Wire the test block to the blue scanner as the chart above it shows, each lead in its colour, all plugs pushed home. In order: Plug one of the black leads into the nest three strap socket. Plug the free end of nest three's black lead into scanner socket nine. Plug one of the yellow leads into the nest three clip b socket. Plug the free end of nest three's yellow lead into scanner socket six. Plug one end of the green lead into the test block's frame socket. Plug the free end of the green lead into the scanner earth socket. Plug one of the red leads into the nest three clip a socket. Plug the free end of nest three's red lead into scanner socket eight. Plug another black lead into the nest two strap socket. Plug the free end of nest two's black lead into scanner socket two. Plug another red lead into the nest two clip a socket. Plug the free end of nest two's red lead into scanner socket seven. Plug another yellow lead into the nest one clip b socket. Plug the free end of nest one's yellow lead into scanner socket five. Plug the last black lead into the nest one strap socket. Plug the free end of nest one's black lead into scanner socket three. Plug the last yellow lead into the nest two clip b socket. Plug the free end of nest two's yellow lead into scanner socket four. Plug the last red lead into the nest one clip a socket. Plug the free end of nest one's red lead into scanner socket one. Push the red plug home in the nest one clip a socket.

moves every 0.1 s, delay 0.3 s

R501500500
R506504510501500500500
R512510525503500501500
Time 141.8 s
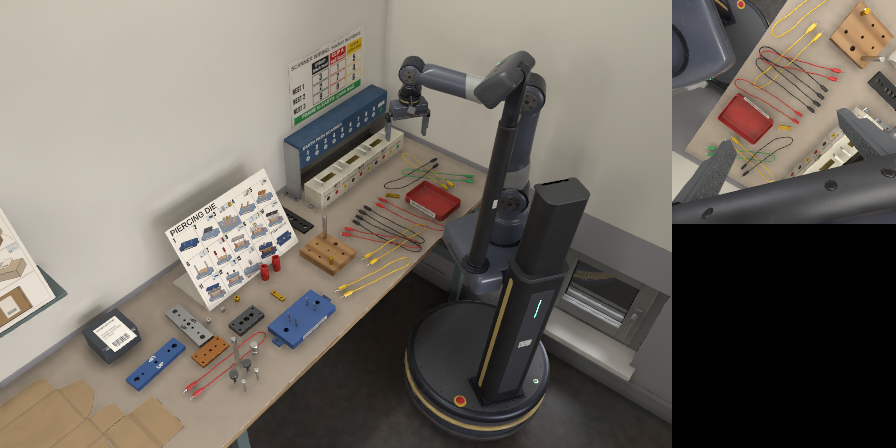C543 R559769647500600501404500473110e640716623

R519515537505500502500
R524518544506500502500
R528518544506500502500
R532517544507500502460
R536515542508500502460
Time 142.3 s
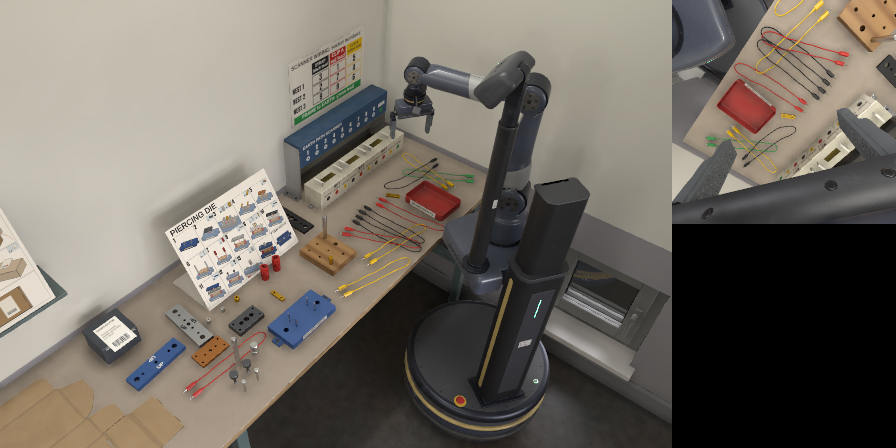C543 R565775659498600506404500473110e643716622

R539514539508500502460
R541512536508500502460
R544511533508500502464
R546509529508500501500
R549507526507501501500
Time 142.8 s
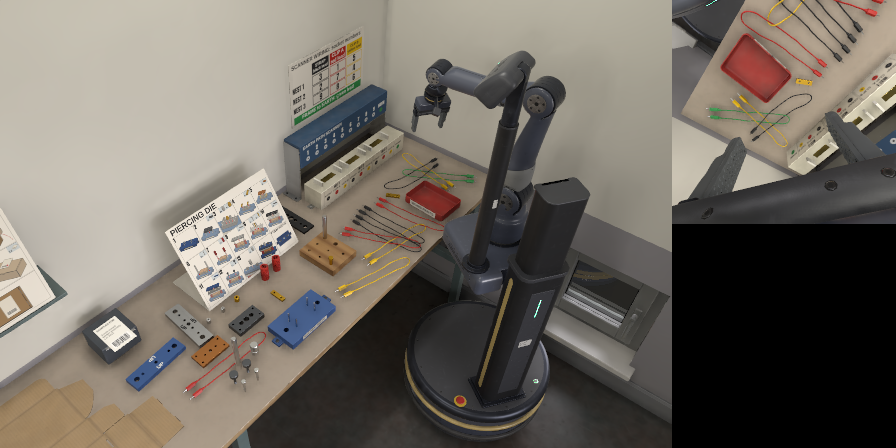C543 R583784681494598518404499473082e650716618

R551504523507501502500
R552503520508500502500
R548501515507500501500
R540500511506500501500
R526500506
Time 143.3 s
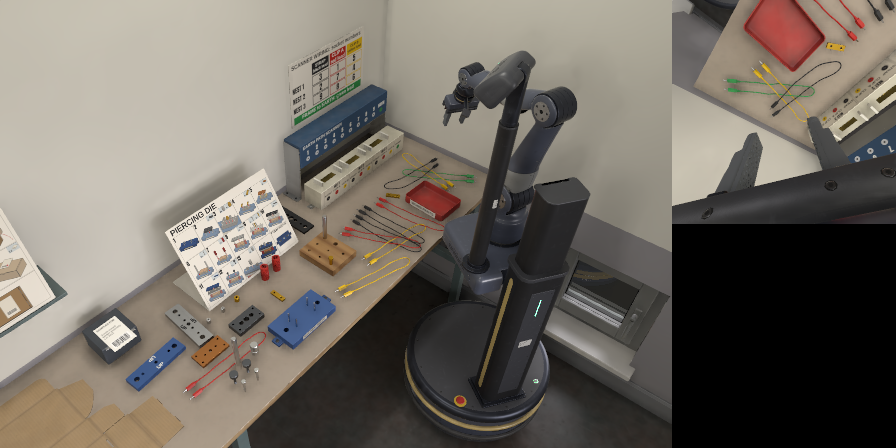C543 R609788696490595531404499473051e655717607

R512500502
hold
hold
hold
B501500504
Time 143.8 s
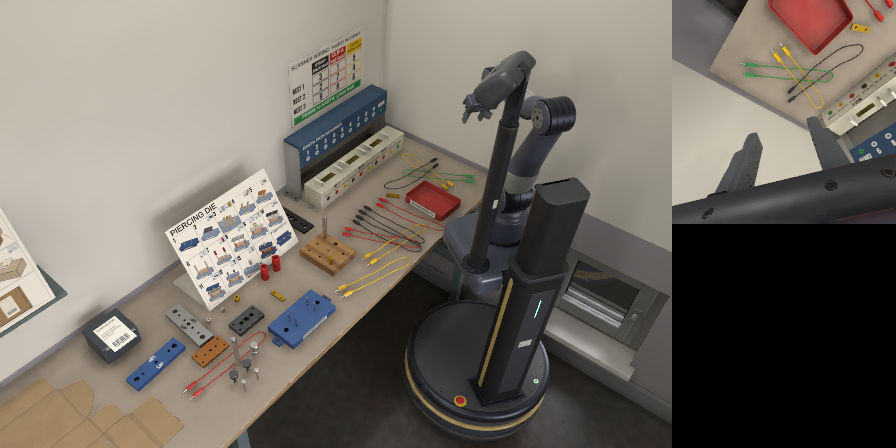C543 R624788700489592537404499473051e652719599

B503501514
B505502527
B507503539
B509503550
B511504560
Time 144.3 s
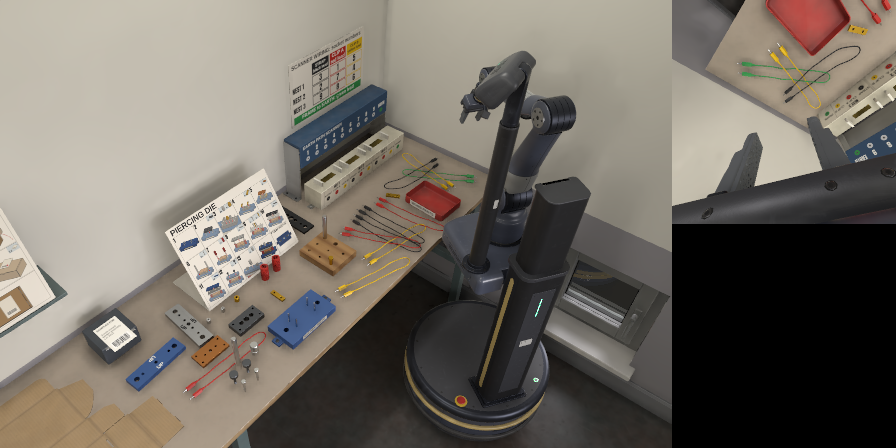C543 R621788700488592537405500470051e652719599

B512505567
B513505572
B513505573
B513505572
B512505569
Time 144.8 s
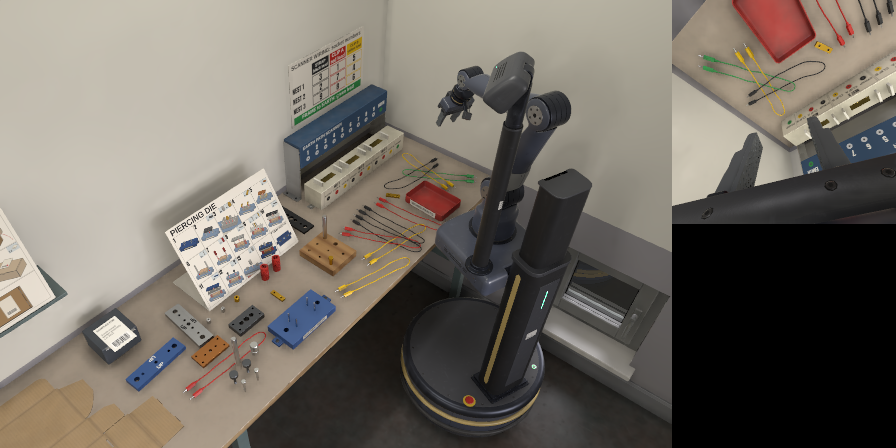C543 R597788696480592533413500450051e650719604

B511504563
B510503555
B509503545
B506502533
B503501519
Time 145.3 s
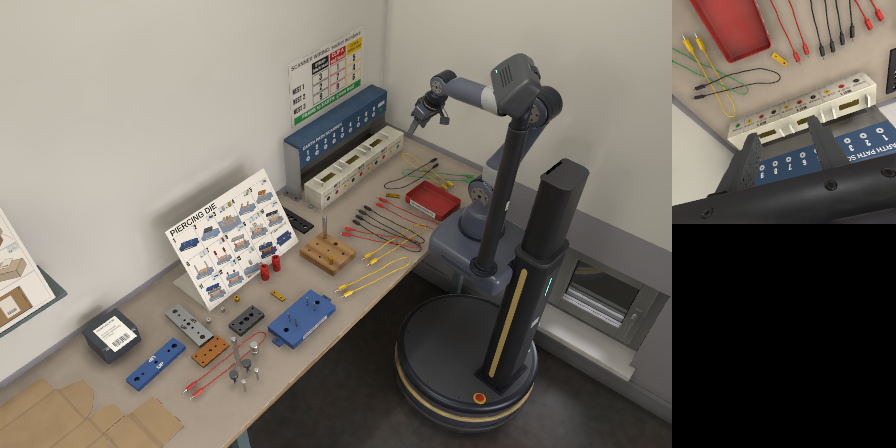C543 R571788685473592527429500429051e646719610

hold
hold
R506509509500506500470 B500500500
R512518518499512499500
R515524523499516499500
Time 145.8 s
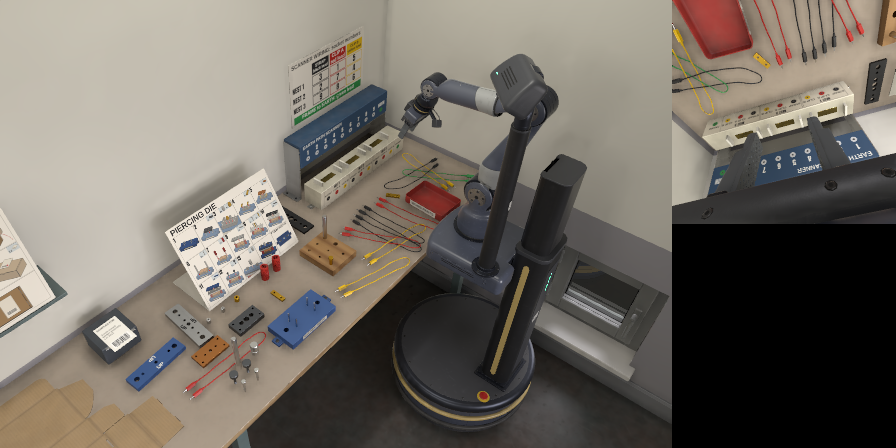C543 R563788679470592525436500423051e644719612

R517527526499518499500
R518528527499519499500
R518527527499519499500
R518528526499519499500
R519528526499519499500
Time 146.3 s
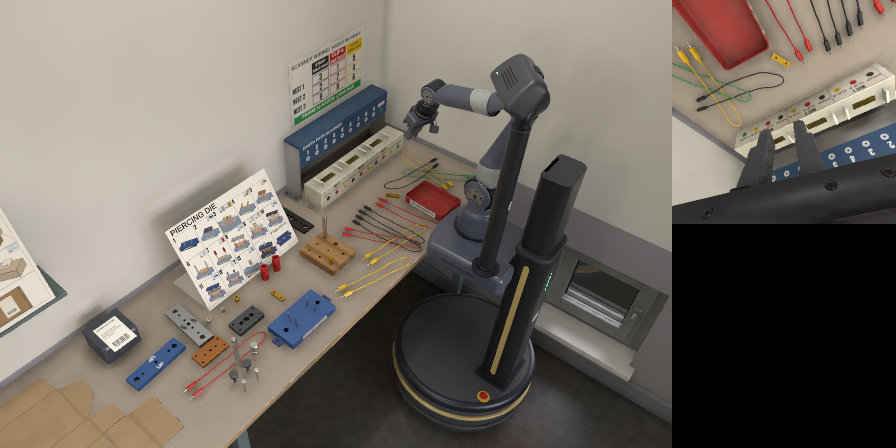C543 R570800690479593530418499443021e638717615

R518527526499519499500
R518527526499519499500
R518528526499519499500
R518528525499519499500
R517527525499518500500
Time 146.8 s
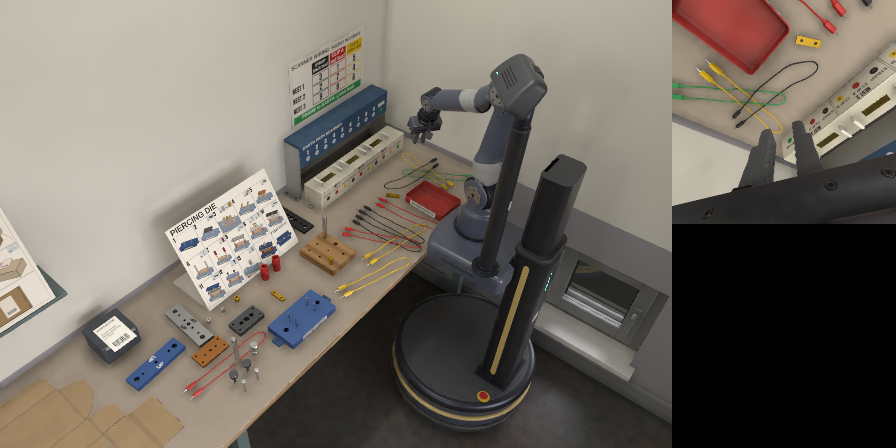C543 R580815705491594533403500476021e627716626

R518527526499518500500
R518527525499519500500
R517527524499519500500
R517528525499519500500
R517527525499519500500
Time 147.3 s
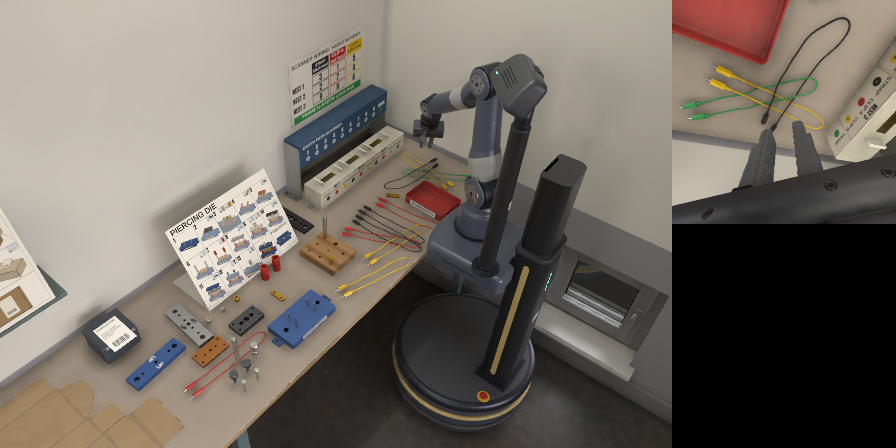C543 R590831719503595531401500511021e617718644

R517527524499518500500
R517527524499518500500
R517527524499519501500
R517526523499518501500
R515522520499515501500
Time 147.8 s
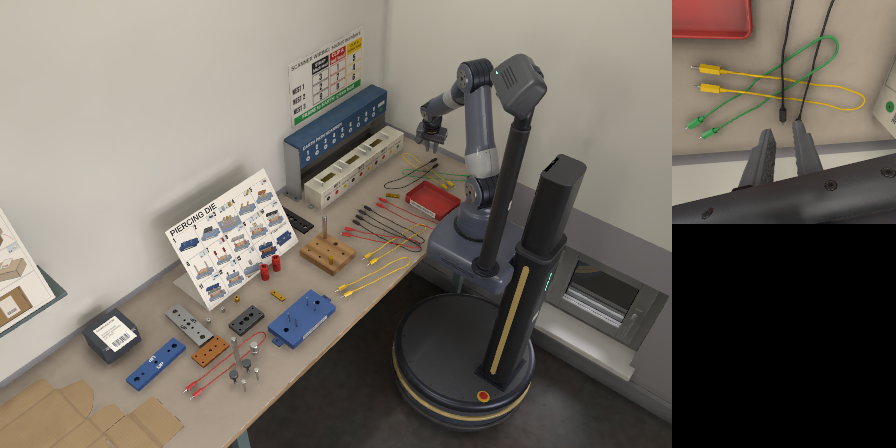C543 R599846733513596525411500545021e611726665

R511517515499511500500
R505509508500506500500
hold
R501499499
hold
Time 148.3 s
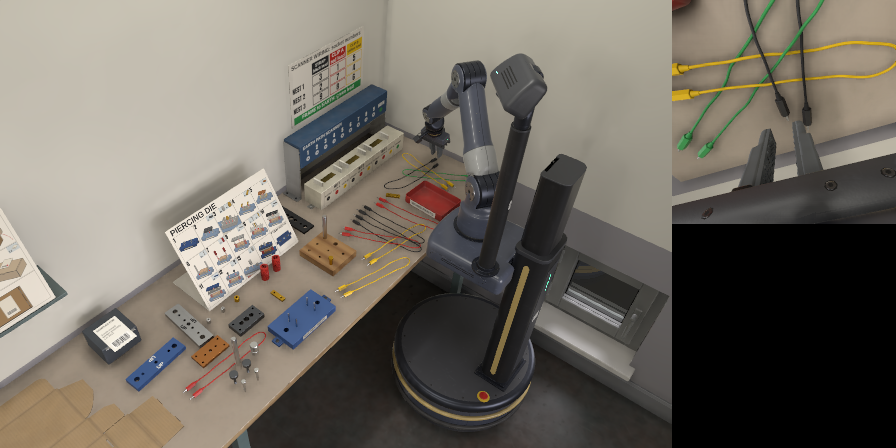C543 R606858744518597518427501568021e610736682

hold
hold
R500499499
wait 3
R501511500499499501500
R502522500497498503500
R502526500497497503500
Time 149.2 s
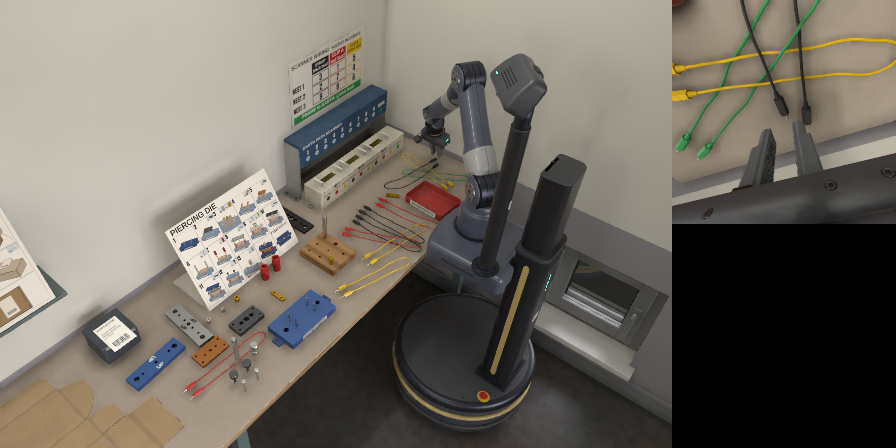C543 R606858744518597519427500569021e610736682

R501525500498497502500
R501521499
R501515499500500501500
R500508499
R500503500
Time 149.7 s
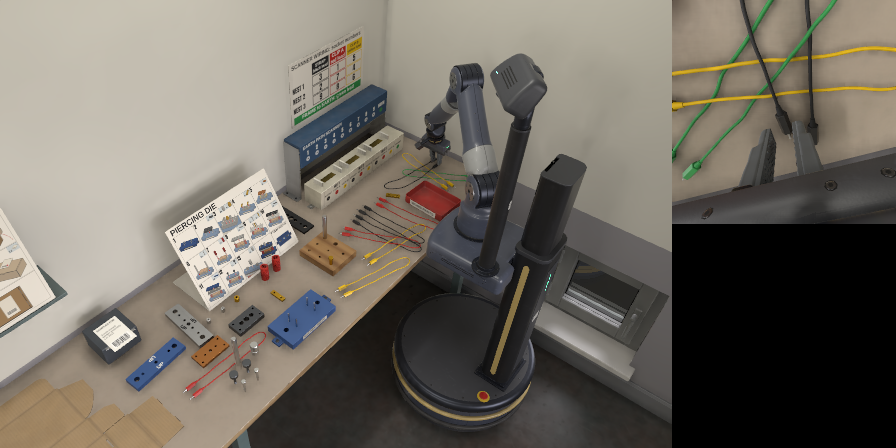C543 R607869744514598515425500566021e610743689

R500500500
hold
R500500499500500500479
hold
hold
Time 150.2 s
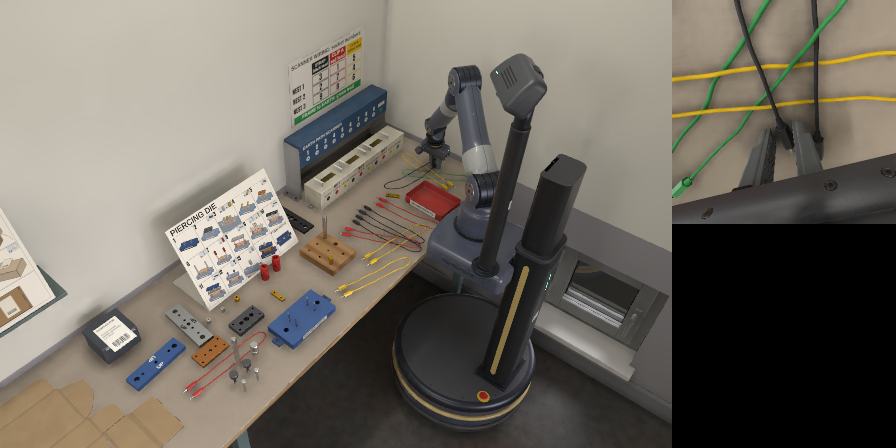C543 R607874744513598515425500566021e610745692

hold
hold
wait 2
R500483500
R499467500500498500500
R495462498500492500500
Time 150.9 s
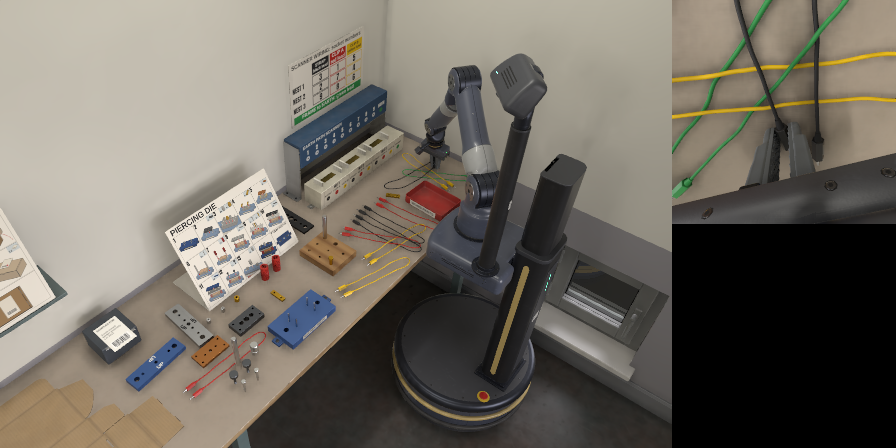C543 R607874744513598515425500566012e610745692

R489464497500484500500
R482472497501476499500
R478482496501471499500
R476486496501468500500
R476487496502468501500
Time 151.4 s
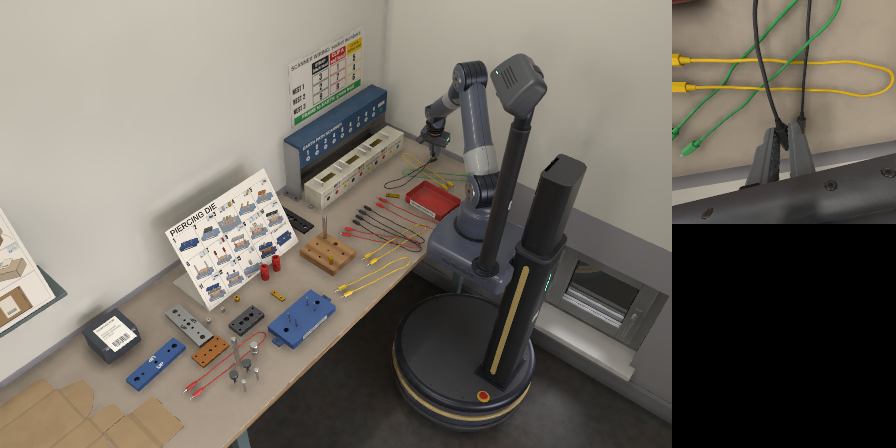C543 R603857744510598518414500551012e611736682

R474488494502467500500
R473490492502467500500
R469493490501468501500
R465497488501468501500
R461503484501468501500
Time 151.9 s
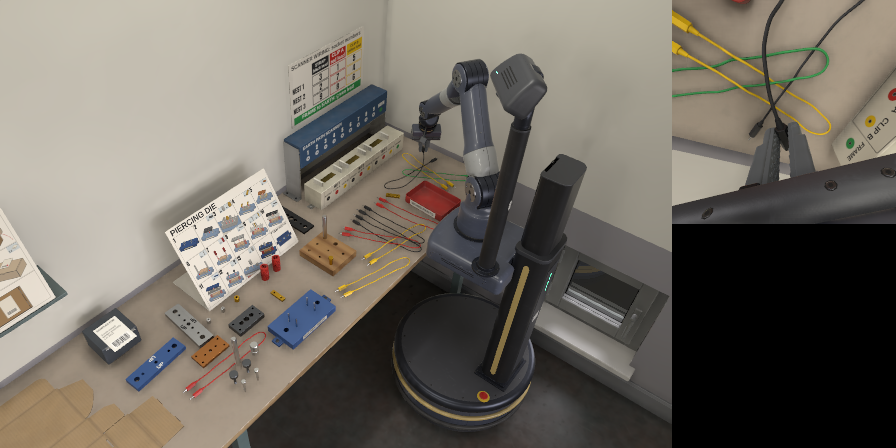C543 R589850741499597524400501493012e609731674

R458508481501468501500
R458515482501472502500
R461522485501477502500
R472528493501485501500
R483529501
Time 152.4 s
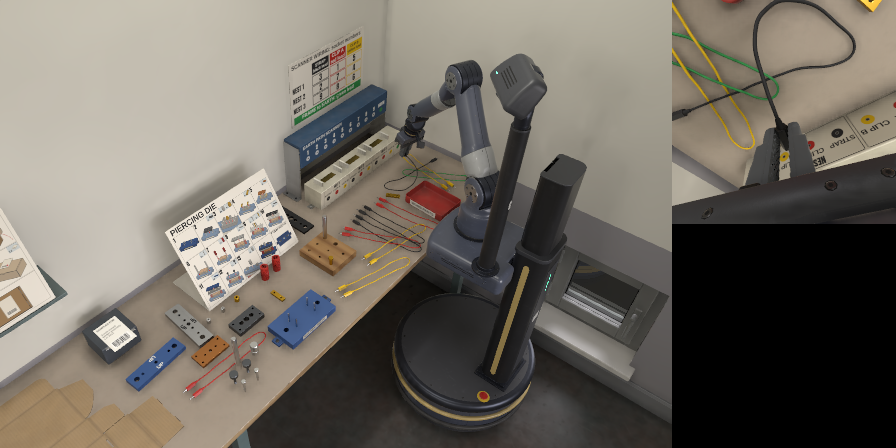C543 R568851733484597520422500437012e604731671

R488524507500498500500
R490516508
R494507506
hold
hold
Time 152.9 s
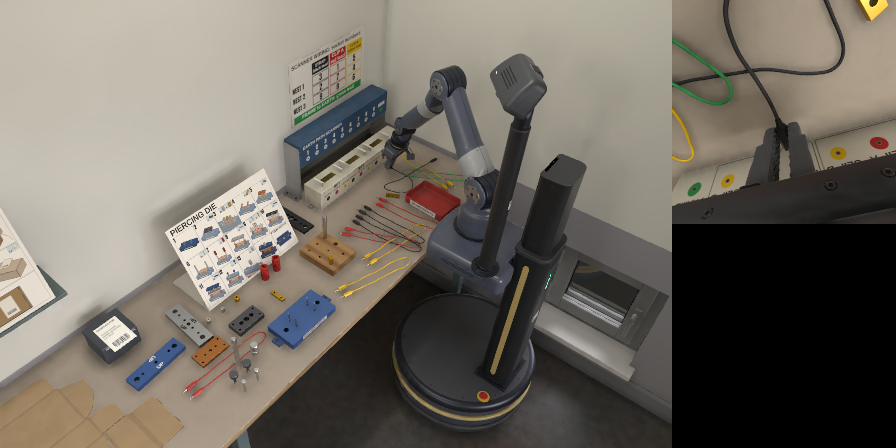C543 R555865732480596518436500424012e594740679

hold
R501500499
hold
R500500500
R494499503
R488499506
R489500507
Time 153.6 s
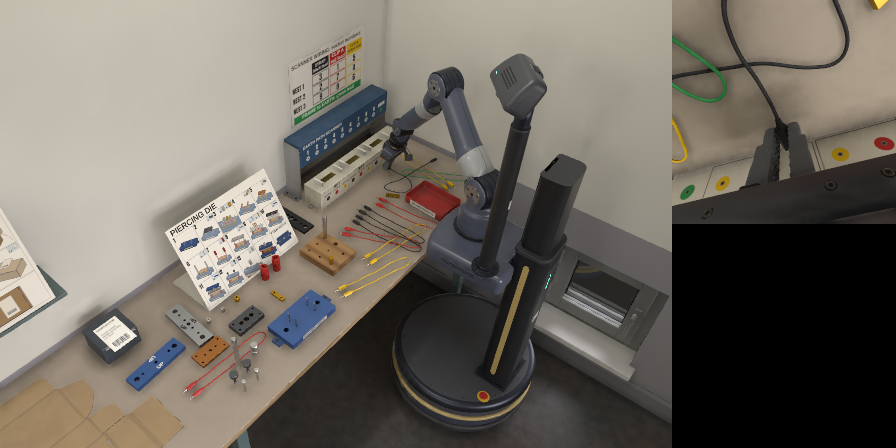C543 R554867733480596518435500424012e592742681

R492500506
R493499506
R493499506
R491499507
R491499508
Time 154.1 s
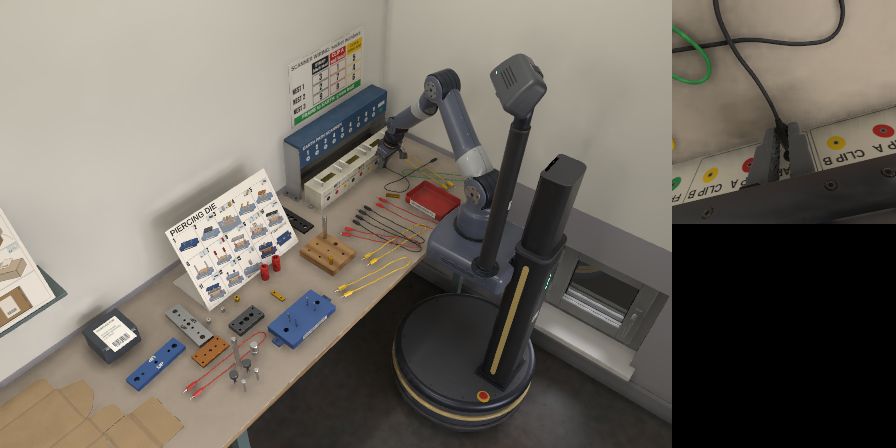C543 R549867736480596518435500424012e590744682

R492499507
hold
R499499501
R502499499
R502499498
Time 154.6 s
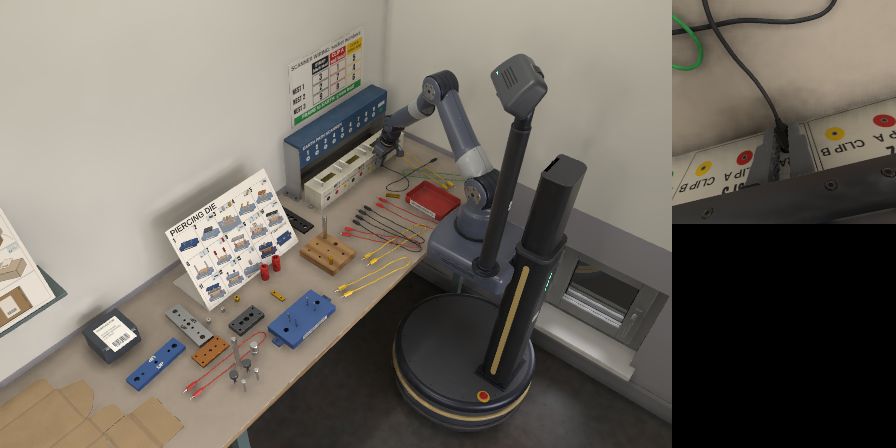C543 R547866738481597517435500424012e589746683

R502499498
R502499498
hold
R502499498500500500510
R502499498500500500509
hold
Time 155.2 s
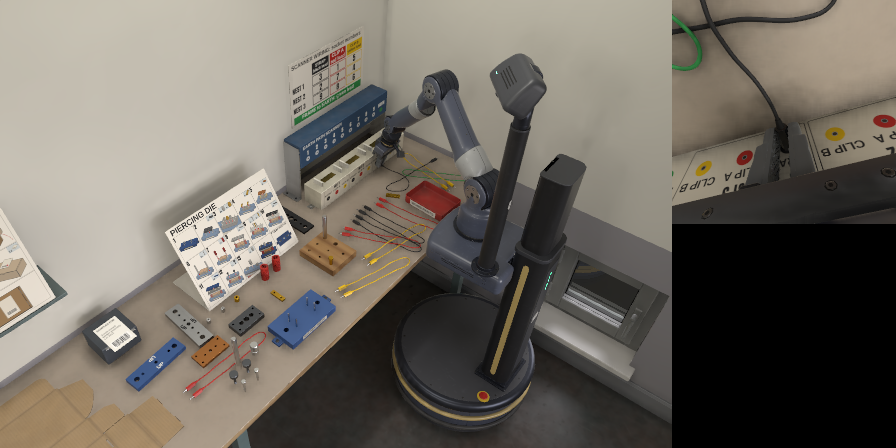C543 R547867738479596518435500424012e589746683

hold
R501498499
R503485498
R506470497500501500500
R514466498500508500500
R522472501499516500500
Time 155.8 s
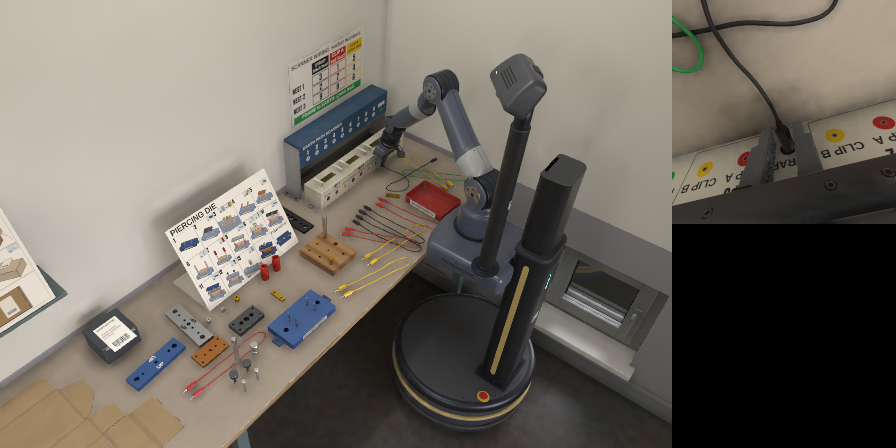C543 R547866738480596518435500424021e589745682

R528484507499523500500
R533497511500529500500
R534504512500531500500
R535504512500531499500
R535504511500532499500
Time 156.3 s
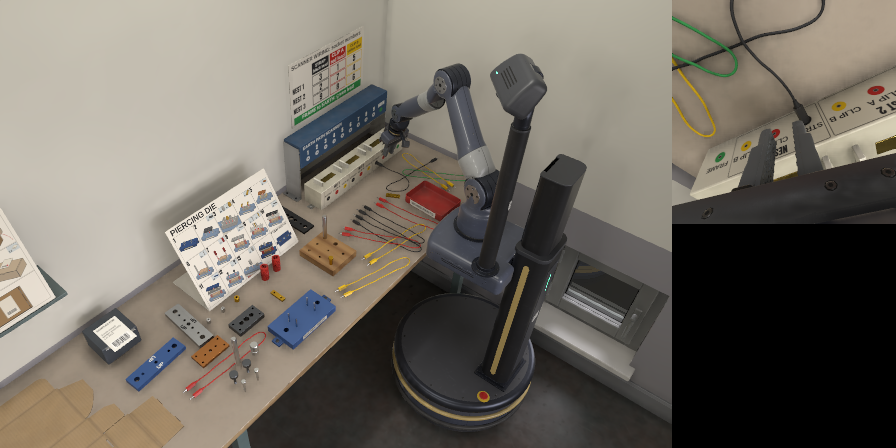C543 R557852738484596522420500440021e597736675

R535503511500532500500
R535504511500532500500
R535504511500532499500
R535504510500532499500
R535503510500532500500
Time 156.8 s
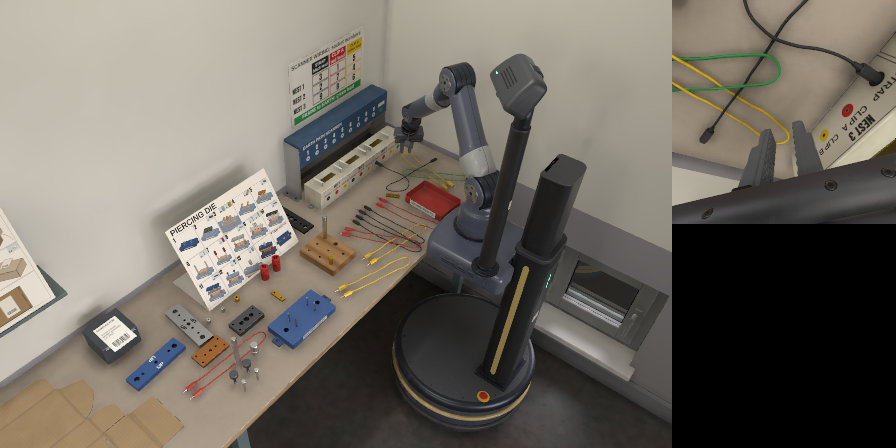C543 R575855745499596527400500496021e601736678

R534503510500532500500
R533504509499531500500
R529503508500527500500
R523502506500521500500
R513501503500512500500
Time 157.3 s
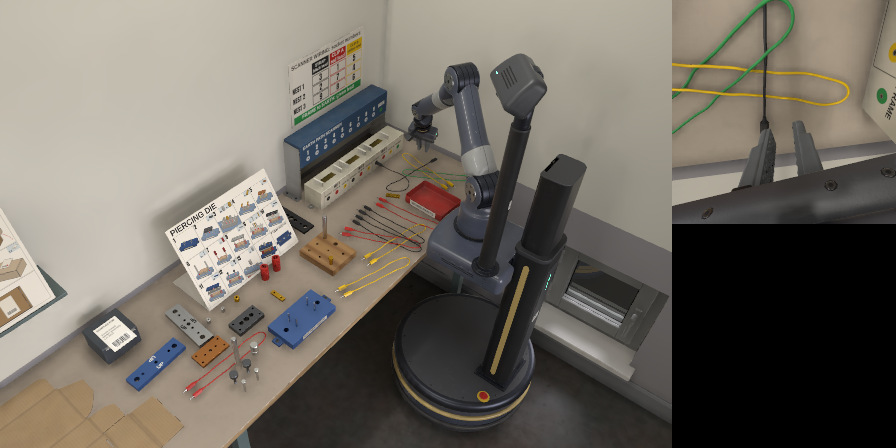C543 R595857751514597522416500554021e606739684

hold
hold
hold
R502511500
R503522500500499500500
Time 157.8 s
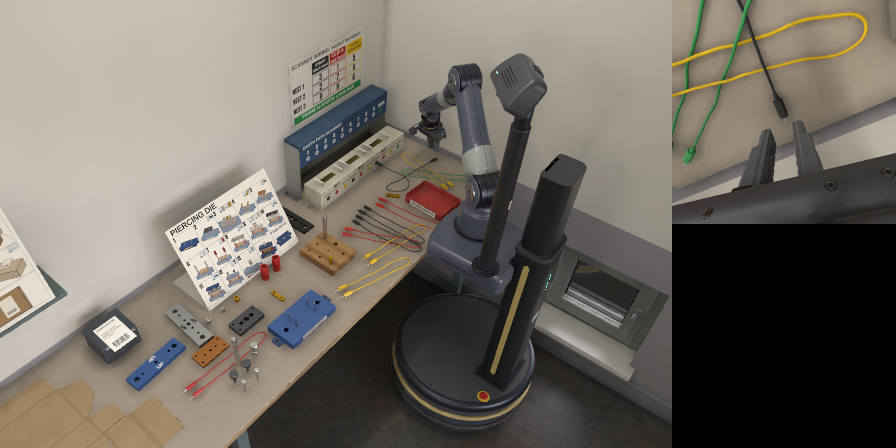C543 R605858754520597516438500578021e609742688

R504527499500498500500
R503526499
R502521499
R501515500
R501508499
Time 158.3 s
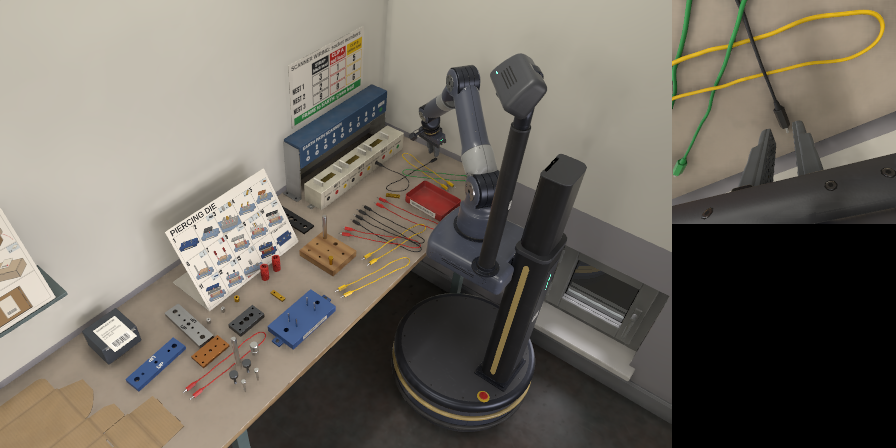C543 R606866754520597516436500577021e608746692

R500503499
hold
hold
R500499500500500500479
hold
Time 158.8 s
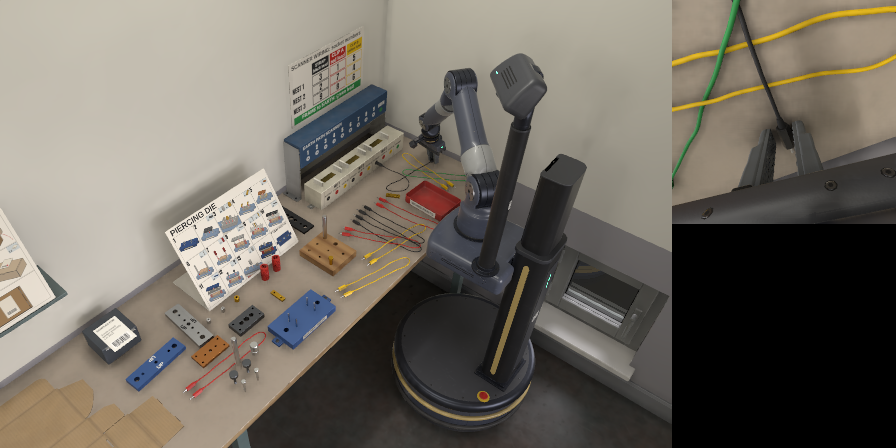C543 R606874754520597516436500577021e608750695

R501500499
hold
hold
hold
hold
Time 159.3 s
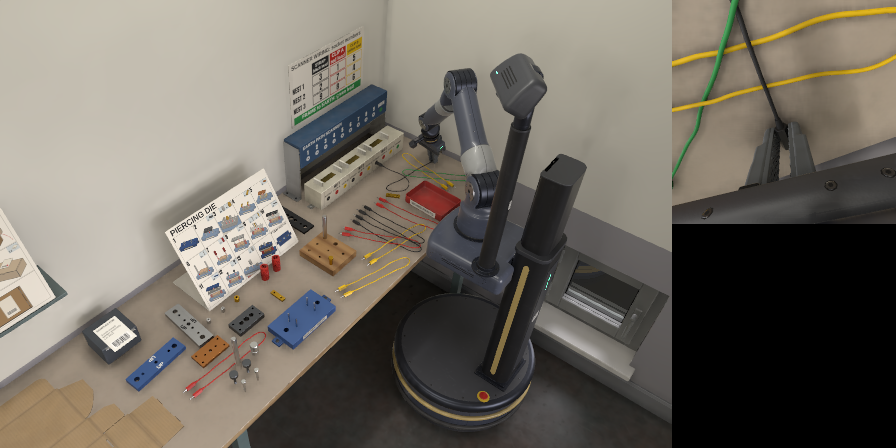C543 R606874754520597516436500577012e608750695

R499484500500498500500
R496468501500494500500
R486459504500484500500
R477460507500473499500
R473459508501468500500
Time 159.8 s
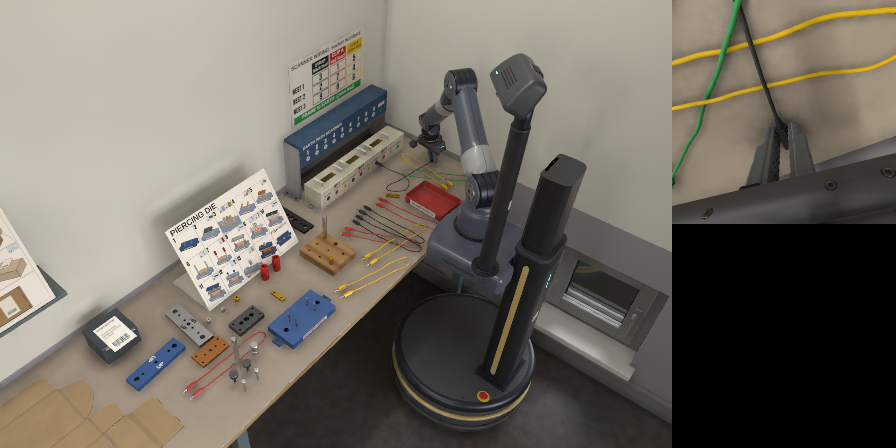C543 R606871754520597517435500576012e608749694

R472460509501468500500
R472460508500467500500
R471460508500466500500
R470463507501467501500
R469468507501467501500
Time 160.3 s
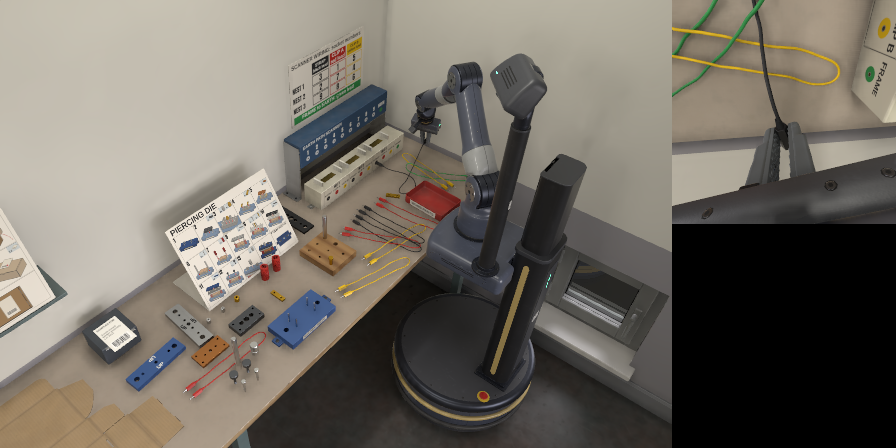C543 R594849758510596525407500538012e608738683

R467476506500467500500
R465484504500467500500
R462491503500467501500
R461495504501467501500
R462500506501471501500
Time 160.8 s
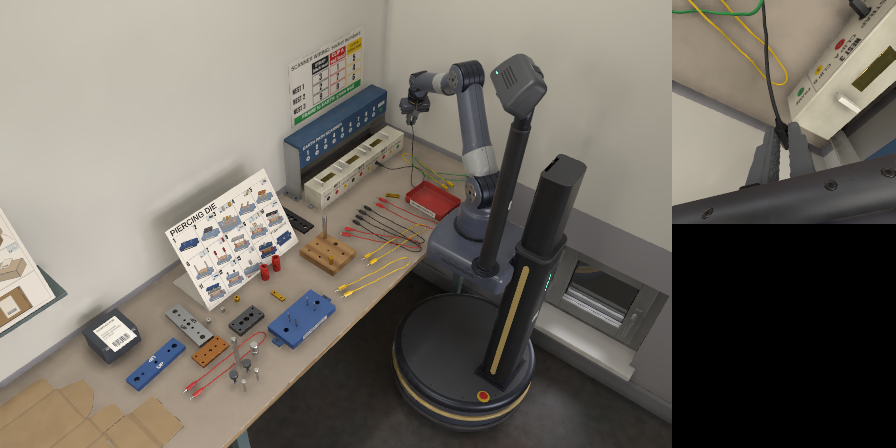C543 R577830762493596527403500475012e607734677

R464503509500477501500
R471505512500486501500
R479507513
R490504509
hold
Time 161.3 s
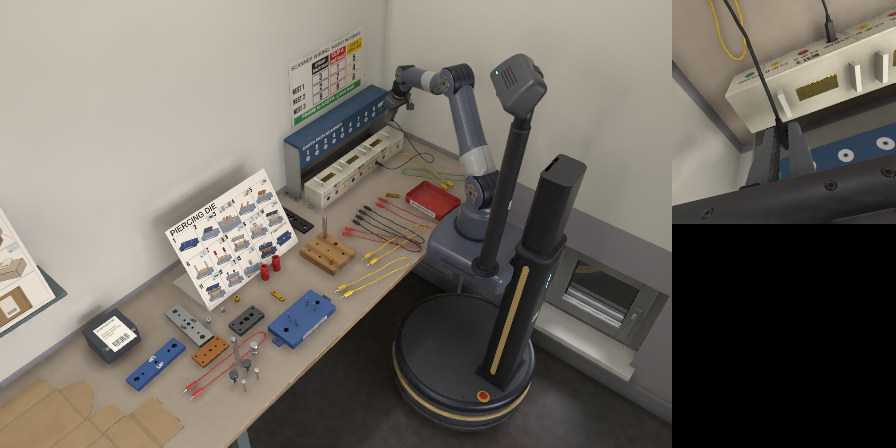C543 R555829765480596519432500427012e600741683

R501498499501500500500
R501499499
R500499500
R498499501
R496498502
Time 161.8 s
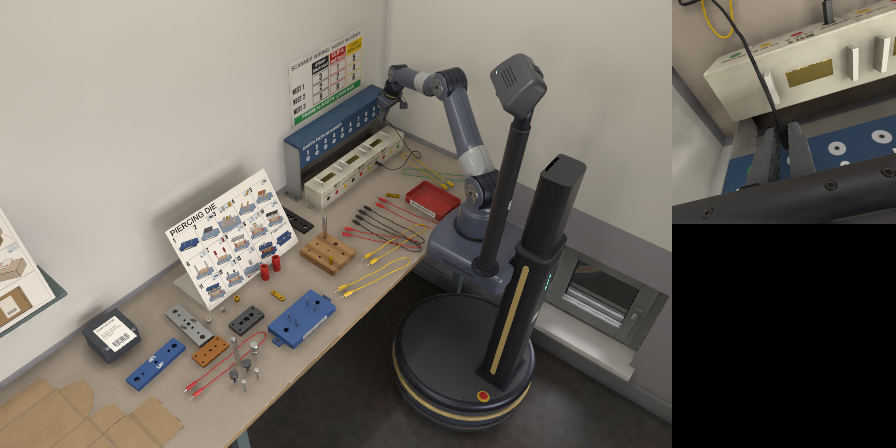C543 R550831769478596519435500424012e597745687

R495499504
R494499504
R493499505
R493499506
R491499507
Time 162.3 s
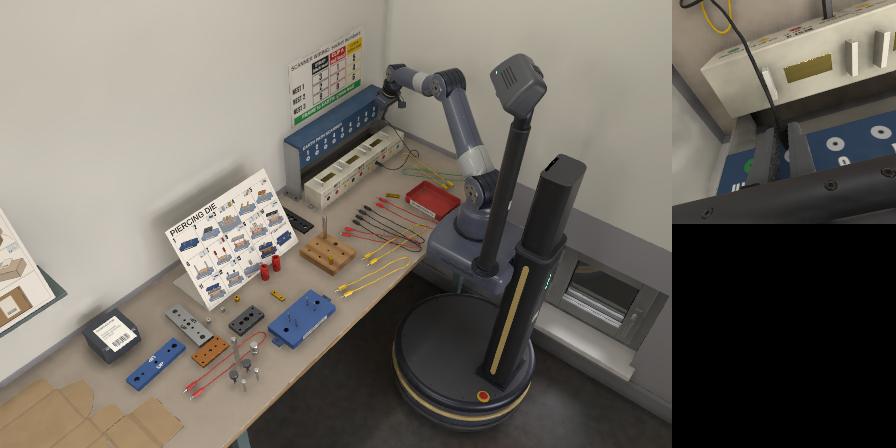C543 R548830770478596519435500424012e596747688

R491499507
R492499507
hold
R499499501
R502499498
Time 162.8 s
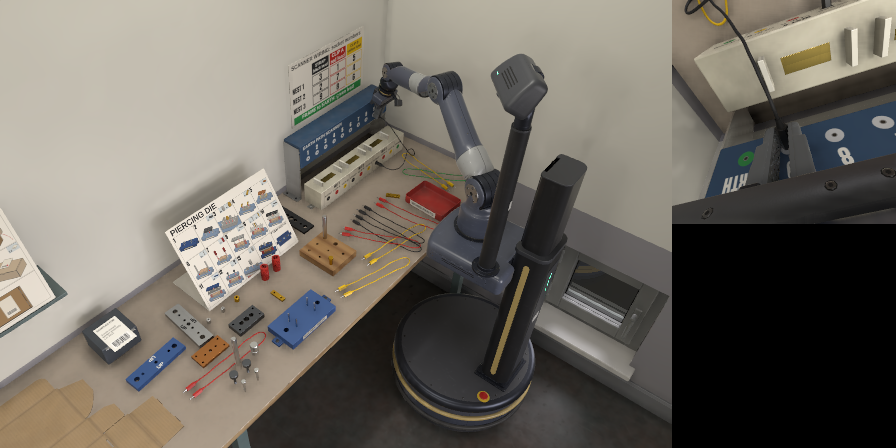C543 R545830773479596518435500424012e593751691

hold
hold
hold
R502499498500500500510
R502499498500500500509
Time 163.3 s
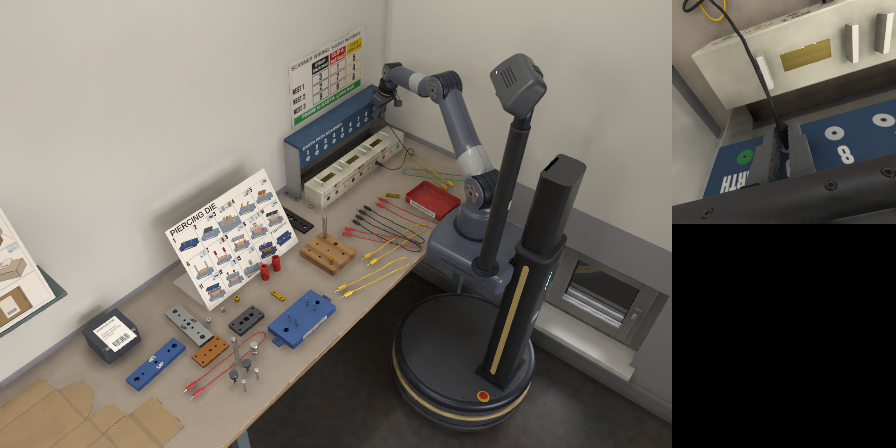C543 R544831773479596519435501424012e594750690

hold
hold
R505492496
R512480489500502500500
R520478484500510500500
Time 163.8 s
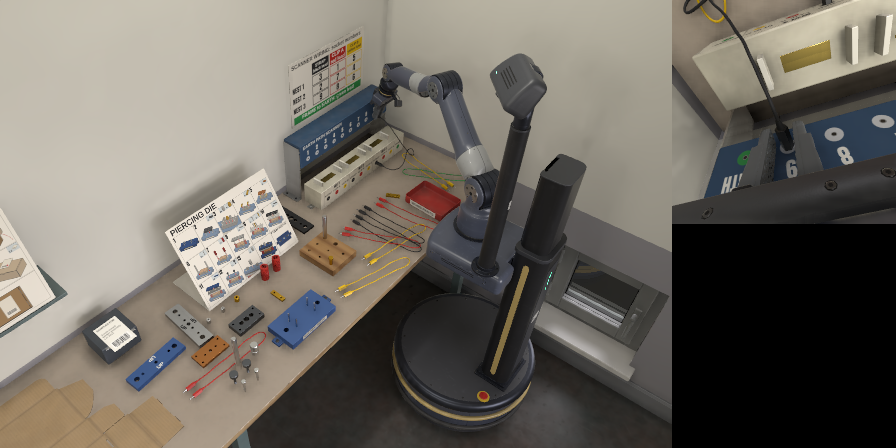C543 R545831773479596519435501424021e594750690

R524487483499522500500
R526496483499529500500
R526500482500532499500
R526500482500532499500
R525500482500532500500
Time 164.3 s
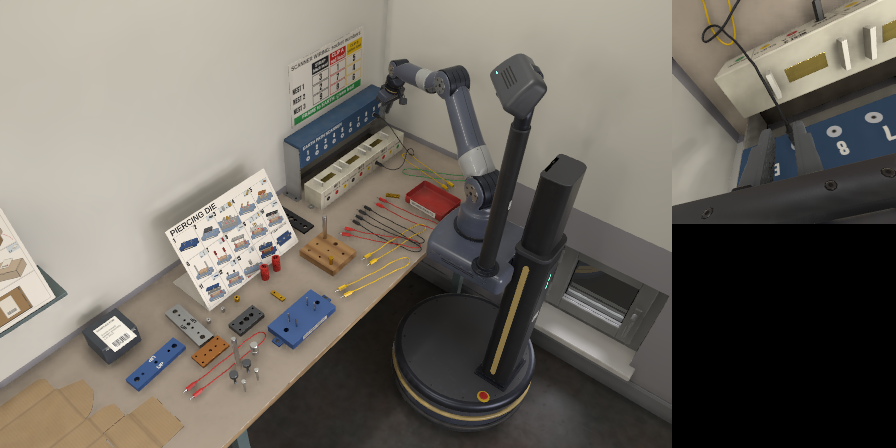C543 R552824767482596522423500436021e598741683

R526500482499532500500
R526500482499532499500
R526500482499532499500
R525500481500532500500
R526500481500532500500
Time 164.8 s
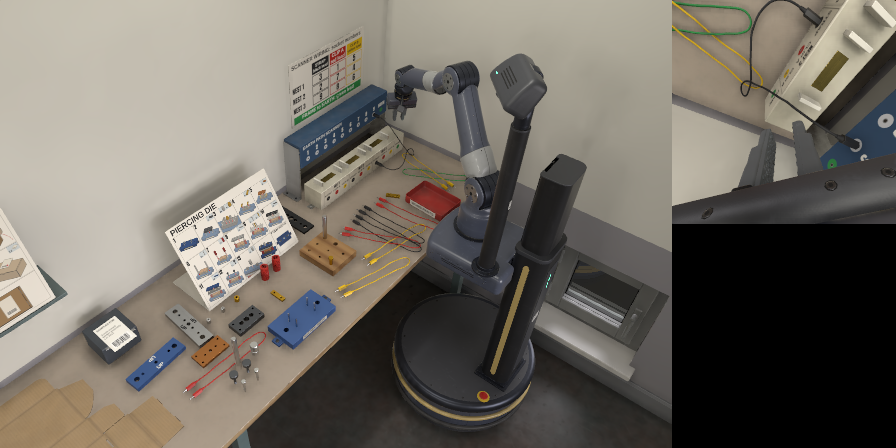C543 R567824757497596528400500492021e603732673

R526500481499532500500
R525500481499532500500
R525501480500532499500
R525500480500532499500
R525500480499532500500
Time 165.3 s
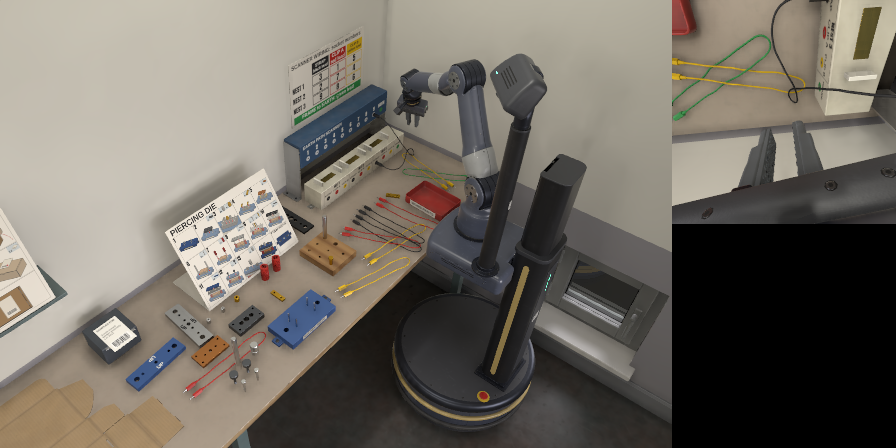C543 R581824747514596523414500551021e606728668

R525501480499533500500
R524502480500532500500
R523506480500532500500
R522512481500533500500
R520520483500532500500
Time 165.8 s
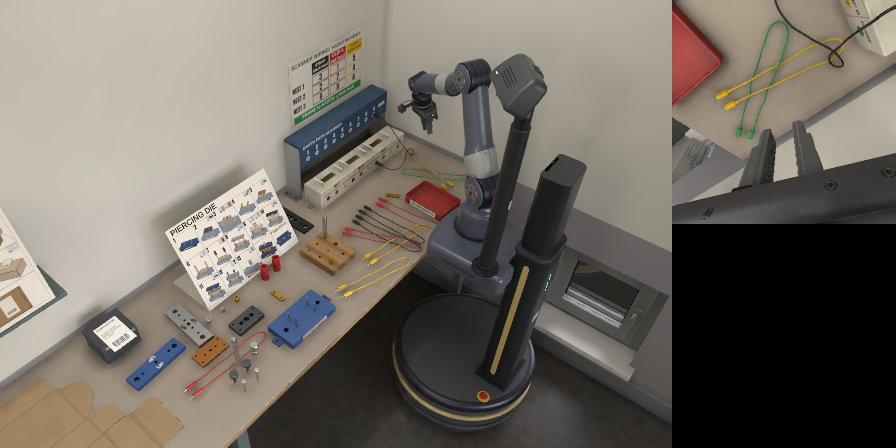C543 R594825737525596510460500592021e609726665

R519528483500531500500
R518534483500532500500
R517535483500532500500
R518535484500532500500
R517535484500532500500
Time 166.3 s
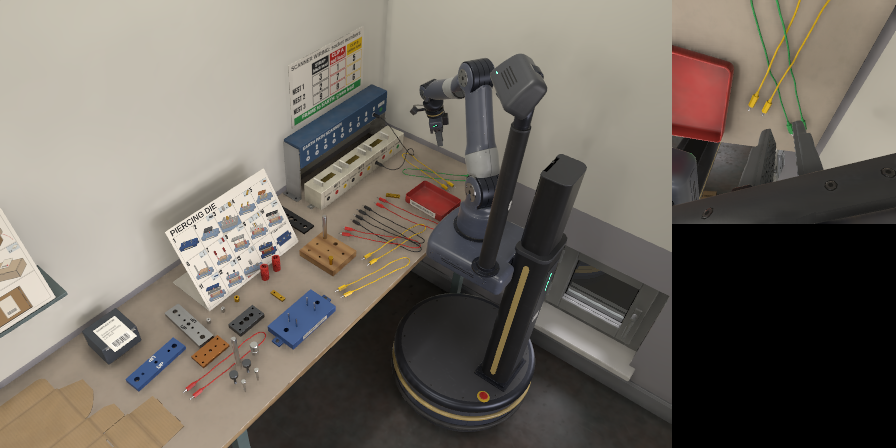C543 R606834727526597495520500598021e613726667

R515531486500529500500
R512525489500523500500
R508517492500515500500
R503507496500506500500
hold
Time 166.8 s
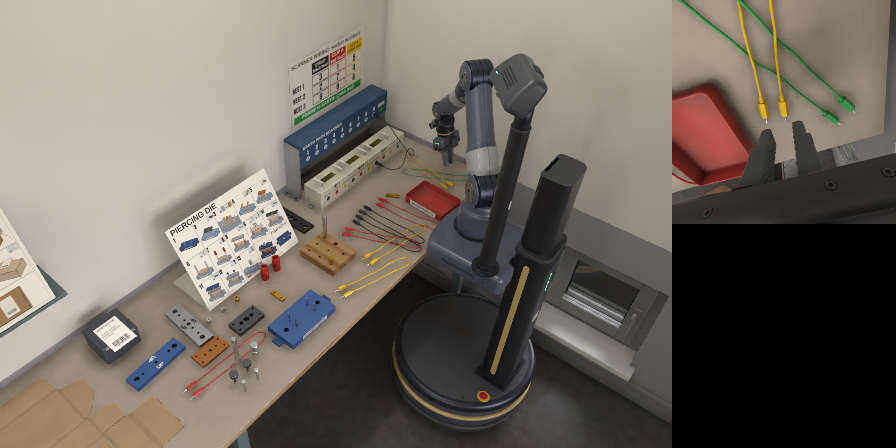C543 R615854718518597481572500569021e616732677

hold
R501510498500499500500
R502522496500498500500
R502527496500497500500
R502525496501497500500
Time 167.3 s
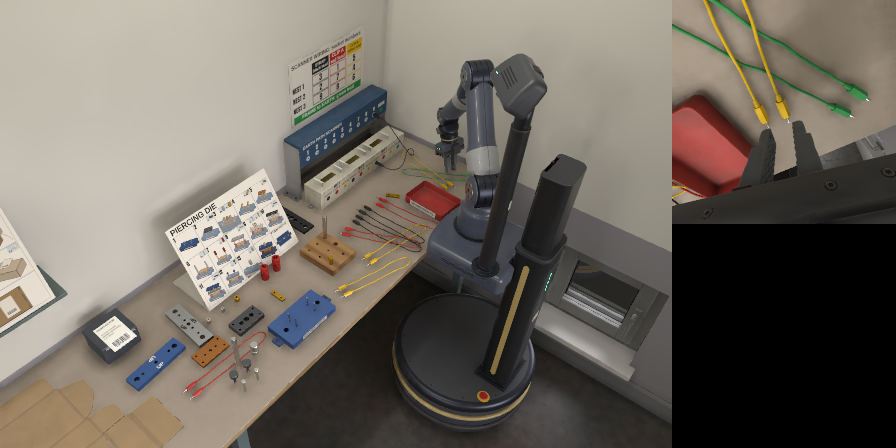C543 R617858716515597479581500558021e617734680

R501521497
R500516499
R500509500500500500500
R500503500
hold
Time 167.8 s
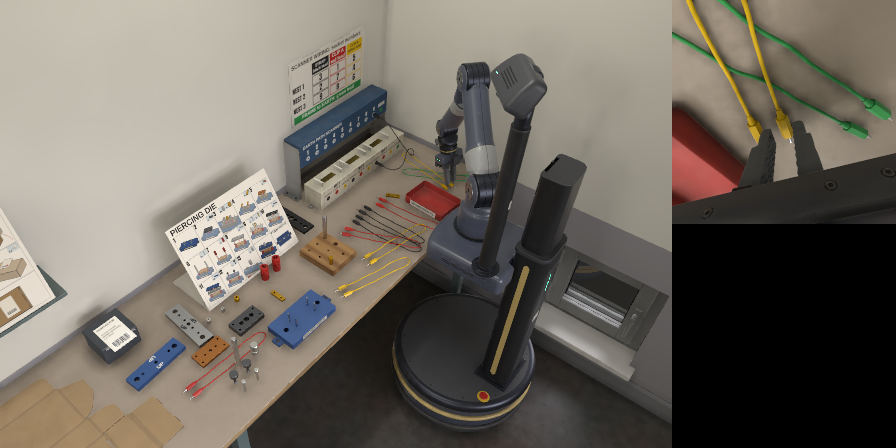C543 R618871715516597480579500561021e615740688

R500500499
R500500499500500500479
hold
hold
hold
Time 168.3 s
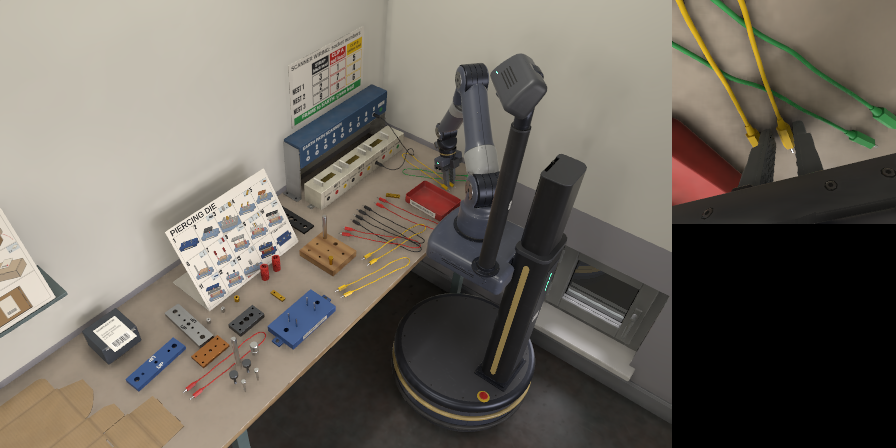C543 R618874715516597480579500561020e615742690

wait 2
R499484502500494500500
R496468504500487500500
R493461507500478500500
R490463509499470500500
R488470511499467500500
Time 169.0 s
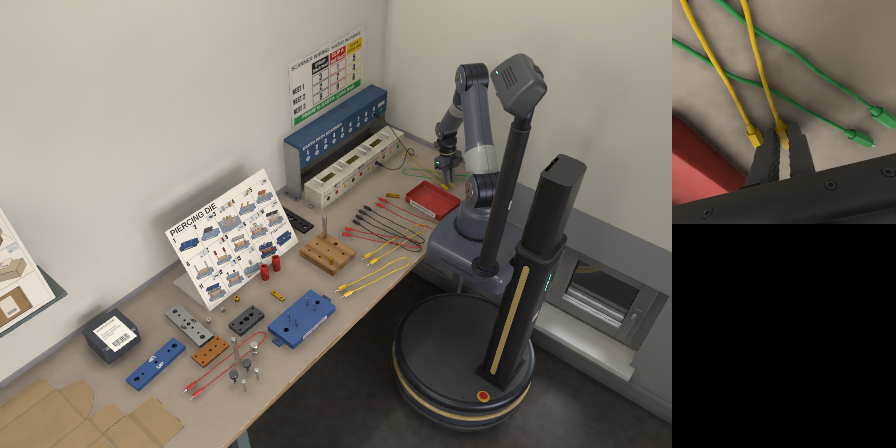C543 R618871715517597480577500564012e615741688

R488479512500467500500
R487489514500466500500
R486498513500467499500
R485502513500467500500
R485503513500466500500
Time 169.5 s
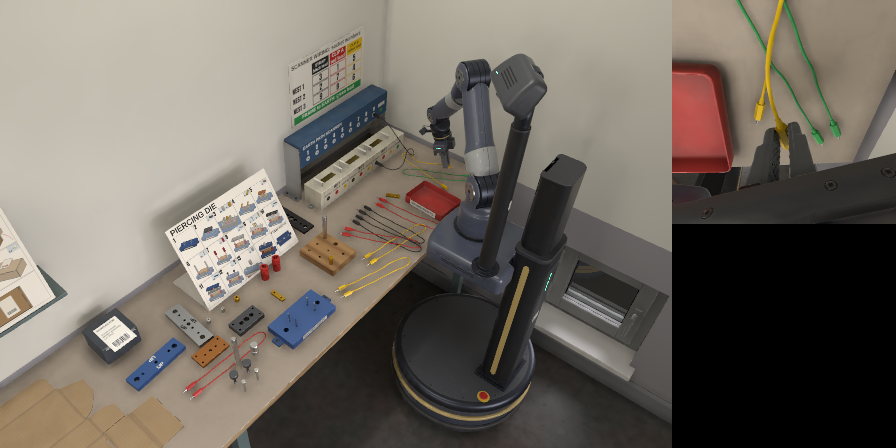C543 R612854721525596491532500595012e612731675

R486502513501466500500
R485502513501467500500
R484502513500467500500
R484502513500467500500
R484502513501467501500
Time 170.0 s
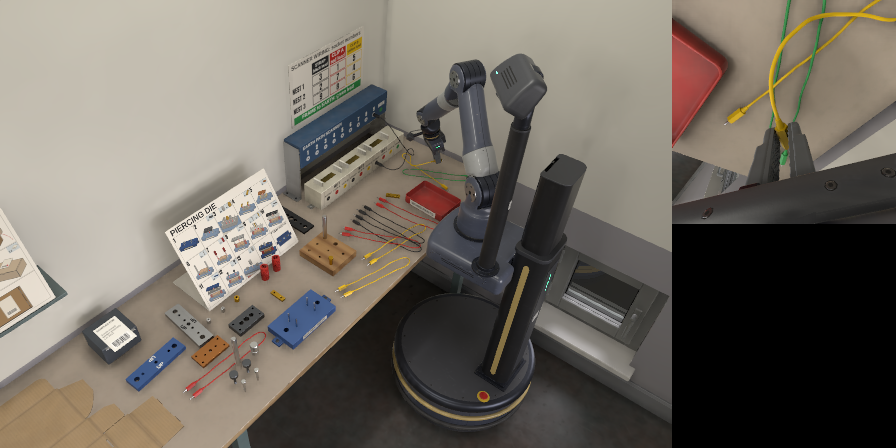C543 R604854728527596508468500595012e607732674

R485502512501467501500
R484501512500466500500
R483501513500466500500
R483502512501466501500
R484502511501467501500
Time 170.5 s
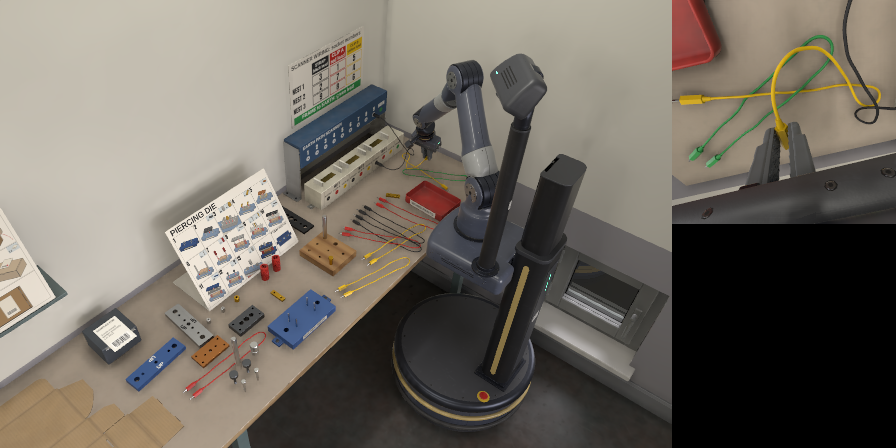C543 R595855735516596523418500557012e605732675

R483502511501466500500
R482502511501466500500
R483501511500466501500
R484502510500466501500
R484502510501466501500
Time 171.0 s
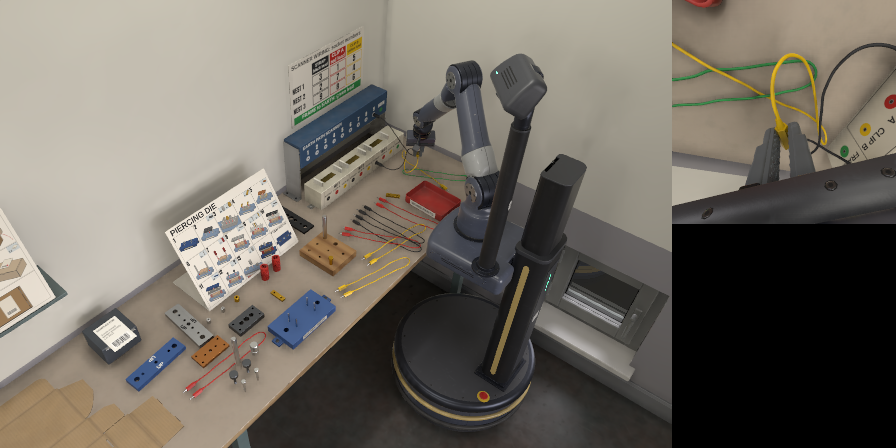C543 R585857742499596529400500495012e605734677

R483503510501467500500
R483510510501473500500
R484517510500481501500
R487519509500490501500
R490516508
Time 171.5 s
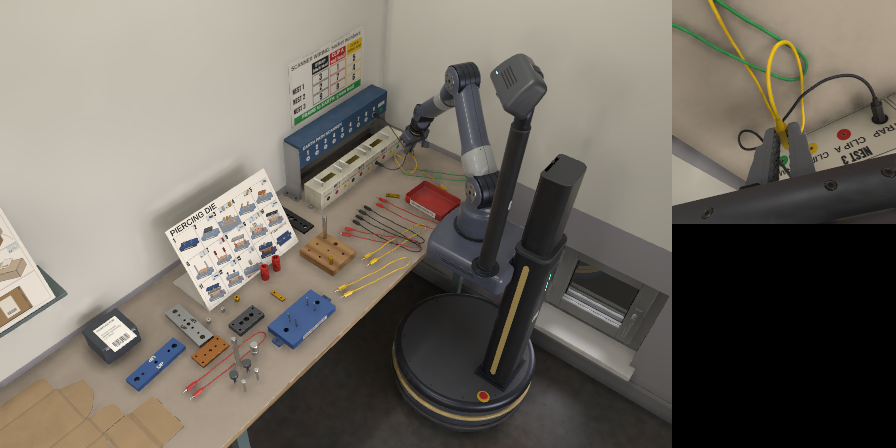C543 R575858748481595523423500437012e605738683

R494508505
hold
hold
hold
R497500502500499499500
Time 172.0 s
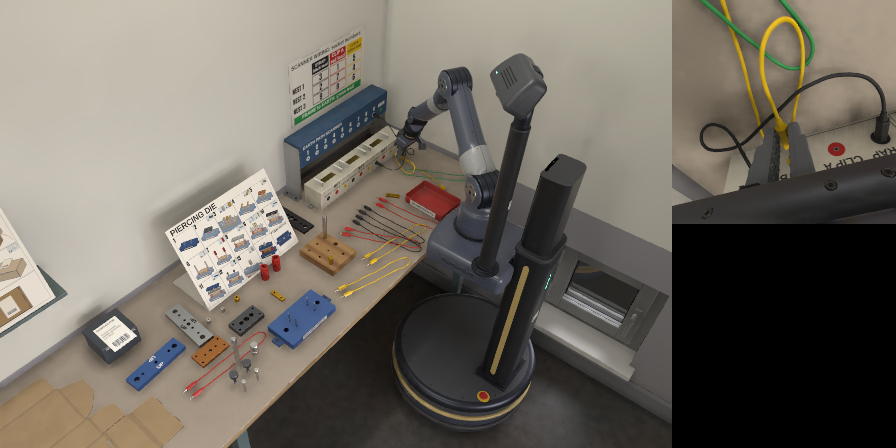C543 R569866753477595519435500424012e602746690

R494500504
R494499505
R495499505
R494499505
R492499506
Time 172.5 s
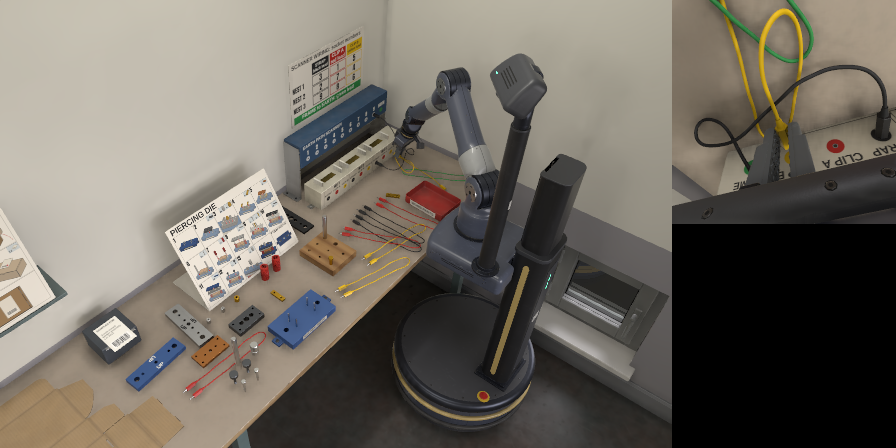C543 R567866754477595519436500423012e601747691

R490500509
R491500508
R492500507
hold
R498500502
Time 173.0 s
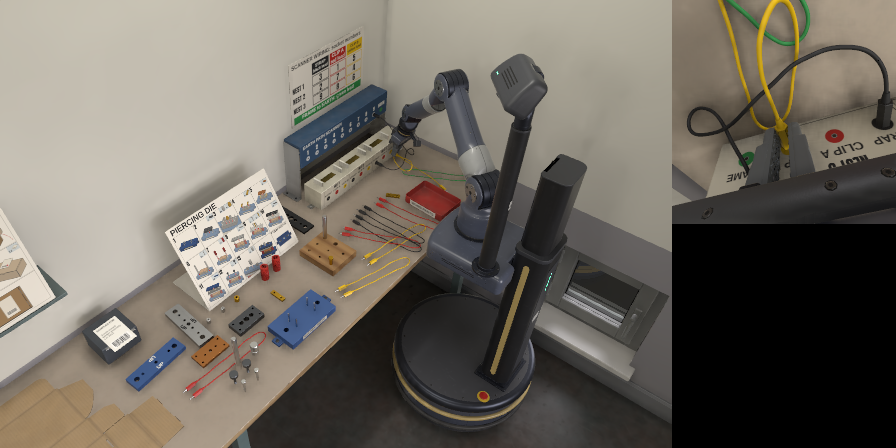C543 R564866757478596518436500423012e599749692

R501500499
R502500498
hold
hold
R501500499499500500510
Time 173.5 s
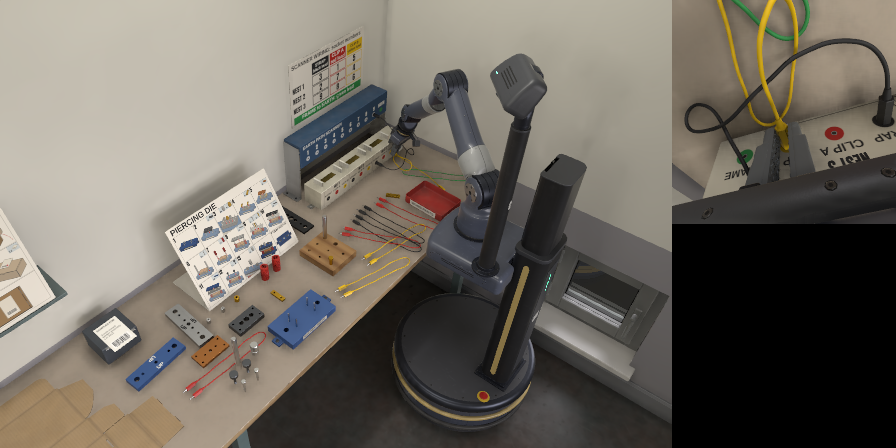C543 R563866757477595519436500423012e599750692

R501500499499500500509
R501499499
hold
R503490497
R507476494500502500500
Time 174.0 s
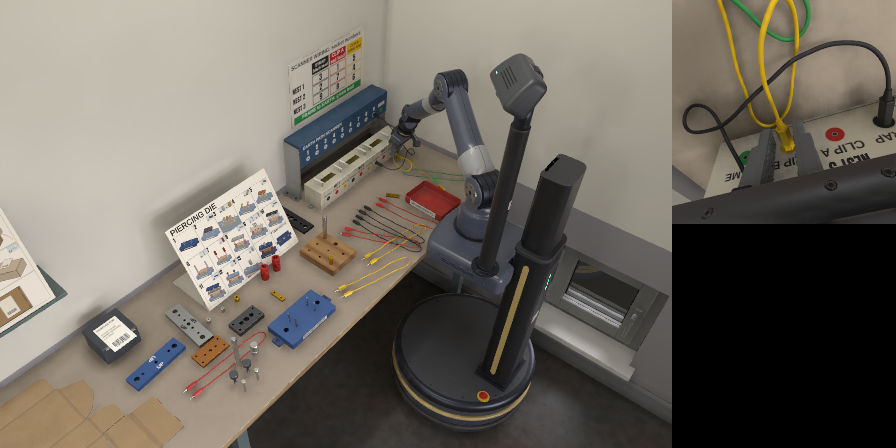C543 R564866757477596519436500423021e599750692

R511472491500510500500
R515482487500522500500
R516493486500530499500
R515498487500532499500
R515499487500533500500
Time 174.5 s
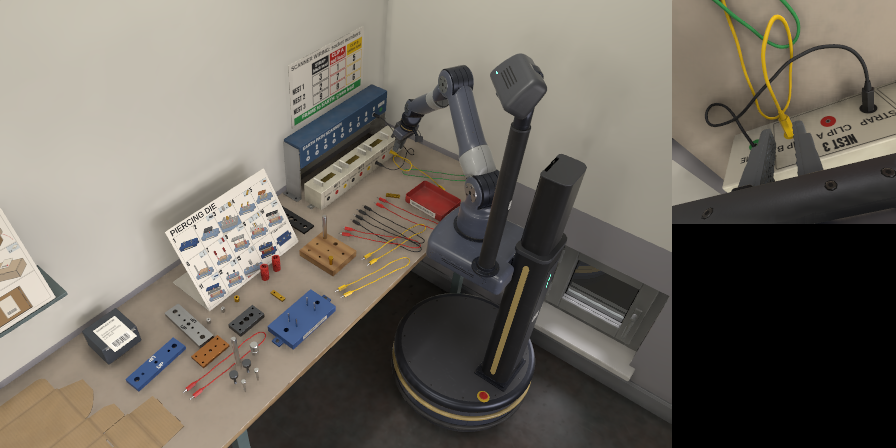C543 R567858754479596521427500431021e602743687

R516500487499533500500
R516500486499533500500
R515500485500534499500
R515500485500534499500
R515500485499533500500
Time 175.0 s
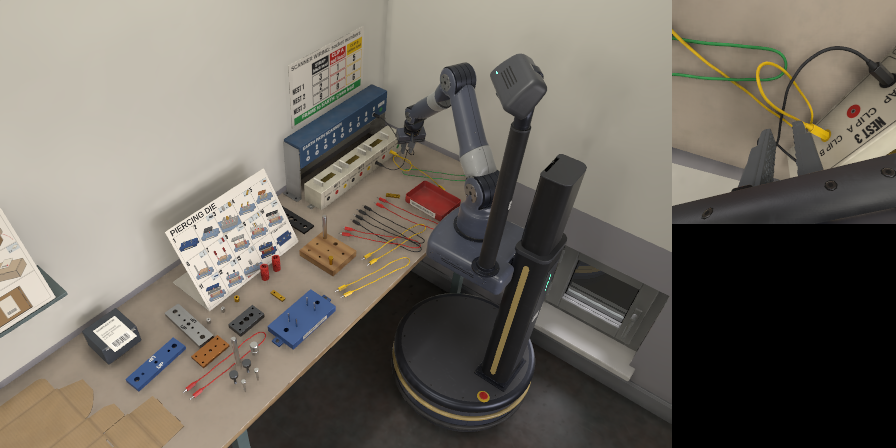C543 R576857747496596528401500486021e602738680

R516500485499534500500
R516500485500534500500
R515500484500533500500
R515500484499533500500
R514500484499533500500
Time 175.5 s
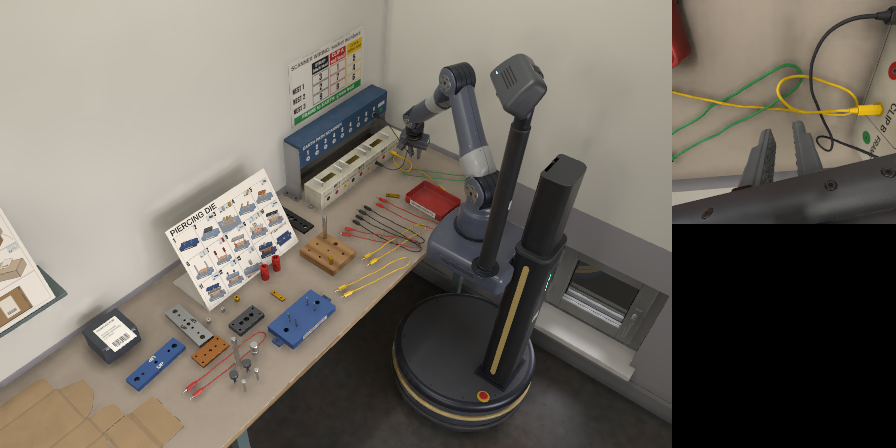C543 R584857739514596525412500548021e600736677

R514500484500533500500
R515500483500533500500
R515500483500534500500
R513500484500533500500
R512500484500532500500
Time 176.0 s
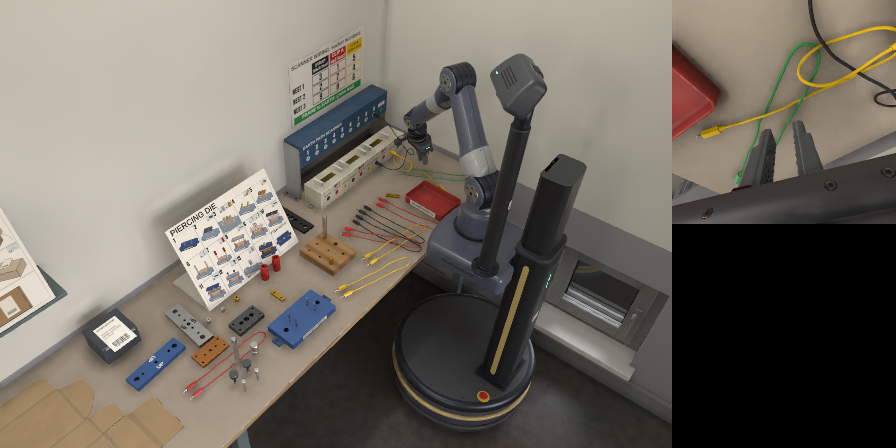C543 R592857730525596512458500591021e601735677

R513500483500533500500
R513500484500534500500
R512500484500533500500
R512500484500532500500
R512500484500533501500
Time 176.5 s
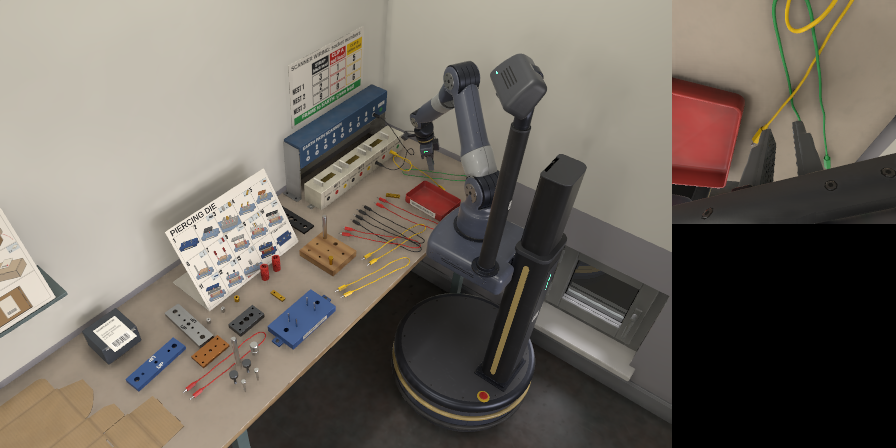C543 R599858721526596495520500598021e604735677

R512500484500533501500
R510500486500529500500
R508500489500524500500
R505500493500516500500
R503500497
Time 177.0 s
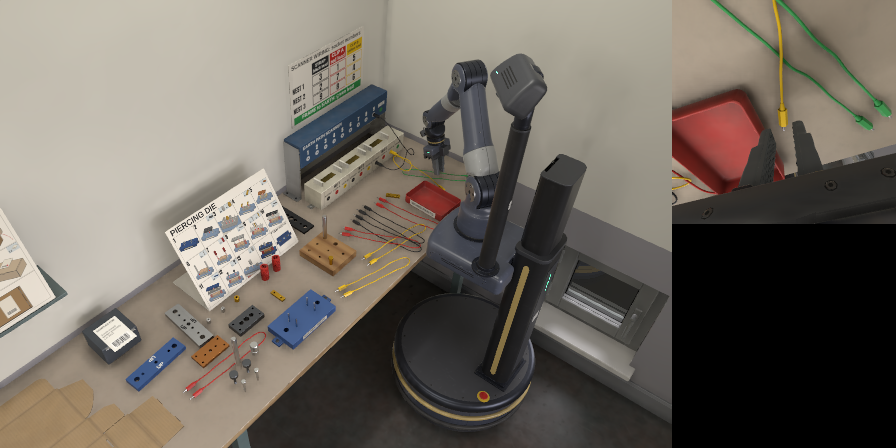C543 R606858713517597481574500567021e610733677

hold
R500499499
hold
R501505498
R502516494500499500500
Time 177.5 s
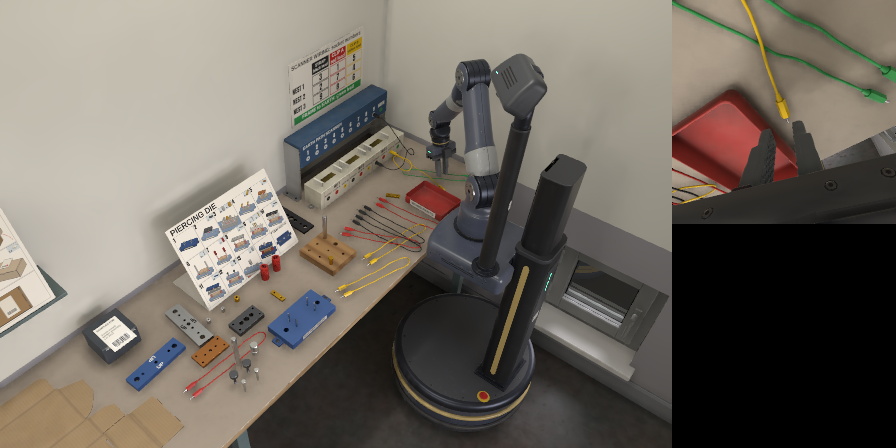C543 R608858710513597478586500551021e612732677

R502524494
R501526497
R500524499
R500520500
R500514500
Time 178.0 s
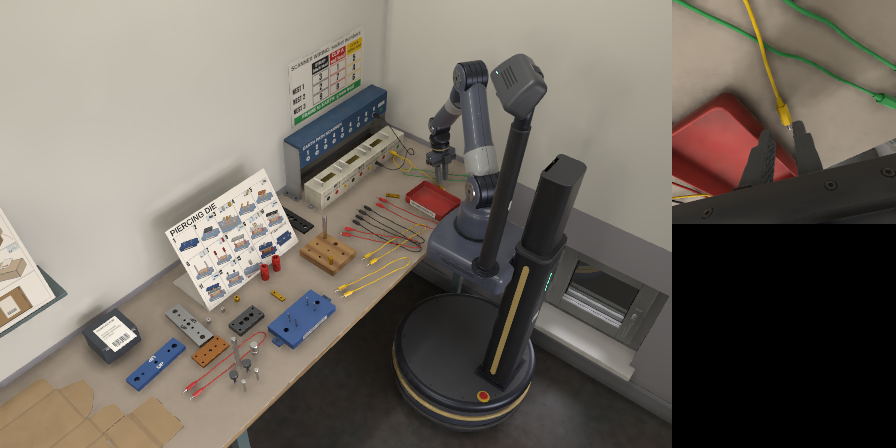C543 R608866708513597478585500552021e611735681

R500506500
R501501499
R501500499
R500500499500500500479
hold
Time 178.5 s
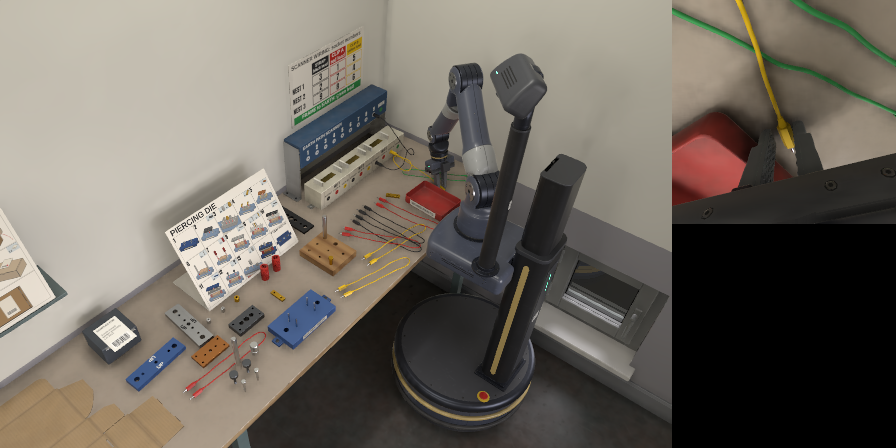C543 R608874708513597478585500552021e609741687

R500499500
hold
hold
hold
hold
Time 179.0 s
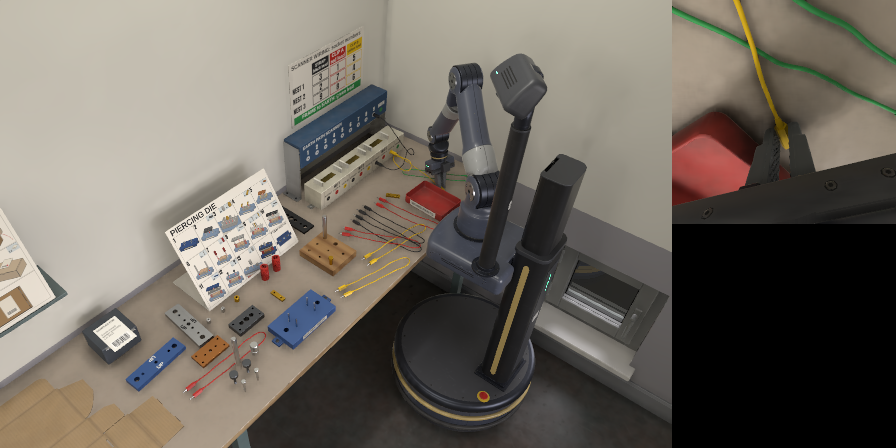C543 R608874708513597478585500552012e609741687

hold
R499486502
R496472505500498500500
R490468510500491500500
R485472514500482500500
R483484513500475500500
R482493510500469500500
R482493508499467500500
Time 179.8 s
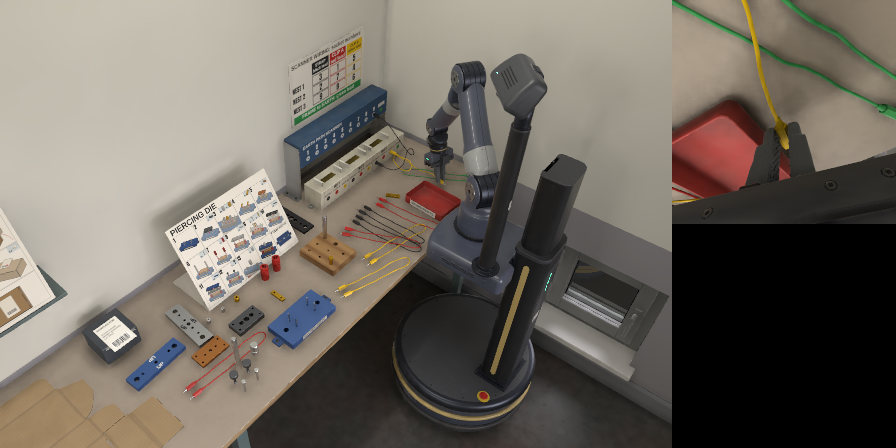C543 R606864711515597479582500558012e610736681

R482487508500467500500
R482481508500466500500
R482477508500466500500
R481476508500467500500
R481476509500467500500
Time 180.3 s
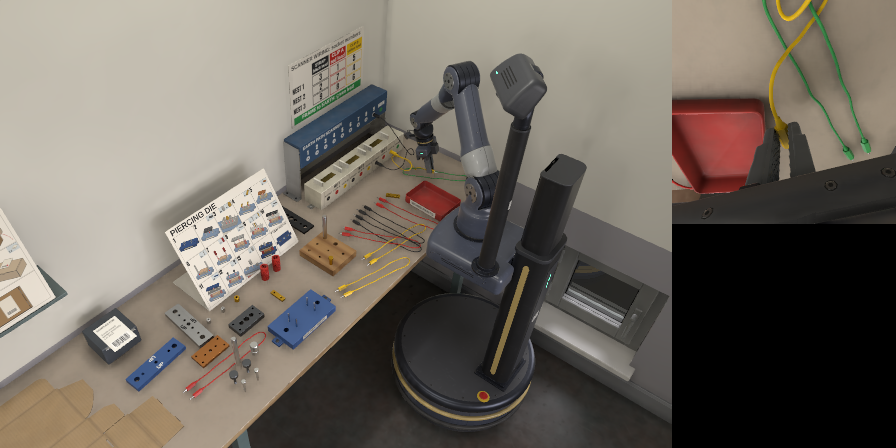C543 R596857717525596490538500593012e603734676

R481477509500467500500
R480476509500466501500
R480476508500466501500
R480477508500467500500
R479477509500466500500
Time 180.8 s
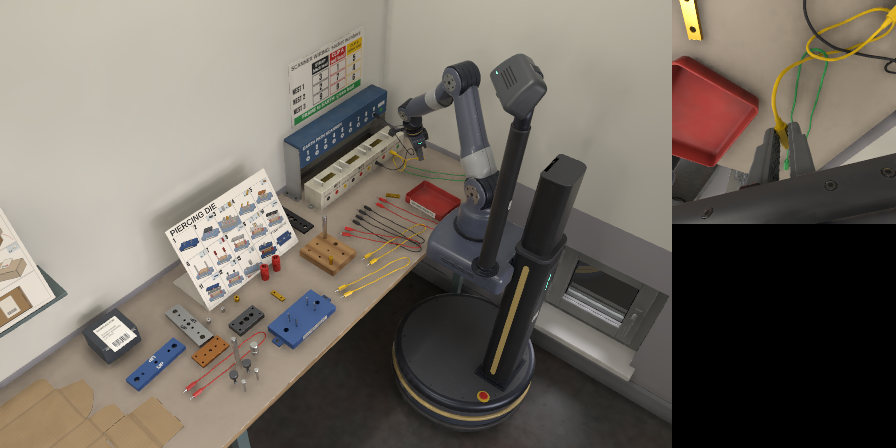C543 R585844721526596507475500597012e601729667

R478479509500466500500
R476482508500466500500
R474487507500467501500
R471492507500467501500
R469496508501467501500
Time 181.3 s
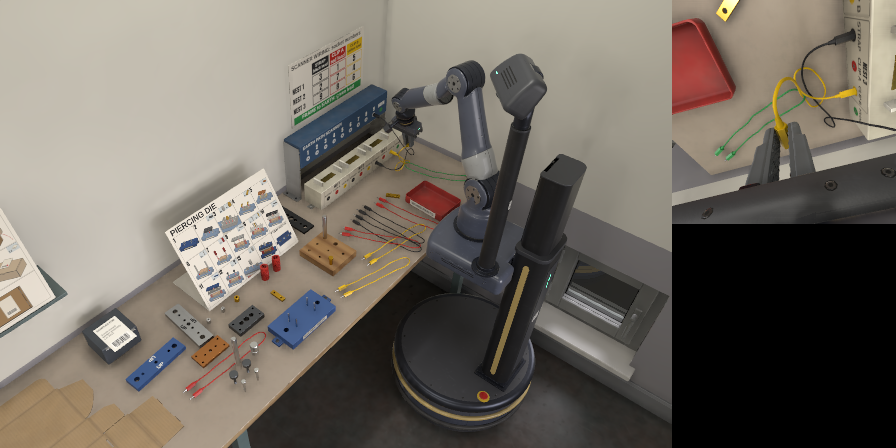C543 R573832726517596521421500561012e603725659

R468498508501466501500
R468498507500466500500
R469498506500467500500
R468497506500467501500
R468497506500466501500
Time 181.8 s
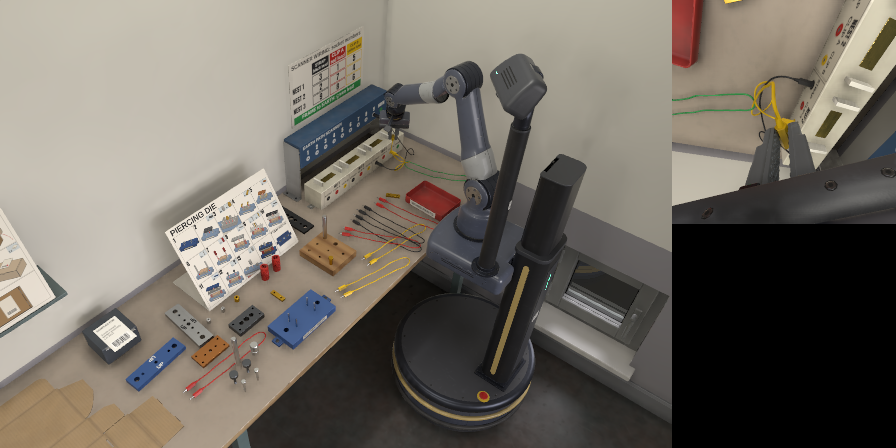C543 R556828730500596528400500501012e600726659

R468498507501467501500
R468502509501470501500
R469506511500476501500
R473509514500485500500
R480509514
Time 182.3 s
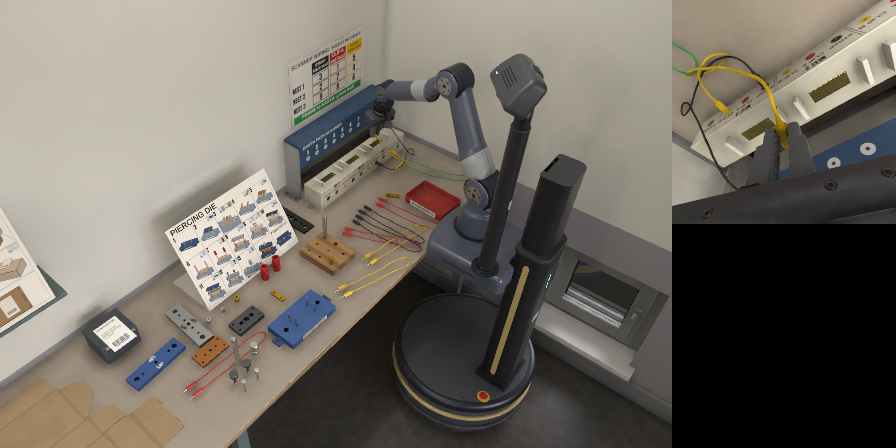C543 R538827734484596523419500441012e595730664

R489506509500499501500
hold
hold
hold
hold
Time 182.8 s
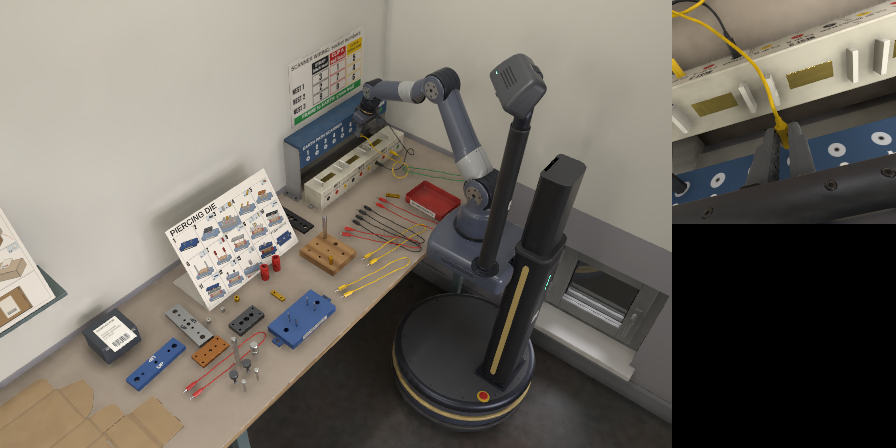C543 R525831740479596518435500424012e587738672

hold
R498498502
R494498504500499499500
R493499505
R494499505
R494499506
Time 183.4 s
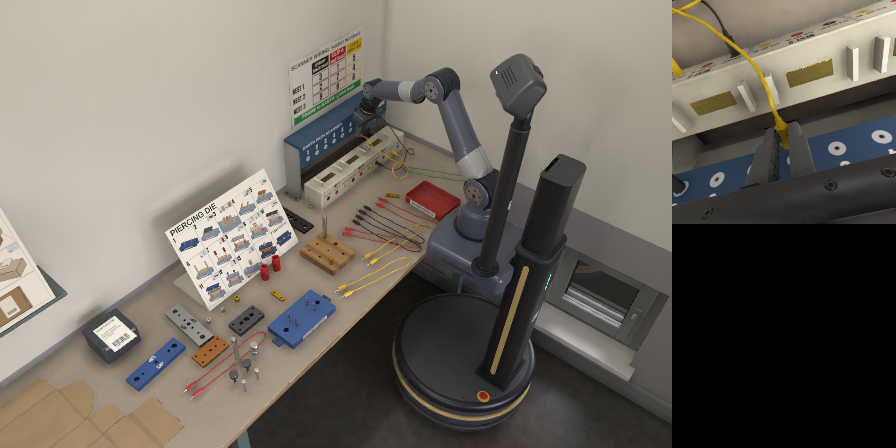C543 R525830741478596518435500424012e587739672

R493499506
R492499508
R492500508
R492500507
hold
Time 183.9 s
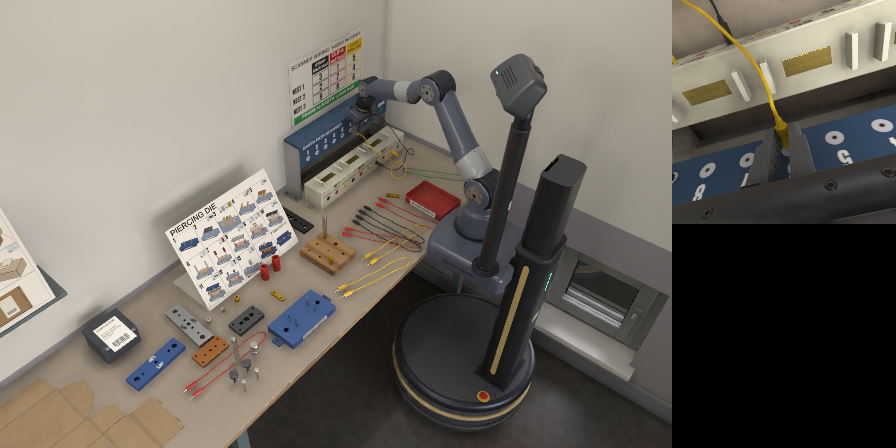C543 R521830744479596518436500423012e584742675

R498499502
R501500499
R502499498
hold
hold
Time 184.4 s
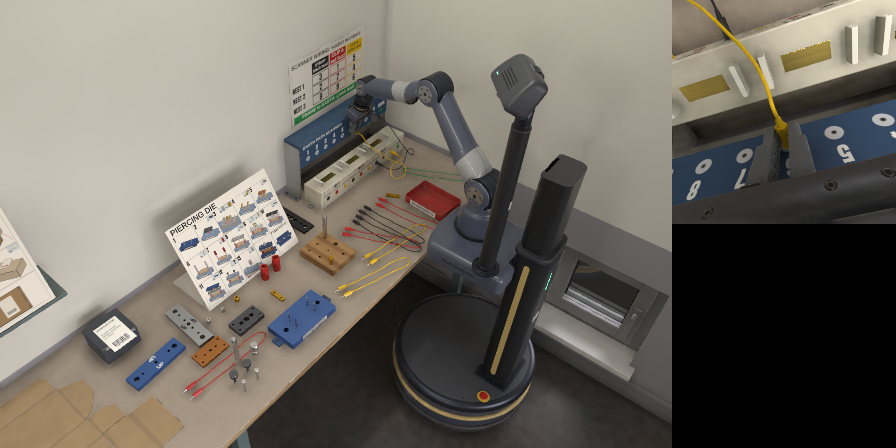C543 R520830745480596517436500423012e583744676

R502499499500500501510
R502499499500500501509
hold
hold
R506493496
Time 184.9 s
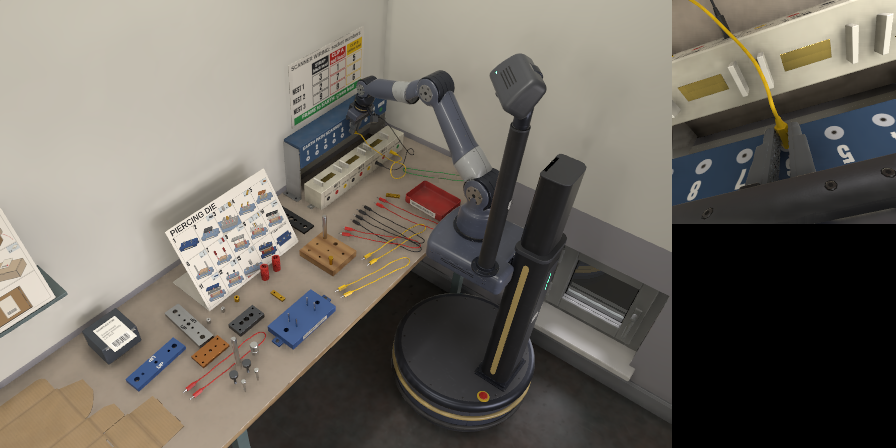C543 R520830745479596518436500423015e584742675

R515480490500502500500
R528477487500510500500
R543487489500522499500
R551497491499530499500
R554500491499533500500
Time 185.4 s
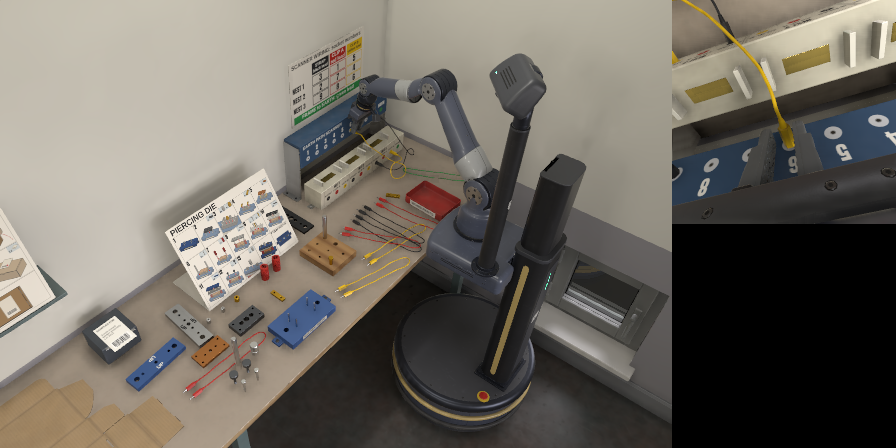C543 R523827743478596519435500424021e587739672

R555500491500534499500
R555500491500533499500
R555501491499533499500
R554501491499533499500
R554501490500533499500
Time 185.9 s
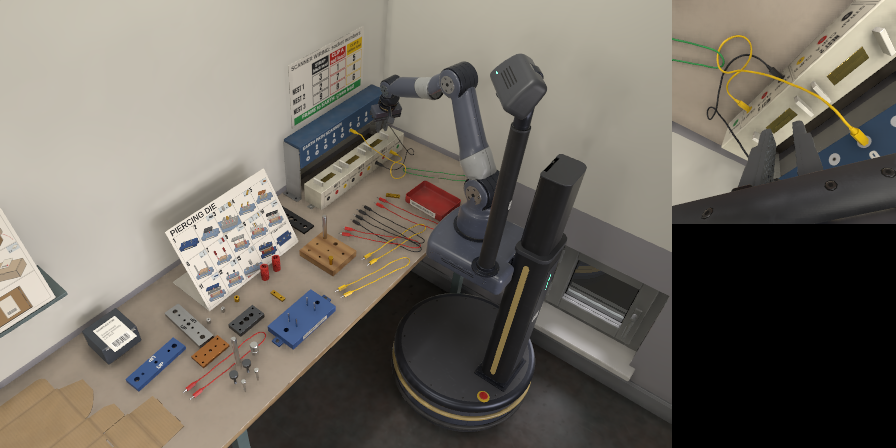C543 R550824737491596526405500469021e599728663

R555500489500534500500
R555500489499534500500
R554501489499533499500
R552503490500533499500
R552506489500534499500
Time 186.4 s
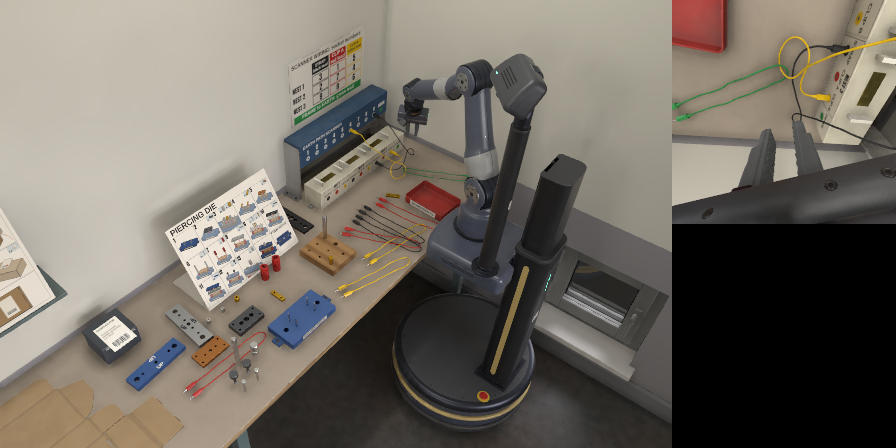C543 R580825732508596526405499532021e610722656

R549513489499533500500
R546524490499532500500
R541534491500531499500
R537539492500529499500
R534539492500528500500
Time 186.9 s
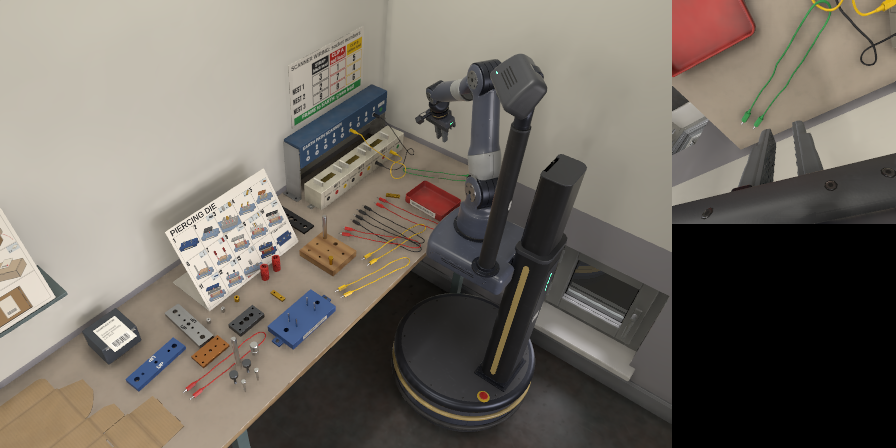C543 R609828726521597515443500582021e617721654

R534540491500528500500
R531537492500525500500
R524529494500520500500
R516519496500514499500
R507508498
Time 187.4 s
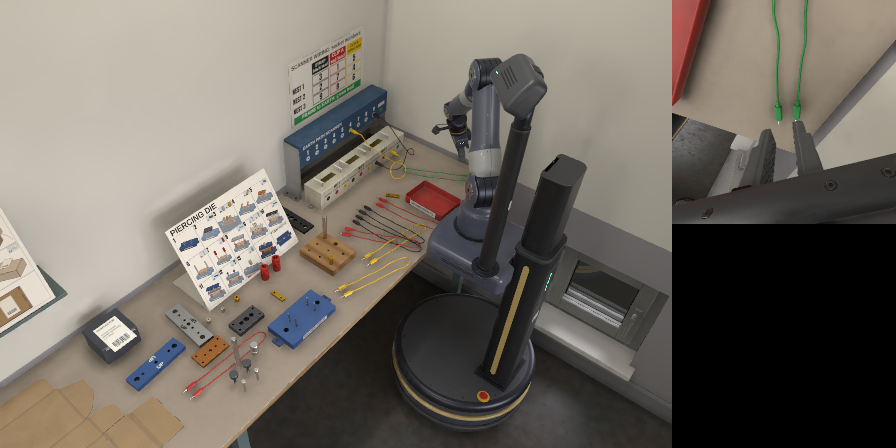C543 R629849722526597501496500600021e621727669

R501501499501501500500
hold
hold
R502511499
R504523498
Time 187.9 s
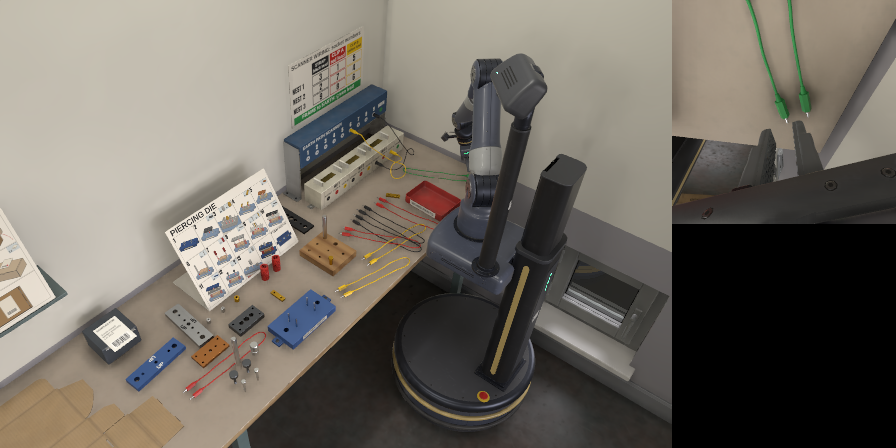C543 R637858720526597496517500598021e624731677

R504528498499499500500
R503525498
R502521498
R501515499
R500509500
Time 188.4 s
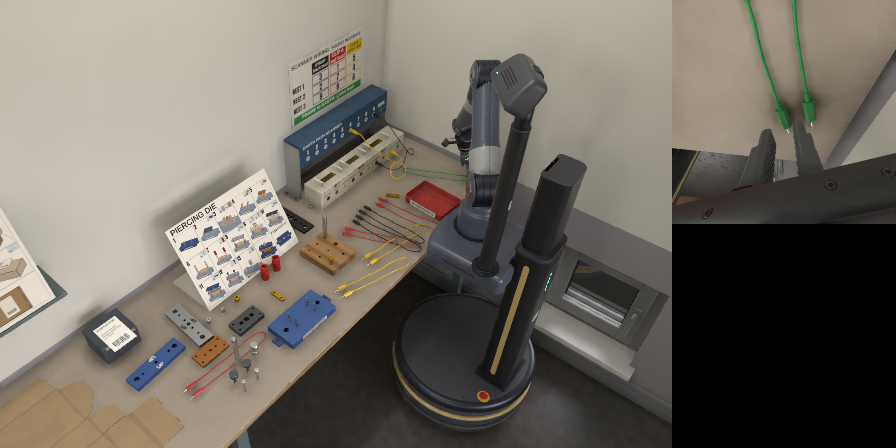C543 R638866720526597495516500599021e624736683

R500503500
hold
hold
R500500499501500500479
hold
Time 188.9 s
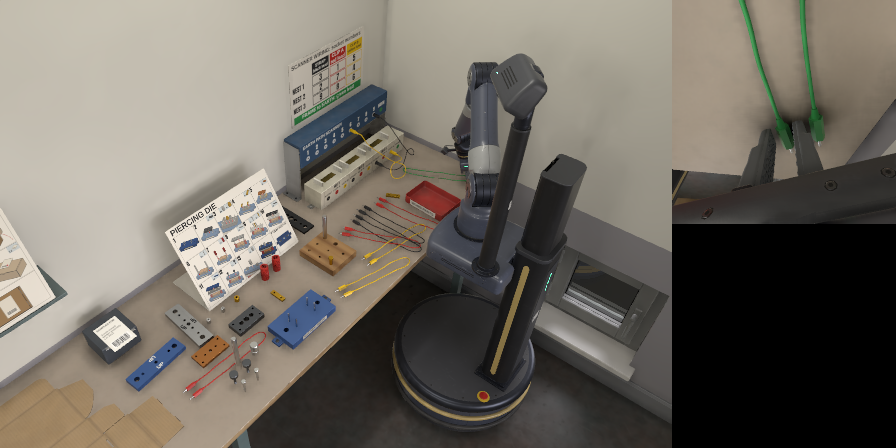C543 R639874720525597495516501599021e624740689

hold
hold
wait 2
R497482503500494500500
R492465507500487500500
R486456511500478500500
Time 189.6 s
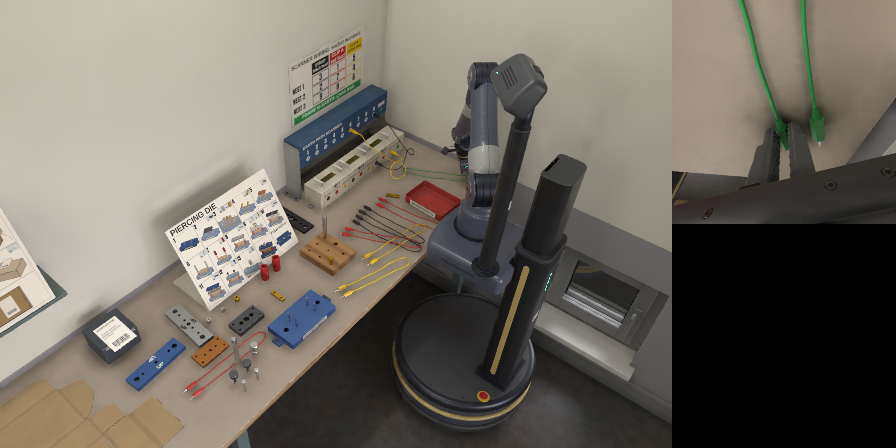C543 R638874719525597496516500599012e624740689

R481457515499471500500
R478470518500467500500
R476487519500466500500
R475498520500467500500
R474502520500466500500
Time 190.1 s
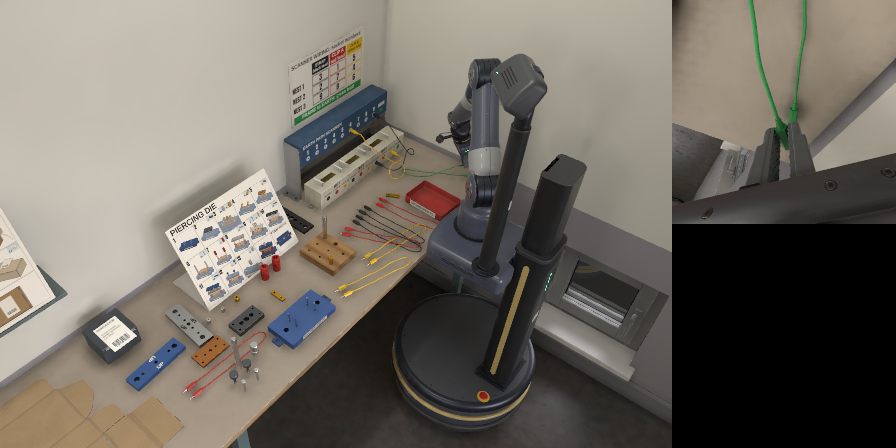C543 R631855725526597506478500598012e622730675

R473503519501465501500
R473503519501466501500
R474502519500466500500
R473502518500466500500
R473503518501466501500
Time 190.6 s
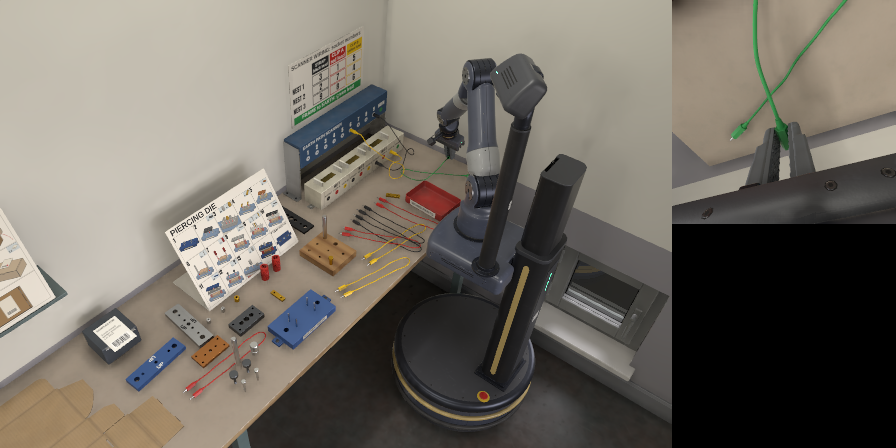C543 R617854736517596520423500564012e617730675

R473503518501466501500
R473502517500466501500
R473503517500465500500
R473503517501466500500
R472502517501465501500
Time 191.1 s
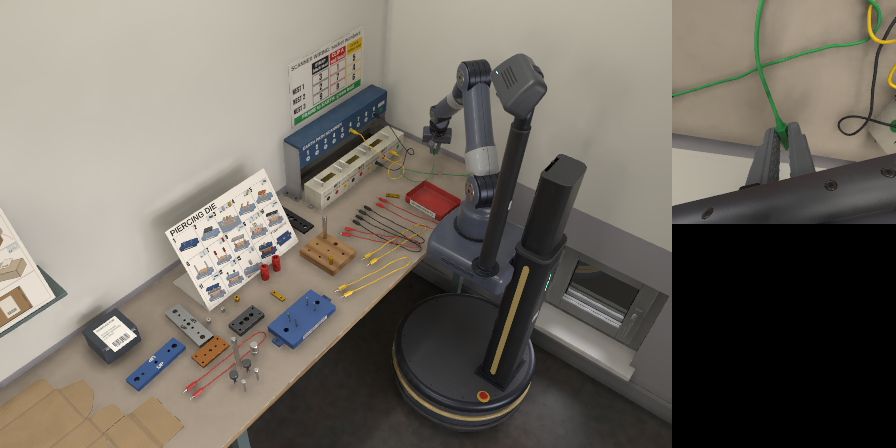C543 R602856746501596527400500504012e614733679

R473502516500465501500
R474504516500467501500
R476511515501473501500
R480517513501481500500
R484519511500490500500
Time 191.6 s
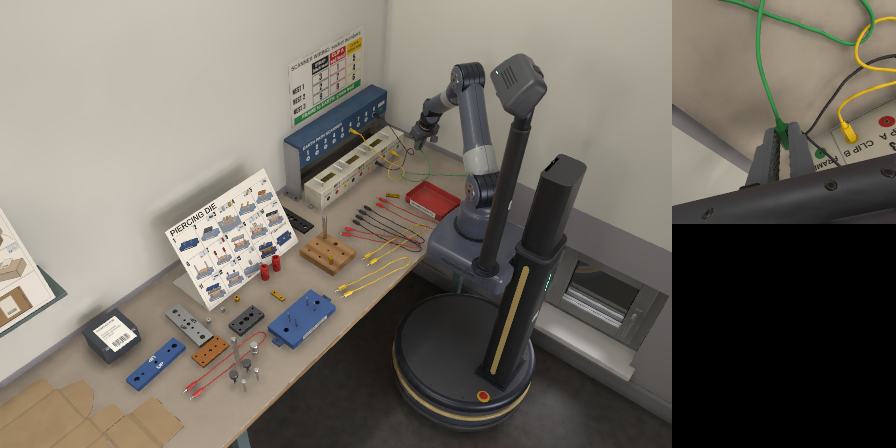C543 R586858756484596522419500442012e611739686

R488515509
R494509505
hold
hold
hold
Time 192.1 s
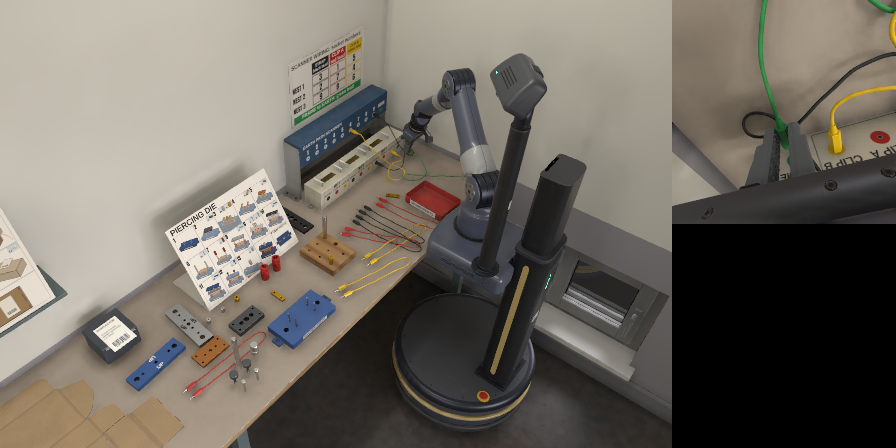C543 R577866762479596517435500424012e606750695

hold
hold
R497499502501499500500
R494499504501498500500
R494499505
R494499505
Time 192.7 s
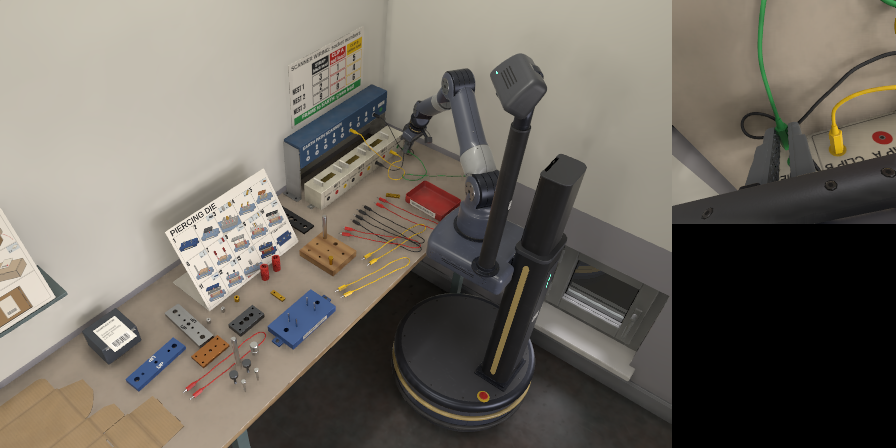C543 R577866762479596518435500424012e606750695

R493499505
R492499506
R491499508
R491500508
R491500507
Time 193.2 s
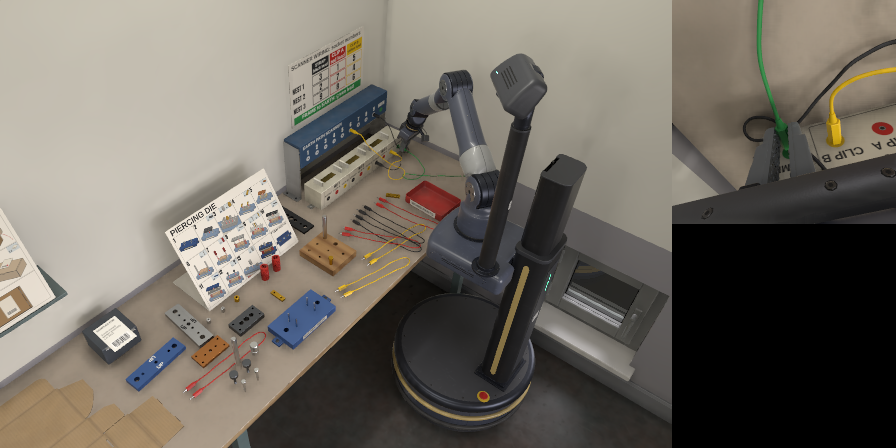C543 R573866765479596518436500423012e604752696

R495500504
R498500502
R501500499
hold
R501499498500500501500
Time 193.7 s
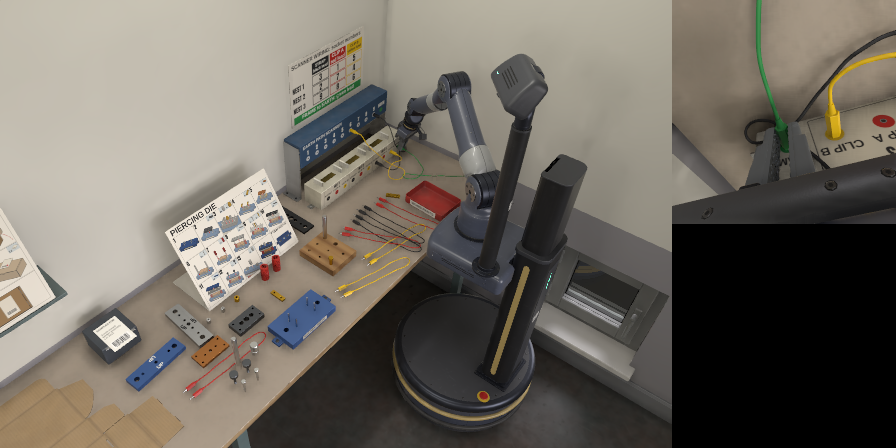C543 R572866767480596517436500423012e603754697

hold
hold
R501499499500500500510
R501499499500500500509
hold
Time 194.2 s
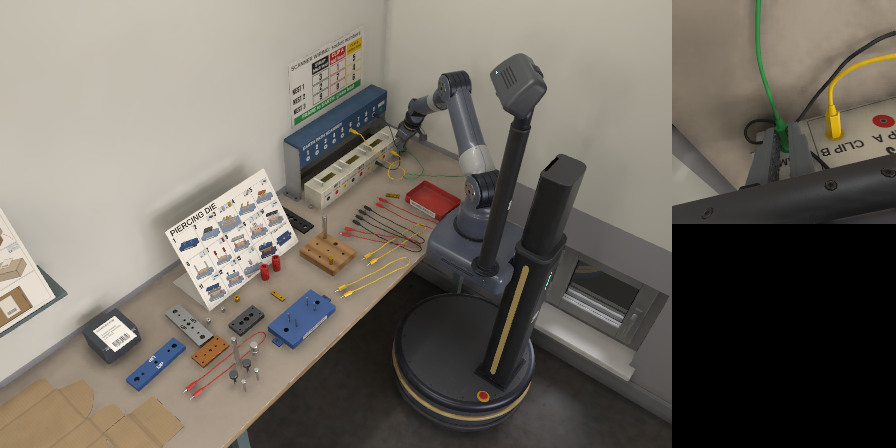C543 R572866767479596518436500423012e603753697

hold
R503491497
R507476494500501500500
R513471491500508500500
R522479488500520500500
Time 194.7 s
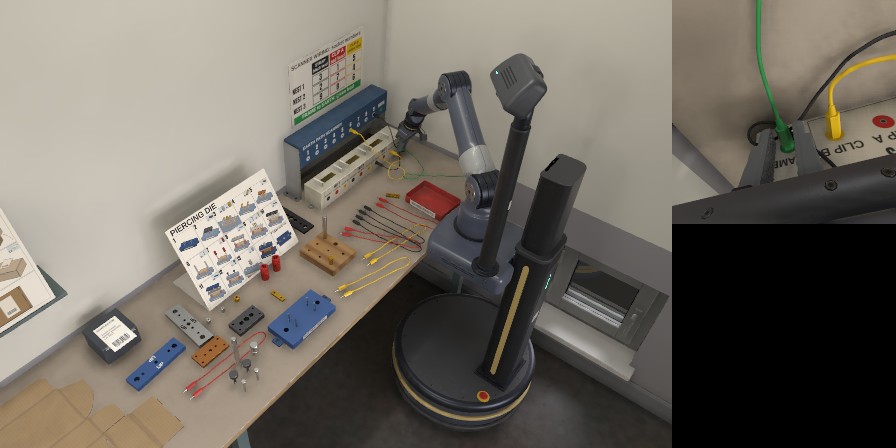C543 R572866766479596518436500423021e603753697

R526490486500528500500
R527496485500531500500
R528499485499533500500
R528501486499533499500
R528501485500533499500
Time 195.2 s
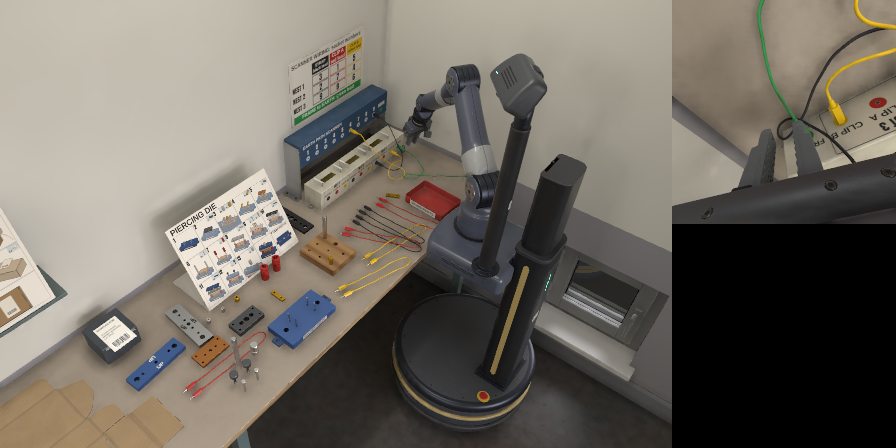C543 R582856760485596524415500448021e608743689

R528500485500533500500
R529501484499533500500
R528501484499533499500
R527500484500533499500
R527500484500532500500
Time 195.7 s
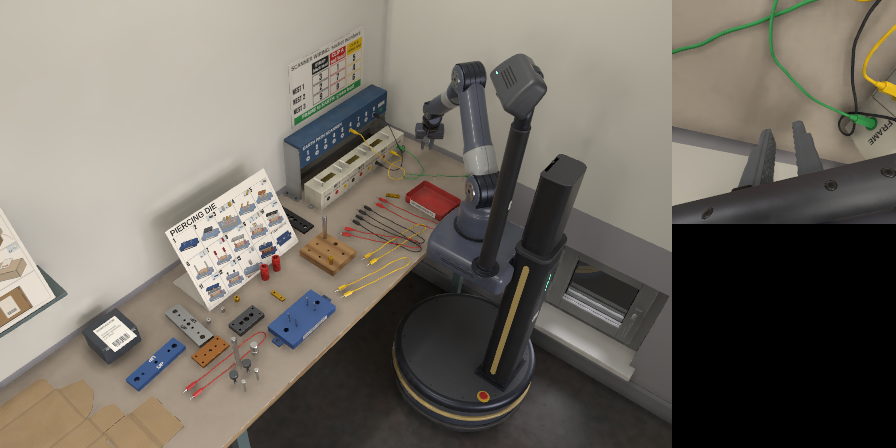C543 R598856753502596527400500508021e611737683

R528501484500532500500
R528501483499533500500
R527501483499533500500
R527500483500533500500
R527500482500533500500
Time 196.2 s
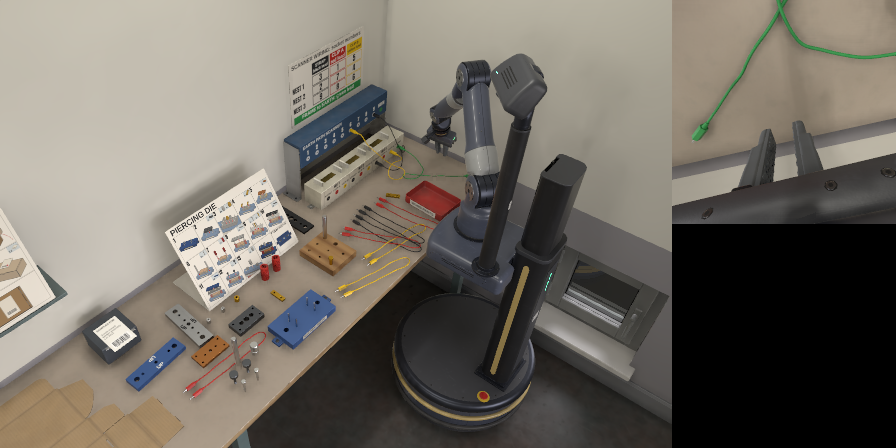C543 R613857744517596521424500565021e614735681

R527501482500533500500
R526501483500533500500
R525500483499533500500
R523500484499530500500
R519501487500524499500
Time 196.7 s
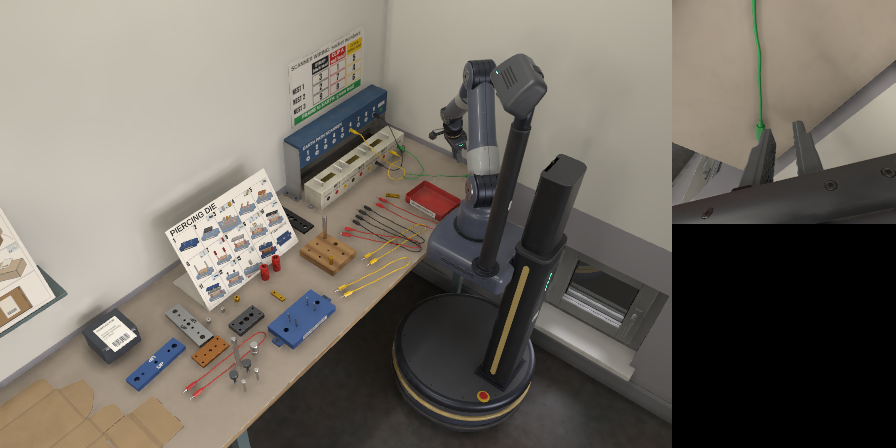C543 R628858735525597506477500597021e619734681

R512500491500516499500
R505500496
R501500499500501500500
hold
hold
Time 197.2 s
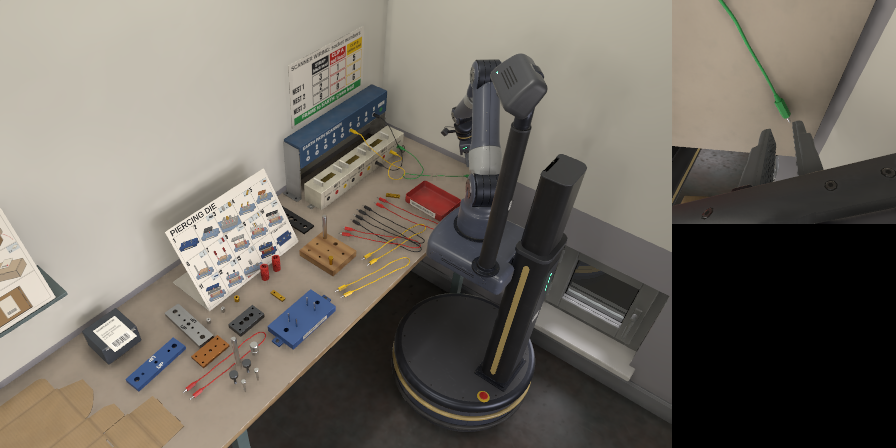C543 R638858728525597495521500598021e624734681

R501511499500496500500
R503522498500492500500
R504527498500491500500
R503526499500493500500
R502521499500496500500
R500515499
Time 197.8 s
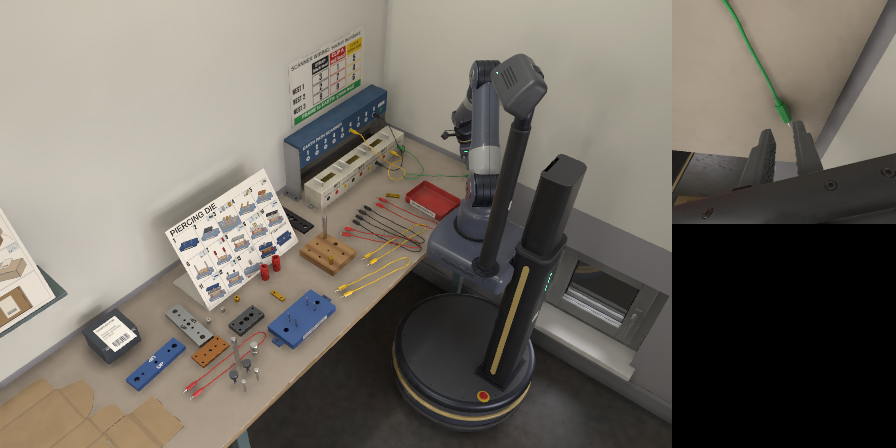C543 R638863728526597496515500599021e625736684

R500508499
R500503500
R500501500
hold
R500500499500500500479
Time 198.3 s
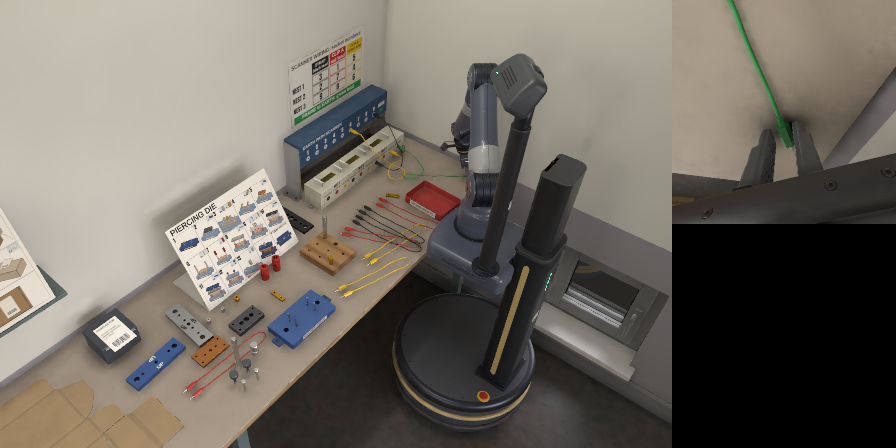C543 R639873728526597497508500600021e625742691

hold
hold
hold
hold
hold
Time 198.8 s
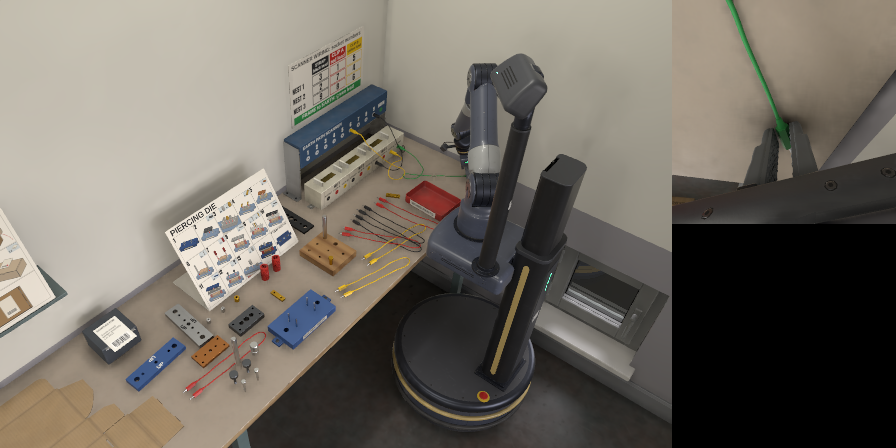C543 R639874728526597497508500600013e625742691

R498483501500498500500
R495468504500494500500
R487467509500483500500
R478471515500472500500
R473473519500467500500
R473474519500467500500
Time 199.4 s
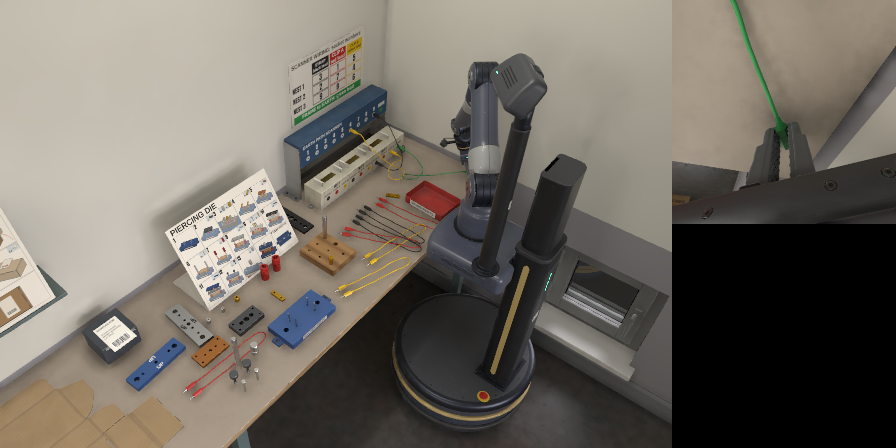C543 R638867728526597499504500600012e624738686

R473474519501467500500
R473473519501467501500
R473474519500467501500
R473474519500467500500
R471473519500467500500
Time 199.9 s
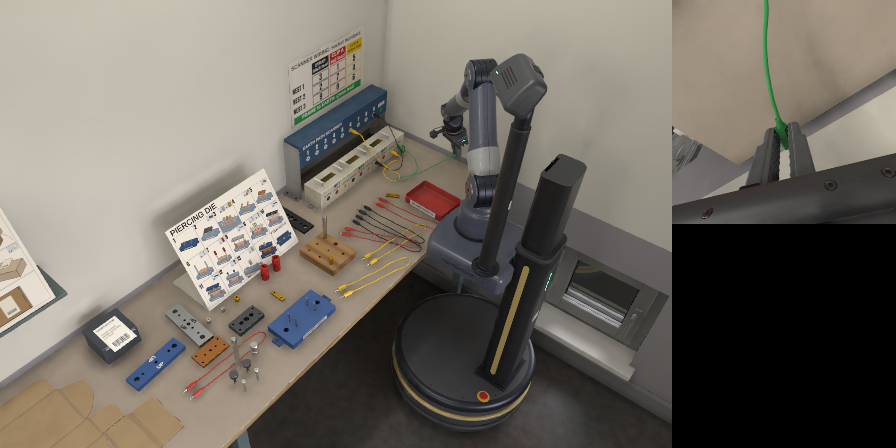C543 R624852738523596514447500585012e619731676

R471474518500467500500
R469478519501467500500
R467481520501466501500
R463487521500466501500
R460491523500466500500
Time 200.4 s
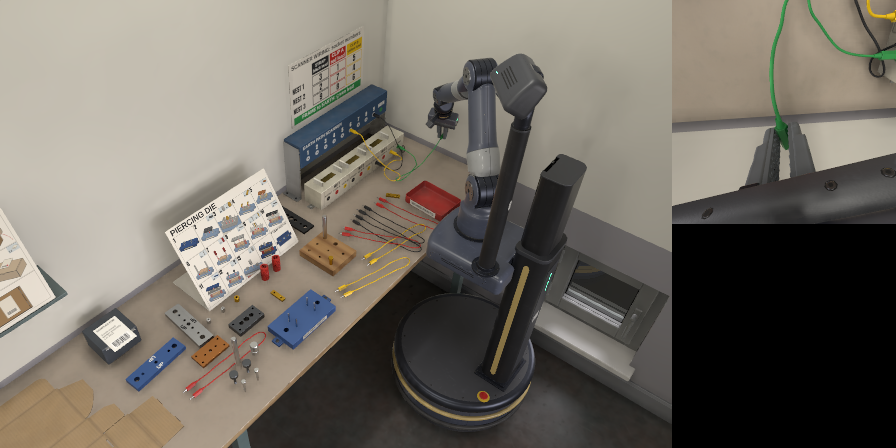C543 R608837748511596524407501537012e616728670

R458495524501467500500
R457496524501467501500
R457496524500466501500
R458497523500467501500
R459499523501472501500
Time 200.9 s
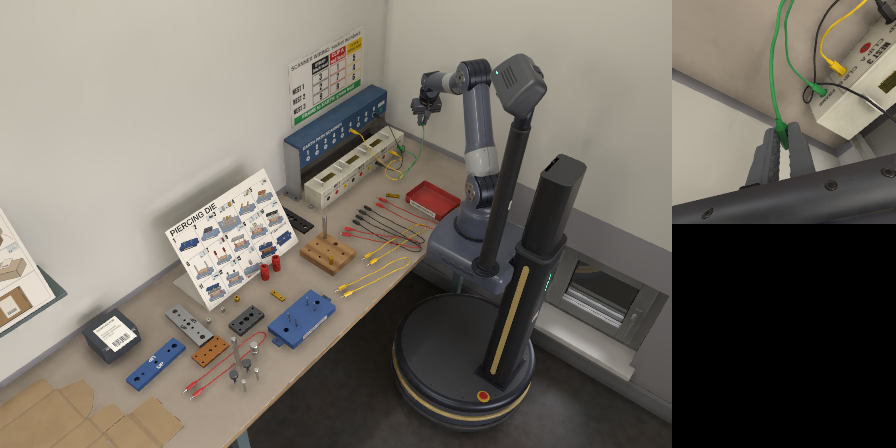C543 R587830760494596527403501475012e612731675

R461500523501477501500
R469502521501486501500
R479504517
R489502508
R497500502500500500500
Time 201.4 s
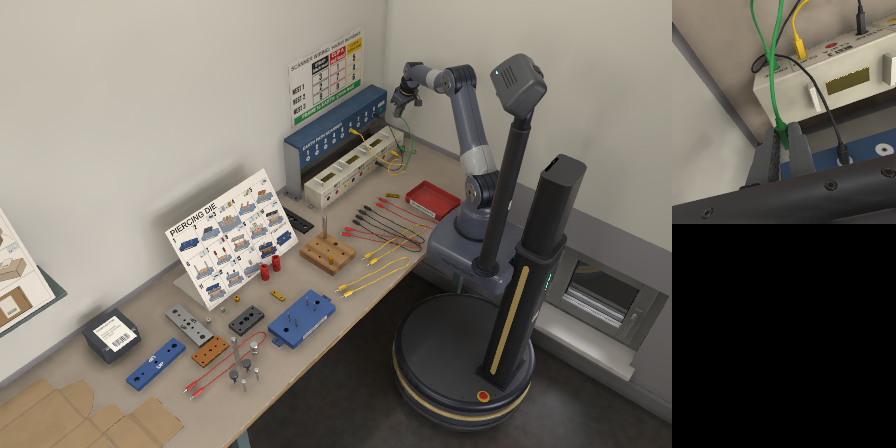C543 R564829774480596519432500427012e603744689

hold
hold
hold
hold
hold
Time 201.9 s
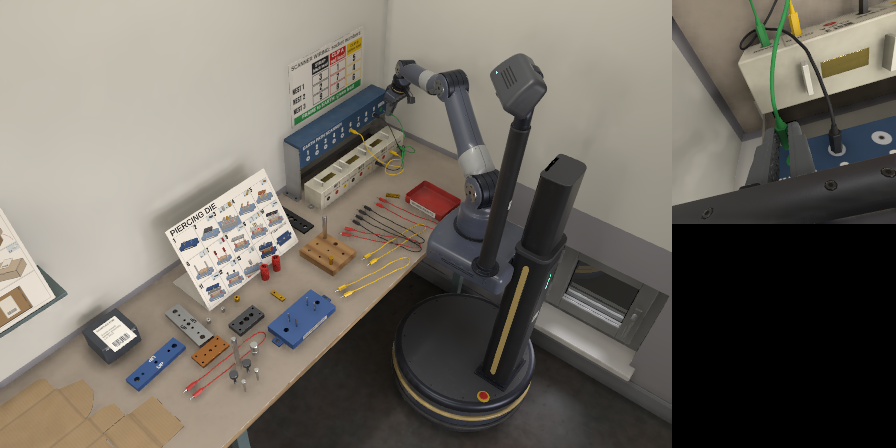C543 R558831778479596518435500424012e600750693

R502498499
hold
hold
hold
R497499502
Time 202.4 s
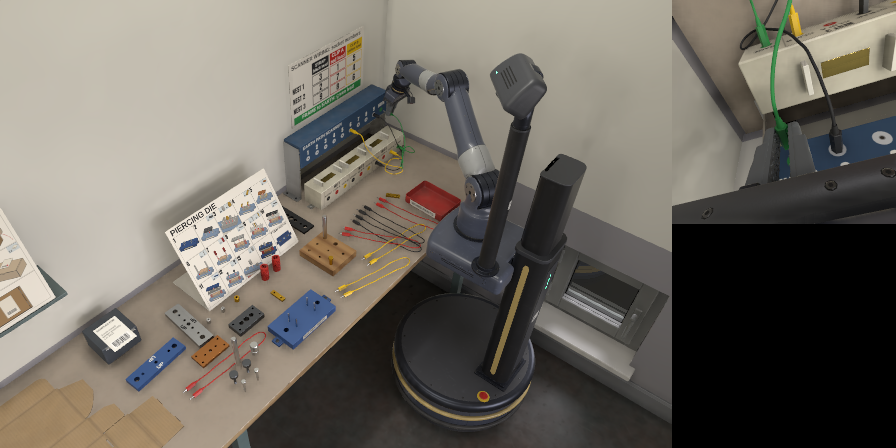C543 R558831778479596518435500424012e600750693

R493499504500499500500
R493500504
R494500504
R493499505
R493499506
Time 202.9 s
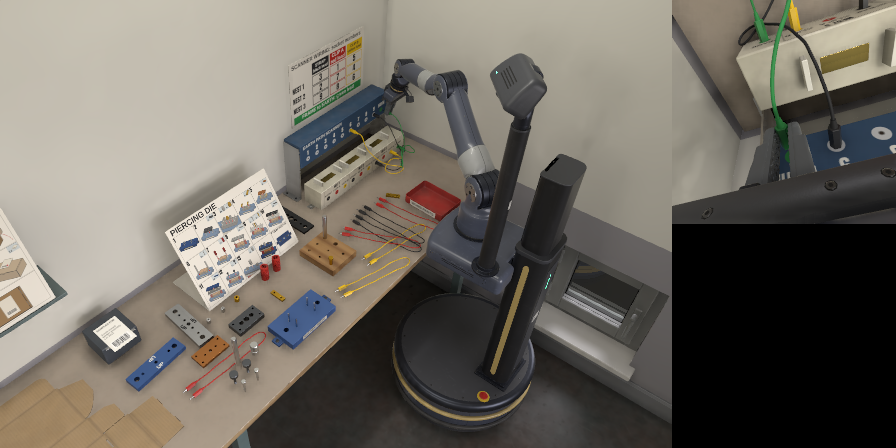C543 R556831780479596518436500423012e599752694

R491500508
R491500508
R492500507
hold
R498500502
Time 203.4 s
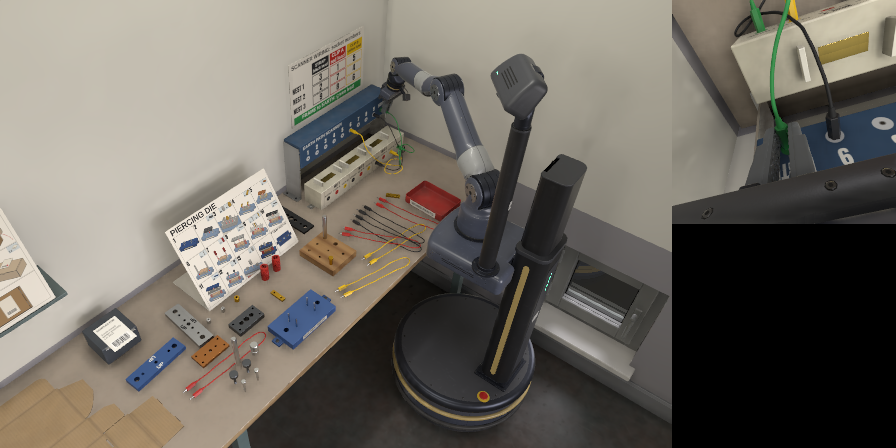C543 R553830782479596517436500423012e597756696

R501500499
R502500498
hold
hold
hold
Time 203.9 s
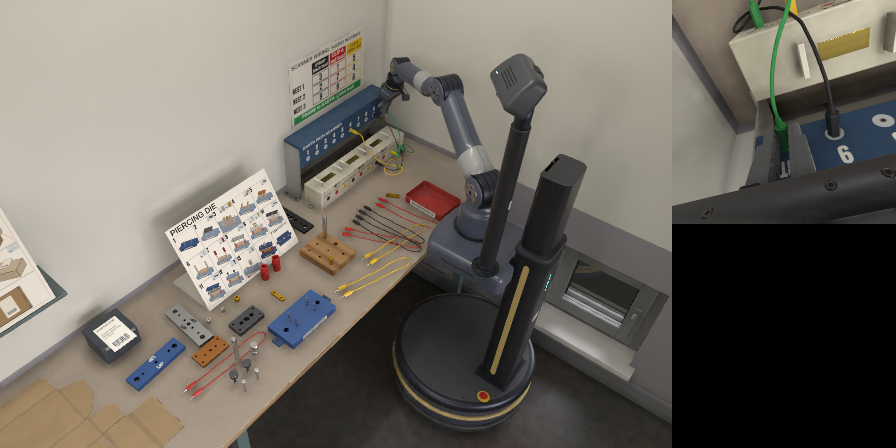C543 R553830783479596518436500423012e597756696

hold
hold
hold
hold
hold
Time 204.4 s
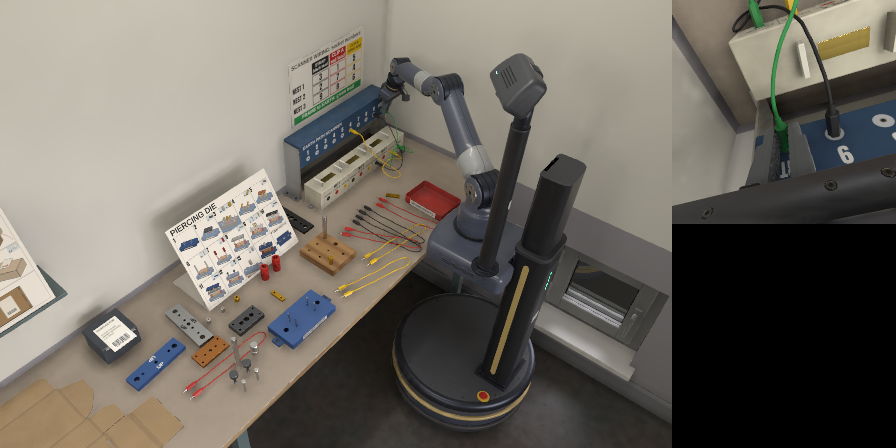C543 R553830783478596518436500423012e597756696

hold
hold
R502500498500500500510
R502500498500500500509
hold
R500498500
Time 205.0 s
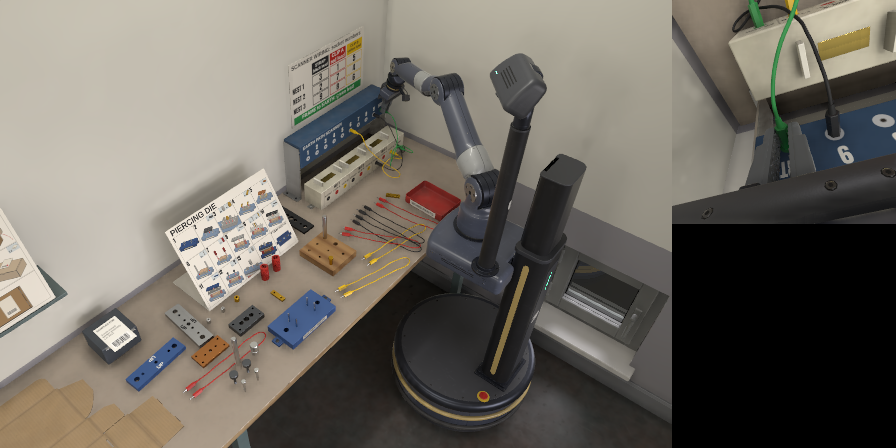C543 R553831783478596518436500423012e597755696

R500498500
R505490493
R511478482
R510478468500500500500
R503489454499499499500
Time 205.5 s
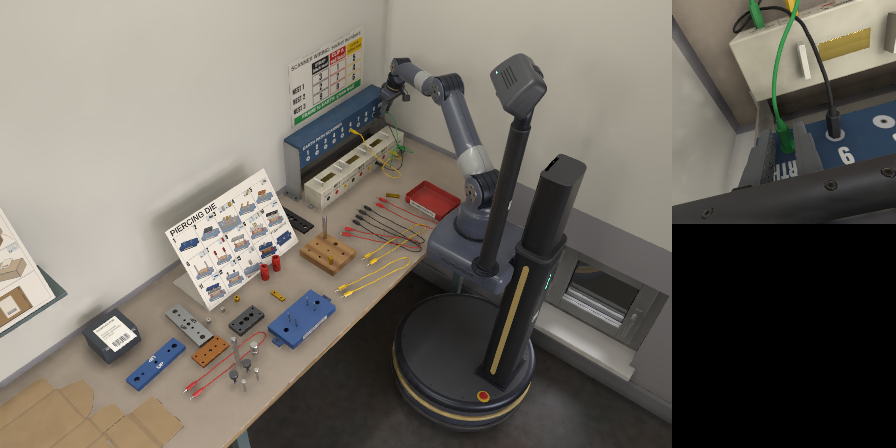C543 R553831782478596518436500423021e597755696

R498498446
R497500444500499500500
R497500445500498500500
R497500445
R497501446499499499500
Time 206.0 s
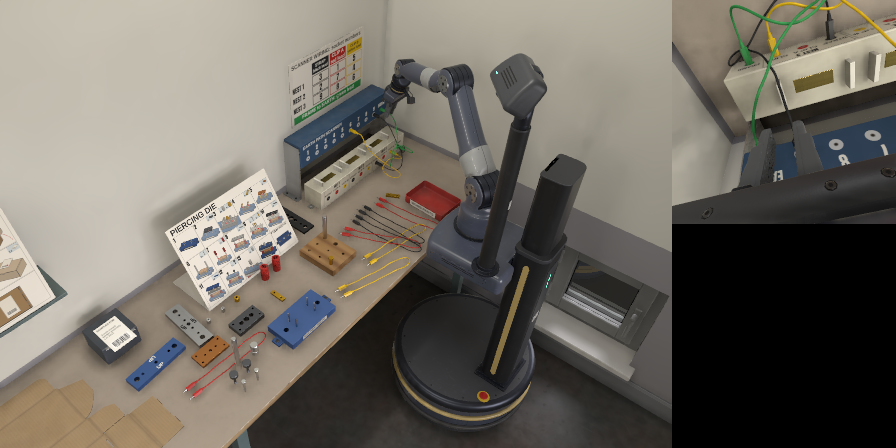C543 R556824763479596518436500423021e601738681

R497501445499498499500
R496504446
R497507447499499500500
R497514448499499500500
R497522452499498500500
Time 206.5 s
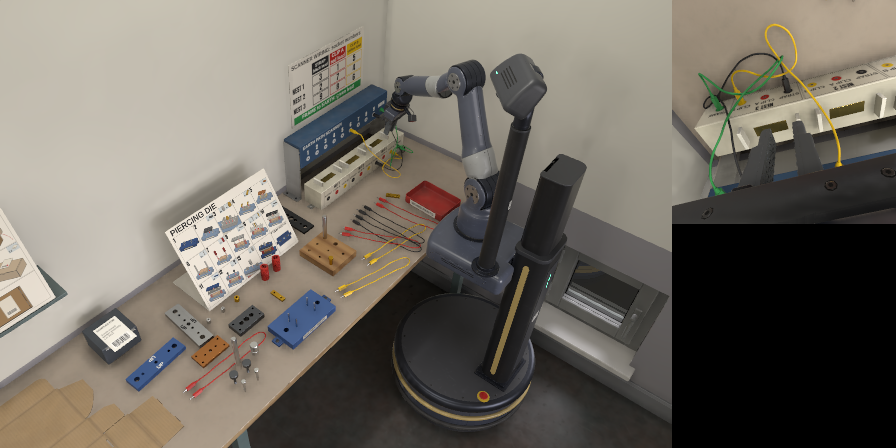C543 R554825733479596517439501421021e604726662

R497530456
R498536461499499500500
R499540466
R499542468500499499500
R499538473
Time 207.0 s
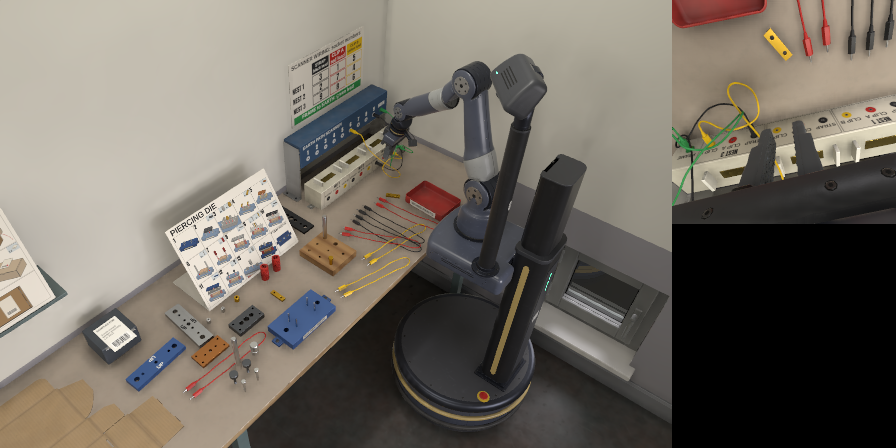C543 R551835706479596516441500419021e605722650

R499530478499499500500
R500519486
hold
hold
R501499500
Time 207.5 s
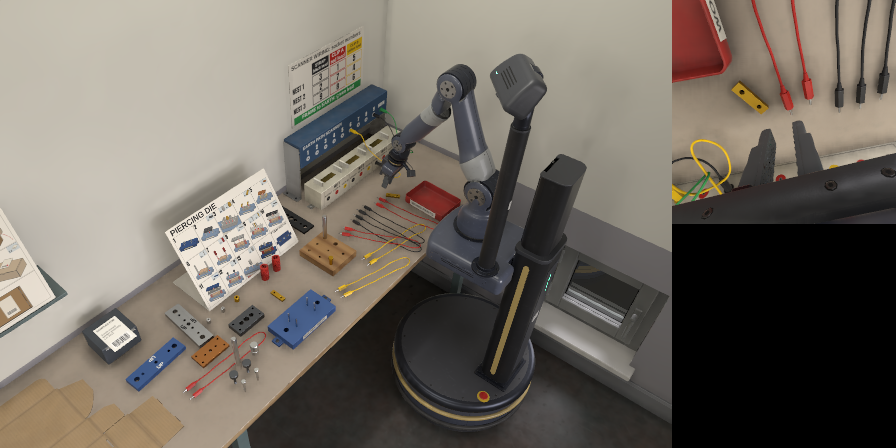C543 R550856690479597515442500419021e594726654

hold
hold
R501500501
hold
R500500500
hold
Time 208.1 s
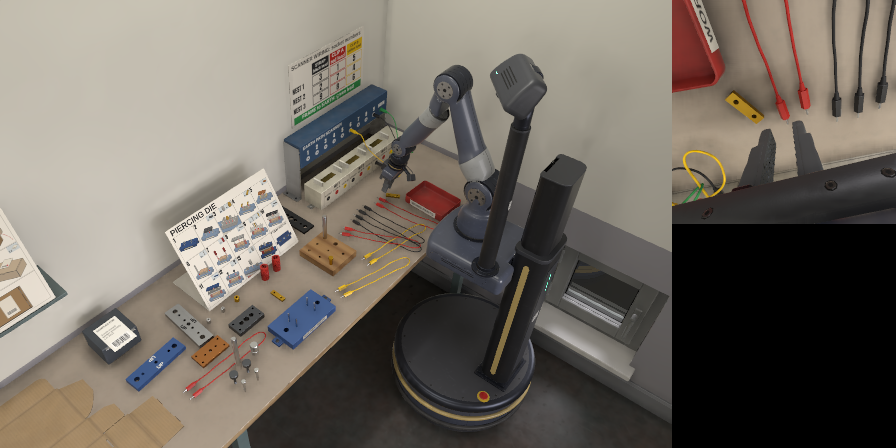C543 R550858688479597515442500418021e593727654

hold
R499511502
R497523503
R496528504500499500500
R497527503
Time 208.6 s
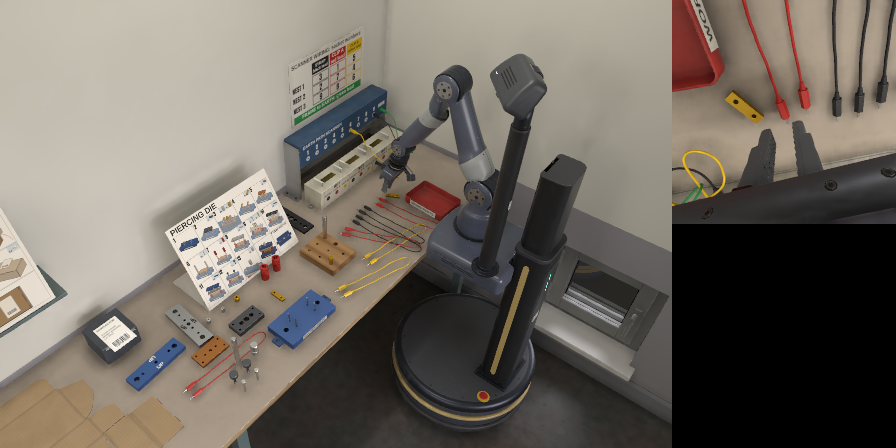C543 R550859688479597515442500418021e593727655

R499521502
R500515500
R501508499
R501503500
R501500500
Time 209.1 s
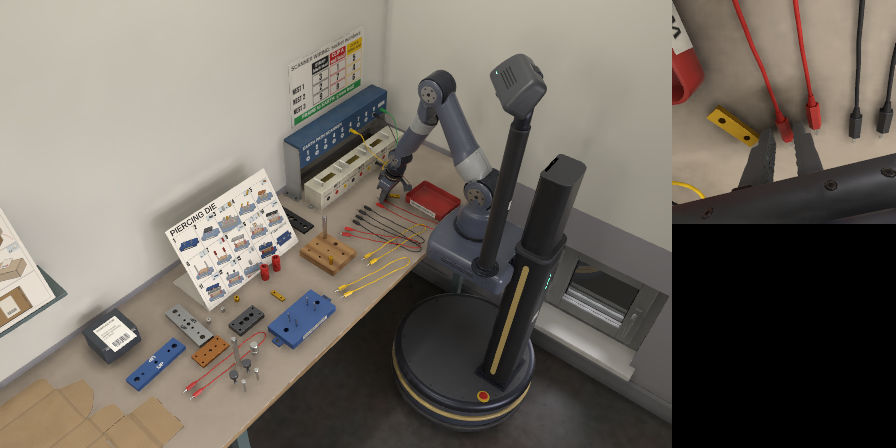C543 R548872690479597514443500418021e583736663

hold
R501500499500500500479
hold
hold
R500499500
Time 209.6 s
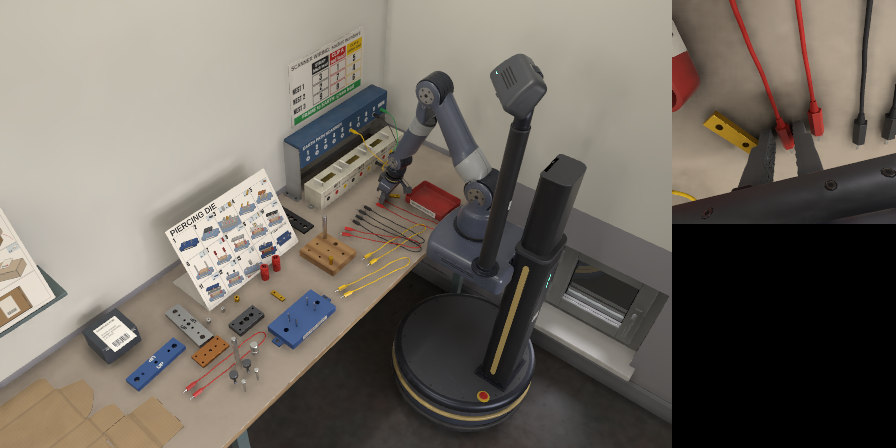C543 R548874690479597514443500418020e581738664

hold
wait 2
R501484500
R501468500500499500500
R503459498500498500500
R505458494500498500500
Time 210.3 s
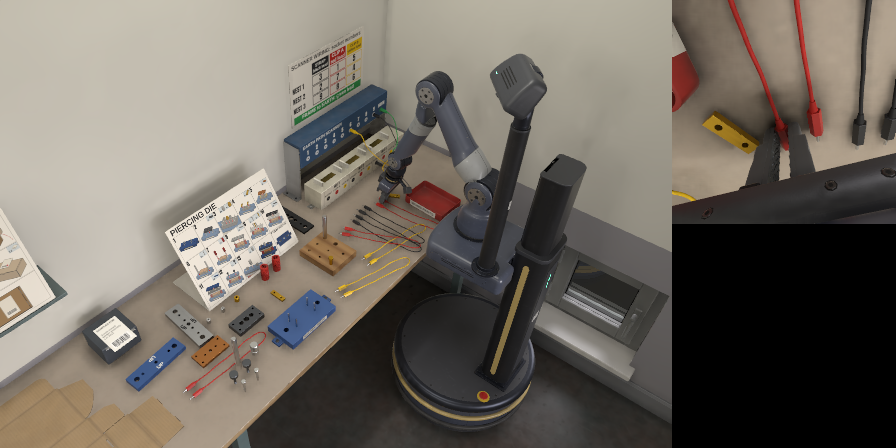C543 R548874690479597514443500418012e581738664

R513461485500498500500
R522466475
R525468471
R525466471
R523462474
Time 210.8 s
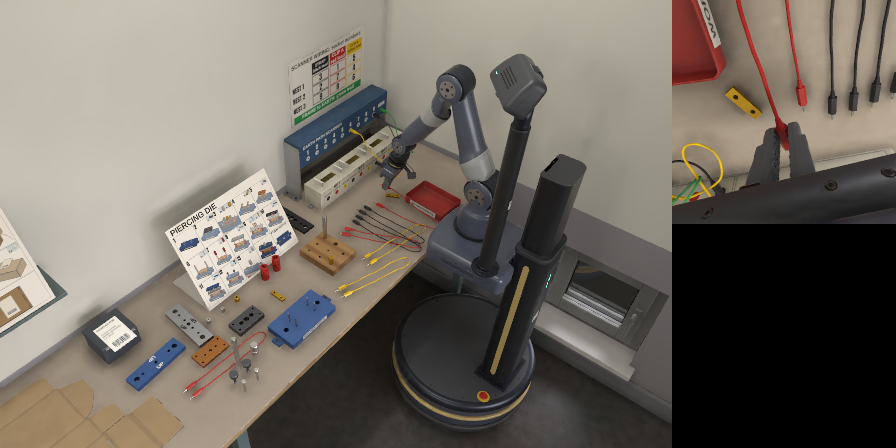C543 R551854686479597514445500416012e597724651

R520458477
R517457480
R515454482
R512452486
R510451489
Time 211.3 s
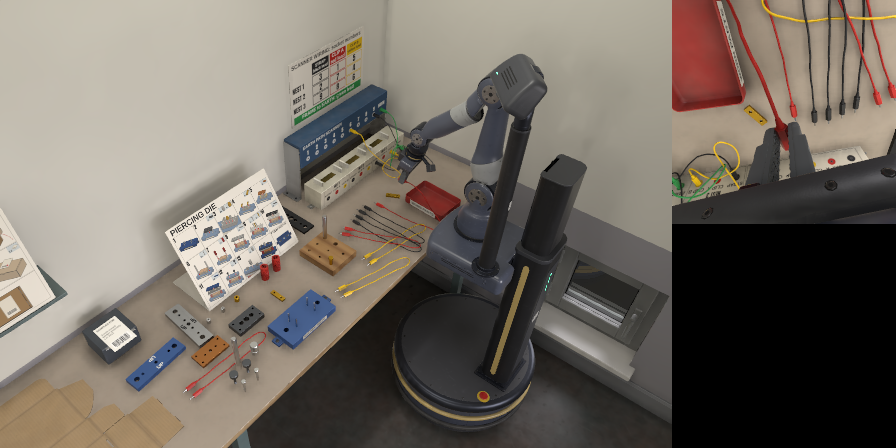C543 R564834672478597514445500416012e623716629

R507449491
R505449494500499500500
R504448496
R502448497
R500447499
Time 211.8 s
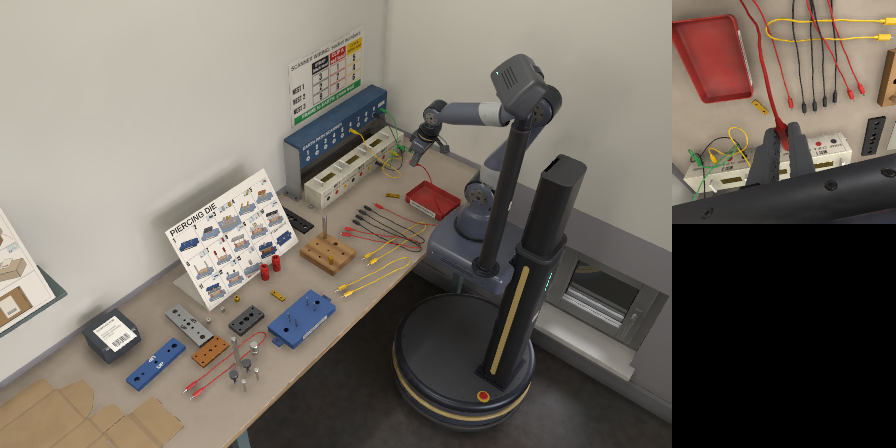C543 R571807664478597514445500416012e649720612

R499448500
R499448501
R499448501500501501500
R498448502501501502500
R498448502502502503500
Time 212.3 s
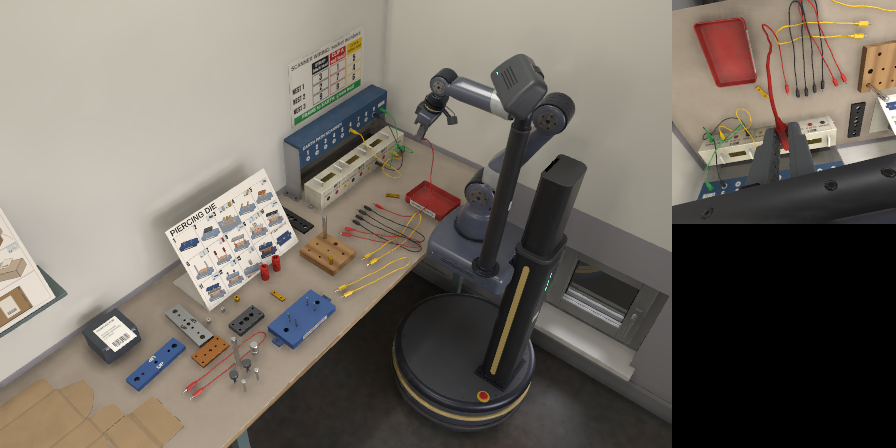C543 R573778662478597515446500416012e656723607

R499448501503503505500
R499447501504503506500
R499447502505503506500
R499447502505504506500
R500448501505504506500
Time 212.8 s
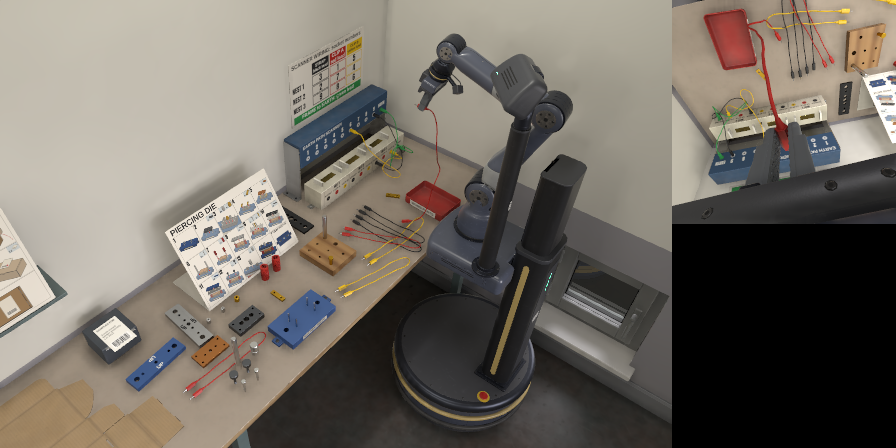C543 R573749662474595518443500418012e654722609

R500449501505504506500
R499457502504503506500
R499467502503503504500
R500482502502502502500
R499495501
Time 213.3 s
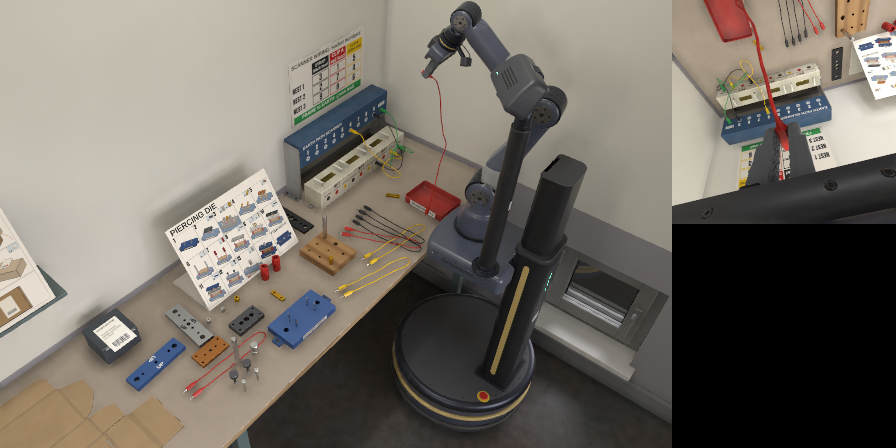C543 R573720662465589529437500422012e651720613

R500499501
hold
hold
hold
hold
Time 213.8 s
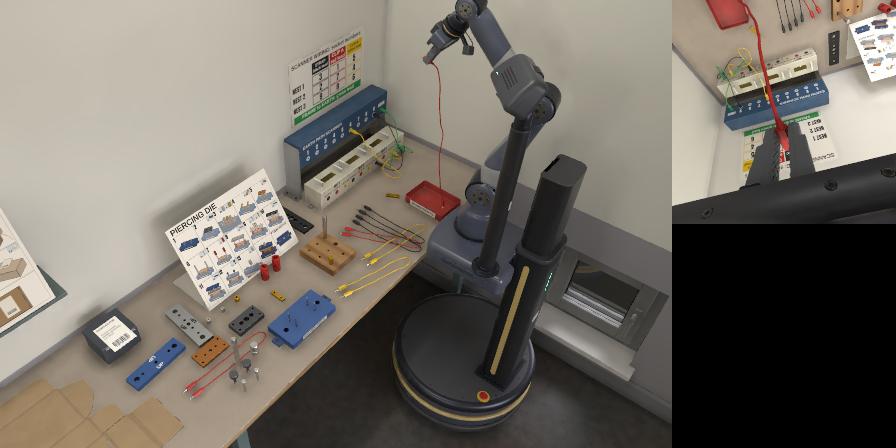C543 R573711662462587533435500424012e648719615

hold
hold
hold
hold
hold
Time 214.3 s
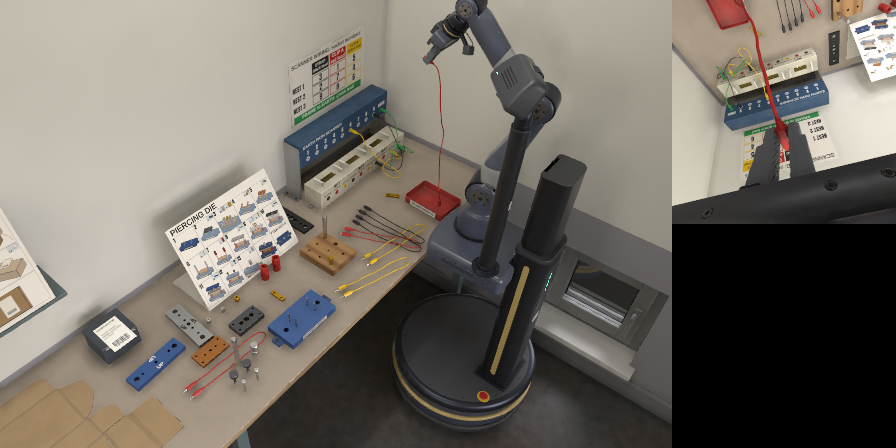C543 R573711662462587533435500424012e648719615

hold
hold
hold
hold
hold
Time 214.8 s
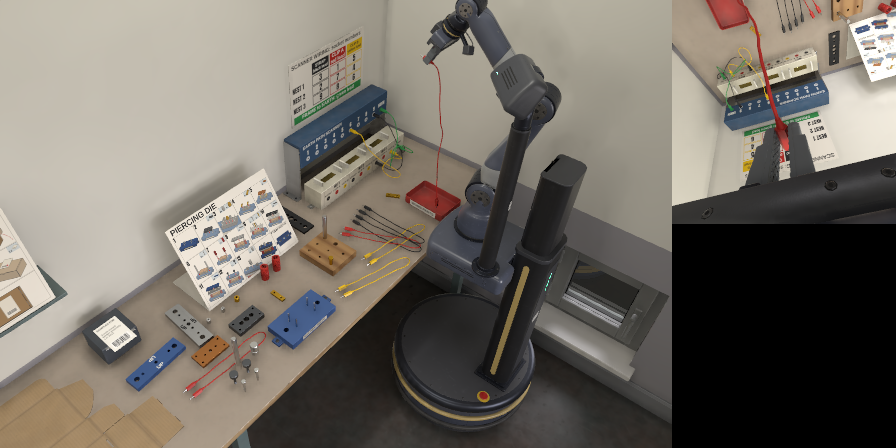C543 R573711662462587533435500424012e648719615

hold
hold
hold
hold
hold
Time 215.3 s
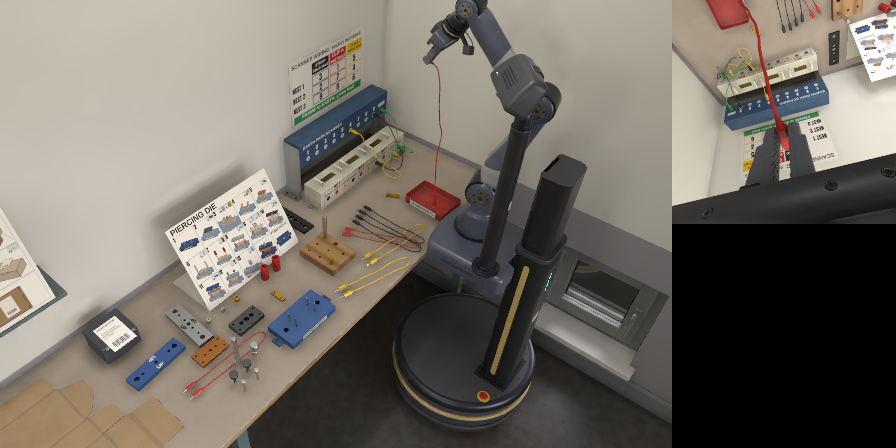C543 R573711662462587533435500424012e648719615

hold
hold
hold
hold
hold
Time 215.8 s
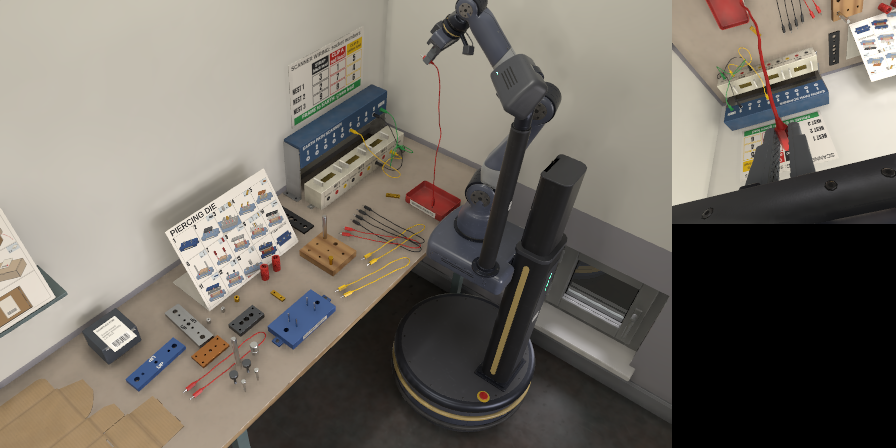C543 R573711662462587533435500424012e648719615

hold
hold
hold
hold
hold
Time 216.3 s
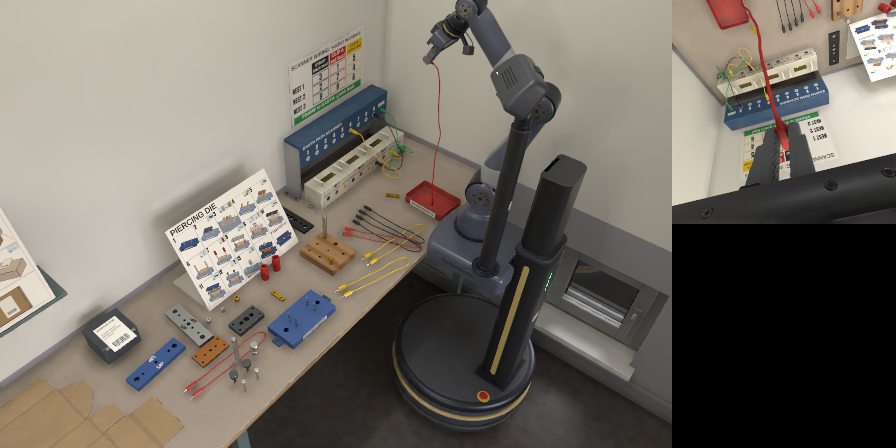C543 R573711662462587533435500424012e648719615

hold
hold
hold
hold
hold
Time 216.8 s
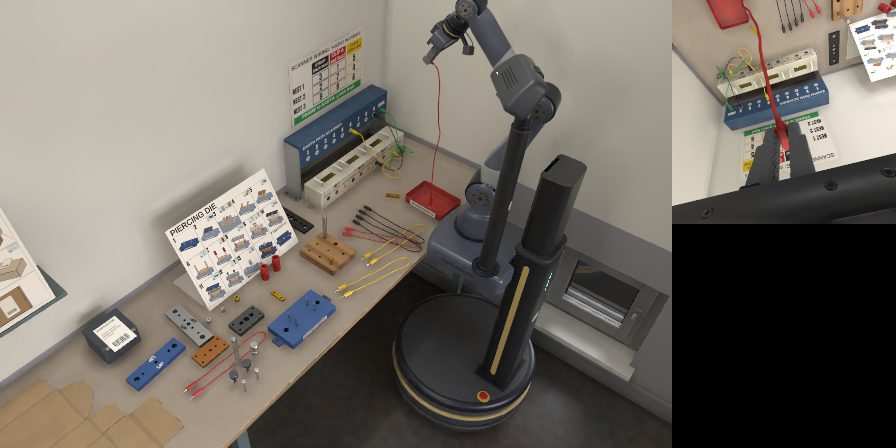C543 R573711662462587533435500424012e648719615

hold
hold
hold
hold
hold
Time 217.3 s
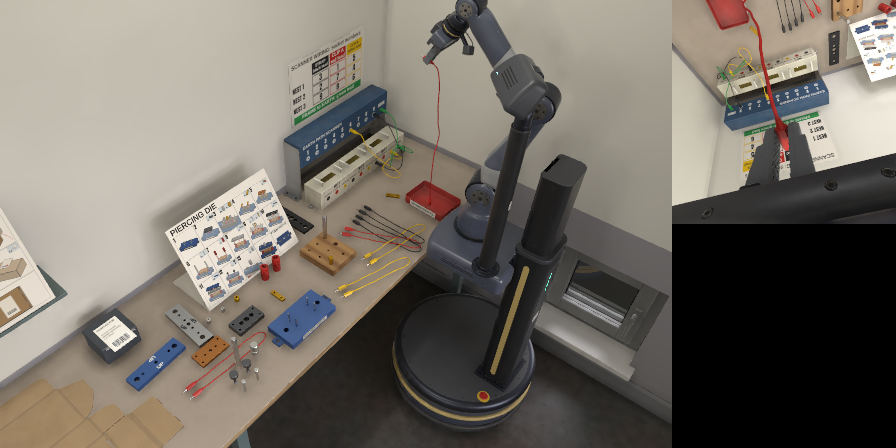C543 R573711662462587533435500424012e648719615

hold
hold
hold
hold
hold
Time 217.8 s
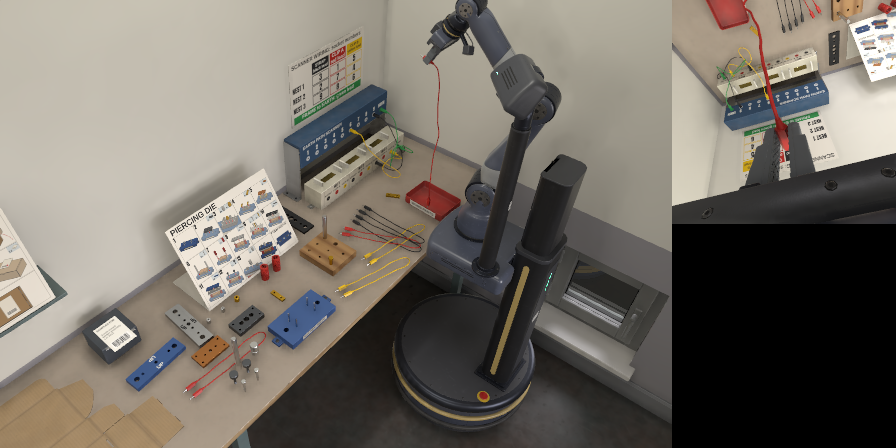C543 R573711662462587533435500424012e648719615

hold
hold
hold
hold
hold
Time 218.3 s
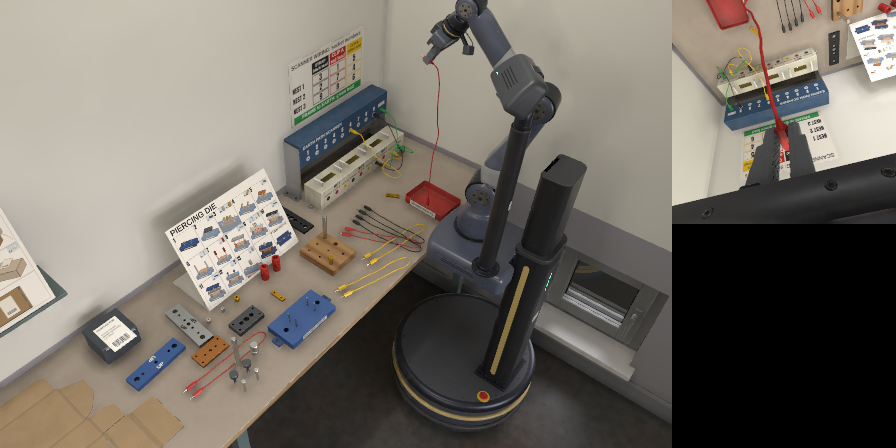C543 R573711662462587533435500424012e648719615

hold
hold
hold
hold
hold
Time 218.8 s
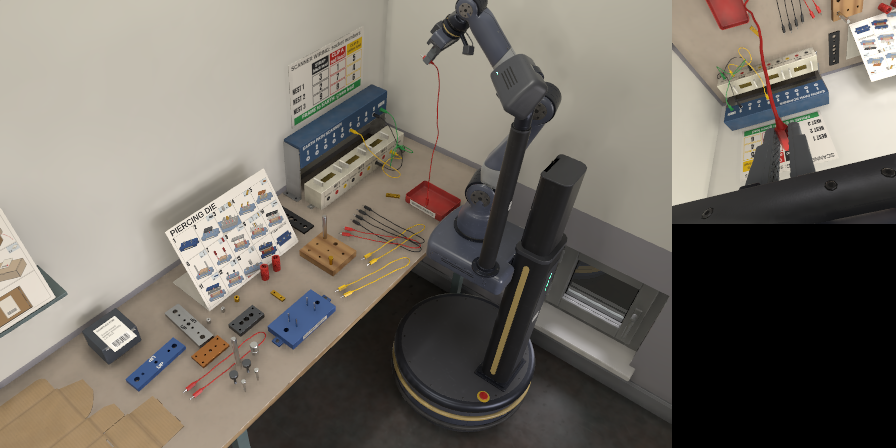C543 R573711662462587533435500424012e648719615

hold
R492509509499500499500
R484519517497500497500
R480524522496500496500
R480523522497500496500
R481523521497500496500
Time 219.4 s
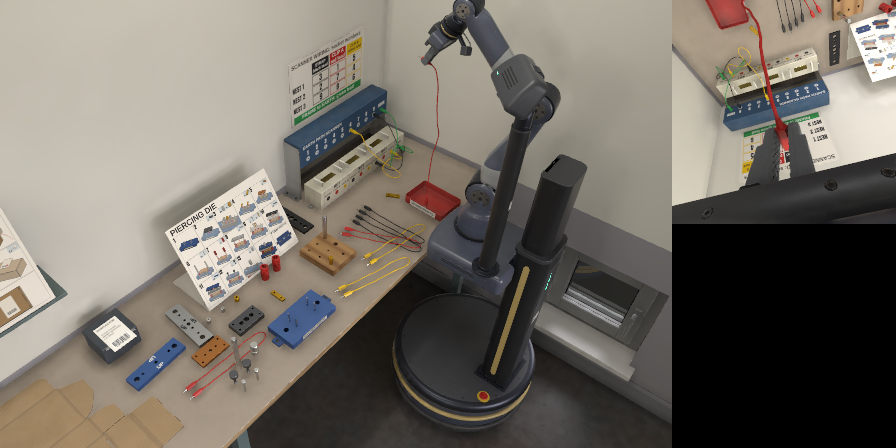C543 R571714664463587532435500424012e647719615

R481524521496500496500
R482526521496500496500
R485529517496500495500
R499536505496500496500
R514543493496500496500
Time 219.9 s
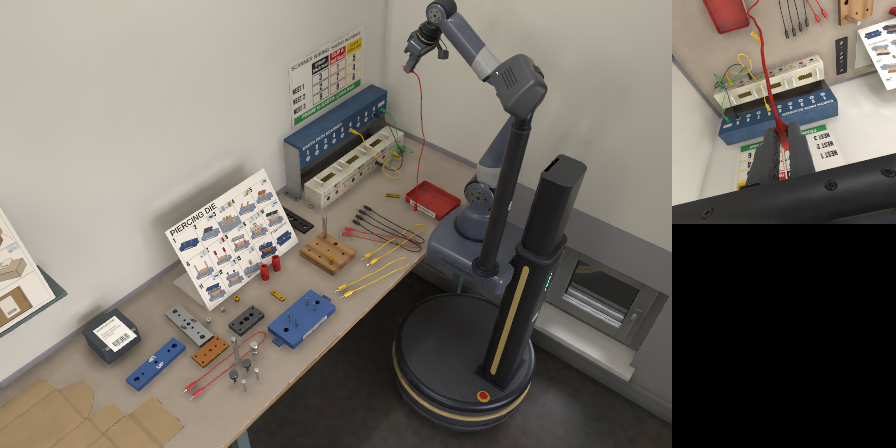C543 R559727676471592525435500424012e636717620

R525543485497500496500
R530542484497500496500
R533540485497500496500
R536539487497500496500
R538537489497500497500
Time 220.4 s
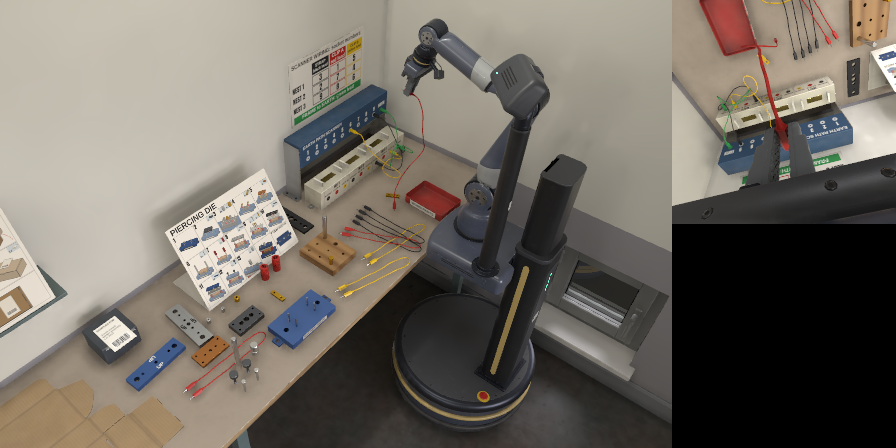C543 R564749675478596518435500424012e639717617

R539536491497500497500
R538537495498500497500
R535539502498500497500
R528541512
R521542522499501498500
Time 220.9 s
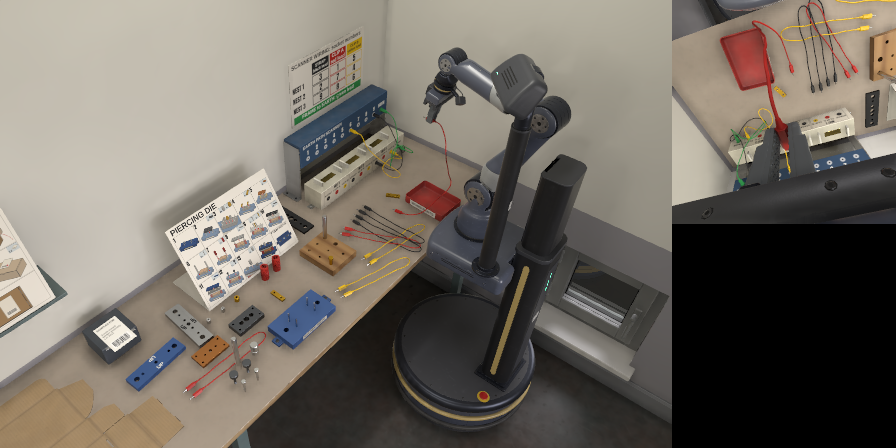C543 R584771668484598513436500424012e651723603

R512540531
R504537537
R500537540
R498537541
R494537541
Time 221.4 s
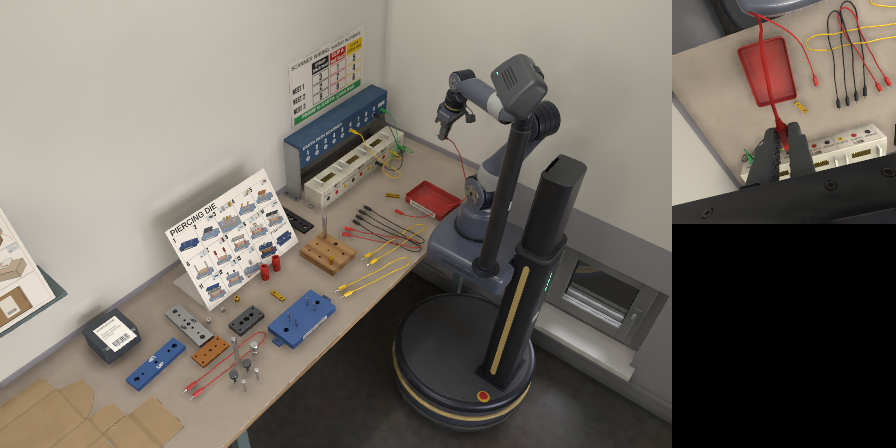C543 R596793679487599511435499424012e642722597

R490537540
R486537539
R483536538
R481535537
R478535537501500501500
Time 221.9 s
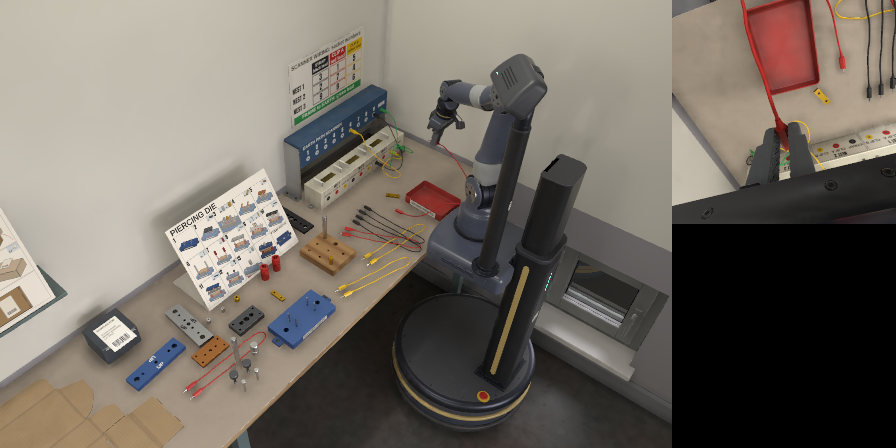C543 R593814700487599511435500424012e628716622

R474532538502500502500
R471529538
R468526538503500502500
R466523539503500503500
R465520538503500504500
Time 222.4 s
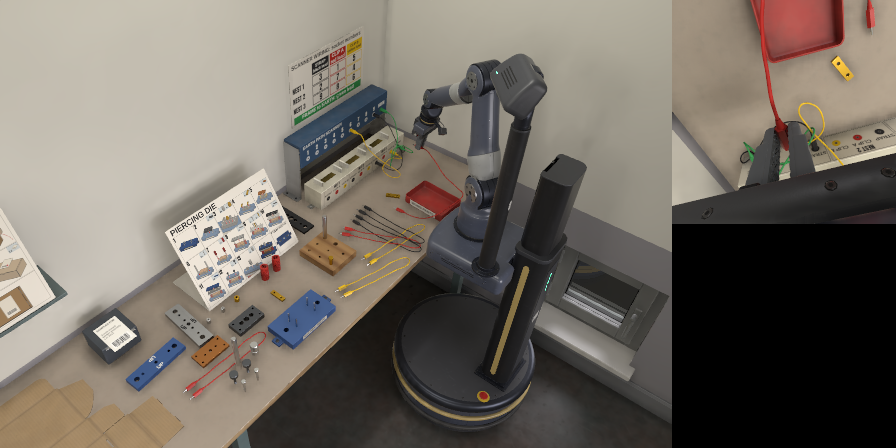C543 R581833720486598512435500424012e616720652

R466521535503500504500
R473527526503500503500
R483533515
R491535507
R496535503
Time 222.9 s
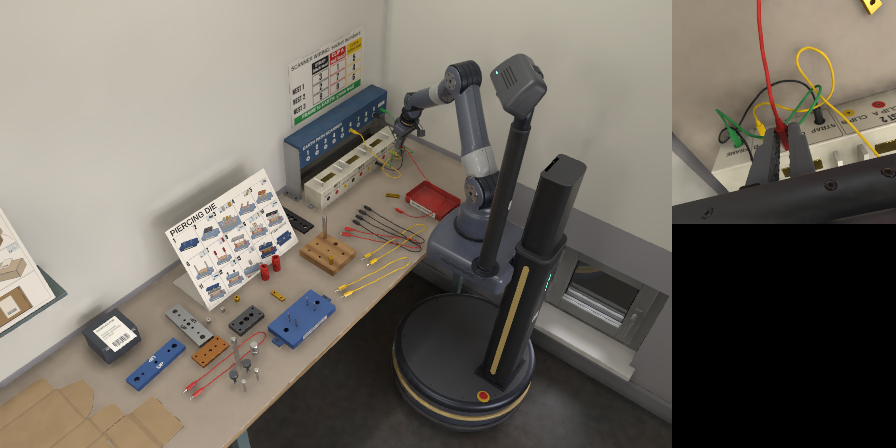C543 R564846740481597516435500424012e604732673

R499530500
R500525499
R500514499
hold
hold
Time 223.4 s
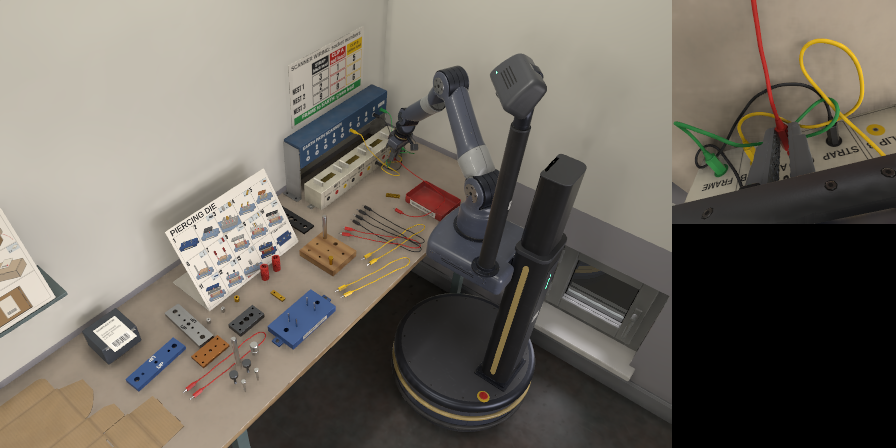C543 R561864743480597517435500424012e597743684

hold
R497499502
R494499504
R493499505
R494499505
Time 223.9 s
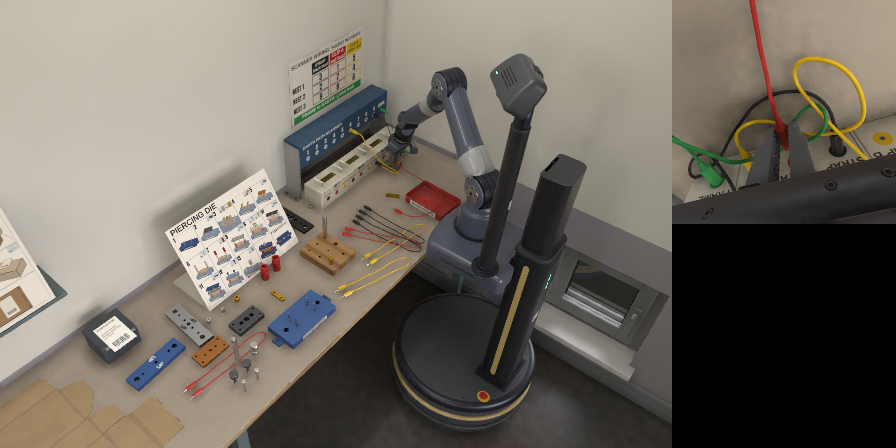C543 R560866743480597517435500424012e596745686

R494500506
R492500507
R491499508
R491499508
R492499507
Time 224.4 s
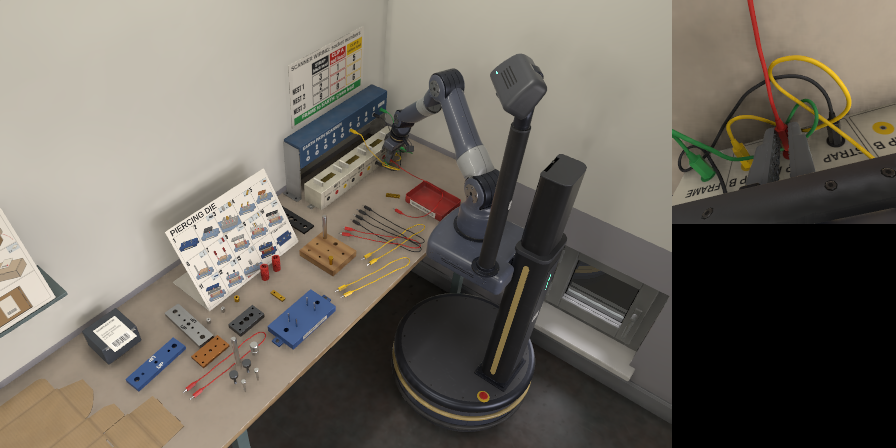C543 R557866746481597516435500424012e594747687

hold
R498499503
R501499500
hold
R500499500
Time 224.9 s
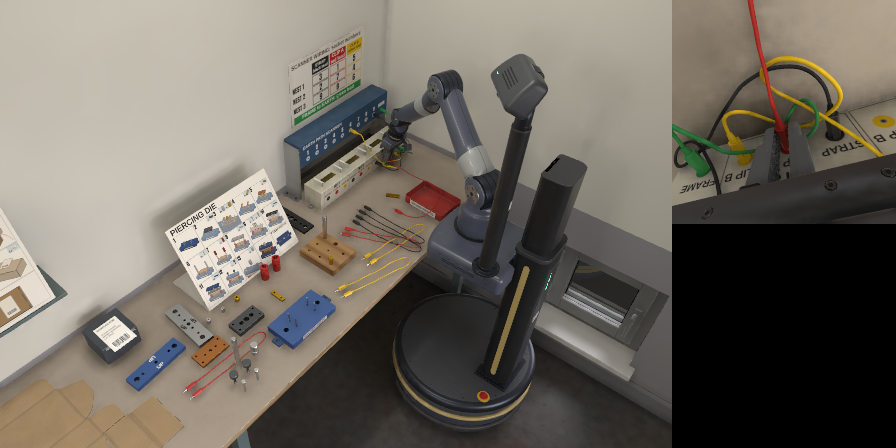C543 R555866747482597515435500424012e593748688

R500499500
hold
R501499499
R503499497
R506499495
R509500493
R509500493500500500500
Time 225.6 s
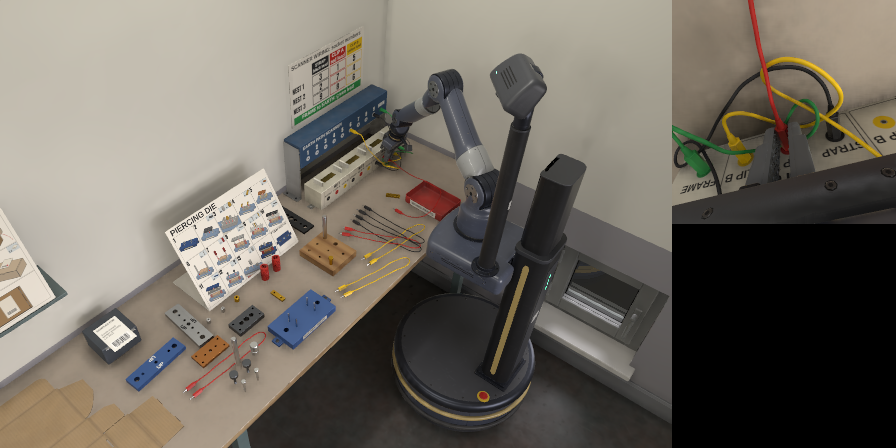C543 R556866747480597517435500424012e594748688

R506500496
hold
hold
R501489500
R500479500
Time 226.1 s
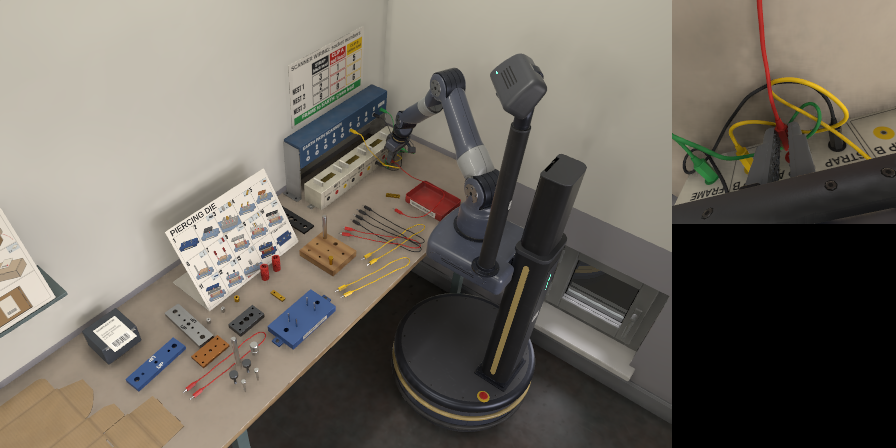C543 R559867745480596517435500424012e595746687

R500475499
R500475500
R500477500
R500481500
R500488500
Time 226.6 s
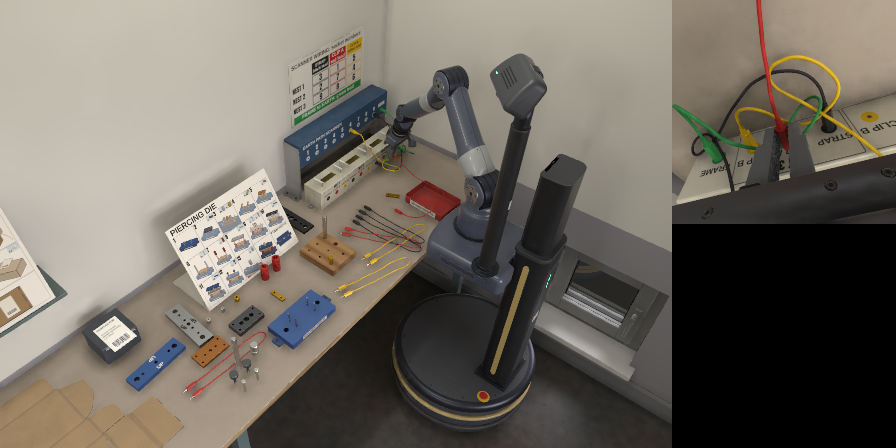C543 R559858745480596517435500424012e597742683

hold
hold
hold
R509492493
R517487485
R521493481
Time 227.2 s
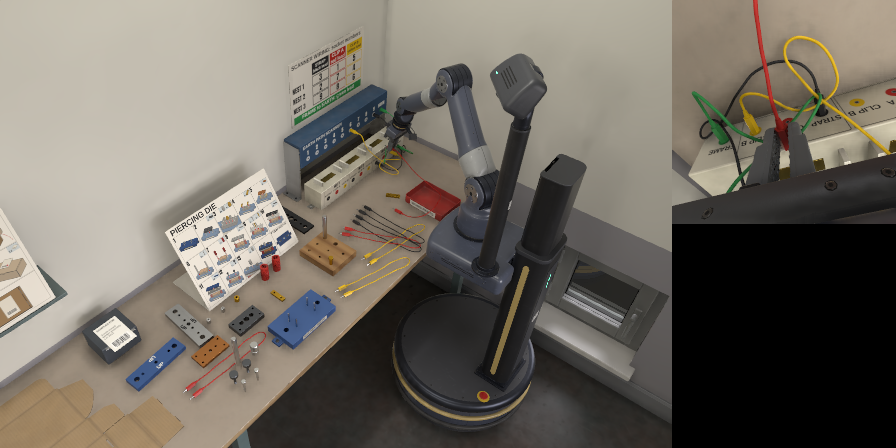C543 R558852745480597517435500424012e599738680

R521506482
R515518488
R507526494
R502528498
R500523500
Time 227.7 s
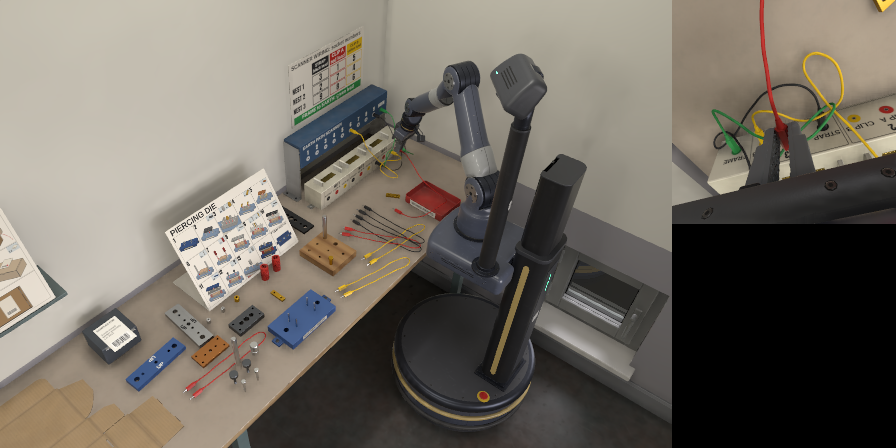C543 R567850738480596517435500424012e603733675

R499513500
hold
hold
hold
R492500508
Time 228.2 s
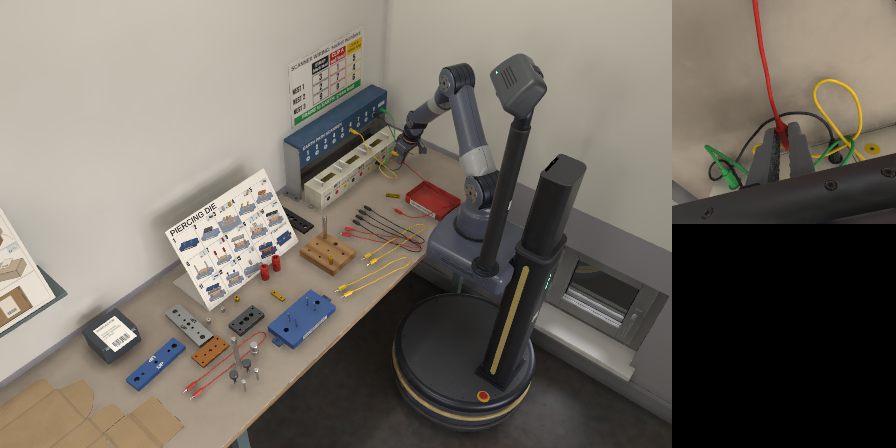C543 R568862737480597517435500424012e601739681

R483500515
R479502518
R480503517
R488507510
R496511503
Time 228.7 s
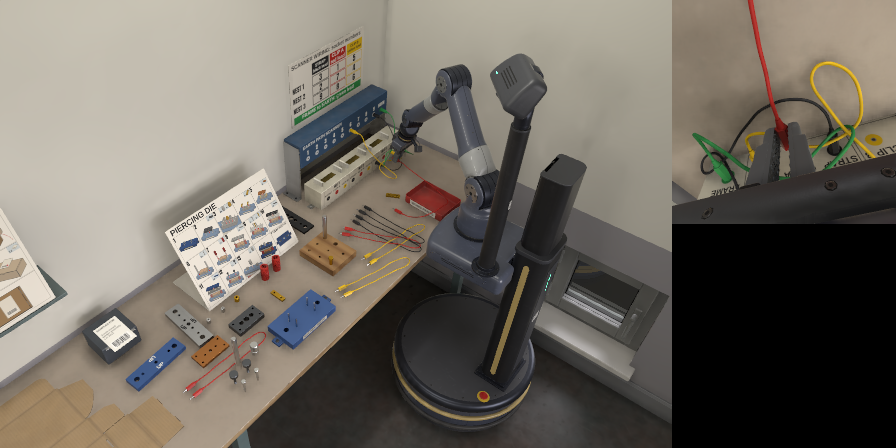C543 R563863741480597517435500424012e599741683

R500508500
hold
hold
hold
hold
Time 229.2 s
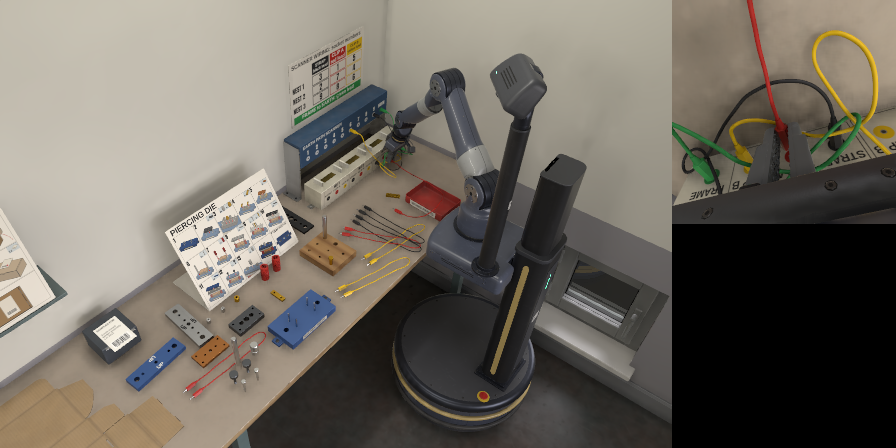C543 R558867745480597517435500424012e595746687

R499499501
R497499502
R495500504
R493500506
R491500508
R491500508
R492500507
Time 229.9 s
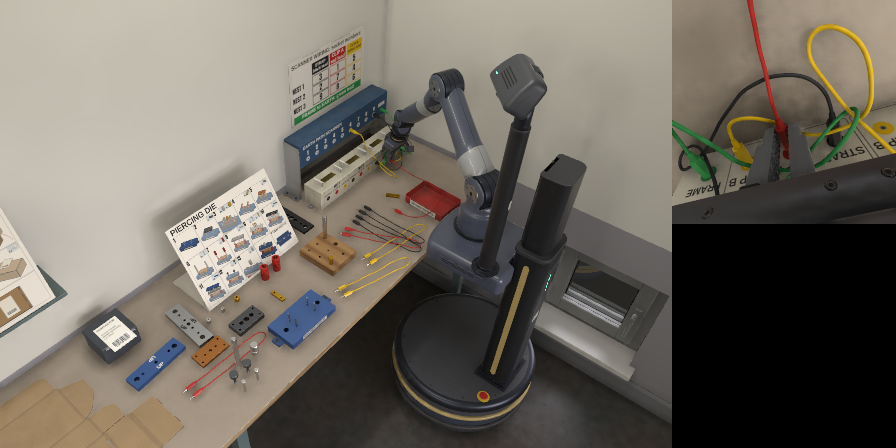C543 R557866746480597516435500424012e594747687

hold
R499500502
R502500499
hold
R502499498
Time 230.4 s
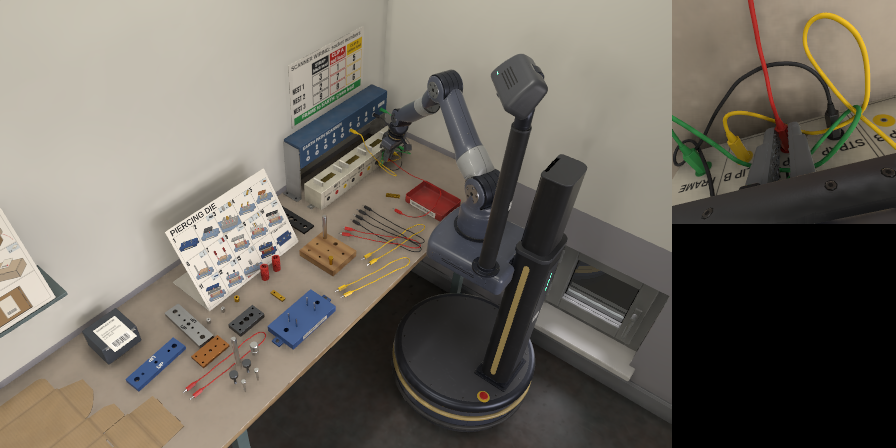C543 R555866748481597516435500424012e593748688

hold
hold
R502499499500500500510
R502499499500500500509
hold
hold
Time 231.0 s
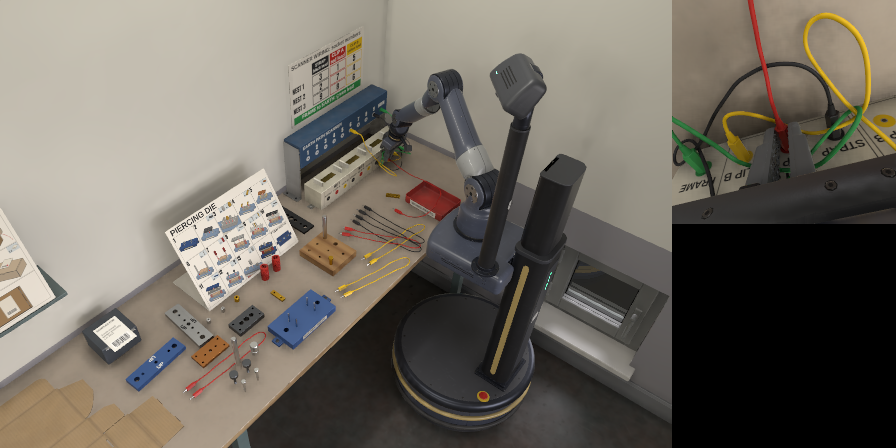C543 R555866748480596517435500424012e594748688

R502491498
R504474496
R506466486
R507469472
R507480458500501500500
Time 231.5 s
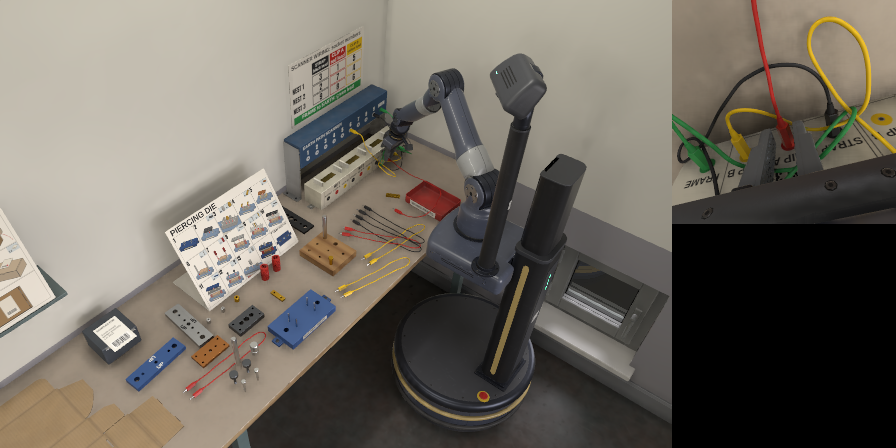C543 R556864747480596517435500424021e594747687

R506493451
R505502447
R505504446499501500500
R505504447
R505504448500501499500
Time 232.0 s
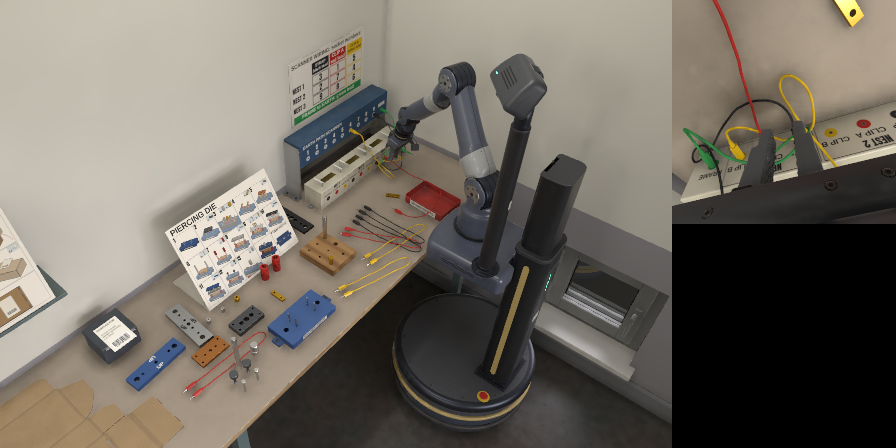C543 R559853727480596518434500424021e599733672

R505505447500501499500
R505504446499501500500
R505504448499501500500
R505504447
R505504451499501500500
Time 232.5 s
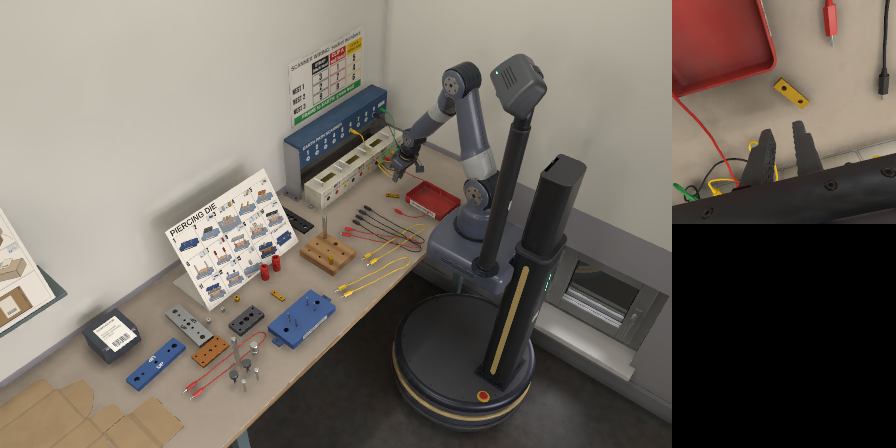C543 R562856698481596518433501426021e599726658

R504503460
R502502474
R501501489
hold
hold
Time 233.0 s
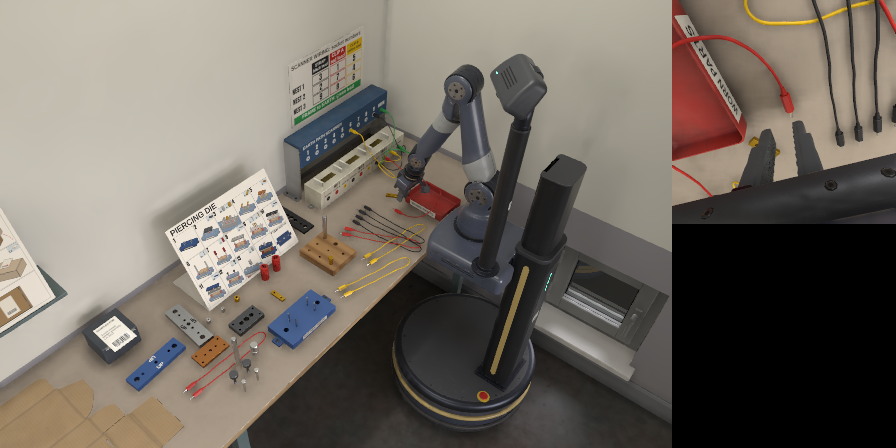C543 R564858673481597518432500427021e599722646

hold
R499512502
R497522504
R497518503
R499510501
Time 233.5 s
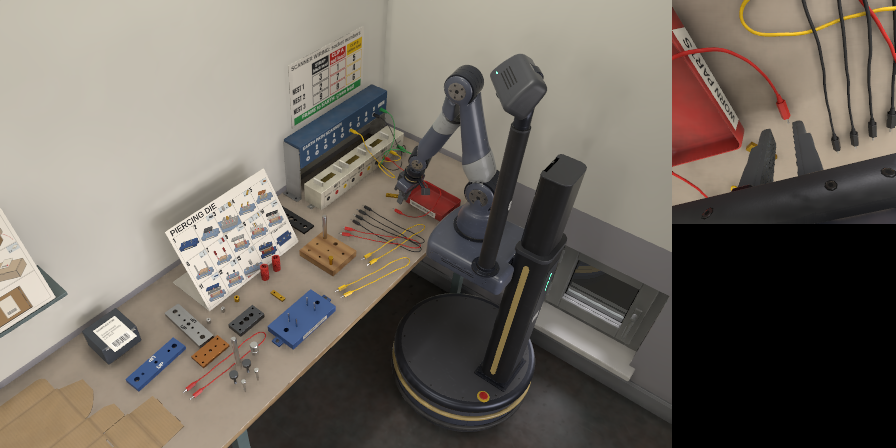C543 R564859671481597518432500427021e599722645

R500507501
R499506501
R499506501501499500500
R500507501
R500507501
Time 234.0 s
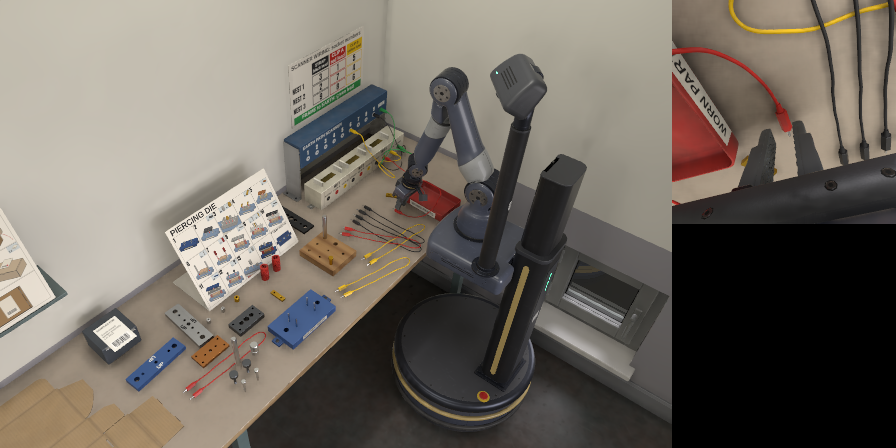C543 R563867673481597517432500427021e589728652

R500506500e492505504
R501506499500500500500
R500510500
R501513499
R501508499e492507505
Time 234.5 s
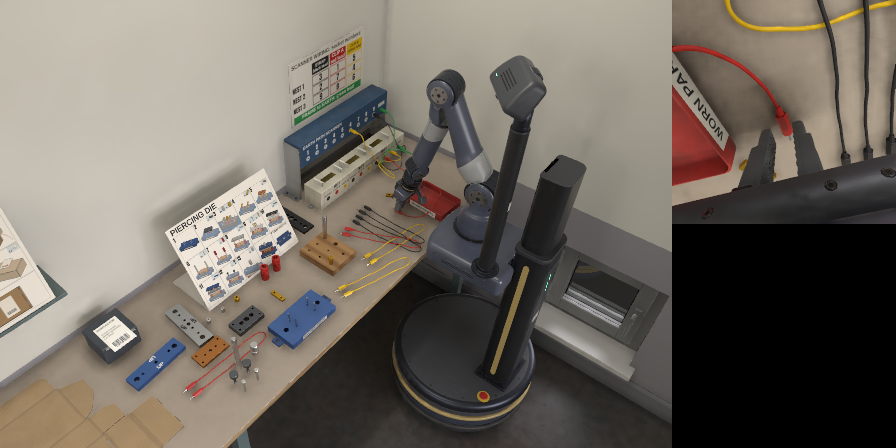C543 R562868673481596518433501426021e587730653

R502506499
R500507500
R499507500
R500502500
hold
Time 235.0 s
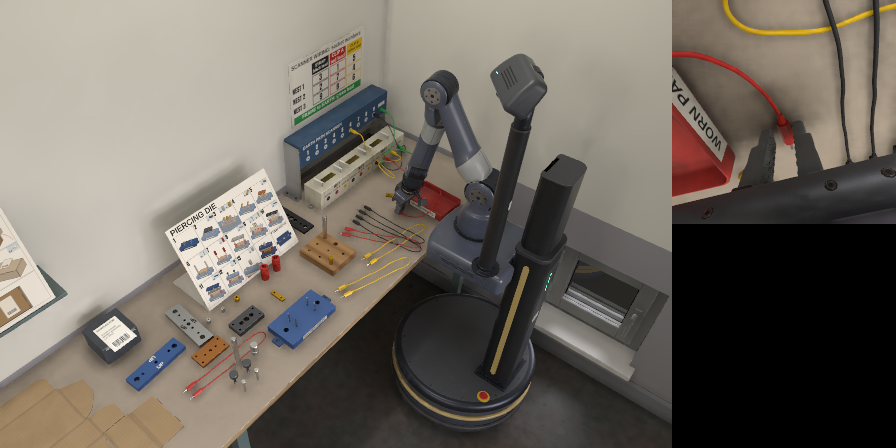C543 R563873673482597518433501426021e583732656

hold
R501499500500500500479
hold
hold
R500500500
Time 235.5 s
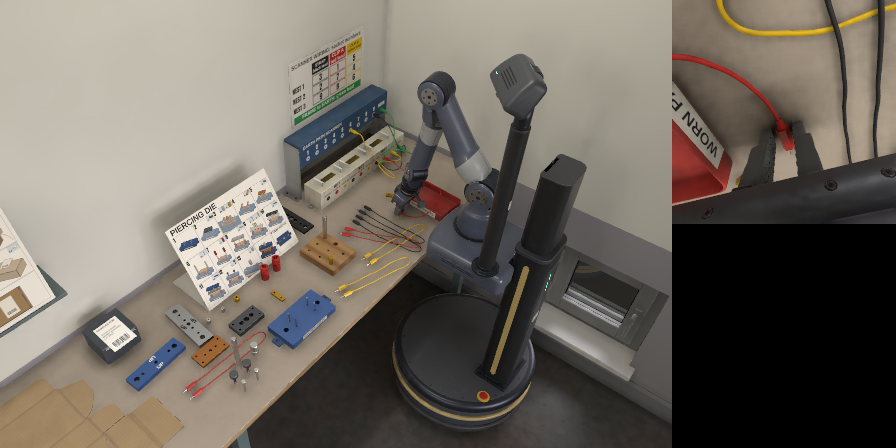C543 R562874673481597518433500426021e581734657

hold
hold
R500498501501500500500
R500497501502501499500
R500496500
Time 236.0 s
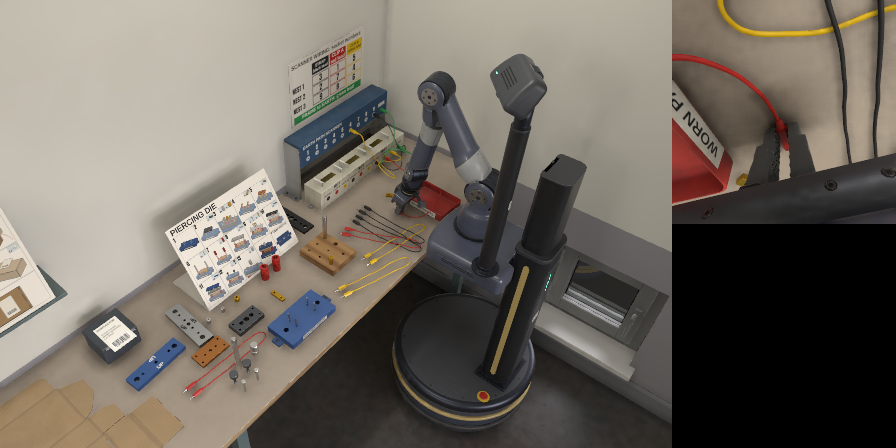C543 R562874673481597518433500426012e581734657

R500495499502500498500
R500494500503500497500
R500493500503501496500
R500490501503501496500
R500486501504500496500
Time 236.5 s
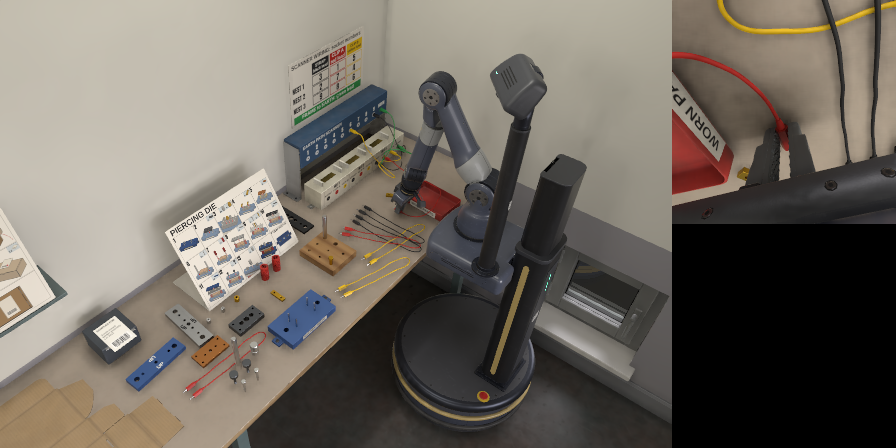C543 R562872673483596521432504427012e582733655

R500480502504500497500
R499476503503501498500
R498471504
R496466506500500499500
R496462511499499500500
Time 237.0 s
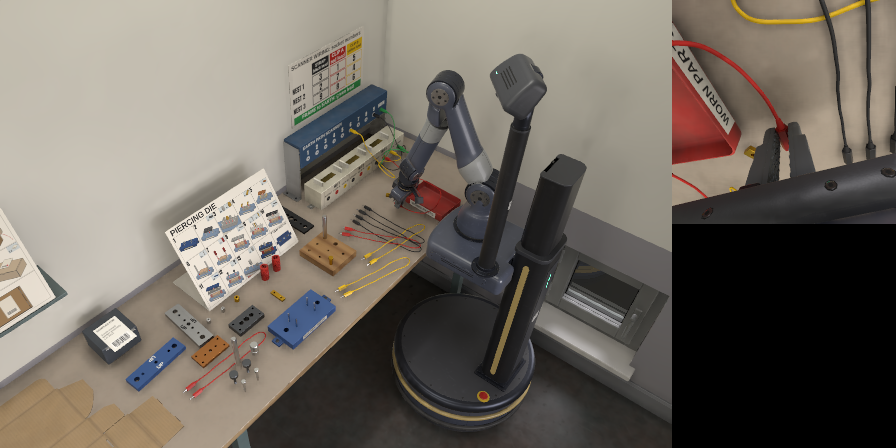C543 R562864674489595528432514428012e586728648

R495461516498499501500
R495460522498499502500
R495461526498499502500
R495462527498499502500
R495462528498499502500
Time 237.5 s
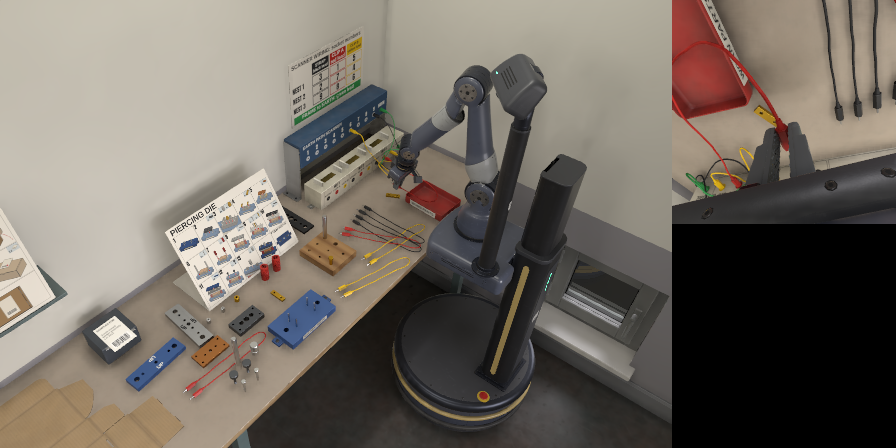C543 R559844680489596527432512428012e605719639

R495463530498499502500
R495465531498498502500
R494468533
R494472536499499502500
R495479540498499502500
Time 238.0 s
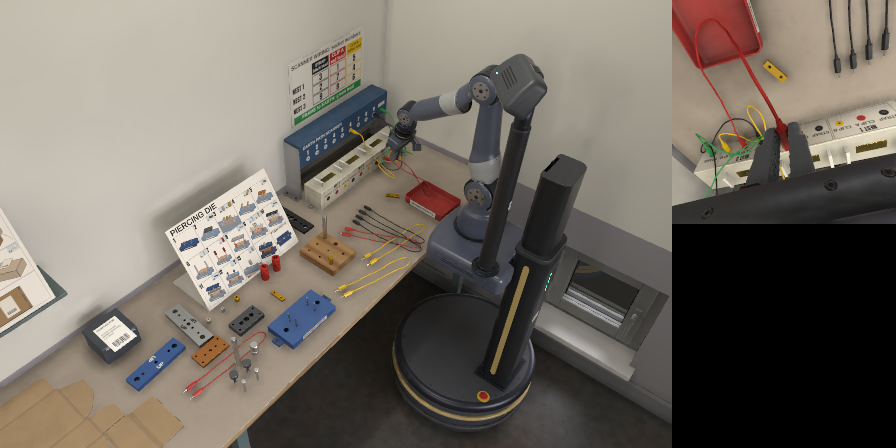C543 R556823695484596522433506426012e615717636

R495484544498499502500
R495492545
R495499547500500501500
R495507546500500501500
R496512545500500501500
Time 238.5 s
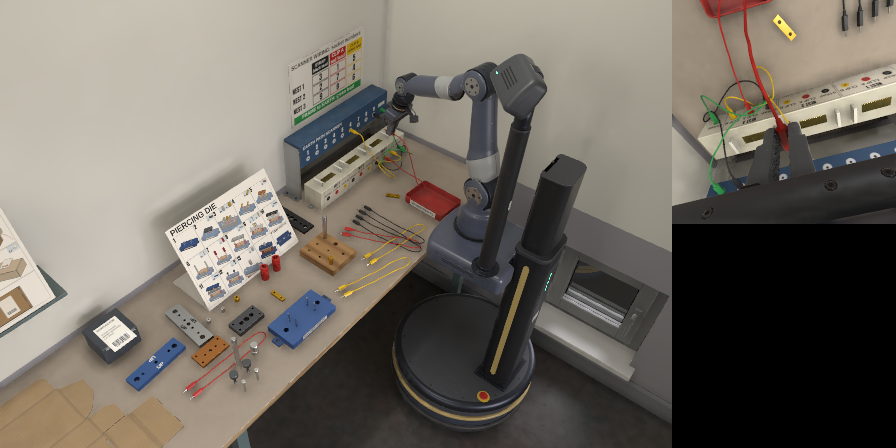C543 R553811717481596518435501424012e612719644

R497516543
R496520541
R494523537
R492523533
R490522526
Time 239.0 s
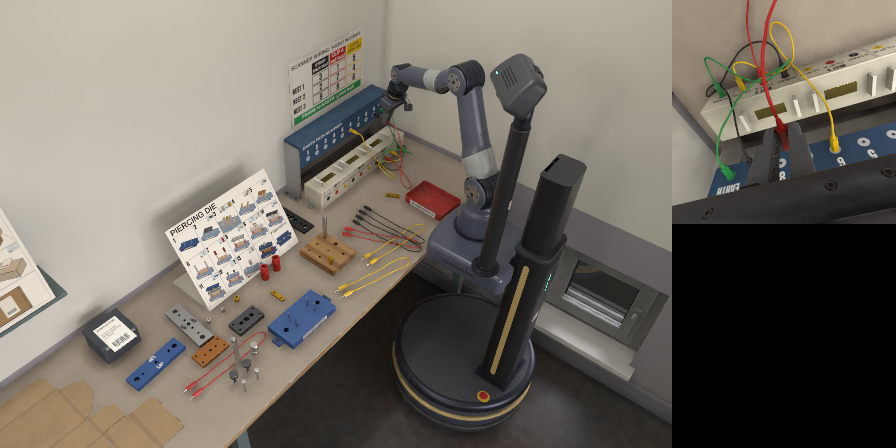C543 R550816742480596517435500424012e603727663

R488519520
R487515515
R488510511
R493505505
hold
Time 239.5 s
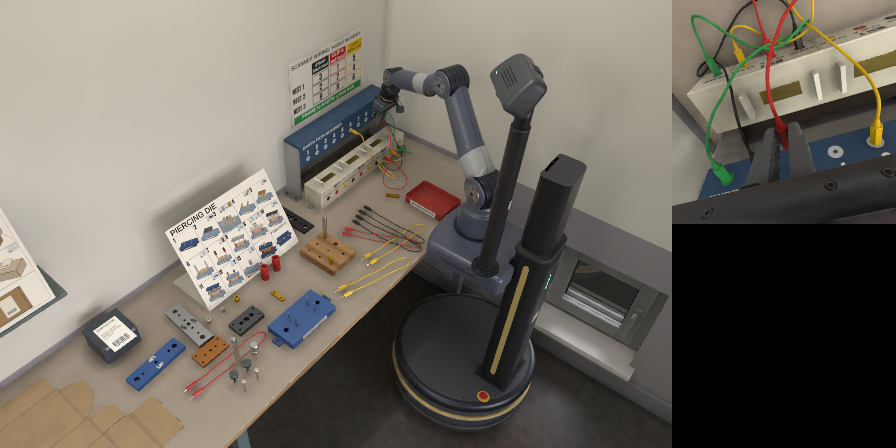C543 R545828757480596517435500424012e596739679

R501499499
hold
hold
R498499501
R495499503
R494499505
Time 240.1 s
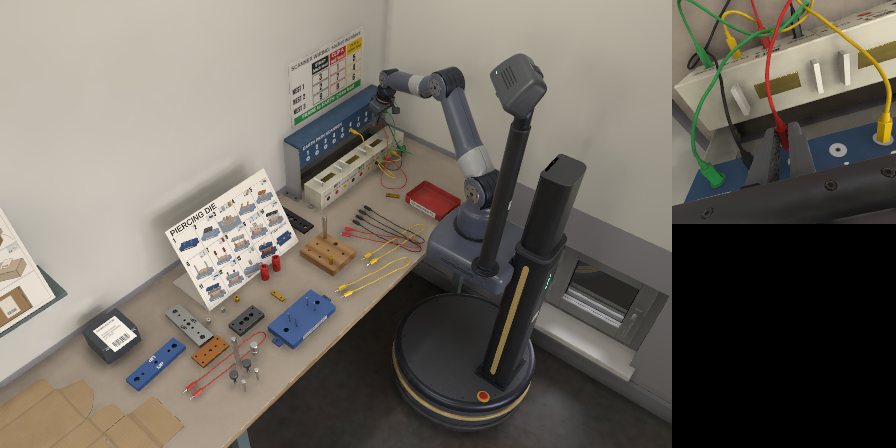C543 R542831759480596518435501424012e593742682

R494499505
R493499505
R492499506
R491499508500500501500
R492500508
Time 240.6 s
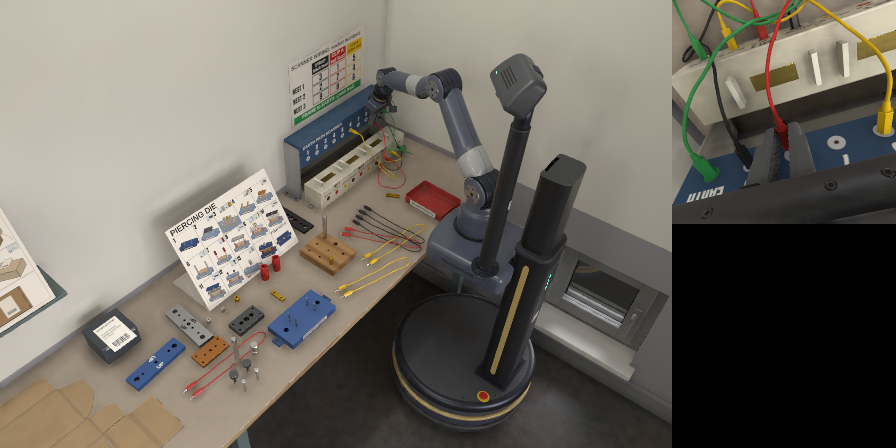C543 R539831761480596518435500424012e592745683

R492500508
hold
R498500502
R501500499
R502500499
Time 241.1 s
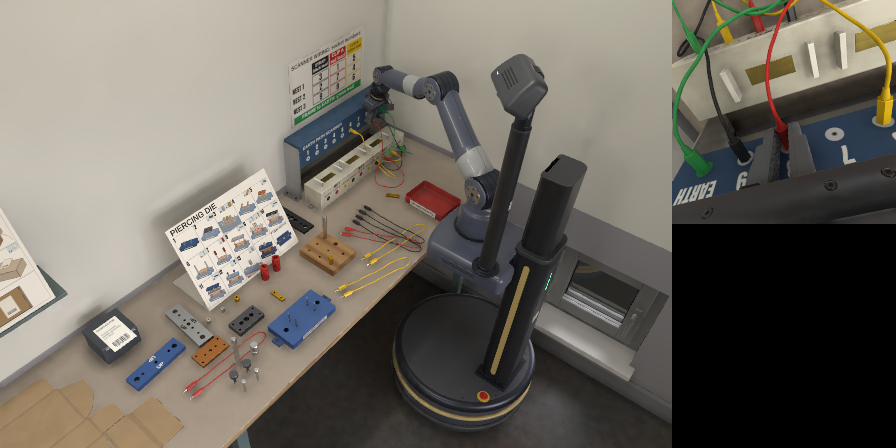C543 R537830763481597516435499424012e590748686

hold
hold
R502499499500500500510
R502499499500500500509
hold
hold
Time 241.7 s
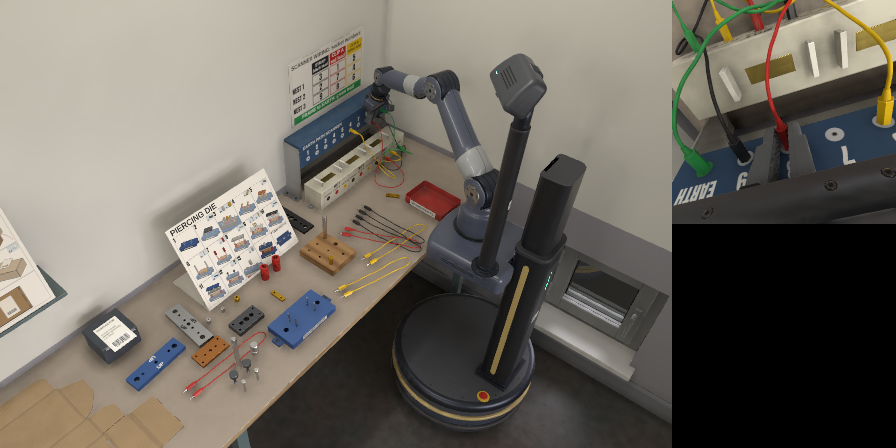C543 R537831763479596517435500424012e590747685

R504493494
R510481485
R509478471
R502487456
R496496448
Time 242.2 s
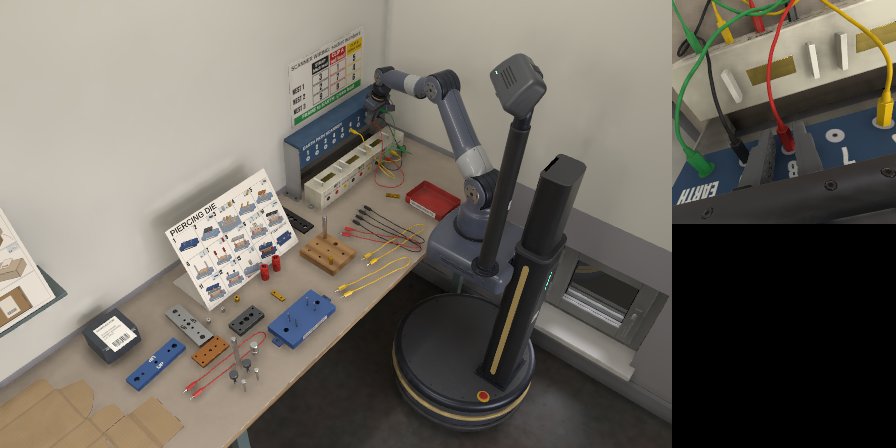C543 R538830762479596517435500424021e591746684

R495499447
R494500445
R494501446500500499500
R494501446
R494501447
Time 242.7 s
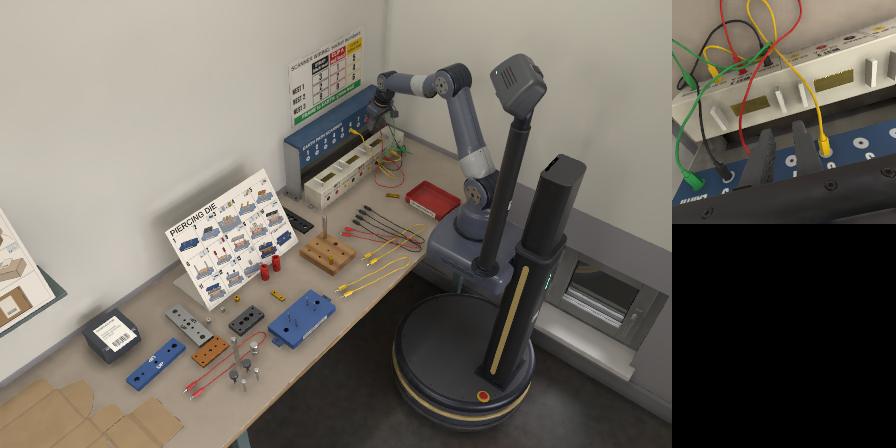C543 R538824739479596518435500424021e596732668

R495503447
R495507447499499500500
R494513448
R495521452499500500500
R496528456
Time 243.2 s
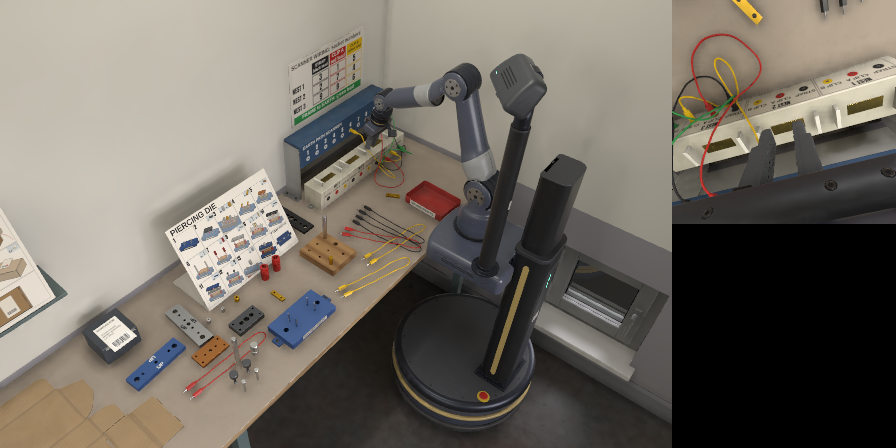C543 R535825709480596518435501424021e599724651

R496535461
R496540465
R497543468
R498540471
R499532477
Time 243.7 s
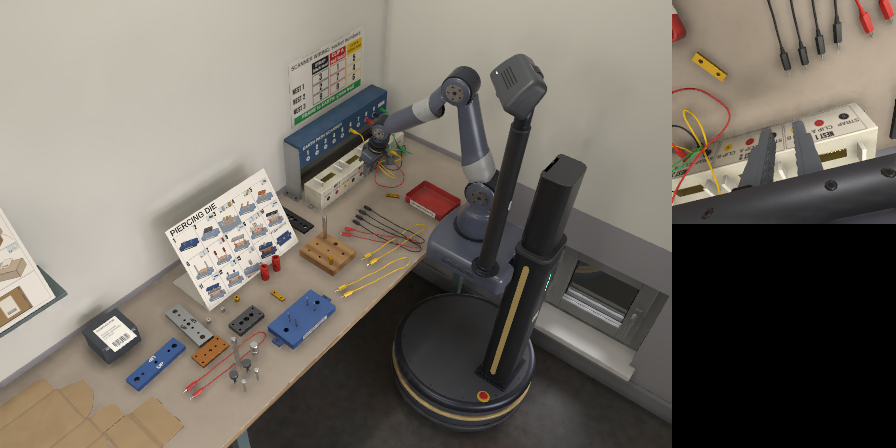C543 R531839684480596517435500424021e595723644

R500521485
R500508494
hold
R501499500
hold
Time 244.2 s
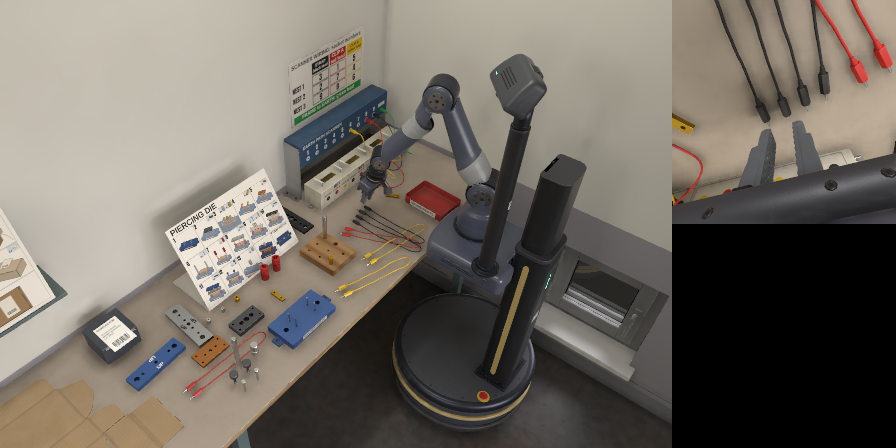C543 R530858670480596517436500424021e582729644

R500506501
R497517504500499499500
R496525506
R496527505500499500500
R498524503
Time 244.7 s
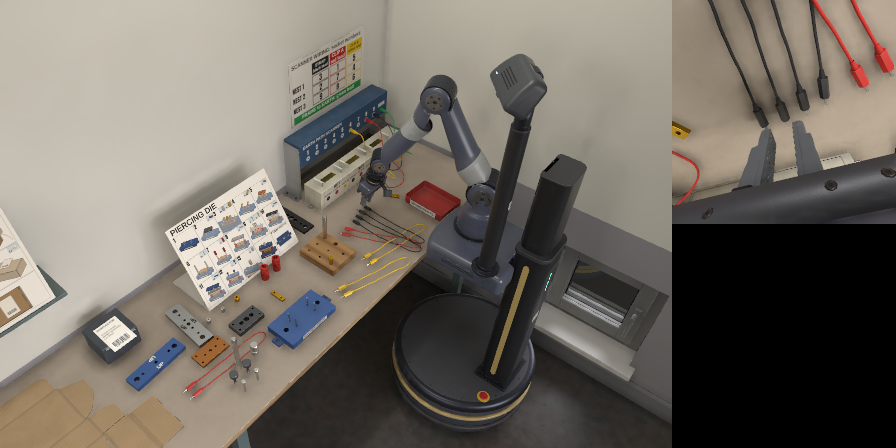C543 R529860670480597517436500423021e581730644

R500519502
R501512501
R501505500
R500501500
hold
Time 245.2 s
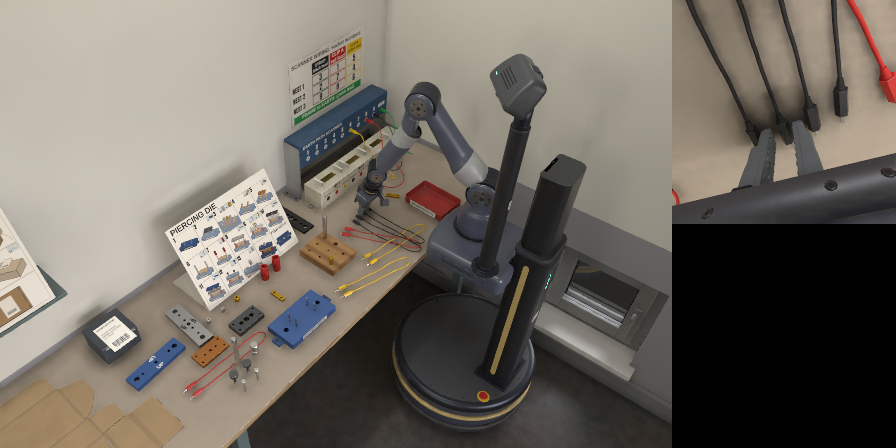C543 R528873672481597516437500423021e570739650

hold
hold
R501500500500500500479
hold
hold
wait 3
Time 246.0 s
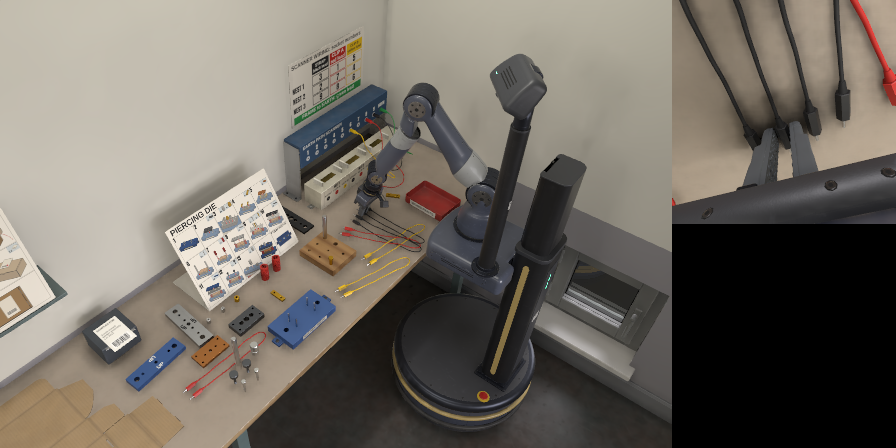C543 R527874672480597516437500423013e569740650

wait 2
R501483500
R502466500500501500500
R505457497
R509456493500501500500
R520461485
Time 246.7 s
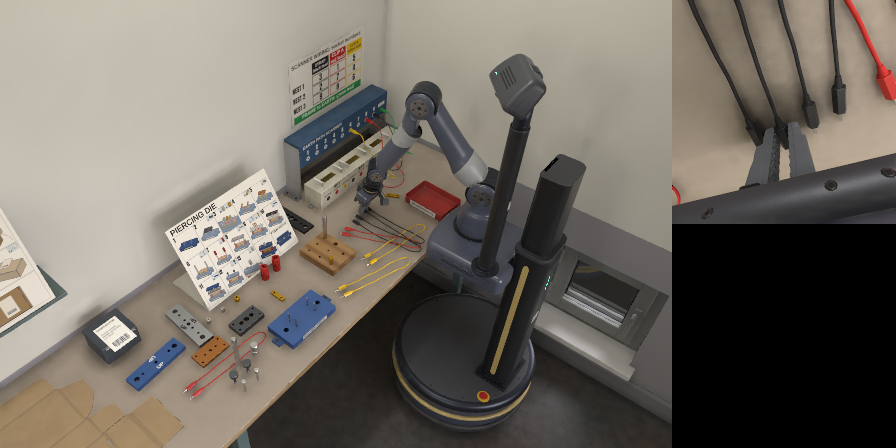C543 R528869672480597517437500423012e571738649

R531468477
R537471473
R537471473
R536468473
R533466475
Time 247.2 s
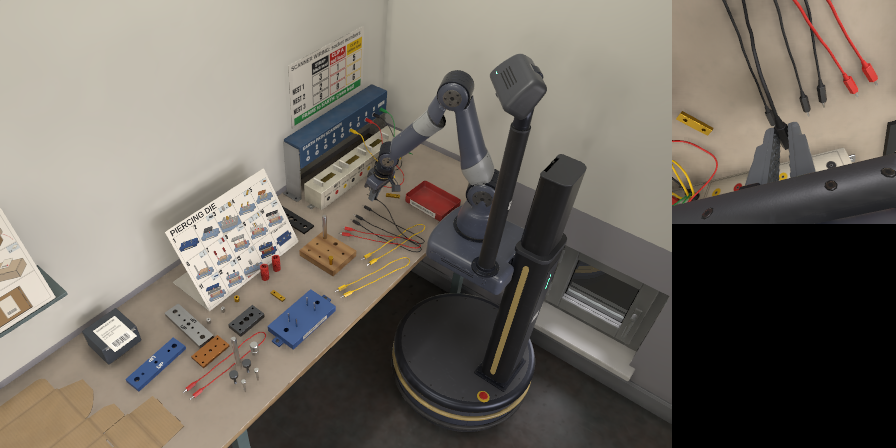C543 R538848664480597517436500424012e592724639

R531462477
R529459479
R525456481
R522453483
R517451487
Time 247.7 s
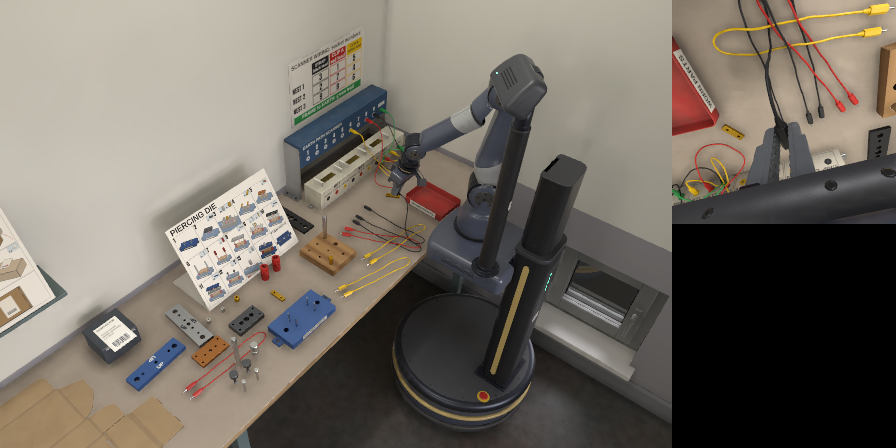C543 R557829650480596517435500424012e625716627

R513449489
R510448492
R507445495
R503445497
R501445498
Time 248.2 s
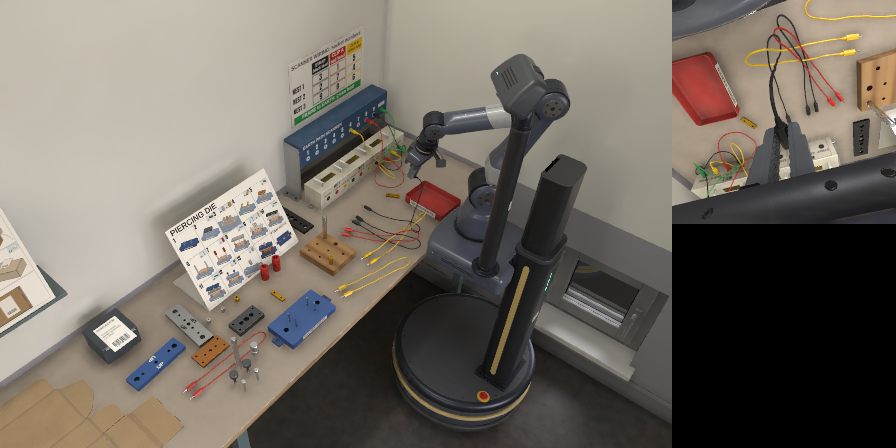C543 R567803642480596517435500424012e657721623

R500445500500500500500
R499444501
R498445501502499502500
R498445501503498503500
R499444501505497505500
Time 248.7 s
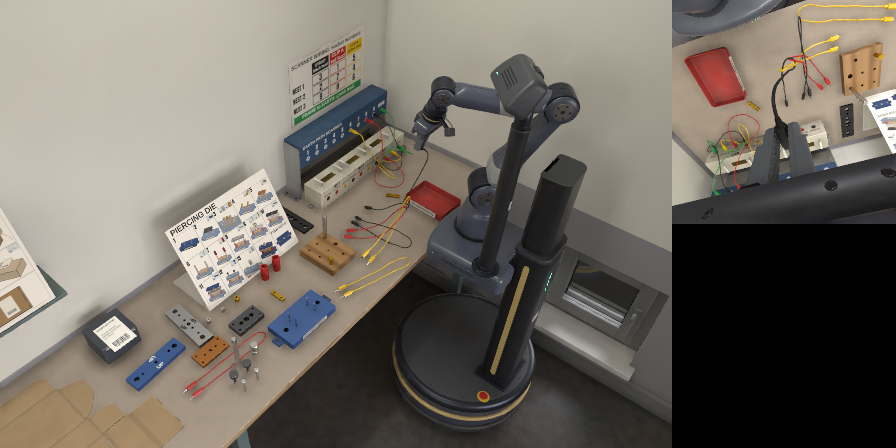C543 R570772640480596517435500424012e665724623

R499445501506497507500
R499444500506496508500
R499445500507496509500
R498444501507496509500
R498446501507496509500
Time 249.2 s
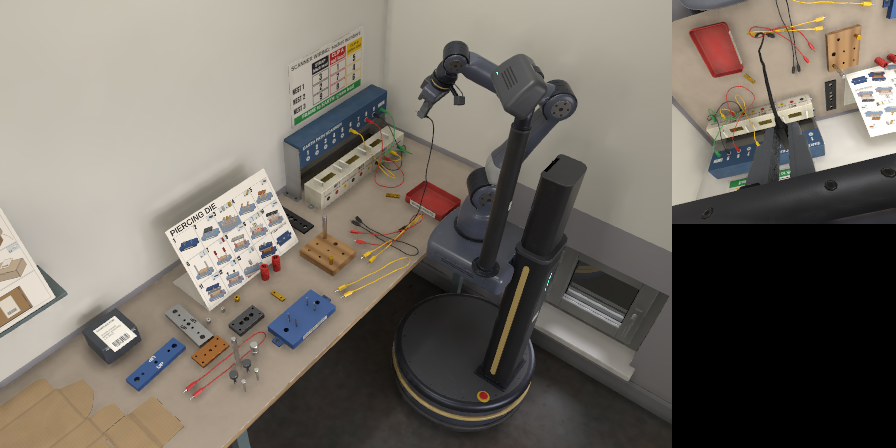C543 R570742640470593523439500421012e663724626

R498454500506496508500
R499464500504497506500
R499480501502498504500
hold
hold
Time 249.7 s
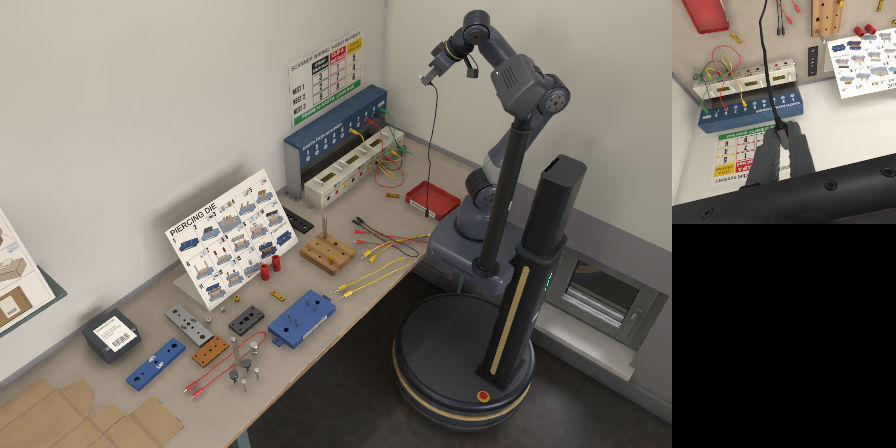C543 R570714640454583530445500416012e658722631

hold
hold
hold
R499500501
hold
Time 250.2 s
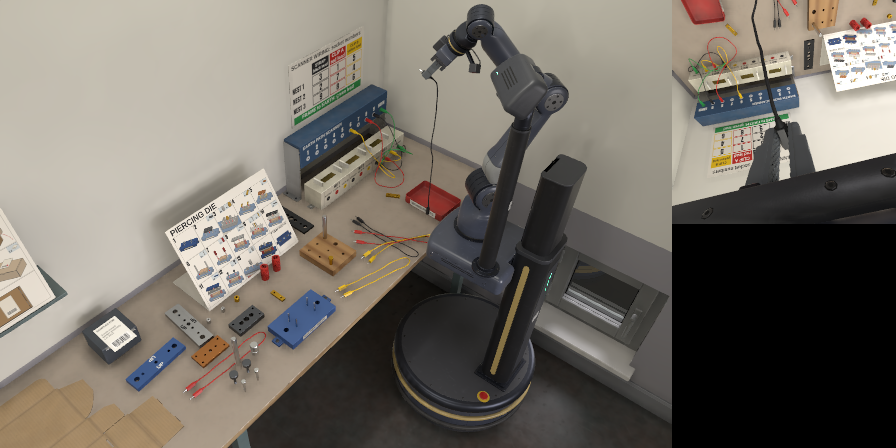C543 R569711640452582531446500416012e657721632

R499500501
hold
hold
hold
hold
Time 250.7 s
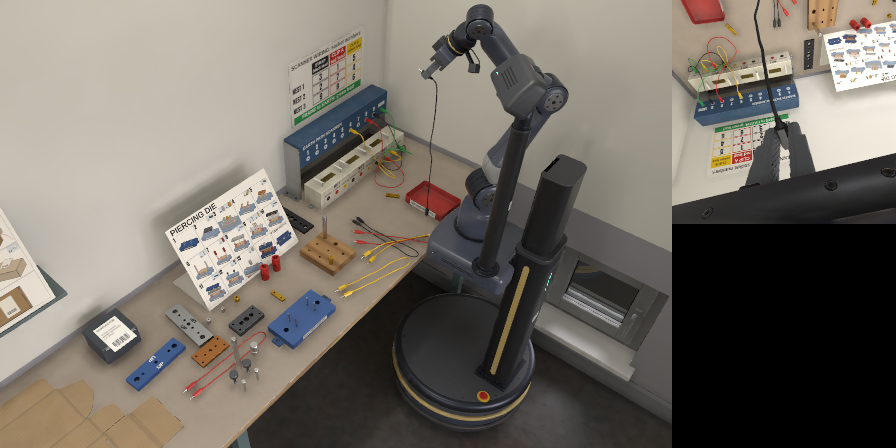C543 R569711640452582531446500416012e657721631

hold
hold
hold
hold
hold
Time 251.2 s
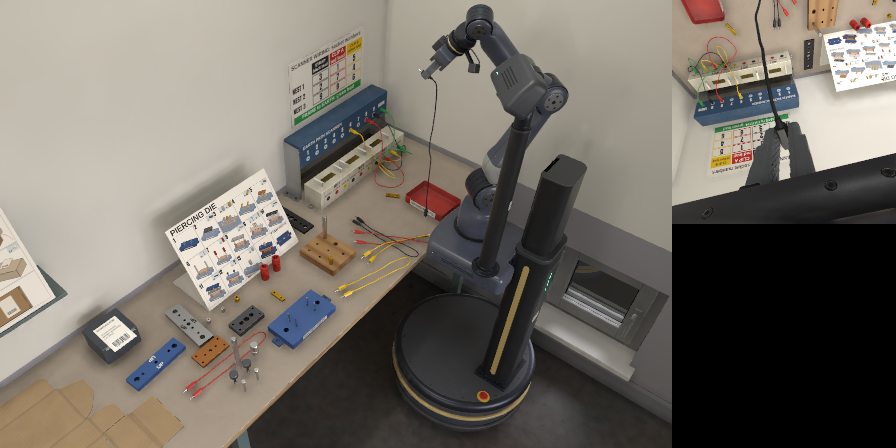C543 R569711640452582531446500416012e657721631

hold
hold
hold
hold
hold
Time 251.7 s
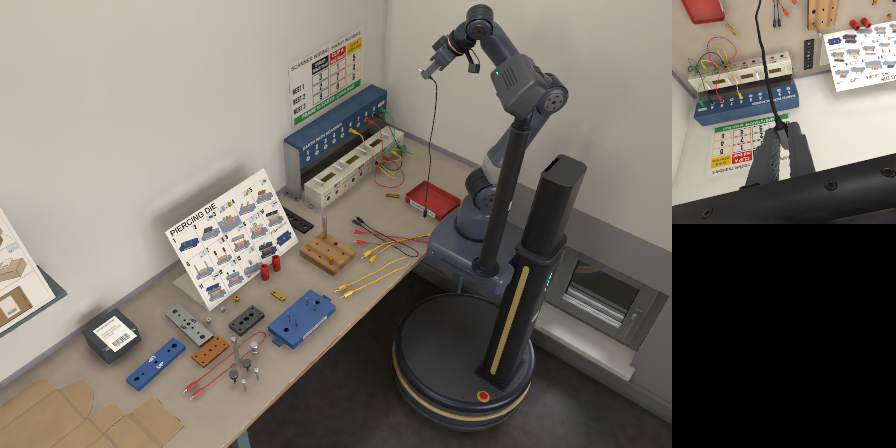C543 R569711640452582531446500416012e657721631

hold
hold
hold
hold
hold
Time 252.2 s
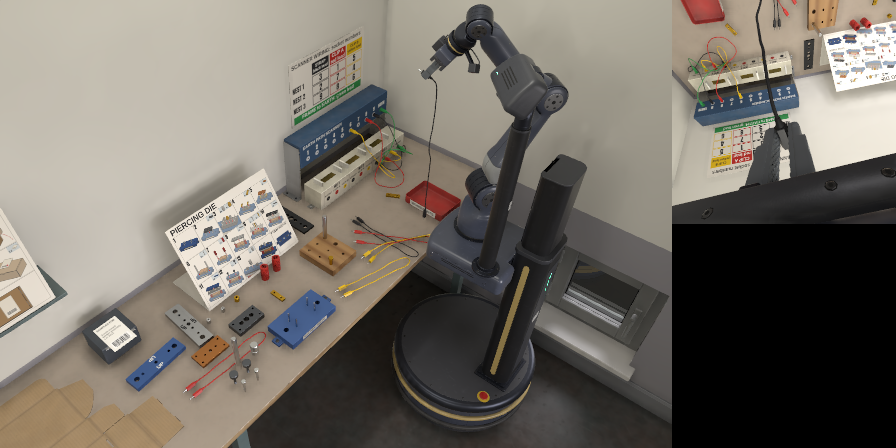C543 R569711640452582531446500416012e657721631

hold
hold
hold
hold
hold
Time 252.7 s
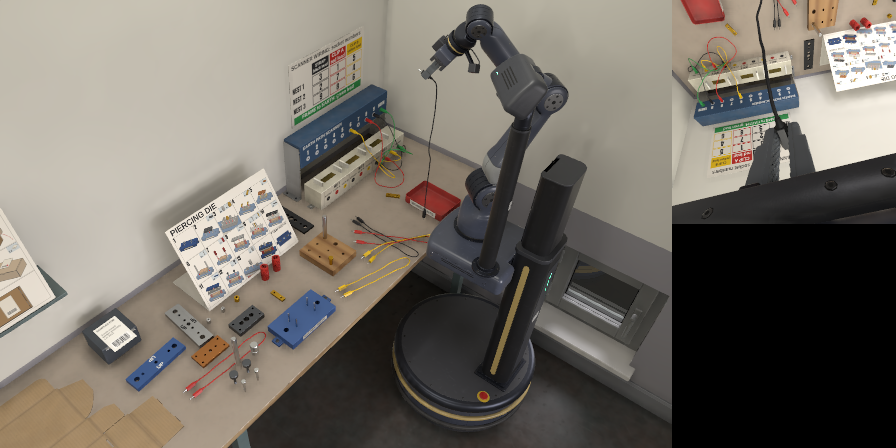C543 R569711640452582531446500416012e657721631

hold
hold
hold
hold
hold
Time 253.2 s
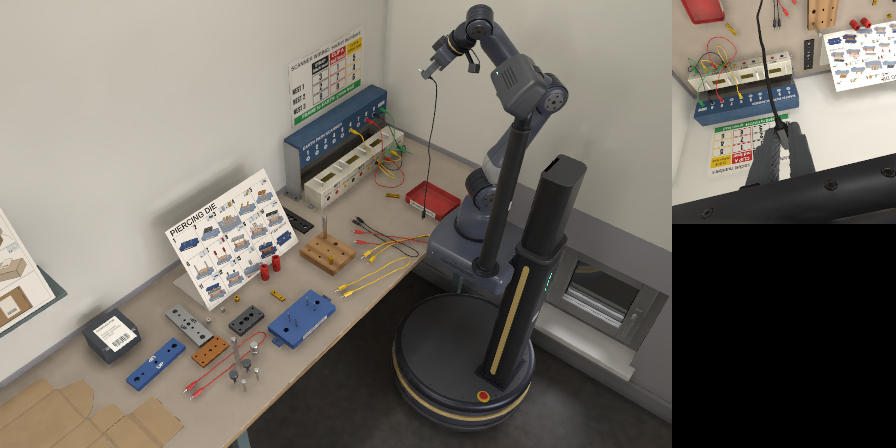C543 R569711640452582531446500416012e657721631

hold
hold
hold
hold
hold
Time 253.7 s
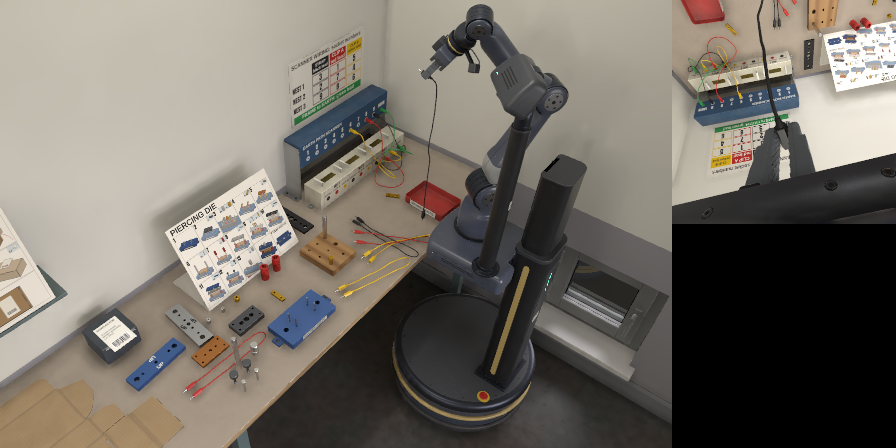C543 R569711640452582531446500416012e657721631

R504501512499500498500
R508501523
R509501527498501498500
R509502527498501497500
R508502529498500497500
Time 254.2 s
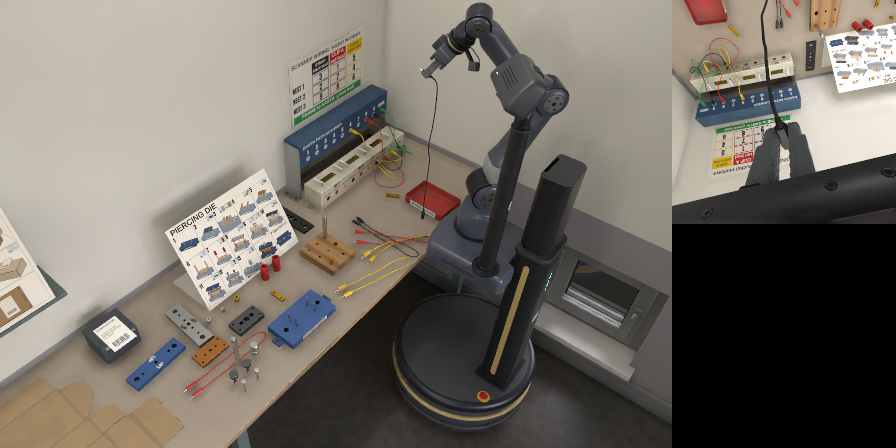C543 R570711644453583530446500416012e657721629

R509501531499501498500
R512501536500503499500
R515501544501504500500
R517500549502505502500
R518500552502506503500
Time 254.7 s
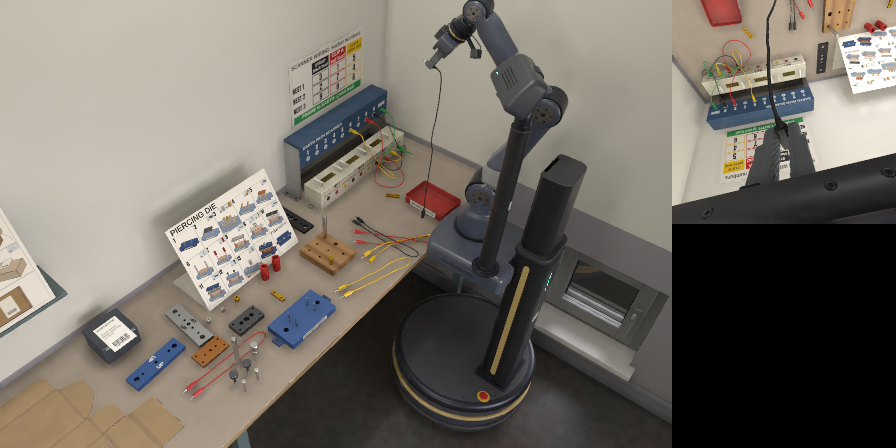C543 R575712659457586528445500416012e652721613

R519500553502507503500
R519500554503507502500
R519500554502506501500
R519500554501506501500
R518501553501507501500
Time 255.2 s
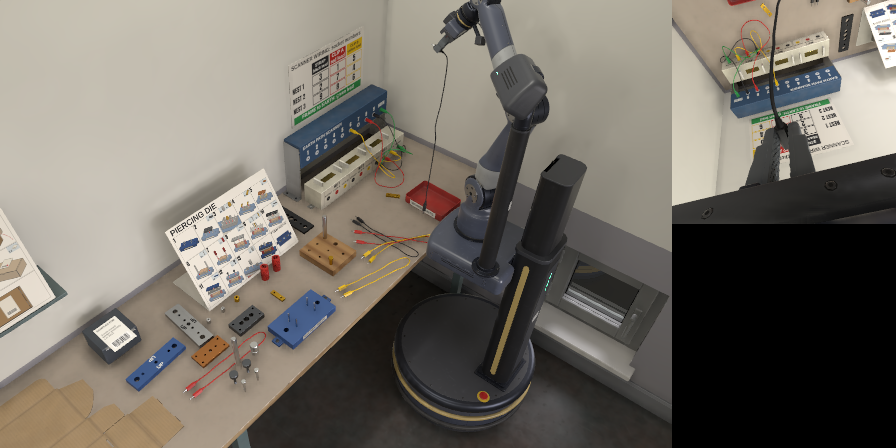C543 R584712686456583534437499422012e636719607

R518501552501507500500
R517502552501506499500
R517504551500505499500
R515511543498504498500
R512519535497503497500
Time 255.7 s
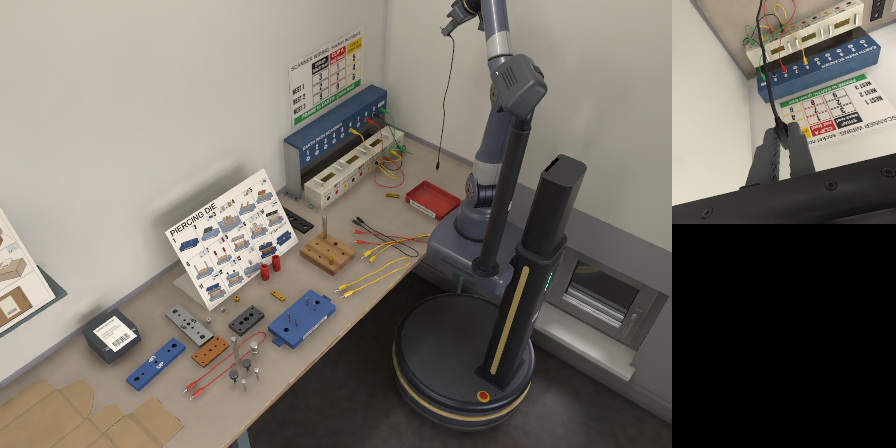C543 R594712714460582540429500430012e627716623

R509524529496501496500
R509525526496500496500
R509527526496500496500
R509527523495500495500
R509534511494498494500
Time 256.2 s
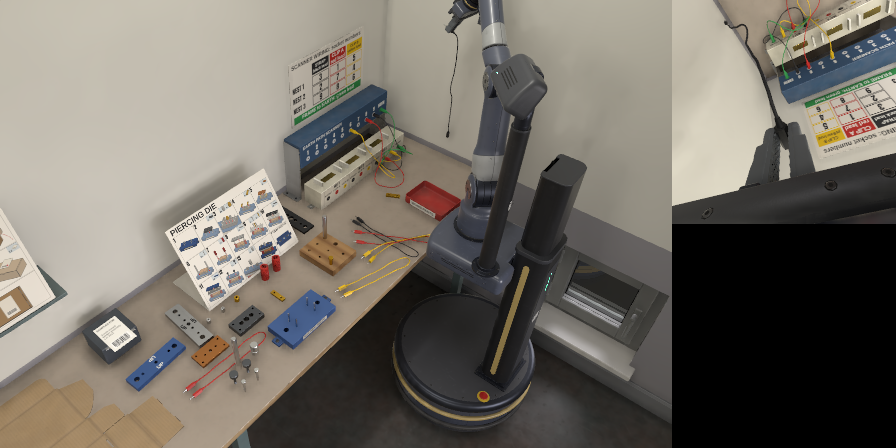C543 R601721736466586537426500433012e625717643

R509541496493495493500
R509543480493494493500
R507544470494494493500
R505541464495495494500
R503539461496496496500
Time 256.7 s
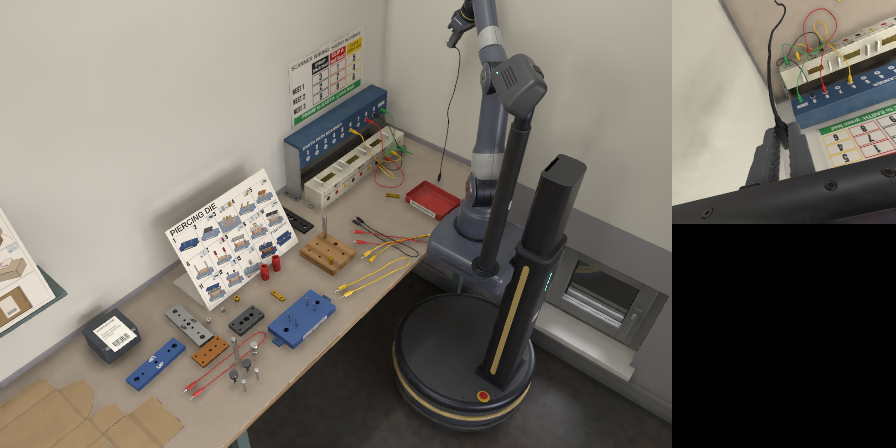C543 R605741741474593526429500429012e625719650

R501536461497497498500
R499535459
R497534459499499499500
R495533459
R491535461
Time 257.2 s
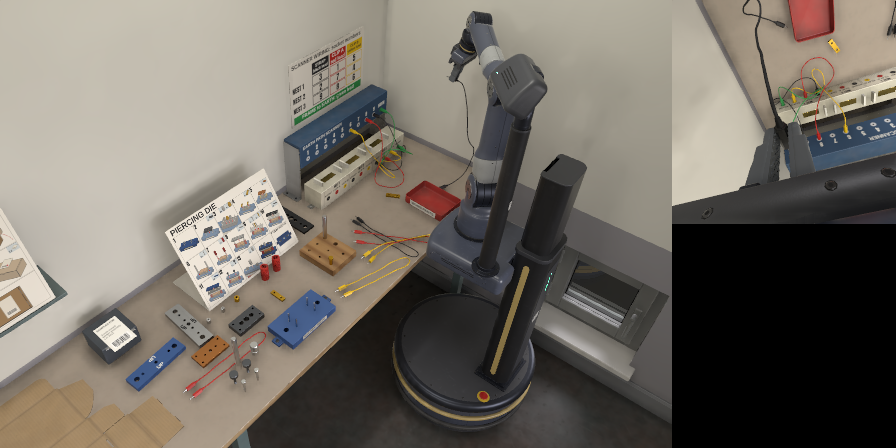C543 R607763721480596517435500424012e626716631

R486536463
R480536468
R475537472
R471537475
R469536478
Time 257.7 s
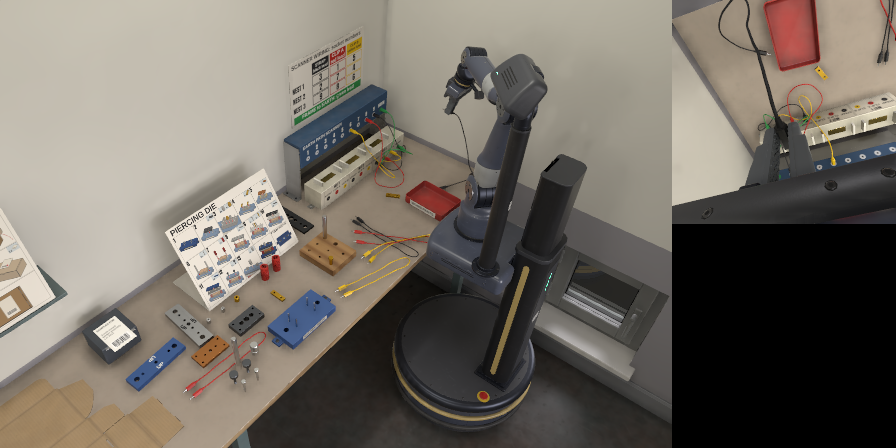C543 R602783700480597517435500424012e629718610

R466536482
R465536486500501500500
R464537490
R463537495
R461537500
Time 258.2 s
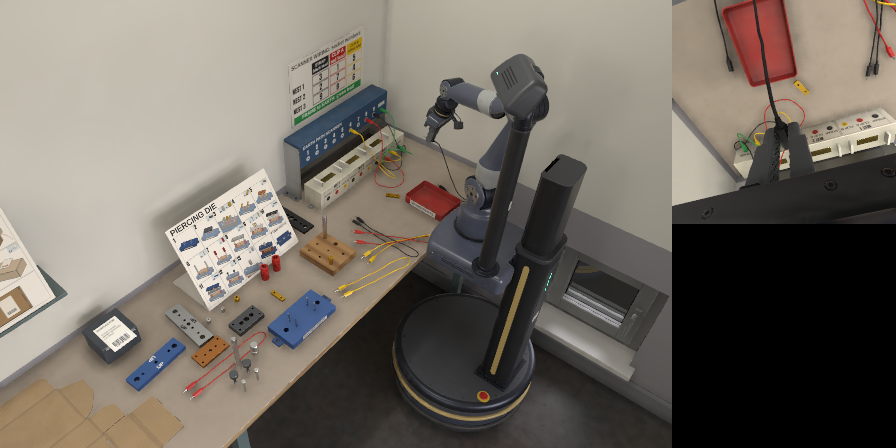C543 R585804688481597517435501424012e636718609

R461537505
R461536509
R462535511
R462535514
R462536517
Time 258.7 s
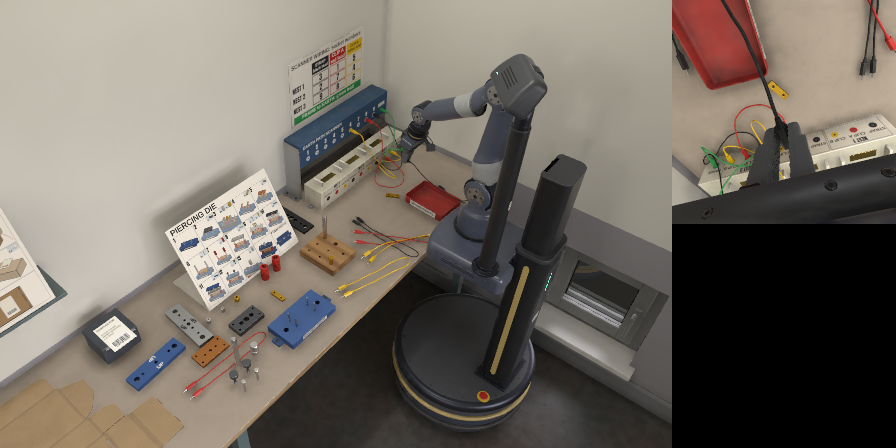C543 R564825687481597517435501424012e625716628

R463535519
R465535521
R468535521
R471536520
R478535516
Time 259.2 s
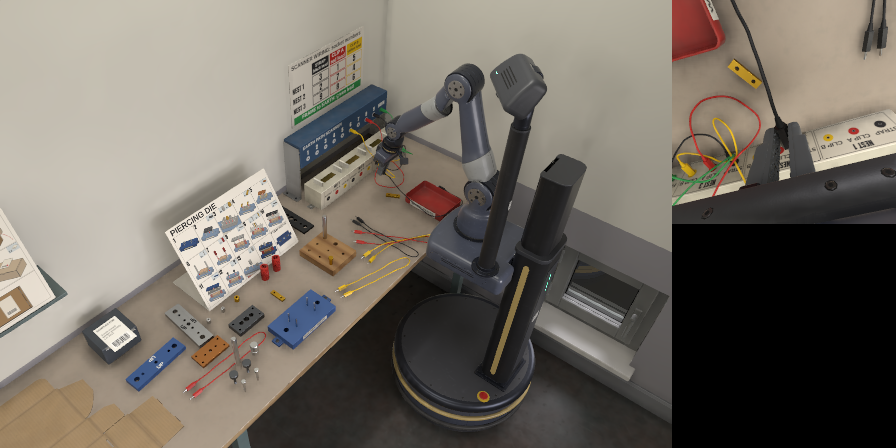C543 R543844694481597517435500424012e600723648

R485533513
R488525512
R489517511
R493508507
hold
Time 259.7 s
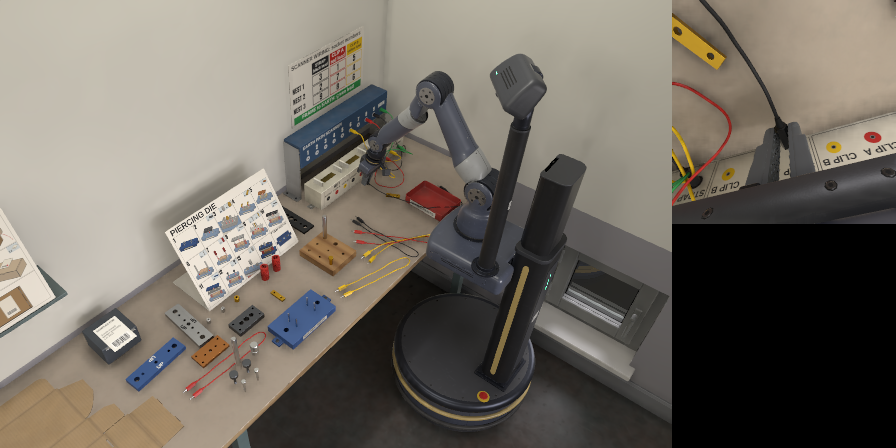C543 R530863703481597517435500424012e581737662

R501500500
hold
hold
hold
R502498499
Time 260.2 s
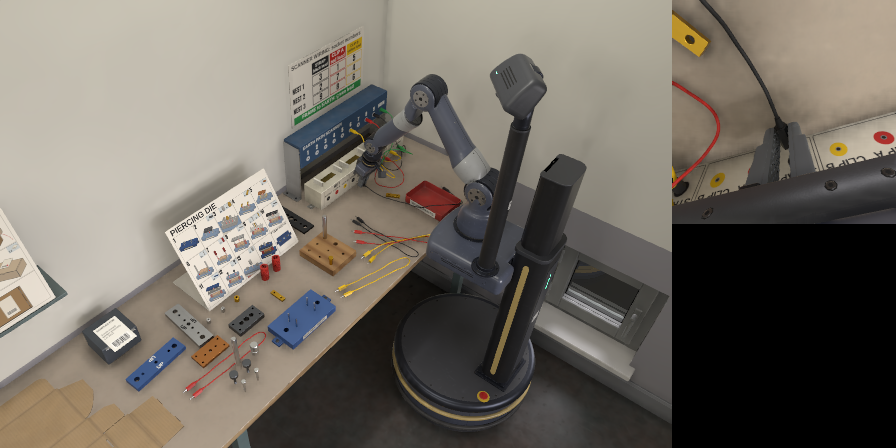C543 R528867706480597517435500424012e577741666

hold
hold
hold
R497499502
R493499504
R493500505
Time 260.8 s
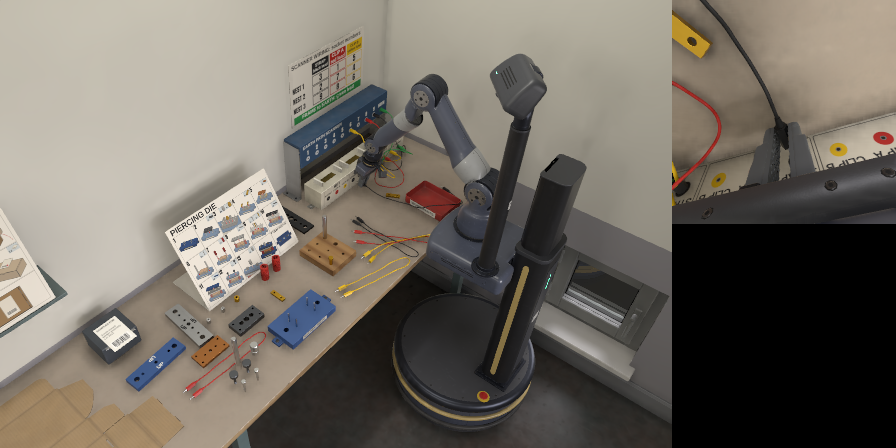C543 R528866705480597517435500424012e577741665

R493499506
R494499506
R493500507
R491499508
R491499508
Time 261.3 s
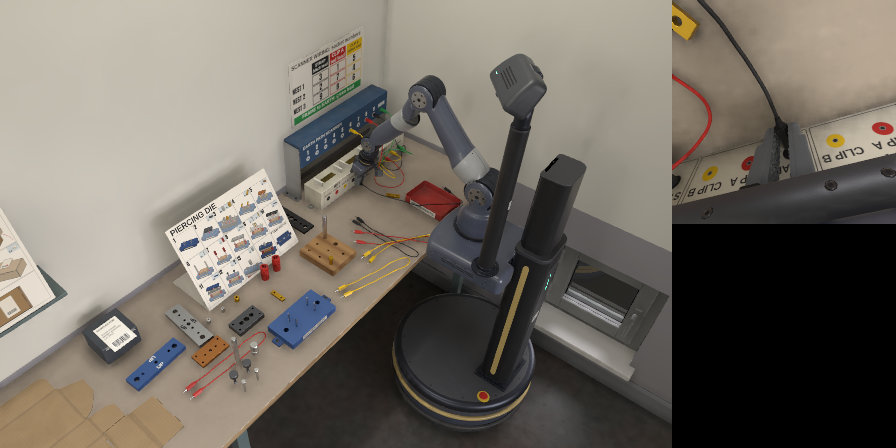C543 R524866708481597517435500424012e576742666

R492499507
hold
R499499501
R502499499
R503499498
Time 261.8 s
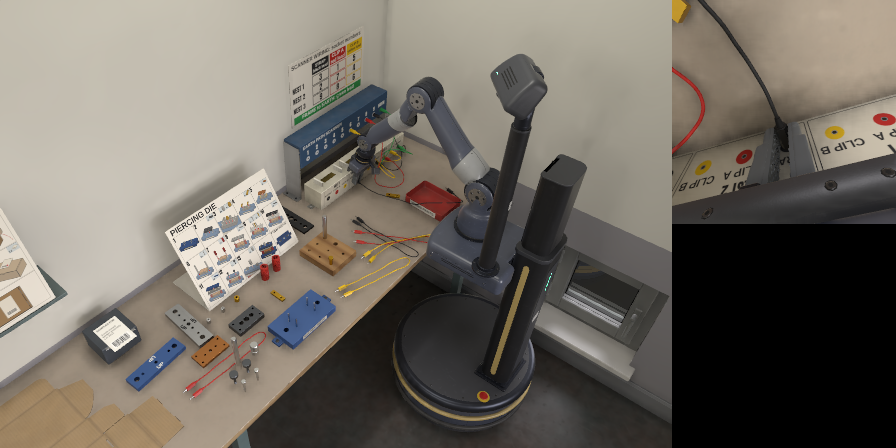C543 R522866710482597516435500424012e574744668

hold
hold
R502499498500500500510
R502499498500500500509
hold
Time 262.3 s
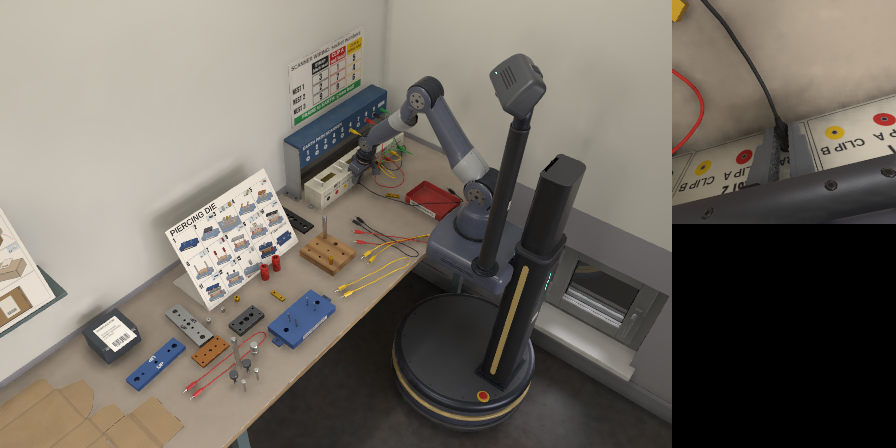C543 R522866710480596517435500424012e575744667

hold
R502497500
R504483498
R508468497
R520466500500502500500
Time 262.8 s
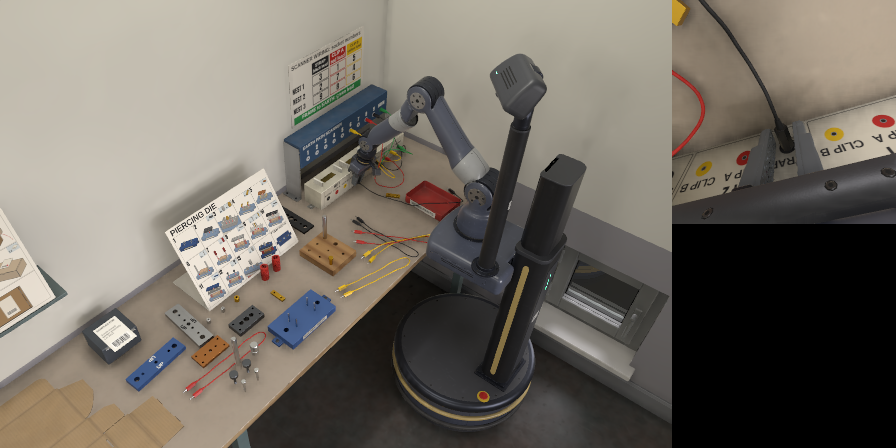C543 R522866709480597517435500424021e575744667

R534473506499505500500
R544486512499508500500
R551498515500509500500
R553503517500509500500
R552503517500509499500
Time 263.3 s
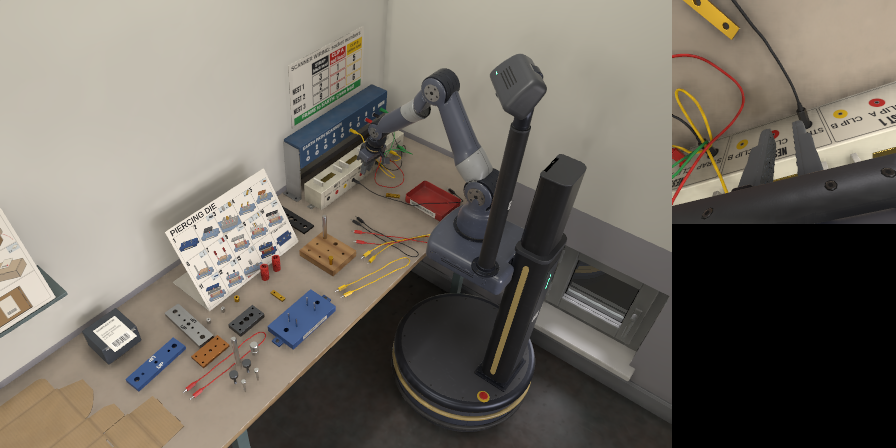C543 R533852711481597518431500427021e585734663

R553504518500510499500
R553504518500510500500
R553504517500509500500
R552504517501509499500
R552504518501510499500
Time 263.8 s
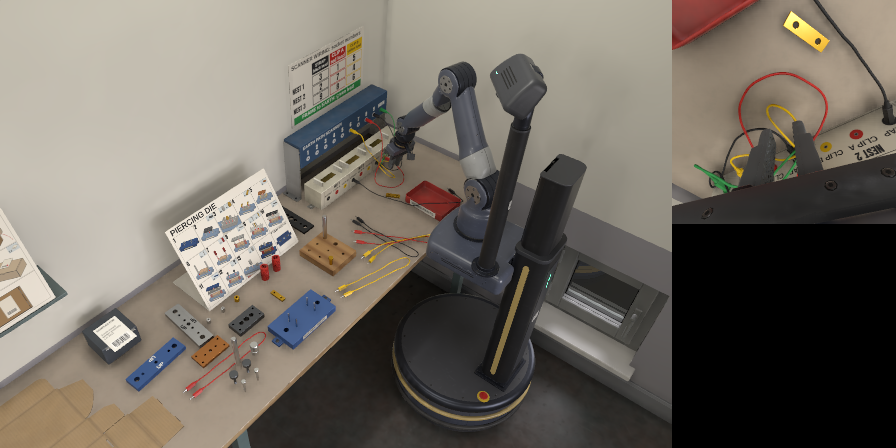C543 R562854720484597521419499441021e598730666

R551504517500509499500
R552504517500509500500
R551504517500509500500
R544503514500508499500
R535502511500507499500
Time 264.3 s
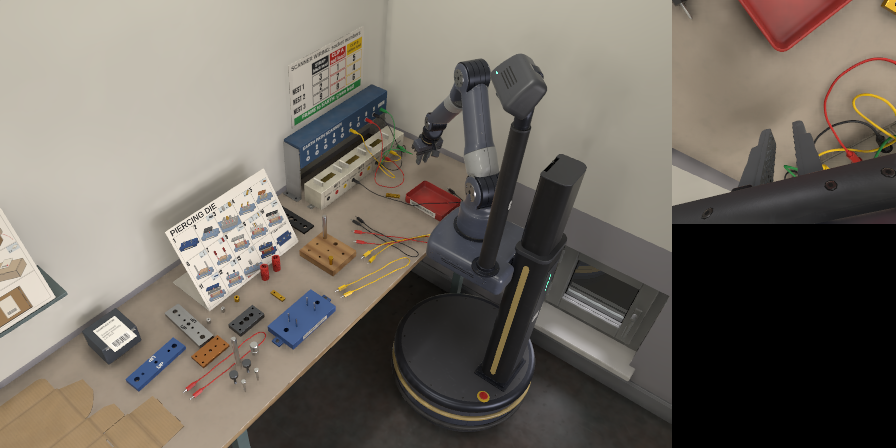C543 R591857730488597523410500456021e610730672

R520501506
R507501502
hold
hold
R500499500
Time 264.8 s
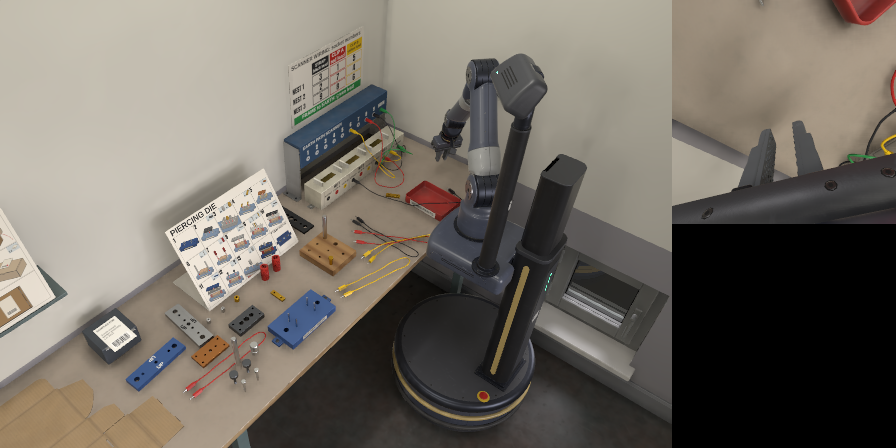C543 R609858736491597524406500466021e620731676

hold
hold
R499500500
hold
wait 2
R500488499
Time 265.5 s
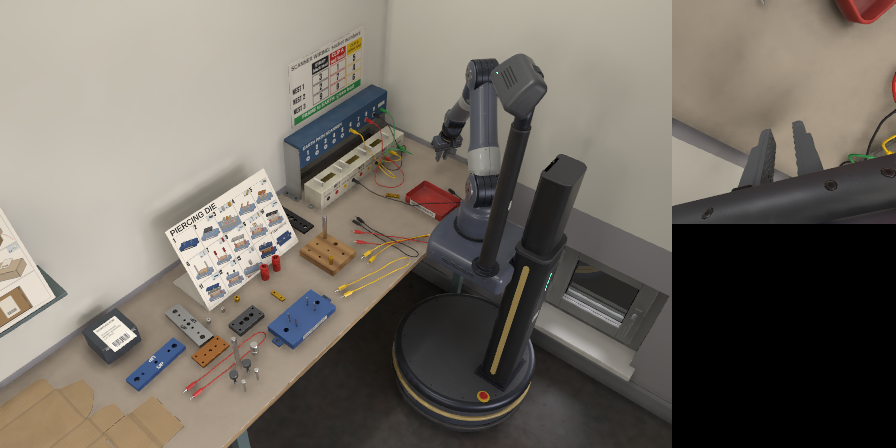C543 R609858736491597524406500466021e620731677

R500477500
R500474500
R500479500
R501489499
R501497499
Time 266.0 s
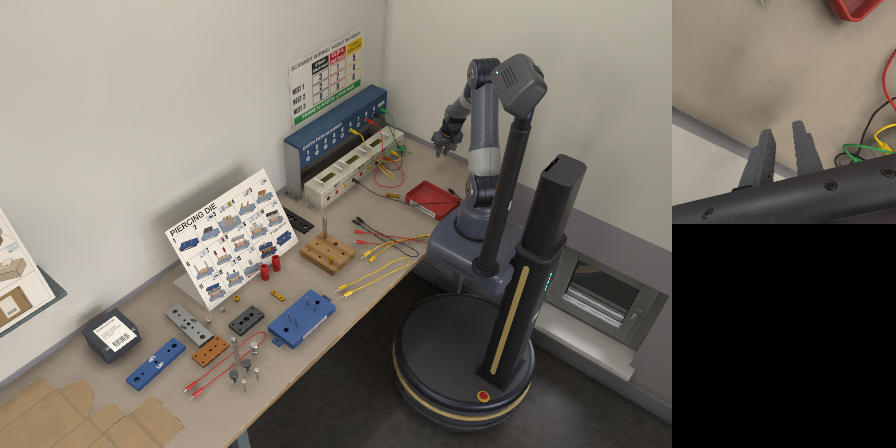C543 R609852736491597524406500466021e620729673

hold
hold
B500504500
B498516500
R499499499 B496531499
B495544499
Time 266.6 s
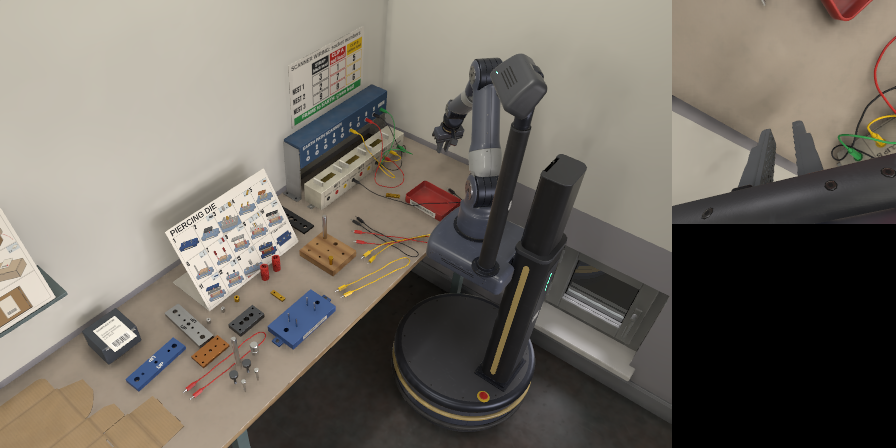C543 R609848736491597524406500466021e621726669

B495551499
B495550499
B495543499
B497530499
B499515500
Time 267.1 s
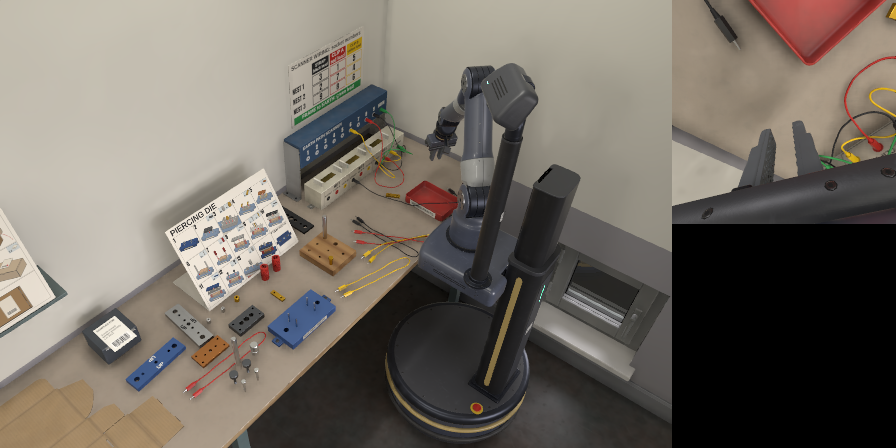C543 R599848721492597524406500466021e611726654

hold
hold
hold
hold
hold
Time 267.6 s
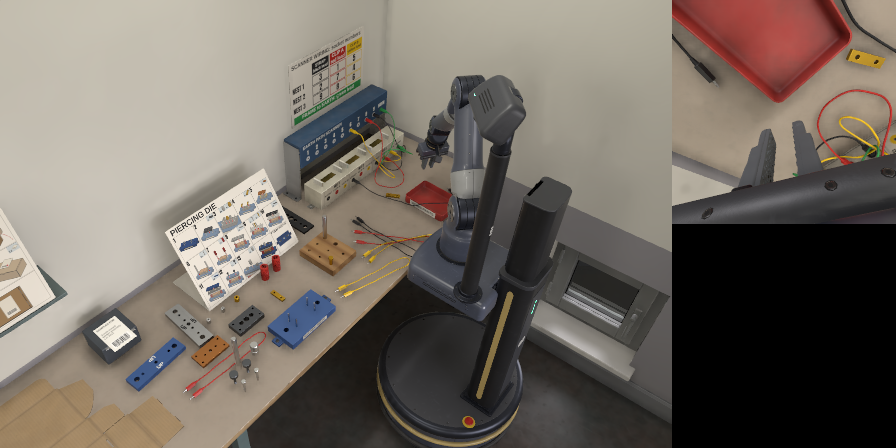C543 R591848710492597524406500467021e603726642

hold
R512504496500497500500
R524509492500493500500
R533512490500491500500
R537514489500490500500
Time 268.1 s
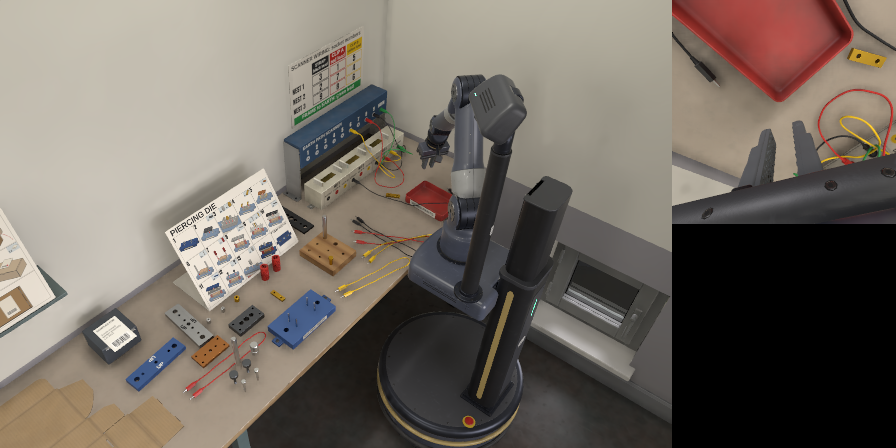C543 R592848710491597524406500466021e603726642

R538514488500489500500
R536513488500489500500
R531511490501491500500
R522509493501494500500
R511505496500497500500
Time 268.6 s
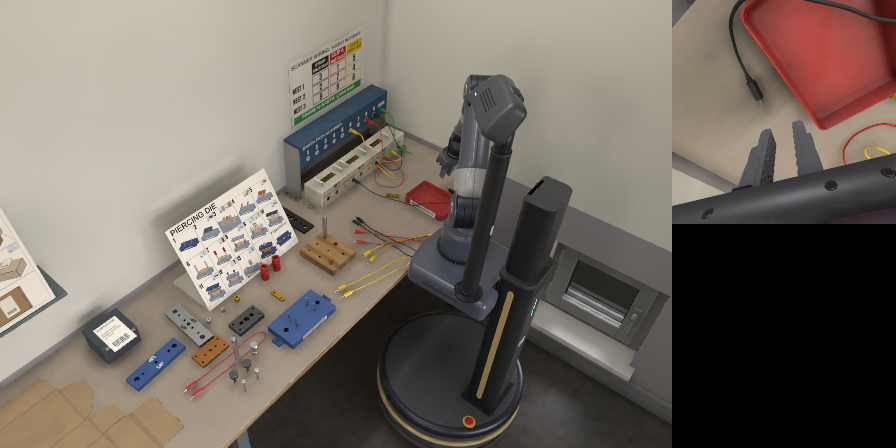C543 R611855704487597522414500449021e612728645

R503501498
hold
hold
R499506503496503497500
R497514505493505495500
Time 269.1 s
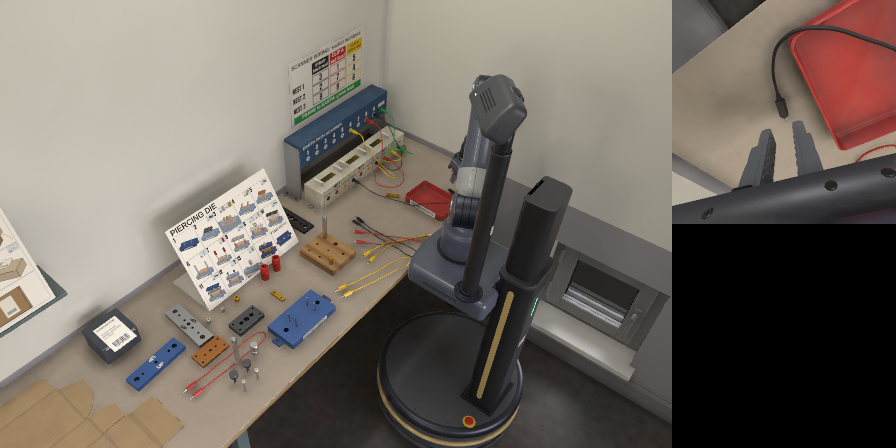C543 R619858702485596521418500443021e619730647

R497523504495504497500
R499529501
R500527500
R500521499
R500511499
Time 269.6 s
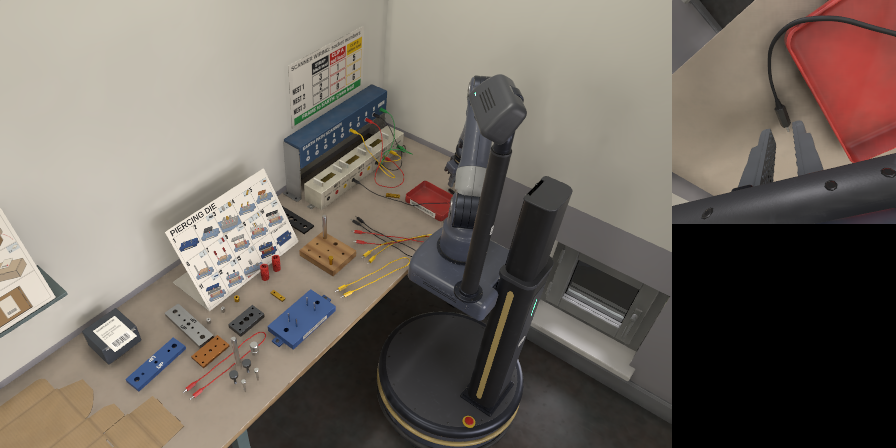C543 R618866703490598515415500447021e617733653

R500504499
hold
hold
R500500500500500499479
hold
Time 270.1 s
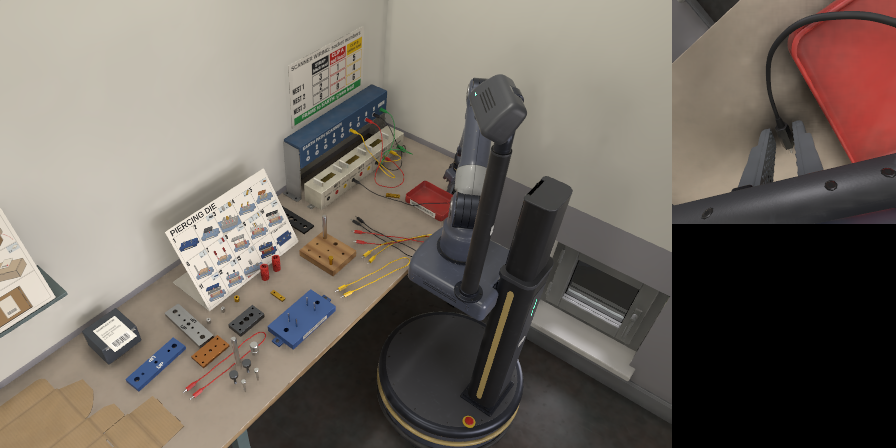C543 R618874703490598515415499447021e618739661

R500499500500500500500
hold
hold
R500500499
hold
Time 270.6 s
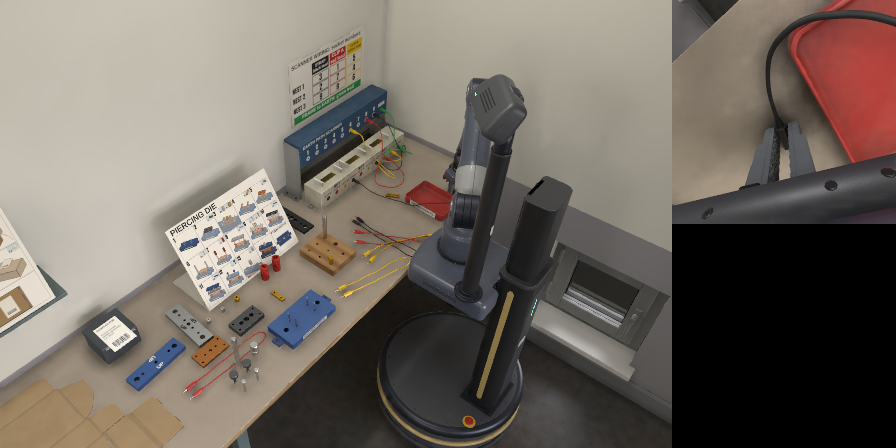C543 R618874703490598515415500447012e618739661

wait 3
R500483500
R498466500
R492458499500499500500
R484455500500498501500
R475457500500497501500
R468459500501496501500
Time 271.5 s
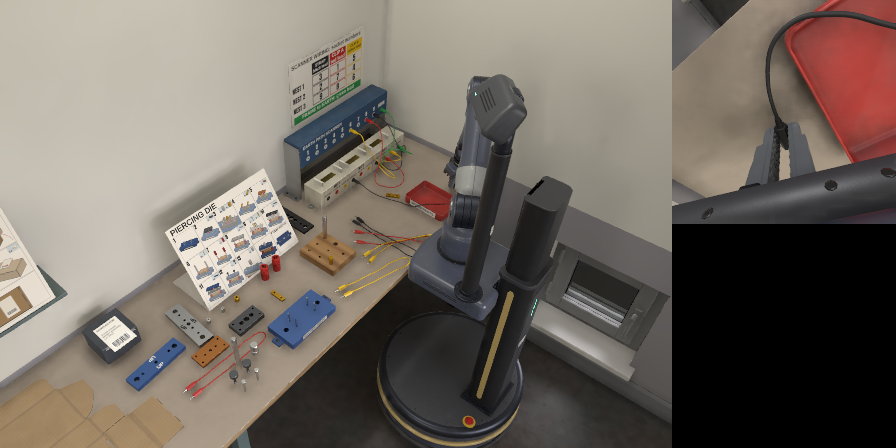C543 R618864703491598516415500447012e617735655

R464460500501496501500
R463460499501496501500
R464460499501496501500
R463459500501496501500
R463462500501496501500
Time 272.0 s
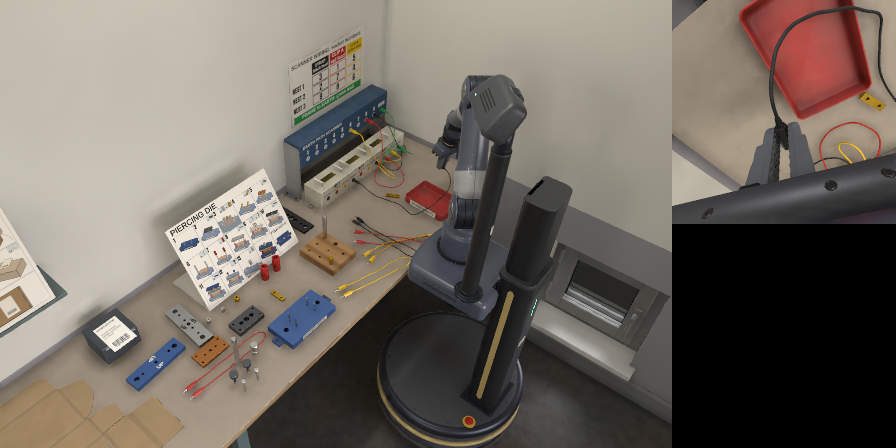C543 R602841703489598516418500442012e609724637

R462463500501495502500
R460465499500495502500
R457468499500496501500
R454474498501496501500
R450480497501496502500
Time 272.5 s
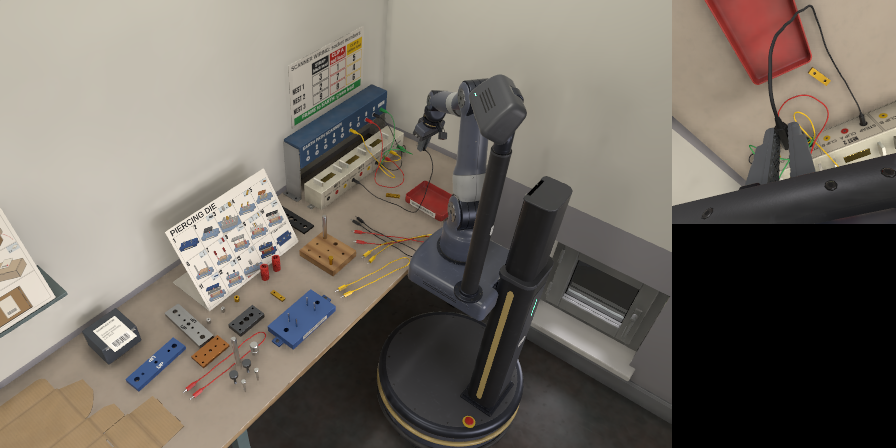C543 R581819702486597517424500436012e604719623

R449487497501496501500
R447494496501496501500
R446501495500496502500
R446507495500497502500
R449513494501497501500
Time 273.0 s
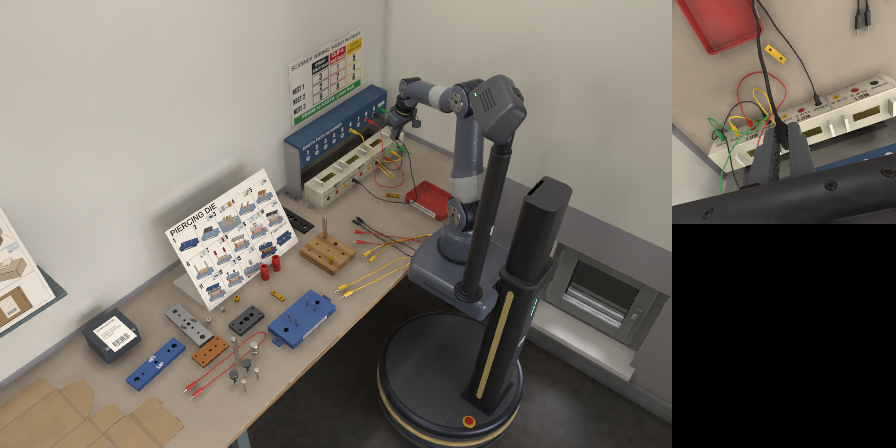C543 R554808701484597518429501430012e599719620

R450517494501497501500
R450520494
R452521494500498501500
R453521495501497501500
R454522497
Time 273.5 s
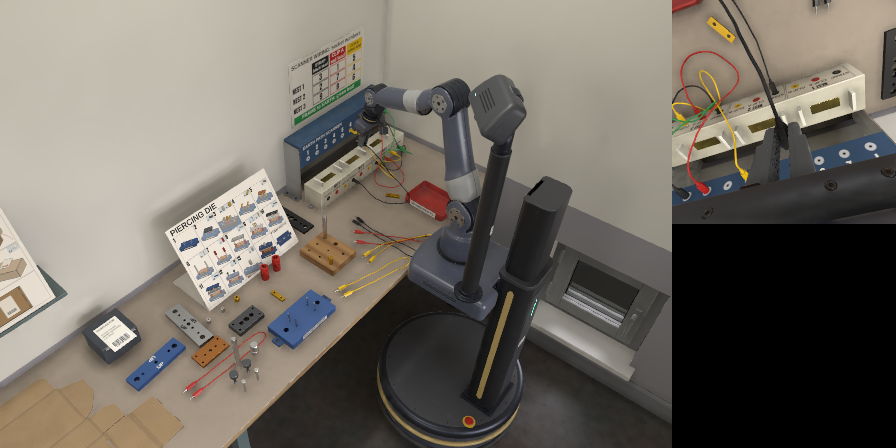C543 R524814698481597517433500426012e586723627

R462522503500499501500
R471522509500499501500
R478519513
R484513513
R492506508
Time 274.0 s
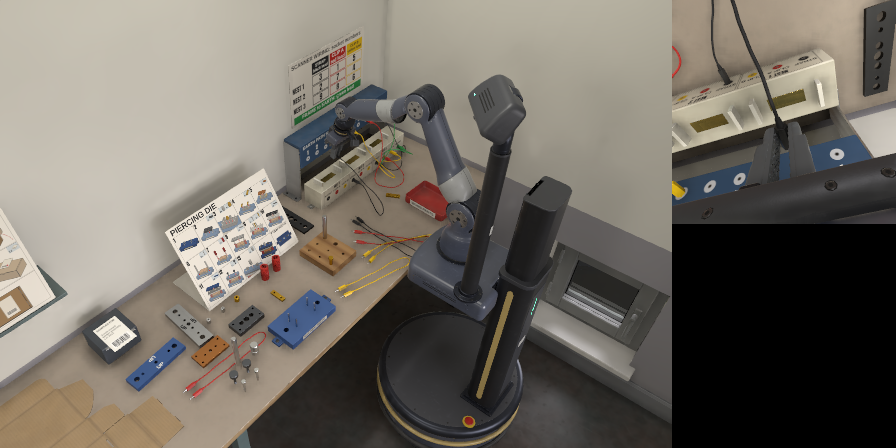C543 R500826697480596517435500424012e570732635

hold
hold
hold
hold
hold
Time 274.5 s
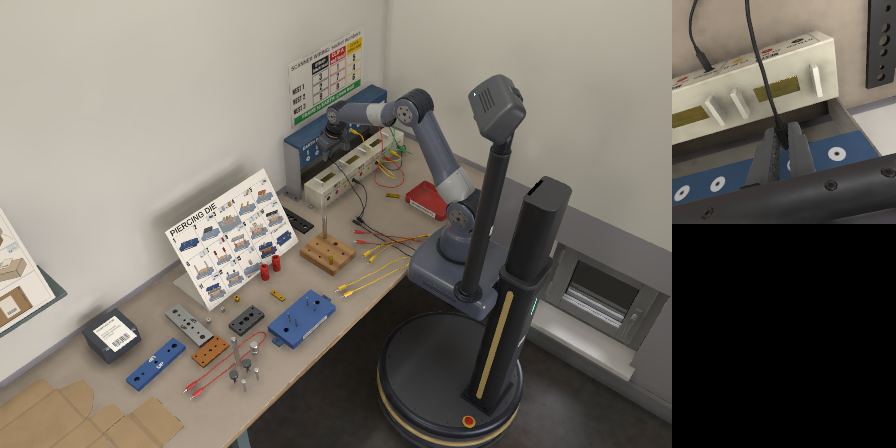C543 R494831701479596517435500424012e563739640

hold
R502499500
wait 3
R495499503
R490499507499500499500
R491500508
R494500506500500500500
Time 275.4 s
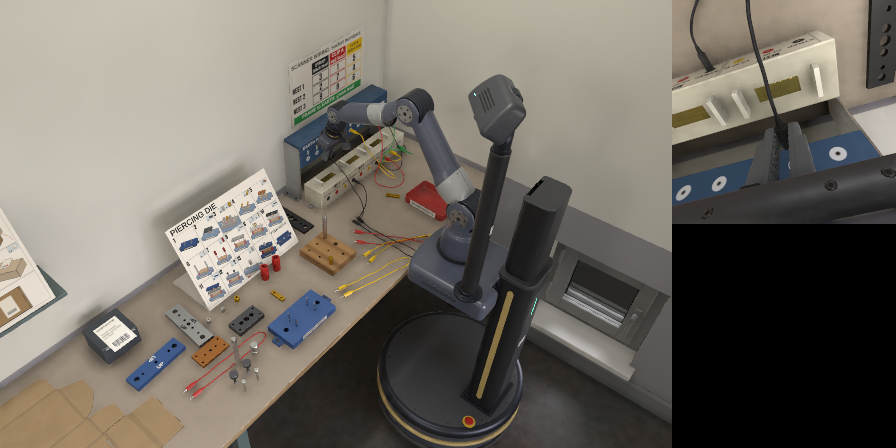C543 R494831701479596517435500424012e563739640

R494499506
R493499506
R490499509
R490500508
R492500506
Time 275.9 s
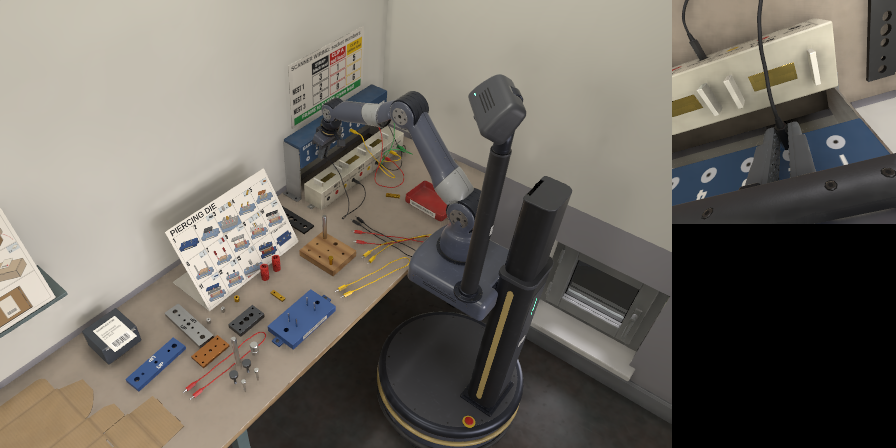C543 R490831705481597516435500424012e559743643

hold
R499500501
R502500498
hold
R502500497
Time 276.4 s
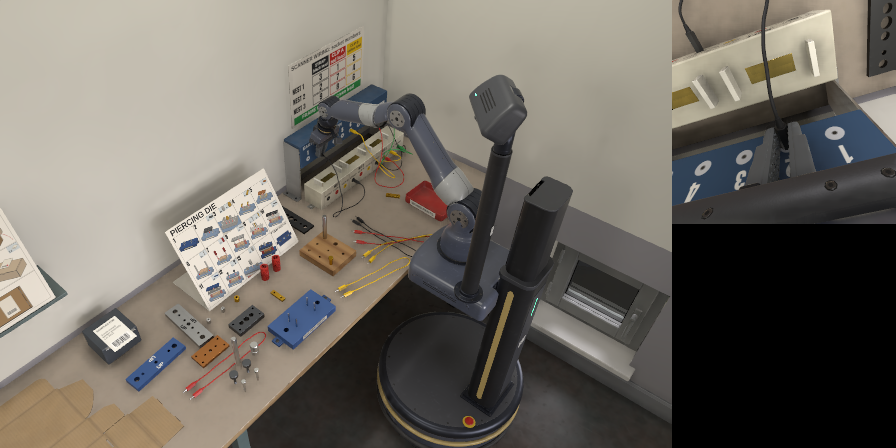C543 R487831707482597516435500424012e557746645

hold
hold
hold
hold
R502500498499500500510
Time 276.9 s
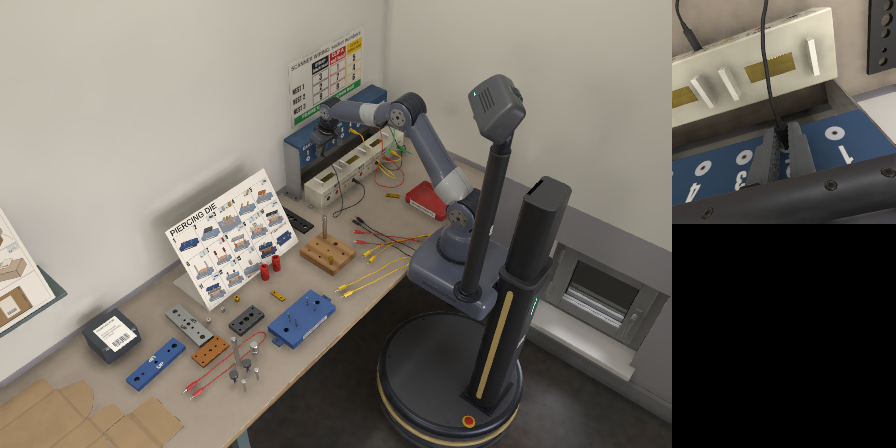C543 R487831707480596517435500424012e558745644

R502500498499500500509
R502499499
hold
R504495497
R510484490500499500500
R518478480500497500500
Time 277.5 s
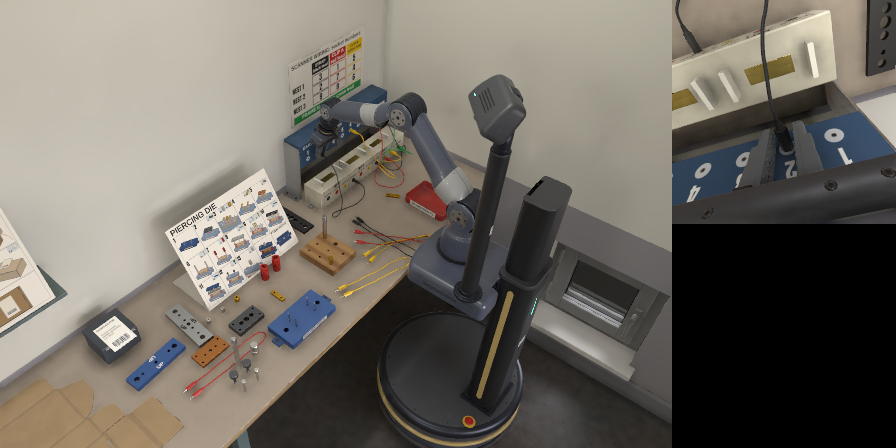C543 R488831706480597517435500424021e558745644

R523485468500494500500
R525494459500491500500
R526498456500490500500
R526500456500490500500
R526501456500489500500
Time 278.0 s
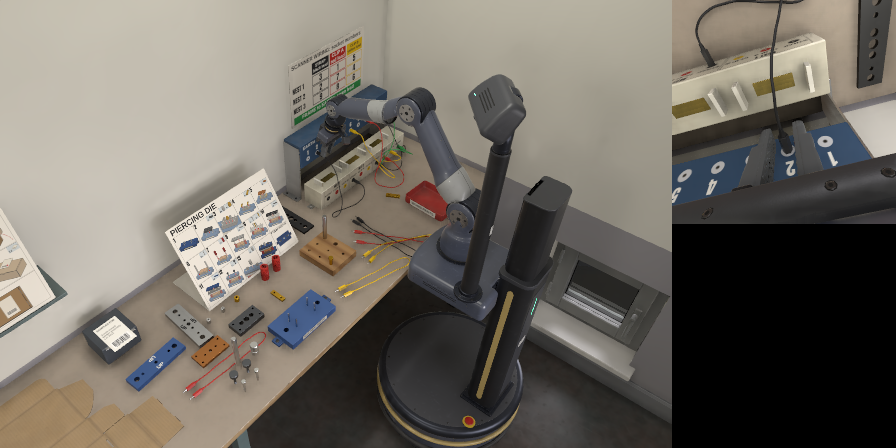C543 R494825698479597516439500421021e565736637

R526502456500489500500
R526506456499490499500
R525511458499490499500
R523519461499490500500
R521528465500491500500
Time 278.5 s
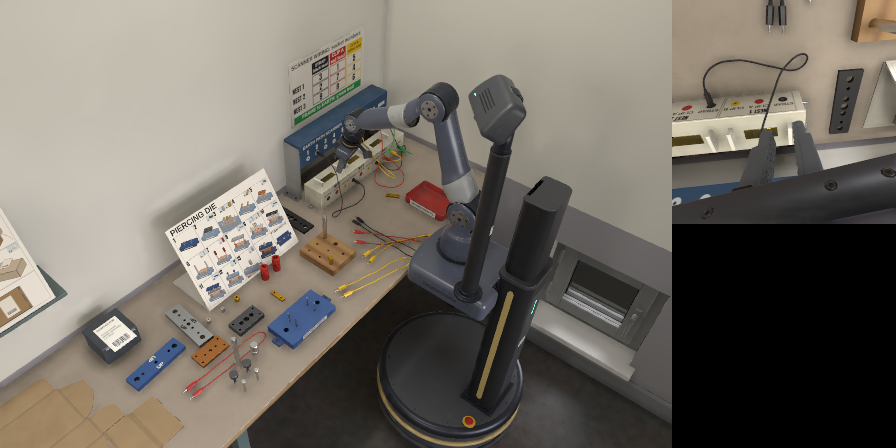C543 R508825673476596512456500410021e579724623

R518535470500491500500
R515539474499492500500
R514542478499493500500
R512540481500495500500
R510533485500496500500
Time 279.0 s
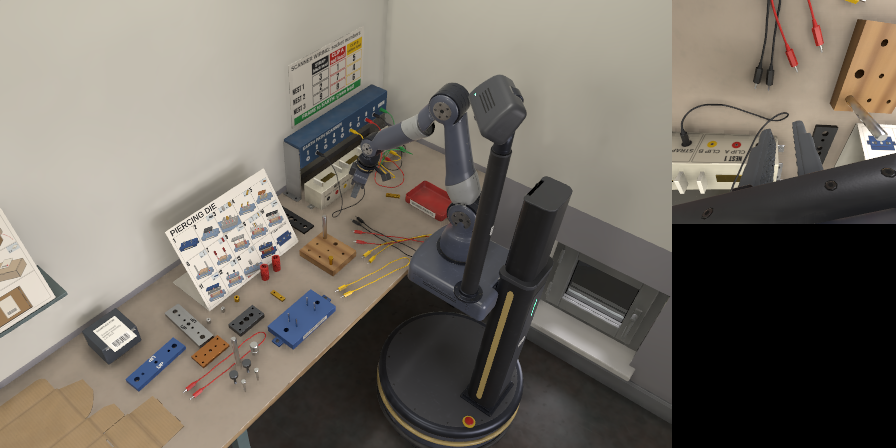C543 R520838653475596507473500404021e583721617

R507522489500496500500
R505511495
R502502499
hold
hold
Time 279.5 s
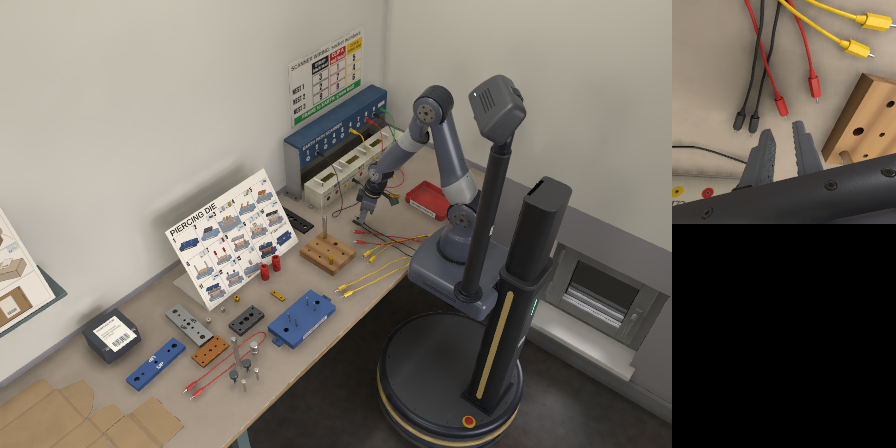C543 R526858643474597504483500401021e573726621

hold
hold
R500500500
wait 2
R498511502
R495523504
R494528505
R496526504
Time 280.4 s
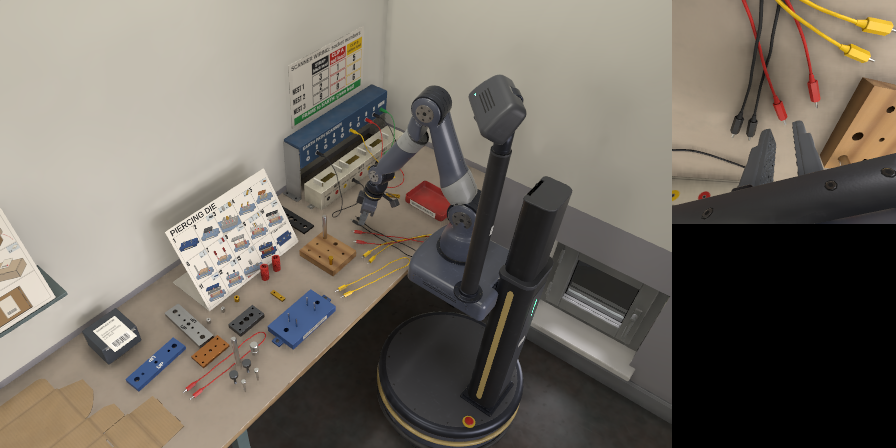C543 R526858643474597504484500401021e572726622

R499522502
R500516500
R500509500
R500503500
R501500500
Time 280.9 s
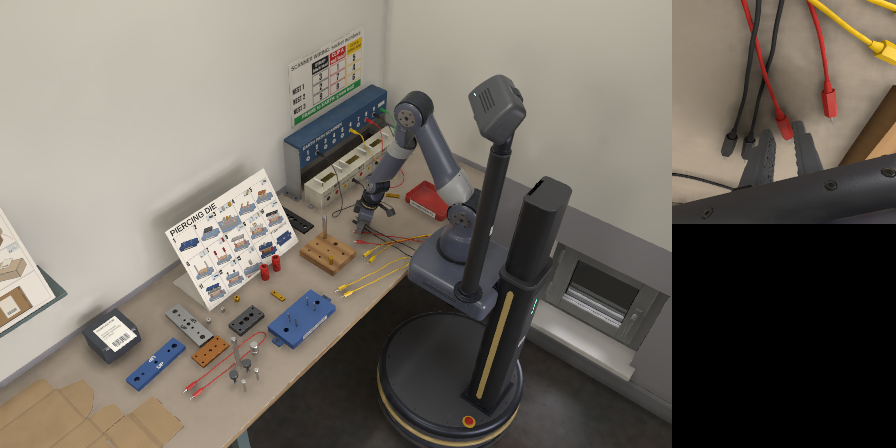C543 R523872645474597504484500401021e560735629

R501500500500500500479
hold
hold
hold
hold
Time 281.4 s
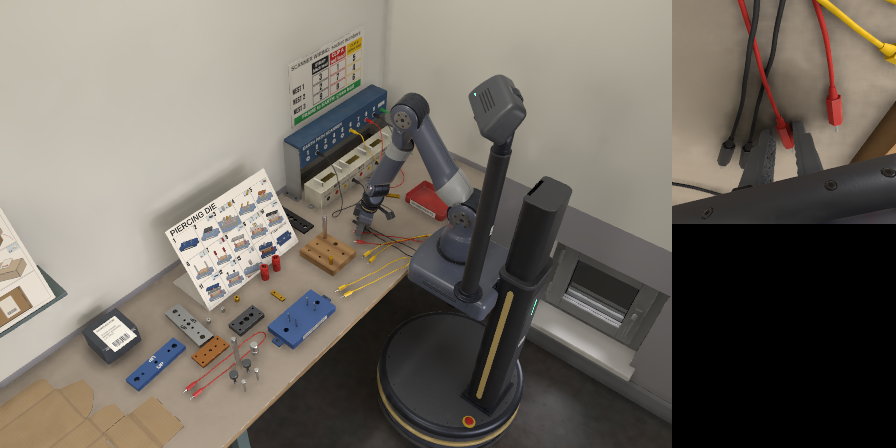C543 R523874645474597504484500401021e558737630

hold
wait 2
R500484499
R500467499
R503457499500501500500
R507455497
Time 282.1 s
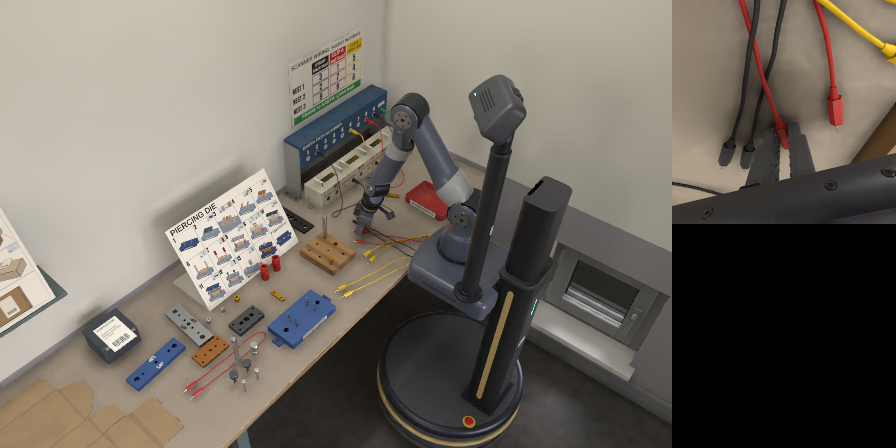C543 R523874645474597504483500401012e558737630

R518457492500501500500
R529460487500502500500
R530459486500503500500
R526456488499503500500
R522452490499504499500
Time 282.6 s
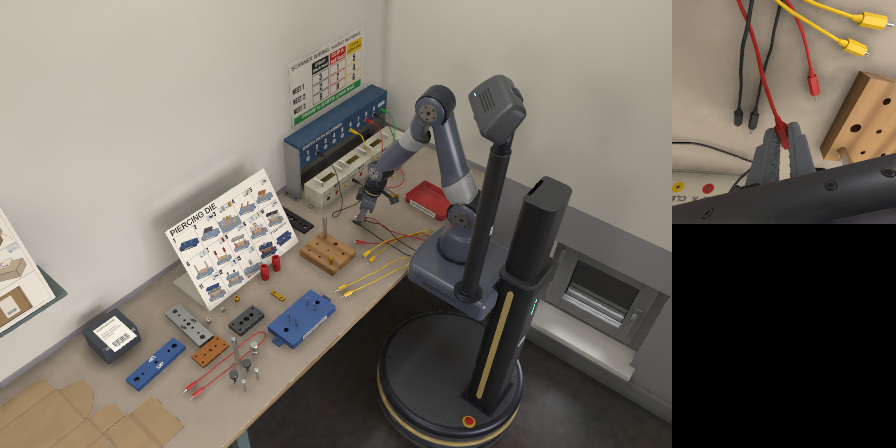C543 R527853643474597505482500402012e578723619

R518450492500504499500
R513449494500504500500
R511447495500505501500
R508447496500505501500
R506447497500504501500
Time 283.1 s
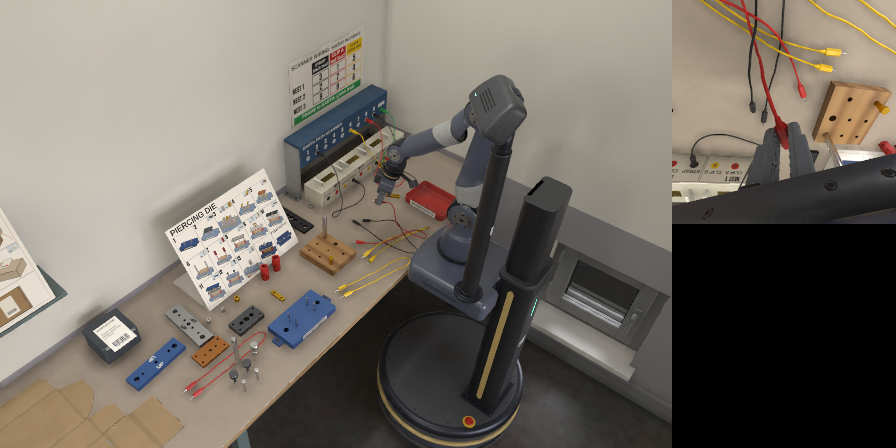C543 R540828637475597507476500403012e609716600

R504446498500504501500
R503445499500504502500
R501446500500504502500
R500446501500504502500
R499446501501504502500
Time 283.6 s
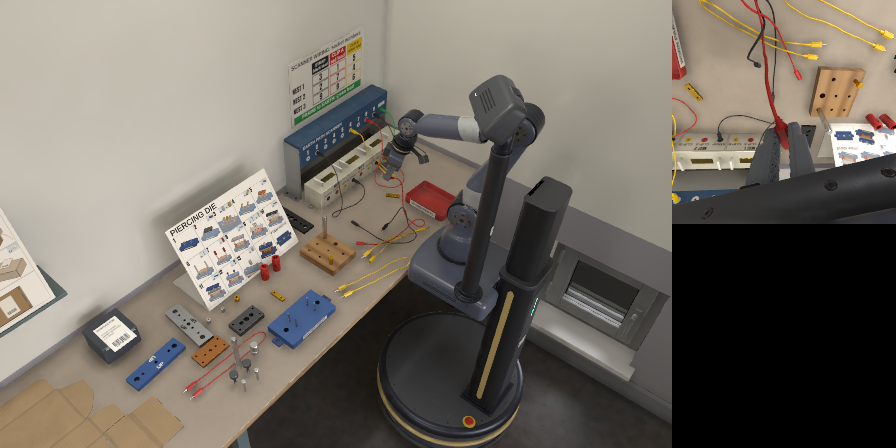C543 R546798635473596510467501406012e630720587

R499446501501504503500
R499446501502505504500
R499445501502506505500
R499446501503507506500
R499446502504507506500
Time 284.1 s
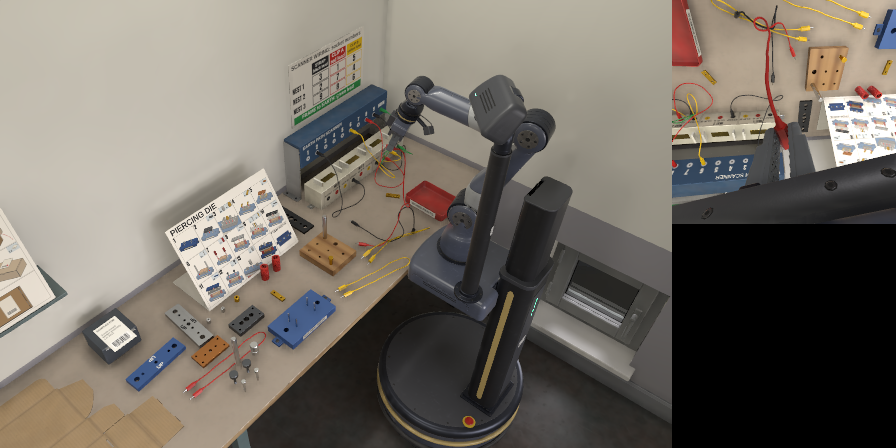C543 R546769634470594514459500409012e636722584

R500445502504508507500
R500446501504508507500
R500446501505508507500
R500447502505508506500
R500456501504507505500
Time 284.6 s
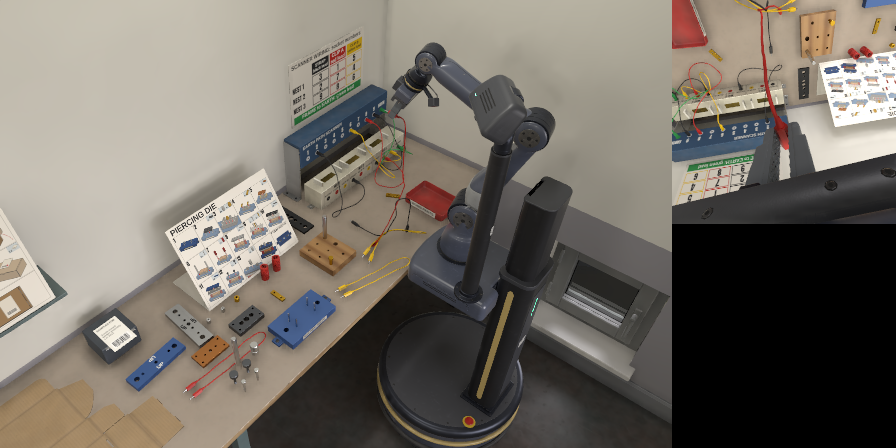C543 R546738635462589524447500415012e636721586

R499467501503505504500
R500481501502503503500
R500494501501501501500
hold
hold
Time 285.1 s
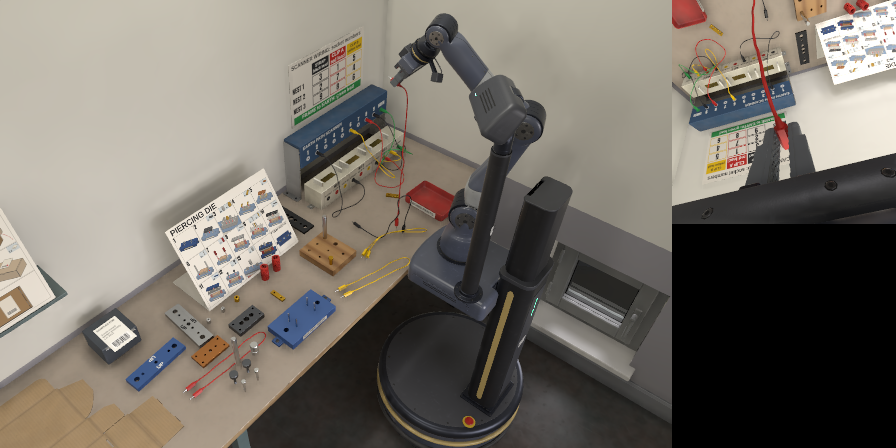C543 R547712635457583536436500423012e631719592

R500500501
hold
R500500502
hold
hold
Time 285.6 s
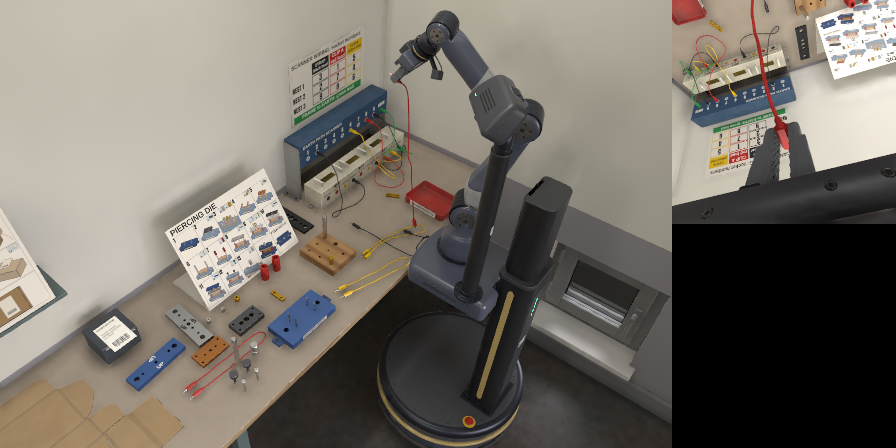C543 R547711635456582537435500424012e631719592

hold
hold
hold
hold
hold
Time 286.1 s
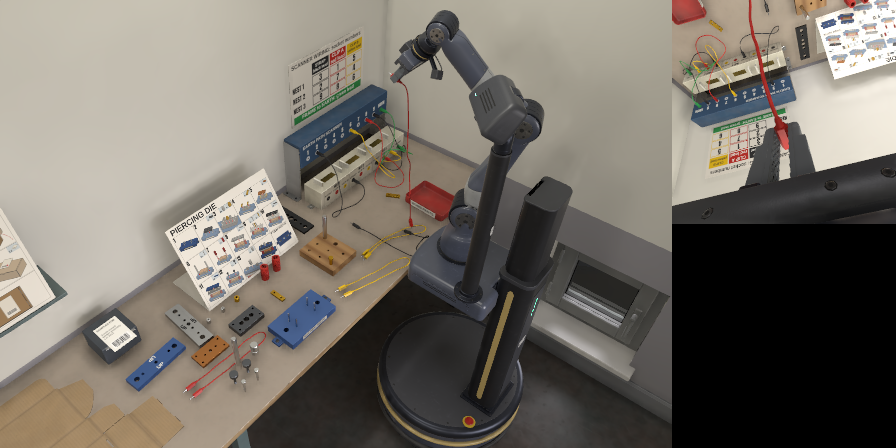C543 R547711635456582537435500424012e631719592

hold
hold
hold
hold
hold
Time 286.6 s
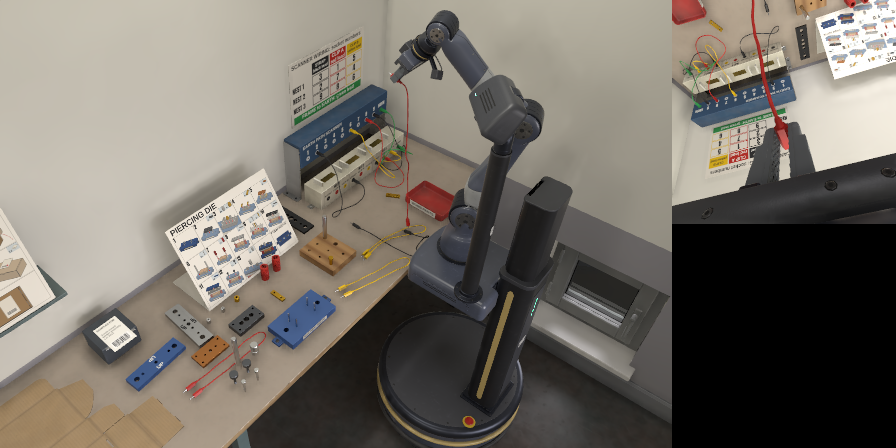C543 R547711635456582537435500424012e631719592

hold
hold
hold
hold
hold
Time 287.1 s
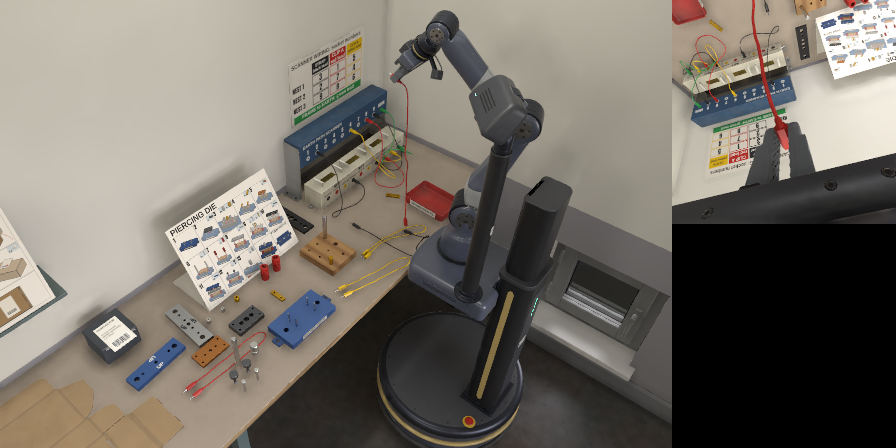C543 R547711635456582537435500424012e631719592

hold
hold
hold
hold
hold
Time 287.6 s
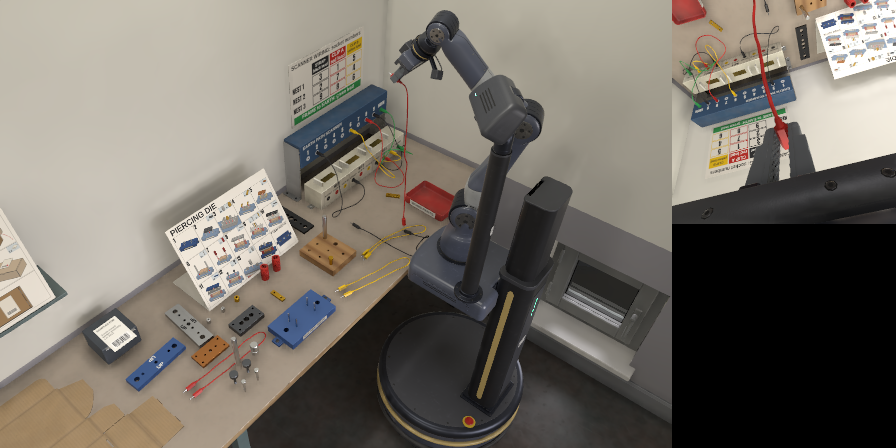C543 R547711635456582537435500424012e631719592

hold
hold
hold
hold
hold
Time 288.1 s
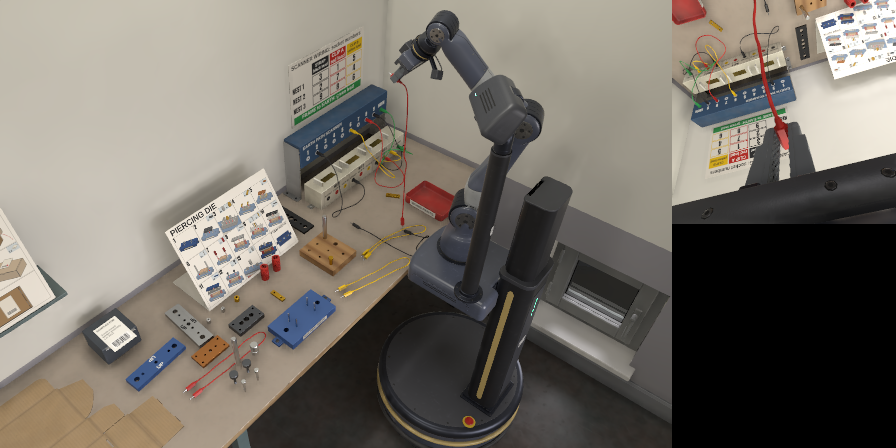C543 R547711635456582537435500424012e631719592

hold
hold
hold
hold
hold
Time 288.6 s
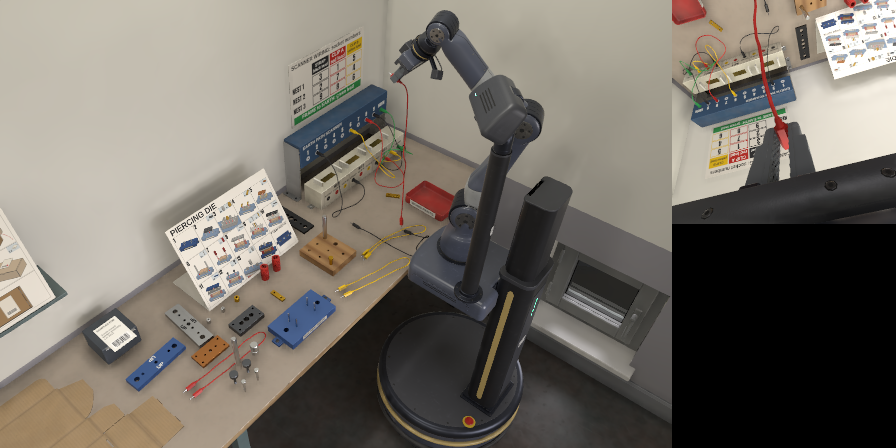C543 R547711635456582537435500424012e631719592

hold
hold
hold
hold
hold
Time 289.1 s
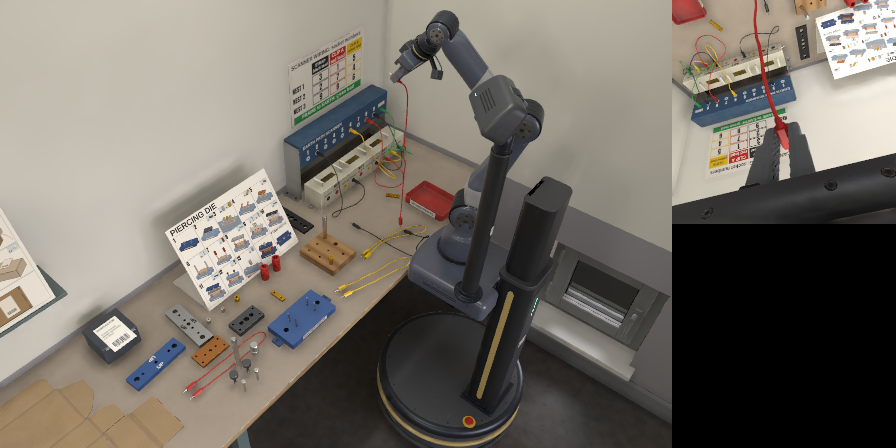C543 R547711635456582537435500424012e631719592

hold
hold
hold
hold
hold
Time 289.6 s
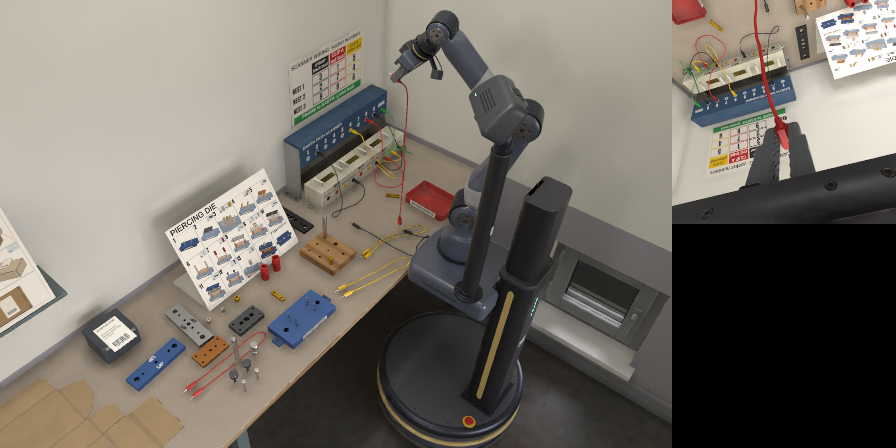C543 R547711635456582537435500424012e631719592

R493507512498500498500
R486515523497500496500
R483518528496500495500
R484518528496500496500
R484518528496500496500
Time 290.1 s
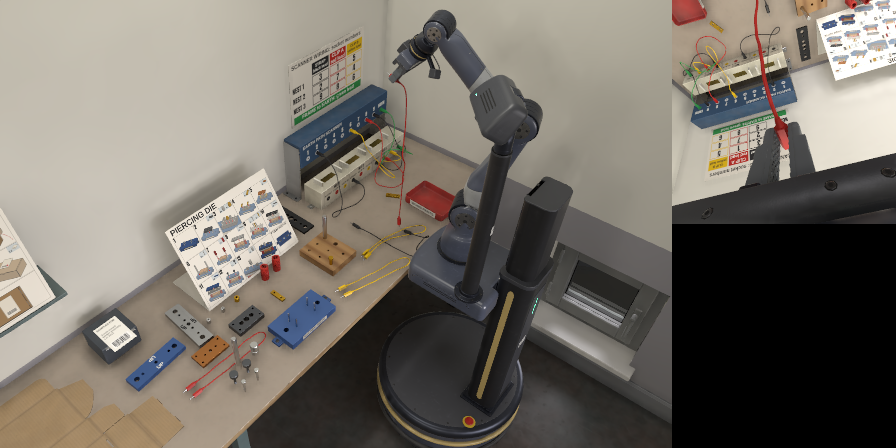C543 R545713638458583536435500424012e629719592

R483518528496500495500
R483518528496500495500
R483518528497500496500
R484518528497500496500
R486520526496500495500
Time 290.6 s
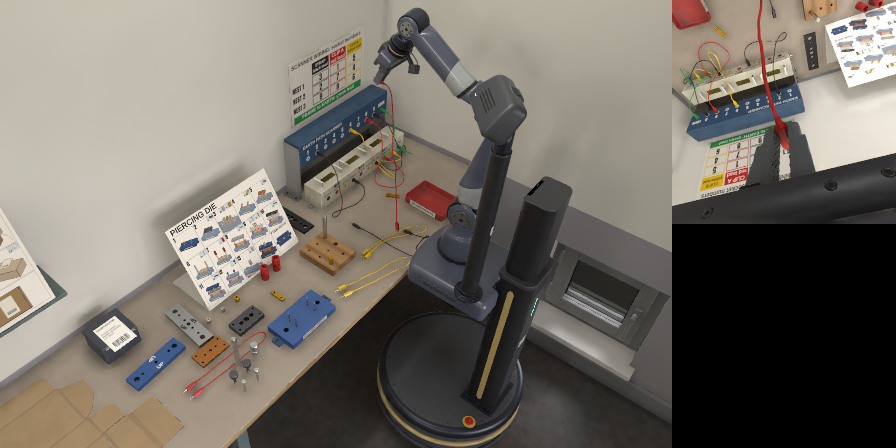C543 R535723653466590528436500424012e614716596

R497529518496501495500
R510539509496501495500
R523542498496500496500
R531541492497500497500
R536540489498500497500
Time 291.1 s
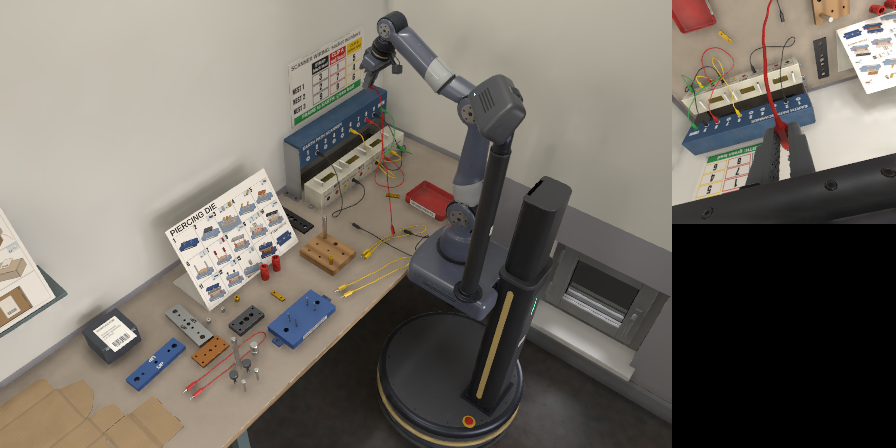C543 R529737666475594522435500424012e603716605

R537538489498500498500
R539537489
R540535489499500499500
R541534491
R540535494
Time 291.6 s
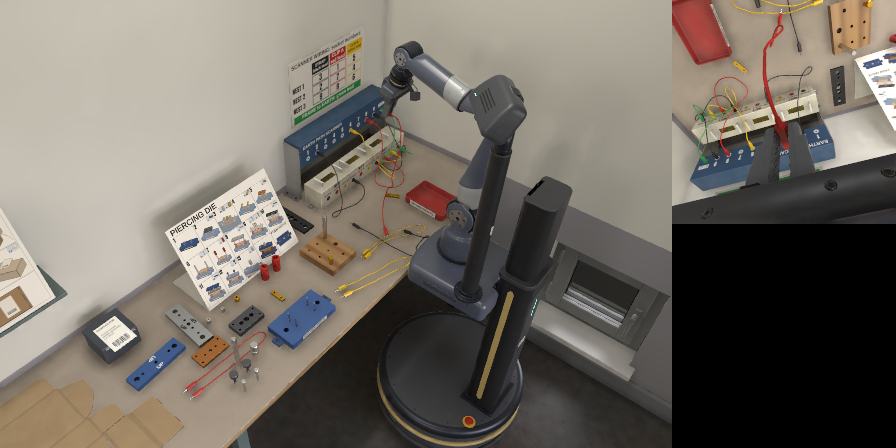C543 R547760662479596517435499424012e615716594

R536538499
R532542506
R525544515
R519545523
R511545528
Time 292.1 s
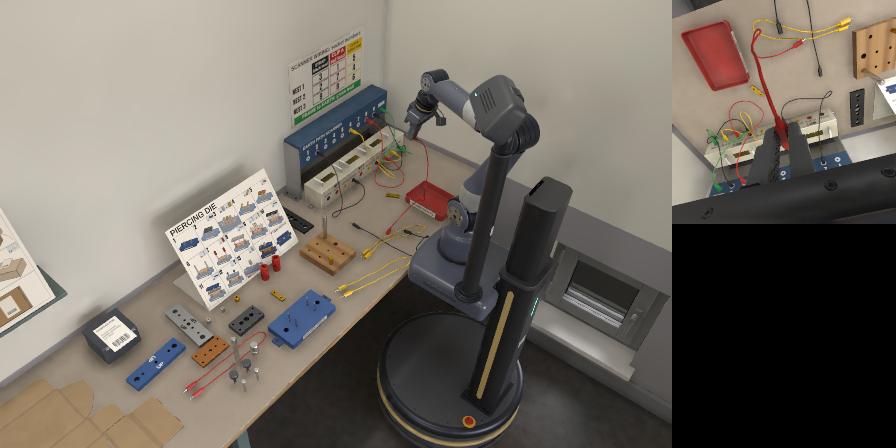C543 R567781659479596517435499424012e622720578

R504544531
R497543532
R491542532
R484541532
R478538531
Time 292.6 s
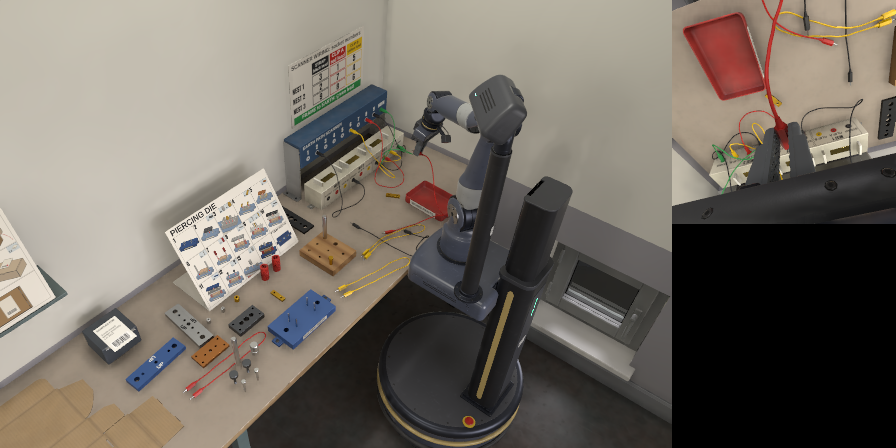C543 R574806673480597516436499424012e613717588

R473537531
R471537530
R470537529
R470536528
R470536528
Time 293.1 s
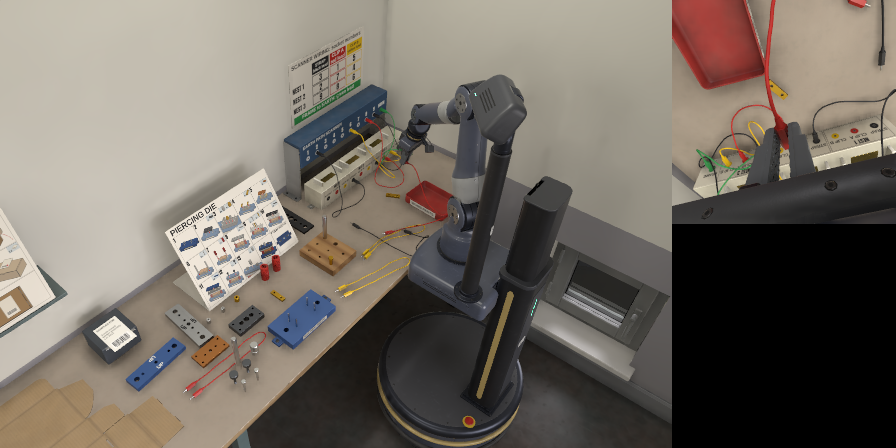C543 R564828690480597516436500424012e602718617

R470536528
R471537525501501501500
R474537522
R479536516
R484533512
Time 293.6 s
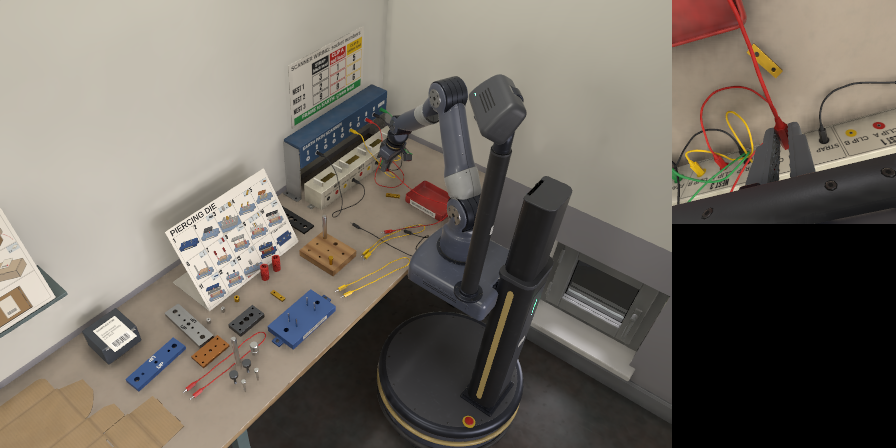C543 R548848705480597516435500424012e587729642

R487525510
R488517510
R492508506
hold
hold
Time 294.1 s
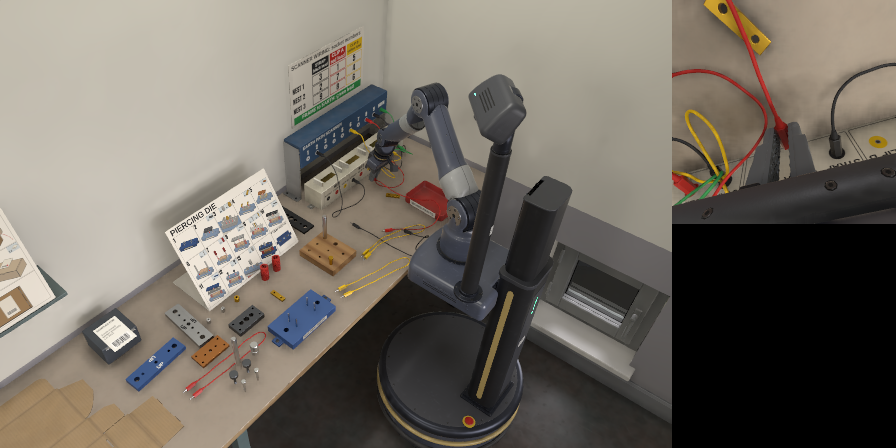C543 R538865713480597517435500424012e577743656

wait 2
R501499499
R501498498
hold
R501499499
hold
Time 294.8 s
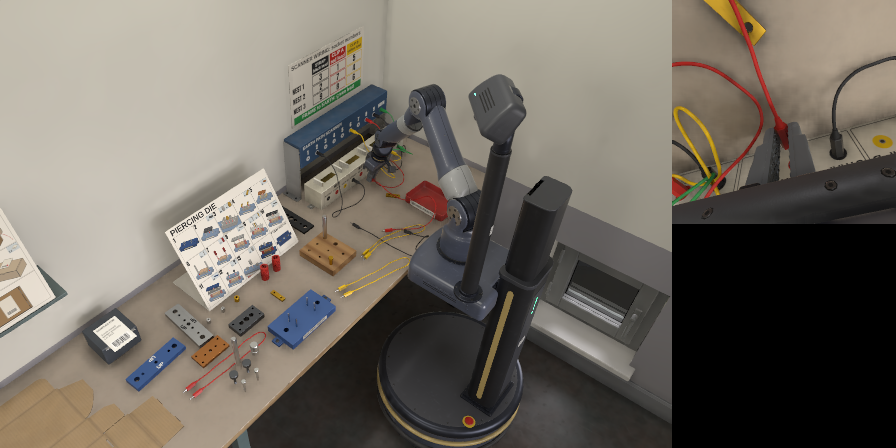C543 R537867714480596517435500424012e575745658

hold
R495499504
R490499508
R490500508
R493499506
R494499506
R493499507
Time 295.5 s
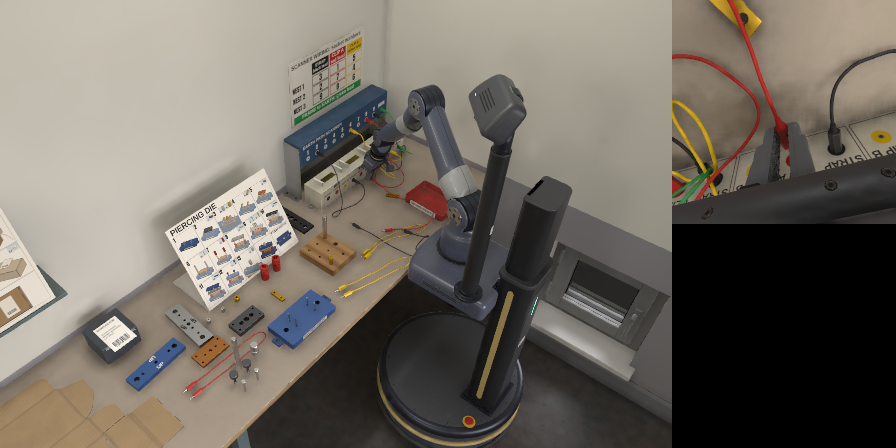C543 R535866715480596517435500424012e574746658

R491499507
R491499507
R492499507
hold
R499499501
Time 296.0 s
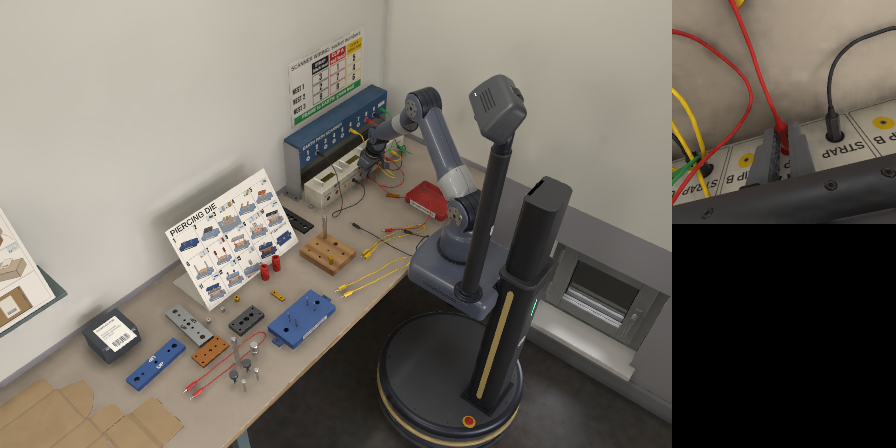C543 R531866718481597516435500424012e572748660

R502499498
R503499497
hold
hold
R502499498500499500510
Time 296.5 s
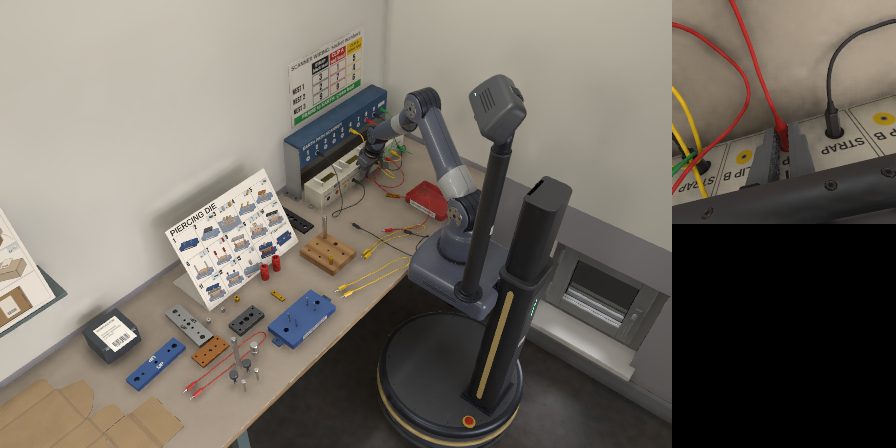C543 R530866719480596517435500424012e572749660

R502499498500499500509
hold
R501499499
R501496499
R503480497
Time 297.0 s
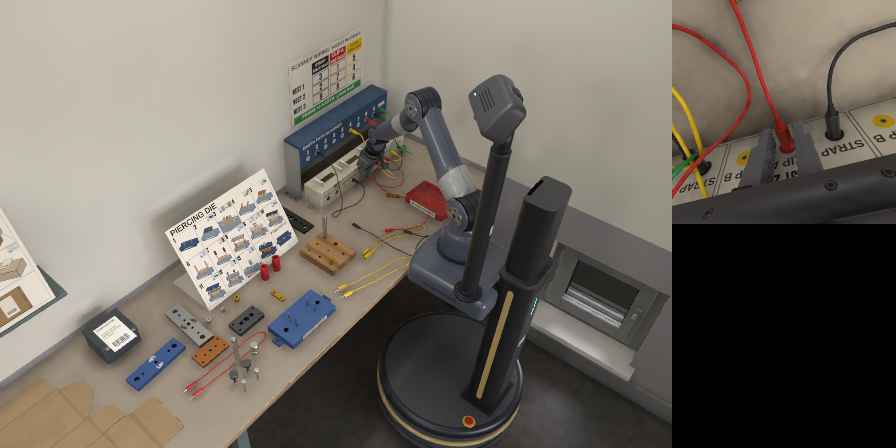C543 R531866719479596517436500424021e572748660

R507467491500499500500
R511468478500494500500
R513477465500488500500
R514490456500484500500
R515500451499482500500
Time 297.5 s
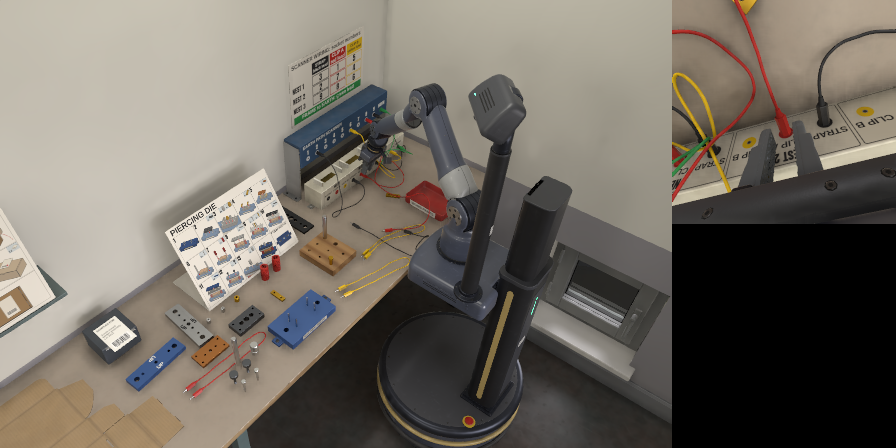C543 R533857716479596517437500422021e575743656

R515504449499481499500
R515504450500482500500
R515504449500481500500
R516504449499481500500
R515504450499481500500
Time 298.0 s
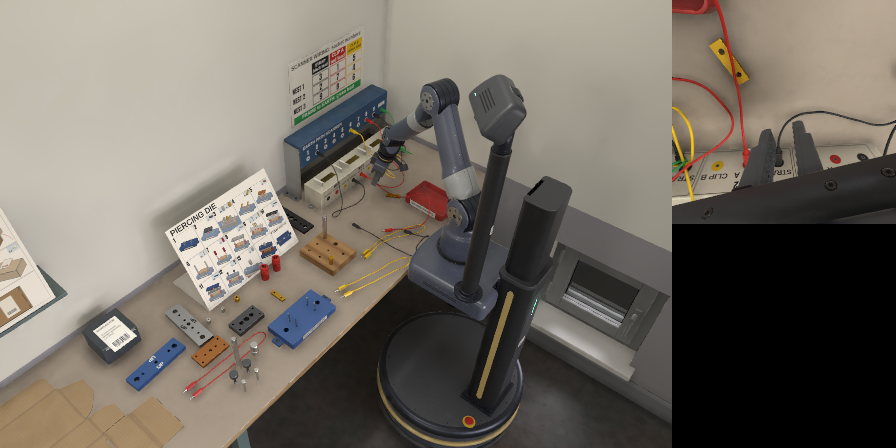C543 R541854691475596509465500406021e582731643

R515504450500481500500
R516504449500481500500
R515503452500482499500
R513503460499485499500
R510502470499489500500
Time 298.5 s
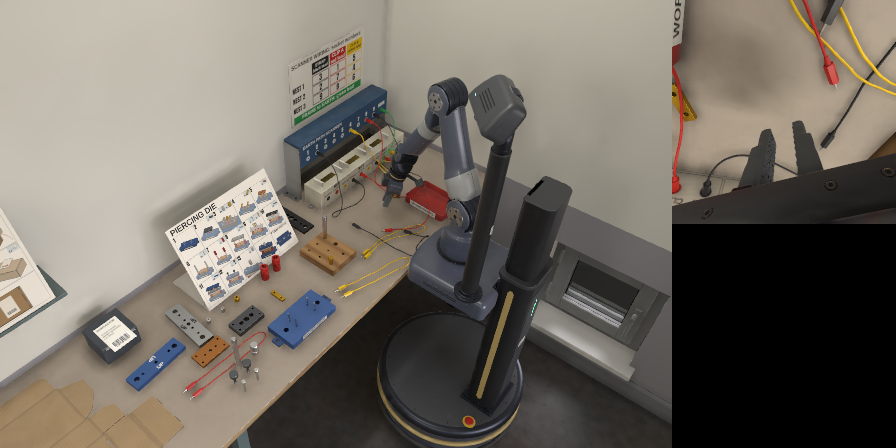C543 R549857663473596500500500400021e585725633

R505501484499494500500
hold
hold
R501500500500500500500
R501500500
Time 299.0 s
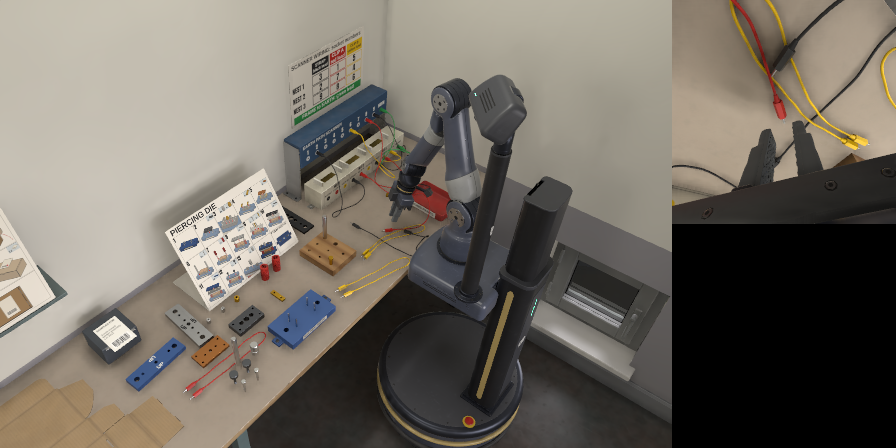C543 R554858646475597494521500402021e587723627

R499502501
R497512502500501500500
R496523503500503500500
R496527503500503500500
R496526502500503500500
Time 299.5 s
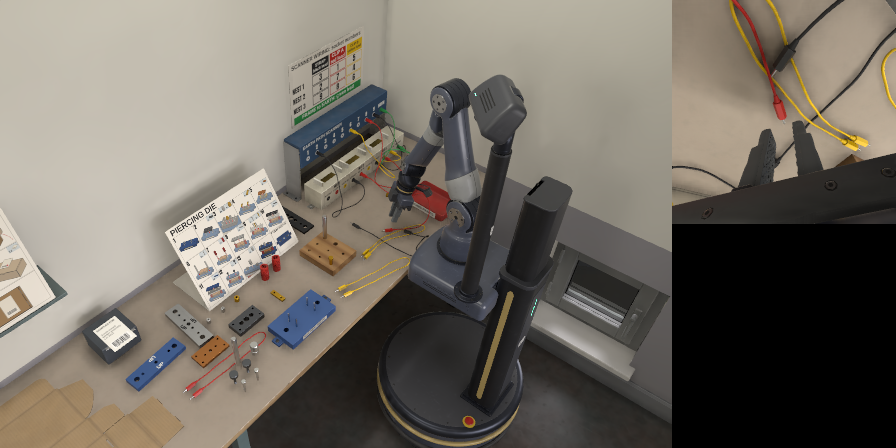C543 R554859647475597495521500402021e586723627

R498521501
R500515501
R501508500
R501503500
hold
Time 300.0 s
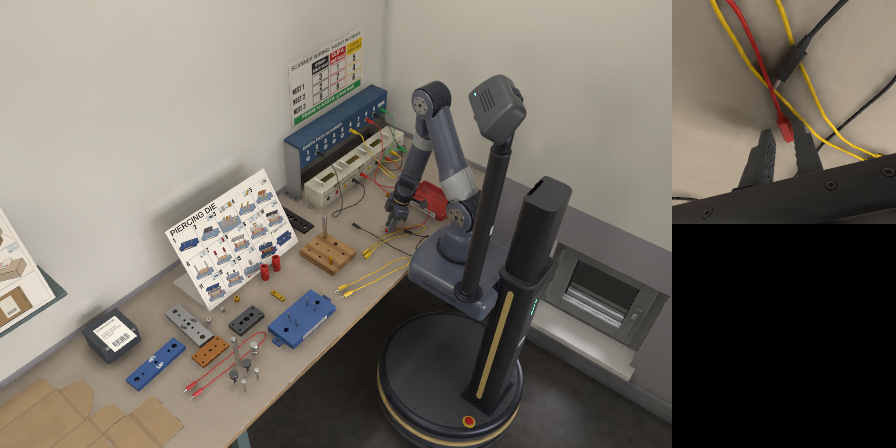C543 R552873648475597495516500401021e575732640

hold
R500501500500500500479
hold
hold
hold
hold
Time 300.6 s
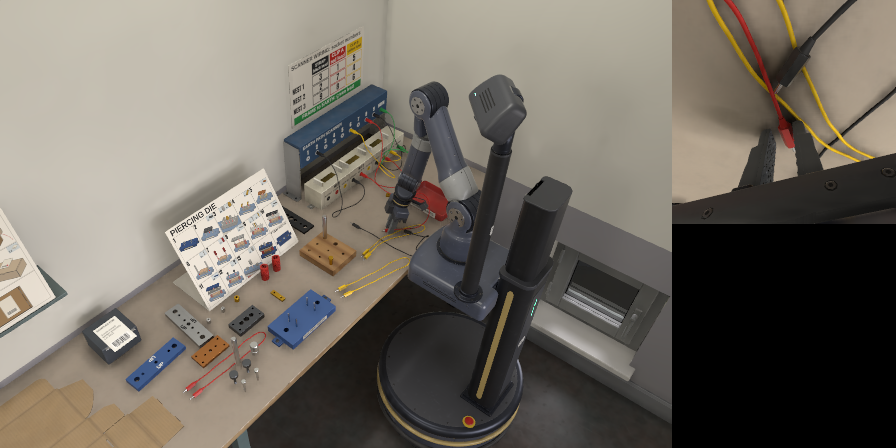C543 R552874648474597495516499401017e573734642

hold
R499485502
R498468504
R499459506501502501500
R499456511500504501500
R497456520500508500500
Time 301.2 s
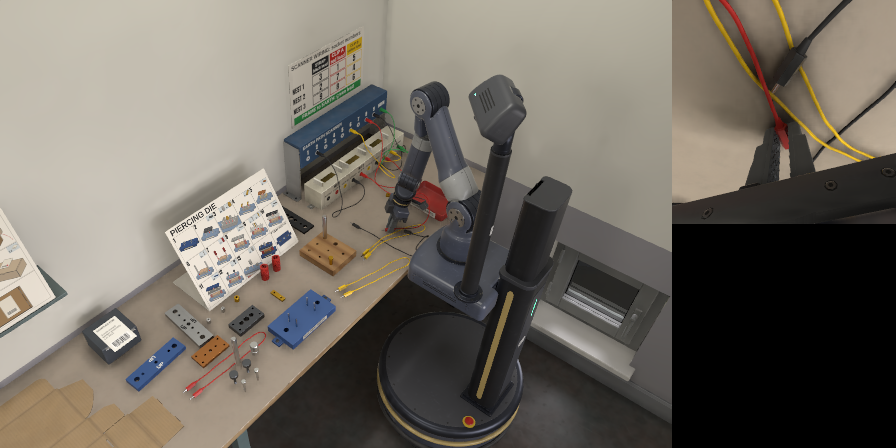C543 R551872648474597495516499401012e575732640

R496458527500510500500
R495458531499511500500
R494459531499512501500
R494459532500512501500
R494459532501512501500
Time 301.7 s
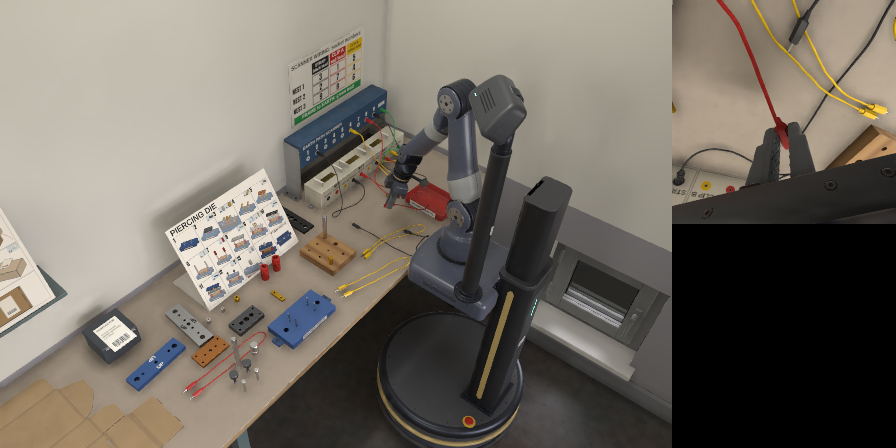C543 R550848656473596499506500400012e592720622

R494459532500512501500
R494459533500512501500
R494464536500512500500
R494468540500513500500
R495476545501513501500
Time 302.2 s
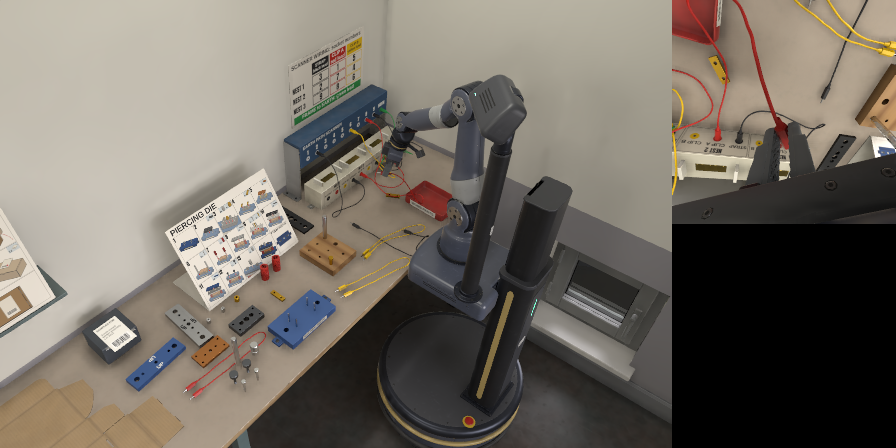C543 R547824674472596505482500402012e599718615

R495482549501512501500
R495492551501512501500
R496500552501511501500
R497509551501510501500
R498515550501509500500
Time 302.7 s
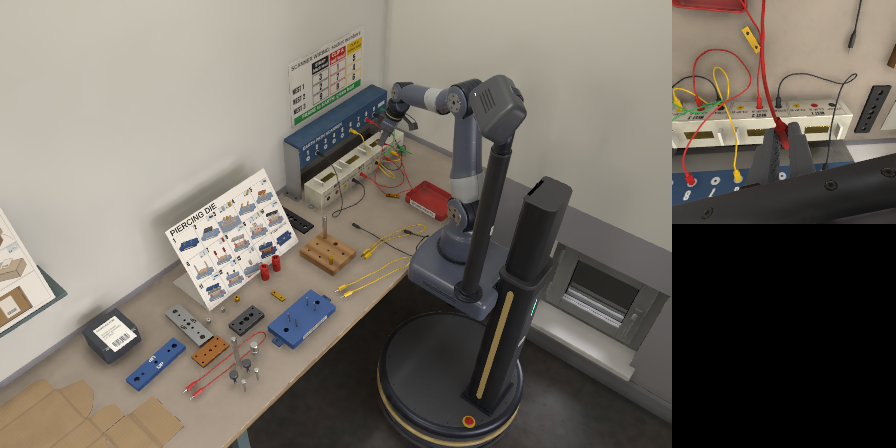C543 R544809697473596511460500408012e596719622

R498520548501508500500
R498523546501508501500
R498524544501507501500
R496524542501506500500
R491524534501504500500
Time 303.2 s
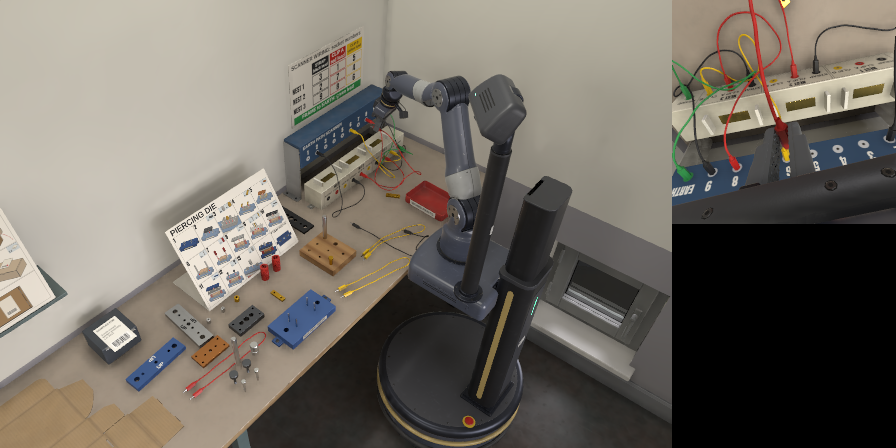C543 R542814725475596517443500418012e589729643

R486523525501502501500
R484519518
R486513513
R492506506
hold
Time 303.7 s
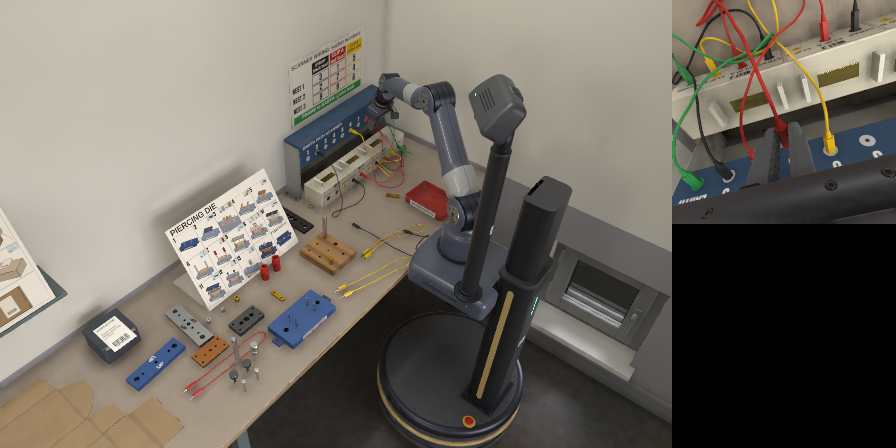C543 R537827746476595519435500424012e582744661

R500499499
hold
R500499500
R498498502500500499500
R496497504499501499500
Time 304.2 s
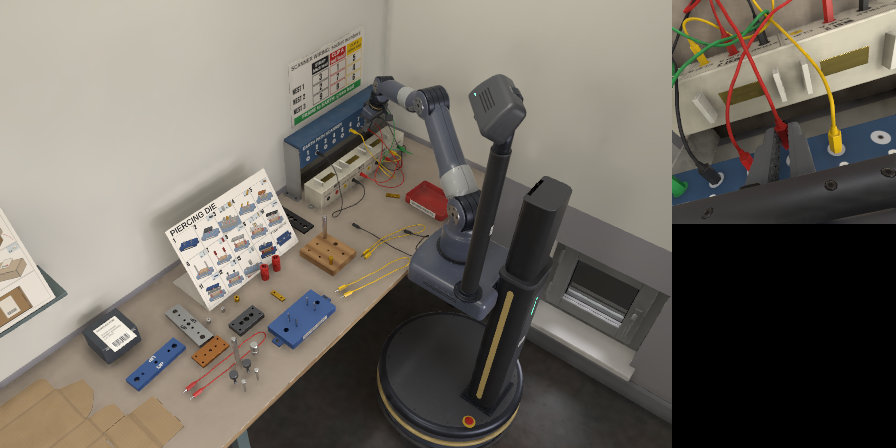C543 R533831750476595520435500424012e580749665

R494498504
R494499504
R493499505
R493499506
R491499508
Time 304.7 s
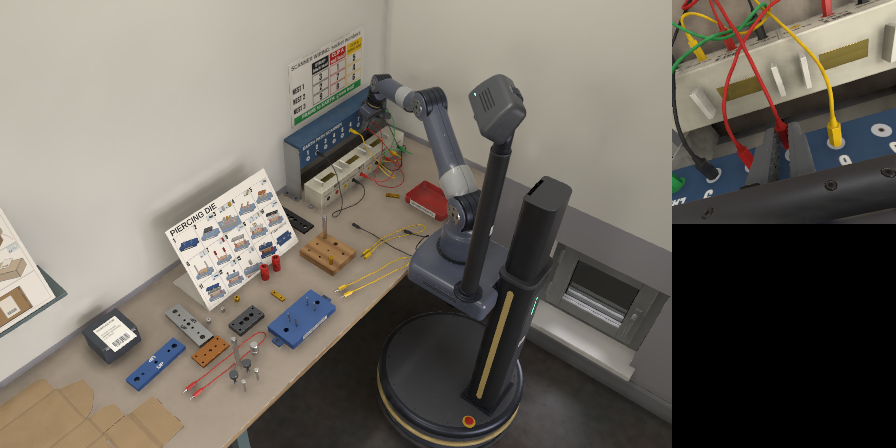C543 R531830751477595519435499424012e578752666

R491499508
R492500507502500501500
hold
R498500502
R501500499
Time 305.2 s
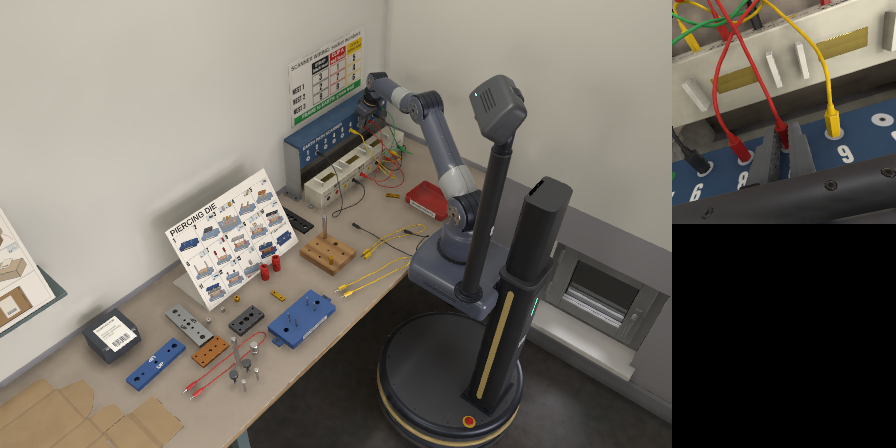C543 R528830754478596518435499424012e576757669

R502500498
hold
hold
R501499498500500500510
R501499498500500500509
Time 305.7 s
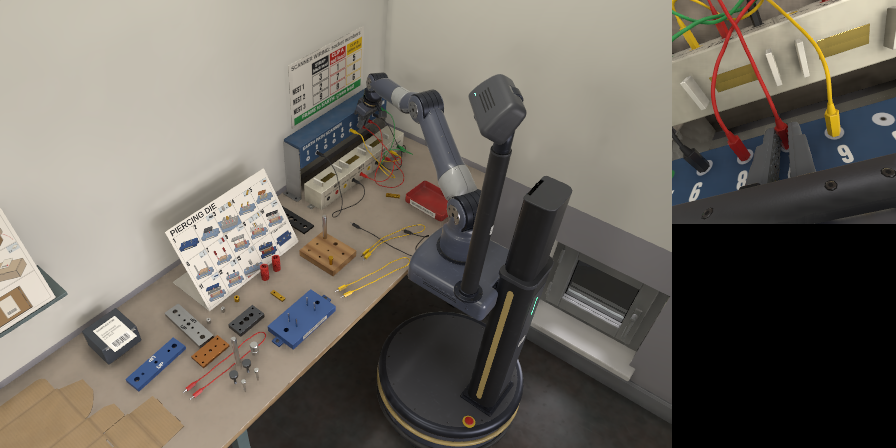C543 R528830754477595520435500424012e576755668

hold
hold
R502497498
R508486491500499500500
R513476480500497500500
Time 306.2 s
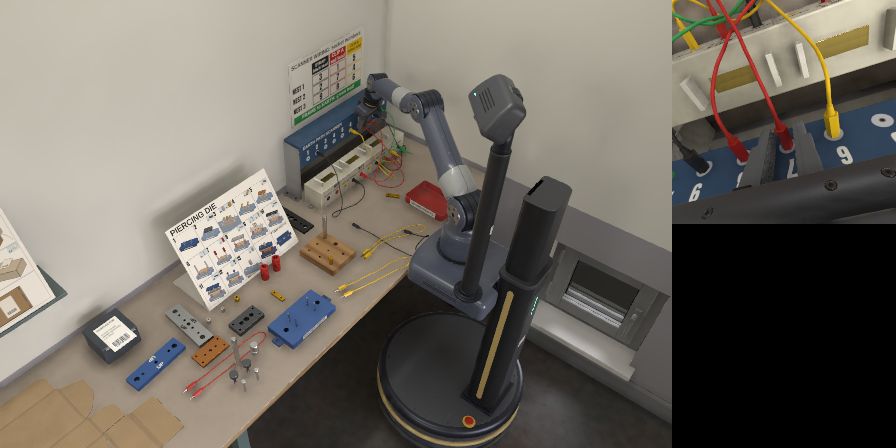C543 R528831754477595520435500424021e576755668

R509481463500491500500
R502493450499485500500
R499499444499482499500
R499500444500482499500
R499500444499482500500
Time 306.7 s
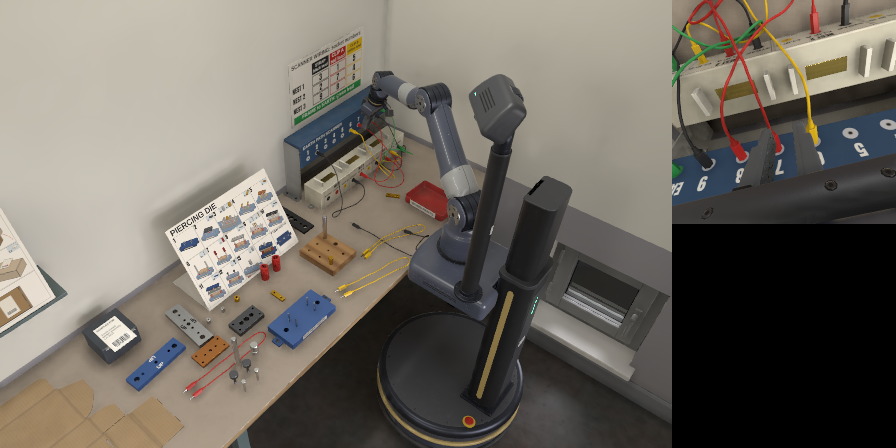C543 R532824742475595517443500418021e580745660

R500500443499482500500
R499500444499482499500
R499500444499482499500
R499500444499482500500
R500500443500482500500
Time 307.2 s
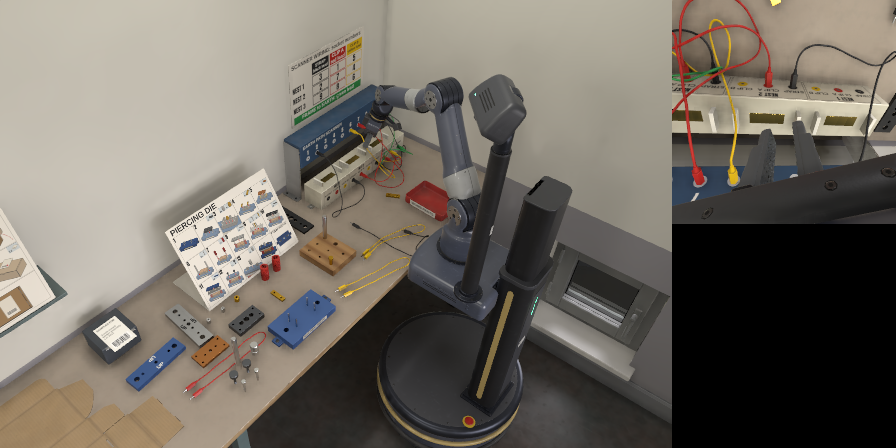C543 R531824711472596508474500404021e584730643

R500500443500482500500
R500500444499482499500
R500501445499482499500
R499502445499482500500
R500507445500482500500
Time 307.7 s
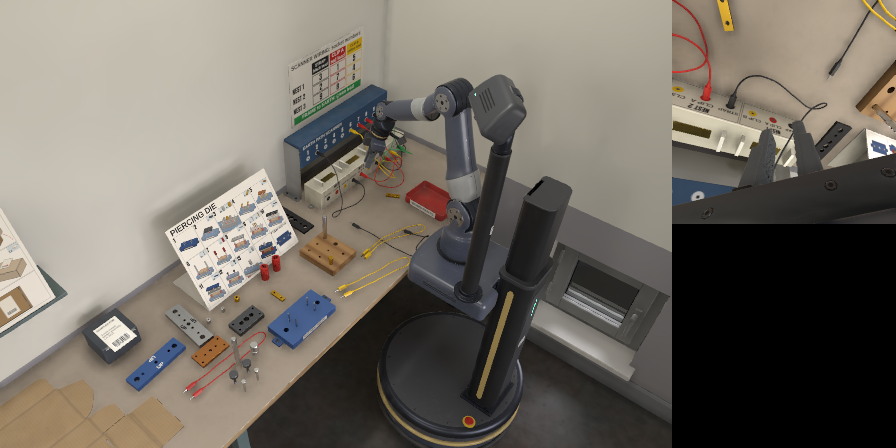C543 R531825680472596498508501400021e589722627

R500513447500482499500
R500522450499482499500
R500529455499482500500
R501534458500483500500
R501537460500484500500
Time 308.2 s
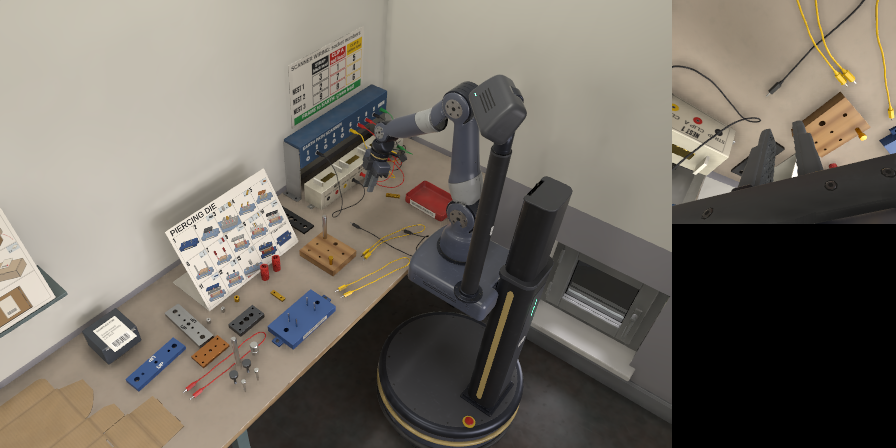C543 R531830650476596490541501409021e593718614

R501538461500484500500
R501537463500484500500
R501531469500487500500
R501524476499490500500
R501513487499494500500
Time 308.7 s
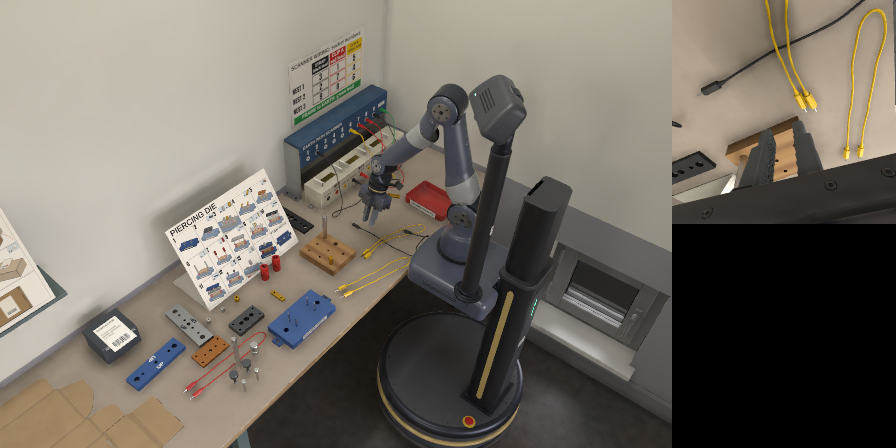C543 R531850627481597483568500427021e583721615

hold
R501499500500500500500
hold
hold
hold
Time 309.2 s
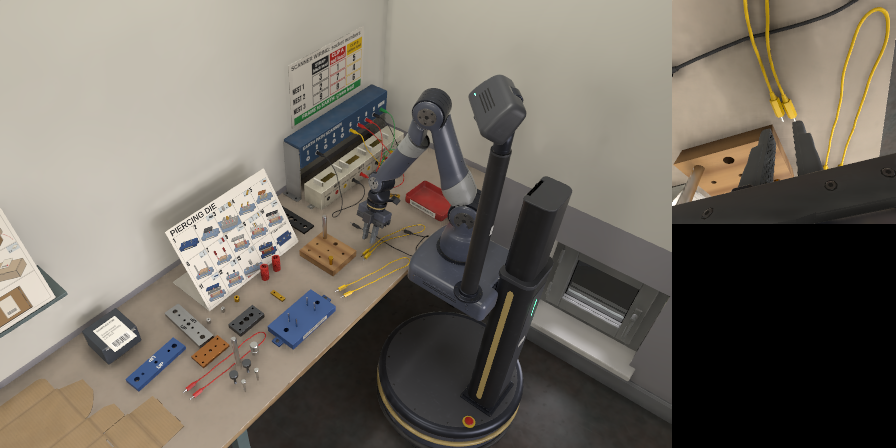C543 R531858618484597480577500436021e572725616

hold
hold
R500500501
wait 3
R508500508
R515500517
R519499523
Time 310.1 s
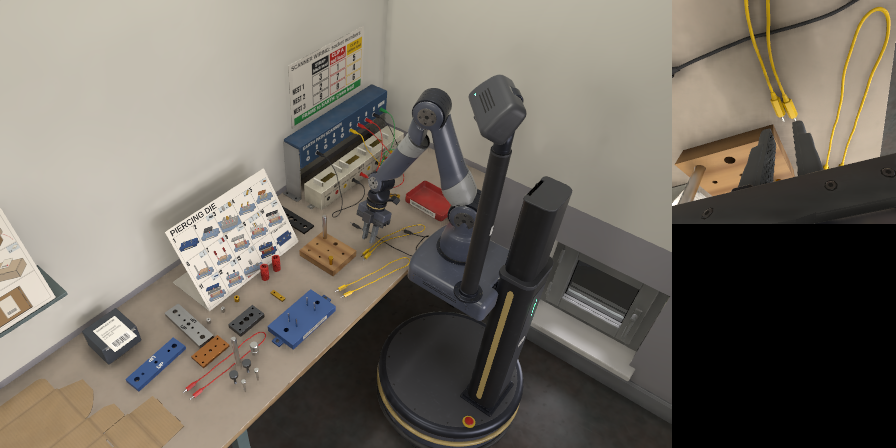C543 R531858618484597480577500436021e572725616

R521499525
R519500522
R514500516
R507500508
hold
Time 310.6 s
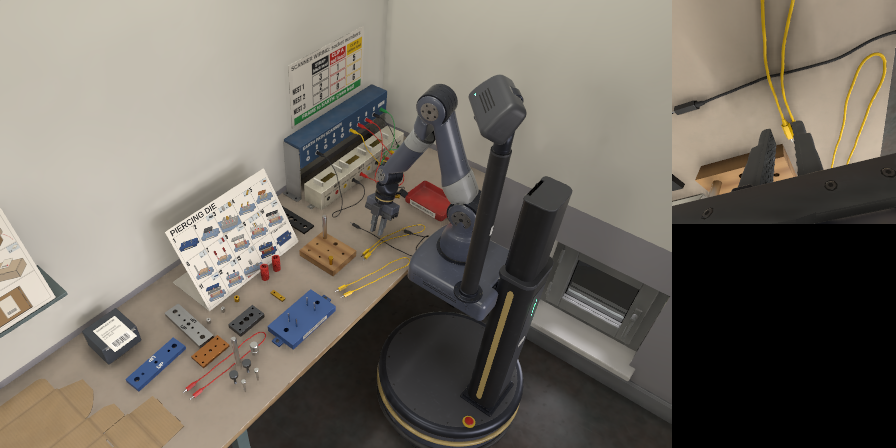C543 R539858629483597480577500436021e576724621

hold
R502502505503503498500
R505505509505507496500
R507507511506510493500
R508507512507511492500
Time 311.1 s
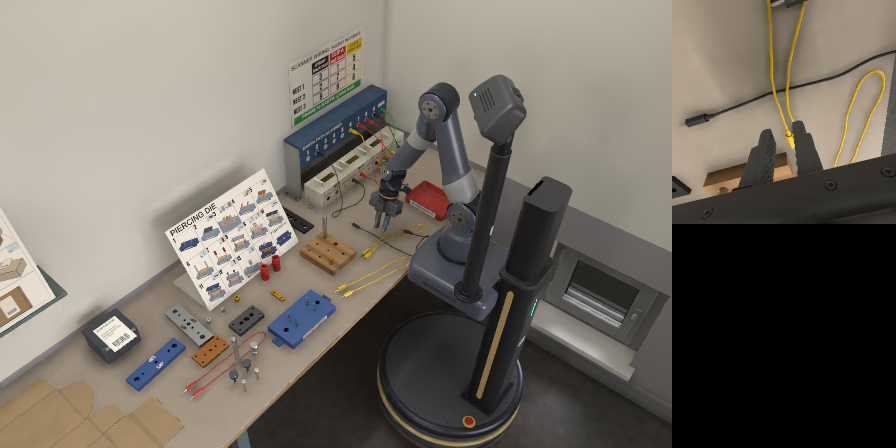C543 R542858632484597481576500436021e578724624

R508507513508511492500
R507510513508511492500
R506519510505509494500
R504528506503506496500
R503526503
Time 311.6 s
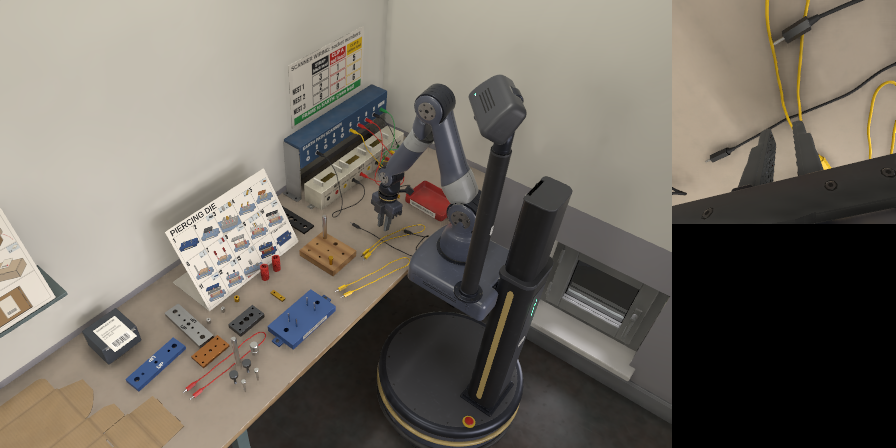C543 R545862639495600495563500422021e575726624

R502519501
R501510500
R501504500
R501503500501500500479
hold
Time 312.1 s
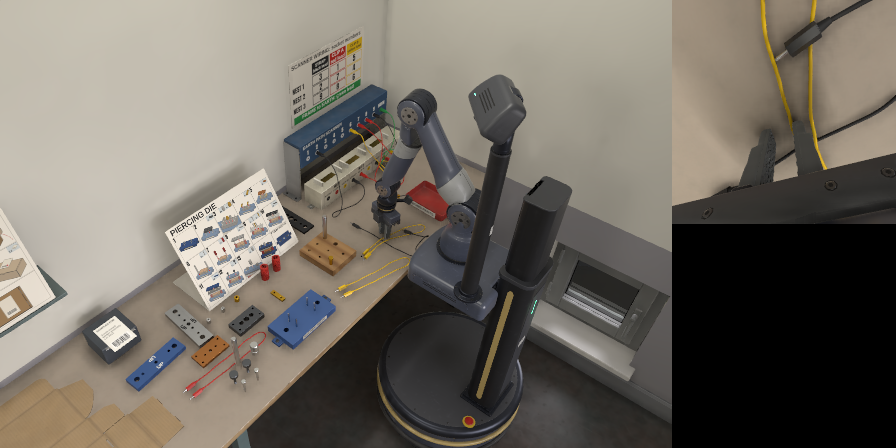C543 R547874641500600499557500418021e564734630

R499502501
hold
R499502504
R503502510
R507502519500500500500
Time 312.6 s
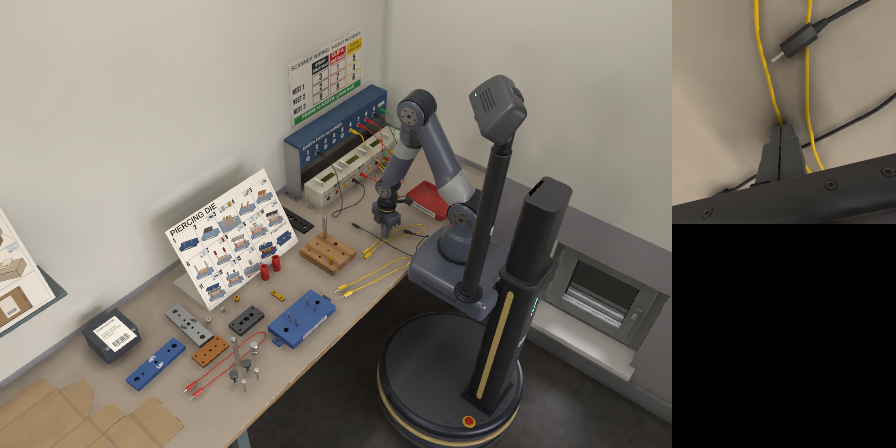C543 R547874641500600500557500418000e563734630

R509501524
R510501525
R510501522
R508501519
R505501512
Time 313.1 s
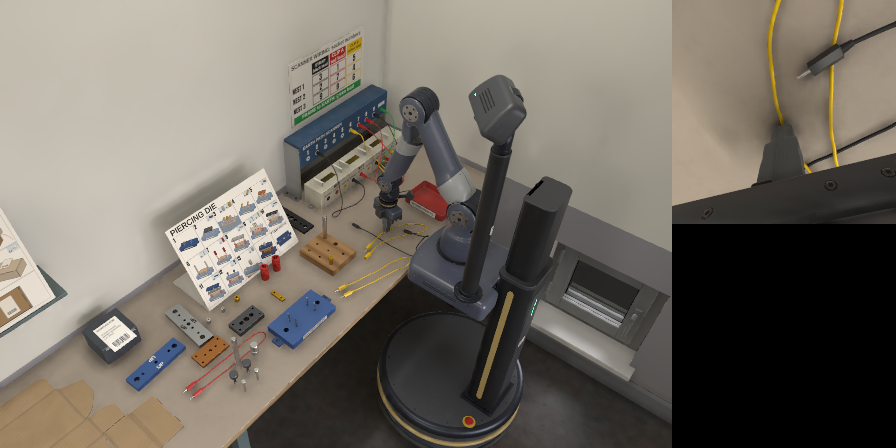C543 R550874649500600499557499418000e566734634

R502501504500500500521
R501501501
hold
hold
hold
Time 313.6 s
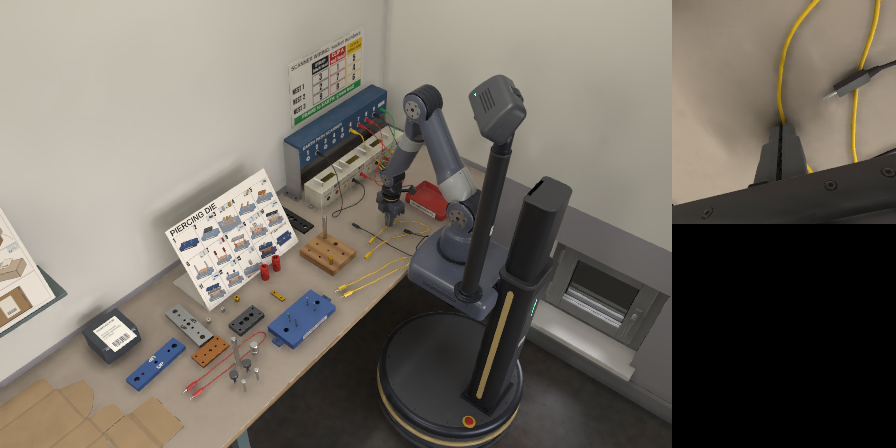C543 R552874655500600500556500417006e569735639

hold
R502498498500499500500
R500486496500498500500
R496473494499497502500
R489475487497492504500
R482484479495487506500
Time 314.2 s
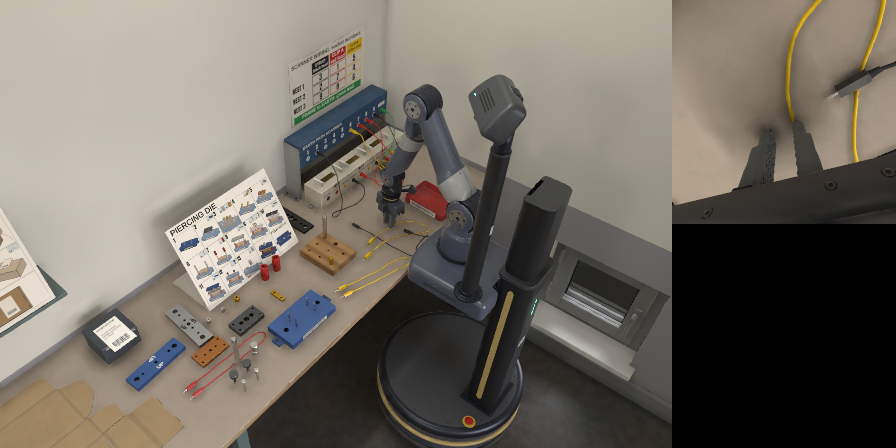C543 R552874655500600500557500418021e569735639

R479489476494485507500
R479490475493485507500
R479490475493485506500
R480490476493485506500
R484491479493487505500
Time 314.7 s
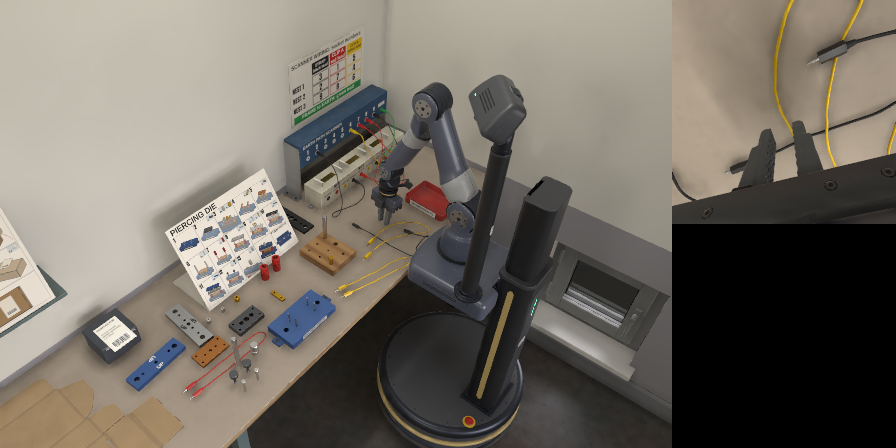C543 R545864647493599493570500429021e574728629

R488493484494490504500
R493496492497495502500
R498499497
hold
hold
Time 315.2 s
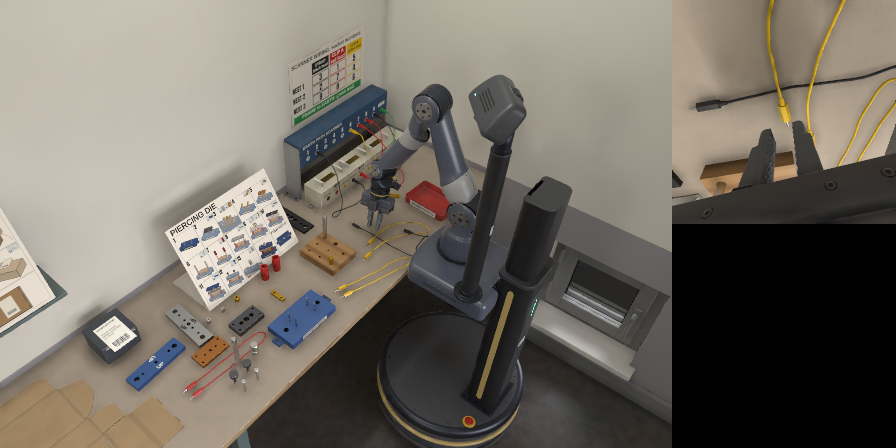C543 R535859635487597479586500449021e573727625

hold
R501499500
R501505499501502500500
R501517498502505499500
R500525498503506498500
R500527498503506497500
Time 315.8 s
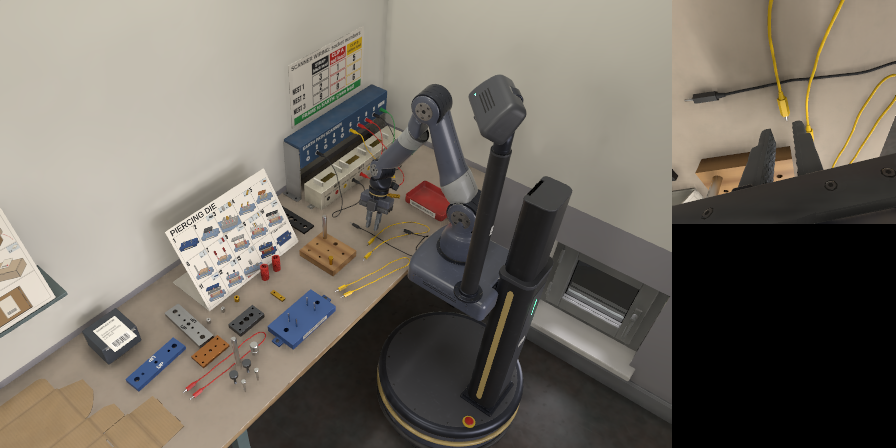C543 R535859634487597478586500450021e573727625

R500523498503505498500
R500518499
R501512500
R501505501
R501501500
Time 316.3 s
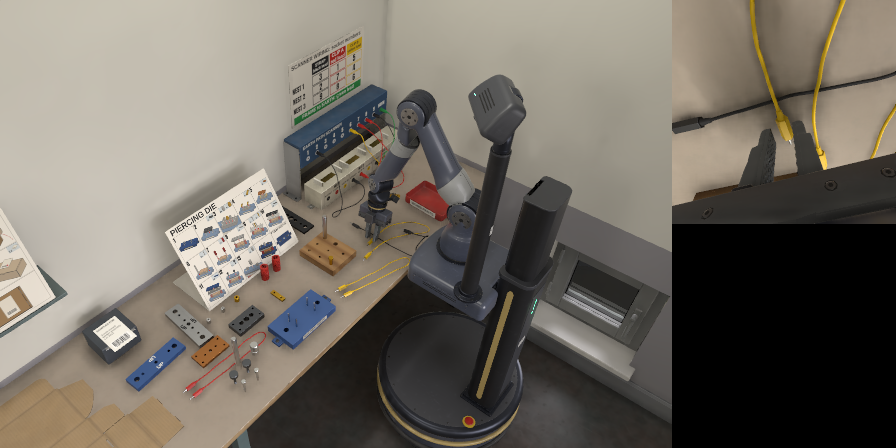C543 R534872633489598484581500441021e563733629

hold
hold
R501500500500500500479
hold
hold
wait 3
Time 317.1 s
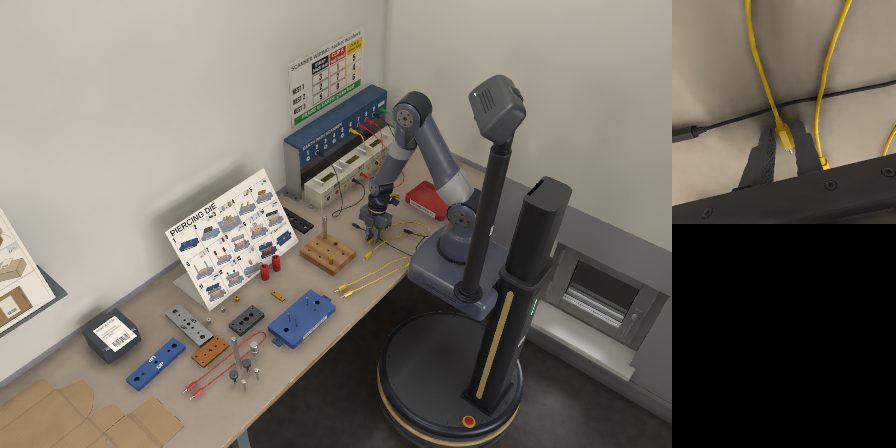C543 R534874633489598484581500441021e560736630

hold
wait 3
R500483500
R500466502500502500500
R499462508499509500500
R496465515499518501500
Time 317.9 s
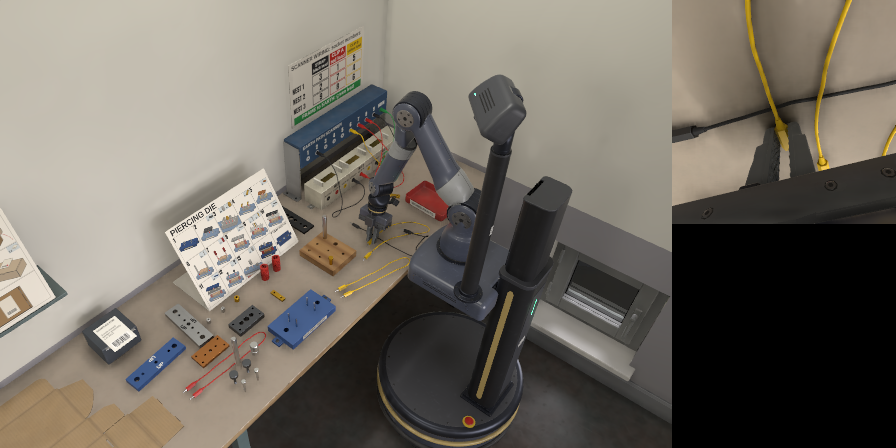C543 R534874633489598484581500441012e560736630

R494474522499526501500
R493483527499531501500
R493488529499533501500
R493489530500533501500
R494489531500534501500
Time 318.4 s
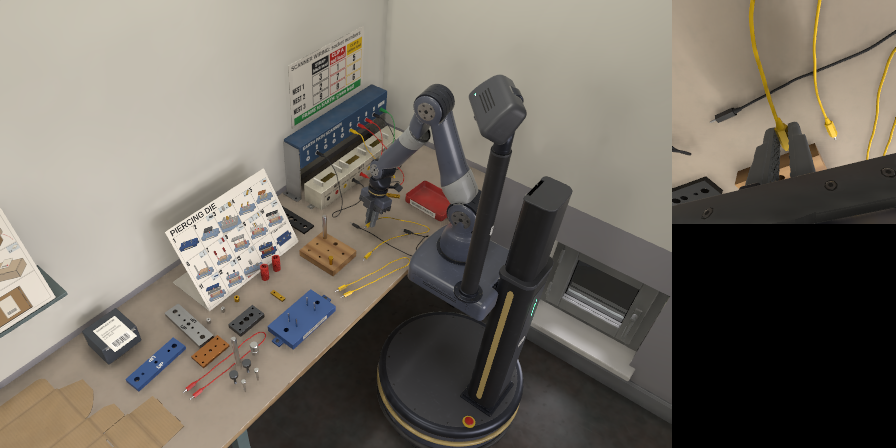C543 R533856639483598487563500423012e575725623

R494491534500534501500
R494495539501534501500
R494498543501533501500
R495502549501533502500
R496507552501531502500
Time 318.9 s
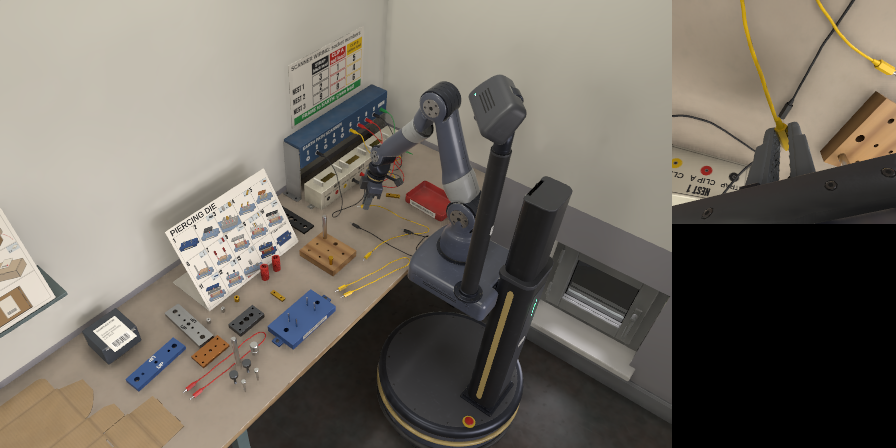C543 R529850656476597498504499400012e579725625

R496513552501528501500
R495518548501523500500
R493525534501515500500
R492530520501507501500
R490526512
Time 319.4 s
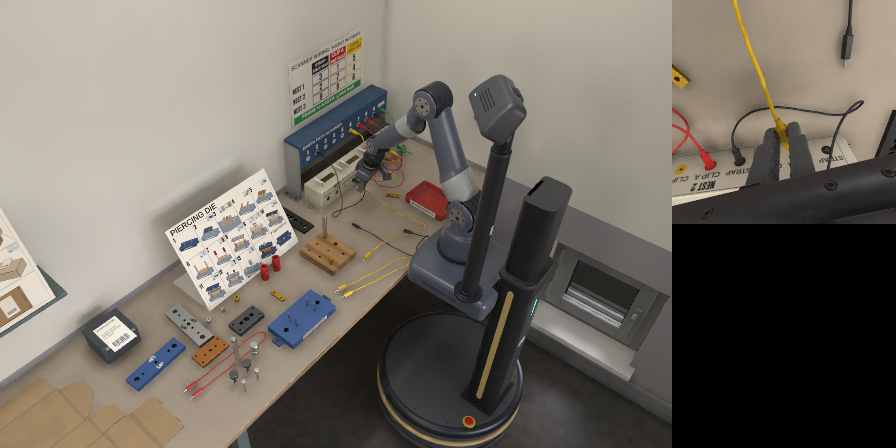C543 R526853683478597513447499415012e574731637

R490516509
R494507505
hold
hold
hold
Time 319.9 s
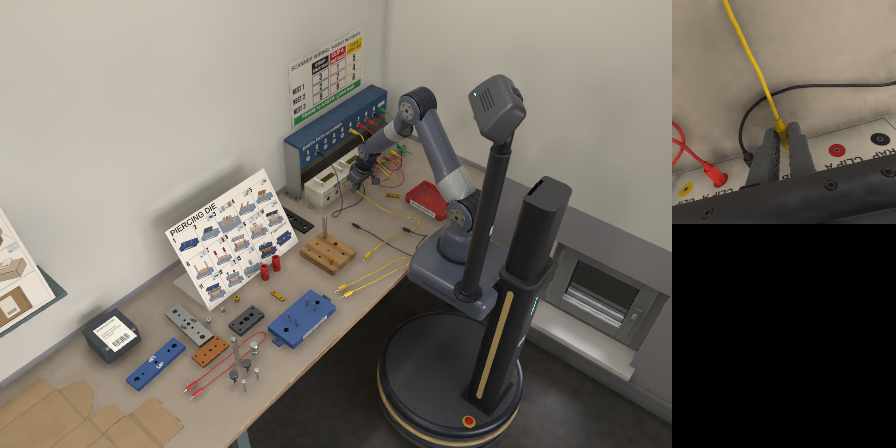C543 R520866695479596517435500424012e566742648

hold
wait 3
R497499501
R494499504
R493499505
R494499505
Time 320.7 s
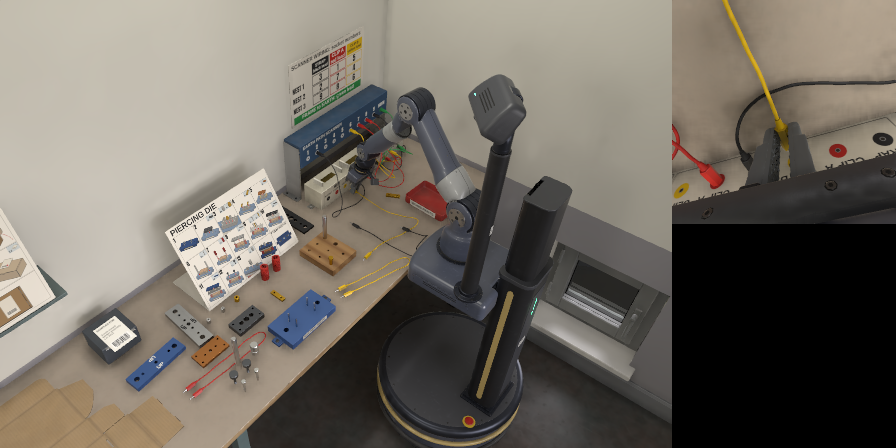C543 R520867696479596517435500424012e565743648

R493499506
R493500507
R491499508
R491499507
R492500507
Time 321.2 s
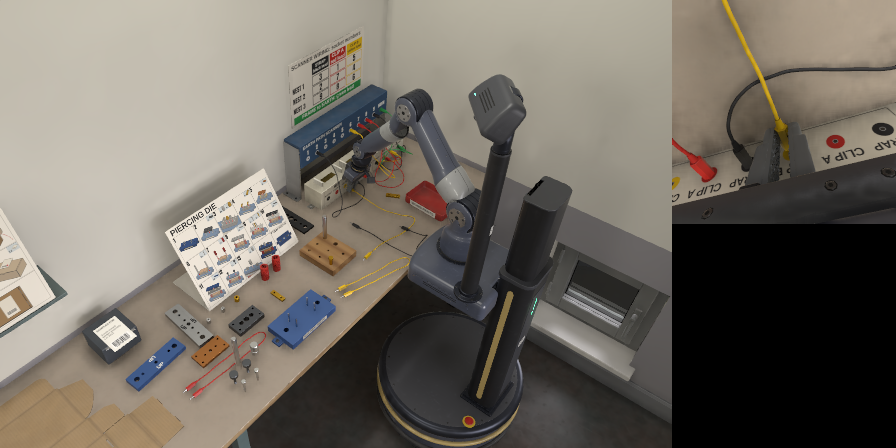C543 R516867698480596517435500424012e564744649

hold
R498500501
R501500498
R502500498
R502499498
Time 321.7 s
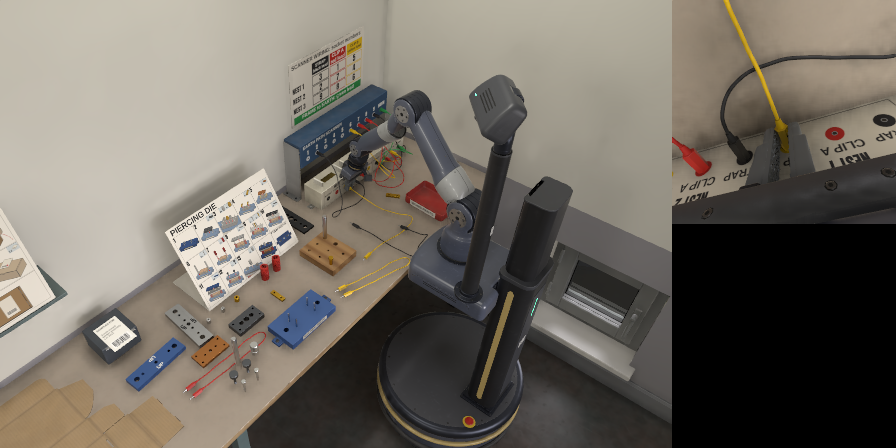C543 R514866700480597517435500424012e563746650

hold
hold
hold
hold
hold
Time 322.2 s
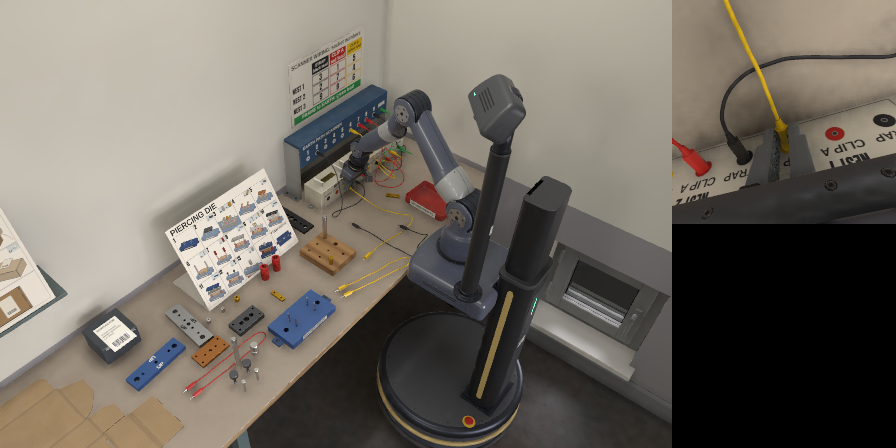C543 R514867700479596518435500424012e563745650

R502499498500500500510
R502499498500500500509
hold
hold
R502494499
R504479497
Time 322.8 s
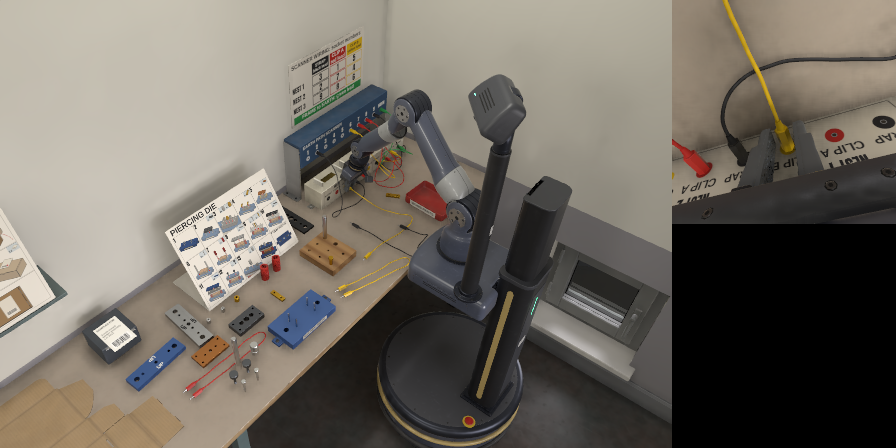C543 R515866699479596518435500424021e563745650

R506467491500497500500
R508467479500491500500
R509476467500483500500
R510490456499476500500
R510500449499472500500
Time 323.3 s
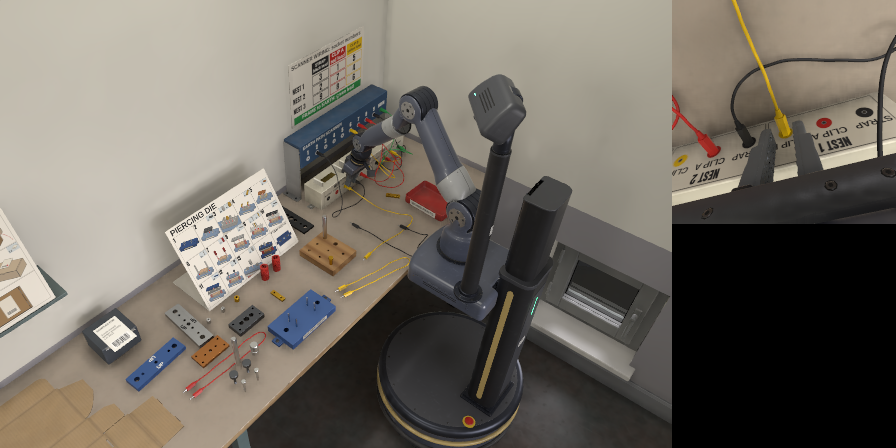C543 R516857697478596517438500422021e567740646

R509503447500471500500
R509503447500471500500
R510503448500471500500
R510504448499471499500
R510504448499471499500
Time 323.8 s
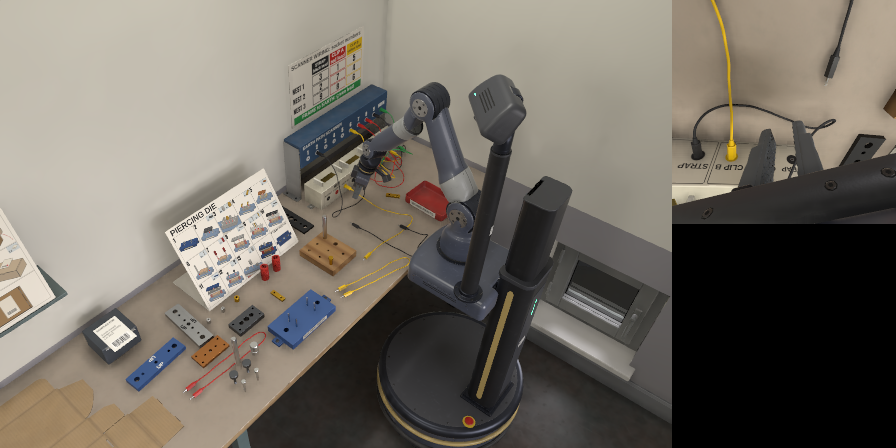C543 R521854671473596505482500402021e573730634

R511504448499470500500
R511504448499470500500
R511503448500471500500
R511503447500471500500
R510503452499473500500
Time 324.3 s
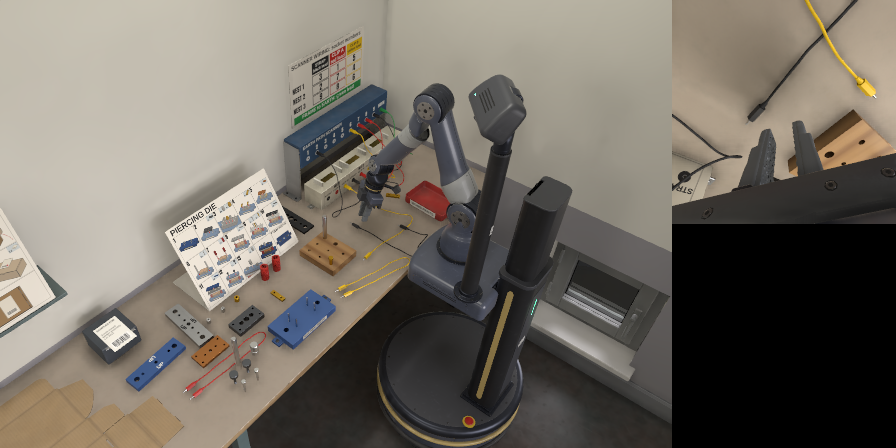C543 R527856642476597490537500407021e574726625

R509503461499477500500
R506502473499484500500
R503501487500492500500
R501500497
hold
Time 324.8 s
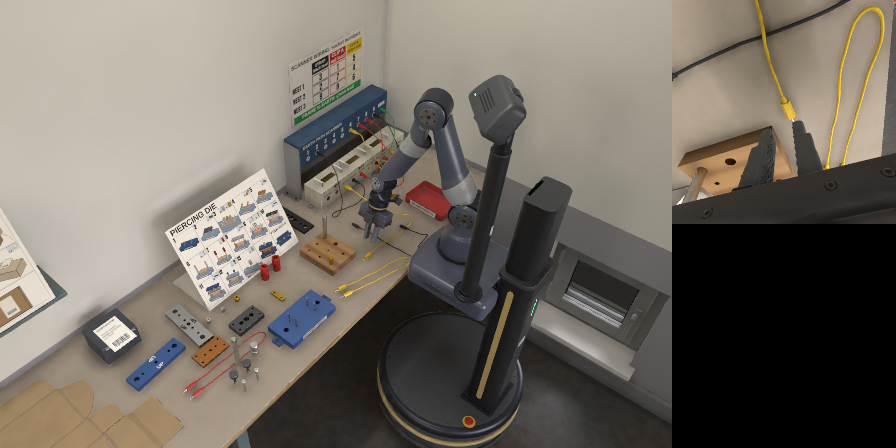C543 R532858616483597480577500436021e573724616

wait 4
R501500501
hold
hold
R497511500
R494523500
R495527500
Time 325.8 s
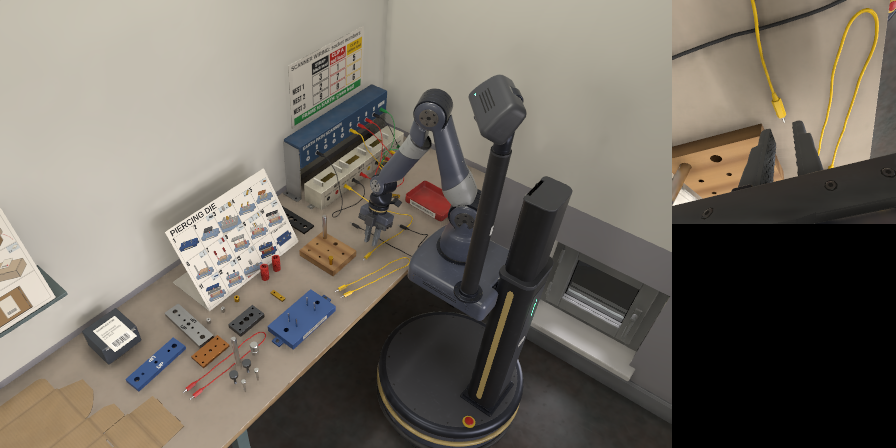C543 R532858615484597480579500439021e573724614

R499525500
R501520500
R501516500
R501510500
hold
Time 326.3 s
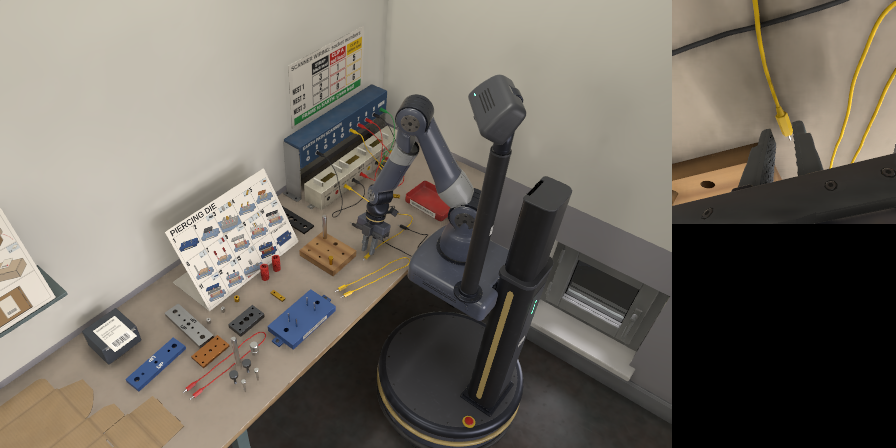C543 R530871615484597480579500439021e561732618

R501500500
hold
R501500500500500500479
hold
hold
hold
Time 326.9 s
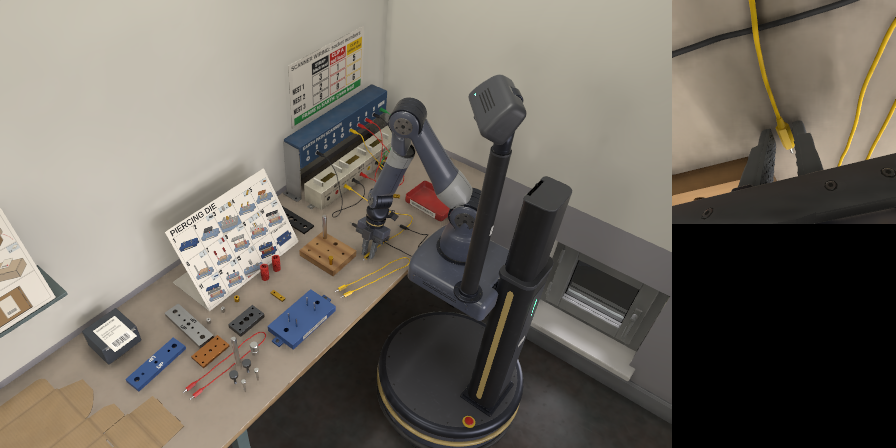C543 R530874614484597480579500439021e556735620

hold
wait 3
R500484503500501500500
R499469507500504500500
R499466518500510500500
R497471529499515500500
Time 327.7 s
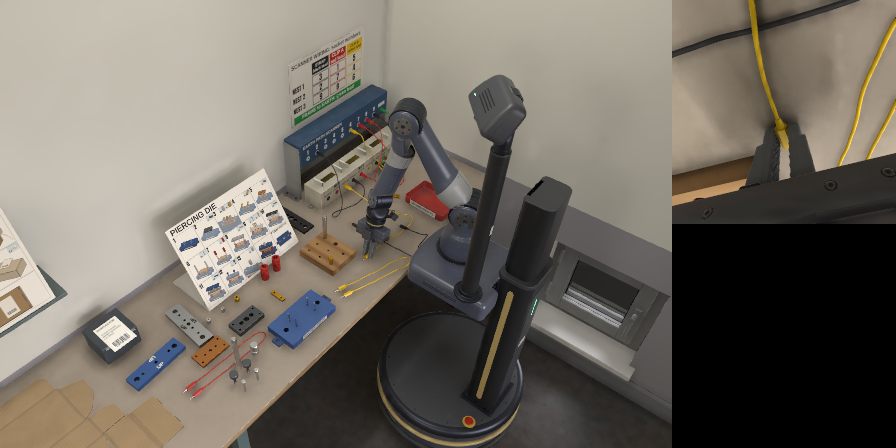C543 R530874614484597480579500439012e556735620

R496473534499517500500
R496473534500518500500
R496473534501518500500
R495474534500518500500
R495473535500519500500
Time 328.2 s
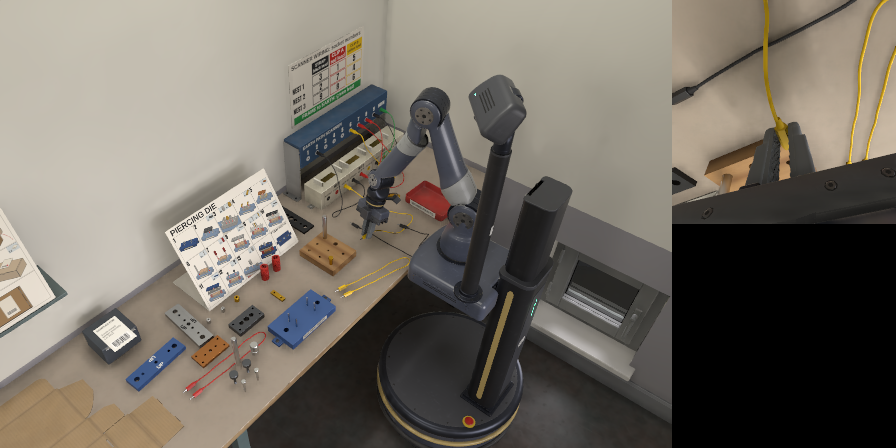C543 R529858626480596482565499424012e573725619

R496473535500519500500
R497474534500518500500
R496474535500518500500
R496475536501518500500
R497476537501518500500
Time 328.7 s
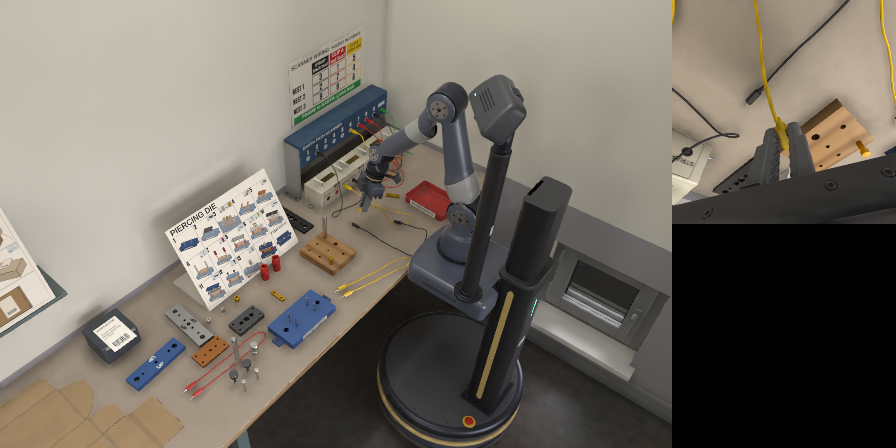C543 R526843645475596491533499406012e584721619

R498479539500518500500
R498483543500518500500
R498488548500518500500
R499492551501518501500
R500496553501518500500
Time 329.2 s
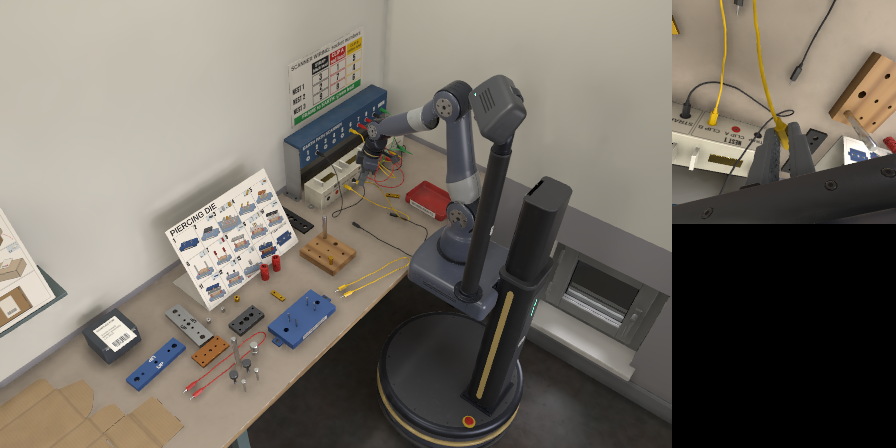C543 R524829665473596500499500400012e588721620

R501498553501517500500
R501499553501517500500
R501499554501517500500
R501499553500517500500
R500500553500517501500
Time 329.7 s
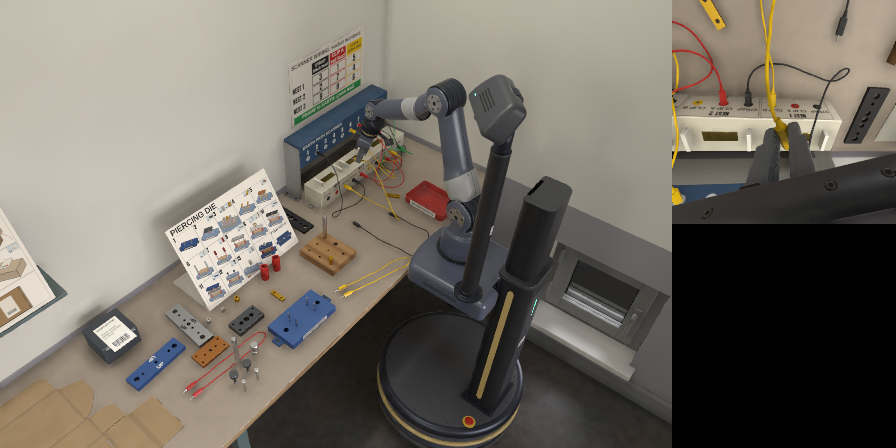C543 R524825694475596509466500406012e583725632

R495505546501513501500
R490511538501509500500
R485513526501505500500
R485512516
R491507507
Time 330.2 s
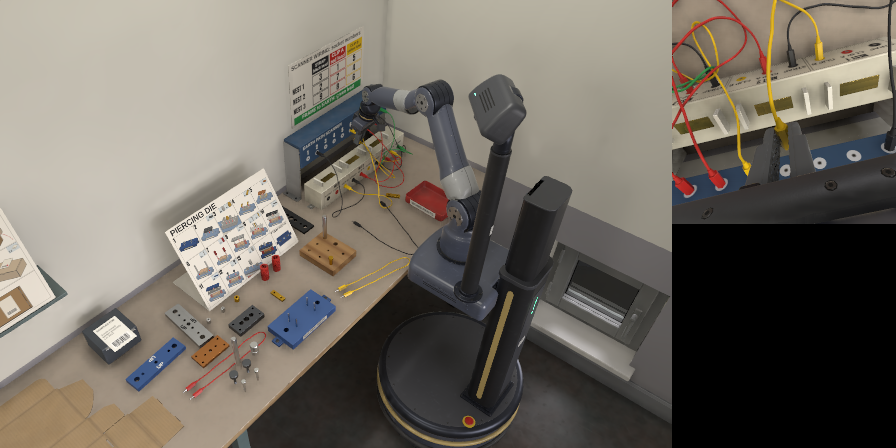C543 R523826722478596516439499421012e577736648

R498502502
hold
hold
hold
hold
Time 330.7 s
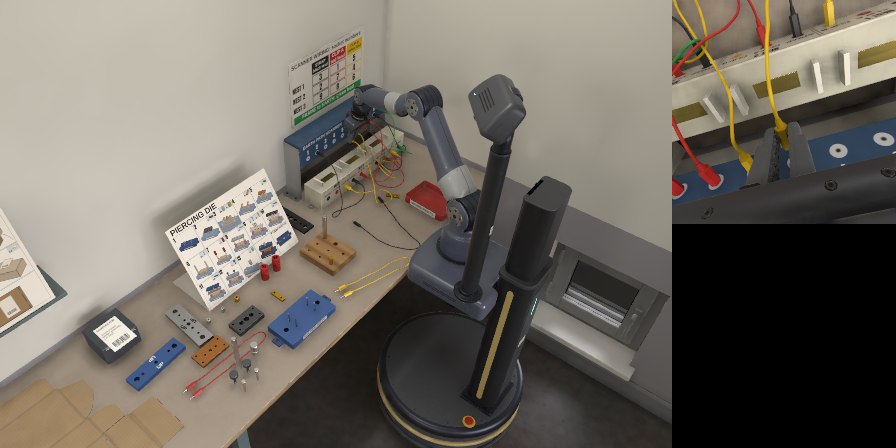C543 R517831731479596518435500424012e572744655

hold
R501498498
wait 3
R497499502500501500500
R494499505
R494499505
R494499505
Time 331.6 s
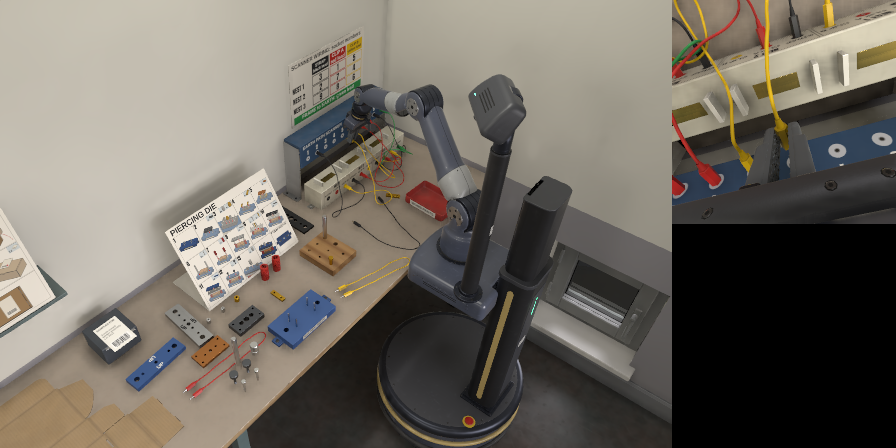C543 R517831731479596518435500424012e572743655

R493499506
R493499506
R492500507
R491500507
R492500507
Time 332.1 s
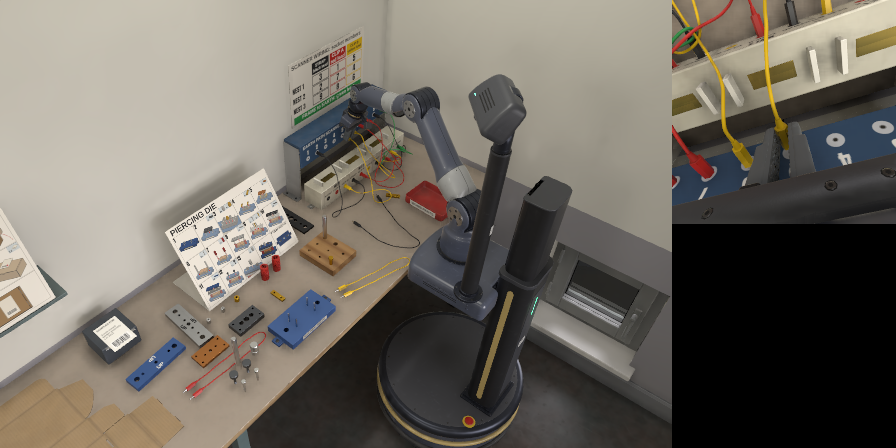C543 R514831734479596517435500424012e570747657

hold
R498500502
R501500499
R502500498
hold
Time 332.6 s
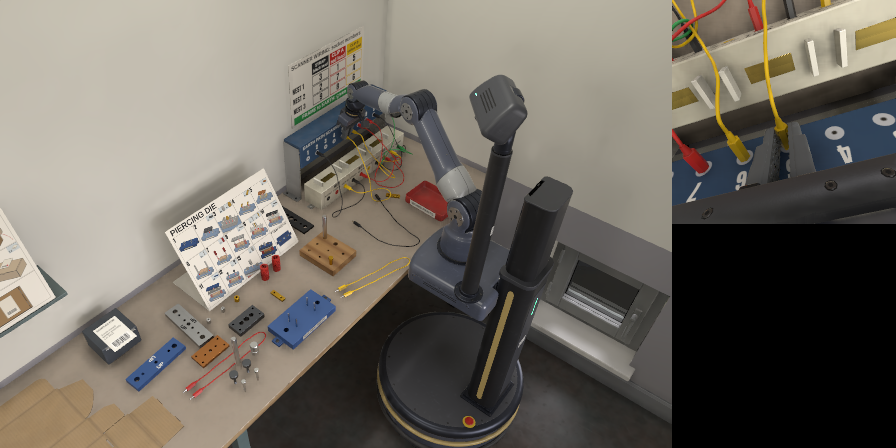C543 R512831735480597516435500424012e568750659

hold
R501500499500500500510
R501500499500500500509
hold
hold
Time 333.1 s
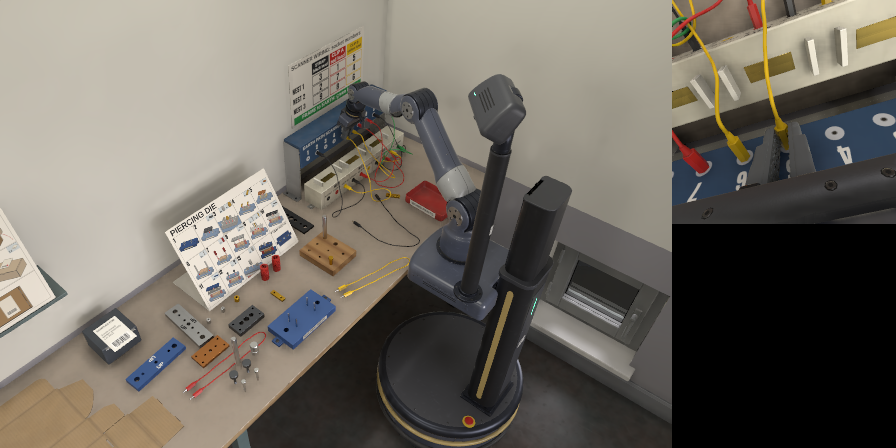C543 R512831735479596518435500424012e569748658

R503496497
R508486489
R514477479
R513482464500501500500
R509493451
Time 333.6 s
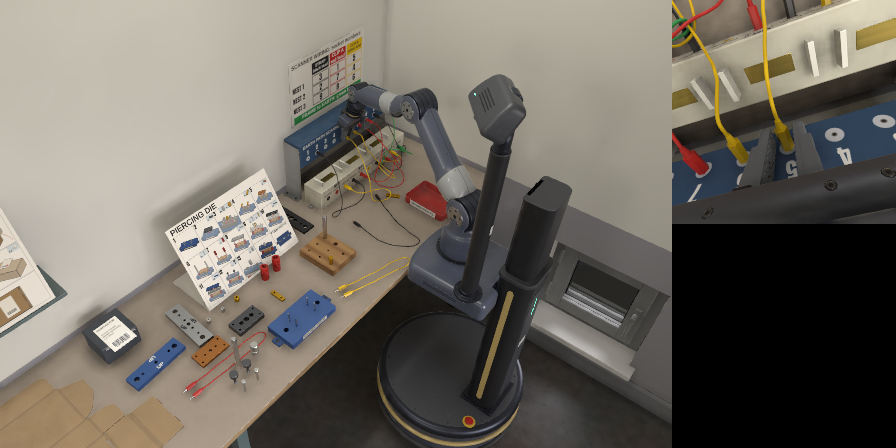C543 R512831734479596518435500424021e569748658

R506499445499502499500
R506500445
R506500444500501500500
R507501444500502500500
R507504445
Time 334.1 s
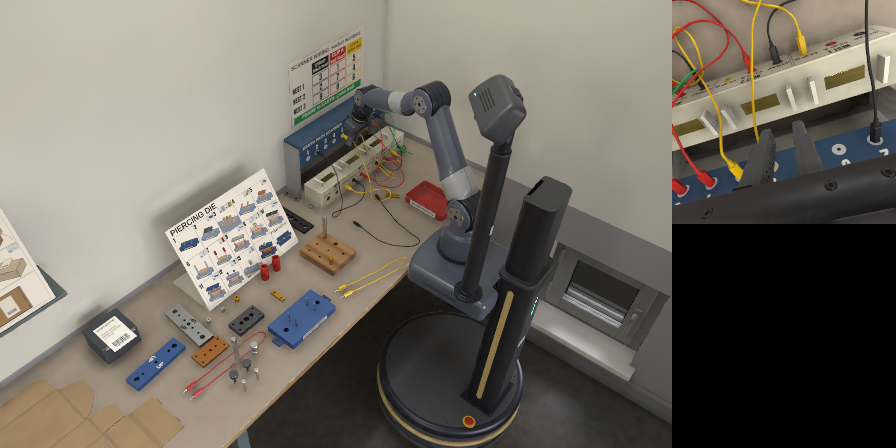C543 R518824714480596518433500426021e576733642

R506507446499501499500
R505514450499501499500
R505523451499502500500
R506532457
R505538462499501500500
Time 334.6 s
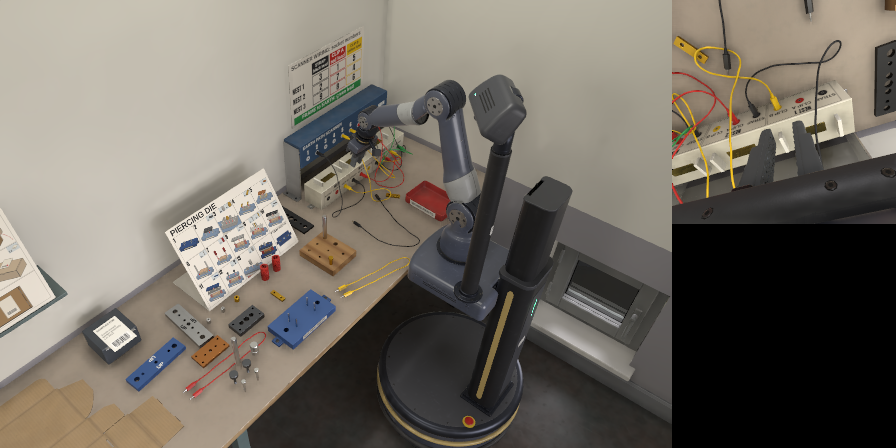C543 R521827683481596519431501428021e583723624

R504542468499501500500
R504543472500501500500
R504538476500501500500
R503528482
R502516490
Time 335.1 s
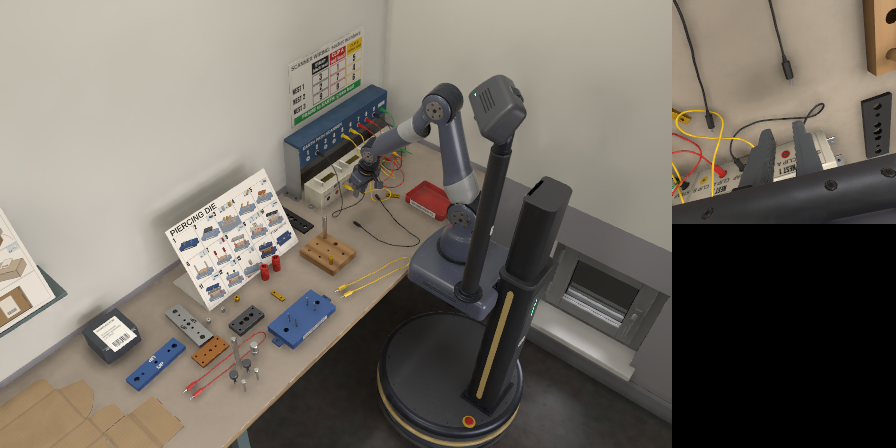C543 R523845661481596519429500429021e578723620

R501505497499500500500
hold
hold
R500499500
hold
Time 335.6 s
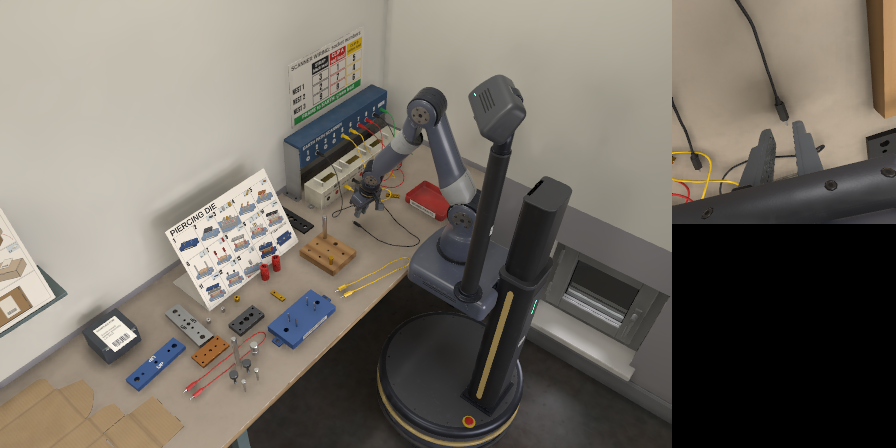C543 R524858652482597519429500430021e569728622

R500506501
R498517504
R497524506500499500500
R497526506
R498524504
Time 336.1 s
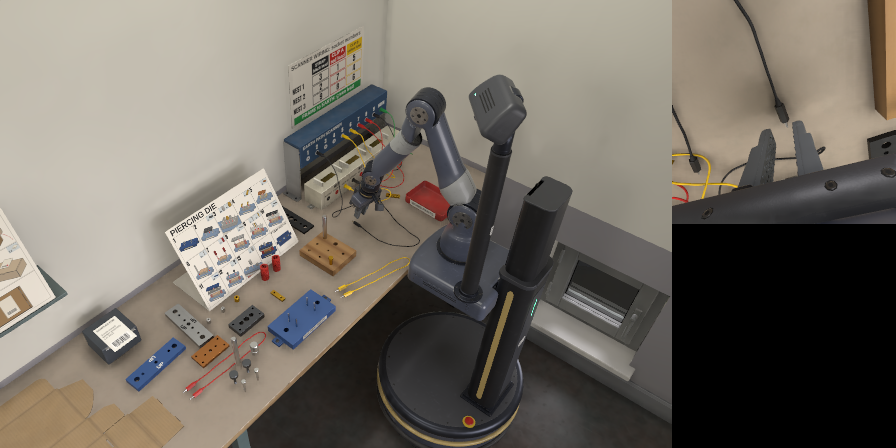C543 R524860653482597518429500430021e569728623

R500520502
R501512501
R501505500
hold
R501500500
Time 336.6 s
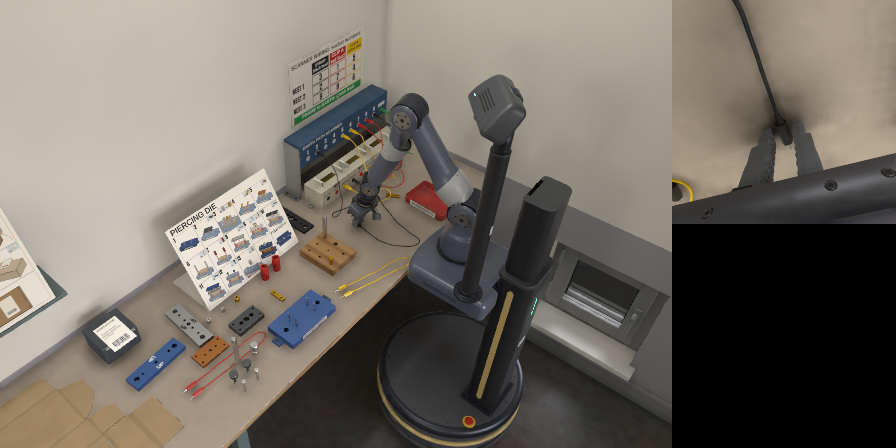C543 R522873655482597518429500429021e558737630

hold
R501500500500500500479
hold
hold
hold
hold
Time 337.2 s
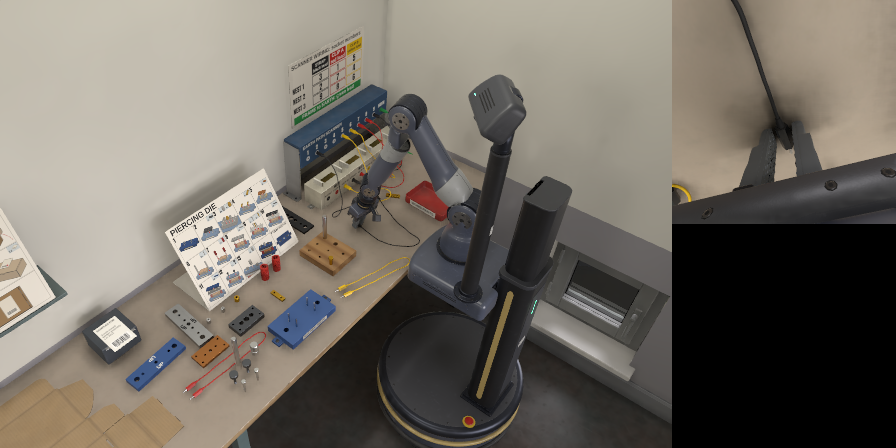C543 R522874655482597518429500429015e557738630

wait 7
R501484501
R500468502
R495459506500499500500
R489460513500498500500
R480465523500496500500
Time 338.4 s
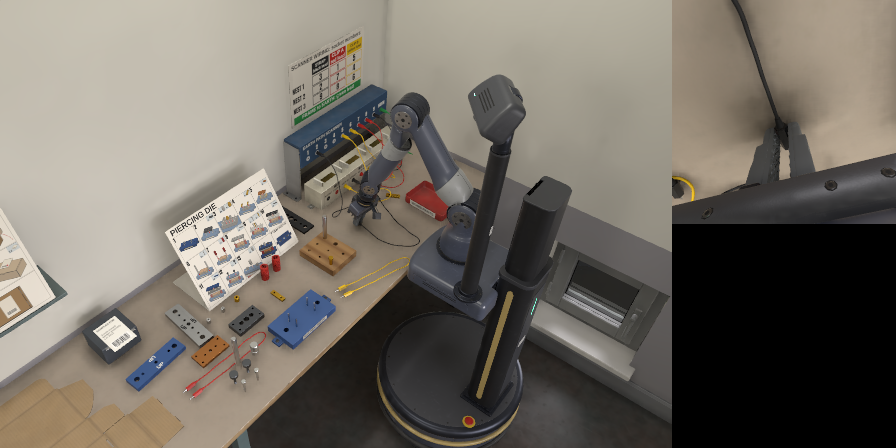C543 R522869656482597518429500429012e559736629

R473472531500496501500
R470478535501496501500
R470482535501497500500
R478501525500498500500
R489522514
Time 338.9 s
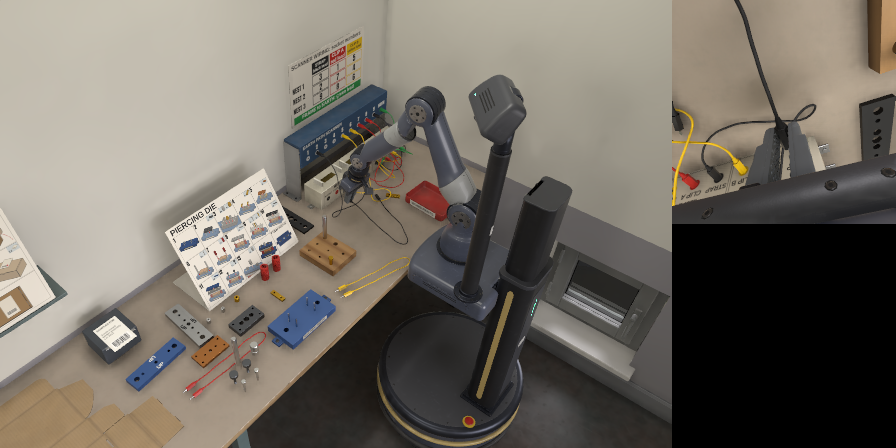C543 R512851667480597517433500426012e569729626

R495532506
R499533502
R501529500
R501524500
R501513500
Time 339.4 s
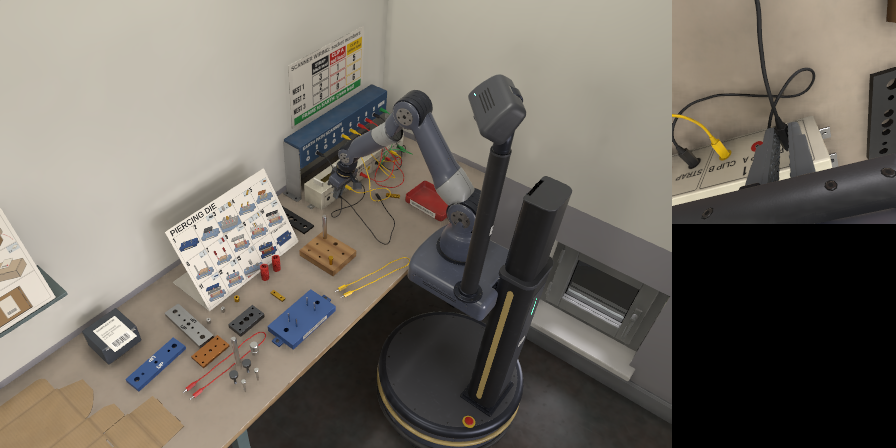C543 R503858676480597517435500424012e561737634

R501504500
hold
hold
R498499502
R494498505
R493499506
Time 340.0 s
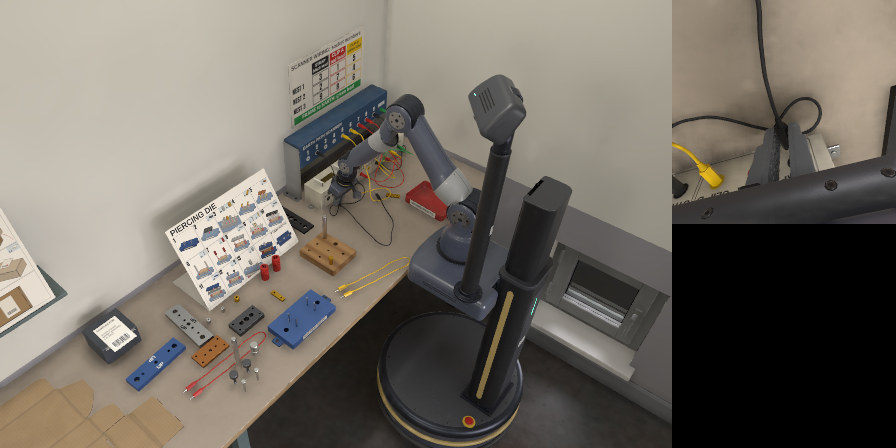C543 R503867677480596517435500424012e556743638

R494499505
R494499506
R493499506
R492500508
R491500508
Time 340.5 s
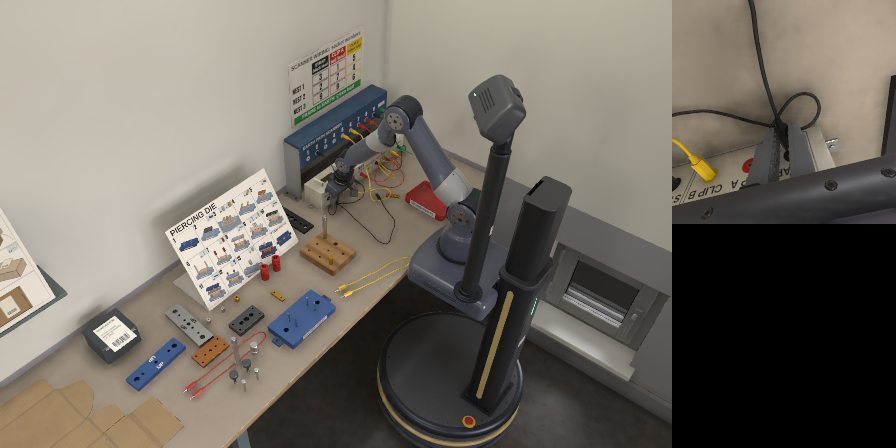C543 R500867679480596517435500424012e555744639

R492500507
hold
R499500502
R502500499
hold
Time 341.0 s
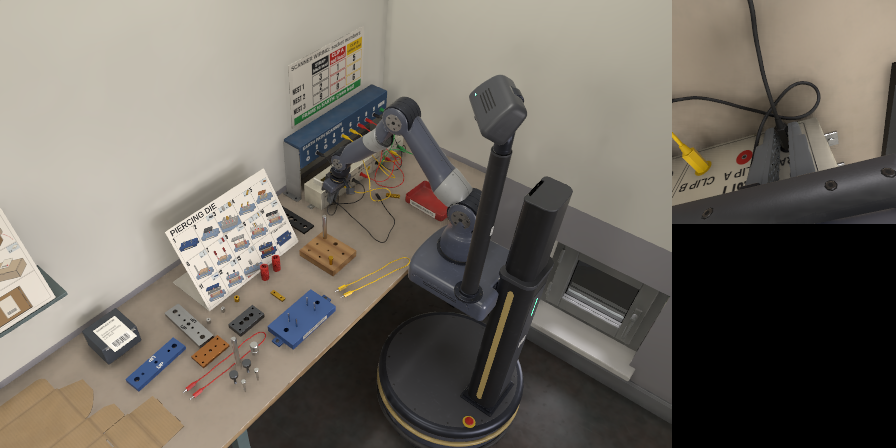C543 R498866681481597516435500424012e553746640

R502500498
hold
R502499499
R502499499500500500510
R502499499500500500509
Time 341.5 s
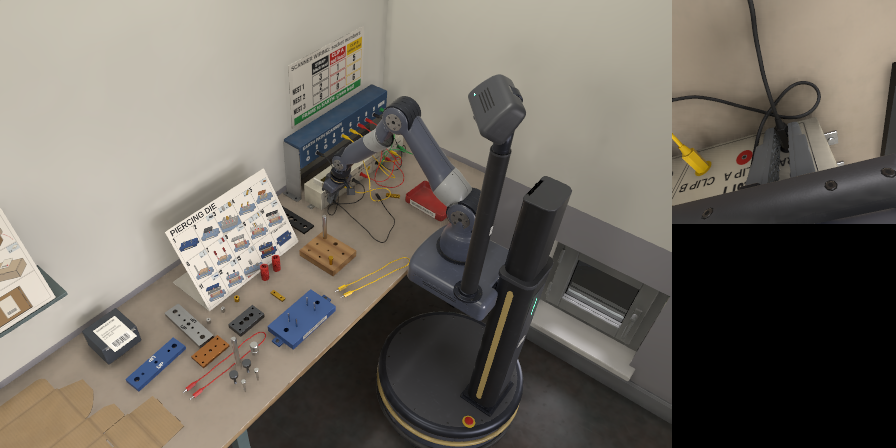C543 R498866681480596517435500424012e554745639

hold
hold
R501497499
R503484498
R508471497
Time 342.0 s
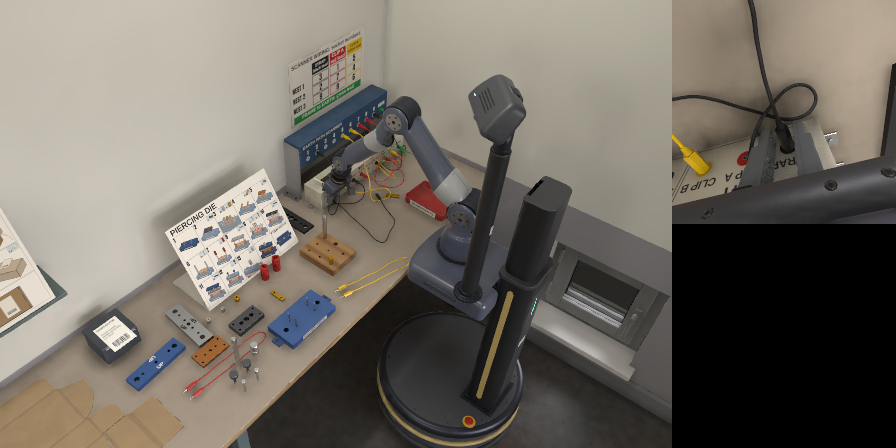C543 R498866681480596517435500424021e554745639

R519469499500504500500
R531475504500508500500
R541488510500511500500
R546500513500513499500
R548506514499514499500
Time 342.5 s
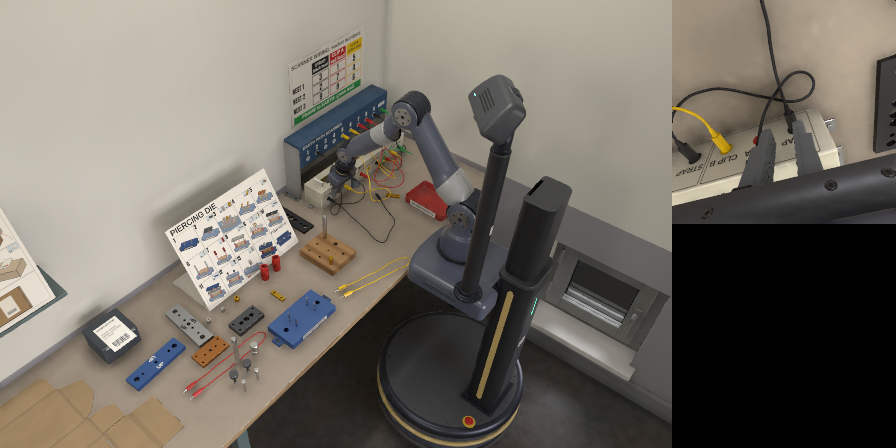C543 R504855680480596518432500427021e560738636

R549507514499514500500
R549507515500514500500
R547506515500514499500
R539504512500511499500
R530503509501509500500
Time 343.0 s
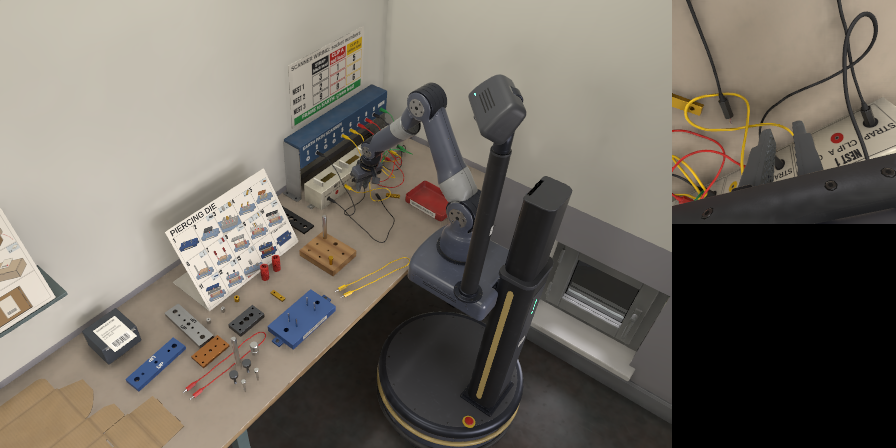C543 R530856688485597521416499446021e572733638

R517502504
R505501501500501499500
hold
hold
R502513495
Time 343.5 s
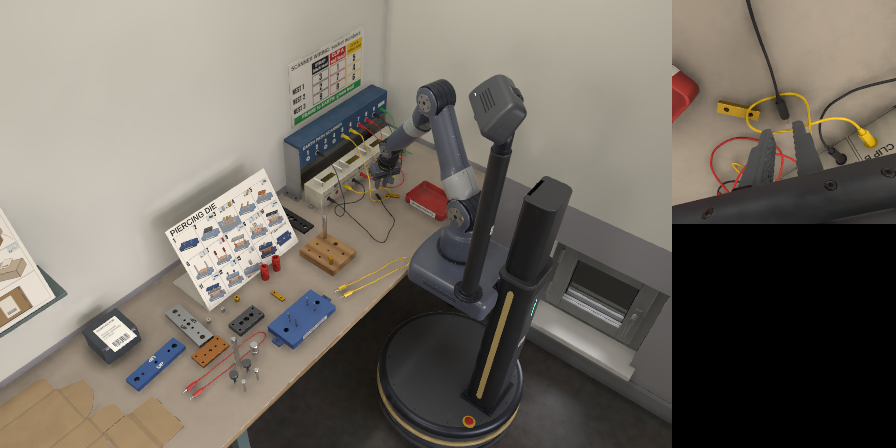C543 R545858693489596524408500460021e578731641

R504526492500501500500
R502528497
R498523504
R497519508
R497514509
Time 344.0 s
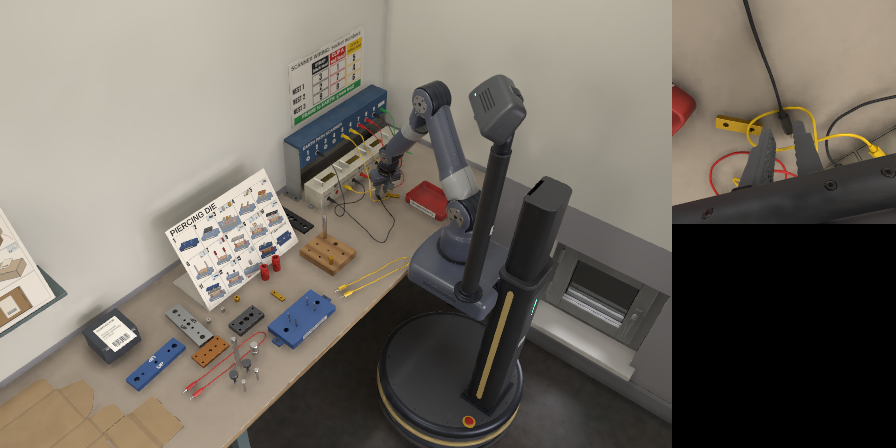C543 R546866691490597524408500461021e576734644

R498508507
R499503503
hold
hold
hold
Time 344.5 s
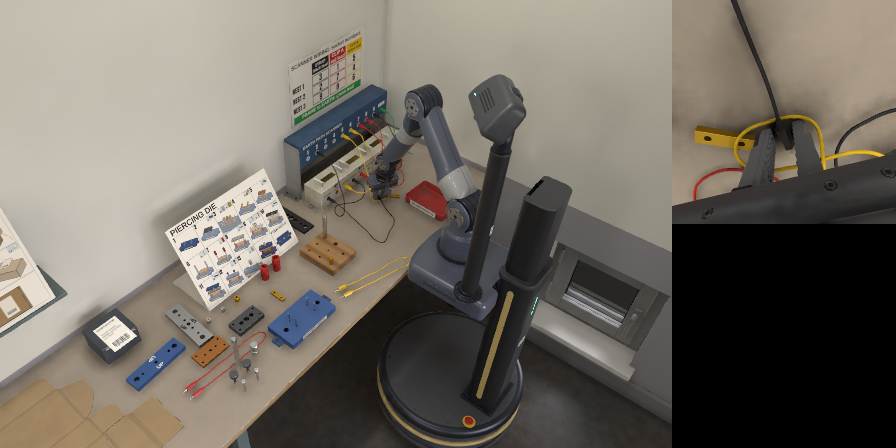C543 R544874695490597524408500461021e571741651

R501500500500500500479
hold
hold
hold
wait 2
R500485494500498501500
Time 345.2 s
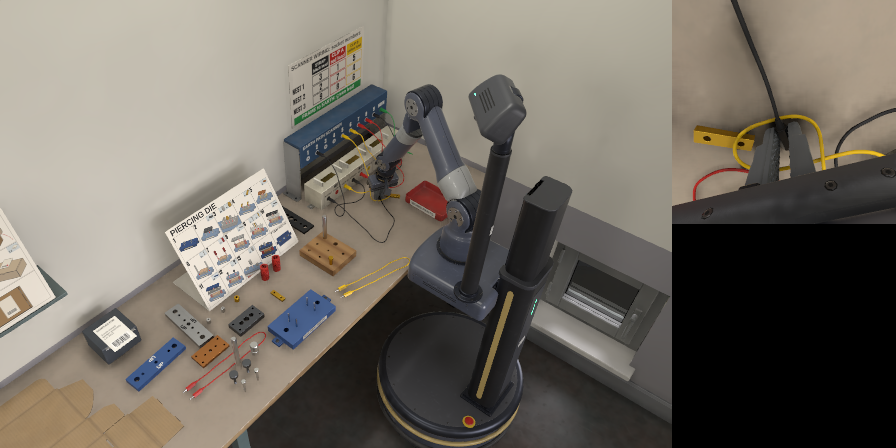C543 R544874695490597524408500461012e571742652

R497469490500496501500
R488458497501494500500
R480455506501492500500
R475454511500490500500
R474454512500490500500
R471455513500489501500
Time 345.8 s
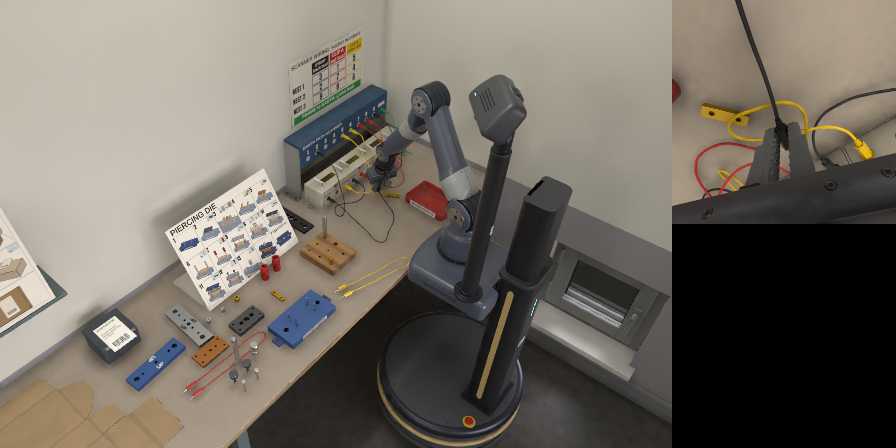C543 R541860694488596524411500454012e575734644

R468458513501488501500
R463465515501487501500
R458472516501487501500
R457484517500488501500
R459494519500490501500
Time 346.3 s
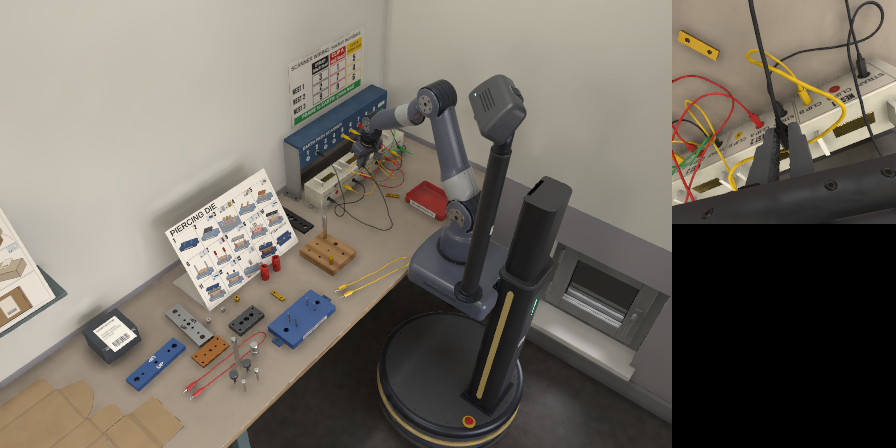C543 R524836700483596522423500437012e578729636

R466501519501494501500
R476503516501497501500
R489502509
R498500503
hold
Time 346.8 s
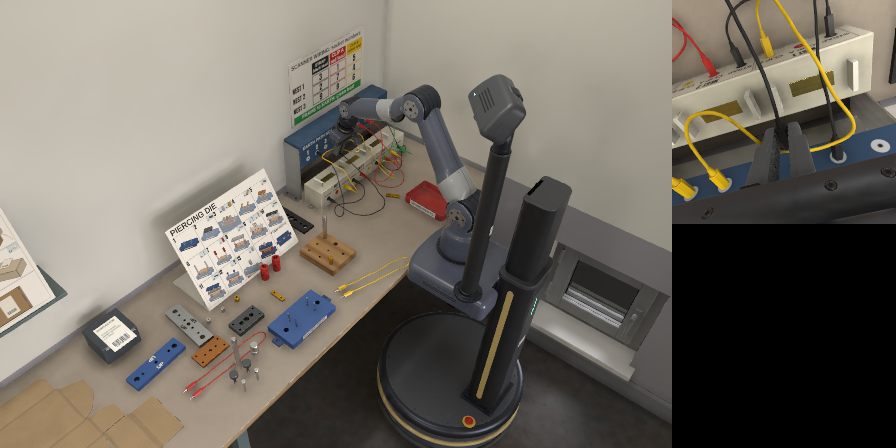C543 R503831710479596519435500424012e568737643

hold
hold
R498499502
R495498504499500499500
R494498505
R494499505
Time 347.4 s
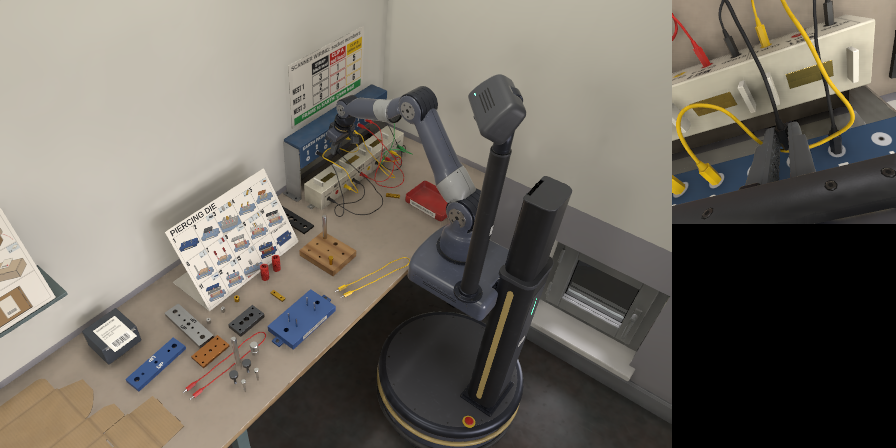C543 R501831712478596519436500424012e566740645

R494499506
R493500506
R492499507
R492499507
R492499507
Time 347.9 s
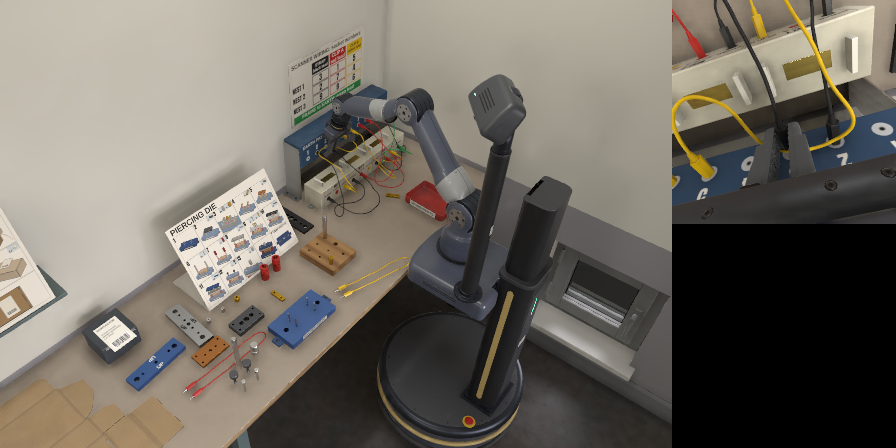C543 R498831714479596517435500424012e564743647

R494499505
R499499501
R502499498
R503499498
hold
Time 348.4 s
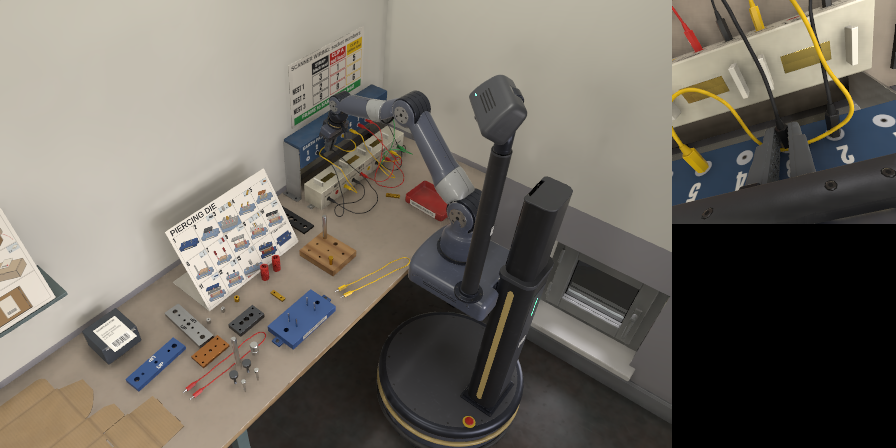C543 R496831716480597517435500424012e562746649

hold
R505499496
R508499493
R509499492501500501500
R508501493
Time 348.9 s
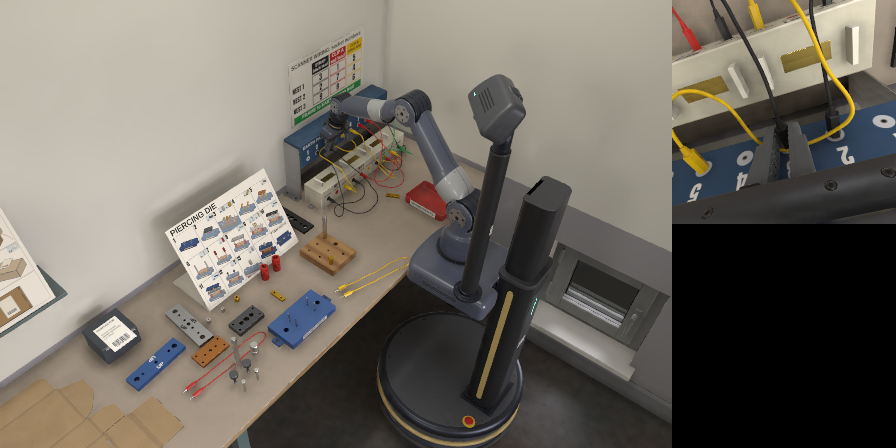C543 R496831716479596518435500424012e563744648

R506507496
R504514498
R503516498
R502514498
R502508499
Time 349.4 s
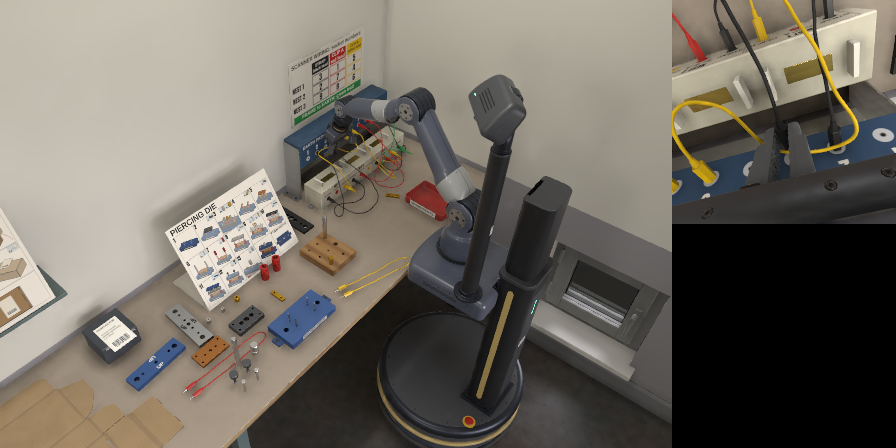C543 R499832713478596519436500424012e565741646

R501501500
R501492500
R500485500
R500482500
R500483500
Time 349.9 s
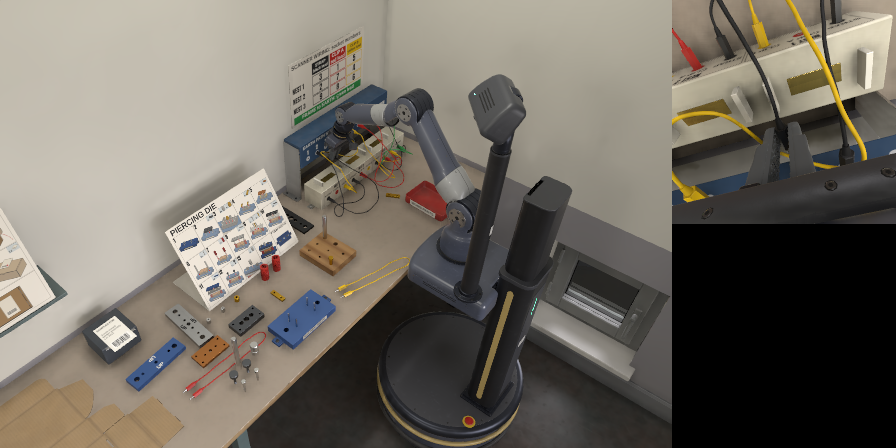C543 R500838713478596519436500424012e564743647

R500489500
hold
hold
R512501490
R524503480499500499500
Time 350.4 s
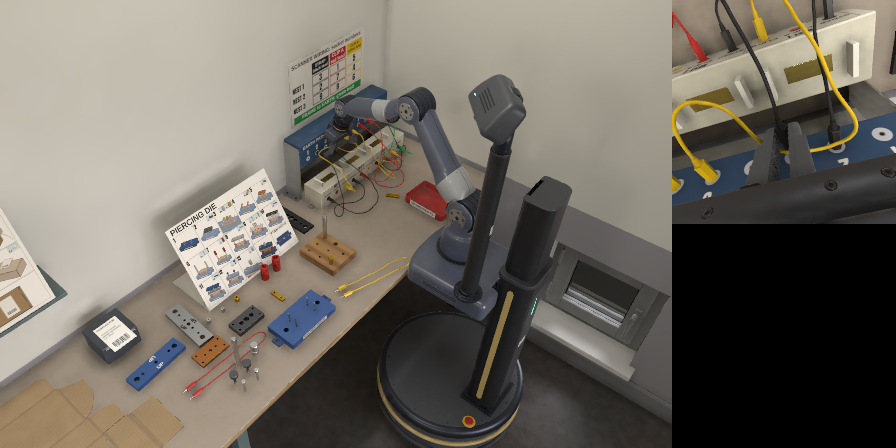C543 R499831713478596519435500424012e565741646

R530505477495501495500
R530509477491500490500
R528511479490500488500
R525510481489500487500
R524510483488500487500
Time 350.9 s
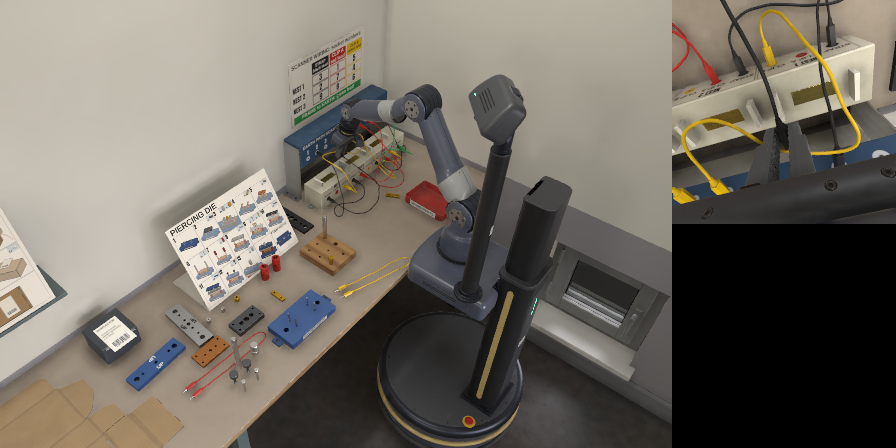C543 R508832706481597516435500424012e569736642

R524511483488500487500
R524510482489500487500
R524509482489500487500
R524509482489500487500
R523509483489500487500
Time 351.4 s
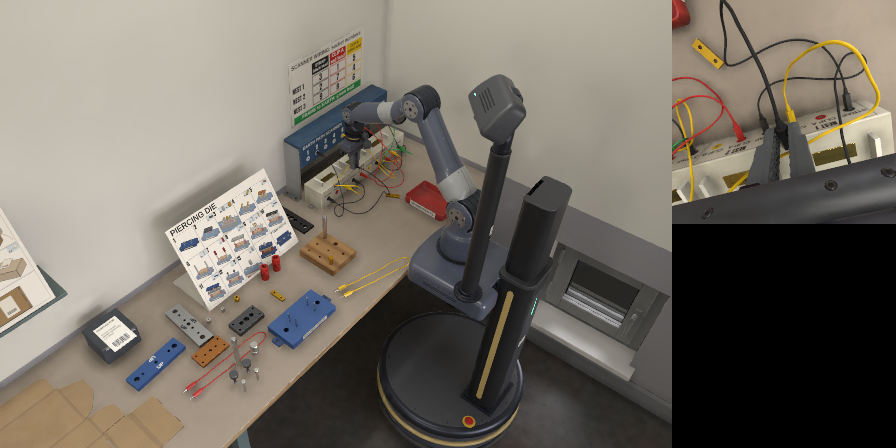C543 R522839696504600495435499424012e568738645

R520507486491499489500
R515505490493499492500
R509502494496500496500
R503500498
hold
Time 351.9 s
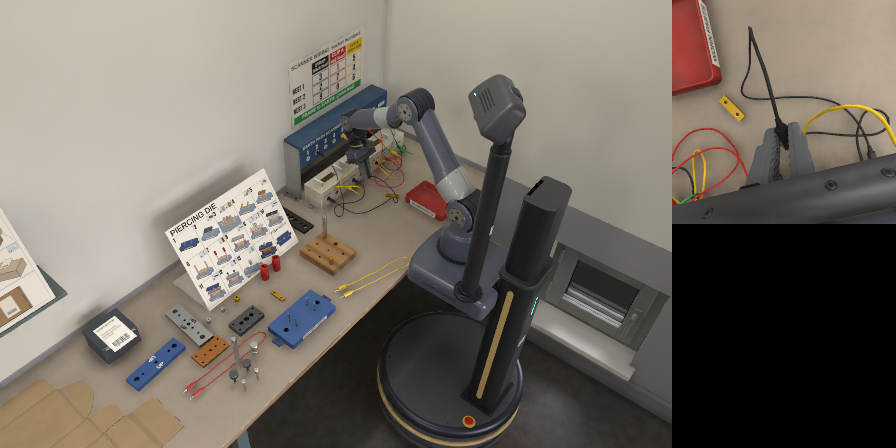C543 R533844687527593477435500424012e565743648

hold
R496492502504500504500
R492485506508500509500
R490480507510500512500
R489478508511500513500
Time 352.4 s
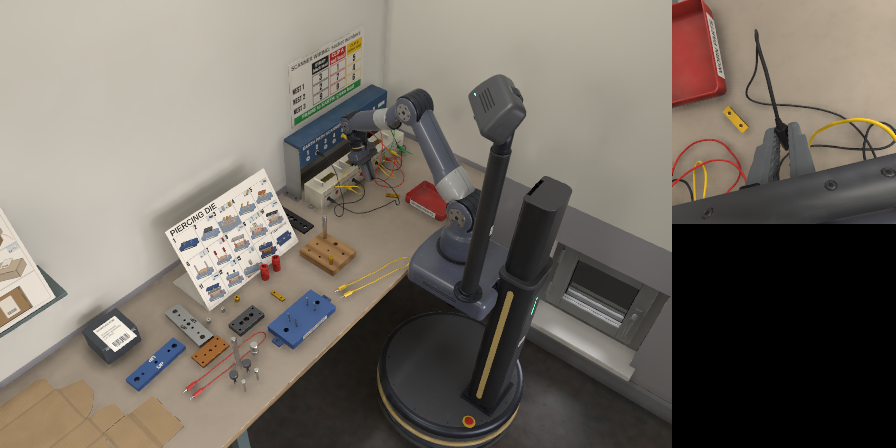C543 R535845686530592474435500424012e564744649

R488476509512500514500
R487477510512500514500
R483480512512500514500
R478483516512501514500
R470491523511501513500
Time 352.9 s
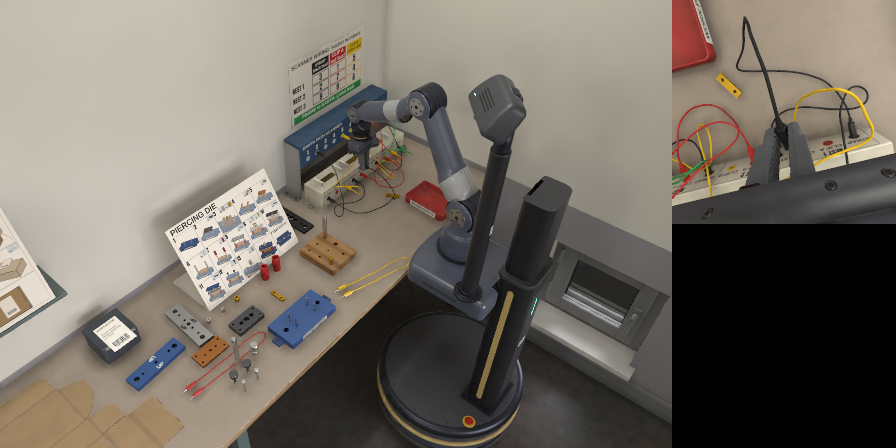C543 R529833690507600494435500424012e572734640

R463499529510500512500
R461505530509500510500
R464507528507500508500
R472507523504500505500
R480506518
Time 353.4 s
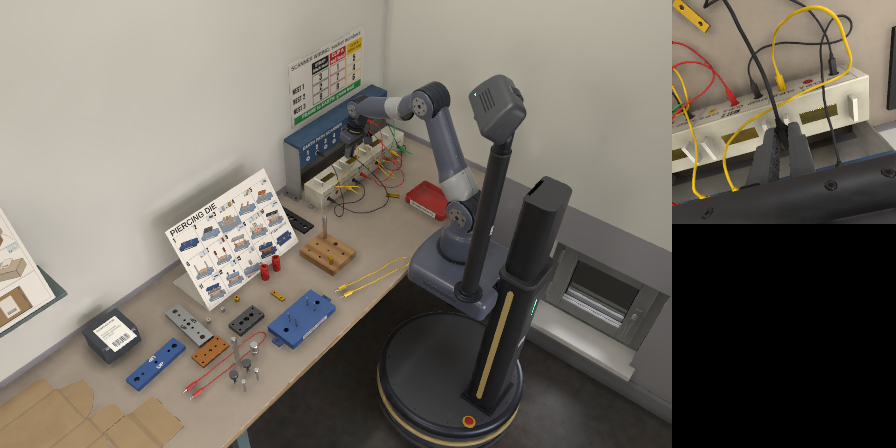C543 R513828702483598514435500424012e574732638

R490503509
hold
hold
R501499500
hold
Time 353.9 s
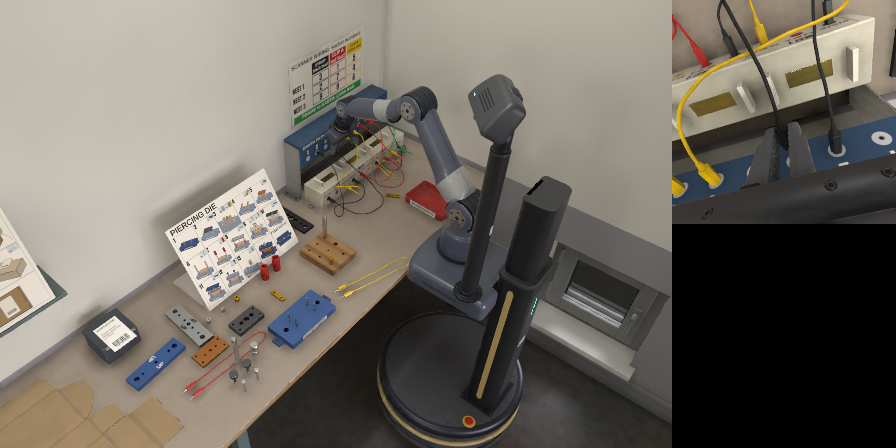C543 R501831712478596519435500424012e566740645

hold
hold
R499498501499500499500
R497498503498499498500
R495499504
R495499505
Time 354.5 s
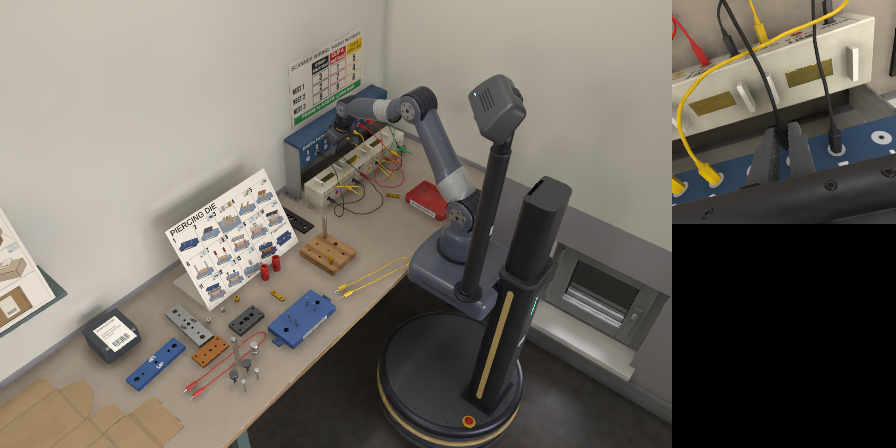C543 R501831712478596519435500424012e566740645

R494499506
R493499506
R492498507
R491499507
R493499506
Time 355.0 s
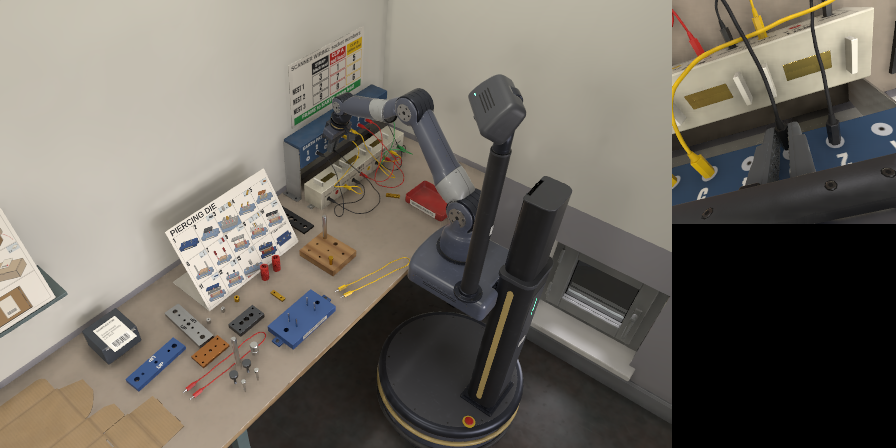C543 R498831714480596517436500424012e564743647

hold
R500499500
R503499497
hold
R504498497
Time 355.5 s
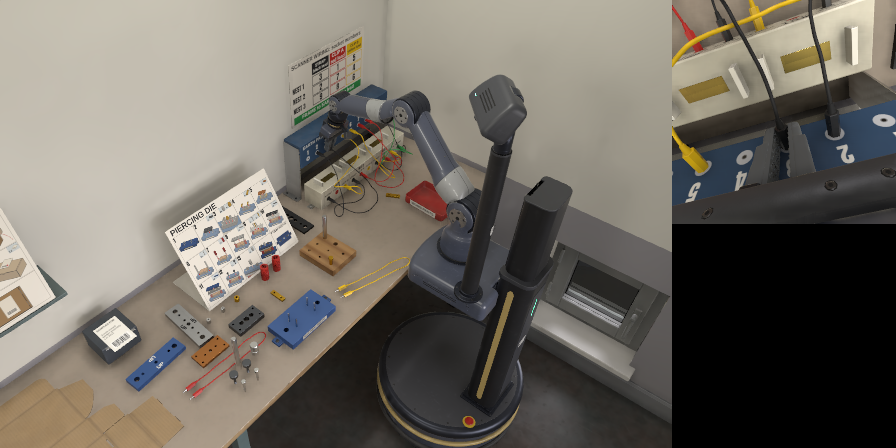C543 R496831716480597516436500424012e562746649

hold
R503498497
R503498497500500499510
R503498497500500499509
hold
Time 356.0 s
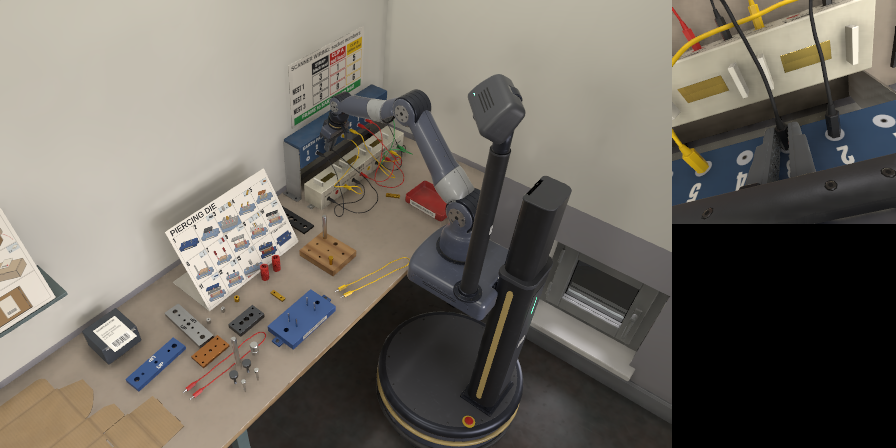C543 R496831716479596518436500424012e563744648

hold
R501498499
R507487492
R513477481500498501500
R512481466500493501500
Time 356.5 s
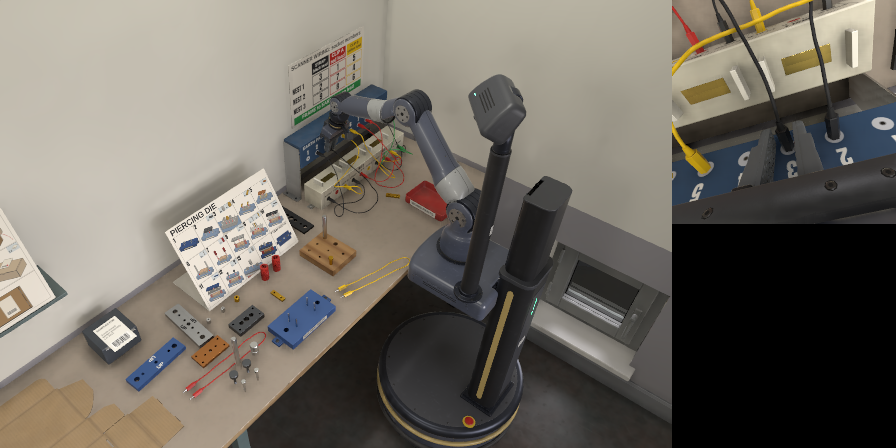C543 R496830715480596518435501424021e563744648

R508493454499489500500
R505499448499487499500
R504499447500487500500
R505500447500487500500
R505500448500486500500
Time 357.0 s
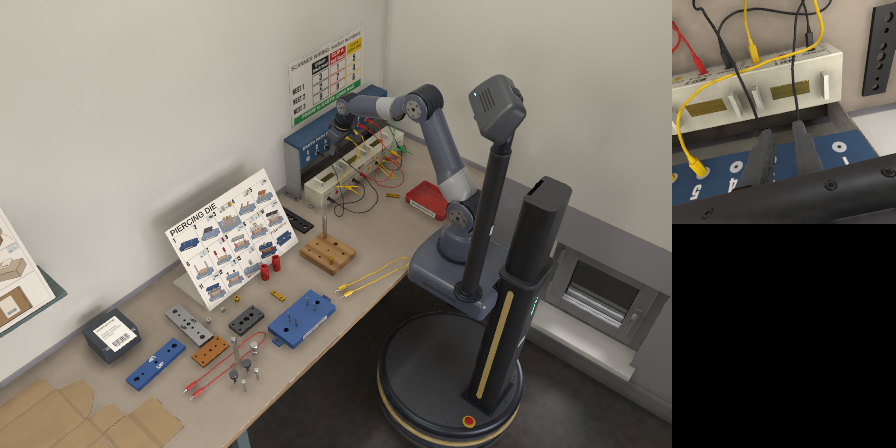C543 R501824699477596515445500416021e569734638

R504500447499486500500
R504500447499486499500
R505500448500487499500
R505500448500487500500
R505500448499486500500
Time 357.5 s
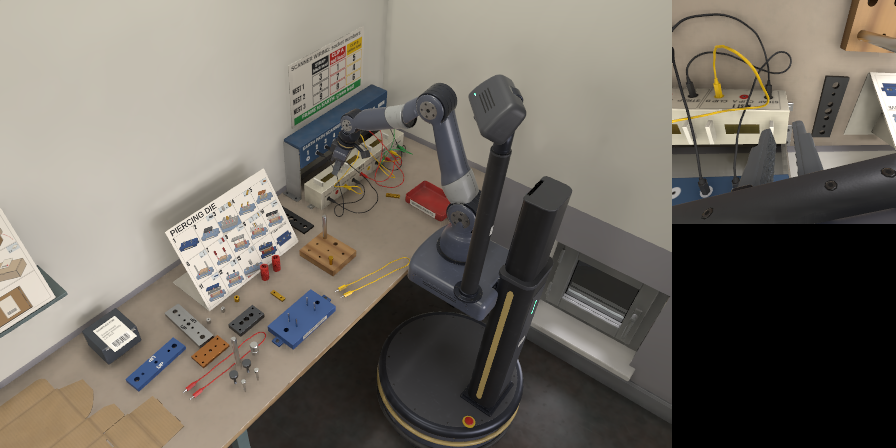C543 R503824669475596508469500405021e576725624

R504500448499486500500
R504500447499486500500
R505501448499487500500
R505502449499487500500
R504504449499486500500
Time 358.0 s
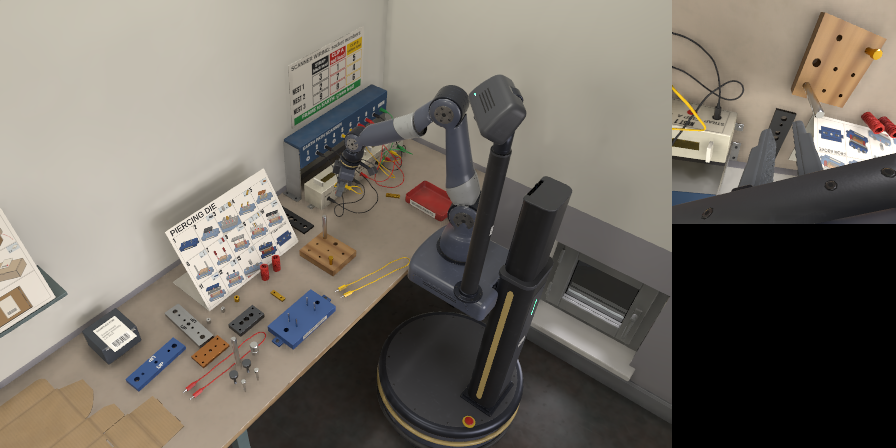C543 R505825640474596502495501400021e583720612

R504510450499486500500
R504517452500486500500
R504525455500487500500
R504530458499487500500
R504533461499487500500
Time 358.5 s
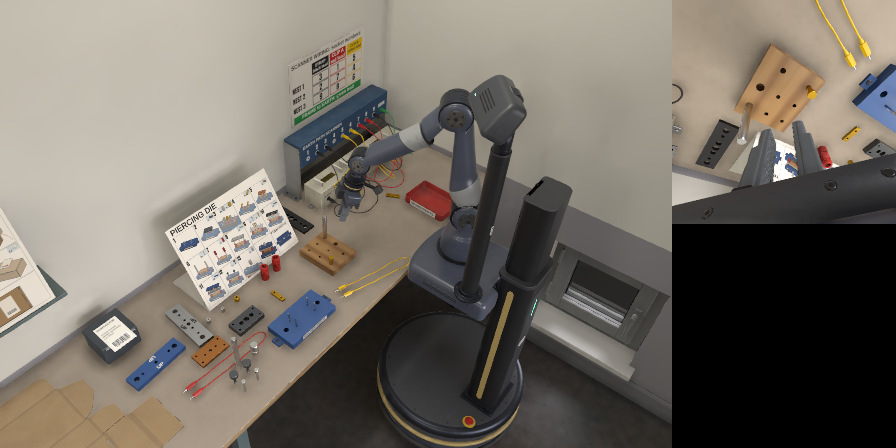C543 R508829611474597495521500402021e587719604

R504536462499488500500
R504537463499488500500
R503535465500488500500
R503529471500490500500
R503522478499492500500
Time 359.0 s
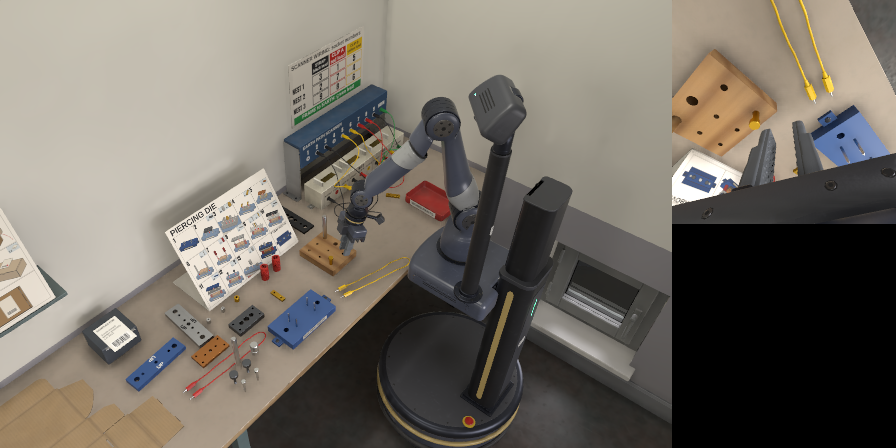C543 R509846588477597489544500410021e576722599

R502511489
R500503497
hold
hold
hold
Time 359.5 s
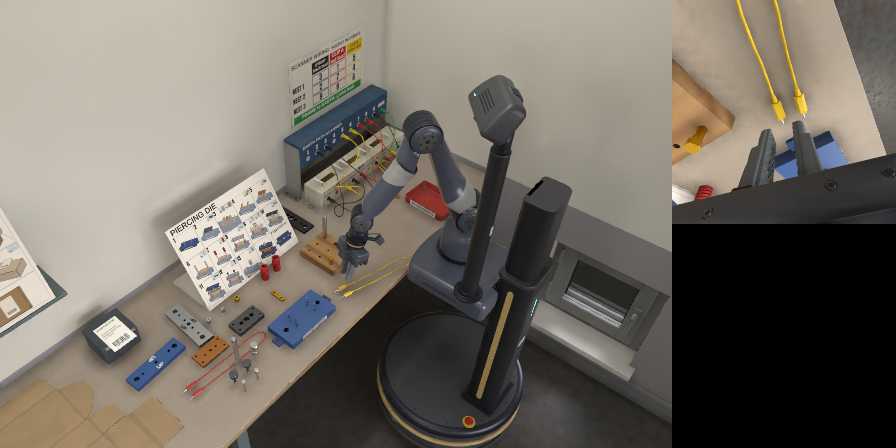C543 R510858576479597485556500417021e563728592

hold
R498511501
R496522502
R495526502
R496525502
R498521502
R500515501
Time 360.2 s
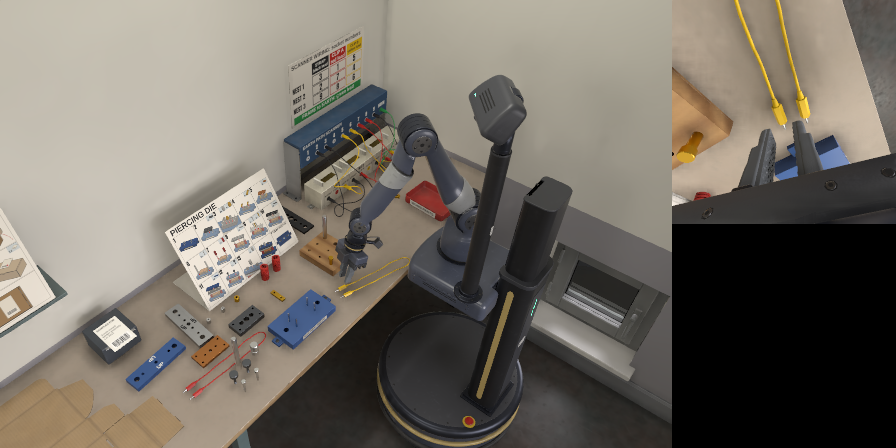C543 R509864577479597485556500417021e558731592

R500508500
R501503500
hold
hold
hold
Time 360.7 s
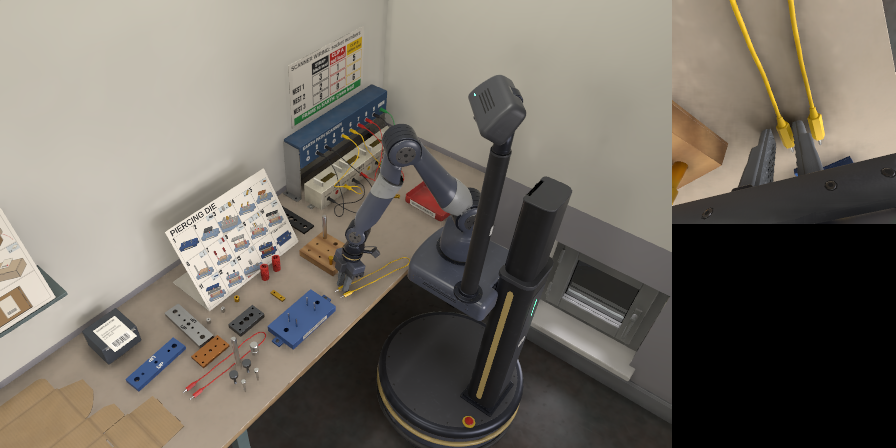C543 R508874577479597485556500417021e549738590

R500499501500500500479
hold
hold
R501500500
hold
hold
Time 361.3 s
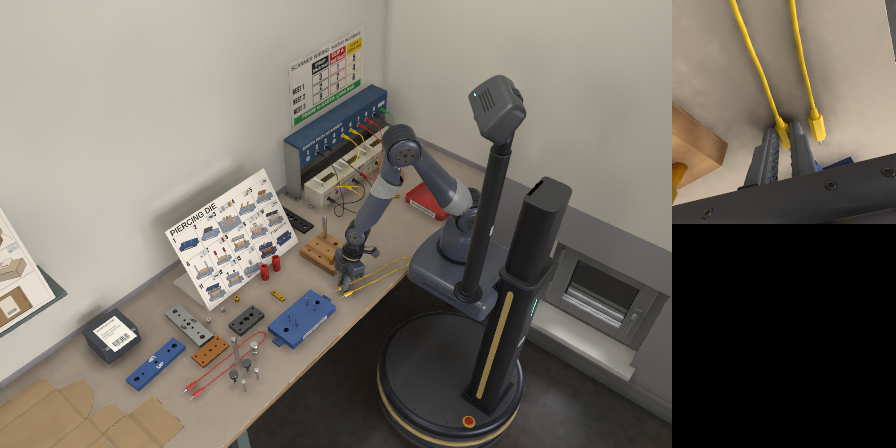C543 R508874577479597485556500417013e549738590

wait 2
R501483501
R502466503500501500500
R504459513500505500500
R506462524500509500500
R509469536500514500500
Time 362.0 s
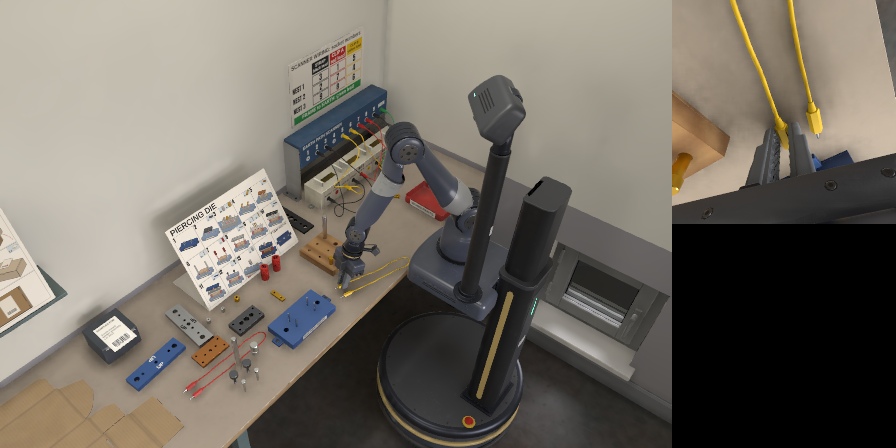C543 R508869577479597485556500417012e551737591

R511477545500518500500
R512481548500519500500
R512482549501519500500
R512482549501519500500
R512482549501519500500
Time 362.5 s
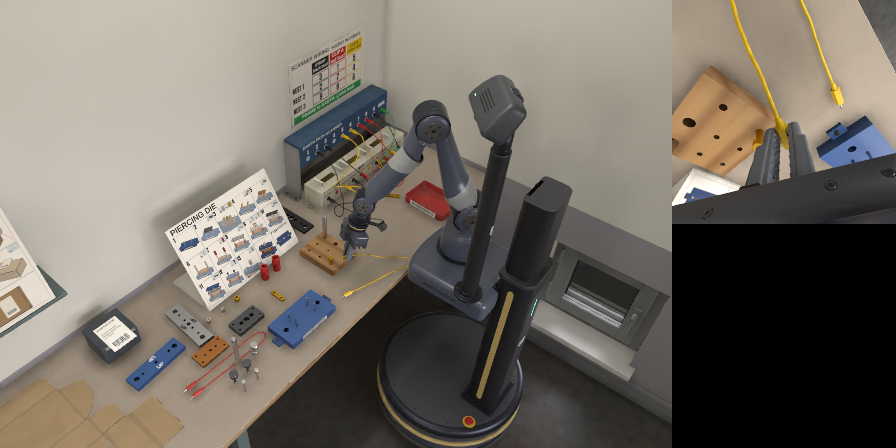C543 R512852595475596490534499406012e570725599

R513482551501520500500
R513484551500519500500
R513487552500518500500
R515490554501518500500
R516494554501516500500
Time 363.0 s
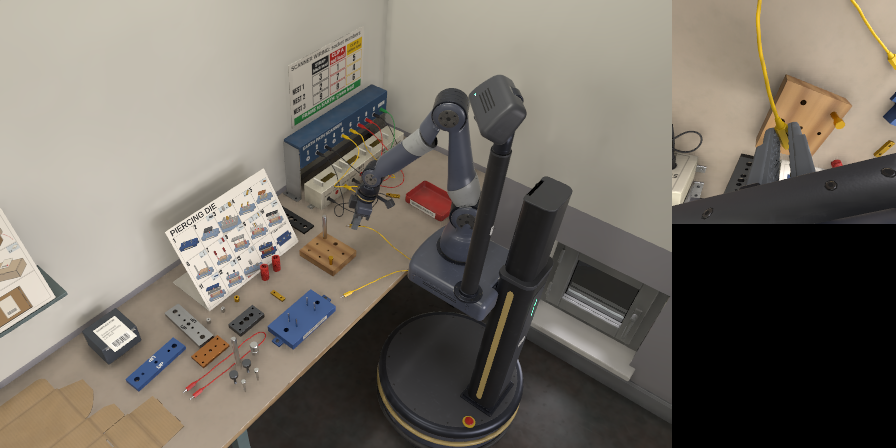C543 R519842622473596500499500400012e583720607

R516498555501514500500
R516502554501513500500
R517505554501512500500
R517508553501510500500
R518510553500509500500
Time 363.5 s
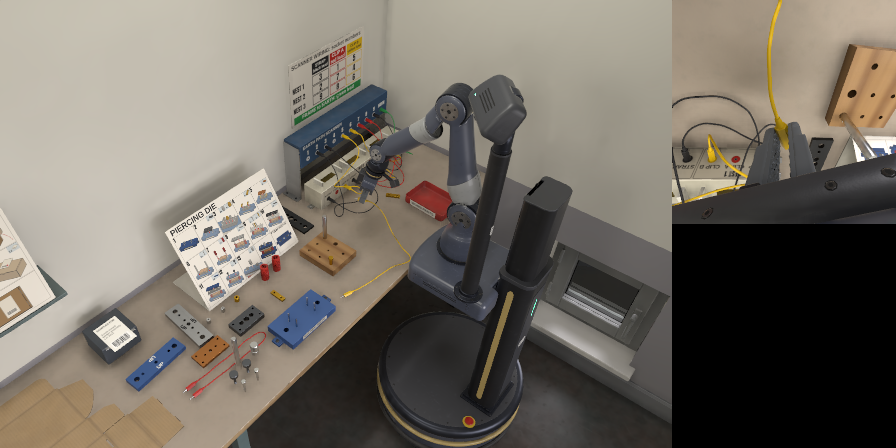C543 R527838651474596508469499405012e588719613

R518513552500509500500
R518514553501508500500
R517514551501507500500
R518514551501508500500
R518515552501508500500
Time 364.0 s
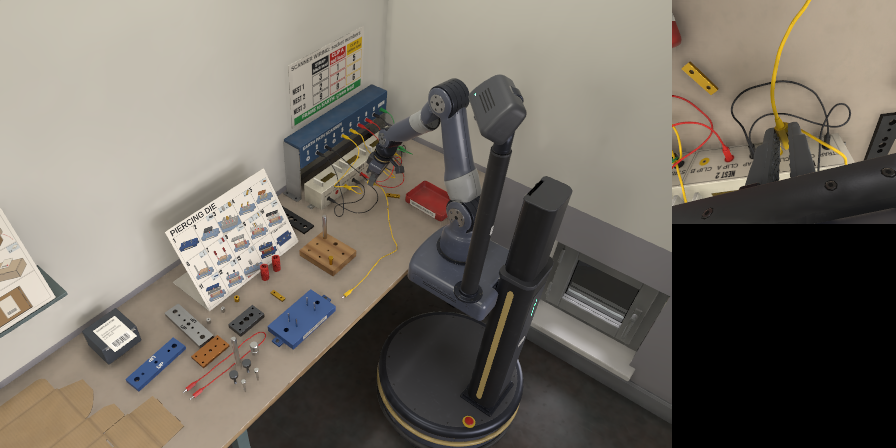C543 R536843680476596512452499412012e585723628

R518515551501507500500
R516517549501507500500
R512521544500507500500
R504527532
R497531522501502500500
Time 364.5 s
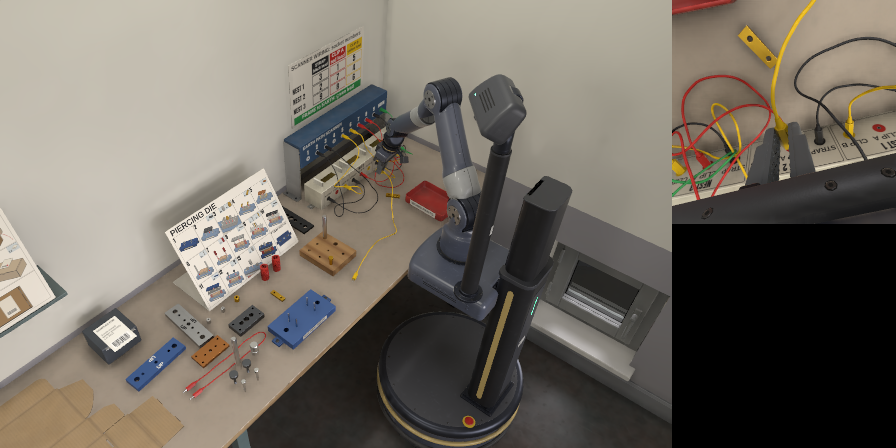C543 R546851709478596516440499420012e584732646

R492525514
R490518510
R493508505
hold
R500499500
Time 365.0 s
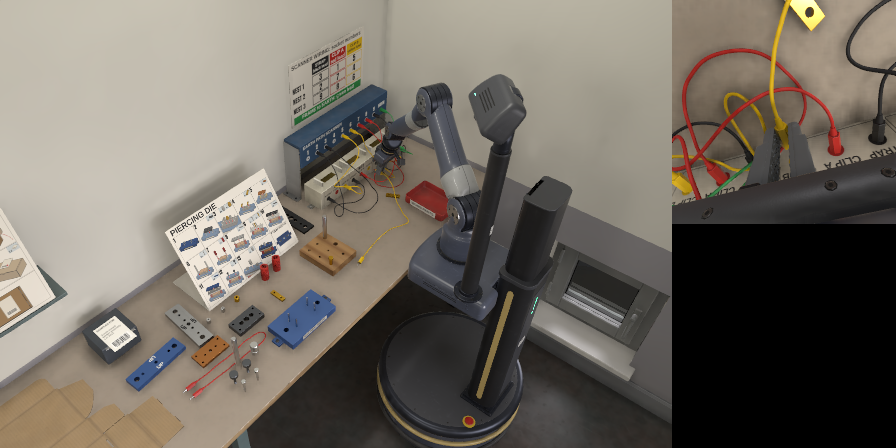C543 R546865723479596517435500424012e581745661

hold
R500499500
R497498502500501499500
R494498504
R493498505
R494499505
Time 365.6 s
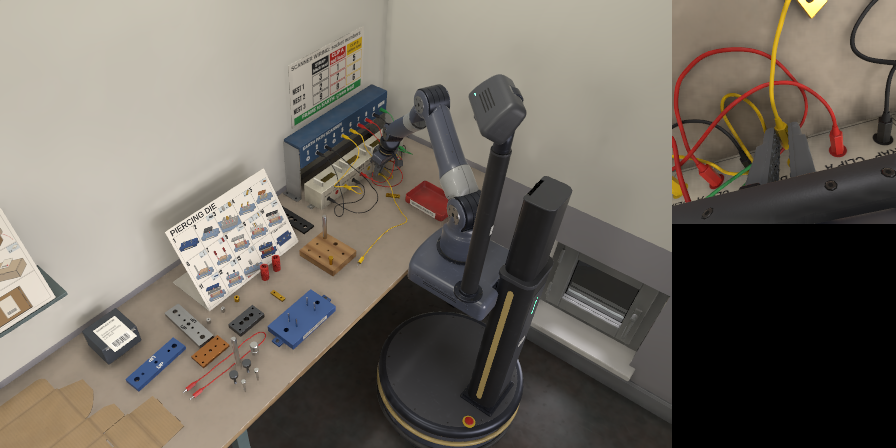C543 R544867724479596518435500424012e580748663

R494500505
R493499507
R491500508
R491500508
R492500508501500501500
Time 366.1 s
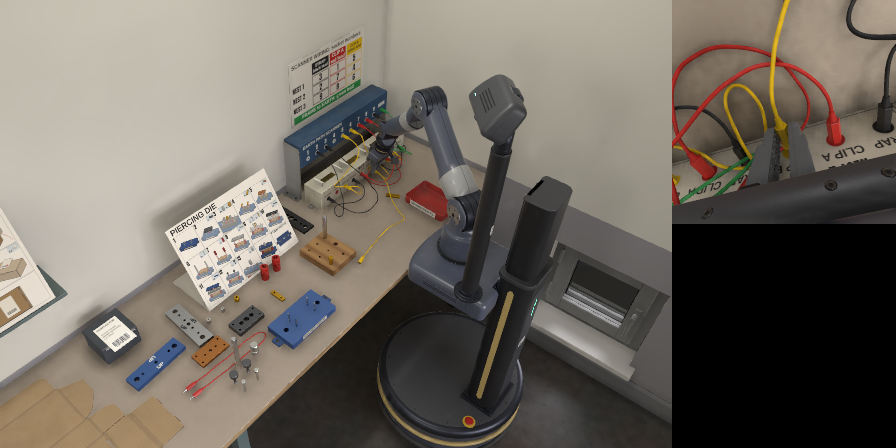C543 R541866727480596517435500424012e578749664

R494500506
R497500503
R500500500
hold
R500500500
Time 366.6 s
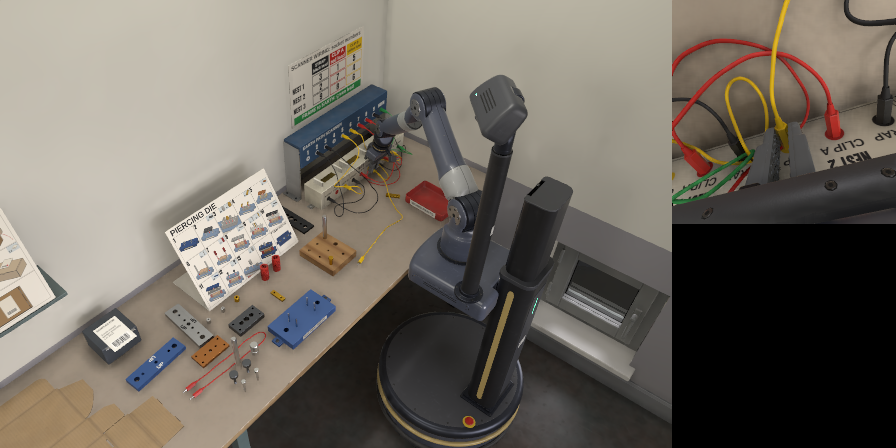C543 R539866728481597516435500424012e577751665

hold
hold
R503500498
R506500495
R509500493
R510500492
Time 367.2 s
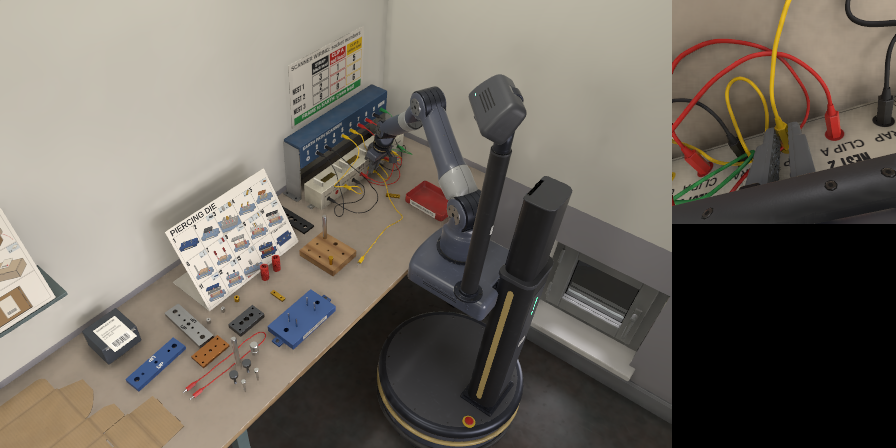C543 R539866728480596517435500424012e577750664

hold
R502500498
R501500499
R501499499500499500500
hold
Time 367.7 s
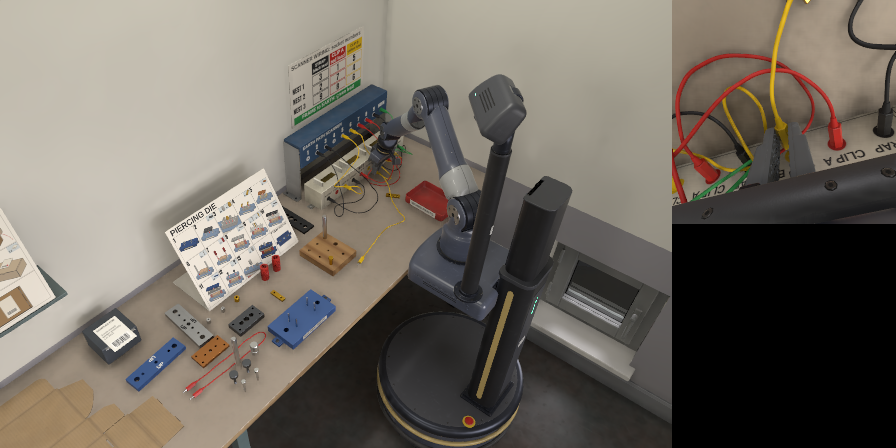C543 R542866726480596517435500424012e579749664

hold
R497490496
R493480493
R492477492
R494481492
R497488496
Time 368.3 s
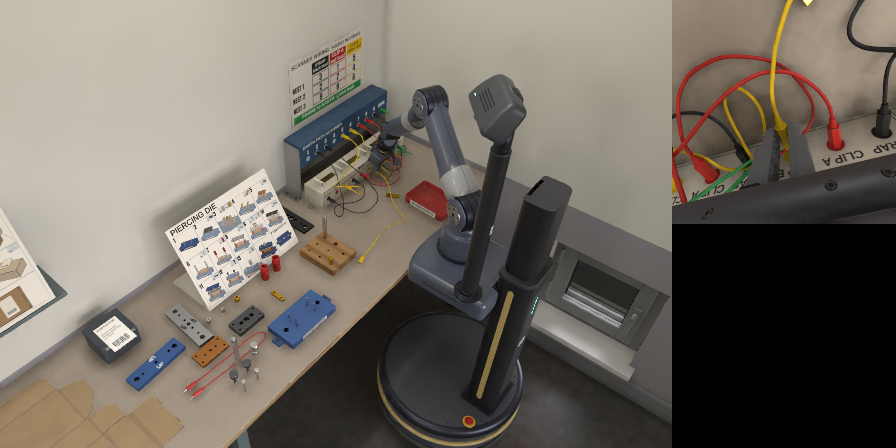C543 R542865725480596517435500424012e579748663

R499497498
R500509499
R500518499
R502519502
R505516504
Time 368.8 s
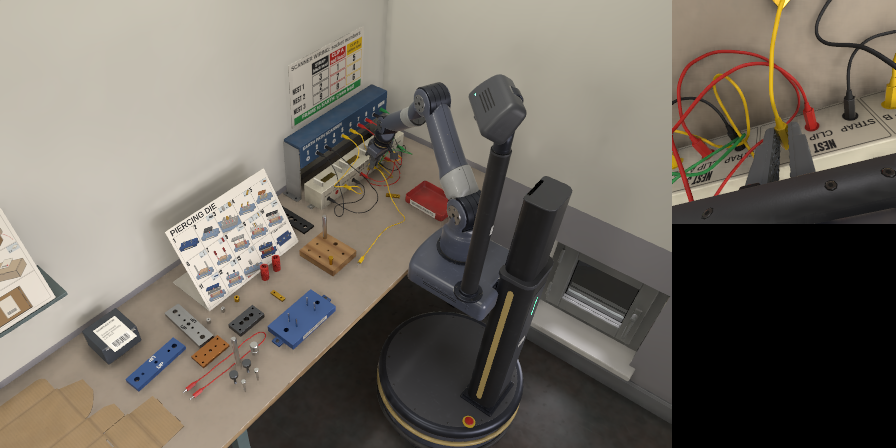C543 R539857722480596517435500424012e579743658

R508510508
R509505509
R506501506
hold
hold
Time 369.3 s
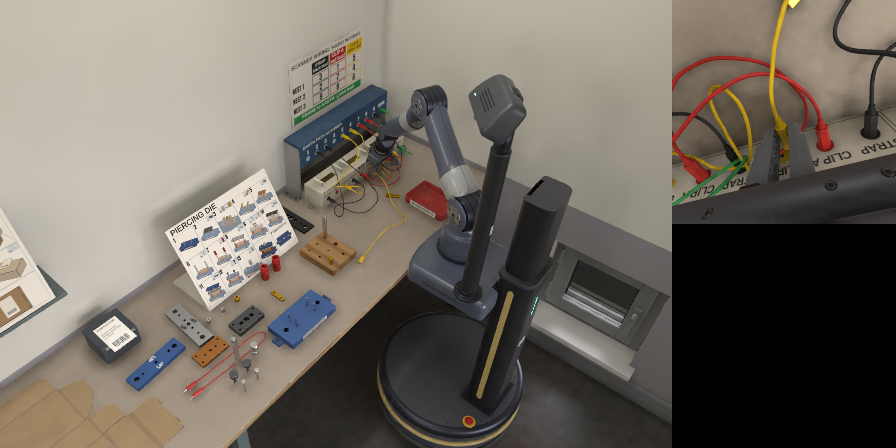C543 R541866724480596517435500424012e578748663

hold
hold
R503505502
R505511504
R505513505
R504511504
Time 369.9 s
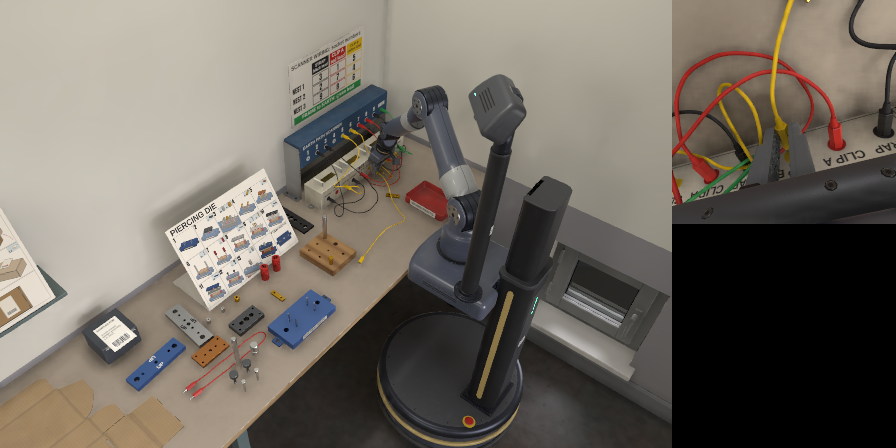C543 R542867726480596517435500424012e578749664

R503507502
R501501500
R499494497
R497488495
R496486494
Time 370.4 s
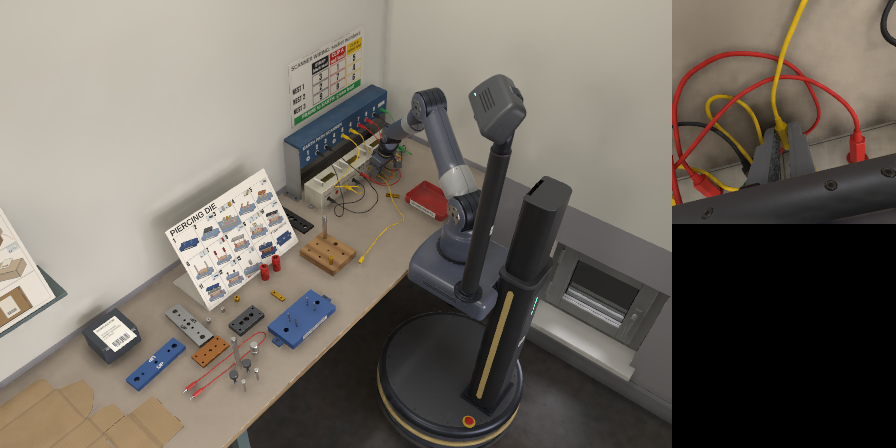C543 R544872728480596517435500424012e578753667

R496487494
R498492497
R500496499
hold
hold
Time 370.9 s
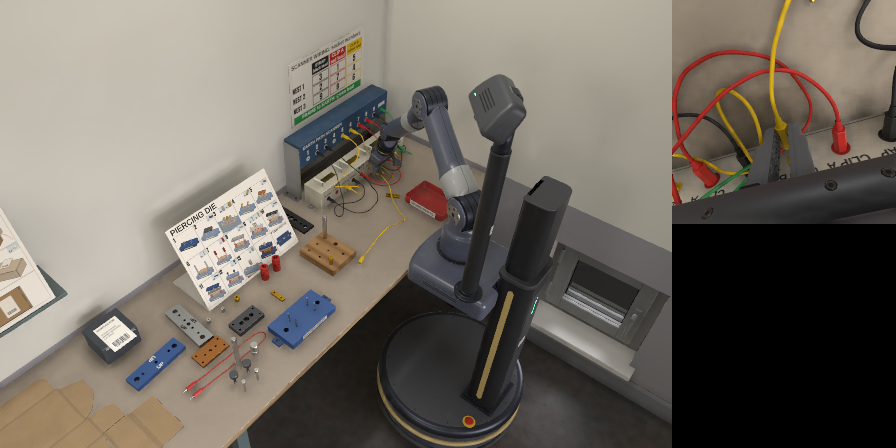C543 R542867726480596517435500424012e578749664

R501507500
R502513501
R503514502
R504510504
R506506506
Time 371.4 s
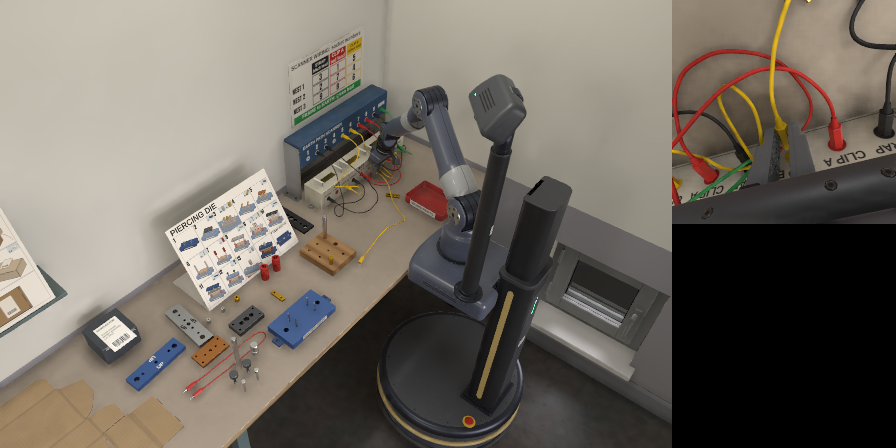C543 R542868726480596517435500424012e578749664

R508503507
R505501505
R501499501
R498493496
R495487493
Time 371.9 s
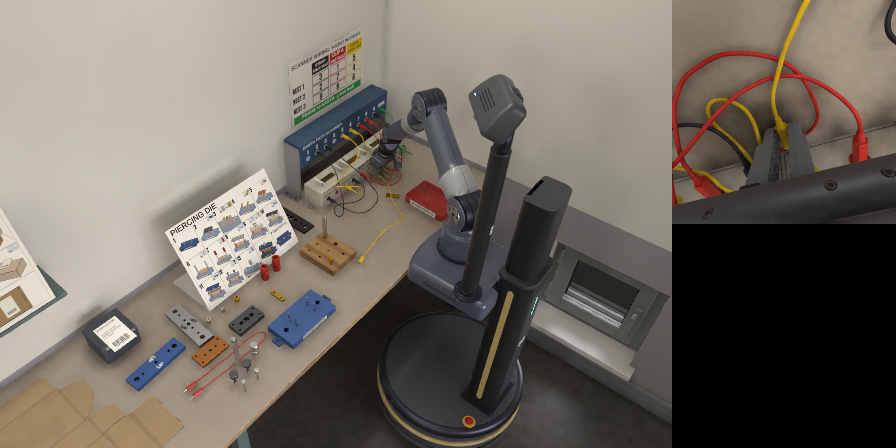C543 R545873729480596517435500424012e579753668

R494484492
R494485492
R497491495
hold
hold
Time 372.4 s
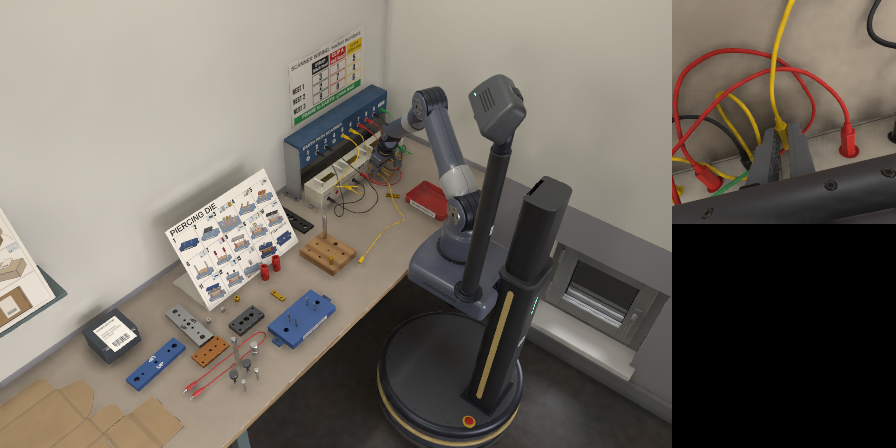C543 R543869727480596517435500424012e579750665

R506491495
R514483491
R523487488
R529497486
R528506487
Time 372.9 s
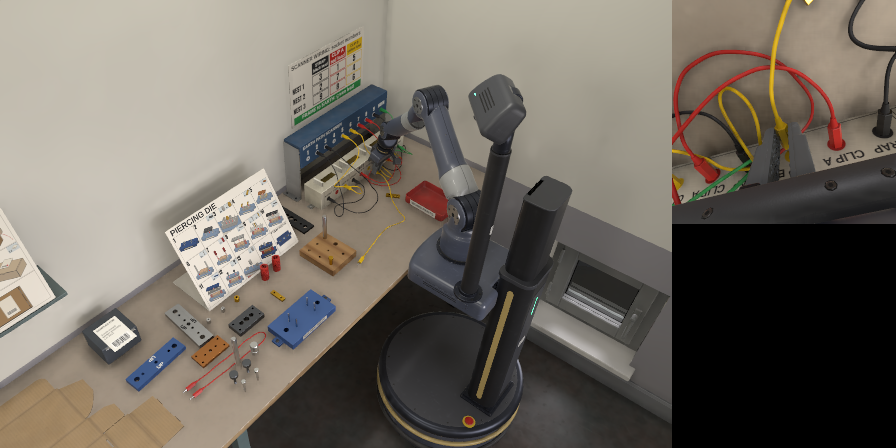C543 R543865725480596517435500424012e579747663

R524513489
R515520493
R506522497
R502518499
R501512499
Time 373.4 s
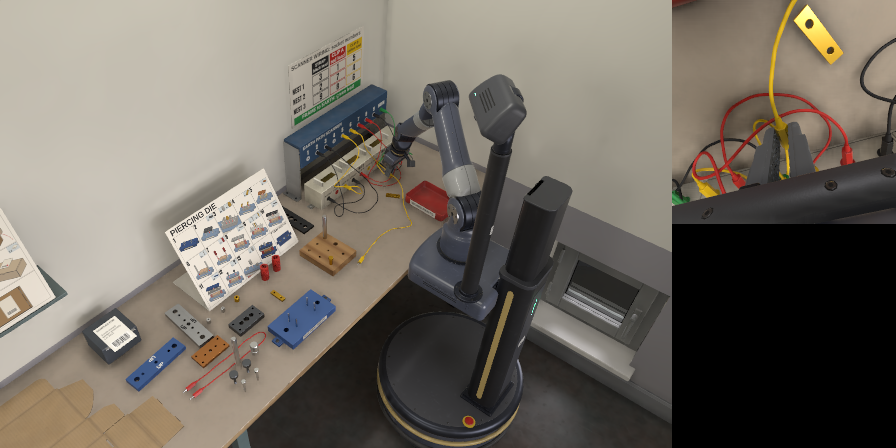C543 R557865719479596517435500424012e586742660

R501505499
R501501499
R507501495
R513501491
R517500489
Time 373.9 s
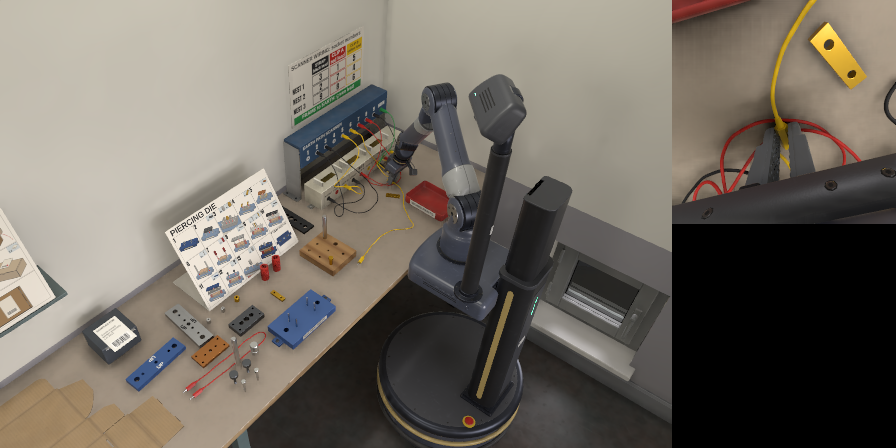C543 R558873718480596517435500424012e586746664

R517500488
R517500489
R514500491
R509500493
R504498495
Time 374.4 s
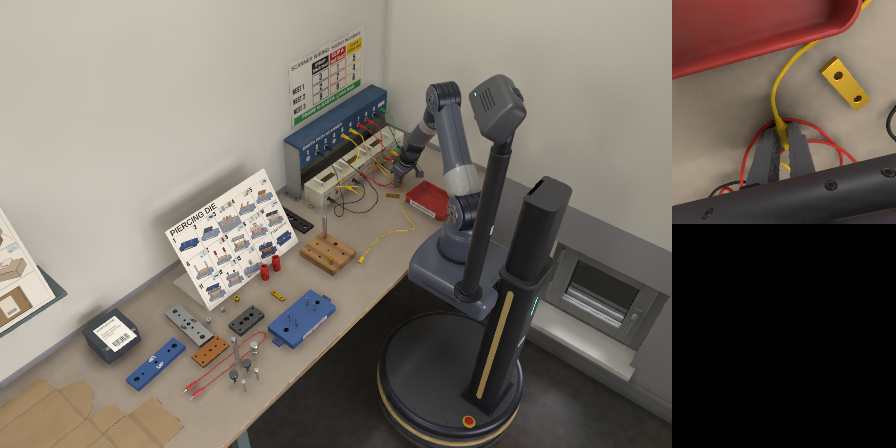C543 R565873714479596517435500424012e589744664

R501486497
R499472500
R496464502
R491463504
R479469510
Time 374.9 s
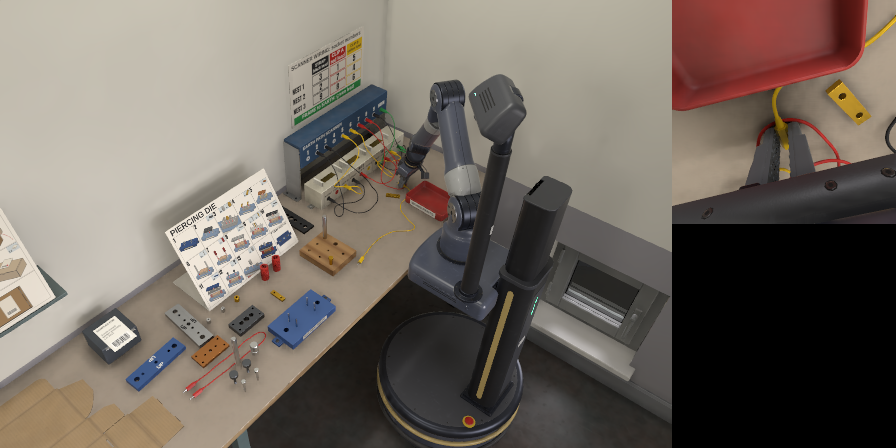C543 R569871712480596517435500424012e592742661

R468479515
R461488518
R458494519
R463503518
R471511515500500500500
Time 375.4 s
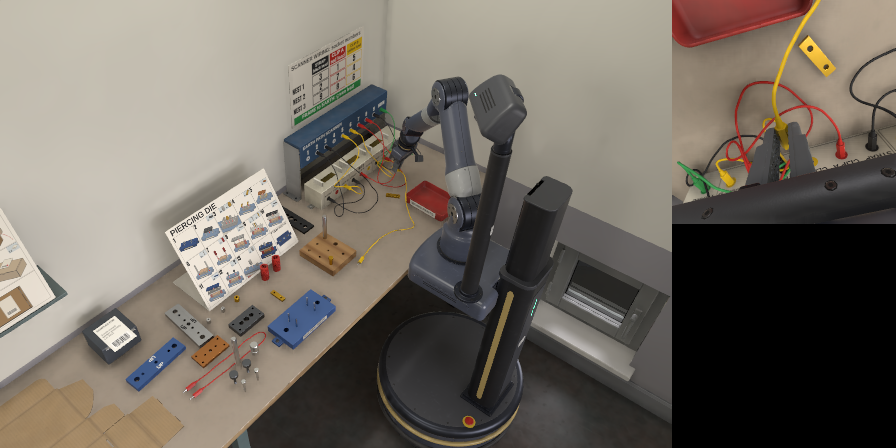C543 R560854716480596517435500424012e590735653

R484520510
R496525505
R502525502
R502520501
R501511500
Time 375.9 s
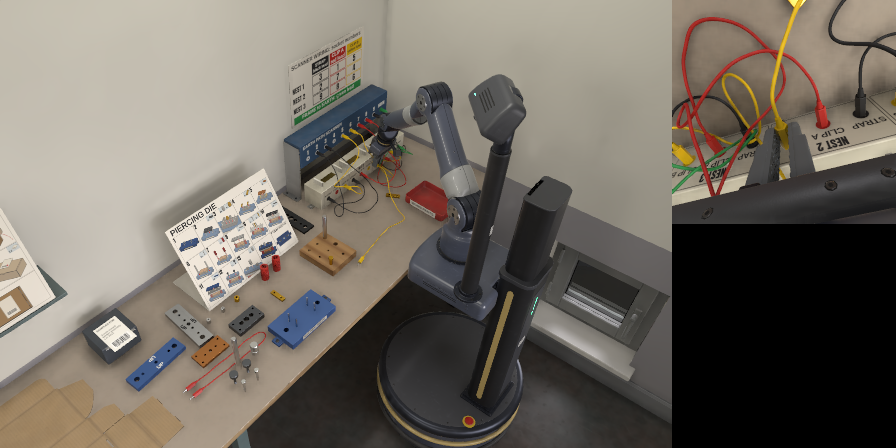C543 R542858725481597517435500424012e580744659

R501503499
R501500499
hold
R500499500
R498498501
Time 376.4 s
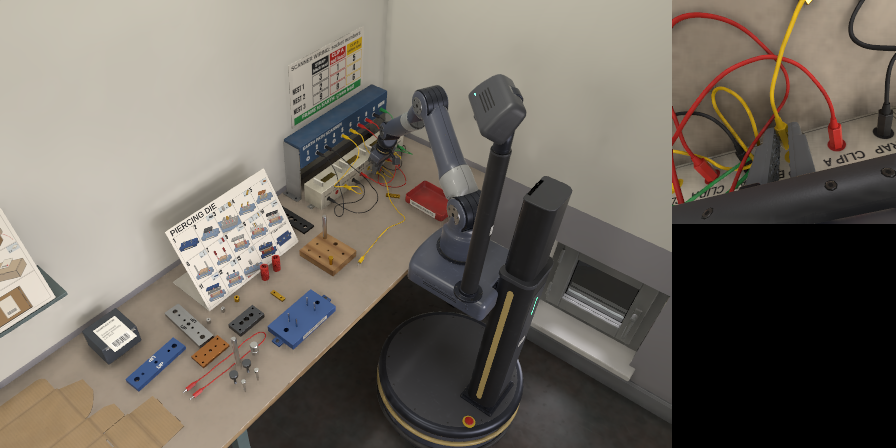C543 R542867726480597517435500424012e578749664

R496498503
R494499505
R493499506
R491500508
R491500508
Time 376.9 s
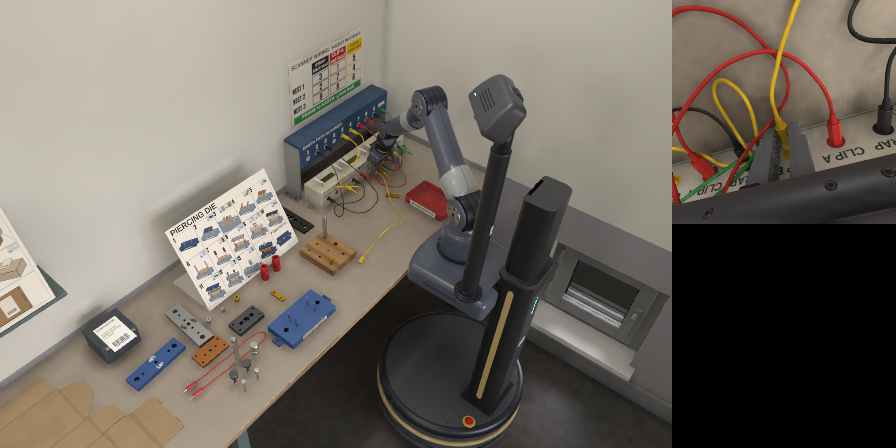C543 R541866727480597517435500424012e578749664

R492500508
R495500505
R499500502
R502500499
hold
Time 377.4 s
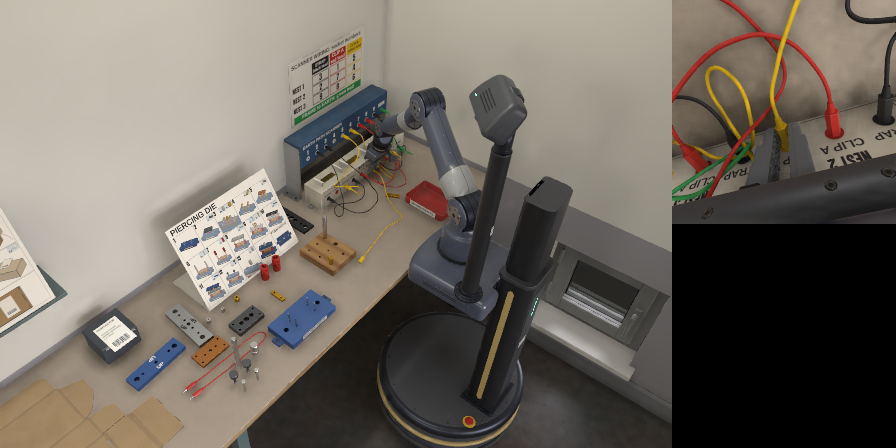C543 R539866729481597516435500424012e576751665

hold
hold
R501500499500500500510
R501500499500500500509
R501499499
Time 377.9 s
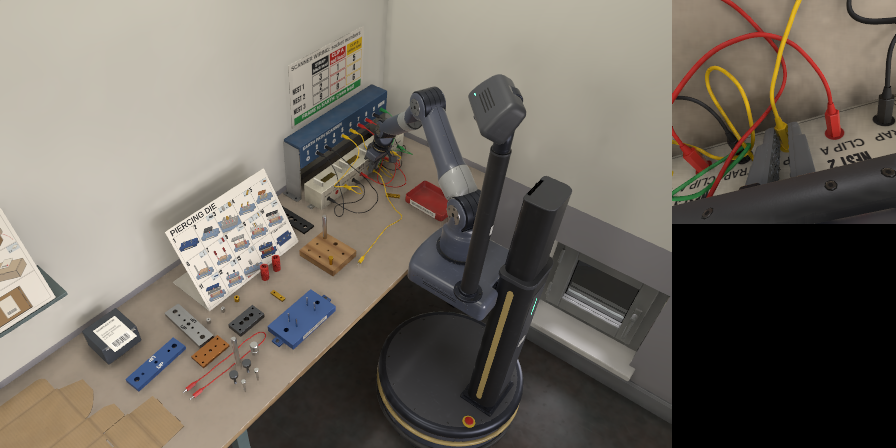C543 R539866729480596517435500424012e577751665

hold
R503490497
R507474494
R509465485500497500500
R507468474500492500500
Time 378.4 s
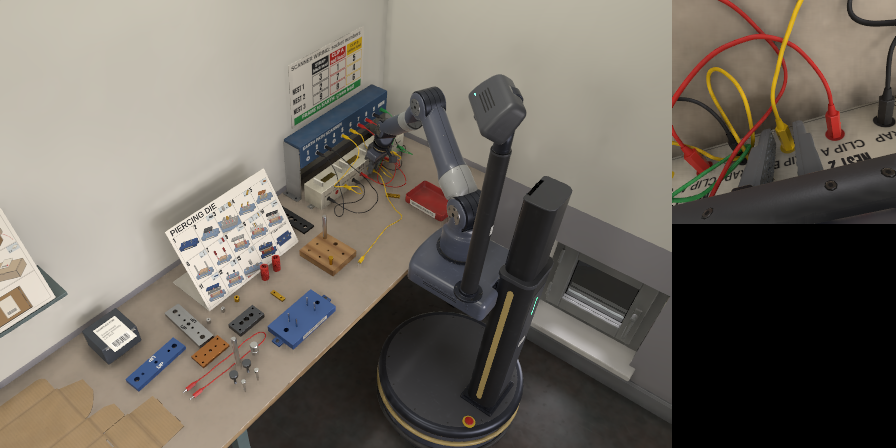C543 R539866728480597517435500424021e577751665

R502479465500488500500
R497491459500484500500
R494499457500481500500
R493502458499481500500
R493502457499481500500
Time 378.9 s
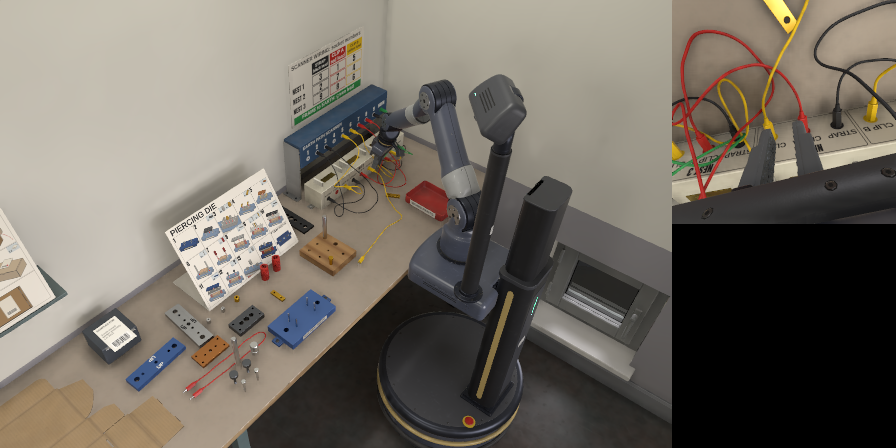C543 R542852715478596514446500416021e582738654

R494502457500481500500
R494502458500481500500
R494502458499481500500
R494502458499481500500
R494502458500482501500
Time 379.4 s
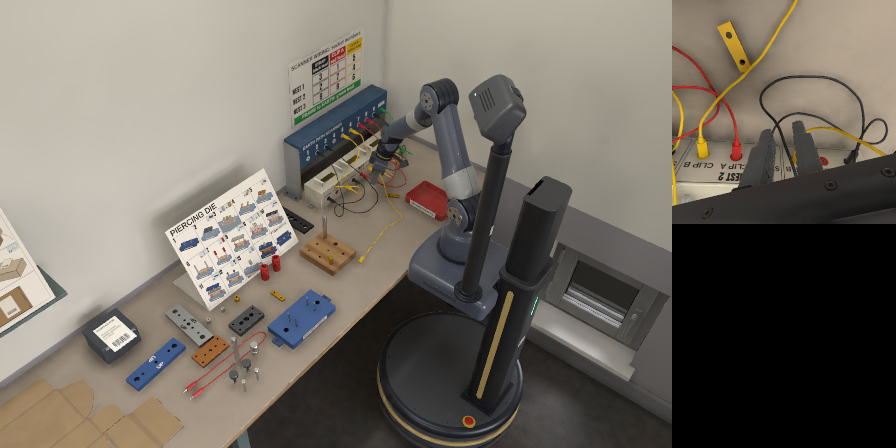C543 R538853692475597506480501402021e581732644

R494502458500482501500
R494502458499481500500
R494502457499481500500
R494502458500482500500
R495502457500481500500
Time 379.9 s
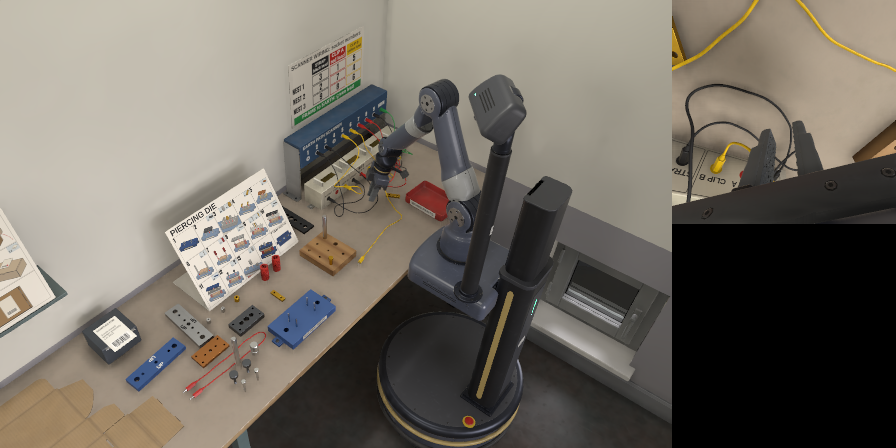C543 R534855668474596496517501401021e580728636

R495502458499481500500
R495502459499481500500
R495502459500482500500
R495502458500482500500
R495502458499481500500
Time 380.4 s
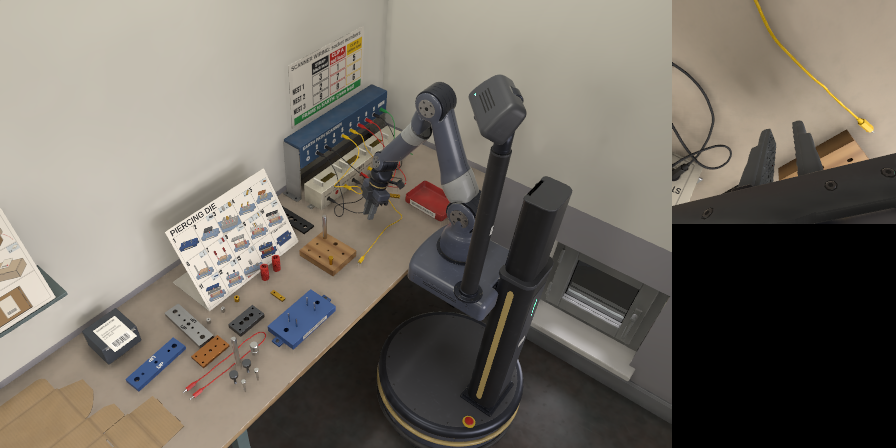C543 R531856645478597487551500414021e576726627

R495502459499481501500
R495502459499482501500
R496501462499483500500
R497501469500486500500
R498501480500491500500
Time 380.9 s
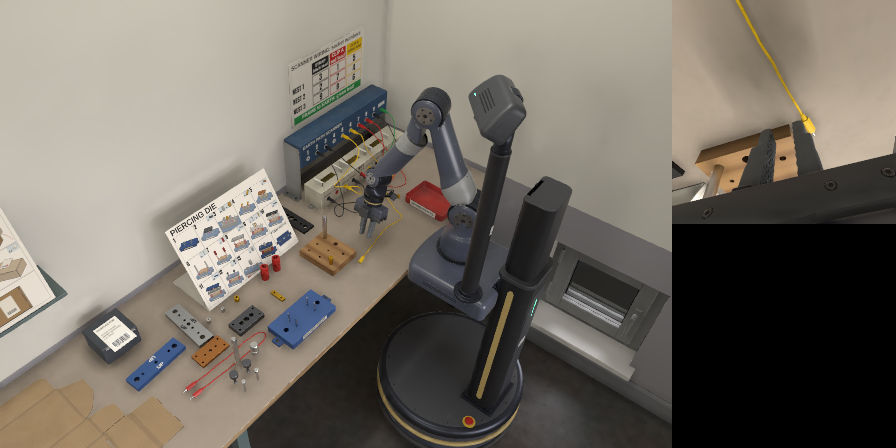C543 R528858621483597480578500437021e572726618

R499500492499496500500
hold
hold
hold
R498511499
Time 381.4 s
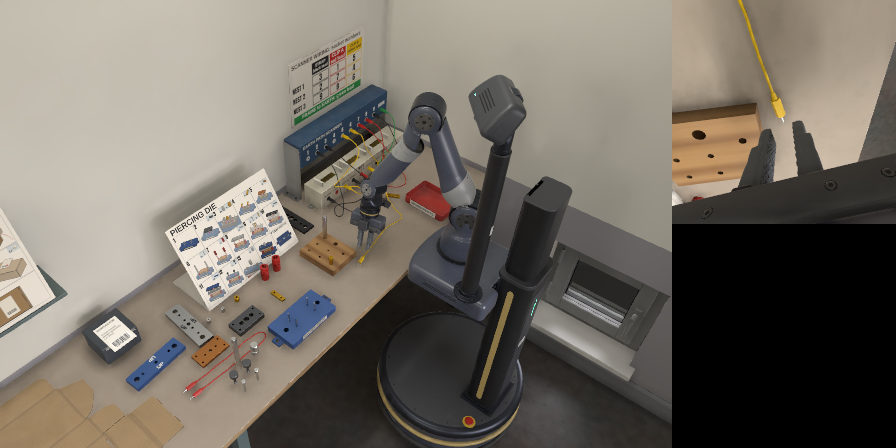C543 R526858610488597477588500453021e569726612

R496523499
R497526500
R500525500
R501521500
R501517501
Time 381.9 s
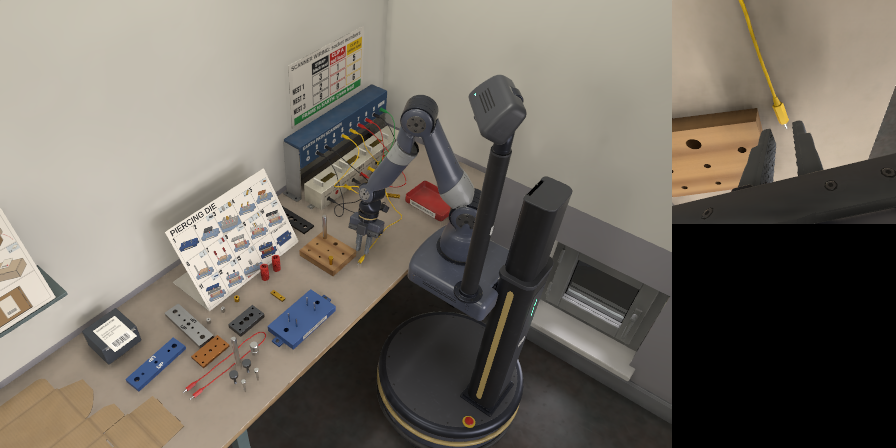C543 R525865609488597477588500452021e563729614

R501509501
R501503500
R501500500
hold
hold
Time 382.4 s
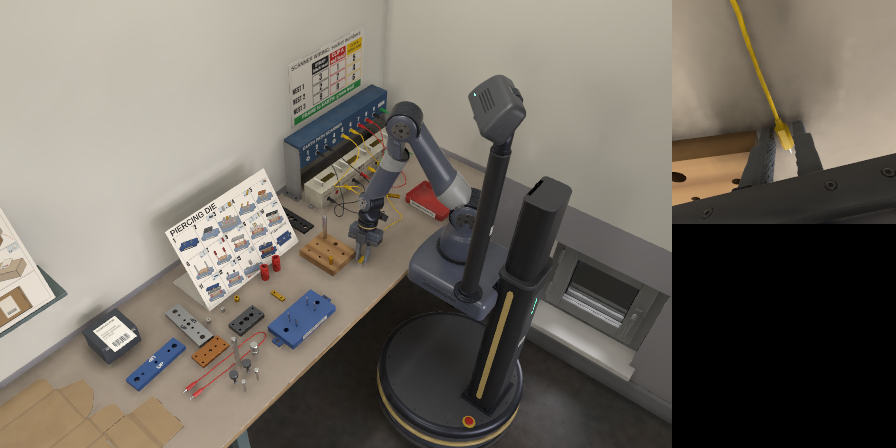C543 R525874609488596477588500452021e553736617

R501499500500499500479
hold
hold
hold
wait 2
R500483501
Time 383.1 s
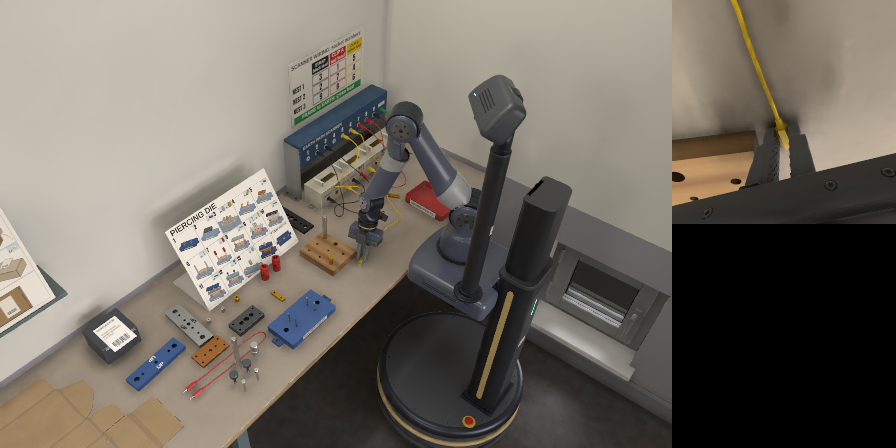C543 R525874609488597477588500453012e553736617

R500466502500502500500
R500458507500505500500
R498456513500509500500
R497461520500514500500
R496468525500518500500
R496472527500519500500
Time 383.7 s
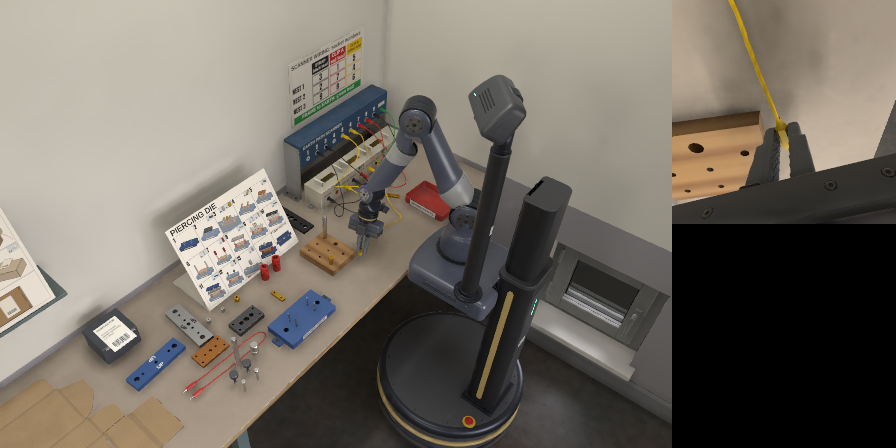C543 R525862611487597477587500450012e565728614

R496472527500519500500
R496472526500519500500
R496472527500519500500
R496472527500518500500
R496472527500518500500
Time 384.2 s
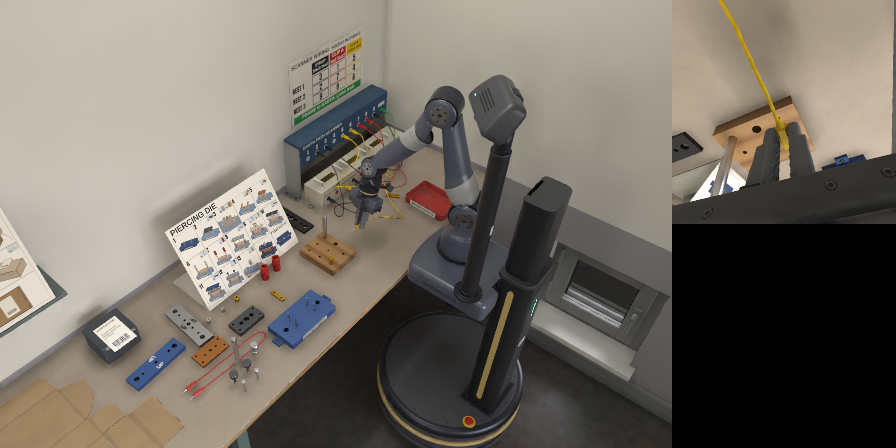C543 R522844624480596483566500425012e581721612

R496472527500519500500
R496472527500519500500
R496472528500519501500
R496474528500518501500
R497477530501518500500
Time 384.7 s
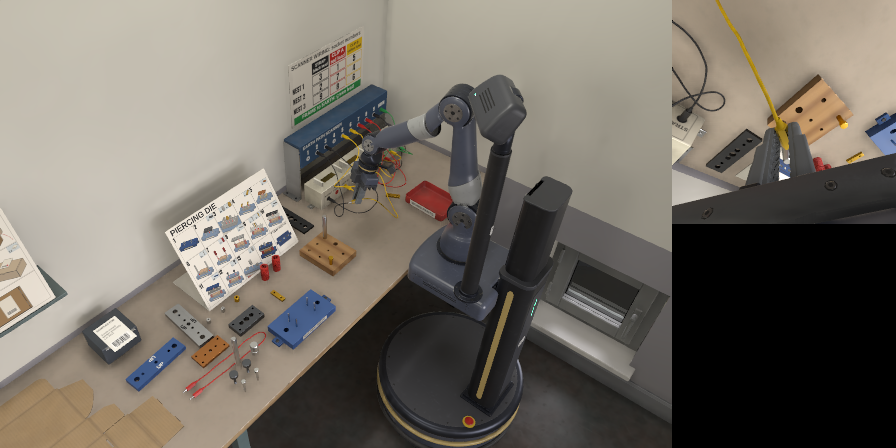C543 R520828638475596490535499406012e591718611

R497480534501519500500
R497485537500519500500
R498490541500519500500
R499496545500518500500
R499500549501518500500
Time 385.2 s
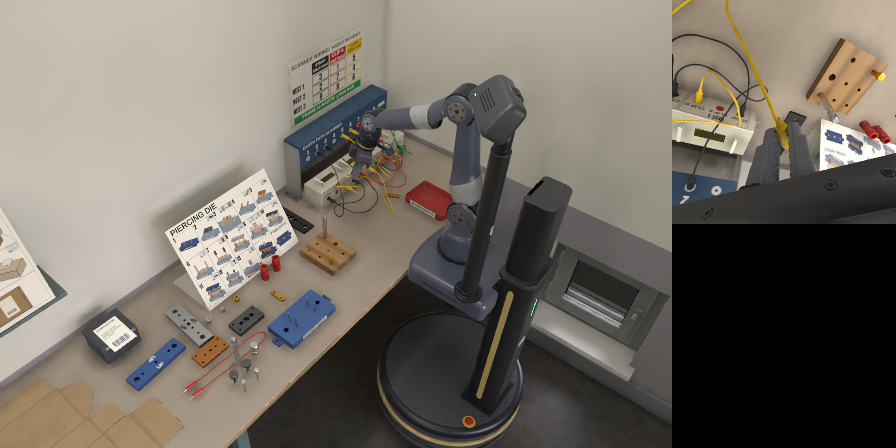C543 R518814655473596500500500400012e593718611

R499506553501518500500
R500511553501517500500
R501515553501516500500
R500517553501515501500
R500518552501515501500
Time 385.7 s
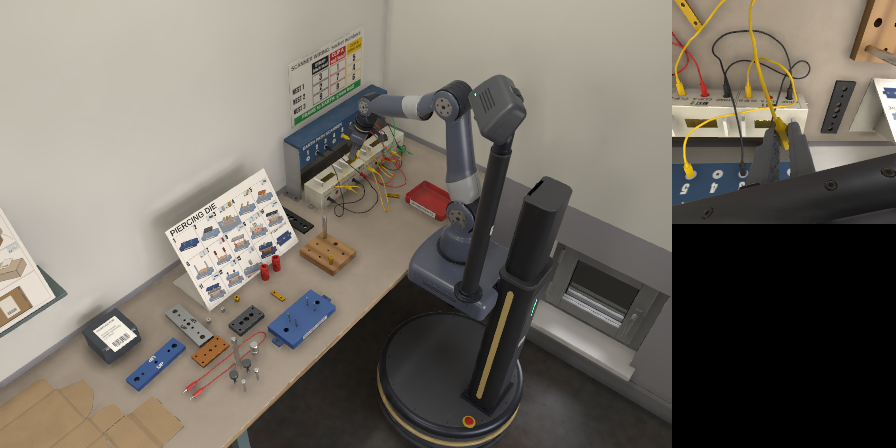C543 R517813681475596509465500406012e586721622

R499519550501514500500
R493520540500510500500
R487521530500505500500
R484519522501502500500
R485514515
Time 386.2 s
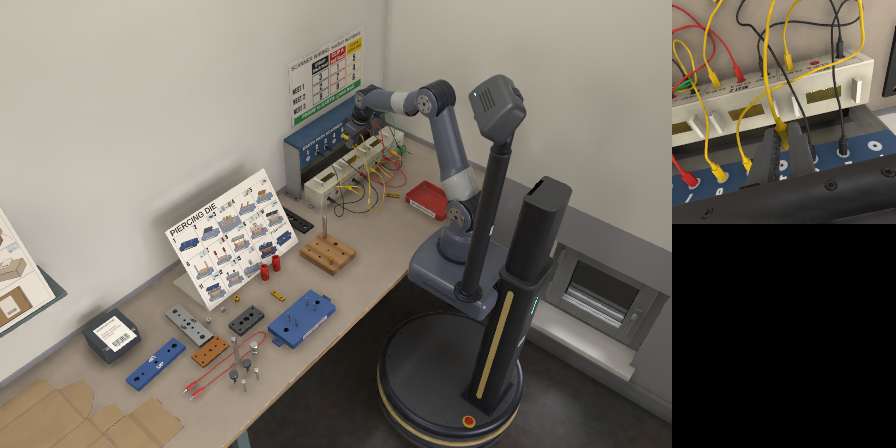C543 R516822710478596517439500421012e577731640

R491507507
hold
hold
hold
hold
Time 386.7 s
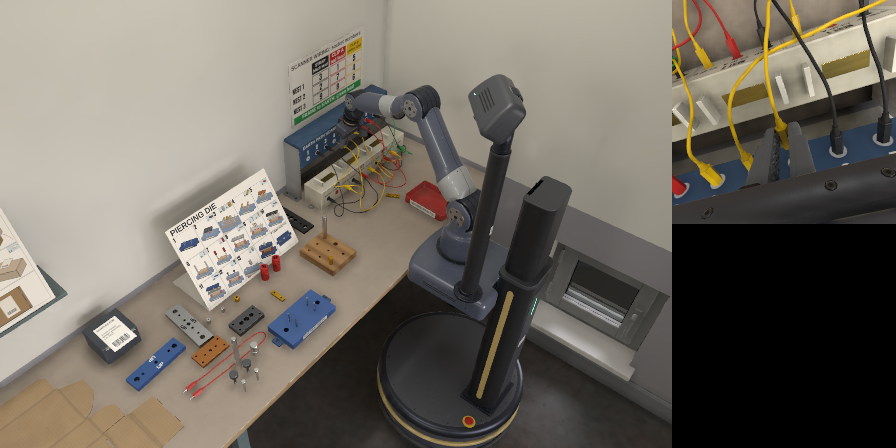C543 R509831721479596518435500424012e569741650

hold
R498499502
R495498505
R494499505
R494499505
R494499505
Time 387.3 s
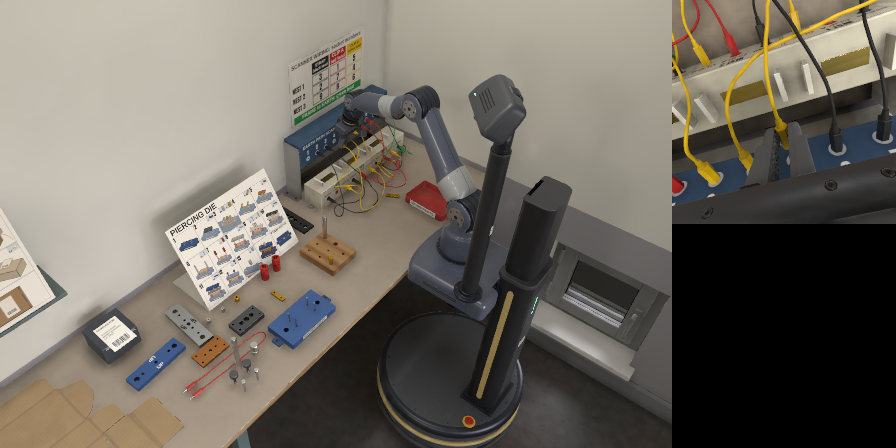C543 R508831722479596518435500424012e569742650

R492499507
R491501508
R491501508
R492501508
hold
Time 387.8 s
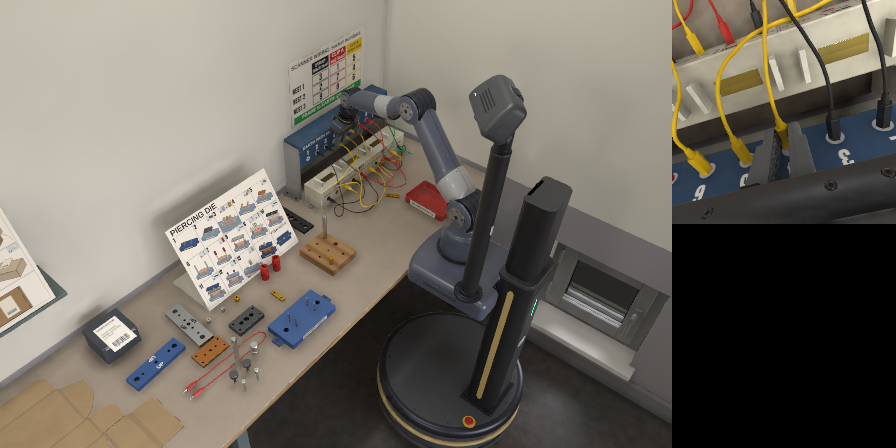C543 R505830725480596517435500424012e566745653

R498501502
R501501499
R502501499
R502500499
hold
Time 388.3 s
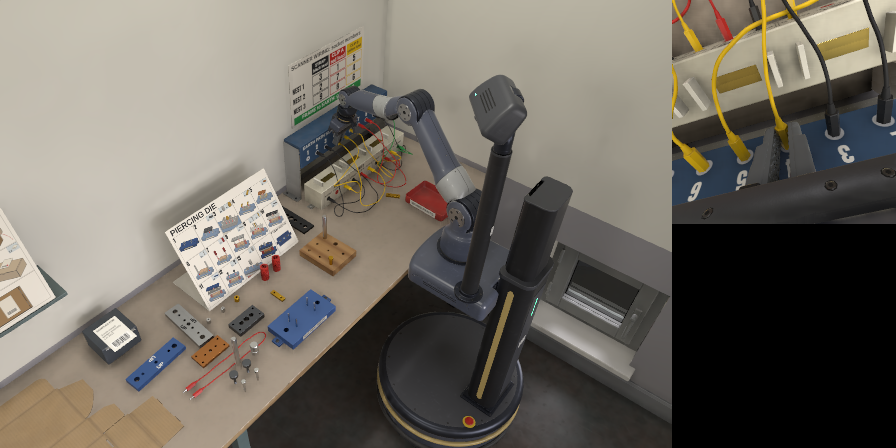C543 R504830725480596518435500424012e565747654

hold
R502500499500500500510
R502500499500500500509
hold
hold
R503492497
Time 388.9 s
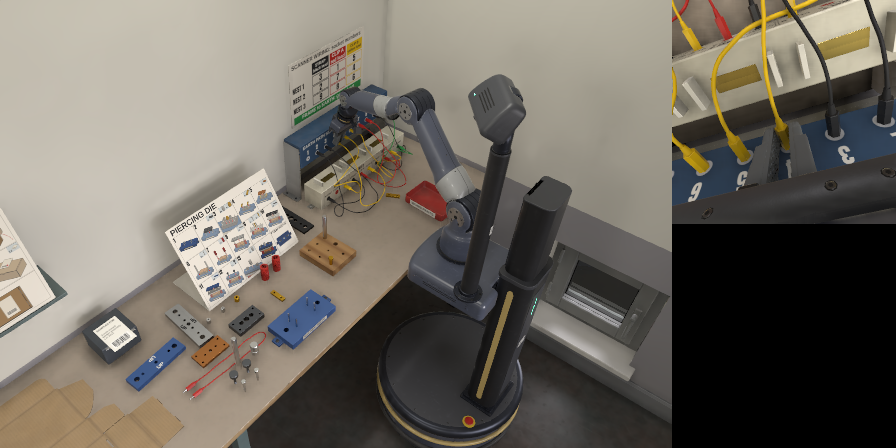C543 R504831725479596518435500424018e566746653

R509480492
R518474485
R527476477
R532482472
R536486470
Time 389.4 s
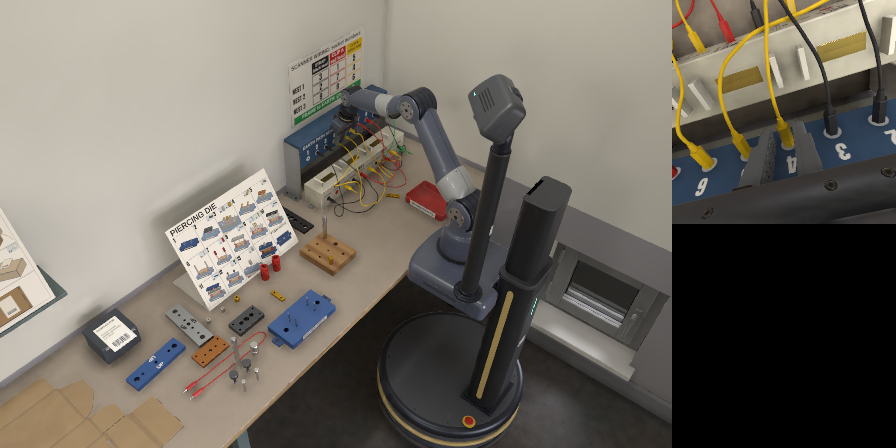C543 R506827724479596518435500424021e568743651

R537489470
R537490469
R536490469
R536490469
R535490470
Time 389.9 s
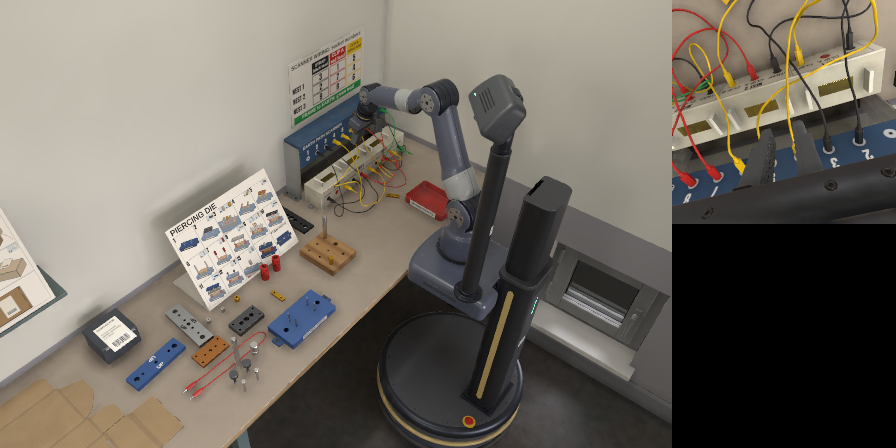C543 R523818709478596519435500424021e582728636

R535490470
R533491473
R526492478
R517495486
hold
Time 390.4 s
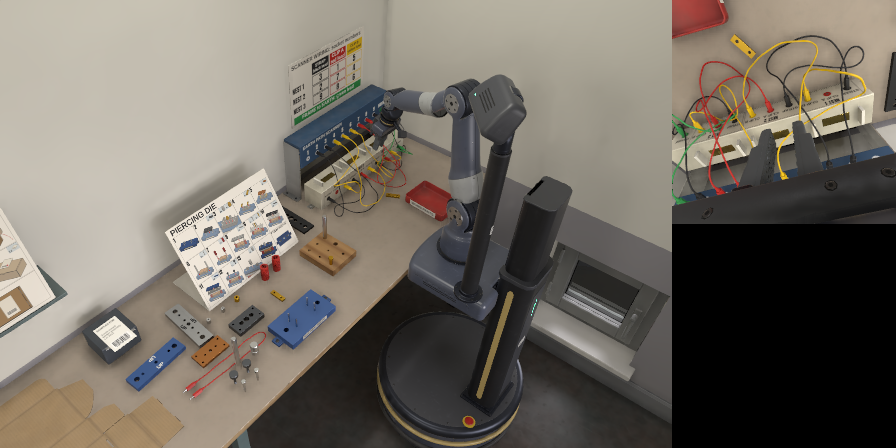C543 R543813692478596519435500424021e596719619

hold
R500500500
hold
B500503500
B500510500
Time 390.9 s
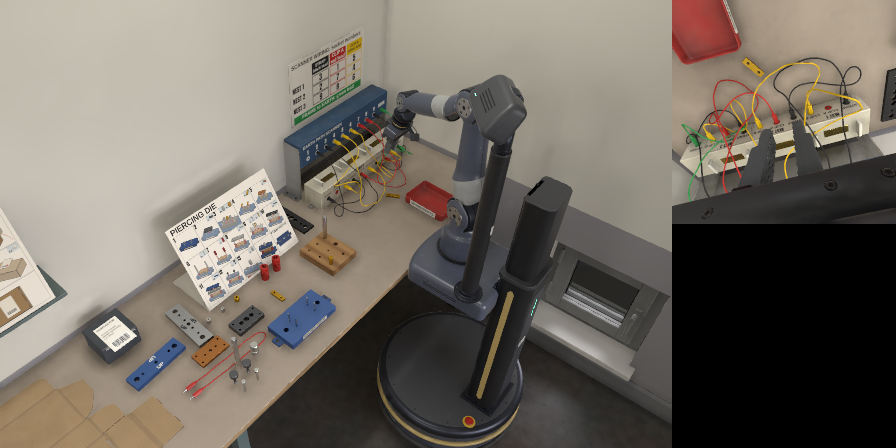C543 R551810686479596518435500424021e602717611

B500521500
B500533500
B500543500
B500550500
B500556500
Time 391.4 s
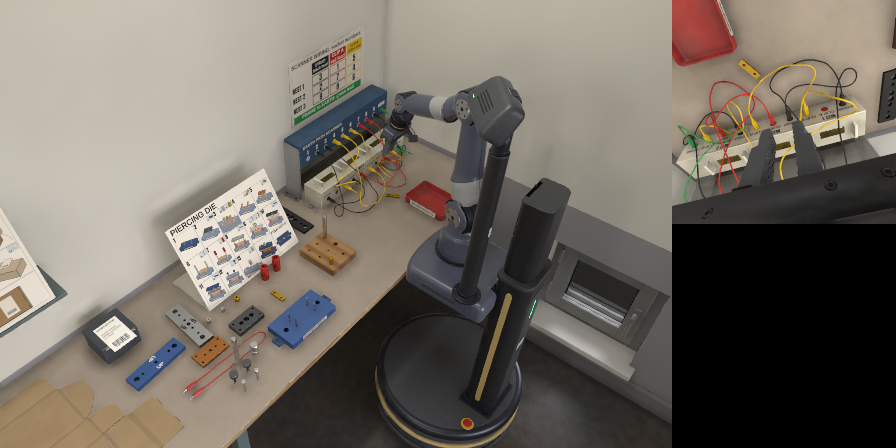C543 R548811683479596518435500424021e599717607

B500562499
B500564499
B500564500
B500563500
B500560500
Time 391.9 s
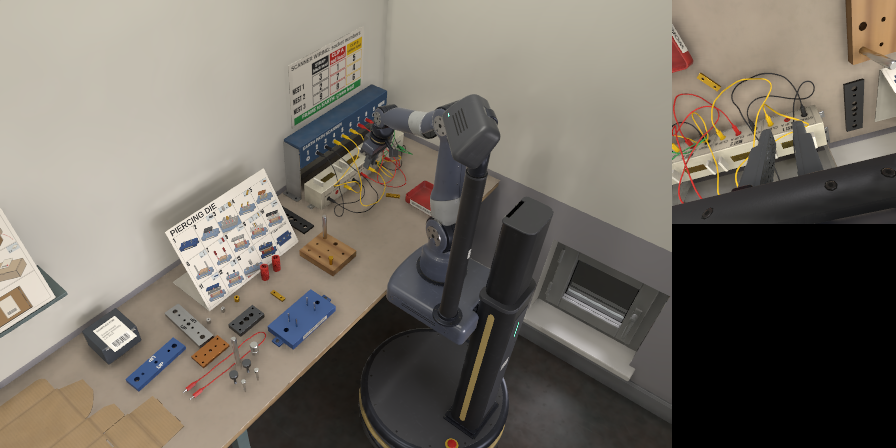C543 R529810661479596518435500424021e580717586

B500555500
B500548500
B500539500
B500529500
B500518500
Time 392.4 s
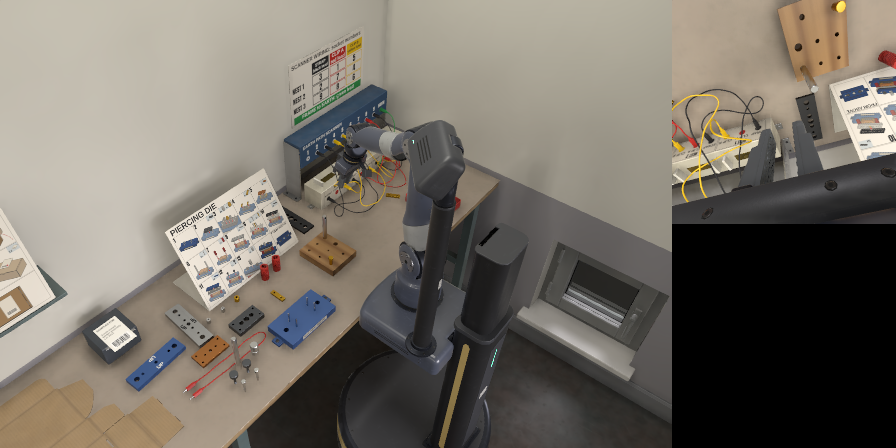C543 R507810635479596518435500424021e558717560

B500508500
hold
hold
hold
hold
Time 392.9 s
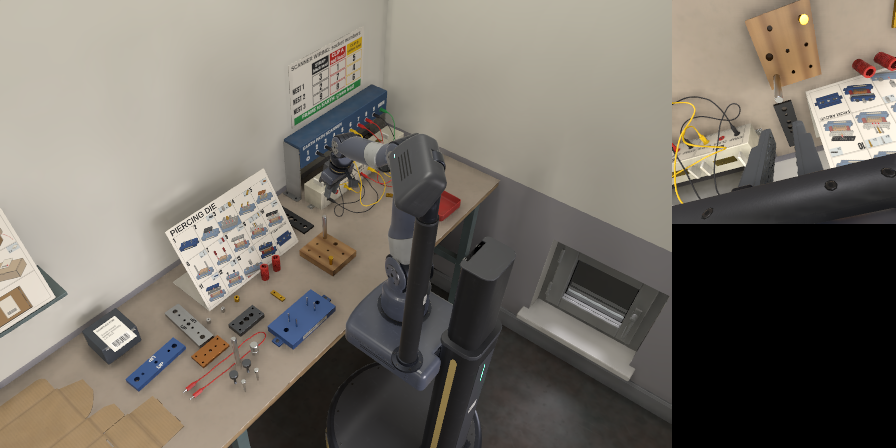C543 R498810624479596518435500424021e549717549

R491501485500495500500
R480503470499490499500
R473504460499487498500
R472505457499485498500
R470505455499484499500
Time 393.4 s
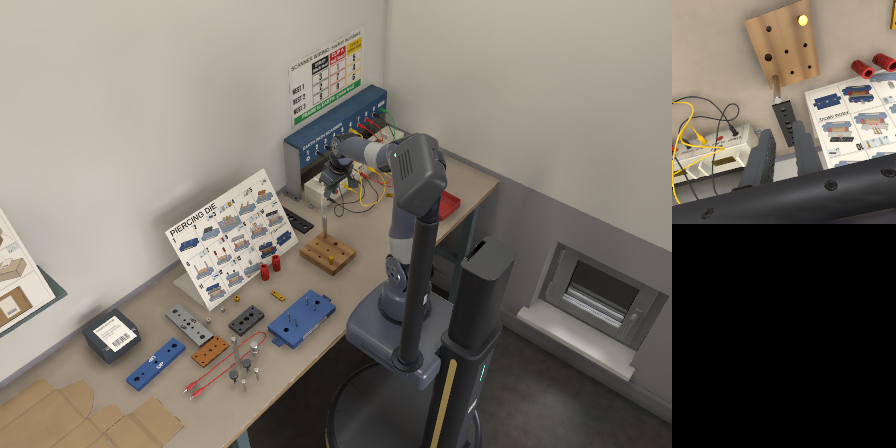C543 R497811622478596517438500422021e550717548

R470504456498485499500
R470504455498485499500
R470505454499484499500
R470505454499484498500
R470505455499484498500
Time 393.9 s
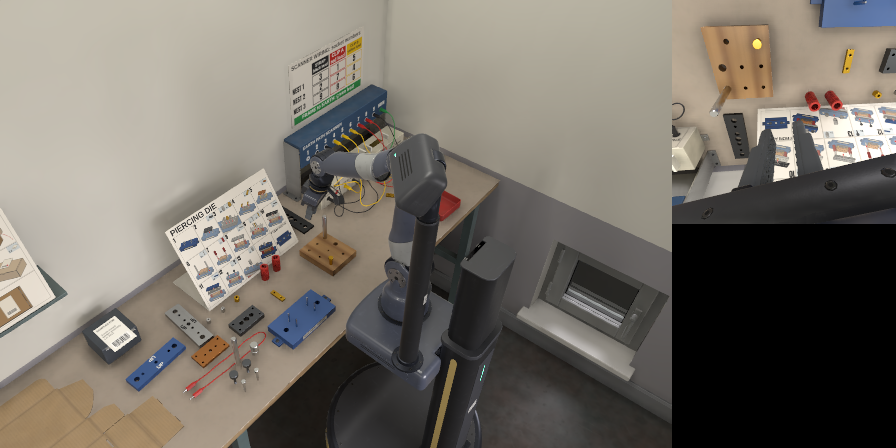C543 R481813598478597510461501408021e550716544

R470505456499484499500
R470505455499484499500
R470504455499485498500
R471505455499485498500
R471505455499485499500
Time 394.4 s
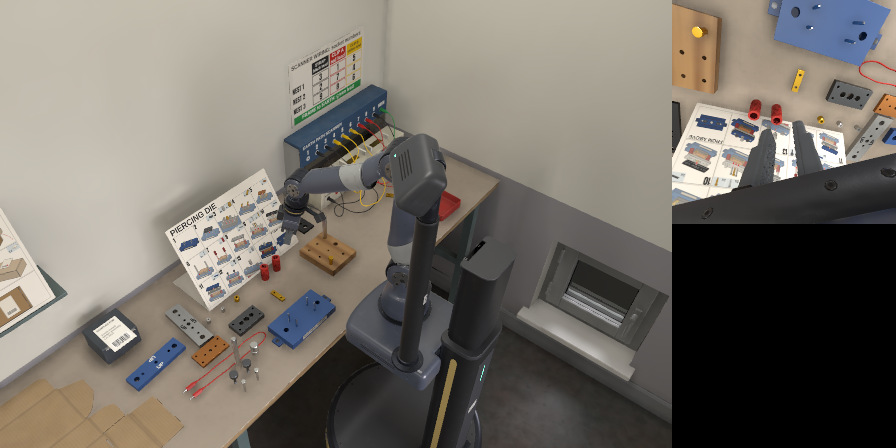C543 R464816573480598503490501400021e544717544

R470505455499484499500
R470505456499484498500
R470505456500484498500
R471507457500485499500
R471510457500486499500
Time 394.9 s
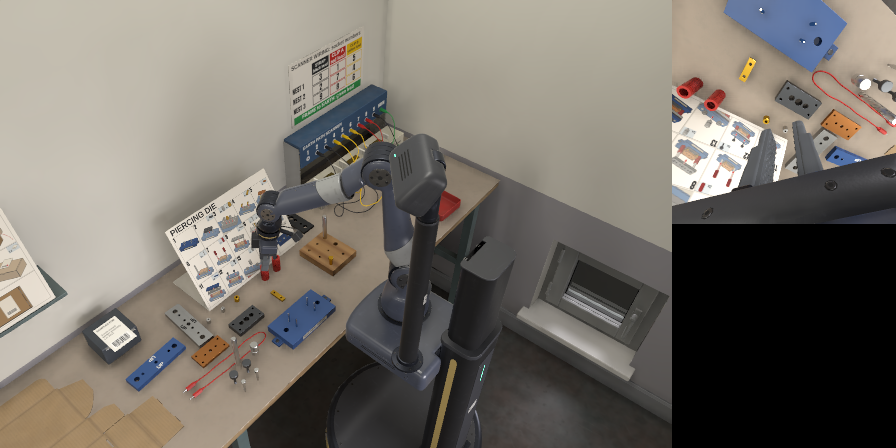C543 R448819548484599498520501402021e530720541

R472514459500487499500
R471518459500487499500
R472522461500488499500
R473526462500490500500
R474528464500491500500
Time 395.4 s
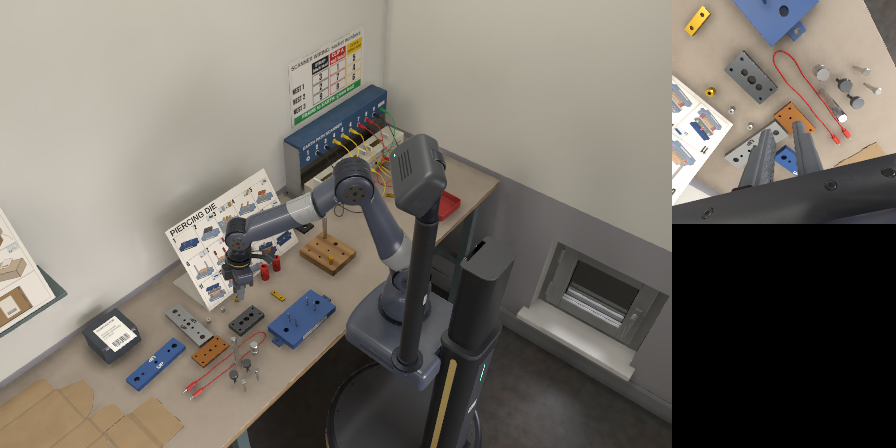C543 R432824524489599495546501411021e512727534

R475530466500491500500
R475531467500492500500
R475532467500492500500
R475533467500492500500
R476532469500492500500
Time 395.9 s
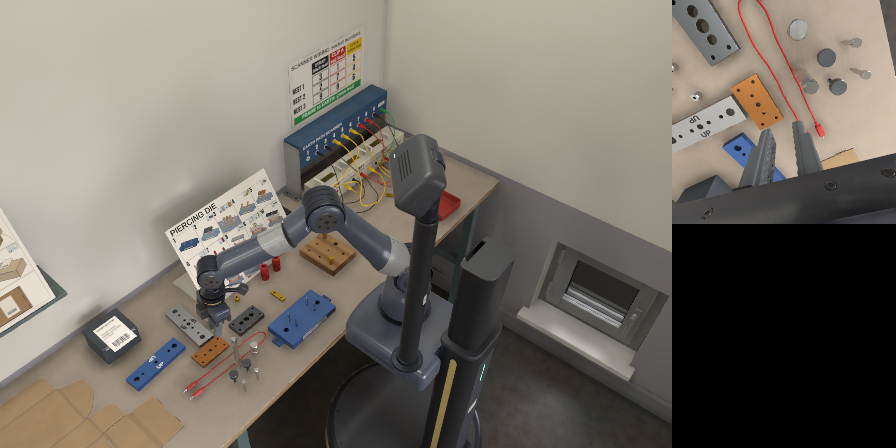C543 R416839503492599494563500422021e494742524

R480527474500493500500
R485520480500495500500
R492510489
hold
hold
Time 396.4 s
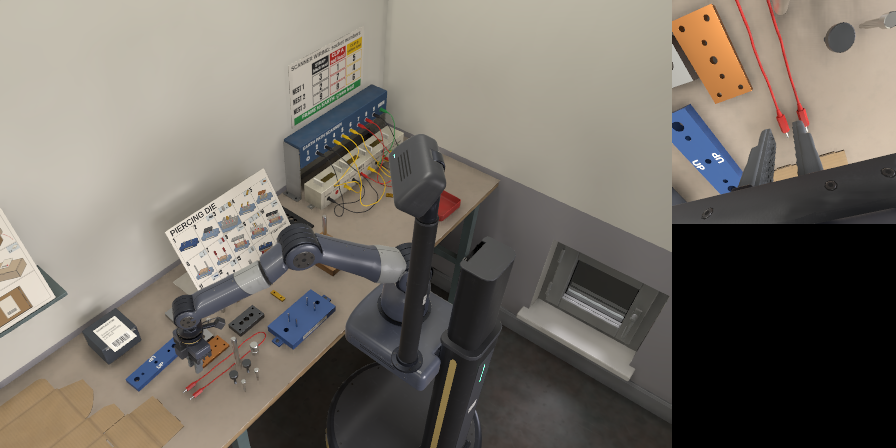C543 R403856485494600494574500432021e480764513

hold
hold
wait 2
R501499501
hold
hold
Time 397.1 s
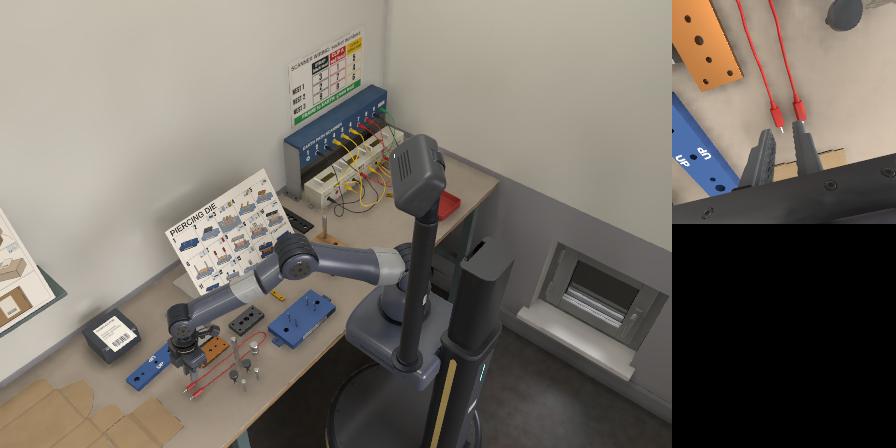C543 R401859482495600494575500434021e478768512

hold
R497510501
R494521502
R494527502
R495524501
R498520501
R500515501
R501508500
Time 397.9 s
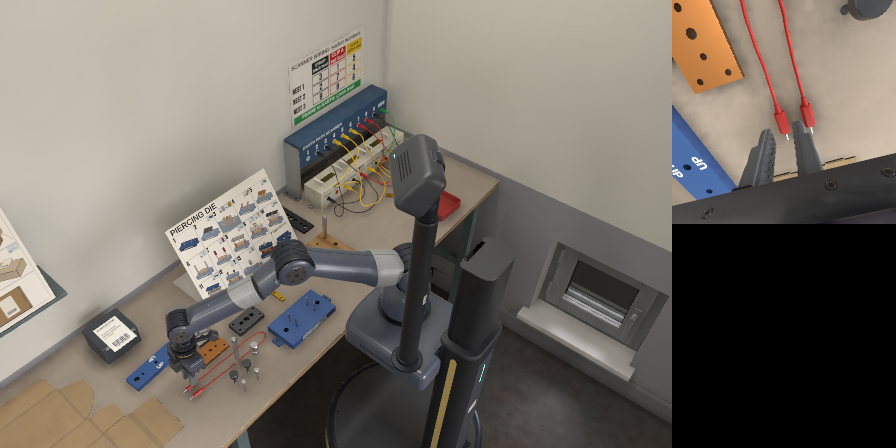C543 R399867483495600494575500434021e475775511

R501503500
hold
hold
R501499500500501500479
hold
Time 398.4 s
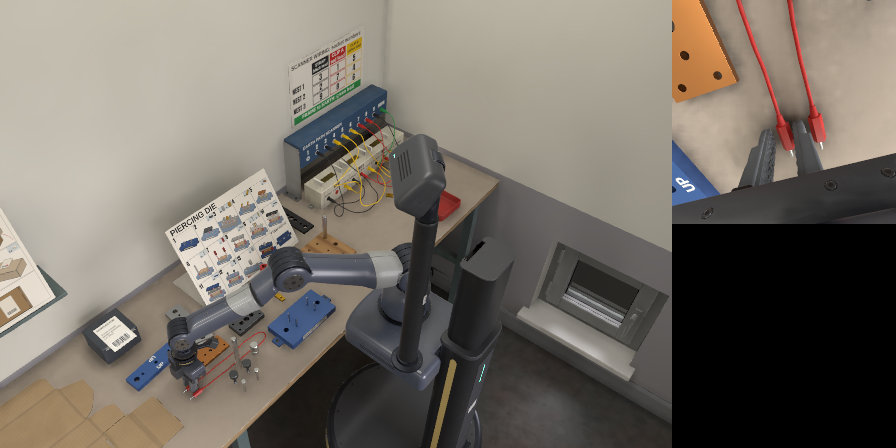C543 R398874483495600494575500434021e473780511

hold
hold
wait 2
R500482501499499501500
R499465502
R499455502498499502500
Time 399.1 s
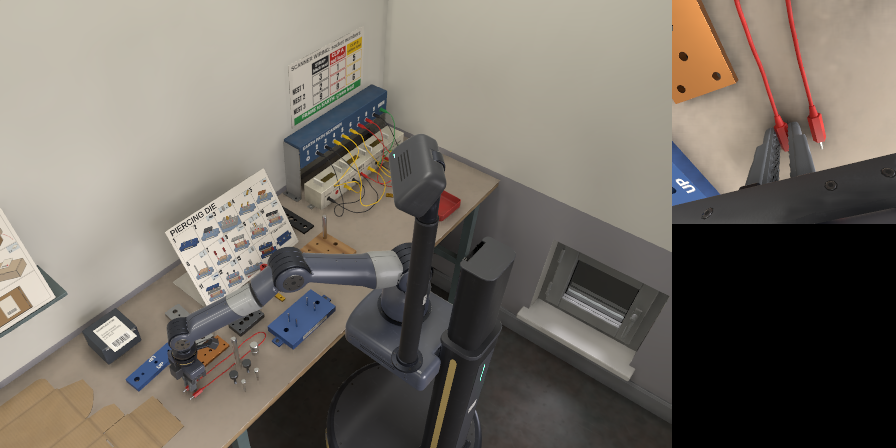C543 R398874483495600494574500433012e473780511

R499454502497498502500
R498449502497498503500
R498447503496499503500
R498446503495499504500
R497444503495499504500
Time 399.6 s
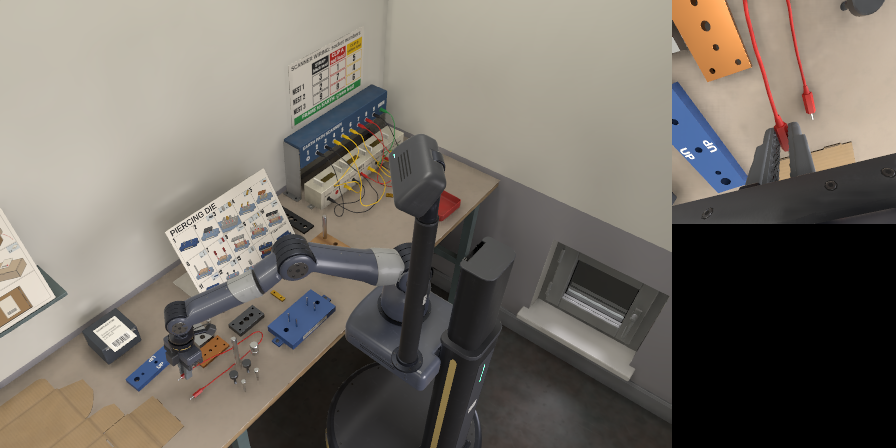C543 R397856484492599490576500435012e477769513

R496443503495499505500
R496444503494499505500
R497444503493500505500
R498444502493501505500
R499444502493502506500
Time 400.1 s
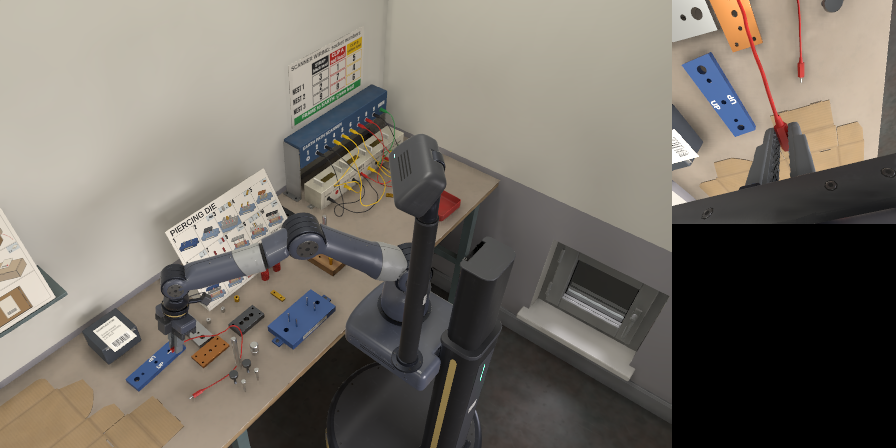C543 R395827485484597482577500437012e484755518

R499444502493504507500
R499444502492505507500
R500444501492506507500
R500443502492506508500
R500442502492507509500
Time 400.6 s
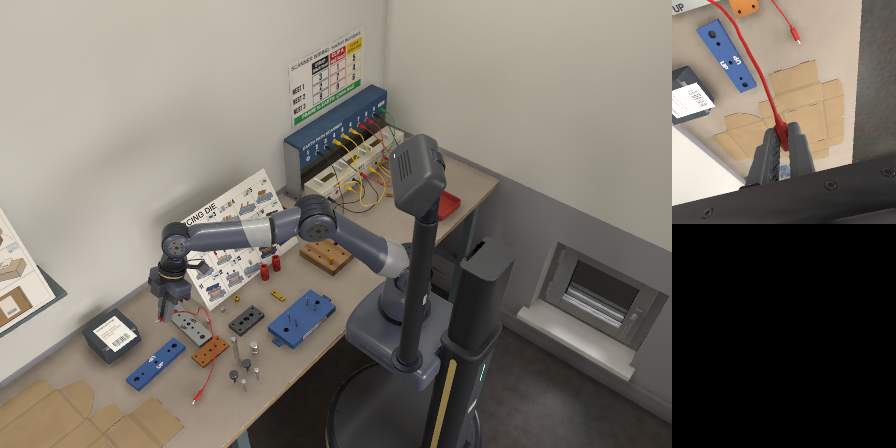C543 R393796486473591470575500434012e491745523

R500443502491508509500
R501442501491509510500
R502444502492511511500
R502446501492512511500
R502449501492513512500
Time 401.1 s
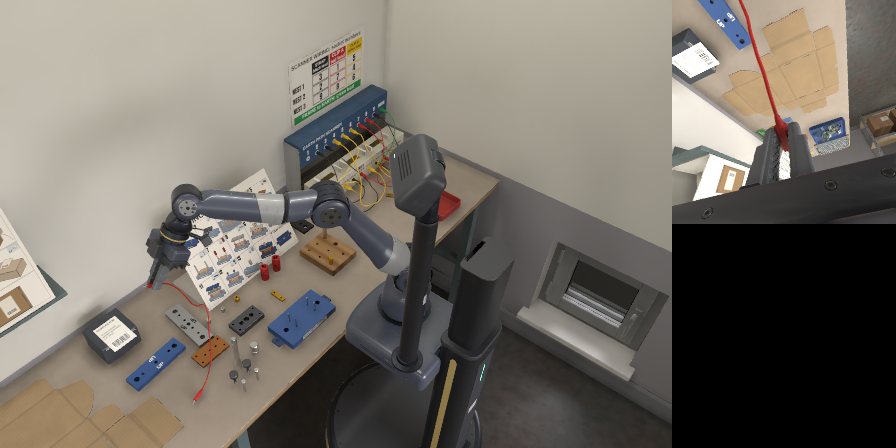C543 R393764487455580461566500425012e500736527

R502452502493514512500
R503452503494514512500
R504452503495513513500
R506452505496513513500
R510454507496514513500
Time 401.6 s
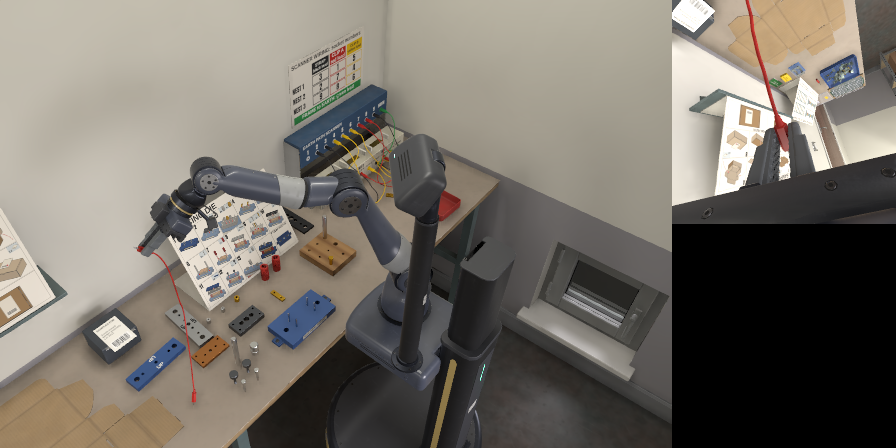C543 R394736488431562463547500412012e511729528

R513456509496514513500
R516455510497513514500
R517456511498513514500
R517457511499513513500
R515463509499512511500
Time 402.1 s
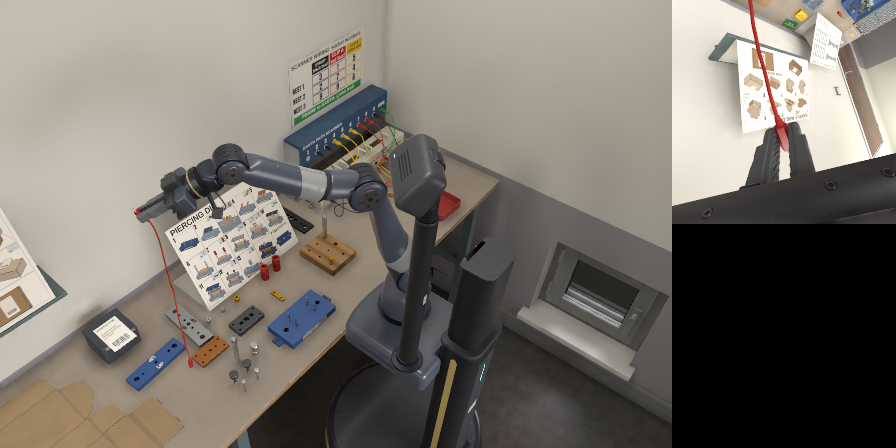C543 R397710491411540479523500403012e522723527

R512472507500509509500
R507484505500505505500
R503494503
R501499502500500501500
hold
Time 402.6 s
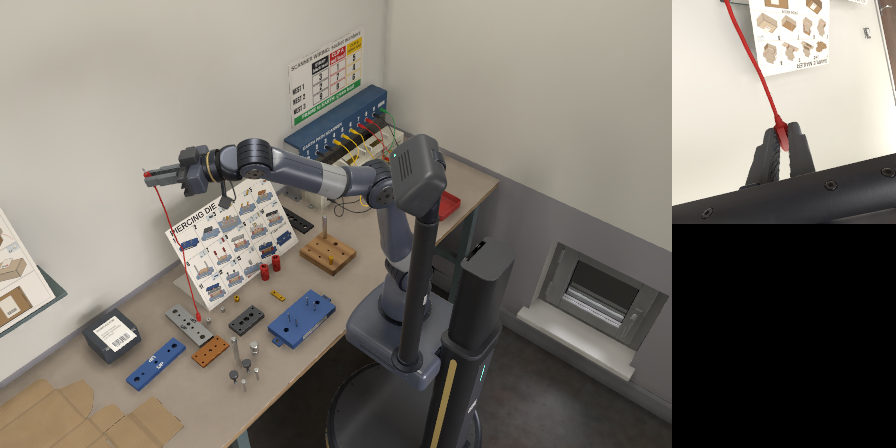C543 R405690496402519499501500400012e529721526

hold
hold
hold
R501500501
R501501501
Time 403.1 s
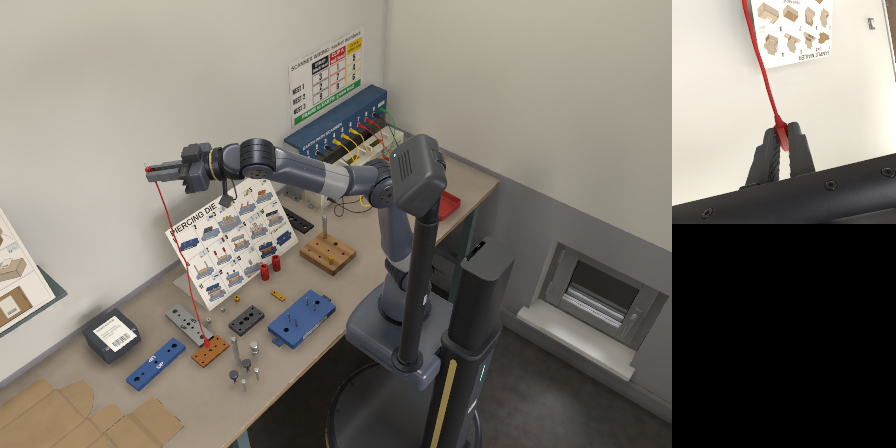C543 R406688496401517501499500400012e530720527

hold
hold
R501499501
hold
hold
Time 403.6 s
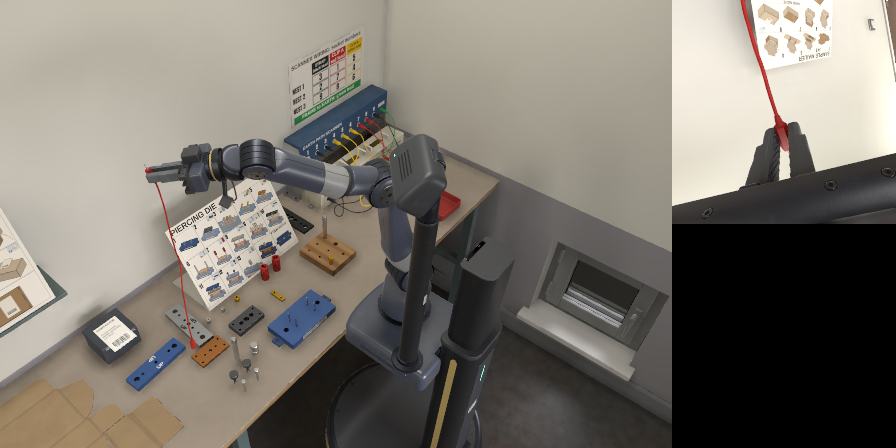C543 R406689496401517500500500400012e530720527

hold
hold
hold
hold
hold
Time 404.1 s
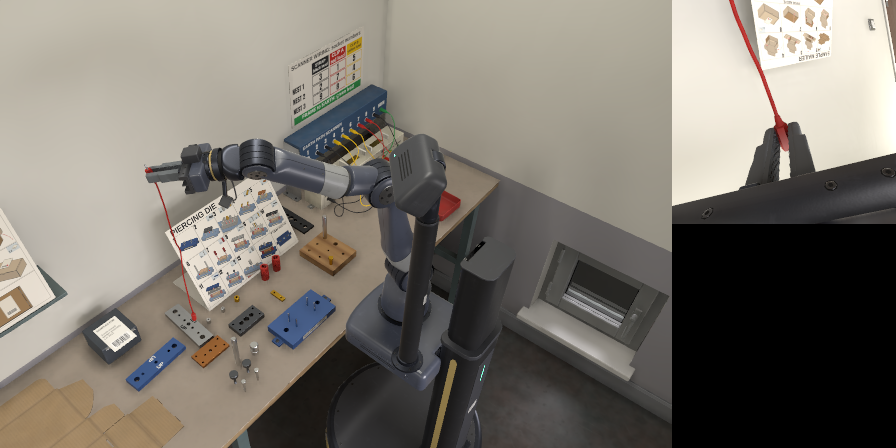C543 R406689496401517500500500400012e530720527

hold
hold
hold
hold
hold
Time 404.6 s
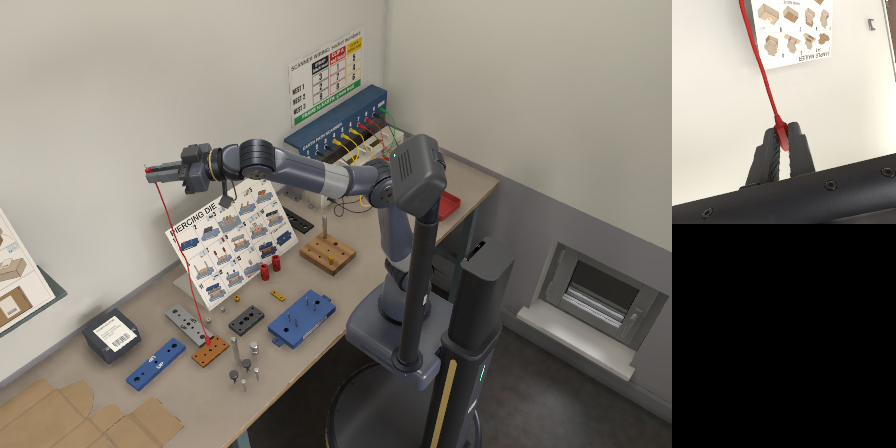C543 R406689496401517500500500400012e530720527

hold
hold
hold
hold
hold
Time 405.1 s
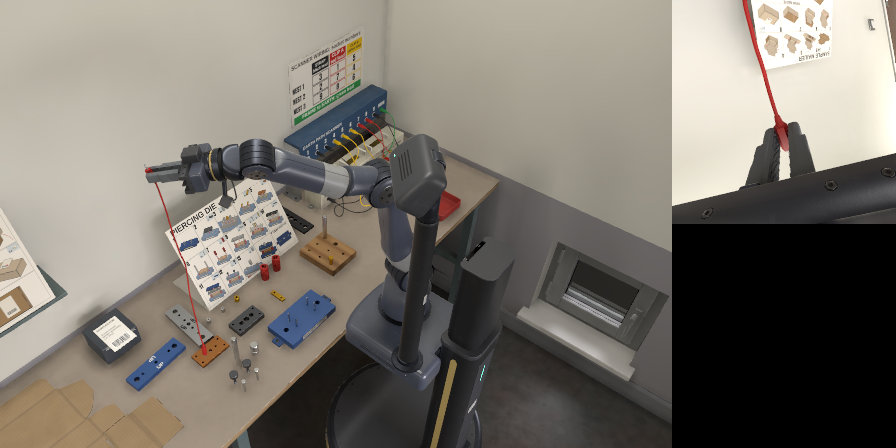C543 R406689496401517500500500400012e530720527

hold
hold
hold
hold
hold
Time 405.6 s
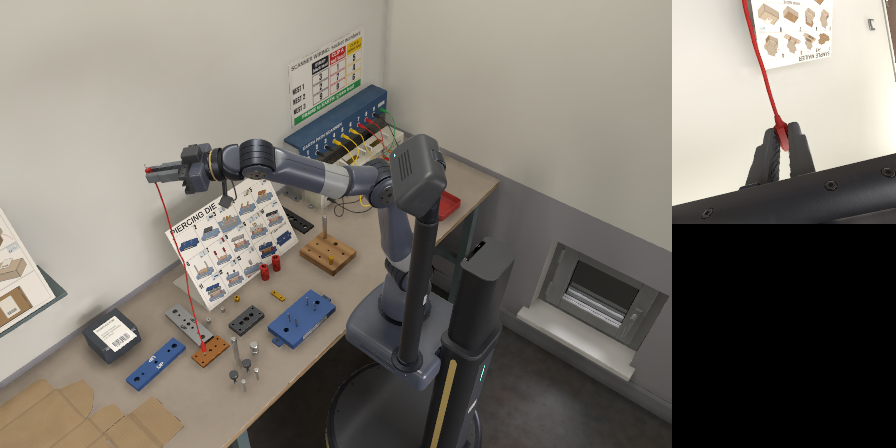C543 R406689496401517500500500400012e530720527

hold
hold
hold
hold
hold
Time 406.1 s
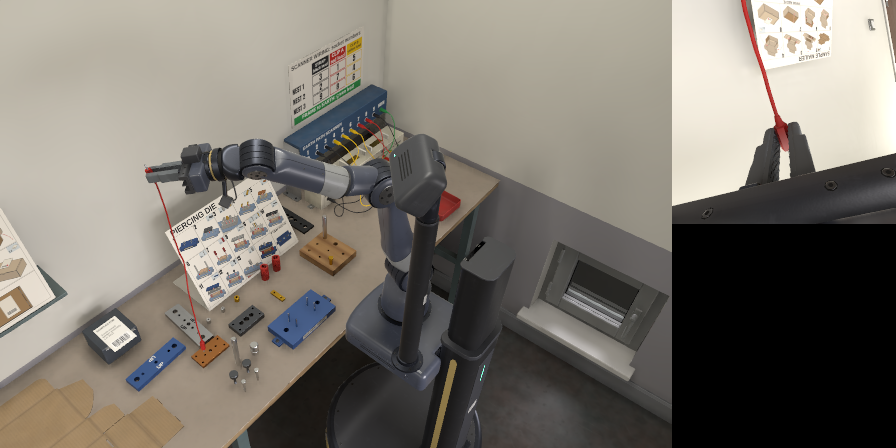C543 R406689496401517500500500400012e530720527

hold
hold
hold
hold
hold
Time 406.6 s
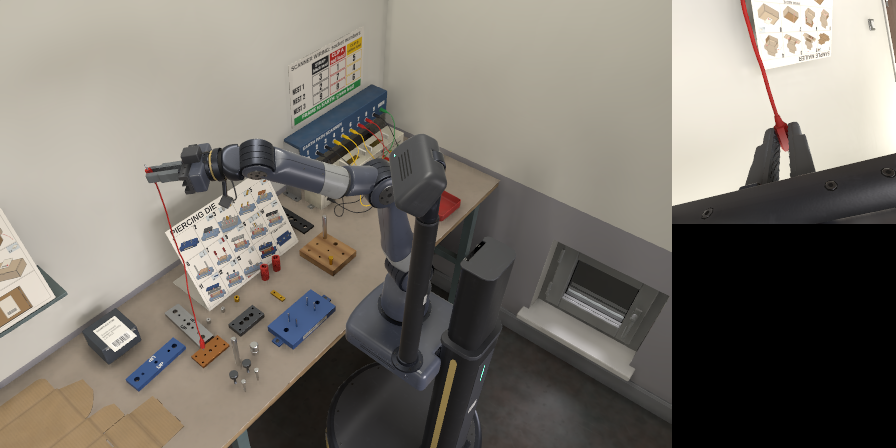C543 R406689496401517500500500400012e530720527

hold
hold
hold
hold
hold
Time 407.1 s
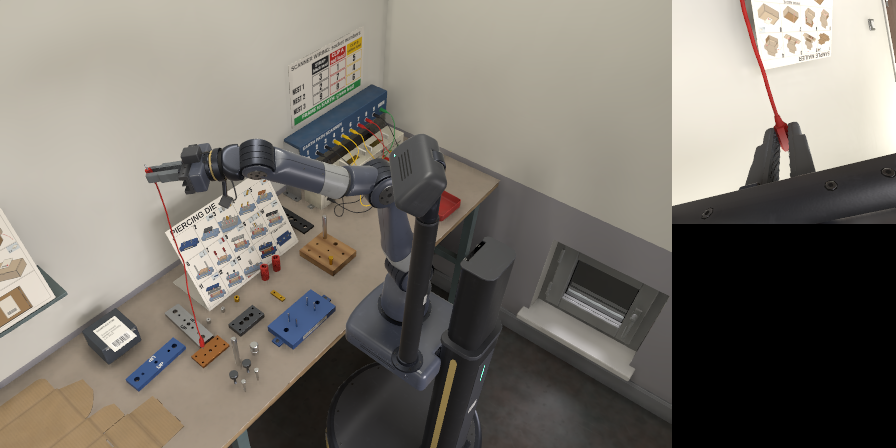C543 R406689496401517500500500400012e530720527

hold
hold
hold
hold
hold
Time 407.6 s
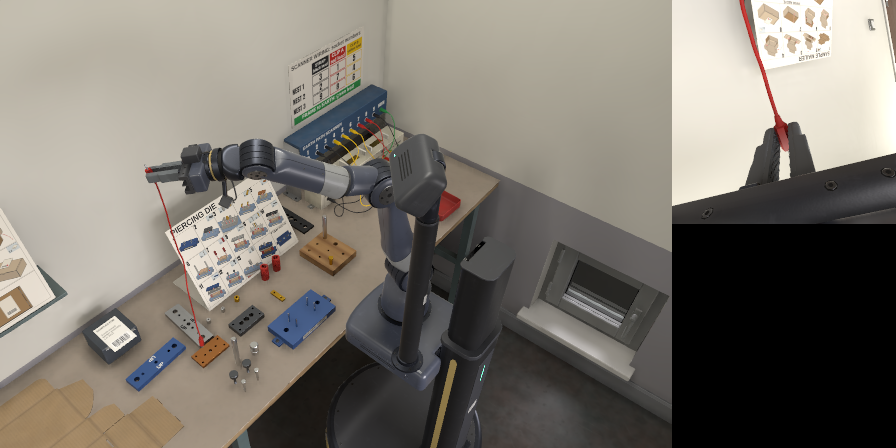C543 R406689496401517500500500400012e530720527

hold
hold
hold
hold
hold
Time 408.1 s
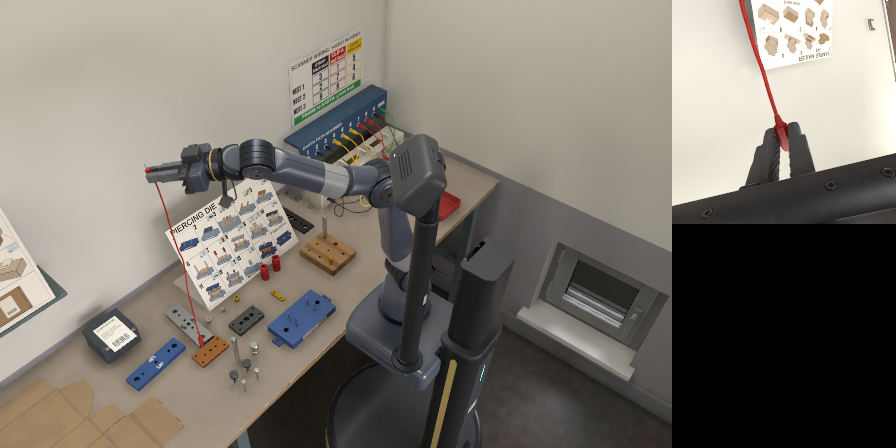C543 R406689496401517500500500400012e530720527

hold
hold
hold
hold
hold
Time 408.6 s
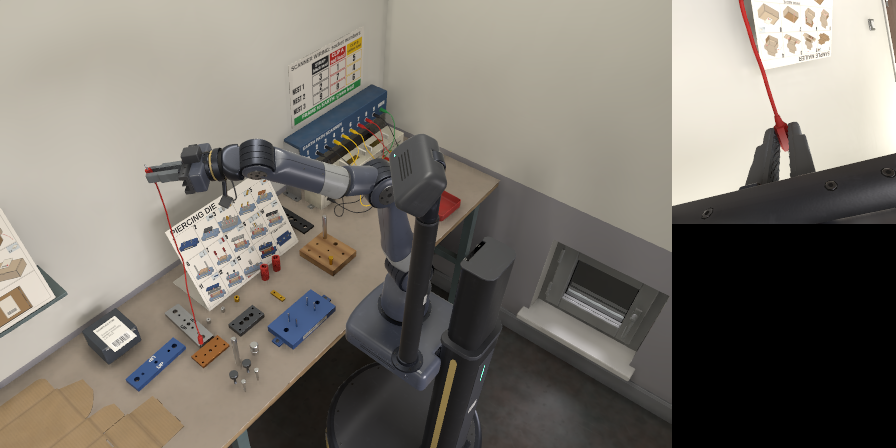C543 R406689496401517500500500400012e530720527

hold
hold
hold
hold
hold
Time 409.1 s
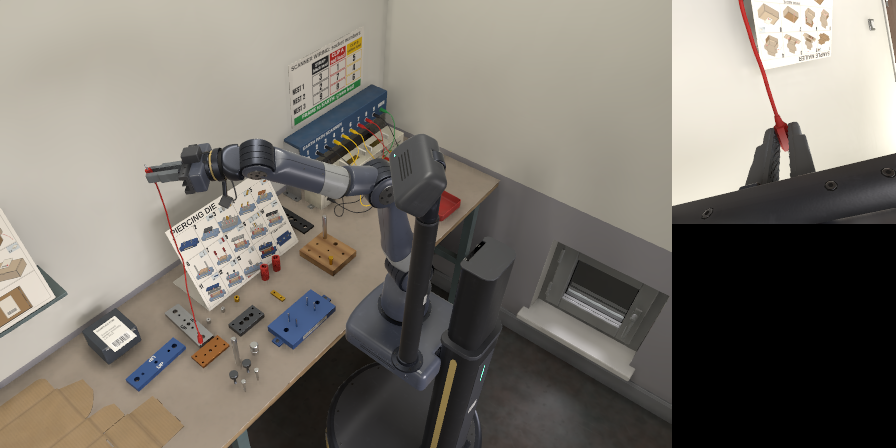C543 R406689496401517500500500400012e530720527

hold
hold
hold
R502499502500501499500
R509499509500503497500
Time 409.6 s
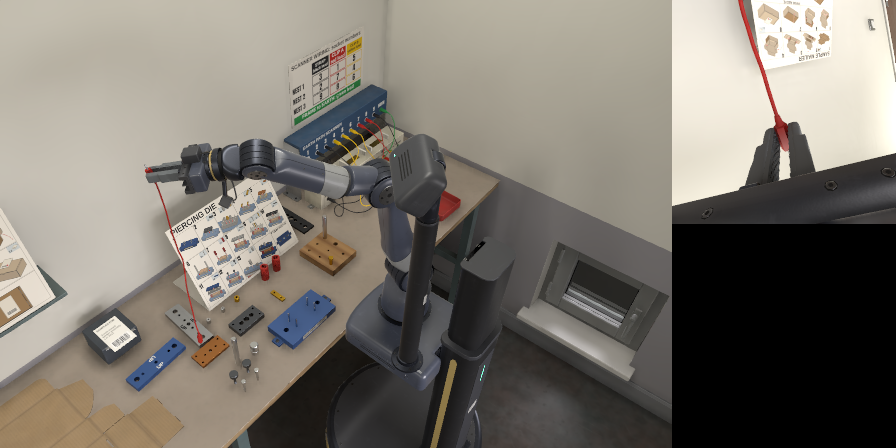C543 R406689496401517500500500400012e530720527

R517499515500505495500
R522499518500506494500
R521500518499507493500
R521499519499507493500
R522499520499507492500
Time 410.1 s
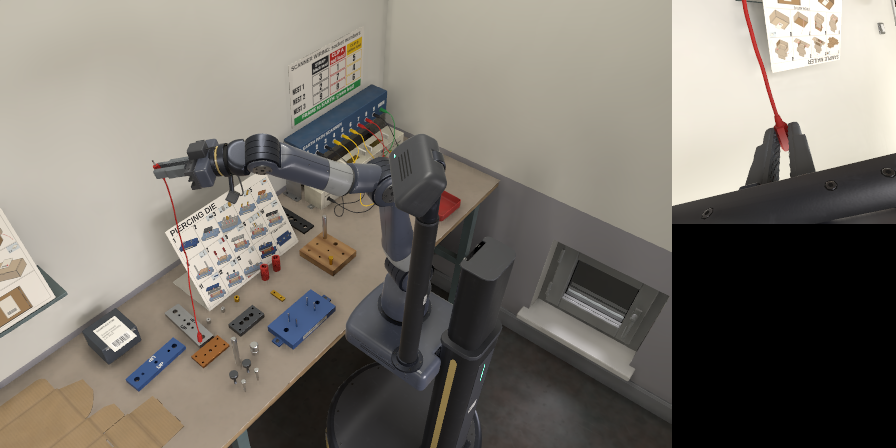C543 R411689500403522506494500400012e532720527

R529501525499509491500
R535504530498510489500
R540505535497510487500
R542505537496510486500
R543505537496511487500
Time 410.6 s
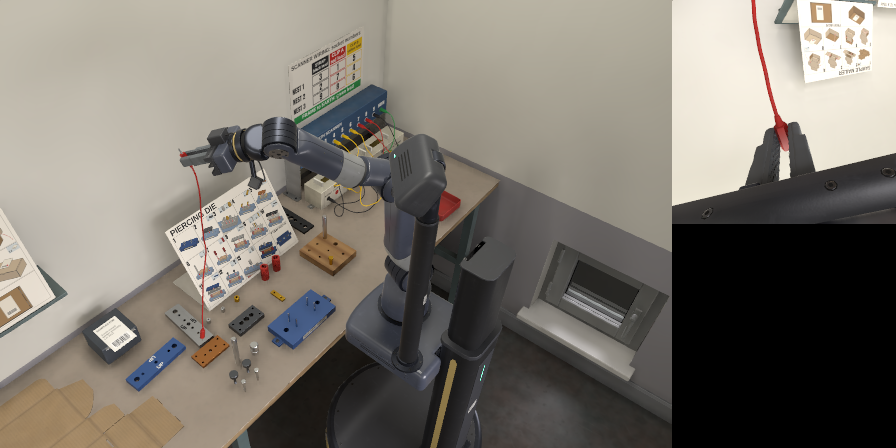C543 R424690512409537519480500402012e537718530

R544506537496511487500
R544506538496511489500
R544506538496511491500
R545506538497511493500
R544506537497510495500
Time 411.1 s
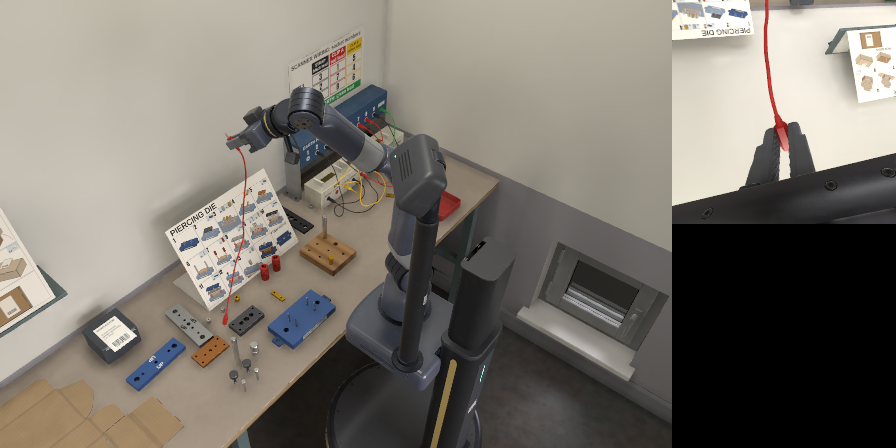C543 R447693532426559531461500408012e546717535

R543506536497510496500
R543508536498510496500
R542511536497509495500
R540514535496507494500
R540519535494505492500
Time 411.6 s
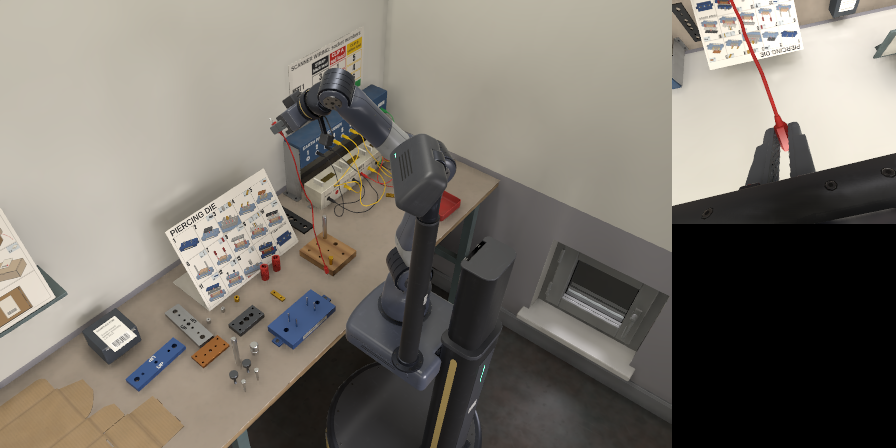C543 R471697552439568541444499417012e562716540

R538522534493504492500
R537526534493503491500
R535528532493501491500
R534530532493501492500
R534529532495501493500
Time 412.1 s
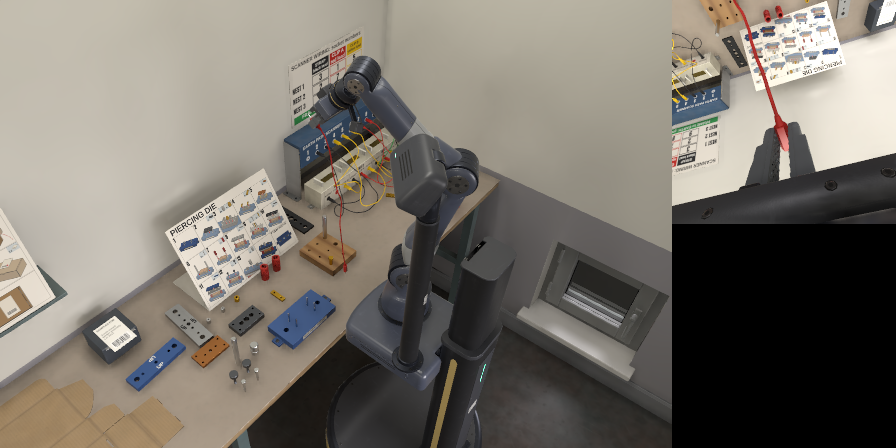C543 R492707571453579539436499423012e578719534

R534530532496500494500
R534530531496500495500
R533532531497501495500
R531534530497501495500
R529538529496500494500
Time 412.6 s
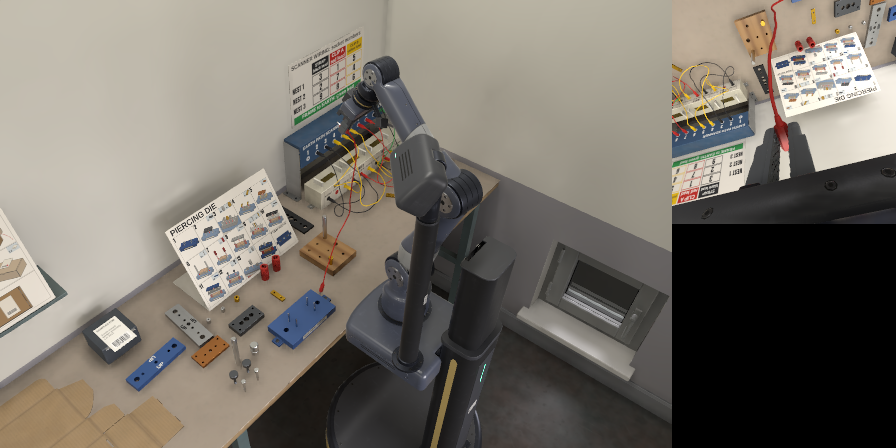C543 R511724587464588529436499423012e574720517

R526540528495500493500
R524542527494500492500
R522543527495500492500
R520543528496500494500
R519542528496500495500
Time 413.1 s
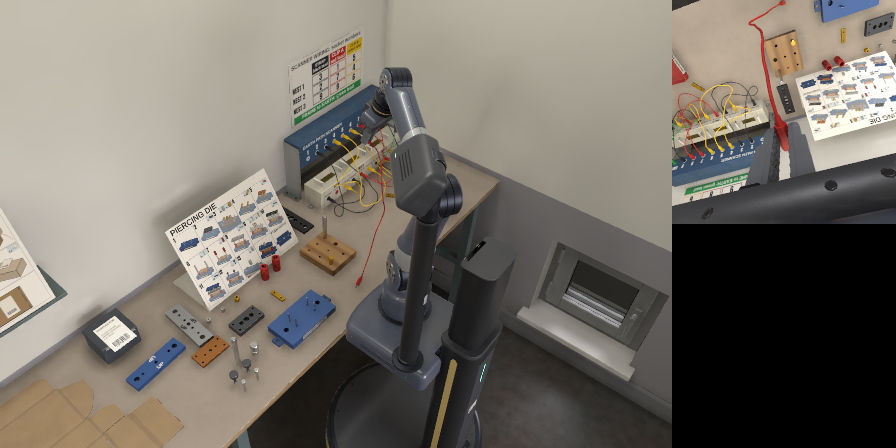C543 R526744603473594522435499424012e563720514

R518542529497501495500
R516542530498501496500
R514542530498500497500
R512543530498500497500
R508543529
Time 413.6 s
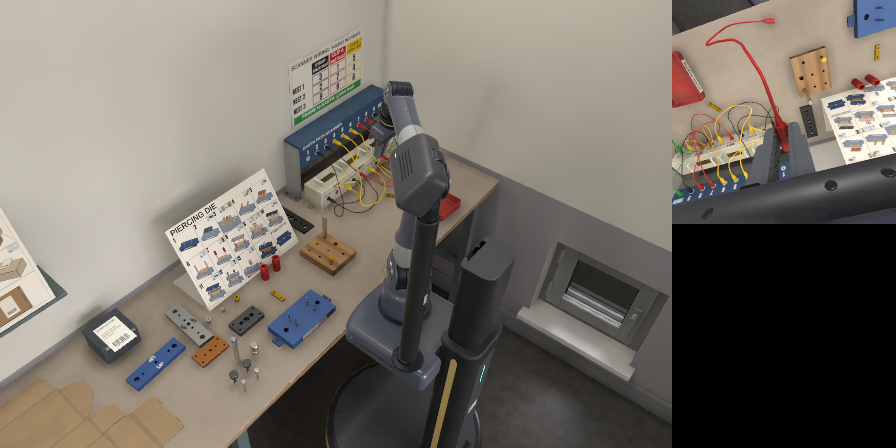C543 R537767618483598514435500424012e558717526

R505545529500500499500
R501546527500500499500
R498546526
R495547524
R493548522500500499500
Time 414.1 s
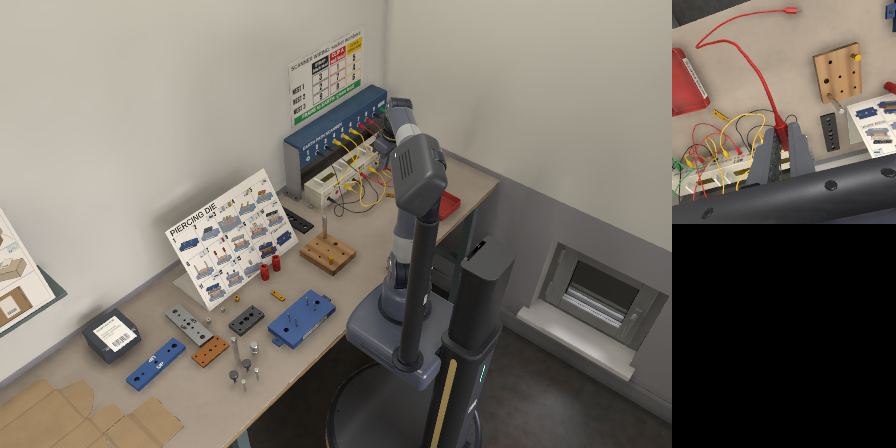C543 R542792634486598511435499424012e556716544

R491548520
R489549518500501498500
R488548515499501498500
R486548514498500498500
R486548515499500498500
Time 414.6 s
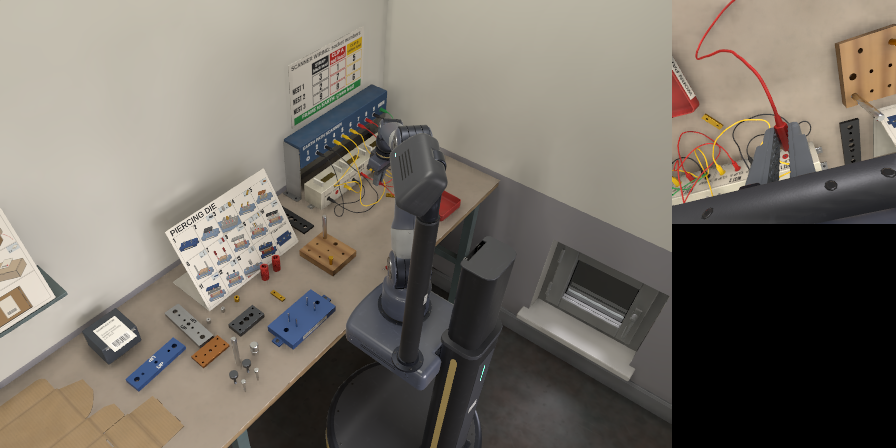C543 R538819647488599510435500424012e553720566

R486547516499500498500
R486544519
R485540522499500499500
R486534526
R486529528
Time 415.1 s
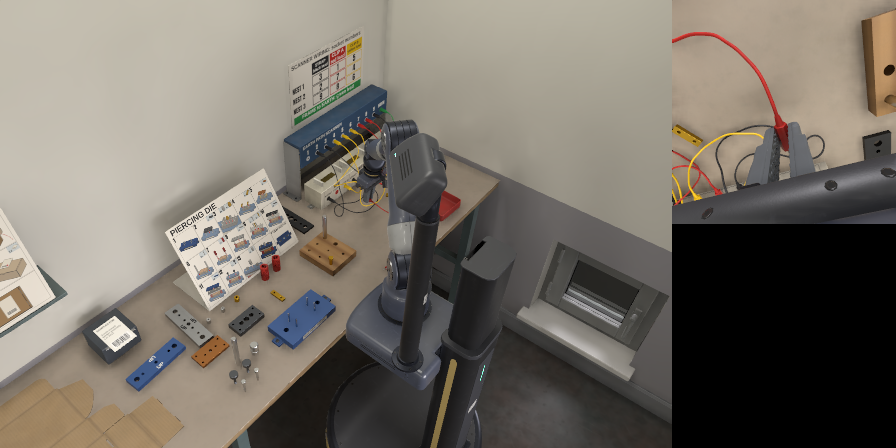C543 R531846656492599506435500424012e547731588

R486521528
R486515528501500500500
R486510528
R486507526
R485506521
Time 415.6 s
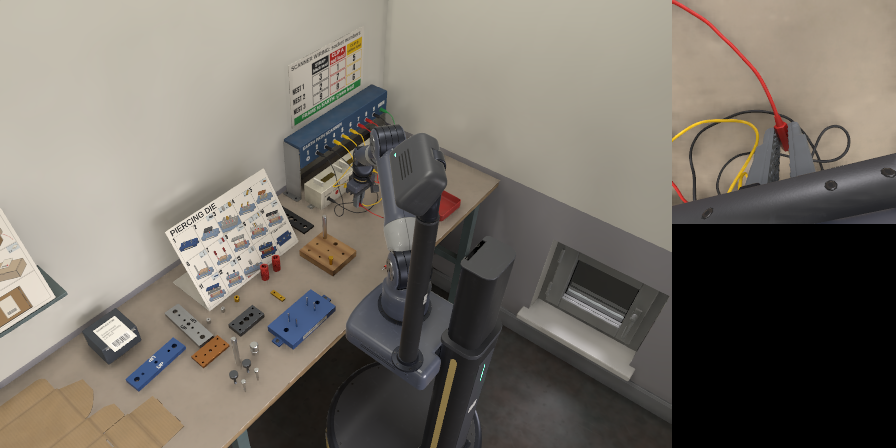C543 R523862671493600505435499424012e541746605

R485506517
R486505515
R487504513
R492502507
hold
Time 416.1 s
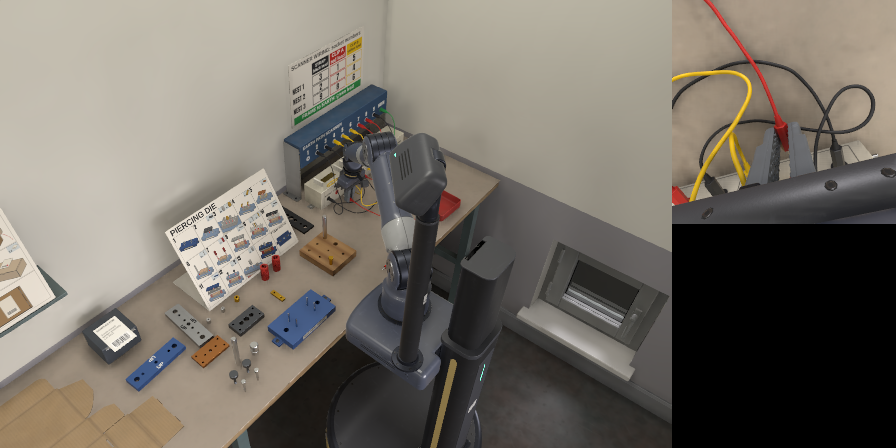C543 R514866683493600506435500424012e536758613

hold
hold
hold
R500498498
hold
hold
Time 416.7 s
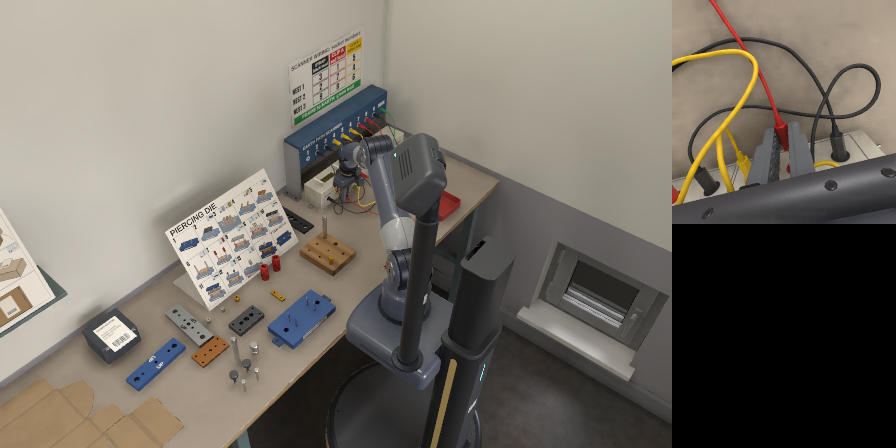C543 R512867686493600506435500424012e534762615

hold
R499499501
R498499502
R498499501
hold
hold
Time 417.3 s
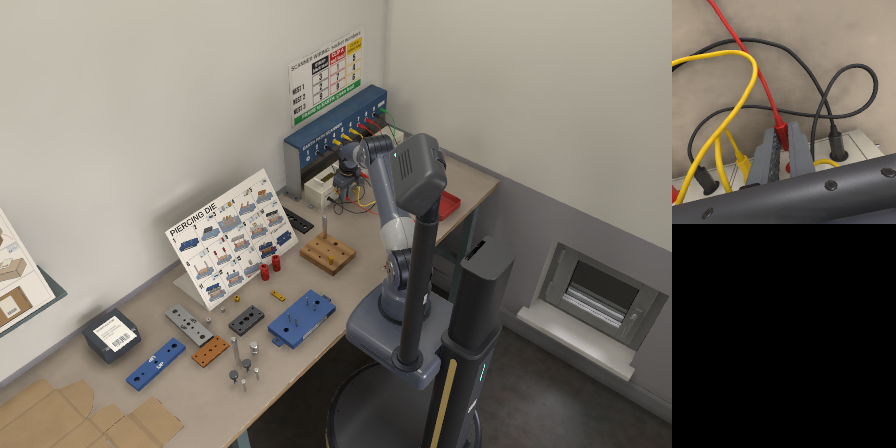C543 R511867686493600506435500424012e534762615

hold
R498497502
R496496506
R493497507
R492499507
R491498508
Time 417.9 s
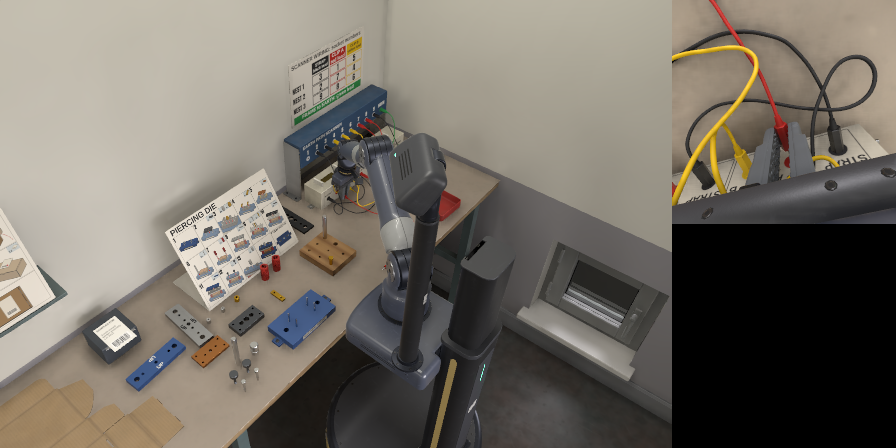C543 R510866688493600506435500424012e534763615

R491497508501500500500
R493497507
hold
R499498501
R503497498
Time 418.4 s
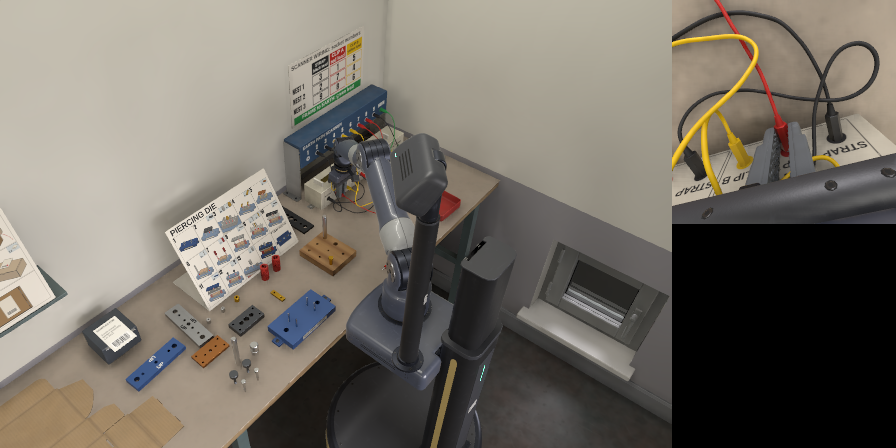C543 R507866690495600504435500424012e532767617

R504497497
hold
R503497497
hold
R502497498500500500510
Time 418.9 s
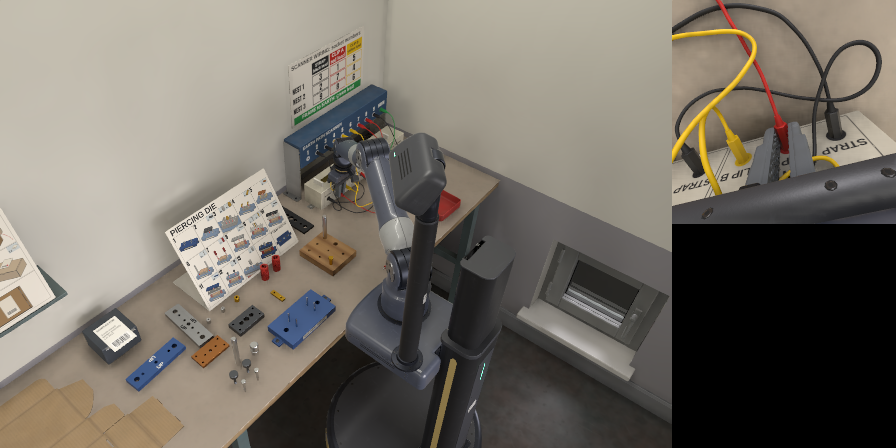C543 R507867691493600506435500424012e532766617

R502497498500500500509
hold
hold
R502498498
R509486491
R517475483500498500500
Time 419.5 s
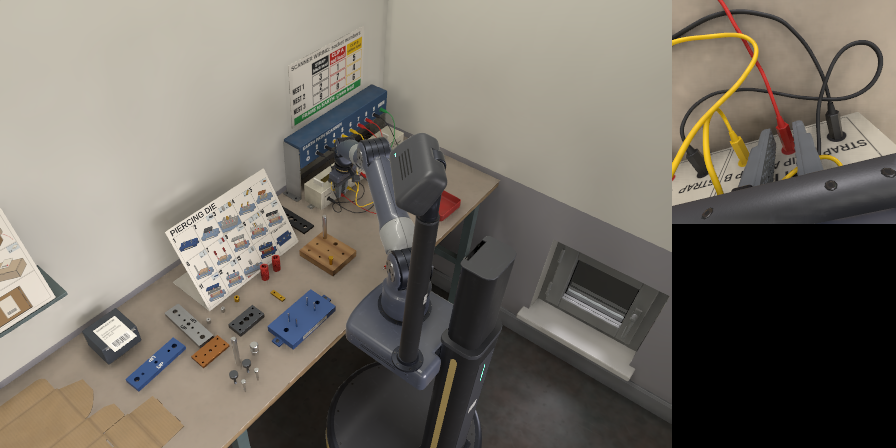C543 R508866690493600506435500424021e532766616

R522472471501493501500
R524476461501487501500
R523480455501482502500
R522486453500479502500
R522493451500476502500
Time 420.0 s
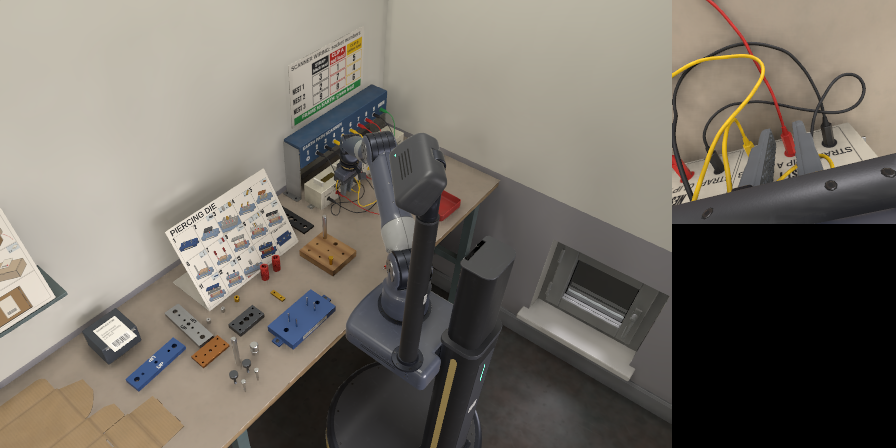C543 R514858683492600506439500421021e537754610

R522499451501474503500
R522502450501473503500
R522504449500472503500
R522505449499472503500
R522505450499472503500
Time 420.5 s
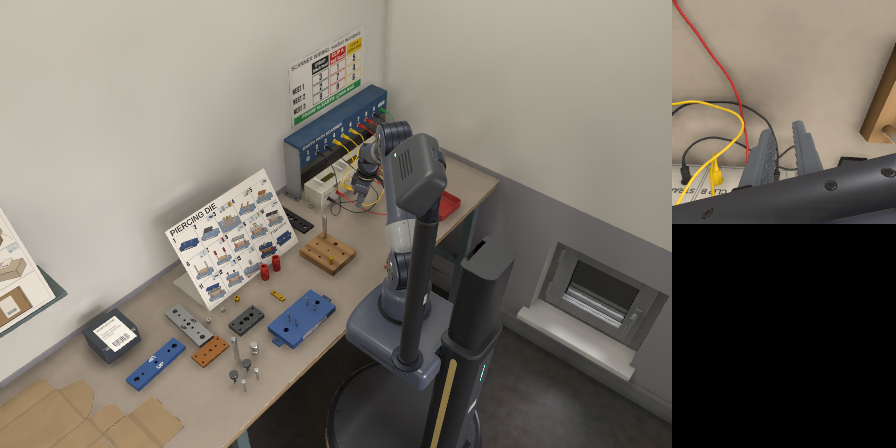C543 R526852657486599504476500403021e545736595

R522505450499472503500
R522505450499472503500
R523505449498471503500
R522505451498472503500
R519504458498476502500
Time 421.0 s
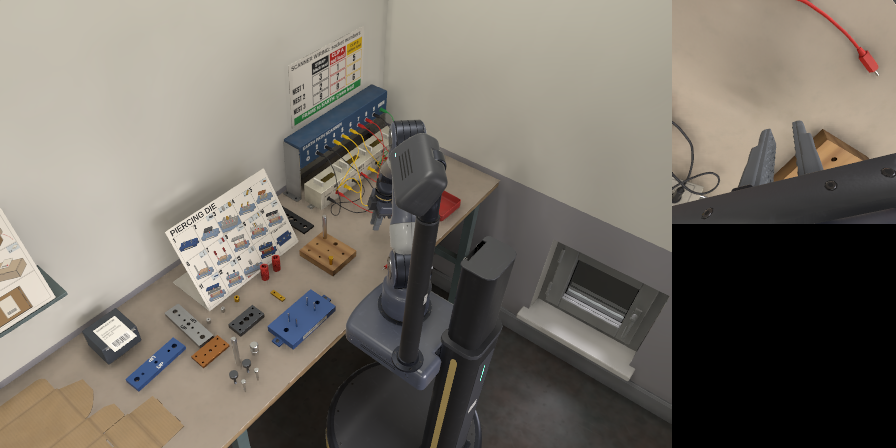C543 R538855629480598494529500404021e553729585

R514503468498482501500
R508502482499490501500
hold
hold
hold
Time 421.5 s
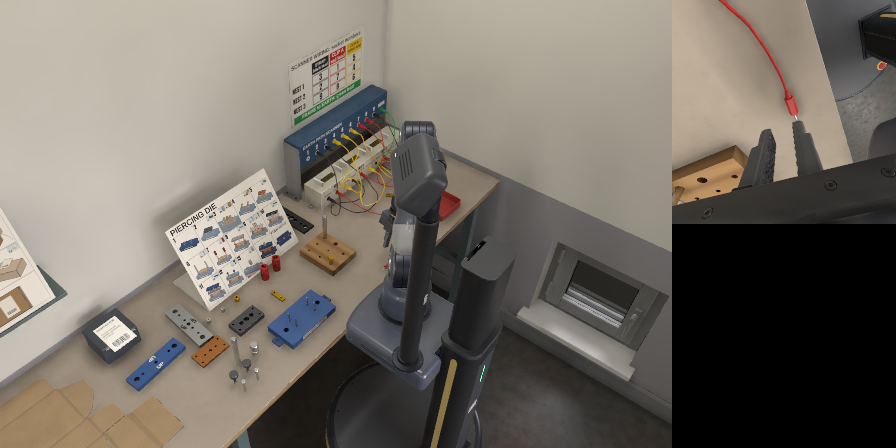C543 R549858605481597482569500427021e558725579

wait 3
R500500500
hold
hold
R499512499
R498524498500501499500
R497527498500502499500
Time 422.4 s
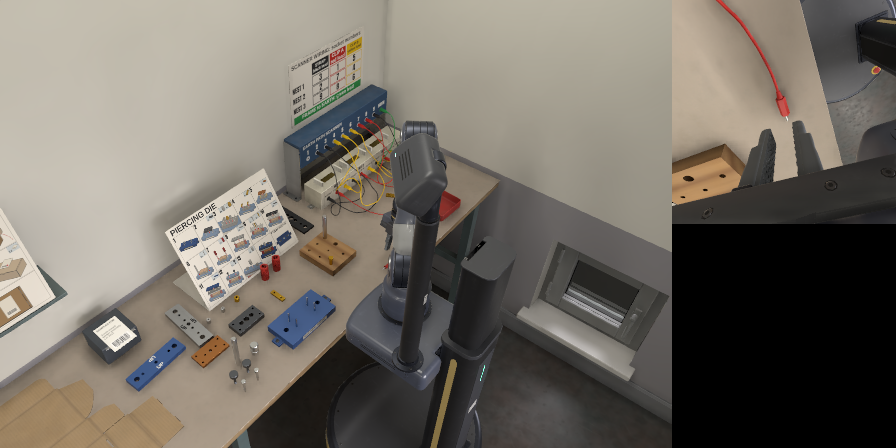C543 R550858604481597482571500429021e558725579

R498526498500502500500
R499521499
R500516499
R500509499
R500503500
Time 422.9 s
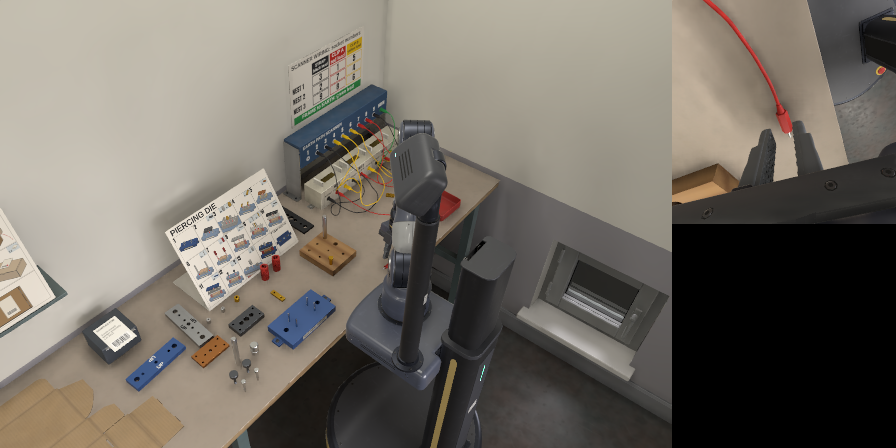C543 R549869603482597482569500428021e558732590

hold
R500500500
R500500499500500500479
hold
hold
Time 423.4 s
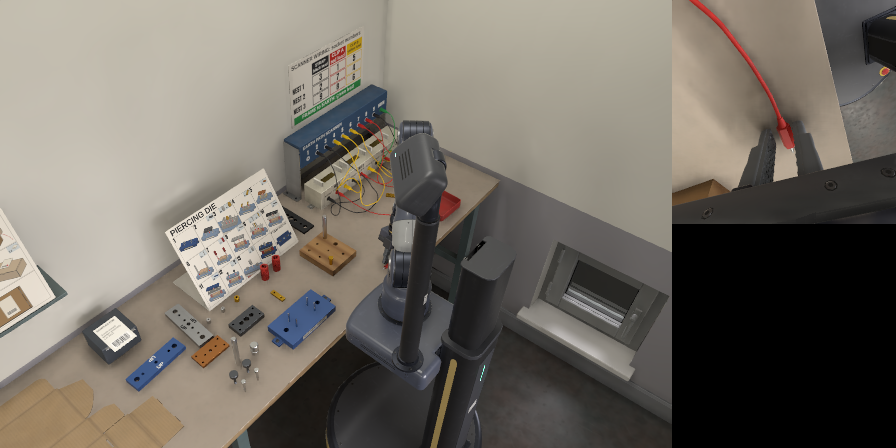C543 R549874603481597482569500428021e559736595

hold
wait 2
R500484500
R499468501500501500500
R496460505500504500500
R493458510500507500500
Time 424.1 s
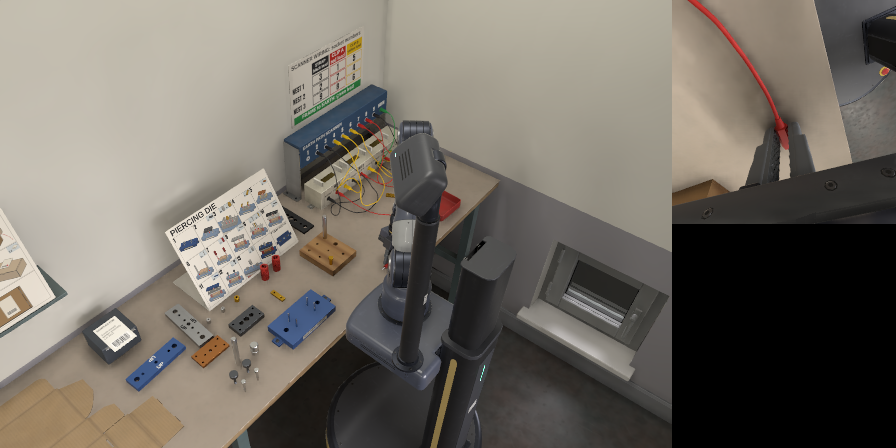C543 R549874603481597482569500428012e559736595

R488461516499511501500
R484465522499516501500
R482466525500518500500
R482467525500518500500
R482468525500518501500
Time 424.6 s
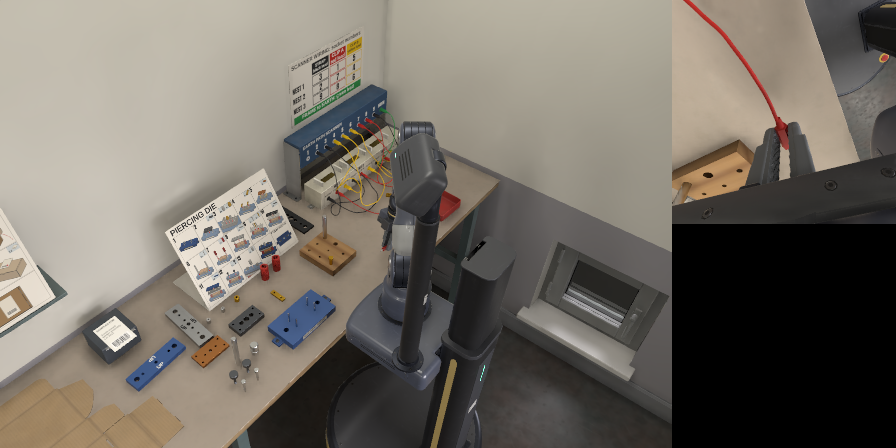C543 R546854607480597484561500421012e557724576

R482468525500518501500
R482468525500517501500
R483468525500517501500
R483468525500518501500
R482470525500518501500
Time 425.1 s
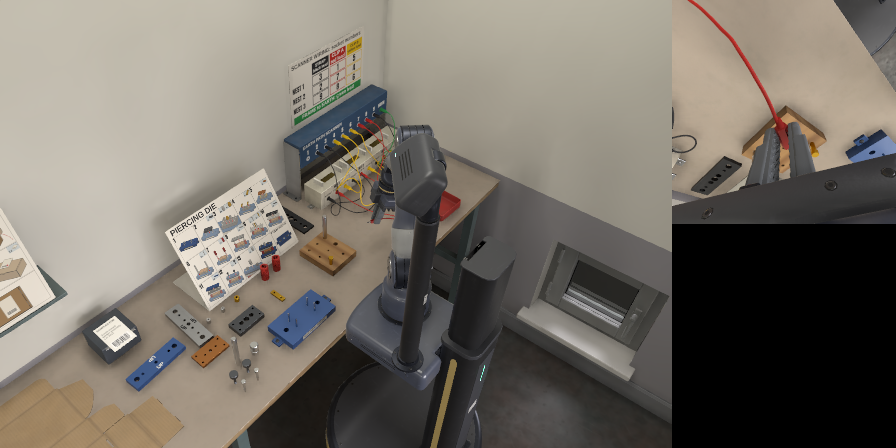C543 R536835621475597492530500405012e554720566

R481473528500518500500
R480476531500518500500
R478482533500517501500
R476487536500517501500
R475494539500518500500
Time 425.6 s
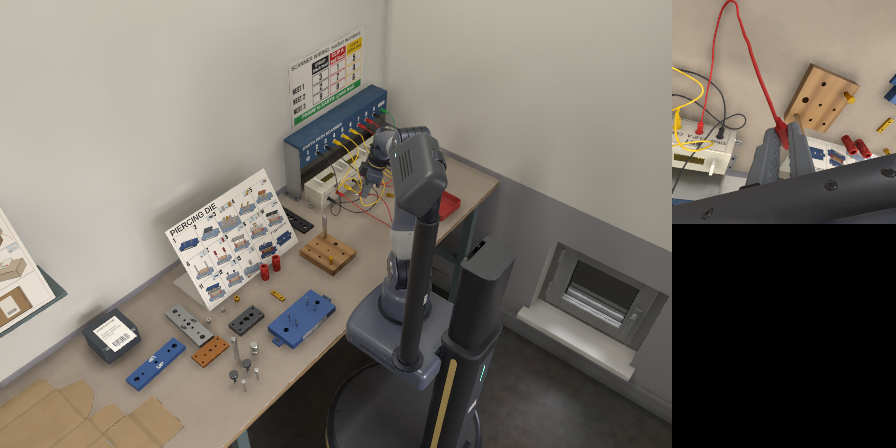C543 R526818636473596501496500400012e552719563

R474499541500517500500
R473505542501516501500
R473510542501515501500
R473514542501514500500
R474517542501513500500
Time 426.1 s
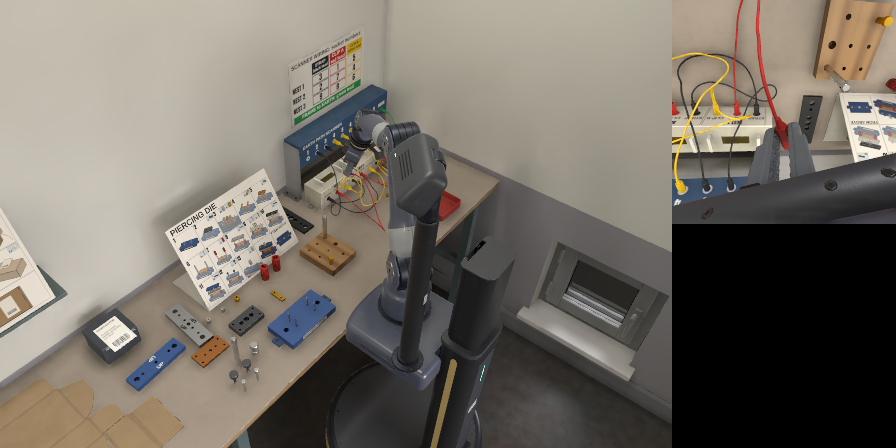C543 R512812656475596509464499407012e546724576

R474518540501512501500
R475519537501510501500
R477520530501507500500
R480520524501504500500
R483516518
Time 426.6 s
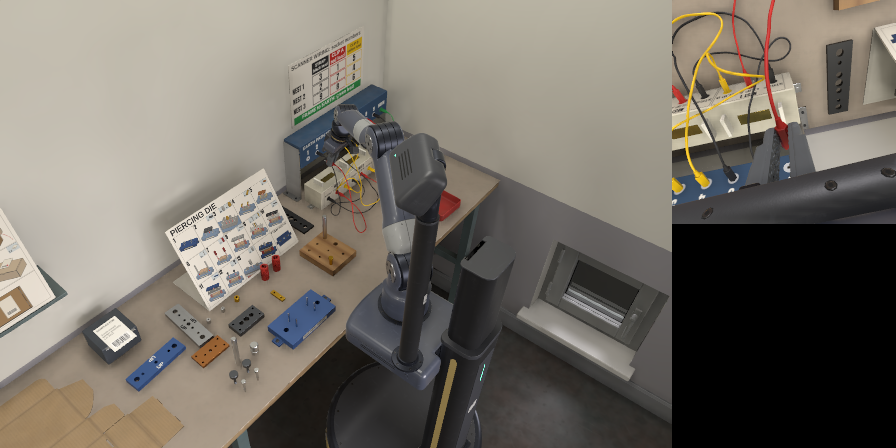C543 R497820679477596516441499419012e536738594

R486513513
R492507506
R498501501
hold
hold
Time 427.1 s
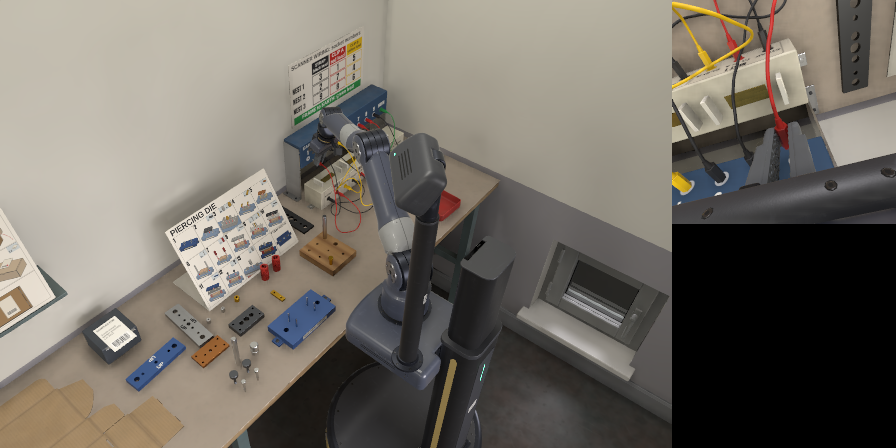C543 R486830692479596518435500424012e529752606

hold
hold
hold
R501498499
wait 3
R497500501
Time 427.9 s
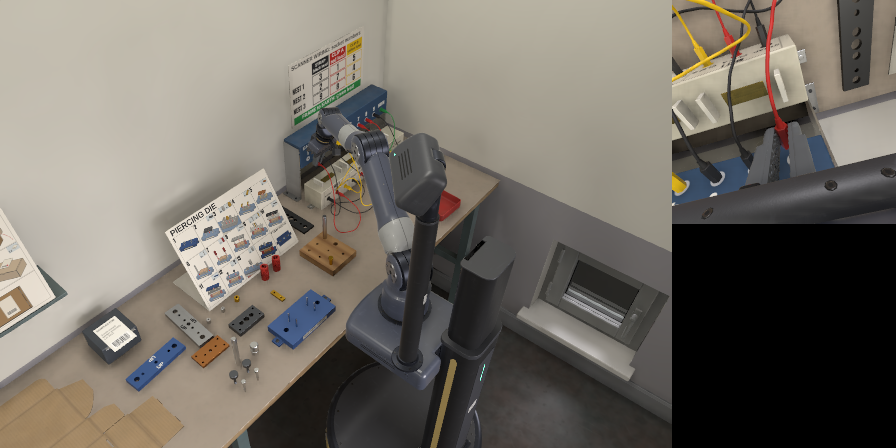C543 R485830693478596518435500424012e528752606

R494500503
R493500504
R494499504
R494499505
R493499506
R491499507
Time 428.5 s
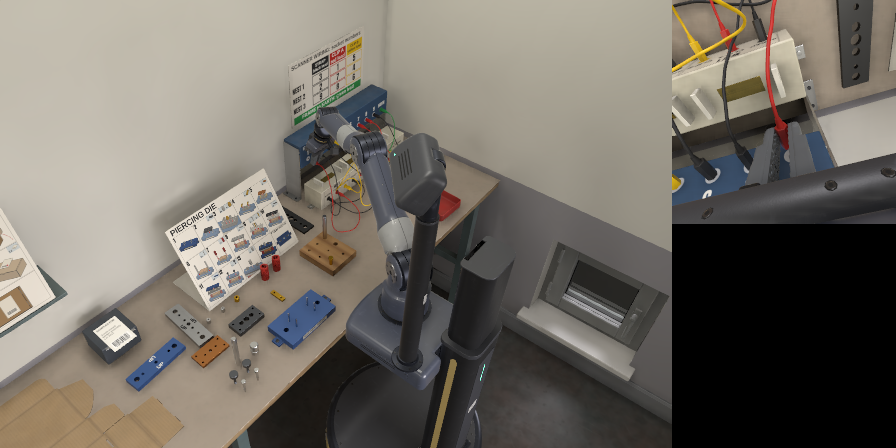C543 R483830694478596518435500424012e527755607

R491499507
R492499506
hold
R499499500
R502499498
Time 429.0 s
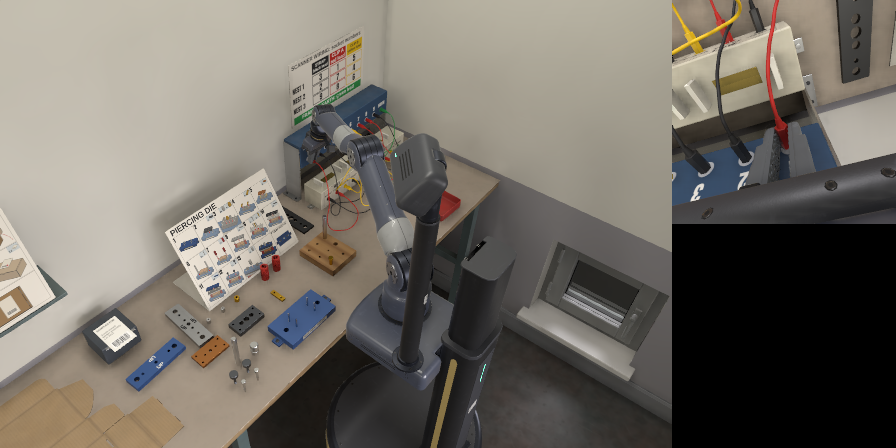C543 R480830697479596517435500424012e525760610

R502499497
R502499497
hold
hold
R502499497499500500510
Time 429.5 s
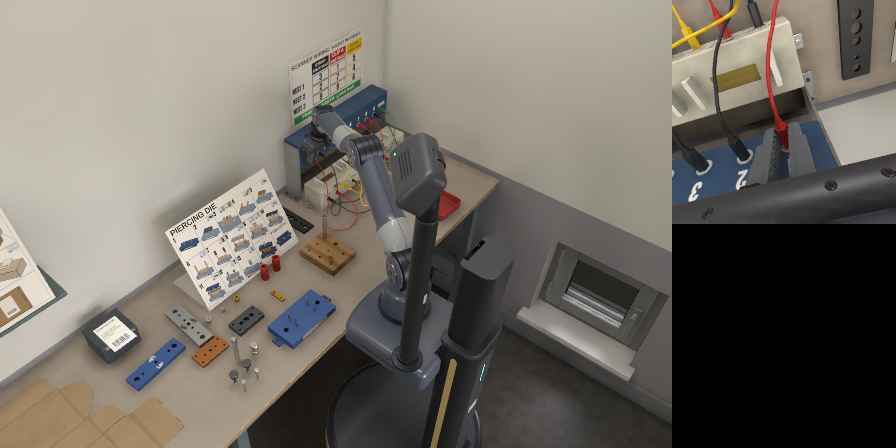C543 R480830697478596519435500424012e525759610

R502499497499500500509
hold
hold
R503492497
R509478493
R517466489500500500540
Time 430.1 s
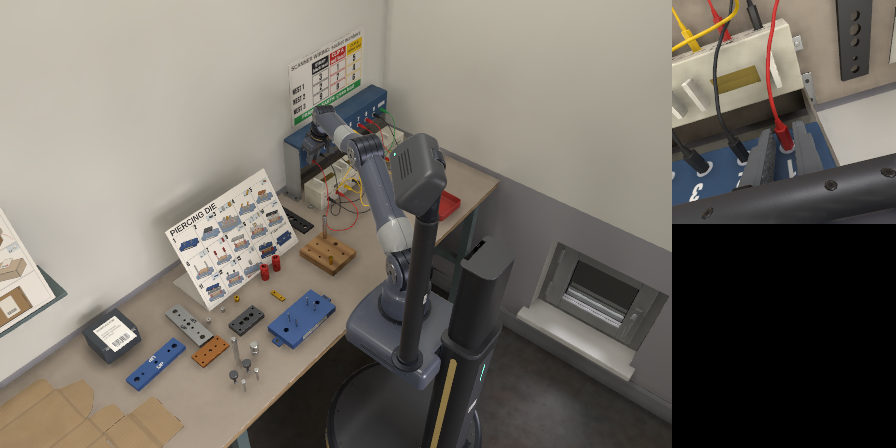C543 R480830696478596518435500424021e525758609

R526463488500500500540
R532464487500499500540
R536467488500500499540
R538469489499500499540
R540469489499500499540
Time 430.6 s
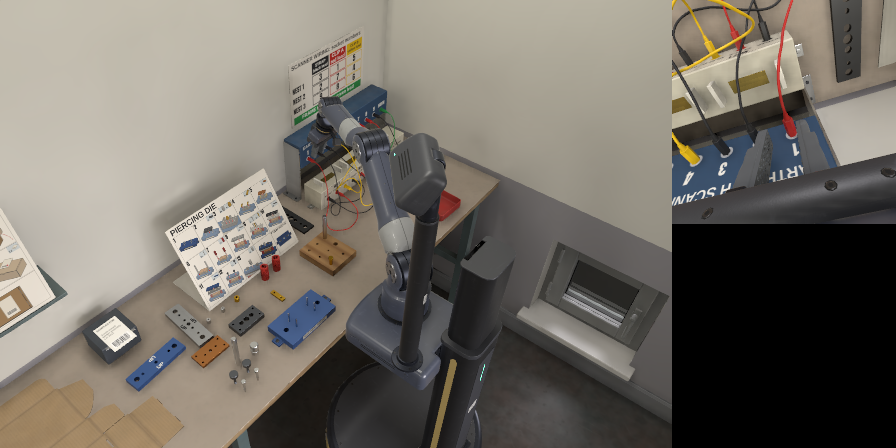C543 R487818692478596518435500424032e530749604

R541469489499500500540
R539469488499500500540
R539469489500500499532
R539470489
R536473490499500499500
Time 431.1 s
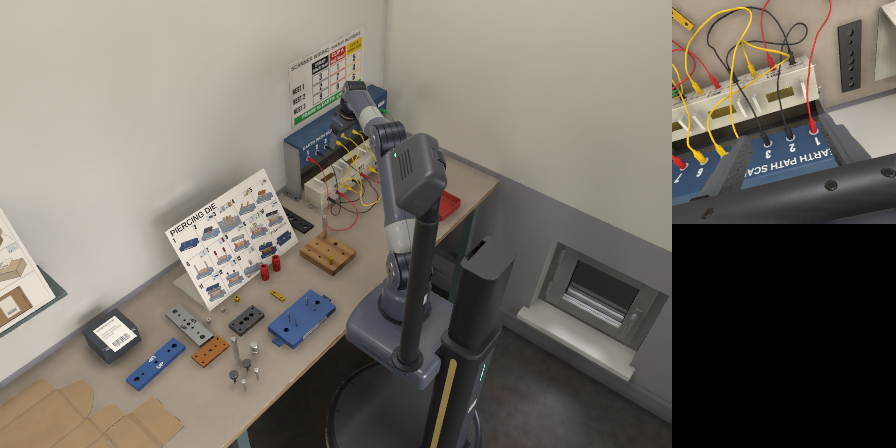C543 R508801686479596518435500424077e541737595

R529478492
R518485495
R508493497
hold
hold
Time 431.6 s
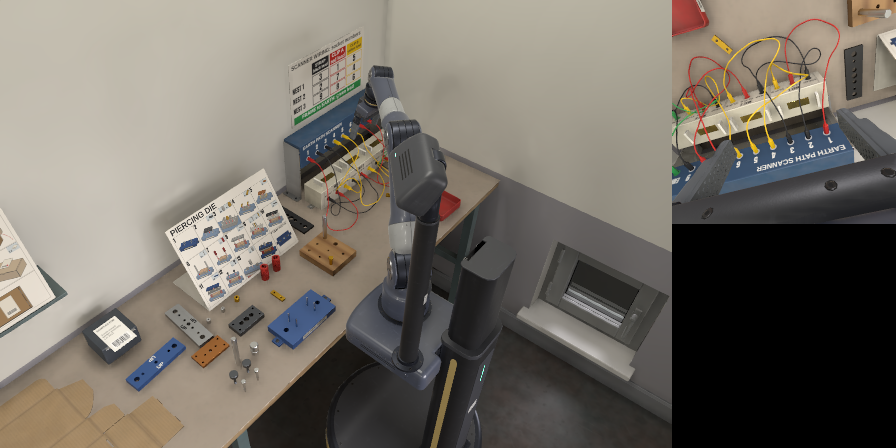C543 R528786681480597517435500424109e550731588

hold
hold
hold
R499500499
hold
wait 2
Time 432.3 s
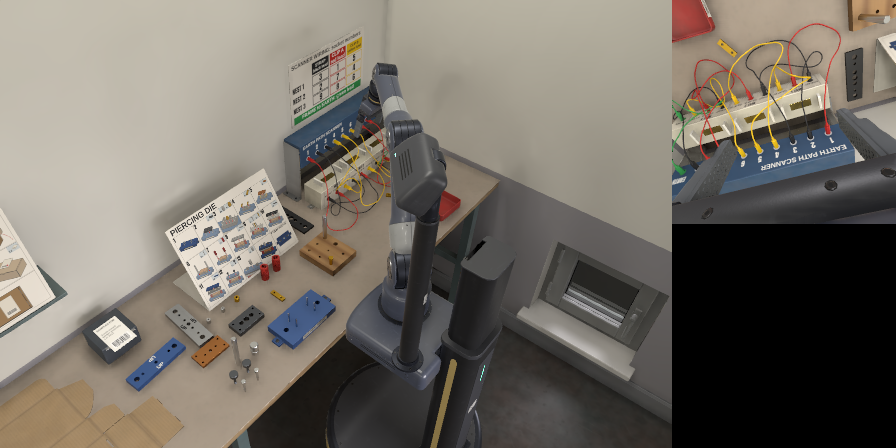C543 R530784681480597517435500424109e551730587

R500516495499500499460
R498535491498500498460
R497546488498500497460
R498549487498500497460
R498550486498500497460
R497551486498500497460
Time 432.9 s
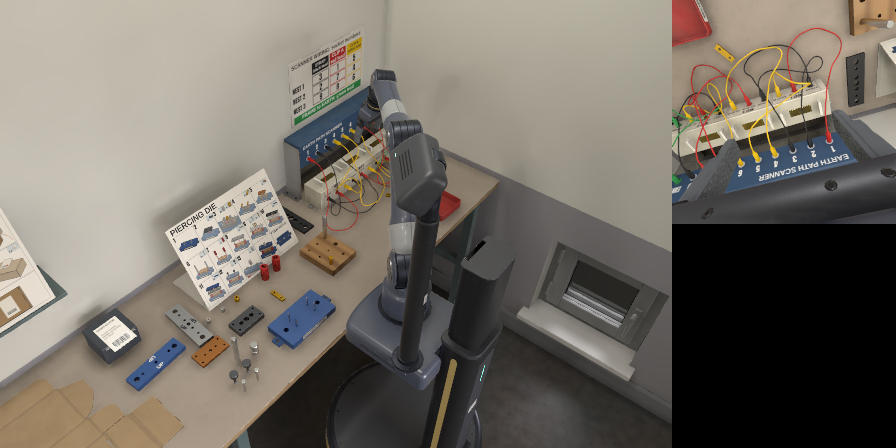C543 R529792679482597515435500424095e550730587

R497552486497500497460
R498551487497500497462
R497550488498500497500
R496551489498500497500
R495550494498501497500
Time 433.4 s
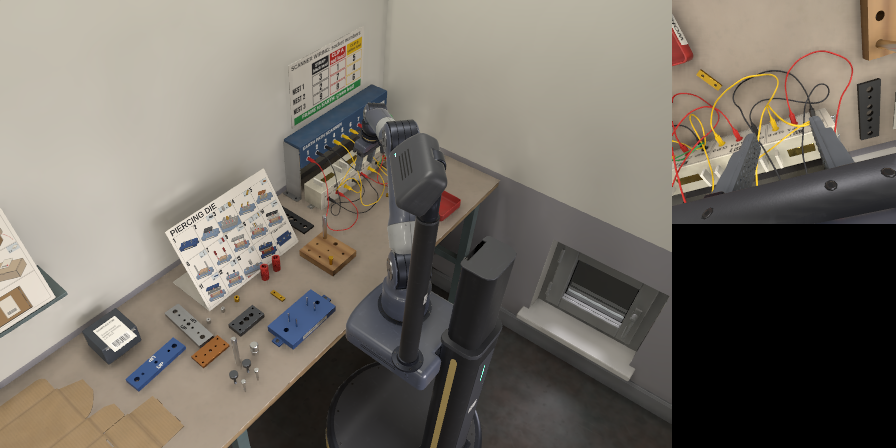C543 R528821672487599511435500424050e548731589

R494548502498501498500
R492543510499500499500
R489538517
R486530522
R484521524
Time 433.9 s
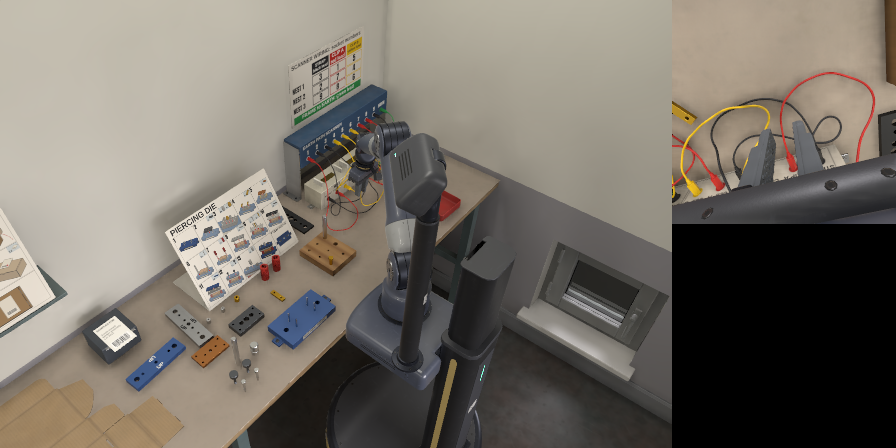C543 R525849669493600506435500424021e543740599

R482514523
R480509522
R482505519
R483504516500500500500
R483503514
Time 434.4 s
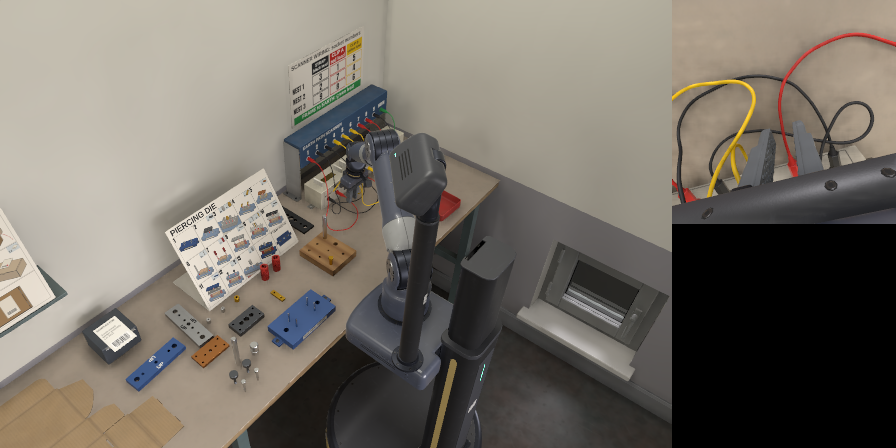C543 R517864681493600506435500424021e537756612

R485502512
R492500507
hold
hold
R500499499
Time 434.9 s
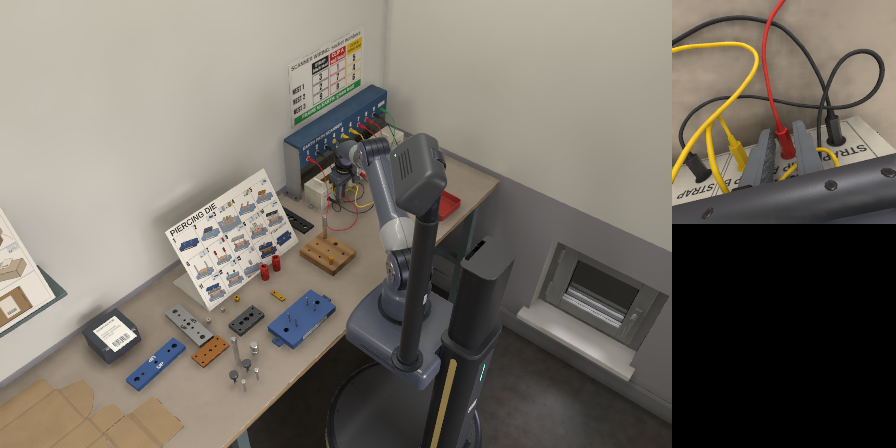C543 R507867690493600506435500424021e532766617

R500499499500500500479
hold
hold
hold
hold
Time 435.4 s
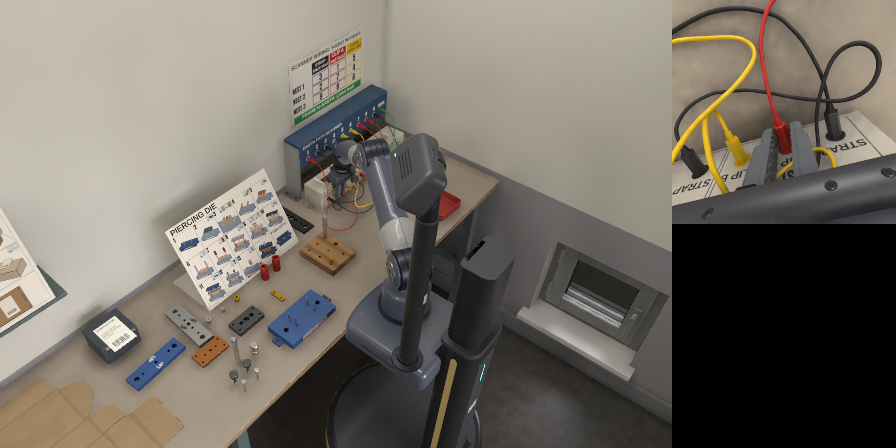C543 R507867690493600506435500424013e532767617

R498499501
R496499503
R495500504
hold
R498500501
R500500499
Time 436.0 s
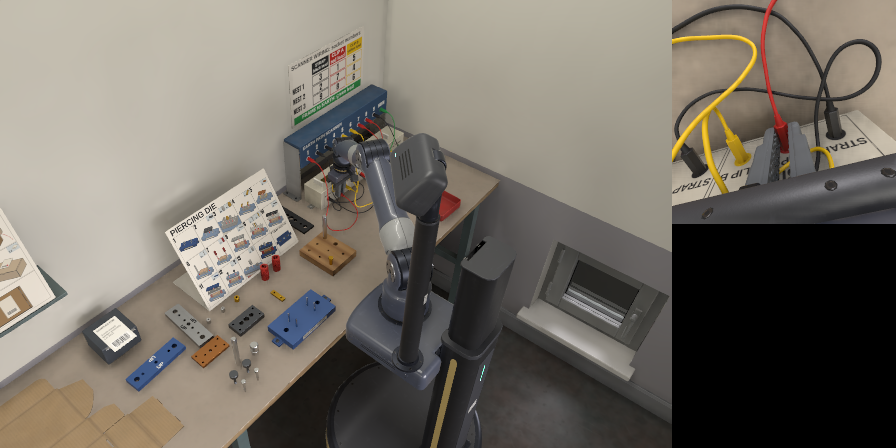C543 R506867691494600505435500424012e532768617

hold
hold
R500499499500500500510
R500499499500500500509
hold
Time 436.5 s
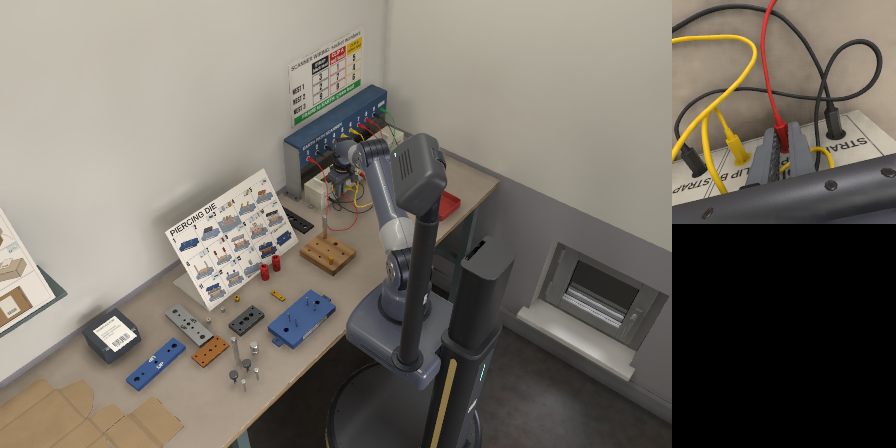C543 R506867691493600506435500424012e532767617

hold
R502498498
R510489491
R520478482
R527473473
R531474468
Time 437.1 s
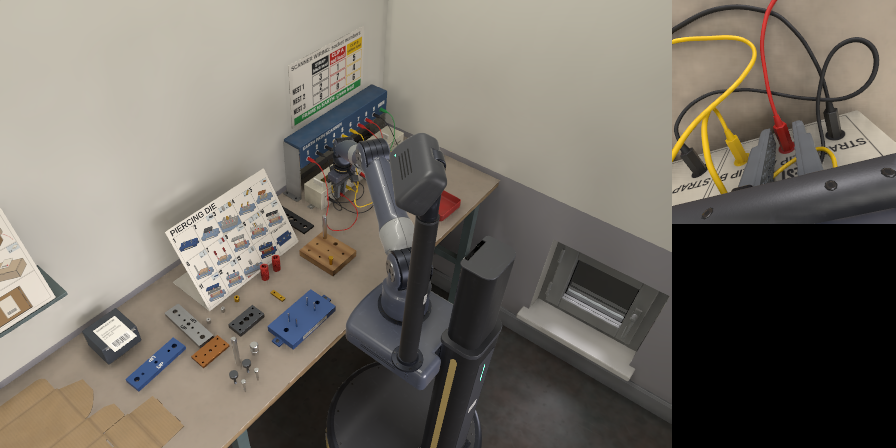C543 R507867690494600506435500424021e532767617

R532474467500500500500
R531471468
R528464476
R524457487
R519452498500500500500
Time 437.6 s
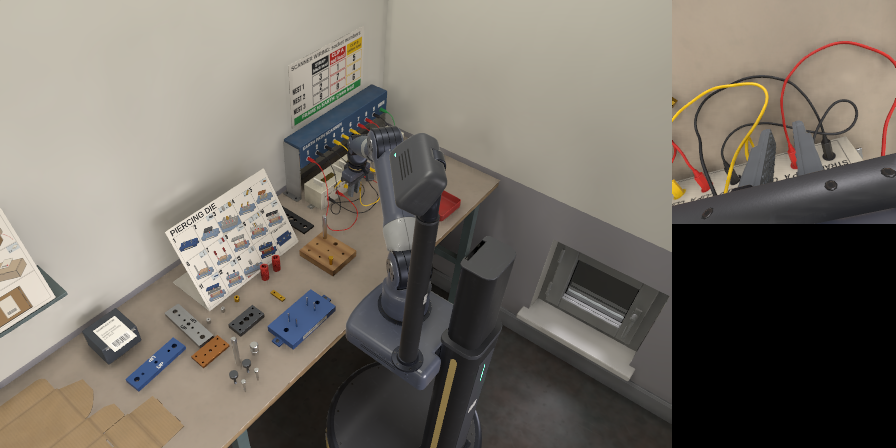C543 R521854676493600506435500424021e540747605

R516451506500500501540
R517452514501500502540
R520454519502500503540
R521456522503500504540
R521458523504500505540
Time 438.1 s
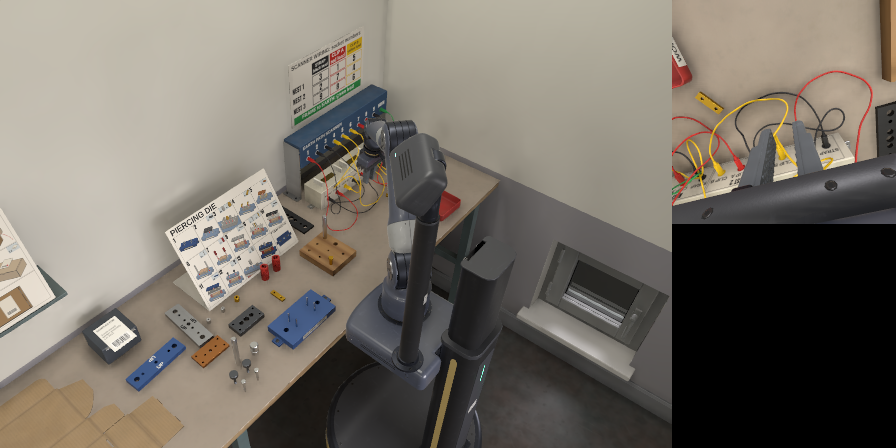C543 R533830671492599507435500424024e548734593

R522459524504499505540
R521460524504499504540
R518466520504500504540
R514474515503500503500
R507487508
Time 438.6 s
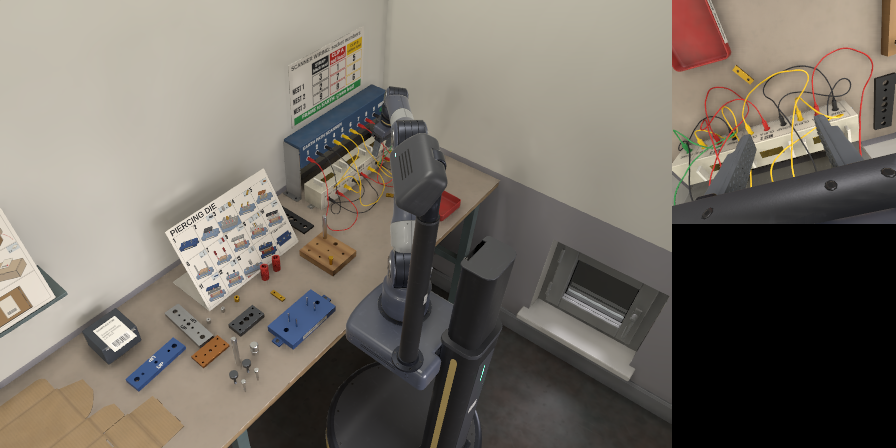C543 R545806683484598513435500424069e555734593

R502495502
hold
hold
hold
hold
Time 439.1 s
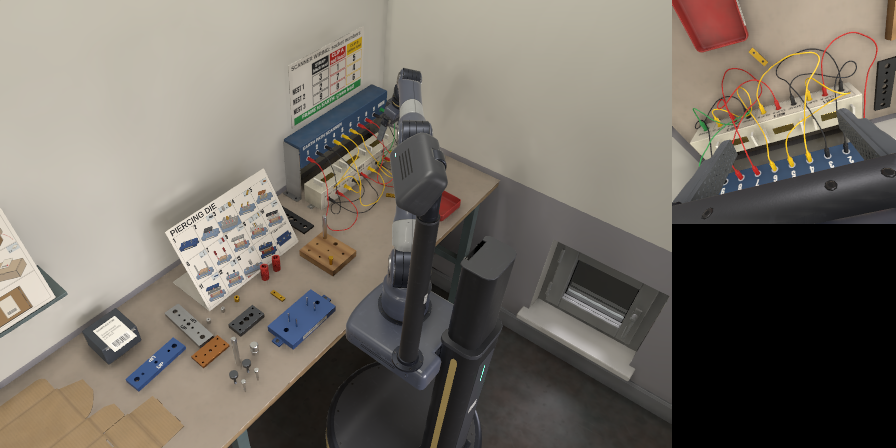C543 R551794690480597516436500423109e558737596

hold
hold
hold
hold
hold
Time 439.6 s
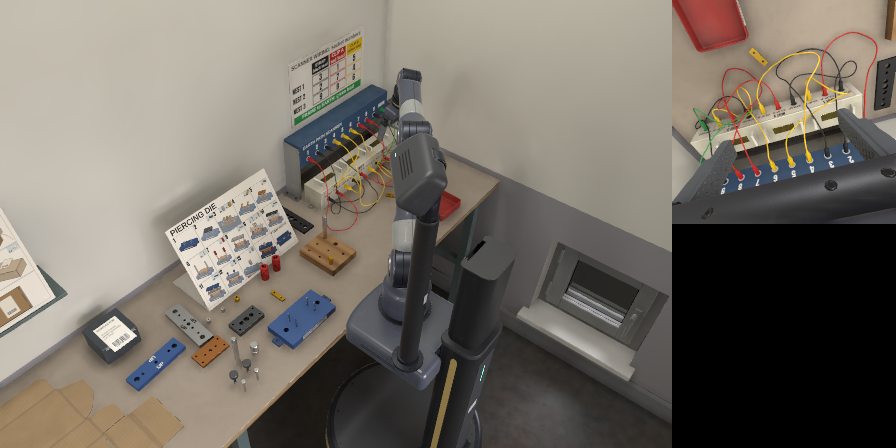C543 R551794690480597516436500424109e558736596

hold
hold
hold
hold
hold
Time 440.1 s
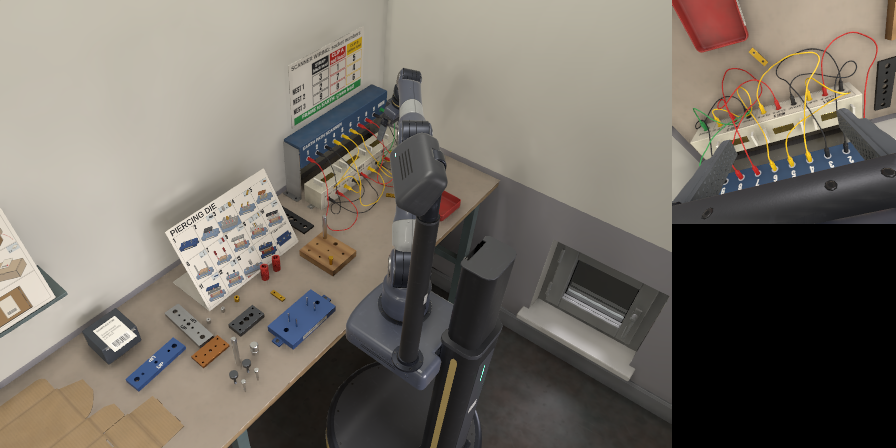C543 R551794690481597516436500424109e558736596

done
